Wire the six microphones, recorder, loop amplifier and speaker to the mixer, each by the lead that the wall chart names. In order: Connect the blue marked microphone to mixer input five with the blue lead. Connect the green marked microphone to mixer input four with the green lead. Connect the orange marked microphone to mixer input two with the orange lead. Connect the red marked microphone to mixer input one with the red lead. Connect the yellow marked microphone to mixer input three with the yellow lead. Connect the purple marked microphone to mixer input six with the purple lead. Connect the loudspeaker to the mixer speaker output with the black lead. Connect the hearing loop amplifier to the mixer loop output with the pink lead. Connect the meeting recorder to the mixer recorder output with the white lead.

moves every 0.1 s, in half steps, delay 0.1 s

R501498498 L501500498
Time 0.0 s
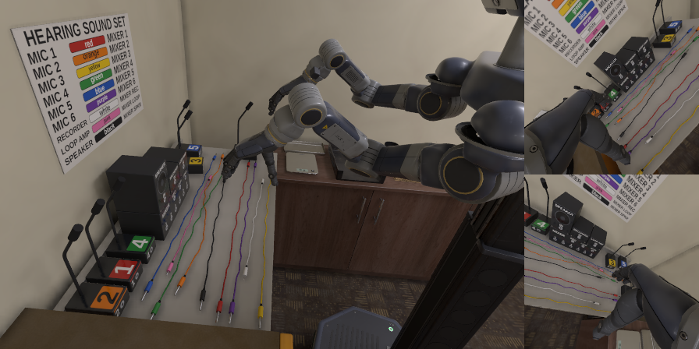C532 R529589490500600500406500534096t515488623i521606624m504606625r487607622l472604602e607576524 L501599405500600500594500466096t515512623i521394624m504394625r487393622l472396602e579591423

Lm500502500
Li498500500m500519499r500511501l500502501
Li496500500m500544485r500542494l502524507
Li495500500m501556462r502564467l506554496
Lm502542456r503552448l507562468
Li498500500m502519468r502524453l504539454
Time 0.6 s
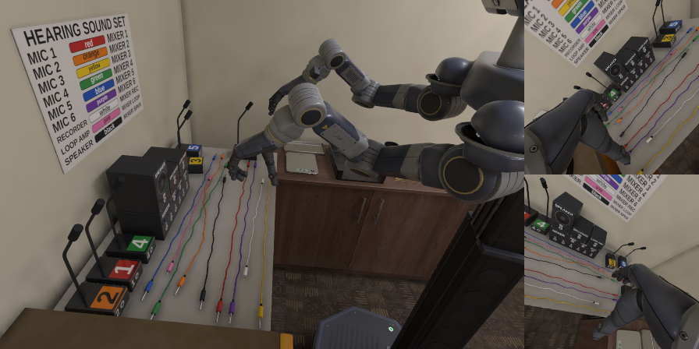C532 R529589490500600500406500534096t515488623i521606624m504606625r487607622l472604602e607576524 L501599405500600500594500466076t515512623i517395624m505447600r488449604l476436606e579592423

Ll502512462
Lm501501493r500500493
Lm500500495r500500498
Rm500498500 Lr500500498l500500498
Ri498500500m500481499r500489501l500498501
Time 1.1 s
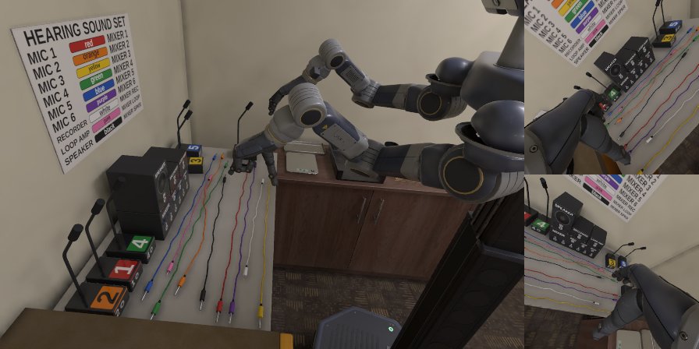C532 R529589490500600500406500534096t515488623i521606624m504606625r487607622l472604602e607576524 L501599405500600500594500466072t515512623i516395624m506456575r490460567l479461561e579592423

Ri496500500m500456485r500458494l502476507
Ri495500500m502444462r502436467l506446496
Rm502458456r503448447l507438468
Ri498500500m502481468r502475456l504461454
Rl502488462
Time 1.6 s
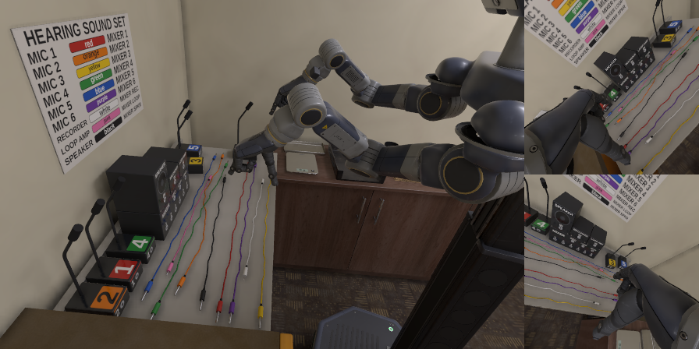C532 R529589490500600500406500534072t515488623i516604624m506546586r490540581l478542588e607576524 L501599405500600500594500466072t515512623i516395624m506456574r490460566l478461560e579591423

Rm500499493
Rm500500495r500501495l501500494
Rr500500498l500500498 L501498496
Rr500500498 L499494494500500502500
Rr500500498 L493486489499498506500
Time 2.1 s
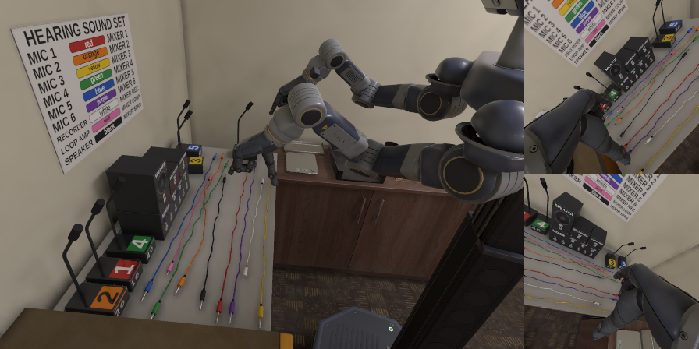C532 R529589490500600500406500534072t515488623i516605624m506544574r490539568l479539560e607576524 L501598404500600500594500466072t515512623i516395624m506456574r490460566l478461560e579591423

Rr500500498 L486480485498496509500e483506490
Rr500501499 L481472480498494511500e475512483
Rr500501499 L477466475497494515500e471512480
L474460469496494517500e468512479
L473454467495492520500e463512474
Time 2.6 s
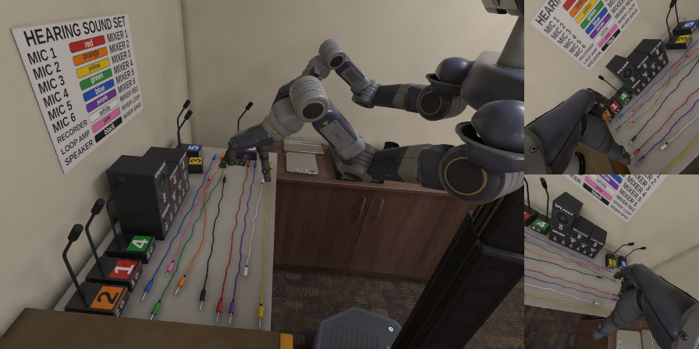C532 R529589490500600500406500534072t515488623i516605624m506544574r490540566l478539560e607576524 L495591400489599497595509470072t515512623i516395624m506456574r490460566l478461560e574593420

L473448465495492522500e459514469
L473444463494492524500e458516463
L474440463490492525500e457518457
L476440463488494526500e455520451
L479442466486494526500e454520445
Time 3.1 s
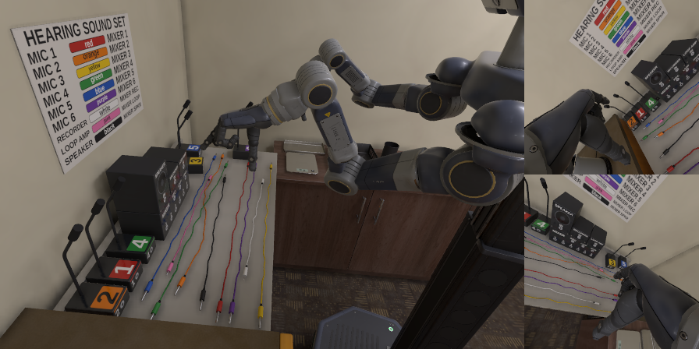C532 R529589490500600500406500534072t515488623i516605624m506544574r490540566l478539560e607576524 L487576390469594488593528476072t515512623i516395624m506456574r490460566l478461560e563597411

L482446469486496526500e457522441
L485450473483498525500e459522434
L487456479480498521500e462522427
L490466484478500520500e467522424
L491480488478502518500e472522420
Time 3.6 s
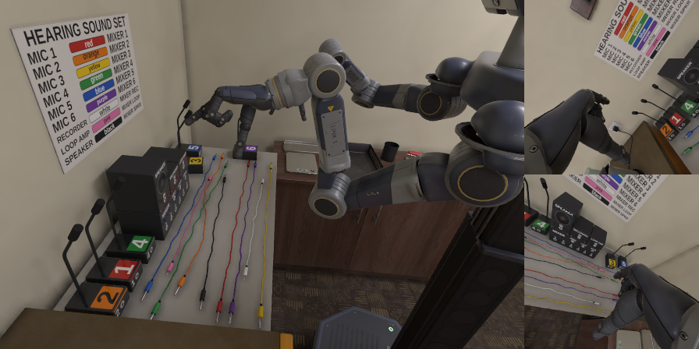C532 R529589490500600500406500534072t515488623i516605624m506544574r490540566l478539560e607576524 L481562383449581472586544472072t515512623i516394624m506456574r490460566l478461560e551603394

L492492492479502513500e478522417
L492504494478502510500e483518416
L493510489475500508500e489516414
L494516485475500508500e496516415
L494526483475500506500e502514415
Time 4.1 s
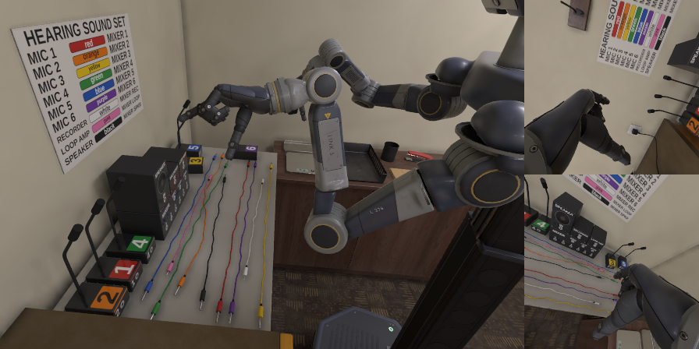C532 R529589490500600500406500534072t515488623i516605624m506544574r490540566l478539560e607576524 L478561380441567455580545461072t515512623i516394624m506456574r490460566l478461560e545608371

L494540483476500502500e507514418
L496550484479502497500e514512421
L498560484480502495500e518510423
L502566483482502492500e524510428
L506572482483502490500e525508434
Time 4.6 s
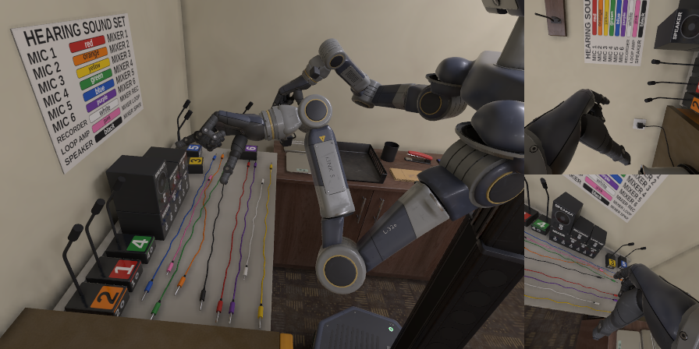C532 R529589490500600500406500534072t515488623i516605624m506544574r490540566l478539560e607576524 L476574375441556442580535452072t515512623i516394624m506456574r490460566l478461560e548611349

L508576482485504487500e528508438
L512580481488504486500e531508443
L516580480490502486500e531506451
L518578481492502485500e531504457
L520574483494502485500e528502462
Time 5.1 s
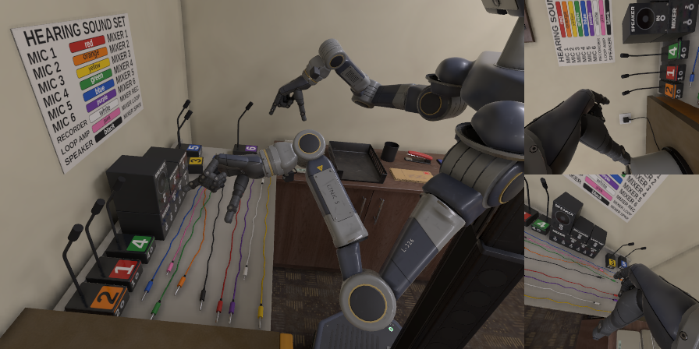C532 R529589490500600500406500534072t515488623i516605624m506544574r490540566l478539560e607576524 L479596370446555436582518446072t515512623i516395624m506456574r490460566l478461560e556614332

L522570482494500485500e527502469
L525564484496500484500e526502473
L524556488499502486500e523502478
L522548490499502488500e520502481
L520540491500500490500e515502486
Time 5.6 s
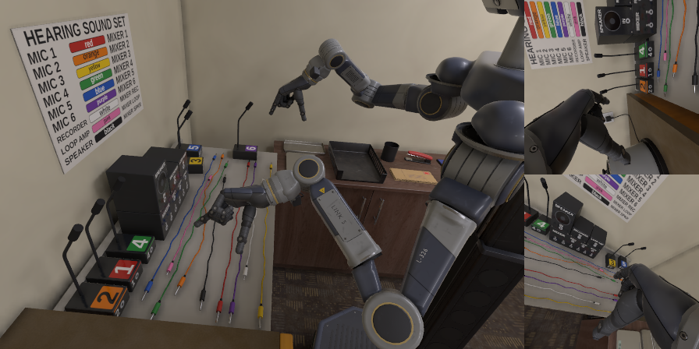C532 R529589490500600500406500534072t515488623i516605624m506544574r490540566l478539560e607576524 L485614366453559435583505445072t515512623i516394624m506456574r490460566l478461560e565615323

L518532491500500492500e514502490
L515524494499500494500e509500494
L510516498499500496500e503498495
hold
L501500498
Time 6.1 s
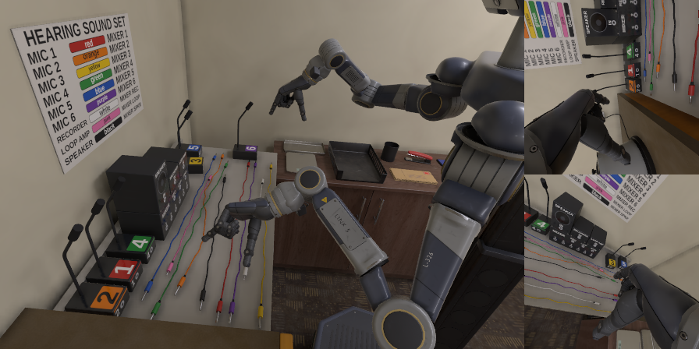C532 R529589490500600500406500534072t515488623i516605624m506544574r490540566l478539560e607576524 L489622365456561434583500444072t515512623i516395624m506456574r490460566l478461560e568615320

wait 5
L504498499
L506498499
L504498499
hold
hold
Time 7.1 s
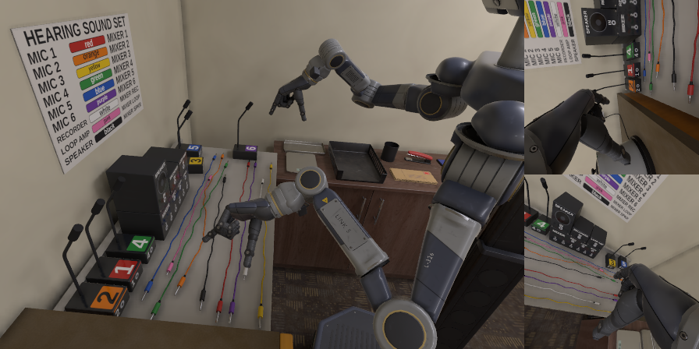C532 R529589490500600500406500534072t515488623i516605624m506544574r490540566l478539560e607576524 L489622365456561434583500444072t515512623i516394624m506456574r490460566l478461560e569616320

R505504505504498499500t500503501i500497501 Lt500497501i500503501
R509510510510498498500t500511501i499489501 Lt500489501i500511501
R513520518516496498500t500511501i499489501 Lt500489501
R516526525522494497500t500512500i500487500 Lt500488500i500513500
R520534532527494493500t500511500i500488500 Lt500489500i500513500
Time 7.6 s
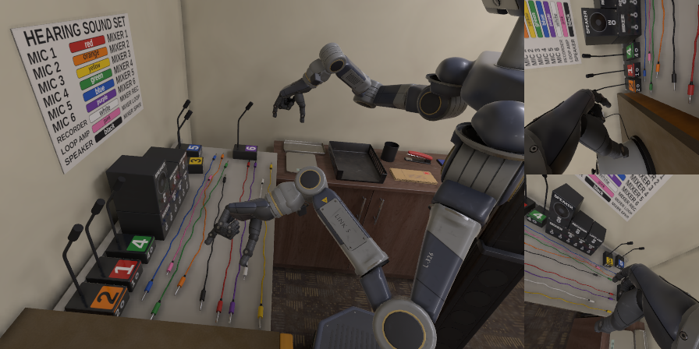C532 R530592493502600509405499531056t515498624i515594625m506544574r490540566l478539560e609577525 L489622365456561434583500444056t515502624i516405625m506456574r490460566l478461560e569615320

R524538537531492492500t500513500i500487500 Lt500487500i500514500
R524540539533490492500t500514500i500487500 Lt500486500i500513500
R524542539534492494500t500512500i500488500e531496511 Lt500488500i500512500
R524544539534492494500t500510500i500488500 Lt500490500i500512500
R524542539533492492500t500509500i500488500 Lt500491500i500511500
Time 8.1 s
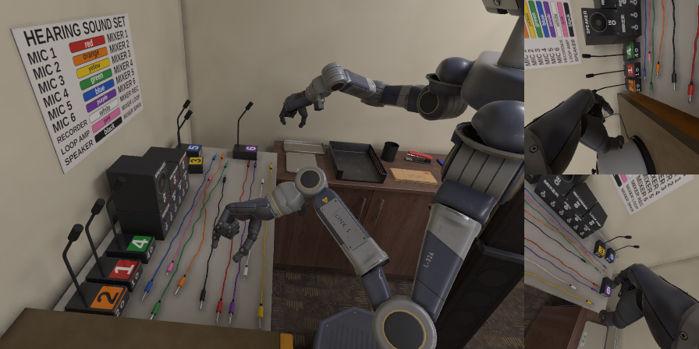C532 R536603505506592538403497523028t515516624i515575625m506544574r490540566l478539560e616577528 L489622365456561434583500444027t515484624i516426625m506456574r490460566l478461560e569615320

R524542539533492492500t500509500i500495500 Lt500491500i500504500
R526544539534492494500t500508500i500495500 Lt500492500i499504500
R526544539534490494500t501505499i501492499l501500499 Lt500495499i500507499l501500499
R525544541533490492500t500501500i500498500l501500500e526496506 Lt500498500i500502500l501500500
R525544541533492492500t500506499i500494499e522494505 Lt500493499i501506499l501500499
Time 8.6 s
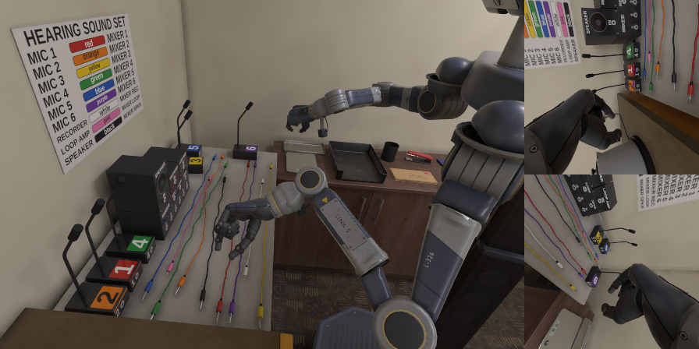C532 R543615517508575566401498514011t516528624i516563625m506543574r490540566l479539559e625578530 L489622365456561434583500444011t515472624i515436625m506457574r490460566l479461560e569615320

R524540537530494495500t501515496i502488496m500500497r500500497l500500498e519498503 Lt501485496i502513496m500500497r500500497l500500498
R516524523517496496500t500501500i500499500m501500500r500499500l499500500 Lt500499500i500501500m500500501r501500500l500500499
R506508507506498499500i499506501m500500501r500500501l500500501 Lt500505501i499494501m500500501r500500501l500500501
hold
Li499495501
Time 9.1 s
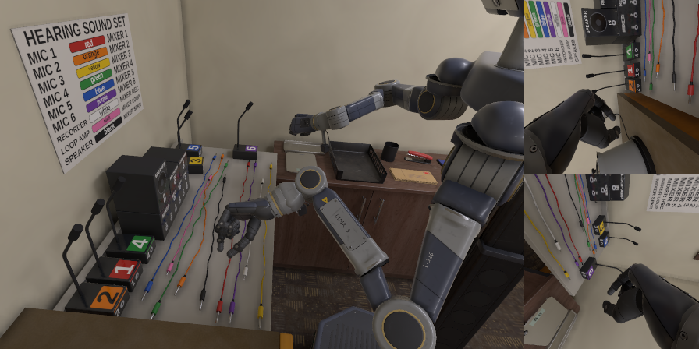C532 R546622525508561578400500510007t515531624i516562625m506544574r490540566l478539560e629577530 L489622365456561434583500444007t515469624i516438625m506456574r490460566l479461559e569616320

hold
hold
hold
R504498499
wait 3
Le507512513
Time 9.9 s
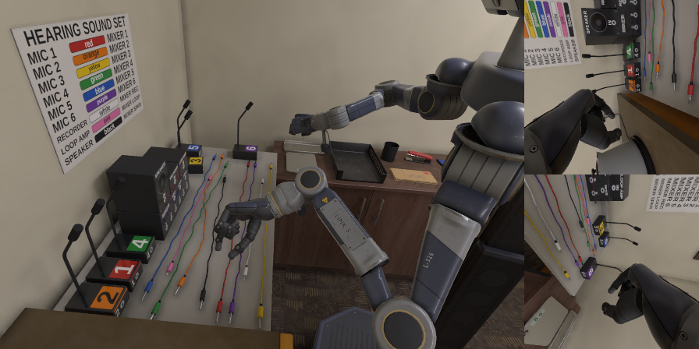C532 R547622525508562578400500510010t515529624i515565625m506544575r490540566l479539560e630577530 L489622365456561434583500444011t515472624i515435625m506456575r490460566l479461560e569616320

L502498500e523532534
R502498500 Le533544550
Le534544554
Le532538554
Le529532553
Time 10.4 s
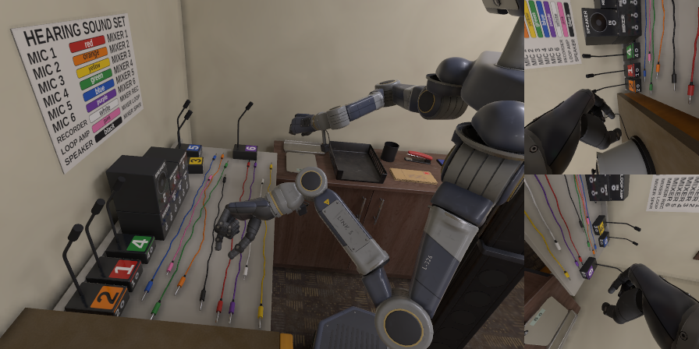C532 R547622525508562578400500510010t515529624i515565625m506544575r490540566l479539560e629577530 L489622365456562434583500444011t515472624i515435625m506456575r490460566l479461560e575624329

Le527526551
Le522522548
Le519518545
Le514512532
hold
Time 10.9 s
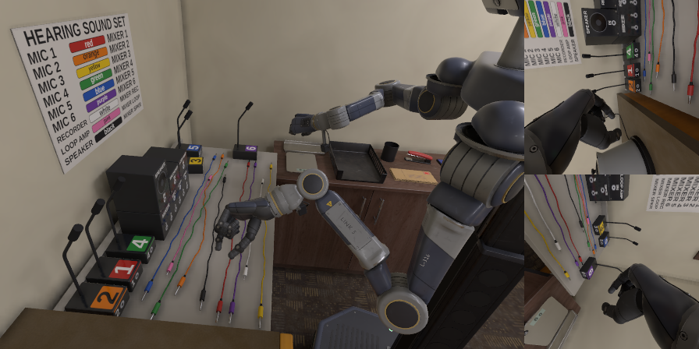C532 R547622525508562578400500510010t515529624i515565625m506544575r490540566l479539560e629577530 L489622365456562434583500444011t515472624i515435625m506456575r490460566l479461560e582631343

R501498498
hold
hold
hold
Re506530492
Re516566482
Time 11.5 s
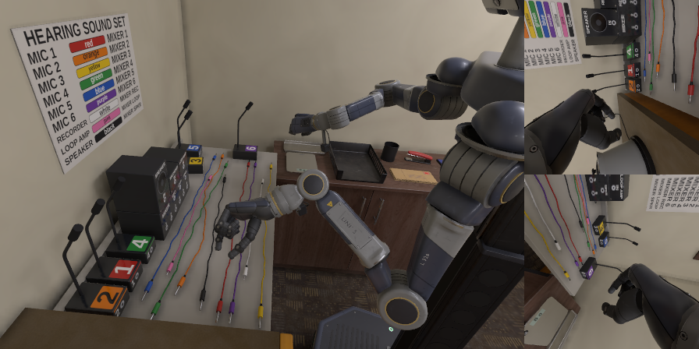C532 R546621525508562578400500510010t515529624i515565625m506544575r490540566l479539560e629577530 L489622365456561434583500444011t515472624i515435625m506456575r490460566l479461560e583632345

Re520584472 L503500497
Re518586465
Re517584459
Re513582452
Re508578447
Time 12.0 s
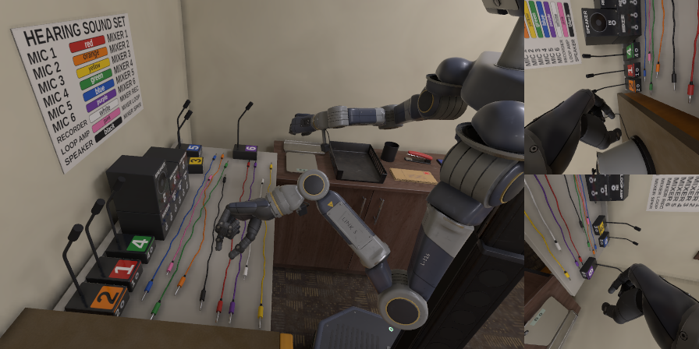C532 R547622525508562578400500510010t515529624i515565625m506544575r490540566l479539560e635598523 L489622365456561434583500444011t515472624i515435625m506456575r490460566l479461560e583632345

Re504572441
Re501568438
R501498498e498562435
Re494556432
Re491550430
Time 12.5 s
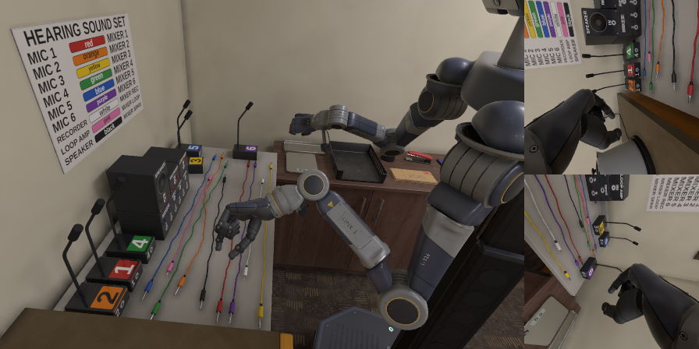C532 R547621525508562578401500510010t515529624i515565625m506544575r490540566l479539560e636617506 L489622365456561434583500444011t515472624i515435625m506456575r490460566l479461560e583632345

Re490544433
Re488538435
Re487530437
Re488524441
Re487520448
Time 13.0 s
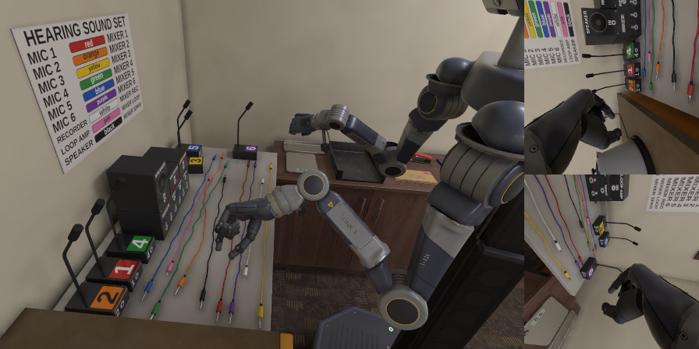C532 R546621524508562578400500510010t515529624i515565625m506544575r490540566l479539560e633629488 L489622365456561434583500444011t515472624i515435625m506456575r490460566l479461560e583632345

R502500500e487516454
Re493508471
hold
hold
hold
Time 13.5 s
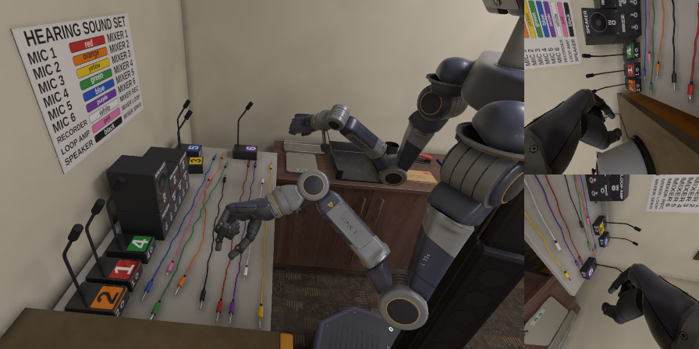C532 R546622524508562578400500510010t515529624i515565625m506544575r490540566l479539560e631632478 L489622364456561434583500444011t515472624i515435625m506456575r490460566l479461560e583631345

B502498502
B508492507
B517483514
B525474521
B532466528
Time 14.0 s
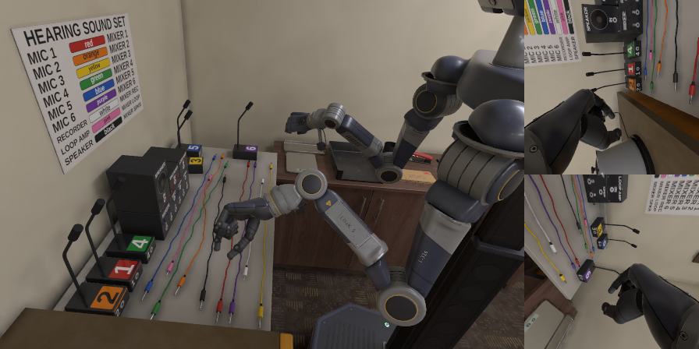C532 R540621527505561579400500507010t515529624i515565625m506544575r490540566l479539560e627632482 L488622365458562433585500447011t515472624i515435625m506456575r490460566l479461560e582631348

B538461533
B543458536
B544456537
B544456537
B543458536
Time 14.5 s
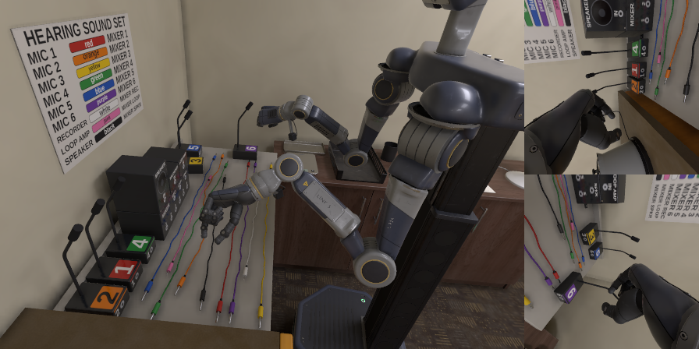C532 R509622543495562579400500494010t515529624i515565625m506544575r490540566l479539560e603632507 L479622375467561428591500458011t515472624i515435625m506456575r490460566l479461560e576631369

B539461533
B533466528
B526473523
B518481516
B510490509
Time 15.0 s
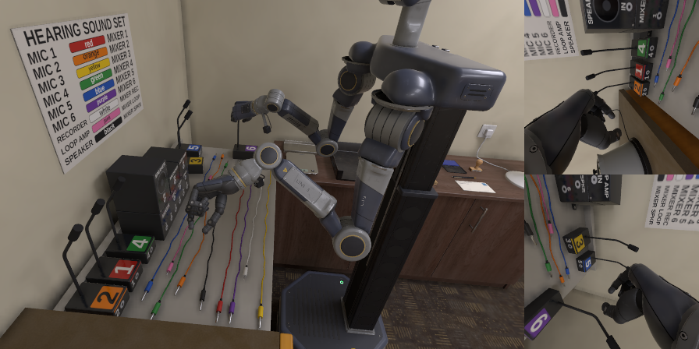C532 R483622552487562577401500483010t515529624i515565625m506544575r490540566l479539560e579632527 L471622382476561425595500469011t515472624i515435625m506456575r490460566l479461560e568632387

hold
hold
hold
hold
hold
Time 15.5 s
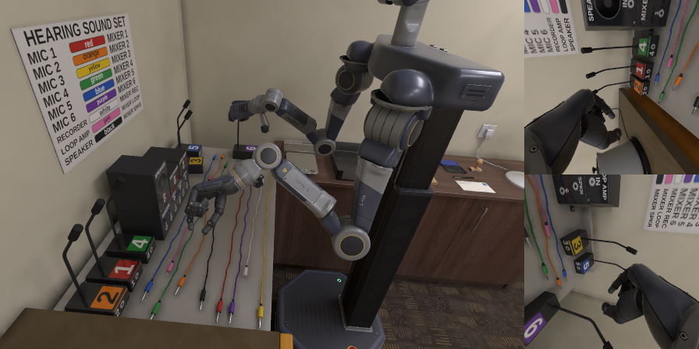C532 R481621551486562578402500482010t515529624i515565625m506544575r490540566l479539560e575632530 L471622381476561425595500470011t515472624i515435625m506456575r490460566l479461560e566632389

hold
hold
hold
hold
hold
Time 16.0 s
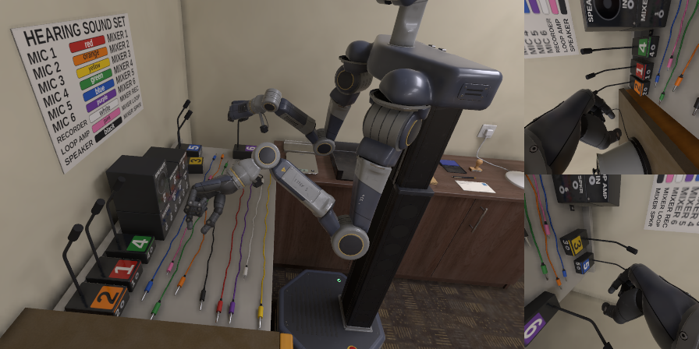C532 R481621551486562577402500482010t515529624i515565625m506544575r490540566l479539560e575632530 L470622382476561425595500470011t515472624i515435625m506456575r490460566l479461560e566632389

R502504500 L502502500
R502514500e498514502 L502514500e498514498
R502528500e496530504 L502528500e496530498
R502540500e498540500 L502542500e498540500
R502550500e504544494 L502550500e506544504
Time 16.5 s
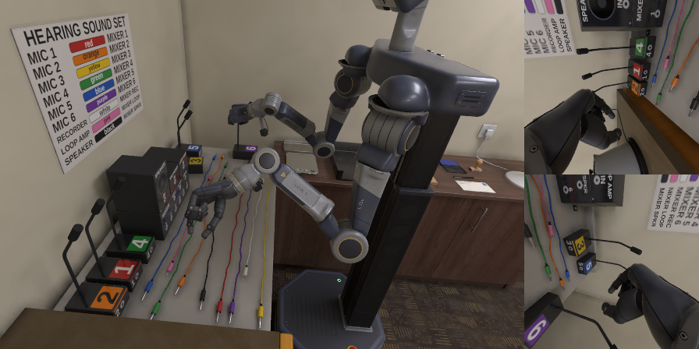C532 R481626551486562577402500482010t515529624i515565625m506544575r490540566l479539560e575635530 L470626382476561425595500470011t515472624i515435625m506456575r490460566l479461560e566635389

R502550500e504544496 L502550500e506544504
R502544500e502542500 L502544500e500542502
R502538500e498540502 L502538500e498540498
R502538500e498540502 L502538500e496540498
R502540500e498540500 L502540500e498540500
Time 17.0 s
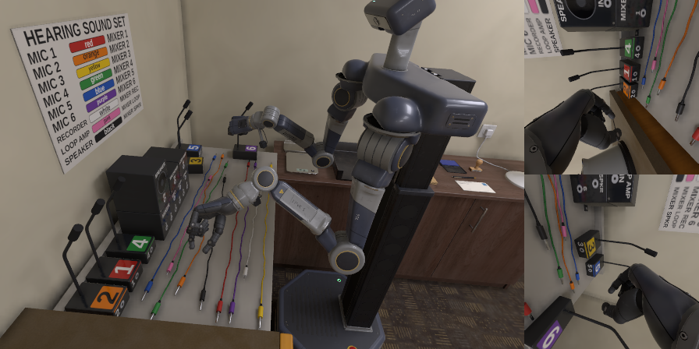C532 R481639551486562577402500482010t515529624i515565625m506544575r490540566l479539560e576647529 L470639382476561425595500470011t515472624i515435625m506456575r490460566l479461560e567647390

R502538498e498540502 L502538500e498540498
R502534498e496538504 L502534500e494538496
R502526500e490536508 L502526500e488536492
R502514500e492522508 L502512500e490522494
R502502500
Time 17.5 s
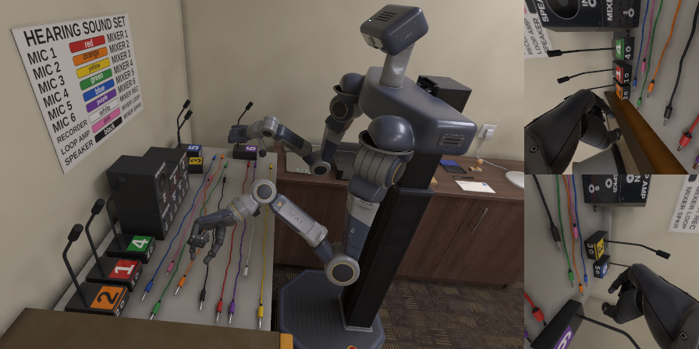C532 R481649551486562577402500482010t515529624i515565625m506544575r490540566l479539560e575658529 L470649382476561425595500470011t515472624i515435625m506456575r490460566l479461560e566658389

hold
hold
hold
hold
E494512
E483531
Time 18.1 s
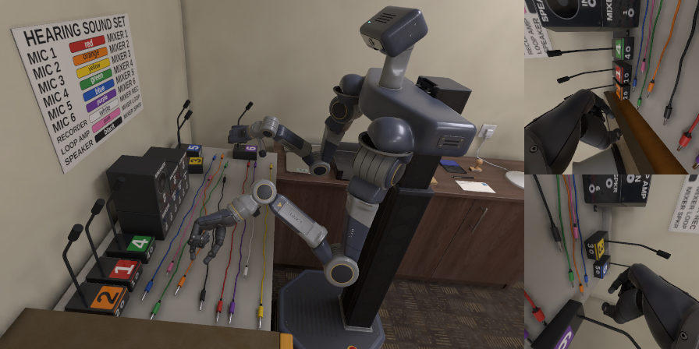C532 R481649551486562577402500482010t515529624i515565625m506544575r490540566l479539560e575659530 L470649382476561425595500470011t515472624i515435625m506456575r490460566l479461560e566658389

E476544
E478540
hold
hold
hold
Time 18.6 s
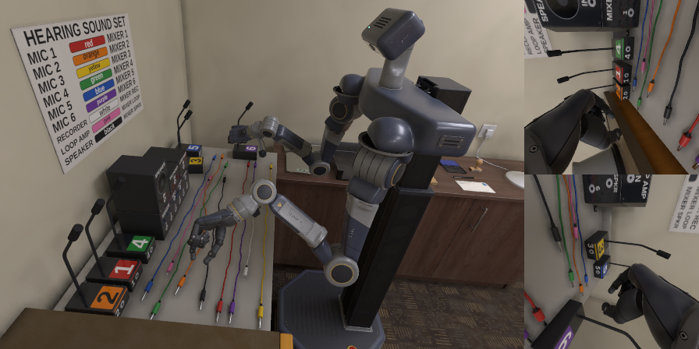C532 R481649551486562577402500482010t515529624i515565625m506544575r490540566l479539560e575659530 L470649382476561425595500470011t515472624i515435625m506456575r490460566l479461560e566658389

hold
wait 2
R502500498 L502500500
R500506492 L502508498
R495516482500502502500 L502518498500498502500
R488530471500506502500 L502528496500494502500
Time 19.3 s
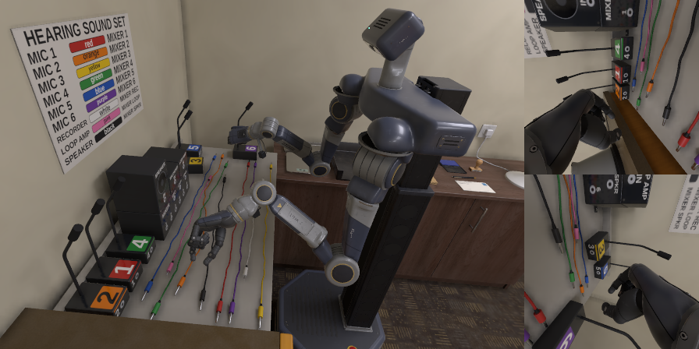C532 R480650550486562577402500482010t515529624i515565625m506544575r490540566l479539560e575659530 L470650381476561425595500470011t515472624i515435625m506456575r490460566l479461560e567659389

R484540461500508502500 L502538494500492502500
R481550449500508504500 L502550494500492504500
R479556443500508504500 L502556494500492504500
R479556443500508504500 L504556492502492504500
R479554445498508504500 L504554492502492504500
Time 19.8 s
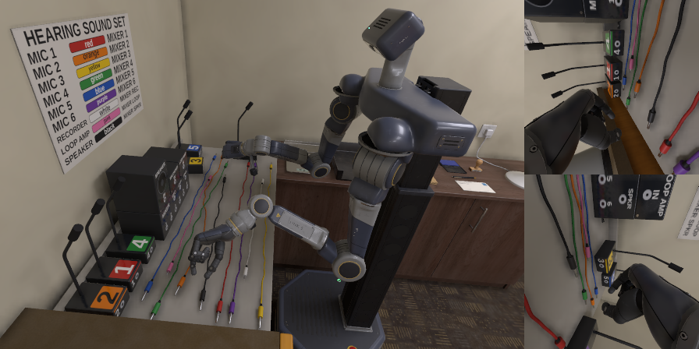C532 R475663537490561579401497490010t515529624i515565625m506544575r490540566l479539560e573659527 L470663380480561423597503477011t515472624i515435625m506456575r490460566l479461560e574661395

R479552445498508504500 L502552492500492504500
R479548451500508502500 L502548494500492502500
R488528471 L502530498
R497508490498502502500
R504500500498500502500
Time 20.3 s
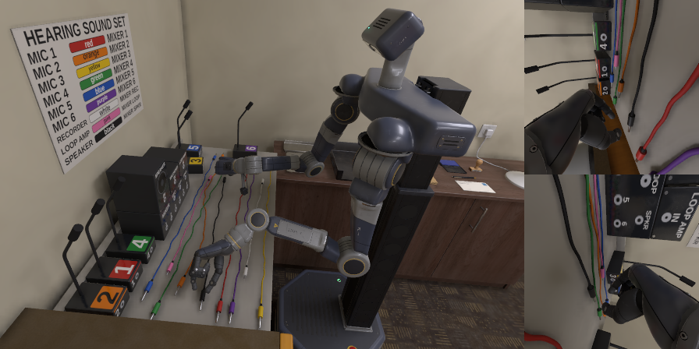C532 R470674526494561579400495496010t515529624i515565625m506544575r490540566l479539560e565658526 L470674378484562423598505483011t515472624i515435625m506456575r490460566l479461560e578662400

R504498502
R502500502 L502500500
R504506502492496508500 L502506498500498500500
R508514502485490517500 L504514498500494502500
R510518501483486521500 L504518498500494502500
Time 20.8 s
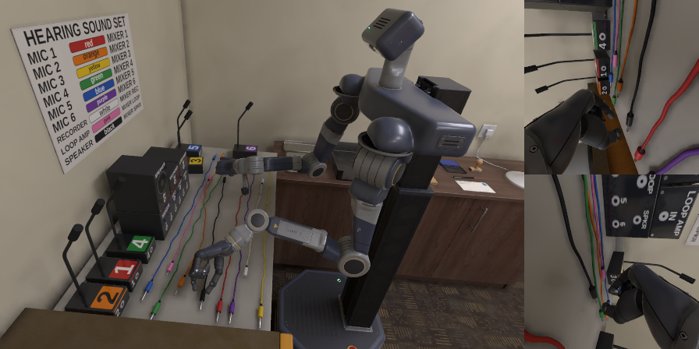C532 R470675526489564576401490494010t515529624i515565625m506544575r490540566l479539560e568659526 L471675378485562423599505484011t515472624i515435625m506456575r490460566l479461560e578662400

R510520501483488521500 L504518498500494500500
R508524502489492515500 L504516498
R504526500 L502514498500498500500
R504518500506500496500 L502512500
R506510500511500487500 L500510502
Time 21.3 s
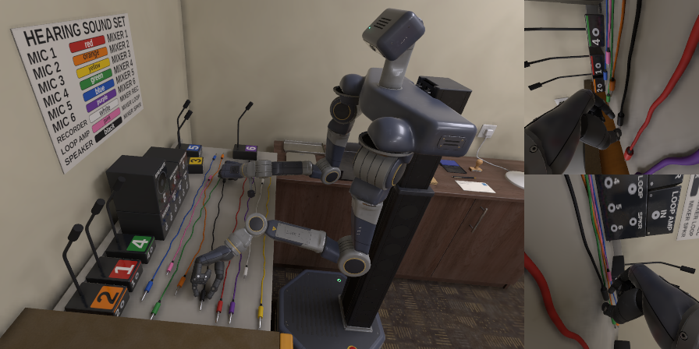C532 R472682526476569568403478488010t515529624i515565625m506544575r490540566l479539560e583662520 L471680377488562422599505488011t515472624i515435625m506456575r490460566l479461560e579662400

R504508500517502481500 L500510502
R498508498519504477500t501498501 L502510500
R494506500513502483500t501497501 L502510500
R494504502506500494500t502497501e477494515 L502508500
hold
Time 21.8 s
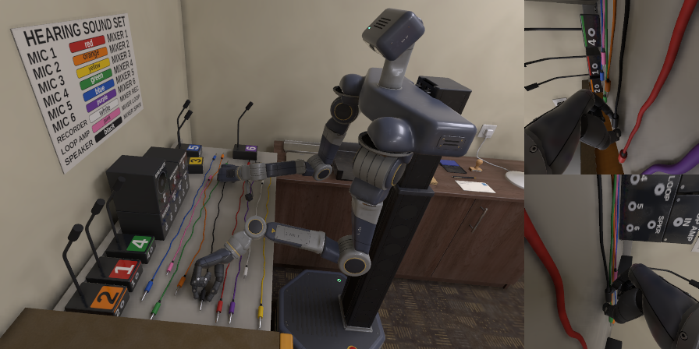C532 R471683526487562578401495487011t513529624i515565625m506544575r490540566l479539560e574660524 L471683377488562422599505488011t514472624i515435625m506456575r490460566l479461560e579662401

R500502504 L502504500
Rt504499500
hold
Rt503504500i500497500 Lt503496500i500503500
Rt502504500i500496500 Lt502496500i500504500
Rt502505500 Lt502495500i500504500
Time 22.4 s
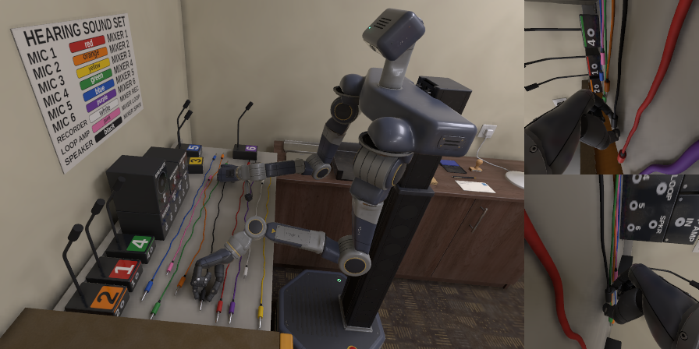C532 R471683526487561578401495488010t513529624i515564625m506544574r490540566l479539560e573660525 L471683378488561422599505488009t513470624i515436625m506456574r490460566l479461560e579662401

Rt502505500i500496500 Li500505500
Rt502505500i500496500 Lt502496500i500505500
Rt502505500i500495500 Lt502496500i501506500
Rt502503500i501494500 Lt502496500i501507499
Rt502507498i501493498m500500499r500500499l500500499 Lt502496499i501507498m500500499
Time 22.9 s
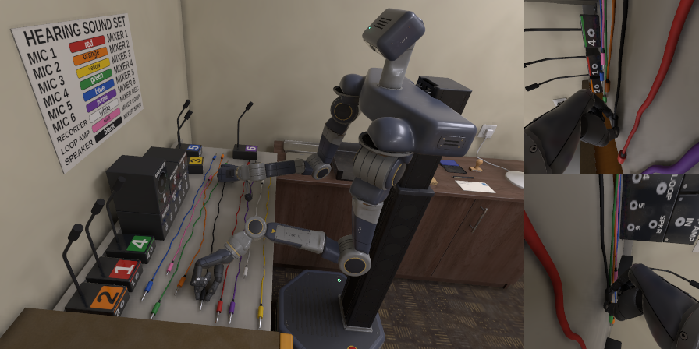C532 R471683526487561578401495487004t513533625i515560626m506544574r490540566l479539560e573660525 L471683378487561422599506488003t513466624i515440626m506456574r490460566l479461560e579662401

Rt503514495i502486494m500500497r500500497l500500497 Lt503489496i503514495m500500497r500500497l500500498
Rt504521492i504480491l501500497 Lt504481493i504520492l501500497
Rm500500497r500500497 Lt504480493i504520492m500500497r500500497
Rm500500497r500500497l501501497 Lt503480493i503521491m500500497r500500497l501499497
Rm500500497 L504506502m500500497r500500497
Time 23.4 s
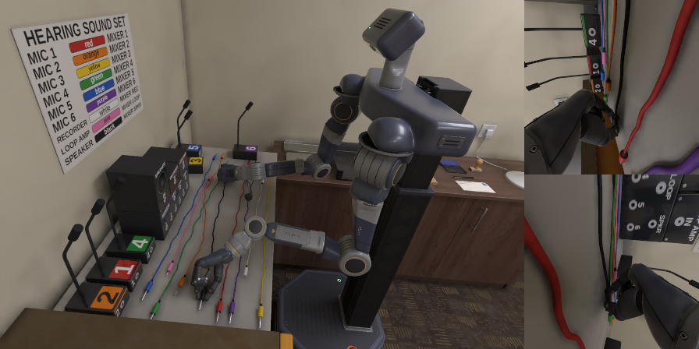C532 R471683526487561578401494488001t514535624i517558625m506544571r490540563l479539557e573660525 L471682377487561422599506488000t514464624i518442626m506456571r490460563l479461557e579662401

R504500498m500500497r500500497 L504502502t503482493m500500497l500500498
R504492498m500500497r500500497l500500498 L502490500m500500497r500500497l500500498
R502476496 L502474502t503484494i503518493m500500497l500500498
R502460496500500500500t504516495i501483494m500500497r500501497l500500498 L502458504t503489497i502511496m500500497r500499497l500499498
R504446492t503510497i499489496m500500497l500501498 L502446508t502491498i501509497m500500497l500499498
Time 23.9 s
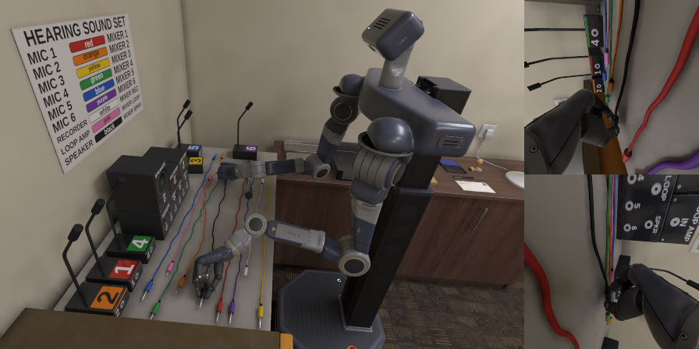C532 R471680526487562578401495487001t513535624i518558625m506544567r490540559l479540553e572660525 L471680378488562422599505488001t514465624i516442626m506456566r490460559l479460554e579662401

R502442492t503508498i499491497r500501498 L503444510m500500497r500499498l500499498
R502464494m500501498r500501498 L502464506m500499498r500499498
R502488498t502510497i501492497m500501498l500501499 Lm500499498l500499499
Rr500501499
Lr499498500
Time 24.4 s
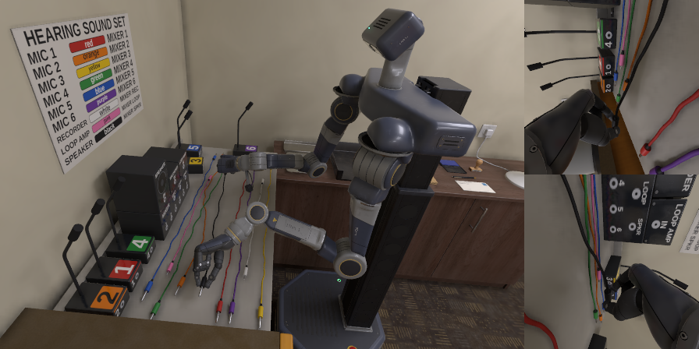C532 R471671524487561578401495487003t515534624i516558625m506545563r490542556l478541551e569659526 L471671379488562422599505488003t514466625i516442626m506455563r490459556l478458551e576662398

hold
hold
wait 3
R520492507500502500500 L516492505e511502517
R541486514500504498500 L535486512500498498500
R565486522500508498500 L557486519
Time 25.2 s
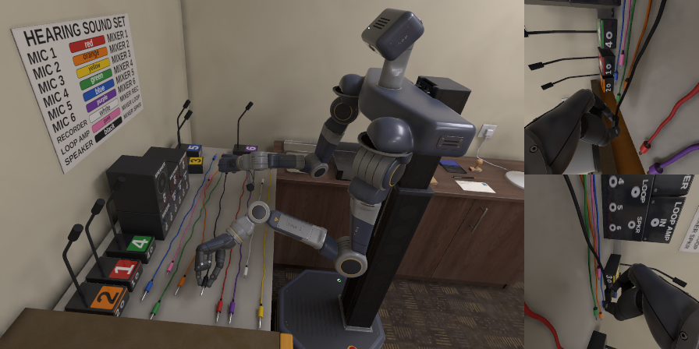C532 R474670525488561578401495489003t514534624i516558625m506545563r490542556l478542551e570659526 L473670380488562422599505488003t514466625i516442626m507455562r489457556l478458551e577662400

R584490529500510496500 L573490520498496496500
R592500531502508496500t501511497i502490497r499501500 L579500521498496496500t502488496i502510497r500500499
R592510531502508496500t501513496i502488496 L578510523500496496500t502486495i502512496
R590514531502508496500t501515495i502486495 L578514523t502484495i503514495
R586516531502508498500t501516494i502484494 L573516522500498496500t501491497i501510497
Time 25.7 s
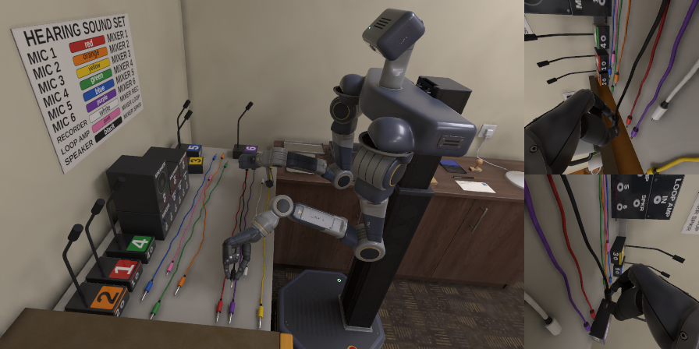C532 R497670533496562578400499496002t514534624i516558625m506545563r490543556l478542551e594662511 L493670386492562422600502491002t514465624i516442626m507455562r490457556l478458551e594661413

R568524524502506498500t501510497i501490497 L559524516
R547532515502504498500t501509497i501491497 L541534510498498498500
R522540507 L520542505
R506544502500502500500 L504544502500498500500
R500536500e503496490 L500536500
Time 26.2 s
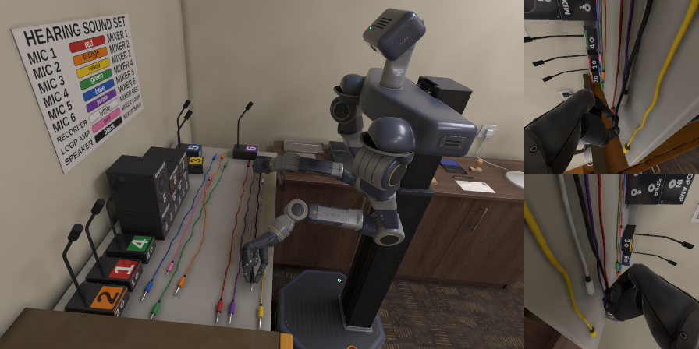C532 R511678538500561579400500500003t513534624i516558625m506545563r490543556l478542551e613655494 L505678389494561421600500492002t514466624i516442626m507455562r490457556l478458551e610654424

R500526498 L500526500
R502514498 L502514500
hold
Lt502489497
Lt502487496i502512496
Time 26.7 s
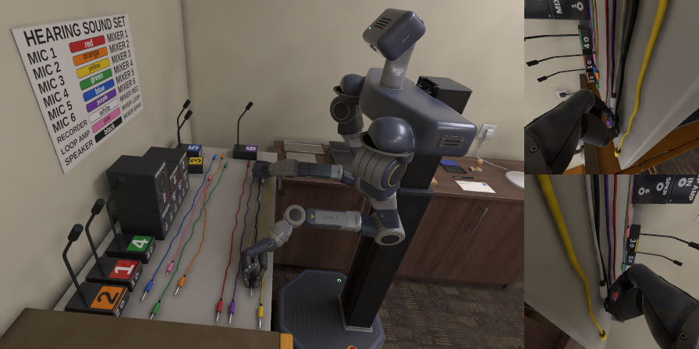C532 R510683538500561579400500500003t513534624i516558625m506545563r490543556l478542551e613655493 L505683389494561421600500493002t514466624i516442626m507455562r490457556l478458551e611654424

Rt501507498i501493498 Lt501489497i502510497
Rt500502499i500498499 Lt500497499i500503499
Rt500499500i500501500 Lt500501500i500499500
Rt500498500i500502500 Lt500503500i499498500
Rt500497500i499503500 Lt500503500i499496500
Rt500496500i499504500 Lt500504500i499495500
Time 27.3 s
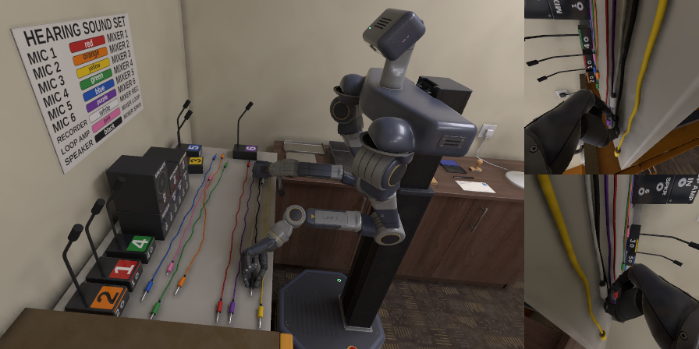C532 R510683537500561579400500500005t513532624i516560625m506545563r490543556l478542551e613655493 L505683389494561421600500493005t513468624i516441626m507455562r490457556l478458551e611653424

Ri499504500m500500501r500500501l500500501 Lt501504500i499492500m500501505r500502504l501502503
Rt501498500m500499505r500499502l500498504 Lt501502500i499492500m500501504r500501504l500501503
Ri500502500m500499504r500498506l500499503 Lt501500500m500501508r500502507l501502506
Rt502500500m500499507r500499504l501498505 Lt501499500i500496499m500500505l500501503
Rl501500503 Lm500500503r500500504
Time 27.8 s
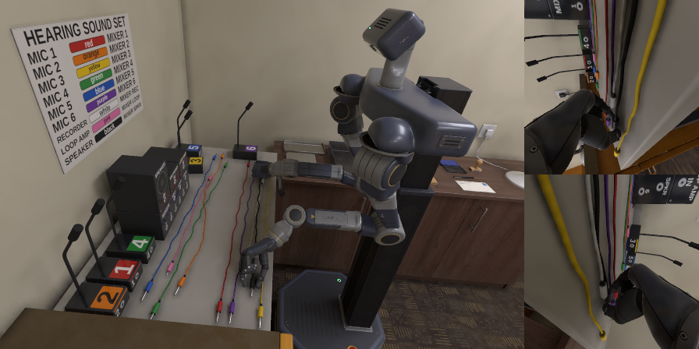C532 R510683537500561579400500500011t514529624i515565625m506544566r490542559l478540554e613655493 L505683389494561421600500493012t514472624i515433625m507456567r490459560l478460554e611653424

Rm500500503r500498503l500500503 Lm500500502r500500502l500500502
R500498500m500500502r500498504l500500502 L500498500t501496499i500502500m500500504r500500503l501500503
R500496500m500499503 L500494500t502491498i501508499m500500501r500501500l501500501
R500490500l501500501 L498488500t501490498i501510499m500500497r500500497l501499498
R490478499m500500502r500501501l501500501 L486476503500504500500t501490498i501510498m500500497r500500497
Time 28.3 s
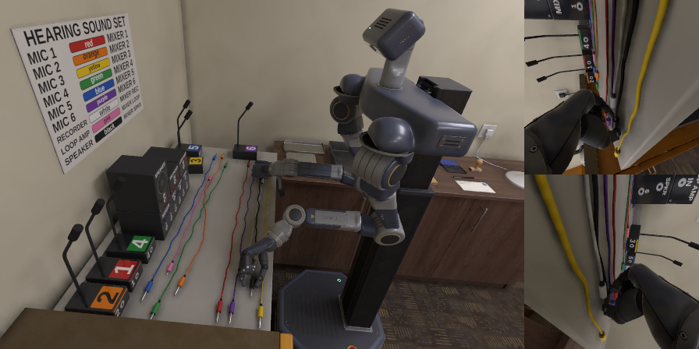C532 R510683537500561579400500500011t515529624i515565625m506543571r490539565l478540558e613655493 L505683389494561421600500493008t515469624i515434625m507457573r490460565l479461559e611654424

R478468495500498502500m500501501r500501501 L470466506500506502500t499507501i499497501m499500503r500500502l500501502
R468466496500496502500m500501501 L460464506500506502500m499501504r500500502
R460468494500496502500l500499501 L454466509500506502500i499494502r500500502
R451468493498496502500 L447466511502508502500t500504501m500500501r500500501
R445466491498496502500 L439468512502512502500
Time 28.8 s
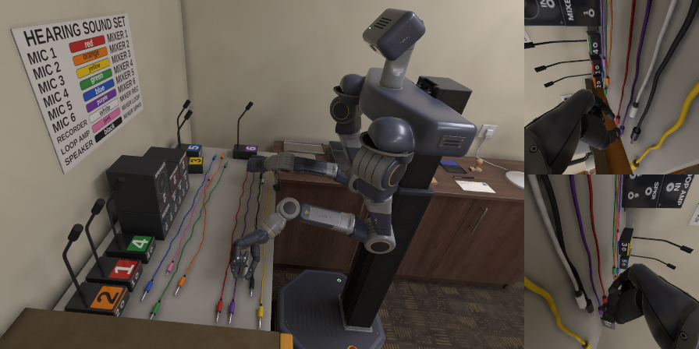C532 R503675537498561579400499498011t515529624i515565625m507543574r490540566l479540559e606659500 L496675391490561422599501488009t514471624i515435625m506457574r490460565l478461559e602658418

R437470490500494502500 L429472514500512504500
R429476486500492504500 L421476517500514504500
R421482487498492504500 L417484517502514504500
R419488487498494504500 L415492517502514504500
R419498487498494504500 L415498517502514506500
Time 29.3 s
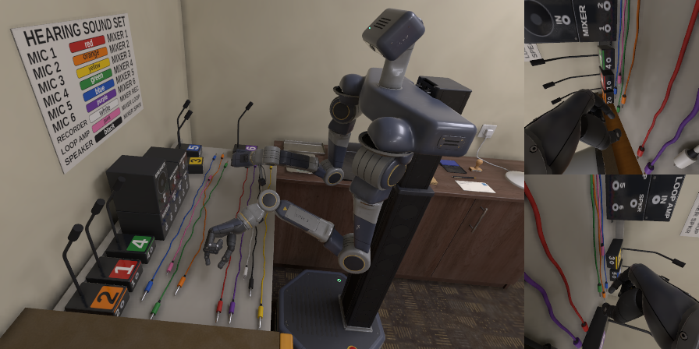C532 R484668534492561578400496492011t515529624i515565625m507543574r490540566l478539560e583662520 L475668395480562424597504477011t515472624i515435625m506457574r490460566l478461560e579662402

R419504487498492506500 L417504515502516506500
R421510489500492506500e432476530 L417512515502516504500
R423516489500492504500e435474524 L419518517502514504500
R423524489498492504500e441476514 L419524517502514506500
R429526488498492504500e448478505 L425526515502514506500
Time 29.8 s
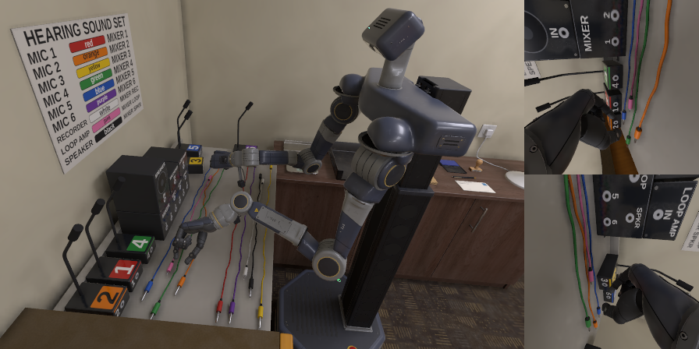C532 R461670530485561578401493487011t515529624i515565625m507543574r490540566l478539560e562656530 L450670400468562428593507464011t515472624i515435625m506457574r490460566l478461560e558657392

R459516492498494504500e470486502 L456516509
R490504497 L488504503
hold
hold
hold
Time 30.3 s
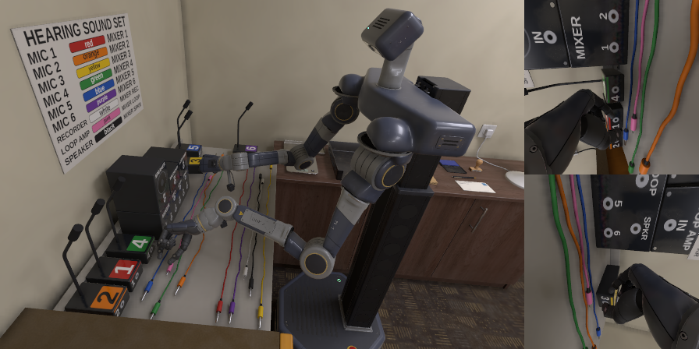C532 R451674528481561577402490483011t515529624i515565625m507543574r490540566l478539560e555652531 L440674402462561431591510459011t515472624i515435625m506457574r490460566l478461560e551654391

hold
R500500500
R500500502 L502500500
L502500500
hold
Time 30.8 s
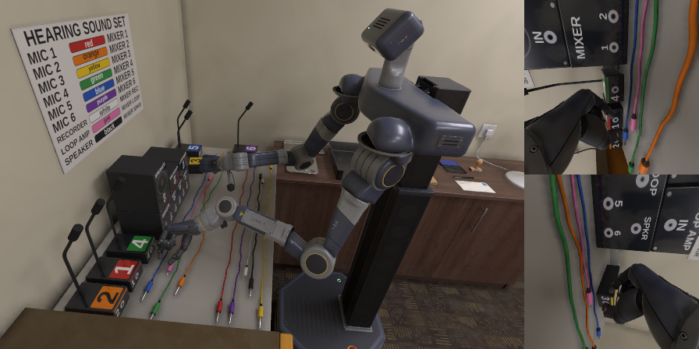C532 R451674529481561577402490483011t515529624i515565625m507543574r490540566l478539560e555652531 L440674402462561431591510459011t515472624i515435625m506457574r490460566l478461560e551654391

hold
R508508496500512500500 L500502502498494494500
R513516491500524500500 L500506502495488490500
R513518487500530500500 L500508504495484488500
R513520489500530500500 L500510506495482484500
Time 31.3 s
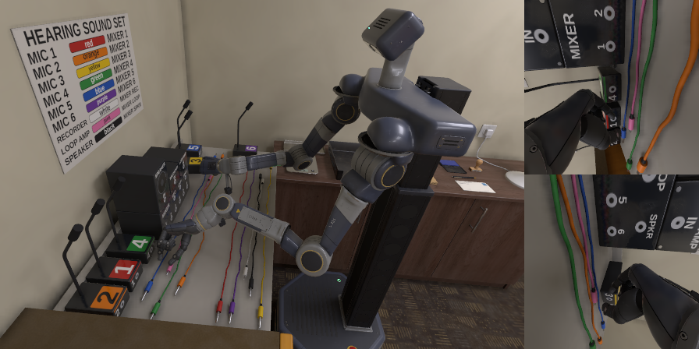C532 R453677528490561578401490494011t515529624i515565625m507543574r490540566l478539560e553652529 L440676402469562427593504464011t515472624i515435625m506457574r490460566l478461560e548653392

R512522493500520500500 L500510506495480484500
R508524496500508498500 L500510506495482486500
R506514500500502492500 L502510504497486488500
R504506500499500482500 L502512502500490492500
R498502500499498476500 L502516502
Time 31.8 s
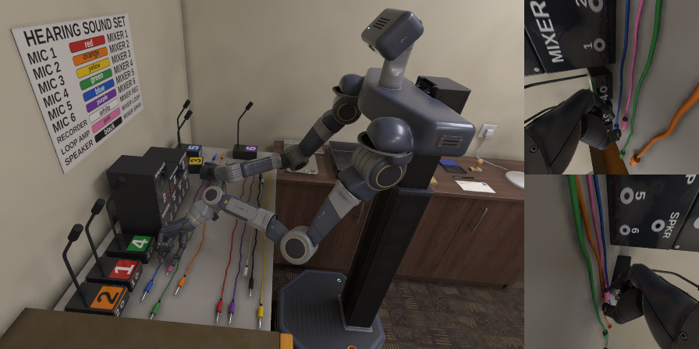C532 R455682526503562579400495507011t515529624i515565625m507543574r490540566l478539560e548650525 L440679403489561422597491480011t515472624i515435625m506457574r490460566l478461560e538648396

R492502500498498474500 L502518500
R484500503499500482500 L498514500
R480498503 L492506500500500502500
R478498503 L494502500501500510500
R480500503500500502500 L502502500503500518500
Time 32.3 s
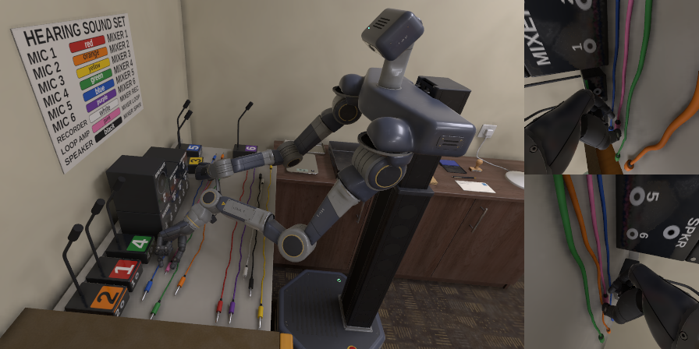C532 R451683527512561578401511507011t515529624i515565625m507543574r490540566l478539560e540645523 L439683403490561422598492481011t515472624i515435625m506457574r490460566l478461560e536647397

R486500503501500510500 L506502500505500522500
R496502502501500520500 L508502500505500522500
R504502502502500526500 L510502497503500516500
R510502501502500526500 L510502495500500508500
R510504501501498516500 L508504498500500504500t503500500
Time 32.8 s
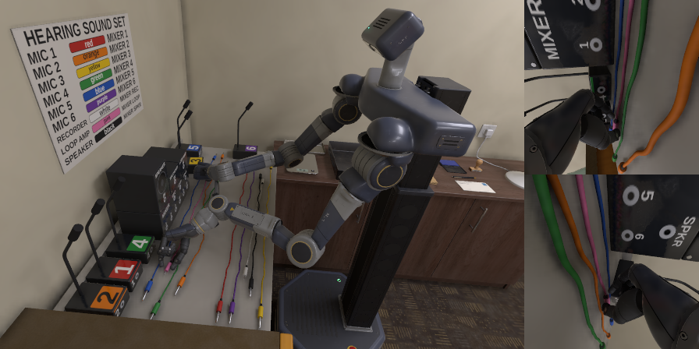C532 R449683527503561579400495507010t514529624i515565625m507543574r490540566l478539560e541646523 L440683403480562424598509481010t513471624i515435625m506457574r490460566l478461560e542651396

R508506504500500506500 L504506498t503501501
Lt504502501
Rt503498501
Rt504497501 Lt505503501
Lt506503501
Rt504501501i500496500 Lt504497501i500504500
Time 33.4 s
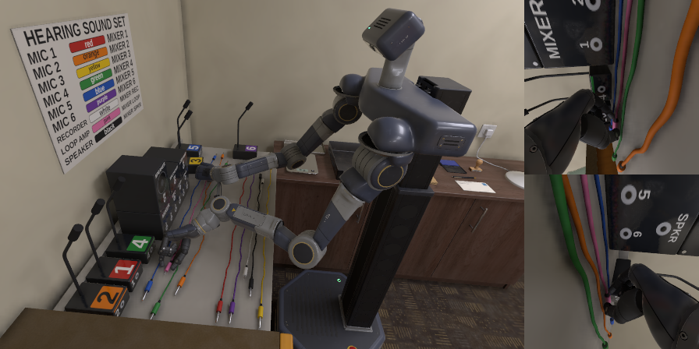C532 R449683528499561579401490507009t512530624i515565625m507543574r490540566l478539560e544648524 L440683403479561424598510481009t512470624i515435625m506457574r490460566l478461560e543652396

Rt503503501i500495500 Lt503496500i500505500
L504506496t503495500i501506500
Rt503505500i501495500 Lt503494500i501506500
Rt503506500i501495500 Lt503495500i501506500
Rt503506500i501495500 Lt503495500i500506500
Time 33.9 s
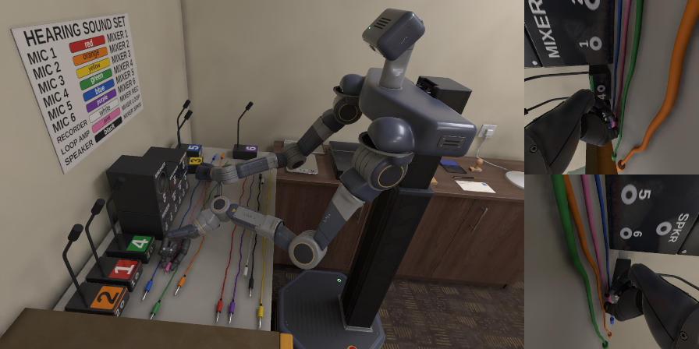C532 R450683528499561579401490507003t512533624i516559626m507543574r490540566l478539560e544648524 L440683403479561424598510481002t512466625i516441626m506457574r490460566l478461560e544652396

Rt503501500i500497500 Lt503497499i500503499
Rt503505498i501495498l501500499 Lt503493498i501507497m500499499r500500499l501499499
Rt503509497i501491497m500500497r500500497l501500497 L502504498t504488496i502511495m500500497r500500497l501500497
Rt504512496i502489496
Rm500500497r500500497 Li502511496m500500497r500500497l501500497
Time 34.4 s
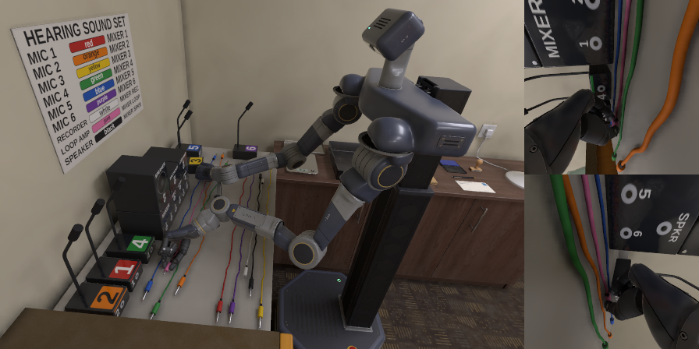C532 R449683528499561579401490507000t512535624i516557626m507543572r490540564l479539558e544648524 L440683403479561424598510481000t512464624i516443625m506456572r490460564l479461558e544652396

Ri502489496m500500497r500500497l501501497 Lm500500497r500500497l501499497
R504502500m500500497 Lm500500497
R504498500 L504498500m500500497r500500497l500500498
R502490500m500500497r500501497l500500498 L504490500m500500497r500499497l500500498
R502474498t502509498i501490497m500500497l500500498 L502474502t503491497i502510497m500500497l500500498
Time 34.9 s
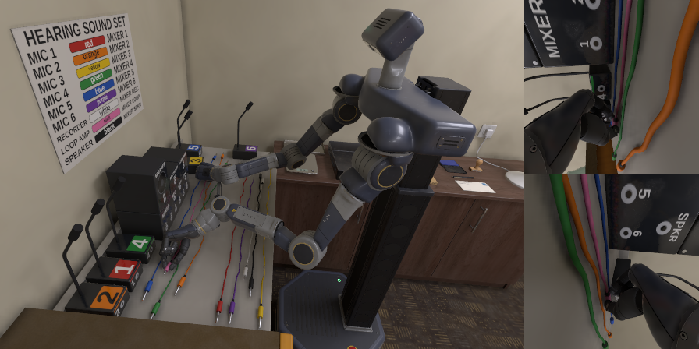C532 R450683528499561579401490507000t513536624i516557625m507544568r490540561l479540555e544648524 L440683403479561424598510481000t513464624i516443625m506456568r490460560l479461554e544652396

R502458496t501506499i501494498m500500497r500501497 L502460504t502494498i501506498m500500497r500499498l500499498
R502446494t501505499i501495499m500501498r500501499l500501499 L502446508t501495499i500505499m500499498r500498499l500499500
R502444492m500501500l500501500 L502442508m500499500r500499500
R502464494t501506498m500500501r500501501 L502462506m500500501r500499501
R502488498t500506498l500500501 Lm500500502r500500502l500500501
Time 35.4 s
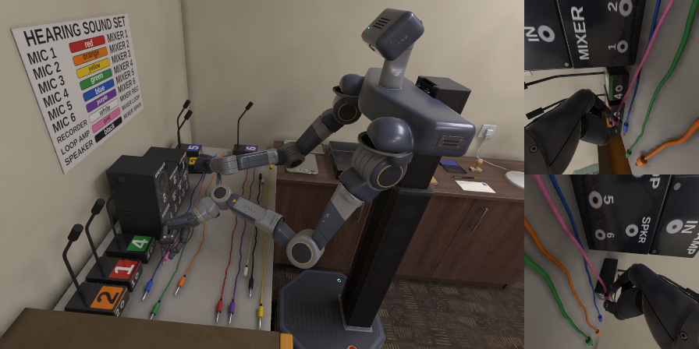C532 R449671526499561579401490507001t514535625i516557626m507545565r490541558l479541553e543647525 L440671404479561424598510481001t513465625i516443626m506455565r490458558l479459553e542651396

hold
hold
R502498500
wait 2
R502498500 L504498500
hold
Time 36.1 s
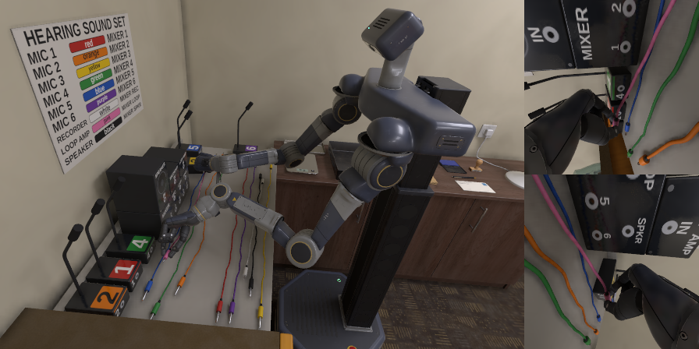C532 R449671526500561579401491507001t513535624i516557626m507544566r490542559l478541553e543647525 L440671404479561424598510481001t513465625i516443626m506456567r490458560l478460554e542651396

hold
L502498500t500494498i501506498l501500501
R502498500
R514494499e504502508 L514494501
R536488500500498498500e519512513 L534490498500498498500e514508493
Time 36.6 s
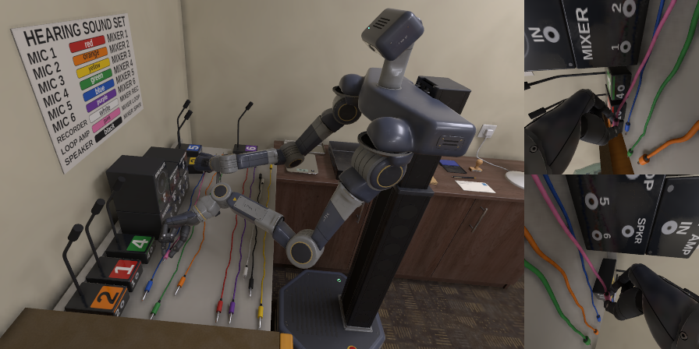C532 R449671526500561579401491507001t513535624i516557626m507544566r490542559l478541553e543647524 L441671404479561424598510481001t513465624i516443626m506456567r490458560l479460554e542651396

R564486502500498496500e543524513 L562486496500496496500e532516492
R590486503500498494500 L590486495498494494500
R604494504500500494500i501493498m500500501r500500501l501500501 L604494494498494494500t500493498
R610504503500500494500t500507498i501492497r499500500l501500500 L608504494498494494500t500492498i501507498l500500499
R610512503502498494500t500508498i501491497m500500499r500500499 L608512494498494494500t501491497i502508497m500500499r499500499
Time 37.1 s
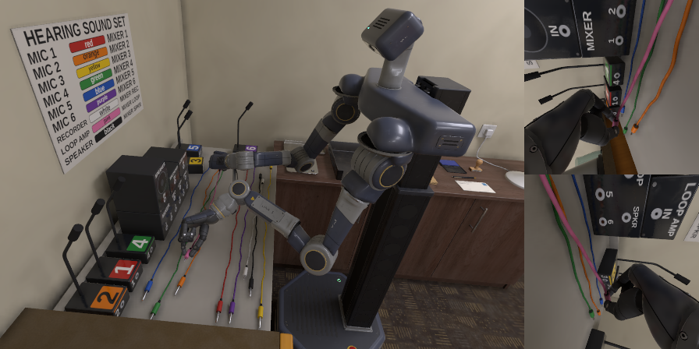C532 R468668526500562579400494505001t513535624i516557626m507544566r490542559l478541554e557654527 L459668403484562423599506484001t513465624i516443626m506455567r490458560l479460554e555657395

R608514504502498494500t500509497i501491496m500501498r500501498l500501498 L608514494500494492500t502490497i502509497m500500498r499500498l500499498
R600518502502500494500t501510497i501490496m500500497r500501498 L600516492500494494500t502489497i502510496m500500497r500499497
R584524501500500494500t502512497i502489496m500501498r500501498l500501498 L584524493498494496500t502488497i501511496l500499498
R556532501m500500498 L558534497498496496500m500500498r500499498
R526544502t501508498i501493498 L528544498t502490497i501509497
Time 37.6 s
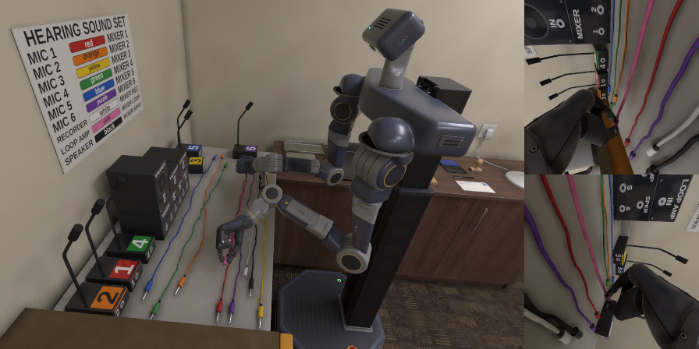C532 R496672527502562578400499503000t512535624i516556625m507545564r490543557l478542552e588662516 L486673401490562422599501489000t512465624i517444625m506455564r490457557l478459552e583662404

R508546502t501505499i500495499m500500501l500499500 L508546500t502493498i501505498
R502538500i501495498r500499501l500499502 L500538500t502494499i501505499m500500502r500501501l500501501
R502524500i501494498m500499503r500499502 L500524498r500501502l501501502
R502508500502500500500 Lt501495498m500501503
Rt503506498l501500501 L504502500t503493498r500500502
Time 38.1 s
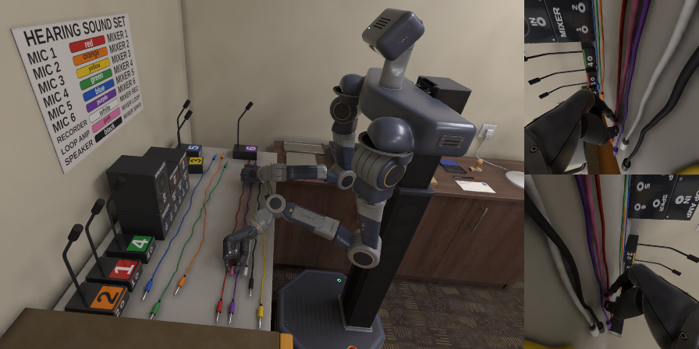C532 R499683527503562579400500503001t513535625i516557625m507545565r490542558l478541553e597661510 L490683401492561422599500489001t513465625i516443626m506455565r490458557l478459552e591661408

Lt503492498i501508498l500500501
Lt502491498i501509497
R502500500 Lt502490497i501510496m500499499r500500499l500500499
Lt502489497i502511496m500499498r500499498l500499498
Ri501495499m500500501r500500501l500500501 Lt501494498i501506498m500500499r500500499l500500499
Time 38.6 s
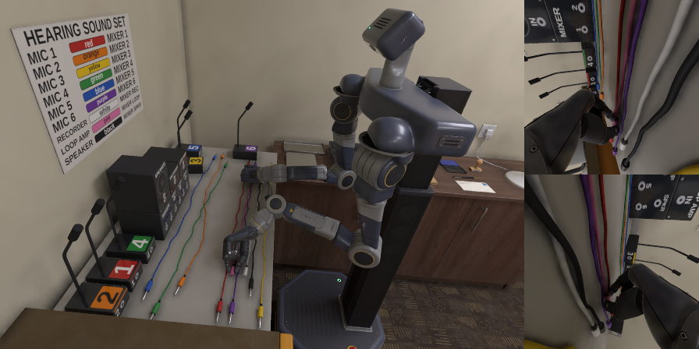C532 R499683527503561579400500503001t513535624i516557625m507544566r490542559l479541554e597661510 L490683401491562422599500489000t514465625i516443626m507456566r490458559l478459554e591661408

Rt502501499i500500499m500500502r500499503l500500502 Lt500499500i500501500m500501501r500500501l500500501
Rt501496500i499505500m499500504r500499505l500500503 Lt500502500i500498500
Rt502494500i499507499l500498505 Lt500503500i500497500
Rt502493501i499507500r499501503l501498503 Lt500504500i500496500
Rt502494501m500500502r500500502l500499503 Lt500506500i499491500m500500502r500501501l500500501
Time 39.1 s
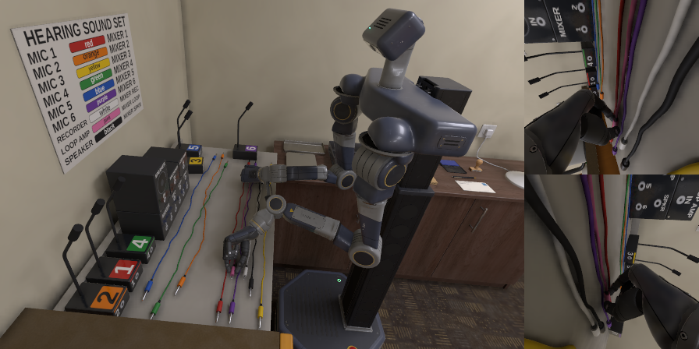C532 R499683527503561579400500503005t513533624i516561625m506544570r490541563l479540557e597661510 L490683401492562422599500490003t514467625i516442626m507456566r490458559l478459554e591661408

Rt502495501m500500502 Lt501505500i499491500m500500504r500500502l501502503
Rm500500502 Lt501503500i499491500m500500505r500500503l501501504
Rt503496500m500500502r500499501 Lm500500505r500499503
Rm500500502 Lt502501500m500500502r500500502l500500502
Ri500499500 Lm500500502r500500502l500500502
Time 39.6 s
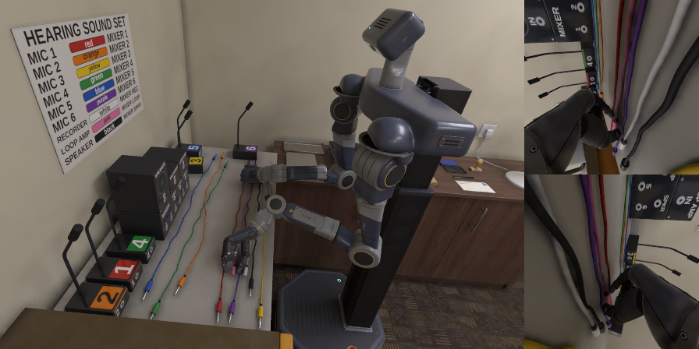C532 R499683527503561579400500503012t514528624i515566625m506544573r490540566l478539560e596661510 L490683401492562422599500490012t514471625i515432625m507457572r490458562l479460557e591661408

Rt503498501 Li500502500
R502496500 L502496500t503501500i500504500r500501501
R502492500t504499501 L502494500r500501501
R494484506 L494486498
R483472519t502501500 L482472495t500499500m499500501r500501501
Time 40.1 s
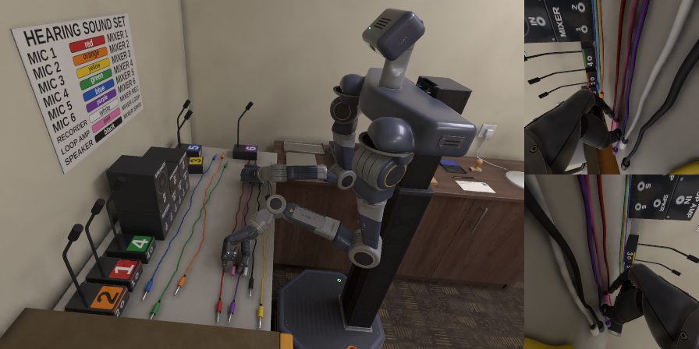C532 R499682527503561579400500503013t516526625i515565625m506544574r490540566l478539560e596662510 L490683401492562422599500489012t516472624i515434625m507457573r490459565l479460559e591661408

R474464530500502502500t499502500 L469464490t499499500
R468462536t498502500 L461464486500498502500r500501501
R462464540 L455466485
R459466545498502502500t498501500 L449466483500498502500
R453468551e443492548 L441468480e418488461
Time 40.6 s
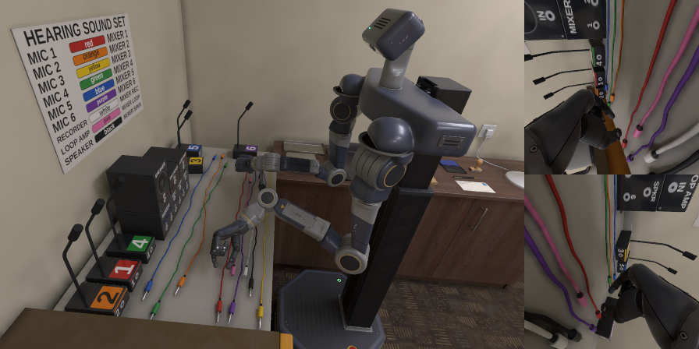C532 R491673535503561579400500504012t516528625i515565625m506544574r490540566l478539560e586662517 L481674398492562422600501490011t516471624i515435625m506457574r490460566l479460559e578662402

R445474557500502502500 L430472476500498502500
R442482562 L424478474500496502500
R438488564500500504500 L420486475
R438494566500502504500 L418494473500498504500
R440500566 L420500473
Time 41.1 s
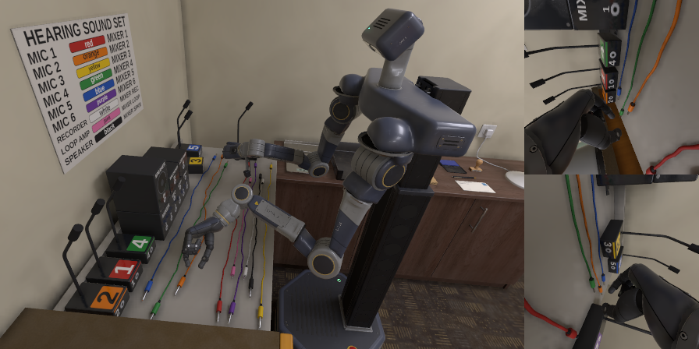C532 R475668551504561579400498506011t515528625i515565625m506544574r490540566l478539560e571659529 L461668392494561421600502493011t515471624i515435625m506457574r490460566l479460559e555657393

R440508564500500504500 L422508475502498504500
R440516562500502504500 L422516475
R442522562 L422522475500500504500
R441524560500500504500 L424526474500498504500
R455522549500500504500 L441522480
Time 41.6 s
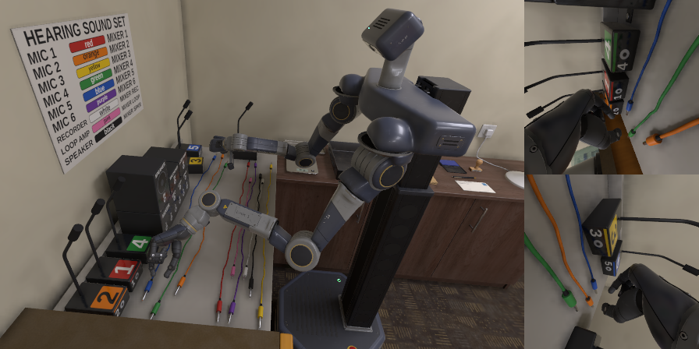C532 R458671569505561579400496509011t515528625i515565625m506544574r490540566l478539560e558652537 L438671385494561421600504496011t515471624i515435625m506457574r490460566l479460559e538648392

R479512523 L471510490
hold
hold
R504498498
hold
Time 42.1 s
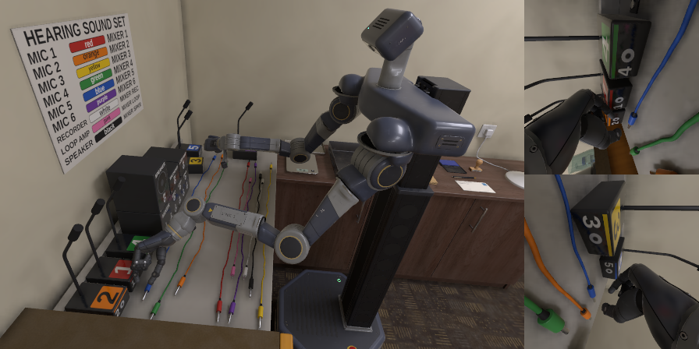C532 R452674575504561579401495509011t515528625i515565625m506544574r490540566l478539560e554649540 L430674382494561421600505497011t515471624i515435625m506457574r490460566l479460559e533643393

hold
R500500500 L500502500
hold
R502500498
hold
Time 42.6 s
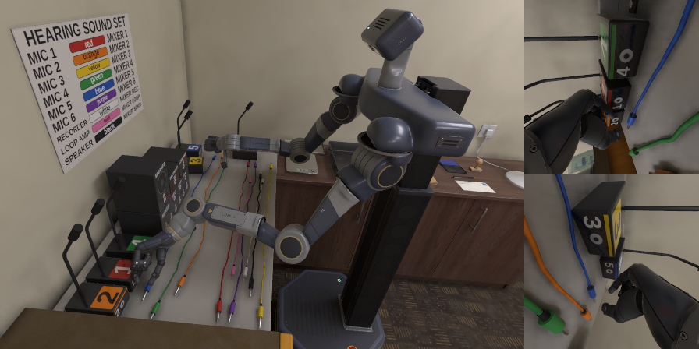C532 R452674575504561579401495509011t515528625i515565625m506544574r490540566l478539560e554649540 L430675382494561421600505496011t515471624i515435625m506457574r490460566l479460559e532643393

hold
R502504500500498500500 L506504502506506508500
R502510500500496500500 L512510503513512515500
R504514500500494500500 L518516503517516521500
R504516500500494500500 L518518505517516521500
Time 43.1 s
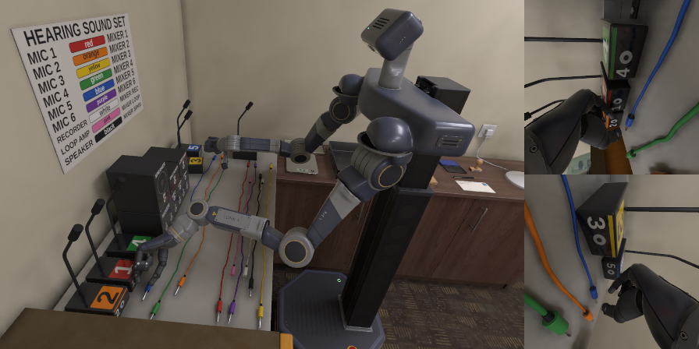C532 R452676575503561579400495508011t515528625i515565625m506544574r490540566l478539560e554649539 L431676383487565425599511492011t515471624i515435625m506457574r490460566l479460559e537646391

R502516500500496500500 L514522503511512513500
R500514500500496500500 L508524502504506508500
R500512500e502498506 L508520502
R502510500 L514512499500500500500
R504506500 L514506499496498492500
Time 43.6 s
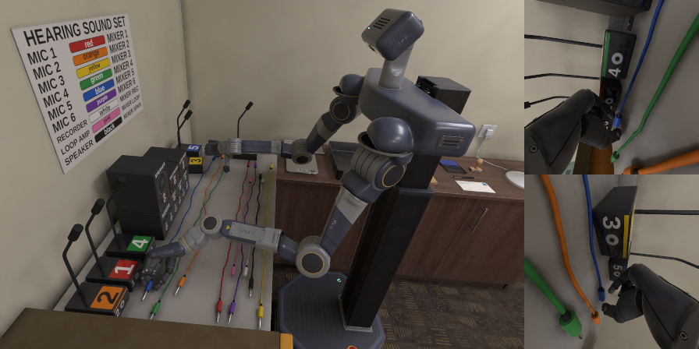C532 R452680575500561579400495503011t515528625i515565625m506544574r490540566l478539560e556650540 L433682384473569433596523485010t515471624i515435625m506457574r490460566l479460559e547652390

R504506498 L510506499489498487500e482490495
R502508498 L502508500483498481500t501502501
R500508500 L498510500479498477500t501502501
R500508500 L496508498485498485500t502503501
R502506500 L496506496496498494500
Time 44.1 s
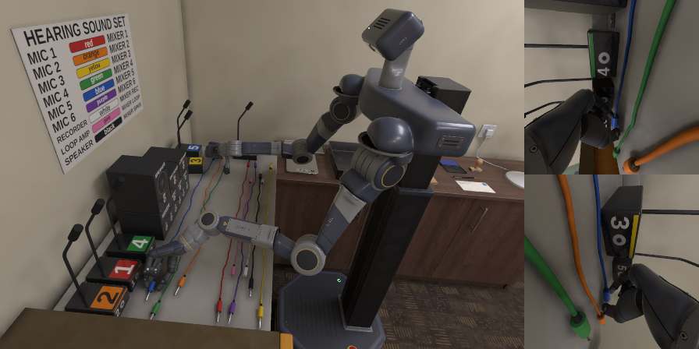C532 R452682575500561579400495504011t515528625i515565625m506544574r490540566l478539560e556650540 L435683384482563424598508484010t513470624i515434625m506457574r490460566l479460559e542650390

R502504498 Lt504502500
Rt502500500
hold
Rt504499500 L502502496500500500500t505501500
Rt503505500i500496500 Lt504497500i500504500
Lt502496500i500505500
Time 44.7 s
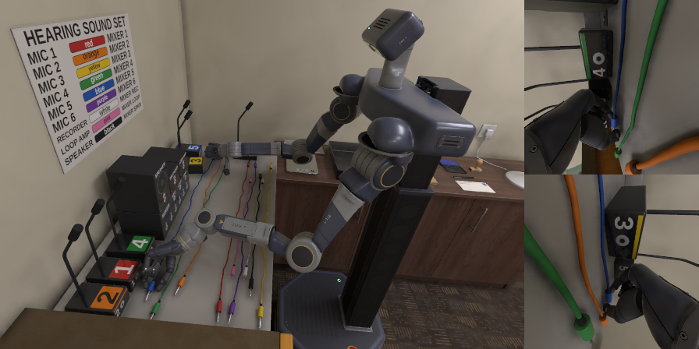C532 R452683575500561579400495503011t513529624i515565625m506544574r490540566l478539560e556650539 L434683384485561422599505485011t513472624i515435625m506457574r490460566l479460559e540649390

Rt502506500i500495500 L502504498i501505500
Rt502506500i500495500 Lt502496500i501506500
Rt502506500i501495500 Lt502496500i501506500
Rt502502500i501494500 Lt502496500i501506500
Rt502508497i501492497m500500499r500500499l501500499 Lt502496500i501508499
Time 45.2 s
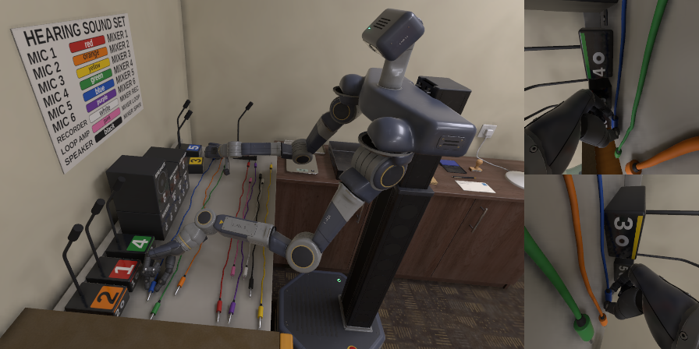C532 R452683575500561579400495503003t513534625i515560626m506544574r490540566l478539560e556650539 L434683384484561422599506485004t513468624i516440626m506457574r490460566l479460559e540649390

Rt503515494i502485494m500500497r500500497l501500497 Lt502496499i501507498
Rt504522492i504480491 Lt503488496i503514494m501500497r500499498l500500498
Rm500500497r500500497 Lt504481493i504520491r500500497
Rm500500497r500500497l500500497 Lt504480493i504521491m500500497l501500497
Rt503519493m500500497r500500497 Lt503481493m500500497r500500497
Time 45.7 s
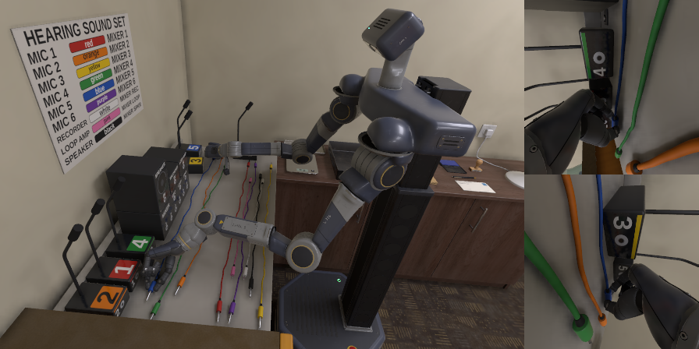C532 R452683575500561579400495503000t514536624i517559626m506544571r490540563l479539557e556650539 L434683384484561422599506485001t514466624i517442626m507457572r490460564l478460557e540649390

Rm500500497r500500497 Lm500500497r500500497l501499498
R504498498m500500497r500500497l501501498 L502500500m500500497l500500498
R504492498 L502492500m500500497r500500497l500500498
R502476500t504519493m500500497r500501498l500501498 L502476500
R502458500t504513496i500486495m500500497l500500498 L502458500t503487496i502515494m500500497r500500497l500499498
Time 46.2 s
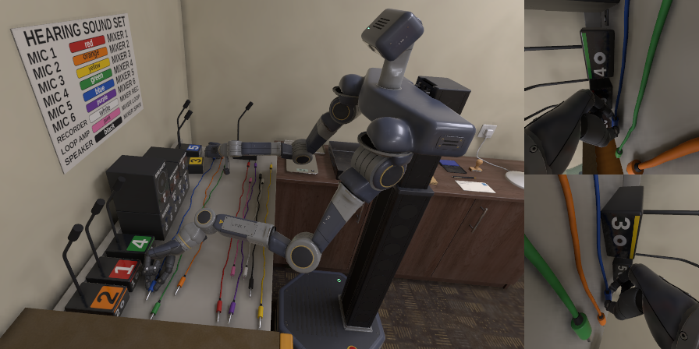C532 R452682575500561579400495503000t513536624i518558626m506544566r491540559l479540553e556650539 L434682384485561422599505485001t514466624i517443626m506456567r491460560l479460554e540649390

R504444498t504508498i499491497r499501498l500501498 L504444502t502492498i501510497m500500497l500499498
R502444496m500501498r499501499 L504442502m500500497r499499498l500499498
R500462498t504509497l500501499 L502464500m500499498l500499498
Ri501491497r500502499 Lm500499498
R502498500 L500498500m500499499r500499499
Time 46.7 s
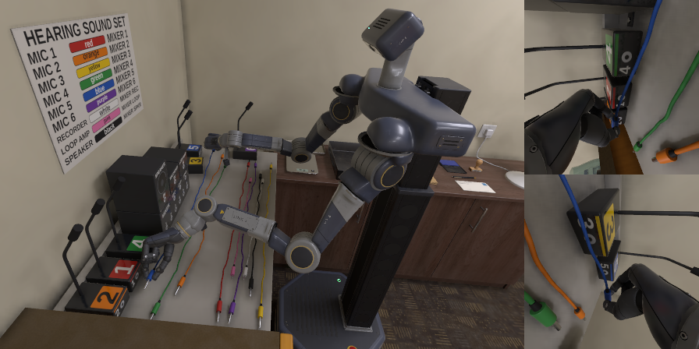C532 R452670575500561579400495503002t515534625i516559625m506545563r490541557l479541551e555649541 L434671384485561423599505485003t514467624i516443626m506456564r490459557l478459551e539648389

hold
Rt500510497
Li501509497r500498499
L504496498
R504496500
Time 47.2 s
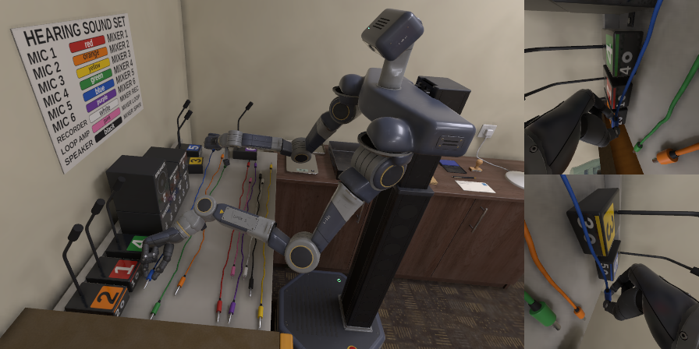C532 R452671575500561579400495504002t515535624i516559625m506545563r490542556l478541551e555649541 L434671384485561423599505485003t514467624i516443626m506455563r490458556l478458551e539648389

hold
hold
hold
L502498500
hold
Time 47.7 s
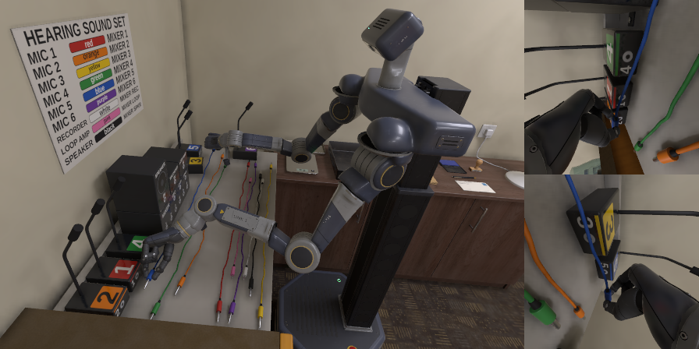C532 R452670575500561579400495504002t515535624i516559625m506545563r490542556l478541551e555649541 L434670384485561423599505485003t514467624i516443626m507455563r490457556l478458551e539648389

hold
hold
hold
hold
hold
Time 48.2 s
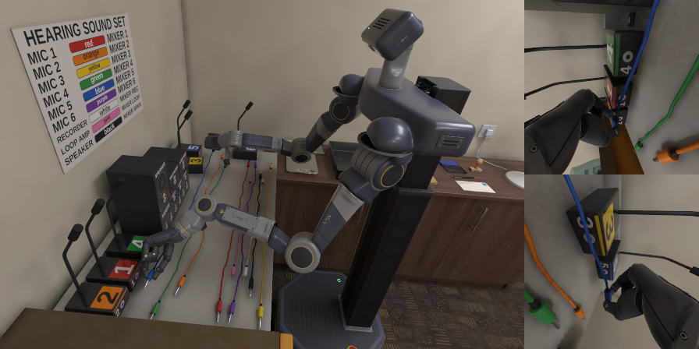C532 R452670575500561579400495504002t515535624i516559625m506545563r490542556l478541551e555649541 L434670384485561423599505485003t514467624i516443626m507455563r490457556l478458551e539648389

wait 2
Rt500510497
hold
R502492500502498498500 L504492500500502500500
R502484500504494494500 L506484502500506500500
R502472500503490488500 L510474503498510498500
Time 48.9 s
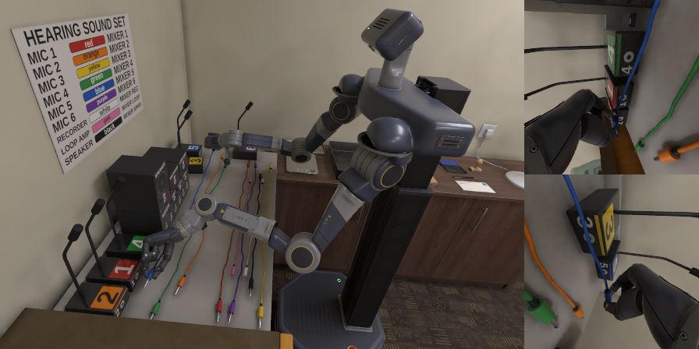C532 R452669575500561580400497502002t514535624i516559625m506545563r490542556l478541551e555649541 L434669384484561423598505483003t514467624i516443626m507455563r490457556l478458551e540648389

R502462498505488484500 L514462507498514498500
R502452498509484477500 L517452509498518498500
R502444498510480473500 L519444511498520498500
R502454500513478475500e486474527 L520454525498522498500
R504472500513474479500 L519472543496526496500
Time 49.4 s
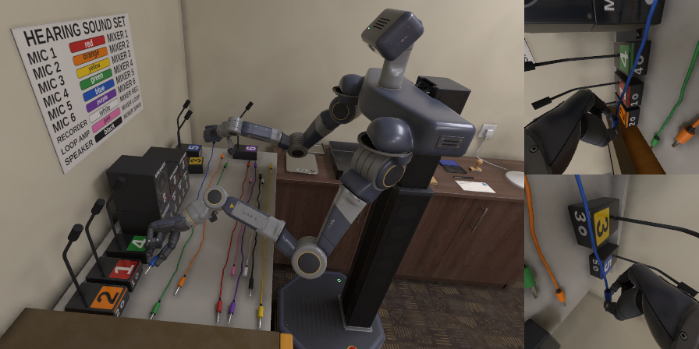C532 R452657575499554584402517488002t514535624i516559626m506545563r490542556l478541551e552645545 L438657387472560425595503468003t514467624i516443626m507455563r490457556l478458551e543649386

R506484500511472479500 L519482553496528496500
R506486500511472479500 L519484555496528496500e508502494
R506492500511472481500 L520490561496528496500e506502494
R508500502509470483500 L520498567498530496500
R508508502509470485500 L519506577498530496500
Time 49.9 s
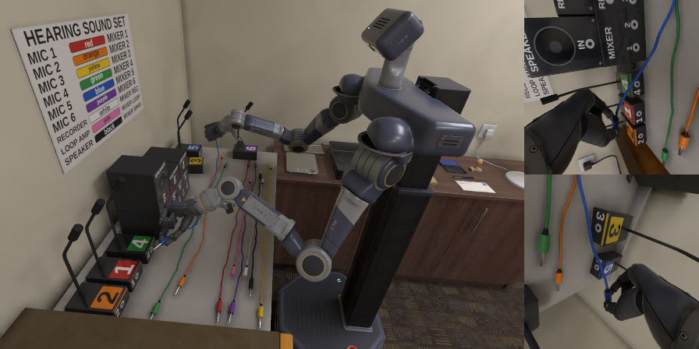C532 R452654575485546587414537466002t514535624i516559626m506545563r490542556l478541551e553642550 L442654403455558432583498444003t514467624i516443626m507455563r490457556l478458551e547651385

R508514502509468485500 L517512583496532498500
R508520502509466485500 L517518587496532498500
R510522501509466487500t500510497i502490496 L519520589496532496500
R510522501509466487500t500509498i502490497 L519520591498534496500
R508520504509468487500 L517520587498534496500
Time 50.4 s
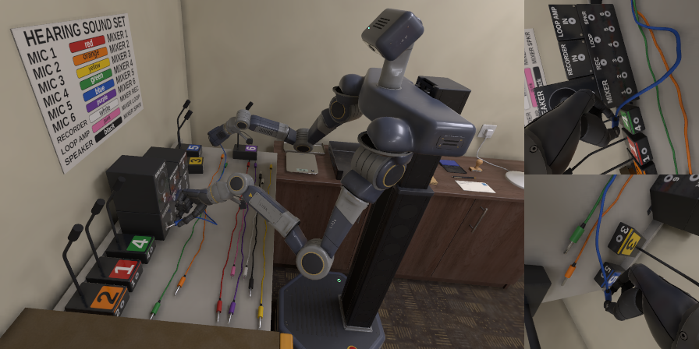C532 R453659575464542583434552445002t513535624i516559625m506545563r490542556l478541551e559643554 L446658428438558447562493421003t514467624i516443626m507455563r490457556l478458551e548652388

R508520504509468487500i501491497 L517520587496532496500e482490501
R508520504509466487500t502510497 L517518587496532496500t502489497
R508520502509466487500 L517520587496532496500t502490497
R508520502509466485500 L517520587498534496500t502489497
R508520504509466485500 L515520587498534496500t502490497
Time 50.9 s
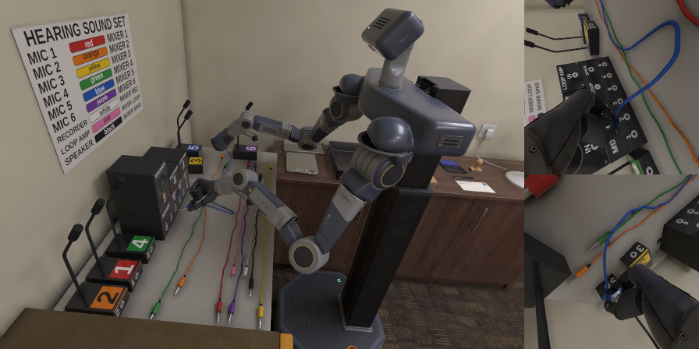C532 R454665576444541572461564434002t512535624i516559625m506545563r490542556l478541551e565642558 L450664453426558466534488407003t514467624i516443626m507455563r490457556l478458551e544650390

R506520504509468487500 L515520585498532498500t502488496i501510496
R502520502507470490500 L511520579498530498500t502489497i501509497
R500520500507472490500 L506518572498526496500t503487496i502512496
R496520496507476490500 L500520560498524496500t503485495i503514495
R492522494506480492500 L495522552498522498500t503483494i503516494
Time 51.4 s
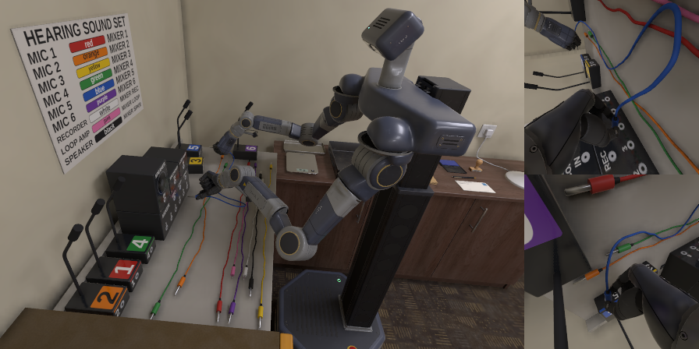C532 R454671576430542557488572432002t513535624i516559625m506545563r490542556l478541551e566639562 L452670476421560485507484401002t514467624i516443626m507455563r490457556l478458551e535646394

R490522493506480492500 L493522549498518498500t503481493i503518493
R490520493506482494500 L491520547498518498500t503480493i502520492
R481522487504488496500e476486501 L480520531500512500500
R473524482 L471522512
R479514485 L478516499
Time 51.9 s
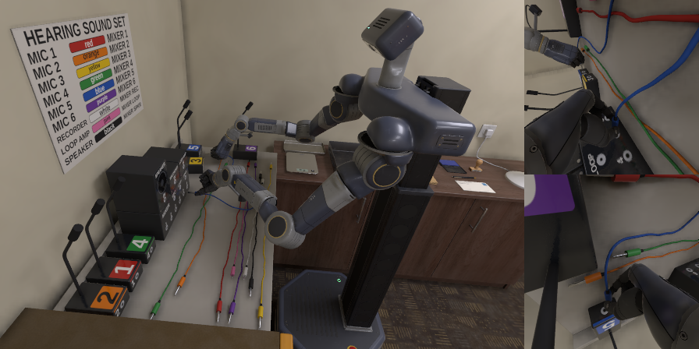C532 R449678574425545548503575434002t512535624i516559625m506545563r490542556l478541551e562636563 L448676488421561495492482402002t513466624i516443626m507455563r490457556l478458551e527639400

L492504496t504485495i503515494
Lt503491497i501509497
R504498500
hold
R502498498
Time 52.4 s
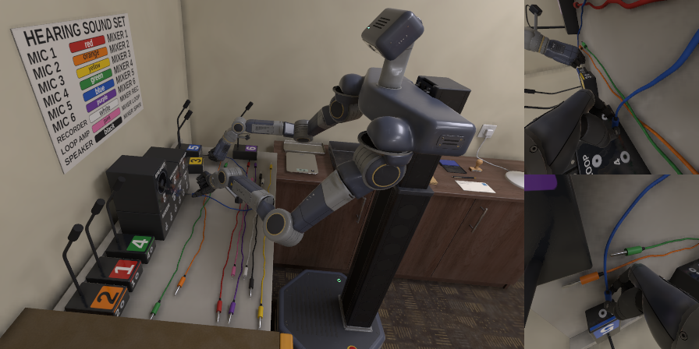C532 R447680573425545548502575434002t513535624i516559625m506545563r490542556l478541551e559635562 L445678488421561495492483402003t514467624i516443626m507455563r490457556l478458551e526638401

Rt503510497
R498496504500502500500 L502498498500502498500
R497496512500506502500 L502496498
R495496516500508502500 L502496496500502498500
R495496514500506502500 L502496496500504498500
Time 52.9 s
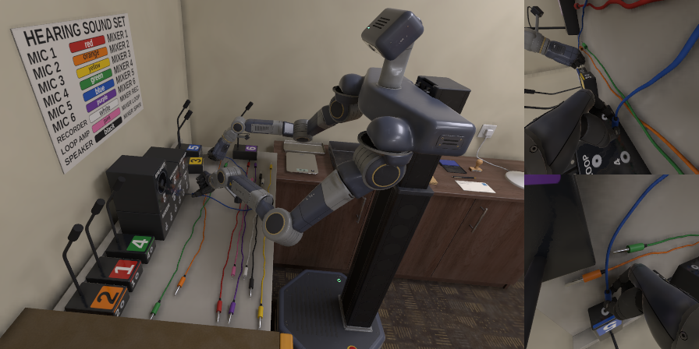C532 R447679575426544550500575434002t513535624i516559625m506545563r490542556l478541551e558635562 L445678488421562496491482402003t514467624i516443626m507455563r490457556l478458551e525638401

R493494510500504502500 L500496498
R494496506500504500500 L498498498
R494498502 L496498498
R492498498 L492498498
R492498498 L492498500
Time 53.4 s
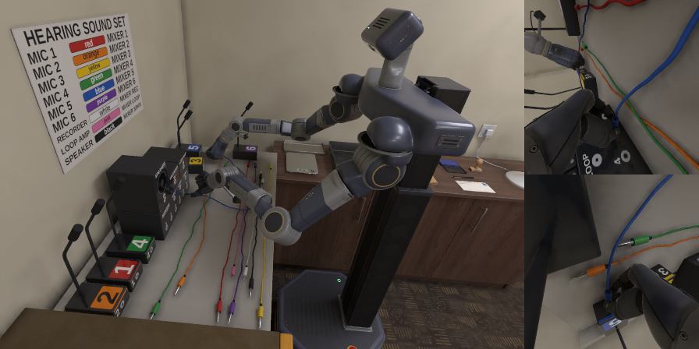C532 R444679577428544553498575434002t514535624i516559625m506545563r490542556l478541551e556634562 L444677488422562497489482402003t514467624i516443626m507455563r490457556l478458551e524637401

R492496498 L492498500
hold
hold
hold
hold
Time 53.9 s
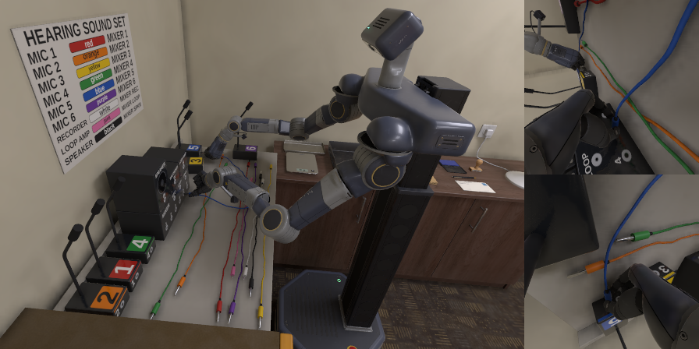C532 R443679577427544553498575434002t513535624i516559625m506545563r490542556l478541551e554633562 L442677488422562497489482402003t514467624i516443626m507455563r490457556l478458551e523635402

R502498498
hold
R502498496
hold
hold
R498496498 L498498498
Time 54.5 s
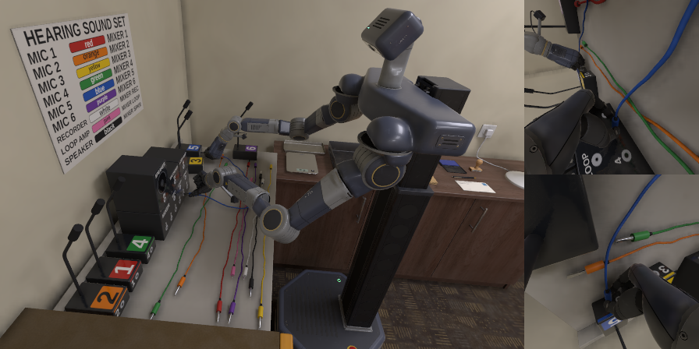C532 R443679577427544553498575434002t513535624i516559625m506545563r490542556l478541551e554633562 L442678488422562497489482402003t514467624i516443626m507455563r490457556l478458551e523635402

R492496498t502512496i502489496 L492498498t502488497i502511497
R488498499 L488498499i502511496
R488498501 L486498497
R486496499t502513496i502487496 L482498497t502485495i502514494
R482498499t501516495i502485495 L480498497t501482494i502516494
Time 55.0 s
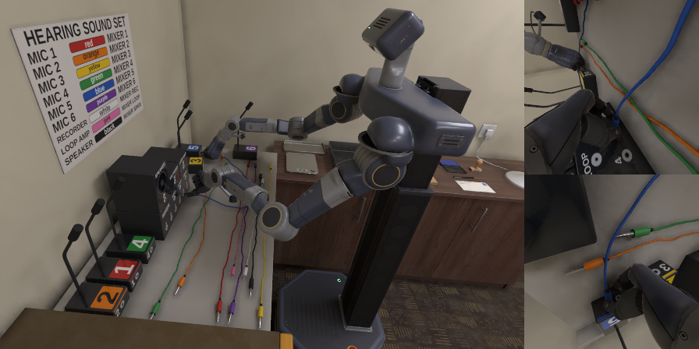C532 R441679577428544553498575434002t514535624i516559625m506545563r490542556l478541551e552631561 L441678488422563498489482402003t515467624i516443626m507455563r490457556l478458551e522634403

Rt502518493i503482493 Lt502480493i503518493
Rt502521492i503480492 L492498496t502477491i504520491
Rt503523491i504478491 Lt502475490i504523490
Rt503525490i504476489 Lt502474489i505524489
Rt502519493i503481493 Lt501480493i503518493
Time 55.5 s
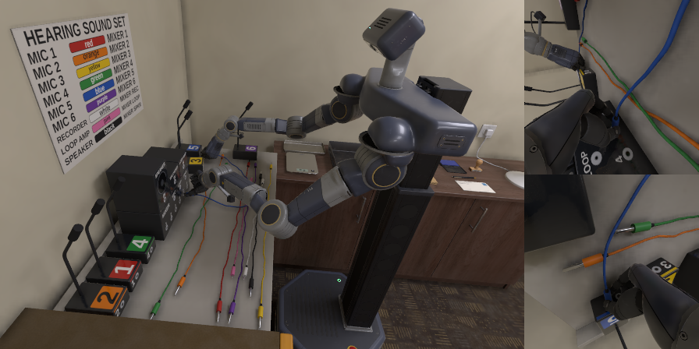C532 R439679577428544553498575434001t514536624i516558625m506545563r490542556l478541551e550630561 L439677489422563497489482402002t515466624i516444625m507455563r490457556l478458551e521633404

R498498498t501507498i501494498 L496500498500500500500t500493498i500506498
R500498498t500499500i500501500 L498500498t500501500i500499500
R504498498t500498500i500502500 L502500498t500502500i500498500
R510498497500498502500t500497500i500503500 L508500498500498502500t500503500i499497500
R520500497500498504500t500496500i499504500 L520500497500496502500t500504500i499496500
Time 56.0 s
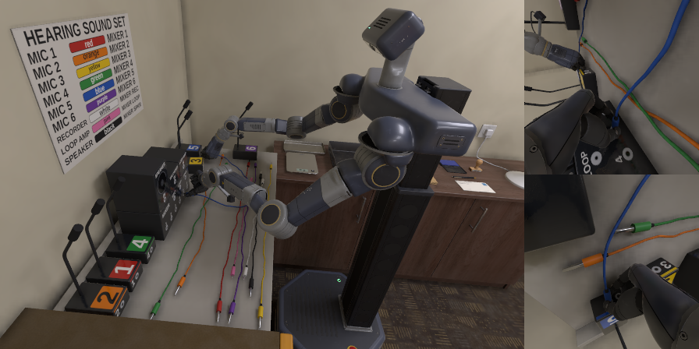C532 R439679577427544553498575434004t514534624i516560626m506545563r490542556l478541551e550631561 L439678489422563497489482402005t515468624i516442626m507455563r490457556l478458551e521633404

R532498498500500504500i499503500 L528498494500496502500e511514487
R536496498502500506500 L532498492500496504500t500501500i499496500m500501503r500502502l500501502e513516487
R532498498502498506500m500500502r500498502l500499502 L528498494500496504500t500499500m500502504r500501504l500501503
R518498497t501500500m500500504r500498506l500498505 L516500497m500501507r500503505l501503504
Rm500499505r500500505l500499504 L506498498m500500504r500501506l501501505
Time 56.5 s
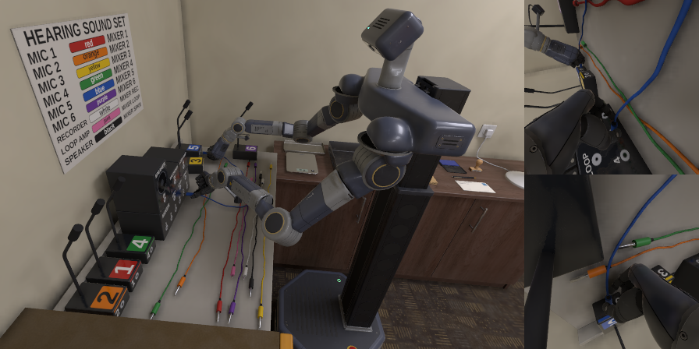C532 R446679577425540552495576435010t514530624i515564625m506545563r490542556l478541551e559636562 L445678488421561495493482402010t515471624i515437626m507456565r490458558l478459552e525638401

Rm500499508r500500503 Lm500500503
Rr500500502l500500502 Lm500500502r500500504l500501503
Rt501504500i501495500m500500506r500499505l501499504 L502498498t500496500i501506499m500500505r500500503l500500503
Rt501505500l501499504 L500498498
R502498500t500505500i500494500 Lt500496500i501506500
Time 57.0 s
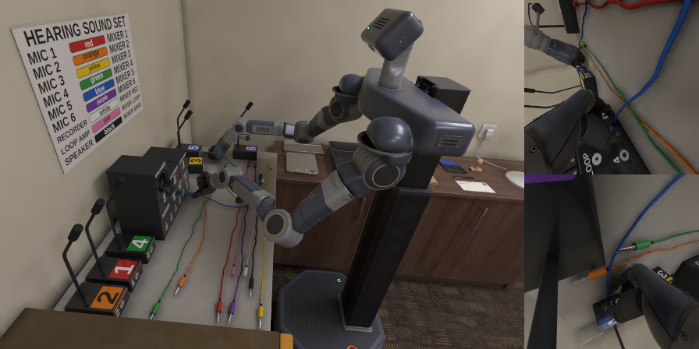C532 R446679577425540552495576435008t515530624i515563626m506544572r490541563l478540557e560636562 L446678487421561494493482402008t515470624i515437626m507457571r490460565l479461558e525638401

Rt500504500i501494500 L500500500t500496500i500504500
Rt500504500i501494500 Lt500496500i500504500
Rt500504500i500499500 Lt500496500i500502500
Rt500501500i500497499 Lt500499500
Rt500506498i501491497m500500499r500500499l500500499 Lt500495498i501506498m500500499r500500499l500500499
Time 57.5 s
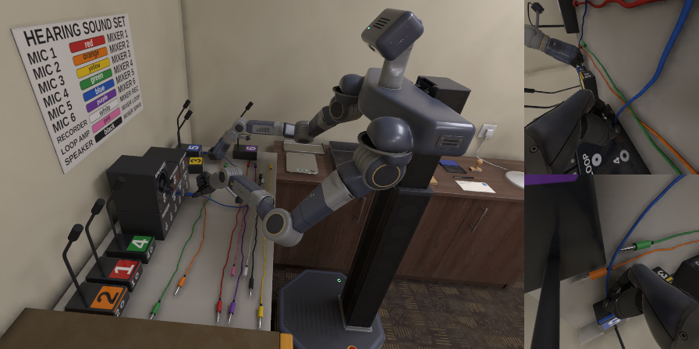C532 R446679577425540552495576435000t515536625i516556626m506544574r490540566l479539559e560636562 L445678488421561494493482402000t515465624i516444626m507457574r490460566l479461559e525638401

Rm500500497r500500497l500500498 Lt500494498i501507497m500500497r500500497l500500497
Rt501508497i502490497 Lt500493498i501508497
Rt501509497i502490497m500500497r500500497l501500497 L500498498m500500497r500500497
R498498500t500508498i501491497m500500497r500500497 L498498498i501507498m500500497r500500497l501499498
R494498500m500500497r500500497l501501498 L494498498m500500497l501499498
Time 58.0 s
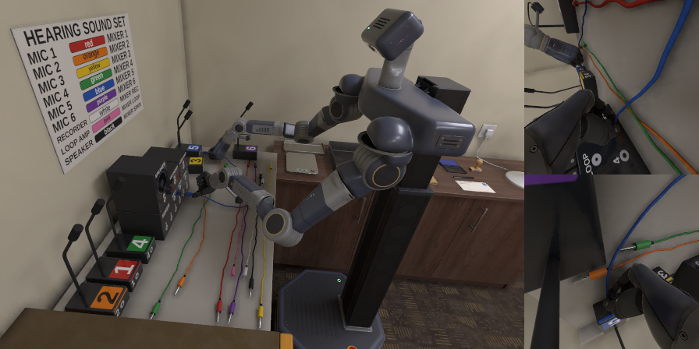C532 R446679577425540552495576435000t515537624i517554626m506544571r490540563l479539557e560636562 L445678488421561494493482402000t515463624i516445625m507457571r490460563l478461557e525638401

R490496499t500509498i501490497m500500497r500500497l500500498 L490498499t501491497i502509497m500500497r500500497l501499498
R484496499t501511497i502489496m500500497r500500497l500500498 L486498499t501489497i502510497m500500497r500500497l500500498
R480496501t501513496i502487495m500500497l500500498 L482498497t501488496i502512496m500500497l500500498
R478494501t501515495i503485494m500500497r500501497l500501498 L478498495t500486495i502513495m500500497r500499498l500500498
R474494504t501517494i503483493m500500497 L476498495t500484495i502514494m500500497l500499498
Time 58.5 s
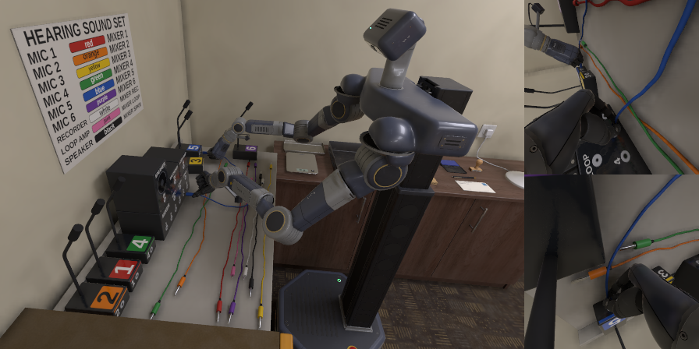C532 R446679577425541552496575434000t516537625i516554626m507544566r490540559l479539554e558635562 L445678488421561495493482402000t517464624i517446625m507456566r490460559l479460553e524637402

R472494504t501518493i503482492l500501499 L472500496t499483494i502515493m500499498r499499499
R470494504i502481492m500501498r499501499l500501499 L474502496i501516493m500499498r499499499
R474496504 L478498495
R482496503r499501499l500501499 L482498495
Lr500499499
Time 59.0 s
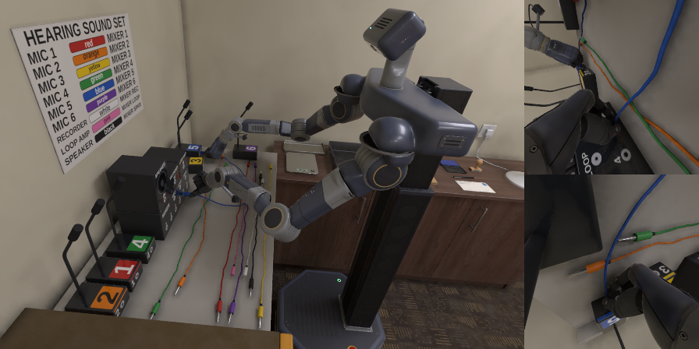C532 R442679577425541552496575434000t518539624i521554626m507545563r490542557l478541552e554634561 L442678488421561495493482402000t517463624i516447625m507455563r490458557l478459552e523635403

hold
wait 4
R486498501r500501500 Li503515494
R488498501t498511496i498485494m500499502r500500501l500499501 L486500495t499488496i502510496m500500502r500500501l500500501
R490498501t497500499i497497497m500498507r500499504l501499504 L490500495t499499499i500498499m500501507r500503503l500501503
R494496498t497491500i496508499m500500508r500498508l501498507 L494500496t498507500i498490500m500501506r500503507l501502507
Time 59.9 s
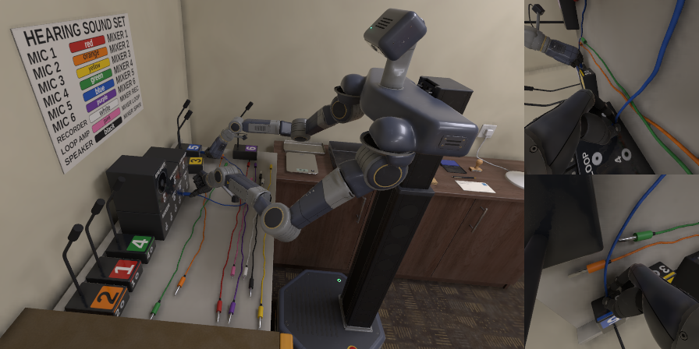C532 R443679578425541552496575434000t518538624i520554626m507544564r490542557l478541552e554634561 L442677488421561495493482402000t517463624i518446625m507455564r490458557l478459552e523635403

R498492494t497490500i497512499m500501508l501499504 L498496498t498509500i498488500m499501508r500501508l500501504
R505486490500500502500t497490501i497512500m500500506 L506490498t497509500i497488501m500502504r500500506
R523476485498504502500i497508500r500500502l500500502 L519478487500496500500i498494501m500501503l500500502
R539468480496508504500t500499500i498501500r500500502e535514508 L529468474498494500500t499501500i499499500m500500502
R545468477494512506500e538518504 L530468464498494500500r500500501
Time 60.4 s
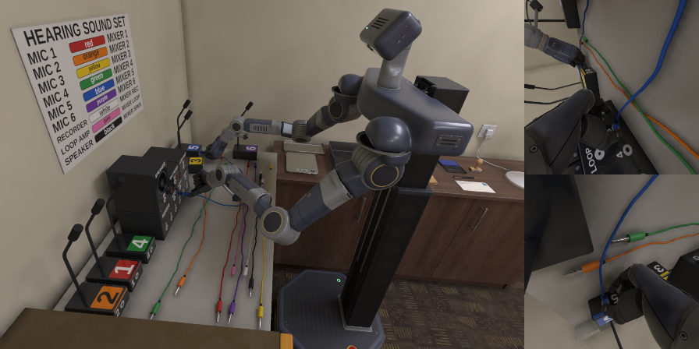C532 R445676575425540553493575434013t514527624i515567625m507543574r490540565l479540558e557635562 L443675486421561493495482402012t515473624i515433625m507458573r490460565l478460558e524637401

R543472477494514508500i500498500l500500501 L525476456496492500500i500502500
R543474477492516508500 L521480447494490500500m500499501l501500501
R547476475491520511500 L520480437494488500500i500501500
R549476475491524513500l501499501 L524480426494484500500
R551478475489526513500 L525480416492482500500
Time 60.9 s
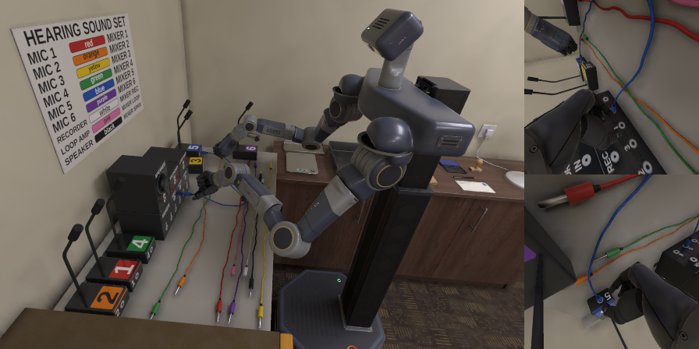C532 R457669570431538562476568431012t515528624i515566625m507543574r490540566l478540559e570643560 L450668472422560483504478403011t515472624i515435625m507457574r490460566l479460559e530641392

R547482477489528515500 L524484406492482500500e538514458
R541486480487530515500 L520490399492482500500
R533492480487532515500 L516494399492478500500
R527496480487532517500 L514496401492476500500
R519498483487532517500 L508496403496476502500
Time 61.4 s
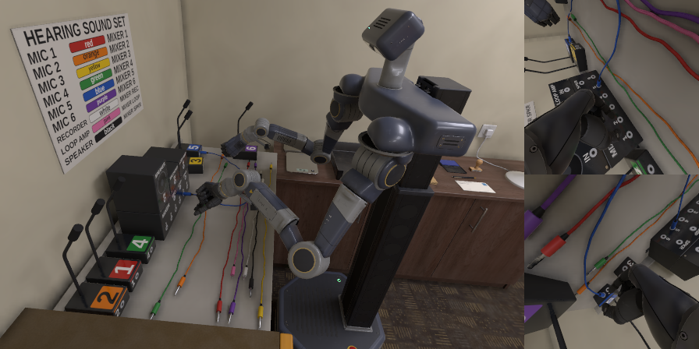C532 R469665564445538574448555434012t515528624i515566625m507543574r490540566l479539560e579653547 L456665445426557465522472407011t515472624i515435625m507457574r490460566l479460559e542647382

R513500487487532517500 L504498406498476502500
R507504486487530517500 L500502408500474504500
R501508488487530515500 L497504410502470506500
R497510488487532515500 L491506414504468506500e532512498
R495510490487532517500 L485508417506468508500e524508499
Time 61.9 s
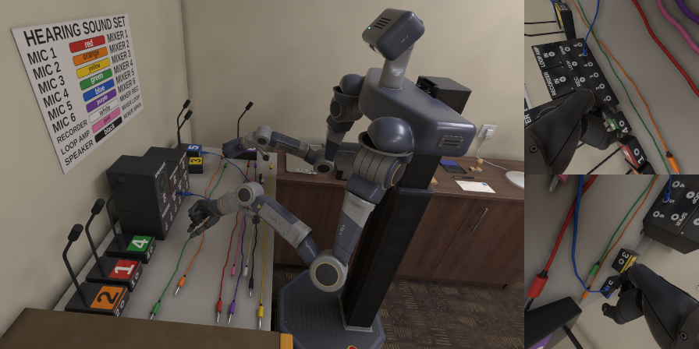C532 R471666561463541583423537448012t515528624i515566625m507543574r490540566l479539560e581658535 L456665419435555448546473415011t515472624i515435625m507457574r490460566l479460559e555652379

R494510492487530517500 L481510419509468510500
R494508492487530517500 L479512421509466510500
R493508490487532517500 L477514421511466509500
R493508490487532517500 L475512421511466511500
R494510492485530517500 L475512421511466511500
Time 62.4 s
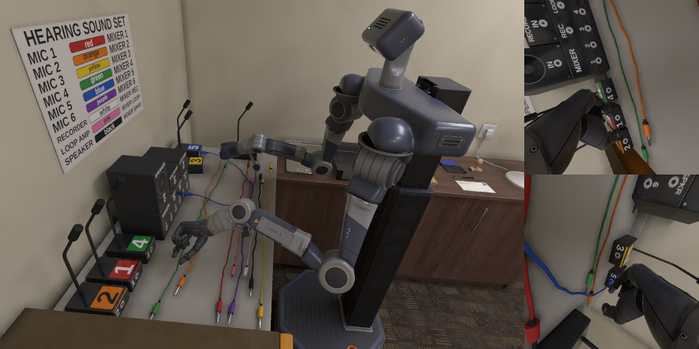C532 R470669559482548586406518470012t515528624i515566625m507543574r490540566l479539560e577659531 L450669396449556434572485432011t515472624i515435625m507457574r490460566l479460559e561654380

R494510494485530517500 L475512423511466511500
R494508492487532517500 L475512423513464511500
R496508492487532517500 L475512423513466511500
R496508492485530517500 L475512421511466511500
R496508494487528515500 L477512425509468511500
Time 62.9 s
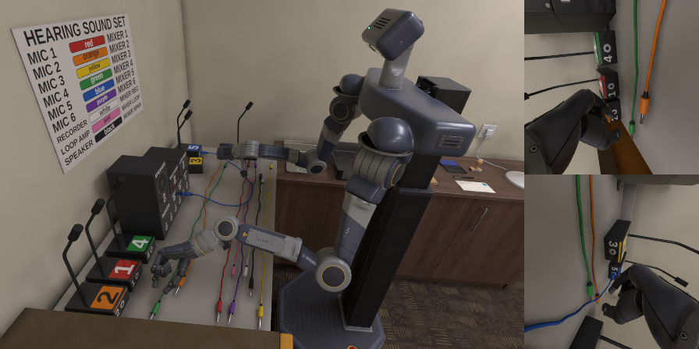C532 R468673557498557582400500498012t515528624i515566625m507543574r490540566l479539560e570658531 L443673374467560427591500459011t515472624i515435625m507457574r490460566l479460559e558654381

R498504496492518508500 L487504455506480508500e481490491
hold
R502498502
L502498502
hold
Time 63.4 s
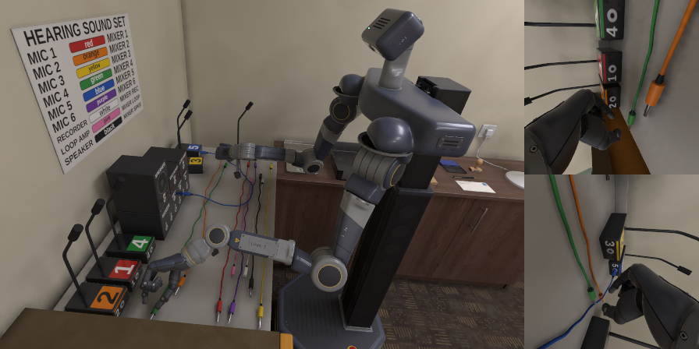C532 R468674556504561579401495509012t515528624i515566625m507543574r490540566l479539560e567657531 L441674366474562426595505471011t515472624i515435625m507457574r490460566l479460559e554652380

hold
hold
hold
R502500502
hold
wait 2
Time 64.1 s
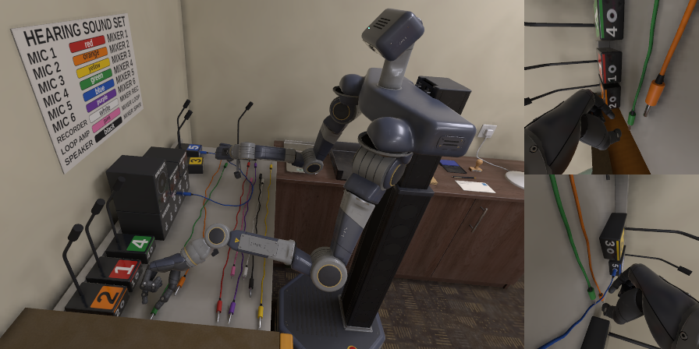C532 R468674557504561579400495509012t515528624i515566625m507543574r490540566l479539560e567657531 L441674366474562426595505470011t515472624i515435625m507457574r490460566l479460559e554652380

R502514504500496500500 L504514502500496500500
R502530508500492500500 L504528504500494500500
R502534508500492500500 L504532504500496500500
R502530506 L502528502
R502524504500498502500 L502524502500498500500
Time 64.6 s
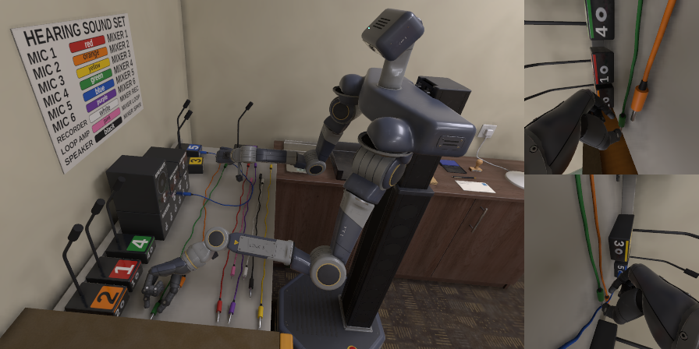C532 R468680558500561579400495504012t515528624i515566625m507543574r490540566l479539560e570658530 L441680366476562425596505473011t515472624i515435625m507457574r490460566l479460559e554653381

R502522500 L502520502
R502512500 L502512500
hold
Lt503500501
R502502500t503500501
Rt502503501i500497501 Lt503497500i500504500
Rt502504500i500496500 Lt503495500
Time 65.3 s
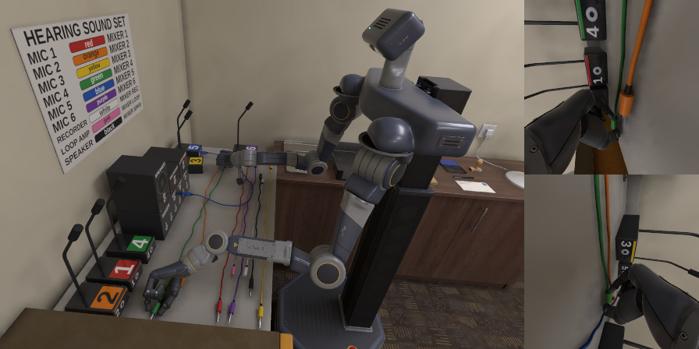C532 R468683558499561579400495503011t513528624i515566625m507543574r490540566l479539560e571658530 L441683367477561425596505474011t512471624i515435625m507457574r490460566l479460559e554653382

Rt502506500i500495500 Lt503494500i501505500
Rt502506500i501494500 Li501505500
Lt503495500i501505500
Rt503506500i501494500 Lt502495500i501506500
Rt503504499i501495499 Lt502499500i501507500
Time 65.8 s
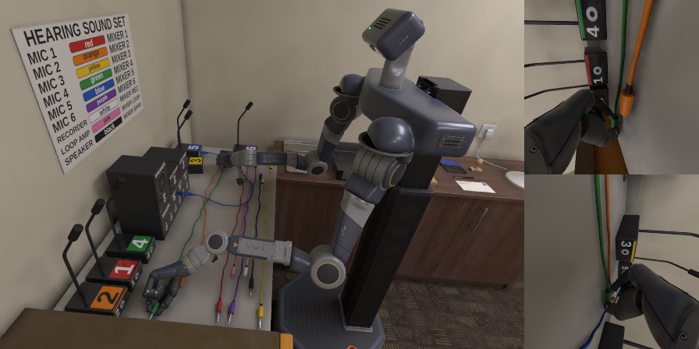C532 R468683558499561579400494503004t513533625i515560626m507543574r490540566l479539560e571658530 L441683367476561425596505474004t513467625i515439626m507457574r490460566l479460559e554653382

Rt503512496i502488496m500500498r500500498l500501498 Lt502493498i501509497m500500499r500500499
Rt503519493i503481492m500500497r500500497l501500497 Lt503485495i503515494m500500497r500500497l500500497
Rt504521492i504479491m500500497 Lt504478492i504520491
Rt504521492i504479491m500500497r500500497l501500497 Lm500500497r500500497
Rm500500497r500500497 Li503521491m500500497r500500497l501500498
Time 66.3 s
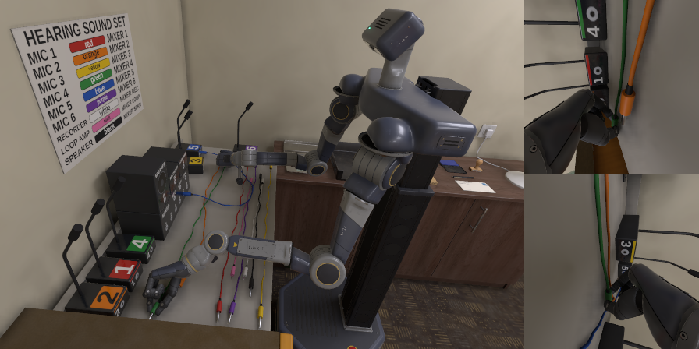C532 R468683558499561579400494503001t513535624i516558626m507543572r490540563l479539557e571658530 L441683366476561425596505474001t514465624i516441626m507456572r490460564l479460557e554653382

R504504498498500498500m500500497l500500497 Lm500500497r500500497l501499498
R502500498m500500497r500500497l500500498e496496508 L504498500m500500497r500500497l501499498
R502494500 L504490500m500500497r500500497l500500498
R502478500t504520493m500500497r500501497l500501498 L502474500t503483494i503518493m500500497l500500498
R502460500t504517494i501482493m500500497 L502458502t502489497i502512496m500500497r500499497l500500498
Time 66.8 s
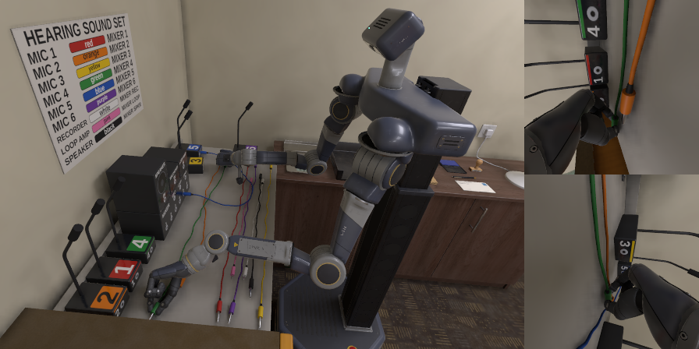C532 R468682558500561579400495503000t513536624i518558626m507544567r490540560l479539554e571658531 L441683366477562425596505474001t513465624i516442626m507456568r490460560l479460554e555653382

R504446498t504511497i499488496m500500497r500501498l500501498 L502446502t502491497i502510497m500500497l500499498
R502442496t504509498i499490497m500501497r500501498 L502444502t502490497m500500497
R502462498l500501499 L502462502m500499498r500499499l500499499
Rt503510497m500501499r500501499 Ll500499499
Rr499502499l500501499
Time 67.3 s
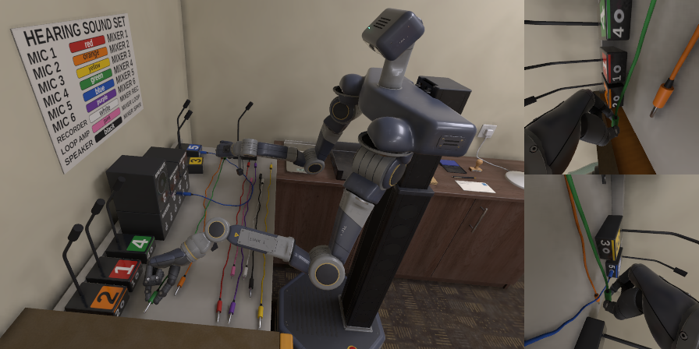C532 R468671557499561579400495503002t515534625i516558626m507544563r490541557l478541551e568657532 L441671367477562425596505474002t514465624i516441626m507456563r490459557l478459552e553652381

Lr499499499
hold
hold
Rt501511497
hold
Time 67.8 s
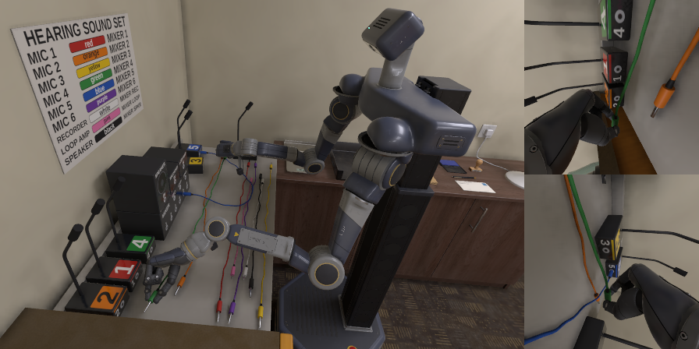C532 R468671557500561579400495504002t515534625i516558626m507545563r490543556l478542551e568657532 L441671367477562425596505474002t514465624i516441626m507455563r490458556l478458551e553652381

hold
hold
hold
R494490498500494500500 L502490500498504498500
R486478499502488498500t500511497 L500478502498510496500
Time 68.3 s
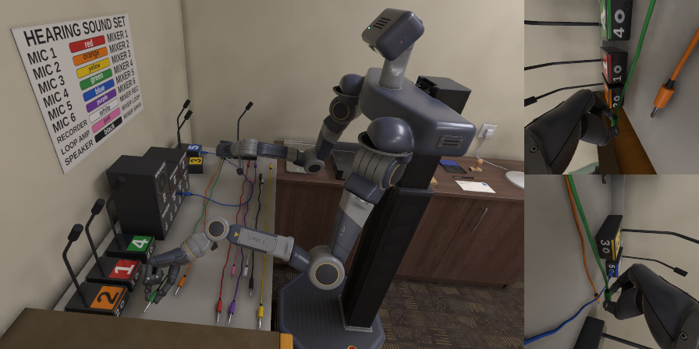C532 R468671557499561579400495503002t515534625i516558626m507545563r489543556l478542551e568657532 L441671367477562425596505474002t514465624i516441626m507455563r490458556l478458551e553652381

R478466497502482498500 L498466504496516492500
R470454496502476498500 L496456504493520488500
R462444494504470498500 L494444504493526486500e480472461
R457440489504464498500t501512496i502488496 L496440508493530484500
R468458468504462496500t501514495i502486495e482482531 L501458518495532488500t502488497i501512496r500499500
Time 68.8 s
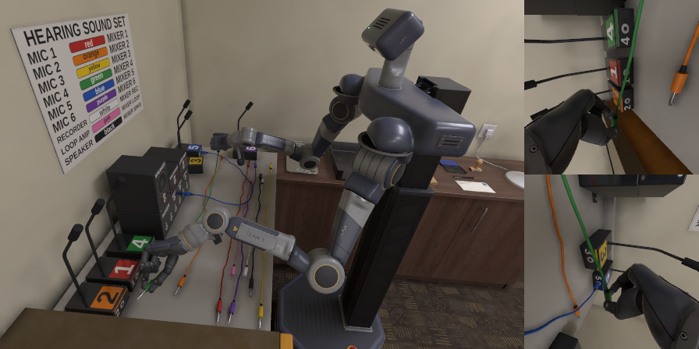C532 R458659556483559579402498481002t514535625i516559626m507545563r489543556l478542550e564654536 L440659368468560427589493456002t514465624i516441626m507455563r490458556l478458551e550648375

R483478449504462496500t502516495i503484494 L504480528498532494500t503486496i502514495
R489488443504462496500t502513496i503486495 L506488532500532496500t503488496i502512496m500500499
R490492440504460496500t502511497i502488496 L508490532500534496500t502490497i501510497
R492498436504462496500t502510497i501490497 L508498534500534496500t502489496i501511496
R498506430502462496500t502512496i501488496 L508506538502532498500t502489497
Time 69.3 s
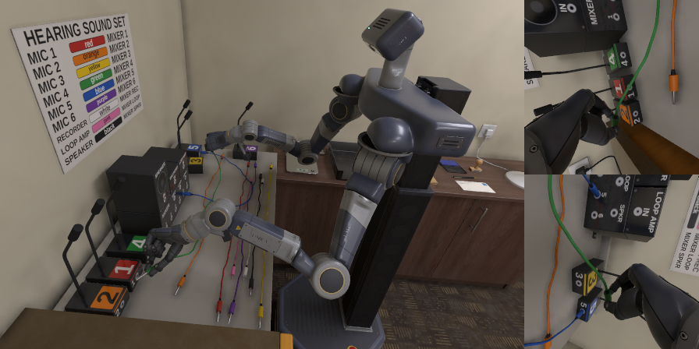C532 R452654541458558570416504446002t513535625i517558626m507545563r489543556l478542550e562652542 L440655377450561438571487430002t514465624i516441626m507455562r490457556l478458551e551645369

R503514420502462496500t502511497i501490497 L511514541504532500500t502490497
R507522413504462496500i501489496 L513524545506532502500i502510497
R509524411504462496500i501490496 L513526545506532502500
R509524413504462496500i502489496e496494508 L513526545506532502500t501489497
R509524413504462496500i502490497 L511526545506532502500
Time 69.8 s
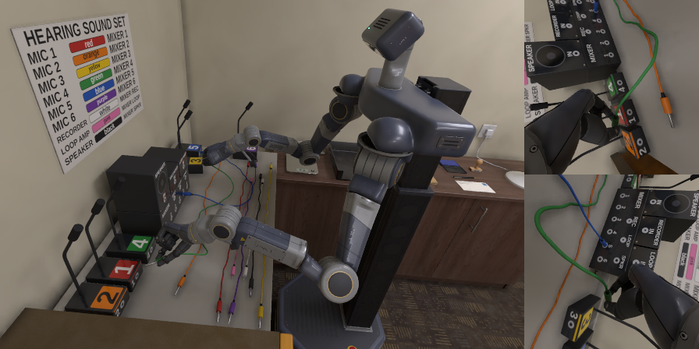C532 R452659517438558553440509420002t513534625i516558626m507545563r489543556l478542550e563652541 L442660389434563458546490412002t514466624i516442626m507455562r490457556l478458551e556646367

R507524415504462494500t503512496 L511526545506532502500
R507524413502462494500 L511526547506532504500e503496490
R505524416502462496500i501489496 L511526545506532504500e500494492
R503526424504464496500t503513496i502487495 L507522542504530502500
R498524432502468498500t503515495i502485494 L502522540504528502500
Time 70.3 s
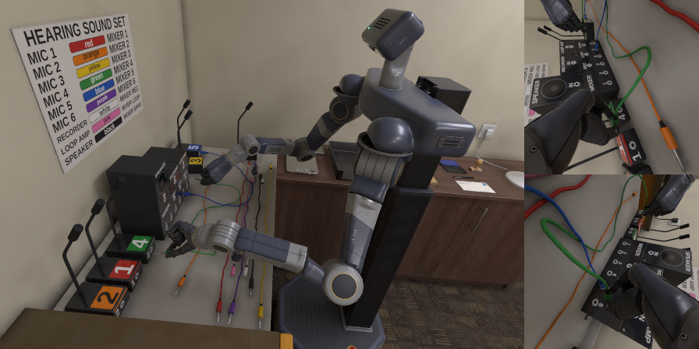C532 R453666493426559530473515405002t513535624i516558626m507545563r489543556l478542550e559649544 L444668403424562484518496402002t514465624i516442626m507455562r490457556l478458551e558646365

R492524440502474498500t503518494i502483494 L498522538504524502500
R489522449502476496500t503516495i502486495 L494520534504520502500t502490497
R487524453502478496500t503511497i502491497 L492518533504520502500
R485524457500480498500i502489497 L490518531502518502500
R476524473500486500500i501490497 L479514525502510500500
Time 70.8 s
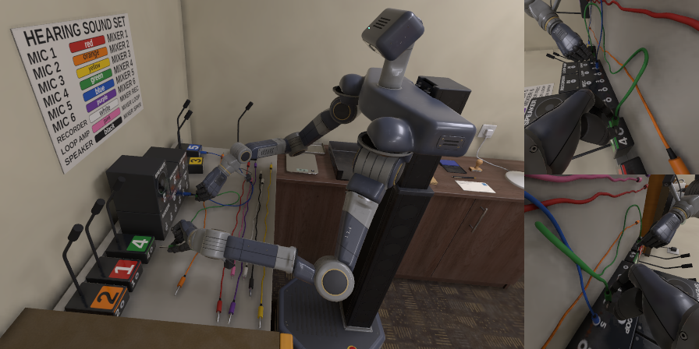C532 R449674477422561514496518402002t513535624i516558626m507545563r489543556l478542550e548643544 L442674413421562502497500400002t514465624i516442626m507455562r490457556l478458551e554645367

R470522494t503513496i501488496 L473510520
R478512503t503512497i501489496 L483506511
Rt503511497i502490496
hold
hold
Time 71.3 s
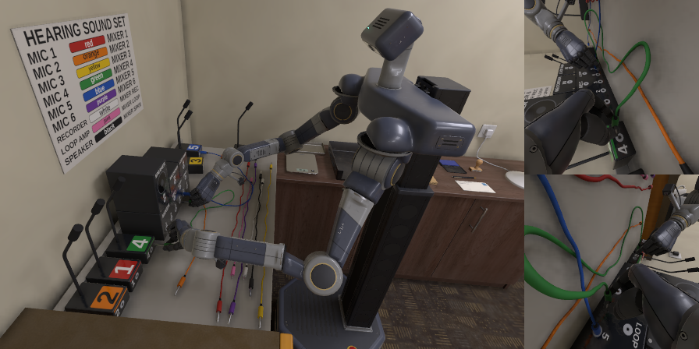C532 R444678475422561510501518402002t513534625i516558626m507545563r489543556l478542550e543640542 L437676417422562505494500400002t514465624i516442626m507455562r490457556l478458551e548643369

Ri501491497
hold
hold
L502498502
hold
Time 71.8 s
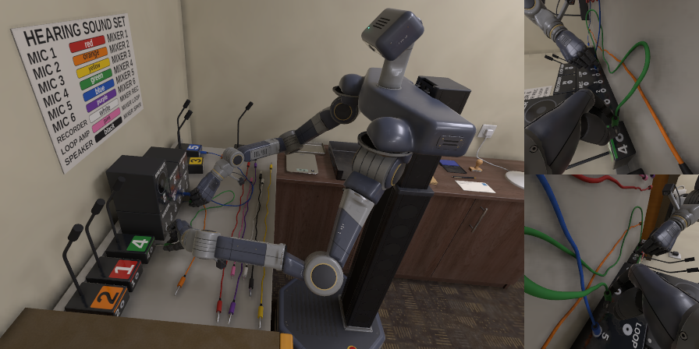C532 R444677475422561510501517402002t513534625i516558625m507545563r489543556l478542550e543640542 L437676417422562505494500400002t514465624i516442626m507455562r490457556l478458551e548643369

hold
R502500500500504500500 L500502496
R502500500500508502500 L498508492
R502498498500508502500 L495510488
R502498498500508502500 L495508488498498500500
R500498500500508500500 L495504490
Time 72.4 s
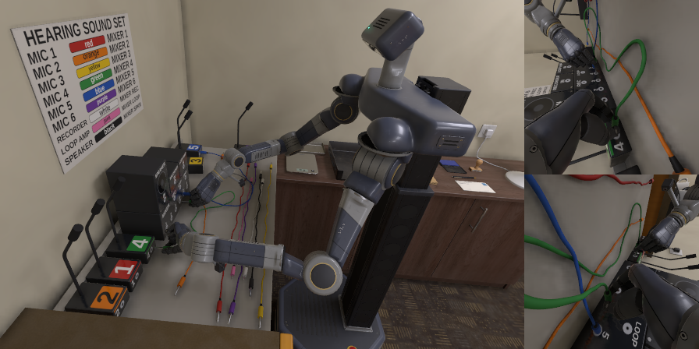C532 R444677475422561514496518402002t513534625i516558625m507545563r489543556l478542550e543641541 L436678415422562505494500400002t514465624i516442626m507455562r490457556l478458551e547643370

R498498502 L496502496
R496498502 L494500498
R494498500 L494500500
R492498500 L492498500
R492498500500500502500 L492498500
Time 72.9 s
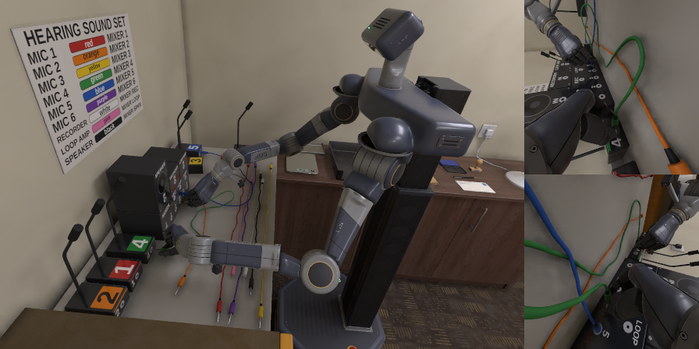C532 R442677475422561517493518402002t513534625i516558625m507545563r489543556l478542550e543642539 L434679414422562504495500400002t514465624i516442626m507455562r490457556l478458551e546643370

R496498502
Lt503489497
hold
L502498502
hold
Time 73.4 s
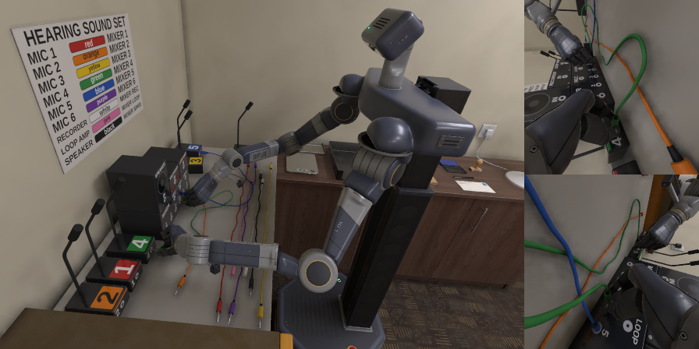C532 R441677475422560517493518402002t513534625i516558625m507545563r489543556l478542550e542641539 L433679414422562504495500400002t514465625i516442626m507455562r490457556l478458551e545642370

hold
hold
R496500500t503513496i501490497 L498498500t502488496i501511496
R492498500t503514496i501489497 L492498500t502487496i501512496
R488498501 L488498501
R488498501i502488496 L486498501
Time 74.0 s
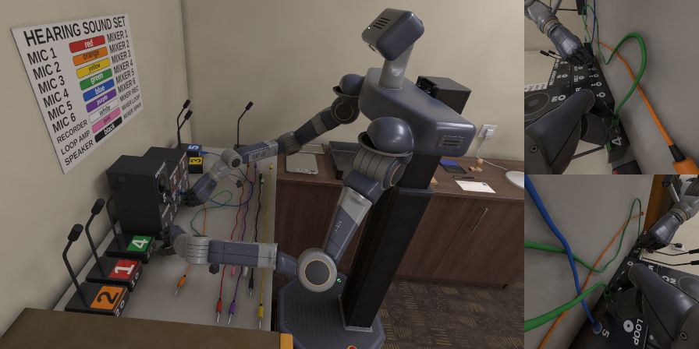C532 R440677475422560517493518402002t514534625i516558626m507545563r489543556l478542550e541640539 L432679414422562504495500400002t514465624i516442626m507455562r490457556l478458551e544642371

R486498503 L484498501t502484495i502514495
R482498503t502516494i502485494 L482498501t502481494i503517494
Rt502519493i503483493 L488498501t503479492i504519492
Rt502521492i503481492 Lt502477491i504521491
Rt503524490i504479491 Lt502474489i503524489
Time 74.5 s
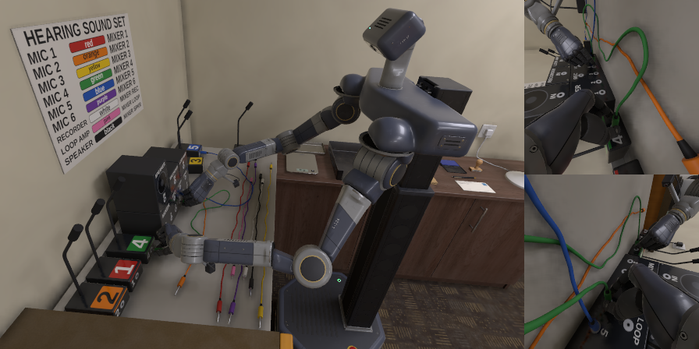C532 R438677475422561517493518402002t514534625i516557625m507545563r489543556l478542550e539639538 L430679414422562504495500400001t515465625i517442626m507455562r490457556l478458551e541640372

Rt503527489i504477490 Lt502474489i502525489
Rt502521492i503482492 Lt501480493i501520492
Rt501507498i501494498 L496500500t500493498i500507498
R500500500t500499500i499501500 L498498500t500501500i501499500
R506500500t500497500i500502500 L504498500t500502500i501498500
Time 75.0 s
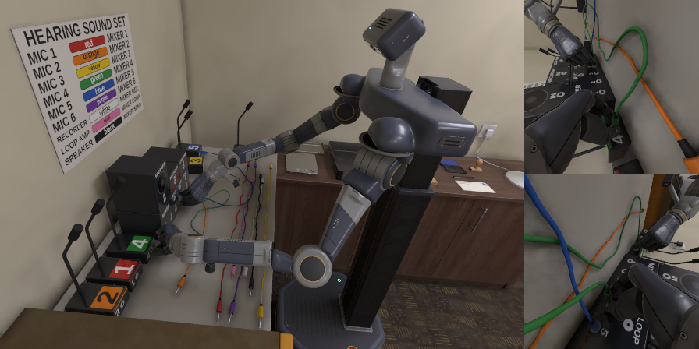C532 R438677475422561517493518402002t514535624i516558625m507545563r489543556l478542550e539639538 L430678414422562504495500400001t515465625i517442626m507455562r490457556l478458551e541640372

R512498501t500497500i499503500 L512500501t500503500i501497500e510502491
R522498501t500496500i499504500 L522500501500498500500t500504500i501496500
R530498500500498500500t501497500i500504500m500498503r500498504l500499504 L530498500t500504500i499496500m500501505r500501502l501502502
R532498500i500503500m500499507r500499504l500499503 L532498500500498502500t500502500i498497500m500501506r500502506l500501503
R528498502t501500500i500502500m500500506r500498507l501498506 L528500500i497499500m500500506r500501504l501502506
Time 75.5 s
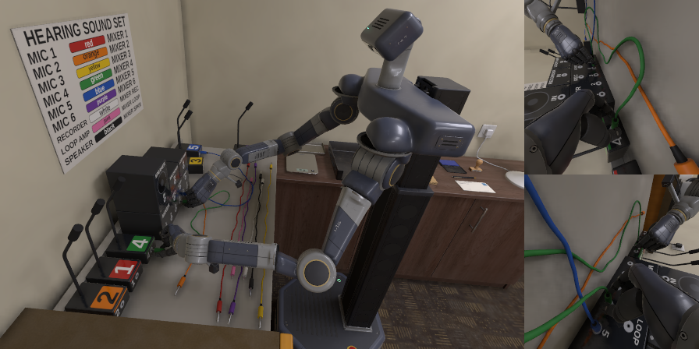C532 R441678475422560516493517402009t514529625i515562626m507544563r490543556l478541551e542641539 L433679414422562503496500400009t515470625i518437626m507455563r490458557l478458551e545642370

R518500501m500500504r500500504l501499503 L516500501500498500500m499500506r500501503l500501503
Rm500500502r500500504 Lm499500506r500500502
Rm499500502r500500502l500500502 Lm500501504l500500502
Rm499500502r500500502 Lm500500502r500500502l500500503
Rm500500502r500500502 Lm500500501r500500502l500500502
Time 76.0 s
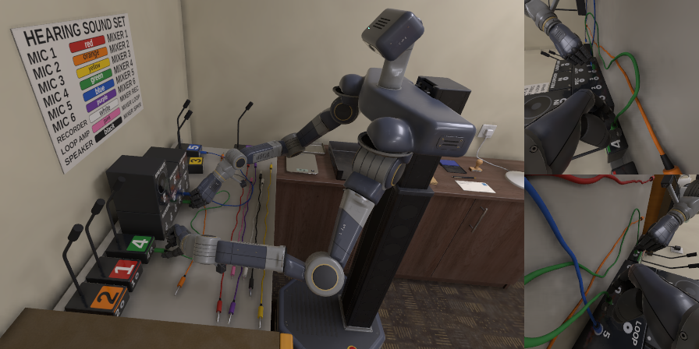C532 R445678475422561516494518402010t515529625i515565626m507543570r490541564l478540557e545643540 L437679414421562502497500400010t515471625i515436626m506457573r490459562l478460556e549644370

Rm500500502l501500502 Lr500500502l500500502
R502498502m500500502r500499501 L502496500m500500501r500500502l501500501
R502498502m500500502 L504496500r500500502
hold
hold
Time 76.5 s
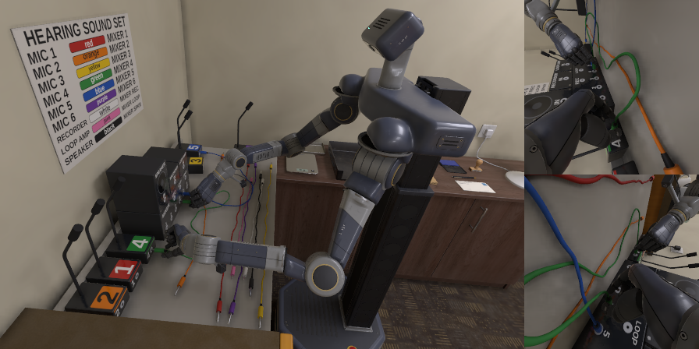C532 R445677475422561516494518402010t515529625i515565626m506543573r490540566l479539559e545643540 L437679413421562502497500400009t515471625i515436626m506457574r490459565l479460559e549644369

Ll500501500
hold
Rt500506500i500494500 Lt500494500i501507500
hold
Ri500494500 Lt500494500i501508500
Rt500505500i501494500 Lt499494500i500507500
Rt500505500i501494500 Lt499495499i500507499
Rt500505500i501494500 Li500503499
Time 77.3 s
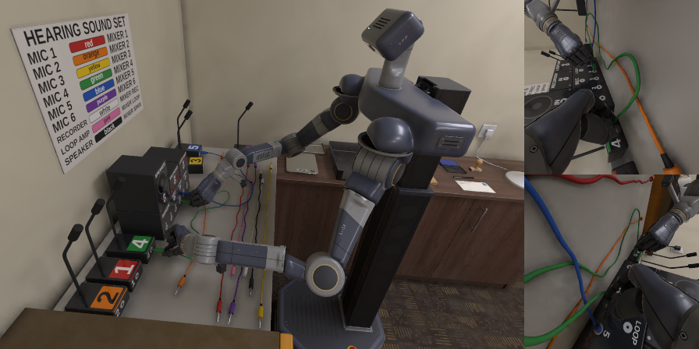C532 R445677475422561516494518402000t515535625i516558626m506543574r490540566l479539559e545643540 L437679414421562502497500400000t515464625i516444626m506457574r490459566l479461559e549644369

R502498502t500503499i501496499 Lt501494498i502508497m500500499
Rt500508497i501491496m500500499r500500499l500500499 Lt501487496i502514495m500500497r500500497l501499498
Rt501509496i502489495m500500497r500500497l500500497 Lt502483494i503519493
Rt501514496i502485495 Lm500500497r500500497l501499497
R500498502t501511497i502488496m500500497r500500497 L498498500t501486496i502515495m500500497r500500497
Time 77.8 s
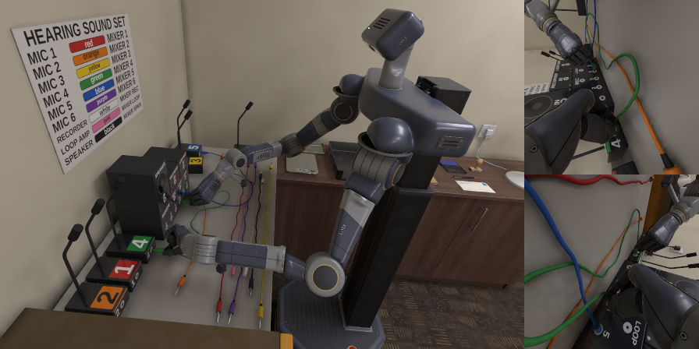C532 R445677475422561516494518402000t515538624i516555626m506543573r490540565l479539558e545643540 L437679414421562502497500400000t515463625i516446626m506457572r490459564l479461558e549644369

R496498500i502488497m500500497r500500497l501501498 L494498500t501491497i502510496m500500497l500500498
R488498503t501512496i502486495m500500497l501501498 L488498501t501490497i502511496m500500497r500500497l500500498
R484498503t501514496i502485495m500500497r500500497l501501498 L484500499t501487496i502513495m500500497r500500497l500500498
R482498505t501516495i503483494m500500497r500501497l500500498 L480498499t500485495i502515495m500500497l500499498
R478498505t501518494i503482493m500500497l500500498 L478500499t501483494i503516494m500500497r500499497l500499498
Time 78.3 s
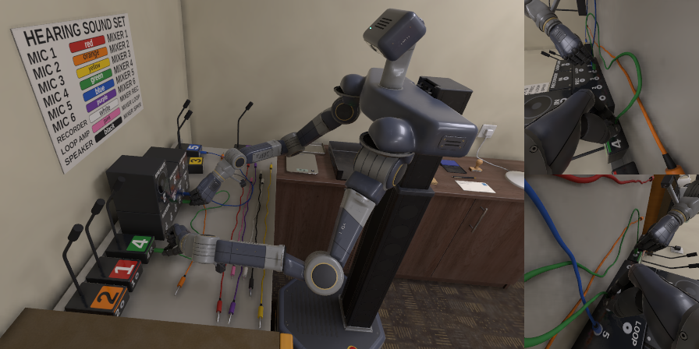C532 R445677475422561516494518402000t516538625i516554626m507543568r490540560l479540555e544642540 L436679414421562502497500400000t516463625i516447626m506456567r490459560l479460554e547643370

R476498507t501520492i504481492m500500497r500501497l500500498 L476498497t500482494i503518493m500500497l500499498
R474498508t500521492i503480492l500501498 L472498496t501480493i504519492m500499498l500499498
R474500508m500501498r500501498e484484503 L472502498m500499498r500499498
R476498507l500501499 L476500497m500499499
R481498509 L478498495i504519492r499499499
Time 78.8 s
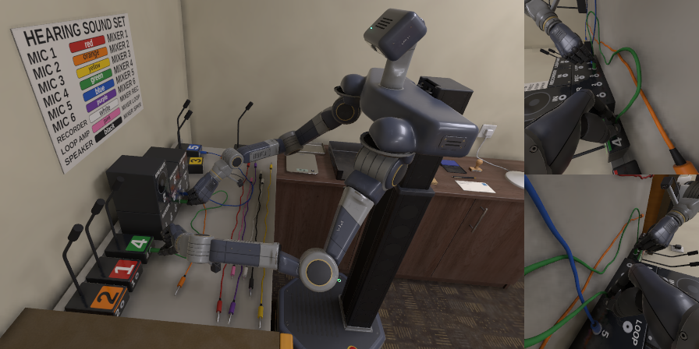C532 R442677475422561516494517402000t516538625i517553626m507544564r490541557l478541552e541640540 L433679414422562503496500400000t516463625i516447626m506456563r490458557l478459551e544642371

Rm500501499r500502499 L478498497
hold
hold
R484500507t500518493i502483493m500500501r500500501 Lt500482493i503516493m500500501r500499500
Rt499508496i500497498m500499505r500498504l501499503 L482498499t499492497i501504498m500501505r500501504l501501503
R488500507t499496499i499507499m500501507r500498507l501497505 L486498499t498503499i499491500m500501509r501502508l501502507
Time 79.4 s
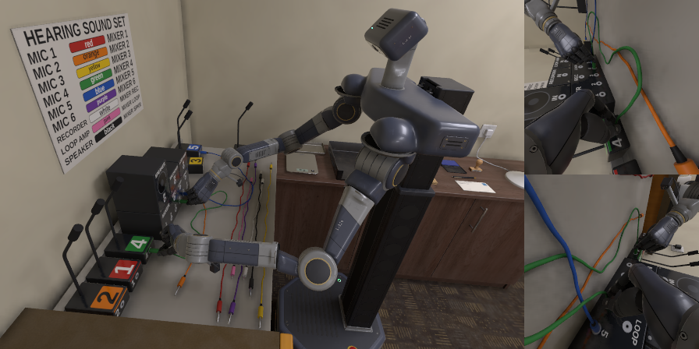C532 R442677475422561516494517402000t517537625i516553626m506545563r490543556l478542551e540639540 L433678414422562503497500400000t517465625i517448626m506455563r490457556l478458551e543641371

R492498504t498491500i498514501m500499509r500498508l500498504 L490498499t498507499i498487500m500499508r500501506l501502505
R498496502t498490500i498512499m500499507 L496498500t497508500i497486500m500500506r500501503
R506490502t498491500i499510499r500499503l500500502 L504494502t497508500i498488499r500500502l500500502
R522478505t499497500i500502499r500500502 L518484503t498503500i499496500r500500502
R533468512500504502500i500499500 L526472498500498502500t500500501i500500501m500500501r500500502l500500502e517500483
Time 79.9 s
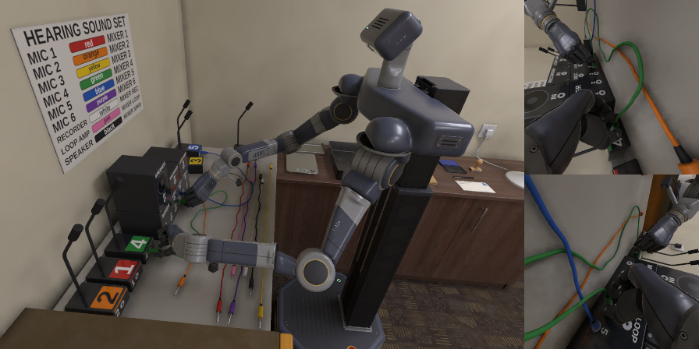C532 R441676475422561516493518402013t515527624i515567625m507544574r490540565l478539557e541640540 L432678414421562502497500400013t515473624i515433625m506456573r490460564l479461558e544642371

R535470522498508502500t500501500r500500501l501500502 L530472494500494502500t500499500i500502501m500500501r500500502
R532476532498510500500 L532476492500492500500
R531478544500510500500l500500502 L535478490500490500500l500500501
R533478552500512502500t500501500l500500501 L539478486500486500500
R538478564498516502500 L545474481502482500500
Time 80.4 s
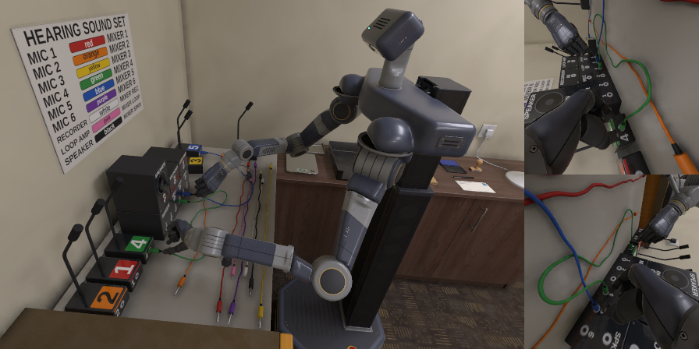C532 R450669484423560522486517402012t515528624i515565625m507543574r490540566l479539559e550644544 L440671411421561496505500400012t515472624i515434626m507456574r490459566l478461559e552644367

R542480574498518502500 L549474479502478500500
R543484584498522502500 L549478477500476500500
R539488590498524502500 L547482477500472500500
R536492592498524502500 L541488478500470500500
R531496590498526502500 L535492476500468500500
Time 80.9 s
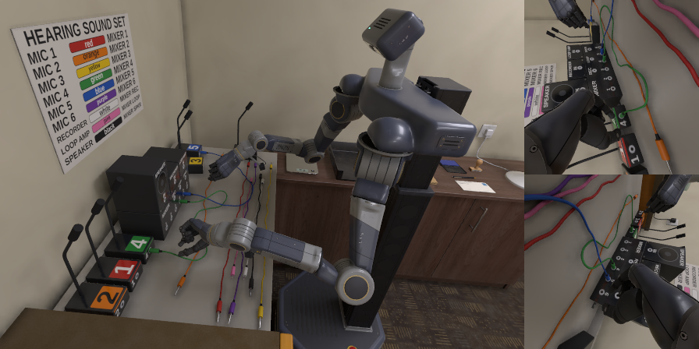C532 R461664506427559535467514407011t515529624i515565625m507543574r490540566l479539559e569652546 L453666404424561479527501404012t515472624i515434626m506456574r490459566l478461560e568651370

R525498587496528504500 L527496476500466500500
R519500585496530504500 L521498479502466502500
R515502581498532502500e531512478 L515502481500468502500
R511504579498532502500 L509506483500468500500
R505506576496534504500 L501508488500466500500
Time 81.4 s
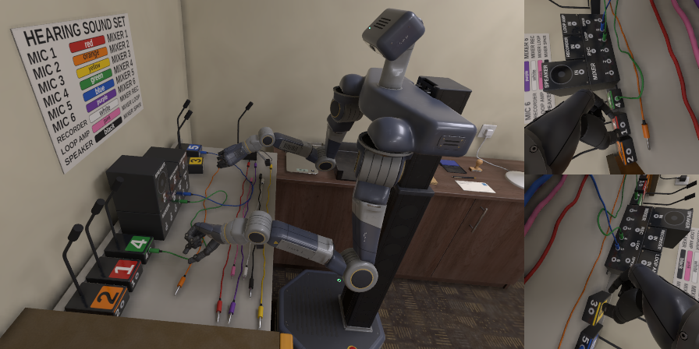C532 R467664530437558552442509419011t515529624i515565625m507543574r490540566l479539559e583657539 L459665397433561457556503417012t515472624i515434626m507456574r490459566l478461560e577659385

R500510572496534504500 L493510488500466500500
R494510568496536504500 L491512489500468502500
R490512567496538504500 L491512489500468502500
R488512567496538506500 L491512489500466502500
R488512567496538506500 L491512487500466502500
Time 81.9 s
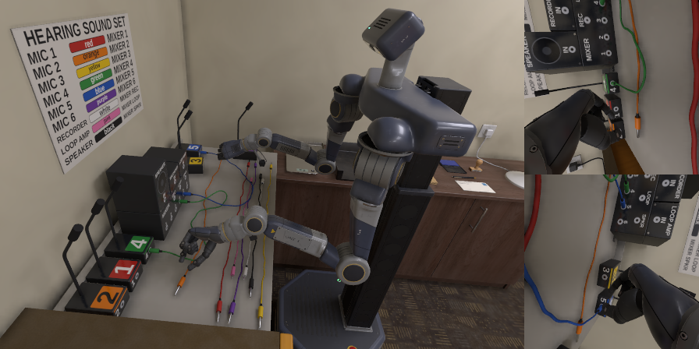C532 R466668551456559568418504443011t515529624i515565625m507543574r490540566l479539559e583659535 L457669393450561439579503438012t515472624i515434626m506456574r490459566l478461560e575660392

R488512567496538504500 L489510487500468502500
R488512567496536504500 L489510489502468500500
R488510567496536506500 L489510489502468500500
R488512567496538506500 L489512487500466502500
R488512569496538504500 L491512487500466502500
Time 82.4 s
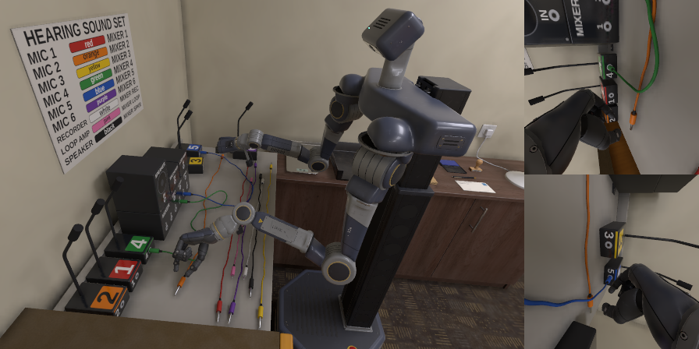C532 R463671570479560577403498475011t515529624i515565625m507543574r490540566l479539559e575657537 L455672389471561427594504466012t515472624i515434626m507456574r490459566l478461560e566659390

R490510565496534504500 L491510489502470502500
R494504538498522504500e475486518 L496504492502482502500
L500500498500494500500
hold
hold
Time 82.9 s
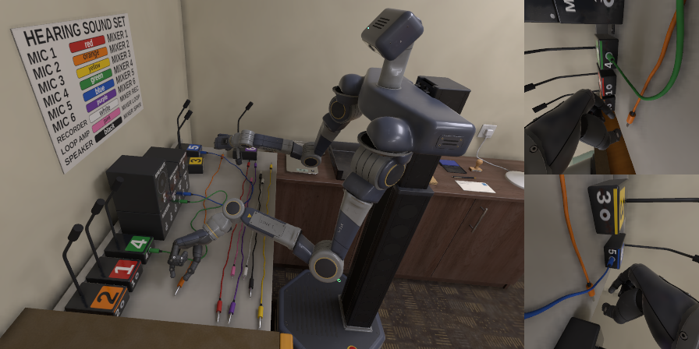C532 R462674581494561579400495496011t515529624i515565625m507543574r490540566l479539559e568654541 L454674387484562423598505483012t515472624i515434626m506456574r490459566l478461560e557656390

hold
hold
R500500500 L500500498
R500500500 L500500498
R500500498
hold
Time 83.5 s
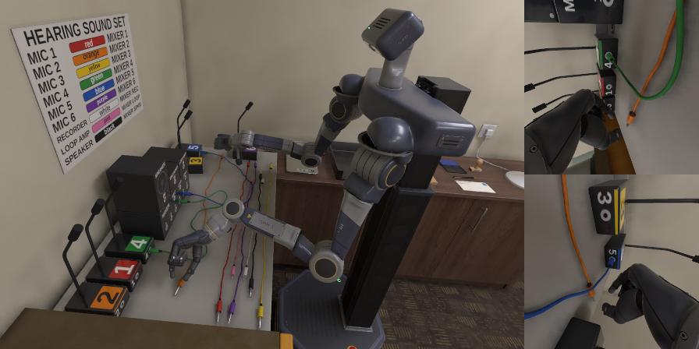C532 R461674581494561579400495496011t515529624i515565625m507543574r490540566l479539559e568654541 L453674387484562423598505483012t515472624i515434626m507456574r490459566l478461560e557656390

hold
hold
R502504506500488500500 L502506500500504500500
R503512510500478500500 L502512500500510500500
R503516514500472500500 L504514500500514500500
R501516516500468500500 L504516500500514502500e522506495
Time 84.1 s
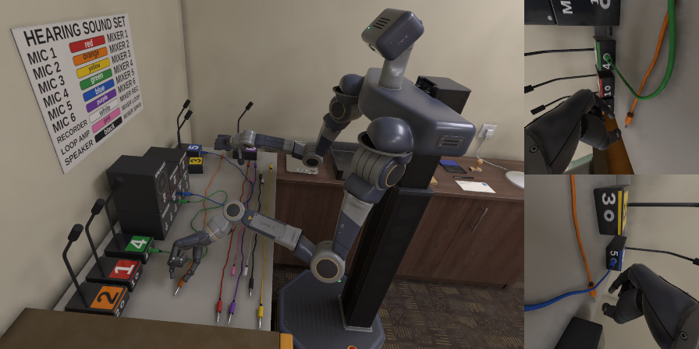C532 R461675582487561578401495488011t515529624i515565625m507543574r490540566l479539559e570654541 L453676387481562423598505480012t515472624i515434626m507456574r490459566l478461560e559657390

R501518516500472500500 L502516500500512502500
R501520512500478500500 L502514500500510500500
R502522504 L502514500500506500500
R504524500498496500500 L502514500
R506520492 L502512500
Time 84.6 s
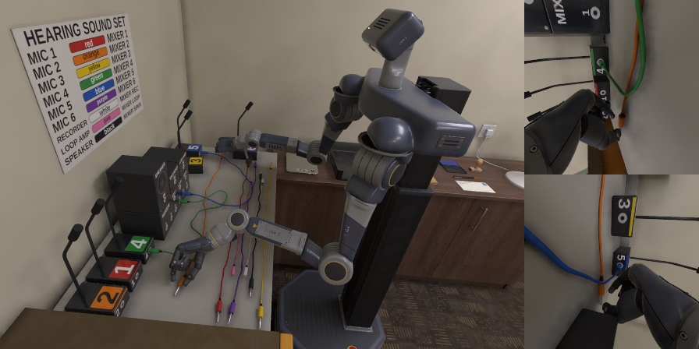C532 R460680585471561574406495466010t514530624i515565625m507543574r490540566l479539559e575654545 L453680388473561426595505470012t515472624i515434626m506456574r490459566l478461560e564658390

R509514487t503498500 L502510500
R511510485t503497501 L504510500
R511506485t503497501 L504510500
Rt503496501
Lt503500501
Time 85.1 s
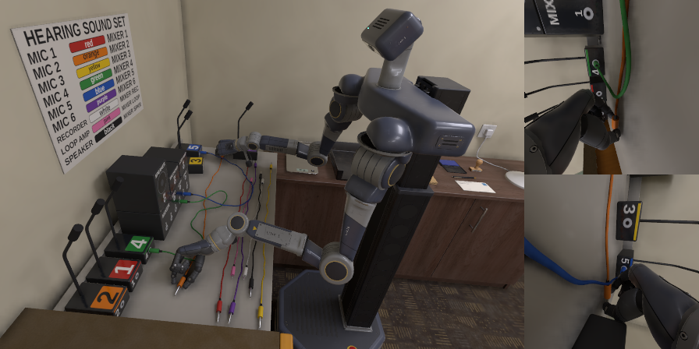C532 R460683583471562573406496466009t514530624i515565625m507543574r490540566l479539559e576654544 L453683388473561426595506470011t513472624i515434626m507456574r490459566l478461560e565659390

Rt503496500
R506504496 Lt504500501
Rt502503500i500496500 Lt504496500i501506500
Rt501504500 Lt503494500
Ri500496500 Lt503494500i501507500
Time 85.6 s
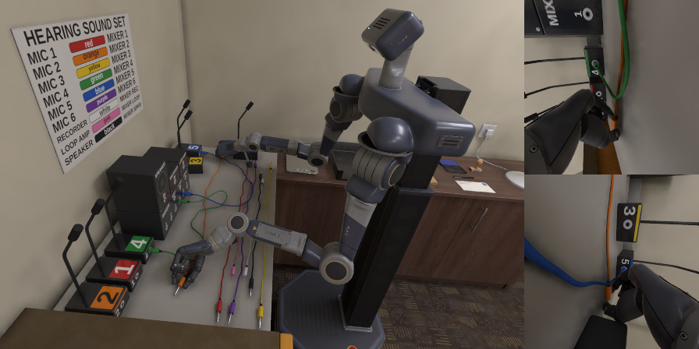C532 R461683582471562573406496466008t514530624i515564625m507543574r490540566l479539559e576655543 L453683388473561426595505470009t512470625i515436626m506456574r490459566l478461560e564659390

Rt501504500i500495500 L502504498t502494500i501507500
Rt501504500 Lt502494500i501508500
Ri501495500 Lt502498500i501505499
Rt502504500i501494500 Lt503491497i502511496m500500499r500500499l501500499
Rt502503499i501495499 Lt503484494i503518492m500500497r500500497l501500497
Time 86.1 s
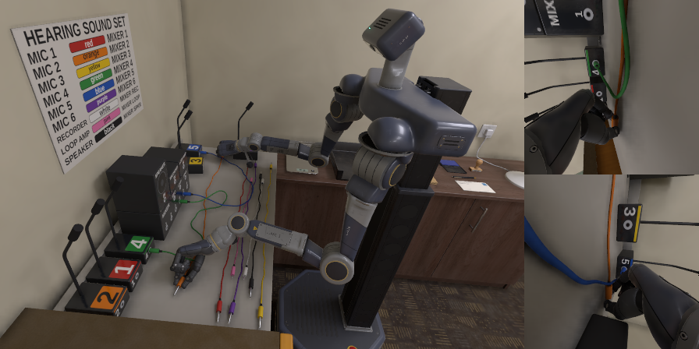C532 R461683582470562573406495466001t513535624i516560626m507543574r490540566l479539559e577655543 L453683388472561426595506470003t513466625i515441627m506456574r490459566l478461560e564659390

Rt502512496i502487495m500500498r500500498l500500498 Lt504478491i504522490
Rt503520493i503480492m500500497r500500497 Lt504479492m500500497r500500497
Rt503522492i504478491m500500497l501500497 Li504522491m500500497r500500497l500500498
Ri504481492m500500497r500500497 Lm500500497l501500498
Rm500500497r500500497l501501497 Lm500500497r500500497l501499498
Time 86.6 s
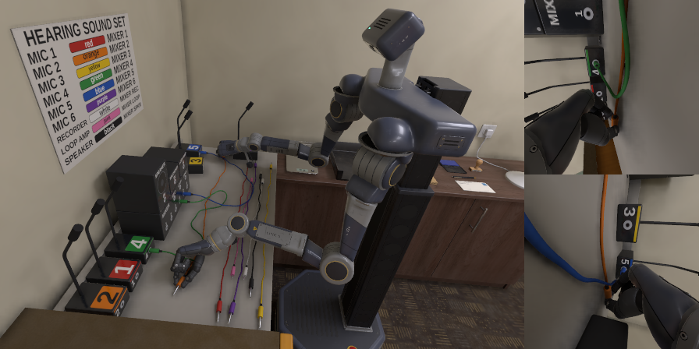C532 R461683582470561573406495466000t514540623i516555625m507544571r490540563l479539557e577655543 L453683388472561426595506470001t513464624i516442626m507456570r490460562l479461556e564659390

R502496498m500500497 L504500500m500500497r500500497l500499498
R502488498m500500497r500500497l500500498 L504494500
R502474498t503515495i503484494m500500497r500500497l500500498 L502478500m500500497r500499497l500500498
R502460498t503509497i502490496m500500497l500500498 L502460500t503483494i501519492m500500497l500499498
R504446498t502507498i501492497m500500497r499501497l500501498 L502446502t503489497i500513495
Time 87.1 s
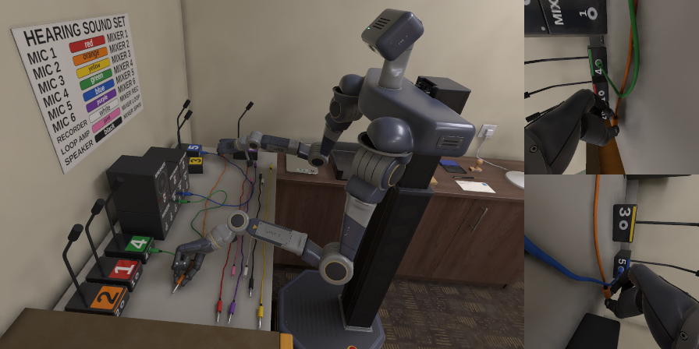C532 R461680582470562573406495466000t514539624i517555625m507544566r491540559l479540553e577655543 L453680388473561426595506470000t513464624i518442626m507456566r490459558l479460553e564659390

R504442498m500500497 L502444502t503491497i501511496m500499498r499499499l500499498
R502462498m500501498l500501499 L502462500m500499498
Rr500501499l500501499 Li502511497r500499499
Lt502489497r500499499
hold
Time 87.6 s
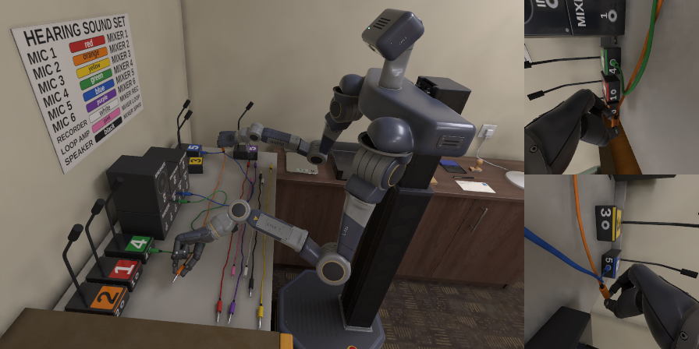C532 R461671582470562573406495466000t515539624i516555625m507545563r490541557l478541551e576653546 L453671388473561426595505470002t514466624i516442626m507455563r490458556l478458551e562658389

Rr500502499
hold
hold
R504498500 L502498498
hold
hold
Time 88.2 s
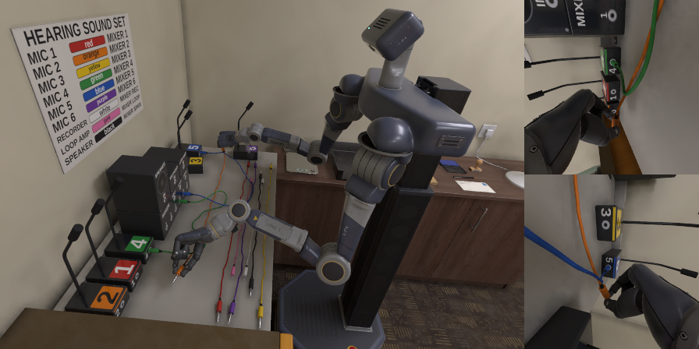C532 R461671582470562573406495466000t515539624i516555625m507545563r490543556l478542551e576653546 L453671388473561426595505470002t514466624i516442626m507455562r490457556l478458551e562658389

hold
L502500498
hold
hold
hold
R504492492 L504492494
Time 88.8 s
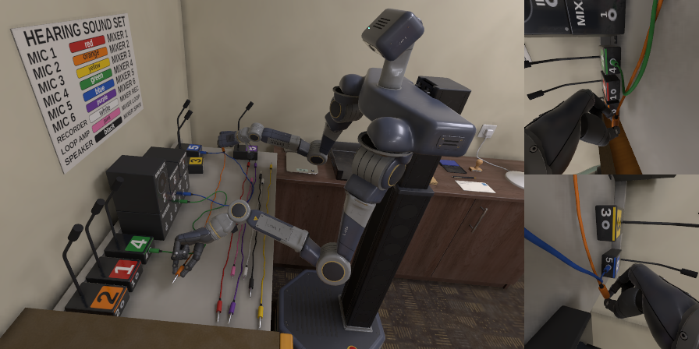C532 R461671582470562573406495466000t515539624i516555625m507545563r490543556l478542551e576653546 L453671388473561426595505470002t514466624i516442626m507455562r490457556l478458551e562658389

R505484486 L505486486
R509476475 L505478476
R514468467 L506470470
R520460461t501507498i501494498 L512462461
R526456460t501509497i501492497 L518456459
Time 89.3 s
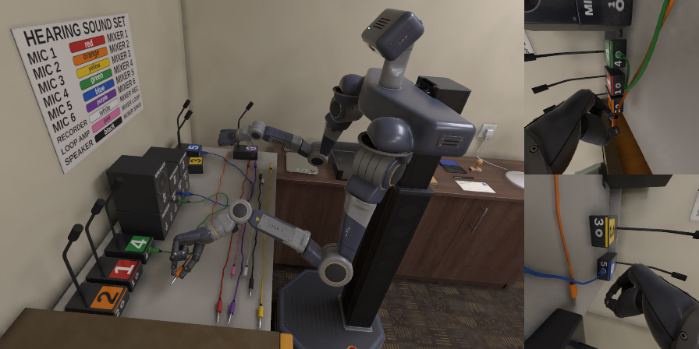C532 R463665576470562573406495466000t515541623i517552624m507545563r490543556l478542551e576654544 L454665382473561426595505470002t514466624i516442626m507455562r490457556l478458551e562658388

R538452468t500501501i500500501m499499511r500497510l501498509 L534452466
R551452475t500501501i500499501e521508487 L549452475
R555454479t500502501l500498507e523506487 L553454479t501488497i501512496
R553456479t501504499i501496499m500500503e519508485 L551454479t502486496i502514495e520502499
R553458483t501506498i501494498m500500497r500501498l500500498e517508481 L553458481t502483495i502516494
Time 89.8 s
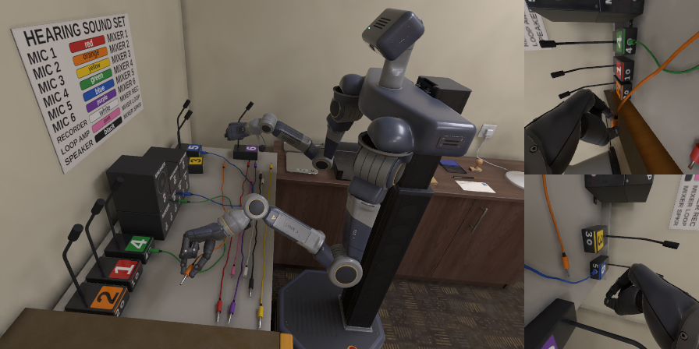C532 R475652568470561573406495466000t515541625i516553626m506544574r490540565l479539559e581657539 L465653374472561426595506470002t514466625i516442626m507455562r490457556l478458551e568659388

R537474490i501495498r500500497e511506487 L535474490t502486495i502514495r500499500
Rr500500497l501500497 L514490497t503484495i503515494
Rm500500497r500500497l500501498 Lt502486496i502514495
R500500500l500501498 Lt502489497i502510497
Rt500504499
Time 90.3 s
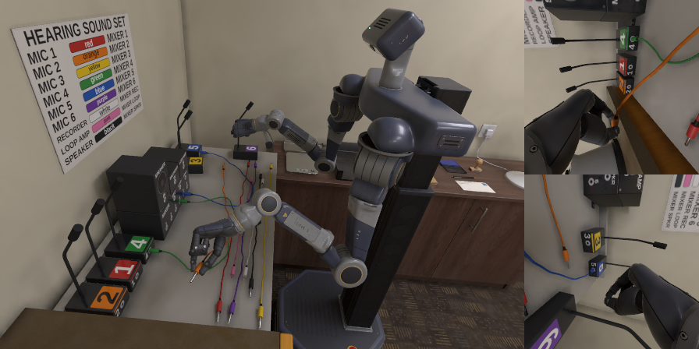C532 R481648566470562573406495466000t515542624i517553625m506544569r490541562l479540556e584658537 L471648373473561426595506470002t513466625i516443626m507455562r490457556l478458551e571659389

hold
Rt500504498i500496499
hold
Ri501496499
hold
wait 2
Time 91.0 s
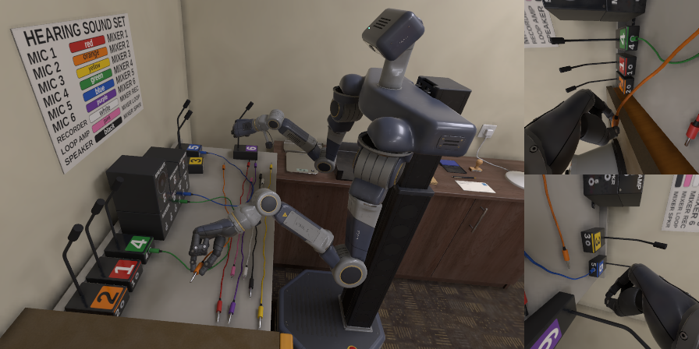C532 R481648566470562573406495466000t515541624i517553626m506544568r490541561l478540555e584658537 L471648372473561426595505470002t513466625i516442626m507455562r490457556l478458551e571659389

hold
R496510494500502500500t501503499i500497499
R487524487500504502500t500498500i499502500m500500502r500500501l500500501
R477540479502508502500t500490500i498509500m500500504r500500503l500500502
R468552472502510500500t500487500i498514500m500500505r500500504
R460566466502514500500m500500502l500500502
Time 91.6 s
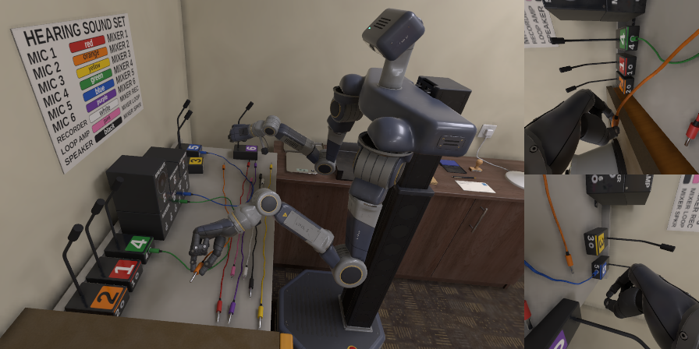C532 R477654563473561575405495470000t515536624i516557626m506544571r490541563l478540557e583659534 L471648373473561426595506470002t513466625i516442626m507455562r490457556l478458551e571659389

R456574463502516502500i499507500m500500502r500500502l500500502
R456576461502514502500r500500502
R460568464502512502500
R475540479502508502500l501499501
R494512492
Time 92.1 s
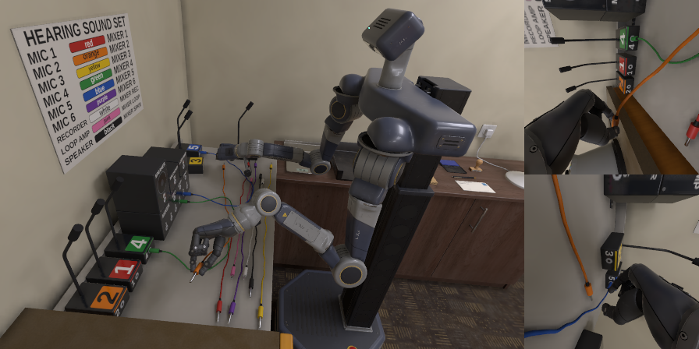C532 R466673553483559579402495483012t515528624i515566626m506544574r490541566l478540559e575658533 L470648372473561426595505470002t513466625i516442626m507455562r490457556l478458551e571659389

Rt500501500 L504498500
hold
hold
R502514502498496500500
R504528502496494498500
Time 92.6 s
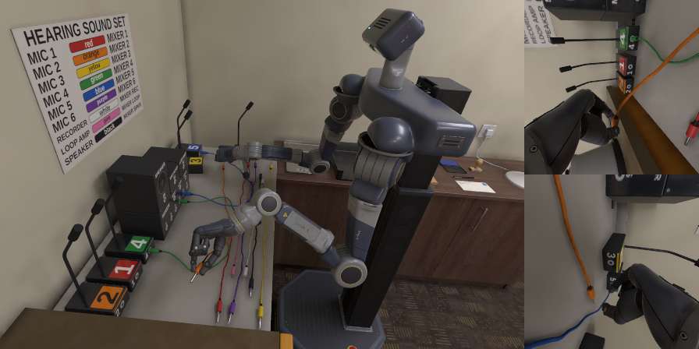C532 R465674553483559579402495483012t515529624i515566626m506544574r490541566l479539560e574658533 L471648372473561426595506470002t513466625i516442626m507455562r490457556l478458551e571659389

R506532502496496498500
R504528500e508502500
R502524500498498500500e506500502
R502522500e504500500
hold
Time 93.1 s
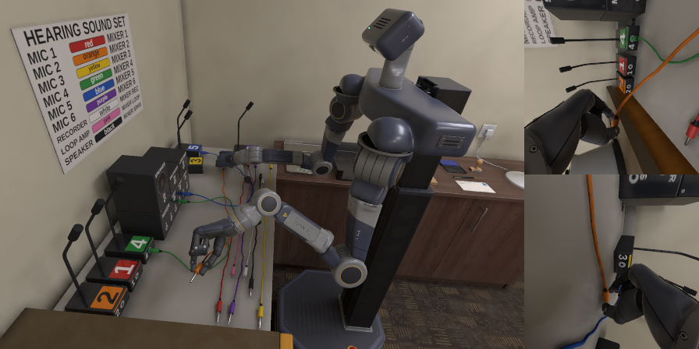C532 R466682553481562576402495480011t515529624i515566626m506544574r490541566l479539560e577659532 L471648372473561426595506470002t513466625i516442626m507455562r490457556l478458551e571659389

R502504500
hold
Rt503499501
Rt503502501i501497500
Rt502504500i500496500
Rt502505500i500496500
Rt502506500i500495500
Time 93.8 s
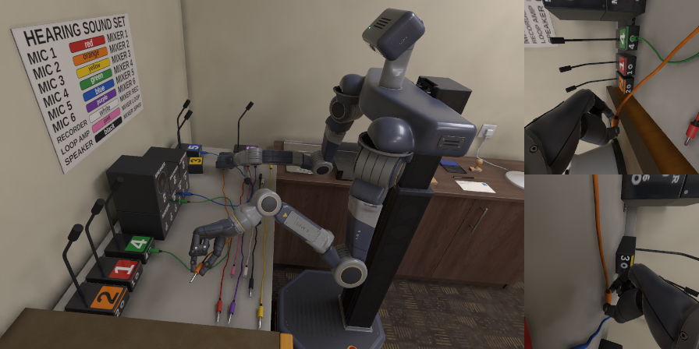C532 R466683553481562576402495480010t513530624i515564626m506544574r490541566l479539560e577659531 L471648372473561426595506470002t513466625i516442626m507455562r490457556l478458551e571659389

Ri500495500
Rt502505500i501494500 Lt503489497i501511496
Rt502505500i501493500
Rt502504499i501494498
Rt503511496i502487495m500500498r500500498l500500498
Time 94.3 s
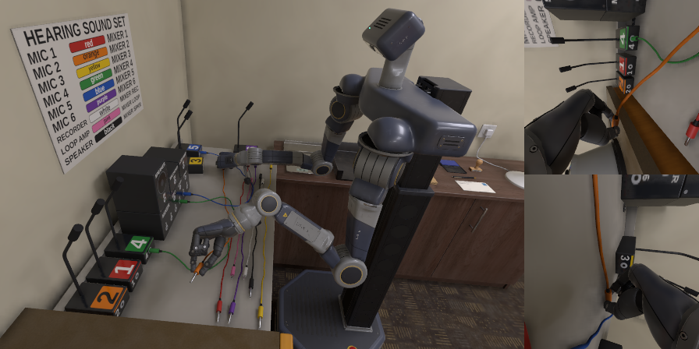C532 R466683553481562576402495480003t513534625i515560627m506544574r490541566l479539560e577659531 L471648372473561426595506470002t514466625i516442626m507455562r490457556l478458551e571659389

Rt504519493i504480492m500500497r500500497
R504502502500500500500t504521492i504479491l501500497
Rm500500497r500500497
Rm500500497r500500497l501501497
R502498500m500500497
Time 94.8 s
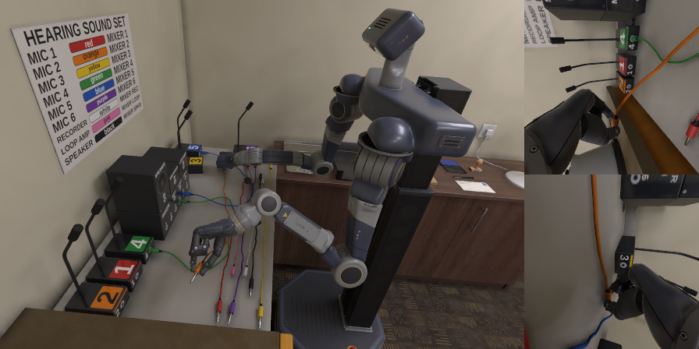C532 R466683553480561577402494480000t514536624i517559626m506544571r490540563l479539557e578659531 L471648372473561426595506470002t514466625i516442626m507455562r490457556l478458551e571659389

R502492500m500500497r500500497l500500498
R502476500m500500497r500500497l500500498
R502458500t503514496i501485495m500500497l500500498
R502446498t503509498i500490497m500500497r499501497l500500498
R502444496m500500497l500501498
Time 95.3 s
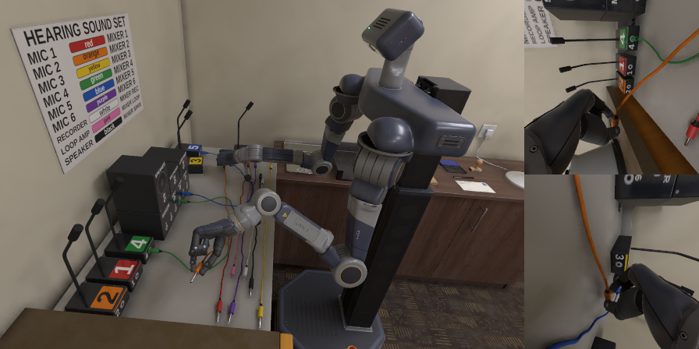C532 R466678553481562576402495480000t514536624i518558626m506544566r491540559l479540553e577659532 L471648372473561426595505470002t514466625i516442626m507455562r490457556l478458551e571659389

R502464498
R502486500t502511497m500501498r500501499
hold
hold
Rr500501499l500501499
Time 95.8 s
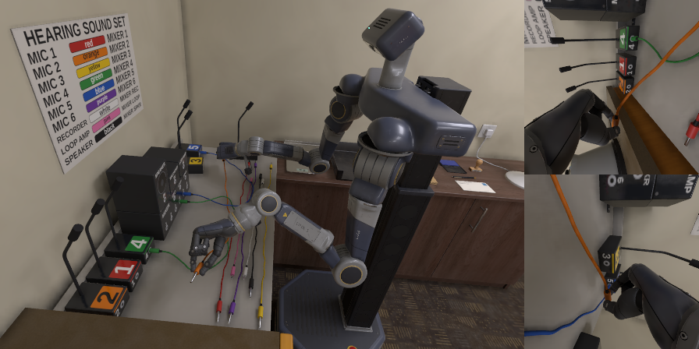C532 R466671553481562576402495480002t514535625i516559626m506545563r490542557l479541551e575658534 L471648372473561426595505470002t514466625i516442626m507455562r490457556l478458551e571659389

Lt501488497
hold
R502498494502498498500 L502500500498504500500
R501494484502494498500 L504502500496508498500
R498490470504490496500 L504504498492514494500
R497488458506486494500 L504506496489520491500
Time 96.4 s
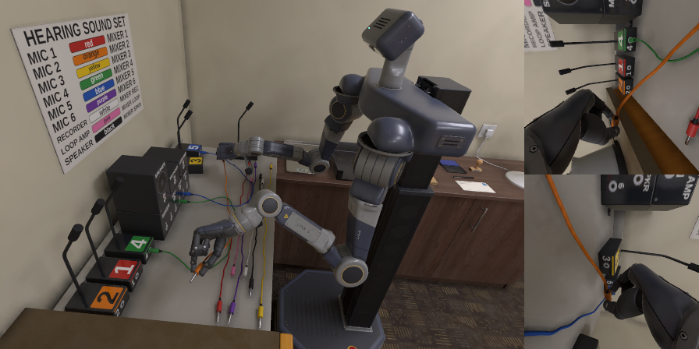C532 R466670550480561577403497477002t514535625i516559626m506545563r490542556l478542550e574658534 L471648372470560426594504466002t514466625i516442626m507455562r490457556l478458551e572660390

R497486448508482492500 L504508496485526489500
R496484440507478490500e477490515 L506510496483530489500
R494482436509476487500 L506512494483530487500
R494482436509476487500 L506510494481530487500
R494482436507476490500 L506510494481532487500
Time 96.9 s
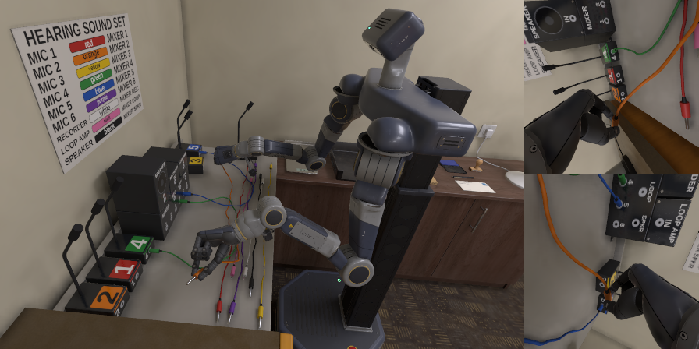C532 R463666535470557576409508459002t514535625i516559626m506545563r490542556l478542550e570656537 L471651371458553426581487443002t514466625i516442626m507455562r490457556l478458551e576660390

R496482436507478490500 L506510494483532487500
R496482438509478487500 L506510494483530487500
R494482438509476487500 L504510494481530487500
R494484436507476490500 L502512494481530487500
R494486436505476490500 L500512494483530487500e500488462
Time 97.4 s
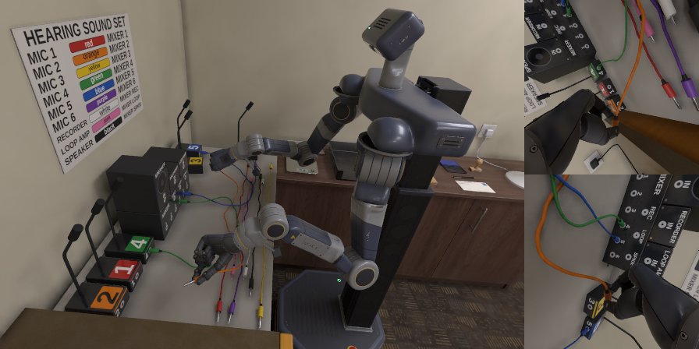C532 R461661517460555573422522441002t514535625i516559626m506545563r490542556l478542550e560652539 L471654370442546433559466427002t514466625i516442626m507455562r490457556l478458551e578660388

R496490434506476492500 L496512492485528487500
R496494432506476492500 L492514492485526489500
R494498430504474494500e464482496 L486516495485526489500
R494502430502472494500t502512496r500501500e468482496 L480518493485524489500
R494506428500470496500t502511497i501490497e473486492 L474518496487524491500
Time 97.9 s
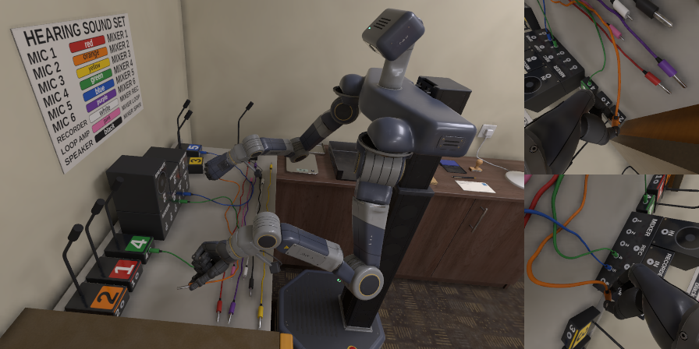C532 R459660498447555565440531426002t514535625i516559626m506545563r490542556l478542550e549647537 L468658368431544442534449421002t514466625i516442626m507455562r490457556l478458551e577656378

R494510426498470496500t502512496i501489496 L470520496487522491500
R493514424496470498500t503513495i502487495 L466522496487520491500
R493518422496470498500t503515495i502485495 L460522496490520493500
R493522422496468498500t503518494i502484494 L458524497490520493500t501488496
R493522424494468500500t504520493i503482493 L456524497490518493500t501485495i502514495
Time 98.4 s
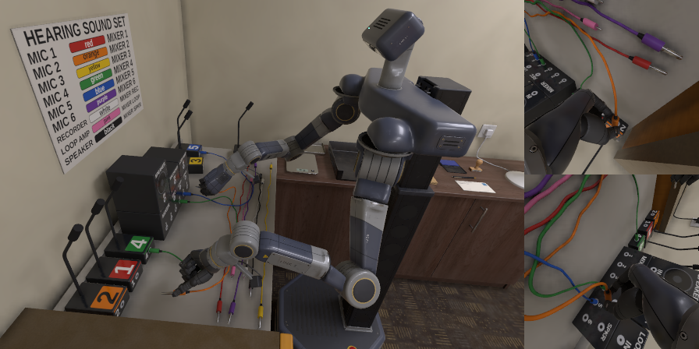C532 R456664476433558547465531412002t514535624i516558626m506545563r490543556l478542550e543644534 L457665367424544452513438423002t514466625i516442626m507455562r490457556l478458551e569650367

R490522430494472500500t504521492i504480492 L456524499492516494500t502483494i503516494
R486524439494474498500 L458524501492514496500t502482493i503518493
R485524447494476498500 L460524504494512496500t503480492i504520492
R481524453496480500500 L460524508494512494500t503479492i504522491
R479524457496482500500 L460522508494510496500
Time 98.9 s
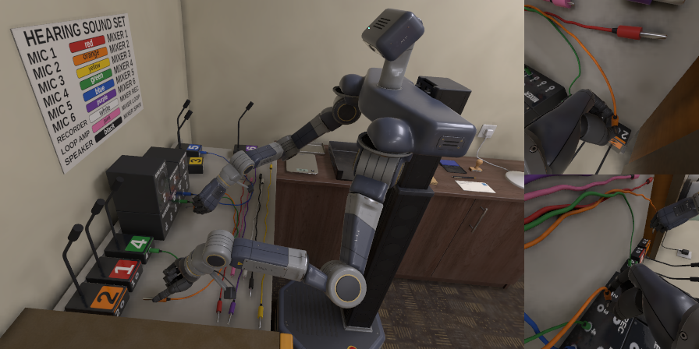C532 R451671457425560527488527405000t512537624i520558626m506545563r490543556l478542550e537641530 L444672367421545459499432427001t513464624i518442626m507455562r490457556l478458551e558643362

R478522461496482500500t507519493i499479491 L460522508494510496500t504482494i501520492
R472524476498488500500 L465524514t505480493i504522491
R468522494 L469522520
R478514503i504481492 L483512517t504482494i503519493
Rt505518494i503483494 L496502508t504484495i503517494
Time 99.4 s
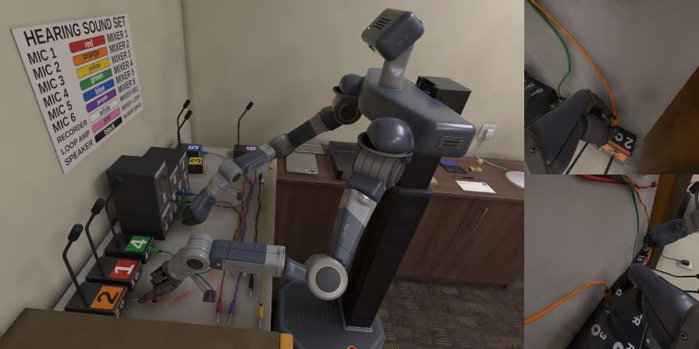C532 R443678450422560518498526404001t515535624i516558626m506545562r490543556l478542550e532637524 L434679371420546462493430429001t512465624i516442626m507455562r490457556l478458551e547639364

Rt504512496i501489496 Lt503490497i502511496
Rt503510497i499491497
hold
hold
hold
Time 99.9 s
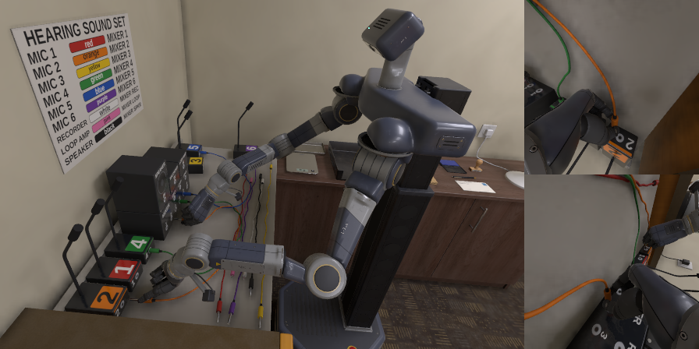C532 R443678450422560518498526403002t516535624i516559626m506545562r490543556l478542550e531637524 L434679371420546462493430429002t513465624i516442626m507455562r490457556l478458551e547639364

R502500502 L502496504
L502496504
L502498504
hold
Rt500510497
hold
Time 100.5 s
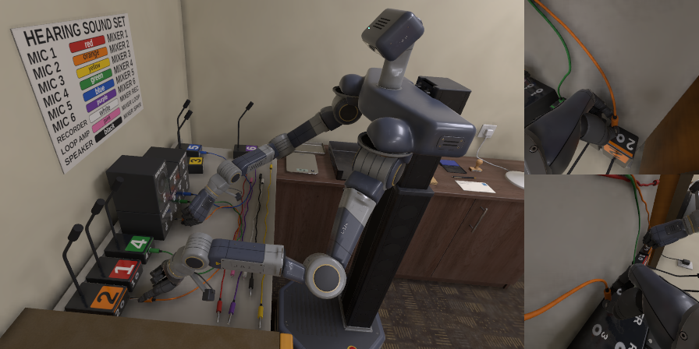C532 R443678450422560518498526403002t516535624i516559626m506545562r490543556l478542550e531637524 L434679371420546462493430429002t513465624i516442626m507455562r490457556l478458551e546639364

hold
hold
hold
hold
hold
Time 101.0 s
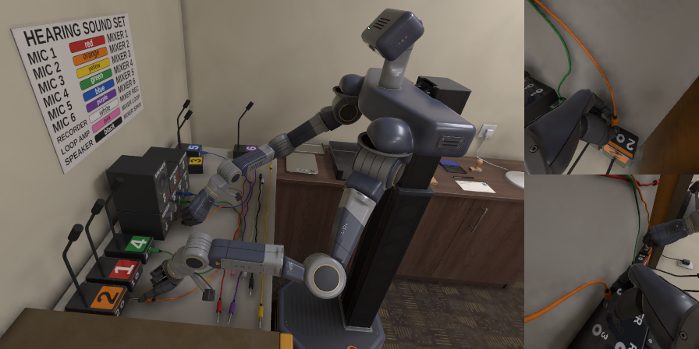C532 R443678450422560518498526403002t515535624i516559626m506545562r490543556l478542550e531637524 L434679371420546462493430429002t513465624i516442626m507455562r490457556l478458551e546639364

hold
hold
hold
hold
hold
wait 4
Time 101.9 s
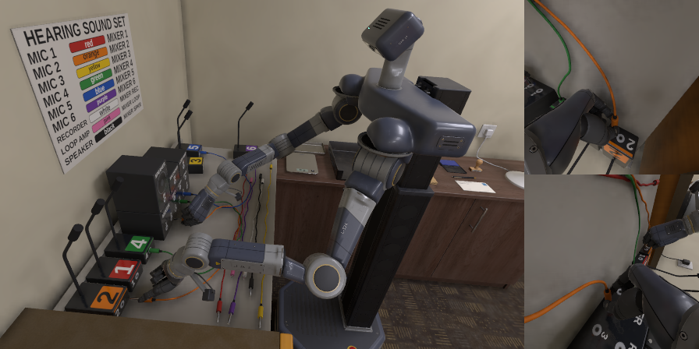C532 R443678450422560518498526403002t515535624i516559626m506545562r490543556l478542550e531637524 L434679371420546462493430429002t513465624i516442626m507455562r490457556l478458551e546639364

R502496502500500498500 L500496494500502500500
R500494502500500496500 L497496488
R500494502500500496500 L495496484500504498500
R500494502500500494500t500510497i502490497 L493496484
R498494504 L493496486500502498500
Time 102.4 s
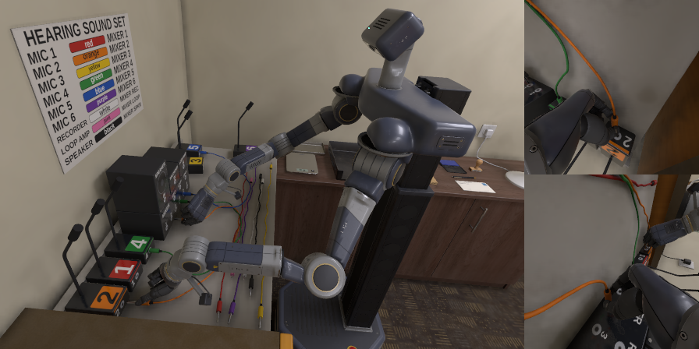C532 R442678450424563518499526403002t515535624i516559626m506545562r490543556l478542550e530636524 L433679368419547464491430429002t513465624i516442626m507455562r490457556l478458551e545638364

R498496502500502498500 L495498490
R496498502 L496498496500502500500
R494496502 L492496500
R490498503e490486499 L490496503
R490498503 L492498502
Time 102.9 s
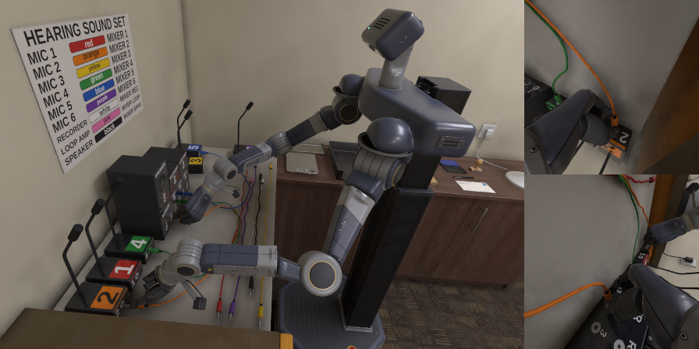C532 R441677450425564518499526403002t513535624i516559626m506545562r490543556l478542550e529634523 L430679366419547465490430430002t514465624i516441626m507455562r490457556l478458551e543636363

L496498502
hold
hold
Rt503510497
hold
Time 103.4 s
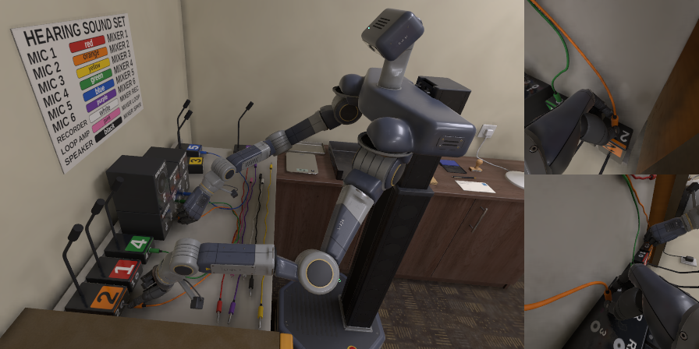C532 R439677450425564518499526403002t513535624i516559626m506545562r490543556l478542550e528632523 L429679367419547465490430430002t514465624i516441626m507455562r490457556l478458551e542635364

hold
R496500502 L498498502
R492498502t502512496i501488496 L492498502t502487496i502513496
R490498503t502513496 L488498503
R488498503 L486498503i502514496
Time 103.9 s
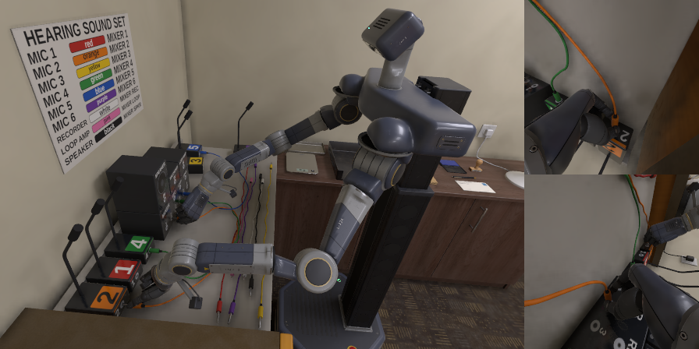C532 R438677450425564518499526403002t514535624i516559626m506545562r490543556l478542550e527632522 L428679367419547465490430430002t514465624i516441626m507455562r490457556l478458551e541634364

R484498503498500500500t502514495i502486495 L482496501t501484495i503516494
R482498503t502516494i503484494 L480496501t501482494i503519493
R484498505t502519493i504481493 L484498503t501480492i503522491
Rt502521492i504479491 Lt502477491i504523490
Rt502523491i503477490 Lt502475490i505526489
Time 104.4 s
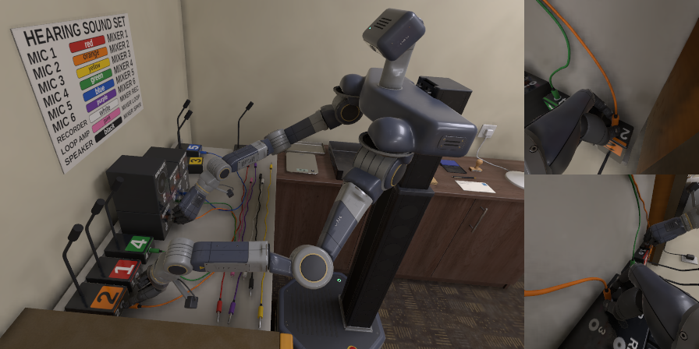C532 R436677450426564518499525403001t515536624i518559626m506545562r490543556l478542550e526630521 L426679367420548465489430430001t515465624i516442626m507455562r490457556l478458551e538632365

Rt502525490i501474488 Lt502474489i505527488
Rt502519493i501479491 Lt501480493i504520492
R498498502t501507498i501493498 L496498502t500493498i501507498
R500498502t500499500i499501500 L498498502t500501500i499499500
R508502502t499497500i496502500 L504500502t500502500i497498500
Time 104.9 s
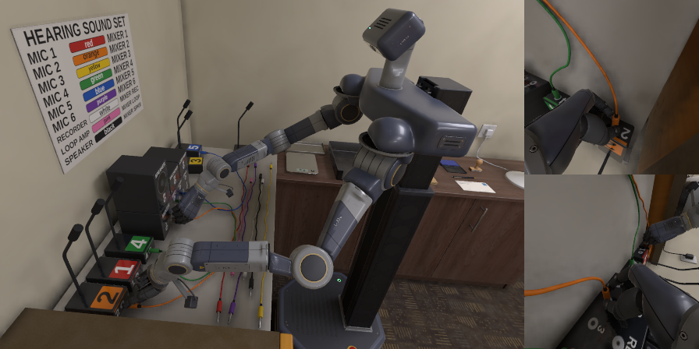C532 R435677450425564518499525403001t516536624i522559627m506545562r490543556l478542550e526630521 L426679367419547465490430430002t515465624i517442626m507455562r490457556l478458551e538633365

R512500501500500502500t500496500i500503499 L512500501500498502500t500503500i499497500
R522500501500502504500t500496500i500503500 L522500501500496504500t500504500i499496499
R532500500500504506500t500496500i497504499m500499505r500498503l500498503 L528498500498494504500t500505500i499495499m500501505r500502503l500501504
R534500500500504508500m500499506r500497504l500499503 L530496500498494504500m500501504r500501503l500501503
R532500500500504508500i497501499m500500506r500498507l501498506 L528498502500494506500t501501500i500498500m500501508r500502507l501502506e528514494
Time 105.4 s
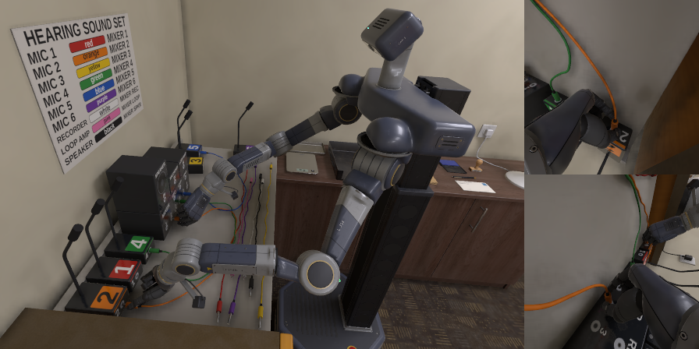C532 R440677450424562519496526403009t515531624i518564626m506544565r490542557l478541552e529634523 L430679367419545462494429430010t514471624i515436626m507456565r490458558l478459552e542636364

R518500501i498500500m500500506l501499503 L518500503m500500505r500500504l500501503
Rm500500502r500500503l500500502 Li500501500r500501503
Rm500500502r500500502l500500502 Lt500499500m499500502r500500502l500500502
R502500502i499499500m500500502r500500502 Lm499500502
Rt500503501i499496500m500500504r500500503l501499503 L502496502t500496500i501505500m500500504r500501503l501501503
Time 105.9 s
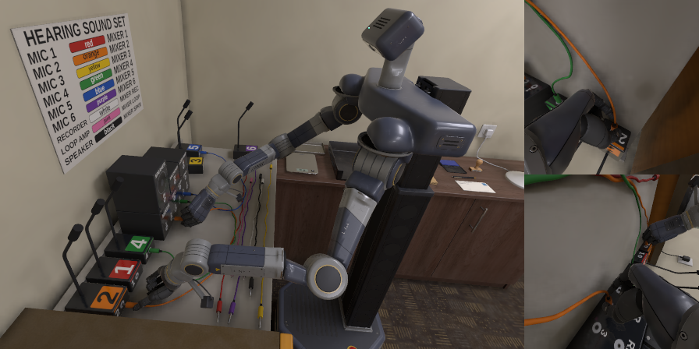C532 R443677450422559521494526404010t515530624i516565626m506544571r490540564l478540557e532637524 L433679367419544460497429429010t515471624i515435626m506456571r490459563l478461557e547638363

Rt500504501i500495500 Lt500495500i501506500m500500503
R502500502t500504500i500494500l500500502 L504496500t500495500
Rt500506500i501494500l500500501 L502496500t500495500i500506500
Rt500506500i501494500 Lt500496500i500505500
Rt500505500i500498500 Lt500495500
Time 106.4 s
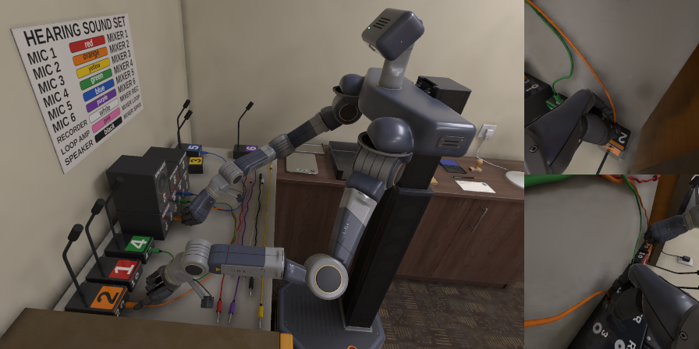C532 R443678450422559521494526404001t515535625i516558626m506544575r490540566l479539560e532637524 L433679366419544460497429429001t515465625i516442626m506456574r490460566l479462560e547638363

Rt500503499i500496499 Lt499499500
Rt500507497i501491497m500500498r500500498l500500499 Lt500494498i501508497m500500499l500499499
Rm500500497r500500497l500500497 Lt500493497i501509497m500500497r500499498l500499498
Rt501508497i502490497m500500497 Lt501491497i502510497r500500497
R500498502t501509498i502490497m500500497r500500497 Lm500500497l501500497
R498498502t501508498i502491497m500500497r500500497l501501498 L498496502m500500497r500500497l501500498
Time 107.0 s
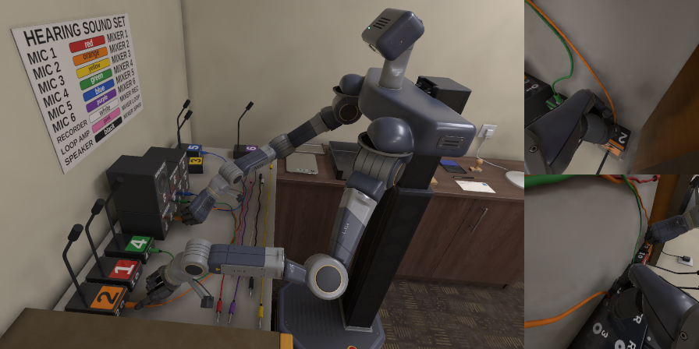C532 R443678450422560521494526404000t515537624i516555626m506544572r490540563l479539557e532637524 L433679366419544460497429429000t515463624i516445626m506456572r490460564l479461558e547638363

R494498502m500500497l501501498 L494498500i501509497m500500497r500500497l501499498
R490498503t500510497i501489496m500500497r500500497l501501498 L490498501t500491497i501510496m500500497r500500497l500500498
R486500503t500512496i501488496m500500497l500500498 L484496501t500489497i501512496m500500497r500500497l500500498
R482500505t500514495i502486495m500500497r500500497l500500498 L480496501t500492498i501508498m500500497r500499498l500500498
R478498507t500516494i502485494m500500497l500500498 L478496501i502509497l500499499
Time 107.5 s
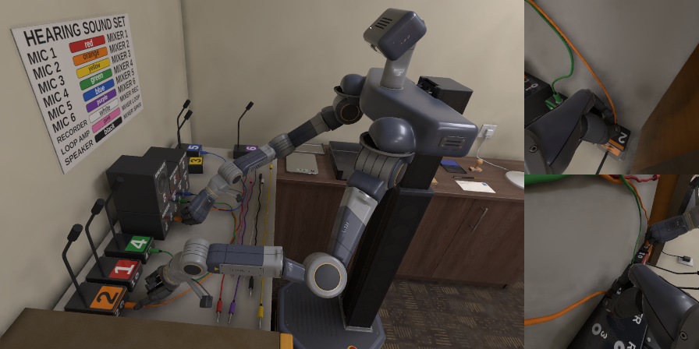C532 R443678449423560521494526404000t516537625i516554626m506544567r491540560l479540554e531636523 L432679366420544460496430429000t516463624i516446626m506456567r490460559l479460554e545637363

R476498507t500517494i503483493m500500497r499501498l500501498 L474494502i501508497m500499500
R474498508t500518493 L472494500m500500502r499499501l500500501
R476498507m500501498r500501499l500501499 L474494500t499490497i501510497
R480498507r500501499l500501499 L478494499t499491497i501509497
R484500507 Lm500500501r500500501
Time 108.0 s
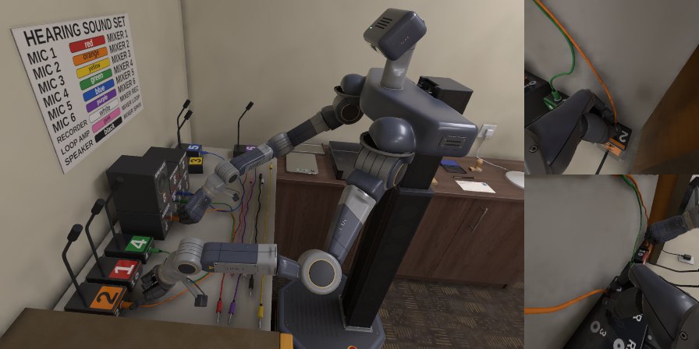C532 R439677450423560521494526404000t518538624i520554626m506545563r490541557l478541552e529634522 L430679367420545460496430429000t517463625i516446626m506456568r490458560l478460554e542635364

hold
Rr500501499
hold
Rt499517494 Ll501500501
Rt498511496i498488494m500499502r500500502l500499501 L480494499t499495498i501504498m500500502r500500502l501500502
R488502505t498499499i497499498m500498507r500499504l500499503 L482494501t499503500i500495500m500501503l500501504
R492500504t497491500i496509499m500500508r500498508l501497506 L486494501t498507500i499490500m500500505r500500502l500501504
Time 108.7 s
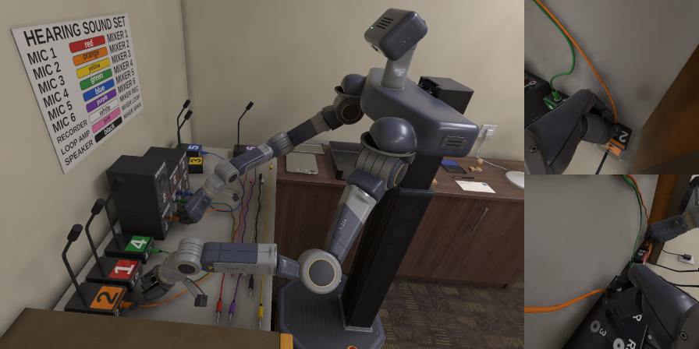C532 R440677450423560521494526404000t517538624i519555626m506545564r490542557l478541552e529634522 L429679367420545460496430429000t517464624i517446625m506456569r490459562l479460556e542635364

R496498504t498490500i497511500m500501507r500499505l501498507 L492496500t498508500i498489500m500501503r500500502
R500492502t498489501i498512501m500500505 L498494502t497508500i497488500m500500502r500500502
R512486501t499495500i498508500m500499504r500500502 L512494505t499504500i499495500m500500501r500500502
R530476506500504502500t499499500i499501500m500500501 L529480508500498502500t500501500i500499500
R541470518498510502500t500501500m500500501r500500502l500500501 L537466512502494504500r500501501
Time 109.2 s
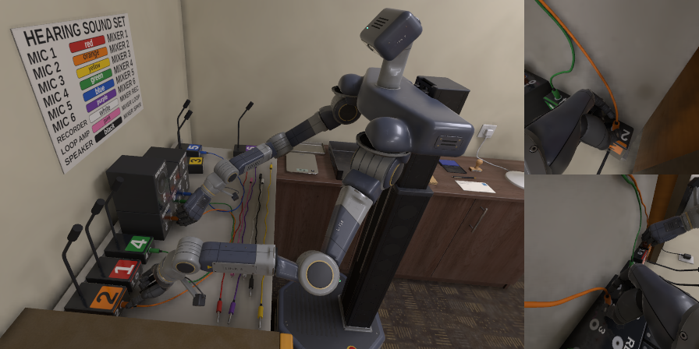C532 R440676450422560521494526404014t515527624i515568625m506544574r490541564l479539559e530635523 L429678367419544460497429429012t515472624i515433625m506457574r490459565l479461559e543636364

R542470530498512502500r500500502 L541466512504490504500t500499500i500502500r500501501
R540476536498514502500i500498500 L541470510506488504500i500501500
R543480544496518502500r500499501 L541474510506486506500
R547480551496520504500 L543474509506482508500
R554480561498524504500e554536525 L545474509509478510500
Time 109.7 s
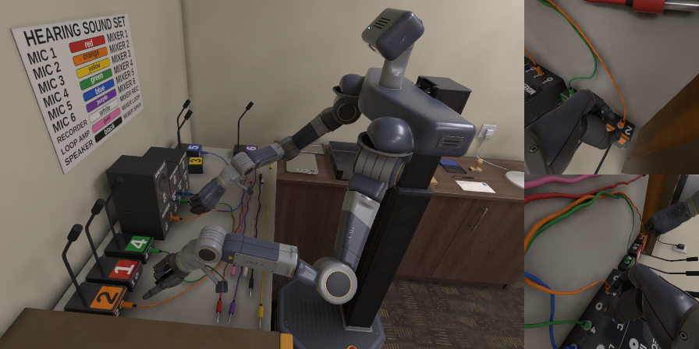C532 R452669460424558530480523405012t515528624i515565625m506544574r490540566l479539560e539642529 L440670369422542454508433426011t515472624i515435625m506457574r490460566l479461559e553642363

R558484569496528504500e563538520 L547476507511476511500
R561488575496530504500 L546480505513472511500
R561490580496530504500 L546488503515468513500
R559492583496532504500 L542494503515468513500
R557494585496532504500 L538498504515468513500
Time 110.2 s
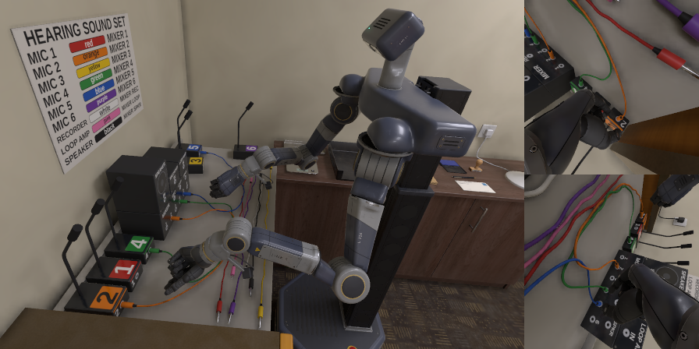C532 R468665480432557546455517412011t515528624i515565625m506544574r490540566l479539560e559654533 L453665370431541440534445424011t515472624i515435625m506457574r490460566l479461559e565651371

R555498583496532504500 L534504502513468513500
R551500583496532504500 L530508504513468513500
R545500581496532506500 L528508502515468513500
R539500578496530506500e600500364 L528508502515468513500
R535504580496530504500 L528508500513468515500
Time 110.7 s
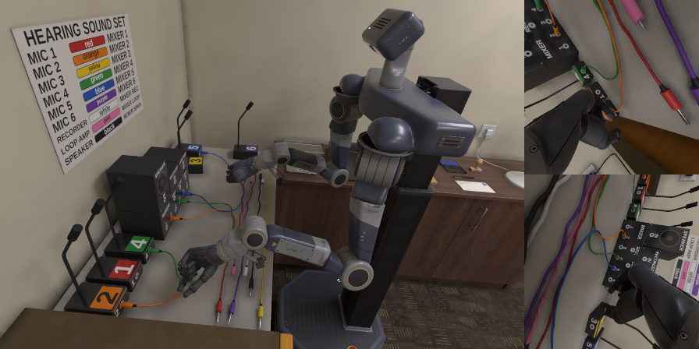C532 R481664503445557562430510429011t515528624i515565625m506544574r490540566l479539560e590662515 L462667370447543427563461432011t515472624i515435625m506457574r490460566l479461559e574659387

R533510582498530504500 L528510502513468513500
R527512587498532504500 L528508504513468513500
R521512585496532506500 L528506502515468515500
R517514583494530506500 L530508500515468513500
R517516583494530504500e495496480 L530508500515468513500
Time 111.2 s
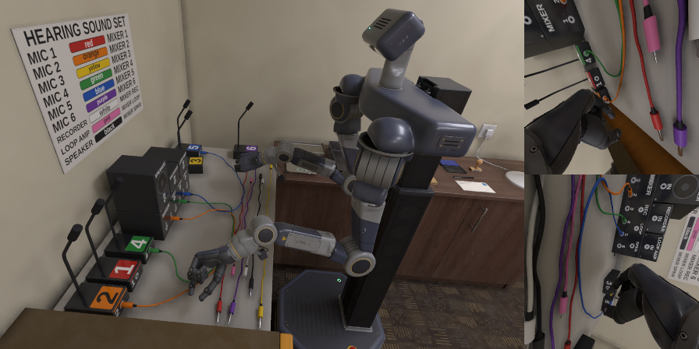C532 R489667527463557573412504452011t515528624i515565625m506544574r490540566l479539560e602659495 L470670370465548419585480451011t515472624i515435625m506457574r490460566l479461559e581662401

R515514583496530504500 L530508500515468513500
R513514583496530506500 L528506500513466513500
R513516583496530506500 L528506500513466513500
R513514583494530504500 L528508500515468515500
R515514585494530504500 L530508498515468515500
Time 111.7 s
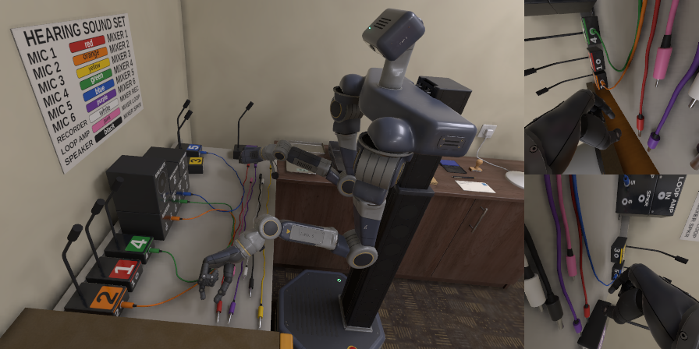C532 R493672550482560578402498479011t515528624i515565625m506544574r490540566l479539560e599659493 L479672370484556418598496478011t515472624i515435625m506457574r490460566l479461559e585662408

R515514581496530506500 L530506498515468513500
R509508552498520504500 L520502499508480508500
hold
R502498500 L502500500
L500500500500500500500
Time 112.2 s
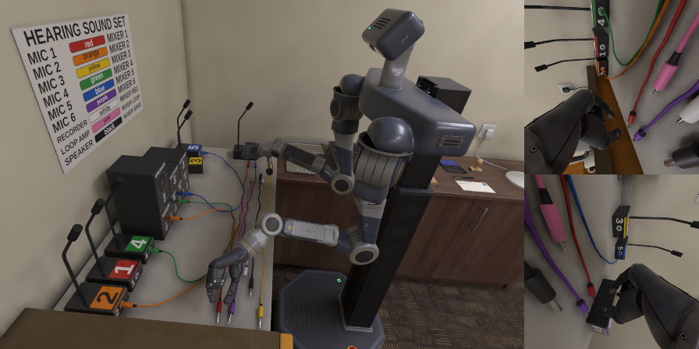C532 R496674564494561579400495496011t515528624i515565625m506544574r490540566l479539560e595661499 L484674369494561421600505496011t515472624i515435625m506457574r490460566l479461559e587662411

hold
hold
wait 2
R502498498
hold
hold
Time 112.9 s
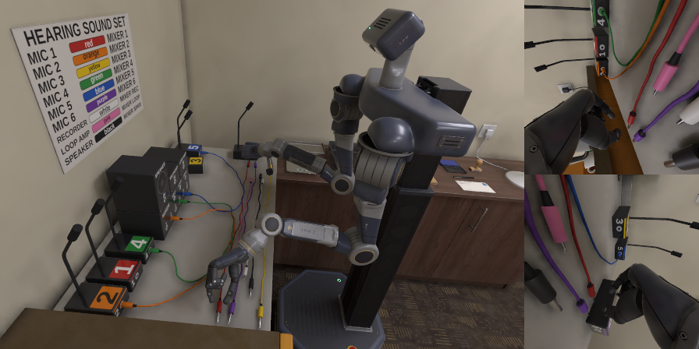C532 R496674563494561579400495496011t515528624i515565625m506544574r490540566l479539560e595661499 L483674369494561421600505496011t515472624i515435625m506457574r490460566l479461559e587662411

hold
R494510496499502488500 L502506500500502500500
R490522493501502478500 L502516498500504500500
R490528493501502476500 L502522498500506500500
R492528492501502480500 L504522498500506500500
R494524496501502490500 L504518498500506502500
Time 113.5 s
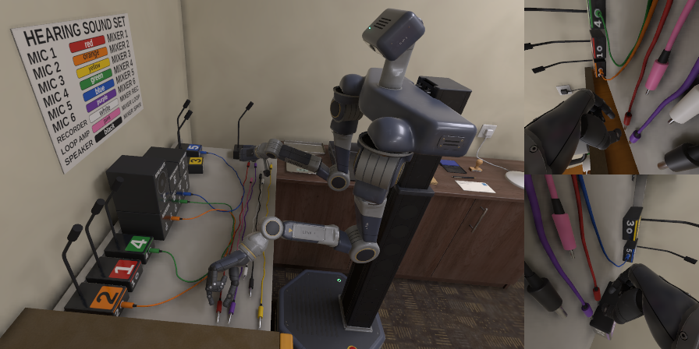C532 R494678562503561579400508497011t515528624i515565625m506544574r490540566l479539560e592662510 L483677369492561421600505493011t515472624i515435625m506457574r490460566l479461559e589661413

R494520498 L502514498
R492512500498500504500 L502512498e499498510
R490504501499500510500 L502510498e498500506
R496502502499500520500 L500510500e498500502
R506504502500500528500e523494418 L502510500e500500502
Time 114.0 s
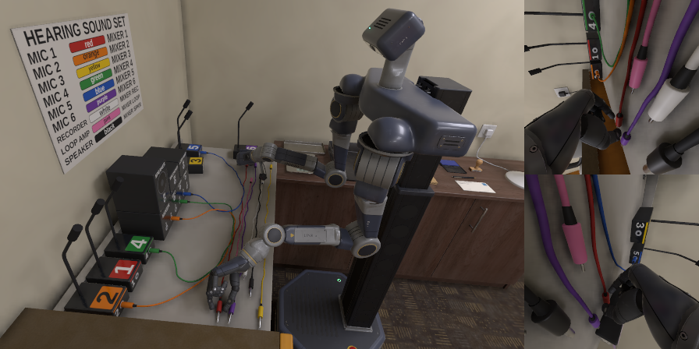C532 R492683562504561579400509498012t515528624i515565625m506544574r490540566l479539560e590662514 L483681369489561422599506491011t515472624i515435625m506457574r490460566l479461559e590661417

R510504501499500520500 L504510500e500498502
R510502501500500508500 L502510500e498500502
Le498500500
R502502502500500502500t502499501
R502502500t503499501 Lt503501501
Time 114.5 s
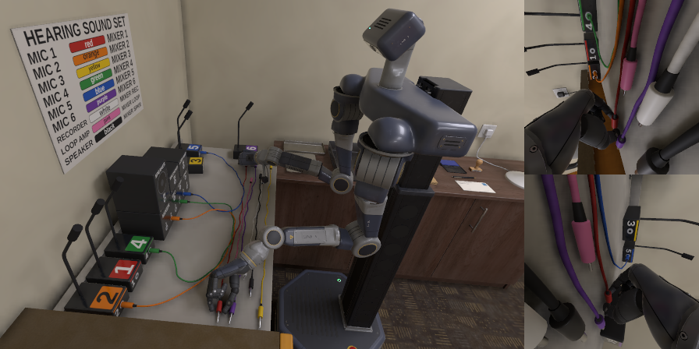C532 R493683562496561579400495498010t513529624i515565625m506544574r490540566l479539560e594661501 L483683369489561422599506491010t513470624i515435625m506457574r490460566l479461559e590661417

Lt504501501
Rt503504500i500496500 Lt503497500i500504500
Rt503505500i501495500 Lt503495500
Rt502505500 Lt502495500i500505500
Rt502506500i500495500 Lt502495500i500505500
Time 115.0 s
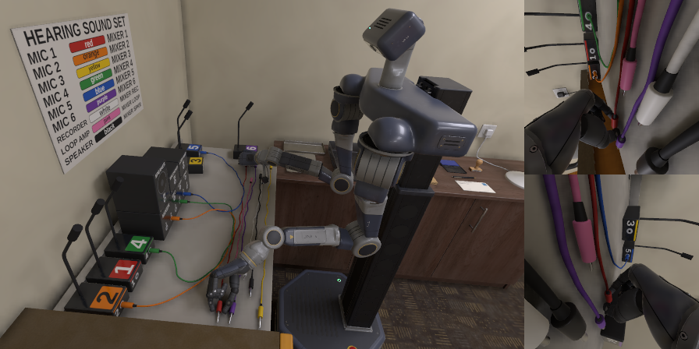C532 R493683562495561579400495498007t513531624i515562625m506544574r490540566l479539560e594661500 L483683369489561422599506491007t513469624i515437625m506457574r490460566l479461559e590661418

Rt502505500i500495500 Lt503495500i501505500
Ri501494500 Lt502495500i501506500
Rt503508498i501493498m500500499r500500499l500500499 Lt503496499i501505499
Rt503515494i502486494m500500497r500500497l501500497 Lt503488496i502512495m500500498r500500498l500500498
Rt504521492i504480491 Lt504481493i504519492m500500497r500500497l501500497
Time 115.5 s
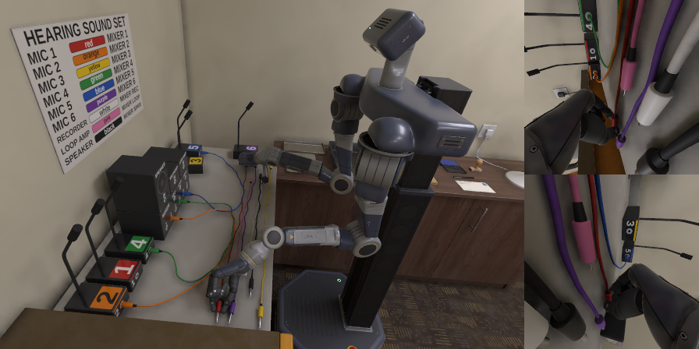C532 R493683562495561579400494498003t513534625i515559626m506544574r490540566l479539560e594661500 L483683369489561422599506490002t513466625i515440627m506457574r490460566l479461559e591661418

Rm500500497r500500497l501501497 L502504500502500498500t504480492i504520491
Ri504479492m500500497r500500497l501500497 Lt503480493i503520492m500500497r500500497l501499497
Rm500500497 L504506502m500500497r500500497
Rm500500497r500500497l500500498 Lm500500497l500500498
R502502498 L502498500t504481493m500500497r500500497l500500498
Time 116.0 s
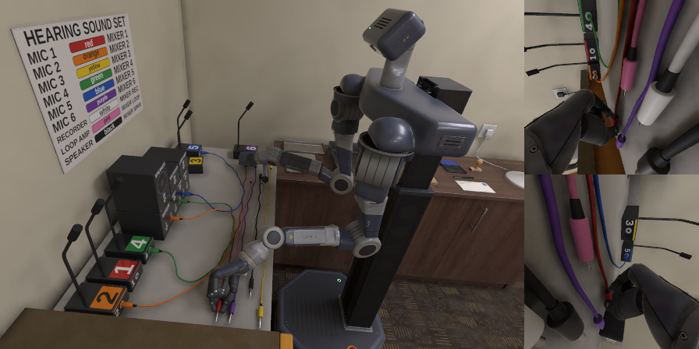C532 R493683563495561579400494498000t513537624i518559626m507544569r491540561l480539555e594661501 L483683369489561422599506490000t513464624i516441625m506456570r490460561l479460555e590661417

R502494498i501479491m500500497r500500497l500500498 L502490500
R502480496 L502474500t504484494i503517493m500500497r500499497l500499498
R502460498t505516495i501482493m500500497r499501498l500501498 L502460502t503490497i502512496m500500497l500499498
R502446498t505511497i502488496m500500497 L502446502t503492497i502510497
R502444496t504509498i501490497 L502444502i501509497m500499498r500499499l500499499
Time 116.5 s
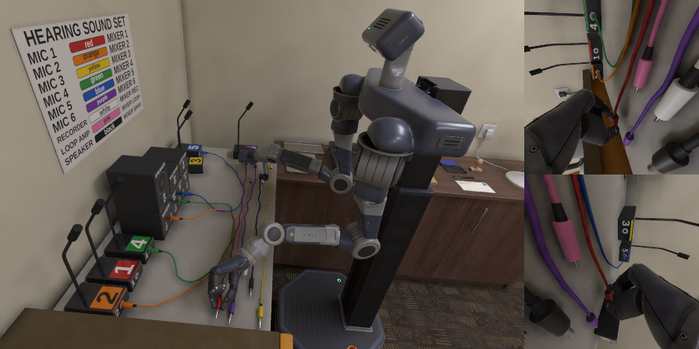C532 R493678562495561579400495498000t513536624i516559626m507544566r491540558l479539552e594661502 L483678369489562422599505490001t513465624i516441625m507456565r490459558l478460552e590661416

R502464498i501490497m500501498r500501499l500501499 L502464502t502490497m500499498l500499499
Lr499499499
R502498500t501510497r500501499l500501499 L502498500
hold
hold
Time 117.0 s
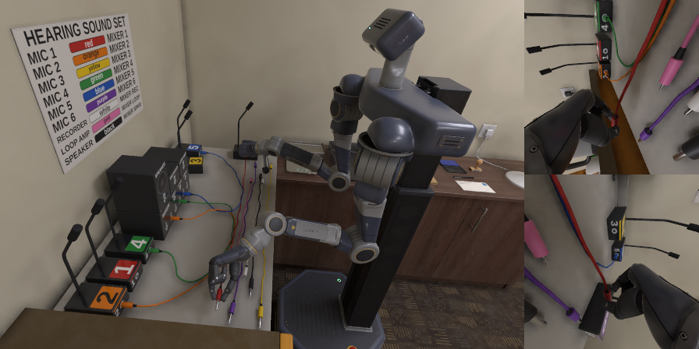C532 R493671562495561579400495498002t515535625i516559626m507545563r490541557l478541551e593662507 L483671369489562422599505490002t514466624i516442625m507455563r490458556l478458551e588662412

Rt500510497r500502499
L502500498
L502500496
hold
hold
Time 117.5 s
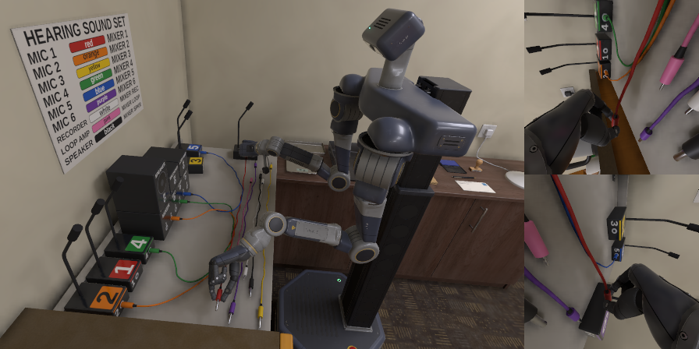C532 R493671562495561579400495498002t514535625i516559626m507545563r490543556l478541551e593662507 L483671369489562422599505490002t514466624i516442625m507455563r490458556l478458551e588662412

hold
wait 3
R506488500 L506488500
R510476499 L510476499
R514462499 L514460499
R518448501 L516448499
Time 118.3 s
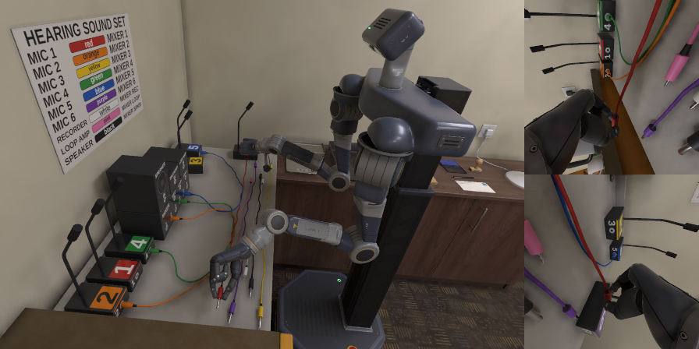C532 R494667562495561579400495498002t514535625i516559626m507545563r490543556l478541551e593662507 L485667369489562422599505491002t514465624i516442625m507455563r490458556l478458551e588662412

R514436499500498500500 L514438499t500490497r500499499
R504434498500496498500 L506436500500504500500
R476454497502488498500t500510497e470496594 L474452502500514500500
R446474497504478496500e462488604 L442472503500524500500e449494417
R436482498504474496500e456480597 L432480504498526498500
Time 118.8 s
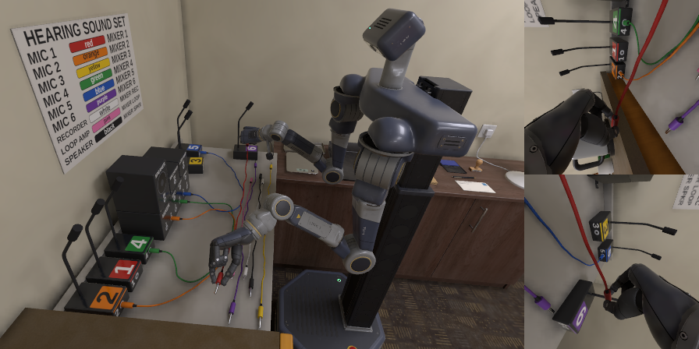C532 R492653561491560579400496491002t514535625i516559626m507545563r490543556l478541551e588662520 L482653369483562423598505483002t513465624i516441625m507455563r490457556l478458551e582662403

R436478494504474496500e455476581 L434480502498526500500t502489497i502510497
R434482494504472496500t501512496i502488495e454472573 L428482504500530500500t502487496i502512496
R426488494504470496500t501514495i502486494 L422488505500532500500t503485495i503514495
R425496488504468496500t501516495i502484494 L420496507500534500500t503483495i503516494
R429502478504468496500t502518494i503482494 L424502507500534500500t503482494i503518493
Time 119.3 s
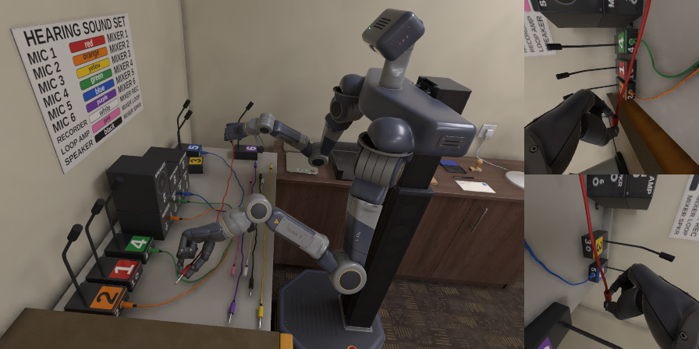C532 R471649560473558577406502465002t513535624i516559625m507545563r490543556l478541551e576655543 L460649371464561429590503457001t513465624i517441625m507455563r490457556l478458551e567657382

R436504468504468496500t502520493i503481493 L434504506500534502500t503480493i502520492
R445506459504468498500i504479491 L444506505500534502500
R457510448504470498500 L454508507500532500500t504481493
R466512440504472496500 L464512508500530500500
R476512429504474496500t504517494i499484493e474486508 L474514508500528500500
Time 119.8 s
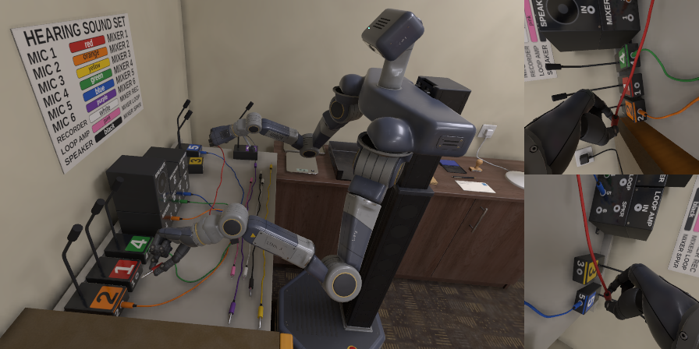C532 R454651548455557569420508440000t511536624i520557625m507545562r490543556l478541551e566648551 L443651374445561443573502431001t512464624i516441625m507455563r490457556l478458551e559649370

R483512421504474498500t507511497i497490496e478490501 L485514509500526500500
R495516412504476498500t508509498i497492497e481496491 L496514508500524502500t504483494i503517493
R502518404502478496500 L505518510502524502500t504489497i502511497
R506518399502478496500t505510497 L509518510500524500500t504491497i502509497
R506518399502478498500t502510497 L509518511500524500500
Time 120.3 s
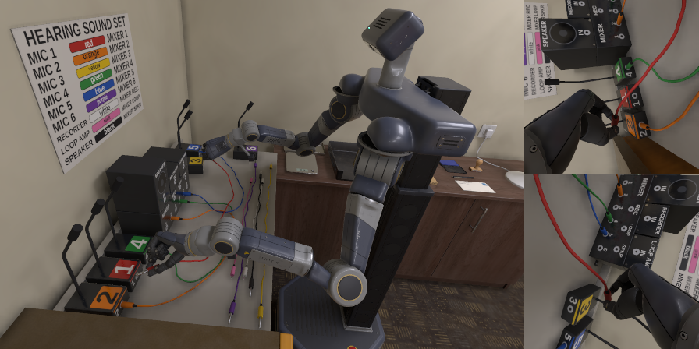C532 R451655524442557559436513424002t515535625i516559625m507545562r490543556l478541551e560646550 L440656377433561458554502416001t513464624i516441626m507455563r490457556l478458551e560645365

R504518400504478498500 L507520512500524500500i501510497e505486480
R504518402504478496500 L507520512500524498500
R504516402502478496500 L507518512500524498500
R504518402502478496500 L507518512500522500500
R504518402504478498500 L507518512500522500500
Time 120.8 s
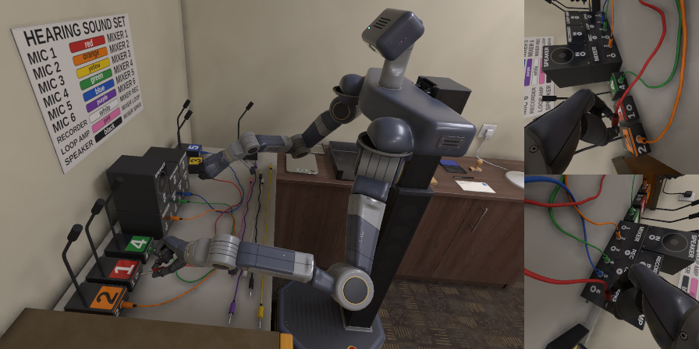C532 R451661496433557547454518413002t515535625i516559625m507545562r490543556l478541551e552646544 L441661380425561474534502406002t514465624i516441626m507455563r490457556l478458551e561643360

R504516404504478498500e457484477 L505518512500524498500
R504516402502478496500 L505518512498524498500
R502518402502478496500t500511496 L505518512498524500500
R502518404502478498500i502490496 L505518512500524500500t501491498
R502516408502478498500t500514496i502487496 L505516512500522500500
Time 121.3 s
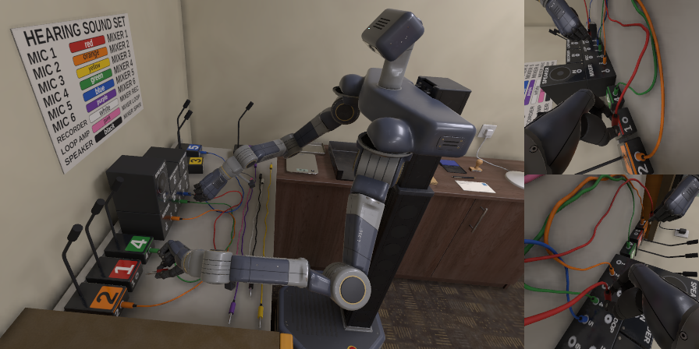C532 R451666468426558535473522406002t514535625i516559625m507545562r490543556l478541551e541642536 L442667384422561491512501401002t514465624i516441626m507455563r490457556l478458551e559642360

R501516414502480496500t502515495i503486495 L503516512500520500500
R495518424502482498500t503517494i503484494 L499516514500518500500
R490518436502484498500t503519493i503482493 L493516514498516500500
R487520445500486498500t504520493i503480492 L491514515498514498500
R485518449500486498500 L489514515500512498500
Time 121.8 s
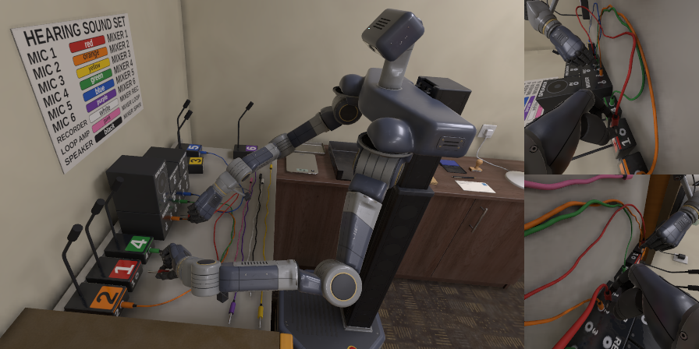C532 R449672445423559524490525404001t513536624i517558626m507545562r490543556l478541551e531637524 L441672388421561504495500400002t514465625i516441626m507455563r490457556l478458551e554640361

R483520453500488498500 L487512515500510500500
R476522473500494500500t507519493 L481510515
R470522494t509518493i496481491 L477510515500502500500
R480512503 L485504511
Rt511518494
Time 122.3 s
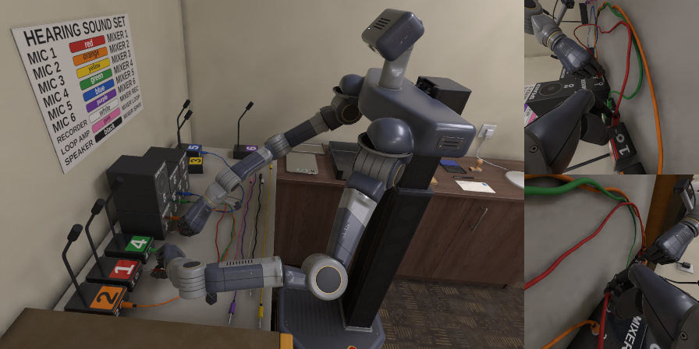C532 R442678437422560519496526404000t510538623i524556625m507545562r490543556l478541551e526632515 L436676391422562510488501401002t514465625i516441626m507455563r490457556l478458551e546638363

Rt512515495i496483492
Rt511509497i494489495 L504498502
Rt509508498i495492497
Rt507510497i499491497
R502500504t502512497i501493498
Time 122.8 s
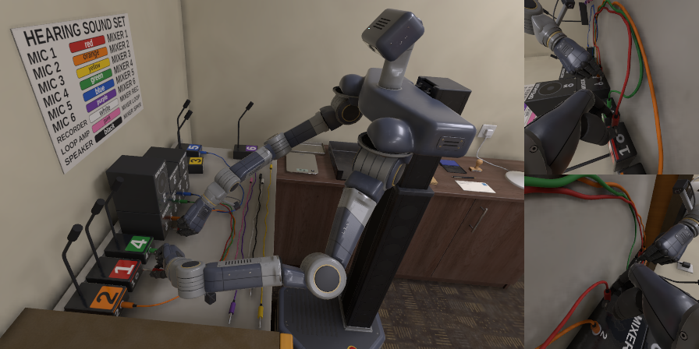C532 R442678437422560519496526403003t518534625i516558625m507545562r490543556l478541551e526632515 L435676391422562509488500401002t514465625i516441626m507455563r490457556l478458551e546638364

Rt500511497 L502498504
hold
Rt499510497i501491497
hold
hold
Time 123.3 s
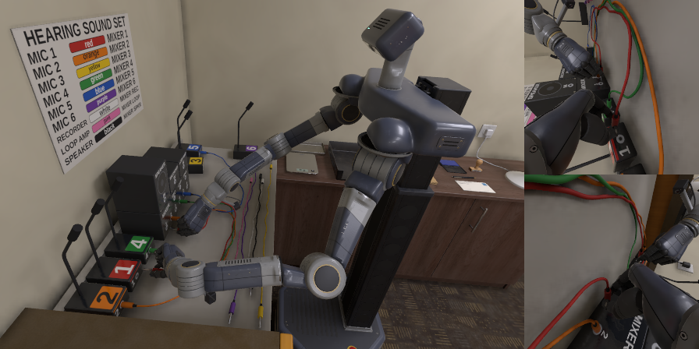C532 R442678437422560519496526403002t517535625i516559626m507545562r490543556l478541551e526632515 L435676392422562509488500401002t514465625i516441626m507455563r490457556l478458551e546638364

R502496502500494498500 L500500498
R500494504500488496500 L496504492500502498500t501490497
R500494506500484496500e487480513 L493506488500502496500
R500494504500484496500t499510497i502490497 L493508488500500494500
R498494504500488496500 L496506492
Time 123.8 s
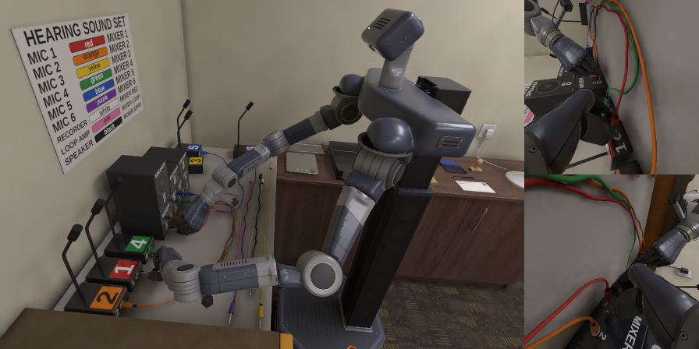C532 R441677438422562512506526404002t516535625i516559626m507545562r490543556l478541551e525630517 L434677390424564510488501401002t513465624i516441626m507455563r490457556l478458551e543636364

R498496502500492496500 L496502494498500498500
R496496502500496498500 L494500498
R494496502 L492498502
R492498502 L492498502500500500500
R492498502 L492496500
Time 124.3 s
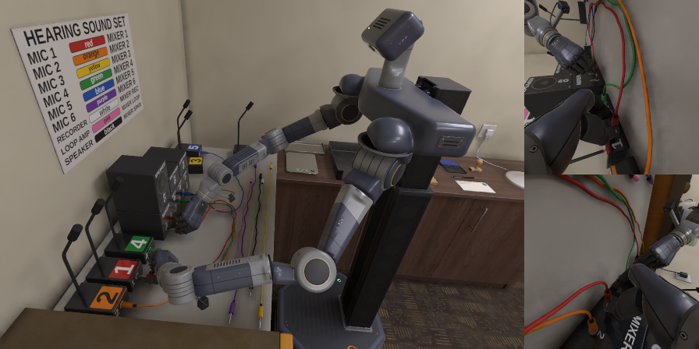C532 R440677438423564508512526404002t514535625i516559626m507545562r490543556l478541551e523627517 L432679388425565510488500401002t513465624i516441626m507455563r490457556l478458551e540634365

Ri501489496 L496496502
Rt500513496i502487495
Rt500515495i502485495
Rt500517494i502484494
Rt501520492i503481492
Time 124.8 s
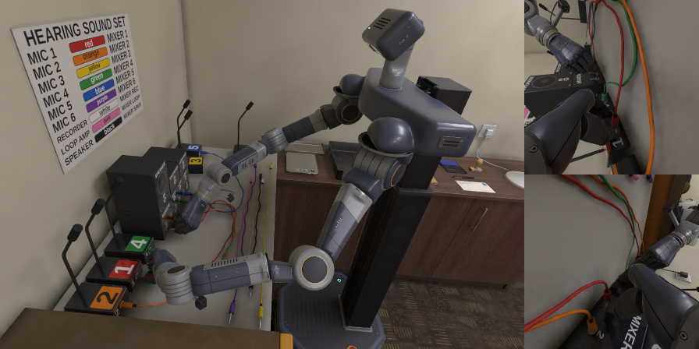C532 R439677438423564508512526404002t515535625i516559625m507545562r490543556l478541551e523627516 L431678388425565510488500401002t513465624i516441626m507455563r490457556l478458551e538633365

R502500504i504480492
R506500504t501520492
R512500501t501517494i500483493
R514498499t505509498i494489496
R514500499500506502500t509506499i494491497
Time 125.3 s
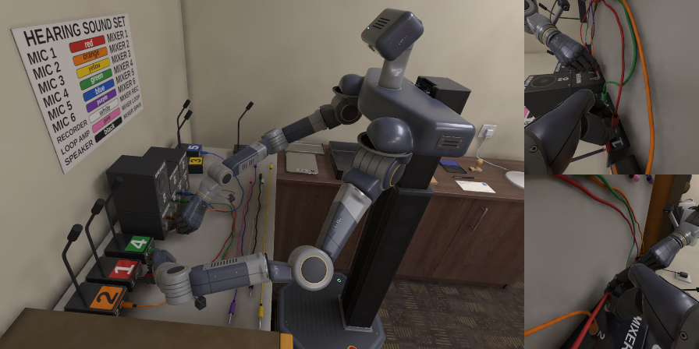C532 R440677438423564508512526404000t508538623i521557625m507545562r490543556l478541551e523627517 L430678388425565510488500401002t513465624i516441626m507455563r490457556l478458551e538633365

R512502497500510504500t511508498i499491497
Ri501491497
R504498500500502502500t502511497
hold
hold
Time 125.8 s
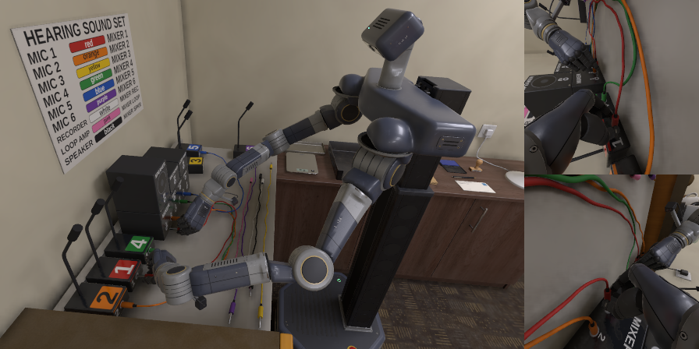C532 R442677437422562512507526404002t517535625i516559626m507545562r490543556l478541551e524629517 L430678388425565510488500401002t513465624i516441626m507455563r490457556l478458551e538633365

hold
hold
Rt500510497 L502498502
hold
Lt500490497
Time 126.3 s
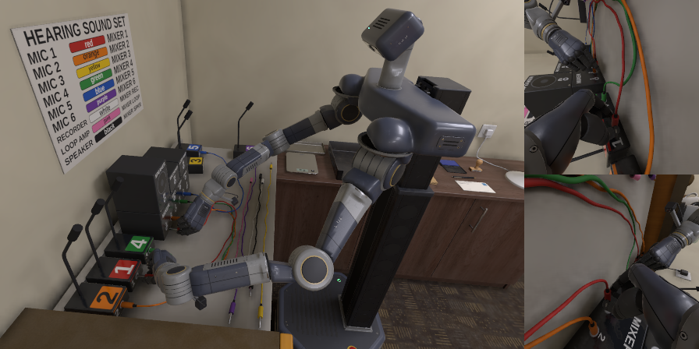C532 R442677437422562512507526404002t515535625i516559626m507545562r490543556l478541551e524629517 L430679388425565510488500401002t513465624i516441626m507455563r490457556l478458551e538633365

hold
hold
R500496502498506500500
R496496502498510500500
R496496502500508500500t500510497
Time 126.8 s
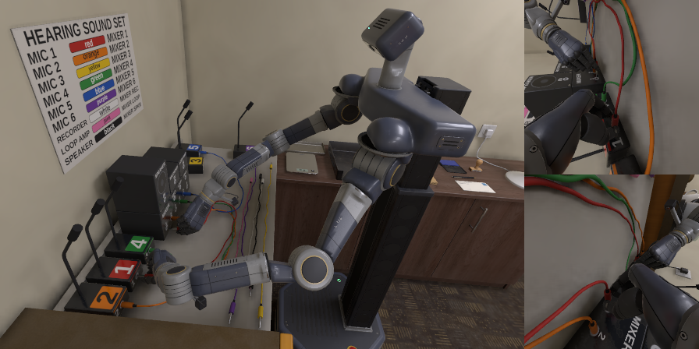C532 R441677437423562513504525403002t515535625i516559626m507545562r490543556l478541551e525629517 L430678388425565510488500401002t513465624i516441626m507455563r490457556l478458551e538633365

R494496502
R490498505
R490498505
R496498502
hold
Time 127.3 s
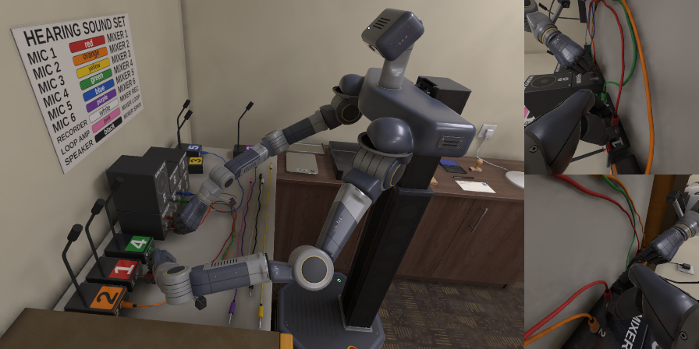C532 R439677438423562515501526403002t514535625i516559626m507545562r490543556l478541551e524628515 L430678388425565510488500401002t513465624i516441626m507455563r490457556l478458551e538633365

hold
R498498500t500511496i502488496 L498498502t501489496i502511496
R492498500t500512496 L492498502t501488496i502512496
R488498503i502487495 L488496503
R488498503 L488496503
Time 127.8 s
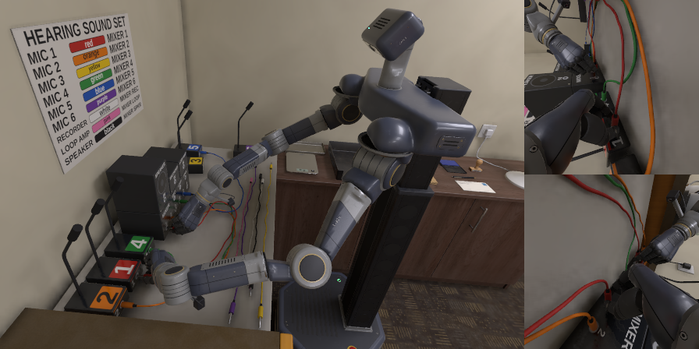C532 R437677438423562515501526403002t514535624i516559626m507545562r490543556l478541551e523628514 L429679388425565510488500401002t513465624i516441626m507455563r490457556l478458551e537633366

R486498503t501514496i503486495 L484496503t501485495i503515494
R484498505t501517494i503484494 L482498503t501483494i503517493
R486498505t500519493i503482493 L488498505t501480493i503519492
Rt500522492i503480492 Lt501478491i503521491
Rt501523491i504477490 Lt502476490i504523490
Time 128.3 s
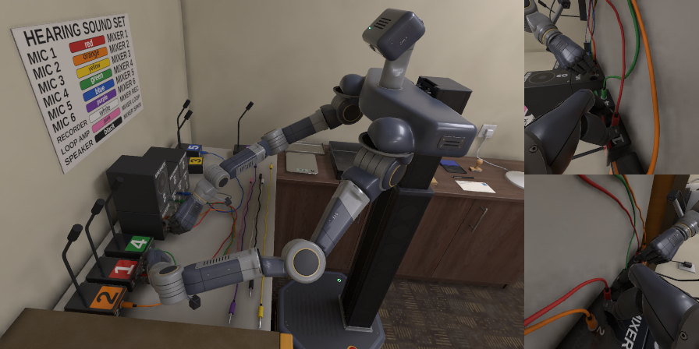C532 R435677438423562515502526403001t515535624i516558625m507545562r490543556l478541551e522626512 L427679388425565510488500401001t514465624i516442625m507455563r490457556l478458551e533630367

Rt501526489i504475488 Lt502475490i504524489
R498500502
Rt501522492i504478491 Lt501479492i504521491
R498498502t500509497i501491497 Lt500491497i501509497
R500498502t500499500i499501500 L500496502t500501500i500499500
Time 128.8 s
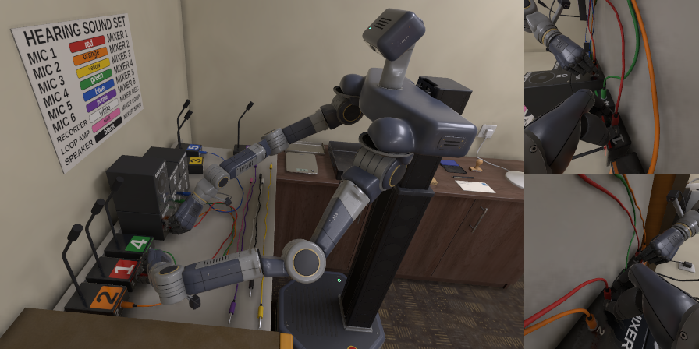C532 R435677438423562515501526403001t514536624i517558626m507545562r490543556l478541551e522626512 L427679389425565510488500401001t514465624i516442625m507455563r490457556l478458551e533631367

R506498502t500498500i498502500 L506498502t500502500i500498500e508498492
R514498501500502502500t500497500i499503500 L514498501500496502500t500503500i500497500
R524500501500506502500t500496500i499503500 L522498501500494504500t500503500i499496500
R530500500500506502500t500496500i499504500m500499504r500498504l500499503e507510510 L530498502500494504500
R530500500500506504500i500503500e507510510 L532498502500492506500m500500502r500501502l500501501
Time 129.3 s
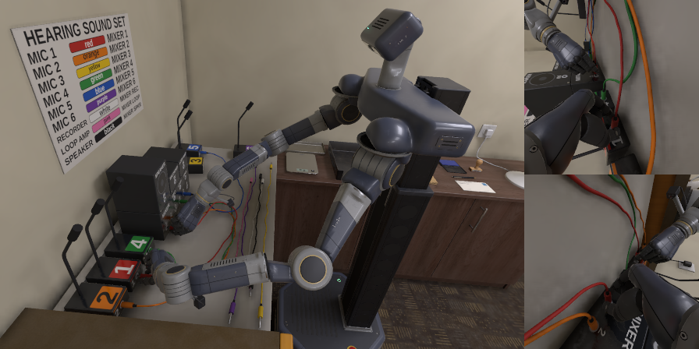C532 R438677438423562517499526403007t514531624i515562626m507545563r490543556l478541551e523628513 L429679388424564507491500400007t514469624i515438625m507455563r490457556l478458551e538633365

R528502500500508504500t501499500m500499508r500498507l501498506 L530498502500492506500t501501500i500499500m500501505r500501504l500501504
R520502501500506502500m500500505l500499504 L520498503m500501504r500502507l501503504
R508498502500502502500r500500503l500500502 L506498502500498500500t501501500m500501507l501501505
Rm500500502r500500502l500500502 Lm500500505r500500503
Rm499500502r500500502 L502498502r500500502l500500503
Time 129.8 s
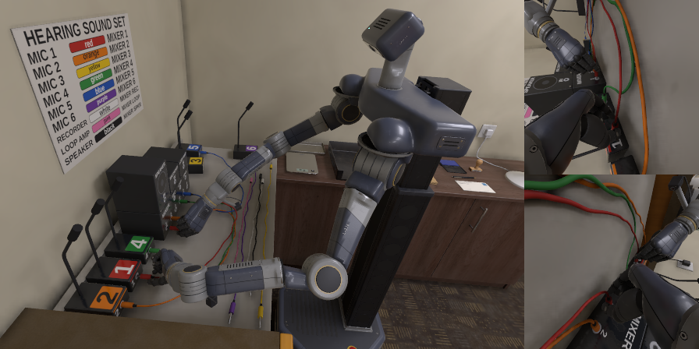C532 R442677437422560521494526404010t515529624i515565626m507544570r490541563l478540557e525631515 L434679388422562504495500400009t514470624i515436625m507457569r490460562l478461556e547638363

Rt500503500i500496500m499500504r500499503l501499503 Lt500498500i500503500m499500504r500500504l500501503
Rt500505500i500494500 Lt500495500i500505500
R500498502t500505500i501494500m500500502 L504498500i500505500r500500502
R500498502t500505500i501493500 Lt501496500i501506500
Rt500504500i501494500 Lt501496500i501506500
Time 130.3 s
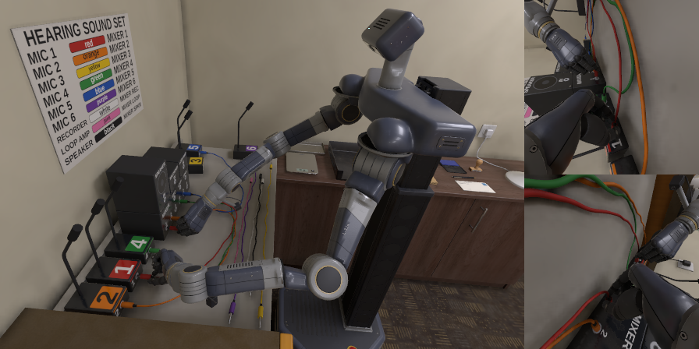C532 R442678438422560521494526404003t515534624i516559626m506544574r490540566l479539560e525631515 L434679388422562504495500400002t515466624i516440626m506457574r490459566l478461559e547638363

Rt500504500i500499500 Lt500496500i501506500
Rt500503499i500495498 Lt500496500i500503500
Rt500507497i501491496m500500498r500501498l500501499 Lt500498500i500504499
Rm500500497l500501498 Lt500493497i501509496m500500499r500500498l501499499
Rt500507498i501491498m500500497r500500497l501500497 Lt501492497i502510496m501500497r500500497l501499498
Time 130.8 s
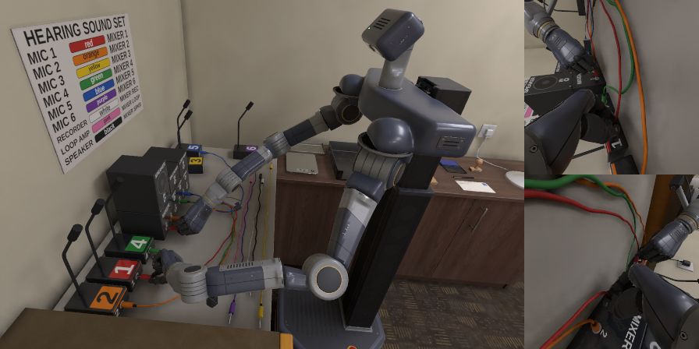C532 R442677437422560521494526404000t515537624i516555625m506544573r490540565l479539559e525631515 L435679388422562504495500400000t515464625i516444626m506457574r490460566l478461559e547638363

Rt501508498i502491498m500500497r500500497l501500497 Lt501489497i502512496l501499497
R498498502t500507498m500500497 L498498502t501489497m500500497r500500497
R494498504t501509497i502490496m500500497r500500497l500500498 L494498502t500492498i501509498m500500497r500500497l500500498
R490498505t500511496i501488495m500500497r500500497l500500498 L490498501t501490497i502511496m500500497l500500498
R486500505t501513496i502486495m500500497l500500498 L486498501t500488496i502513495m500500497r500500497l500499498
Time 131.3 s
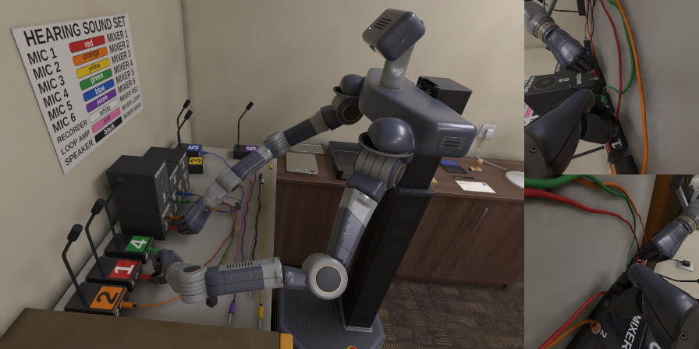C532 R442677437422560521494526404000t516537624i517554626m506544568r490540561l479539555e525630515 L434679388422562504495501400000t515463624i516446626m506457569r490459562l479460556e546638364

R482498505t500514495i502485494m500500497r500500497l500501498 L482498501t501486495i503515494m500500497l501499498
R478498507t501516495m500500497l500501498 L478498501t501484495i503516494m500500497r500499497l501499498
R476498507t500517494i502484493r499501498 L476498499t501482494i503518493m500500497r500499497l500499498
R473498510t500518494i503484493m500501498l500501498 L472498500t500482493i502519492l500500498
R473500510 L472500500m500499498r500499498l500499498
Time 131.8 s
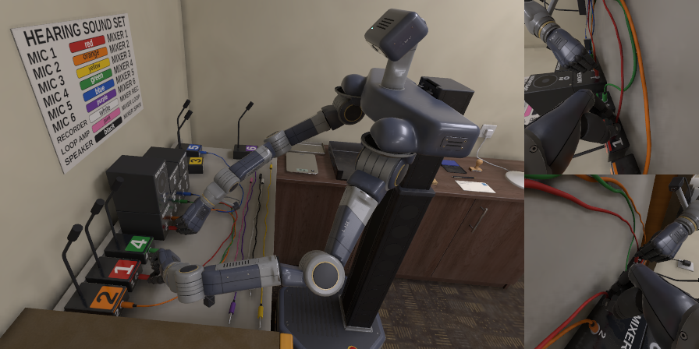C532 R441677437423560520494526404000t517536624i516553625m506544564r490541557l479540552e524629513 L432678388422562504495501400000t517463625i519446626m506457565r490459558l479459552e543637364

R477498509r500501499l500501499 L476500499t500482493l500499499
R483496509 L480498499
hold
Ri503483493m500500499r500501499
R483498509 Lm500499499r499499499
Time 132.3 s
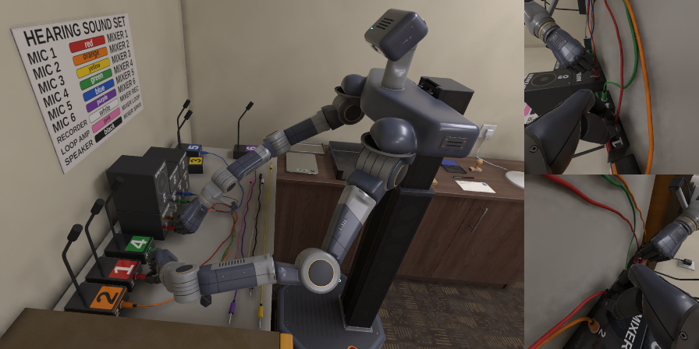C532 R439677437423560520495526404000t517537624i517553625m506545563r490542556l478542551e524628512 L431678388422563505494501400000t516463624i516447626m506456563r490458556l478458551e541636365

hold
hold
Le487508523
Le486516533
L478498499e486514533
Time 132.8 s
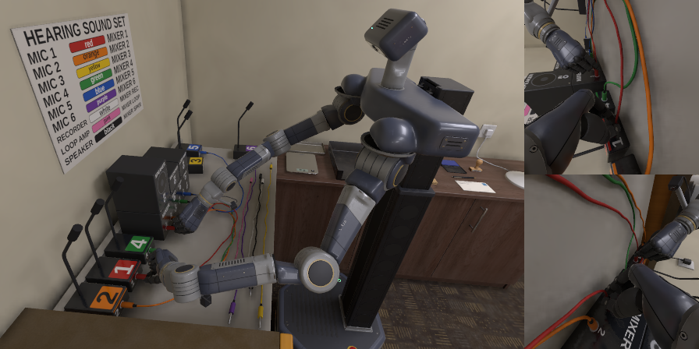C532 R439677437423560521494526404000t519538624i522554626m506545563r490542556l478542551e524628512 L431678388422563505494501400000t517463624i516447626m506455563r489457556l478458551e541637367

Le484510531
Le484508533
Le484506533
Le484504531
Le482502531
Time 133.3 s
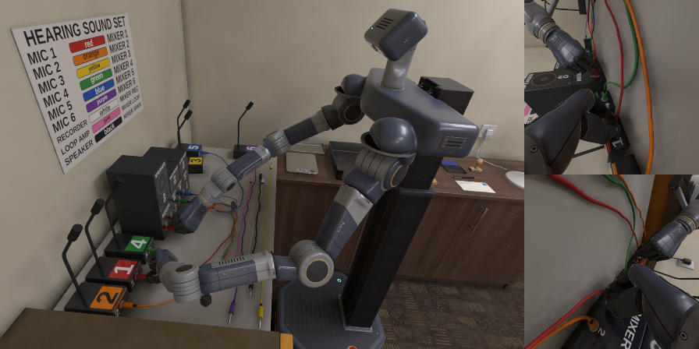C532 R439677437423560521494526404000t519538624i522554626m506545563r490542556l478542551e524628512 L431678388422563505494501400000t517463624i516447626m506455563r489457556l478458551e540642375

Le482500529
Re506508494
Re513520489
Re517524485
Re517524483
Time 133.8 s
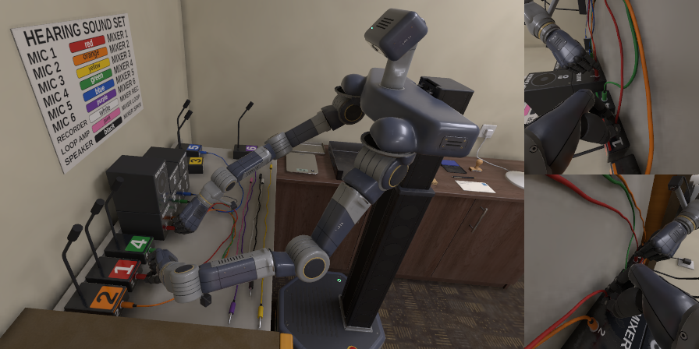C532 R439677437423560520494526403000t519538624i522554626m506545563r490542556l478542551e525630511 L431678388422563505494501400000t517463624i516447626m506455563r489457556l478458551e538643380

Re517522481
Re517520481
Rt498516494e515516481 Lt500482494i503517493
R486502507t497508496i497489495m500499504r500499502l500499501 L482498499t500490496i502509496m500500502r500501502l500501501
R488502507t496497499i495502498m500499506r500498506l501499503 Lt499502499i499495499m500501506r501502506l501502505
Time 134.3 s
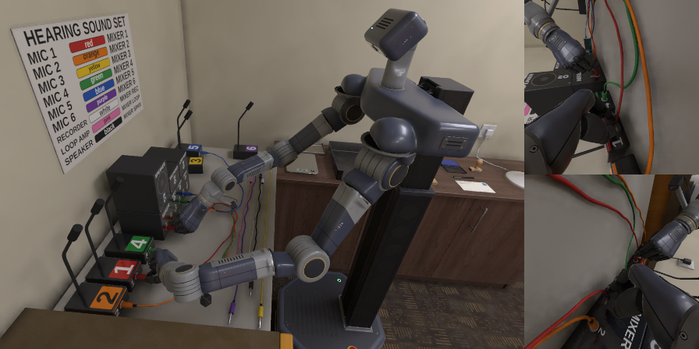C532 R439677437423560521494526404000t519538624i522554626m506545563r490542556l478542551e531637507 L431678388422563505494501400000t517463624i517447626m506455563r489457556l478458551e538643380

R492500504t496491500i495510499m500498509l501498508 L486500499t498508500i498489500m500503509
R496496504t497490501i497512500m500499508 L492498500t498509500i498487500m500502508r500501508l500501503
R502492502t497490501i497512501m500500503r500500502 L498496502t497509501i497487501m500500505l500500502
R512490501t499496500i497507500m500500502r500500502 L510492503t499504500m500500502r500501503
R526476504498504502500t499500500i499501500m500501502r500500502l500500501 L522480503500498502500t500501500i500499500m500499502r500500501l500500502
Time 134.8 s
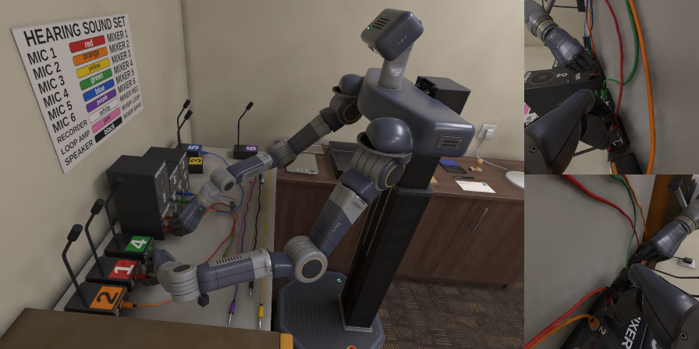C532 R438677438423560521494526404013t515527624i515566625m506543572r490540562l479539559e531638507 L429679389422562504495500400012t515472624i515433625m506457573r490460565l478460556e539644380

R533468514496508504500t500502500i500498500m500500502r500500502 L526472502500496502500t500499500i500502500
R530472526496512504500r500500502 L524476505500494500500l500500502
R526480536494516504500r500500502 L522478505500492500500i500502500
R525482547492518504500 L522480505500488500500
R529480552492522506500 L524480507500484500500l501501501
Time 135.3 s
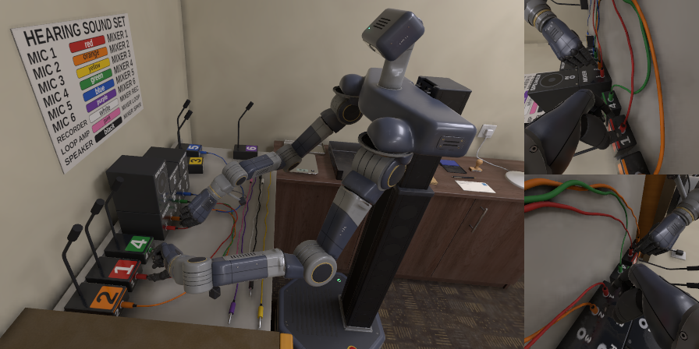C532 R446670444423558526483521404011t514529624i515566625m506543574r490540566l479539560e537644512 L436673388421562499501501400012t515472624i515434625m507456574r490460566l478460559e545648381

R532480562490526509500 L529478508500480500500
R534484572490528509500 L531478508500476502500
R533488580489532509500 L531482510500472502500
R529492586489534511500 L529486510500470500500
R529494588489534511500 L529490512502468500500
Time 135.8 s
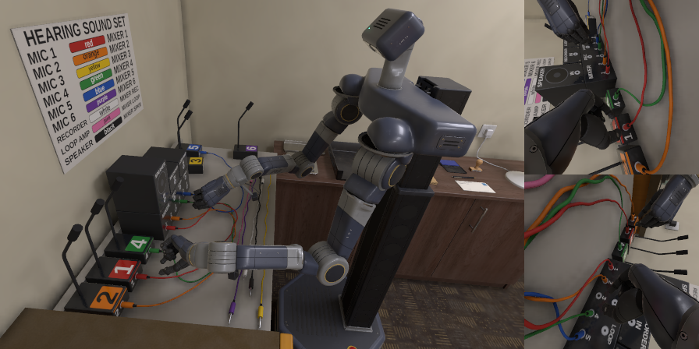C532 R454666463427556540457509410011t515529624i515566625m506543574r490540566l479539560e553654517 L443668390423561482523501403011t515472624i515435625m507456574r490460566l479461560e556655387

R529494588489536511500 L529490512502468502500
R529492588489536511500 L529490510500466502500
R531494588489534511500 L527492510500466500500
R533494586489534511500 L527492512500466500500
R533496584489534511500 L529490510500466502500
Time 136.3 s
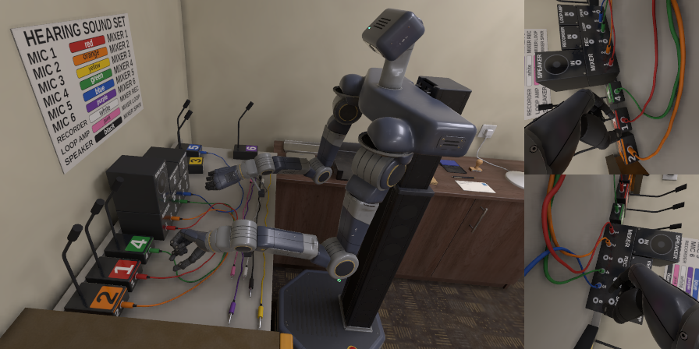C532 R463664488438555556431494428011t515529624i515566625m506543574r490540566l479539560e572661518 L451666392432561459553502415011t515472624i515435625m507456574r490460566l479461560e567660397

R535498582490530509500 L531492508500466502500
R539498580492528504500 L532494504500468502500
R545500575494528504500 L536496498500470502500
R548502571494526502500 L540498492502472500500
R550504569496524500500 L545502489502472500500
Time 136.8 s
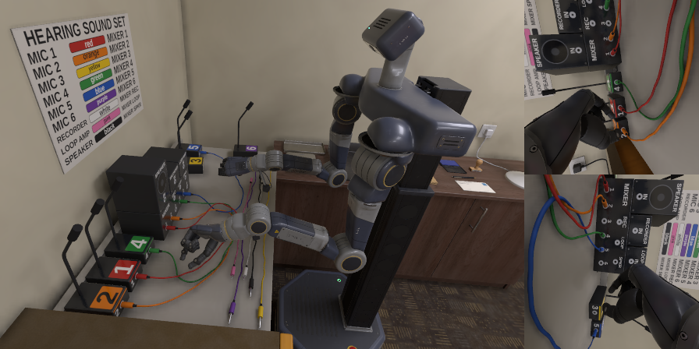C532 R474664511451556567414484451011t515529624i515566625m506543574r490540566l479539560e589662514 L460664392446561441576504435011t515472624i515435625m507456574r490460566l479461560e576662403

R552506567498522500500 L549504485500474500500
R556508565498518498500 L555506481500476500500
R560510563500518496500 L559508476500478500500
R562512558500516494500 L562512472500480500500
R564512558500516494500 L564512466500482500500
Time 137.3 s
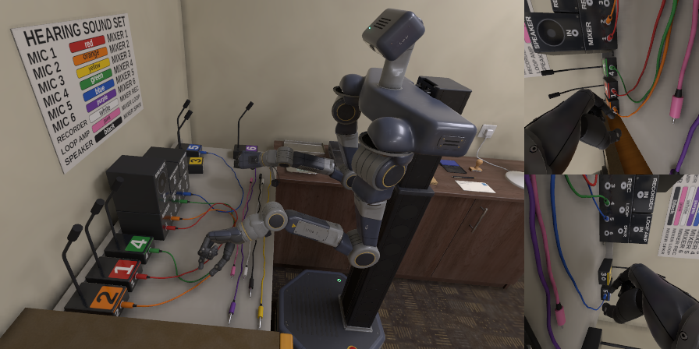C532 R489667529465559573406484468011t515529624i515566625m506543574r490540566l479539560e604660508 L475666386461561431588504453011t515472624i515435625m507456574r490460566l479461560e587662408

R564512558502516494500 L566512466500484500500
R564514558502516494500 L568514464500482500500
R564512558500516494500 L568516464500482500500
R564512558500516494500 L568514464500484500500
R564512558500516494500 L568514464500484500500
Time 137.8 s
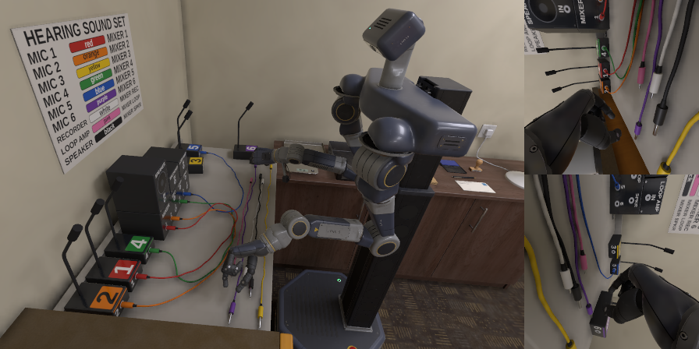C532 R507670545480561577402490482011t515529624i515566625m506543574r490540566l479539560e617655501 L494670376472562426595505468011t515472624i515435625m507456574r490460566l479461560e604658416

R564514558500516494500e526480470 L568514464500482500500e552472529
R564512558500516496500 L568516464500482500500e551470515
R555510551500514496500 L558512468500484500500e546474505
R532506526 L533506482e526486500
R508502508 L510502495e508498500
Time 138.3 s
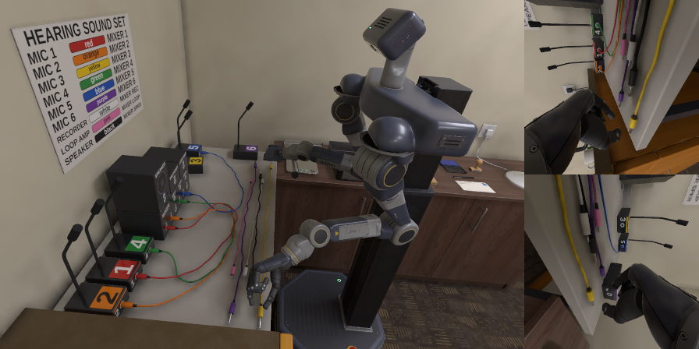C532 R524674560493562578400494496011t515529624i515566625m506543574r490540566l479539560e624649494 L511674367483562423598505483011t515472624i515435625m507456574r490460566l479461560e618650422

hold
hold
hold
hold
R500500498 L502500498
L500500496
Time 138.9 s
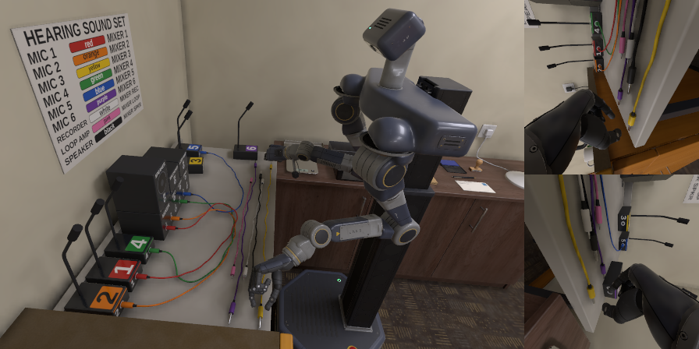C532 R524674560493562578400494496011t515529624i515566625m506543574r490540566l479539560e625649494 L511674367484562423598505483011t515472624i515435625m507456574r490460566l479461560e619650422

hold
hold
R500516498 L502514500e506498498
R502530498 L504530498e508496498
R502532498 L504534498
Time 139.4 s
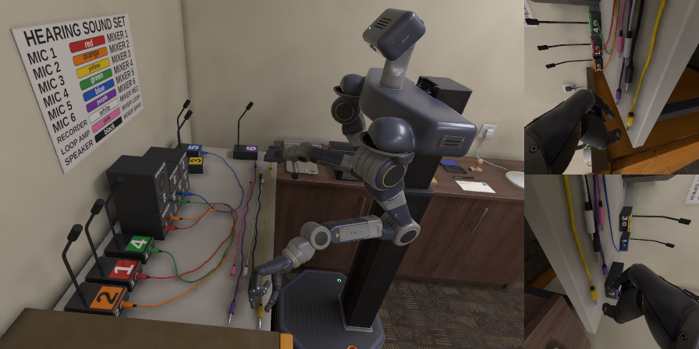C532 R524676560493562578400494496011t515529624i515566625m506543574r490540566l479539560e624649494 L511676366484562423598505483011t515472624i515435625m507456574r490460566l479461560e619650421

R502528500 L502528500
R502526500 L500526500
R500522500e502500504 L500522500e502500498
R500512500 L500512502e504500494
R502504500t501500500
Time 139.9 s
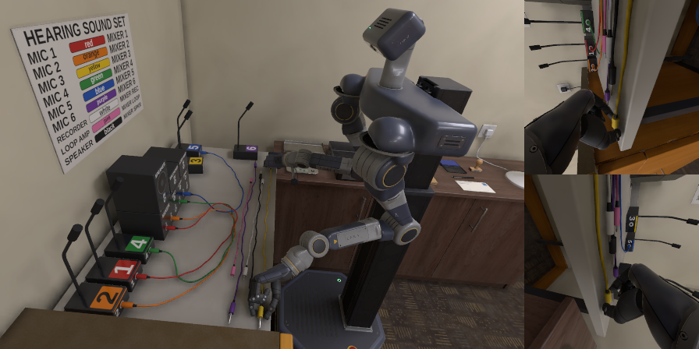C532 R524683560493562579400494496011t513529624i515566625m506543574r490540566l479539560e625649493 L511683366484562423598505483011t513472624i515435625m507456574r490460566l479461560e619649422

L502502500t502500500
Rt503499500 Lt503500500
R500502500t503503500i500496500 Lt503496500i500504500
Ri500495500 Li501505500
Rt502504501 L500502500i501506500
Rt502504500i500495500 Lt502495500i501506500
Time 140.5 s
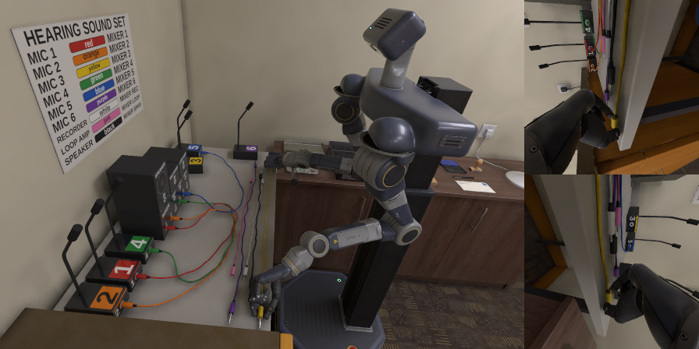C532 R524683559493562579400494496007t513530624i515562625m506543574r490540566l479539560e625649493 L512683366484562423598505483007t513469624i515438626m507456574r490460566l479461560e619649421

Rt502505500i500495500 Li501506500
Rt503506500i501494500 L502502500500500500500t502496500i501507499
Rt502501500i500496500 Lt502499500i501505499
Rt503508498i502491497m500500499r500500499l500500499 Lt502492498i502511497m500500499r500500499l500500499
Rt503515494i503484493m500500497r500500497l500500497 Lt503485495i503518493m500500497r500500497l500500497
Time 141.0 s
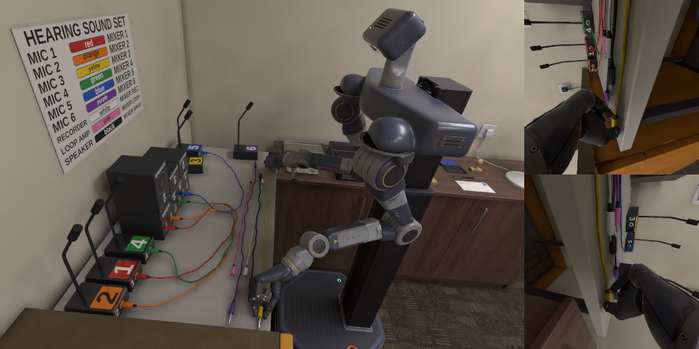C532 R524683559493561579400494496003t513533625i515559627m506543574r490540566l479539560e625649493 L511683366483561423598506483003t514467624i516441626m506456574r490460566l479461560e619649422

Rt504521492i504479491l501500497 Lt503480493i504522491
R502504500500500498500m500500497r500500497 Lm500500497r500500497
Rm500500497r500500497l501501498 L502506500t503480492i503521491m500500497r500500497l501499498
R502504498m500500497l501500498 L502510502t504480493m500500497l501499498
R502500500m500500497r500500497l500500498 L504504502t507481493i500521491m500500497r500500497l501499498
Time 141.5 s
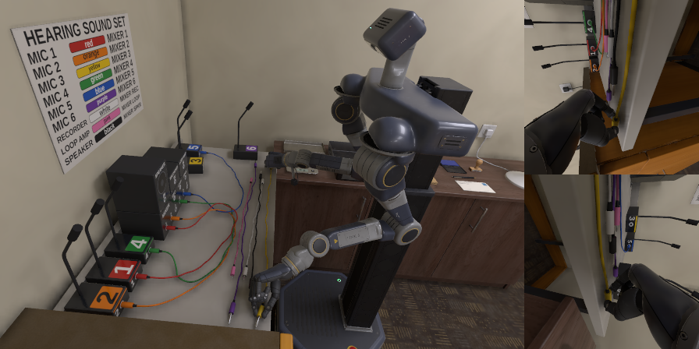C532 R524683560493561579400494496000t514535624i517558626m506543570r490540562l479540556e625649493 L511683366483561423598506483000t511465624i518443626m507456570r490460562l479460556e619649422

R502492500m500500497r500500497l500500498 L500490498i503520492m500500497r500500497l500500498
R502474498 L500472500t507482494i503517493m500500497l500500498
R500456498t503513496i500485494m500500497r500501497l500501498 L502458500t504488496i502511496m500500497r500499497l500500498
R500444498t503508498i499490497m500500497l500501498 L502444500t503490497i502509497m500500497l500499498
R500436500 L500436502t502489497m500500497
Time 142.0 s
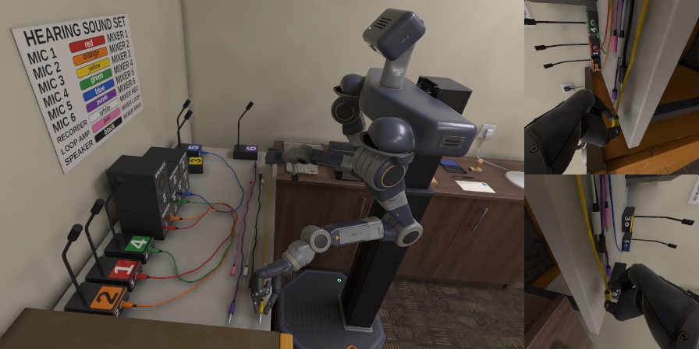C532 R524676559494562579400495496001t513535624i516558626m506544566r490541558l479540553e625649494 L512676366484562423598505483002t515466624i516443626m507456565r490460558l479460553e620649420

R500434500m500501498r499501499l500501499 L500432502t501489497m500499498r499499499l500499499
R500438498t502510497l500501499 L500438502i501510497l500499499
R502462498 L502462500
Rm500501499r500502499 Lr500498499
L500498500
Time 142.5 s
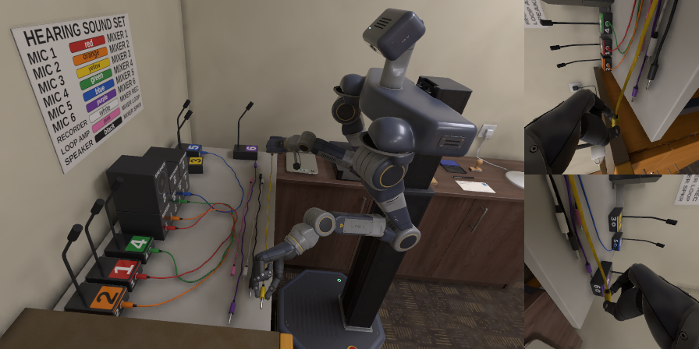C532 R524662559494562578400495496003t514534624i516558626m506545563r490542556l478542551e623651498 L512662367483562423598505483003t515466624i516442626m507455563r490458556l478458551e617651417

hold
hold
hold
R488496501502496500500 L488498503500502500500
R472492502502490498500 L472494504500506500500
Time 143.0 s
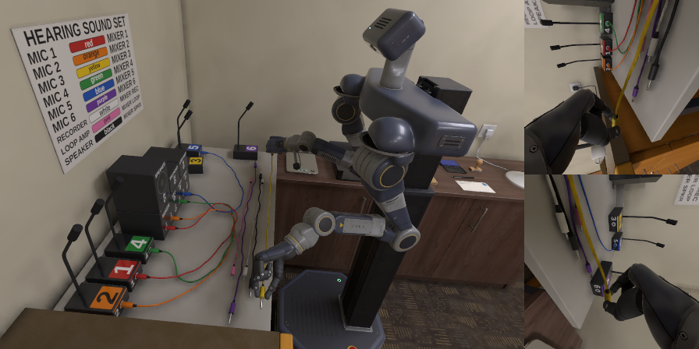C532 R523662559493561579400495495003t514534624i516558626m507545563r490543556l478542551e623651498 L511662367483562423598505483003t515466624i516442626m507455563r490457556l478458551e617652417

R452490503504484496500 L452490507500510500500
R436488504506478496500 L434486510500512500500
R418484505506472496500 L417482513500514500500
R406480506508468494500t501511497i502489496 L407480516500516500500t500490497
R402480504508466492500t501513496i502487495 L401478516500518500500t500489497i502512496
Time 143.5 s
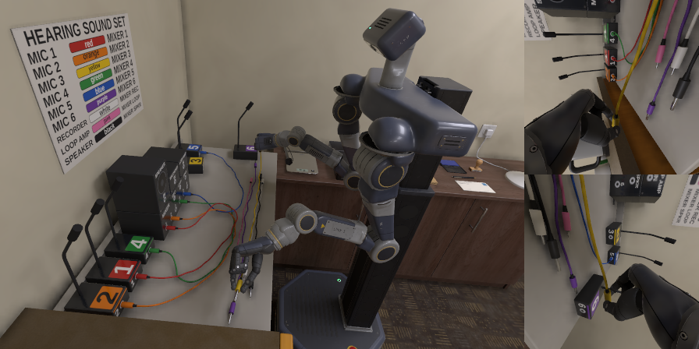C532 R505659560480558579403500475003t514534624i516558626m507545563r490543556l478542551e609658505 L493659369475561425596505473003t515466624i516442626m507455563r490457556l478458551e601659412

R404480504508466494500t501515495i503485494 L401478516498520500500
R404478506508466494500t502517494i503484493 L403478518498520500500t501487496i502514495
R408478506508466494500t502519493i503482493 L407480520500520502500t501484495i502516494
R416482505508466494500t502521493i503481492 L415482525500520502500t502483494i503517493
R426488504510466493500 L426486531500522500500t502481493i503519492
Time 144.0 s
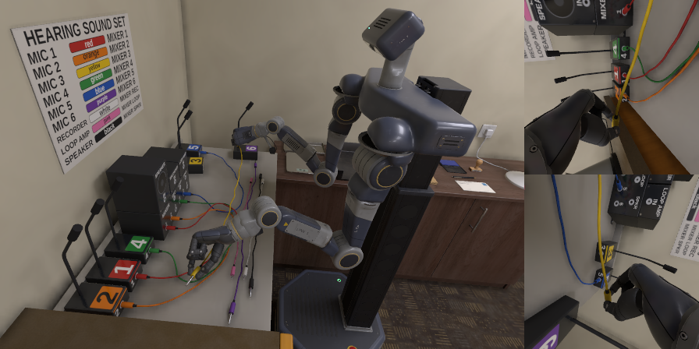C532 R478654561460555573416510447002t514534624i516557625m507545562r490543556l478542551e580662513 L465653375463561430590504456002t514466624i516443626m507455563r490457556l478458551e574662406

R438492500510466493500i504480492 L438492540500526500500t503479492i504521491
R450498499508468494500 L449496545500528500500
R460502496506468494500 L461502554500528500500
R470506494508468494500t507515495i495484493 L470506562500530502500
R482510493508468496500t510507498i493490495 L480510571500532502500t502483494i503518493
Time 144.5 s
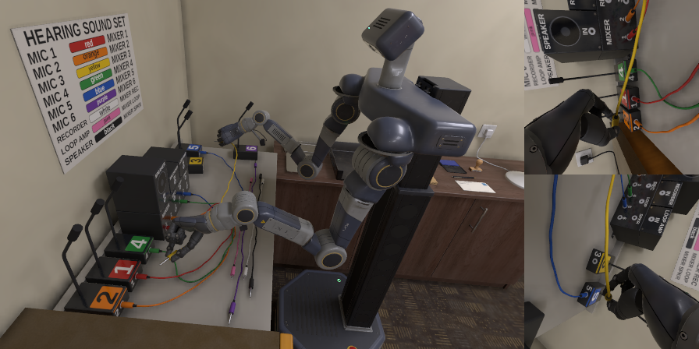C532 R461653561442553562438520425000t508539623i525554625m507545562r490543556l478542551e564658520 L449653388447561441576503435002t514466624i516443626m507455563r490457556l478458551e561660404

R491516490506470496500t513505499i494492496 L493514577500534500500t502485495i503516494
R501520490506470494500t512507498i499491496 L503520584500536500500t502490497i502510497
R509524487508470494500t507510497i500492497 L511524589500538500500
R511526487508472494500t501511497 L514526591498538498500t501490497
R511526485508472494500 L514524591498538498500
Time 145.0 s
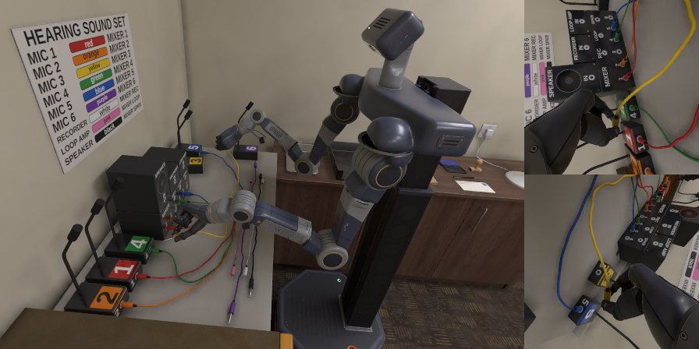C532 R460659557429553547463529412003t519533625i516557625m507545562r490543556l478542551e561657524 L448658412430561461550502413002t514466624i516442626m507455563r490457556l478458551e562660404

R511524487508470494500t498510497 L512524591500540500500
R511526487506470492500 L512526591500540500500t502489497i501512496
R511526487506472492500 L511524589500538500500t503490497i501511496
R509524487508472494500 L509524588500536498500
R507524486506474494500 L505524582500534498500i502510497
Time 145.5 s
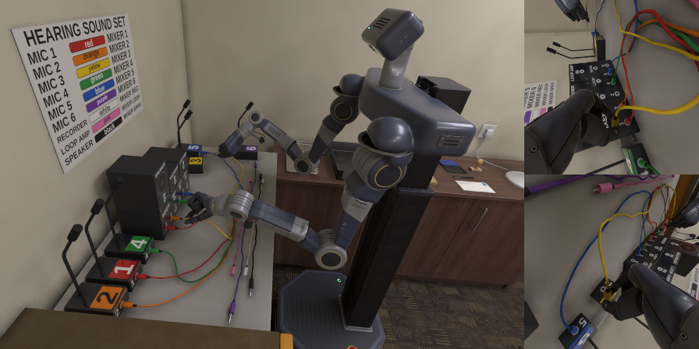C532 R462666553422555530490536407003t516534625i516558625m507545562r490543556l478542551e561656526 L450665438421561488516501401003t513466624i516443626m507455563r490457556l478458551e562660404

R503524486506478494500 L500524574500532500500
R497522484506480496500t499510497 L496524562500526500500t503488497i502510497
R493520482504482496500 L493526556500524500500t502489497
R493522482504484496500 L489524553500522500500
R491522481504484498500 L487524547500520500500
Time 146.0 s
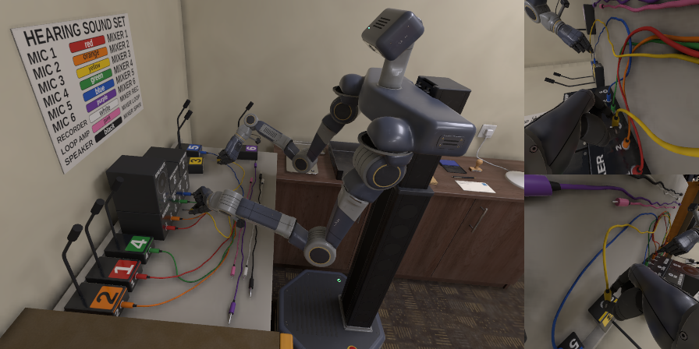C532 R461673548420558517511541409003t515534624i516558625m507545562r490543556l478542551e559655528 L449673458421561509489500401002t513466624i517443626m507455563r490457556l478458551e555658404

R483520479502490498500 L478524529500512500500
R477516479 L469522510t503487496i501512496
R485508487 L480512499t503485495i501514495
R496500494 L496502496t503489497i501510497
L502498498
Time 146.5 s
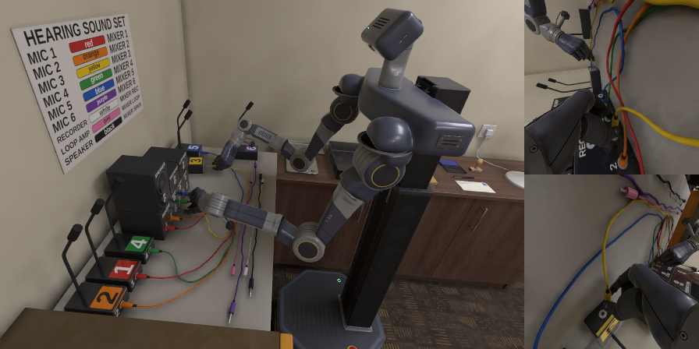C532 R457678544420559513517542411003t515534624i516558625m507545562r490543556l478542551e556654529 L443678464423562514482500402002t513466624i516443626m507455563r490457556l478458551e547654406

hold
hold
Rt500510497i502491497
R500500502
R498500508 L502496498500496498500
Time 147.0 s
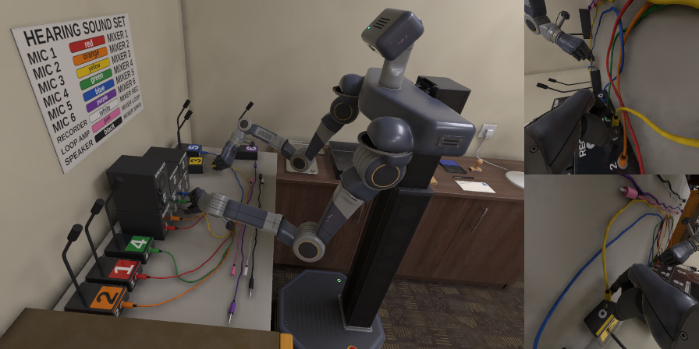C532 R457678544420559513517542411003t514534624i516558625m507545562r490543556l478542551e556654529 L443678464422562514482500402002t514466624i516442626m507455563r490457556l478458551e547654406

R495500514 L502494498500494498500
R493502516500502500500 L502496498500494498500
R493502512 L500496496500494496500
R494500508
R494500504 L496498498500498500500
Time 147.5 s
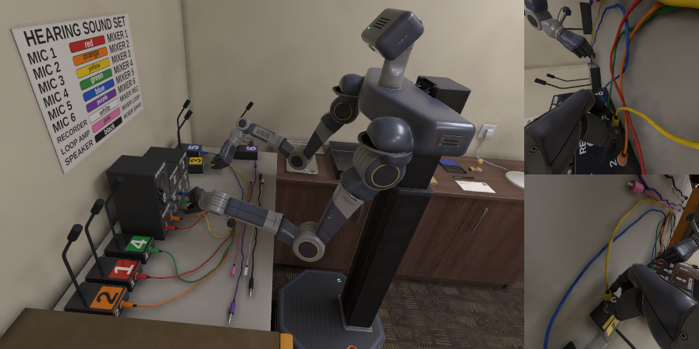C532 R454678548420559513516542410003t513534624i517558625m507545562r490543556l478542551e554652530 L443677463424564510487500401002t514466624i516442626m507455563r490457556l478458551e547654406

R494498500 L494498500500498500500
R492498498 L492498500
R492498496 L492498498
R494498496 L494498498
R498498498
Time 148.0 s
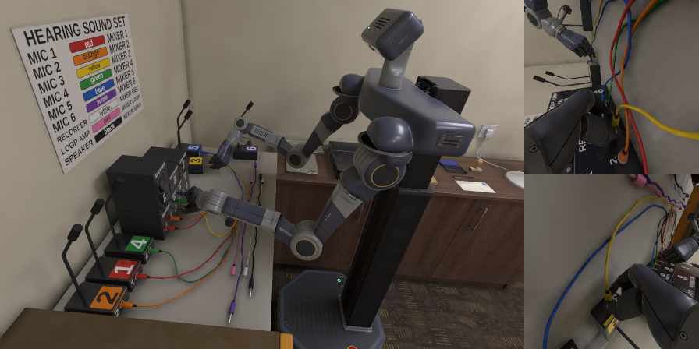C532 R452679548420559513516542410003t513534624i517558625m507545562r490543556l478542551e552651531 L441677463424564509488500401003t514466624i516442626m507455563r490457556l478458551e545654406

hold
hold
hold
hold
R498498498t502512496i501489496 L496500500t503488496i502512495
R492498498i501488496 L492500500t503487496i502513495
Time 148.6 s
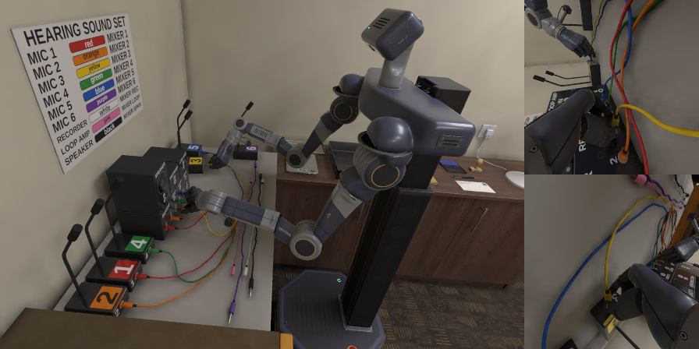C532 R452679548420559513516542410003t513534624i517558625m507545562r490543556l478542551e552651531 L440677463424564509488500401003t514466624i516442626m507455563r490457556l478458551e545653406

R488498497t502513496 L488498501t502487496
R488498497 L488498501
R486498499t501513496i502487496 L486498499t501485495i502513495
R482498499t501516495i503484495 L482500499t501483494i502516494
Rt501518493i503482493 L484500499t501480493i503518493
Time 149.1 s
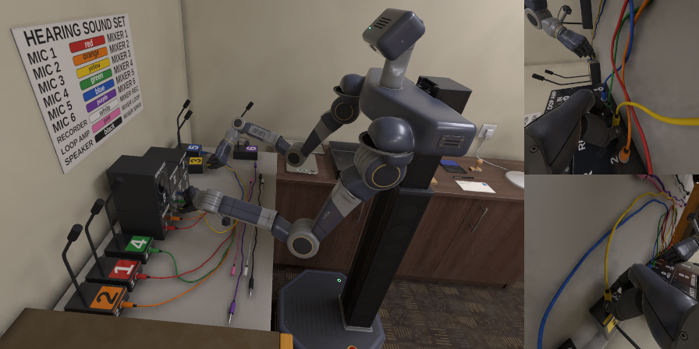C532 R449679548421559513516542410002t514534624i516558625m507545562r490543556l478542551e550649532 L438677463424564510487500401002t516466624i516443626m507455563r490457556l478458551e542652407

R492498498t502521492i503479491 Lt501478492i503521492
Rt503523491i504477490 Lt501475490i504523490
Rt503525490i505475489 L496500500t502473489i502525488
Rt502519493i504481492 Lt501480493i500521491
R498498500t500507498i501493498 Lt501493498i502507498
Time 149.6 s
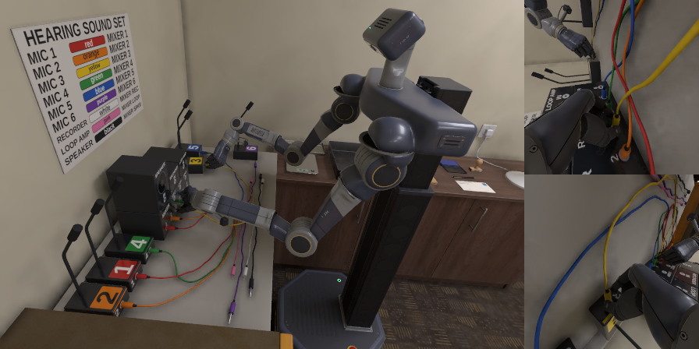C532 R448679548421559513516541410002t514535624i516557626m507545562r490543556l478542551e549649532 L437677463424564509488500401001t515465624i517443626m507455563r490457556l478458551e541651407

R500498500t500499500i499501500 L500498498t501501500i504499500
R508500500500502502500t499497500i497502500 L506496498500498502500t501502500i504498500
R514500501t500496500i499503500 L514498497500496502500t500503500i502497500
R522500503500504502500t500496500i499504499 L524500499500496502500t500504500i501496500
R530496502500506504500t501496500i499505499m500499505r500498504l500498504 L530500498500494504500t500504500i498494500m500501505r500502504l500502504
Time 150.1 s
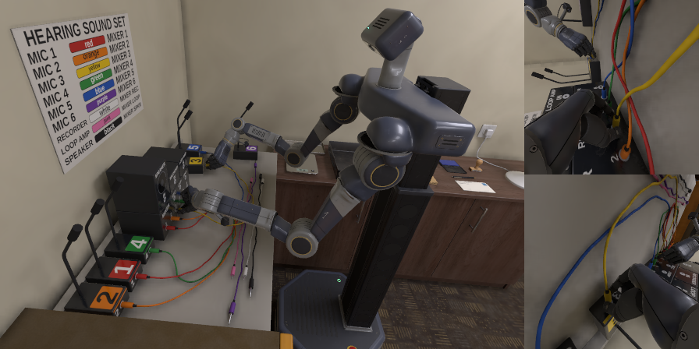C532 R449679548420559514515542410006t513532624i516560626m507545562r490543556l478542551e550650531 L437677463423563508489500401006t516469624i520441626m507455563r490457556l478458551e543652407

R532498502500508506500t501499500m500500505l500499503 L530500496500494504500t500501500i497496500m500501506r500501504l500501503
R526498500500508504500m500500506r500498507l501498506 L528500496502494502500m500500506r500502507l501502506
R514498499500504502500i500500501m500500503r500500504l500500503 L516500497i497500499m500500506r500500504l500500503
R506500500t501500500i500499500m500498505r500500504l500500503 Lm500501505r500500504l500500503
R502500500r500500502l500500502 Lm500500502r500500502l500500502
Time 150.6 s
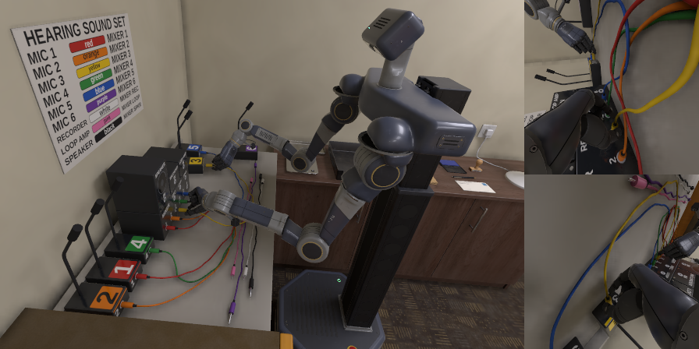C532 R455679549419556519508542410011t514530624i515565625m507545568r490541562l478540556e557654528 L444677463421562505494501400010t516471624i517436626m507455570r490459562l478460556e550656406

Rm500499504r500500502 Lm499500502r500500502
Rr500500502
Rm500501502l501500501 Lr500501501l501500501
R502498498r500499501 Lr500501501
R502498496r500499501 L504498498
Rl500499501 Lr500500501l500501501
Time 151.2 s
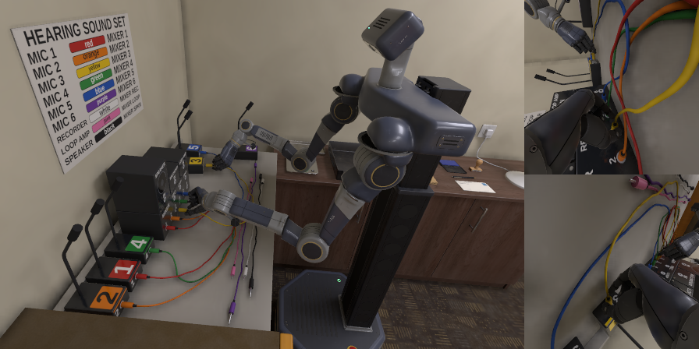C532 R456679549419556519508542410010t515529624i515564625m507544574r490541566l479540559e557654528 L444677463421562505494501400010t516471624i515436625m506456574r490460565l479460559e550656406

hold
hold
R502500502t500504500i500496500 Lt499495500i500504500
L502500500
R500498502i500496500 Lt500495500i500504500
Rt500504500i501496500 Lt500495500i500505500
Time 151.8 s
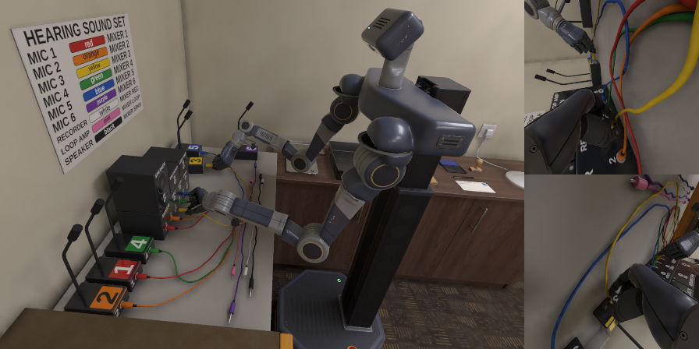C532 R456679549419556519508542410005t515533624i515561625m507544574r490540566l479539560e557654528 L444677463422562505494501400004t515467624i516439625m506456574r490460566l478461560e551656406

R502498500i501496500 Lt500496500
Rt500503500i501496500 Lt500496500i501505500
Rt500504500i500495500 Lt500501500i501505500
Ri499500500 Lt500501500
Rt500504500 Lt500494498i500504498r500500499
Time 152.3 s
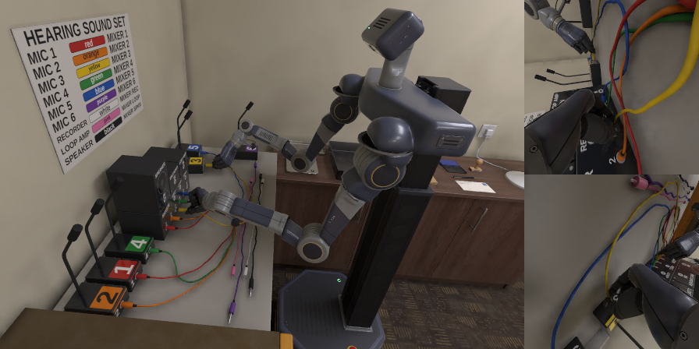C532 R455679549419556519508542410000t515537624i516557626m507544574r490540566l479539560e557654529 L444677463422562505494501400000t515464625i516444626m506456574r490460566l478461560e551656406

Rt500502499i501495498 Lt501489497i501506497m501500497r500500497l501500497
R498498498t501507497i502488496m500500498r500500498l500501498 L496498498i501507497
R494498498t501513495i503482494m500500497r500500497l501500497 L492498498m500500497r500500497
R490498499t501516494i503482493m500500497l501501497 L490498501t500491497i501509497m500500497r500500497l501500497
R486498499m500500497r500500497l501501497 L486498501t500489496i501511496m500500497
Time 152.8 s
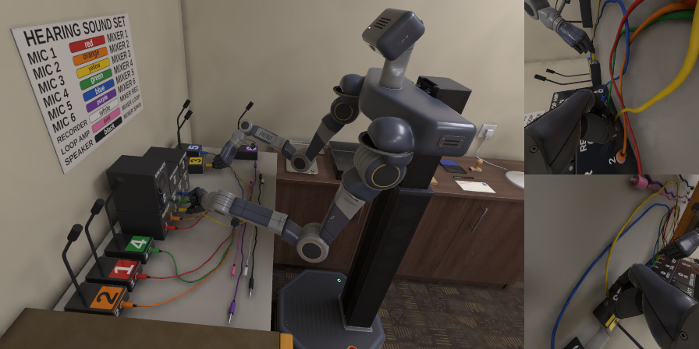C532 R455679549419556519509542410000t516538624i516555625m507544572r490540564l479539558e557654529 L444678463422562505494501400000t516462624i516445625m506456571r490460563l479461557e550656406

R480498499m500500497r500500497 L484498499t500487496i502512496m500500497r500500497
R476496497m500500497l500500498 Lt500485495i502513495m500500497r500500497l500500498
R476498497m500500497r500500497l500500498 L484498497t500483494i502515494m500500497l500500498
R478498497 L482498497t500482493i503515493m500500497r500499497l500499498
R480498497m500500497r500501497l500501498 L482498497m500500497
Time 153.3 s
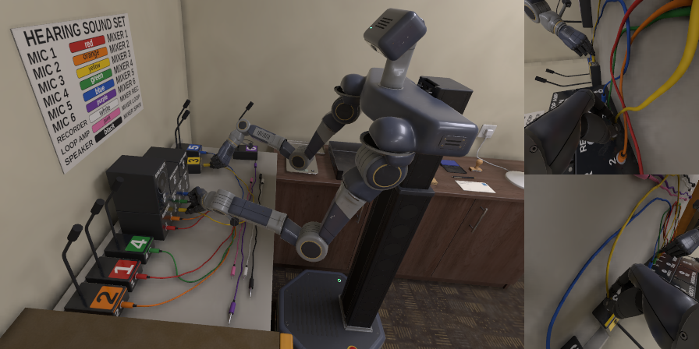C532 R452679549419556519509542410000t516538624i516554625m507544567r490540560l479540554e554652530 L443678463422562506493500400000t517462624i516446625m506456566r490460559l479461553e549655407

R482498499 L482498497i503515494m500500497l500499499
R482498499m500500497r500501498l500501498 L480498497
R480498497 Lm500499499r499499499l500499499
R478498497 L478500497
R476498497m500501498r499501499
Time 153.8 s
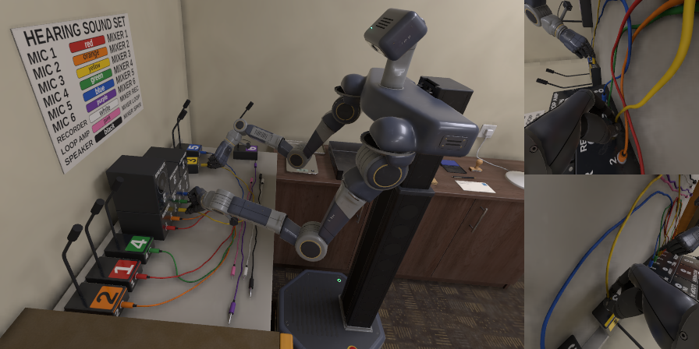C532 R449679548419556519509542410000t516538624i516554625m507544564r490541557l478541552e552651530 L443677463422562506493500400000t519462624i518446625m506455563r490459557l479459552e548655407

R476498497 L476500495r500498499l500499499
R476498497
R476498497r500501499 L474500496
R476498497 L472500496
R476498499 L472500496
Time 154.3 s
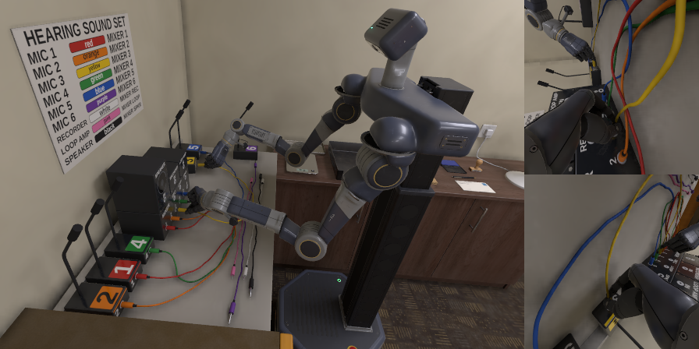C532 R446679548419556519509542410000t516538624i516554625m507545562r490542556l478541551e549649531 L443677463422563506493500400000t519462624i518446625m506455563r490457556l478458551e548655407

R476498499 L470500496
R472498500
R470496498 L480500497
R474496500 L484500495
R478496499 L482500495
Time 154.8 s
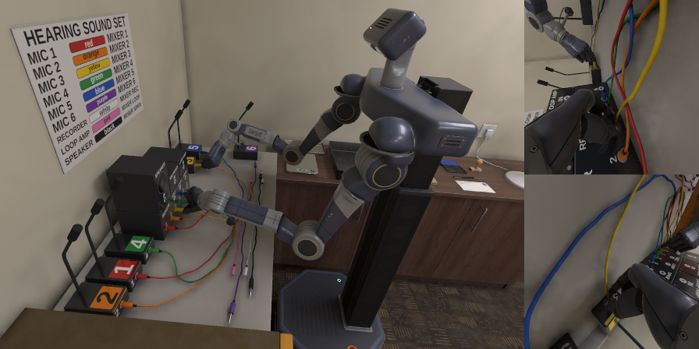C532 R442679547420557518509542410000t516538624i516554625m507545562r490542556l478541551e546647532 L440677463422562506493501400000t518462624i518446625m506455563r490457556l478458550e546654407

R478496501
R478496501
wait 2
R480496501t500513495i502486494m500500501r500501500 L484500495t499484494i501513494r500500501l500500501
R482496501t500504498i501496498m500499505r500498502l500500502 L486500497t498494498i500504498m500501505r500501502l501502502
R486496501t499494500i499507500m499499509r500498505l500499503 L490500497t497505500i499494500m500500507r500501505l501503505
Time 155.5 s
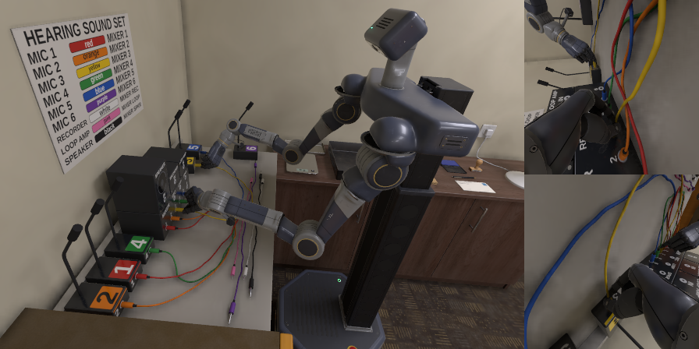C532 R442679547420557518509542410000t516538624i516554625m507545563r490543556l478541551e546647532 L440677463422562506493501400000t518462624i518446625m506455563r490457556l478458551e546654407

R490496501t499490501i499510501m499499506r500498509l500498505 L494500498t497509500i498490500m500501510r500502505l501502508
R498496500t498489501i498511501 L498498498t496511500i498489501m500501507r500501504
R506492498i498511501m500500502 L506492498t496510500i497490501l500500504
R524482497498502502500t499498500i499505500m500500502r500500502l501500502 L522480493500498502500t498504500i498497500r500500502
R540470498496504502500i500501500m500500502 L531470488502496502500t500499500i499500500r500500502
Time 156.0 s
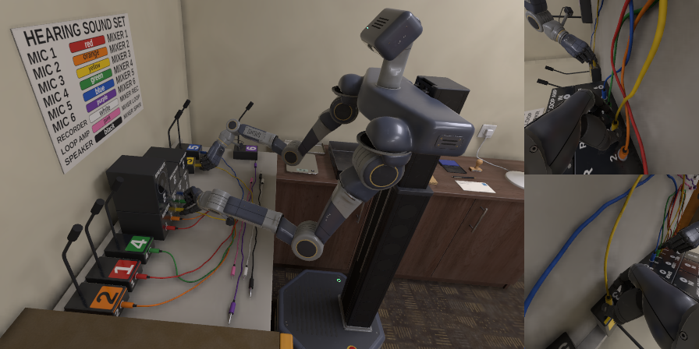C532 R441678547419556519508542410013t515527624i515566625m506544571r490540565l478539557e547648531 L440677462422562505494500400013t514473624i516433626m506456574r490459562l479461559e547654407

R548470499494508502500t500501500i500498500m500500502 L535472482502492502500i500502500r500500502
R550474501492510502500m500500502l500500502 L535476474504488502500r500500502
R556476503490514505500 L538480468504486502500
R562476504486516505500 L542480461506484502500r500501501
R573476508484518505500m500500501 L549480453508480502500r500501501
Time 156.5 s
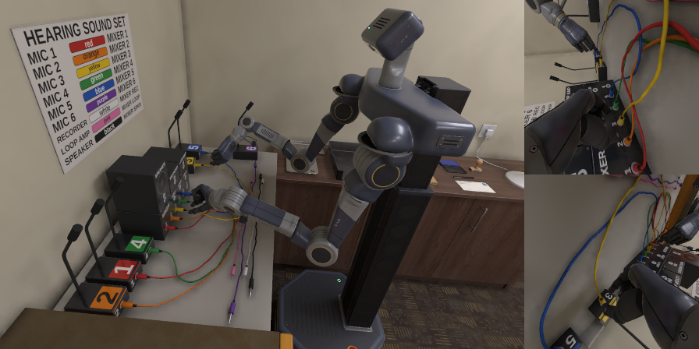C532 R456671548419555523498535406012t515528624i515566625m506544574r490540566l479539559e557654528 L450670456420560499504504400011t515471624i515435626m507457574r490459565l479461559e557659406

R581474511482522507500 L553480445508476504500
R585478511482526507500 L556484439508472504500
R583484513480528507500 L558488434510470503500
R575490512483530509500 L558492432510468503500
R567494512484532507500 L556492431510468503500
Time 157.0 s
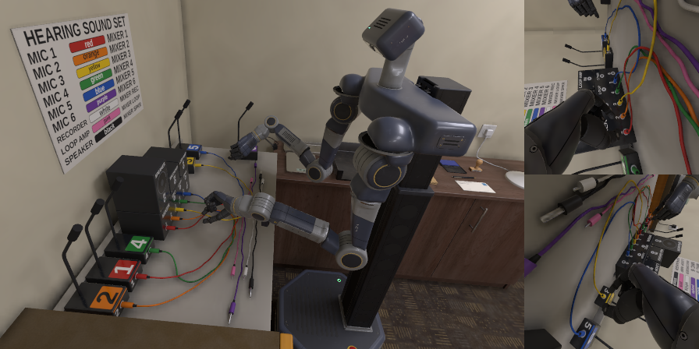C532 R478665551422554532474518405012t515528624i515566625m506544574r490540566l478539559e574661519 L465665439421559485528513405011t515471624i515435626m506457574r490460566l479461559e579662406

R559496512484532507500 L554492429510468503500
R553498511486534507500 L552494429508468504500
R545502509490536505500 L546498429506468502500
R537504510492536504500 L542500431504468500500
R527506508492536504500 L536502432502468500500
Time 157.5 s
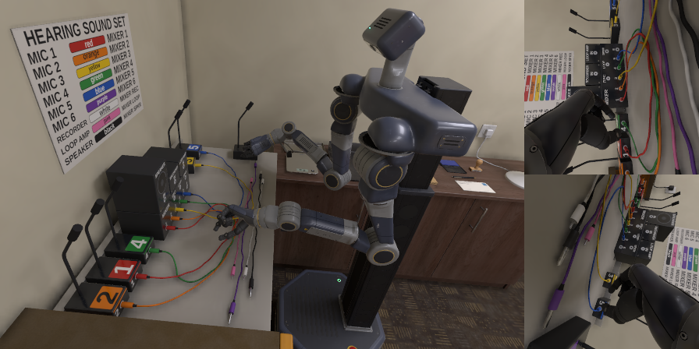C532 R493665555432555549444504418012t515528624i515565625m506544574r490540566l478539559e591662508 L479664419427559466555522419011t515471624i515435626m507457574r490460566l479461559e601659409

R520510507494536502500 L532506432502468498500
R516512507496538500500 L526508432500466496500
R514512507496538500500 L522508433498466494500e512492537
R512512507496538502500 L518514431498468492500
R512512507496538502500 L514516431496468492500
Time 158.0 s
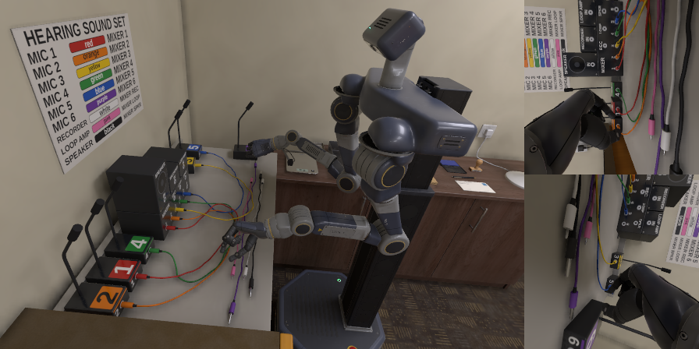C532 R498668558452557567418499442012t515528624i515565625m506544574r490540566l478539559e603660501 L487666399443561446578519440011t515471624i515435626m506457574r490460566l479461559e610655416

R512512507494538502500 L510516431496468492500
R513512509494538502500 L510516431496468492500
R513512509496538500500 L510516431496466492500
R515512509496538500500 L510516431493466490500
R513512511496538502500 L510516431493468490500
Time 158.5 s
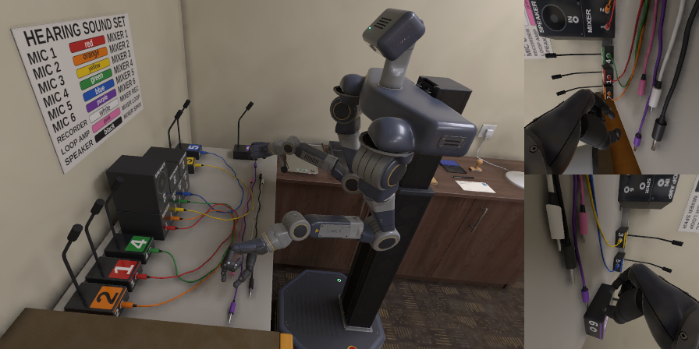C532 R502672561478560577403496475012t515528624i515565625m506544574r490540566l478539559e606658498 L490671380468562429594511467011t515471624i515435626m507457574r490460566l479461559e605656421

R513510511496536502500 L508516435496470492500
R508504508498524502500 L506508460498482496500
hold
hold
hold
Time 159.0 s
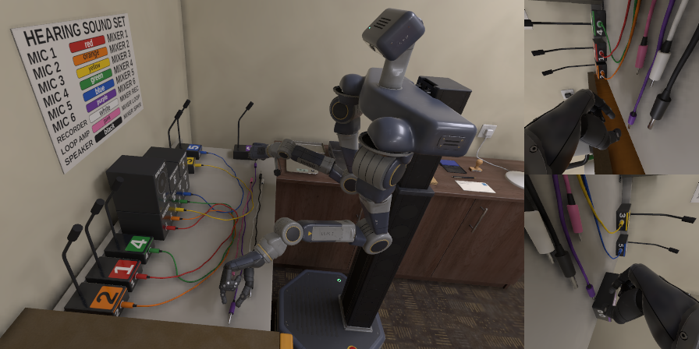C532 R504674563494561579400494496012t515528624i515565625m506544574r490540566l478539559e604659498 L492674368483562423598505483011t515471624i515435626m507457574r490460566l479461559e599659419

hold
hold
R502500502 L500500500
R502500502 L500502502
hold
hold
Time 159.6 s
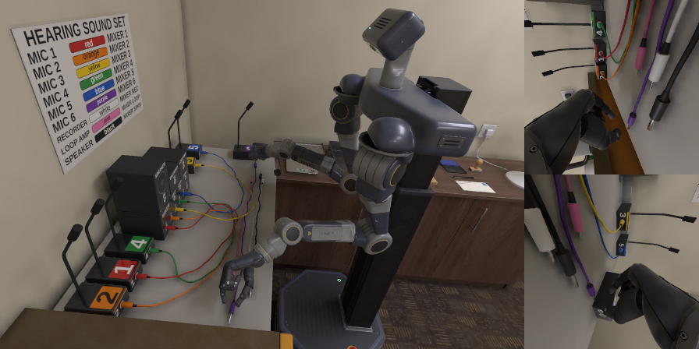C532 R505674563494561579400495496012t515528624i515565625m506544574r490540566l478539559e604659498 L492674369483561423598505483011t515471624i515435626m507457574r490460566l479461559e599659419

hold
R502514496500492500500 L504514496500504500500
R500530492500486500500 L504530494500510500500
R502532492500488500500 L504532496500510500500
R502528496500492500500 L504528498500506500500
R502526498 L502524500
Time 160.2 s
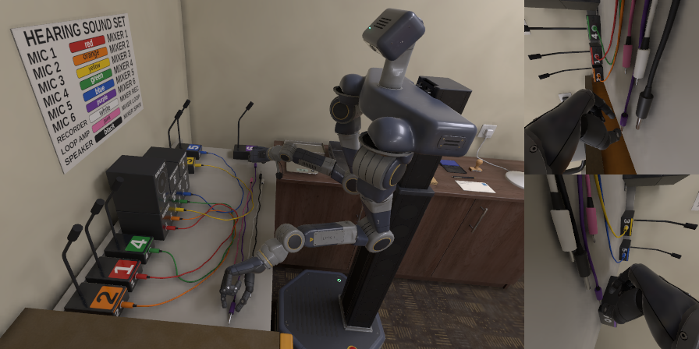C532 R504679562488561578401495489012t515528624i515565625m506544574r490540566l478539559e606658497 L492679368479562424597505478011t515471624i515435626m507457574r490460566l479461559e601658421

R502522498 L500522500
R502512500 L502512500
R502504500
Rt502500500 Lt503501501
Rt503500500
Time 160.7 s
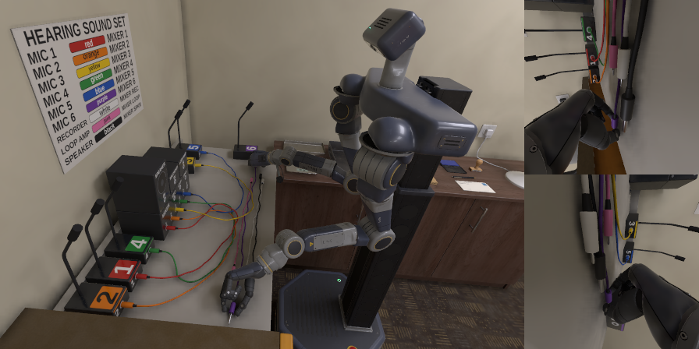C532 R504683562487561578401495487011t513528624i515565625m506544574r490540566l478539559e607657496 L492683368478561424597505477010t513471624i515435626m506457574r490460566l479461559e602658421

Rt503504500i501496500 Lt503497501i500505500
Rt502504500i500495500 Lt502496500
Ri500495500 Lt502495500i500506500
Rt502504500i500495500 Lt503494500i501506500
Rt502504500i501495500 Lt502494500i501507500
Rt502504500i501494500 Lt502499500
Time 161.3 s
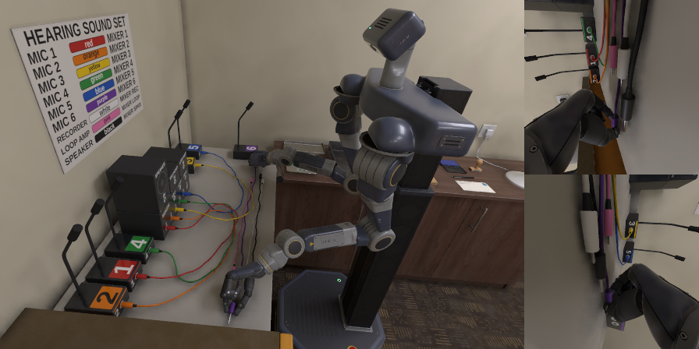C532 R504683562487561578401495487005t513532624i515560626m506544574r490540566l478539559e607657496 L492683368478561424597505477003t513467625i515440626m506457574r490460566l479461559e602658422

Rt502502500i501493499 Lt503492498i502509497
Rt502504499i501494498 Lt503485494i503516493m500500497r500500497l501500498
Rt502512496i502487495m500500497r500500497l500500498 Lt504478491i504521490
Rt504520493i504481492l501500497 Lm500500497r500500497l501500497
Rt504520493i504480492m500500497r500500497 Lt503480493m500500497r500500497l501500497
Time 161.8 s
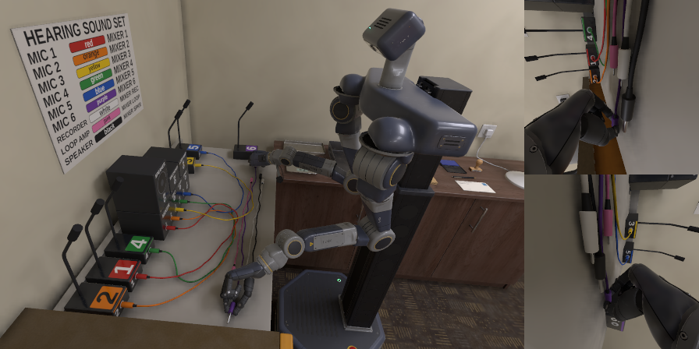C532 R504683562487561578401494487002t513534624i516558626m506544573r490540565l478539558e607657496 L492683368478561424597506477001t514465624i516442626m507456571r490460563l479461558e602658422

Rt503520493m500500497r500500497l501501498 Li504521491m500500497r500500497
Rt503519493i501479491m500500497r500500497l501500498 Lm500500497r500500497l500500498
R504506496t504518494m500500497l500500498 L502502500m500500497r500500497l500500498
R504500496t506517494m500500497r500500497l500500498 L504502502
R502484496 L504488504t508483494i497521491m500500497r500499498l500499498
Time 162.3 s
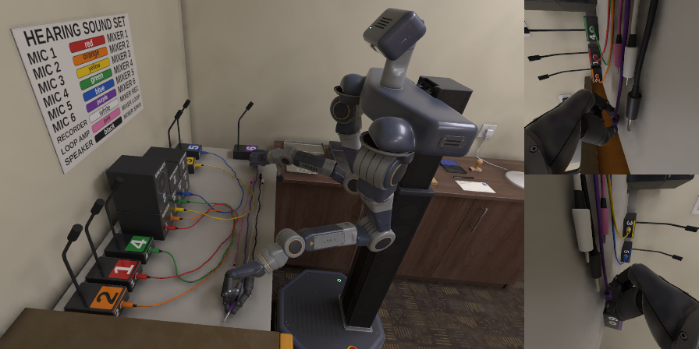C532 R504682562486561578401494487000t511536623i522557626m506544568r490540561l479540555e607657496 L492681368478561424597507477000t510462623i524444625m507456567r490460559l479461554e601658421

R502466498t508517494m500500497r500501497l500501498 L504470502
R502448500t509515495i497482492m500500497l500501498 L502448502t511485495i497518493m500500497r499499498
R504444498t508509498i495488495r500501498l500501498 L502442502t509489497i502511497m500499498r499499498l500499499
R502462498t508507498i495490496m500501498r500501498l500501498 L502460502t506490497i502509497
Ri497491497m500501498 Lt501490497m500499499r500498499l500499499
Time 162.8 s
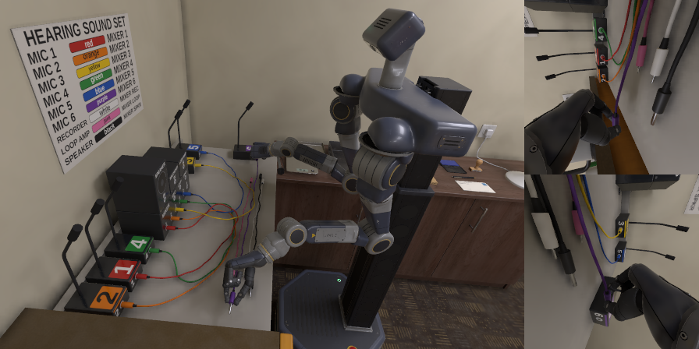C532 R504671561487561578401495487002t515534624i518557626m506544564r490541557l478541552e606658498 L492671368478561424597505477002t518466625i516442626m507456563r490459557l478459552e600658419

Rt503510497i501492497r499501499 Lt499490497l500499499
Rt499511497r499502500 Lt498490497
hold
hold
R502498500
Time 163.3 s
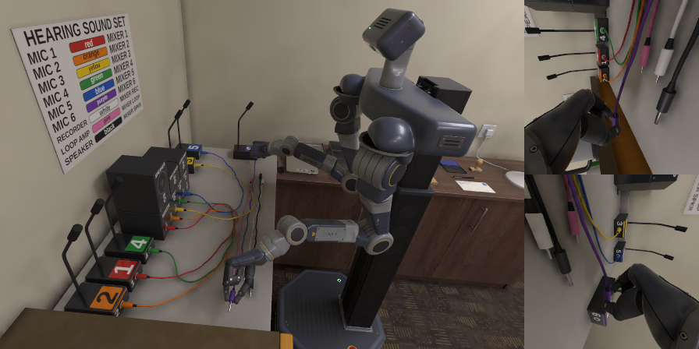C532 R504671561487561578401495487003t518534625i516558626m506545563r490543556l478542551e605658499 L492671369479562424597505477002t516466625i516442626m507455563r490457556l478458551e600659419

L502498498
Rt499509497r500500499
hold
hold
hold
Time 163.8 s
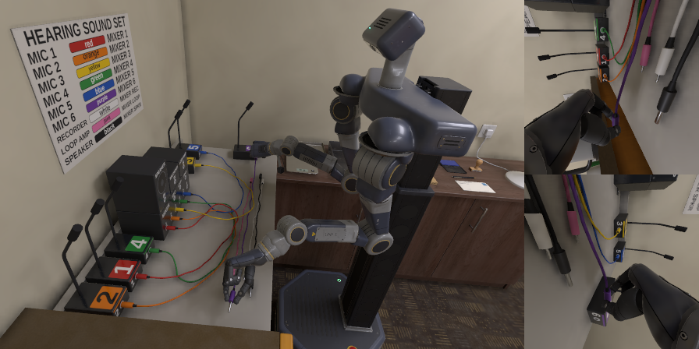C532 R504671561487561578401495487003t517533624i516558626m506545563r490543556l478542551e605659499 L492671368479562424597505477002t516466625i516442626m507455563r490457556l478458551e600659419

hold
hold
R506492498t499510497i501491497 L506492498t499490497i501511497
R512482495 L512482495
R517468491e503498490 L515468491
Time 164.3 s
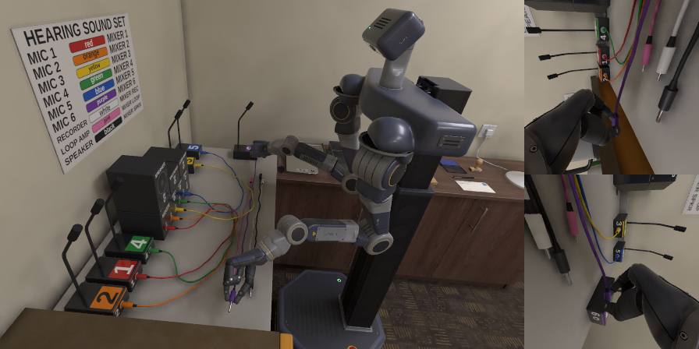C532 R505670561487561578401495487003t516533624i516558626m506545562r490543556l478542551e606658498 L493669368479561424597505477002t515465624i516441626m507455563r490457556l478458551e600659419

R521456489e503498490 L519458489e494500506
R525446488 L523446489
R527438488 L527438486
R529434488 L527434488
R527438490t500511496i502489496 L526438492
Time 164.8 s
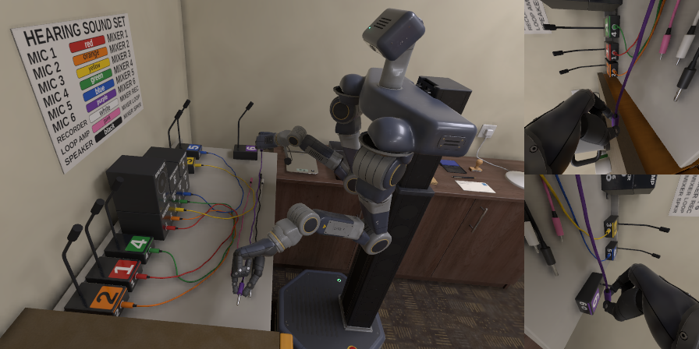C532 R511656558487561578401495487003t515534624i516558626m506545562r490543556l478542551e607658497 L498656365479562424597505477002t514466624i516442626m507455563r490457556l478458551e598659419

R518462495t500513496i502487496 L518460495
R506486500t500511496i502489496
Rt501509497i501491497
hold
hold
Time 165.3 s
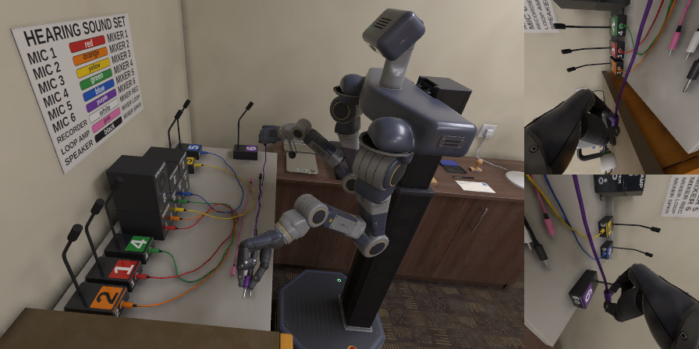C532 R514649557487561578401495487003t514534624i516557625m506545562r490543556l478542551e605659499 L501649364479562424597505477002t514466624i516442626m507455563r490457556l478458551e596660417

hold
hold
hold
hold
hold
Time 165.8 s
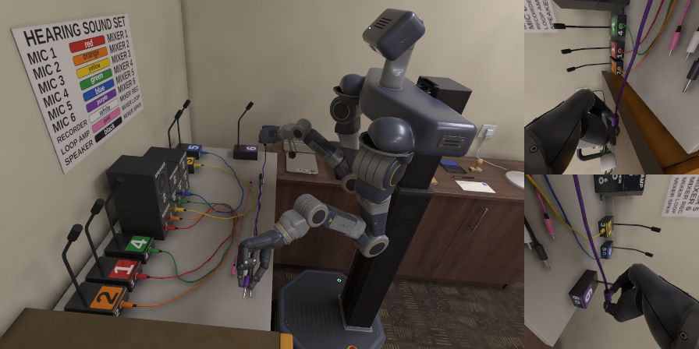C532 R514649557487561578401495487003t514533624i516557625m506545562r490543556l478542551e605659499 L501649364479562424597505477002t514466624i516442626m507455563r490457556l478458551e596660417

hold
Lt499490497i502512496
hold
hold
hold
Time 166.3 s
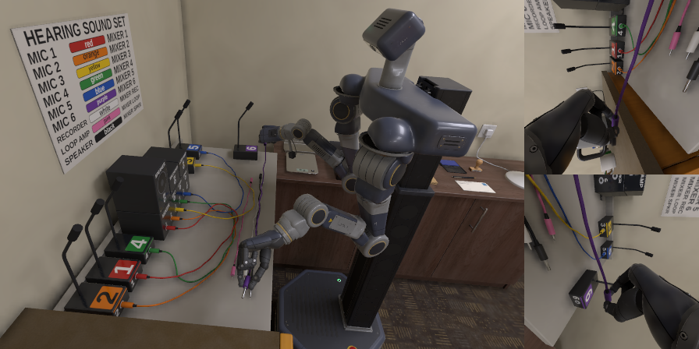C532 R514649557487561578401495487003t514533624i516557625m506545562r490543556l478542551e605659499 L501649364479562424597505477002t513466624i516442626m507455563r490457556l478458551e596660417

hold
hold
Lt503490497i502511496
B500499497
B499498487
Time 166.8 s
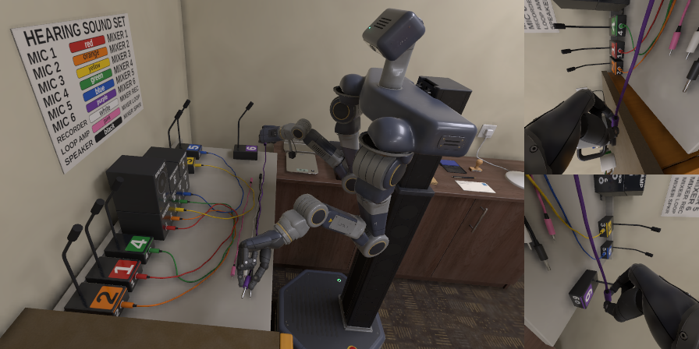C532 R514649557487561578401495488003t514533624i516557625m506545562r490543556l478542551e605659499 L501649364479562424597505477002t512466624i516442626m507455563r490457556l478458551e596660417

B499496473
B498493459
B497491447
B496489438
B496488432
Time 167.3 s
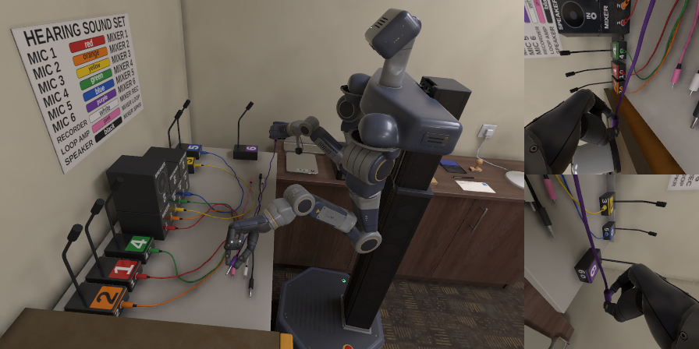C532 R530649572498561579400495502003t514533624i516557625m506545562r490543556l478542551e611659501 L490649383468562428593505463002t513466624i516442626m507455563r490457556l478458551e592660421

B496488429
B496488428
B496489431
B496490437
B497491445
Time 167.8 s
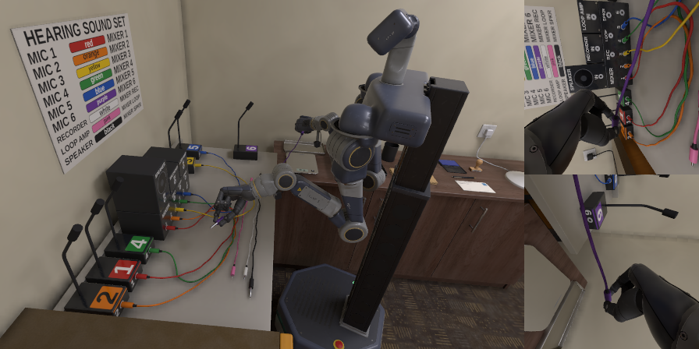C532 R566649594519561577404495528003t514533624i516557625m506545562r490543556l478542551e626659503 L477649422450561439580505440002t513466624i516442626m507455563r490457556l478458551e586660432

B498492455
B498494468
B499497482
hold
hold
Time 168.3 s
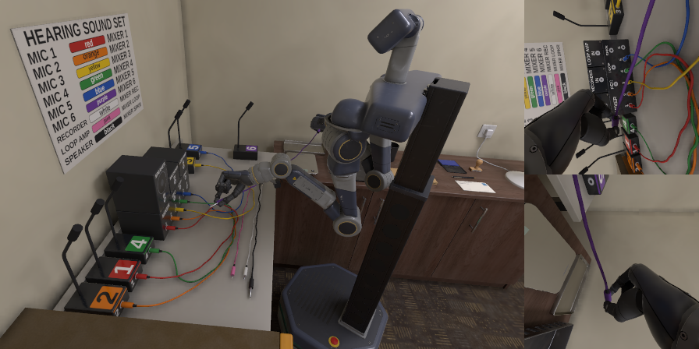C532 R585649600529562573409495540003t514533624i516557625m506545562r490543556l478542551e634659503 L475649442443561446571505430002t513466624i516442626m507455563r490457556l478458551e583660438

hold
hold
L503498501
hold
hold
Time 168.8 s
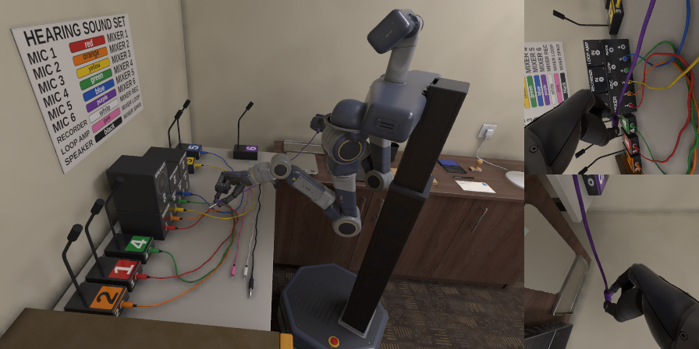C532 R584649600529561574409495540003t514533624i516557625m506545562r490543556l478542551e634659503 L475649441443562446571505430002t513466624i516442626m507455563r490457556l478458551e583660438

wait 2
R502500506500502500500 L500500510500504500500
R502500513 L496500522500510500500t503489497i501509497
R501500523499504498500 L492500537500516500500
R503500532499508498500 L486502551498522501500
R501500540499510498500 L482502566497528499500
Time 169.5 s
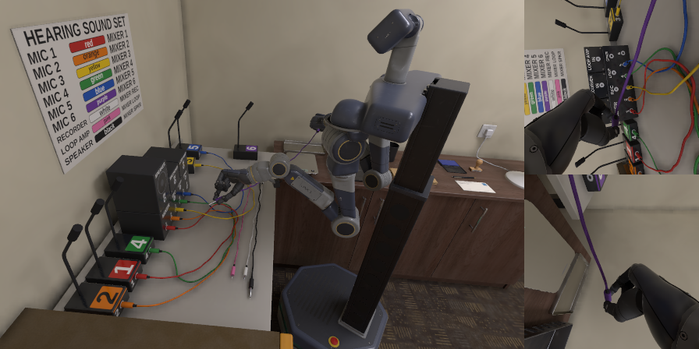C532 R585649603531561573409496542003t514533624i516557625m506545562r490543556l478542551e632660507 L473649446439562450566505425002t514466624i516442626m507455563r490457556l478458551e582660438

R501500548499510498500 L479504575499532498500
R501500550499510498500 L477504579499532498500t502488496i502511496
R501500550499510498500 L478504578500532500500
R500500546499508498500 L479506575500532500500
R499500544499508498500 L478510571498532501500t502486496i502513496
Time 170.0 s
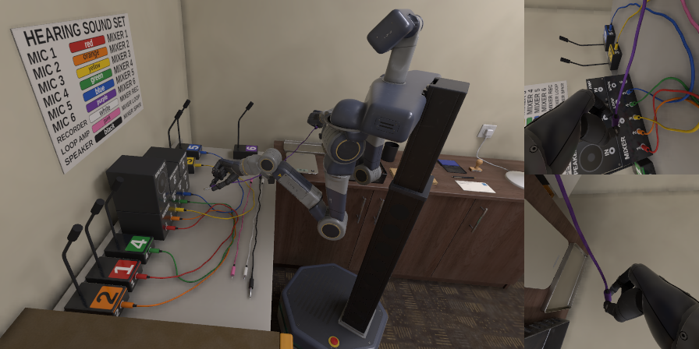C532 R585650616539562568414498551003t514533624i516557625m506545562r490543556l478542551e627662522 L467651467428561468543503410002t514466624i516442626m507455563r490457556l478458551e570662436

R495502542500508500500 L480516567500532500500t502484495i502515495
R493502539500506500500 L481522561500530500500t503483494i503517493
R490502536500506500500 L482528556500528500500t502481493i503519492
R488504532502504499500 L483532550500526500500t503479492i504521491
R485506527501504497500 L482536544499524498500
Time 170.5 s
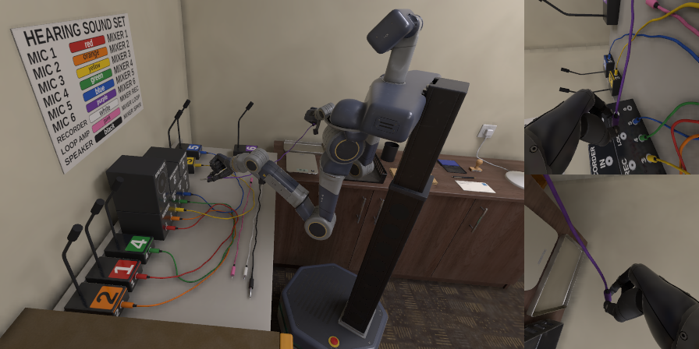C532 R583651628544562565418499557003t514533624i516557625m506545562r490543556l478542551e623662534 L461656487422561489515502401001t514465624i516442626m507455563r490457556l478458551e560662436

R481508522 L482538537499520498500
R476510519 L480540528500516500500
R473512514 L479542522500514500500t503483494i500518492
R472514509 L477540516500512500500t504482494i500520492
R472518505500496500500 L479536512501510502500t505487496i500514494
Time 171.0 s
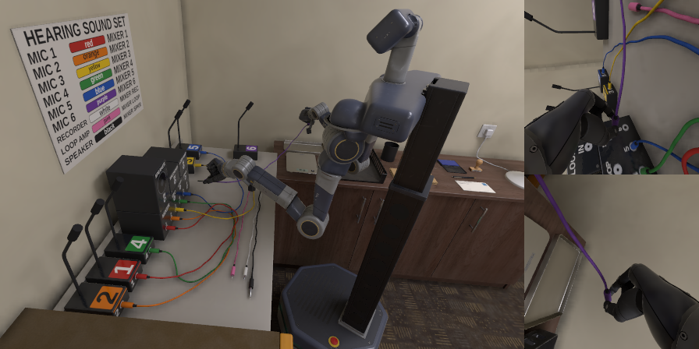C532 R577653634546561564419500558003t514533624i516557625m506545562r490543556l478542551e620660540 L455667497422562502497500400001t512464624i518442626m507455563r490457556l478458551e554661436

R472516498501492502500 L480530509501508502500t505489497i502512496
R471514493501488502500 L482526505t504491498i502510497
R472516488500484500500 L482518502500502500500t502490497
R473518482500482500500 L484512501
R475516478501478502500 L488508501t500490497
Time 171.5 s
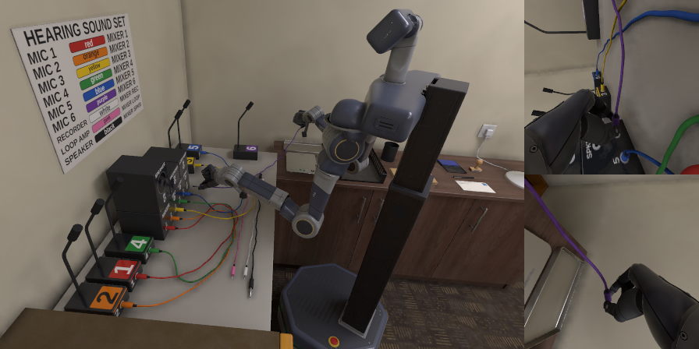C532 R569658634540561568414500551003t514533624i516557625m506545562r490543556l478542551e620660540 L449676500422562507491500400002t515466625i516442626m507455563r490457556l478458551e550661436

R478512474500474500500 L491506501
R480512470498470501500 L494504499
R480510468498466501500
R483508468500464500500 L499498498
R482506466500462500500
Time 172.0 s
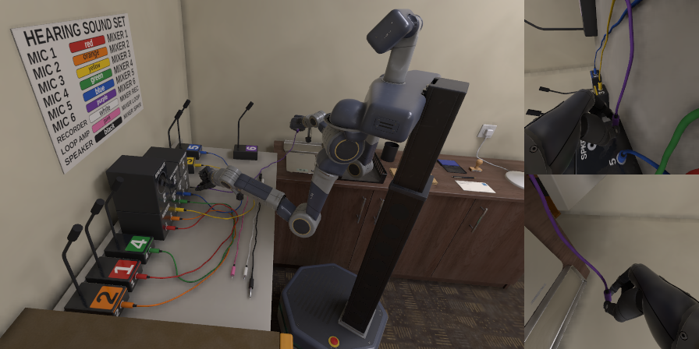C532 R561662627521562576404500527003t514533624i516557625m506545562r490543556l478542551e623662533 L446678500422562507491500400002t514465624i516442626m507455563r490457556l478458551e548660436

R482506466501462502500t502511497i502490497
R483508468501462502500
R485508467500462500500t501510497i501491497
R485506467500462500500t501510497i501490496
R483506468500462500500 L502500499
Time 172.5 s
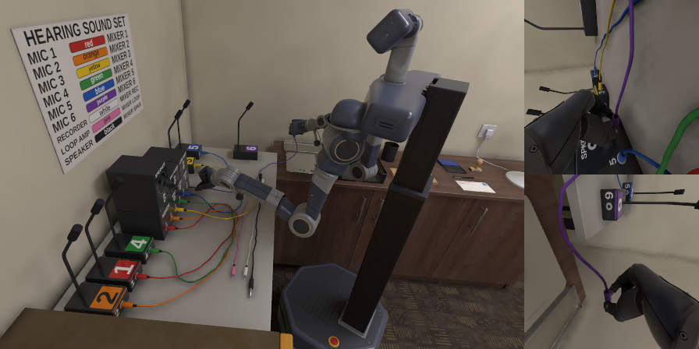C532 R555665618493561579400500491003t514534624i516558626m506545562r490543556l478542551e626662526 L446677500422562507491500400002t514465624i516442626m507455563r490457556l478458551e548660436

R481508469500462500500t502512497i502488496
R481508469500462500500t502509498i502491498
R481506469500462500500t502511497i502490497
R481506469500462500500t502510497i501491497
R482508471500462500500t502512497i501489496
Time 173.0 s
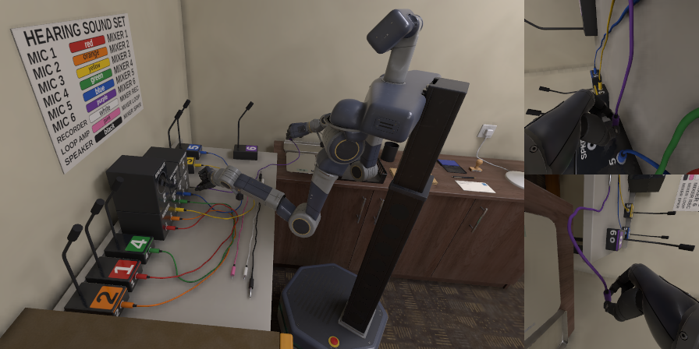C532 R548667609465561571410500456003t513534624i517557626m506545562r490543556l478542551e625662527 L446678500422562507491500400002t514465624i516442626m507455563r490457556l478458551e548660436

R482508471499462498500t502511497i501490497
R481506469499462498500
R480506470500462500500t502510497i501491497
R480506470498462501500
R480506470498462501500e501492543
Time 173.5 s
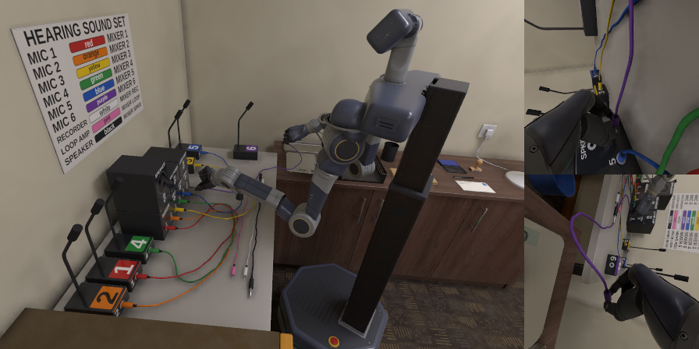C532 R542669601443561554431500427003t513534624i516558626m506545562r490543556l478542551e624662534 L446678500422562507491500400002t514465624i516442626m507455563r490457556l478458551e548660436

R478506471500462500500
R479508473500462500500
R478506471500462500500
R478506471500464500500
R476506473500466500500
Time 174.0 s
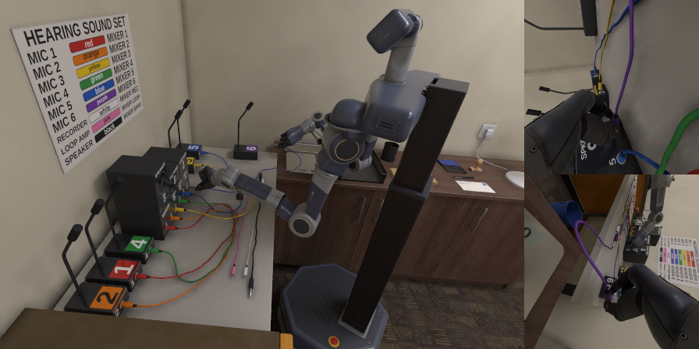C532 R535671592427561530462500408003t513534624i516558626m506545562r490543556l478542551e623659545 L446678500422562507491500400002t514465624i516442626m507455563r490457556l478458551e548660436

R473508475500470500500
R470508477500474500500
R470508477500474500500
R471508476500476500500
R466510479500484500500
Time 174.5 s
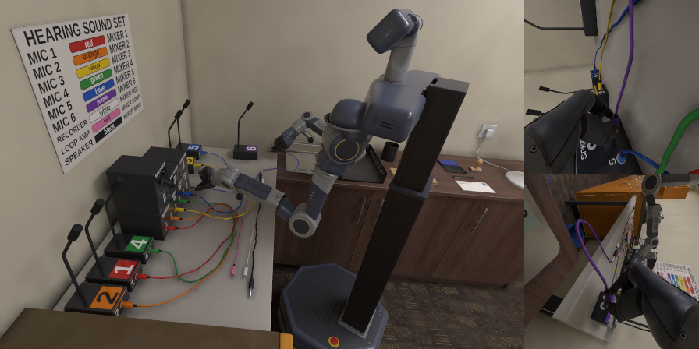C532 R527673584421561508490500401003t513534624i516558626m506545562r490543556l478542551e619655555 L446678500422562507491500400002t514465624i516442626m507455563r490457556l478458551e548660436

R464512483
R476506490
R494500495500500500500
R502498499
hold
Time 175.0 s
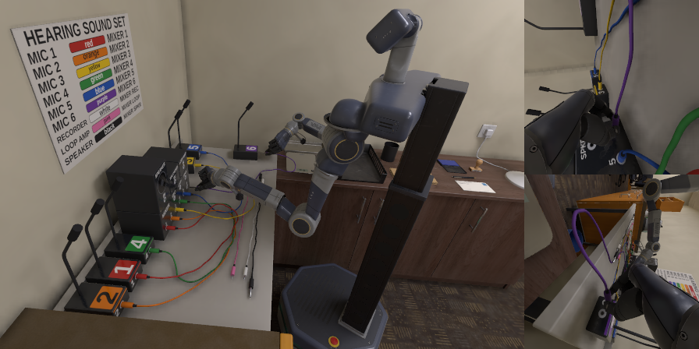C532 R520676581421562502497500400003t513534624i516558626m506545562r490543556l478542551e615653558 L446678500422562507491500400002t514465624i516442626m507455563r490457556l478458551e548660436

hold
hold
R501502504 L501498497499504498500
R497506509501502497500 L499496498499506498500
R495508513499502496500 L499496498501506497500t499490497i501511496
R495510513499502496500 L498498497501508497500
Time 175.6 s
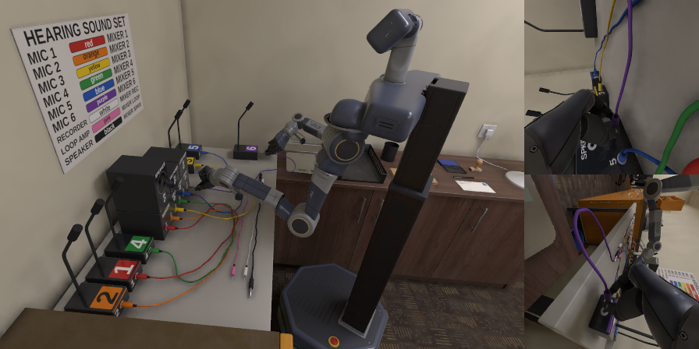C532 R519677582422563503496500400003t513534624i516558626m506545562r490543556l478542551e614653559 L446677500422562509488500401002t514465624i516442626m507455563r490457556l478458551e547660436

R495508511 L496496498501506497500
R496504505 L496498498501504497500
R494500502 L494498499500502500500t502490497
R493498500 L492498498
R490498500 L490498500
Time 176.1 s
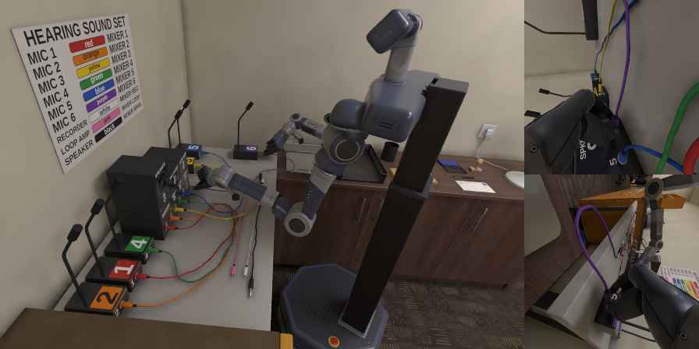C532 R517679585423564503496500400003t513534624i516558626m506545562r490543556l478542551e612651561 L444677500424564512484500401002t513466624i516442626m507455563r490457556l478458551e544659435

R490498500 L490498500
hold
hold
hold
hold
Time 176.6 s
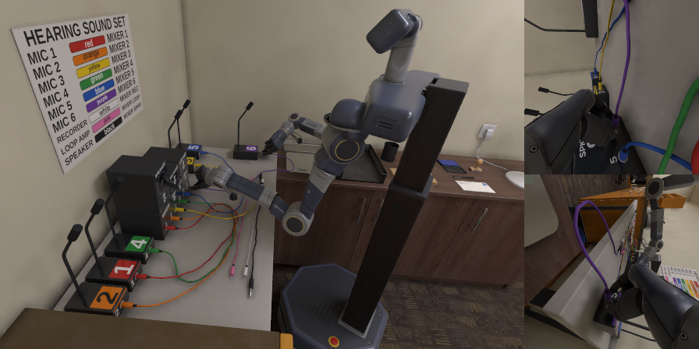C532 R515679585423564503496500400003t513534624i516558626m506545562r490543556l478542551e611650562 L442677500424564512484500401002t513466624i516442626m507455563r490457556l478458551e542659435

hold
hold
L503500501
hold
hold
hold
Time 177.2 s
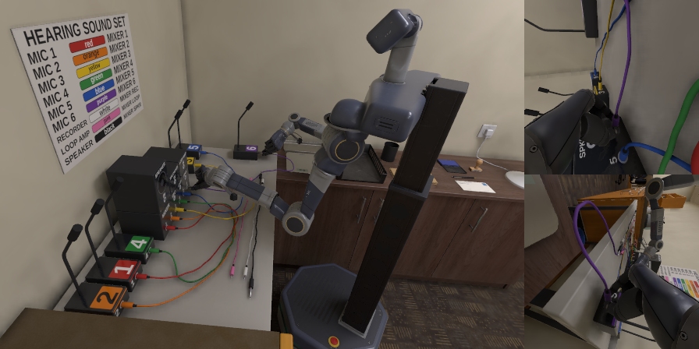C532 R515679585423564503496500400003t513534624i516558626m506545562r490543556l478542551e611650562 L443677500424564512485500401002t514466624i516442626m507455563r490457556l478458551e542659435

L497498499t501487496i502512496
L491498501
L488498501t501486496
L487498502
L486498500t501486495i502514495
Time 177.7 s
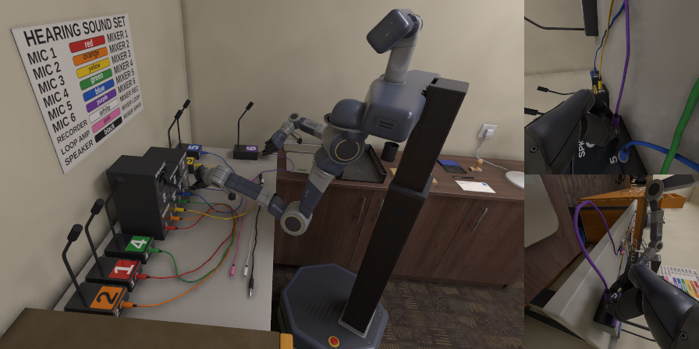C532 R516679585423564503496500400003t513534624i516558626m506545562r490543556l478542551e611650562 L441677500424564512484500401002t514466624i516442626m507455563r490457556l478458551e540658435

L483496500t500483494i503516494
L484498499t500481493i503519493
L490500500t500479492i504521491
Lt501476491i505523490
Lt501474489i505525488
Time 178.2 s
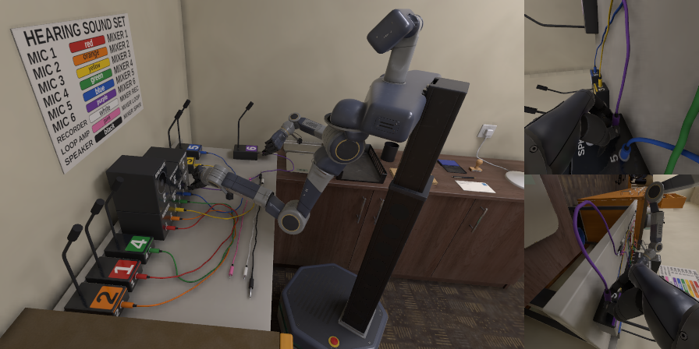C532 R516678585423564503496500400003t513534624i516558626m506545562r490543556l478542551e611650562 L439677501424564512484500401001t515465624i516443626m507455563r490457556l478458551e538657436

hold
Lt501479492i504520491
L497498499t500492498i501508498
L500498500t500501500i500499500
L507500500501498502500t500502500i499498500
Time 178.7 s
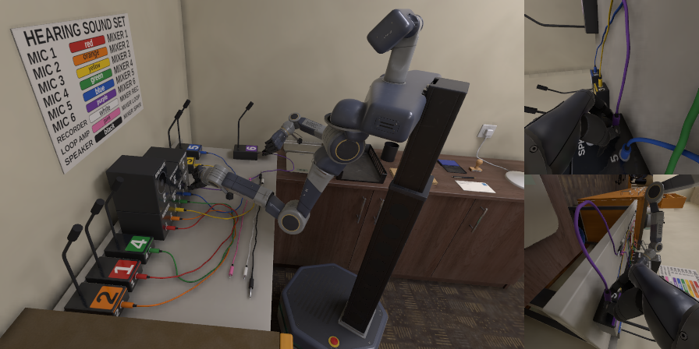C532 R516678585423564503496500400003t513534624i516558626m506545562r490543556l478542551e611650562 L439677501424564512484500401002t515466624i516442626m507455563r490457556l478458551e538657436

L513500498501496502500t500503500i499497500
L523500499498494501500t500503500i499496500
L528500498499492503500t500504500i499495500m500500502r500502503l500501501
L530500499501490504500t500502500m500501507r500502506l501502505
L528500498499490503500m500501505r500501505l500502504
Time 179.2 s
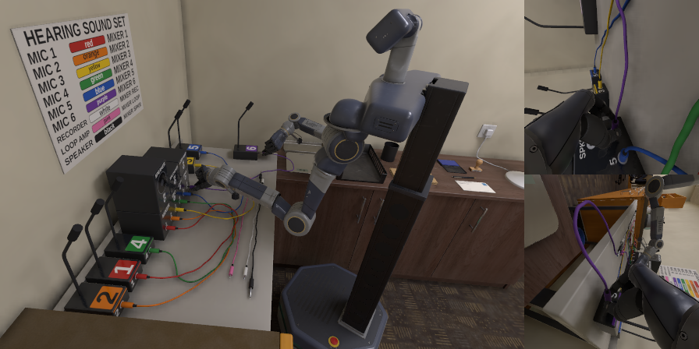C532 R515679585423564503496500400003t513534624i516558626m506545562r490543556l478542551e611650562 L444677501422562508490500401010t515471625i515437626m507455564r490458557l478459551e543659436

L518500498t500499500m500501507r500500503l501502504
L506500498501498502500m499500505r500500502l501502503
Lm499500505r500500502l501501503
Lr500500502
Lt500496500i500505500m500500502r500501503l500499502
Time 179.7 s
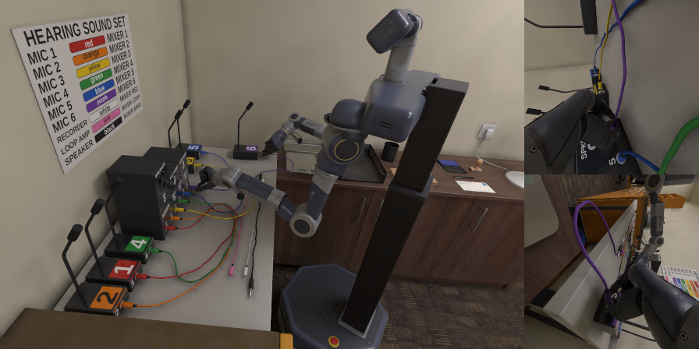C532 R515679585423564503496500400003t513534624i516558626m506545562r490543556l478542551e611650562 L446678500421561505494500400010t515471625i515435626m506456573r490459563l479462557e549660436

L501498497t500494500i501507500r500501503l500499502
Li501507500
L501498497t500495500i501507500
Lt500495500i501507500
Lt500498499i500503499
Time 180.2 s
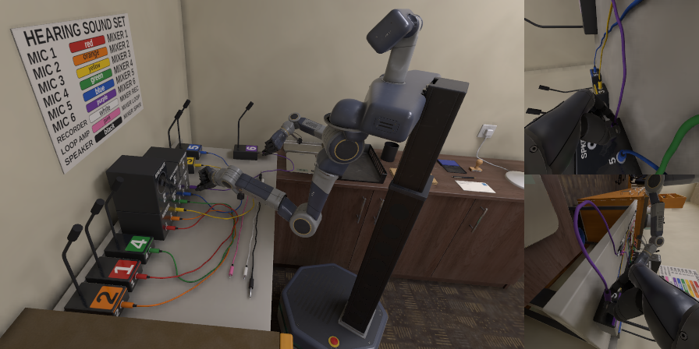C532 R515679585423564503496500400003t513534624i516558626m506545562r490543556l478542551e611650562 L446677500421561505493500400001t515465625i516443626m506457574r490460566l479461560e549660436

Lt500494498i501507497m500500499r500500499l500500499
Lt500492497i501508496m500500497r500500497l500500497
Lt501488497i502508497
Lt501489497i502509496m500500497r500500497
Lm500500497r500500497l501499498
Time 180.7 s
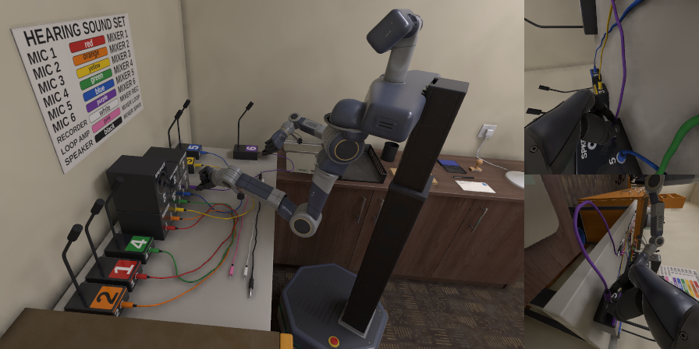C532 R516679585423564503496500400003t513534624i516558626m506545562r490543556l478542551e611650562 L446677500421561505494500400000t515463624i517445626m506456571r490460563l478461557e549660436

L497498499m500500497r500500497l501499498
Rt503510497 L493498500i501510497m500500497r500500497l501499498
L489498498500500500500t500490497i501511496m500500497r500500497l500500498
L486498497t500488496i501513495m500500497l500500498
L482498498t500486496i502514495m500500497r500499498l500500498
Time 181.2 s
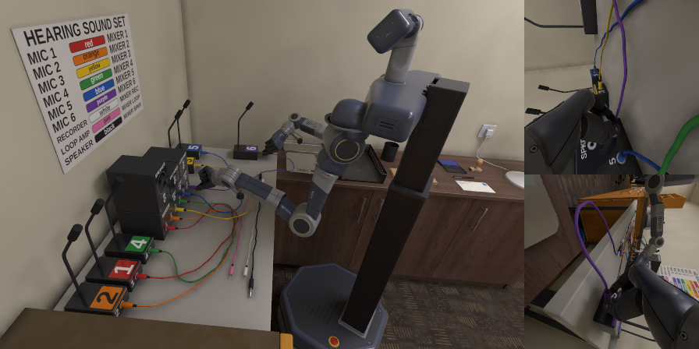C532 R516678585423564503496500400003t514534624i516558626m506545562r490543556l478542551e611650562 L446677500422562505493500400000t516463625i516446626m506456567r490460559l479460554e548660436

L478498496t501484495i503516494m500500497r500499498l500499498
L475498495m500499498
L469498494t499485495i502514495r499499499
L471500496t499484494i502515494r499498500
L477498494t499483494i502516493
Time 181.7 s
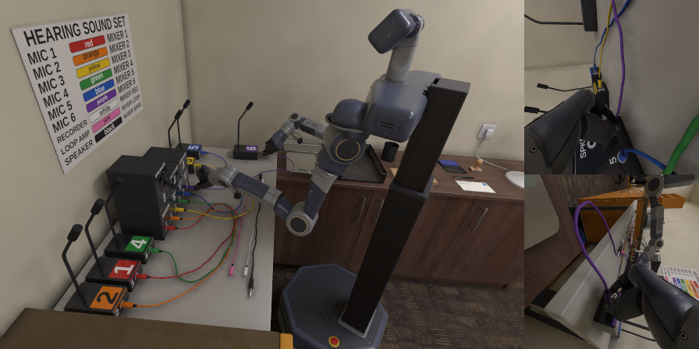C532 R516679585423564503496500400003t514534624i516558626m506545562r490543556l478542551e611650562 L443677501422562506493500400000t517463625i517447626m506455564r490459557l478459552e545659436

Lt500482493i503517493r500499500
Lt499481493i502518492r500499499
L481500494
Lt497483494i494516493m500500499
Ll500499499
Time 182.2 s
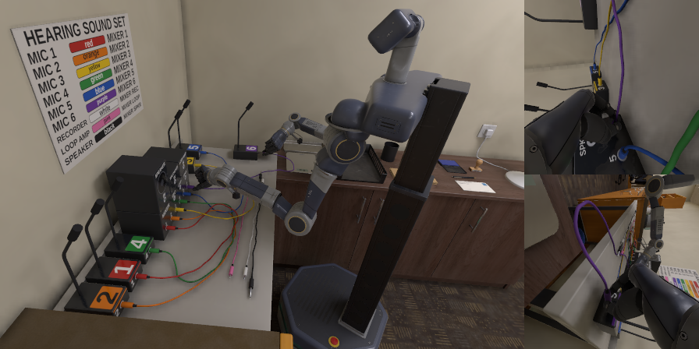C532 R516678585423564503496500400003t514534624i516558626m506545562r490543556l478542551e611650562 L442677500422562505493500400000t520461624i524448626m506455564r490457557l478459552e544659436

hold
Lt497485494
L487498499t496493497i493507496m500501504r500502502l500501501
L490498500t495505500i491494499m500502508r500504505l501502505
L492498498t496510501i492487500m500501507r500502509
L491494497t497511501i495488500m500500506
L495490496t498510501i497487501r500499504l500500502
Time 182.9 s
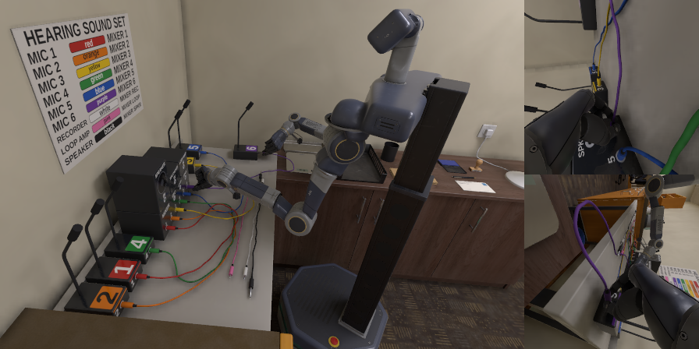C532 R516679585423564503496500400003t514534624i516558626m506545562r490543556l478542551e611650562 L442678500422563505493500400000t517464624i517445625m506457569r490460561l479460555e544659436

L506498498t499504500i498496499r500500502l500500502
L510498500t500501500i500500499m500500502
L510492500t500499500i500502500m500500502l500500502
L509484499t500499500
L515474497t500499500
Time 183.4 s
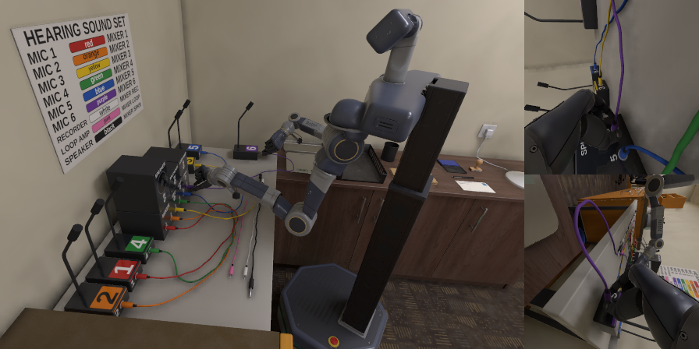C532 R515678585423564503496500400003t514534624i516558626m506545562r490543556l478542551e611650562 L442676500421561505494500400012t515473625i515434625m506457573r490460566l478460558e545659436

L527458496l500501501
L529456497
L519474499l501501501
L507492500
hold
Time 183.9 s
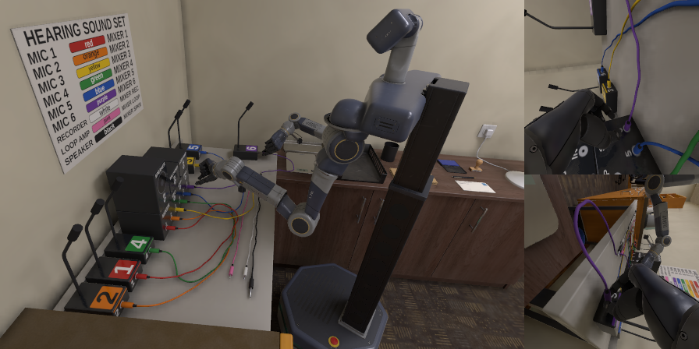C532 R516678585423564503496500400003t514534624i516558626m506545562r490543556l478542551e611650562 L448668500421561505494500400011t515472625i515435625m506457574r490460566l478461559e547660436

hold
L504500499500498500500
L521502505500488500500
L541506513502476499500
Rt501510497 L556510518503466501500
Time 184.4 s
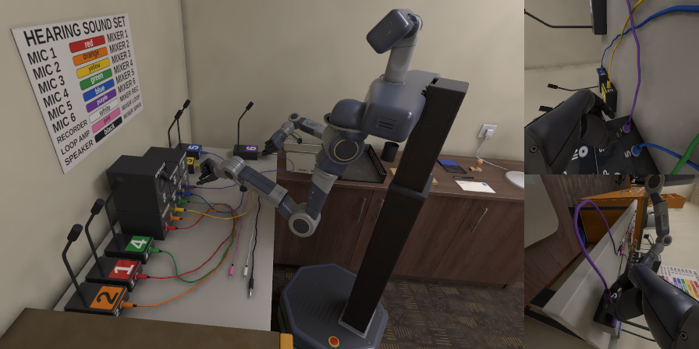C532 R515679585423564503496500400003t514534624i516558626m506545562r490543556l478542551e611650562 L449669500421562502497500400011t515472625i515435625m506457574r490460566l479461560e549660436

L562510520503462501500
L565510521503462501500
L561514519504464502500
L549522515502474503500
L536532510501486502500
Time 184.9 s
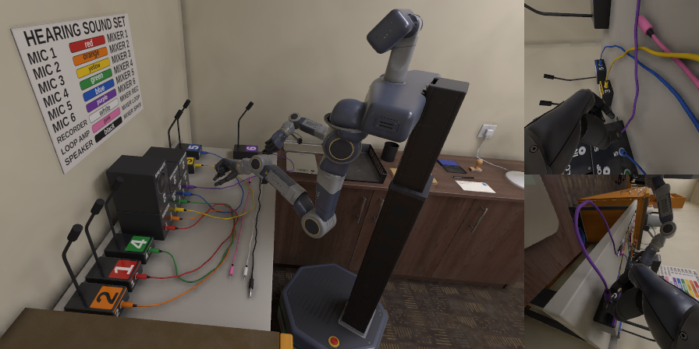C532 R516679585423564503496500400003t513534624i516558626m506545562r490543556l478542551e611650562 L466672505425562478530503405011t515472625i515435625m506457574r490460566l479461560e561662437

L523538506
L515538504500498500500
L508532509
L504524517
L502510538
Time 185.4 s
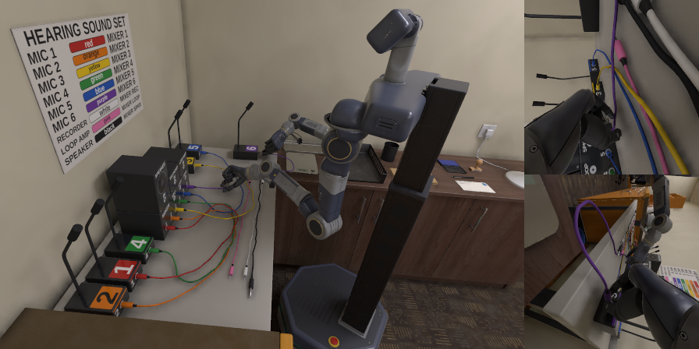C532 R516679585423564503496500400003t513534624i516558626m506545562r490543556l478542551e611650562 L472682507426562473536503407011t515472625i515435625m506457574r490460566l479461560e564662435

L505502557
L507500568
L506500566t502499500
L506500566e443488537
L506500566
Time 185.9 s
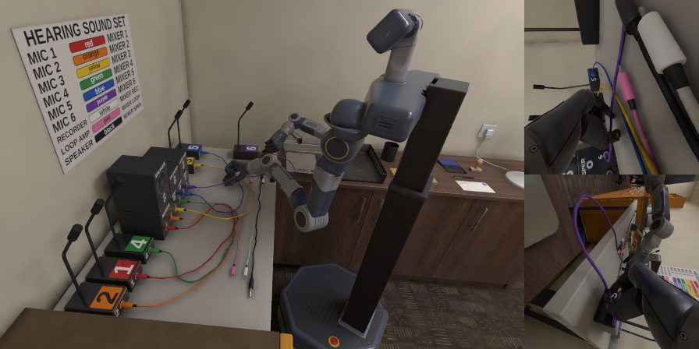C532 R515679585423564503496500400003t513534624i516558626m506545562r490543556l478542551e611650562 L473683522426561473537503407011t513472625i515435625m506457574r490460566l479461560e552661442

L506500566t503499500
L508498565
L507492556
L505484543t504498500
L502468518t502498499
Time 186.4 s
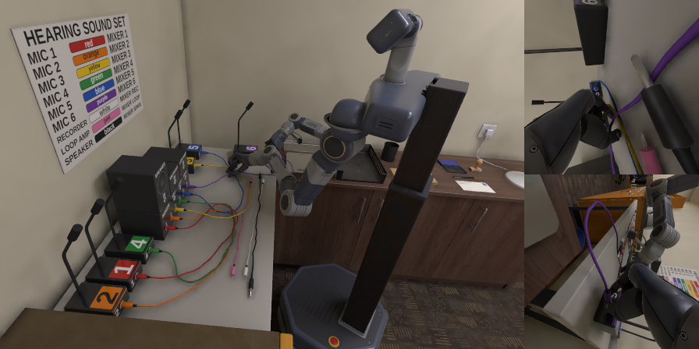C532 R516679585423564503496500400003t513534624i516558626m506545562r490543556l478542551e611651562 L474683540426561473537503407011t515472625i515435625m506457574r490460566l479461560e541656454

L503452498
L506436498
L509434506
L507456507t499500500
hold
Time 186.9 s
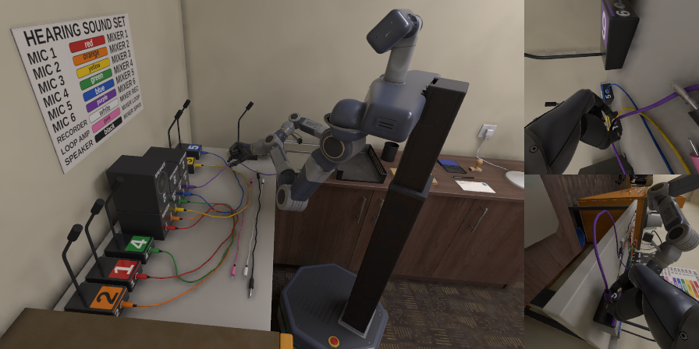C532 R516678585423564503496500400003t513534624i516558626m506545562r490543556l478542551e611651562 L476670543426562474536504407010t517471624i515435625m506457574r490460566l479461560e538654458

Lt498500500
hold
hold
Lt499500501
hold
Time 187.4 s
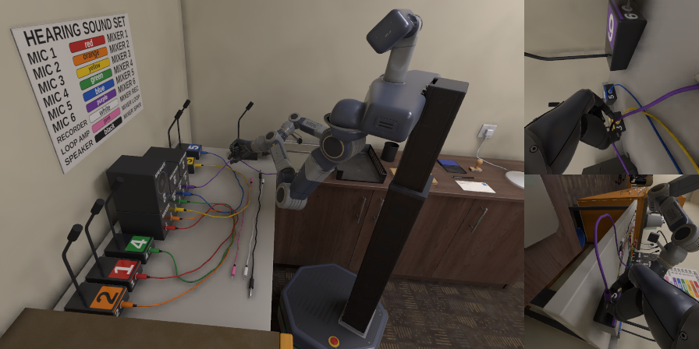C532 R516679585423564503496500400003t513534624i516558626m506545562r490543556l478542551e611651562 L476668544426562473536503407010t515471624i515435625m506457574r490460566l479461560e537654459

L501498497
hold
hold
Lt500499499
hold
L501508497t500507499i500493500
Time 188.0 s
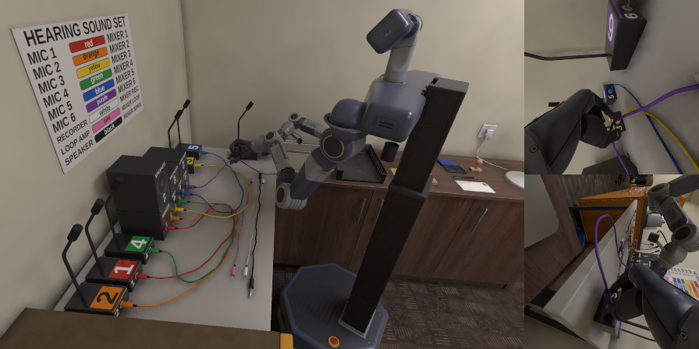C532 R516679585423564503496500400003t513534624i516558626m506545562r490543556l478542551e611651562 L476668544426562473536503407010t515471625i515435625m506457574r490460566l479461560e537654459

L502524499t500509500
L504536502t500509500
L505542504t500503500
L508542504
L513534505t500499500
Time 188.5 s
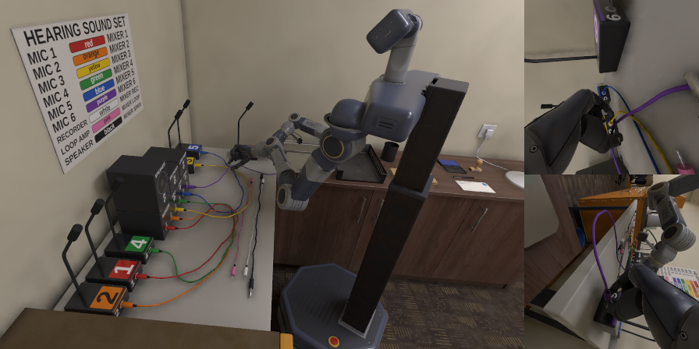C532 R516679585423564503496500400003t513534624i516558626m506545562r490543556l478542551e611651562 L477676545426561473537503407023t515480624i515428625m506457574r490460566l479461560e539654458

L522520504
L529508504
L534498508
L533490509500502500500
L530476511500506500500
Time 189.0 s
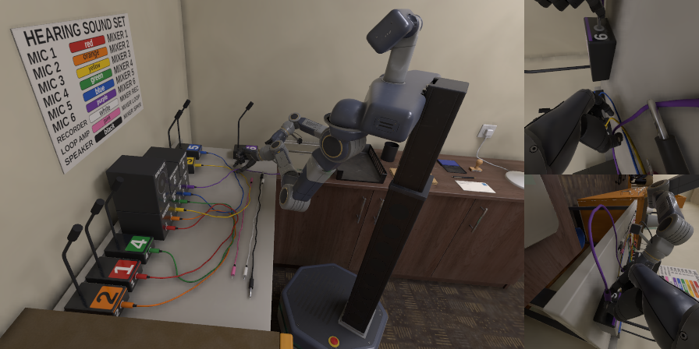C532 R516679585423564503496500400003t513534624i516558626m506545562r490543556l478542551e611651562 L484680547426561473536503407022t515479624i515428625m506457574r490460566l479461560e541655459

L525456512500512500500
L521442513500516500500
L521438513500516500500t500499500
L516452509500512500500
L507476503
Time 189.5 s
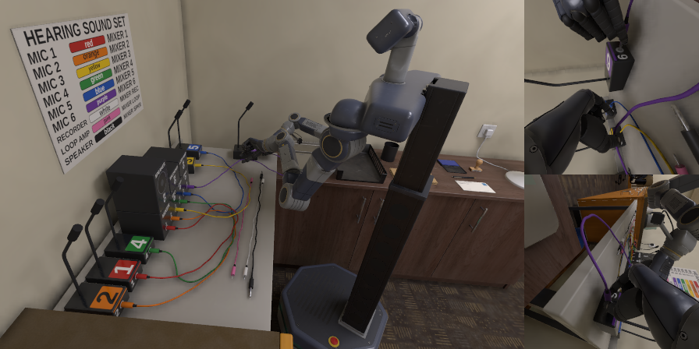C532 R516679585423564503496500400003t513534624i516558626m506545562r490543556l478542551e611651562 L490667551423561483524504403022t515480624i515428625m506457574r490460566l479461560e540655459

L502494499
Lt500499500
hold
L500502500501500494500t501501500i500498500
L498504504500502483500
L498506508500502471500t500502500
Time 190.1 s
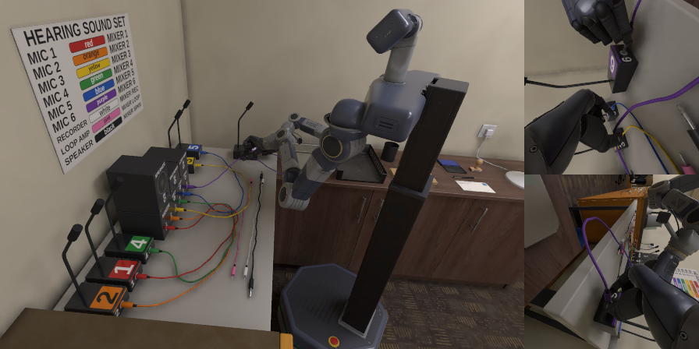C532 R516679585423564503496500400003t513534624i516558626m506545562r490543556l478542551e611651562 L490666552424563484523503403022t515479624i515428625m506457574r490460566l479461560e540654460

L498508511499502467500t500501500
L498510511500502464500
L495510511500502464500
L495510511500502464500
L495510511500502464500
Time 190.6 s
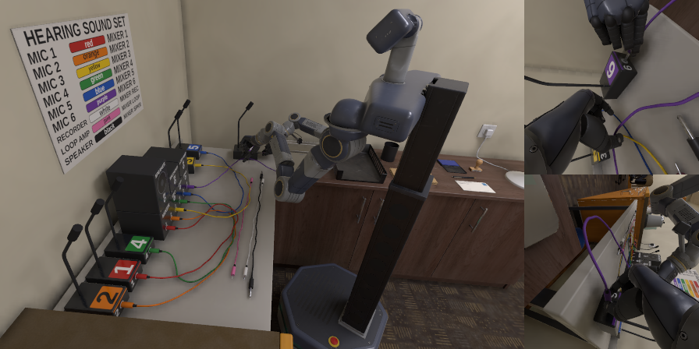C532 R516679585423564503496500400003t513534624i516558626m506545562r490543556l478542551e611651562 L490670555446583484521495402025t515481624i515426625m506457574r490460566l479461560e535650466

L496510512500502464500
L496512512500502464500
L496514512501502466500
L495516511500502471500
L497524509499502481500t499499500
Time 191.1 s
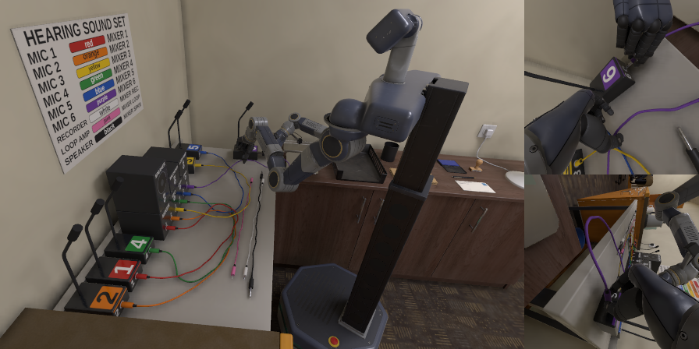C532 R516679585423564503496500400003t513534624i516558626m506545562r490543556l478542551e611651562 L490674559477596484516488402025t515481624i515426625m506457574r490460566l479461560e530644472

L498530508
L501528502502500499500
L502522492t500499500
L499514481
L501504473
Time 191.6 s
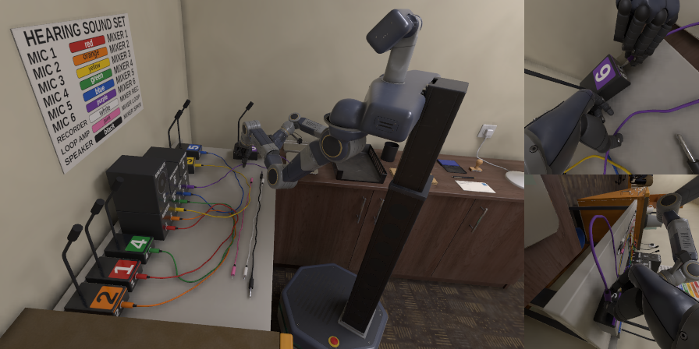C532 R516679585423564503496500400003t513534624i516558626m506545562r490543556l478542551e611651562 L490681560485598484514486402024t514481624i515426625m506457574r490460566l479461560e529643473

L502498467
L501490470
L501468480
L506442491
L508428497
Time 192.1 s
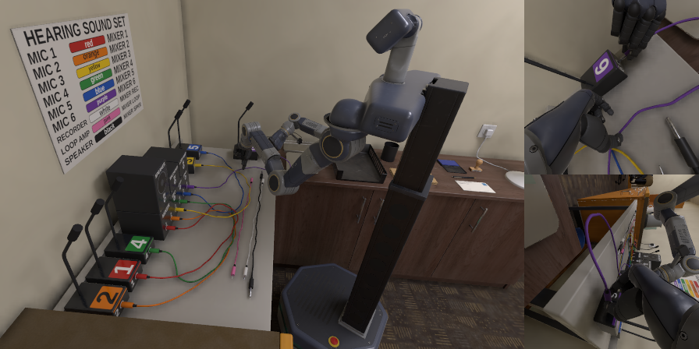C532 R515679585423564503496500400003t513534624i516558626m506545562r490543556l478542551e611651562 L490678554485598484514486402024t514480624i515426625m506457574r490460566l479461560e530646469

L508426497e479478515
Rt503510497i501491497 L506444498
L502474496
L501494497
hold
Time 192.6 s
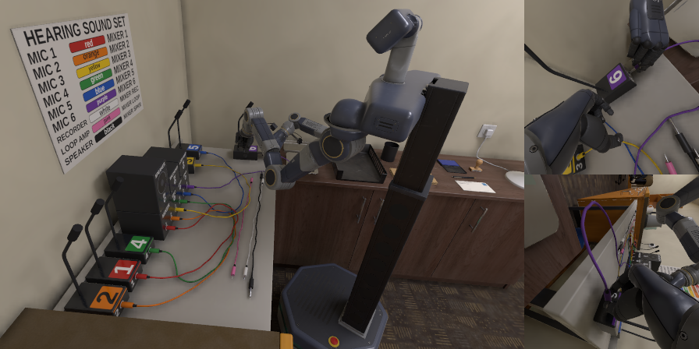C532 R516679585423564503496500400003t514534624i516558626m506545562r490543556l478542551e611651562 L491663554485598484514486402024t514480624i515426625m506457574r490460566l479461560e527642472

hold
L502498503504502502500t501495500i500505500
L507496510509504503500
L510496518513506505500t500495500i500505500
L511496524520510508500t500495500i500505500
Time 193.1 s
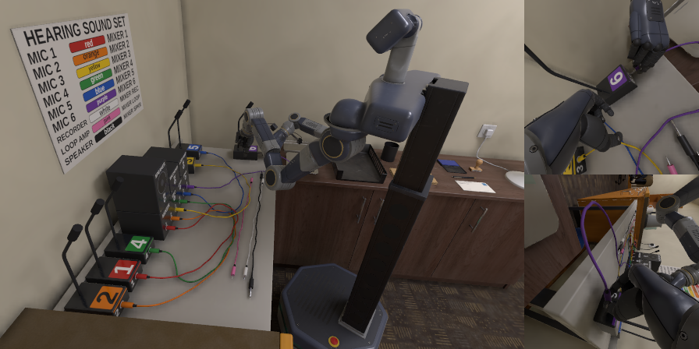C532 R516679585423564503496500400003t514534624i516558626m506545562r490543556l478542551e611651562 L491663555484598487513489401019t515477625i515429626m506457574r490460566l479461560e527643471

L514496531525512512500t500496500i500505500
L515496536528512512500t500496500i500505500
L516500538527514511500t500495500i500506500
L514504539524512510500i500506500
L510506539521510510500t500495500i501506500
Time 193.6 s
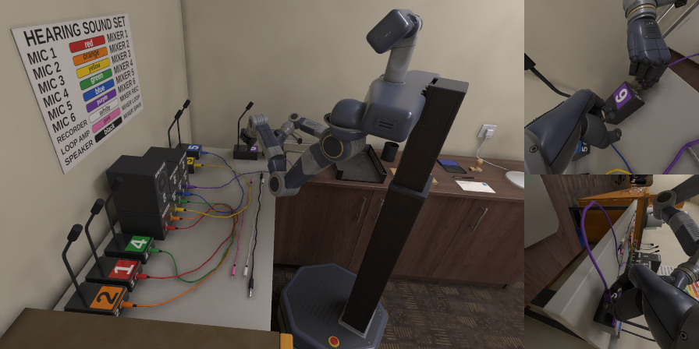C532 R516679585423564503496500400003t514534624i516558626m506545562r490543556l478542551e611651562 L495663566474596511502512401010t515471625i515436626m506457574r490460566l479461560e531647468

L509508538520508508500t500495500i501506500
L507510534516506506500t500495500i501506500
L504514531513506505500t500495500i501506500
L505514528509506503500t500495500i501506500
L503514522507504503500t500495500
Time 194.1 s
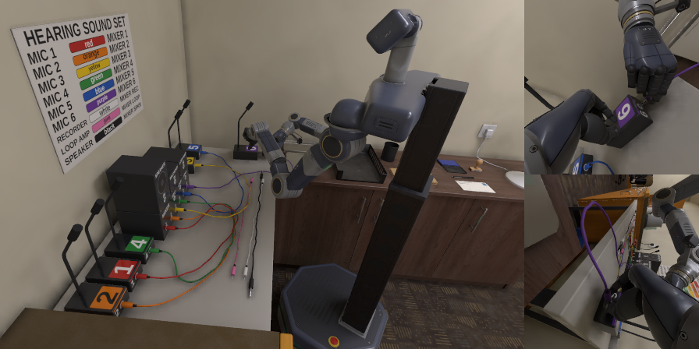C532 R516679585423564503496500400003t514534624i516558626m506545562r490543556l478542551e611651562 L496665577469591529493528404000t515464625i516445626m506457574r490460566l479461560e534648468

L501514519t500495500i500503499
L500518514t500496498i500505498
L501518509t500495498m500500498r500500498l500500498
L501518504t500496499i499500500l500500499
L499524503t502490498i501504499m500500499
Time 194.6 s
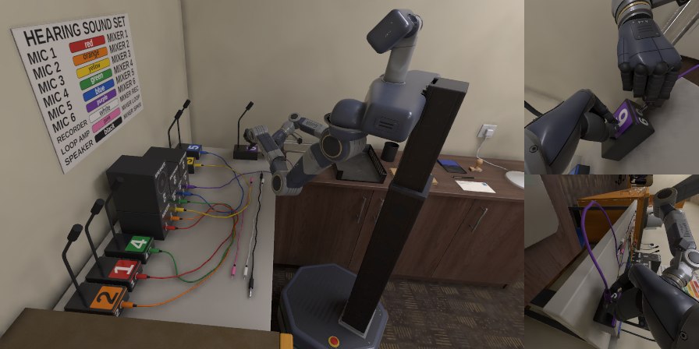C532 R516678585423564503496500400003t514534624i516558626m506545562r490543556l478542551e611651562 L497669582468589532491531405000t514462625i517451625m506457574r490460566l479461559e534647470

L498530501t502488497i501506498m500500498r500499498l500499499
Lt503484495i502511496m500500497r500499497l500499498
Lt503488496i501509497m500500497r500500497l501500497
Lt503490497i501507497m500500497r500500497l500500498
Rt500510497 Lt503496498i501502499m500500499r500500499
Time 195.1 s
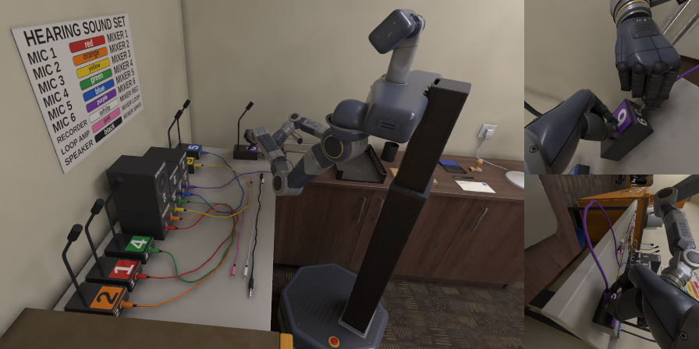C532 R516678584423564503496500400003t515534624i516558626m506545562r490543556l478542551e611650562 L497669582468589533491532406000t512459624i517450625m506456570r490459562l479460556e534647470

Lt503500500i500498501m500500501r500500501l500500501
Lt503499500m500500503r500500503l501500503
Lt504491498i502506498r500500502l501500502
Lt505482493i504517493m500500498r500499498l500499498
R497502502t502512496i502489496 Li503516493r500500497l500500498
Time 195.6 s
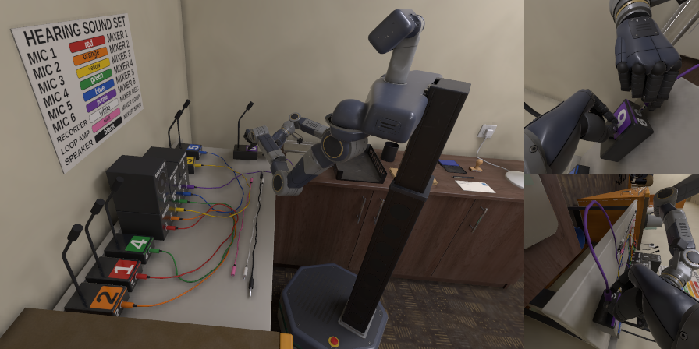C532 R516678584423564503496500400003t514534624i516558626m506545562r490543556l478542551e611650562 L497670582468589533491532406000t511460624i518449625m506457571r490460563l479460558e534647470

R492502503 L497526502t503496499i501500500m500500497r500500497l500500498
R488500503 Lt505494498i502501499r500499500
R487500502 Lt505493498i502502499r500499500
R485500503i502488496 Lt506485494i503514493m500499498r500499499l500499498
R483500504t501514496i502488496 Lt506485494m500500497r500500497
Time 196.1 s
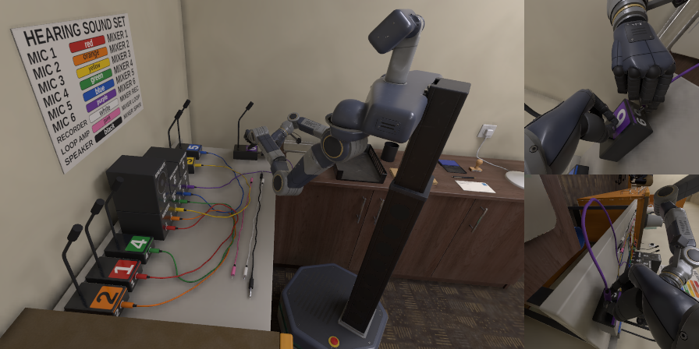C532 R514678585423564503496500400002t514534624i516557626m506545562r490543556l478542551e609650563 L497670583468589533491532405000t510457623i519450625m506456568r490459561l479460555e534647470

R485500503t501516495i502486495 Li503514494m500500497
Rt502519493i503483493 Lt507485495m500500497r499499497l500499498
R496498501t503521492i503480492 Li503512495m500499498l500499498
Rt503523491i503478490 Lm500499498
Rt503525490i502476489 Lt508484495r500499499
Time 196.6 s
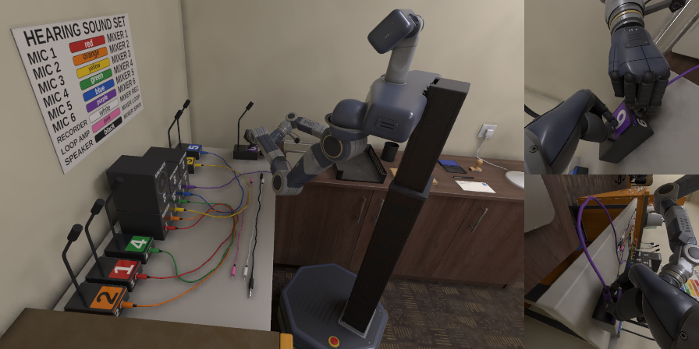C532 R512678585423564503496500400001t514535624i518557626m506545562r490543556l478542551e608649564 L497670583468589533491532406000t508457622i517453624m506456564r490458557l478458552e534647470

Rt503520492i502480491
Rt501508498i500492498 Li503513495
R502500499t500499500i499501500
R511502498t500496501i494503500
R516500499500502500500t501496500i499503499 L499520496t507502501i499496501m500500502r500501502l501501501
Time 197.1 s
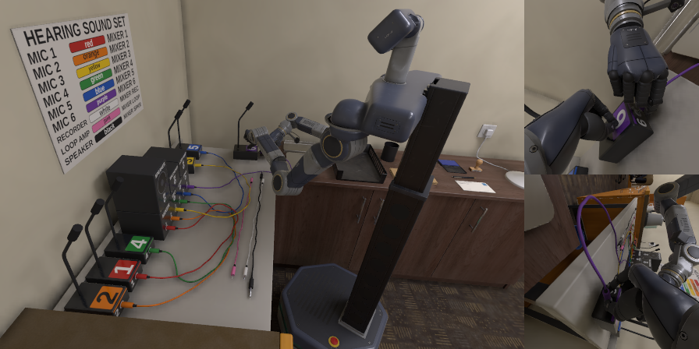C532 R512678585423564503495500400002t513535623i520559626m506545562r490543556l478542551e608649564 L497670583468589533491532406000t508456623i517454624m506455563r490457556l478458551e534647470

R522500497501504502500t501496500i499503500 Lt507502502m500501506r500502505l501502504
R525500497499506503500i499503500 Lm500501508r500502506l501502505
R525502497499504503500i498503500m500499502r500499501l500499501 Lt508484495i503517493m500501503r500500502l500501502
R523502499499504503500t501499500i498502499m500499506r500499502 Lm500500498r500499498l500499498
R516502499i497502499m500499508r500498506l500499504 Lm500500497
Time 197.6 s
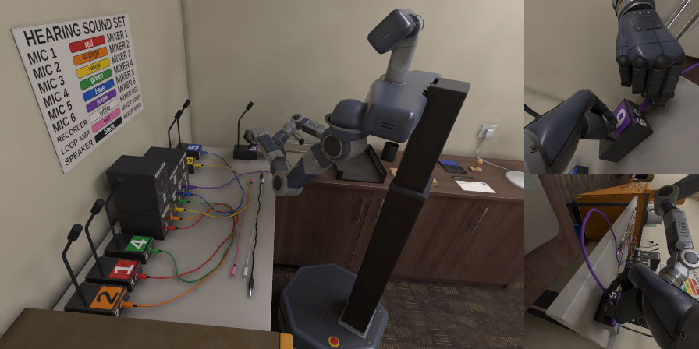C532 R518678585422562506492500400009t513530624i518563626m506545563r490543556l478542551e613652560 L497670583468589533491532406000t508454623i517449625m506456570r490459561l479460556e534647470

Ri498501500m500499507r500499504l501499504 Lt507504501i500499500
Rm500500502l501499506 Lm500500502r500501502l501501502
Rm500500502r500498503 Li499497501m500500504r500501505l501501504
Rt501502501i500497500m500500504r500499505l500499504 Lt508484495i502516493m500500502r500500502l500501502
R497500499t501503501i500494500m500500504 Lm500500498r500499498l500499498
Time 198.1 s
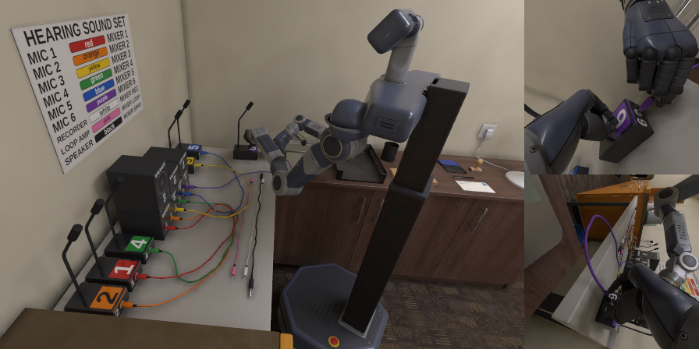C532 R520679585422562507491499400010t514530624i515565626m506543570r490540561l479540557e614653558 L496670583468589534491532406000t508456623i517450625m506456569r490459561l479460555e534647470

R496502501t500504501r500501503 Ll500500498
Rt500505500i500494500 Lt507489496i501514494m500500497l501499498
R500500500t500506500i501494500l501500500 Lt507492497i500512495m500500497r500499497l500499498
Rt500502500i501494500
Rt500504498i501495498 Lt508500501i501502499m500500499r500500499l500500499
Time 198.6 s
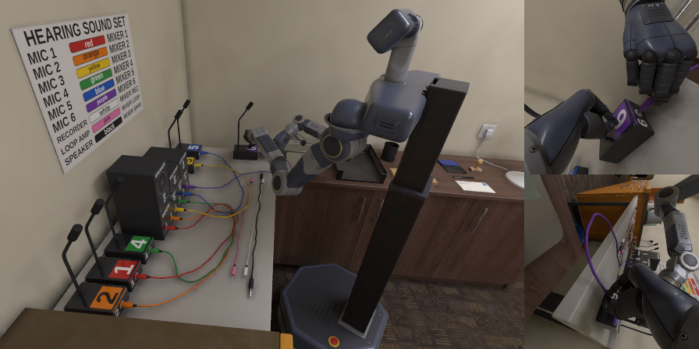C532 R519679585422562507491499400002t515534625i516558626m506543574r490540566l478539559e614653558 L497670583468589534491533406000t508453622i517452625m506456566r490458559l479459553e534647470

Rt501510496i502491496m500500498r500500498l500500498 Lt507504502i499498501m500500503r500501503l501501503
Rt501516494i502487494m500500497r500500497 Lt507500501i500501500m500500505r500502506l501502505
Rt502516495i502487495m500500497l501500497 Lt508492498i502509497m500500501r500500501l500500501
Ri502487495m500500497r500500497 Lt509487495i503515494m500500498r500499498
R496498501t502515495m500500497r500500497l501501497 Lt507502501i500499500m500500498r500499498
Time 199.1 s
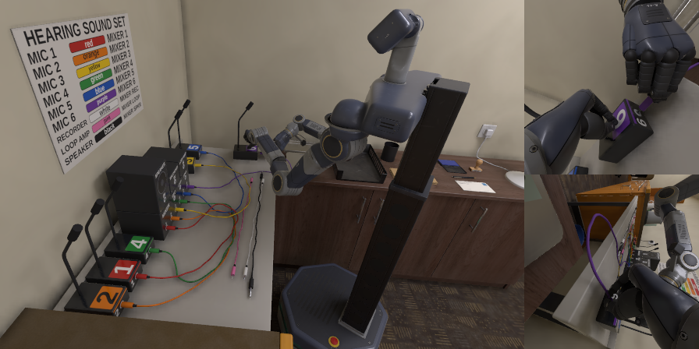C532 R519679585422562507491499400000t515537624i517554625m506543572r490540564l479539557e614653558 L496670583468589533491532406000t508454623i517451625m506456569r490459561l479460556e534647470

R490498500t502516494i502485494m500500497 Lt507504502m500500502r500501502l501501502
R487498499m500500497r500500497l500500498 Lm500501505r500501505l501501504
R483500500501500502500m500500497l500500498 Lm500500505r500501505
R479500502m500500497r500501497l500500498 Lm500500504l500500503
R477498501 Lm500500503r500501502
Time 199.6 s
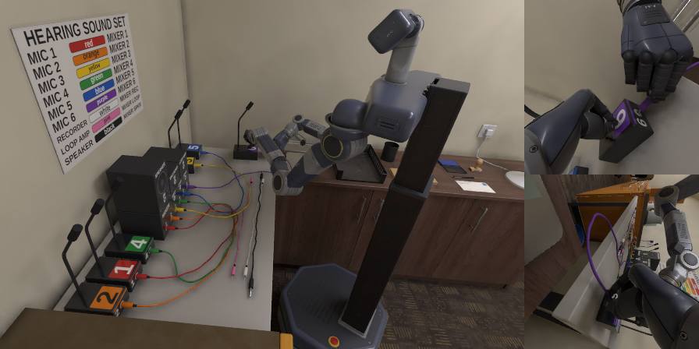C532 R519679585422562506491499400000t515537624i516553625m507544567r490540560l479540554e613653559 L496671583468589533491532406000t508454623i517452625m506457571r490459563l479461557e534647470

R472496502m500500497r500501498l500501498
R475498503
R478498503m500501498r500501499 Ll500500501
R476496504 Lr500500501
hold
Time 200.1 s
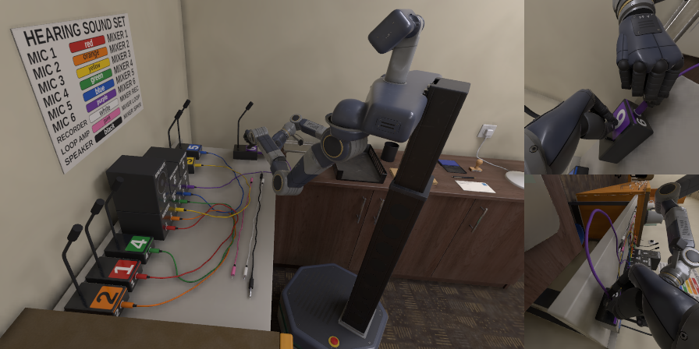C532 R516679586422562506492499400000t515537624i516553625m507544564r490541557l478541551e611651561 L496671583468589533491532406000t507454623i517451625m506457574r490460565l479460559e534647470

Rr499501499l500501500
hold
hold
Rt501515495i502488495 L504514495i499498501
R488498501t501507497i501497498m500499504r500500503l500499501 L504510495t508509502i499493501
R492498498t500497500i499508501r500499504l501498505 L504502495t507514502i498487502
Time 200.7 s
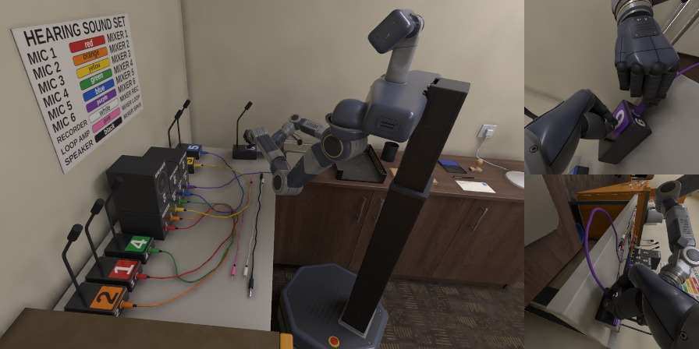C532 R515679586422562506492499400000t515536624i517553624m507545563r490542556l478542551e611651561 L496671583468589533491532406000t507454623i517451625m506457574r490460566l479461560e533647470

R496496498t500492500i498512501m500499509r500498506l501498508 L504492492t506517501i498485501
R503490498t500491501i498513502r500499504 L504480488t508518502i498485501
R509484496501502502500i498513501 L504474478t507515501i499489499
R523474494500506500500t500498500i499504500m499500502r500500502 L503470462497498502500t504508501i500496499
R532464493500512500500i500499500m499500502r500500502 L502472446495496503500t500500501
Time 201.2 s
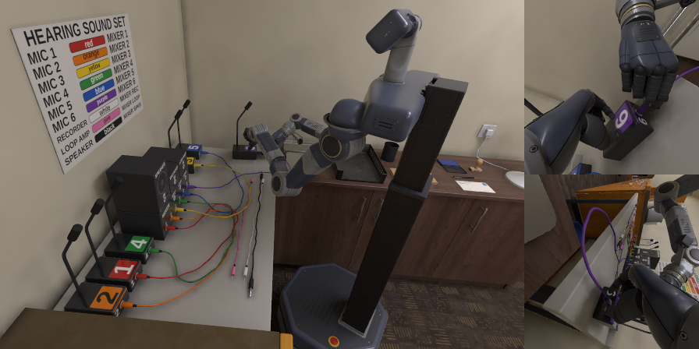C532 R516677586421561508490500400013t515528625i515567625m507543573r490541563l479539559e612652560 L496666580468589532491531405014t516474624i515434626m506457574r490460566l479460560e533648469

R533462495500516500500r500500502 L501472441492494503500t498497500
R531464496500518500500r500500502 L499474442491492504500
R531464496500522500500 L496476437487492506500
R531464496500526500500 L497478432485492506500t500499500
R534464496500528500500 L496476427485490506500
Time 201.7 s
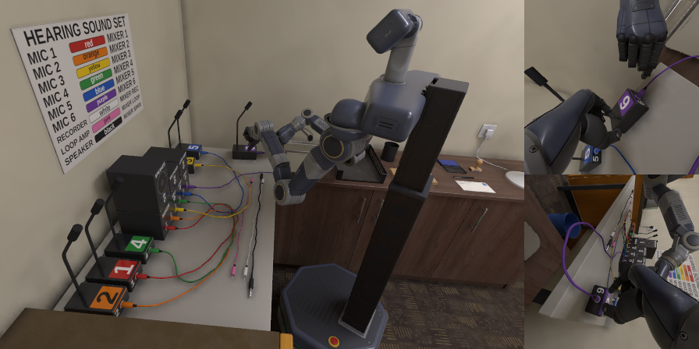C532 R525667586424561522473500404011t515528624i515565626m506543574r490541565l479539559e618657552 L496659564462590522496522402011t515472624i515435626m506457574r490460566l479460560e536652463

R535464495500530500500 L496476427484490509500
R535464495500534500500 L494478427482488510500
R534466496500536500500 L492480425480488509500
R532468497500538500500 L492480425480488509500
R532468497500536500500 L492480425480486509500
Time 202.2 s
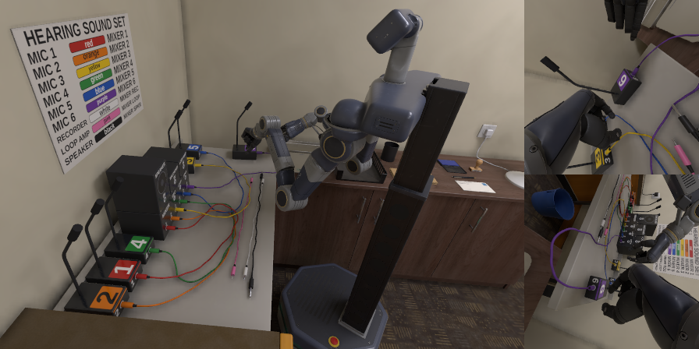C532 R535657586435562544444500417011t515528624i515565626m506543574r490541566l479539559e623661539 L494653543454589503505506400011t515472624i515435626m506457574r490460566l479460560e537654458

R534472496500536500500 L494482427482486510500
R534476496500536500500 L492486425485486510500
R532478497500536500500 L494488424485484510500
R532482497502538499500 L494490424486484512500
R532486497502538499500 L493492422488484511500
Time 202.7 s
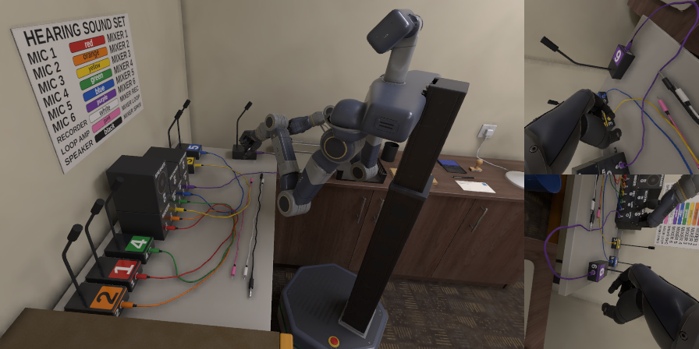C532 R544650587454562564419500442011t515528624i515565626m506543574r490541566l479539559e626662526 L492649522447583484519493402011t515472624i515435626m506457574r490460566l479460560e539656454

R532488497500536500500 L493494422491484511500
R530492499500536500500 L491498424495482513500
R532496500500536500500 L494500424495482513500
R533500499500536500500 L493502422496482512500
R532502500500538500500 L493504422497482514500
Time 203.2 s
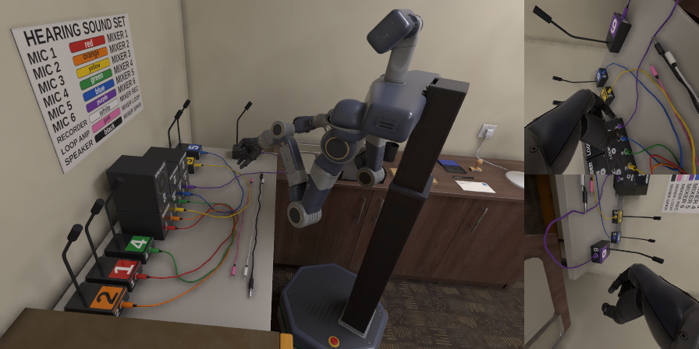C532 R554648587479562576404500473011t515528624i515565626m506543574r490541566l479539559e629661515 L489648501441575470535490407011t515472624i515435626m506457574r490460566l479460560e548660445

R533504502500538500500e510492464 L493504422499480516500
R533502502502536499500 L493504422499480516500
R533502502502536499500 L493504422500482514500
R531502503500538500500 L493504422500482514500
R532504505500538500500 L493504422499480516500
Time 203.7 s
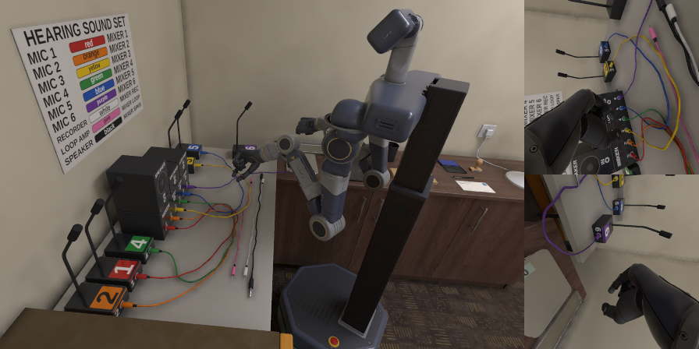C532 R563649588507562578400500508011t515528624i515565626m506543574r490541566l479539559e632660506 L487649479438567459552496415011t515472624i515435626m506457574r490460566l479460560e567662434

R531504503502534499500 L493504430497482514500
R520502501500522500500 L497502456498490508500
hold
R503500501
hold
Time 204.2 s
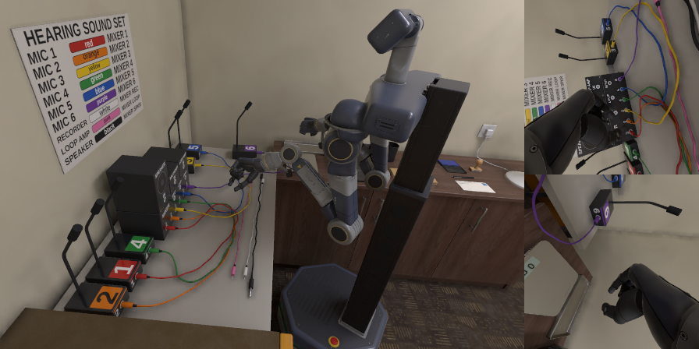C532 R569650589522562575404500529011t515528624i515565626m506543574r490541566l479539559e633659506 L485650466437562452561500421011t515472624i515435626m506457574r490460566l479460560e580660430

hold
hold
hold
L503500501
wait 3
B500501503
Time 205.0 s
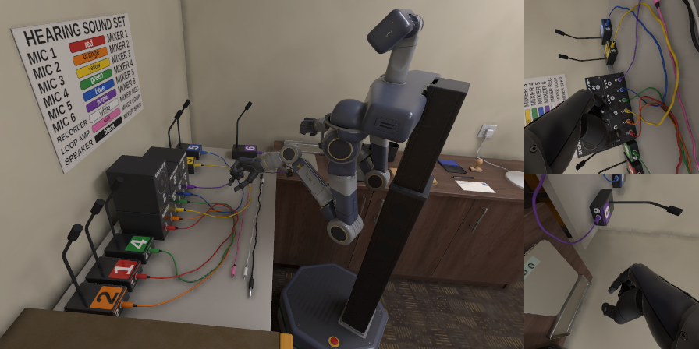C532 R569650589522562575404500529011t515528624i515565626m506543574r490541566l479539559e633659506 L485650467437562452561500421011t515472624i515435626m506457574r490460566l479460560e580660430

B501502513
B502505527
B503507541
L498500497 B503509553
B503511562
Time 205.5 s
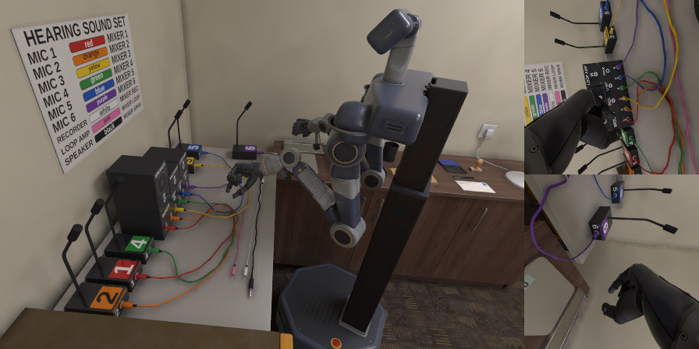C532 R556650583515562577402500519011t515528624i515565626m506543574r490541566l479539559e628659507 L484650453442561446568500427011t515472624i515435626m506457574r490460566l479460560e581660426

B504512568
B504513572
B504513572
B504512569
B504511563
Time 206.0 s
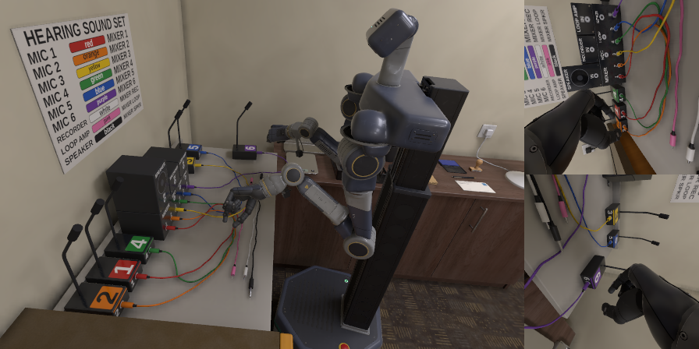C532 R522650559494562578400500493011t515528624i515565626m506543574r490541566l479539559e613659505 L487650415459562433585500447011t515472624i515435626m506457574r490460566l479460560e588660415

B503510554
B502508543
B502505531
B501502517
hold
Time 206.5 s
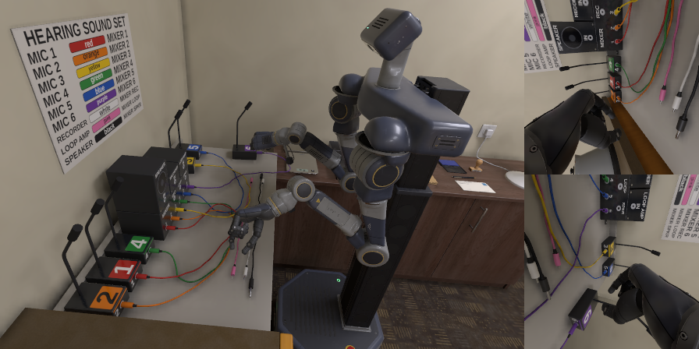C532 R505650540481562576403500476011t515528624i515565626m506543574r490541566l479539559e602659502 L495650392470562427593500463011t515472624i515435626m506457574r490460566l479460560e595660409

hold
hold
hold
hold
R504508498500504500500 L506510498500498500500
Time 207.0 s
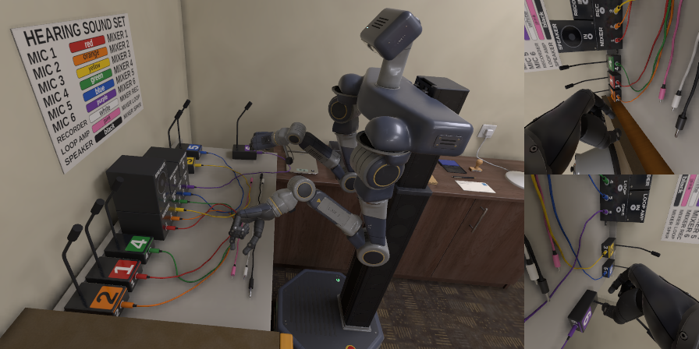C532 R505650540481562576403500476011t515528624i515565626m506543574r490541566l479539559e602659502 L495650392471562427593500463011t515472624i515435626m506457574r490460566l479460560e596660409

R508522497500508502500 L512522497500496502500
R514536495500514504500 L518536495500492502500
R518548493500520504500 L522548493500490502500
R519560489500522504500 L523560490500486504500
R519568489500524504500 L525568490500480504500
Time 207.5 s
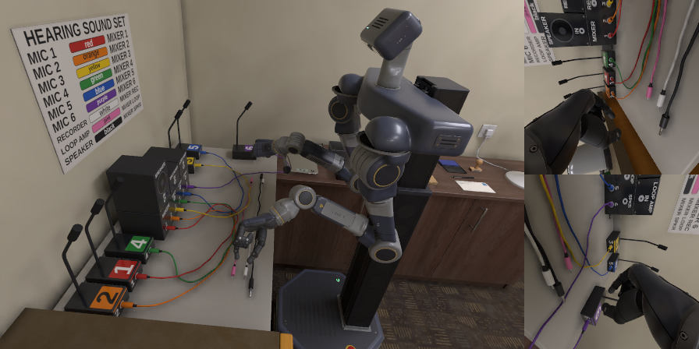C532 R508659539489562578401498488011t515528624i515565626m506543574r490541566l479539559e608657496 L499659391475561425595501469011t515472624i515435626m506457574r490460566l479460560e604658410

R519568489500526504500e523488488 L526568492502478506500
R517562489500524504500e514494503 L522562493502478506500
R512536493500514504500e506498504 L514536495500486504500
R506512500 L506510498
L502500500
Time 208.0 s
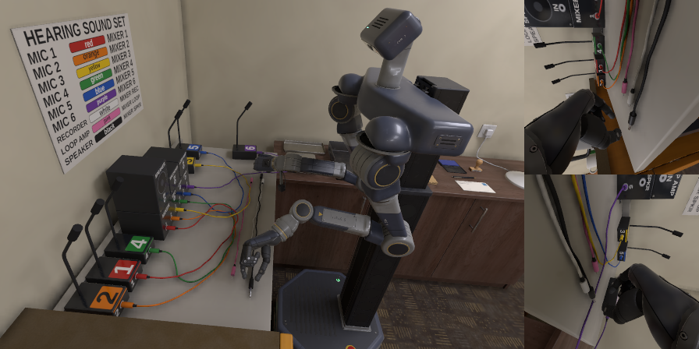C532 R512674536501561579400494506011t515528624i515565626m506543574r490541566l479539559e614654493 L504674389485561422599506485011t515472624i515435626m506457574r490460566l479460560e613653413

R502498500
R500500502 L502502500
R499514508500492498500 L502516500
R499528512500484498500e518492501 L502528498500502500500
R499532510500486500500e518492503 L502532498
R501528508500490502500 L502528498500502500500
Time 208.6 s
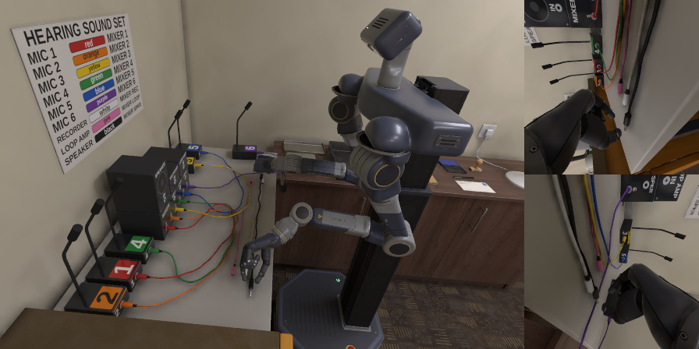C532 R512677538497561579400495500011t515528624i515565626m506543574r490541566l479539559e616653493 L504677389485561423599505485011t515472624i515435626m506457574r490460566l479460560e614653413

R500526504 L502526500
R502524500 L502522500
R502514500 L500512500
hold
hold
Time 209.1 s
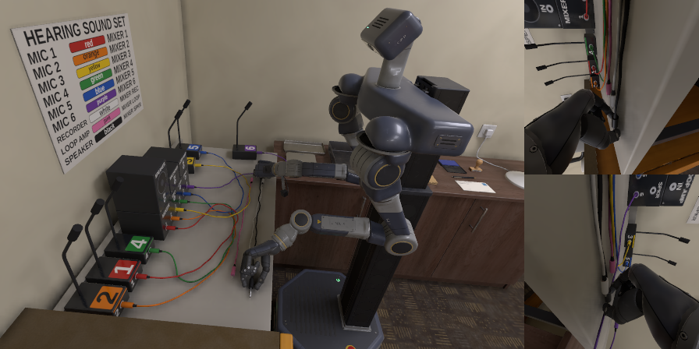C532 R512683539493561579400494496011t513529624i515565626m506543574r490541566l479539559e618652493 L505683389484561423599505484011t513471624i515435626m506457574r490460566l479460560e615652413

Rt502502501i500495500 Lt503496500i500505500
Rt502503501i500494500 Lt502495500i500506500
Rt502504501i500494500 Li500506500
Rt502506500i501493500 Lt503495500i501507500
Rt502507500i501493500 Lt502495500i501508499
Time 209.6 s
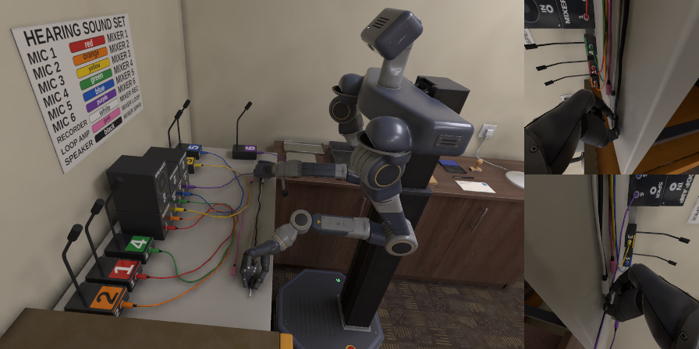C532 R512683539493561579400494496006t513531625i515560626m506543574r490541566l479539559e618652493 L504683389484561423599506484005t513468624i515438626m506457574r490460566l479460560e615652413

Rt502507499i501492499 Lt502495500i501509499
Rt503509497i502491496m500500499 Lt502496499i501508498
Rt503516494i503484493m501500497r500500497l500500498 Lt503489496i503514495m500500498r500499498l500500498
Rt504522492i504478490 Lt504482493i504521491m500500497r500500497
Rm500500497r500500497l501500497 Lt504479492i504522490m500500497l501500497
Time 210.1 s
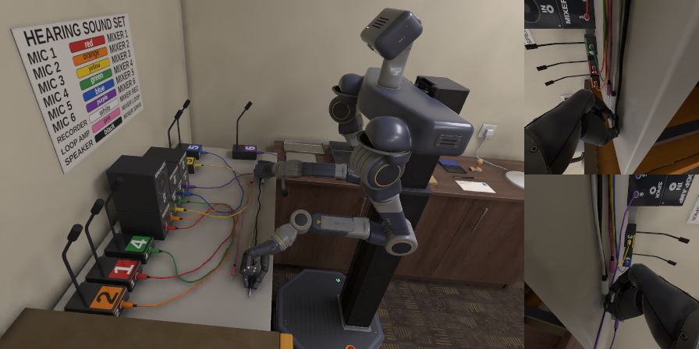C532 R511683539493561579400494496001t513534624i516558626m506543573r490541564l479540558e618652493 L504683389484561422598506484002t514466624i516442626m506457573r490460565l479460559e615652413

Rt503520493m500500497r500500497 Lt503480493i504523491m500500497r500500497
R502506498498500498500m500500497l501501498 Lt503481493m500500497r500500497l501499498
Rm500500497r500500497l500500498 Lm500500497l500500498
R502502496 L502498500m500500497r500500497l500500498
R502494496t504520493m500500497r500501497l500500498 L502490500
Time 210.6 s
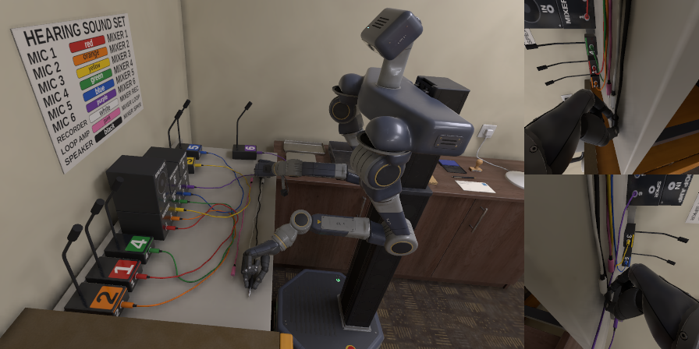C532 R511682539493561579400494496000t513535624i519557626m506543568r490541560l479540555e618652493 L504683389484561423598506484001t513465624i516442626m506456568r491460561l479460555e615652413

R502478496 L500472500t504483494i503519492m500500497r499500497l500499498
R502458498t504517494i500481492m500500497r500501497l500501498 L500456502t504489497i502513495m500500497r499499497l500499498
R502444496t503511496i498487495m500500497r500501498l500501498 L502444504t504491497i502511496m500500497l500499498
R502436494t502509497i498489496m500501498 L502436506m500499498l500499498
R500434494t503510497m500501498r500501499l500501499 L501434508t502489497m500499498r500499499
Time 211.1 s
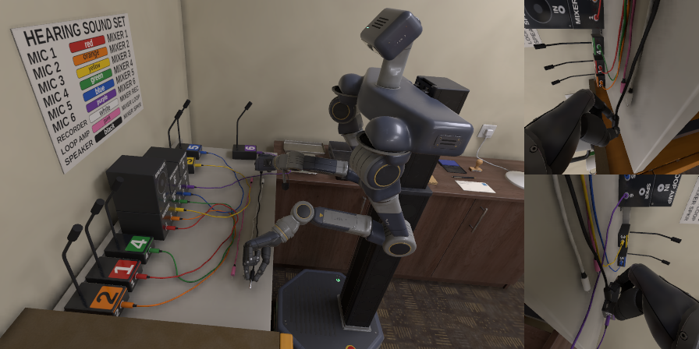C532 R512673538493561579400495496001t513534624i517557626m506544564r490542557l478541552e617652494 L505673389484561423599505484002t514467624i516443626m507456564r490459557l478459552e614653412

R500438494m500501499r500501499l500501499 L500438506i501510497
R502462496 L500462504
R502486500 L502488502r500498499
hold
hold
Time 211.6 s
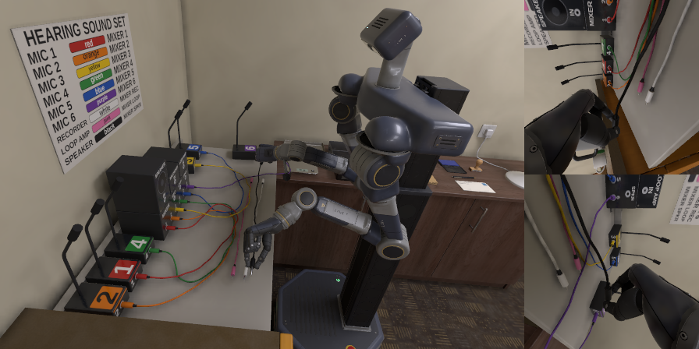C532 R511662537494561579400495496002t515534624i516557626m506545563r490543556l478542551e614655497 L505662390484561423599505484002t514466624i516443626m507455563r490458556l478458551e610655411

hold
Rt500511497
hold
R496498500500498500500 L496498500500502500500
R484496501500494500500 L484494501500506500500
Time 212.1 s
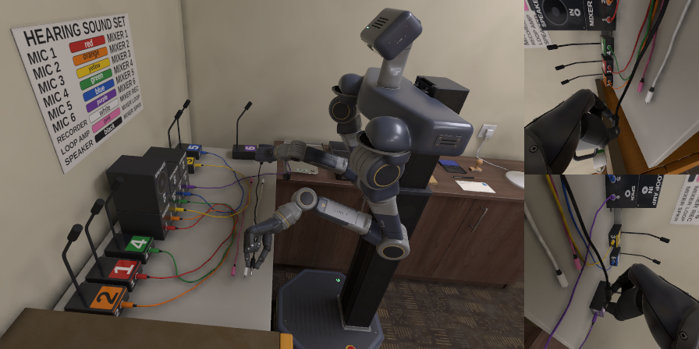C532 R511662537494561579400495496002t514534624i516557626m506545563r490543556l478542551e614655497 L504662390484561423599505484002t514466624i516443626m507455563r490457556l478458551e610655411

R468492500500490500500 L466490504500510500500
R450486501500484500500 L448486507500516500500
R434482500500476500500 L430482508500524500500
R420478501500472500500t501512497i502488496 L414476509500528500500t501488497i502512496
R410474502500470500500t501514496i502486495 L406474510498530500500t501486496i502514495
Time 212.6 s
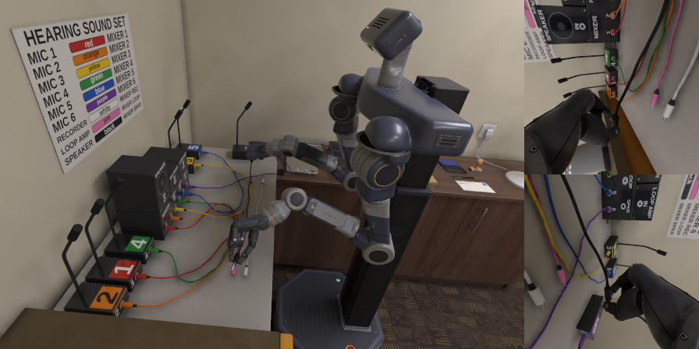C532 R498659537482561577402495481001t514534624i516557626m506545563r490543556l478542551e604659504 L490659392472561426595505469002t514466624i516443626m507455563r490457556l478458551e599659410

R408474502502468500500t502515495i503485494 L404474510498532500500t502484495i503516494
R410474500502468500500t502517494i503483493 L407472512500532500500t502482494i503518493
R414474500500468500500t503518493i504481492 L411472514500532500500t503480493i504519492
R420476497500468500500t503520493i503479491e426488561 L417476515500534500500t503479492i504521491
R429480490500466500500 L425478519500534500500
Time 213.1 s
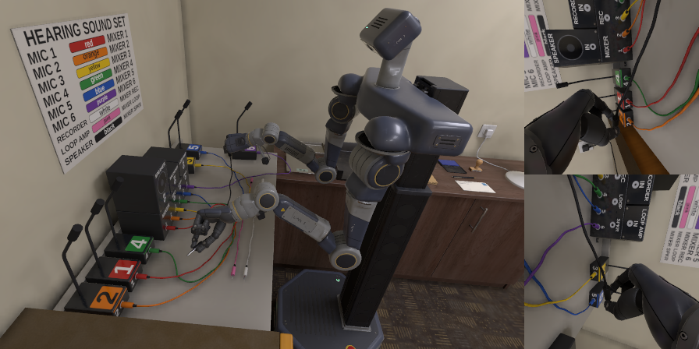C532 R471652537461561569412497453000t513537624i522556626m506545563r490543556l478542551e580661520 L463652396453561436582503442001t513466624i518443626m507455563r490457556l478458551e573662405

R439486484500466500500t505518494 L438478526500534500500t504479492
R448490477500466500500t509516494 L452482531500534500500
R460496470500464500500 L462484536500536500500
R472500464500464500500t512516494i498480490 L473486544500536500500
R481504457500464500500 L485488549500536500500t506479493e475488480
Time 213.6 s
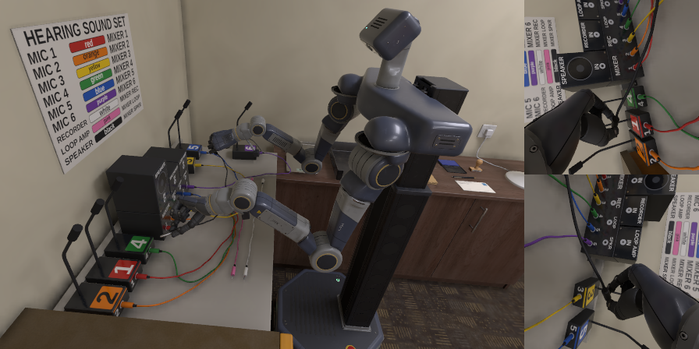C532 R455650530441561554432498427000t510539623i522555626m506545563r490543556l478542551e567657532 L447647405435561455559502419001t512466624i516444626m507455563r490457556l478458551e557659400

R491508450500464500500t512512497i498485494 L497490554500536500500t506482494i503517493
R501512446500464500500t509509498i500492497 L508492558500536500500t506484495i502515495
R508514441500462500500i501493498 L516494565500538500500t505489497i501509497
R510518439500462498500t498508497i501494498 L518496565498538498500
R506518443500466498500t497499501i499503502m500499508r500498507l501498506 L514498561498534498500i502511496
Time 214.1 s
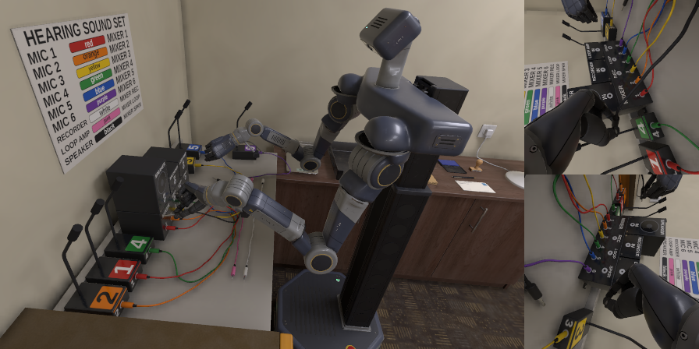C532 R453653515427561530461499408000t518540623i517551624m506545563r490543556l478542551e566656535 L447645422423561479527501404002t514466624i516443626m507455563r490457556l478458551e553657397

R503516448500468500500t498501501i500500501m500499512r500497510l501497509 L510498559500532500500t502489497i501510497
R499518450500472500500t499502501r500498509 L503498554500528500500
R495516452500474500500t500504500 L501500552500526498500
R495516452500474498500t500506498i501493498m500500501 L501500552500526498500
R498510470500484498500t501514495i502485495m500500497r500501498l500500498 L502500534500518500500
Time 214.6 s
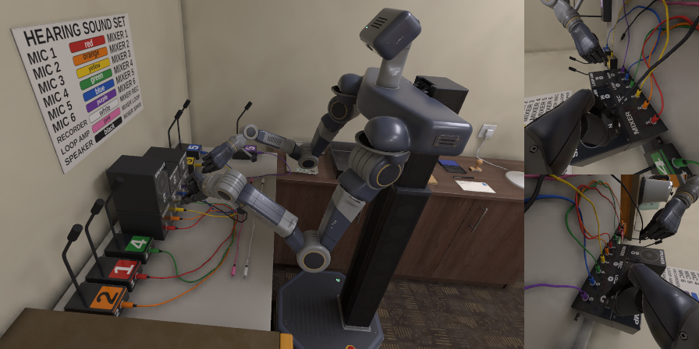C532 R452658500421561509488499401000t515540625i517553626m506544574r490540566l479539560e563654537 L449645439421562500499500400002t515466624i516442626m507455563r490457556l478458551e547654396

R501502490500494500500t500504498i501494498r500500497l501500497
Rm500500497
Rt500504499i500498499m500500497r500500497l501500497
R502498500i501500500m500500499r500501499l500501499 L502498500
Ri500501500r500500501l500501500
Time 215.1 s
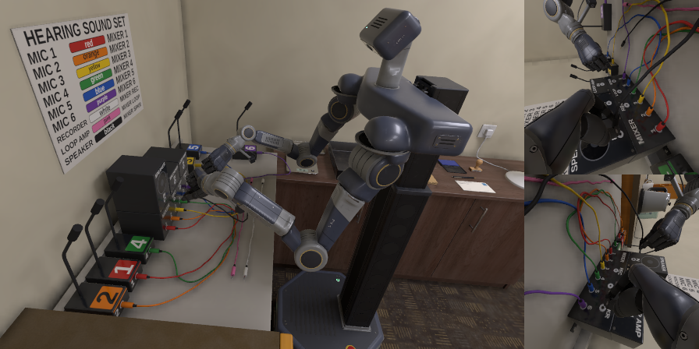C532 R452659497421562505493500400000t514538625i517549625m506544570r490540562l479539556e561653538 L449645442421561505494500400002t515466624i516442626m507455563r490457556l478458551e545653396

Rt500505499i500501500m500500502l500500502
Rt500504499i499502500m500500503r500500502
Rt500503499i500502500r500500502l500500502
Rm500500502 Lt501490497i502511496
Rl500500501
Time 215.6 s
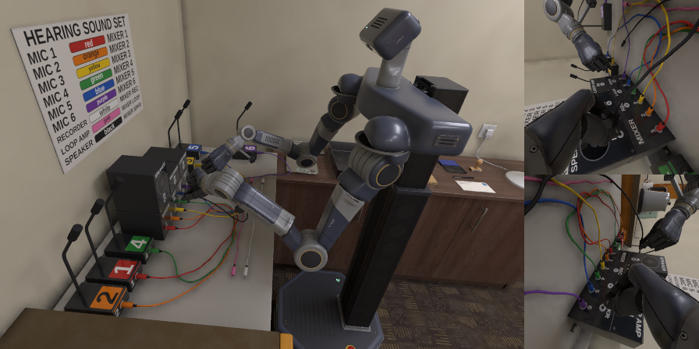C532 R452659497421562505493500400000t514538625i517550625m506544573r490540564l479539558e561653538 L449645442421561505494500400002t515466624i516442626m507455563r490457556l478458551e545653396

Rt500504499r500500501
Ri500501500
hold
hold
R506500506500504500500t500503499i499502500
R509502513500508500500t500498499i499507501
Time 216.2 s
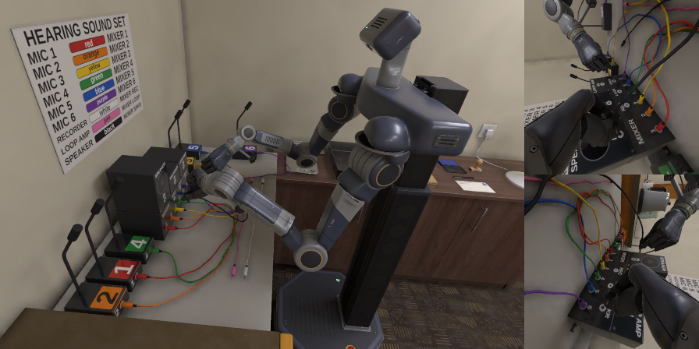C532 R452659497421562506492500400000t514538625i517550625m506543573r491540566l479539559e561653538 L449645442421561505494500400002t514466624i516442626m507455563r490457556l478458551e545653396

R513504521500514502500t500491499i498516502m500500501l500500501
R518506529498520502500t500489499i499512500
R525512539498526500500i498514500
R527516544498530500500
R527522546498532500500t500499500i499505499
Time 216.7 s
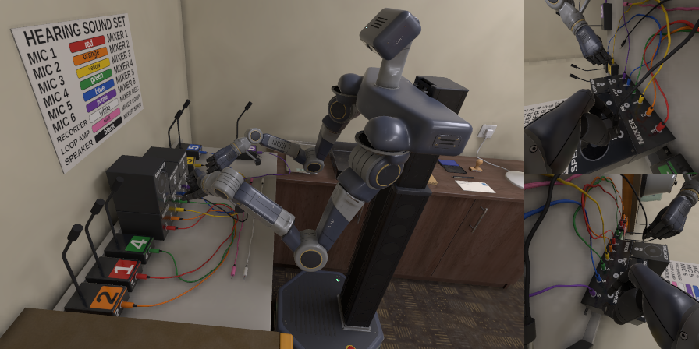C532 R457661506423561519474498403010t514528624i515563626m506544574r490540566l479539560e569657533 L449645442421561505494500400002t514466624i516442626m507455563r490457556l478458551e545653396

R527528546498532500500 Lt500489497
R527530546498532500500
R525530548498532500500
R525534546498532502500
R525536543498530502500
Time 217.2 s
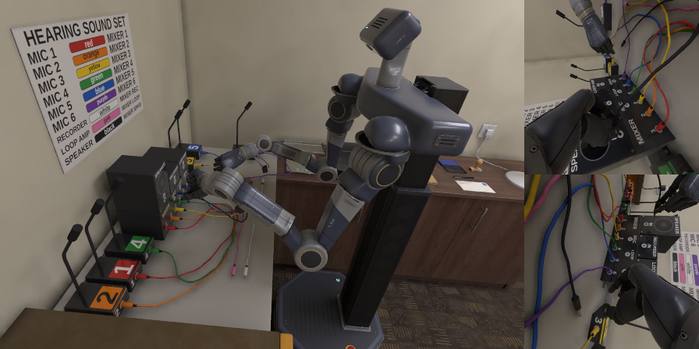C532 R464670520432562540447496415012t514528624i515566625m506544575r490540566l479539560e582661521 L449645442421561505494500400002t513466624i516443626m507455563r490457556l478458551e545653396

R516522527500518500500
hold
hold
hold
R502514500 Lt503489496i501510497
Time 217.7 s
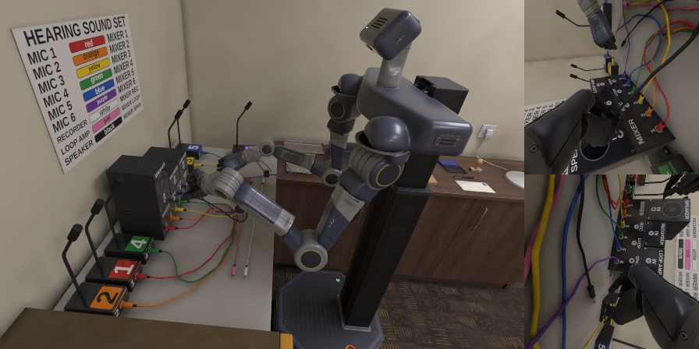C532 R467674525437562547438495422012t514528624i515566625m506544575r490540566l479539560e587662516 L448645442421561505494500400002t513466624i516443626m507455563r490457556l478458551e545653396

R500530500500498502500
R500534500
R500530500
R500524502
R502520502
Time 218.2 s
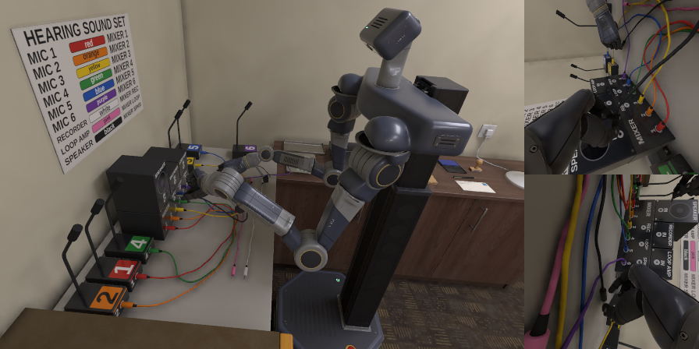C532 R466681525436561546438495421012t514528624i515566625m506544575r490540566l479539560e588662514 L449645442421561505494500400002t513466624i516442626m507455563r490457556l478458551e545653396

R504512500
hold
Rt502501501
Rt503501501
Rt502503501i500497501
Rt502505500i500497500
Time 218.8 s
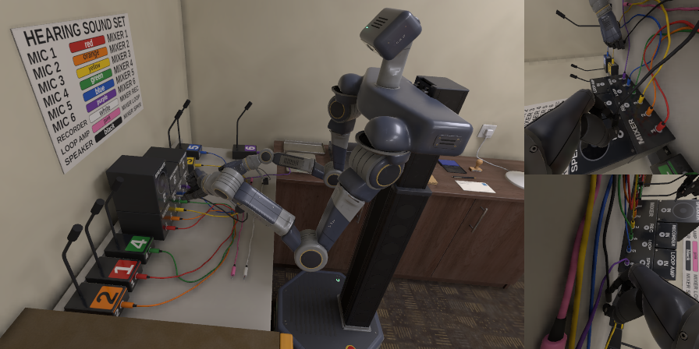C532 R466683525436561546438495421011t513528624i515566625m506544575r490540566l479539560e589662513 L449645442421561505494500400002t513466624i516442626m507455563r490457556l478458551e545653396

R500502500t502506500i500495500
Rt502507500i501494500
hold
Rt502506500i501494500
Rt502505498i501495498
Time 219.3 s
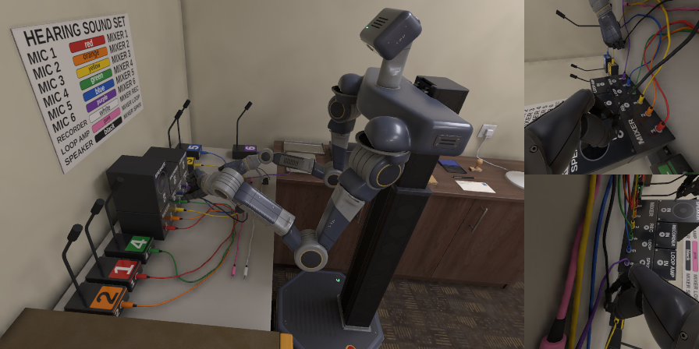C532 R466683525436561546438495421003t513534625i515561626m506544574r490540566l479539560e589662513 L449645442421561505494500400002t513466624i516442626m507455563r490457556l478458551e545653396

Rt503512496i502487495m500500498r500500498l500500498
Rt504519493i504480492m500500497r500500497
Rt504521492i504478491l501500497
Rm500500497r500500497
Rm500500497r499500497l501501497
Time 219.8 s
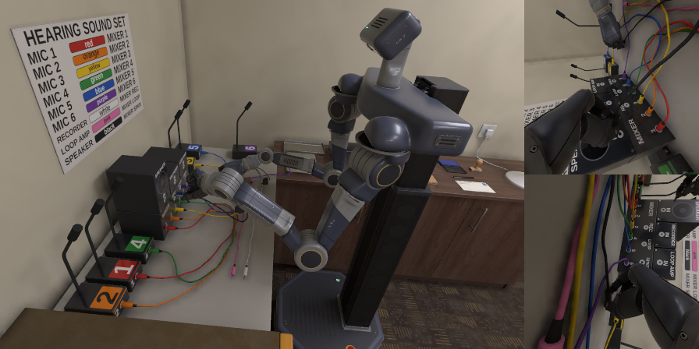C532 R466683525436561546438495421000t514536624i516559626m507544572r491540563l479539557e589662514 L449645442421561505494500400002t513466624i516442626m507455563r490457556l478458551e545653396

Rm500500497
R502496500t503519493m500500497r500500497l500500498
R502488500m500500497r500501497l500500498
R504472500t503516494i503482493m500500497l500500498
R506460498t502511497i502488496m500500497r500501498l500501498
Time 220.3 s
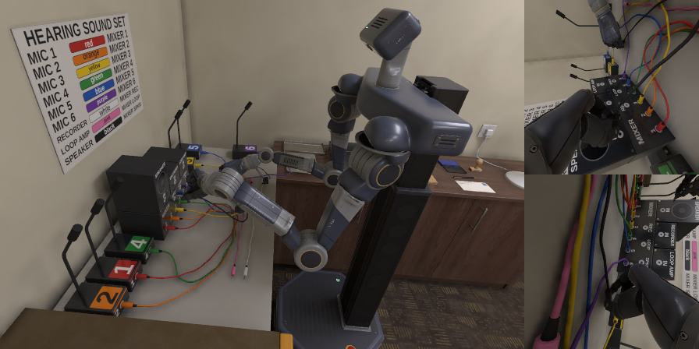C532 R466682525436561546438495421000t513536624i516559626m507544567r490541559l479540554e589662514 L448645442421561505494500400002t513466624i516442626m507455563r490457556l478458551e545653396

R508448495t502509497i501490497m500500497r500501498l500501498
R508444494m500500497
R506462496m500501498r500501499l500501499
Rr499501499l500501499
hold
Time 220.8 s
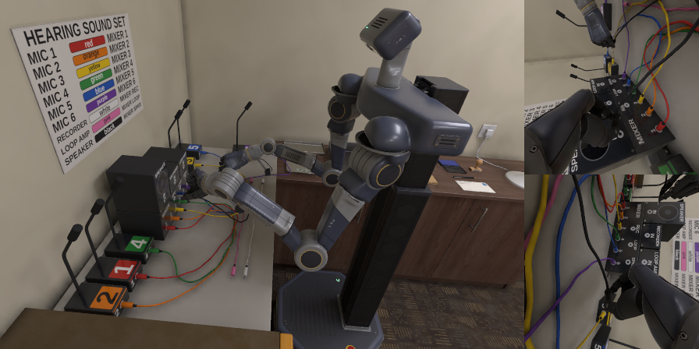C532 R468671524436561546438495421002t513535624i516559626m507545563r490542556l478541551e587662515 L449645442421561505494500400002t513466624i516442626m507455563r490457556l478458551e545653396

hold
R502498500
R502496498500498500500
R499492492500494500500
R497486486500488500500
R494478476502482500500
R492472468502476500500
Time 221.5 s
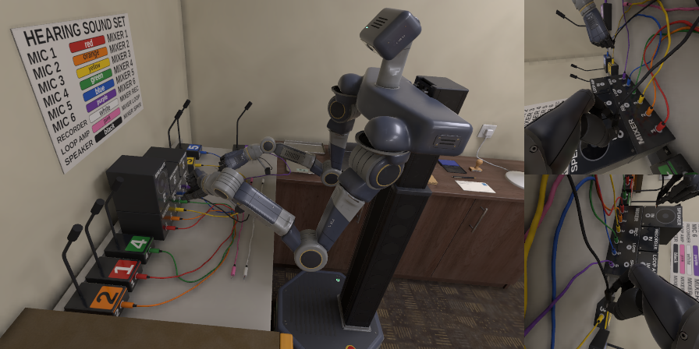C532 R467669522434561543442495418002t514535624i516559626m507545563r490542556l478542551e586662517 L449645442421561505494500400002t513466624i516442626m507455563r490457556l478458551e545653396

R487468459502468498500
R483468453504464498500
R479476449504464500500t502511497i502489497r500501500e451486555 L500500502
R473484450502468500500t502510497i502490497 L498500502
R471488456500472500500t502512496i502488496 L496500504500502500500
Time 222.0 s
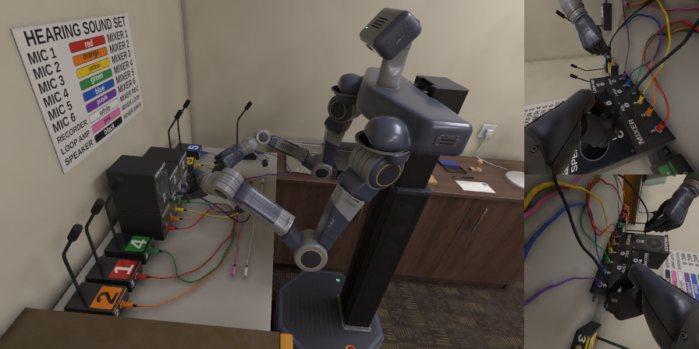C532 R462662509425561524468498405002t514535624i516559626m507545563r490543556l478542551e576660528 L448645442421561505494500400002t513466624i516442626m507455563r490457556l478458551e545653396

R469488458500474500500t502510497i502490497 L494500504
R467492458502474500500t502511497i501489496 L494500504
R467496458502476500500t502510497i501490497 L494500506500502500500
R464502468500484500500 L491504511
R465506478t502512497i502489497 L487504513500504500500
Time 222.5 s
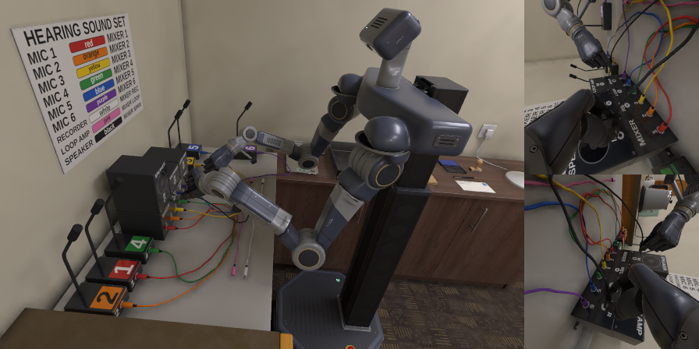C532 R452660497421562506493500400002t513535624i516559626m507545563r490543556l478542551e561654537 L446646444421562506493500400002t513466624i516442626m507455563r490457556l478458551e544652396

R479504489i502489496 L491502511
Rt502510497i502490497
hold
L504498498
hold
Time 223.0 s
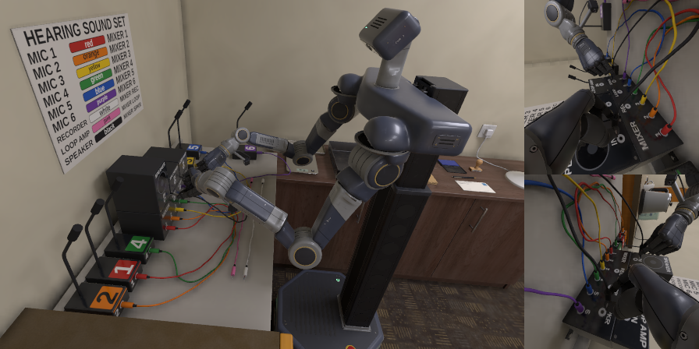C532 R447661494421562503495500400002t514535625i516559626m507545563r490543556l478542551e556651538 L444647446422562507491500400002t513466624i516442626m507455563r490457556l478458551e542651397

hold
hold
L502498498
hold
hold
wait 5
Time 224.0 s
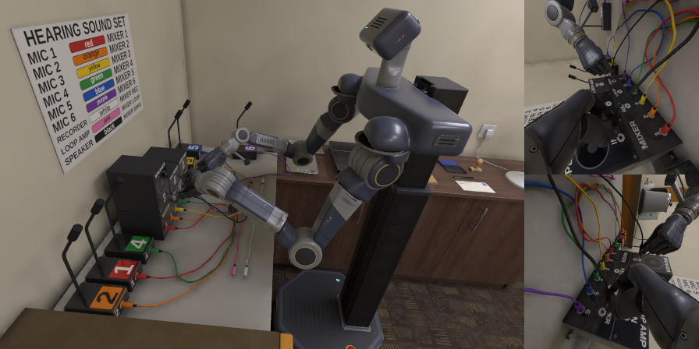C532 R447661494421562503495500400002t514535624i517559626m507545563r490543556l478542551e556651538 L444647445422562507491500400002t513466624i516442626m507455563r490457556l478458551e542651397

hold
Lt503490498
hold
hold
hold
hold
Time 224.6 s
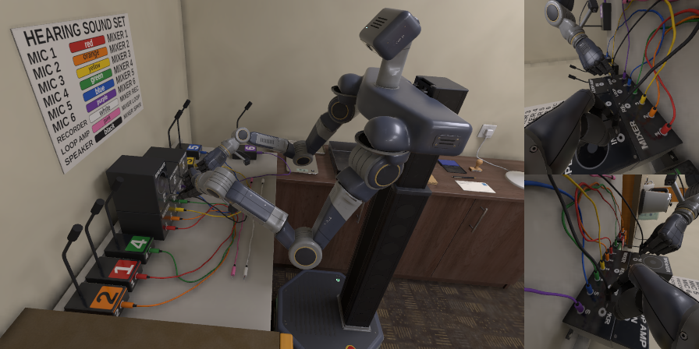C532 R447661494421562503495500400002t514535624i517559626m507545563r490543556l478542551e556651538 L444647445422562507491500400002t514466624i516442626m507455563r490457556l478458551e542651397

hold
hold
R500502506500498498500 L500502496
R497506510500498496500 L495506490500500498500
R493510514500498496500 L493510486500500494500
R493510512500498496500 L493510486500500494500
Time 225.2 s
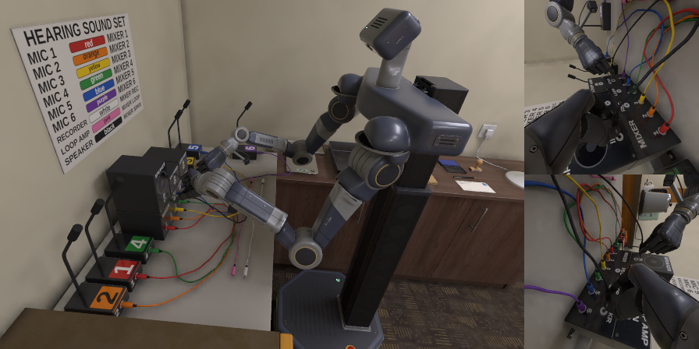C532 R447661495422563503496500400002t514535624i517559626m507545563r490543556l478542551e555651539 L444647444422562507491500400002t514466625i516442626m507455563r490457556l478458551e541651396

R495508510500500496500 L493506490
R496504506 L494502494500502498500
R494502504 L494502496
R492500503 L494500498
R492498501 L492498503
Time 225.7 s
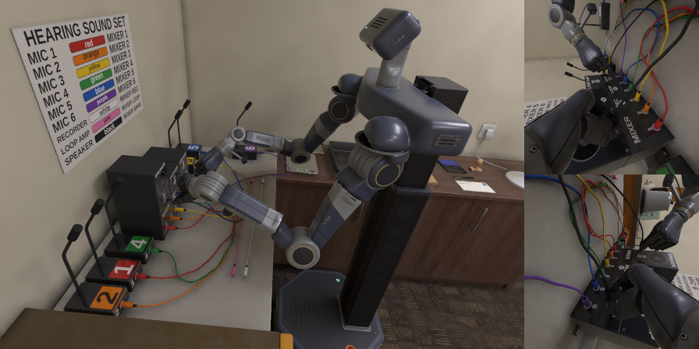C532 R445664498424565502497499400002t514535624i517559626m507545563r490543556l478542551e554649540 L441650442424565507490500400002t514466625i516442626m507455563r490457556l478458551e539650395

R492498501 L492498503t501489497
R496498500 L496498500
hold
hold
hold
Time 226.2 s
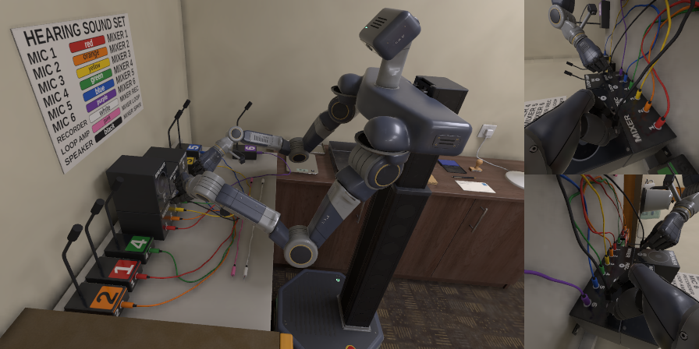C532 R443664498424565502497499400002t514535624i517559626m507545563r490543556l478542551e552648540 L439650442424565508490500400002t514466624i516442626m507455563r490457556l478458551e538649396

hold
R496498500t503512497i501488496 L498498500t501488496i502513496
R492498501t503512496 L492498501t501487496
R488498501 L488498501t502487496
R486498501502500500500 L488498501i502514495
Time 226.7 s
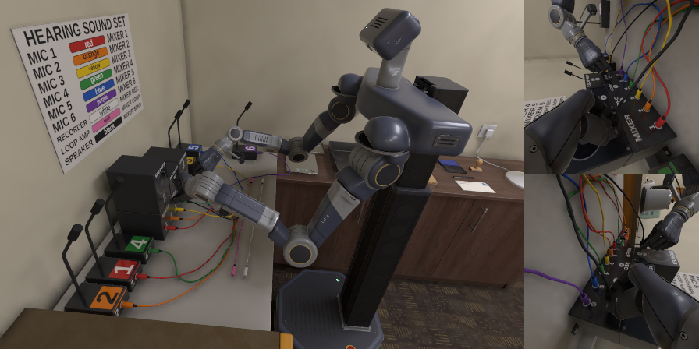C532 R442664498424565502497499400002t514535625i516559626m507545563r490543556l478542551e551648540 L438650442424565508490500400002t513466624i516442626m507455563r490457556l478458551e537648396

R486498501t503512496 L486498499t502486495i502515494
R484498503500500500500t502515495i502485494 L484498499t502483494i503517493
Rt501517494i503482493 L486500499t501480493i503519493
R492500503t501520493i504480492 Lt502478491i504521491
Rt501522492i504478491 Lt502476490i504523490
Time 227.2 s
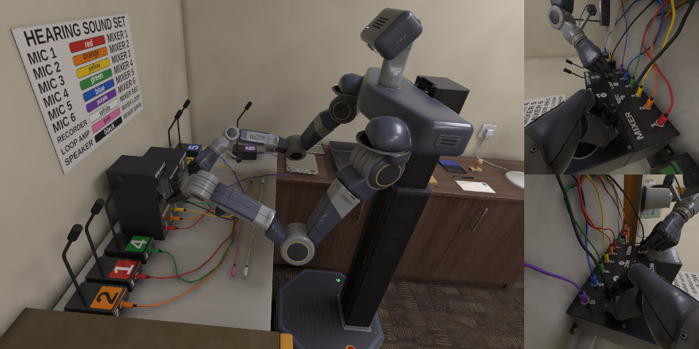C532 R439664498424565502497500400002t516535624i516558626m507545563r490543556l478542551e548646540 L435650443425565508490500401002t514466624i516443626m507455563r490457556l478458551e535647396

Rt501525490i503476489 Lt503474489i505526488
Ri502474488
Rt500514495i500485494 Lt501485495i501515494
R500500500t500501500i500499500 L500498500t500499500i500501500
R504500500t501498500i501501500 L506500500t500502500i500499500
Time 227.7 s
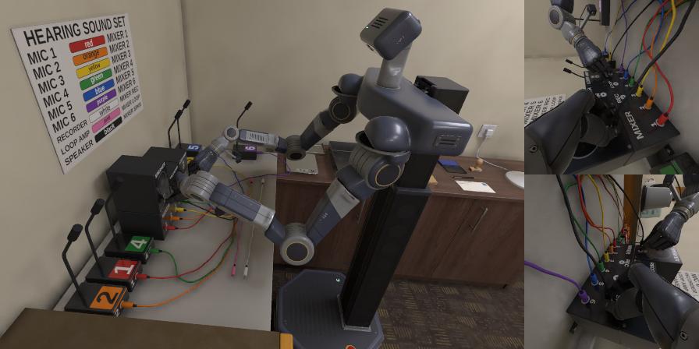C532 R439664498424565502497500400001t515536624i517558626m507545563r490543556l478542551e548646540 L435650443425565508490500400001t514465624i516443626m507455563r490457556l478458551e535647396

R514500499500502502500t501497500i501503500 L514500499500498502500t500503500i500498500
R522500499500502504500t500497500i501503500 L522500499500496504500t501503499i500497499
R528500498500502504500t500496500i500504500m500499502r500499502l500499501 L528500498t501505500i500493499m500500502r500501502l500501501
R530498498500504504500i499503500m500499506r500498504l500498504 L530498498500498504500t501504500i499494499m500501505r500502504
R530500498500504504500i498502499r501497505l501497504 L528500496500498506500t500501501i499497500m500501504r500503505l501502505
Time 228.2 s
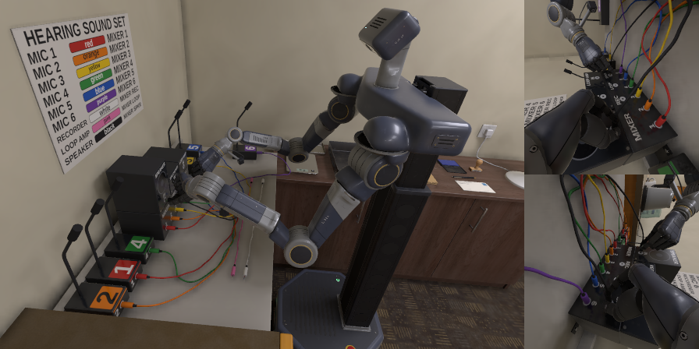C532 R442664498423564503496500400007t516532624i518563626m507545563r490543556l478542551e552649539 L439650442423564506492500400008t514470624i516438626m507455563r490457556l478459551e539650396

R522500497500502504500i498500499m500500506r500499506l501499505 L520500499500498504500m500501507r500501506l501501503
R510500497m499500506 L510500499t500499500l501502504
Ri499500500r500500504l500500503 Lm500499504r500500504l501501503
R502500500m500500502r500500502 Lm500500502
Rm500500501r500500502l500500502 L502498500m499500502r500500502l500500502
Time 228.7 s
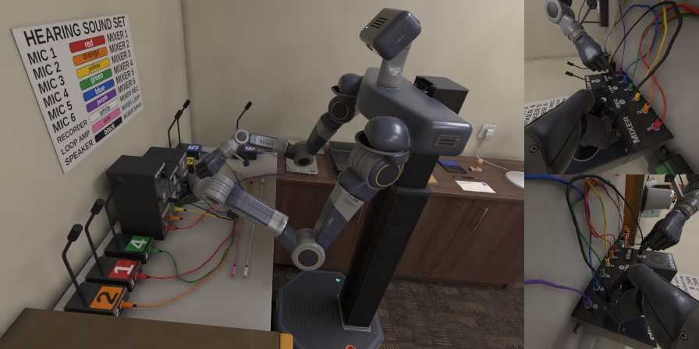C532 R446664498421562505494500400009t515530624i516564625m506544573r490541564l478540557e557652538 L443650442421562505493500400010t515471624i515435626m507457571r490459564l479461557e543652396

Rm500500501r500500502
Rl501500501 Lm500500502r500500501l500500501
R504496500 L504496502l500500501
hold
hold
hold
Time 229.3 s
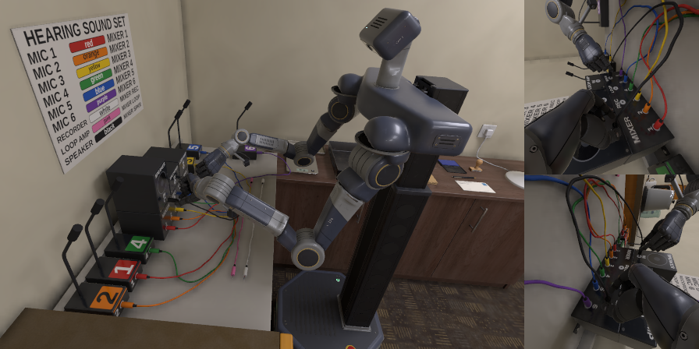C532 R447664498421562505494500400010t515530624i516565625m506544574r490541566l479539559e557652538 L443650442421562505493500400010t515471624i515435626m507457574r490460566l479462559e543652396

R500500498t500505500i500496500 L500500498t500496500i500506500
hold
R500500500t500505500i500495500 L500500498t500496500i500506500
Rt499505500i500495500 Lt500496500i501506500
Rt499504500i500495500 Lt500496500i501506500
Rt500505500i501495500 Lt500496500i501507499
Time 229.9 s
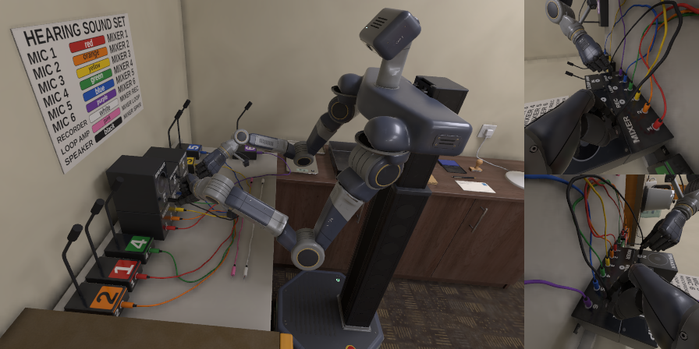C532 R446664498421562505494500400000t515536625i516559626m506544574r490541566l479539559e557652538 L443650442421562505493500400001t515466624i516442626m507457574r490460566l479461559e543652396

Rt500505500i501494500 Lt500496500i500501499
Rt501504498i501495498r500500499 Lt500498499i500505498
Rt501508497i501492497m500500497r500500497l500500498 Lt501493498i502510497m500500499r500500499l500499499
Rt501513496i502487496 L500500500m500500497r500500497l501499498
R498498500t501511497i502489497m500500497r500500497l501500497 L498498500t501493498i502511497l501500497
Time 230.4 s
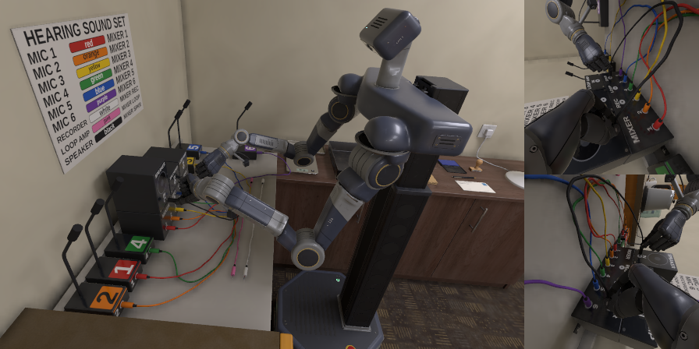C532 R446664498421562505494500400000t515538624i516556626m506544573r490541565l479539558e557652538 L443650442421562505493500400000t515463624i516445626m507457574r490460565l478461559e543652396

R494498500m500500497r500500497 L494498498t501491497i502512496m500500497r500500497l501500497
R490498501t500511497i501489496m500500497r500500497l501501498 L490500499t501489496i502513495m500500497r500500497
R486498501t500513496i501487495m500500497r500500497l500500498 L486500499t501488496i502514495m500500497r500500497l500499498
R482500503t500515495i502485495m500500497r500500497l500500498 L482500499t500487495i501515494m500500497r500500497l500499498
R478500505500502502500t501517494i503484494m500500497l500500498 L480500497t500486495i501516494m500500497
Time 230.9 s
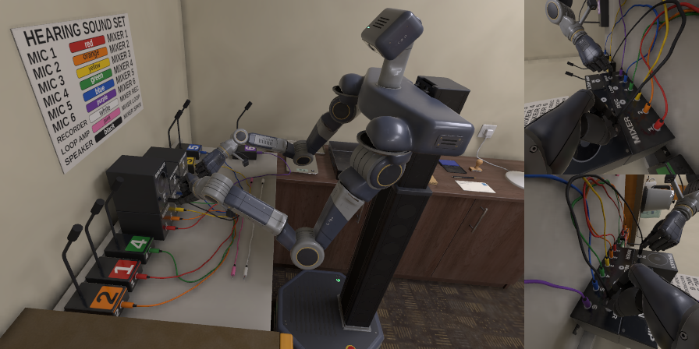C532 R446664497422562504494500400000t516538625i516555626m506544568r490540560l479540555e556651538 L442650442422562506493500400000t517464624i518447626m507457569r490460561l479460555e542652396

R476500508t500519493i503483493m500500497r500501497l500501498 L476500496t500484494i502516493m500500497r500499498l500499498
R474500508t500521492i503481492m500500497l500501498 L472500496t500483494i503517493
R474502506 L474502496t501482494m500499498r499499498l500499498
R478498505m500501498r499501499l500501499 L478500495
R482498507r499501499l500501499
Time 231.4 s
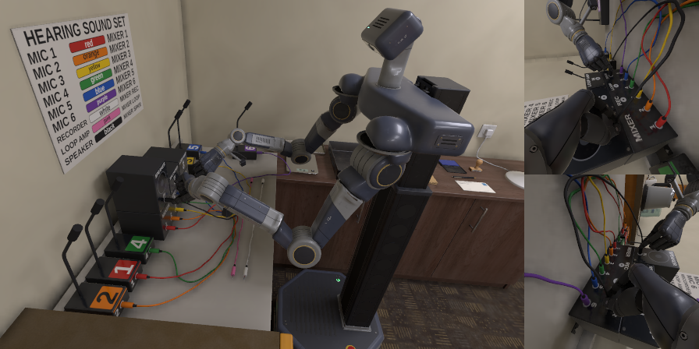C532 R443664497422562504494500400000t517538625i516554626m506544564r490541557l479541552e553650538 L439649442422562506493500400000t518463624i522447626m507456565r490459558l479459552e540650396

Lm500499498r500499499
L486504497
Rr500501499
Rt500520492i503482492 Lr500499499
R484500505t499513495i501488495m500500502r500500501l500499501 L488502497t498490496i496513494m500501503r500500501l500500501
R486500505t498500498i499501498m500497505r500499504l501498505 L490502497t497501499i495500498m500502507r500501504l501502503
R490500505t498491499i499510499m500499509r500499506 L492500499t497508500i495488500m500501507r500502508l500501504
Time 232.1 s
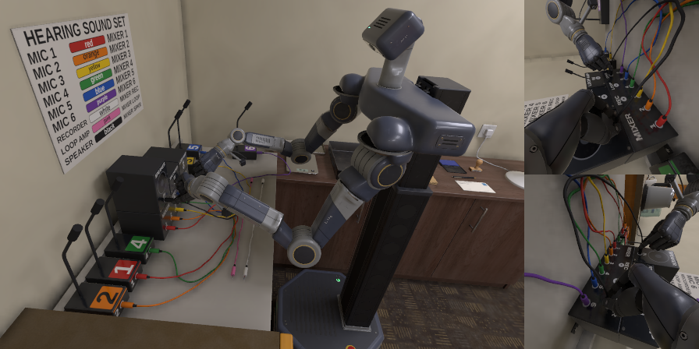C532 R443664497422562504494500400000t517538625i516554626m506545564r490542557l478541552e553649539 L439649442422562506493500400000t518463624i520446626m507455564r490458557l478459552e539650396

R494498504t498490500i499511500r500499505l501499507 L494496496t498509501i498488500m500501508l500501504
R500494502t498489501i499512501m500501505l500499504 L502490498t498510502i498488500m500500506
R512490497t499495501i499507501r500500502l500500503 L516484499500498500500t498506501i497495499r500500502l500500502
R528480498500504500500t499499500i499501500m500500502r500500502 L536478494498494500500t500501500i499499500r500500502l500500502
R538472500500508500500t500501500i500498500r500500502 L547480489496488500500i499501500
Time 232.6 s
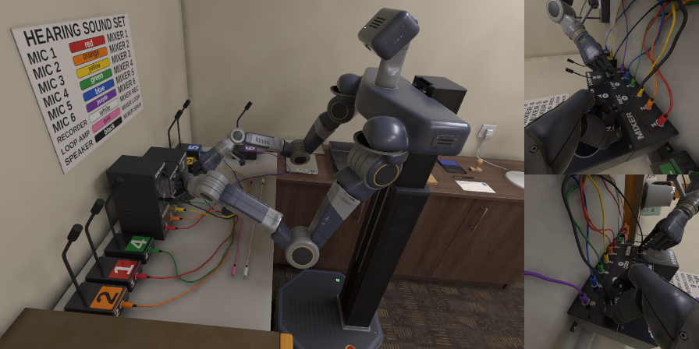C532 R443663498421562505493500400014t515527625i515567625m506544573r490541563l478539559e554650538 L440647442422562504495500400013t515473625i515433625m507457574r490460565l478460557e540650396

R540476501500512502500r500500502 L549488485496484500500i500502500
R538484502500516502500 L547496483496482498500t500499500l501500501
R542490503498518500500r500499501 L549502481494478498500
R546490505498522500500r500499501 L553504479492474499500
R553490507498526500500 L560510474492472499500l500501501
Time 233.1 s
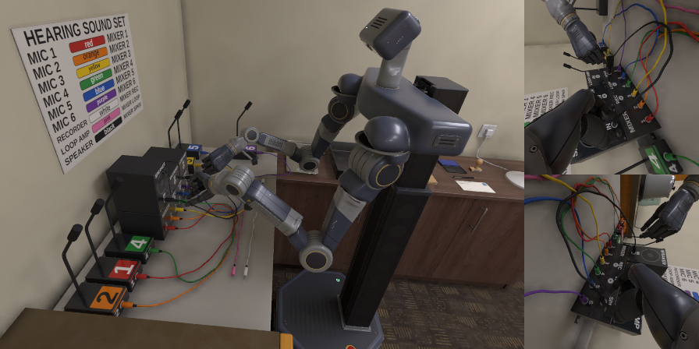C532 R454658499422561516479499402012t515528625i515565625m506544574r490541566l479539559e563655534 L453646436423562487512495401011t515472624i515435625m507457574r490460566l479460559e550656398

R557494508500530502500 L564518472492468499500
R559500510500534502500 L566524470492464499500
R561506508498536502500 L564526468492464499500
R561508510498538502500 L558528468492464499500
R559508512498538502500 L552528469494464500500
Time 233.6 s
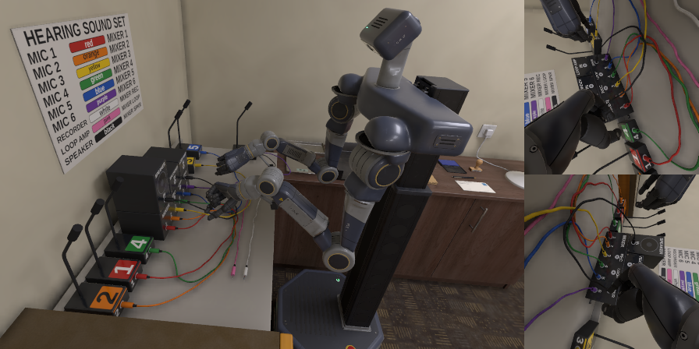C532 R470658502430560538451496413012t515528625i515565625m506544574r490540566l479539559e581662520 L471652427432561460542488410011t515472625i515435625m507457574r490460566l478461560e569661403

R559508512498538502500 L546528467496464502500
R559508512500538502500 L542528467498464502500
R559508512500538500500e565486450 L538528468500464504500
R557508514498536502500 L532528468500464506500
R551510519498536502500 L526528466503464508500
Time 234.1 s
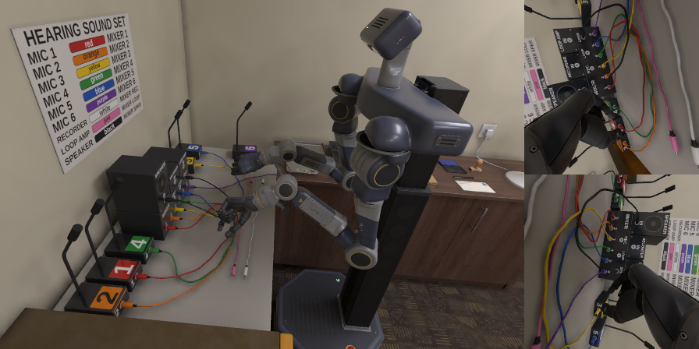C532 R487660506446561559423494436012t515528625i515565625m506544574r490540566l479539559e601660505 L483660417448559438571488430011t515472625i515435625m507457574r490460566l478461560e588661407

R546516523500536502500 L522528467505464510500
R538520534500534502500 L516528469507464512500
R532524538500532500500e526484474 L514526469507464512500
R531526540498532500500e517490491 L514526467509464511500
R527526542498532502500e512496499 L514528467509464511500
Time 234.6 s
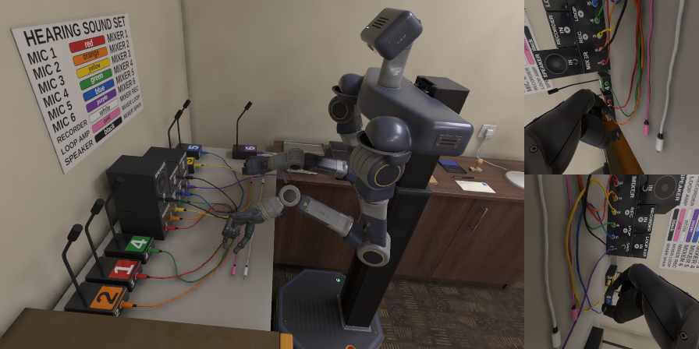C532 R498666515467561572407492464012t515528625i515565625m506544574r490540566l479539559e613654493 L488667408466559427591499458011t515472625i515435625m507457574r490460566l478461560e597660409

R515534553500528502500e498502498 L512526467507464512500
R504540562500524500500e488506497 L512524469507468512500
R499526542500514500500 L507514482505480508500
hold
L502500500
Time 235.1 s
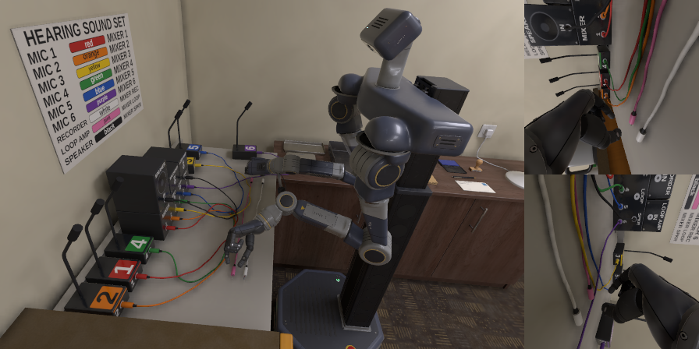C532 R501674527481561577402491483012t515528625i515565625m506544574r490540566l479539559e613654493 L491673400481561423598509483011t515472625i515435625m507457574r490460566l478461560e598659409

hold
R502500500498502502500
R502508498492508506500 L502506500
R504516496489512511500e502500504 L500512502
R506520496487514513500e503502512 L500516502
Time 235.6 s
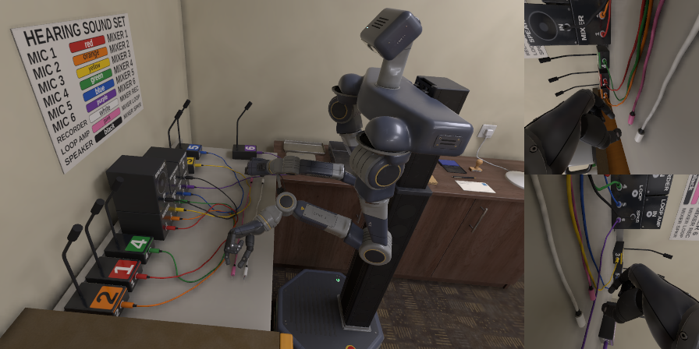C532 R501675527482563575402487488012t515528625i515565625m506544574r490540566l479539559e613654492 L491674400481561423598509483011t515472625i515435625m507457574r490460566l478461560e599659410

R506522496485514511500e502500506 L500518502500502500500
R504524498490510507500 L500518500
R504524500 L500516500
R510518499 L500514500
R516508499 L500510500
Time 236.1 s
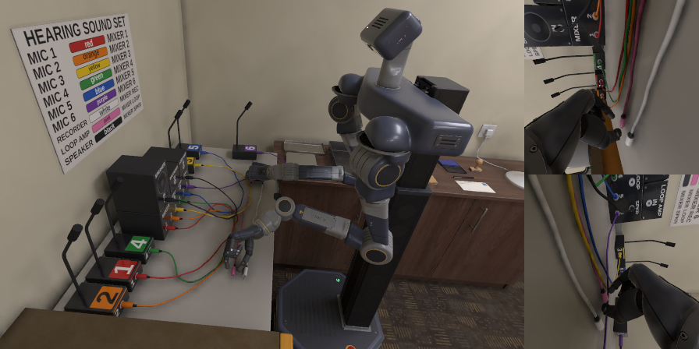C532 R502681526484568572402480497012t515528625i515565625m506544574r490540566l479539559e614654493 L491679401480561423598509482011t515472625i515435625m507457574r490460566l478461560e599659410

R514504497506500496500 L502508500
R508504497511502489500 L502508500
R500506500513502485500t501499500 L502508500
R494508502513502485500 L502508500
R494508502509502491500i500498500 L502508502
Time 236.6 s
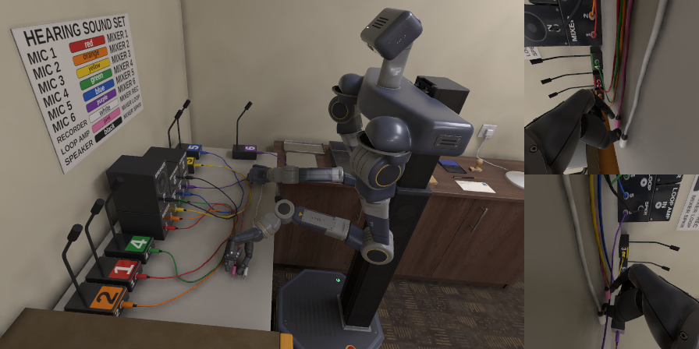C532 R504682525490563577401488497012t514528625i515567626m506544574r490540566l479539559e614654494 L491682400480561423598509482011t515472625i515435625m507457574r490460566l478461560e600659410

L500508502
R500502504t503501500
hold
R500502502t504500500 Lt503500500
Lt504500500
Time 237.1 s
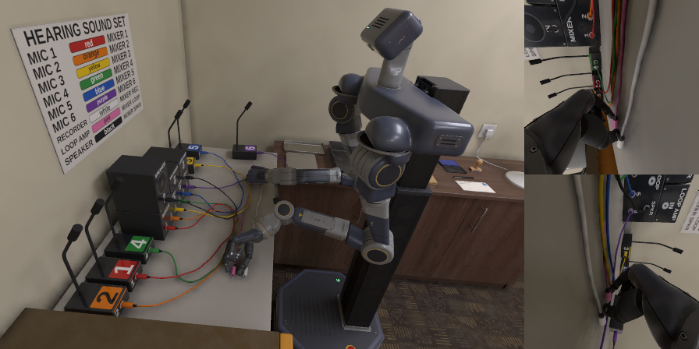C532 R504683526492561579400491497011t513528624i515565626m506544574r490540566l479539559e611655495 L491683401480561423598509482011t512471624i515435625m507457574r490460566l478461560e600659410

Rt503504500i500495500 Lt503496500i500504500
Rt502505500i500494500 Lt503495500i501505500
Ri501494500
Rt502505500i501493500 Lt503495500i501505500
Rt502504500i501494500 Lt502495500i500505500
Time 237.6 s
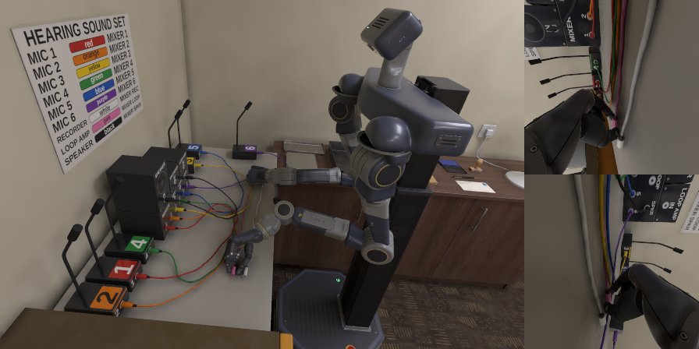C532 R504683526492561579400491497005t513532624i516559626m506544574r490540566l479539559e611655495 L491683401480561423598509482005t513468624i516439625m507457574r490460566l478461560e600659410

Rt502504500i500493499 Lt502495500i500505500
Ri501495498 Lt502497500
Rt503508498i501492497m500500498r500500498l500500499 Lt503495498i501504498m499500499r500500499
Rt503512496i502489495m500500497r500500497l501500497 Lt503491497i501508497m500500497r500500497l501499498
Ri502490496 Lt504488496i502510496
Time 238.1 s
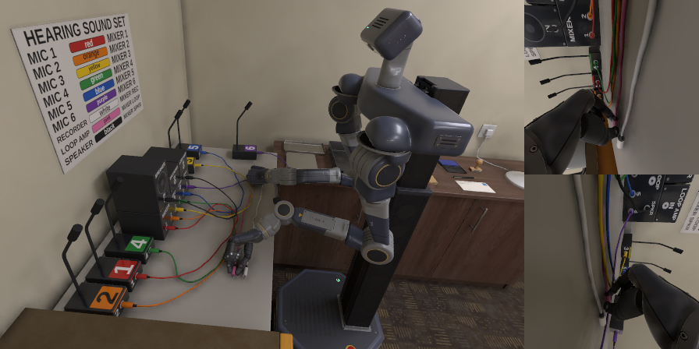C532 R503683526492561579400491497002t513533625i516555626m506544573r490540565l478539559e611655495 L491683401480561423598509482001t512466624i516443625m506457574r490460566l478461560e600659410

Rt504513496i502489496m500500497r500500497 L502502500m500500497r500500497l501499497
Rt504512497m500500497r500500497l500500498 Lm500500497r500500497
R500500498t503512497m500500497l500500498 Lt503490497m500500497r500500497l500500498
R500498494m500500497r500500497l500500498 L502496500m500500497r500500497l500500498
R499494488m500500497r500501497l500501498 L502488500
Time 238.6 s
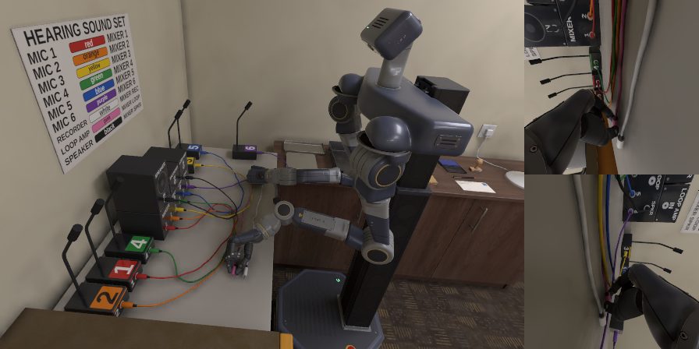C532 R503683526492561579400490497001t513534624i516555625m506544569r490540561l479540555e611655495 L491683401480561423598509482000t513465624i516443625m507456569r490460561l479460556e600659410

R499480482t503509498i501492498m500500497l500501498 L500474502t502492498i501508497m500500497r500500497l500499498
R501462480t502506498i500495499m500500497 L500460506t501495499i500505499m500500497l500499498
R501444482m500500499r500502499 L503448508t501496499i500504499r500499498
R501438486m500500501r500501500e480508507 L505444510r500498500
R501460492r500501501l500500501e486504503 L502464506m500500501l500500501
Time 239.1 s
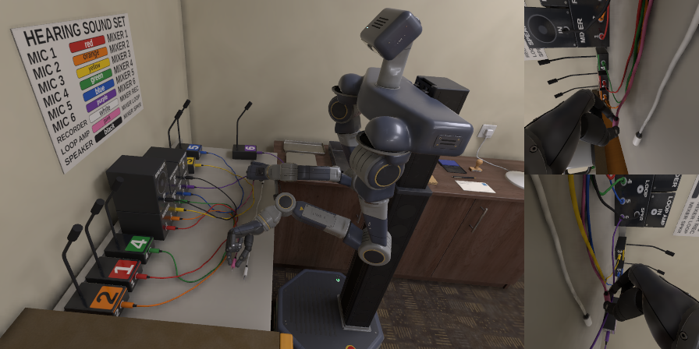C532 R503674521492561579401490497002t513533624i516556626m506544565r490541558l478541553e609657497 L491674402480561423598509482001t513466624i516443625m507456565r490459558l478459553e598659409

R502486498 L502488502
Rt502506499i501493498m500500501 L502498500
hold
hold
Lm500500501r500501501
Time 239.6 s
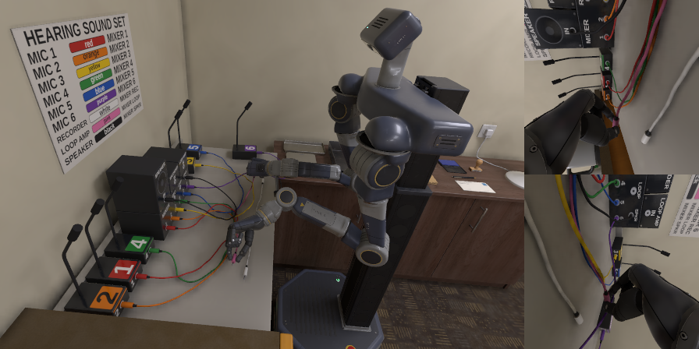C532 R503670520492561579400490497002t514532625i516555626m506544567r490542559l478541554e607657498 L491671402480561423598509482001t513466624i516443625m507456566r490458559l478459554e596660409

R500500500
L500500500
hold
hold
hold
R501500512494500500500 L503498512
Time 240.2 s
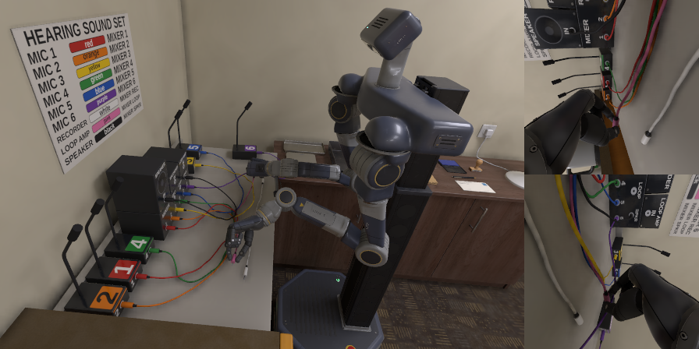C532 R503671520492561579400490497002t514532625i516555626m506544567r490542559l478541554e607657498 L491671402480561423598509482001t513466624i516443625m507456567r490459560l478459554e596660409

R502502526488500499500 L504498526
R503502540482500499500 L504500538
R501504548478500499500 L505500544
R503508540472500500500 L504500538
R502512530466500500500t501508498 L504500528
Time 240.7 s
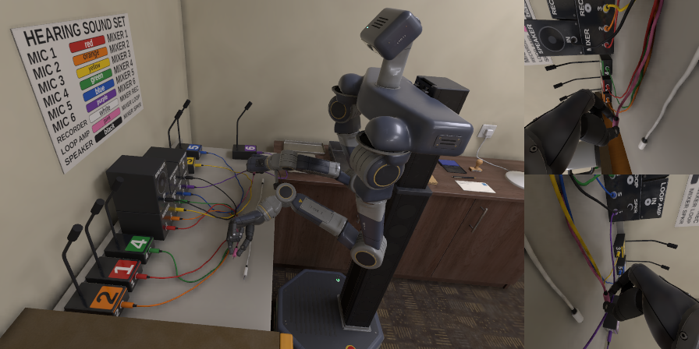C532 R503672528493571570400491499002t514532625i516555626m506544567r490542559l478541554e607657496 L491671410480561423598509482001t513466624i516443625m507456567r490459560l478459554e592661407

R501514522464500500500r500500501 L503500522
R501514518464500500500i501493498 L503500518
R503516514464500498500 L503502512
R503514508468500500500 L502502506
R501508492480500499500 L502500496
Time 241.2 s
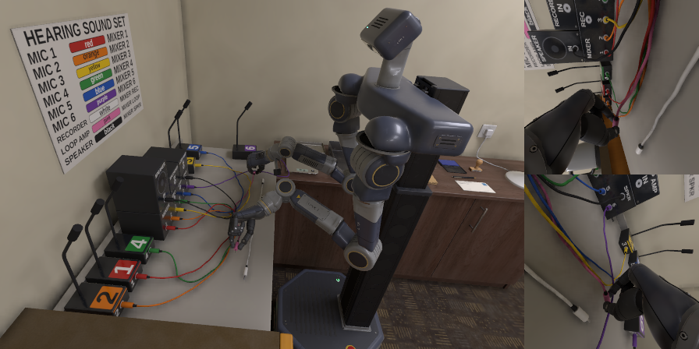C532 R503677533493590543400492502002t513532625i516555626m506544567r490542560l478541554e603658496 L492671415480561423598509482001t513466624i516443625m507456567r490459560l478459554e588661405

R501504480490500501500 L501498482
R502502470 L500496474
R504500468500500500500 L500496472t500495499
R502496470506500500500 L500496474
R502492474512500499500e510496493 L500494476
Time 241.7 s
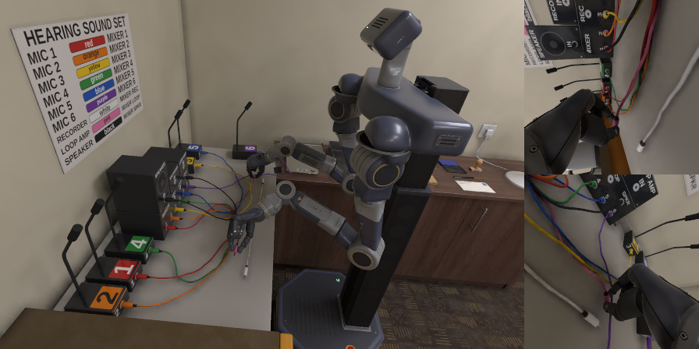C532 R503678528493594534400492502002t513532625i516555626m506544567r490542560l478541554e603658496 L491671411480561423598509482001t513466624i516443625m507456567r490459560l478459554e591661406

R505484478522500501500 L503494480
R505476484532500502500 L503494484
R505474484538500502500 L505492486
R505474486538500502500 L505492486
R505474486538500502500 L505494488
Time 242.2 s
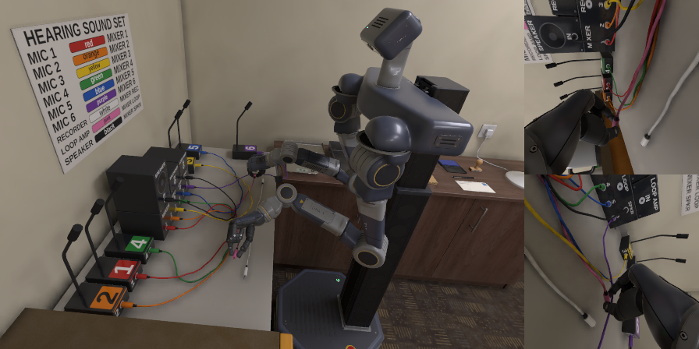C532 R503673523493583556400491500002t513532625i516555626m506544567r490542560l478541554e607657496 L491669406480561423598509482001t513466624i516443625m507456567r490459560l478459554e595660408

R505476488536500500500 L503494488
R504484494524500500500
L502498498
hold
hold
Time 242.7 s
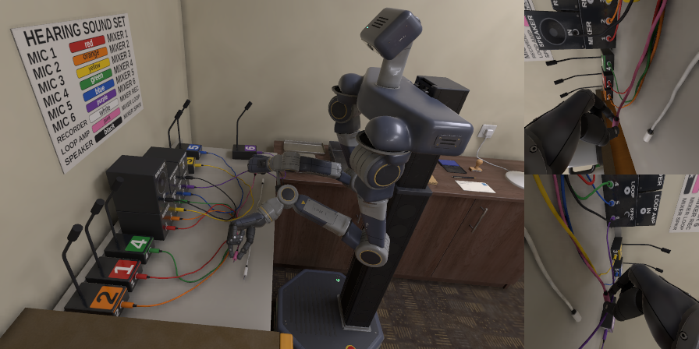C532 R504668521492566574400490498002t513532625i516555626m506544567r490542560l478541554e607657498 L492669403480561424598509482001t513466624i516443625m507456567r490459560l478459554e596660408

hold
R503508514 L503500516
R504518528 L504502532
R502526538 L505504544
R503532542 L505506550
R502534532498500500500 L505508540
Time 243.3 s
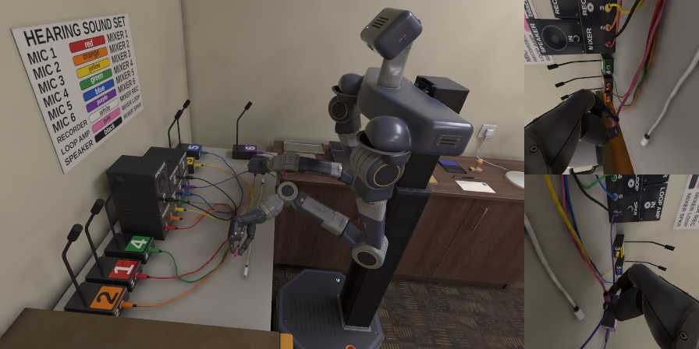C532 R504672526492567574400491498002t513532625i516555626m506544567r490542560l478541554e609656496 L492669409480561423598509482001t513466624i516443625m507456567r490459560l478459554e593660407

R503534518496500500500 L504508524
R502530506496500500500 L503506508
R502524496496500500500 L502504498
R503514480e501498492 L501502482
R500504466 L500500466
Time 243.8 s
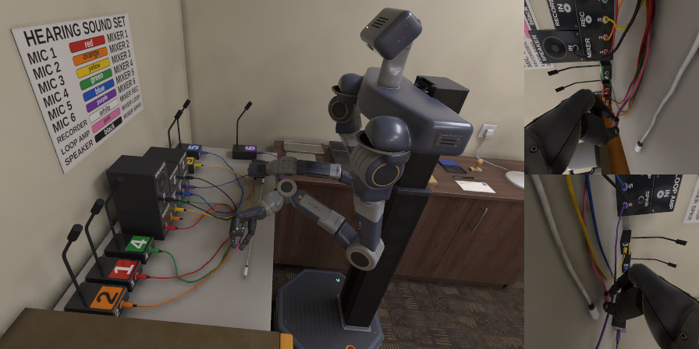C532 R504681530492569572400491498002t513532625i516555626m506544567r490542560l478541554e611655494 L493671415480561423598509482001t512466624i516443625m507456567r490459560l478459554e590661406

R499500460 L499500458
R499498460 L499498458e531492518
R499498458 L499498458e529492518
R501498460 L499498460e523494513
R501498460 L500498462e519496511
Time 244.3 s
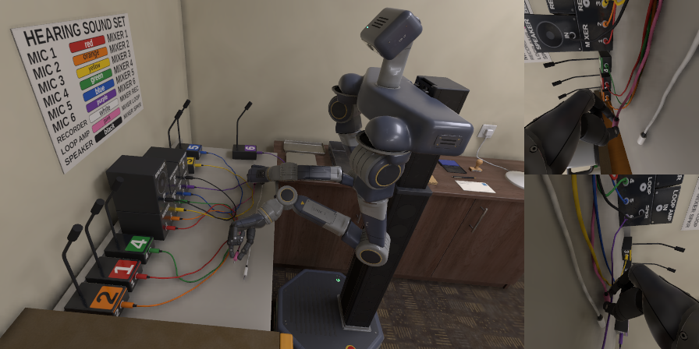C532 R504681520492569572400491498002t513532625i516555626m506544567r490542560l478541554e610655495 L492671404480561423598509482001t512466624i516443625m507456567r490459560l478459554e597660409

R502492462 L502496462e517496511
R506472472 L508490469e516496507
R513452483502500500500 L513484481500500502500
R517438491504500500500 L515482487
R518438495504500500500e498500496 L517482491
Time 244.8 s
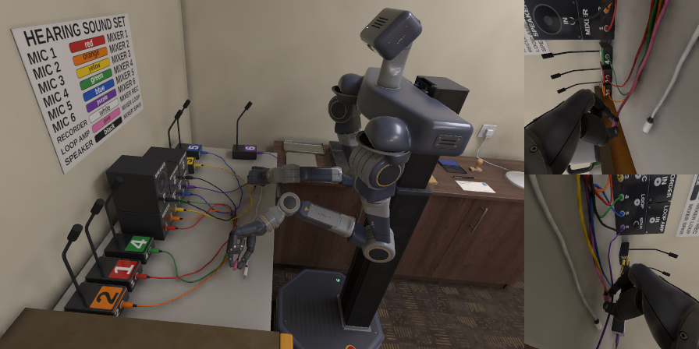C532 R505676511492568573400491498002t513532625i516555626m506544567r490542560l478541554e608656496 L493670395480561424598510482001t512466624i516443625m507456567r490459560l478459554e602658411

R512462497 L512486495
R504488500502500500500
hold
hold
hold
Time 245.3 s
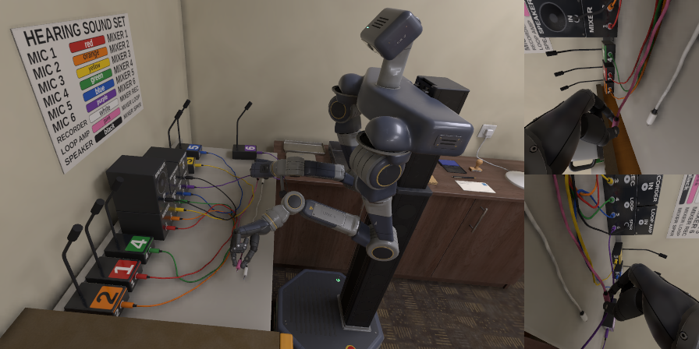C532 R507667511492567574400491498002t513532625i516555626m506544567r490542560l478541554e608657496 L495667394480561424598510482001t512466624i516443625m507456567r490459560l478459554e604658412

hold
hold
hold
hold
R514488503 L514490503
R527476508500498502500 L528478506500502500500
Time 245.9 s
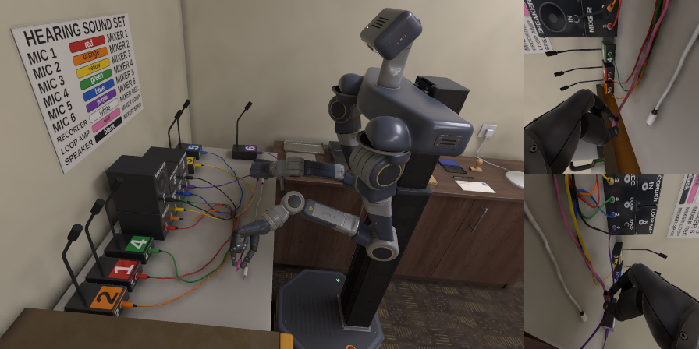C532 R507667511492567574400491498002t513532625i516555626m506544567r490542560l478541554e608657496 L495667394480561423598510482001t512466624i516443625m507456567r490459560l478459554e604658412

R537462514500494502500 L541462513500504500500
R537452522500492500500 L545452521500504500500
R520444533500488500500 L530444530500508500500
R497444542498482498500 L505442540500512500500t501493498i501505498
R467460548496478498500 L483454547500516498500t501492498i501506498m500500499r499499499
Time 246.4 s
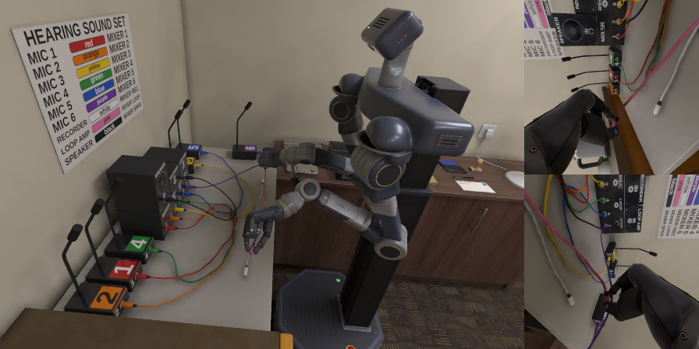C532 R514655517486567573401490489002t513532625i516555626m506544567r490542560l478541554e616653495 L504655400475561425597510476001t512466624i516443625m507456567r490459560l478459554e609655411

R445478552492476499500t502509498i501492497r500500499 L467470552500518498500t501494498i501505498m500500498l501500499
R431490554490476497500t502511498i501490497m500500499r500500498l501500499 L457482555500518500500t501495499i500504499m500500499
R427498555488474497500t502512497i502490496m500500498 L455488555500518500500l501500500
R429506551486474497500t502513496i502489496m500500497r499501498l500501498 L457490551500518500500m500500501r500500501
R435510544484478495500t502514496i502487495r499501498 L461490547500516500500i501504499
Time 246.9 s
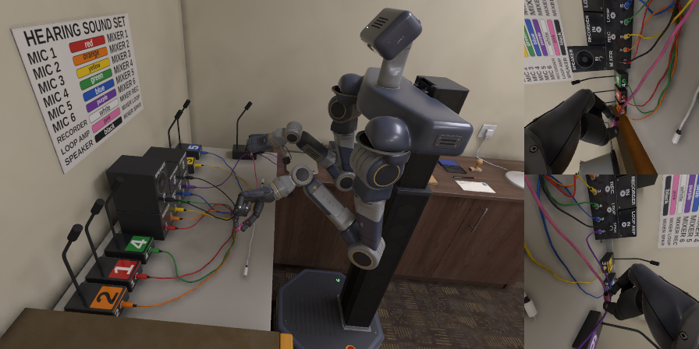C532 R496651531472573562406492468002t514533625i516554626m506544566r490542558l479541553e597661506 L493648415463561430591509460001t512465624i516443625m507456566r490458559l479459553e591661407

R452520533477484491500m500501498 L470494536500512500500
R467532522469490488500r500501498l500500499 L479500523500510500500
R477538516467496486500 L487502515
R481540511467498486500t502512496i502489496m500500499 L489502511502504502500
R483540511465498484500t503511497i502490497 L489502511502506502500
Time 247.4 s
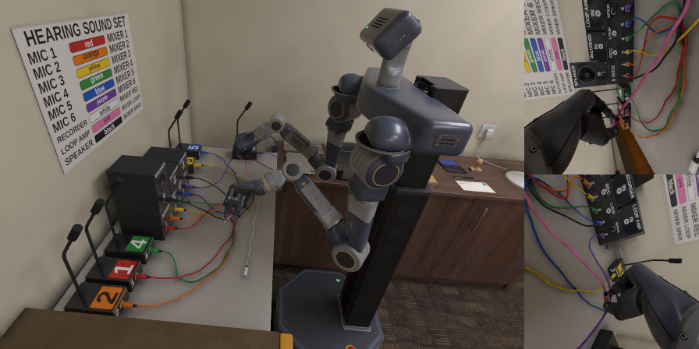C532 R485660538475589539409492460002t513533625i516554626m506545563r490543556l478541551e582661523 L486648423457561433587509452001t512465624i516443626m507456567r490458560l479459554e579662404

R485538511465498484500t502508498i501493498m500499500r500500501 L491504509500506500500
R489530509467500484500t502509498i501492498m500499501r500499501l501500501e478490539 L495502508500504500500
R494522506467500484500t502507498i501493497m500499503r500499502l501499502 L498502506
R498518504467500484500r500499502 L500502506500502500500
R500518504467500484500i501493498m500500503r500499502l500499502 L500502506500504500500
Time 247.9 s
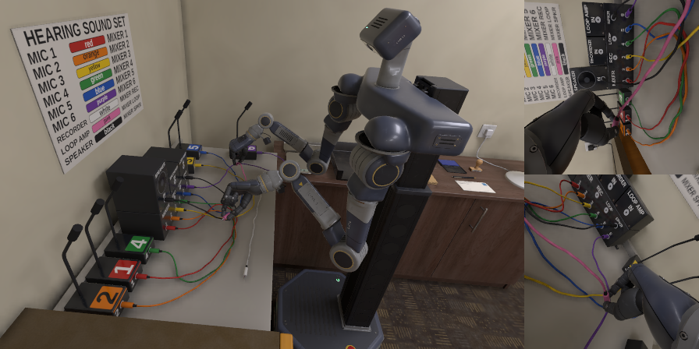C532 R482669540490599508408494462002t514532625i516554626m507544565r490542557l479541552e575659533 L483649425455561435585509449001t512465624i516443626m507456567r490458560l479459554e577662404

R498518504467500484500t501508498i501494498 L500502506
R500518502469500486500 L500504502500502500500
R506512494477500489500 L500502496
R509506483486500493500 L499500486500502500500
R514502473492500497500 L499500478502504500500
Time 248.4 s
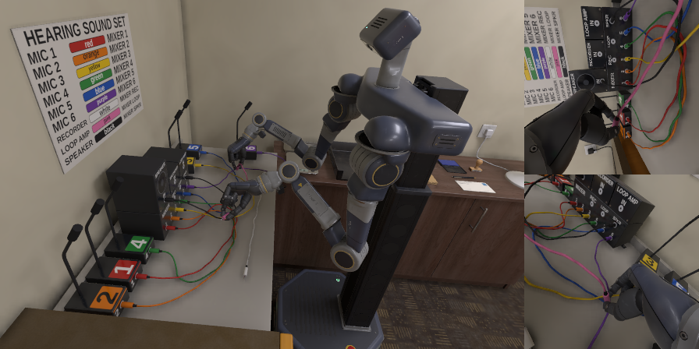C532 R483674538503598481407496463002t514533625i516555626m507544567r490542559l478540554e571656538 L482650426453561436584509447001t512465624i516443626m507456567r490458560l479459554e578662404

R518500467 L498500472
R520492465504500502500 L496498470500502502500
R518482467508500503500 L494496470
R514466473516500507500 L490492471500502500500
R511454479521500509500t501509498i501492498 L488492473500504500500t502495499
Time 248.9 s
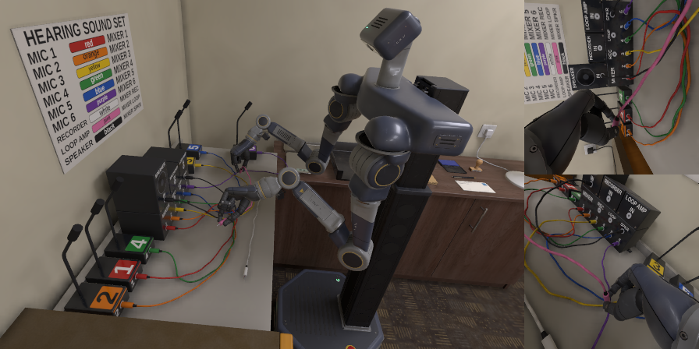C532 R487672530502599483407495463002t514533625i516555626m507544567r490542559l478540554e574658533 L481649419452561438583510445001t512465624i516443626m507456567r490458560l479459554e583662405

R507466488512500507500t501508498i501493498 L493494484
Rt501507498
L502498500
hold
Rr500500501
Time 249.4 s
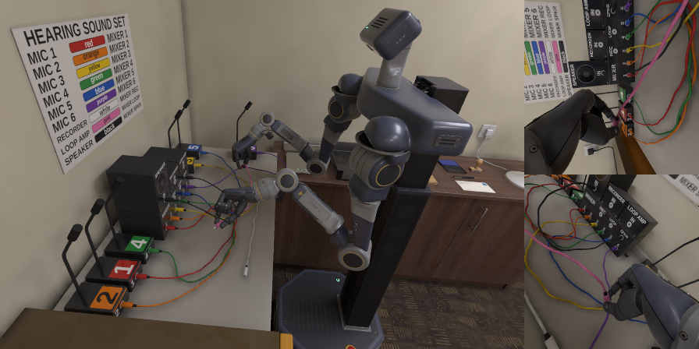C532 R488666528498600491407494463002t514532625i516554626m507544567r490542559l478540554e575659532 L479649416451561438582510444001t513465625i516443626m507456567r490458560l479459554e582662406

hold
R496494498500498500500 L498496500
R488488499500496498500 L494494500500502500500
R478478499496494496500 L486490501
R470470500494492496500 L480486499500502500500
R464464500492490497500 L476484500500504500500
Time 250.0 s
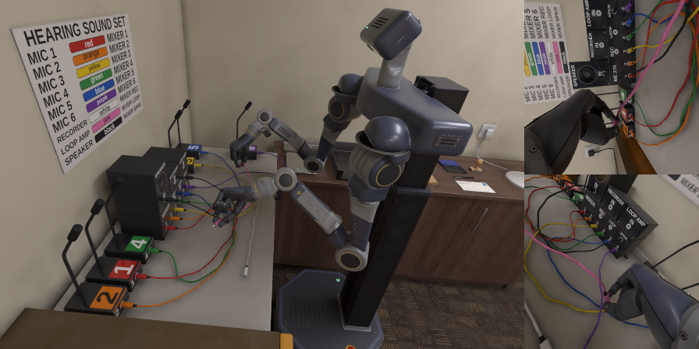C532 R485664528499599489408495460002t514532625i516554626m507544567r490542560l478540554e571657536 L477647416450561439582510443001t513465625i516443626m507456567r490458560l479459554e579662405

R462462498492490497500 L474484500500504500500
R464462498492490497500e451462541 L476482500500504500500
R464462498492490497500 L476482502500504500500
R472470500494492496500 L482486501502504500500
R488486499t502509498 L492494499
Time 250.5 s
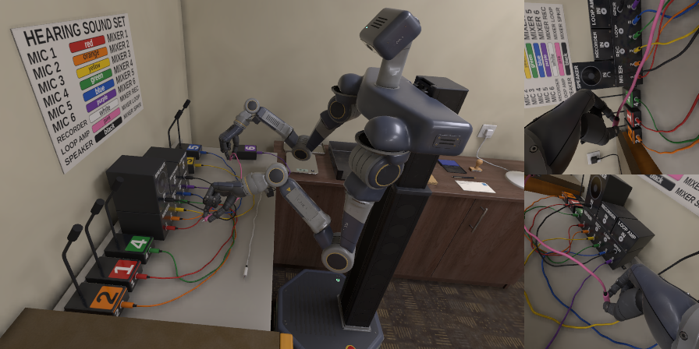C532 R474654528505598482412496452002t514532625i516554626m507544567r490542560l478540554e557647547 L470643417448561440580509440001t513465625i516443626m507456567r490458560l479459554e568661402

Rt502508498
hold
L504498500
hold
hold
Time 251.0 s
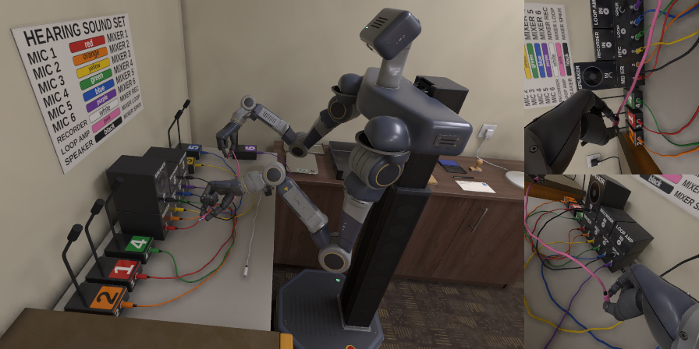C532 R473652528506598481413496451002t514533625i516555626m507544567r490542560l478540554e555646548 L469642417447562441579510439001t513465625i516443626m507456567r490458560l479459554e566661402

hold
hold
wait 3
R494492498502496504500 L492498503498502500500
R482486499505492508500t501509498i501492498 L481496509498506500500t501494498i500506498
R470478498509490511500i501492497m500500499r500500499 L467494516500512500500t501493498i501507498r500500499
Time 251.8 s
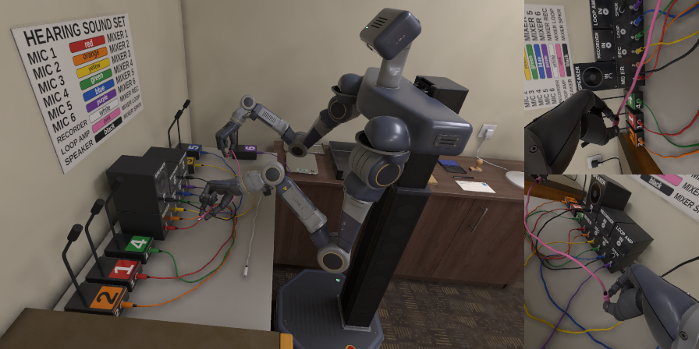C532 R471651528505598482414495449002t514533625i516555626m507544567r490542560l478540554e554645548 L467642417447561441578509438001t513465625i516443626m507456567r490458560l479459554e566661402

R460472497511486515500l501501499 L455492521500518500500m500500499l500500499e455488481
R448466497515480519500 L444490526498522500500i501507498
R442462496518478523500t502510497i501491497m500500499r500501499 L438490532498524500500t502492498i501508498r500500499
R454472495518476525500t503512497i502490497m500500498r500501498l500500499 L448490539498526500500t502490497i501509497m500499498r500499498l500500499
R470486494518476525500t502513496i502488496m500501498 L465490544498526500500t502489496i502511496
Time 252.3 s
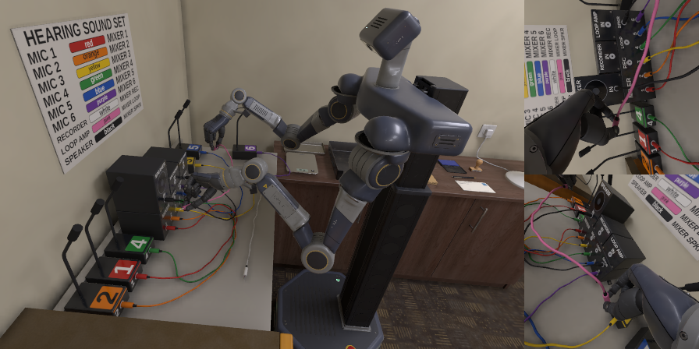C532 R457644528490599495426489434002t513533625i516555626m507544566r490542559l479541553e545638551 L452640425437561451565507425000t513465624i516443626m507456566r490458559l478459553e553657397

R480492493518478523500t502514496i502486495m500501498r500501498l500501499 L475490550500526500500t502487496i502512496m500499498r500499498l500499498
R484494493518478523500t502515495i502485494l500501499 L481490549500526500500t502489497i502510497m500500498
R490500493518476525500t503514496i503487495m500500499 L485492551498528500500t501493498i500506498m500500499
R495508490518476525500t503509497i502492497 L491494555498526498500l501500500
R503514492518476523500t503509498i501493498 L502494556498526498500m500500501r500500501l501501501
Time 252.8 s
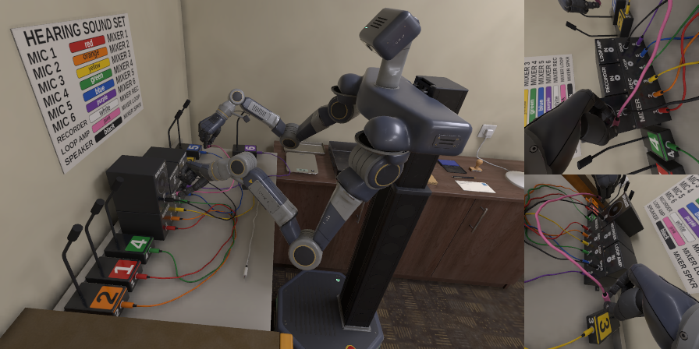C532 R451643527467594507446487417001t513533625i517554626m507545563r490543557l478542551e544637551 L445638440427560467545505411001t513465624i516443626m507455563r490457556l478458551e543652396

R509518491518476523500m500500501r500499500 L510494557498526500500t502492498
R515522491516476523500r500499501l500499501 L514496559498526500500m500501502
R517522491516476523500t502508498i501491497 L514496561498526498500
R515524491518476523500 L514496561498526498500
R515526491518478523500 L514496559500526500500
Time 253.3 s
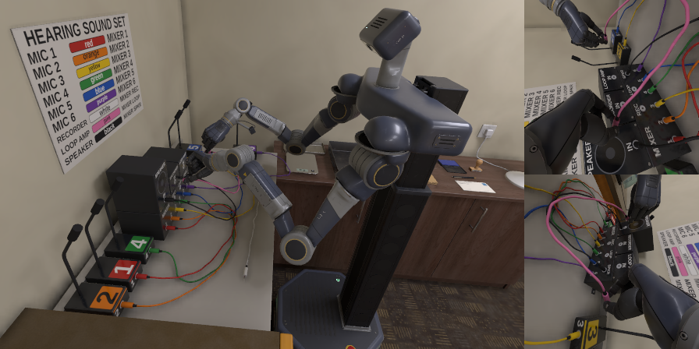C532 R453648525445583511469492405002t514533625i516555626m507545564r490542558l478541552e551643549 L447637457422561484522502402001t513465624i516443626m507456565r490457557l479459552e537649397

R516524493518478523500 L514498555500524500500
R514520493515480521500 L511500553498522500500
R512518493513482517500 L509506548498520498500
R510516495511484515500 L505512542500518498500
R510514495511486513500 L500518538500516500500
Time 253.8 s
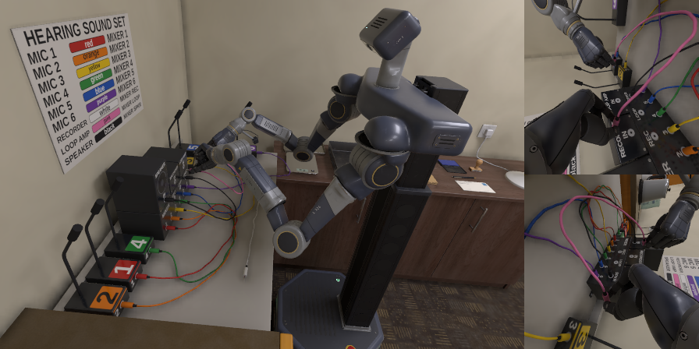C532 R455654523428569510488502401002t514533625i516554626m507545564r490542558l478541552e559650545 L450638473421561500501500400000t513465624i516443626m507456565r490457557l479459552e532645399

R510512495509488509500 L498520532500512500500
R506508496506492508500 L498526524500508500500
R504506498504494506500 L495532520500506500500
R504502498502496504500 L493536514500506500500
R504500498502498502500 L491538511
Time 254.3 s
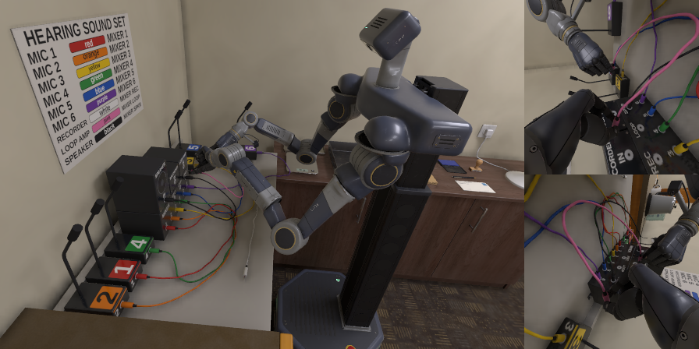C532 R456656523422562508496508400002t514533625i516554626m507545564r490542558l478541552e563652543 L448646481422562507492500400000t513465624i516443626m507456565r490457557l479459552e531645401

L489542509
L486544507
L486544507
L488540507
L494524502
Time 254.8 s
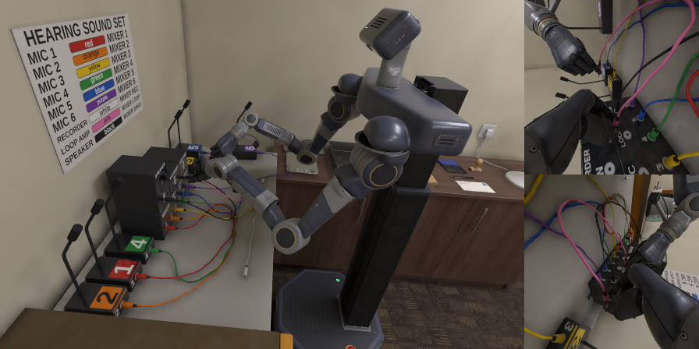C532 R456657522422562508497509400002t514533625i516554626m507545564r490542558l478541552e563652543 L444658484422562507491500400000t513465624i516443626m507456565r490457557l479459552e532646402

hold
hold
hold
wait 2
Lt500493498i501507498l500500501
L502500498500500498500
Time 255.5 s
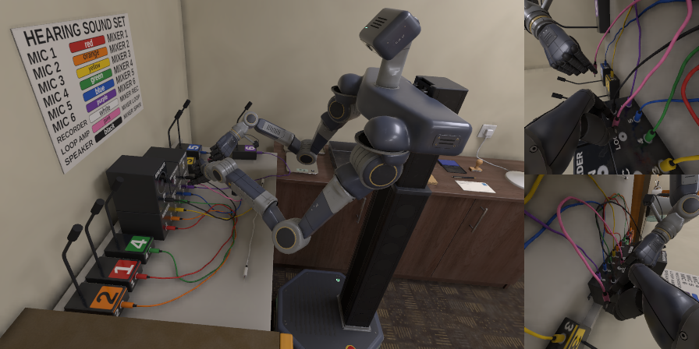C532 R456657522422562508497509400002t514533625i516554626m507545564r490542558l478541552e563652543 L443660484422562507491500400000t513465624i516443626m507456565r490457557l479459552e532646403

L498504494500500496500
L495506488499500492500
L493508484499500490500
L493510486499500490500
L493508488499500490500
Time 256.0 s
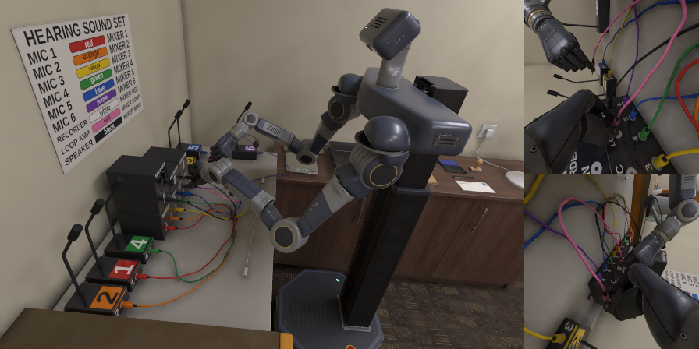C532 R456657522422562508497509400002t514533625i516554626m507545564r490542558l478541552e563652543 L442662482426567507490500400000t512465624i516443626m507456565r490457558l478459553e531645402

L493506490499500492500
L494502494
L494500498
L492498501t502493498
L494498500
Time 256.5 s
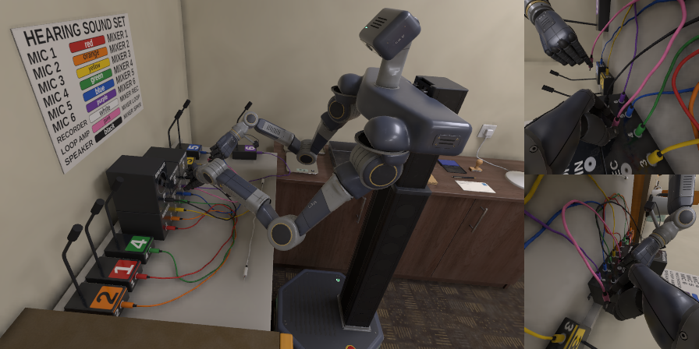C532 R456657522422562508497509400002t514533625i516554626m507545564r490542558l478541552e563652543 L440664481429570507490500400000t512465624i516443626m507456565r490457558l478459553e528643402

L498498498
hold
hold
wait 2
L500498498
L498498498t501492498i501508497
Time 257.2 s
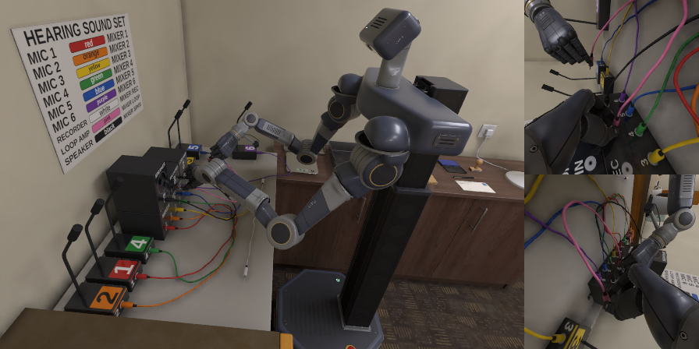C532 R456657522422562508497509400002t514533625i516554626m507545564r490542558l478541552e563652543 L439664481429570507491500400000t513465624i516443626m507456565r490457558l478459553e528642403

L498498500t502490497i502510496m500499499l500500499
Lt502489497i502511496m500499498r500500499l500499499
L498498500t502487496i502512496
L498500500t501485495i502513495l500499499
Lt501484494i502515494r500499499
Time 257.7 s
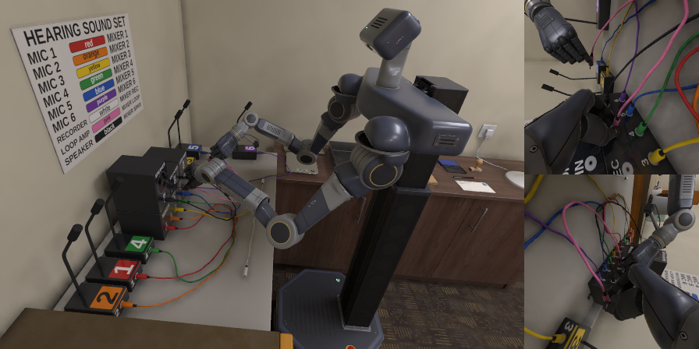C532 R456657522422562508497509400002t514533625i516554626m507545564r490542558l478541552e563652543 L439664481429570507491500400001t513465624i516444625m507455564r490457557l478458552e527642403

L498500498m500500499
L498500496
L498498496t502484495
L496496498
hold
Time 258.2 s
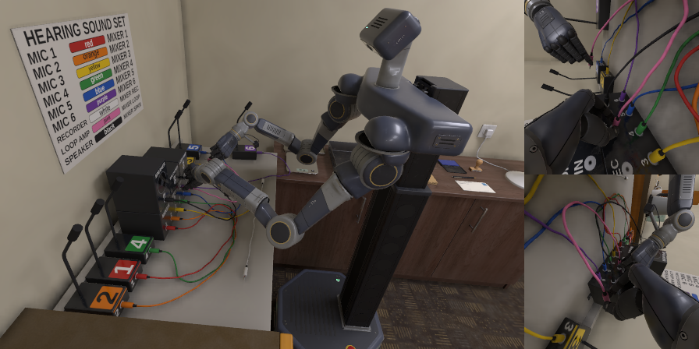C532 R456657522422562508497509400002t514533625i516554626m507545564r490542558l478541552e563652543 L438664481429570507490500400000t513465624i516444625m507455563r490456556l478458551e527642403

L496498500
L496500500
hold
L496500498
L494500496
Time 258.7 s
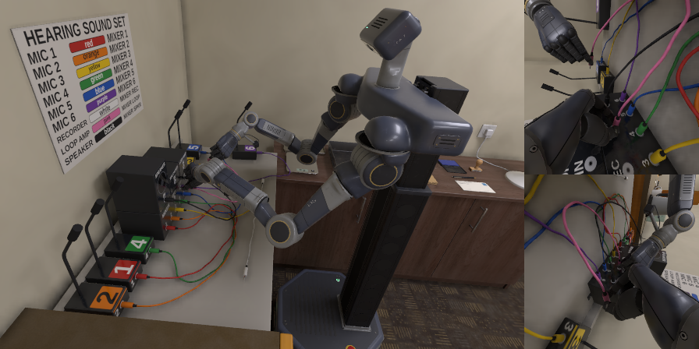C532 R456656522422562508497509400002t514533625i516554626m507545564r490542558l478541552e563652543 L438664481429570507490500400000t514465624i516444625m507455563r490456556l478458551e527642403

hold
L498498498
hold
hold
L502498498t500492498i501507498
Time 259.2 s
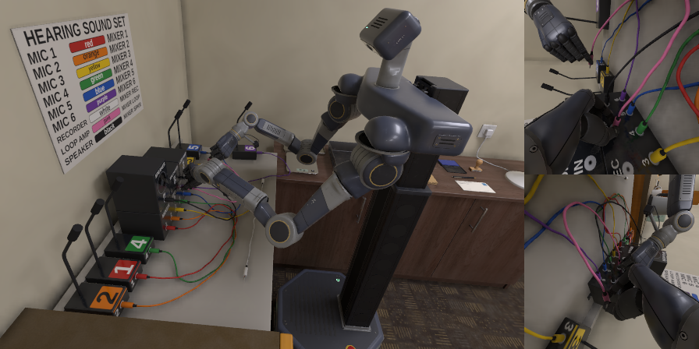C532 R456656522422562508497509400002t514533625i516554626m507545564r490542558l478541552e563652543 L438664481429570507490500400000t513465624i516444625m507455563r490456556l478458551e527641403

L506500498500500502500t499500500i500501500
L514502497500498506500t500501500i500499500e511510489
L524502496501496512500t501503500i500498500
L530502496501496514500t501504499i499497499
L530500496501498514500t501505500i499494500m500500502r500501502l500501501
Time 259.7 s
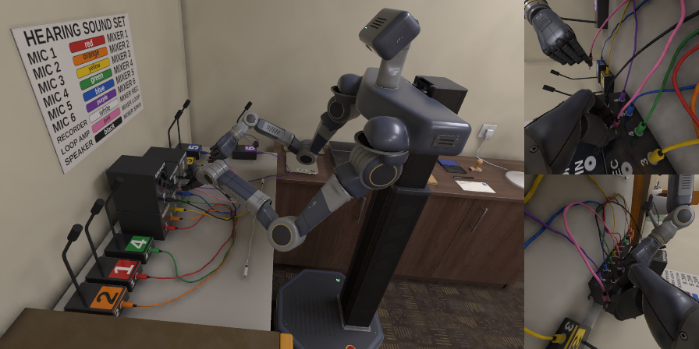C532 R456657522422562508497509400002t514533625i516554626m507545564r490542558l478541552e563652543 L440664480426566506492500400003t512467624i516442626m507455563r490456556l478458551e530644401

L518500499501498508500t501503500i499494500m500503504r500502506l501502505
Lt502501500m500500505r500501504l500501503
Lm500502505r500503504l501502505
Lt501500500m499500507r500502504l501501504
Lr500501504
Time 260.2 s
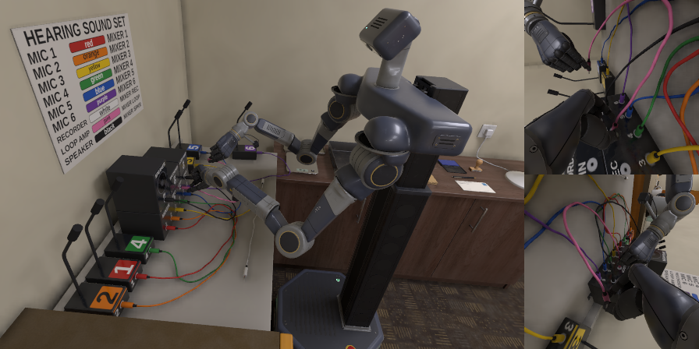C532 R456657522422562508497509400002t514533625i516554626m507545564r490542558l478541552e563652543 L443664480421562505494500400010t515471624i515435626m507456568r490459561l478460555e535648401

Lm499499504r500499503
L504498498r500500502l500500501
L504498496
Lm500500501
hold
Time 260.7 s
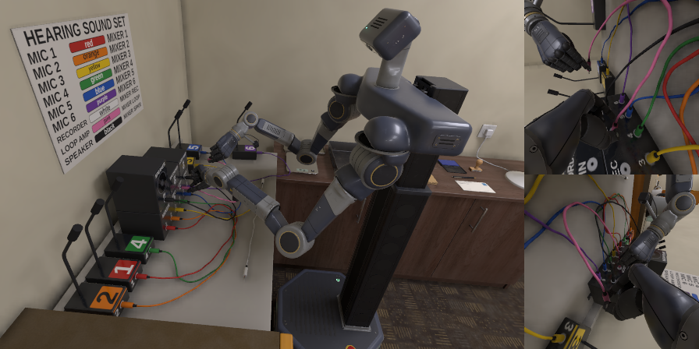C532 R456657522422562508497509400002t514533625i516554626m507545564r490542558l478541552e563652543 L444664480422562505494500400010t515471624i515435626m506457573r490460566l479461559e535648401

L502498500
hold
Lt500495500i500506500
L504500500
Li501506500
Lt500496500i501506500
L502500500t500496500i501506500
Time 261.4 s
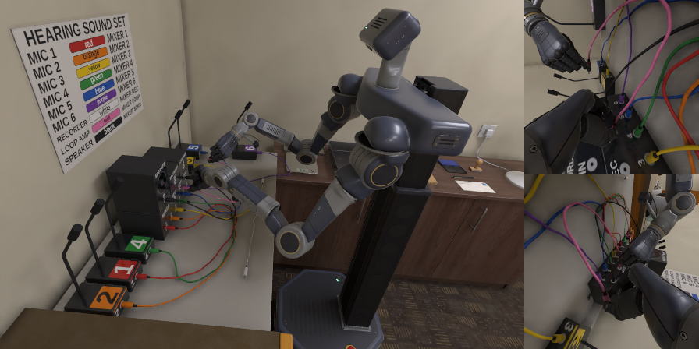C532 R456657522422562508497509400002t514533625i516554626m507545564r490542558l478541552e563652543 L444664480422562505494500400002t515466624i516441626m506457574r490460566l479461559e535648401

Lt500496500i501506500
Lt500498500
Lt501494498i501507497m500500499
Lt501488495i502513494m500500497r500500497l500500498
Lt502483493i503517492l501500497
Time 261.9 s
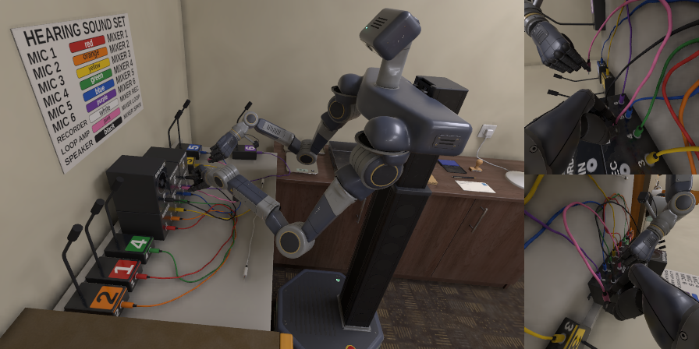C532 R456657522422562508497509400002t514533625i516554626m507545564r490542558l478541552e563652543 L444664480422562505494500400000t515464624i517446626m506457574r490460566l479461559e535648401

L500498498t501487496i502514495m500500497r500500497
L498496498t501492498i501509497m500500497r500500497l501499497
L494496498m500500497r500500497
L488496497t501490497i502511496m500500497r500500497l500500498
L484494495t501488497i502513496m500500497r500500497l500500498
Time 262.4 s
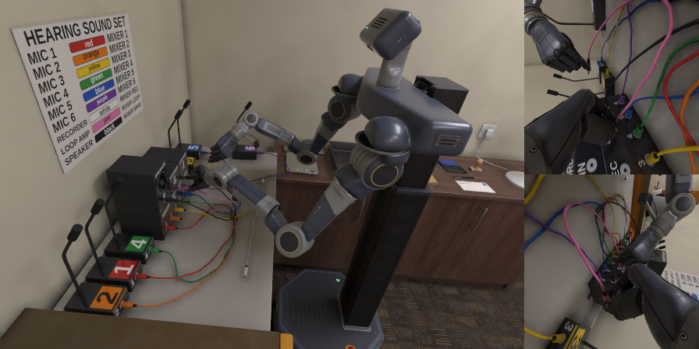C532 R457656522422562508497509400002t514533625i516554626m507545564r490542558l478541552e563652543 L443664480422562505493500400000t516464624i517447626m506457569r491460561l479460555e534648401

L480494495t500486496i502514495m500500497l500500498
L478494493t500484495i502516494m500500497r500499498l500499498
Lt500482494i503517493m500500497
L479496491t500481493i503518492m500499498r499499499l500499499
L484496493r499499499l500499499
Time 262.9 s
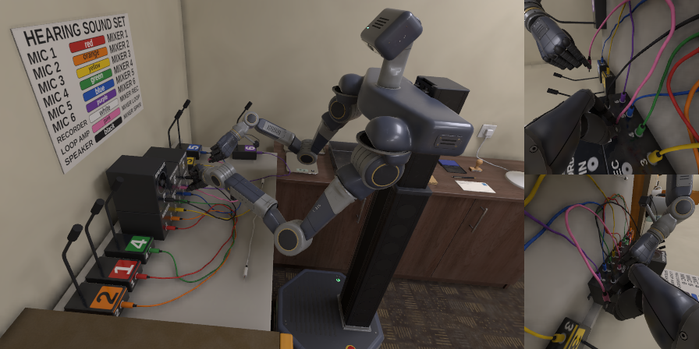C532 R457656522422562508497509400002t514533625i516554626m507545564r490542558l478541552e563652543 L442664480422563505493500400000t516464625i516448626m506456564r491459558l479459552e533646401

L483494491m500499499
L486494493
Lr500499499
L486496495
hold
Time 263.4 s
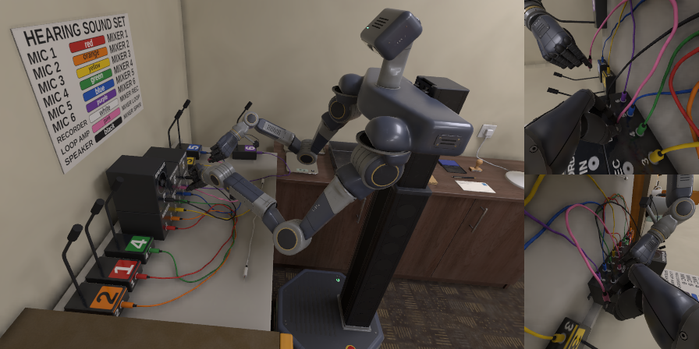C532 R457656522422562508497509400002t514533625i516554626m507545564r490542558l478541552e563652543 L441663480422563505493500400000t518463624i520448626m506455563r490458557l478458551e532646401

hold
Lr500499500
L490498495t498488496i499513495m500500502r500500501l500501501
L492498495t497499498i497500498m500501507r500501504l501502503
L496496496t497507500i496489500m500501507r500502508l501502507
L500490498t497508500i497486500m500500506r500501505
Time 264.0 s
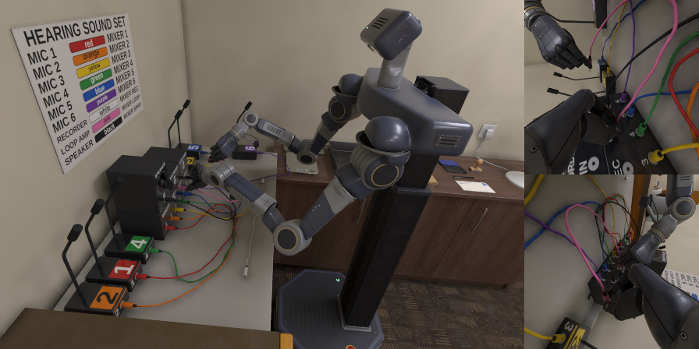C532 R456657522422562508497509400002t514533625i516554626m507545564r490542558l478541552e563652543 L441663480422563505493500400000t518464624i518446626m506456567r490459559l479460553e532646401

L508484497t497509501i497486500m500500506
R508496494 L528474494500498502500t499504500i498494499m500501504r500500502l500500502
R511492487 L543462489500494502500i499500500m500500502
R513490483498500502500 L551458487500490500500t500499500i500502500m500500501r500500502
R513490479e506502500 L551462483500490500500r500500502l500500501
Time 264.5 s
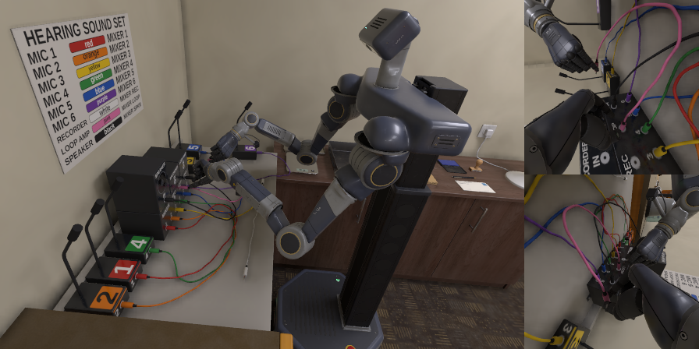C532 R457656521422562508497509400002t514533625i516554626m507545564r490542558l478541552e564652543 L447657479421561503497500400012t515472624i515434625m506457574r490460565l479461559e535648400

R510488475498502500500 L552466475500488500500
R508486469 L556466466500488500500
R505484460496500500500 L561468458500490500500
R505480456496500500500 L565472450500490500500
R501478452496500500500 L563476444498488500500
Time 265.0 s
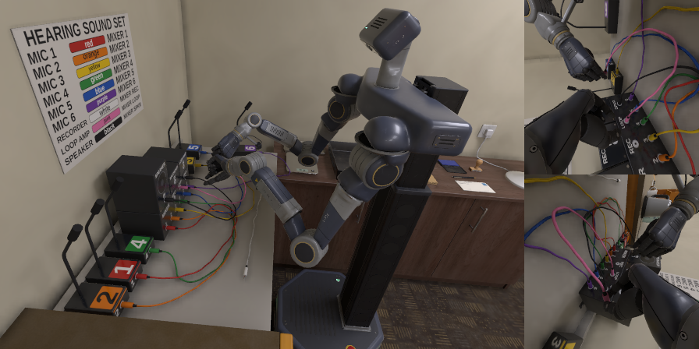C532 R459652512422562507496506400002t514533625i516554626m507545564r490542558l478541552e564653541 L463647470421561495507501400011t515471624i515435625m506457574r490460566l479461560e546654399

R497478450496500500500 L558482442498490498500
R489480453496502500500 L552488443500492498500
R483482455496502500500 L545492445500494500500
R477484457496500500500 L535496450
R471486462496500502500 L527498454
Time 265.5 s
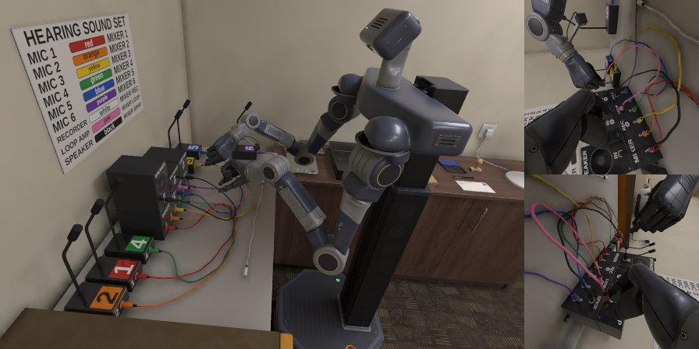C532 R456647500422562505495502400002t513533625i516554626m507545564r490542558l478541552e559652540 L477643454422561489514501401011t515471624i515435625m506457574r490460566l479461560e563660399

R468488464496500502500 L523500458
R466492468 L522500465
R464498476 L513500479
R463502484 L505500492
R478502493
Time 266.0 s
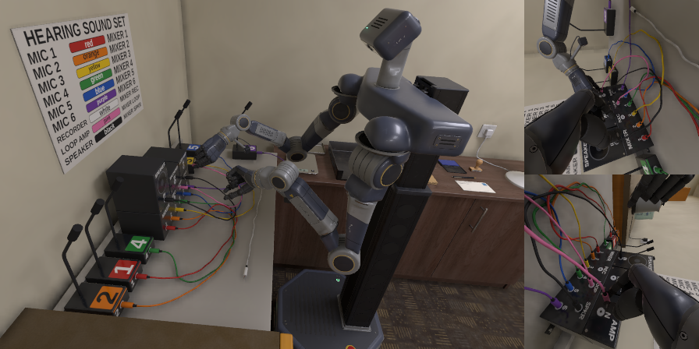C532 R446646491421562504495500400002t513533625i516554626m507545564r490542558l478541552e549647540 L481644446422561489514501401011t515471624i515435625m506457574r490460566l479461560e573662402

R494500498
Rm500499501
hold
hold
hold
L500500500
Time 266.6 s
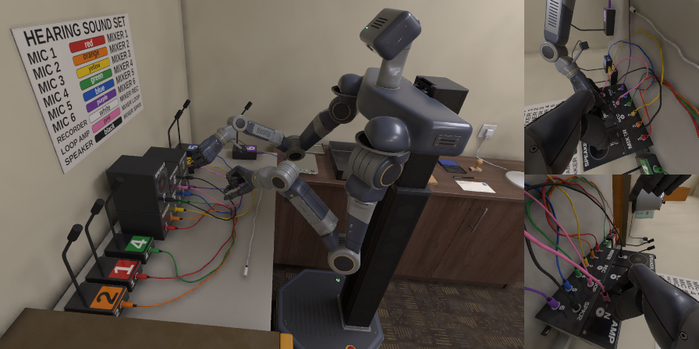C532 R444646491421561504495500400001t513533625i516554626m507544565r490542558l478541552e547646539 L482644445422561489514500401011t515471624i515435625m506457574r490460566l479461560e573662402

L500500500
hold
L502500500
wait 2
R498502504500502494500
R497504510499502490500
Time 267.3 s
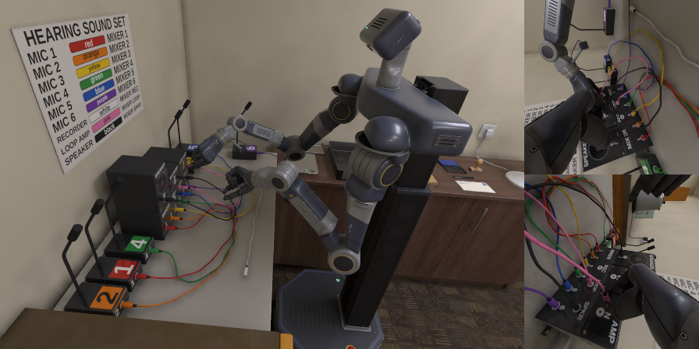C532 R444646491421561504495500400001t513533625i516554626m507544565r490542558l478541552e547646539 L481644446422561489514500401011t515471624i515435625m506457574r490460566l479461560e573662402

R495506512499502488500
R493508514499502486500
R495508512499502486500
R495506510499502488500
R494502506
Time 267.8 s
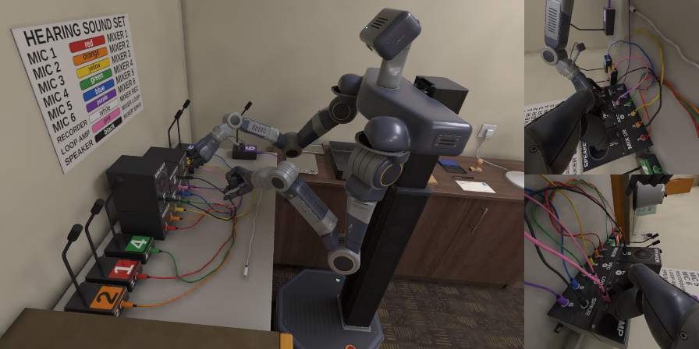C532 R442649494429570505493500400001t513533625i516554626m507544565r490542558l478541552e543643540 L481644446422561489514500401011t515471624i515435625m506457574r490460566l479461560e573662402

R494498502500500498500
R494498498
R492500499
hold
Rt501511497i502491497l501500500
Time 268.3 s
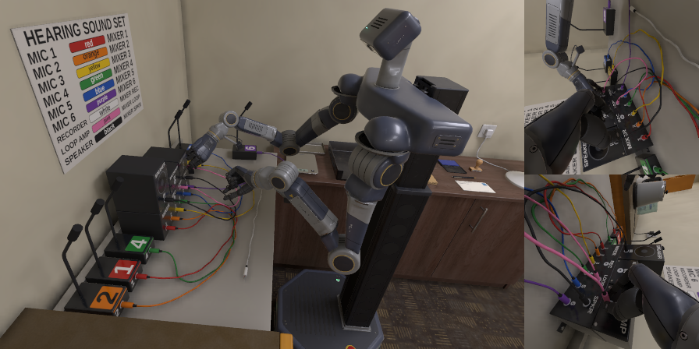C532 R440649495432573505493500400001t515533625i516554626m507544565r490542558l478541552e541641540 L481644446422561489514500401011t515471624i515435625m506457574r490460566l479461560e573662402

R498498502t500512496i502489496m500501499r500501499
Rt500513496i502488495m500501498l501501499
Rt500514496i502486495l500501499
R500498500t501516495i503484494r499500499
R504498500
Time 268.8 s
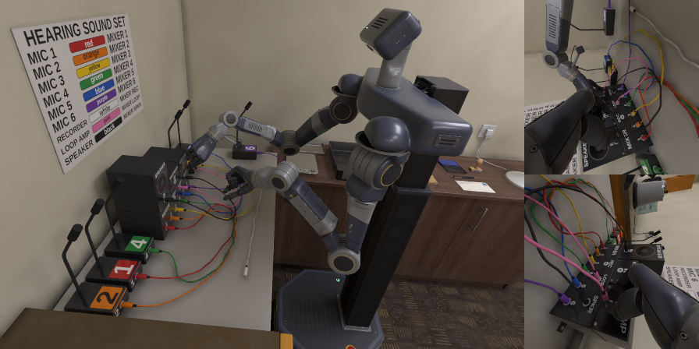C532 R440649495432573505493500400001t515533625i516554626m507545564r490543557l479542551e541641541 L481644446422561489514500401011t515471624i515435625m506457574r490460566l479461560e573662402

R510498499
R514498497500500502500t502512496i500489495m500500499
R516496495500500506500t503508498i498493497
R515492489501500512500t504508498m500500501
R511488483501500516500r500500501l501499501
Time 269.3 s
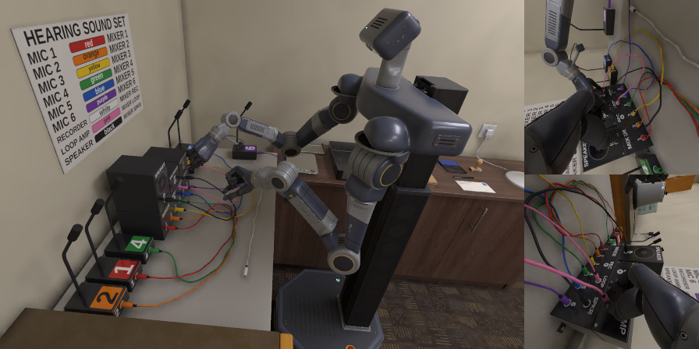C532 R442649495430571505493500400001t512534624i518554626m507545563r489543556l478542551e543642540 L481644446422561489514500401011t515471624i515435625m506457574r490460566l479461560e573662402

R511488481501500518500m500499502
R509488485501498516500
hold
hold
R502498498
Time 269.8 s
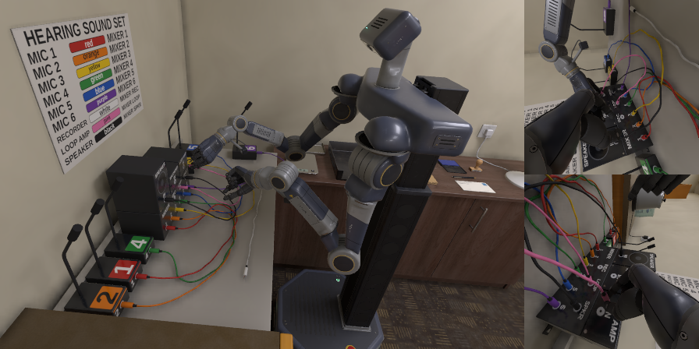C532 R444646491421562505494500400001t514533625i516554626m507544565r490543558l479541552e547646539 L481644446422561489514500401011t515471624i515435625m506457574r490460566l479461560e573662402

R502498498
R500500502500502498500
R497504508499502492500
R495506510499504484500
R491508515499504480500e473474512
R489506515499504482500
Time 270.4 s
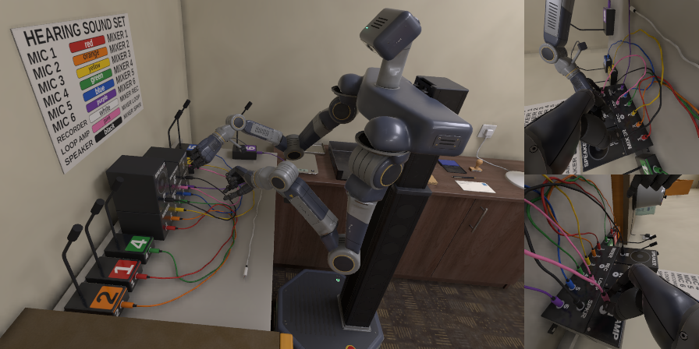C532 R443647493426567506492500400001t514533625i516554626m507544565r490543558l479541552e545645539 L481644446422561489514500401011t515471624i515435625m506457574r490460566l479461560e573662402

R491504509499504490500
R494500502500502496500
R492498501
R492498501
hold
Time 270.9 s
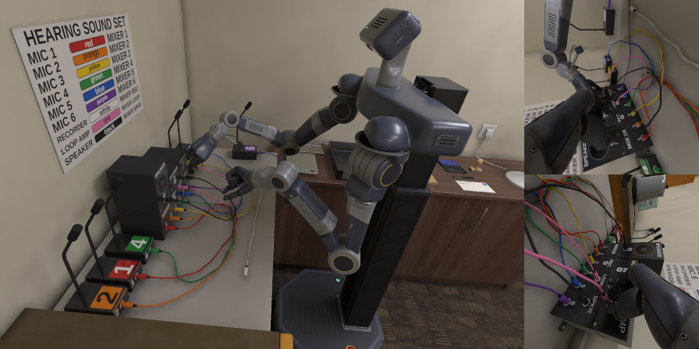C532 R440649495432573507489500401001t514533625i516554626m507544565r490543558l479541552e541640541 L481644446422561489514500401011t515471624i515435625m506457574r490460566l479461560e573662402

R500498500
Rt501505498i501495498
Rt500499501i500502501m500500505r500498505l500499504
Rt500502501i500501501m500499510r500498509l500498507
hold
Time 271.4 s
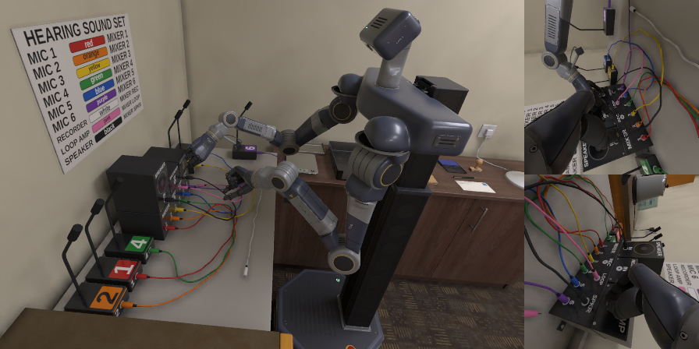C532 R439649495432573507489500401000t515538623i517550625m507544565r490542558l479541553e540640541 L481644446422561489514500401011t515471624i515435625m506457574r490460566l479461560e573662402

R500500502t500505500
Rt500503499i500497499r500500501
R500498500t500508497i501491497m500501499r500500498l501500499
Rt501509497i502490497m500500497r500500497l501501497
Rt500505499i501495499
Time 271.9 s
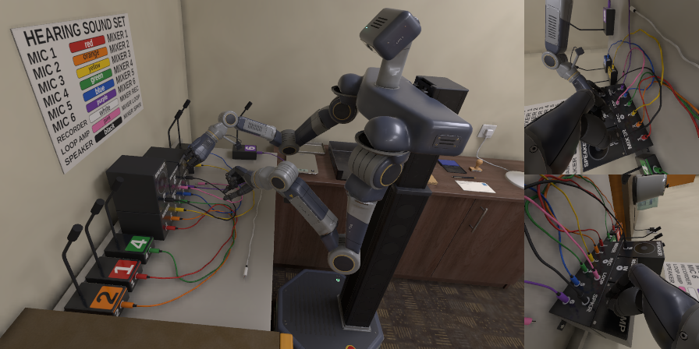C532 R439649495432573508489500401000t515540624i517551625m507543574r490541566l478539559e540640541 L481644446422561489514500401011t515471624i515435625m506457574r490460566l479461560e573662402

Rm500500497r500500498
R504500500500500502500t500502499i499500500m500500499
R508502499500498504500t500495500i498508501m500500502r500500501l500500502
R516504501501496510500t500490500i498515501m500500503r500500502
R522504503501496516500i499509499m500500503
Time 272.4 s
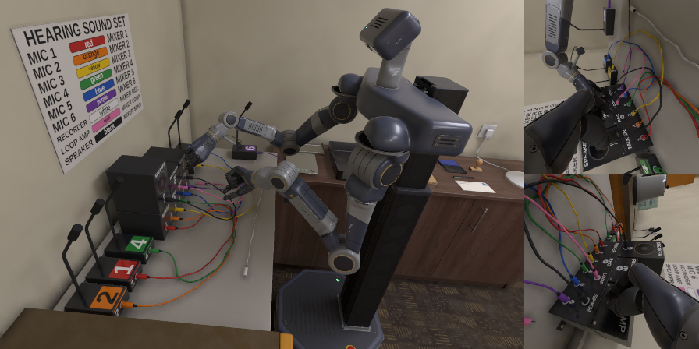C532 R439649495431572507490500401000t515539624i516553626m507543571r490541563l479540557e541641541 L481644446422561489514500401011t515471624i515435625m506457574r490460566l479461560e573662402

R524504502501496518500i499508499r500500502l500500501
R522504501501496516500
R514502499501498512500l500499501
R506500500i500501500
Rt500499500
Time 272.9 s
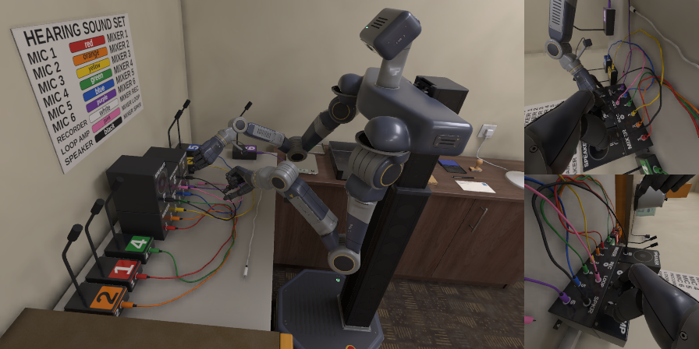C532 R444650496421562505493500400009t515530625i515564626m507543574r490540566l478540559e550648540 L481644446422561489514500401011t515471624i515435625m506457574r490460566l479461560e573662402

hold
R504498500t500499500i500501500l501500500
R510498503
R516496507
R525500512500498500500
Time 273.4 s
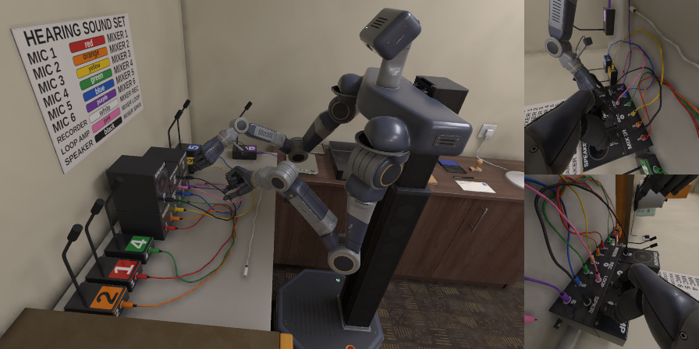C532 R445650496421561505493500400010t515529625i515564626m507543574r490540566l479539559e551648540 L481644446422561489514500401011t515471624i515435625m506457574r490460566l479461560e573662402

R533508518498494500500
R540520528498490498500
R540532535496488498500
R519544541494484500500
R493554543494482500500
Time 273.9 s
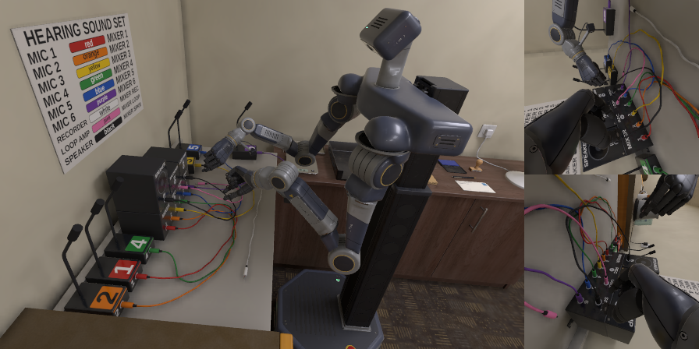C532 R454656503421562497501497400010t515529625i515564626m507543574r490540566l479539559e560652540 L481644446422561489514500401011t515471624i515435625m506457574r490460566l479461560e573662402

R485558545494480498500
R489558543494480498500
R477552542494482498500
R464548538496482498500
R471528524498490500500
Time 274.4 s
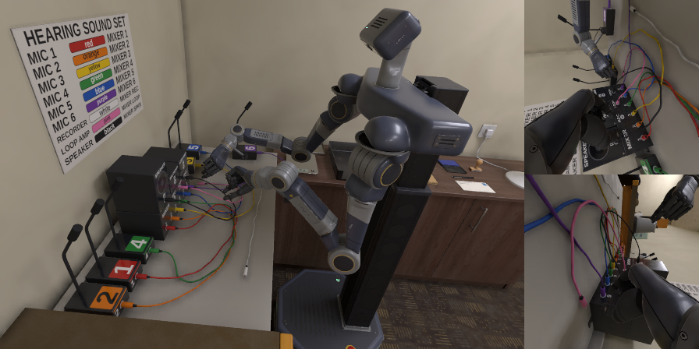C532 R449671514424562479519491402010t515529625i515564626m507543574r490540566l479539559e556649543 L481644446422561489514500401011t515471624i515435625m506457574r490460566l479461560e573662402

R490508507
R502500500500500500500
hold
hold
R502514500
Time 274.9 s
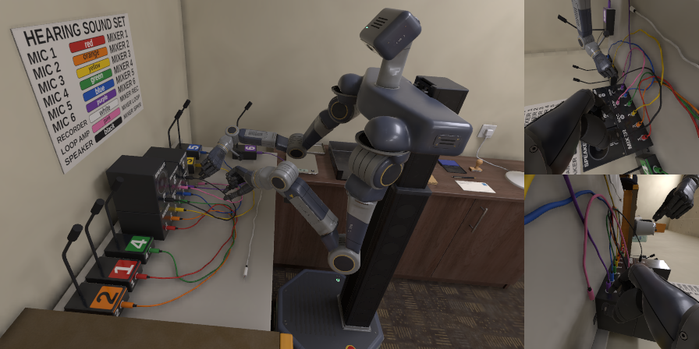C532 R446674516425561476523490403010t515529625i515564626m507543574r490540566l479539559e551646544 L481644446422561489514500401011t515471624i515435625m506457574r490460566l479461560e573662402

R502530500
R502534498
R502528498
R504524500
R504520500
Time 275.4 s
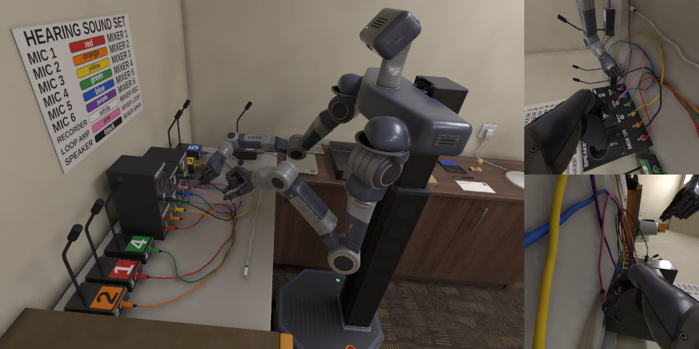C532 R446681516425561476523490403010t515529625i515564626m507543574r490540566l479539559e551646543 L481644446422561489514500401011t515471624i515435625m506457574r490460566l479461560e573662402

R502512500
hold
Rt503499500
R502502498500498500500
Rt504498500
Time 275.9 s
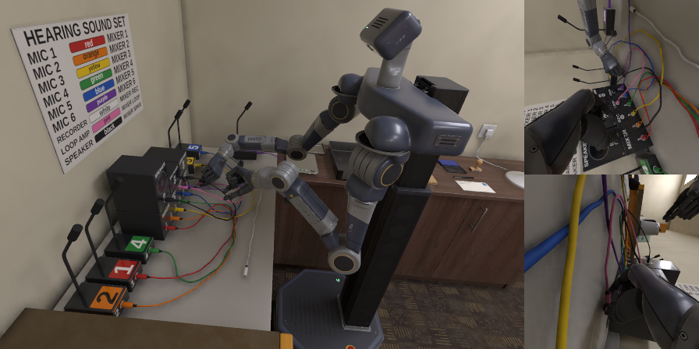C532 R447683516424561476523490403010t513529624i515564626m507543574r490540566l479539559e551647542 L481644446422561489514500401011t515471624i515435625m506457574r490460566l479461560e573662402

hold
Rt503503501i500495500
Rt503504501i501494500
Ri500494500
Rt503507500i501494500
Rt503507500i501494500
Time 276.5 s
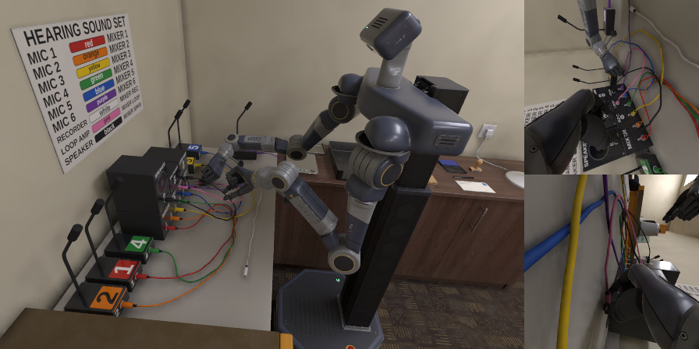C532 R447683516424561476523490403006t512531625i516559626m507543574r490540566l479539559e551647542 L481644446422561489514500401011t515471624i515435625m506457574r490460566l479461560e573662402

Rt503507500i501494500
Rt503505498i501495498
Rt503509497i501491496m500500498r500500498l500500499
Rt504513495i502488494m500500497r500500497l501500497
Rm500500497
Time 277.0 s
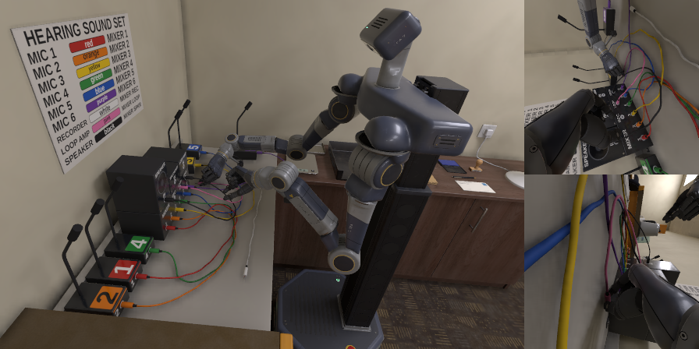C532 R446683516425561476523490403001t512533625i516556626m507543574r490540566l479539559e551647542 L481644446422561489514500401011t515471624i515435625m506457574r490460566l479461560e573662402

Ri502489496m500500497r500500497l501501497
Rm500500497r500500497l501500497
R502500500
R502496500m500500497r500500497l500500498
R502488500
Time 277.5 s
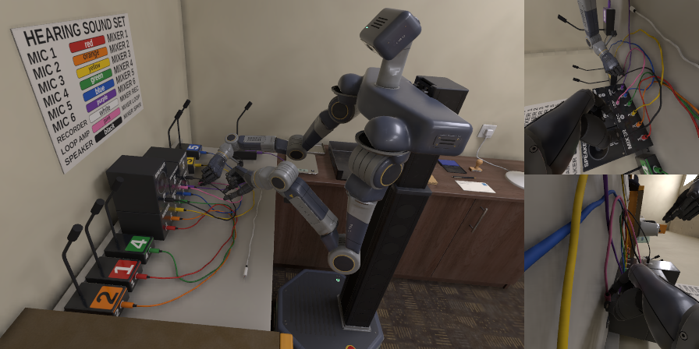C532 R446683516425561476523490403000t513535624i516556625m507544569r490540561l479539555e551647542 L481644446422561489514500401011t515471624i515435625m506457574r490460566l479461560e573662402

R504472500t503510497i502490497m500500497r500501497l500501498
R506458500t502507498i501493498m500500497e507496514
R510448499t501506499i500494499m500501498r500501499l500501499
R510444499i500494498m500501500r500501500l500501501
R508464499r500501501
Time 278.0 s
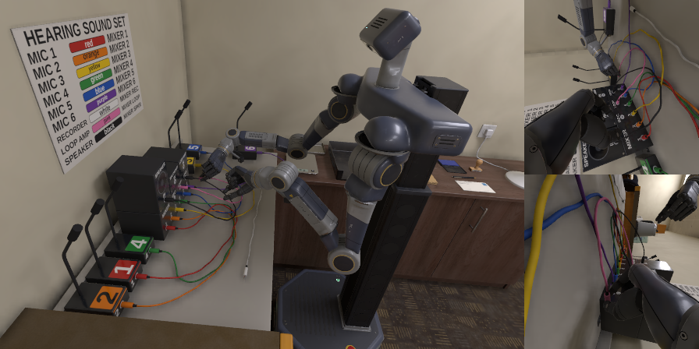C532 R447675517425561476523490403001t514534624i516556626m507544565r490541558l479540552e552646545 L481644446422561489514500401011t515471624i515435625m506457574r490460566l479461560e573662402

R504486500m500500502
hold
hold
R504484494502504500500
R507468488502508500500
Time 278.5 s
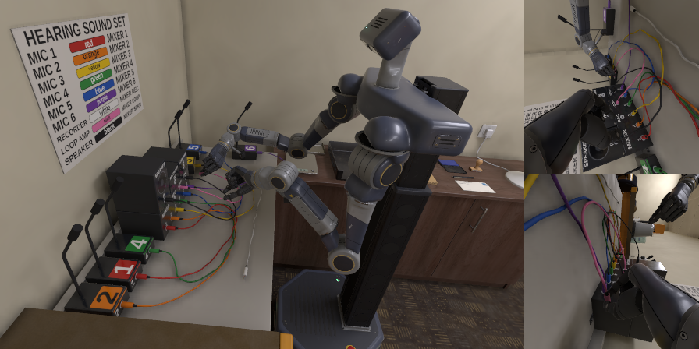C532 R448671517425561476523490403002t514533625i516556626m507544567r490542559l479541553e553646545 L481644446422561489514500401011t515471624i515435625m506457574r490460566l479461560e573662402

R509450481504512502500
R510436475506516502500
R510430465506518500500
R505434454506518500500
R498448444506516502500
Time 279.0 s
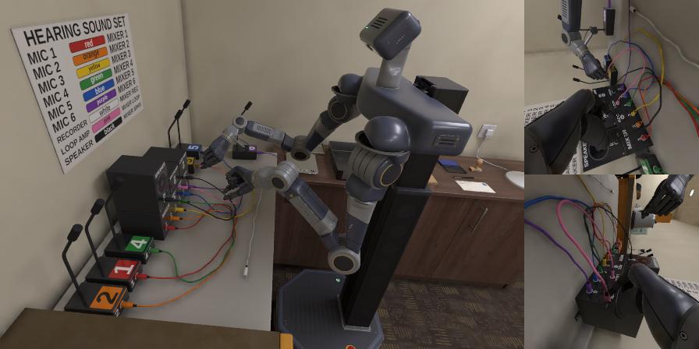C532 R450657512422562488511494401002t514533625i516556626m507544567r490542559l479541553e556648545 L481644446422561489514500401011t515471624i515435625m506457574r490460566l479461560e573662402

R494462440504514502500e484494495
R490468439504514502500
R488472441504512502500
R483484449502508500500
R480494463
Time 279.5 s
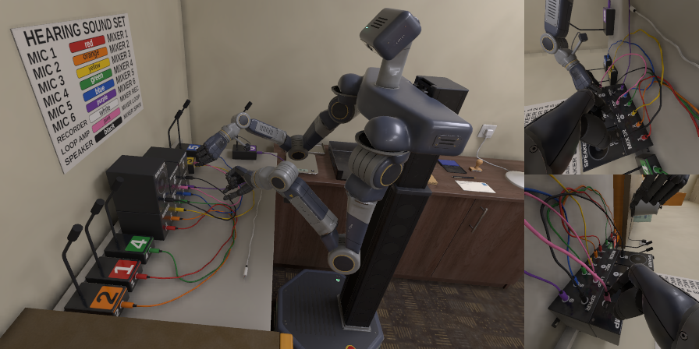C532 R447646496421562502497499400002t514533625i516556626m507544567r490542559l479541553e551647542 L481644446422561489514500401011t515471624i515435625m506457574r490460566l479461560e573662402

R487498481t500507498r500500501l500499501
R498500494
R502498500500500502500
hold
hold
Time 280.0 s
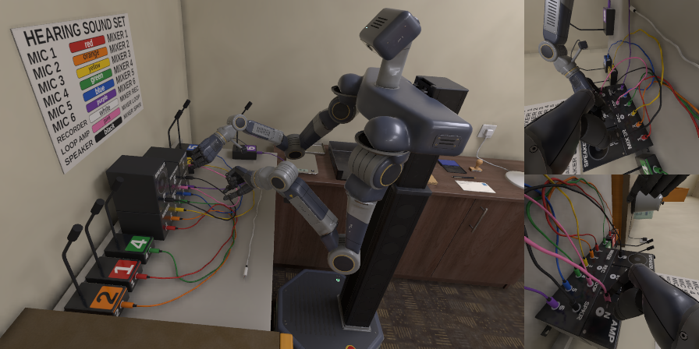C532 R444646491421562503496500400002t512534625i516556626m507544567r490542560l478540554e547645541 L481644446422561489514500401011t515471624i515435625m506457574r490460566l479461560e573662402

R500504504500502498500
R499508508500502496500
R497510512500504496500
R495510514500504496500
R497510512500504496500
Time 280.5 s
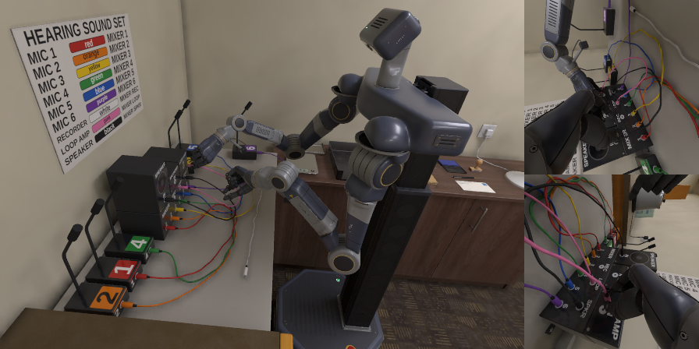C532 R443647493423563505494500400002t512534625i516556626m507544567r490542560l478540554e547645541 L481644446422561489514500401011t515471624i515435625m506457574r490460566l479461560e573662402

R497508510500504496500
R494506506
R494500500
R494498498
R492498501
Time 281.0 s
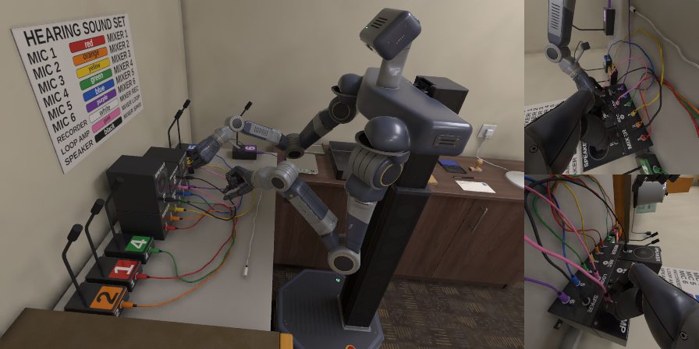C532 R442650495425565506491500400002t512534625i516556626m507544567r490542560l478540554e546644541 L481644446422561489514500401011t515471624i515435625m506457574r490460566l479461560e573662402

hold
hold
hold
R500498500t502509498i501493498
R498498502m500500499r500500499l500501499
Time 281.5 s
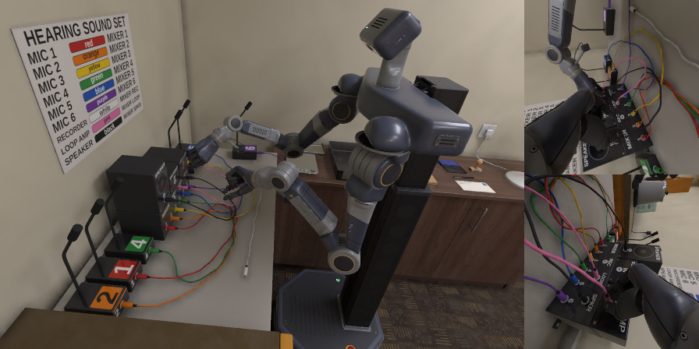C532 R440649495425565506491500400002t512534625i516556625m507544567r490542560l478540554e545644541 L481644446422561489514500401011t515471624i515435625m506457574r490460566l479461560e573662402

R498498500t502510497i501492497r500500498
Rt503511497i502490497m500500498l500501498
R498498498t503513496i502489496m500500497r499501498
R498500498t503514496i502488496r499501498l500501498
Rt502516495i502487495
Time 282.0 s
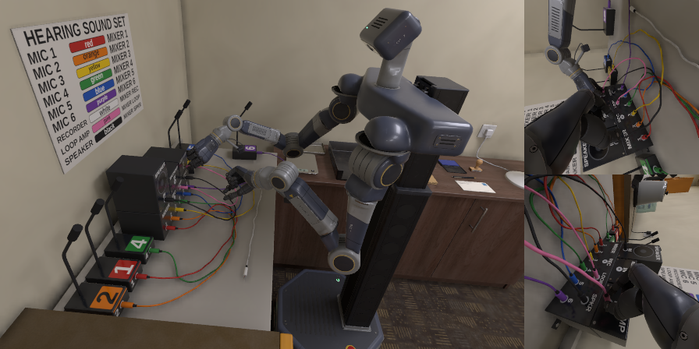C532 R440649495425565506491499400001t513534625i517555626m507544564r490542558l478541552e545644541 L481644446422561489514500401011t515471624i515435625m506457574r490460566l479461560e573662402

R498500500t502518494i502485494m500501499
R496500502
Rr500501499
R498498502t503517494
R496498502
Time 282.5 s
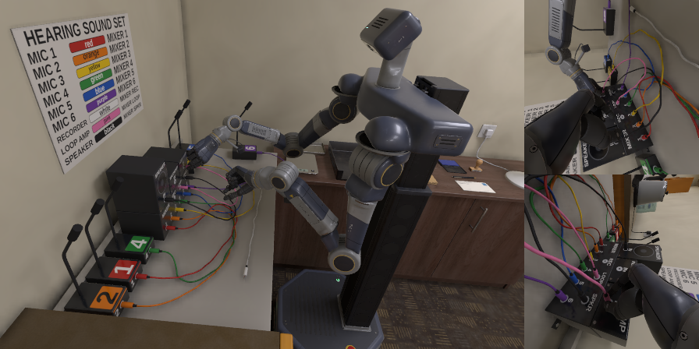C532 R440650495425565506492499400001t513534625i516555625m507545563r490543556l478542551e545643541 L481644446422561489514500401011t515471624i515435625m506457574r490460566l479461560e573662402

R496498500
R496498498
hold
R496500500
R494500502
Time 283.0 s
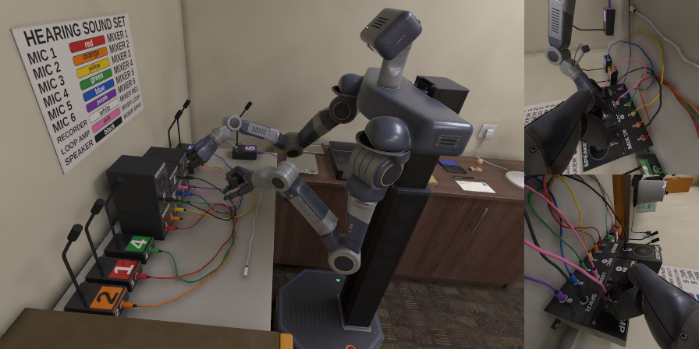C532 R439649495425565506491499400001t513534624i516555625m507545563r490543556l478542551e544643541 L481644446422561489514500401011t515471624i515435625m506457574r490460566l479461560e573662402

hold
hold
hold
R502500500t501509497i501492497
R506500500t500501500i500499500
R514500501502498504500t500499500i500501500
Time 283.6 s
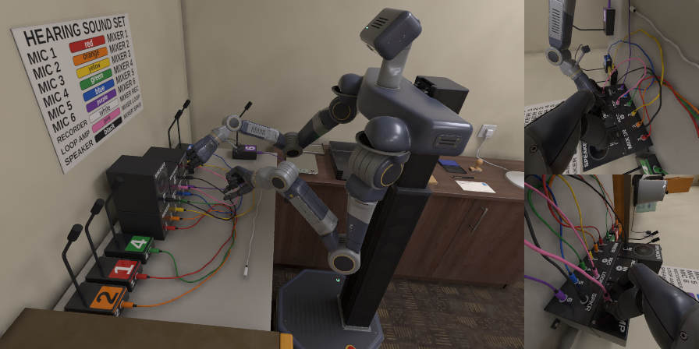C532 R439649495425565506491499400001t513534624i516555625m507545563r490543556l478542551e544643541 L481644446422561489514500401011t515471624i515435625m506457574r490460566l479461560e573662402

R522500503502498506500t501498500i500502500
R528500502500498506500t501496500i500503500
R526500502500498506500t501494500i499507499m500500502r500499502l500499501
R516500499t501497500i499508499m500498504r500498503l501498503
R506500500t502499500i499506500m499498508r500498507l501498506
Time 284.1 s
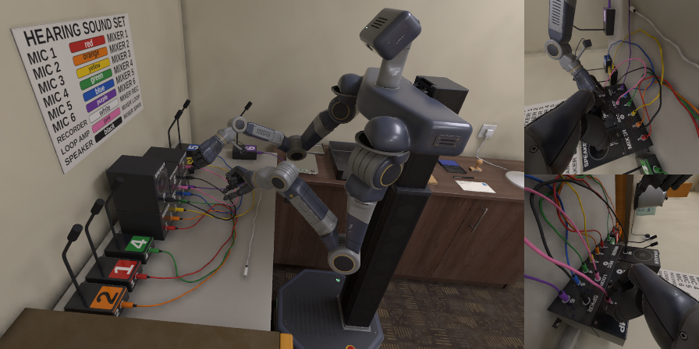C532 R444650496421562505493500400008t513530625i516560626m507545563r490543556l478542551e550647541 L481644446422561489514500401011t515471624i515435625m506457574r490460566l479461560e573662402

Ri500502500m499499504r500500504l501499503
Rr500500503
Rm500500502r500500502l500500502
Rm500500502l500500502
Rm500500502r500500502
R502498498m500500502r500500502l500500502
Rm500500502
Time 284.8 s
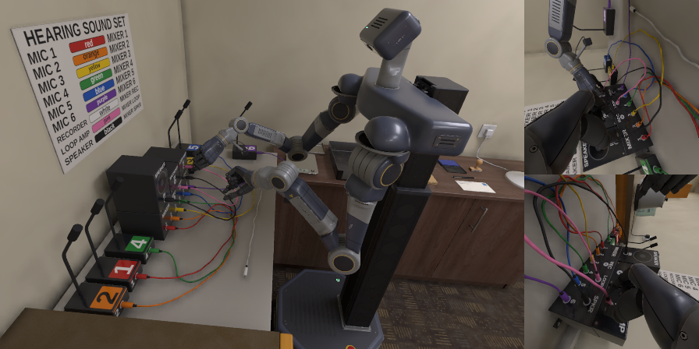C532 R445650496421561506493500400011t515529625i515565625m506543571r490541564l478540557e550647541 L481644446422561489514500401011t515471624i515435625m506457574r490460566l479461560e573662402

Rm500500502r500499501
Rm500500502r500499501l501499501
hold
Rt500506500i500496500
R502500500
R500500502i500496500
Rt500505500i500496500
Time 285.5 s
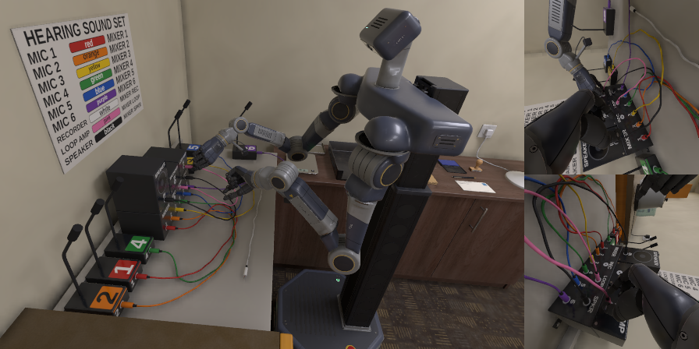C532 R445650496421561506493500400005t515533625i516562625m506543574r490540566l479539560e550647541 L481644446422561489514500401011t515471624i515435625m506457574r490460566l479461560e573662402

R502498500t500505500i500496500
Rt500505500i500496500
Ri500495500
Rt500504499i500497499
Rt501508497i501493497m500500498r500500498l500501498
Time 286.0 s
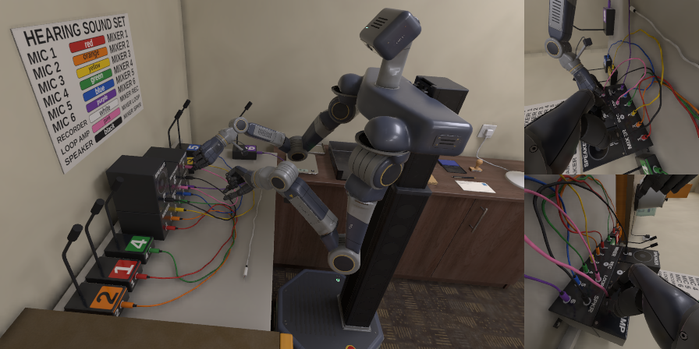C532 R444650496421561506493500400000t515538625i516558626m506543574r490540566l479539560e550647541 L481644446422561489514500401011t515471624i515435625m506457574r490460566l479461560e573662402

Rm500500497r500500497l501500497
R498498500t500509497i501492498
R496498500m500500497r500500497l501500498
R492498503t500508498m500500497r500500497l500500498
R486498505m500500497l500500498
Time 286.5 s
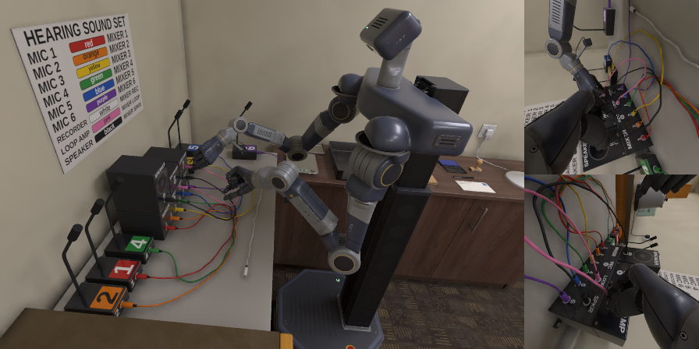C532 R444650496421562505493500400000t515539624i516556625m506543570r490540562l479539556e550647541 L481644446422561489514500401011t515471624i515435625m506457574r490460566l479461560e573662402

R482496505m500500497r500501498l500501498
R482496507t499509497m500501498
R482496507500500502500i501494498
R482498507m500500501
R486498505r500500501l500500501
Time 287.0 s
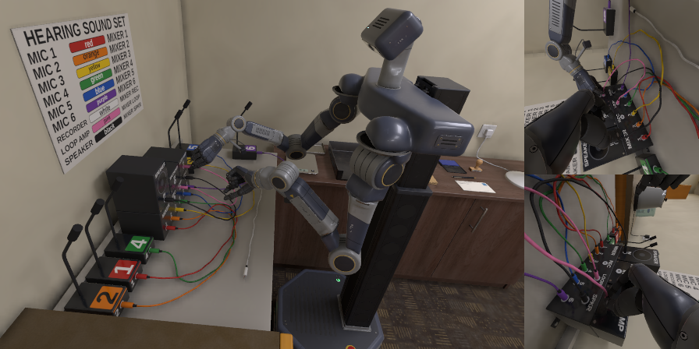C532 R442649496422562504494500400000t516539625i516556625m506544567r490541560l479540554e548646541 L481644446422561489514500401011t515471624i515435625m506457574r490460566l479461560e573662402

R488496505
R486496505m500500501
hold
hold
R488498505t498504499i500496499 L502502496500498500500
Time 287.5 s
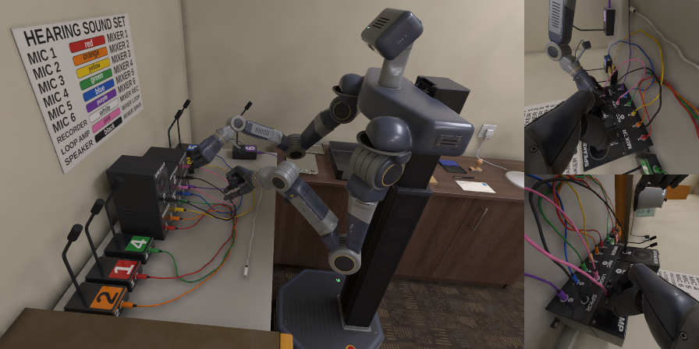C532 R442649496422562504495500400000t517539625i516556625m506544569r490541561l478540555e547645541 L482644446422561489514500401011t515471624i515435625m506457574r490460566l479461560e573662402

R490498505t499500500i500499500 L503506492500494500500
R494496504t500498500i500502500 L505510488500488500500
R498496502t500497500i500503500 L507514484502484502500
R502492502t499496500i499504500 L511516479502480502500
R512486501500502500500t499491500i499508500m500500501r500500501l500500501 L514516473500478502500
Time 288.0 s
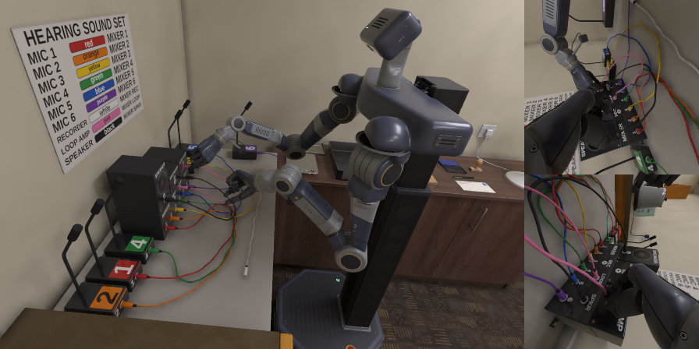C532 R442649496421562505494500400000t518537625i517559626m506544569r490541561l478540555e548646541 L482646442423561482524501403011t515471624i515435625m506457574r490460566l479461560e579662404

R528480502500506500500t498492500i498508500m500500502r500500502l500500502 L516516473500478502500
R542476505500512502500i499504500m500499503 L516518473502476502500
R547480509500516500500m500499503r500500502l500500502 L514518473502476502500
R547490509500518500500m500500502r500500502 L514518473500476502500
R547496509500520500500t499500500m500500502r500500502 L512520471500476502500
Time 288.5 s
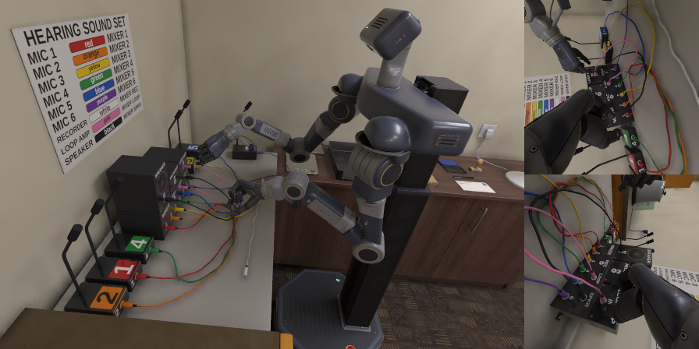C532 R451644498422561512484500401011t516528625i515566626m507543572r490541563l478540557e553649541 L486651434428560466545503411011t515471624i515435625m506457574r490460566l479461560e594660411

R549500511498524500500r500500502l500500501 L512518471500478502500
R555506513498528502500 L512518471500476502500
R559514512500532502500r500499501 L514518473502476502500
R559520512500534500500m500501501l501499501 L514520473502478502500
R557524512498536502500 L512520471502476500500
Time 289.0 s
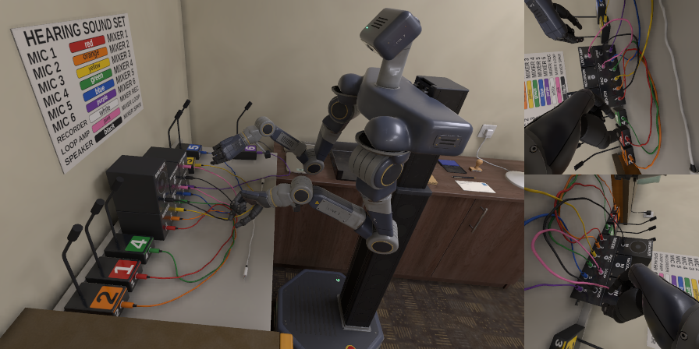C532 R466646502427561531459498409011t515528625i515565626m507543574r490540566l478540559e568658532 L490657426436560451563505423011t515471624i515435625m506457574r490460566l479461560e606656417

R553528513498538502500 L510520471500476500500
R553530511500538502500 L512518473500476502500
R553532509500536502500 L512518473502476502500e519486515
R555532509498536502500 L512518473502478502500e512492503
R553532511500538502500 L512518471500478502500e510496499
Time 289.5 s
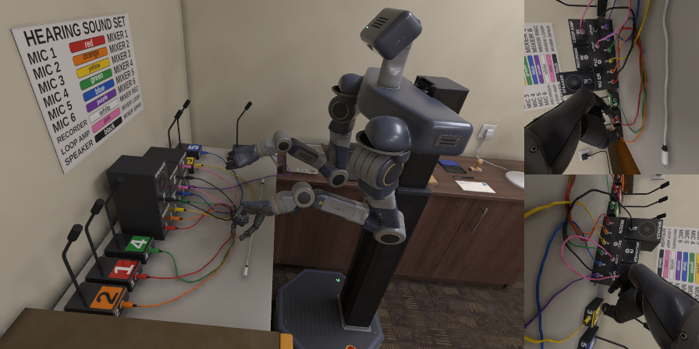C532 R481654506441560553431495428011t515528625i515565626m507544574r490540566l479539559e590662514 L493662418448560439579506439011t515471624i515435625m506457574r490460566l479461560e612652423

R553532511500538502500e571484445 L512520471500476502500e506498498
R553530513500536502500e569478444 L510518473500476502500e504500496
R553530513500536502500e561472446 L512518471502476502500e500500494
R551532511498538502500 L512518471502476502500e497502492
R551532513498538502500 L510518471500478502500e498502500
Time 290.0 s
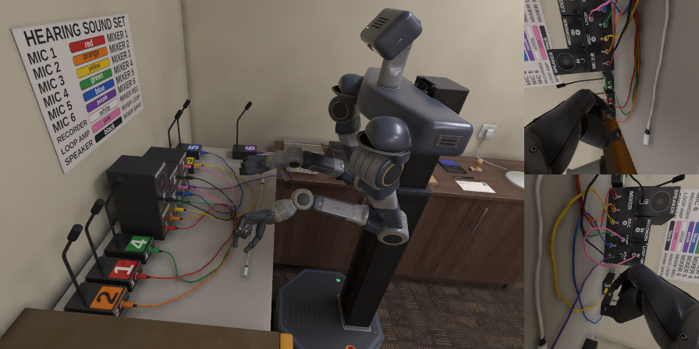C532 R496663510461561570410493456011t515528625i515565626m507544574r490540566l479539559e609657499 L496668410462560430591508459011t515471624i515435625m506457574r490460566l479461560e614652423

R551532513500536502500e535480482 L510518471500478500500e496500506
R551532513500536502500e521492513 L512518471502476500500e494502500
R551530515500538502500e513498519 L512518471502476502500e492504499
R549528515498536502500e508498503 L510516475500478502500e492504505
R531516508498522502500 L507510484500486500500
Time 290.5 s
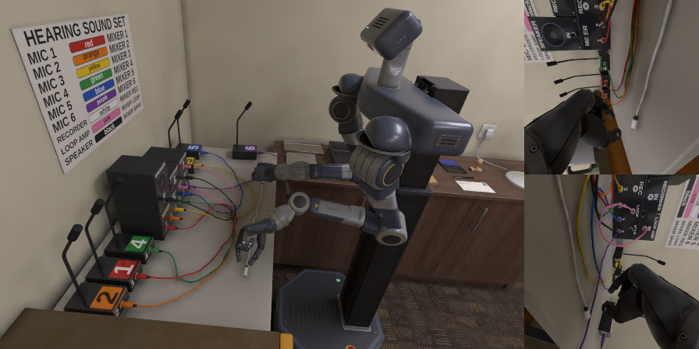C532 R511672514486561578401491489011t515528625i515565626m507544574r490540566l479539559e618652495 L500673401478561424597510479011t515471624i515435625m506457574r490460566l479461560e613652423

R510504501500508500500 L502504494500496500500
R502500500 L500500500
hold
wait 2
R500500500
R498502502
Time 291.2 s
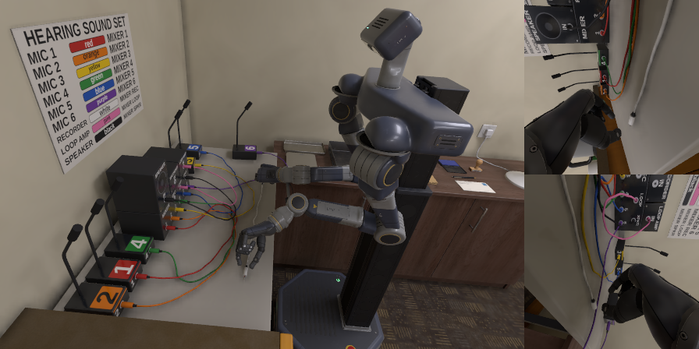C532 R513673514491561579401490496011t515528625i515565626m507544574r490540566l479539559e619652495 L500674400481561423598510483011t515471624i515435625m506457574r490460566l479461560e612653423

hold
hold
hold
L502516502500502500500
L500532502500506500500
L500532500
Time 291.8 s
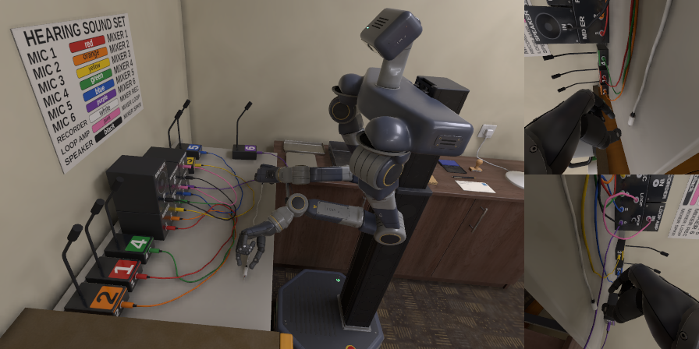C532 R513674514491561579401490496011t515528625i515565626m507544574r490540566l479539559e619652495 L500675400480561423598510482011t515471624i515435625m506457574r490460566l479461560e612652423

L500528500
L500526500
L500522500
L502512500500502500500
L502506500
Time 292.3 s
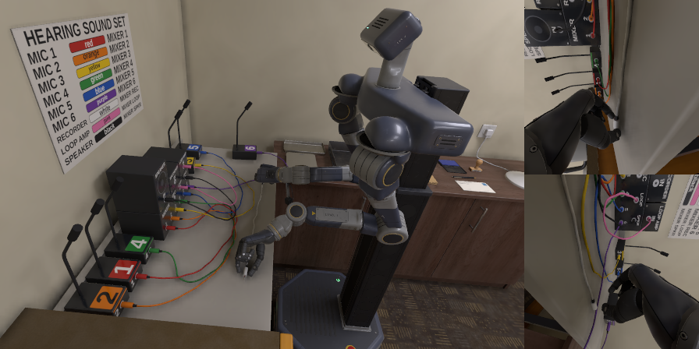C532 R513674514491561579401490496011t515528625i515565626m507544574r490540566l479539559e619652495 L500683400478561423598510480010t513471624i515435625m506457574r490460566l479461560e613652423

Lt504501500
Lt505501500
Lt504496500i500504500
Li500505500
Li500505500
Lt504495500i501505500
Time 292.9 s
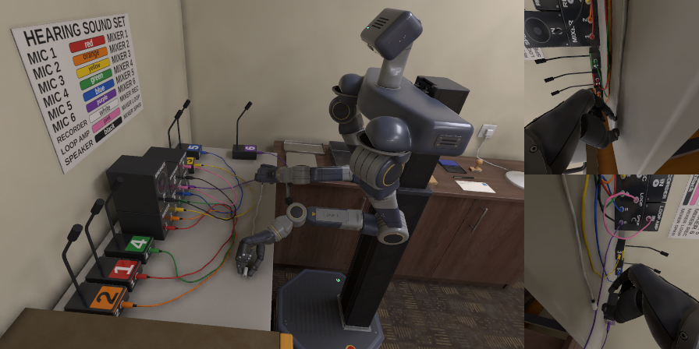C532 R513674515491561579401490496011t515528625i515565626m507544574r490540566l479539559e619652495 L500683400478560423597510480007t512469624i515438625m506457574r490460566l479461560e613652423

Li501505500
Lt504495500i501505500
Lt503496500i501506500
L502504500t503500500
Lt503496499i501506498m500500499r500500499l500500499
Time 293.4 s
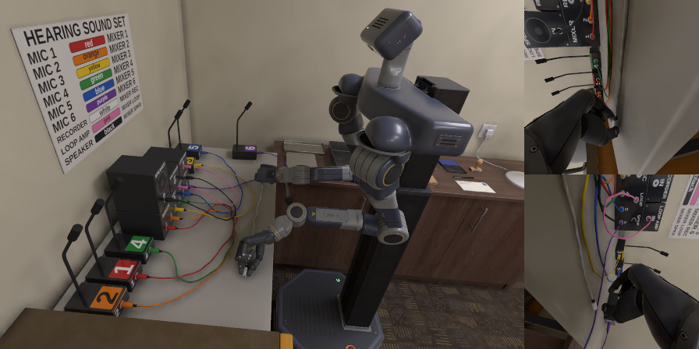C532 R513674515491561579401490496011t515528625i515565626m507544574r490540566l479539559e619652495 L500683400478560424597510480002t512466624i516442627m506457574r490460566l479461560e613652423

Lt503491498i501510496m500500497r500500497l500500497
Lt504488497i502512495l501500497
Lm500500497r500500497
Li502512496m500500497r500500497l501499498
L502502494m500500497l501500498
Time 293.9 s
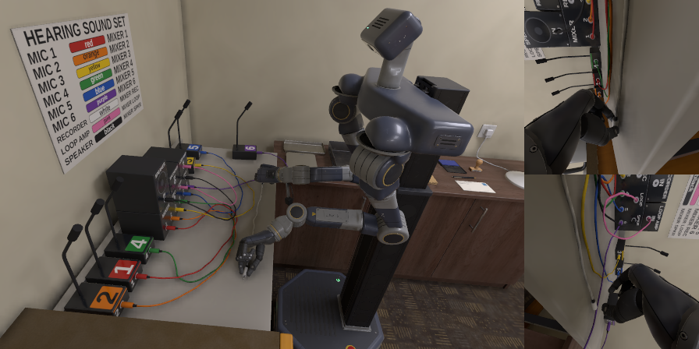C532 R513674515491561579401490496011t515528625i515565626m507544574r490540566l479539559e619652495 L500683400478560423597510480000t512465624i516443626m506456571r490460563l479461557e613652423

L501502486m500500497r500500497l500500498
L498500476m500500497r500500497l500500498
L498498468
L498496466m500500497r500499497l500499498
L498494468t502492498i501508498m500500497l500499498
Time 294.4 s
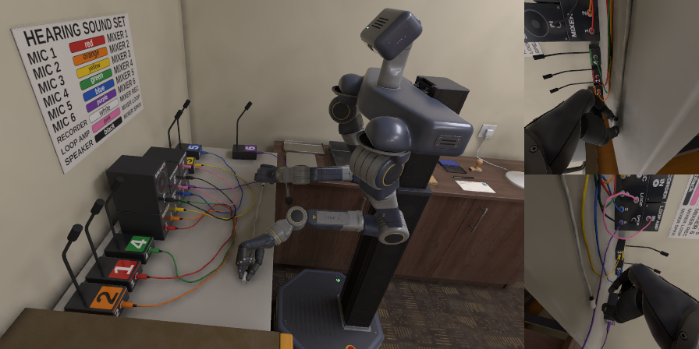C532 R513674514491561579401490496011t515528625i515565626m507544574r490540566l479539559e619652495 L499683395478561424597510480000t513465624i516444626m506456567r490460559l479460554e613652423

L498486472t502494498i501505498m500499498
L499476478t501494498r499499500l500499500
L501458488m500500501r499499502l500500501
L502444496m500501502l500500502
L502460502
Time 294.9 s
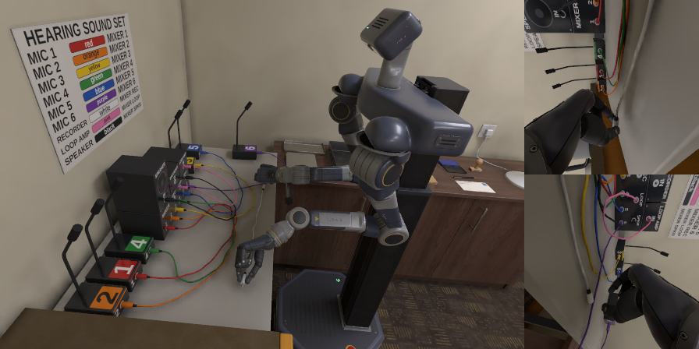C532 R513674514491561579401490496011t515528625i515565626m507544574r490540566l479539559e619652495 L499676389478561424597510480001t514466624i516444626m506455565r490458558l478459553e612652423

hold
L500498500
hold
hold
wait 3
R501498492500502500500 L502500494
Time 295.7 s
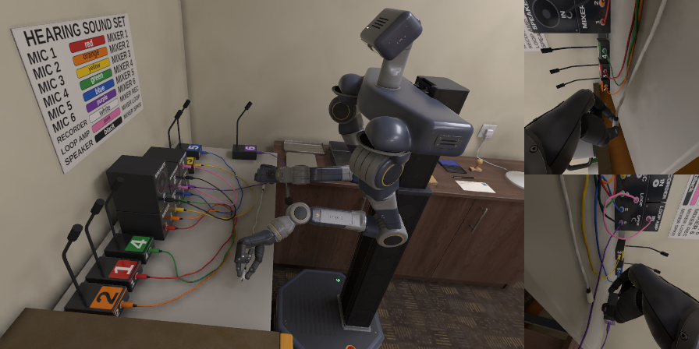C532 R513674514491561579401490496011t515528625i515565626m507544574r490540566l479539559e619652495 L499672389478561424597510480001t514466624i516444626m506456567r490458559l478459554e612653422

R503498484 L501500486t500493499m500500501
R502500476500504500500 L500500476
R502500470500506500500 L498500472
R502500466500508500500 L498502468
R500500468500508500500 L500502470
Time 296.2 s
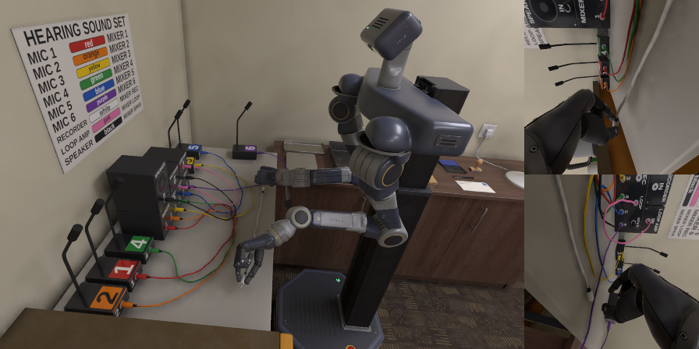C532 R513674509493561579400490499011t515528625i515565626m507544574r490540566l479539559e616653495 L498673385478561424597510480001t513466625i516443626m506456567r490458559l478459554e611653422

R501500482 L501500482
hold
hold
hold
hold
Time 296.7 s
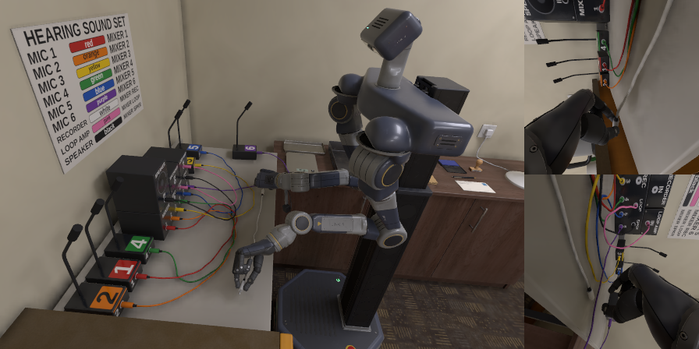C532 R513674505496561579400490503011t515528625i515565626m507544574r490540566l479539559e612655495 L498673380478561424597510480001t513466625i516443626m506456567r490458559l478459554e610654422

hold
hold
R502516500500498500500
R500530500500494500500
R500532500
R502530500
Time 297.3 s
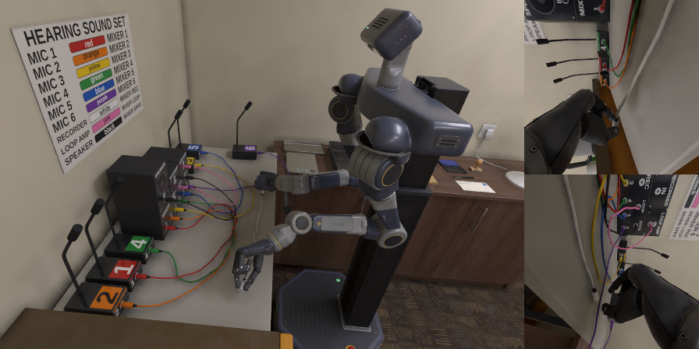C532 R513677505495561579400491500011t515528625i515565626m507544574r490540566l479539559e613655496 L498673380478561424597510480001t513466625i516443626m506456567r490458559l478459554e610654422

R500526500
R500522500
R502512500
Rt502500500
Rt504500500
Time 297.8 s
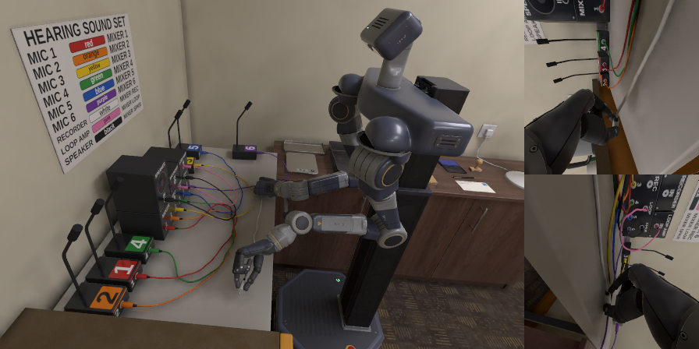C532 R513683505494561579400490500011t512529624i515565626m507544574r490540566l479539559e613655497 L498673380478561424597510480001t513466625i516443626m506456567r490458559l478459554e610654422

Rt505499500
Rt504505500i500495500
Ri500494500
Rt503505500
Rt503506500i501494500
Rt503505500i501494500
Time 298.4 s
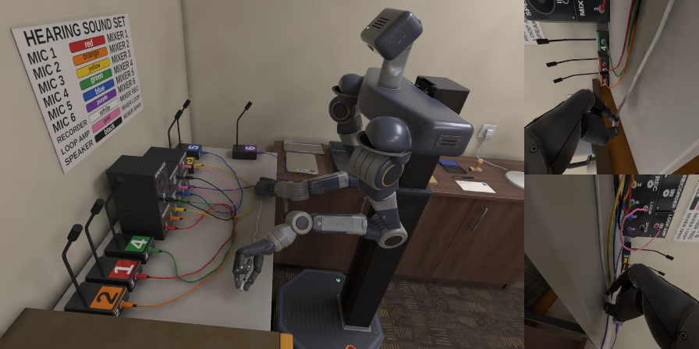C532 R513683505494561579400491500005t512532624i515560626m507544574r490540566l479539559e614655497 L498673380478561424597510480001t513466625i516443626m506456567r490458559l478459554e610654422

Rt503505500i501494500
Rt503502500i501496499
Rt503507498i501492497m500500499r500500499l500500499
Rt504511496i502488495m500500497r500500497l500500497
Rt504512496l501500497
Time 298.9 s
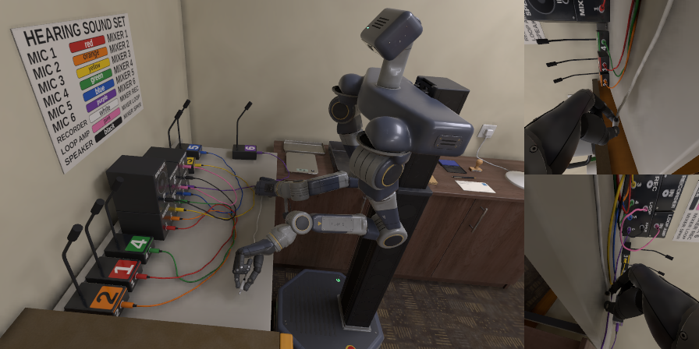C532 R513683505494561579400490500002t512534625i516557626m507544574r490540566l479539559e614655497 L498673380478561424597510480001t513466625i516443626m506456567r490458559l478459554e610654422

Rt503513496i502488496m500500497r500500497
Rt503512497m500500497r500500497l501501498
Rm500500497l500500498
R502498502m500500497r500500497l500500498
R502490500m500500497r500500497l500500498e503496492
R502474498t503510497i502489496m500500497l500501498
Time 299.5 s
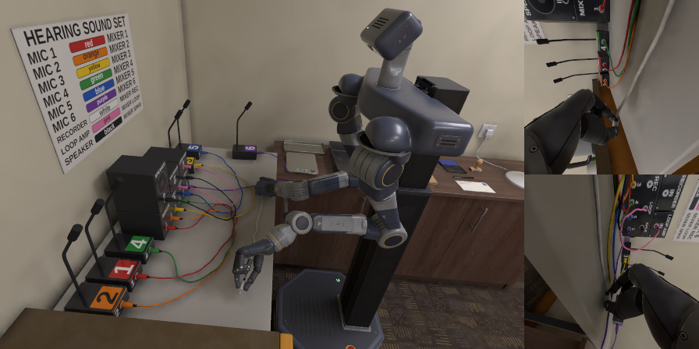C532 R513683505494561579400490500000t513535624i516556626m507544569r490540561l479540555e614655497 L498673380478561424597510480001t513466625i516443626m506456567r490458559l478459554e610654422

R500460496t502507498i501493498m500500497r500501498l500501498
R500448494t502506498i501494498l500501499
R499444492m499500500r499502500l500500501
R502464496m500500501
Rm500500502r500501501
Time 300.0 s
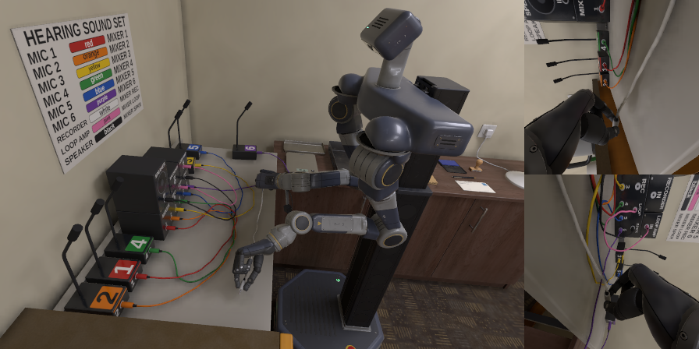C532 R513672503494561579400490500001t513534624i516556626m507544565r490541558l479541552e612655495 L498673380478561424597510480001t513466625i516443626m506456567r490458559l478459554e610653422

Rt501507498r500500501
hold
hold
hold
R492494503500496504500t501508498 L492494505500502498500t502492497
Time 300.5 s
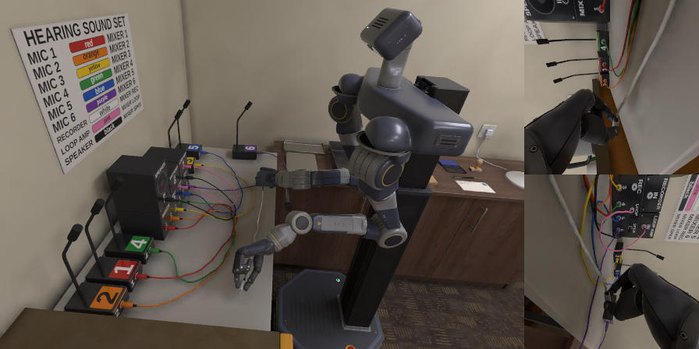C532 R513671503494561579400491500001t513534624i516556626m507544567r490541559l478540554e612655494 L498673380478561424597510480001t513466625i516443626m506456567r490458559l478459554e611653422

R482488507499492508500i501493498 L483488511498506494500i501507498m500500499
R471482514499488512500t501509498m500500499r500501499 L473478518495512488500l501500499
R461476517499484516500 L461470523493518482500r500500499
R451470517499478518500l500500499 L452464527493522480500m500499499
R445466516499474516500 L448462527493526482500
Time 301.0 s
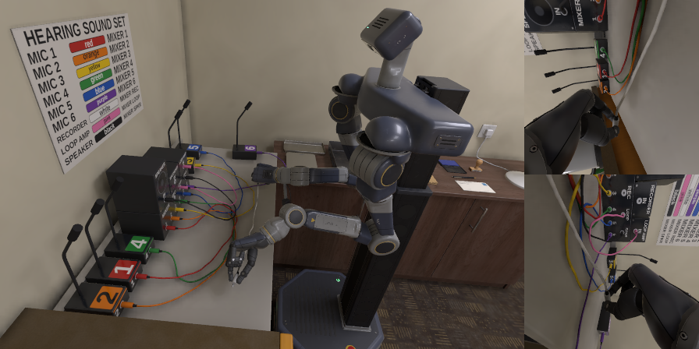C532 R506667506482561578402482491001t513535624i516557626m507544566r490542559l478540554e611656498 L492669384477560424596501471000t513465624i516443626m506456567r490458559l478459553e602658416

R446466507503470508500i501491497m500500499 L451466521495528488500
R452470497506466500500t502510497i502490496m500500498r500500499l500501499 L457470515500528496500t501491497i501509497m500500499r500499499
R455472493506466498500t502512496i502488496r500501498 L460470509500528498500t501489497i501510497m500500498r500499498l500500499
R455470493506466498500t502513496i502487496m500501498l500501499 L460468509500530498500t501488496i502512496
R453472491506466496500t502515495i502486495 L460472509500530500500t501487496i502513496m500500498l500499498
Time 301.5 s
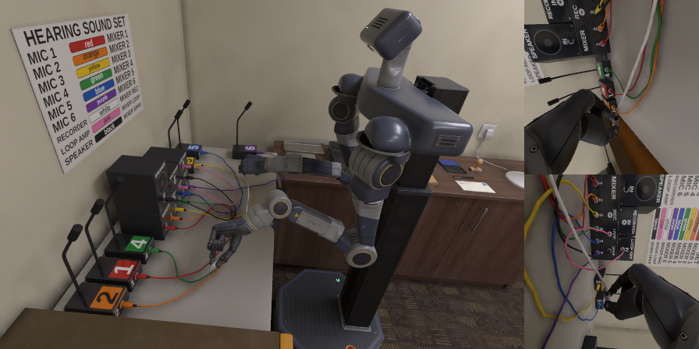C532 R491659506458557570410478463000t513535624i516556626m507544565r490542558l478541552e605659504 L478660389463560429585490448001t513465624i516443626m506455565r490458558l478459553e584662408

R455472489507466492500t502516495i502484494 L462474504502528502500t502485495i502514495
R457472487507464490500i503485494m500500499l501500499 L464474502502528502500i503515495r500499499
R457474485507462490500r500500499 L464474502502528504500t503486495i503513495
R457474485509464489500 L464474500504528504500t503487496i502512496
R459472483509464489500 L464476502504530504500t502489497i500510496
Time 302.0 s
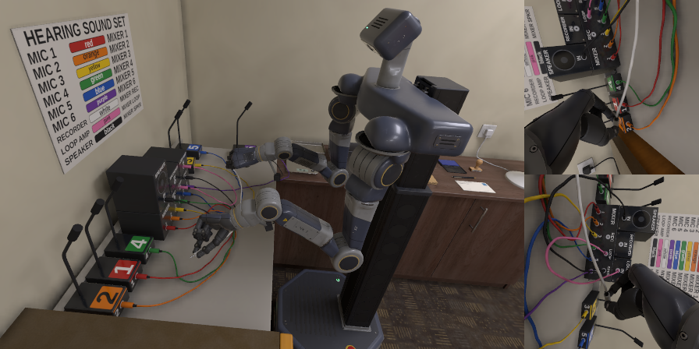C532 R477651503441557557426488434000t512535624i517556626m507545563r490543556l478542551e588662516 L466653391445560442567492427000t512465624i517444626m507455563r490457556l478458551e572662403

R459474479507464490500e414482566 L466478506502530504500t502491498i500509497
R460476474505464492500e416474564 L469480510502530502500t502493498i501507498r500501500l500500501
R462476466504466494500e419468555 L473484518502532502500m500500501r500501501l501501501
R465476456504466494500t504516495e423462545 L475488524502532502500
R467476448502466494500 L480492529500532500500r500500501l501501501
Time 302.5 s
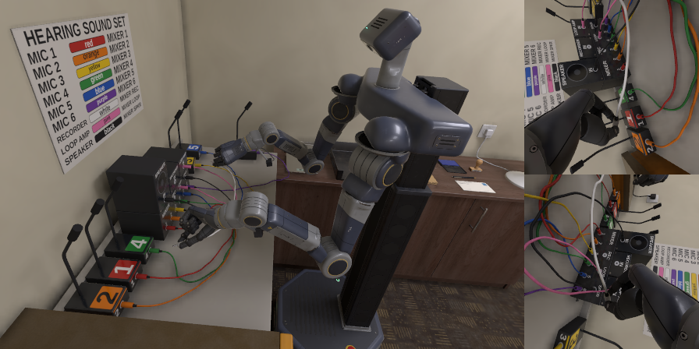C532 R464644495429558540451499413000t511535624i517555626m507545563r490543556l478542551e564657533 L456647394429560462543495410001t513465624i516443626m507455563r490457556l478458551e561659396

R468478442502466496500 L482496535500534500500
R470482438500470498500 L486502539500534500500
R472488436498472498500t505516495 L490506539498532500500
R476494437498476498500 L495510540498528498500
R478500439498478500500 L497510540498524498500
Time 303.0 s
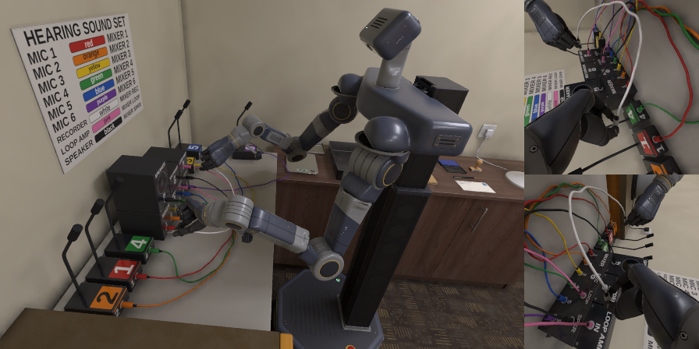C532 R455640478423561519478502402000t512535624i517555626m507545563r490543556l478542551e546646538 L450648405421560486514494401001t513465624i516443626m507455564r490457558l479459552e554656391

R480510445496482500500t505514496i501488496 L498512538498522498500
R483516453496486500500t505515495i501487495 L498514534498520498500
R483520461498488500500t504516494i501486494 L500514528498514498500
R484526469498490500500t504514495i502487495 L501512522500510500500
R485534479t503509497i502492497 L503512516500508500500
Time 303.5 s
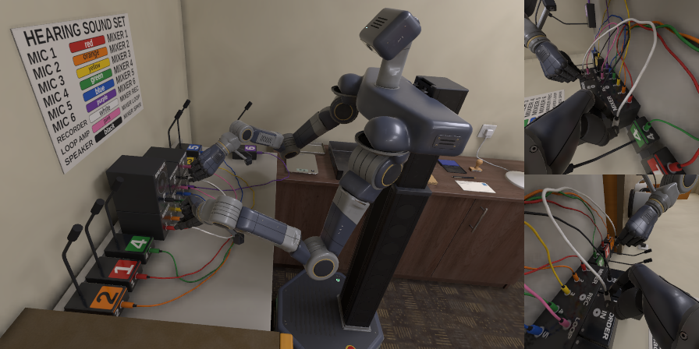C532 R449643463422562505494501400000t513535624i516556626m507545563r490543556l478542551e539642535 L449651415421561499494492401001t513465624i516443626m507455564r490457558l479459552e550654391

R485538487t503508498i501494498m500500501r500500501l500500501 L503512512
R486542493500498502500t502508498 L503512508
R488544495i500493498m500499502 L503512508
R488544495r500499501l501500501 L503512508
R488540495 L502512506
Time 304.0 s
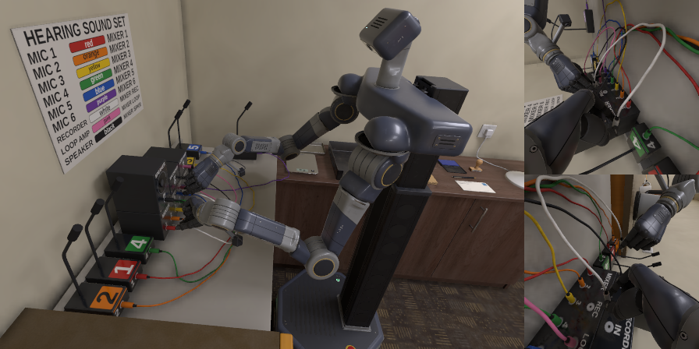C532 R444654459421561503497500400001t514535624i516557626m507545564r490543557l478542552e539643532 L449655418421561502491492401001t513465624i516443626m507455564r490457558l479459552e551655392

R494524496
hold
R504500500
hold
R502498502
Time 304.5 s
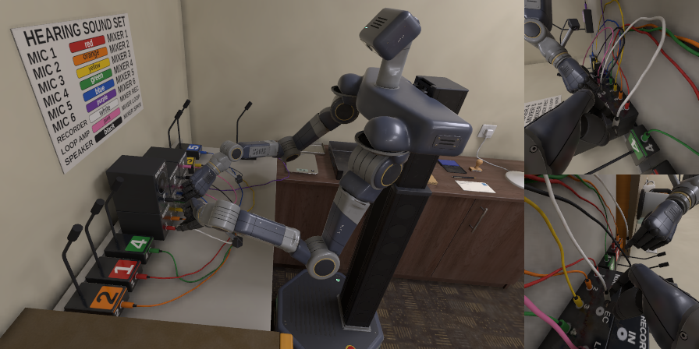C532 R442660458421561502497500400001t514535624i516557626m507544565r490542558l479542552e539643531 L449657419421561502491492401001t513465624i516443626m507455564r490457558l479459552e552656392

Rt500508498
L502498502
R502496502
hold
hold
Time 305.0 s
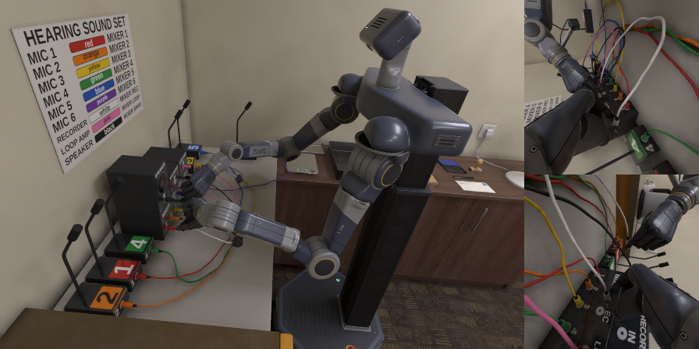C532 R442660459421561502497500400001t513535625i516557626m507544565r490542558l479542552e539643531 L449657419421561502491492401001t513465624i516443626m507455564r490457558l479459552e552656392

hold
R500502504500500496500
R499508508500500494500
R495510512500502494500
R495510514500502494500
R495510514499500492500
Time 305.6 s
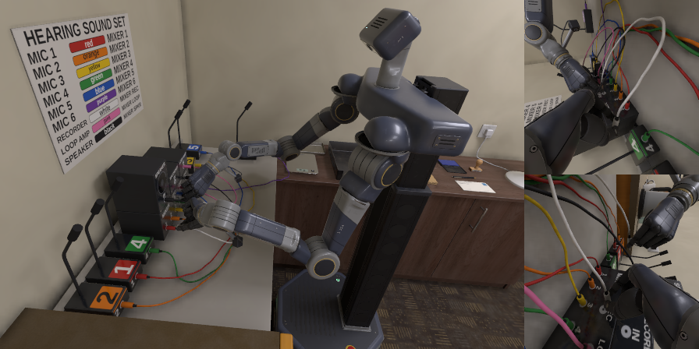C532 R441662460423564503497500400001t513535625i516557626m507544565r490542558l479542552e538643531 L449657419421561502491492401001t513465624i516443626m507455564r490457558l479459552e552656392

R495508512500500494500
R495504508
R494500502
R492498501
R492498501
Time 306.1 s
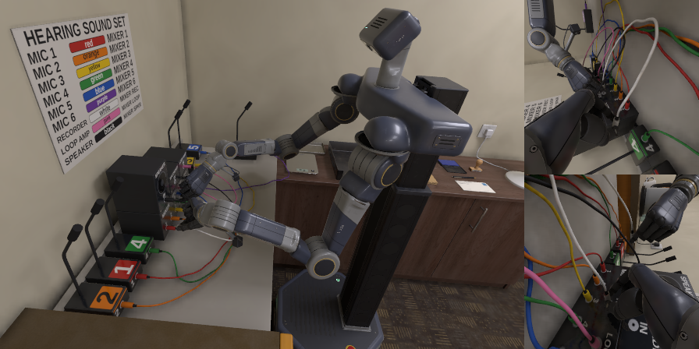C532 R439664463426567503496500400001t513535625i516557626m507544565r490542558l479542552e537641532 L449657419421561502491492401001t513465624i516443626m507455564r490457558l479459552e552656392

hold
hold
hold
R500498502
R498498504t500508497i501491497
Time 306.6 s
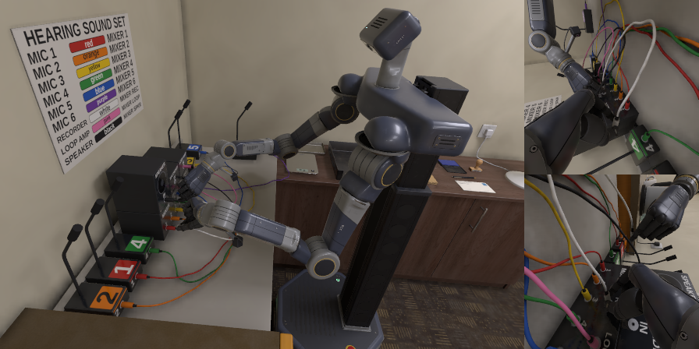C532 R438664463426567503496500400001t513535625i516557626m507544565r490542558l479542552e536641531 L449657419421561502491492401001t513465624i516443626m507455564r490457558l479459552e552656392

R498498502
Rt500509497i502490497
R498498500t501511497i502489496m500501499r499501499l500500499
R498500498t501513496i502488496
R498500500t501515496i502487495m500501498
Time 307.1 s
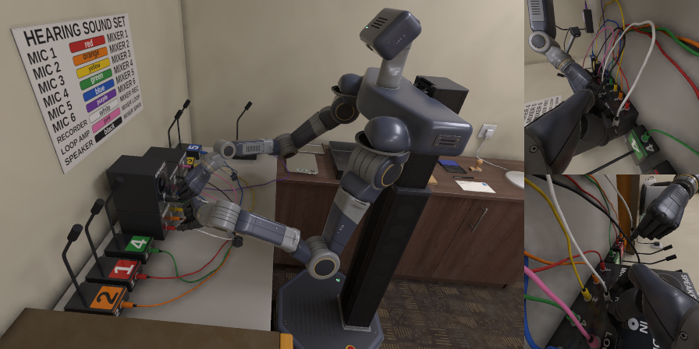C532 R437664463426567503496500400000t512535624i516556626m507544565r490542558l479541552e536640531 L449657419421561502491492401001t513465624i516443626m507455564r490457558l479459552e552655392

R498500502t502516495i502486495r500501499
Rt502517494i503485494
R496498504
Rt502516495
R498496502500500500500
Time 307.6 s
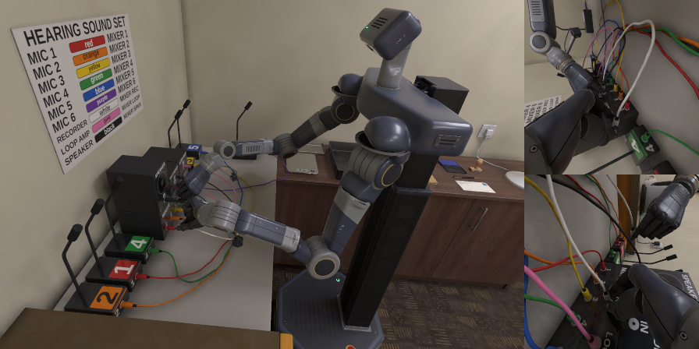C532 R437664463426567503496500400000t513536624i518556626m507545563r490543556l478542551e536640531 L450657419421561502491492401001t513465624i516443626m507455564r490457558l479459552e552655392

R496498500
R496498498
R496498498
R496500498
R496500500
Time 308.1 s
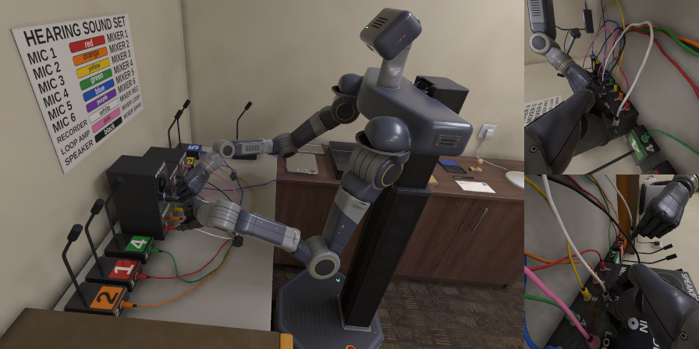C532 R437664463426568503496500400000t513535624i518555626m507545563r490543556l478542551e535640531 L450657419421561502491492401001t513465624i516443626m507455564r490457558l479459552e552655392

hold
hold
hold
R502500500t502508498i500493498
R506500500500500502500t501500500i500499500
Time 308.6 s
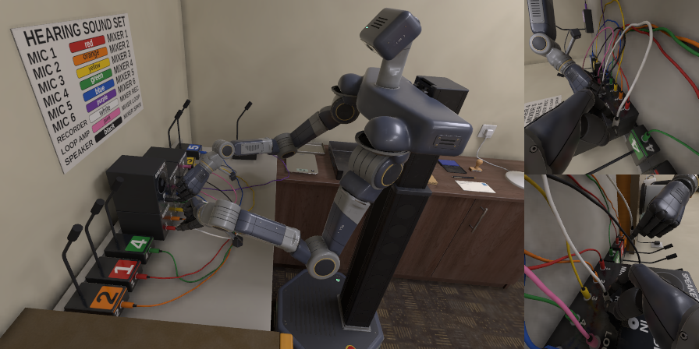C532 R436664463426567503496500400000t513535624i518555626m507545563r490543556l478542551e535640531 L449657419421561502491492401001t513465624i516443626m507455564r490457558l479459552e552655392

R514502499500502504500t500498500i500501500
R524502500501502508500t500497500i500502500
R532502500501502510500t500497500i500503500
R530500500501504510500t501495500i499507500m500499503r500499502l500499502
R518500501t502497500i498506499m500499506r500497504l500499504
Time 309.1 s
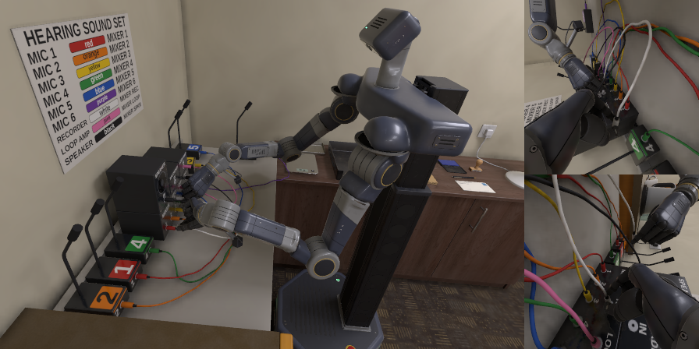C532 R441664463422563504494500400006t512531625i518559626m507545563r490543556l478542551e540644532 L449657419421561502491492401001t513465624i516443626m507455564r490457558l479459552e552656392

R506500500r500499503l500499503
Ri498502500m500500506r500497504l501499505
Rm499499505r500498504
Rt501506500i499497500m499499505r500499506l501499505
R504498502i500494500 Lt503493498m500500501
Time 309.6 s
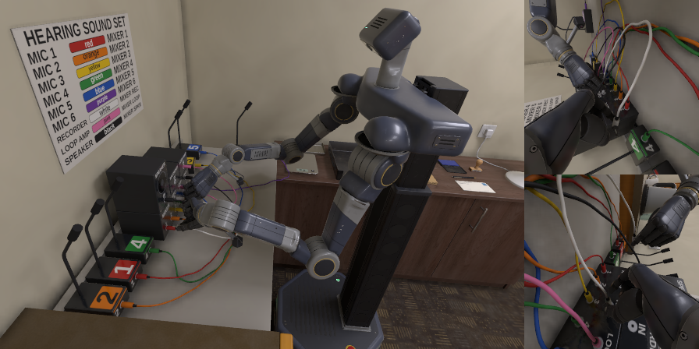C532 R442664463422562505493500400010t514529624i516565626m506543572r490539563l479540558e543646531 L449657419421561502491492401001t513465624i516443626m507455564r490457558l479459552e552655392

R504500502i500493500
Rt500505500i500494500
Rt500505500i501493500
Rt500505500i501493500
Rt500501499i501496499
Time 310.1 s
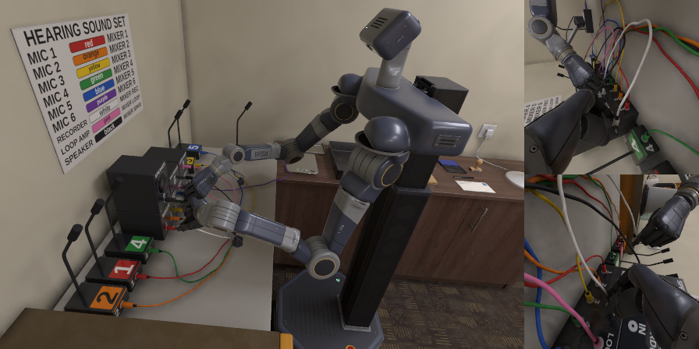C532 R443665463422562505493500400000t515537625i516557627m506543574r490540566l479539560e543646531 L449657419421561502491492401001t514465624i516443626m507455565r490457558l479459552e552656392

Rt500508497i501491496m500500499r500500499l500500498
Rt501509496i501493496m500500497r500500497l500500497
Rt501513496i502490496
Rt501512497i502491496m501500497r500500497l501500497
R498498502i502490497m501500497r500500497
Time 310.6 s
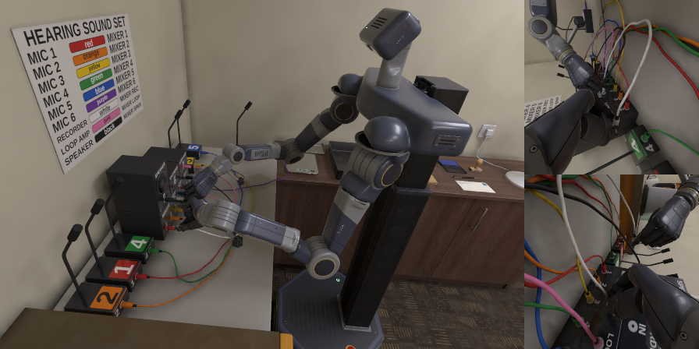C532 R443665463422562505493500400000t515537624i517554626m506543571r490540563l479539557e543646531 L449657419421561502491492401001t514465624i516443626m507455565r490457558l479459552e552656392

R494498502m500500497l501501498 Lt501493498i501508497
R490496505i501489496m500500497r500500497l500500498
R486496505t500512496i501487495m500500497l500500498
R482496507t500510497i501489496m500500497r500501497l500500498e484486507
R479496509t500509497i502491497m500501498r500501499l500501499
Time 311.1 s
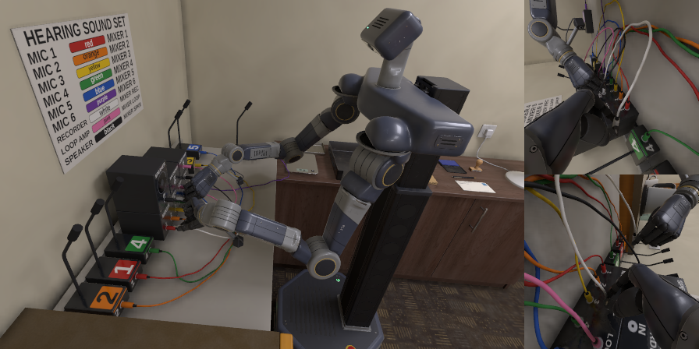C532 R442664462422562505494500400000t516538625i516554626m506543567r490540560l479539554e542645531 L450657419421561502491492401001t514466624i516444626m507455565r490457558l479459552e552655392

R479496509m500501500r500502500
R479496511i501491497m500500502l500500501
R481496511r500501501
R481496511m500500502r500500501l500500501
R479496511r500500501
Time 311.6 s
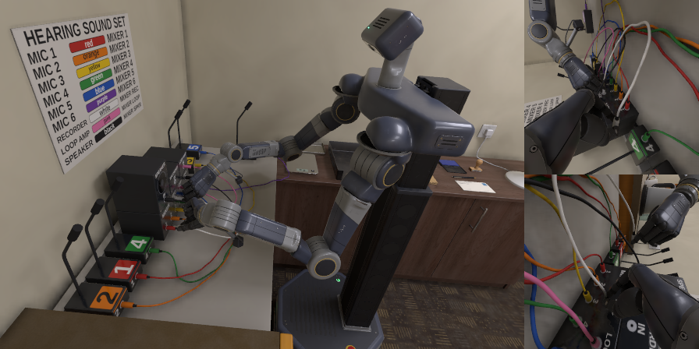C532 R441664463422562505494500400000t517537625i517554626m506544567r490542559l478540554e540644532 L450657419421561502491492401001t514466624i516444626m507455565r490457558l479459552e552655392

R485496509 Lt500492498
hold
R485496509
L500500502
hold
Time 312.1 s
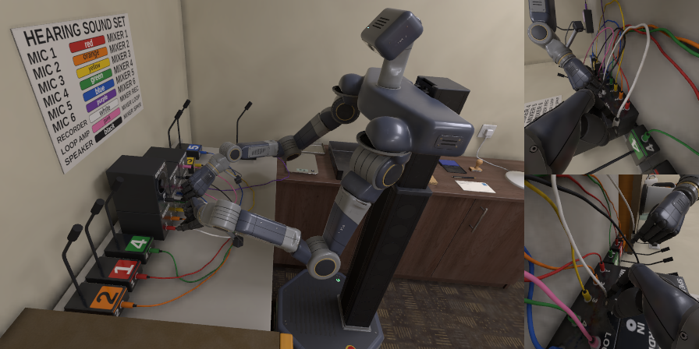C532 R440663463422563504494500400000t517537625i516554626m506544568r490542560l478540554e539643532 L450657419421561502491492401001t513466624i516444626m507455565r490457558l479459552e552655392

Rm500500501r500500501l501500501
R487498509t499505498i501495498m500500502r500500502
R489498509t498497499i499504499m500499504l500500502
R490498507t498492500i499510500m500500505r499500503
R496496504t498491500i498511500m500500504l500500502
R504494502t498492501i499509500
R516488497t499497500i499504500r500500502l500500502 L504494502
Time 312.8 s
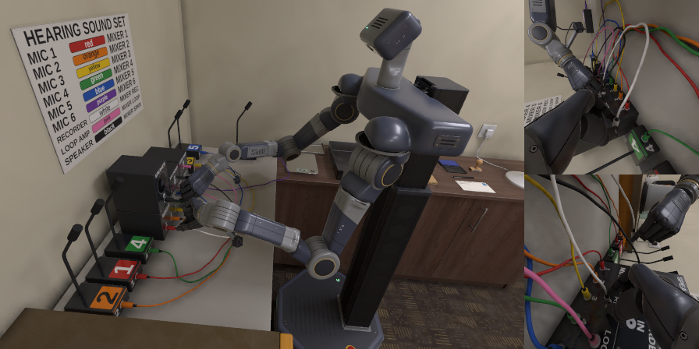C532 R439663463422562505493500400007t516531624i516562626m506544573r490541563l478540557e539643532 L449657419421561502491492401001t513466624i516444626m507455565r490457558l479459552e552655392

R528476500500502502500i500501500 L508484507
R539466508500504502500i500499500r500499501 L511474515
R545462513500508500500r500499501l500499501 L512468523
R547464517500510498500 L512468529502500500500
R550464525500510500500 L510470533
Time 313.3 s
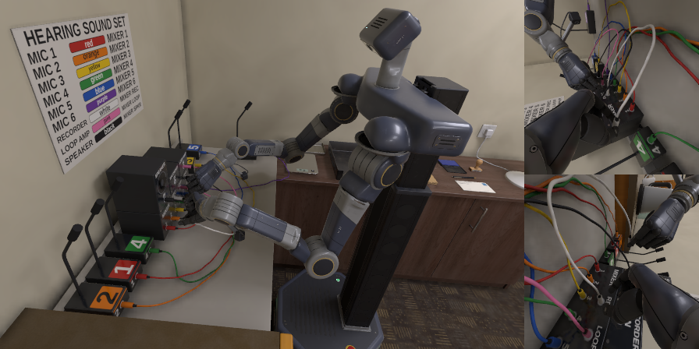C532 R447657464421561508490500400011t515528624i515565626m506544574r490541565l478540559e544646533 L451652422421561502491492401001t512466624i516444626m507455565r490457558l479459552e551655392

R556464530500510500500l501500500 L511468539502500500500
R561468540500512500500 L511466549502500500500
R561470550500512500500 L512468555502500500500
R562476560502510500500 L508470562504500500500
R560480568502510498500 L506472568504498502500
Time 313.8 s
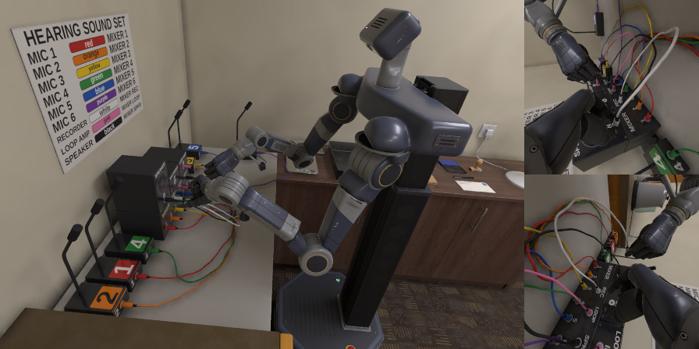C532 R462647474422561515480499402011t515528624i515565626m506544574r490540566l479539559e556653534 L453644434421562503491494401001t512466624i516444626m507455565r490457558l479459552e548654394

R557484575500508498500 L505478572504498500500
R555490579500506500500 L503482572504500500500
R549494577502504500500 L498486568504500502500
R541496574 L494494565
R532498568 L490500559504500500500
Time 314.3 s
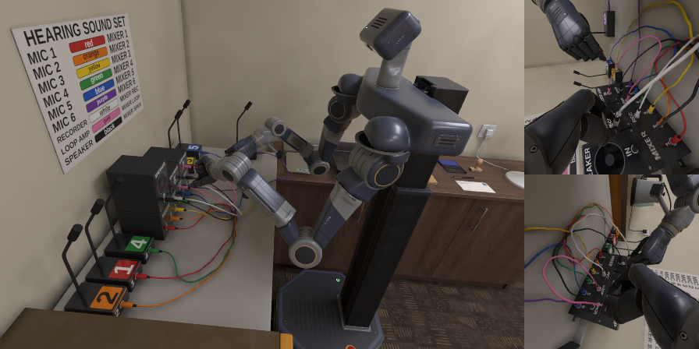C532 R477644495424561521474499404011t515528624i515565626m506544574r490540566l479539559e575659530 L454638453421561505492498400001t512466624i516444626m507455565r490457558l479459552e542652398

R528500560 L487504553
R523502551 L485508547
R521500541 L483510541502500502500t503491498i501506498
R516500531500502500500 L480514535
R512500523 L478518529502500500500
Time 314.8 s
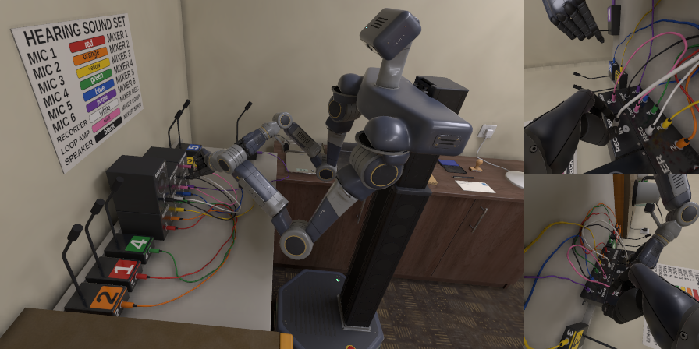C532 R484643510424561521474500404011t515528624i515565626m506544574r490540566l479539559e583661525 L449640468421561506492500400001t512466624i516444626m507455565r490457558l479459552e537649403

R507498514 L473524522
R504498504 L473526514
L484514507
hold
hold
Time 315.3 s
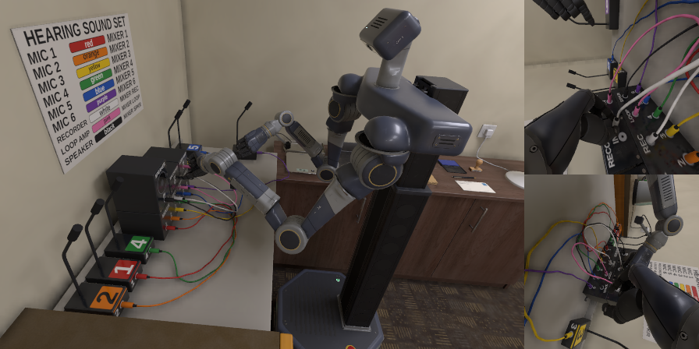C532 R486644514424561521473500404011t515528624i515565626m506544574r490540566l479539559e584661523 L442646473421562506492500400001t513465624i516443626m507455565r490457558l479459552e534648405

L504500498
L502500498
hold
R500500498
L502498498
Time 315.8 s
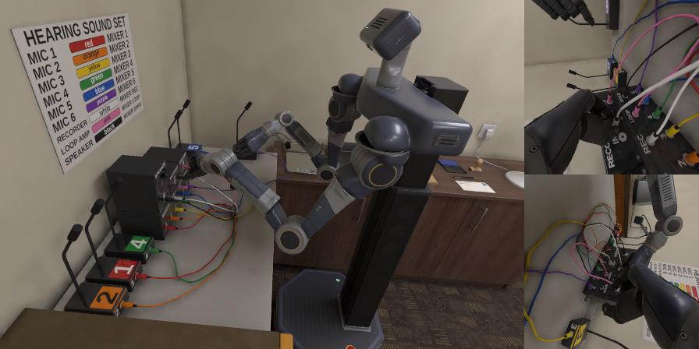C532 R486643514424561521473500404011t515528624i515565626m506544574r490540566l479539559e584661523 L443646473421561506492500400001t513465624i516443626m507455565r490457558l479459552e534648405

R502500498
hold
hold
hold
L498504494500500498500
L495508490500498496500
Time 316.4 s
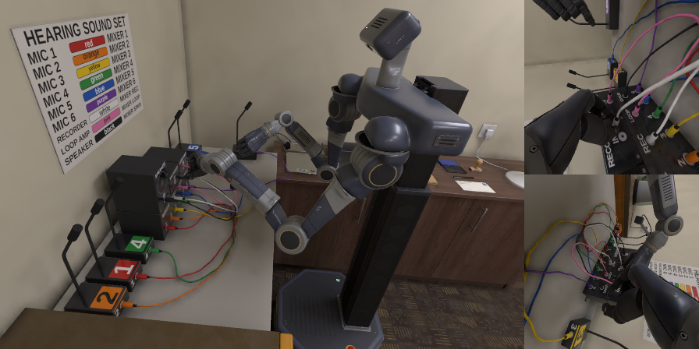C532 R486644513424561521473500404011t515528624i515565626m506544574r490540566l479539559e584661523 L442646473421562506492500400001t513465624i516443626m507455565r490457558l479459552e534648405

L495508486500498494500
L495508486500498494500
L493508488500498494500
L493508490500498494500
L494504492
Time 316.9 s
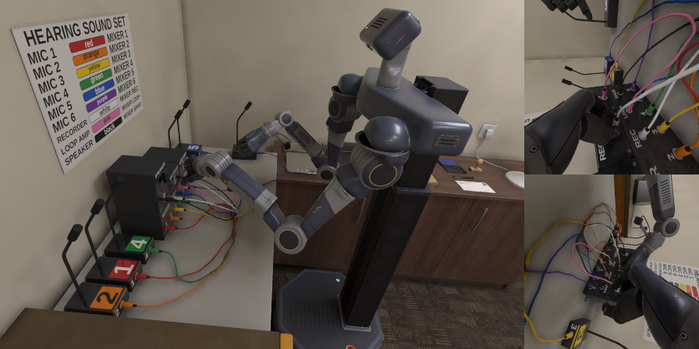C532 R486644513424561521473500404011t515528624i515565626m506544574r490540566l479539559e584661523 L440649470425566505494500400001t513465624i516443626m507455565r490457558l479459552e533647405

L494500496
L492498501
L492498501
hold
hold
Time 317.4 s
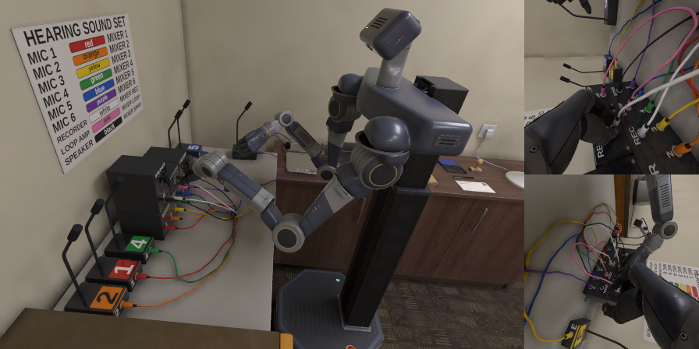C532 R486644513424561521473500404011t515528624i515565626m506544574r490540566l479539559e584661523 L438650469426567504494500400001t513465624i516443626m507455565r490457558l479459552e531645405

L500498500
hold
Lt501491497i501509497
L500500498t501489496i501510496m500500499r500500499
L498500498t501487496i501512496m500500498l500499499
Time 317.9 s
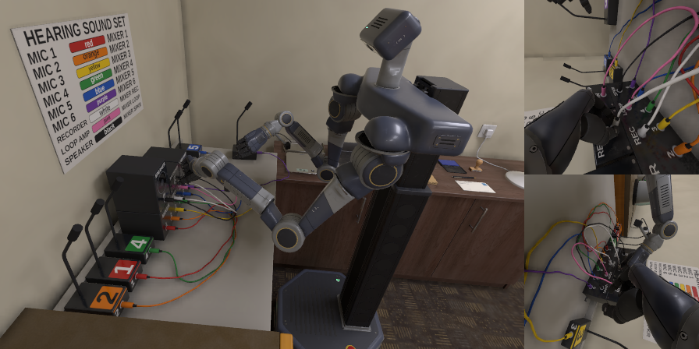C532 R486644513424561521473500404011t515528624i515565626m506544574r490540566l479539559e584661523 L438650469425567504494500400001t513465624i516443626m507455565r490457558l479459552e531645405

L498498498t502486495i502513496
L498496500t502484495i502514495
Li503515494r500499499
L498500502
L496500500
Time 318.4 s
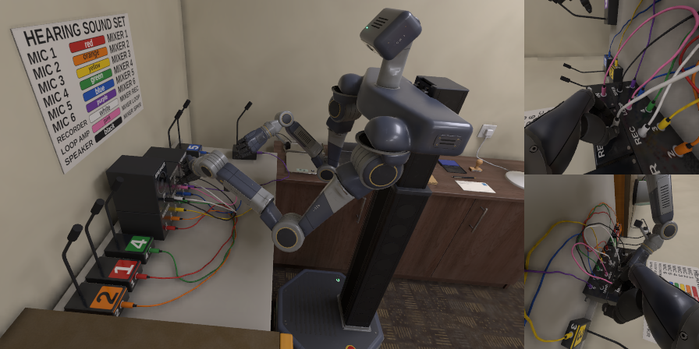C532 R486644513424561521473500404011t515528624i515565626m506544574r490540566l479539559e584661523 L438649469426567504494500400000t513465624i516444626m507455563r490457556l478458551e531645405

hold
R502500500 L498500498
L498500498
L496498498
hold
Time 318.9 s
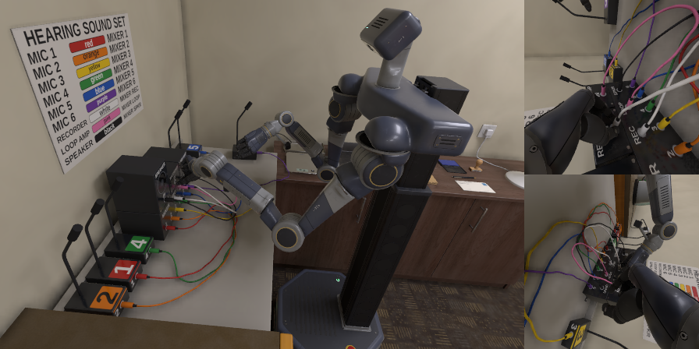C532 R486644513424561521473500404011t515528624i515565626m506544574r490540566l479539559e584661523 L438650469426567504494500400000t513465624i517445625m507455563r490457556l478458551e531645405

L496498500
L496498502
Lt503483494i501513495
L498500502
L498500500
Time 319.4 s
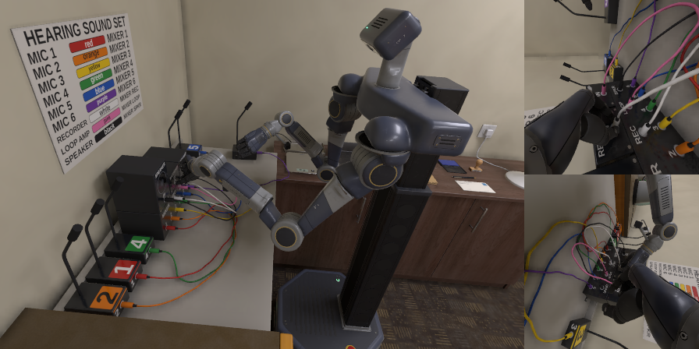C532 R486644513424561521473500404011t515528624i515565626m506544574r490540566l479539559e584661523 L437649470426567504494500400000t513465624i517444625m507455563r490457556l478458551e530645405

L498500498
hold
hold
L500500500t502488496i502511496
L506500500500500502500t501496499i501504499
L514500497500500504500t500501500i500499500
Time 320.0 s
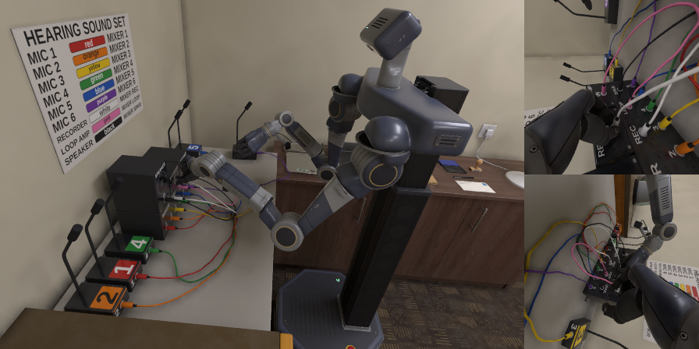C532 R486644513424561521473500404011t515528624i515565626m506544574r490540566l479539559e584661523 L437649470426567504494500400000t513465624i516444626m507455563r490457556l478458551e530645405

L524502496500502506500t500502500i499498500
L532502498501502508500t501503500i499497500
L530502496501502510500t501504500i500496500
L518500497t501505500i499494500m500500502r500502503l501502502
Lt501502500m500501507r500501503l501503503
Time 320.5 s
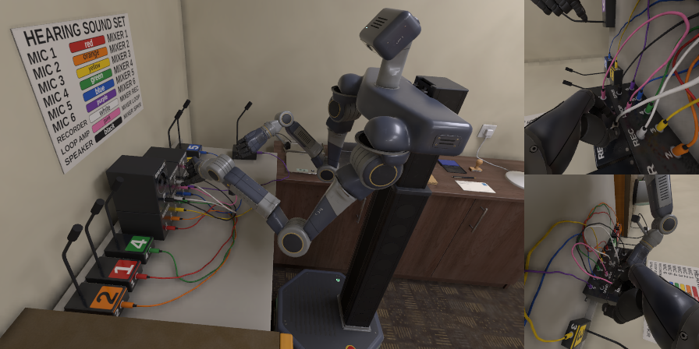C532 R486644513424561521473500404011t515528624i515565626m506544574r490540566l479539559e584661523 L442650469421562506493500400005t513468624i516440626m507455563r490457556l478458551e537649404

Lt501501500m500501505r500502506l501502506
Lm500503505r500501503l500501505
Lt501500500m500501504
Lr500500502l500500503
L504498500
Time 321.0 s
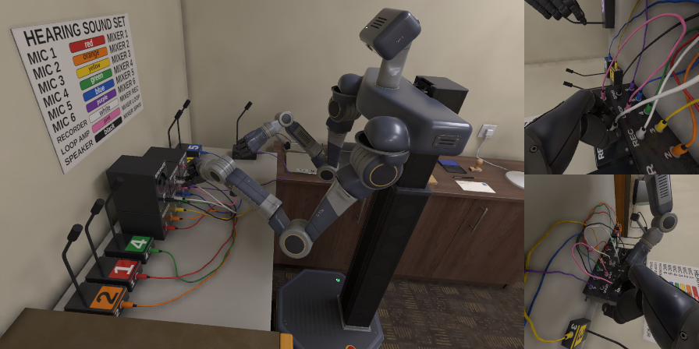C532 R486644514424561521473500404011t515528624i515565626m506544574r490540566l479539559e584661523 L443650469421561506493500400009t514471624i515435626m507458570r490459562l479461557e537650404

L504498500m500499502
Lr500500502
hold
Lm499499501
L502498500r500501501
Lt500495500i501507500
L504500498
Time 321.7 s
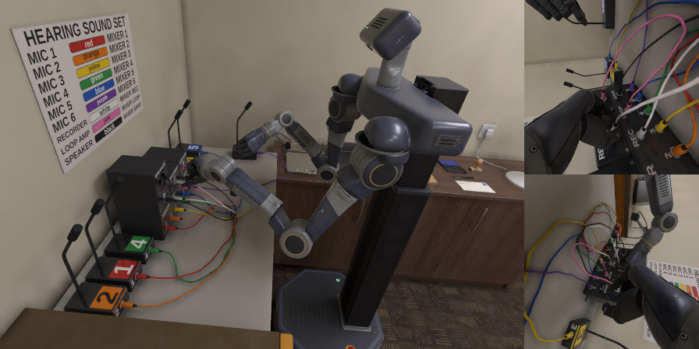C532 R486644513424561521473500404011t515528624i515565626m506544574r490540566l479539559e584661523 L443650469421561506493500400010t515471624i515436626m506456574r490460565l479461559e537650404

L504502498i501507499
Lt500496500i501507499
Lt500496500i500506500
Lt500496500i500504500
Lt500499499i500502499
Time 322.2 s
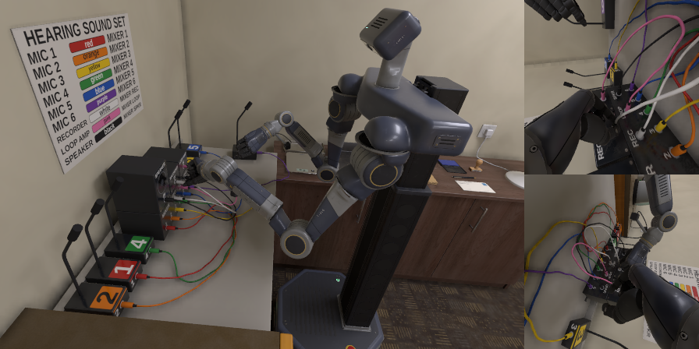C532 R486644513424561521473500404011t515528624i515565626m506544574r490540566l479539559e584661523 L443650469421561506493500400000t515465625i516445626m506456574r490460566l479461559e538650404

Lt501493497i502508496m500500499r500500499l500500499
Lt502483495i503515494m500500497r500500497l500500497
Lt501484496i502514495l501500497
L500498498t501490498i501509497m500500497r500500497
L496498498m501500497r500500497l501499497
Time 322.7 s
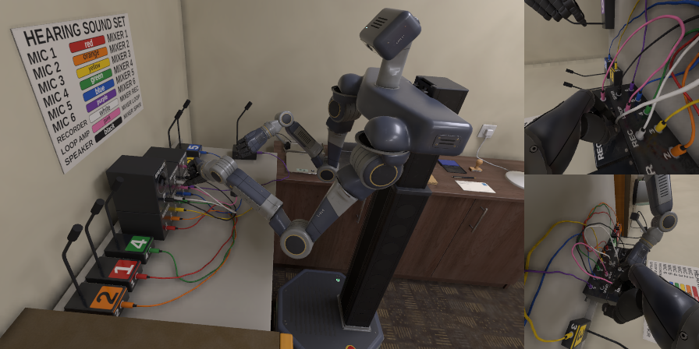C532 R486644513424561521473500404011t515528624i515565626m506544574r490540566l479539559e584661523 L443650469421561506493500400000t515463624i516446626m506456571r491460563l479461557e538650404

L490496499t501489497i502512496m501500497
L486496497t501487496i502514495m500500497r500500497
L484496495t501485495i502516494m500500497r499500497l500500498
L480496495500498502500t501483494i503517493m500500497l500500498
L478496495t501481493i504519492m500500497r500499498
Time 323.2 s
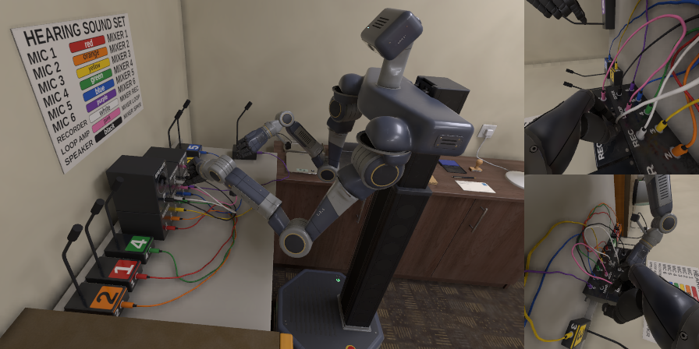C532 R486644514424561521473500404011t515528624i515565626m506544574r490540566l479539559e584661523 L442650469422562506492500400000t516463625i516447626m506456567r490460559l479460553e536649404

L480496493m500500497l500499498
L479496491m500499498r500499499
L483496491m500499498r499499499
L483494491
L484494493
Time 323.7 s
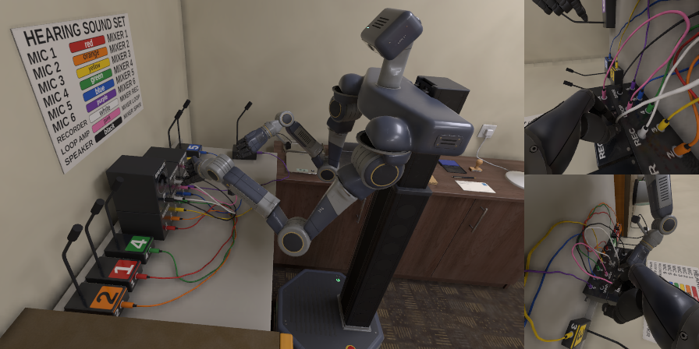C532 R486644514424561521473500404011t515528624i515565626m506544574r490540566l479539559e584661523 L441649469422562506492500400000t517463625i516448626m506455563r490459557l478459551e535648404

Lr500498499l500499500
L484496493
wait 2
Lt500483494i503516494m500500501
L486498493t499495497i501503498m500501505r500502503l500500502
L490498495t498508499i499488500m500499507r500503506l501502504
L494498496t498512500i498484500m500501509r500502509l501503507
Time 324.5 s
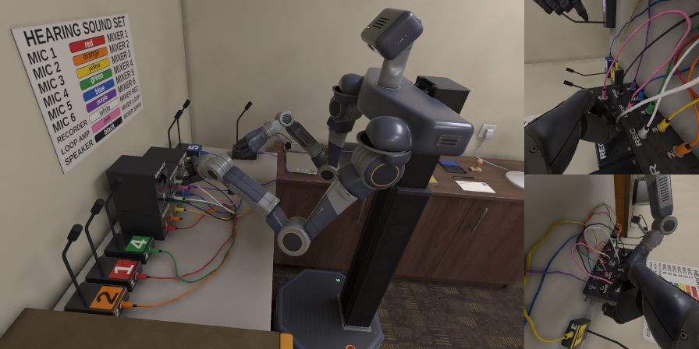C532 R486644514424561521473500404011t515528624i515565626m506544574r490540566l479539559e584661523 L441649469422562506493500400000t518464625i517447626m506455564r490457557l478458551e535648404

L500494498t497513500i497482499m500501507
L512492499r500500504l500501504
L524480492500498500500t499503500i499497500r500500502
R504498500500500500500 L529472484500496500500l500500501
L533476476500494500500t500499500
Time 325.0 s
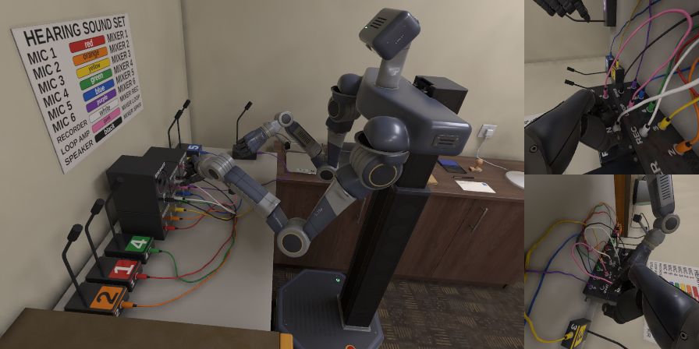C532 R485644513424561521473500404011t515528624i515565626m506544574r490540566l479539559e584661523 L442647468421561505494501400019t515477624i514429625m507457574r490460566l478461559e536649404

L532482468500492500500i501502500
L532482460500490500500
L535484452500490500500
L540486443500486500500
L544488437500484500500
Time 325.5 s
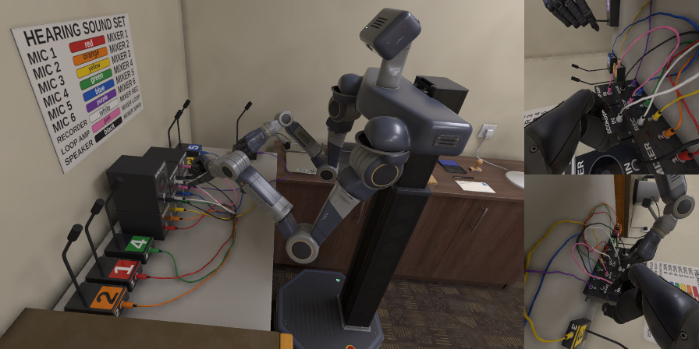C532 R485644514424562521473500404011t515528624i515565626m506544574r490540566l479539559e584661523 L451642459421561499502501400017t515476624i515431626m507457574r490460566l478461559e543653401

L543494427500482500500
L543500421498482500500
L543502419498482498500
L543500419500480498500
R502498500 L545500419500480500500
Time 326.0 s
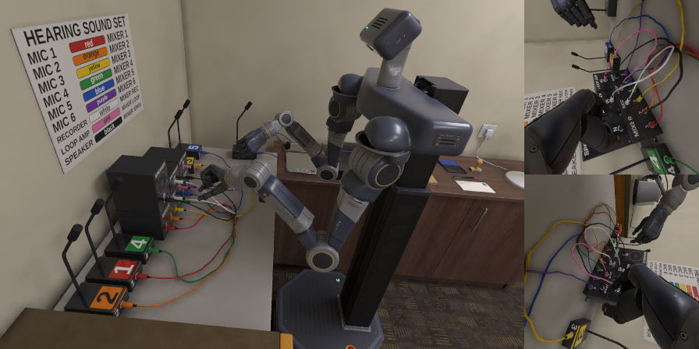C532 R486644513424562521473500404011t515528624i515565626m506544574r490540566l479539559e584661523 L463641438422561486518500402017t515476624i515431626m507457574r490460566l478461559e557659400

L545502417500480500500
L543502419498480500500
L543500419498480500500
L543502419500480498500
L539502425500482498500
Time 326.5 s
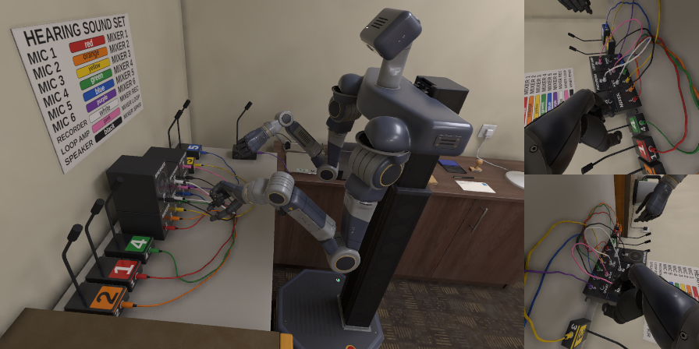C532 R486644513424562521473500404011t515528624i515565626m506544574r490540566l479539559e584661524 L474641415426561472536501407017t515476624i515431626m507457574r490460566l478461559e572662403

L525500454500488500500
L509498483
hold
hold
L502500502
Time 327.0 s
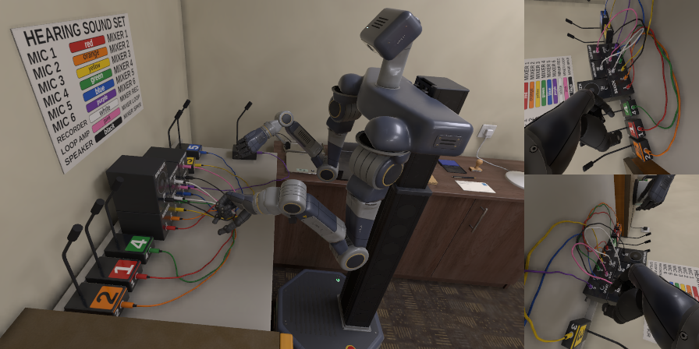C532 R486644513424562521473500404011t515528624i515565626m506544574r490540566l479539559e584661524 L480641404429561466544501410017t515476624i515431626m507457574r490460566l478461559e577662406

hold
hold
hold
hold
hold
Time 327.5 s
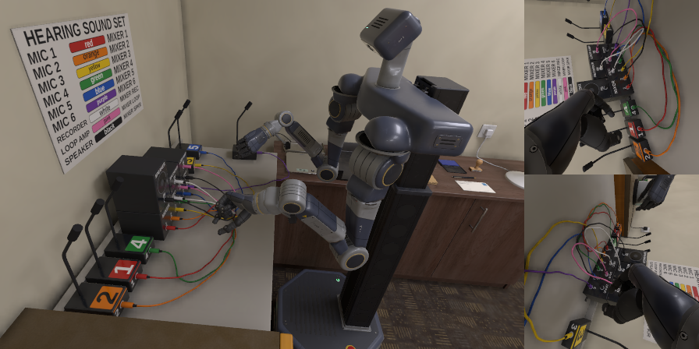C532 R486644513424562521473500404011t515528624i515565626m506544574r490540566l479539559e584661524 L480641404429561466544501410017t515476624i515431626m507457574r490460566l478461559e577662406

hold
hold
hold
hold
hold
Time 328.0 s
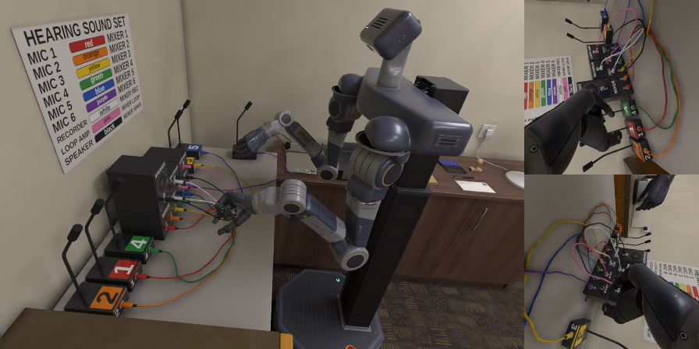C532 R486644513424562521473500404011t515528624i515565626m506544574r490540566l479539559e584661524 L480641404429561466544501410017t515476624i515431626m507457574r490460566l478461559e577662406

done
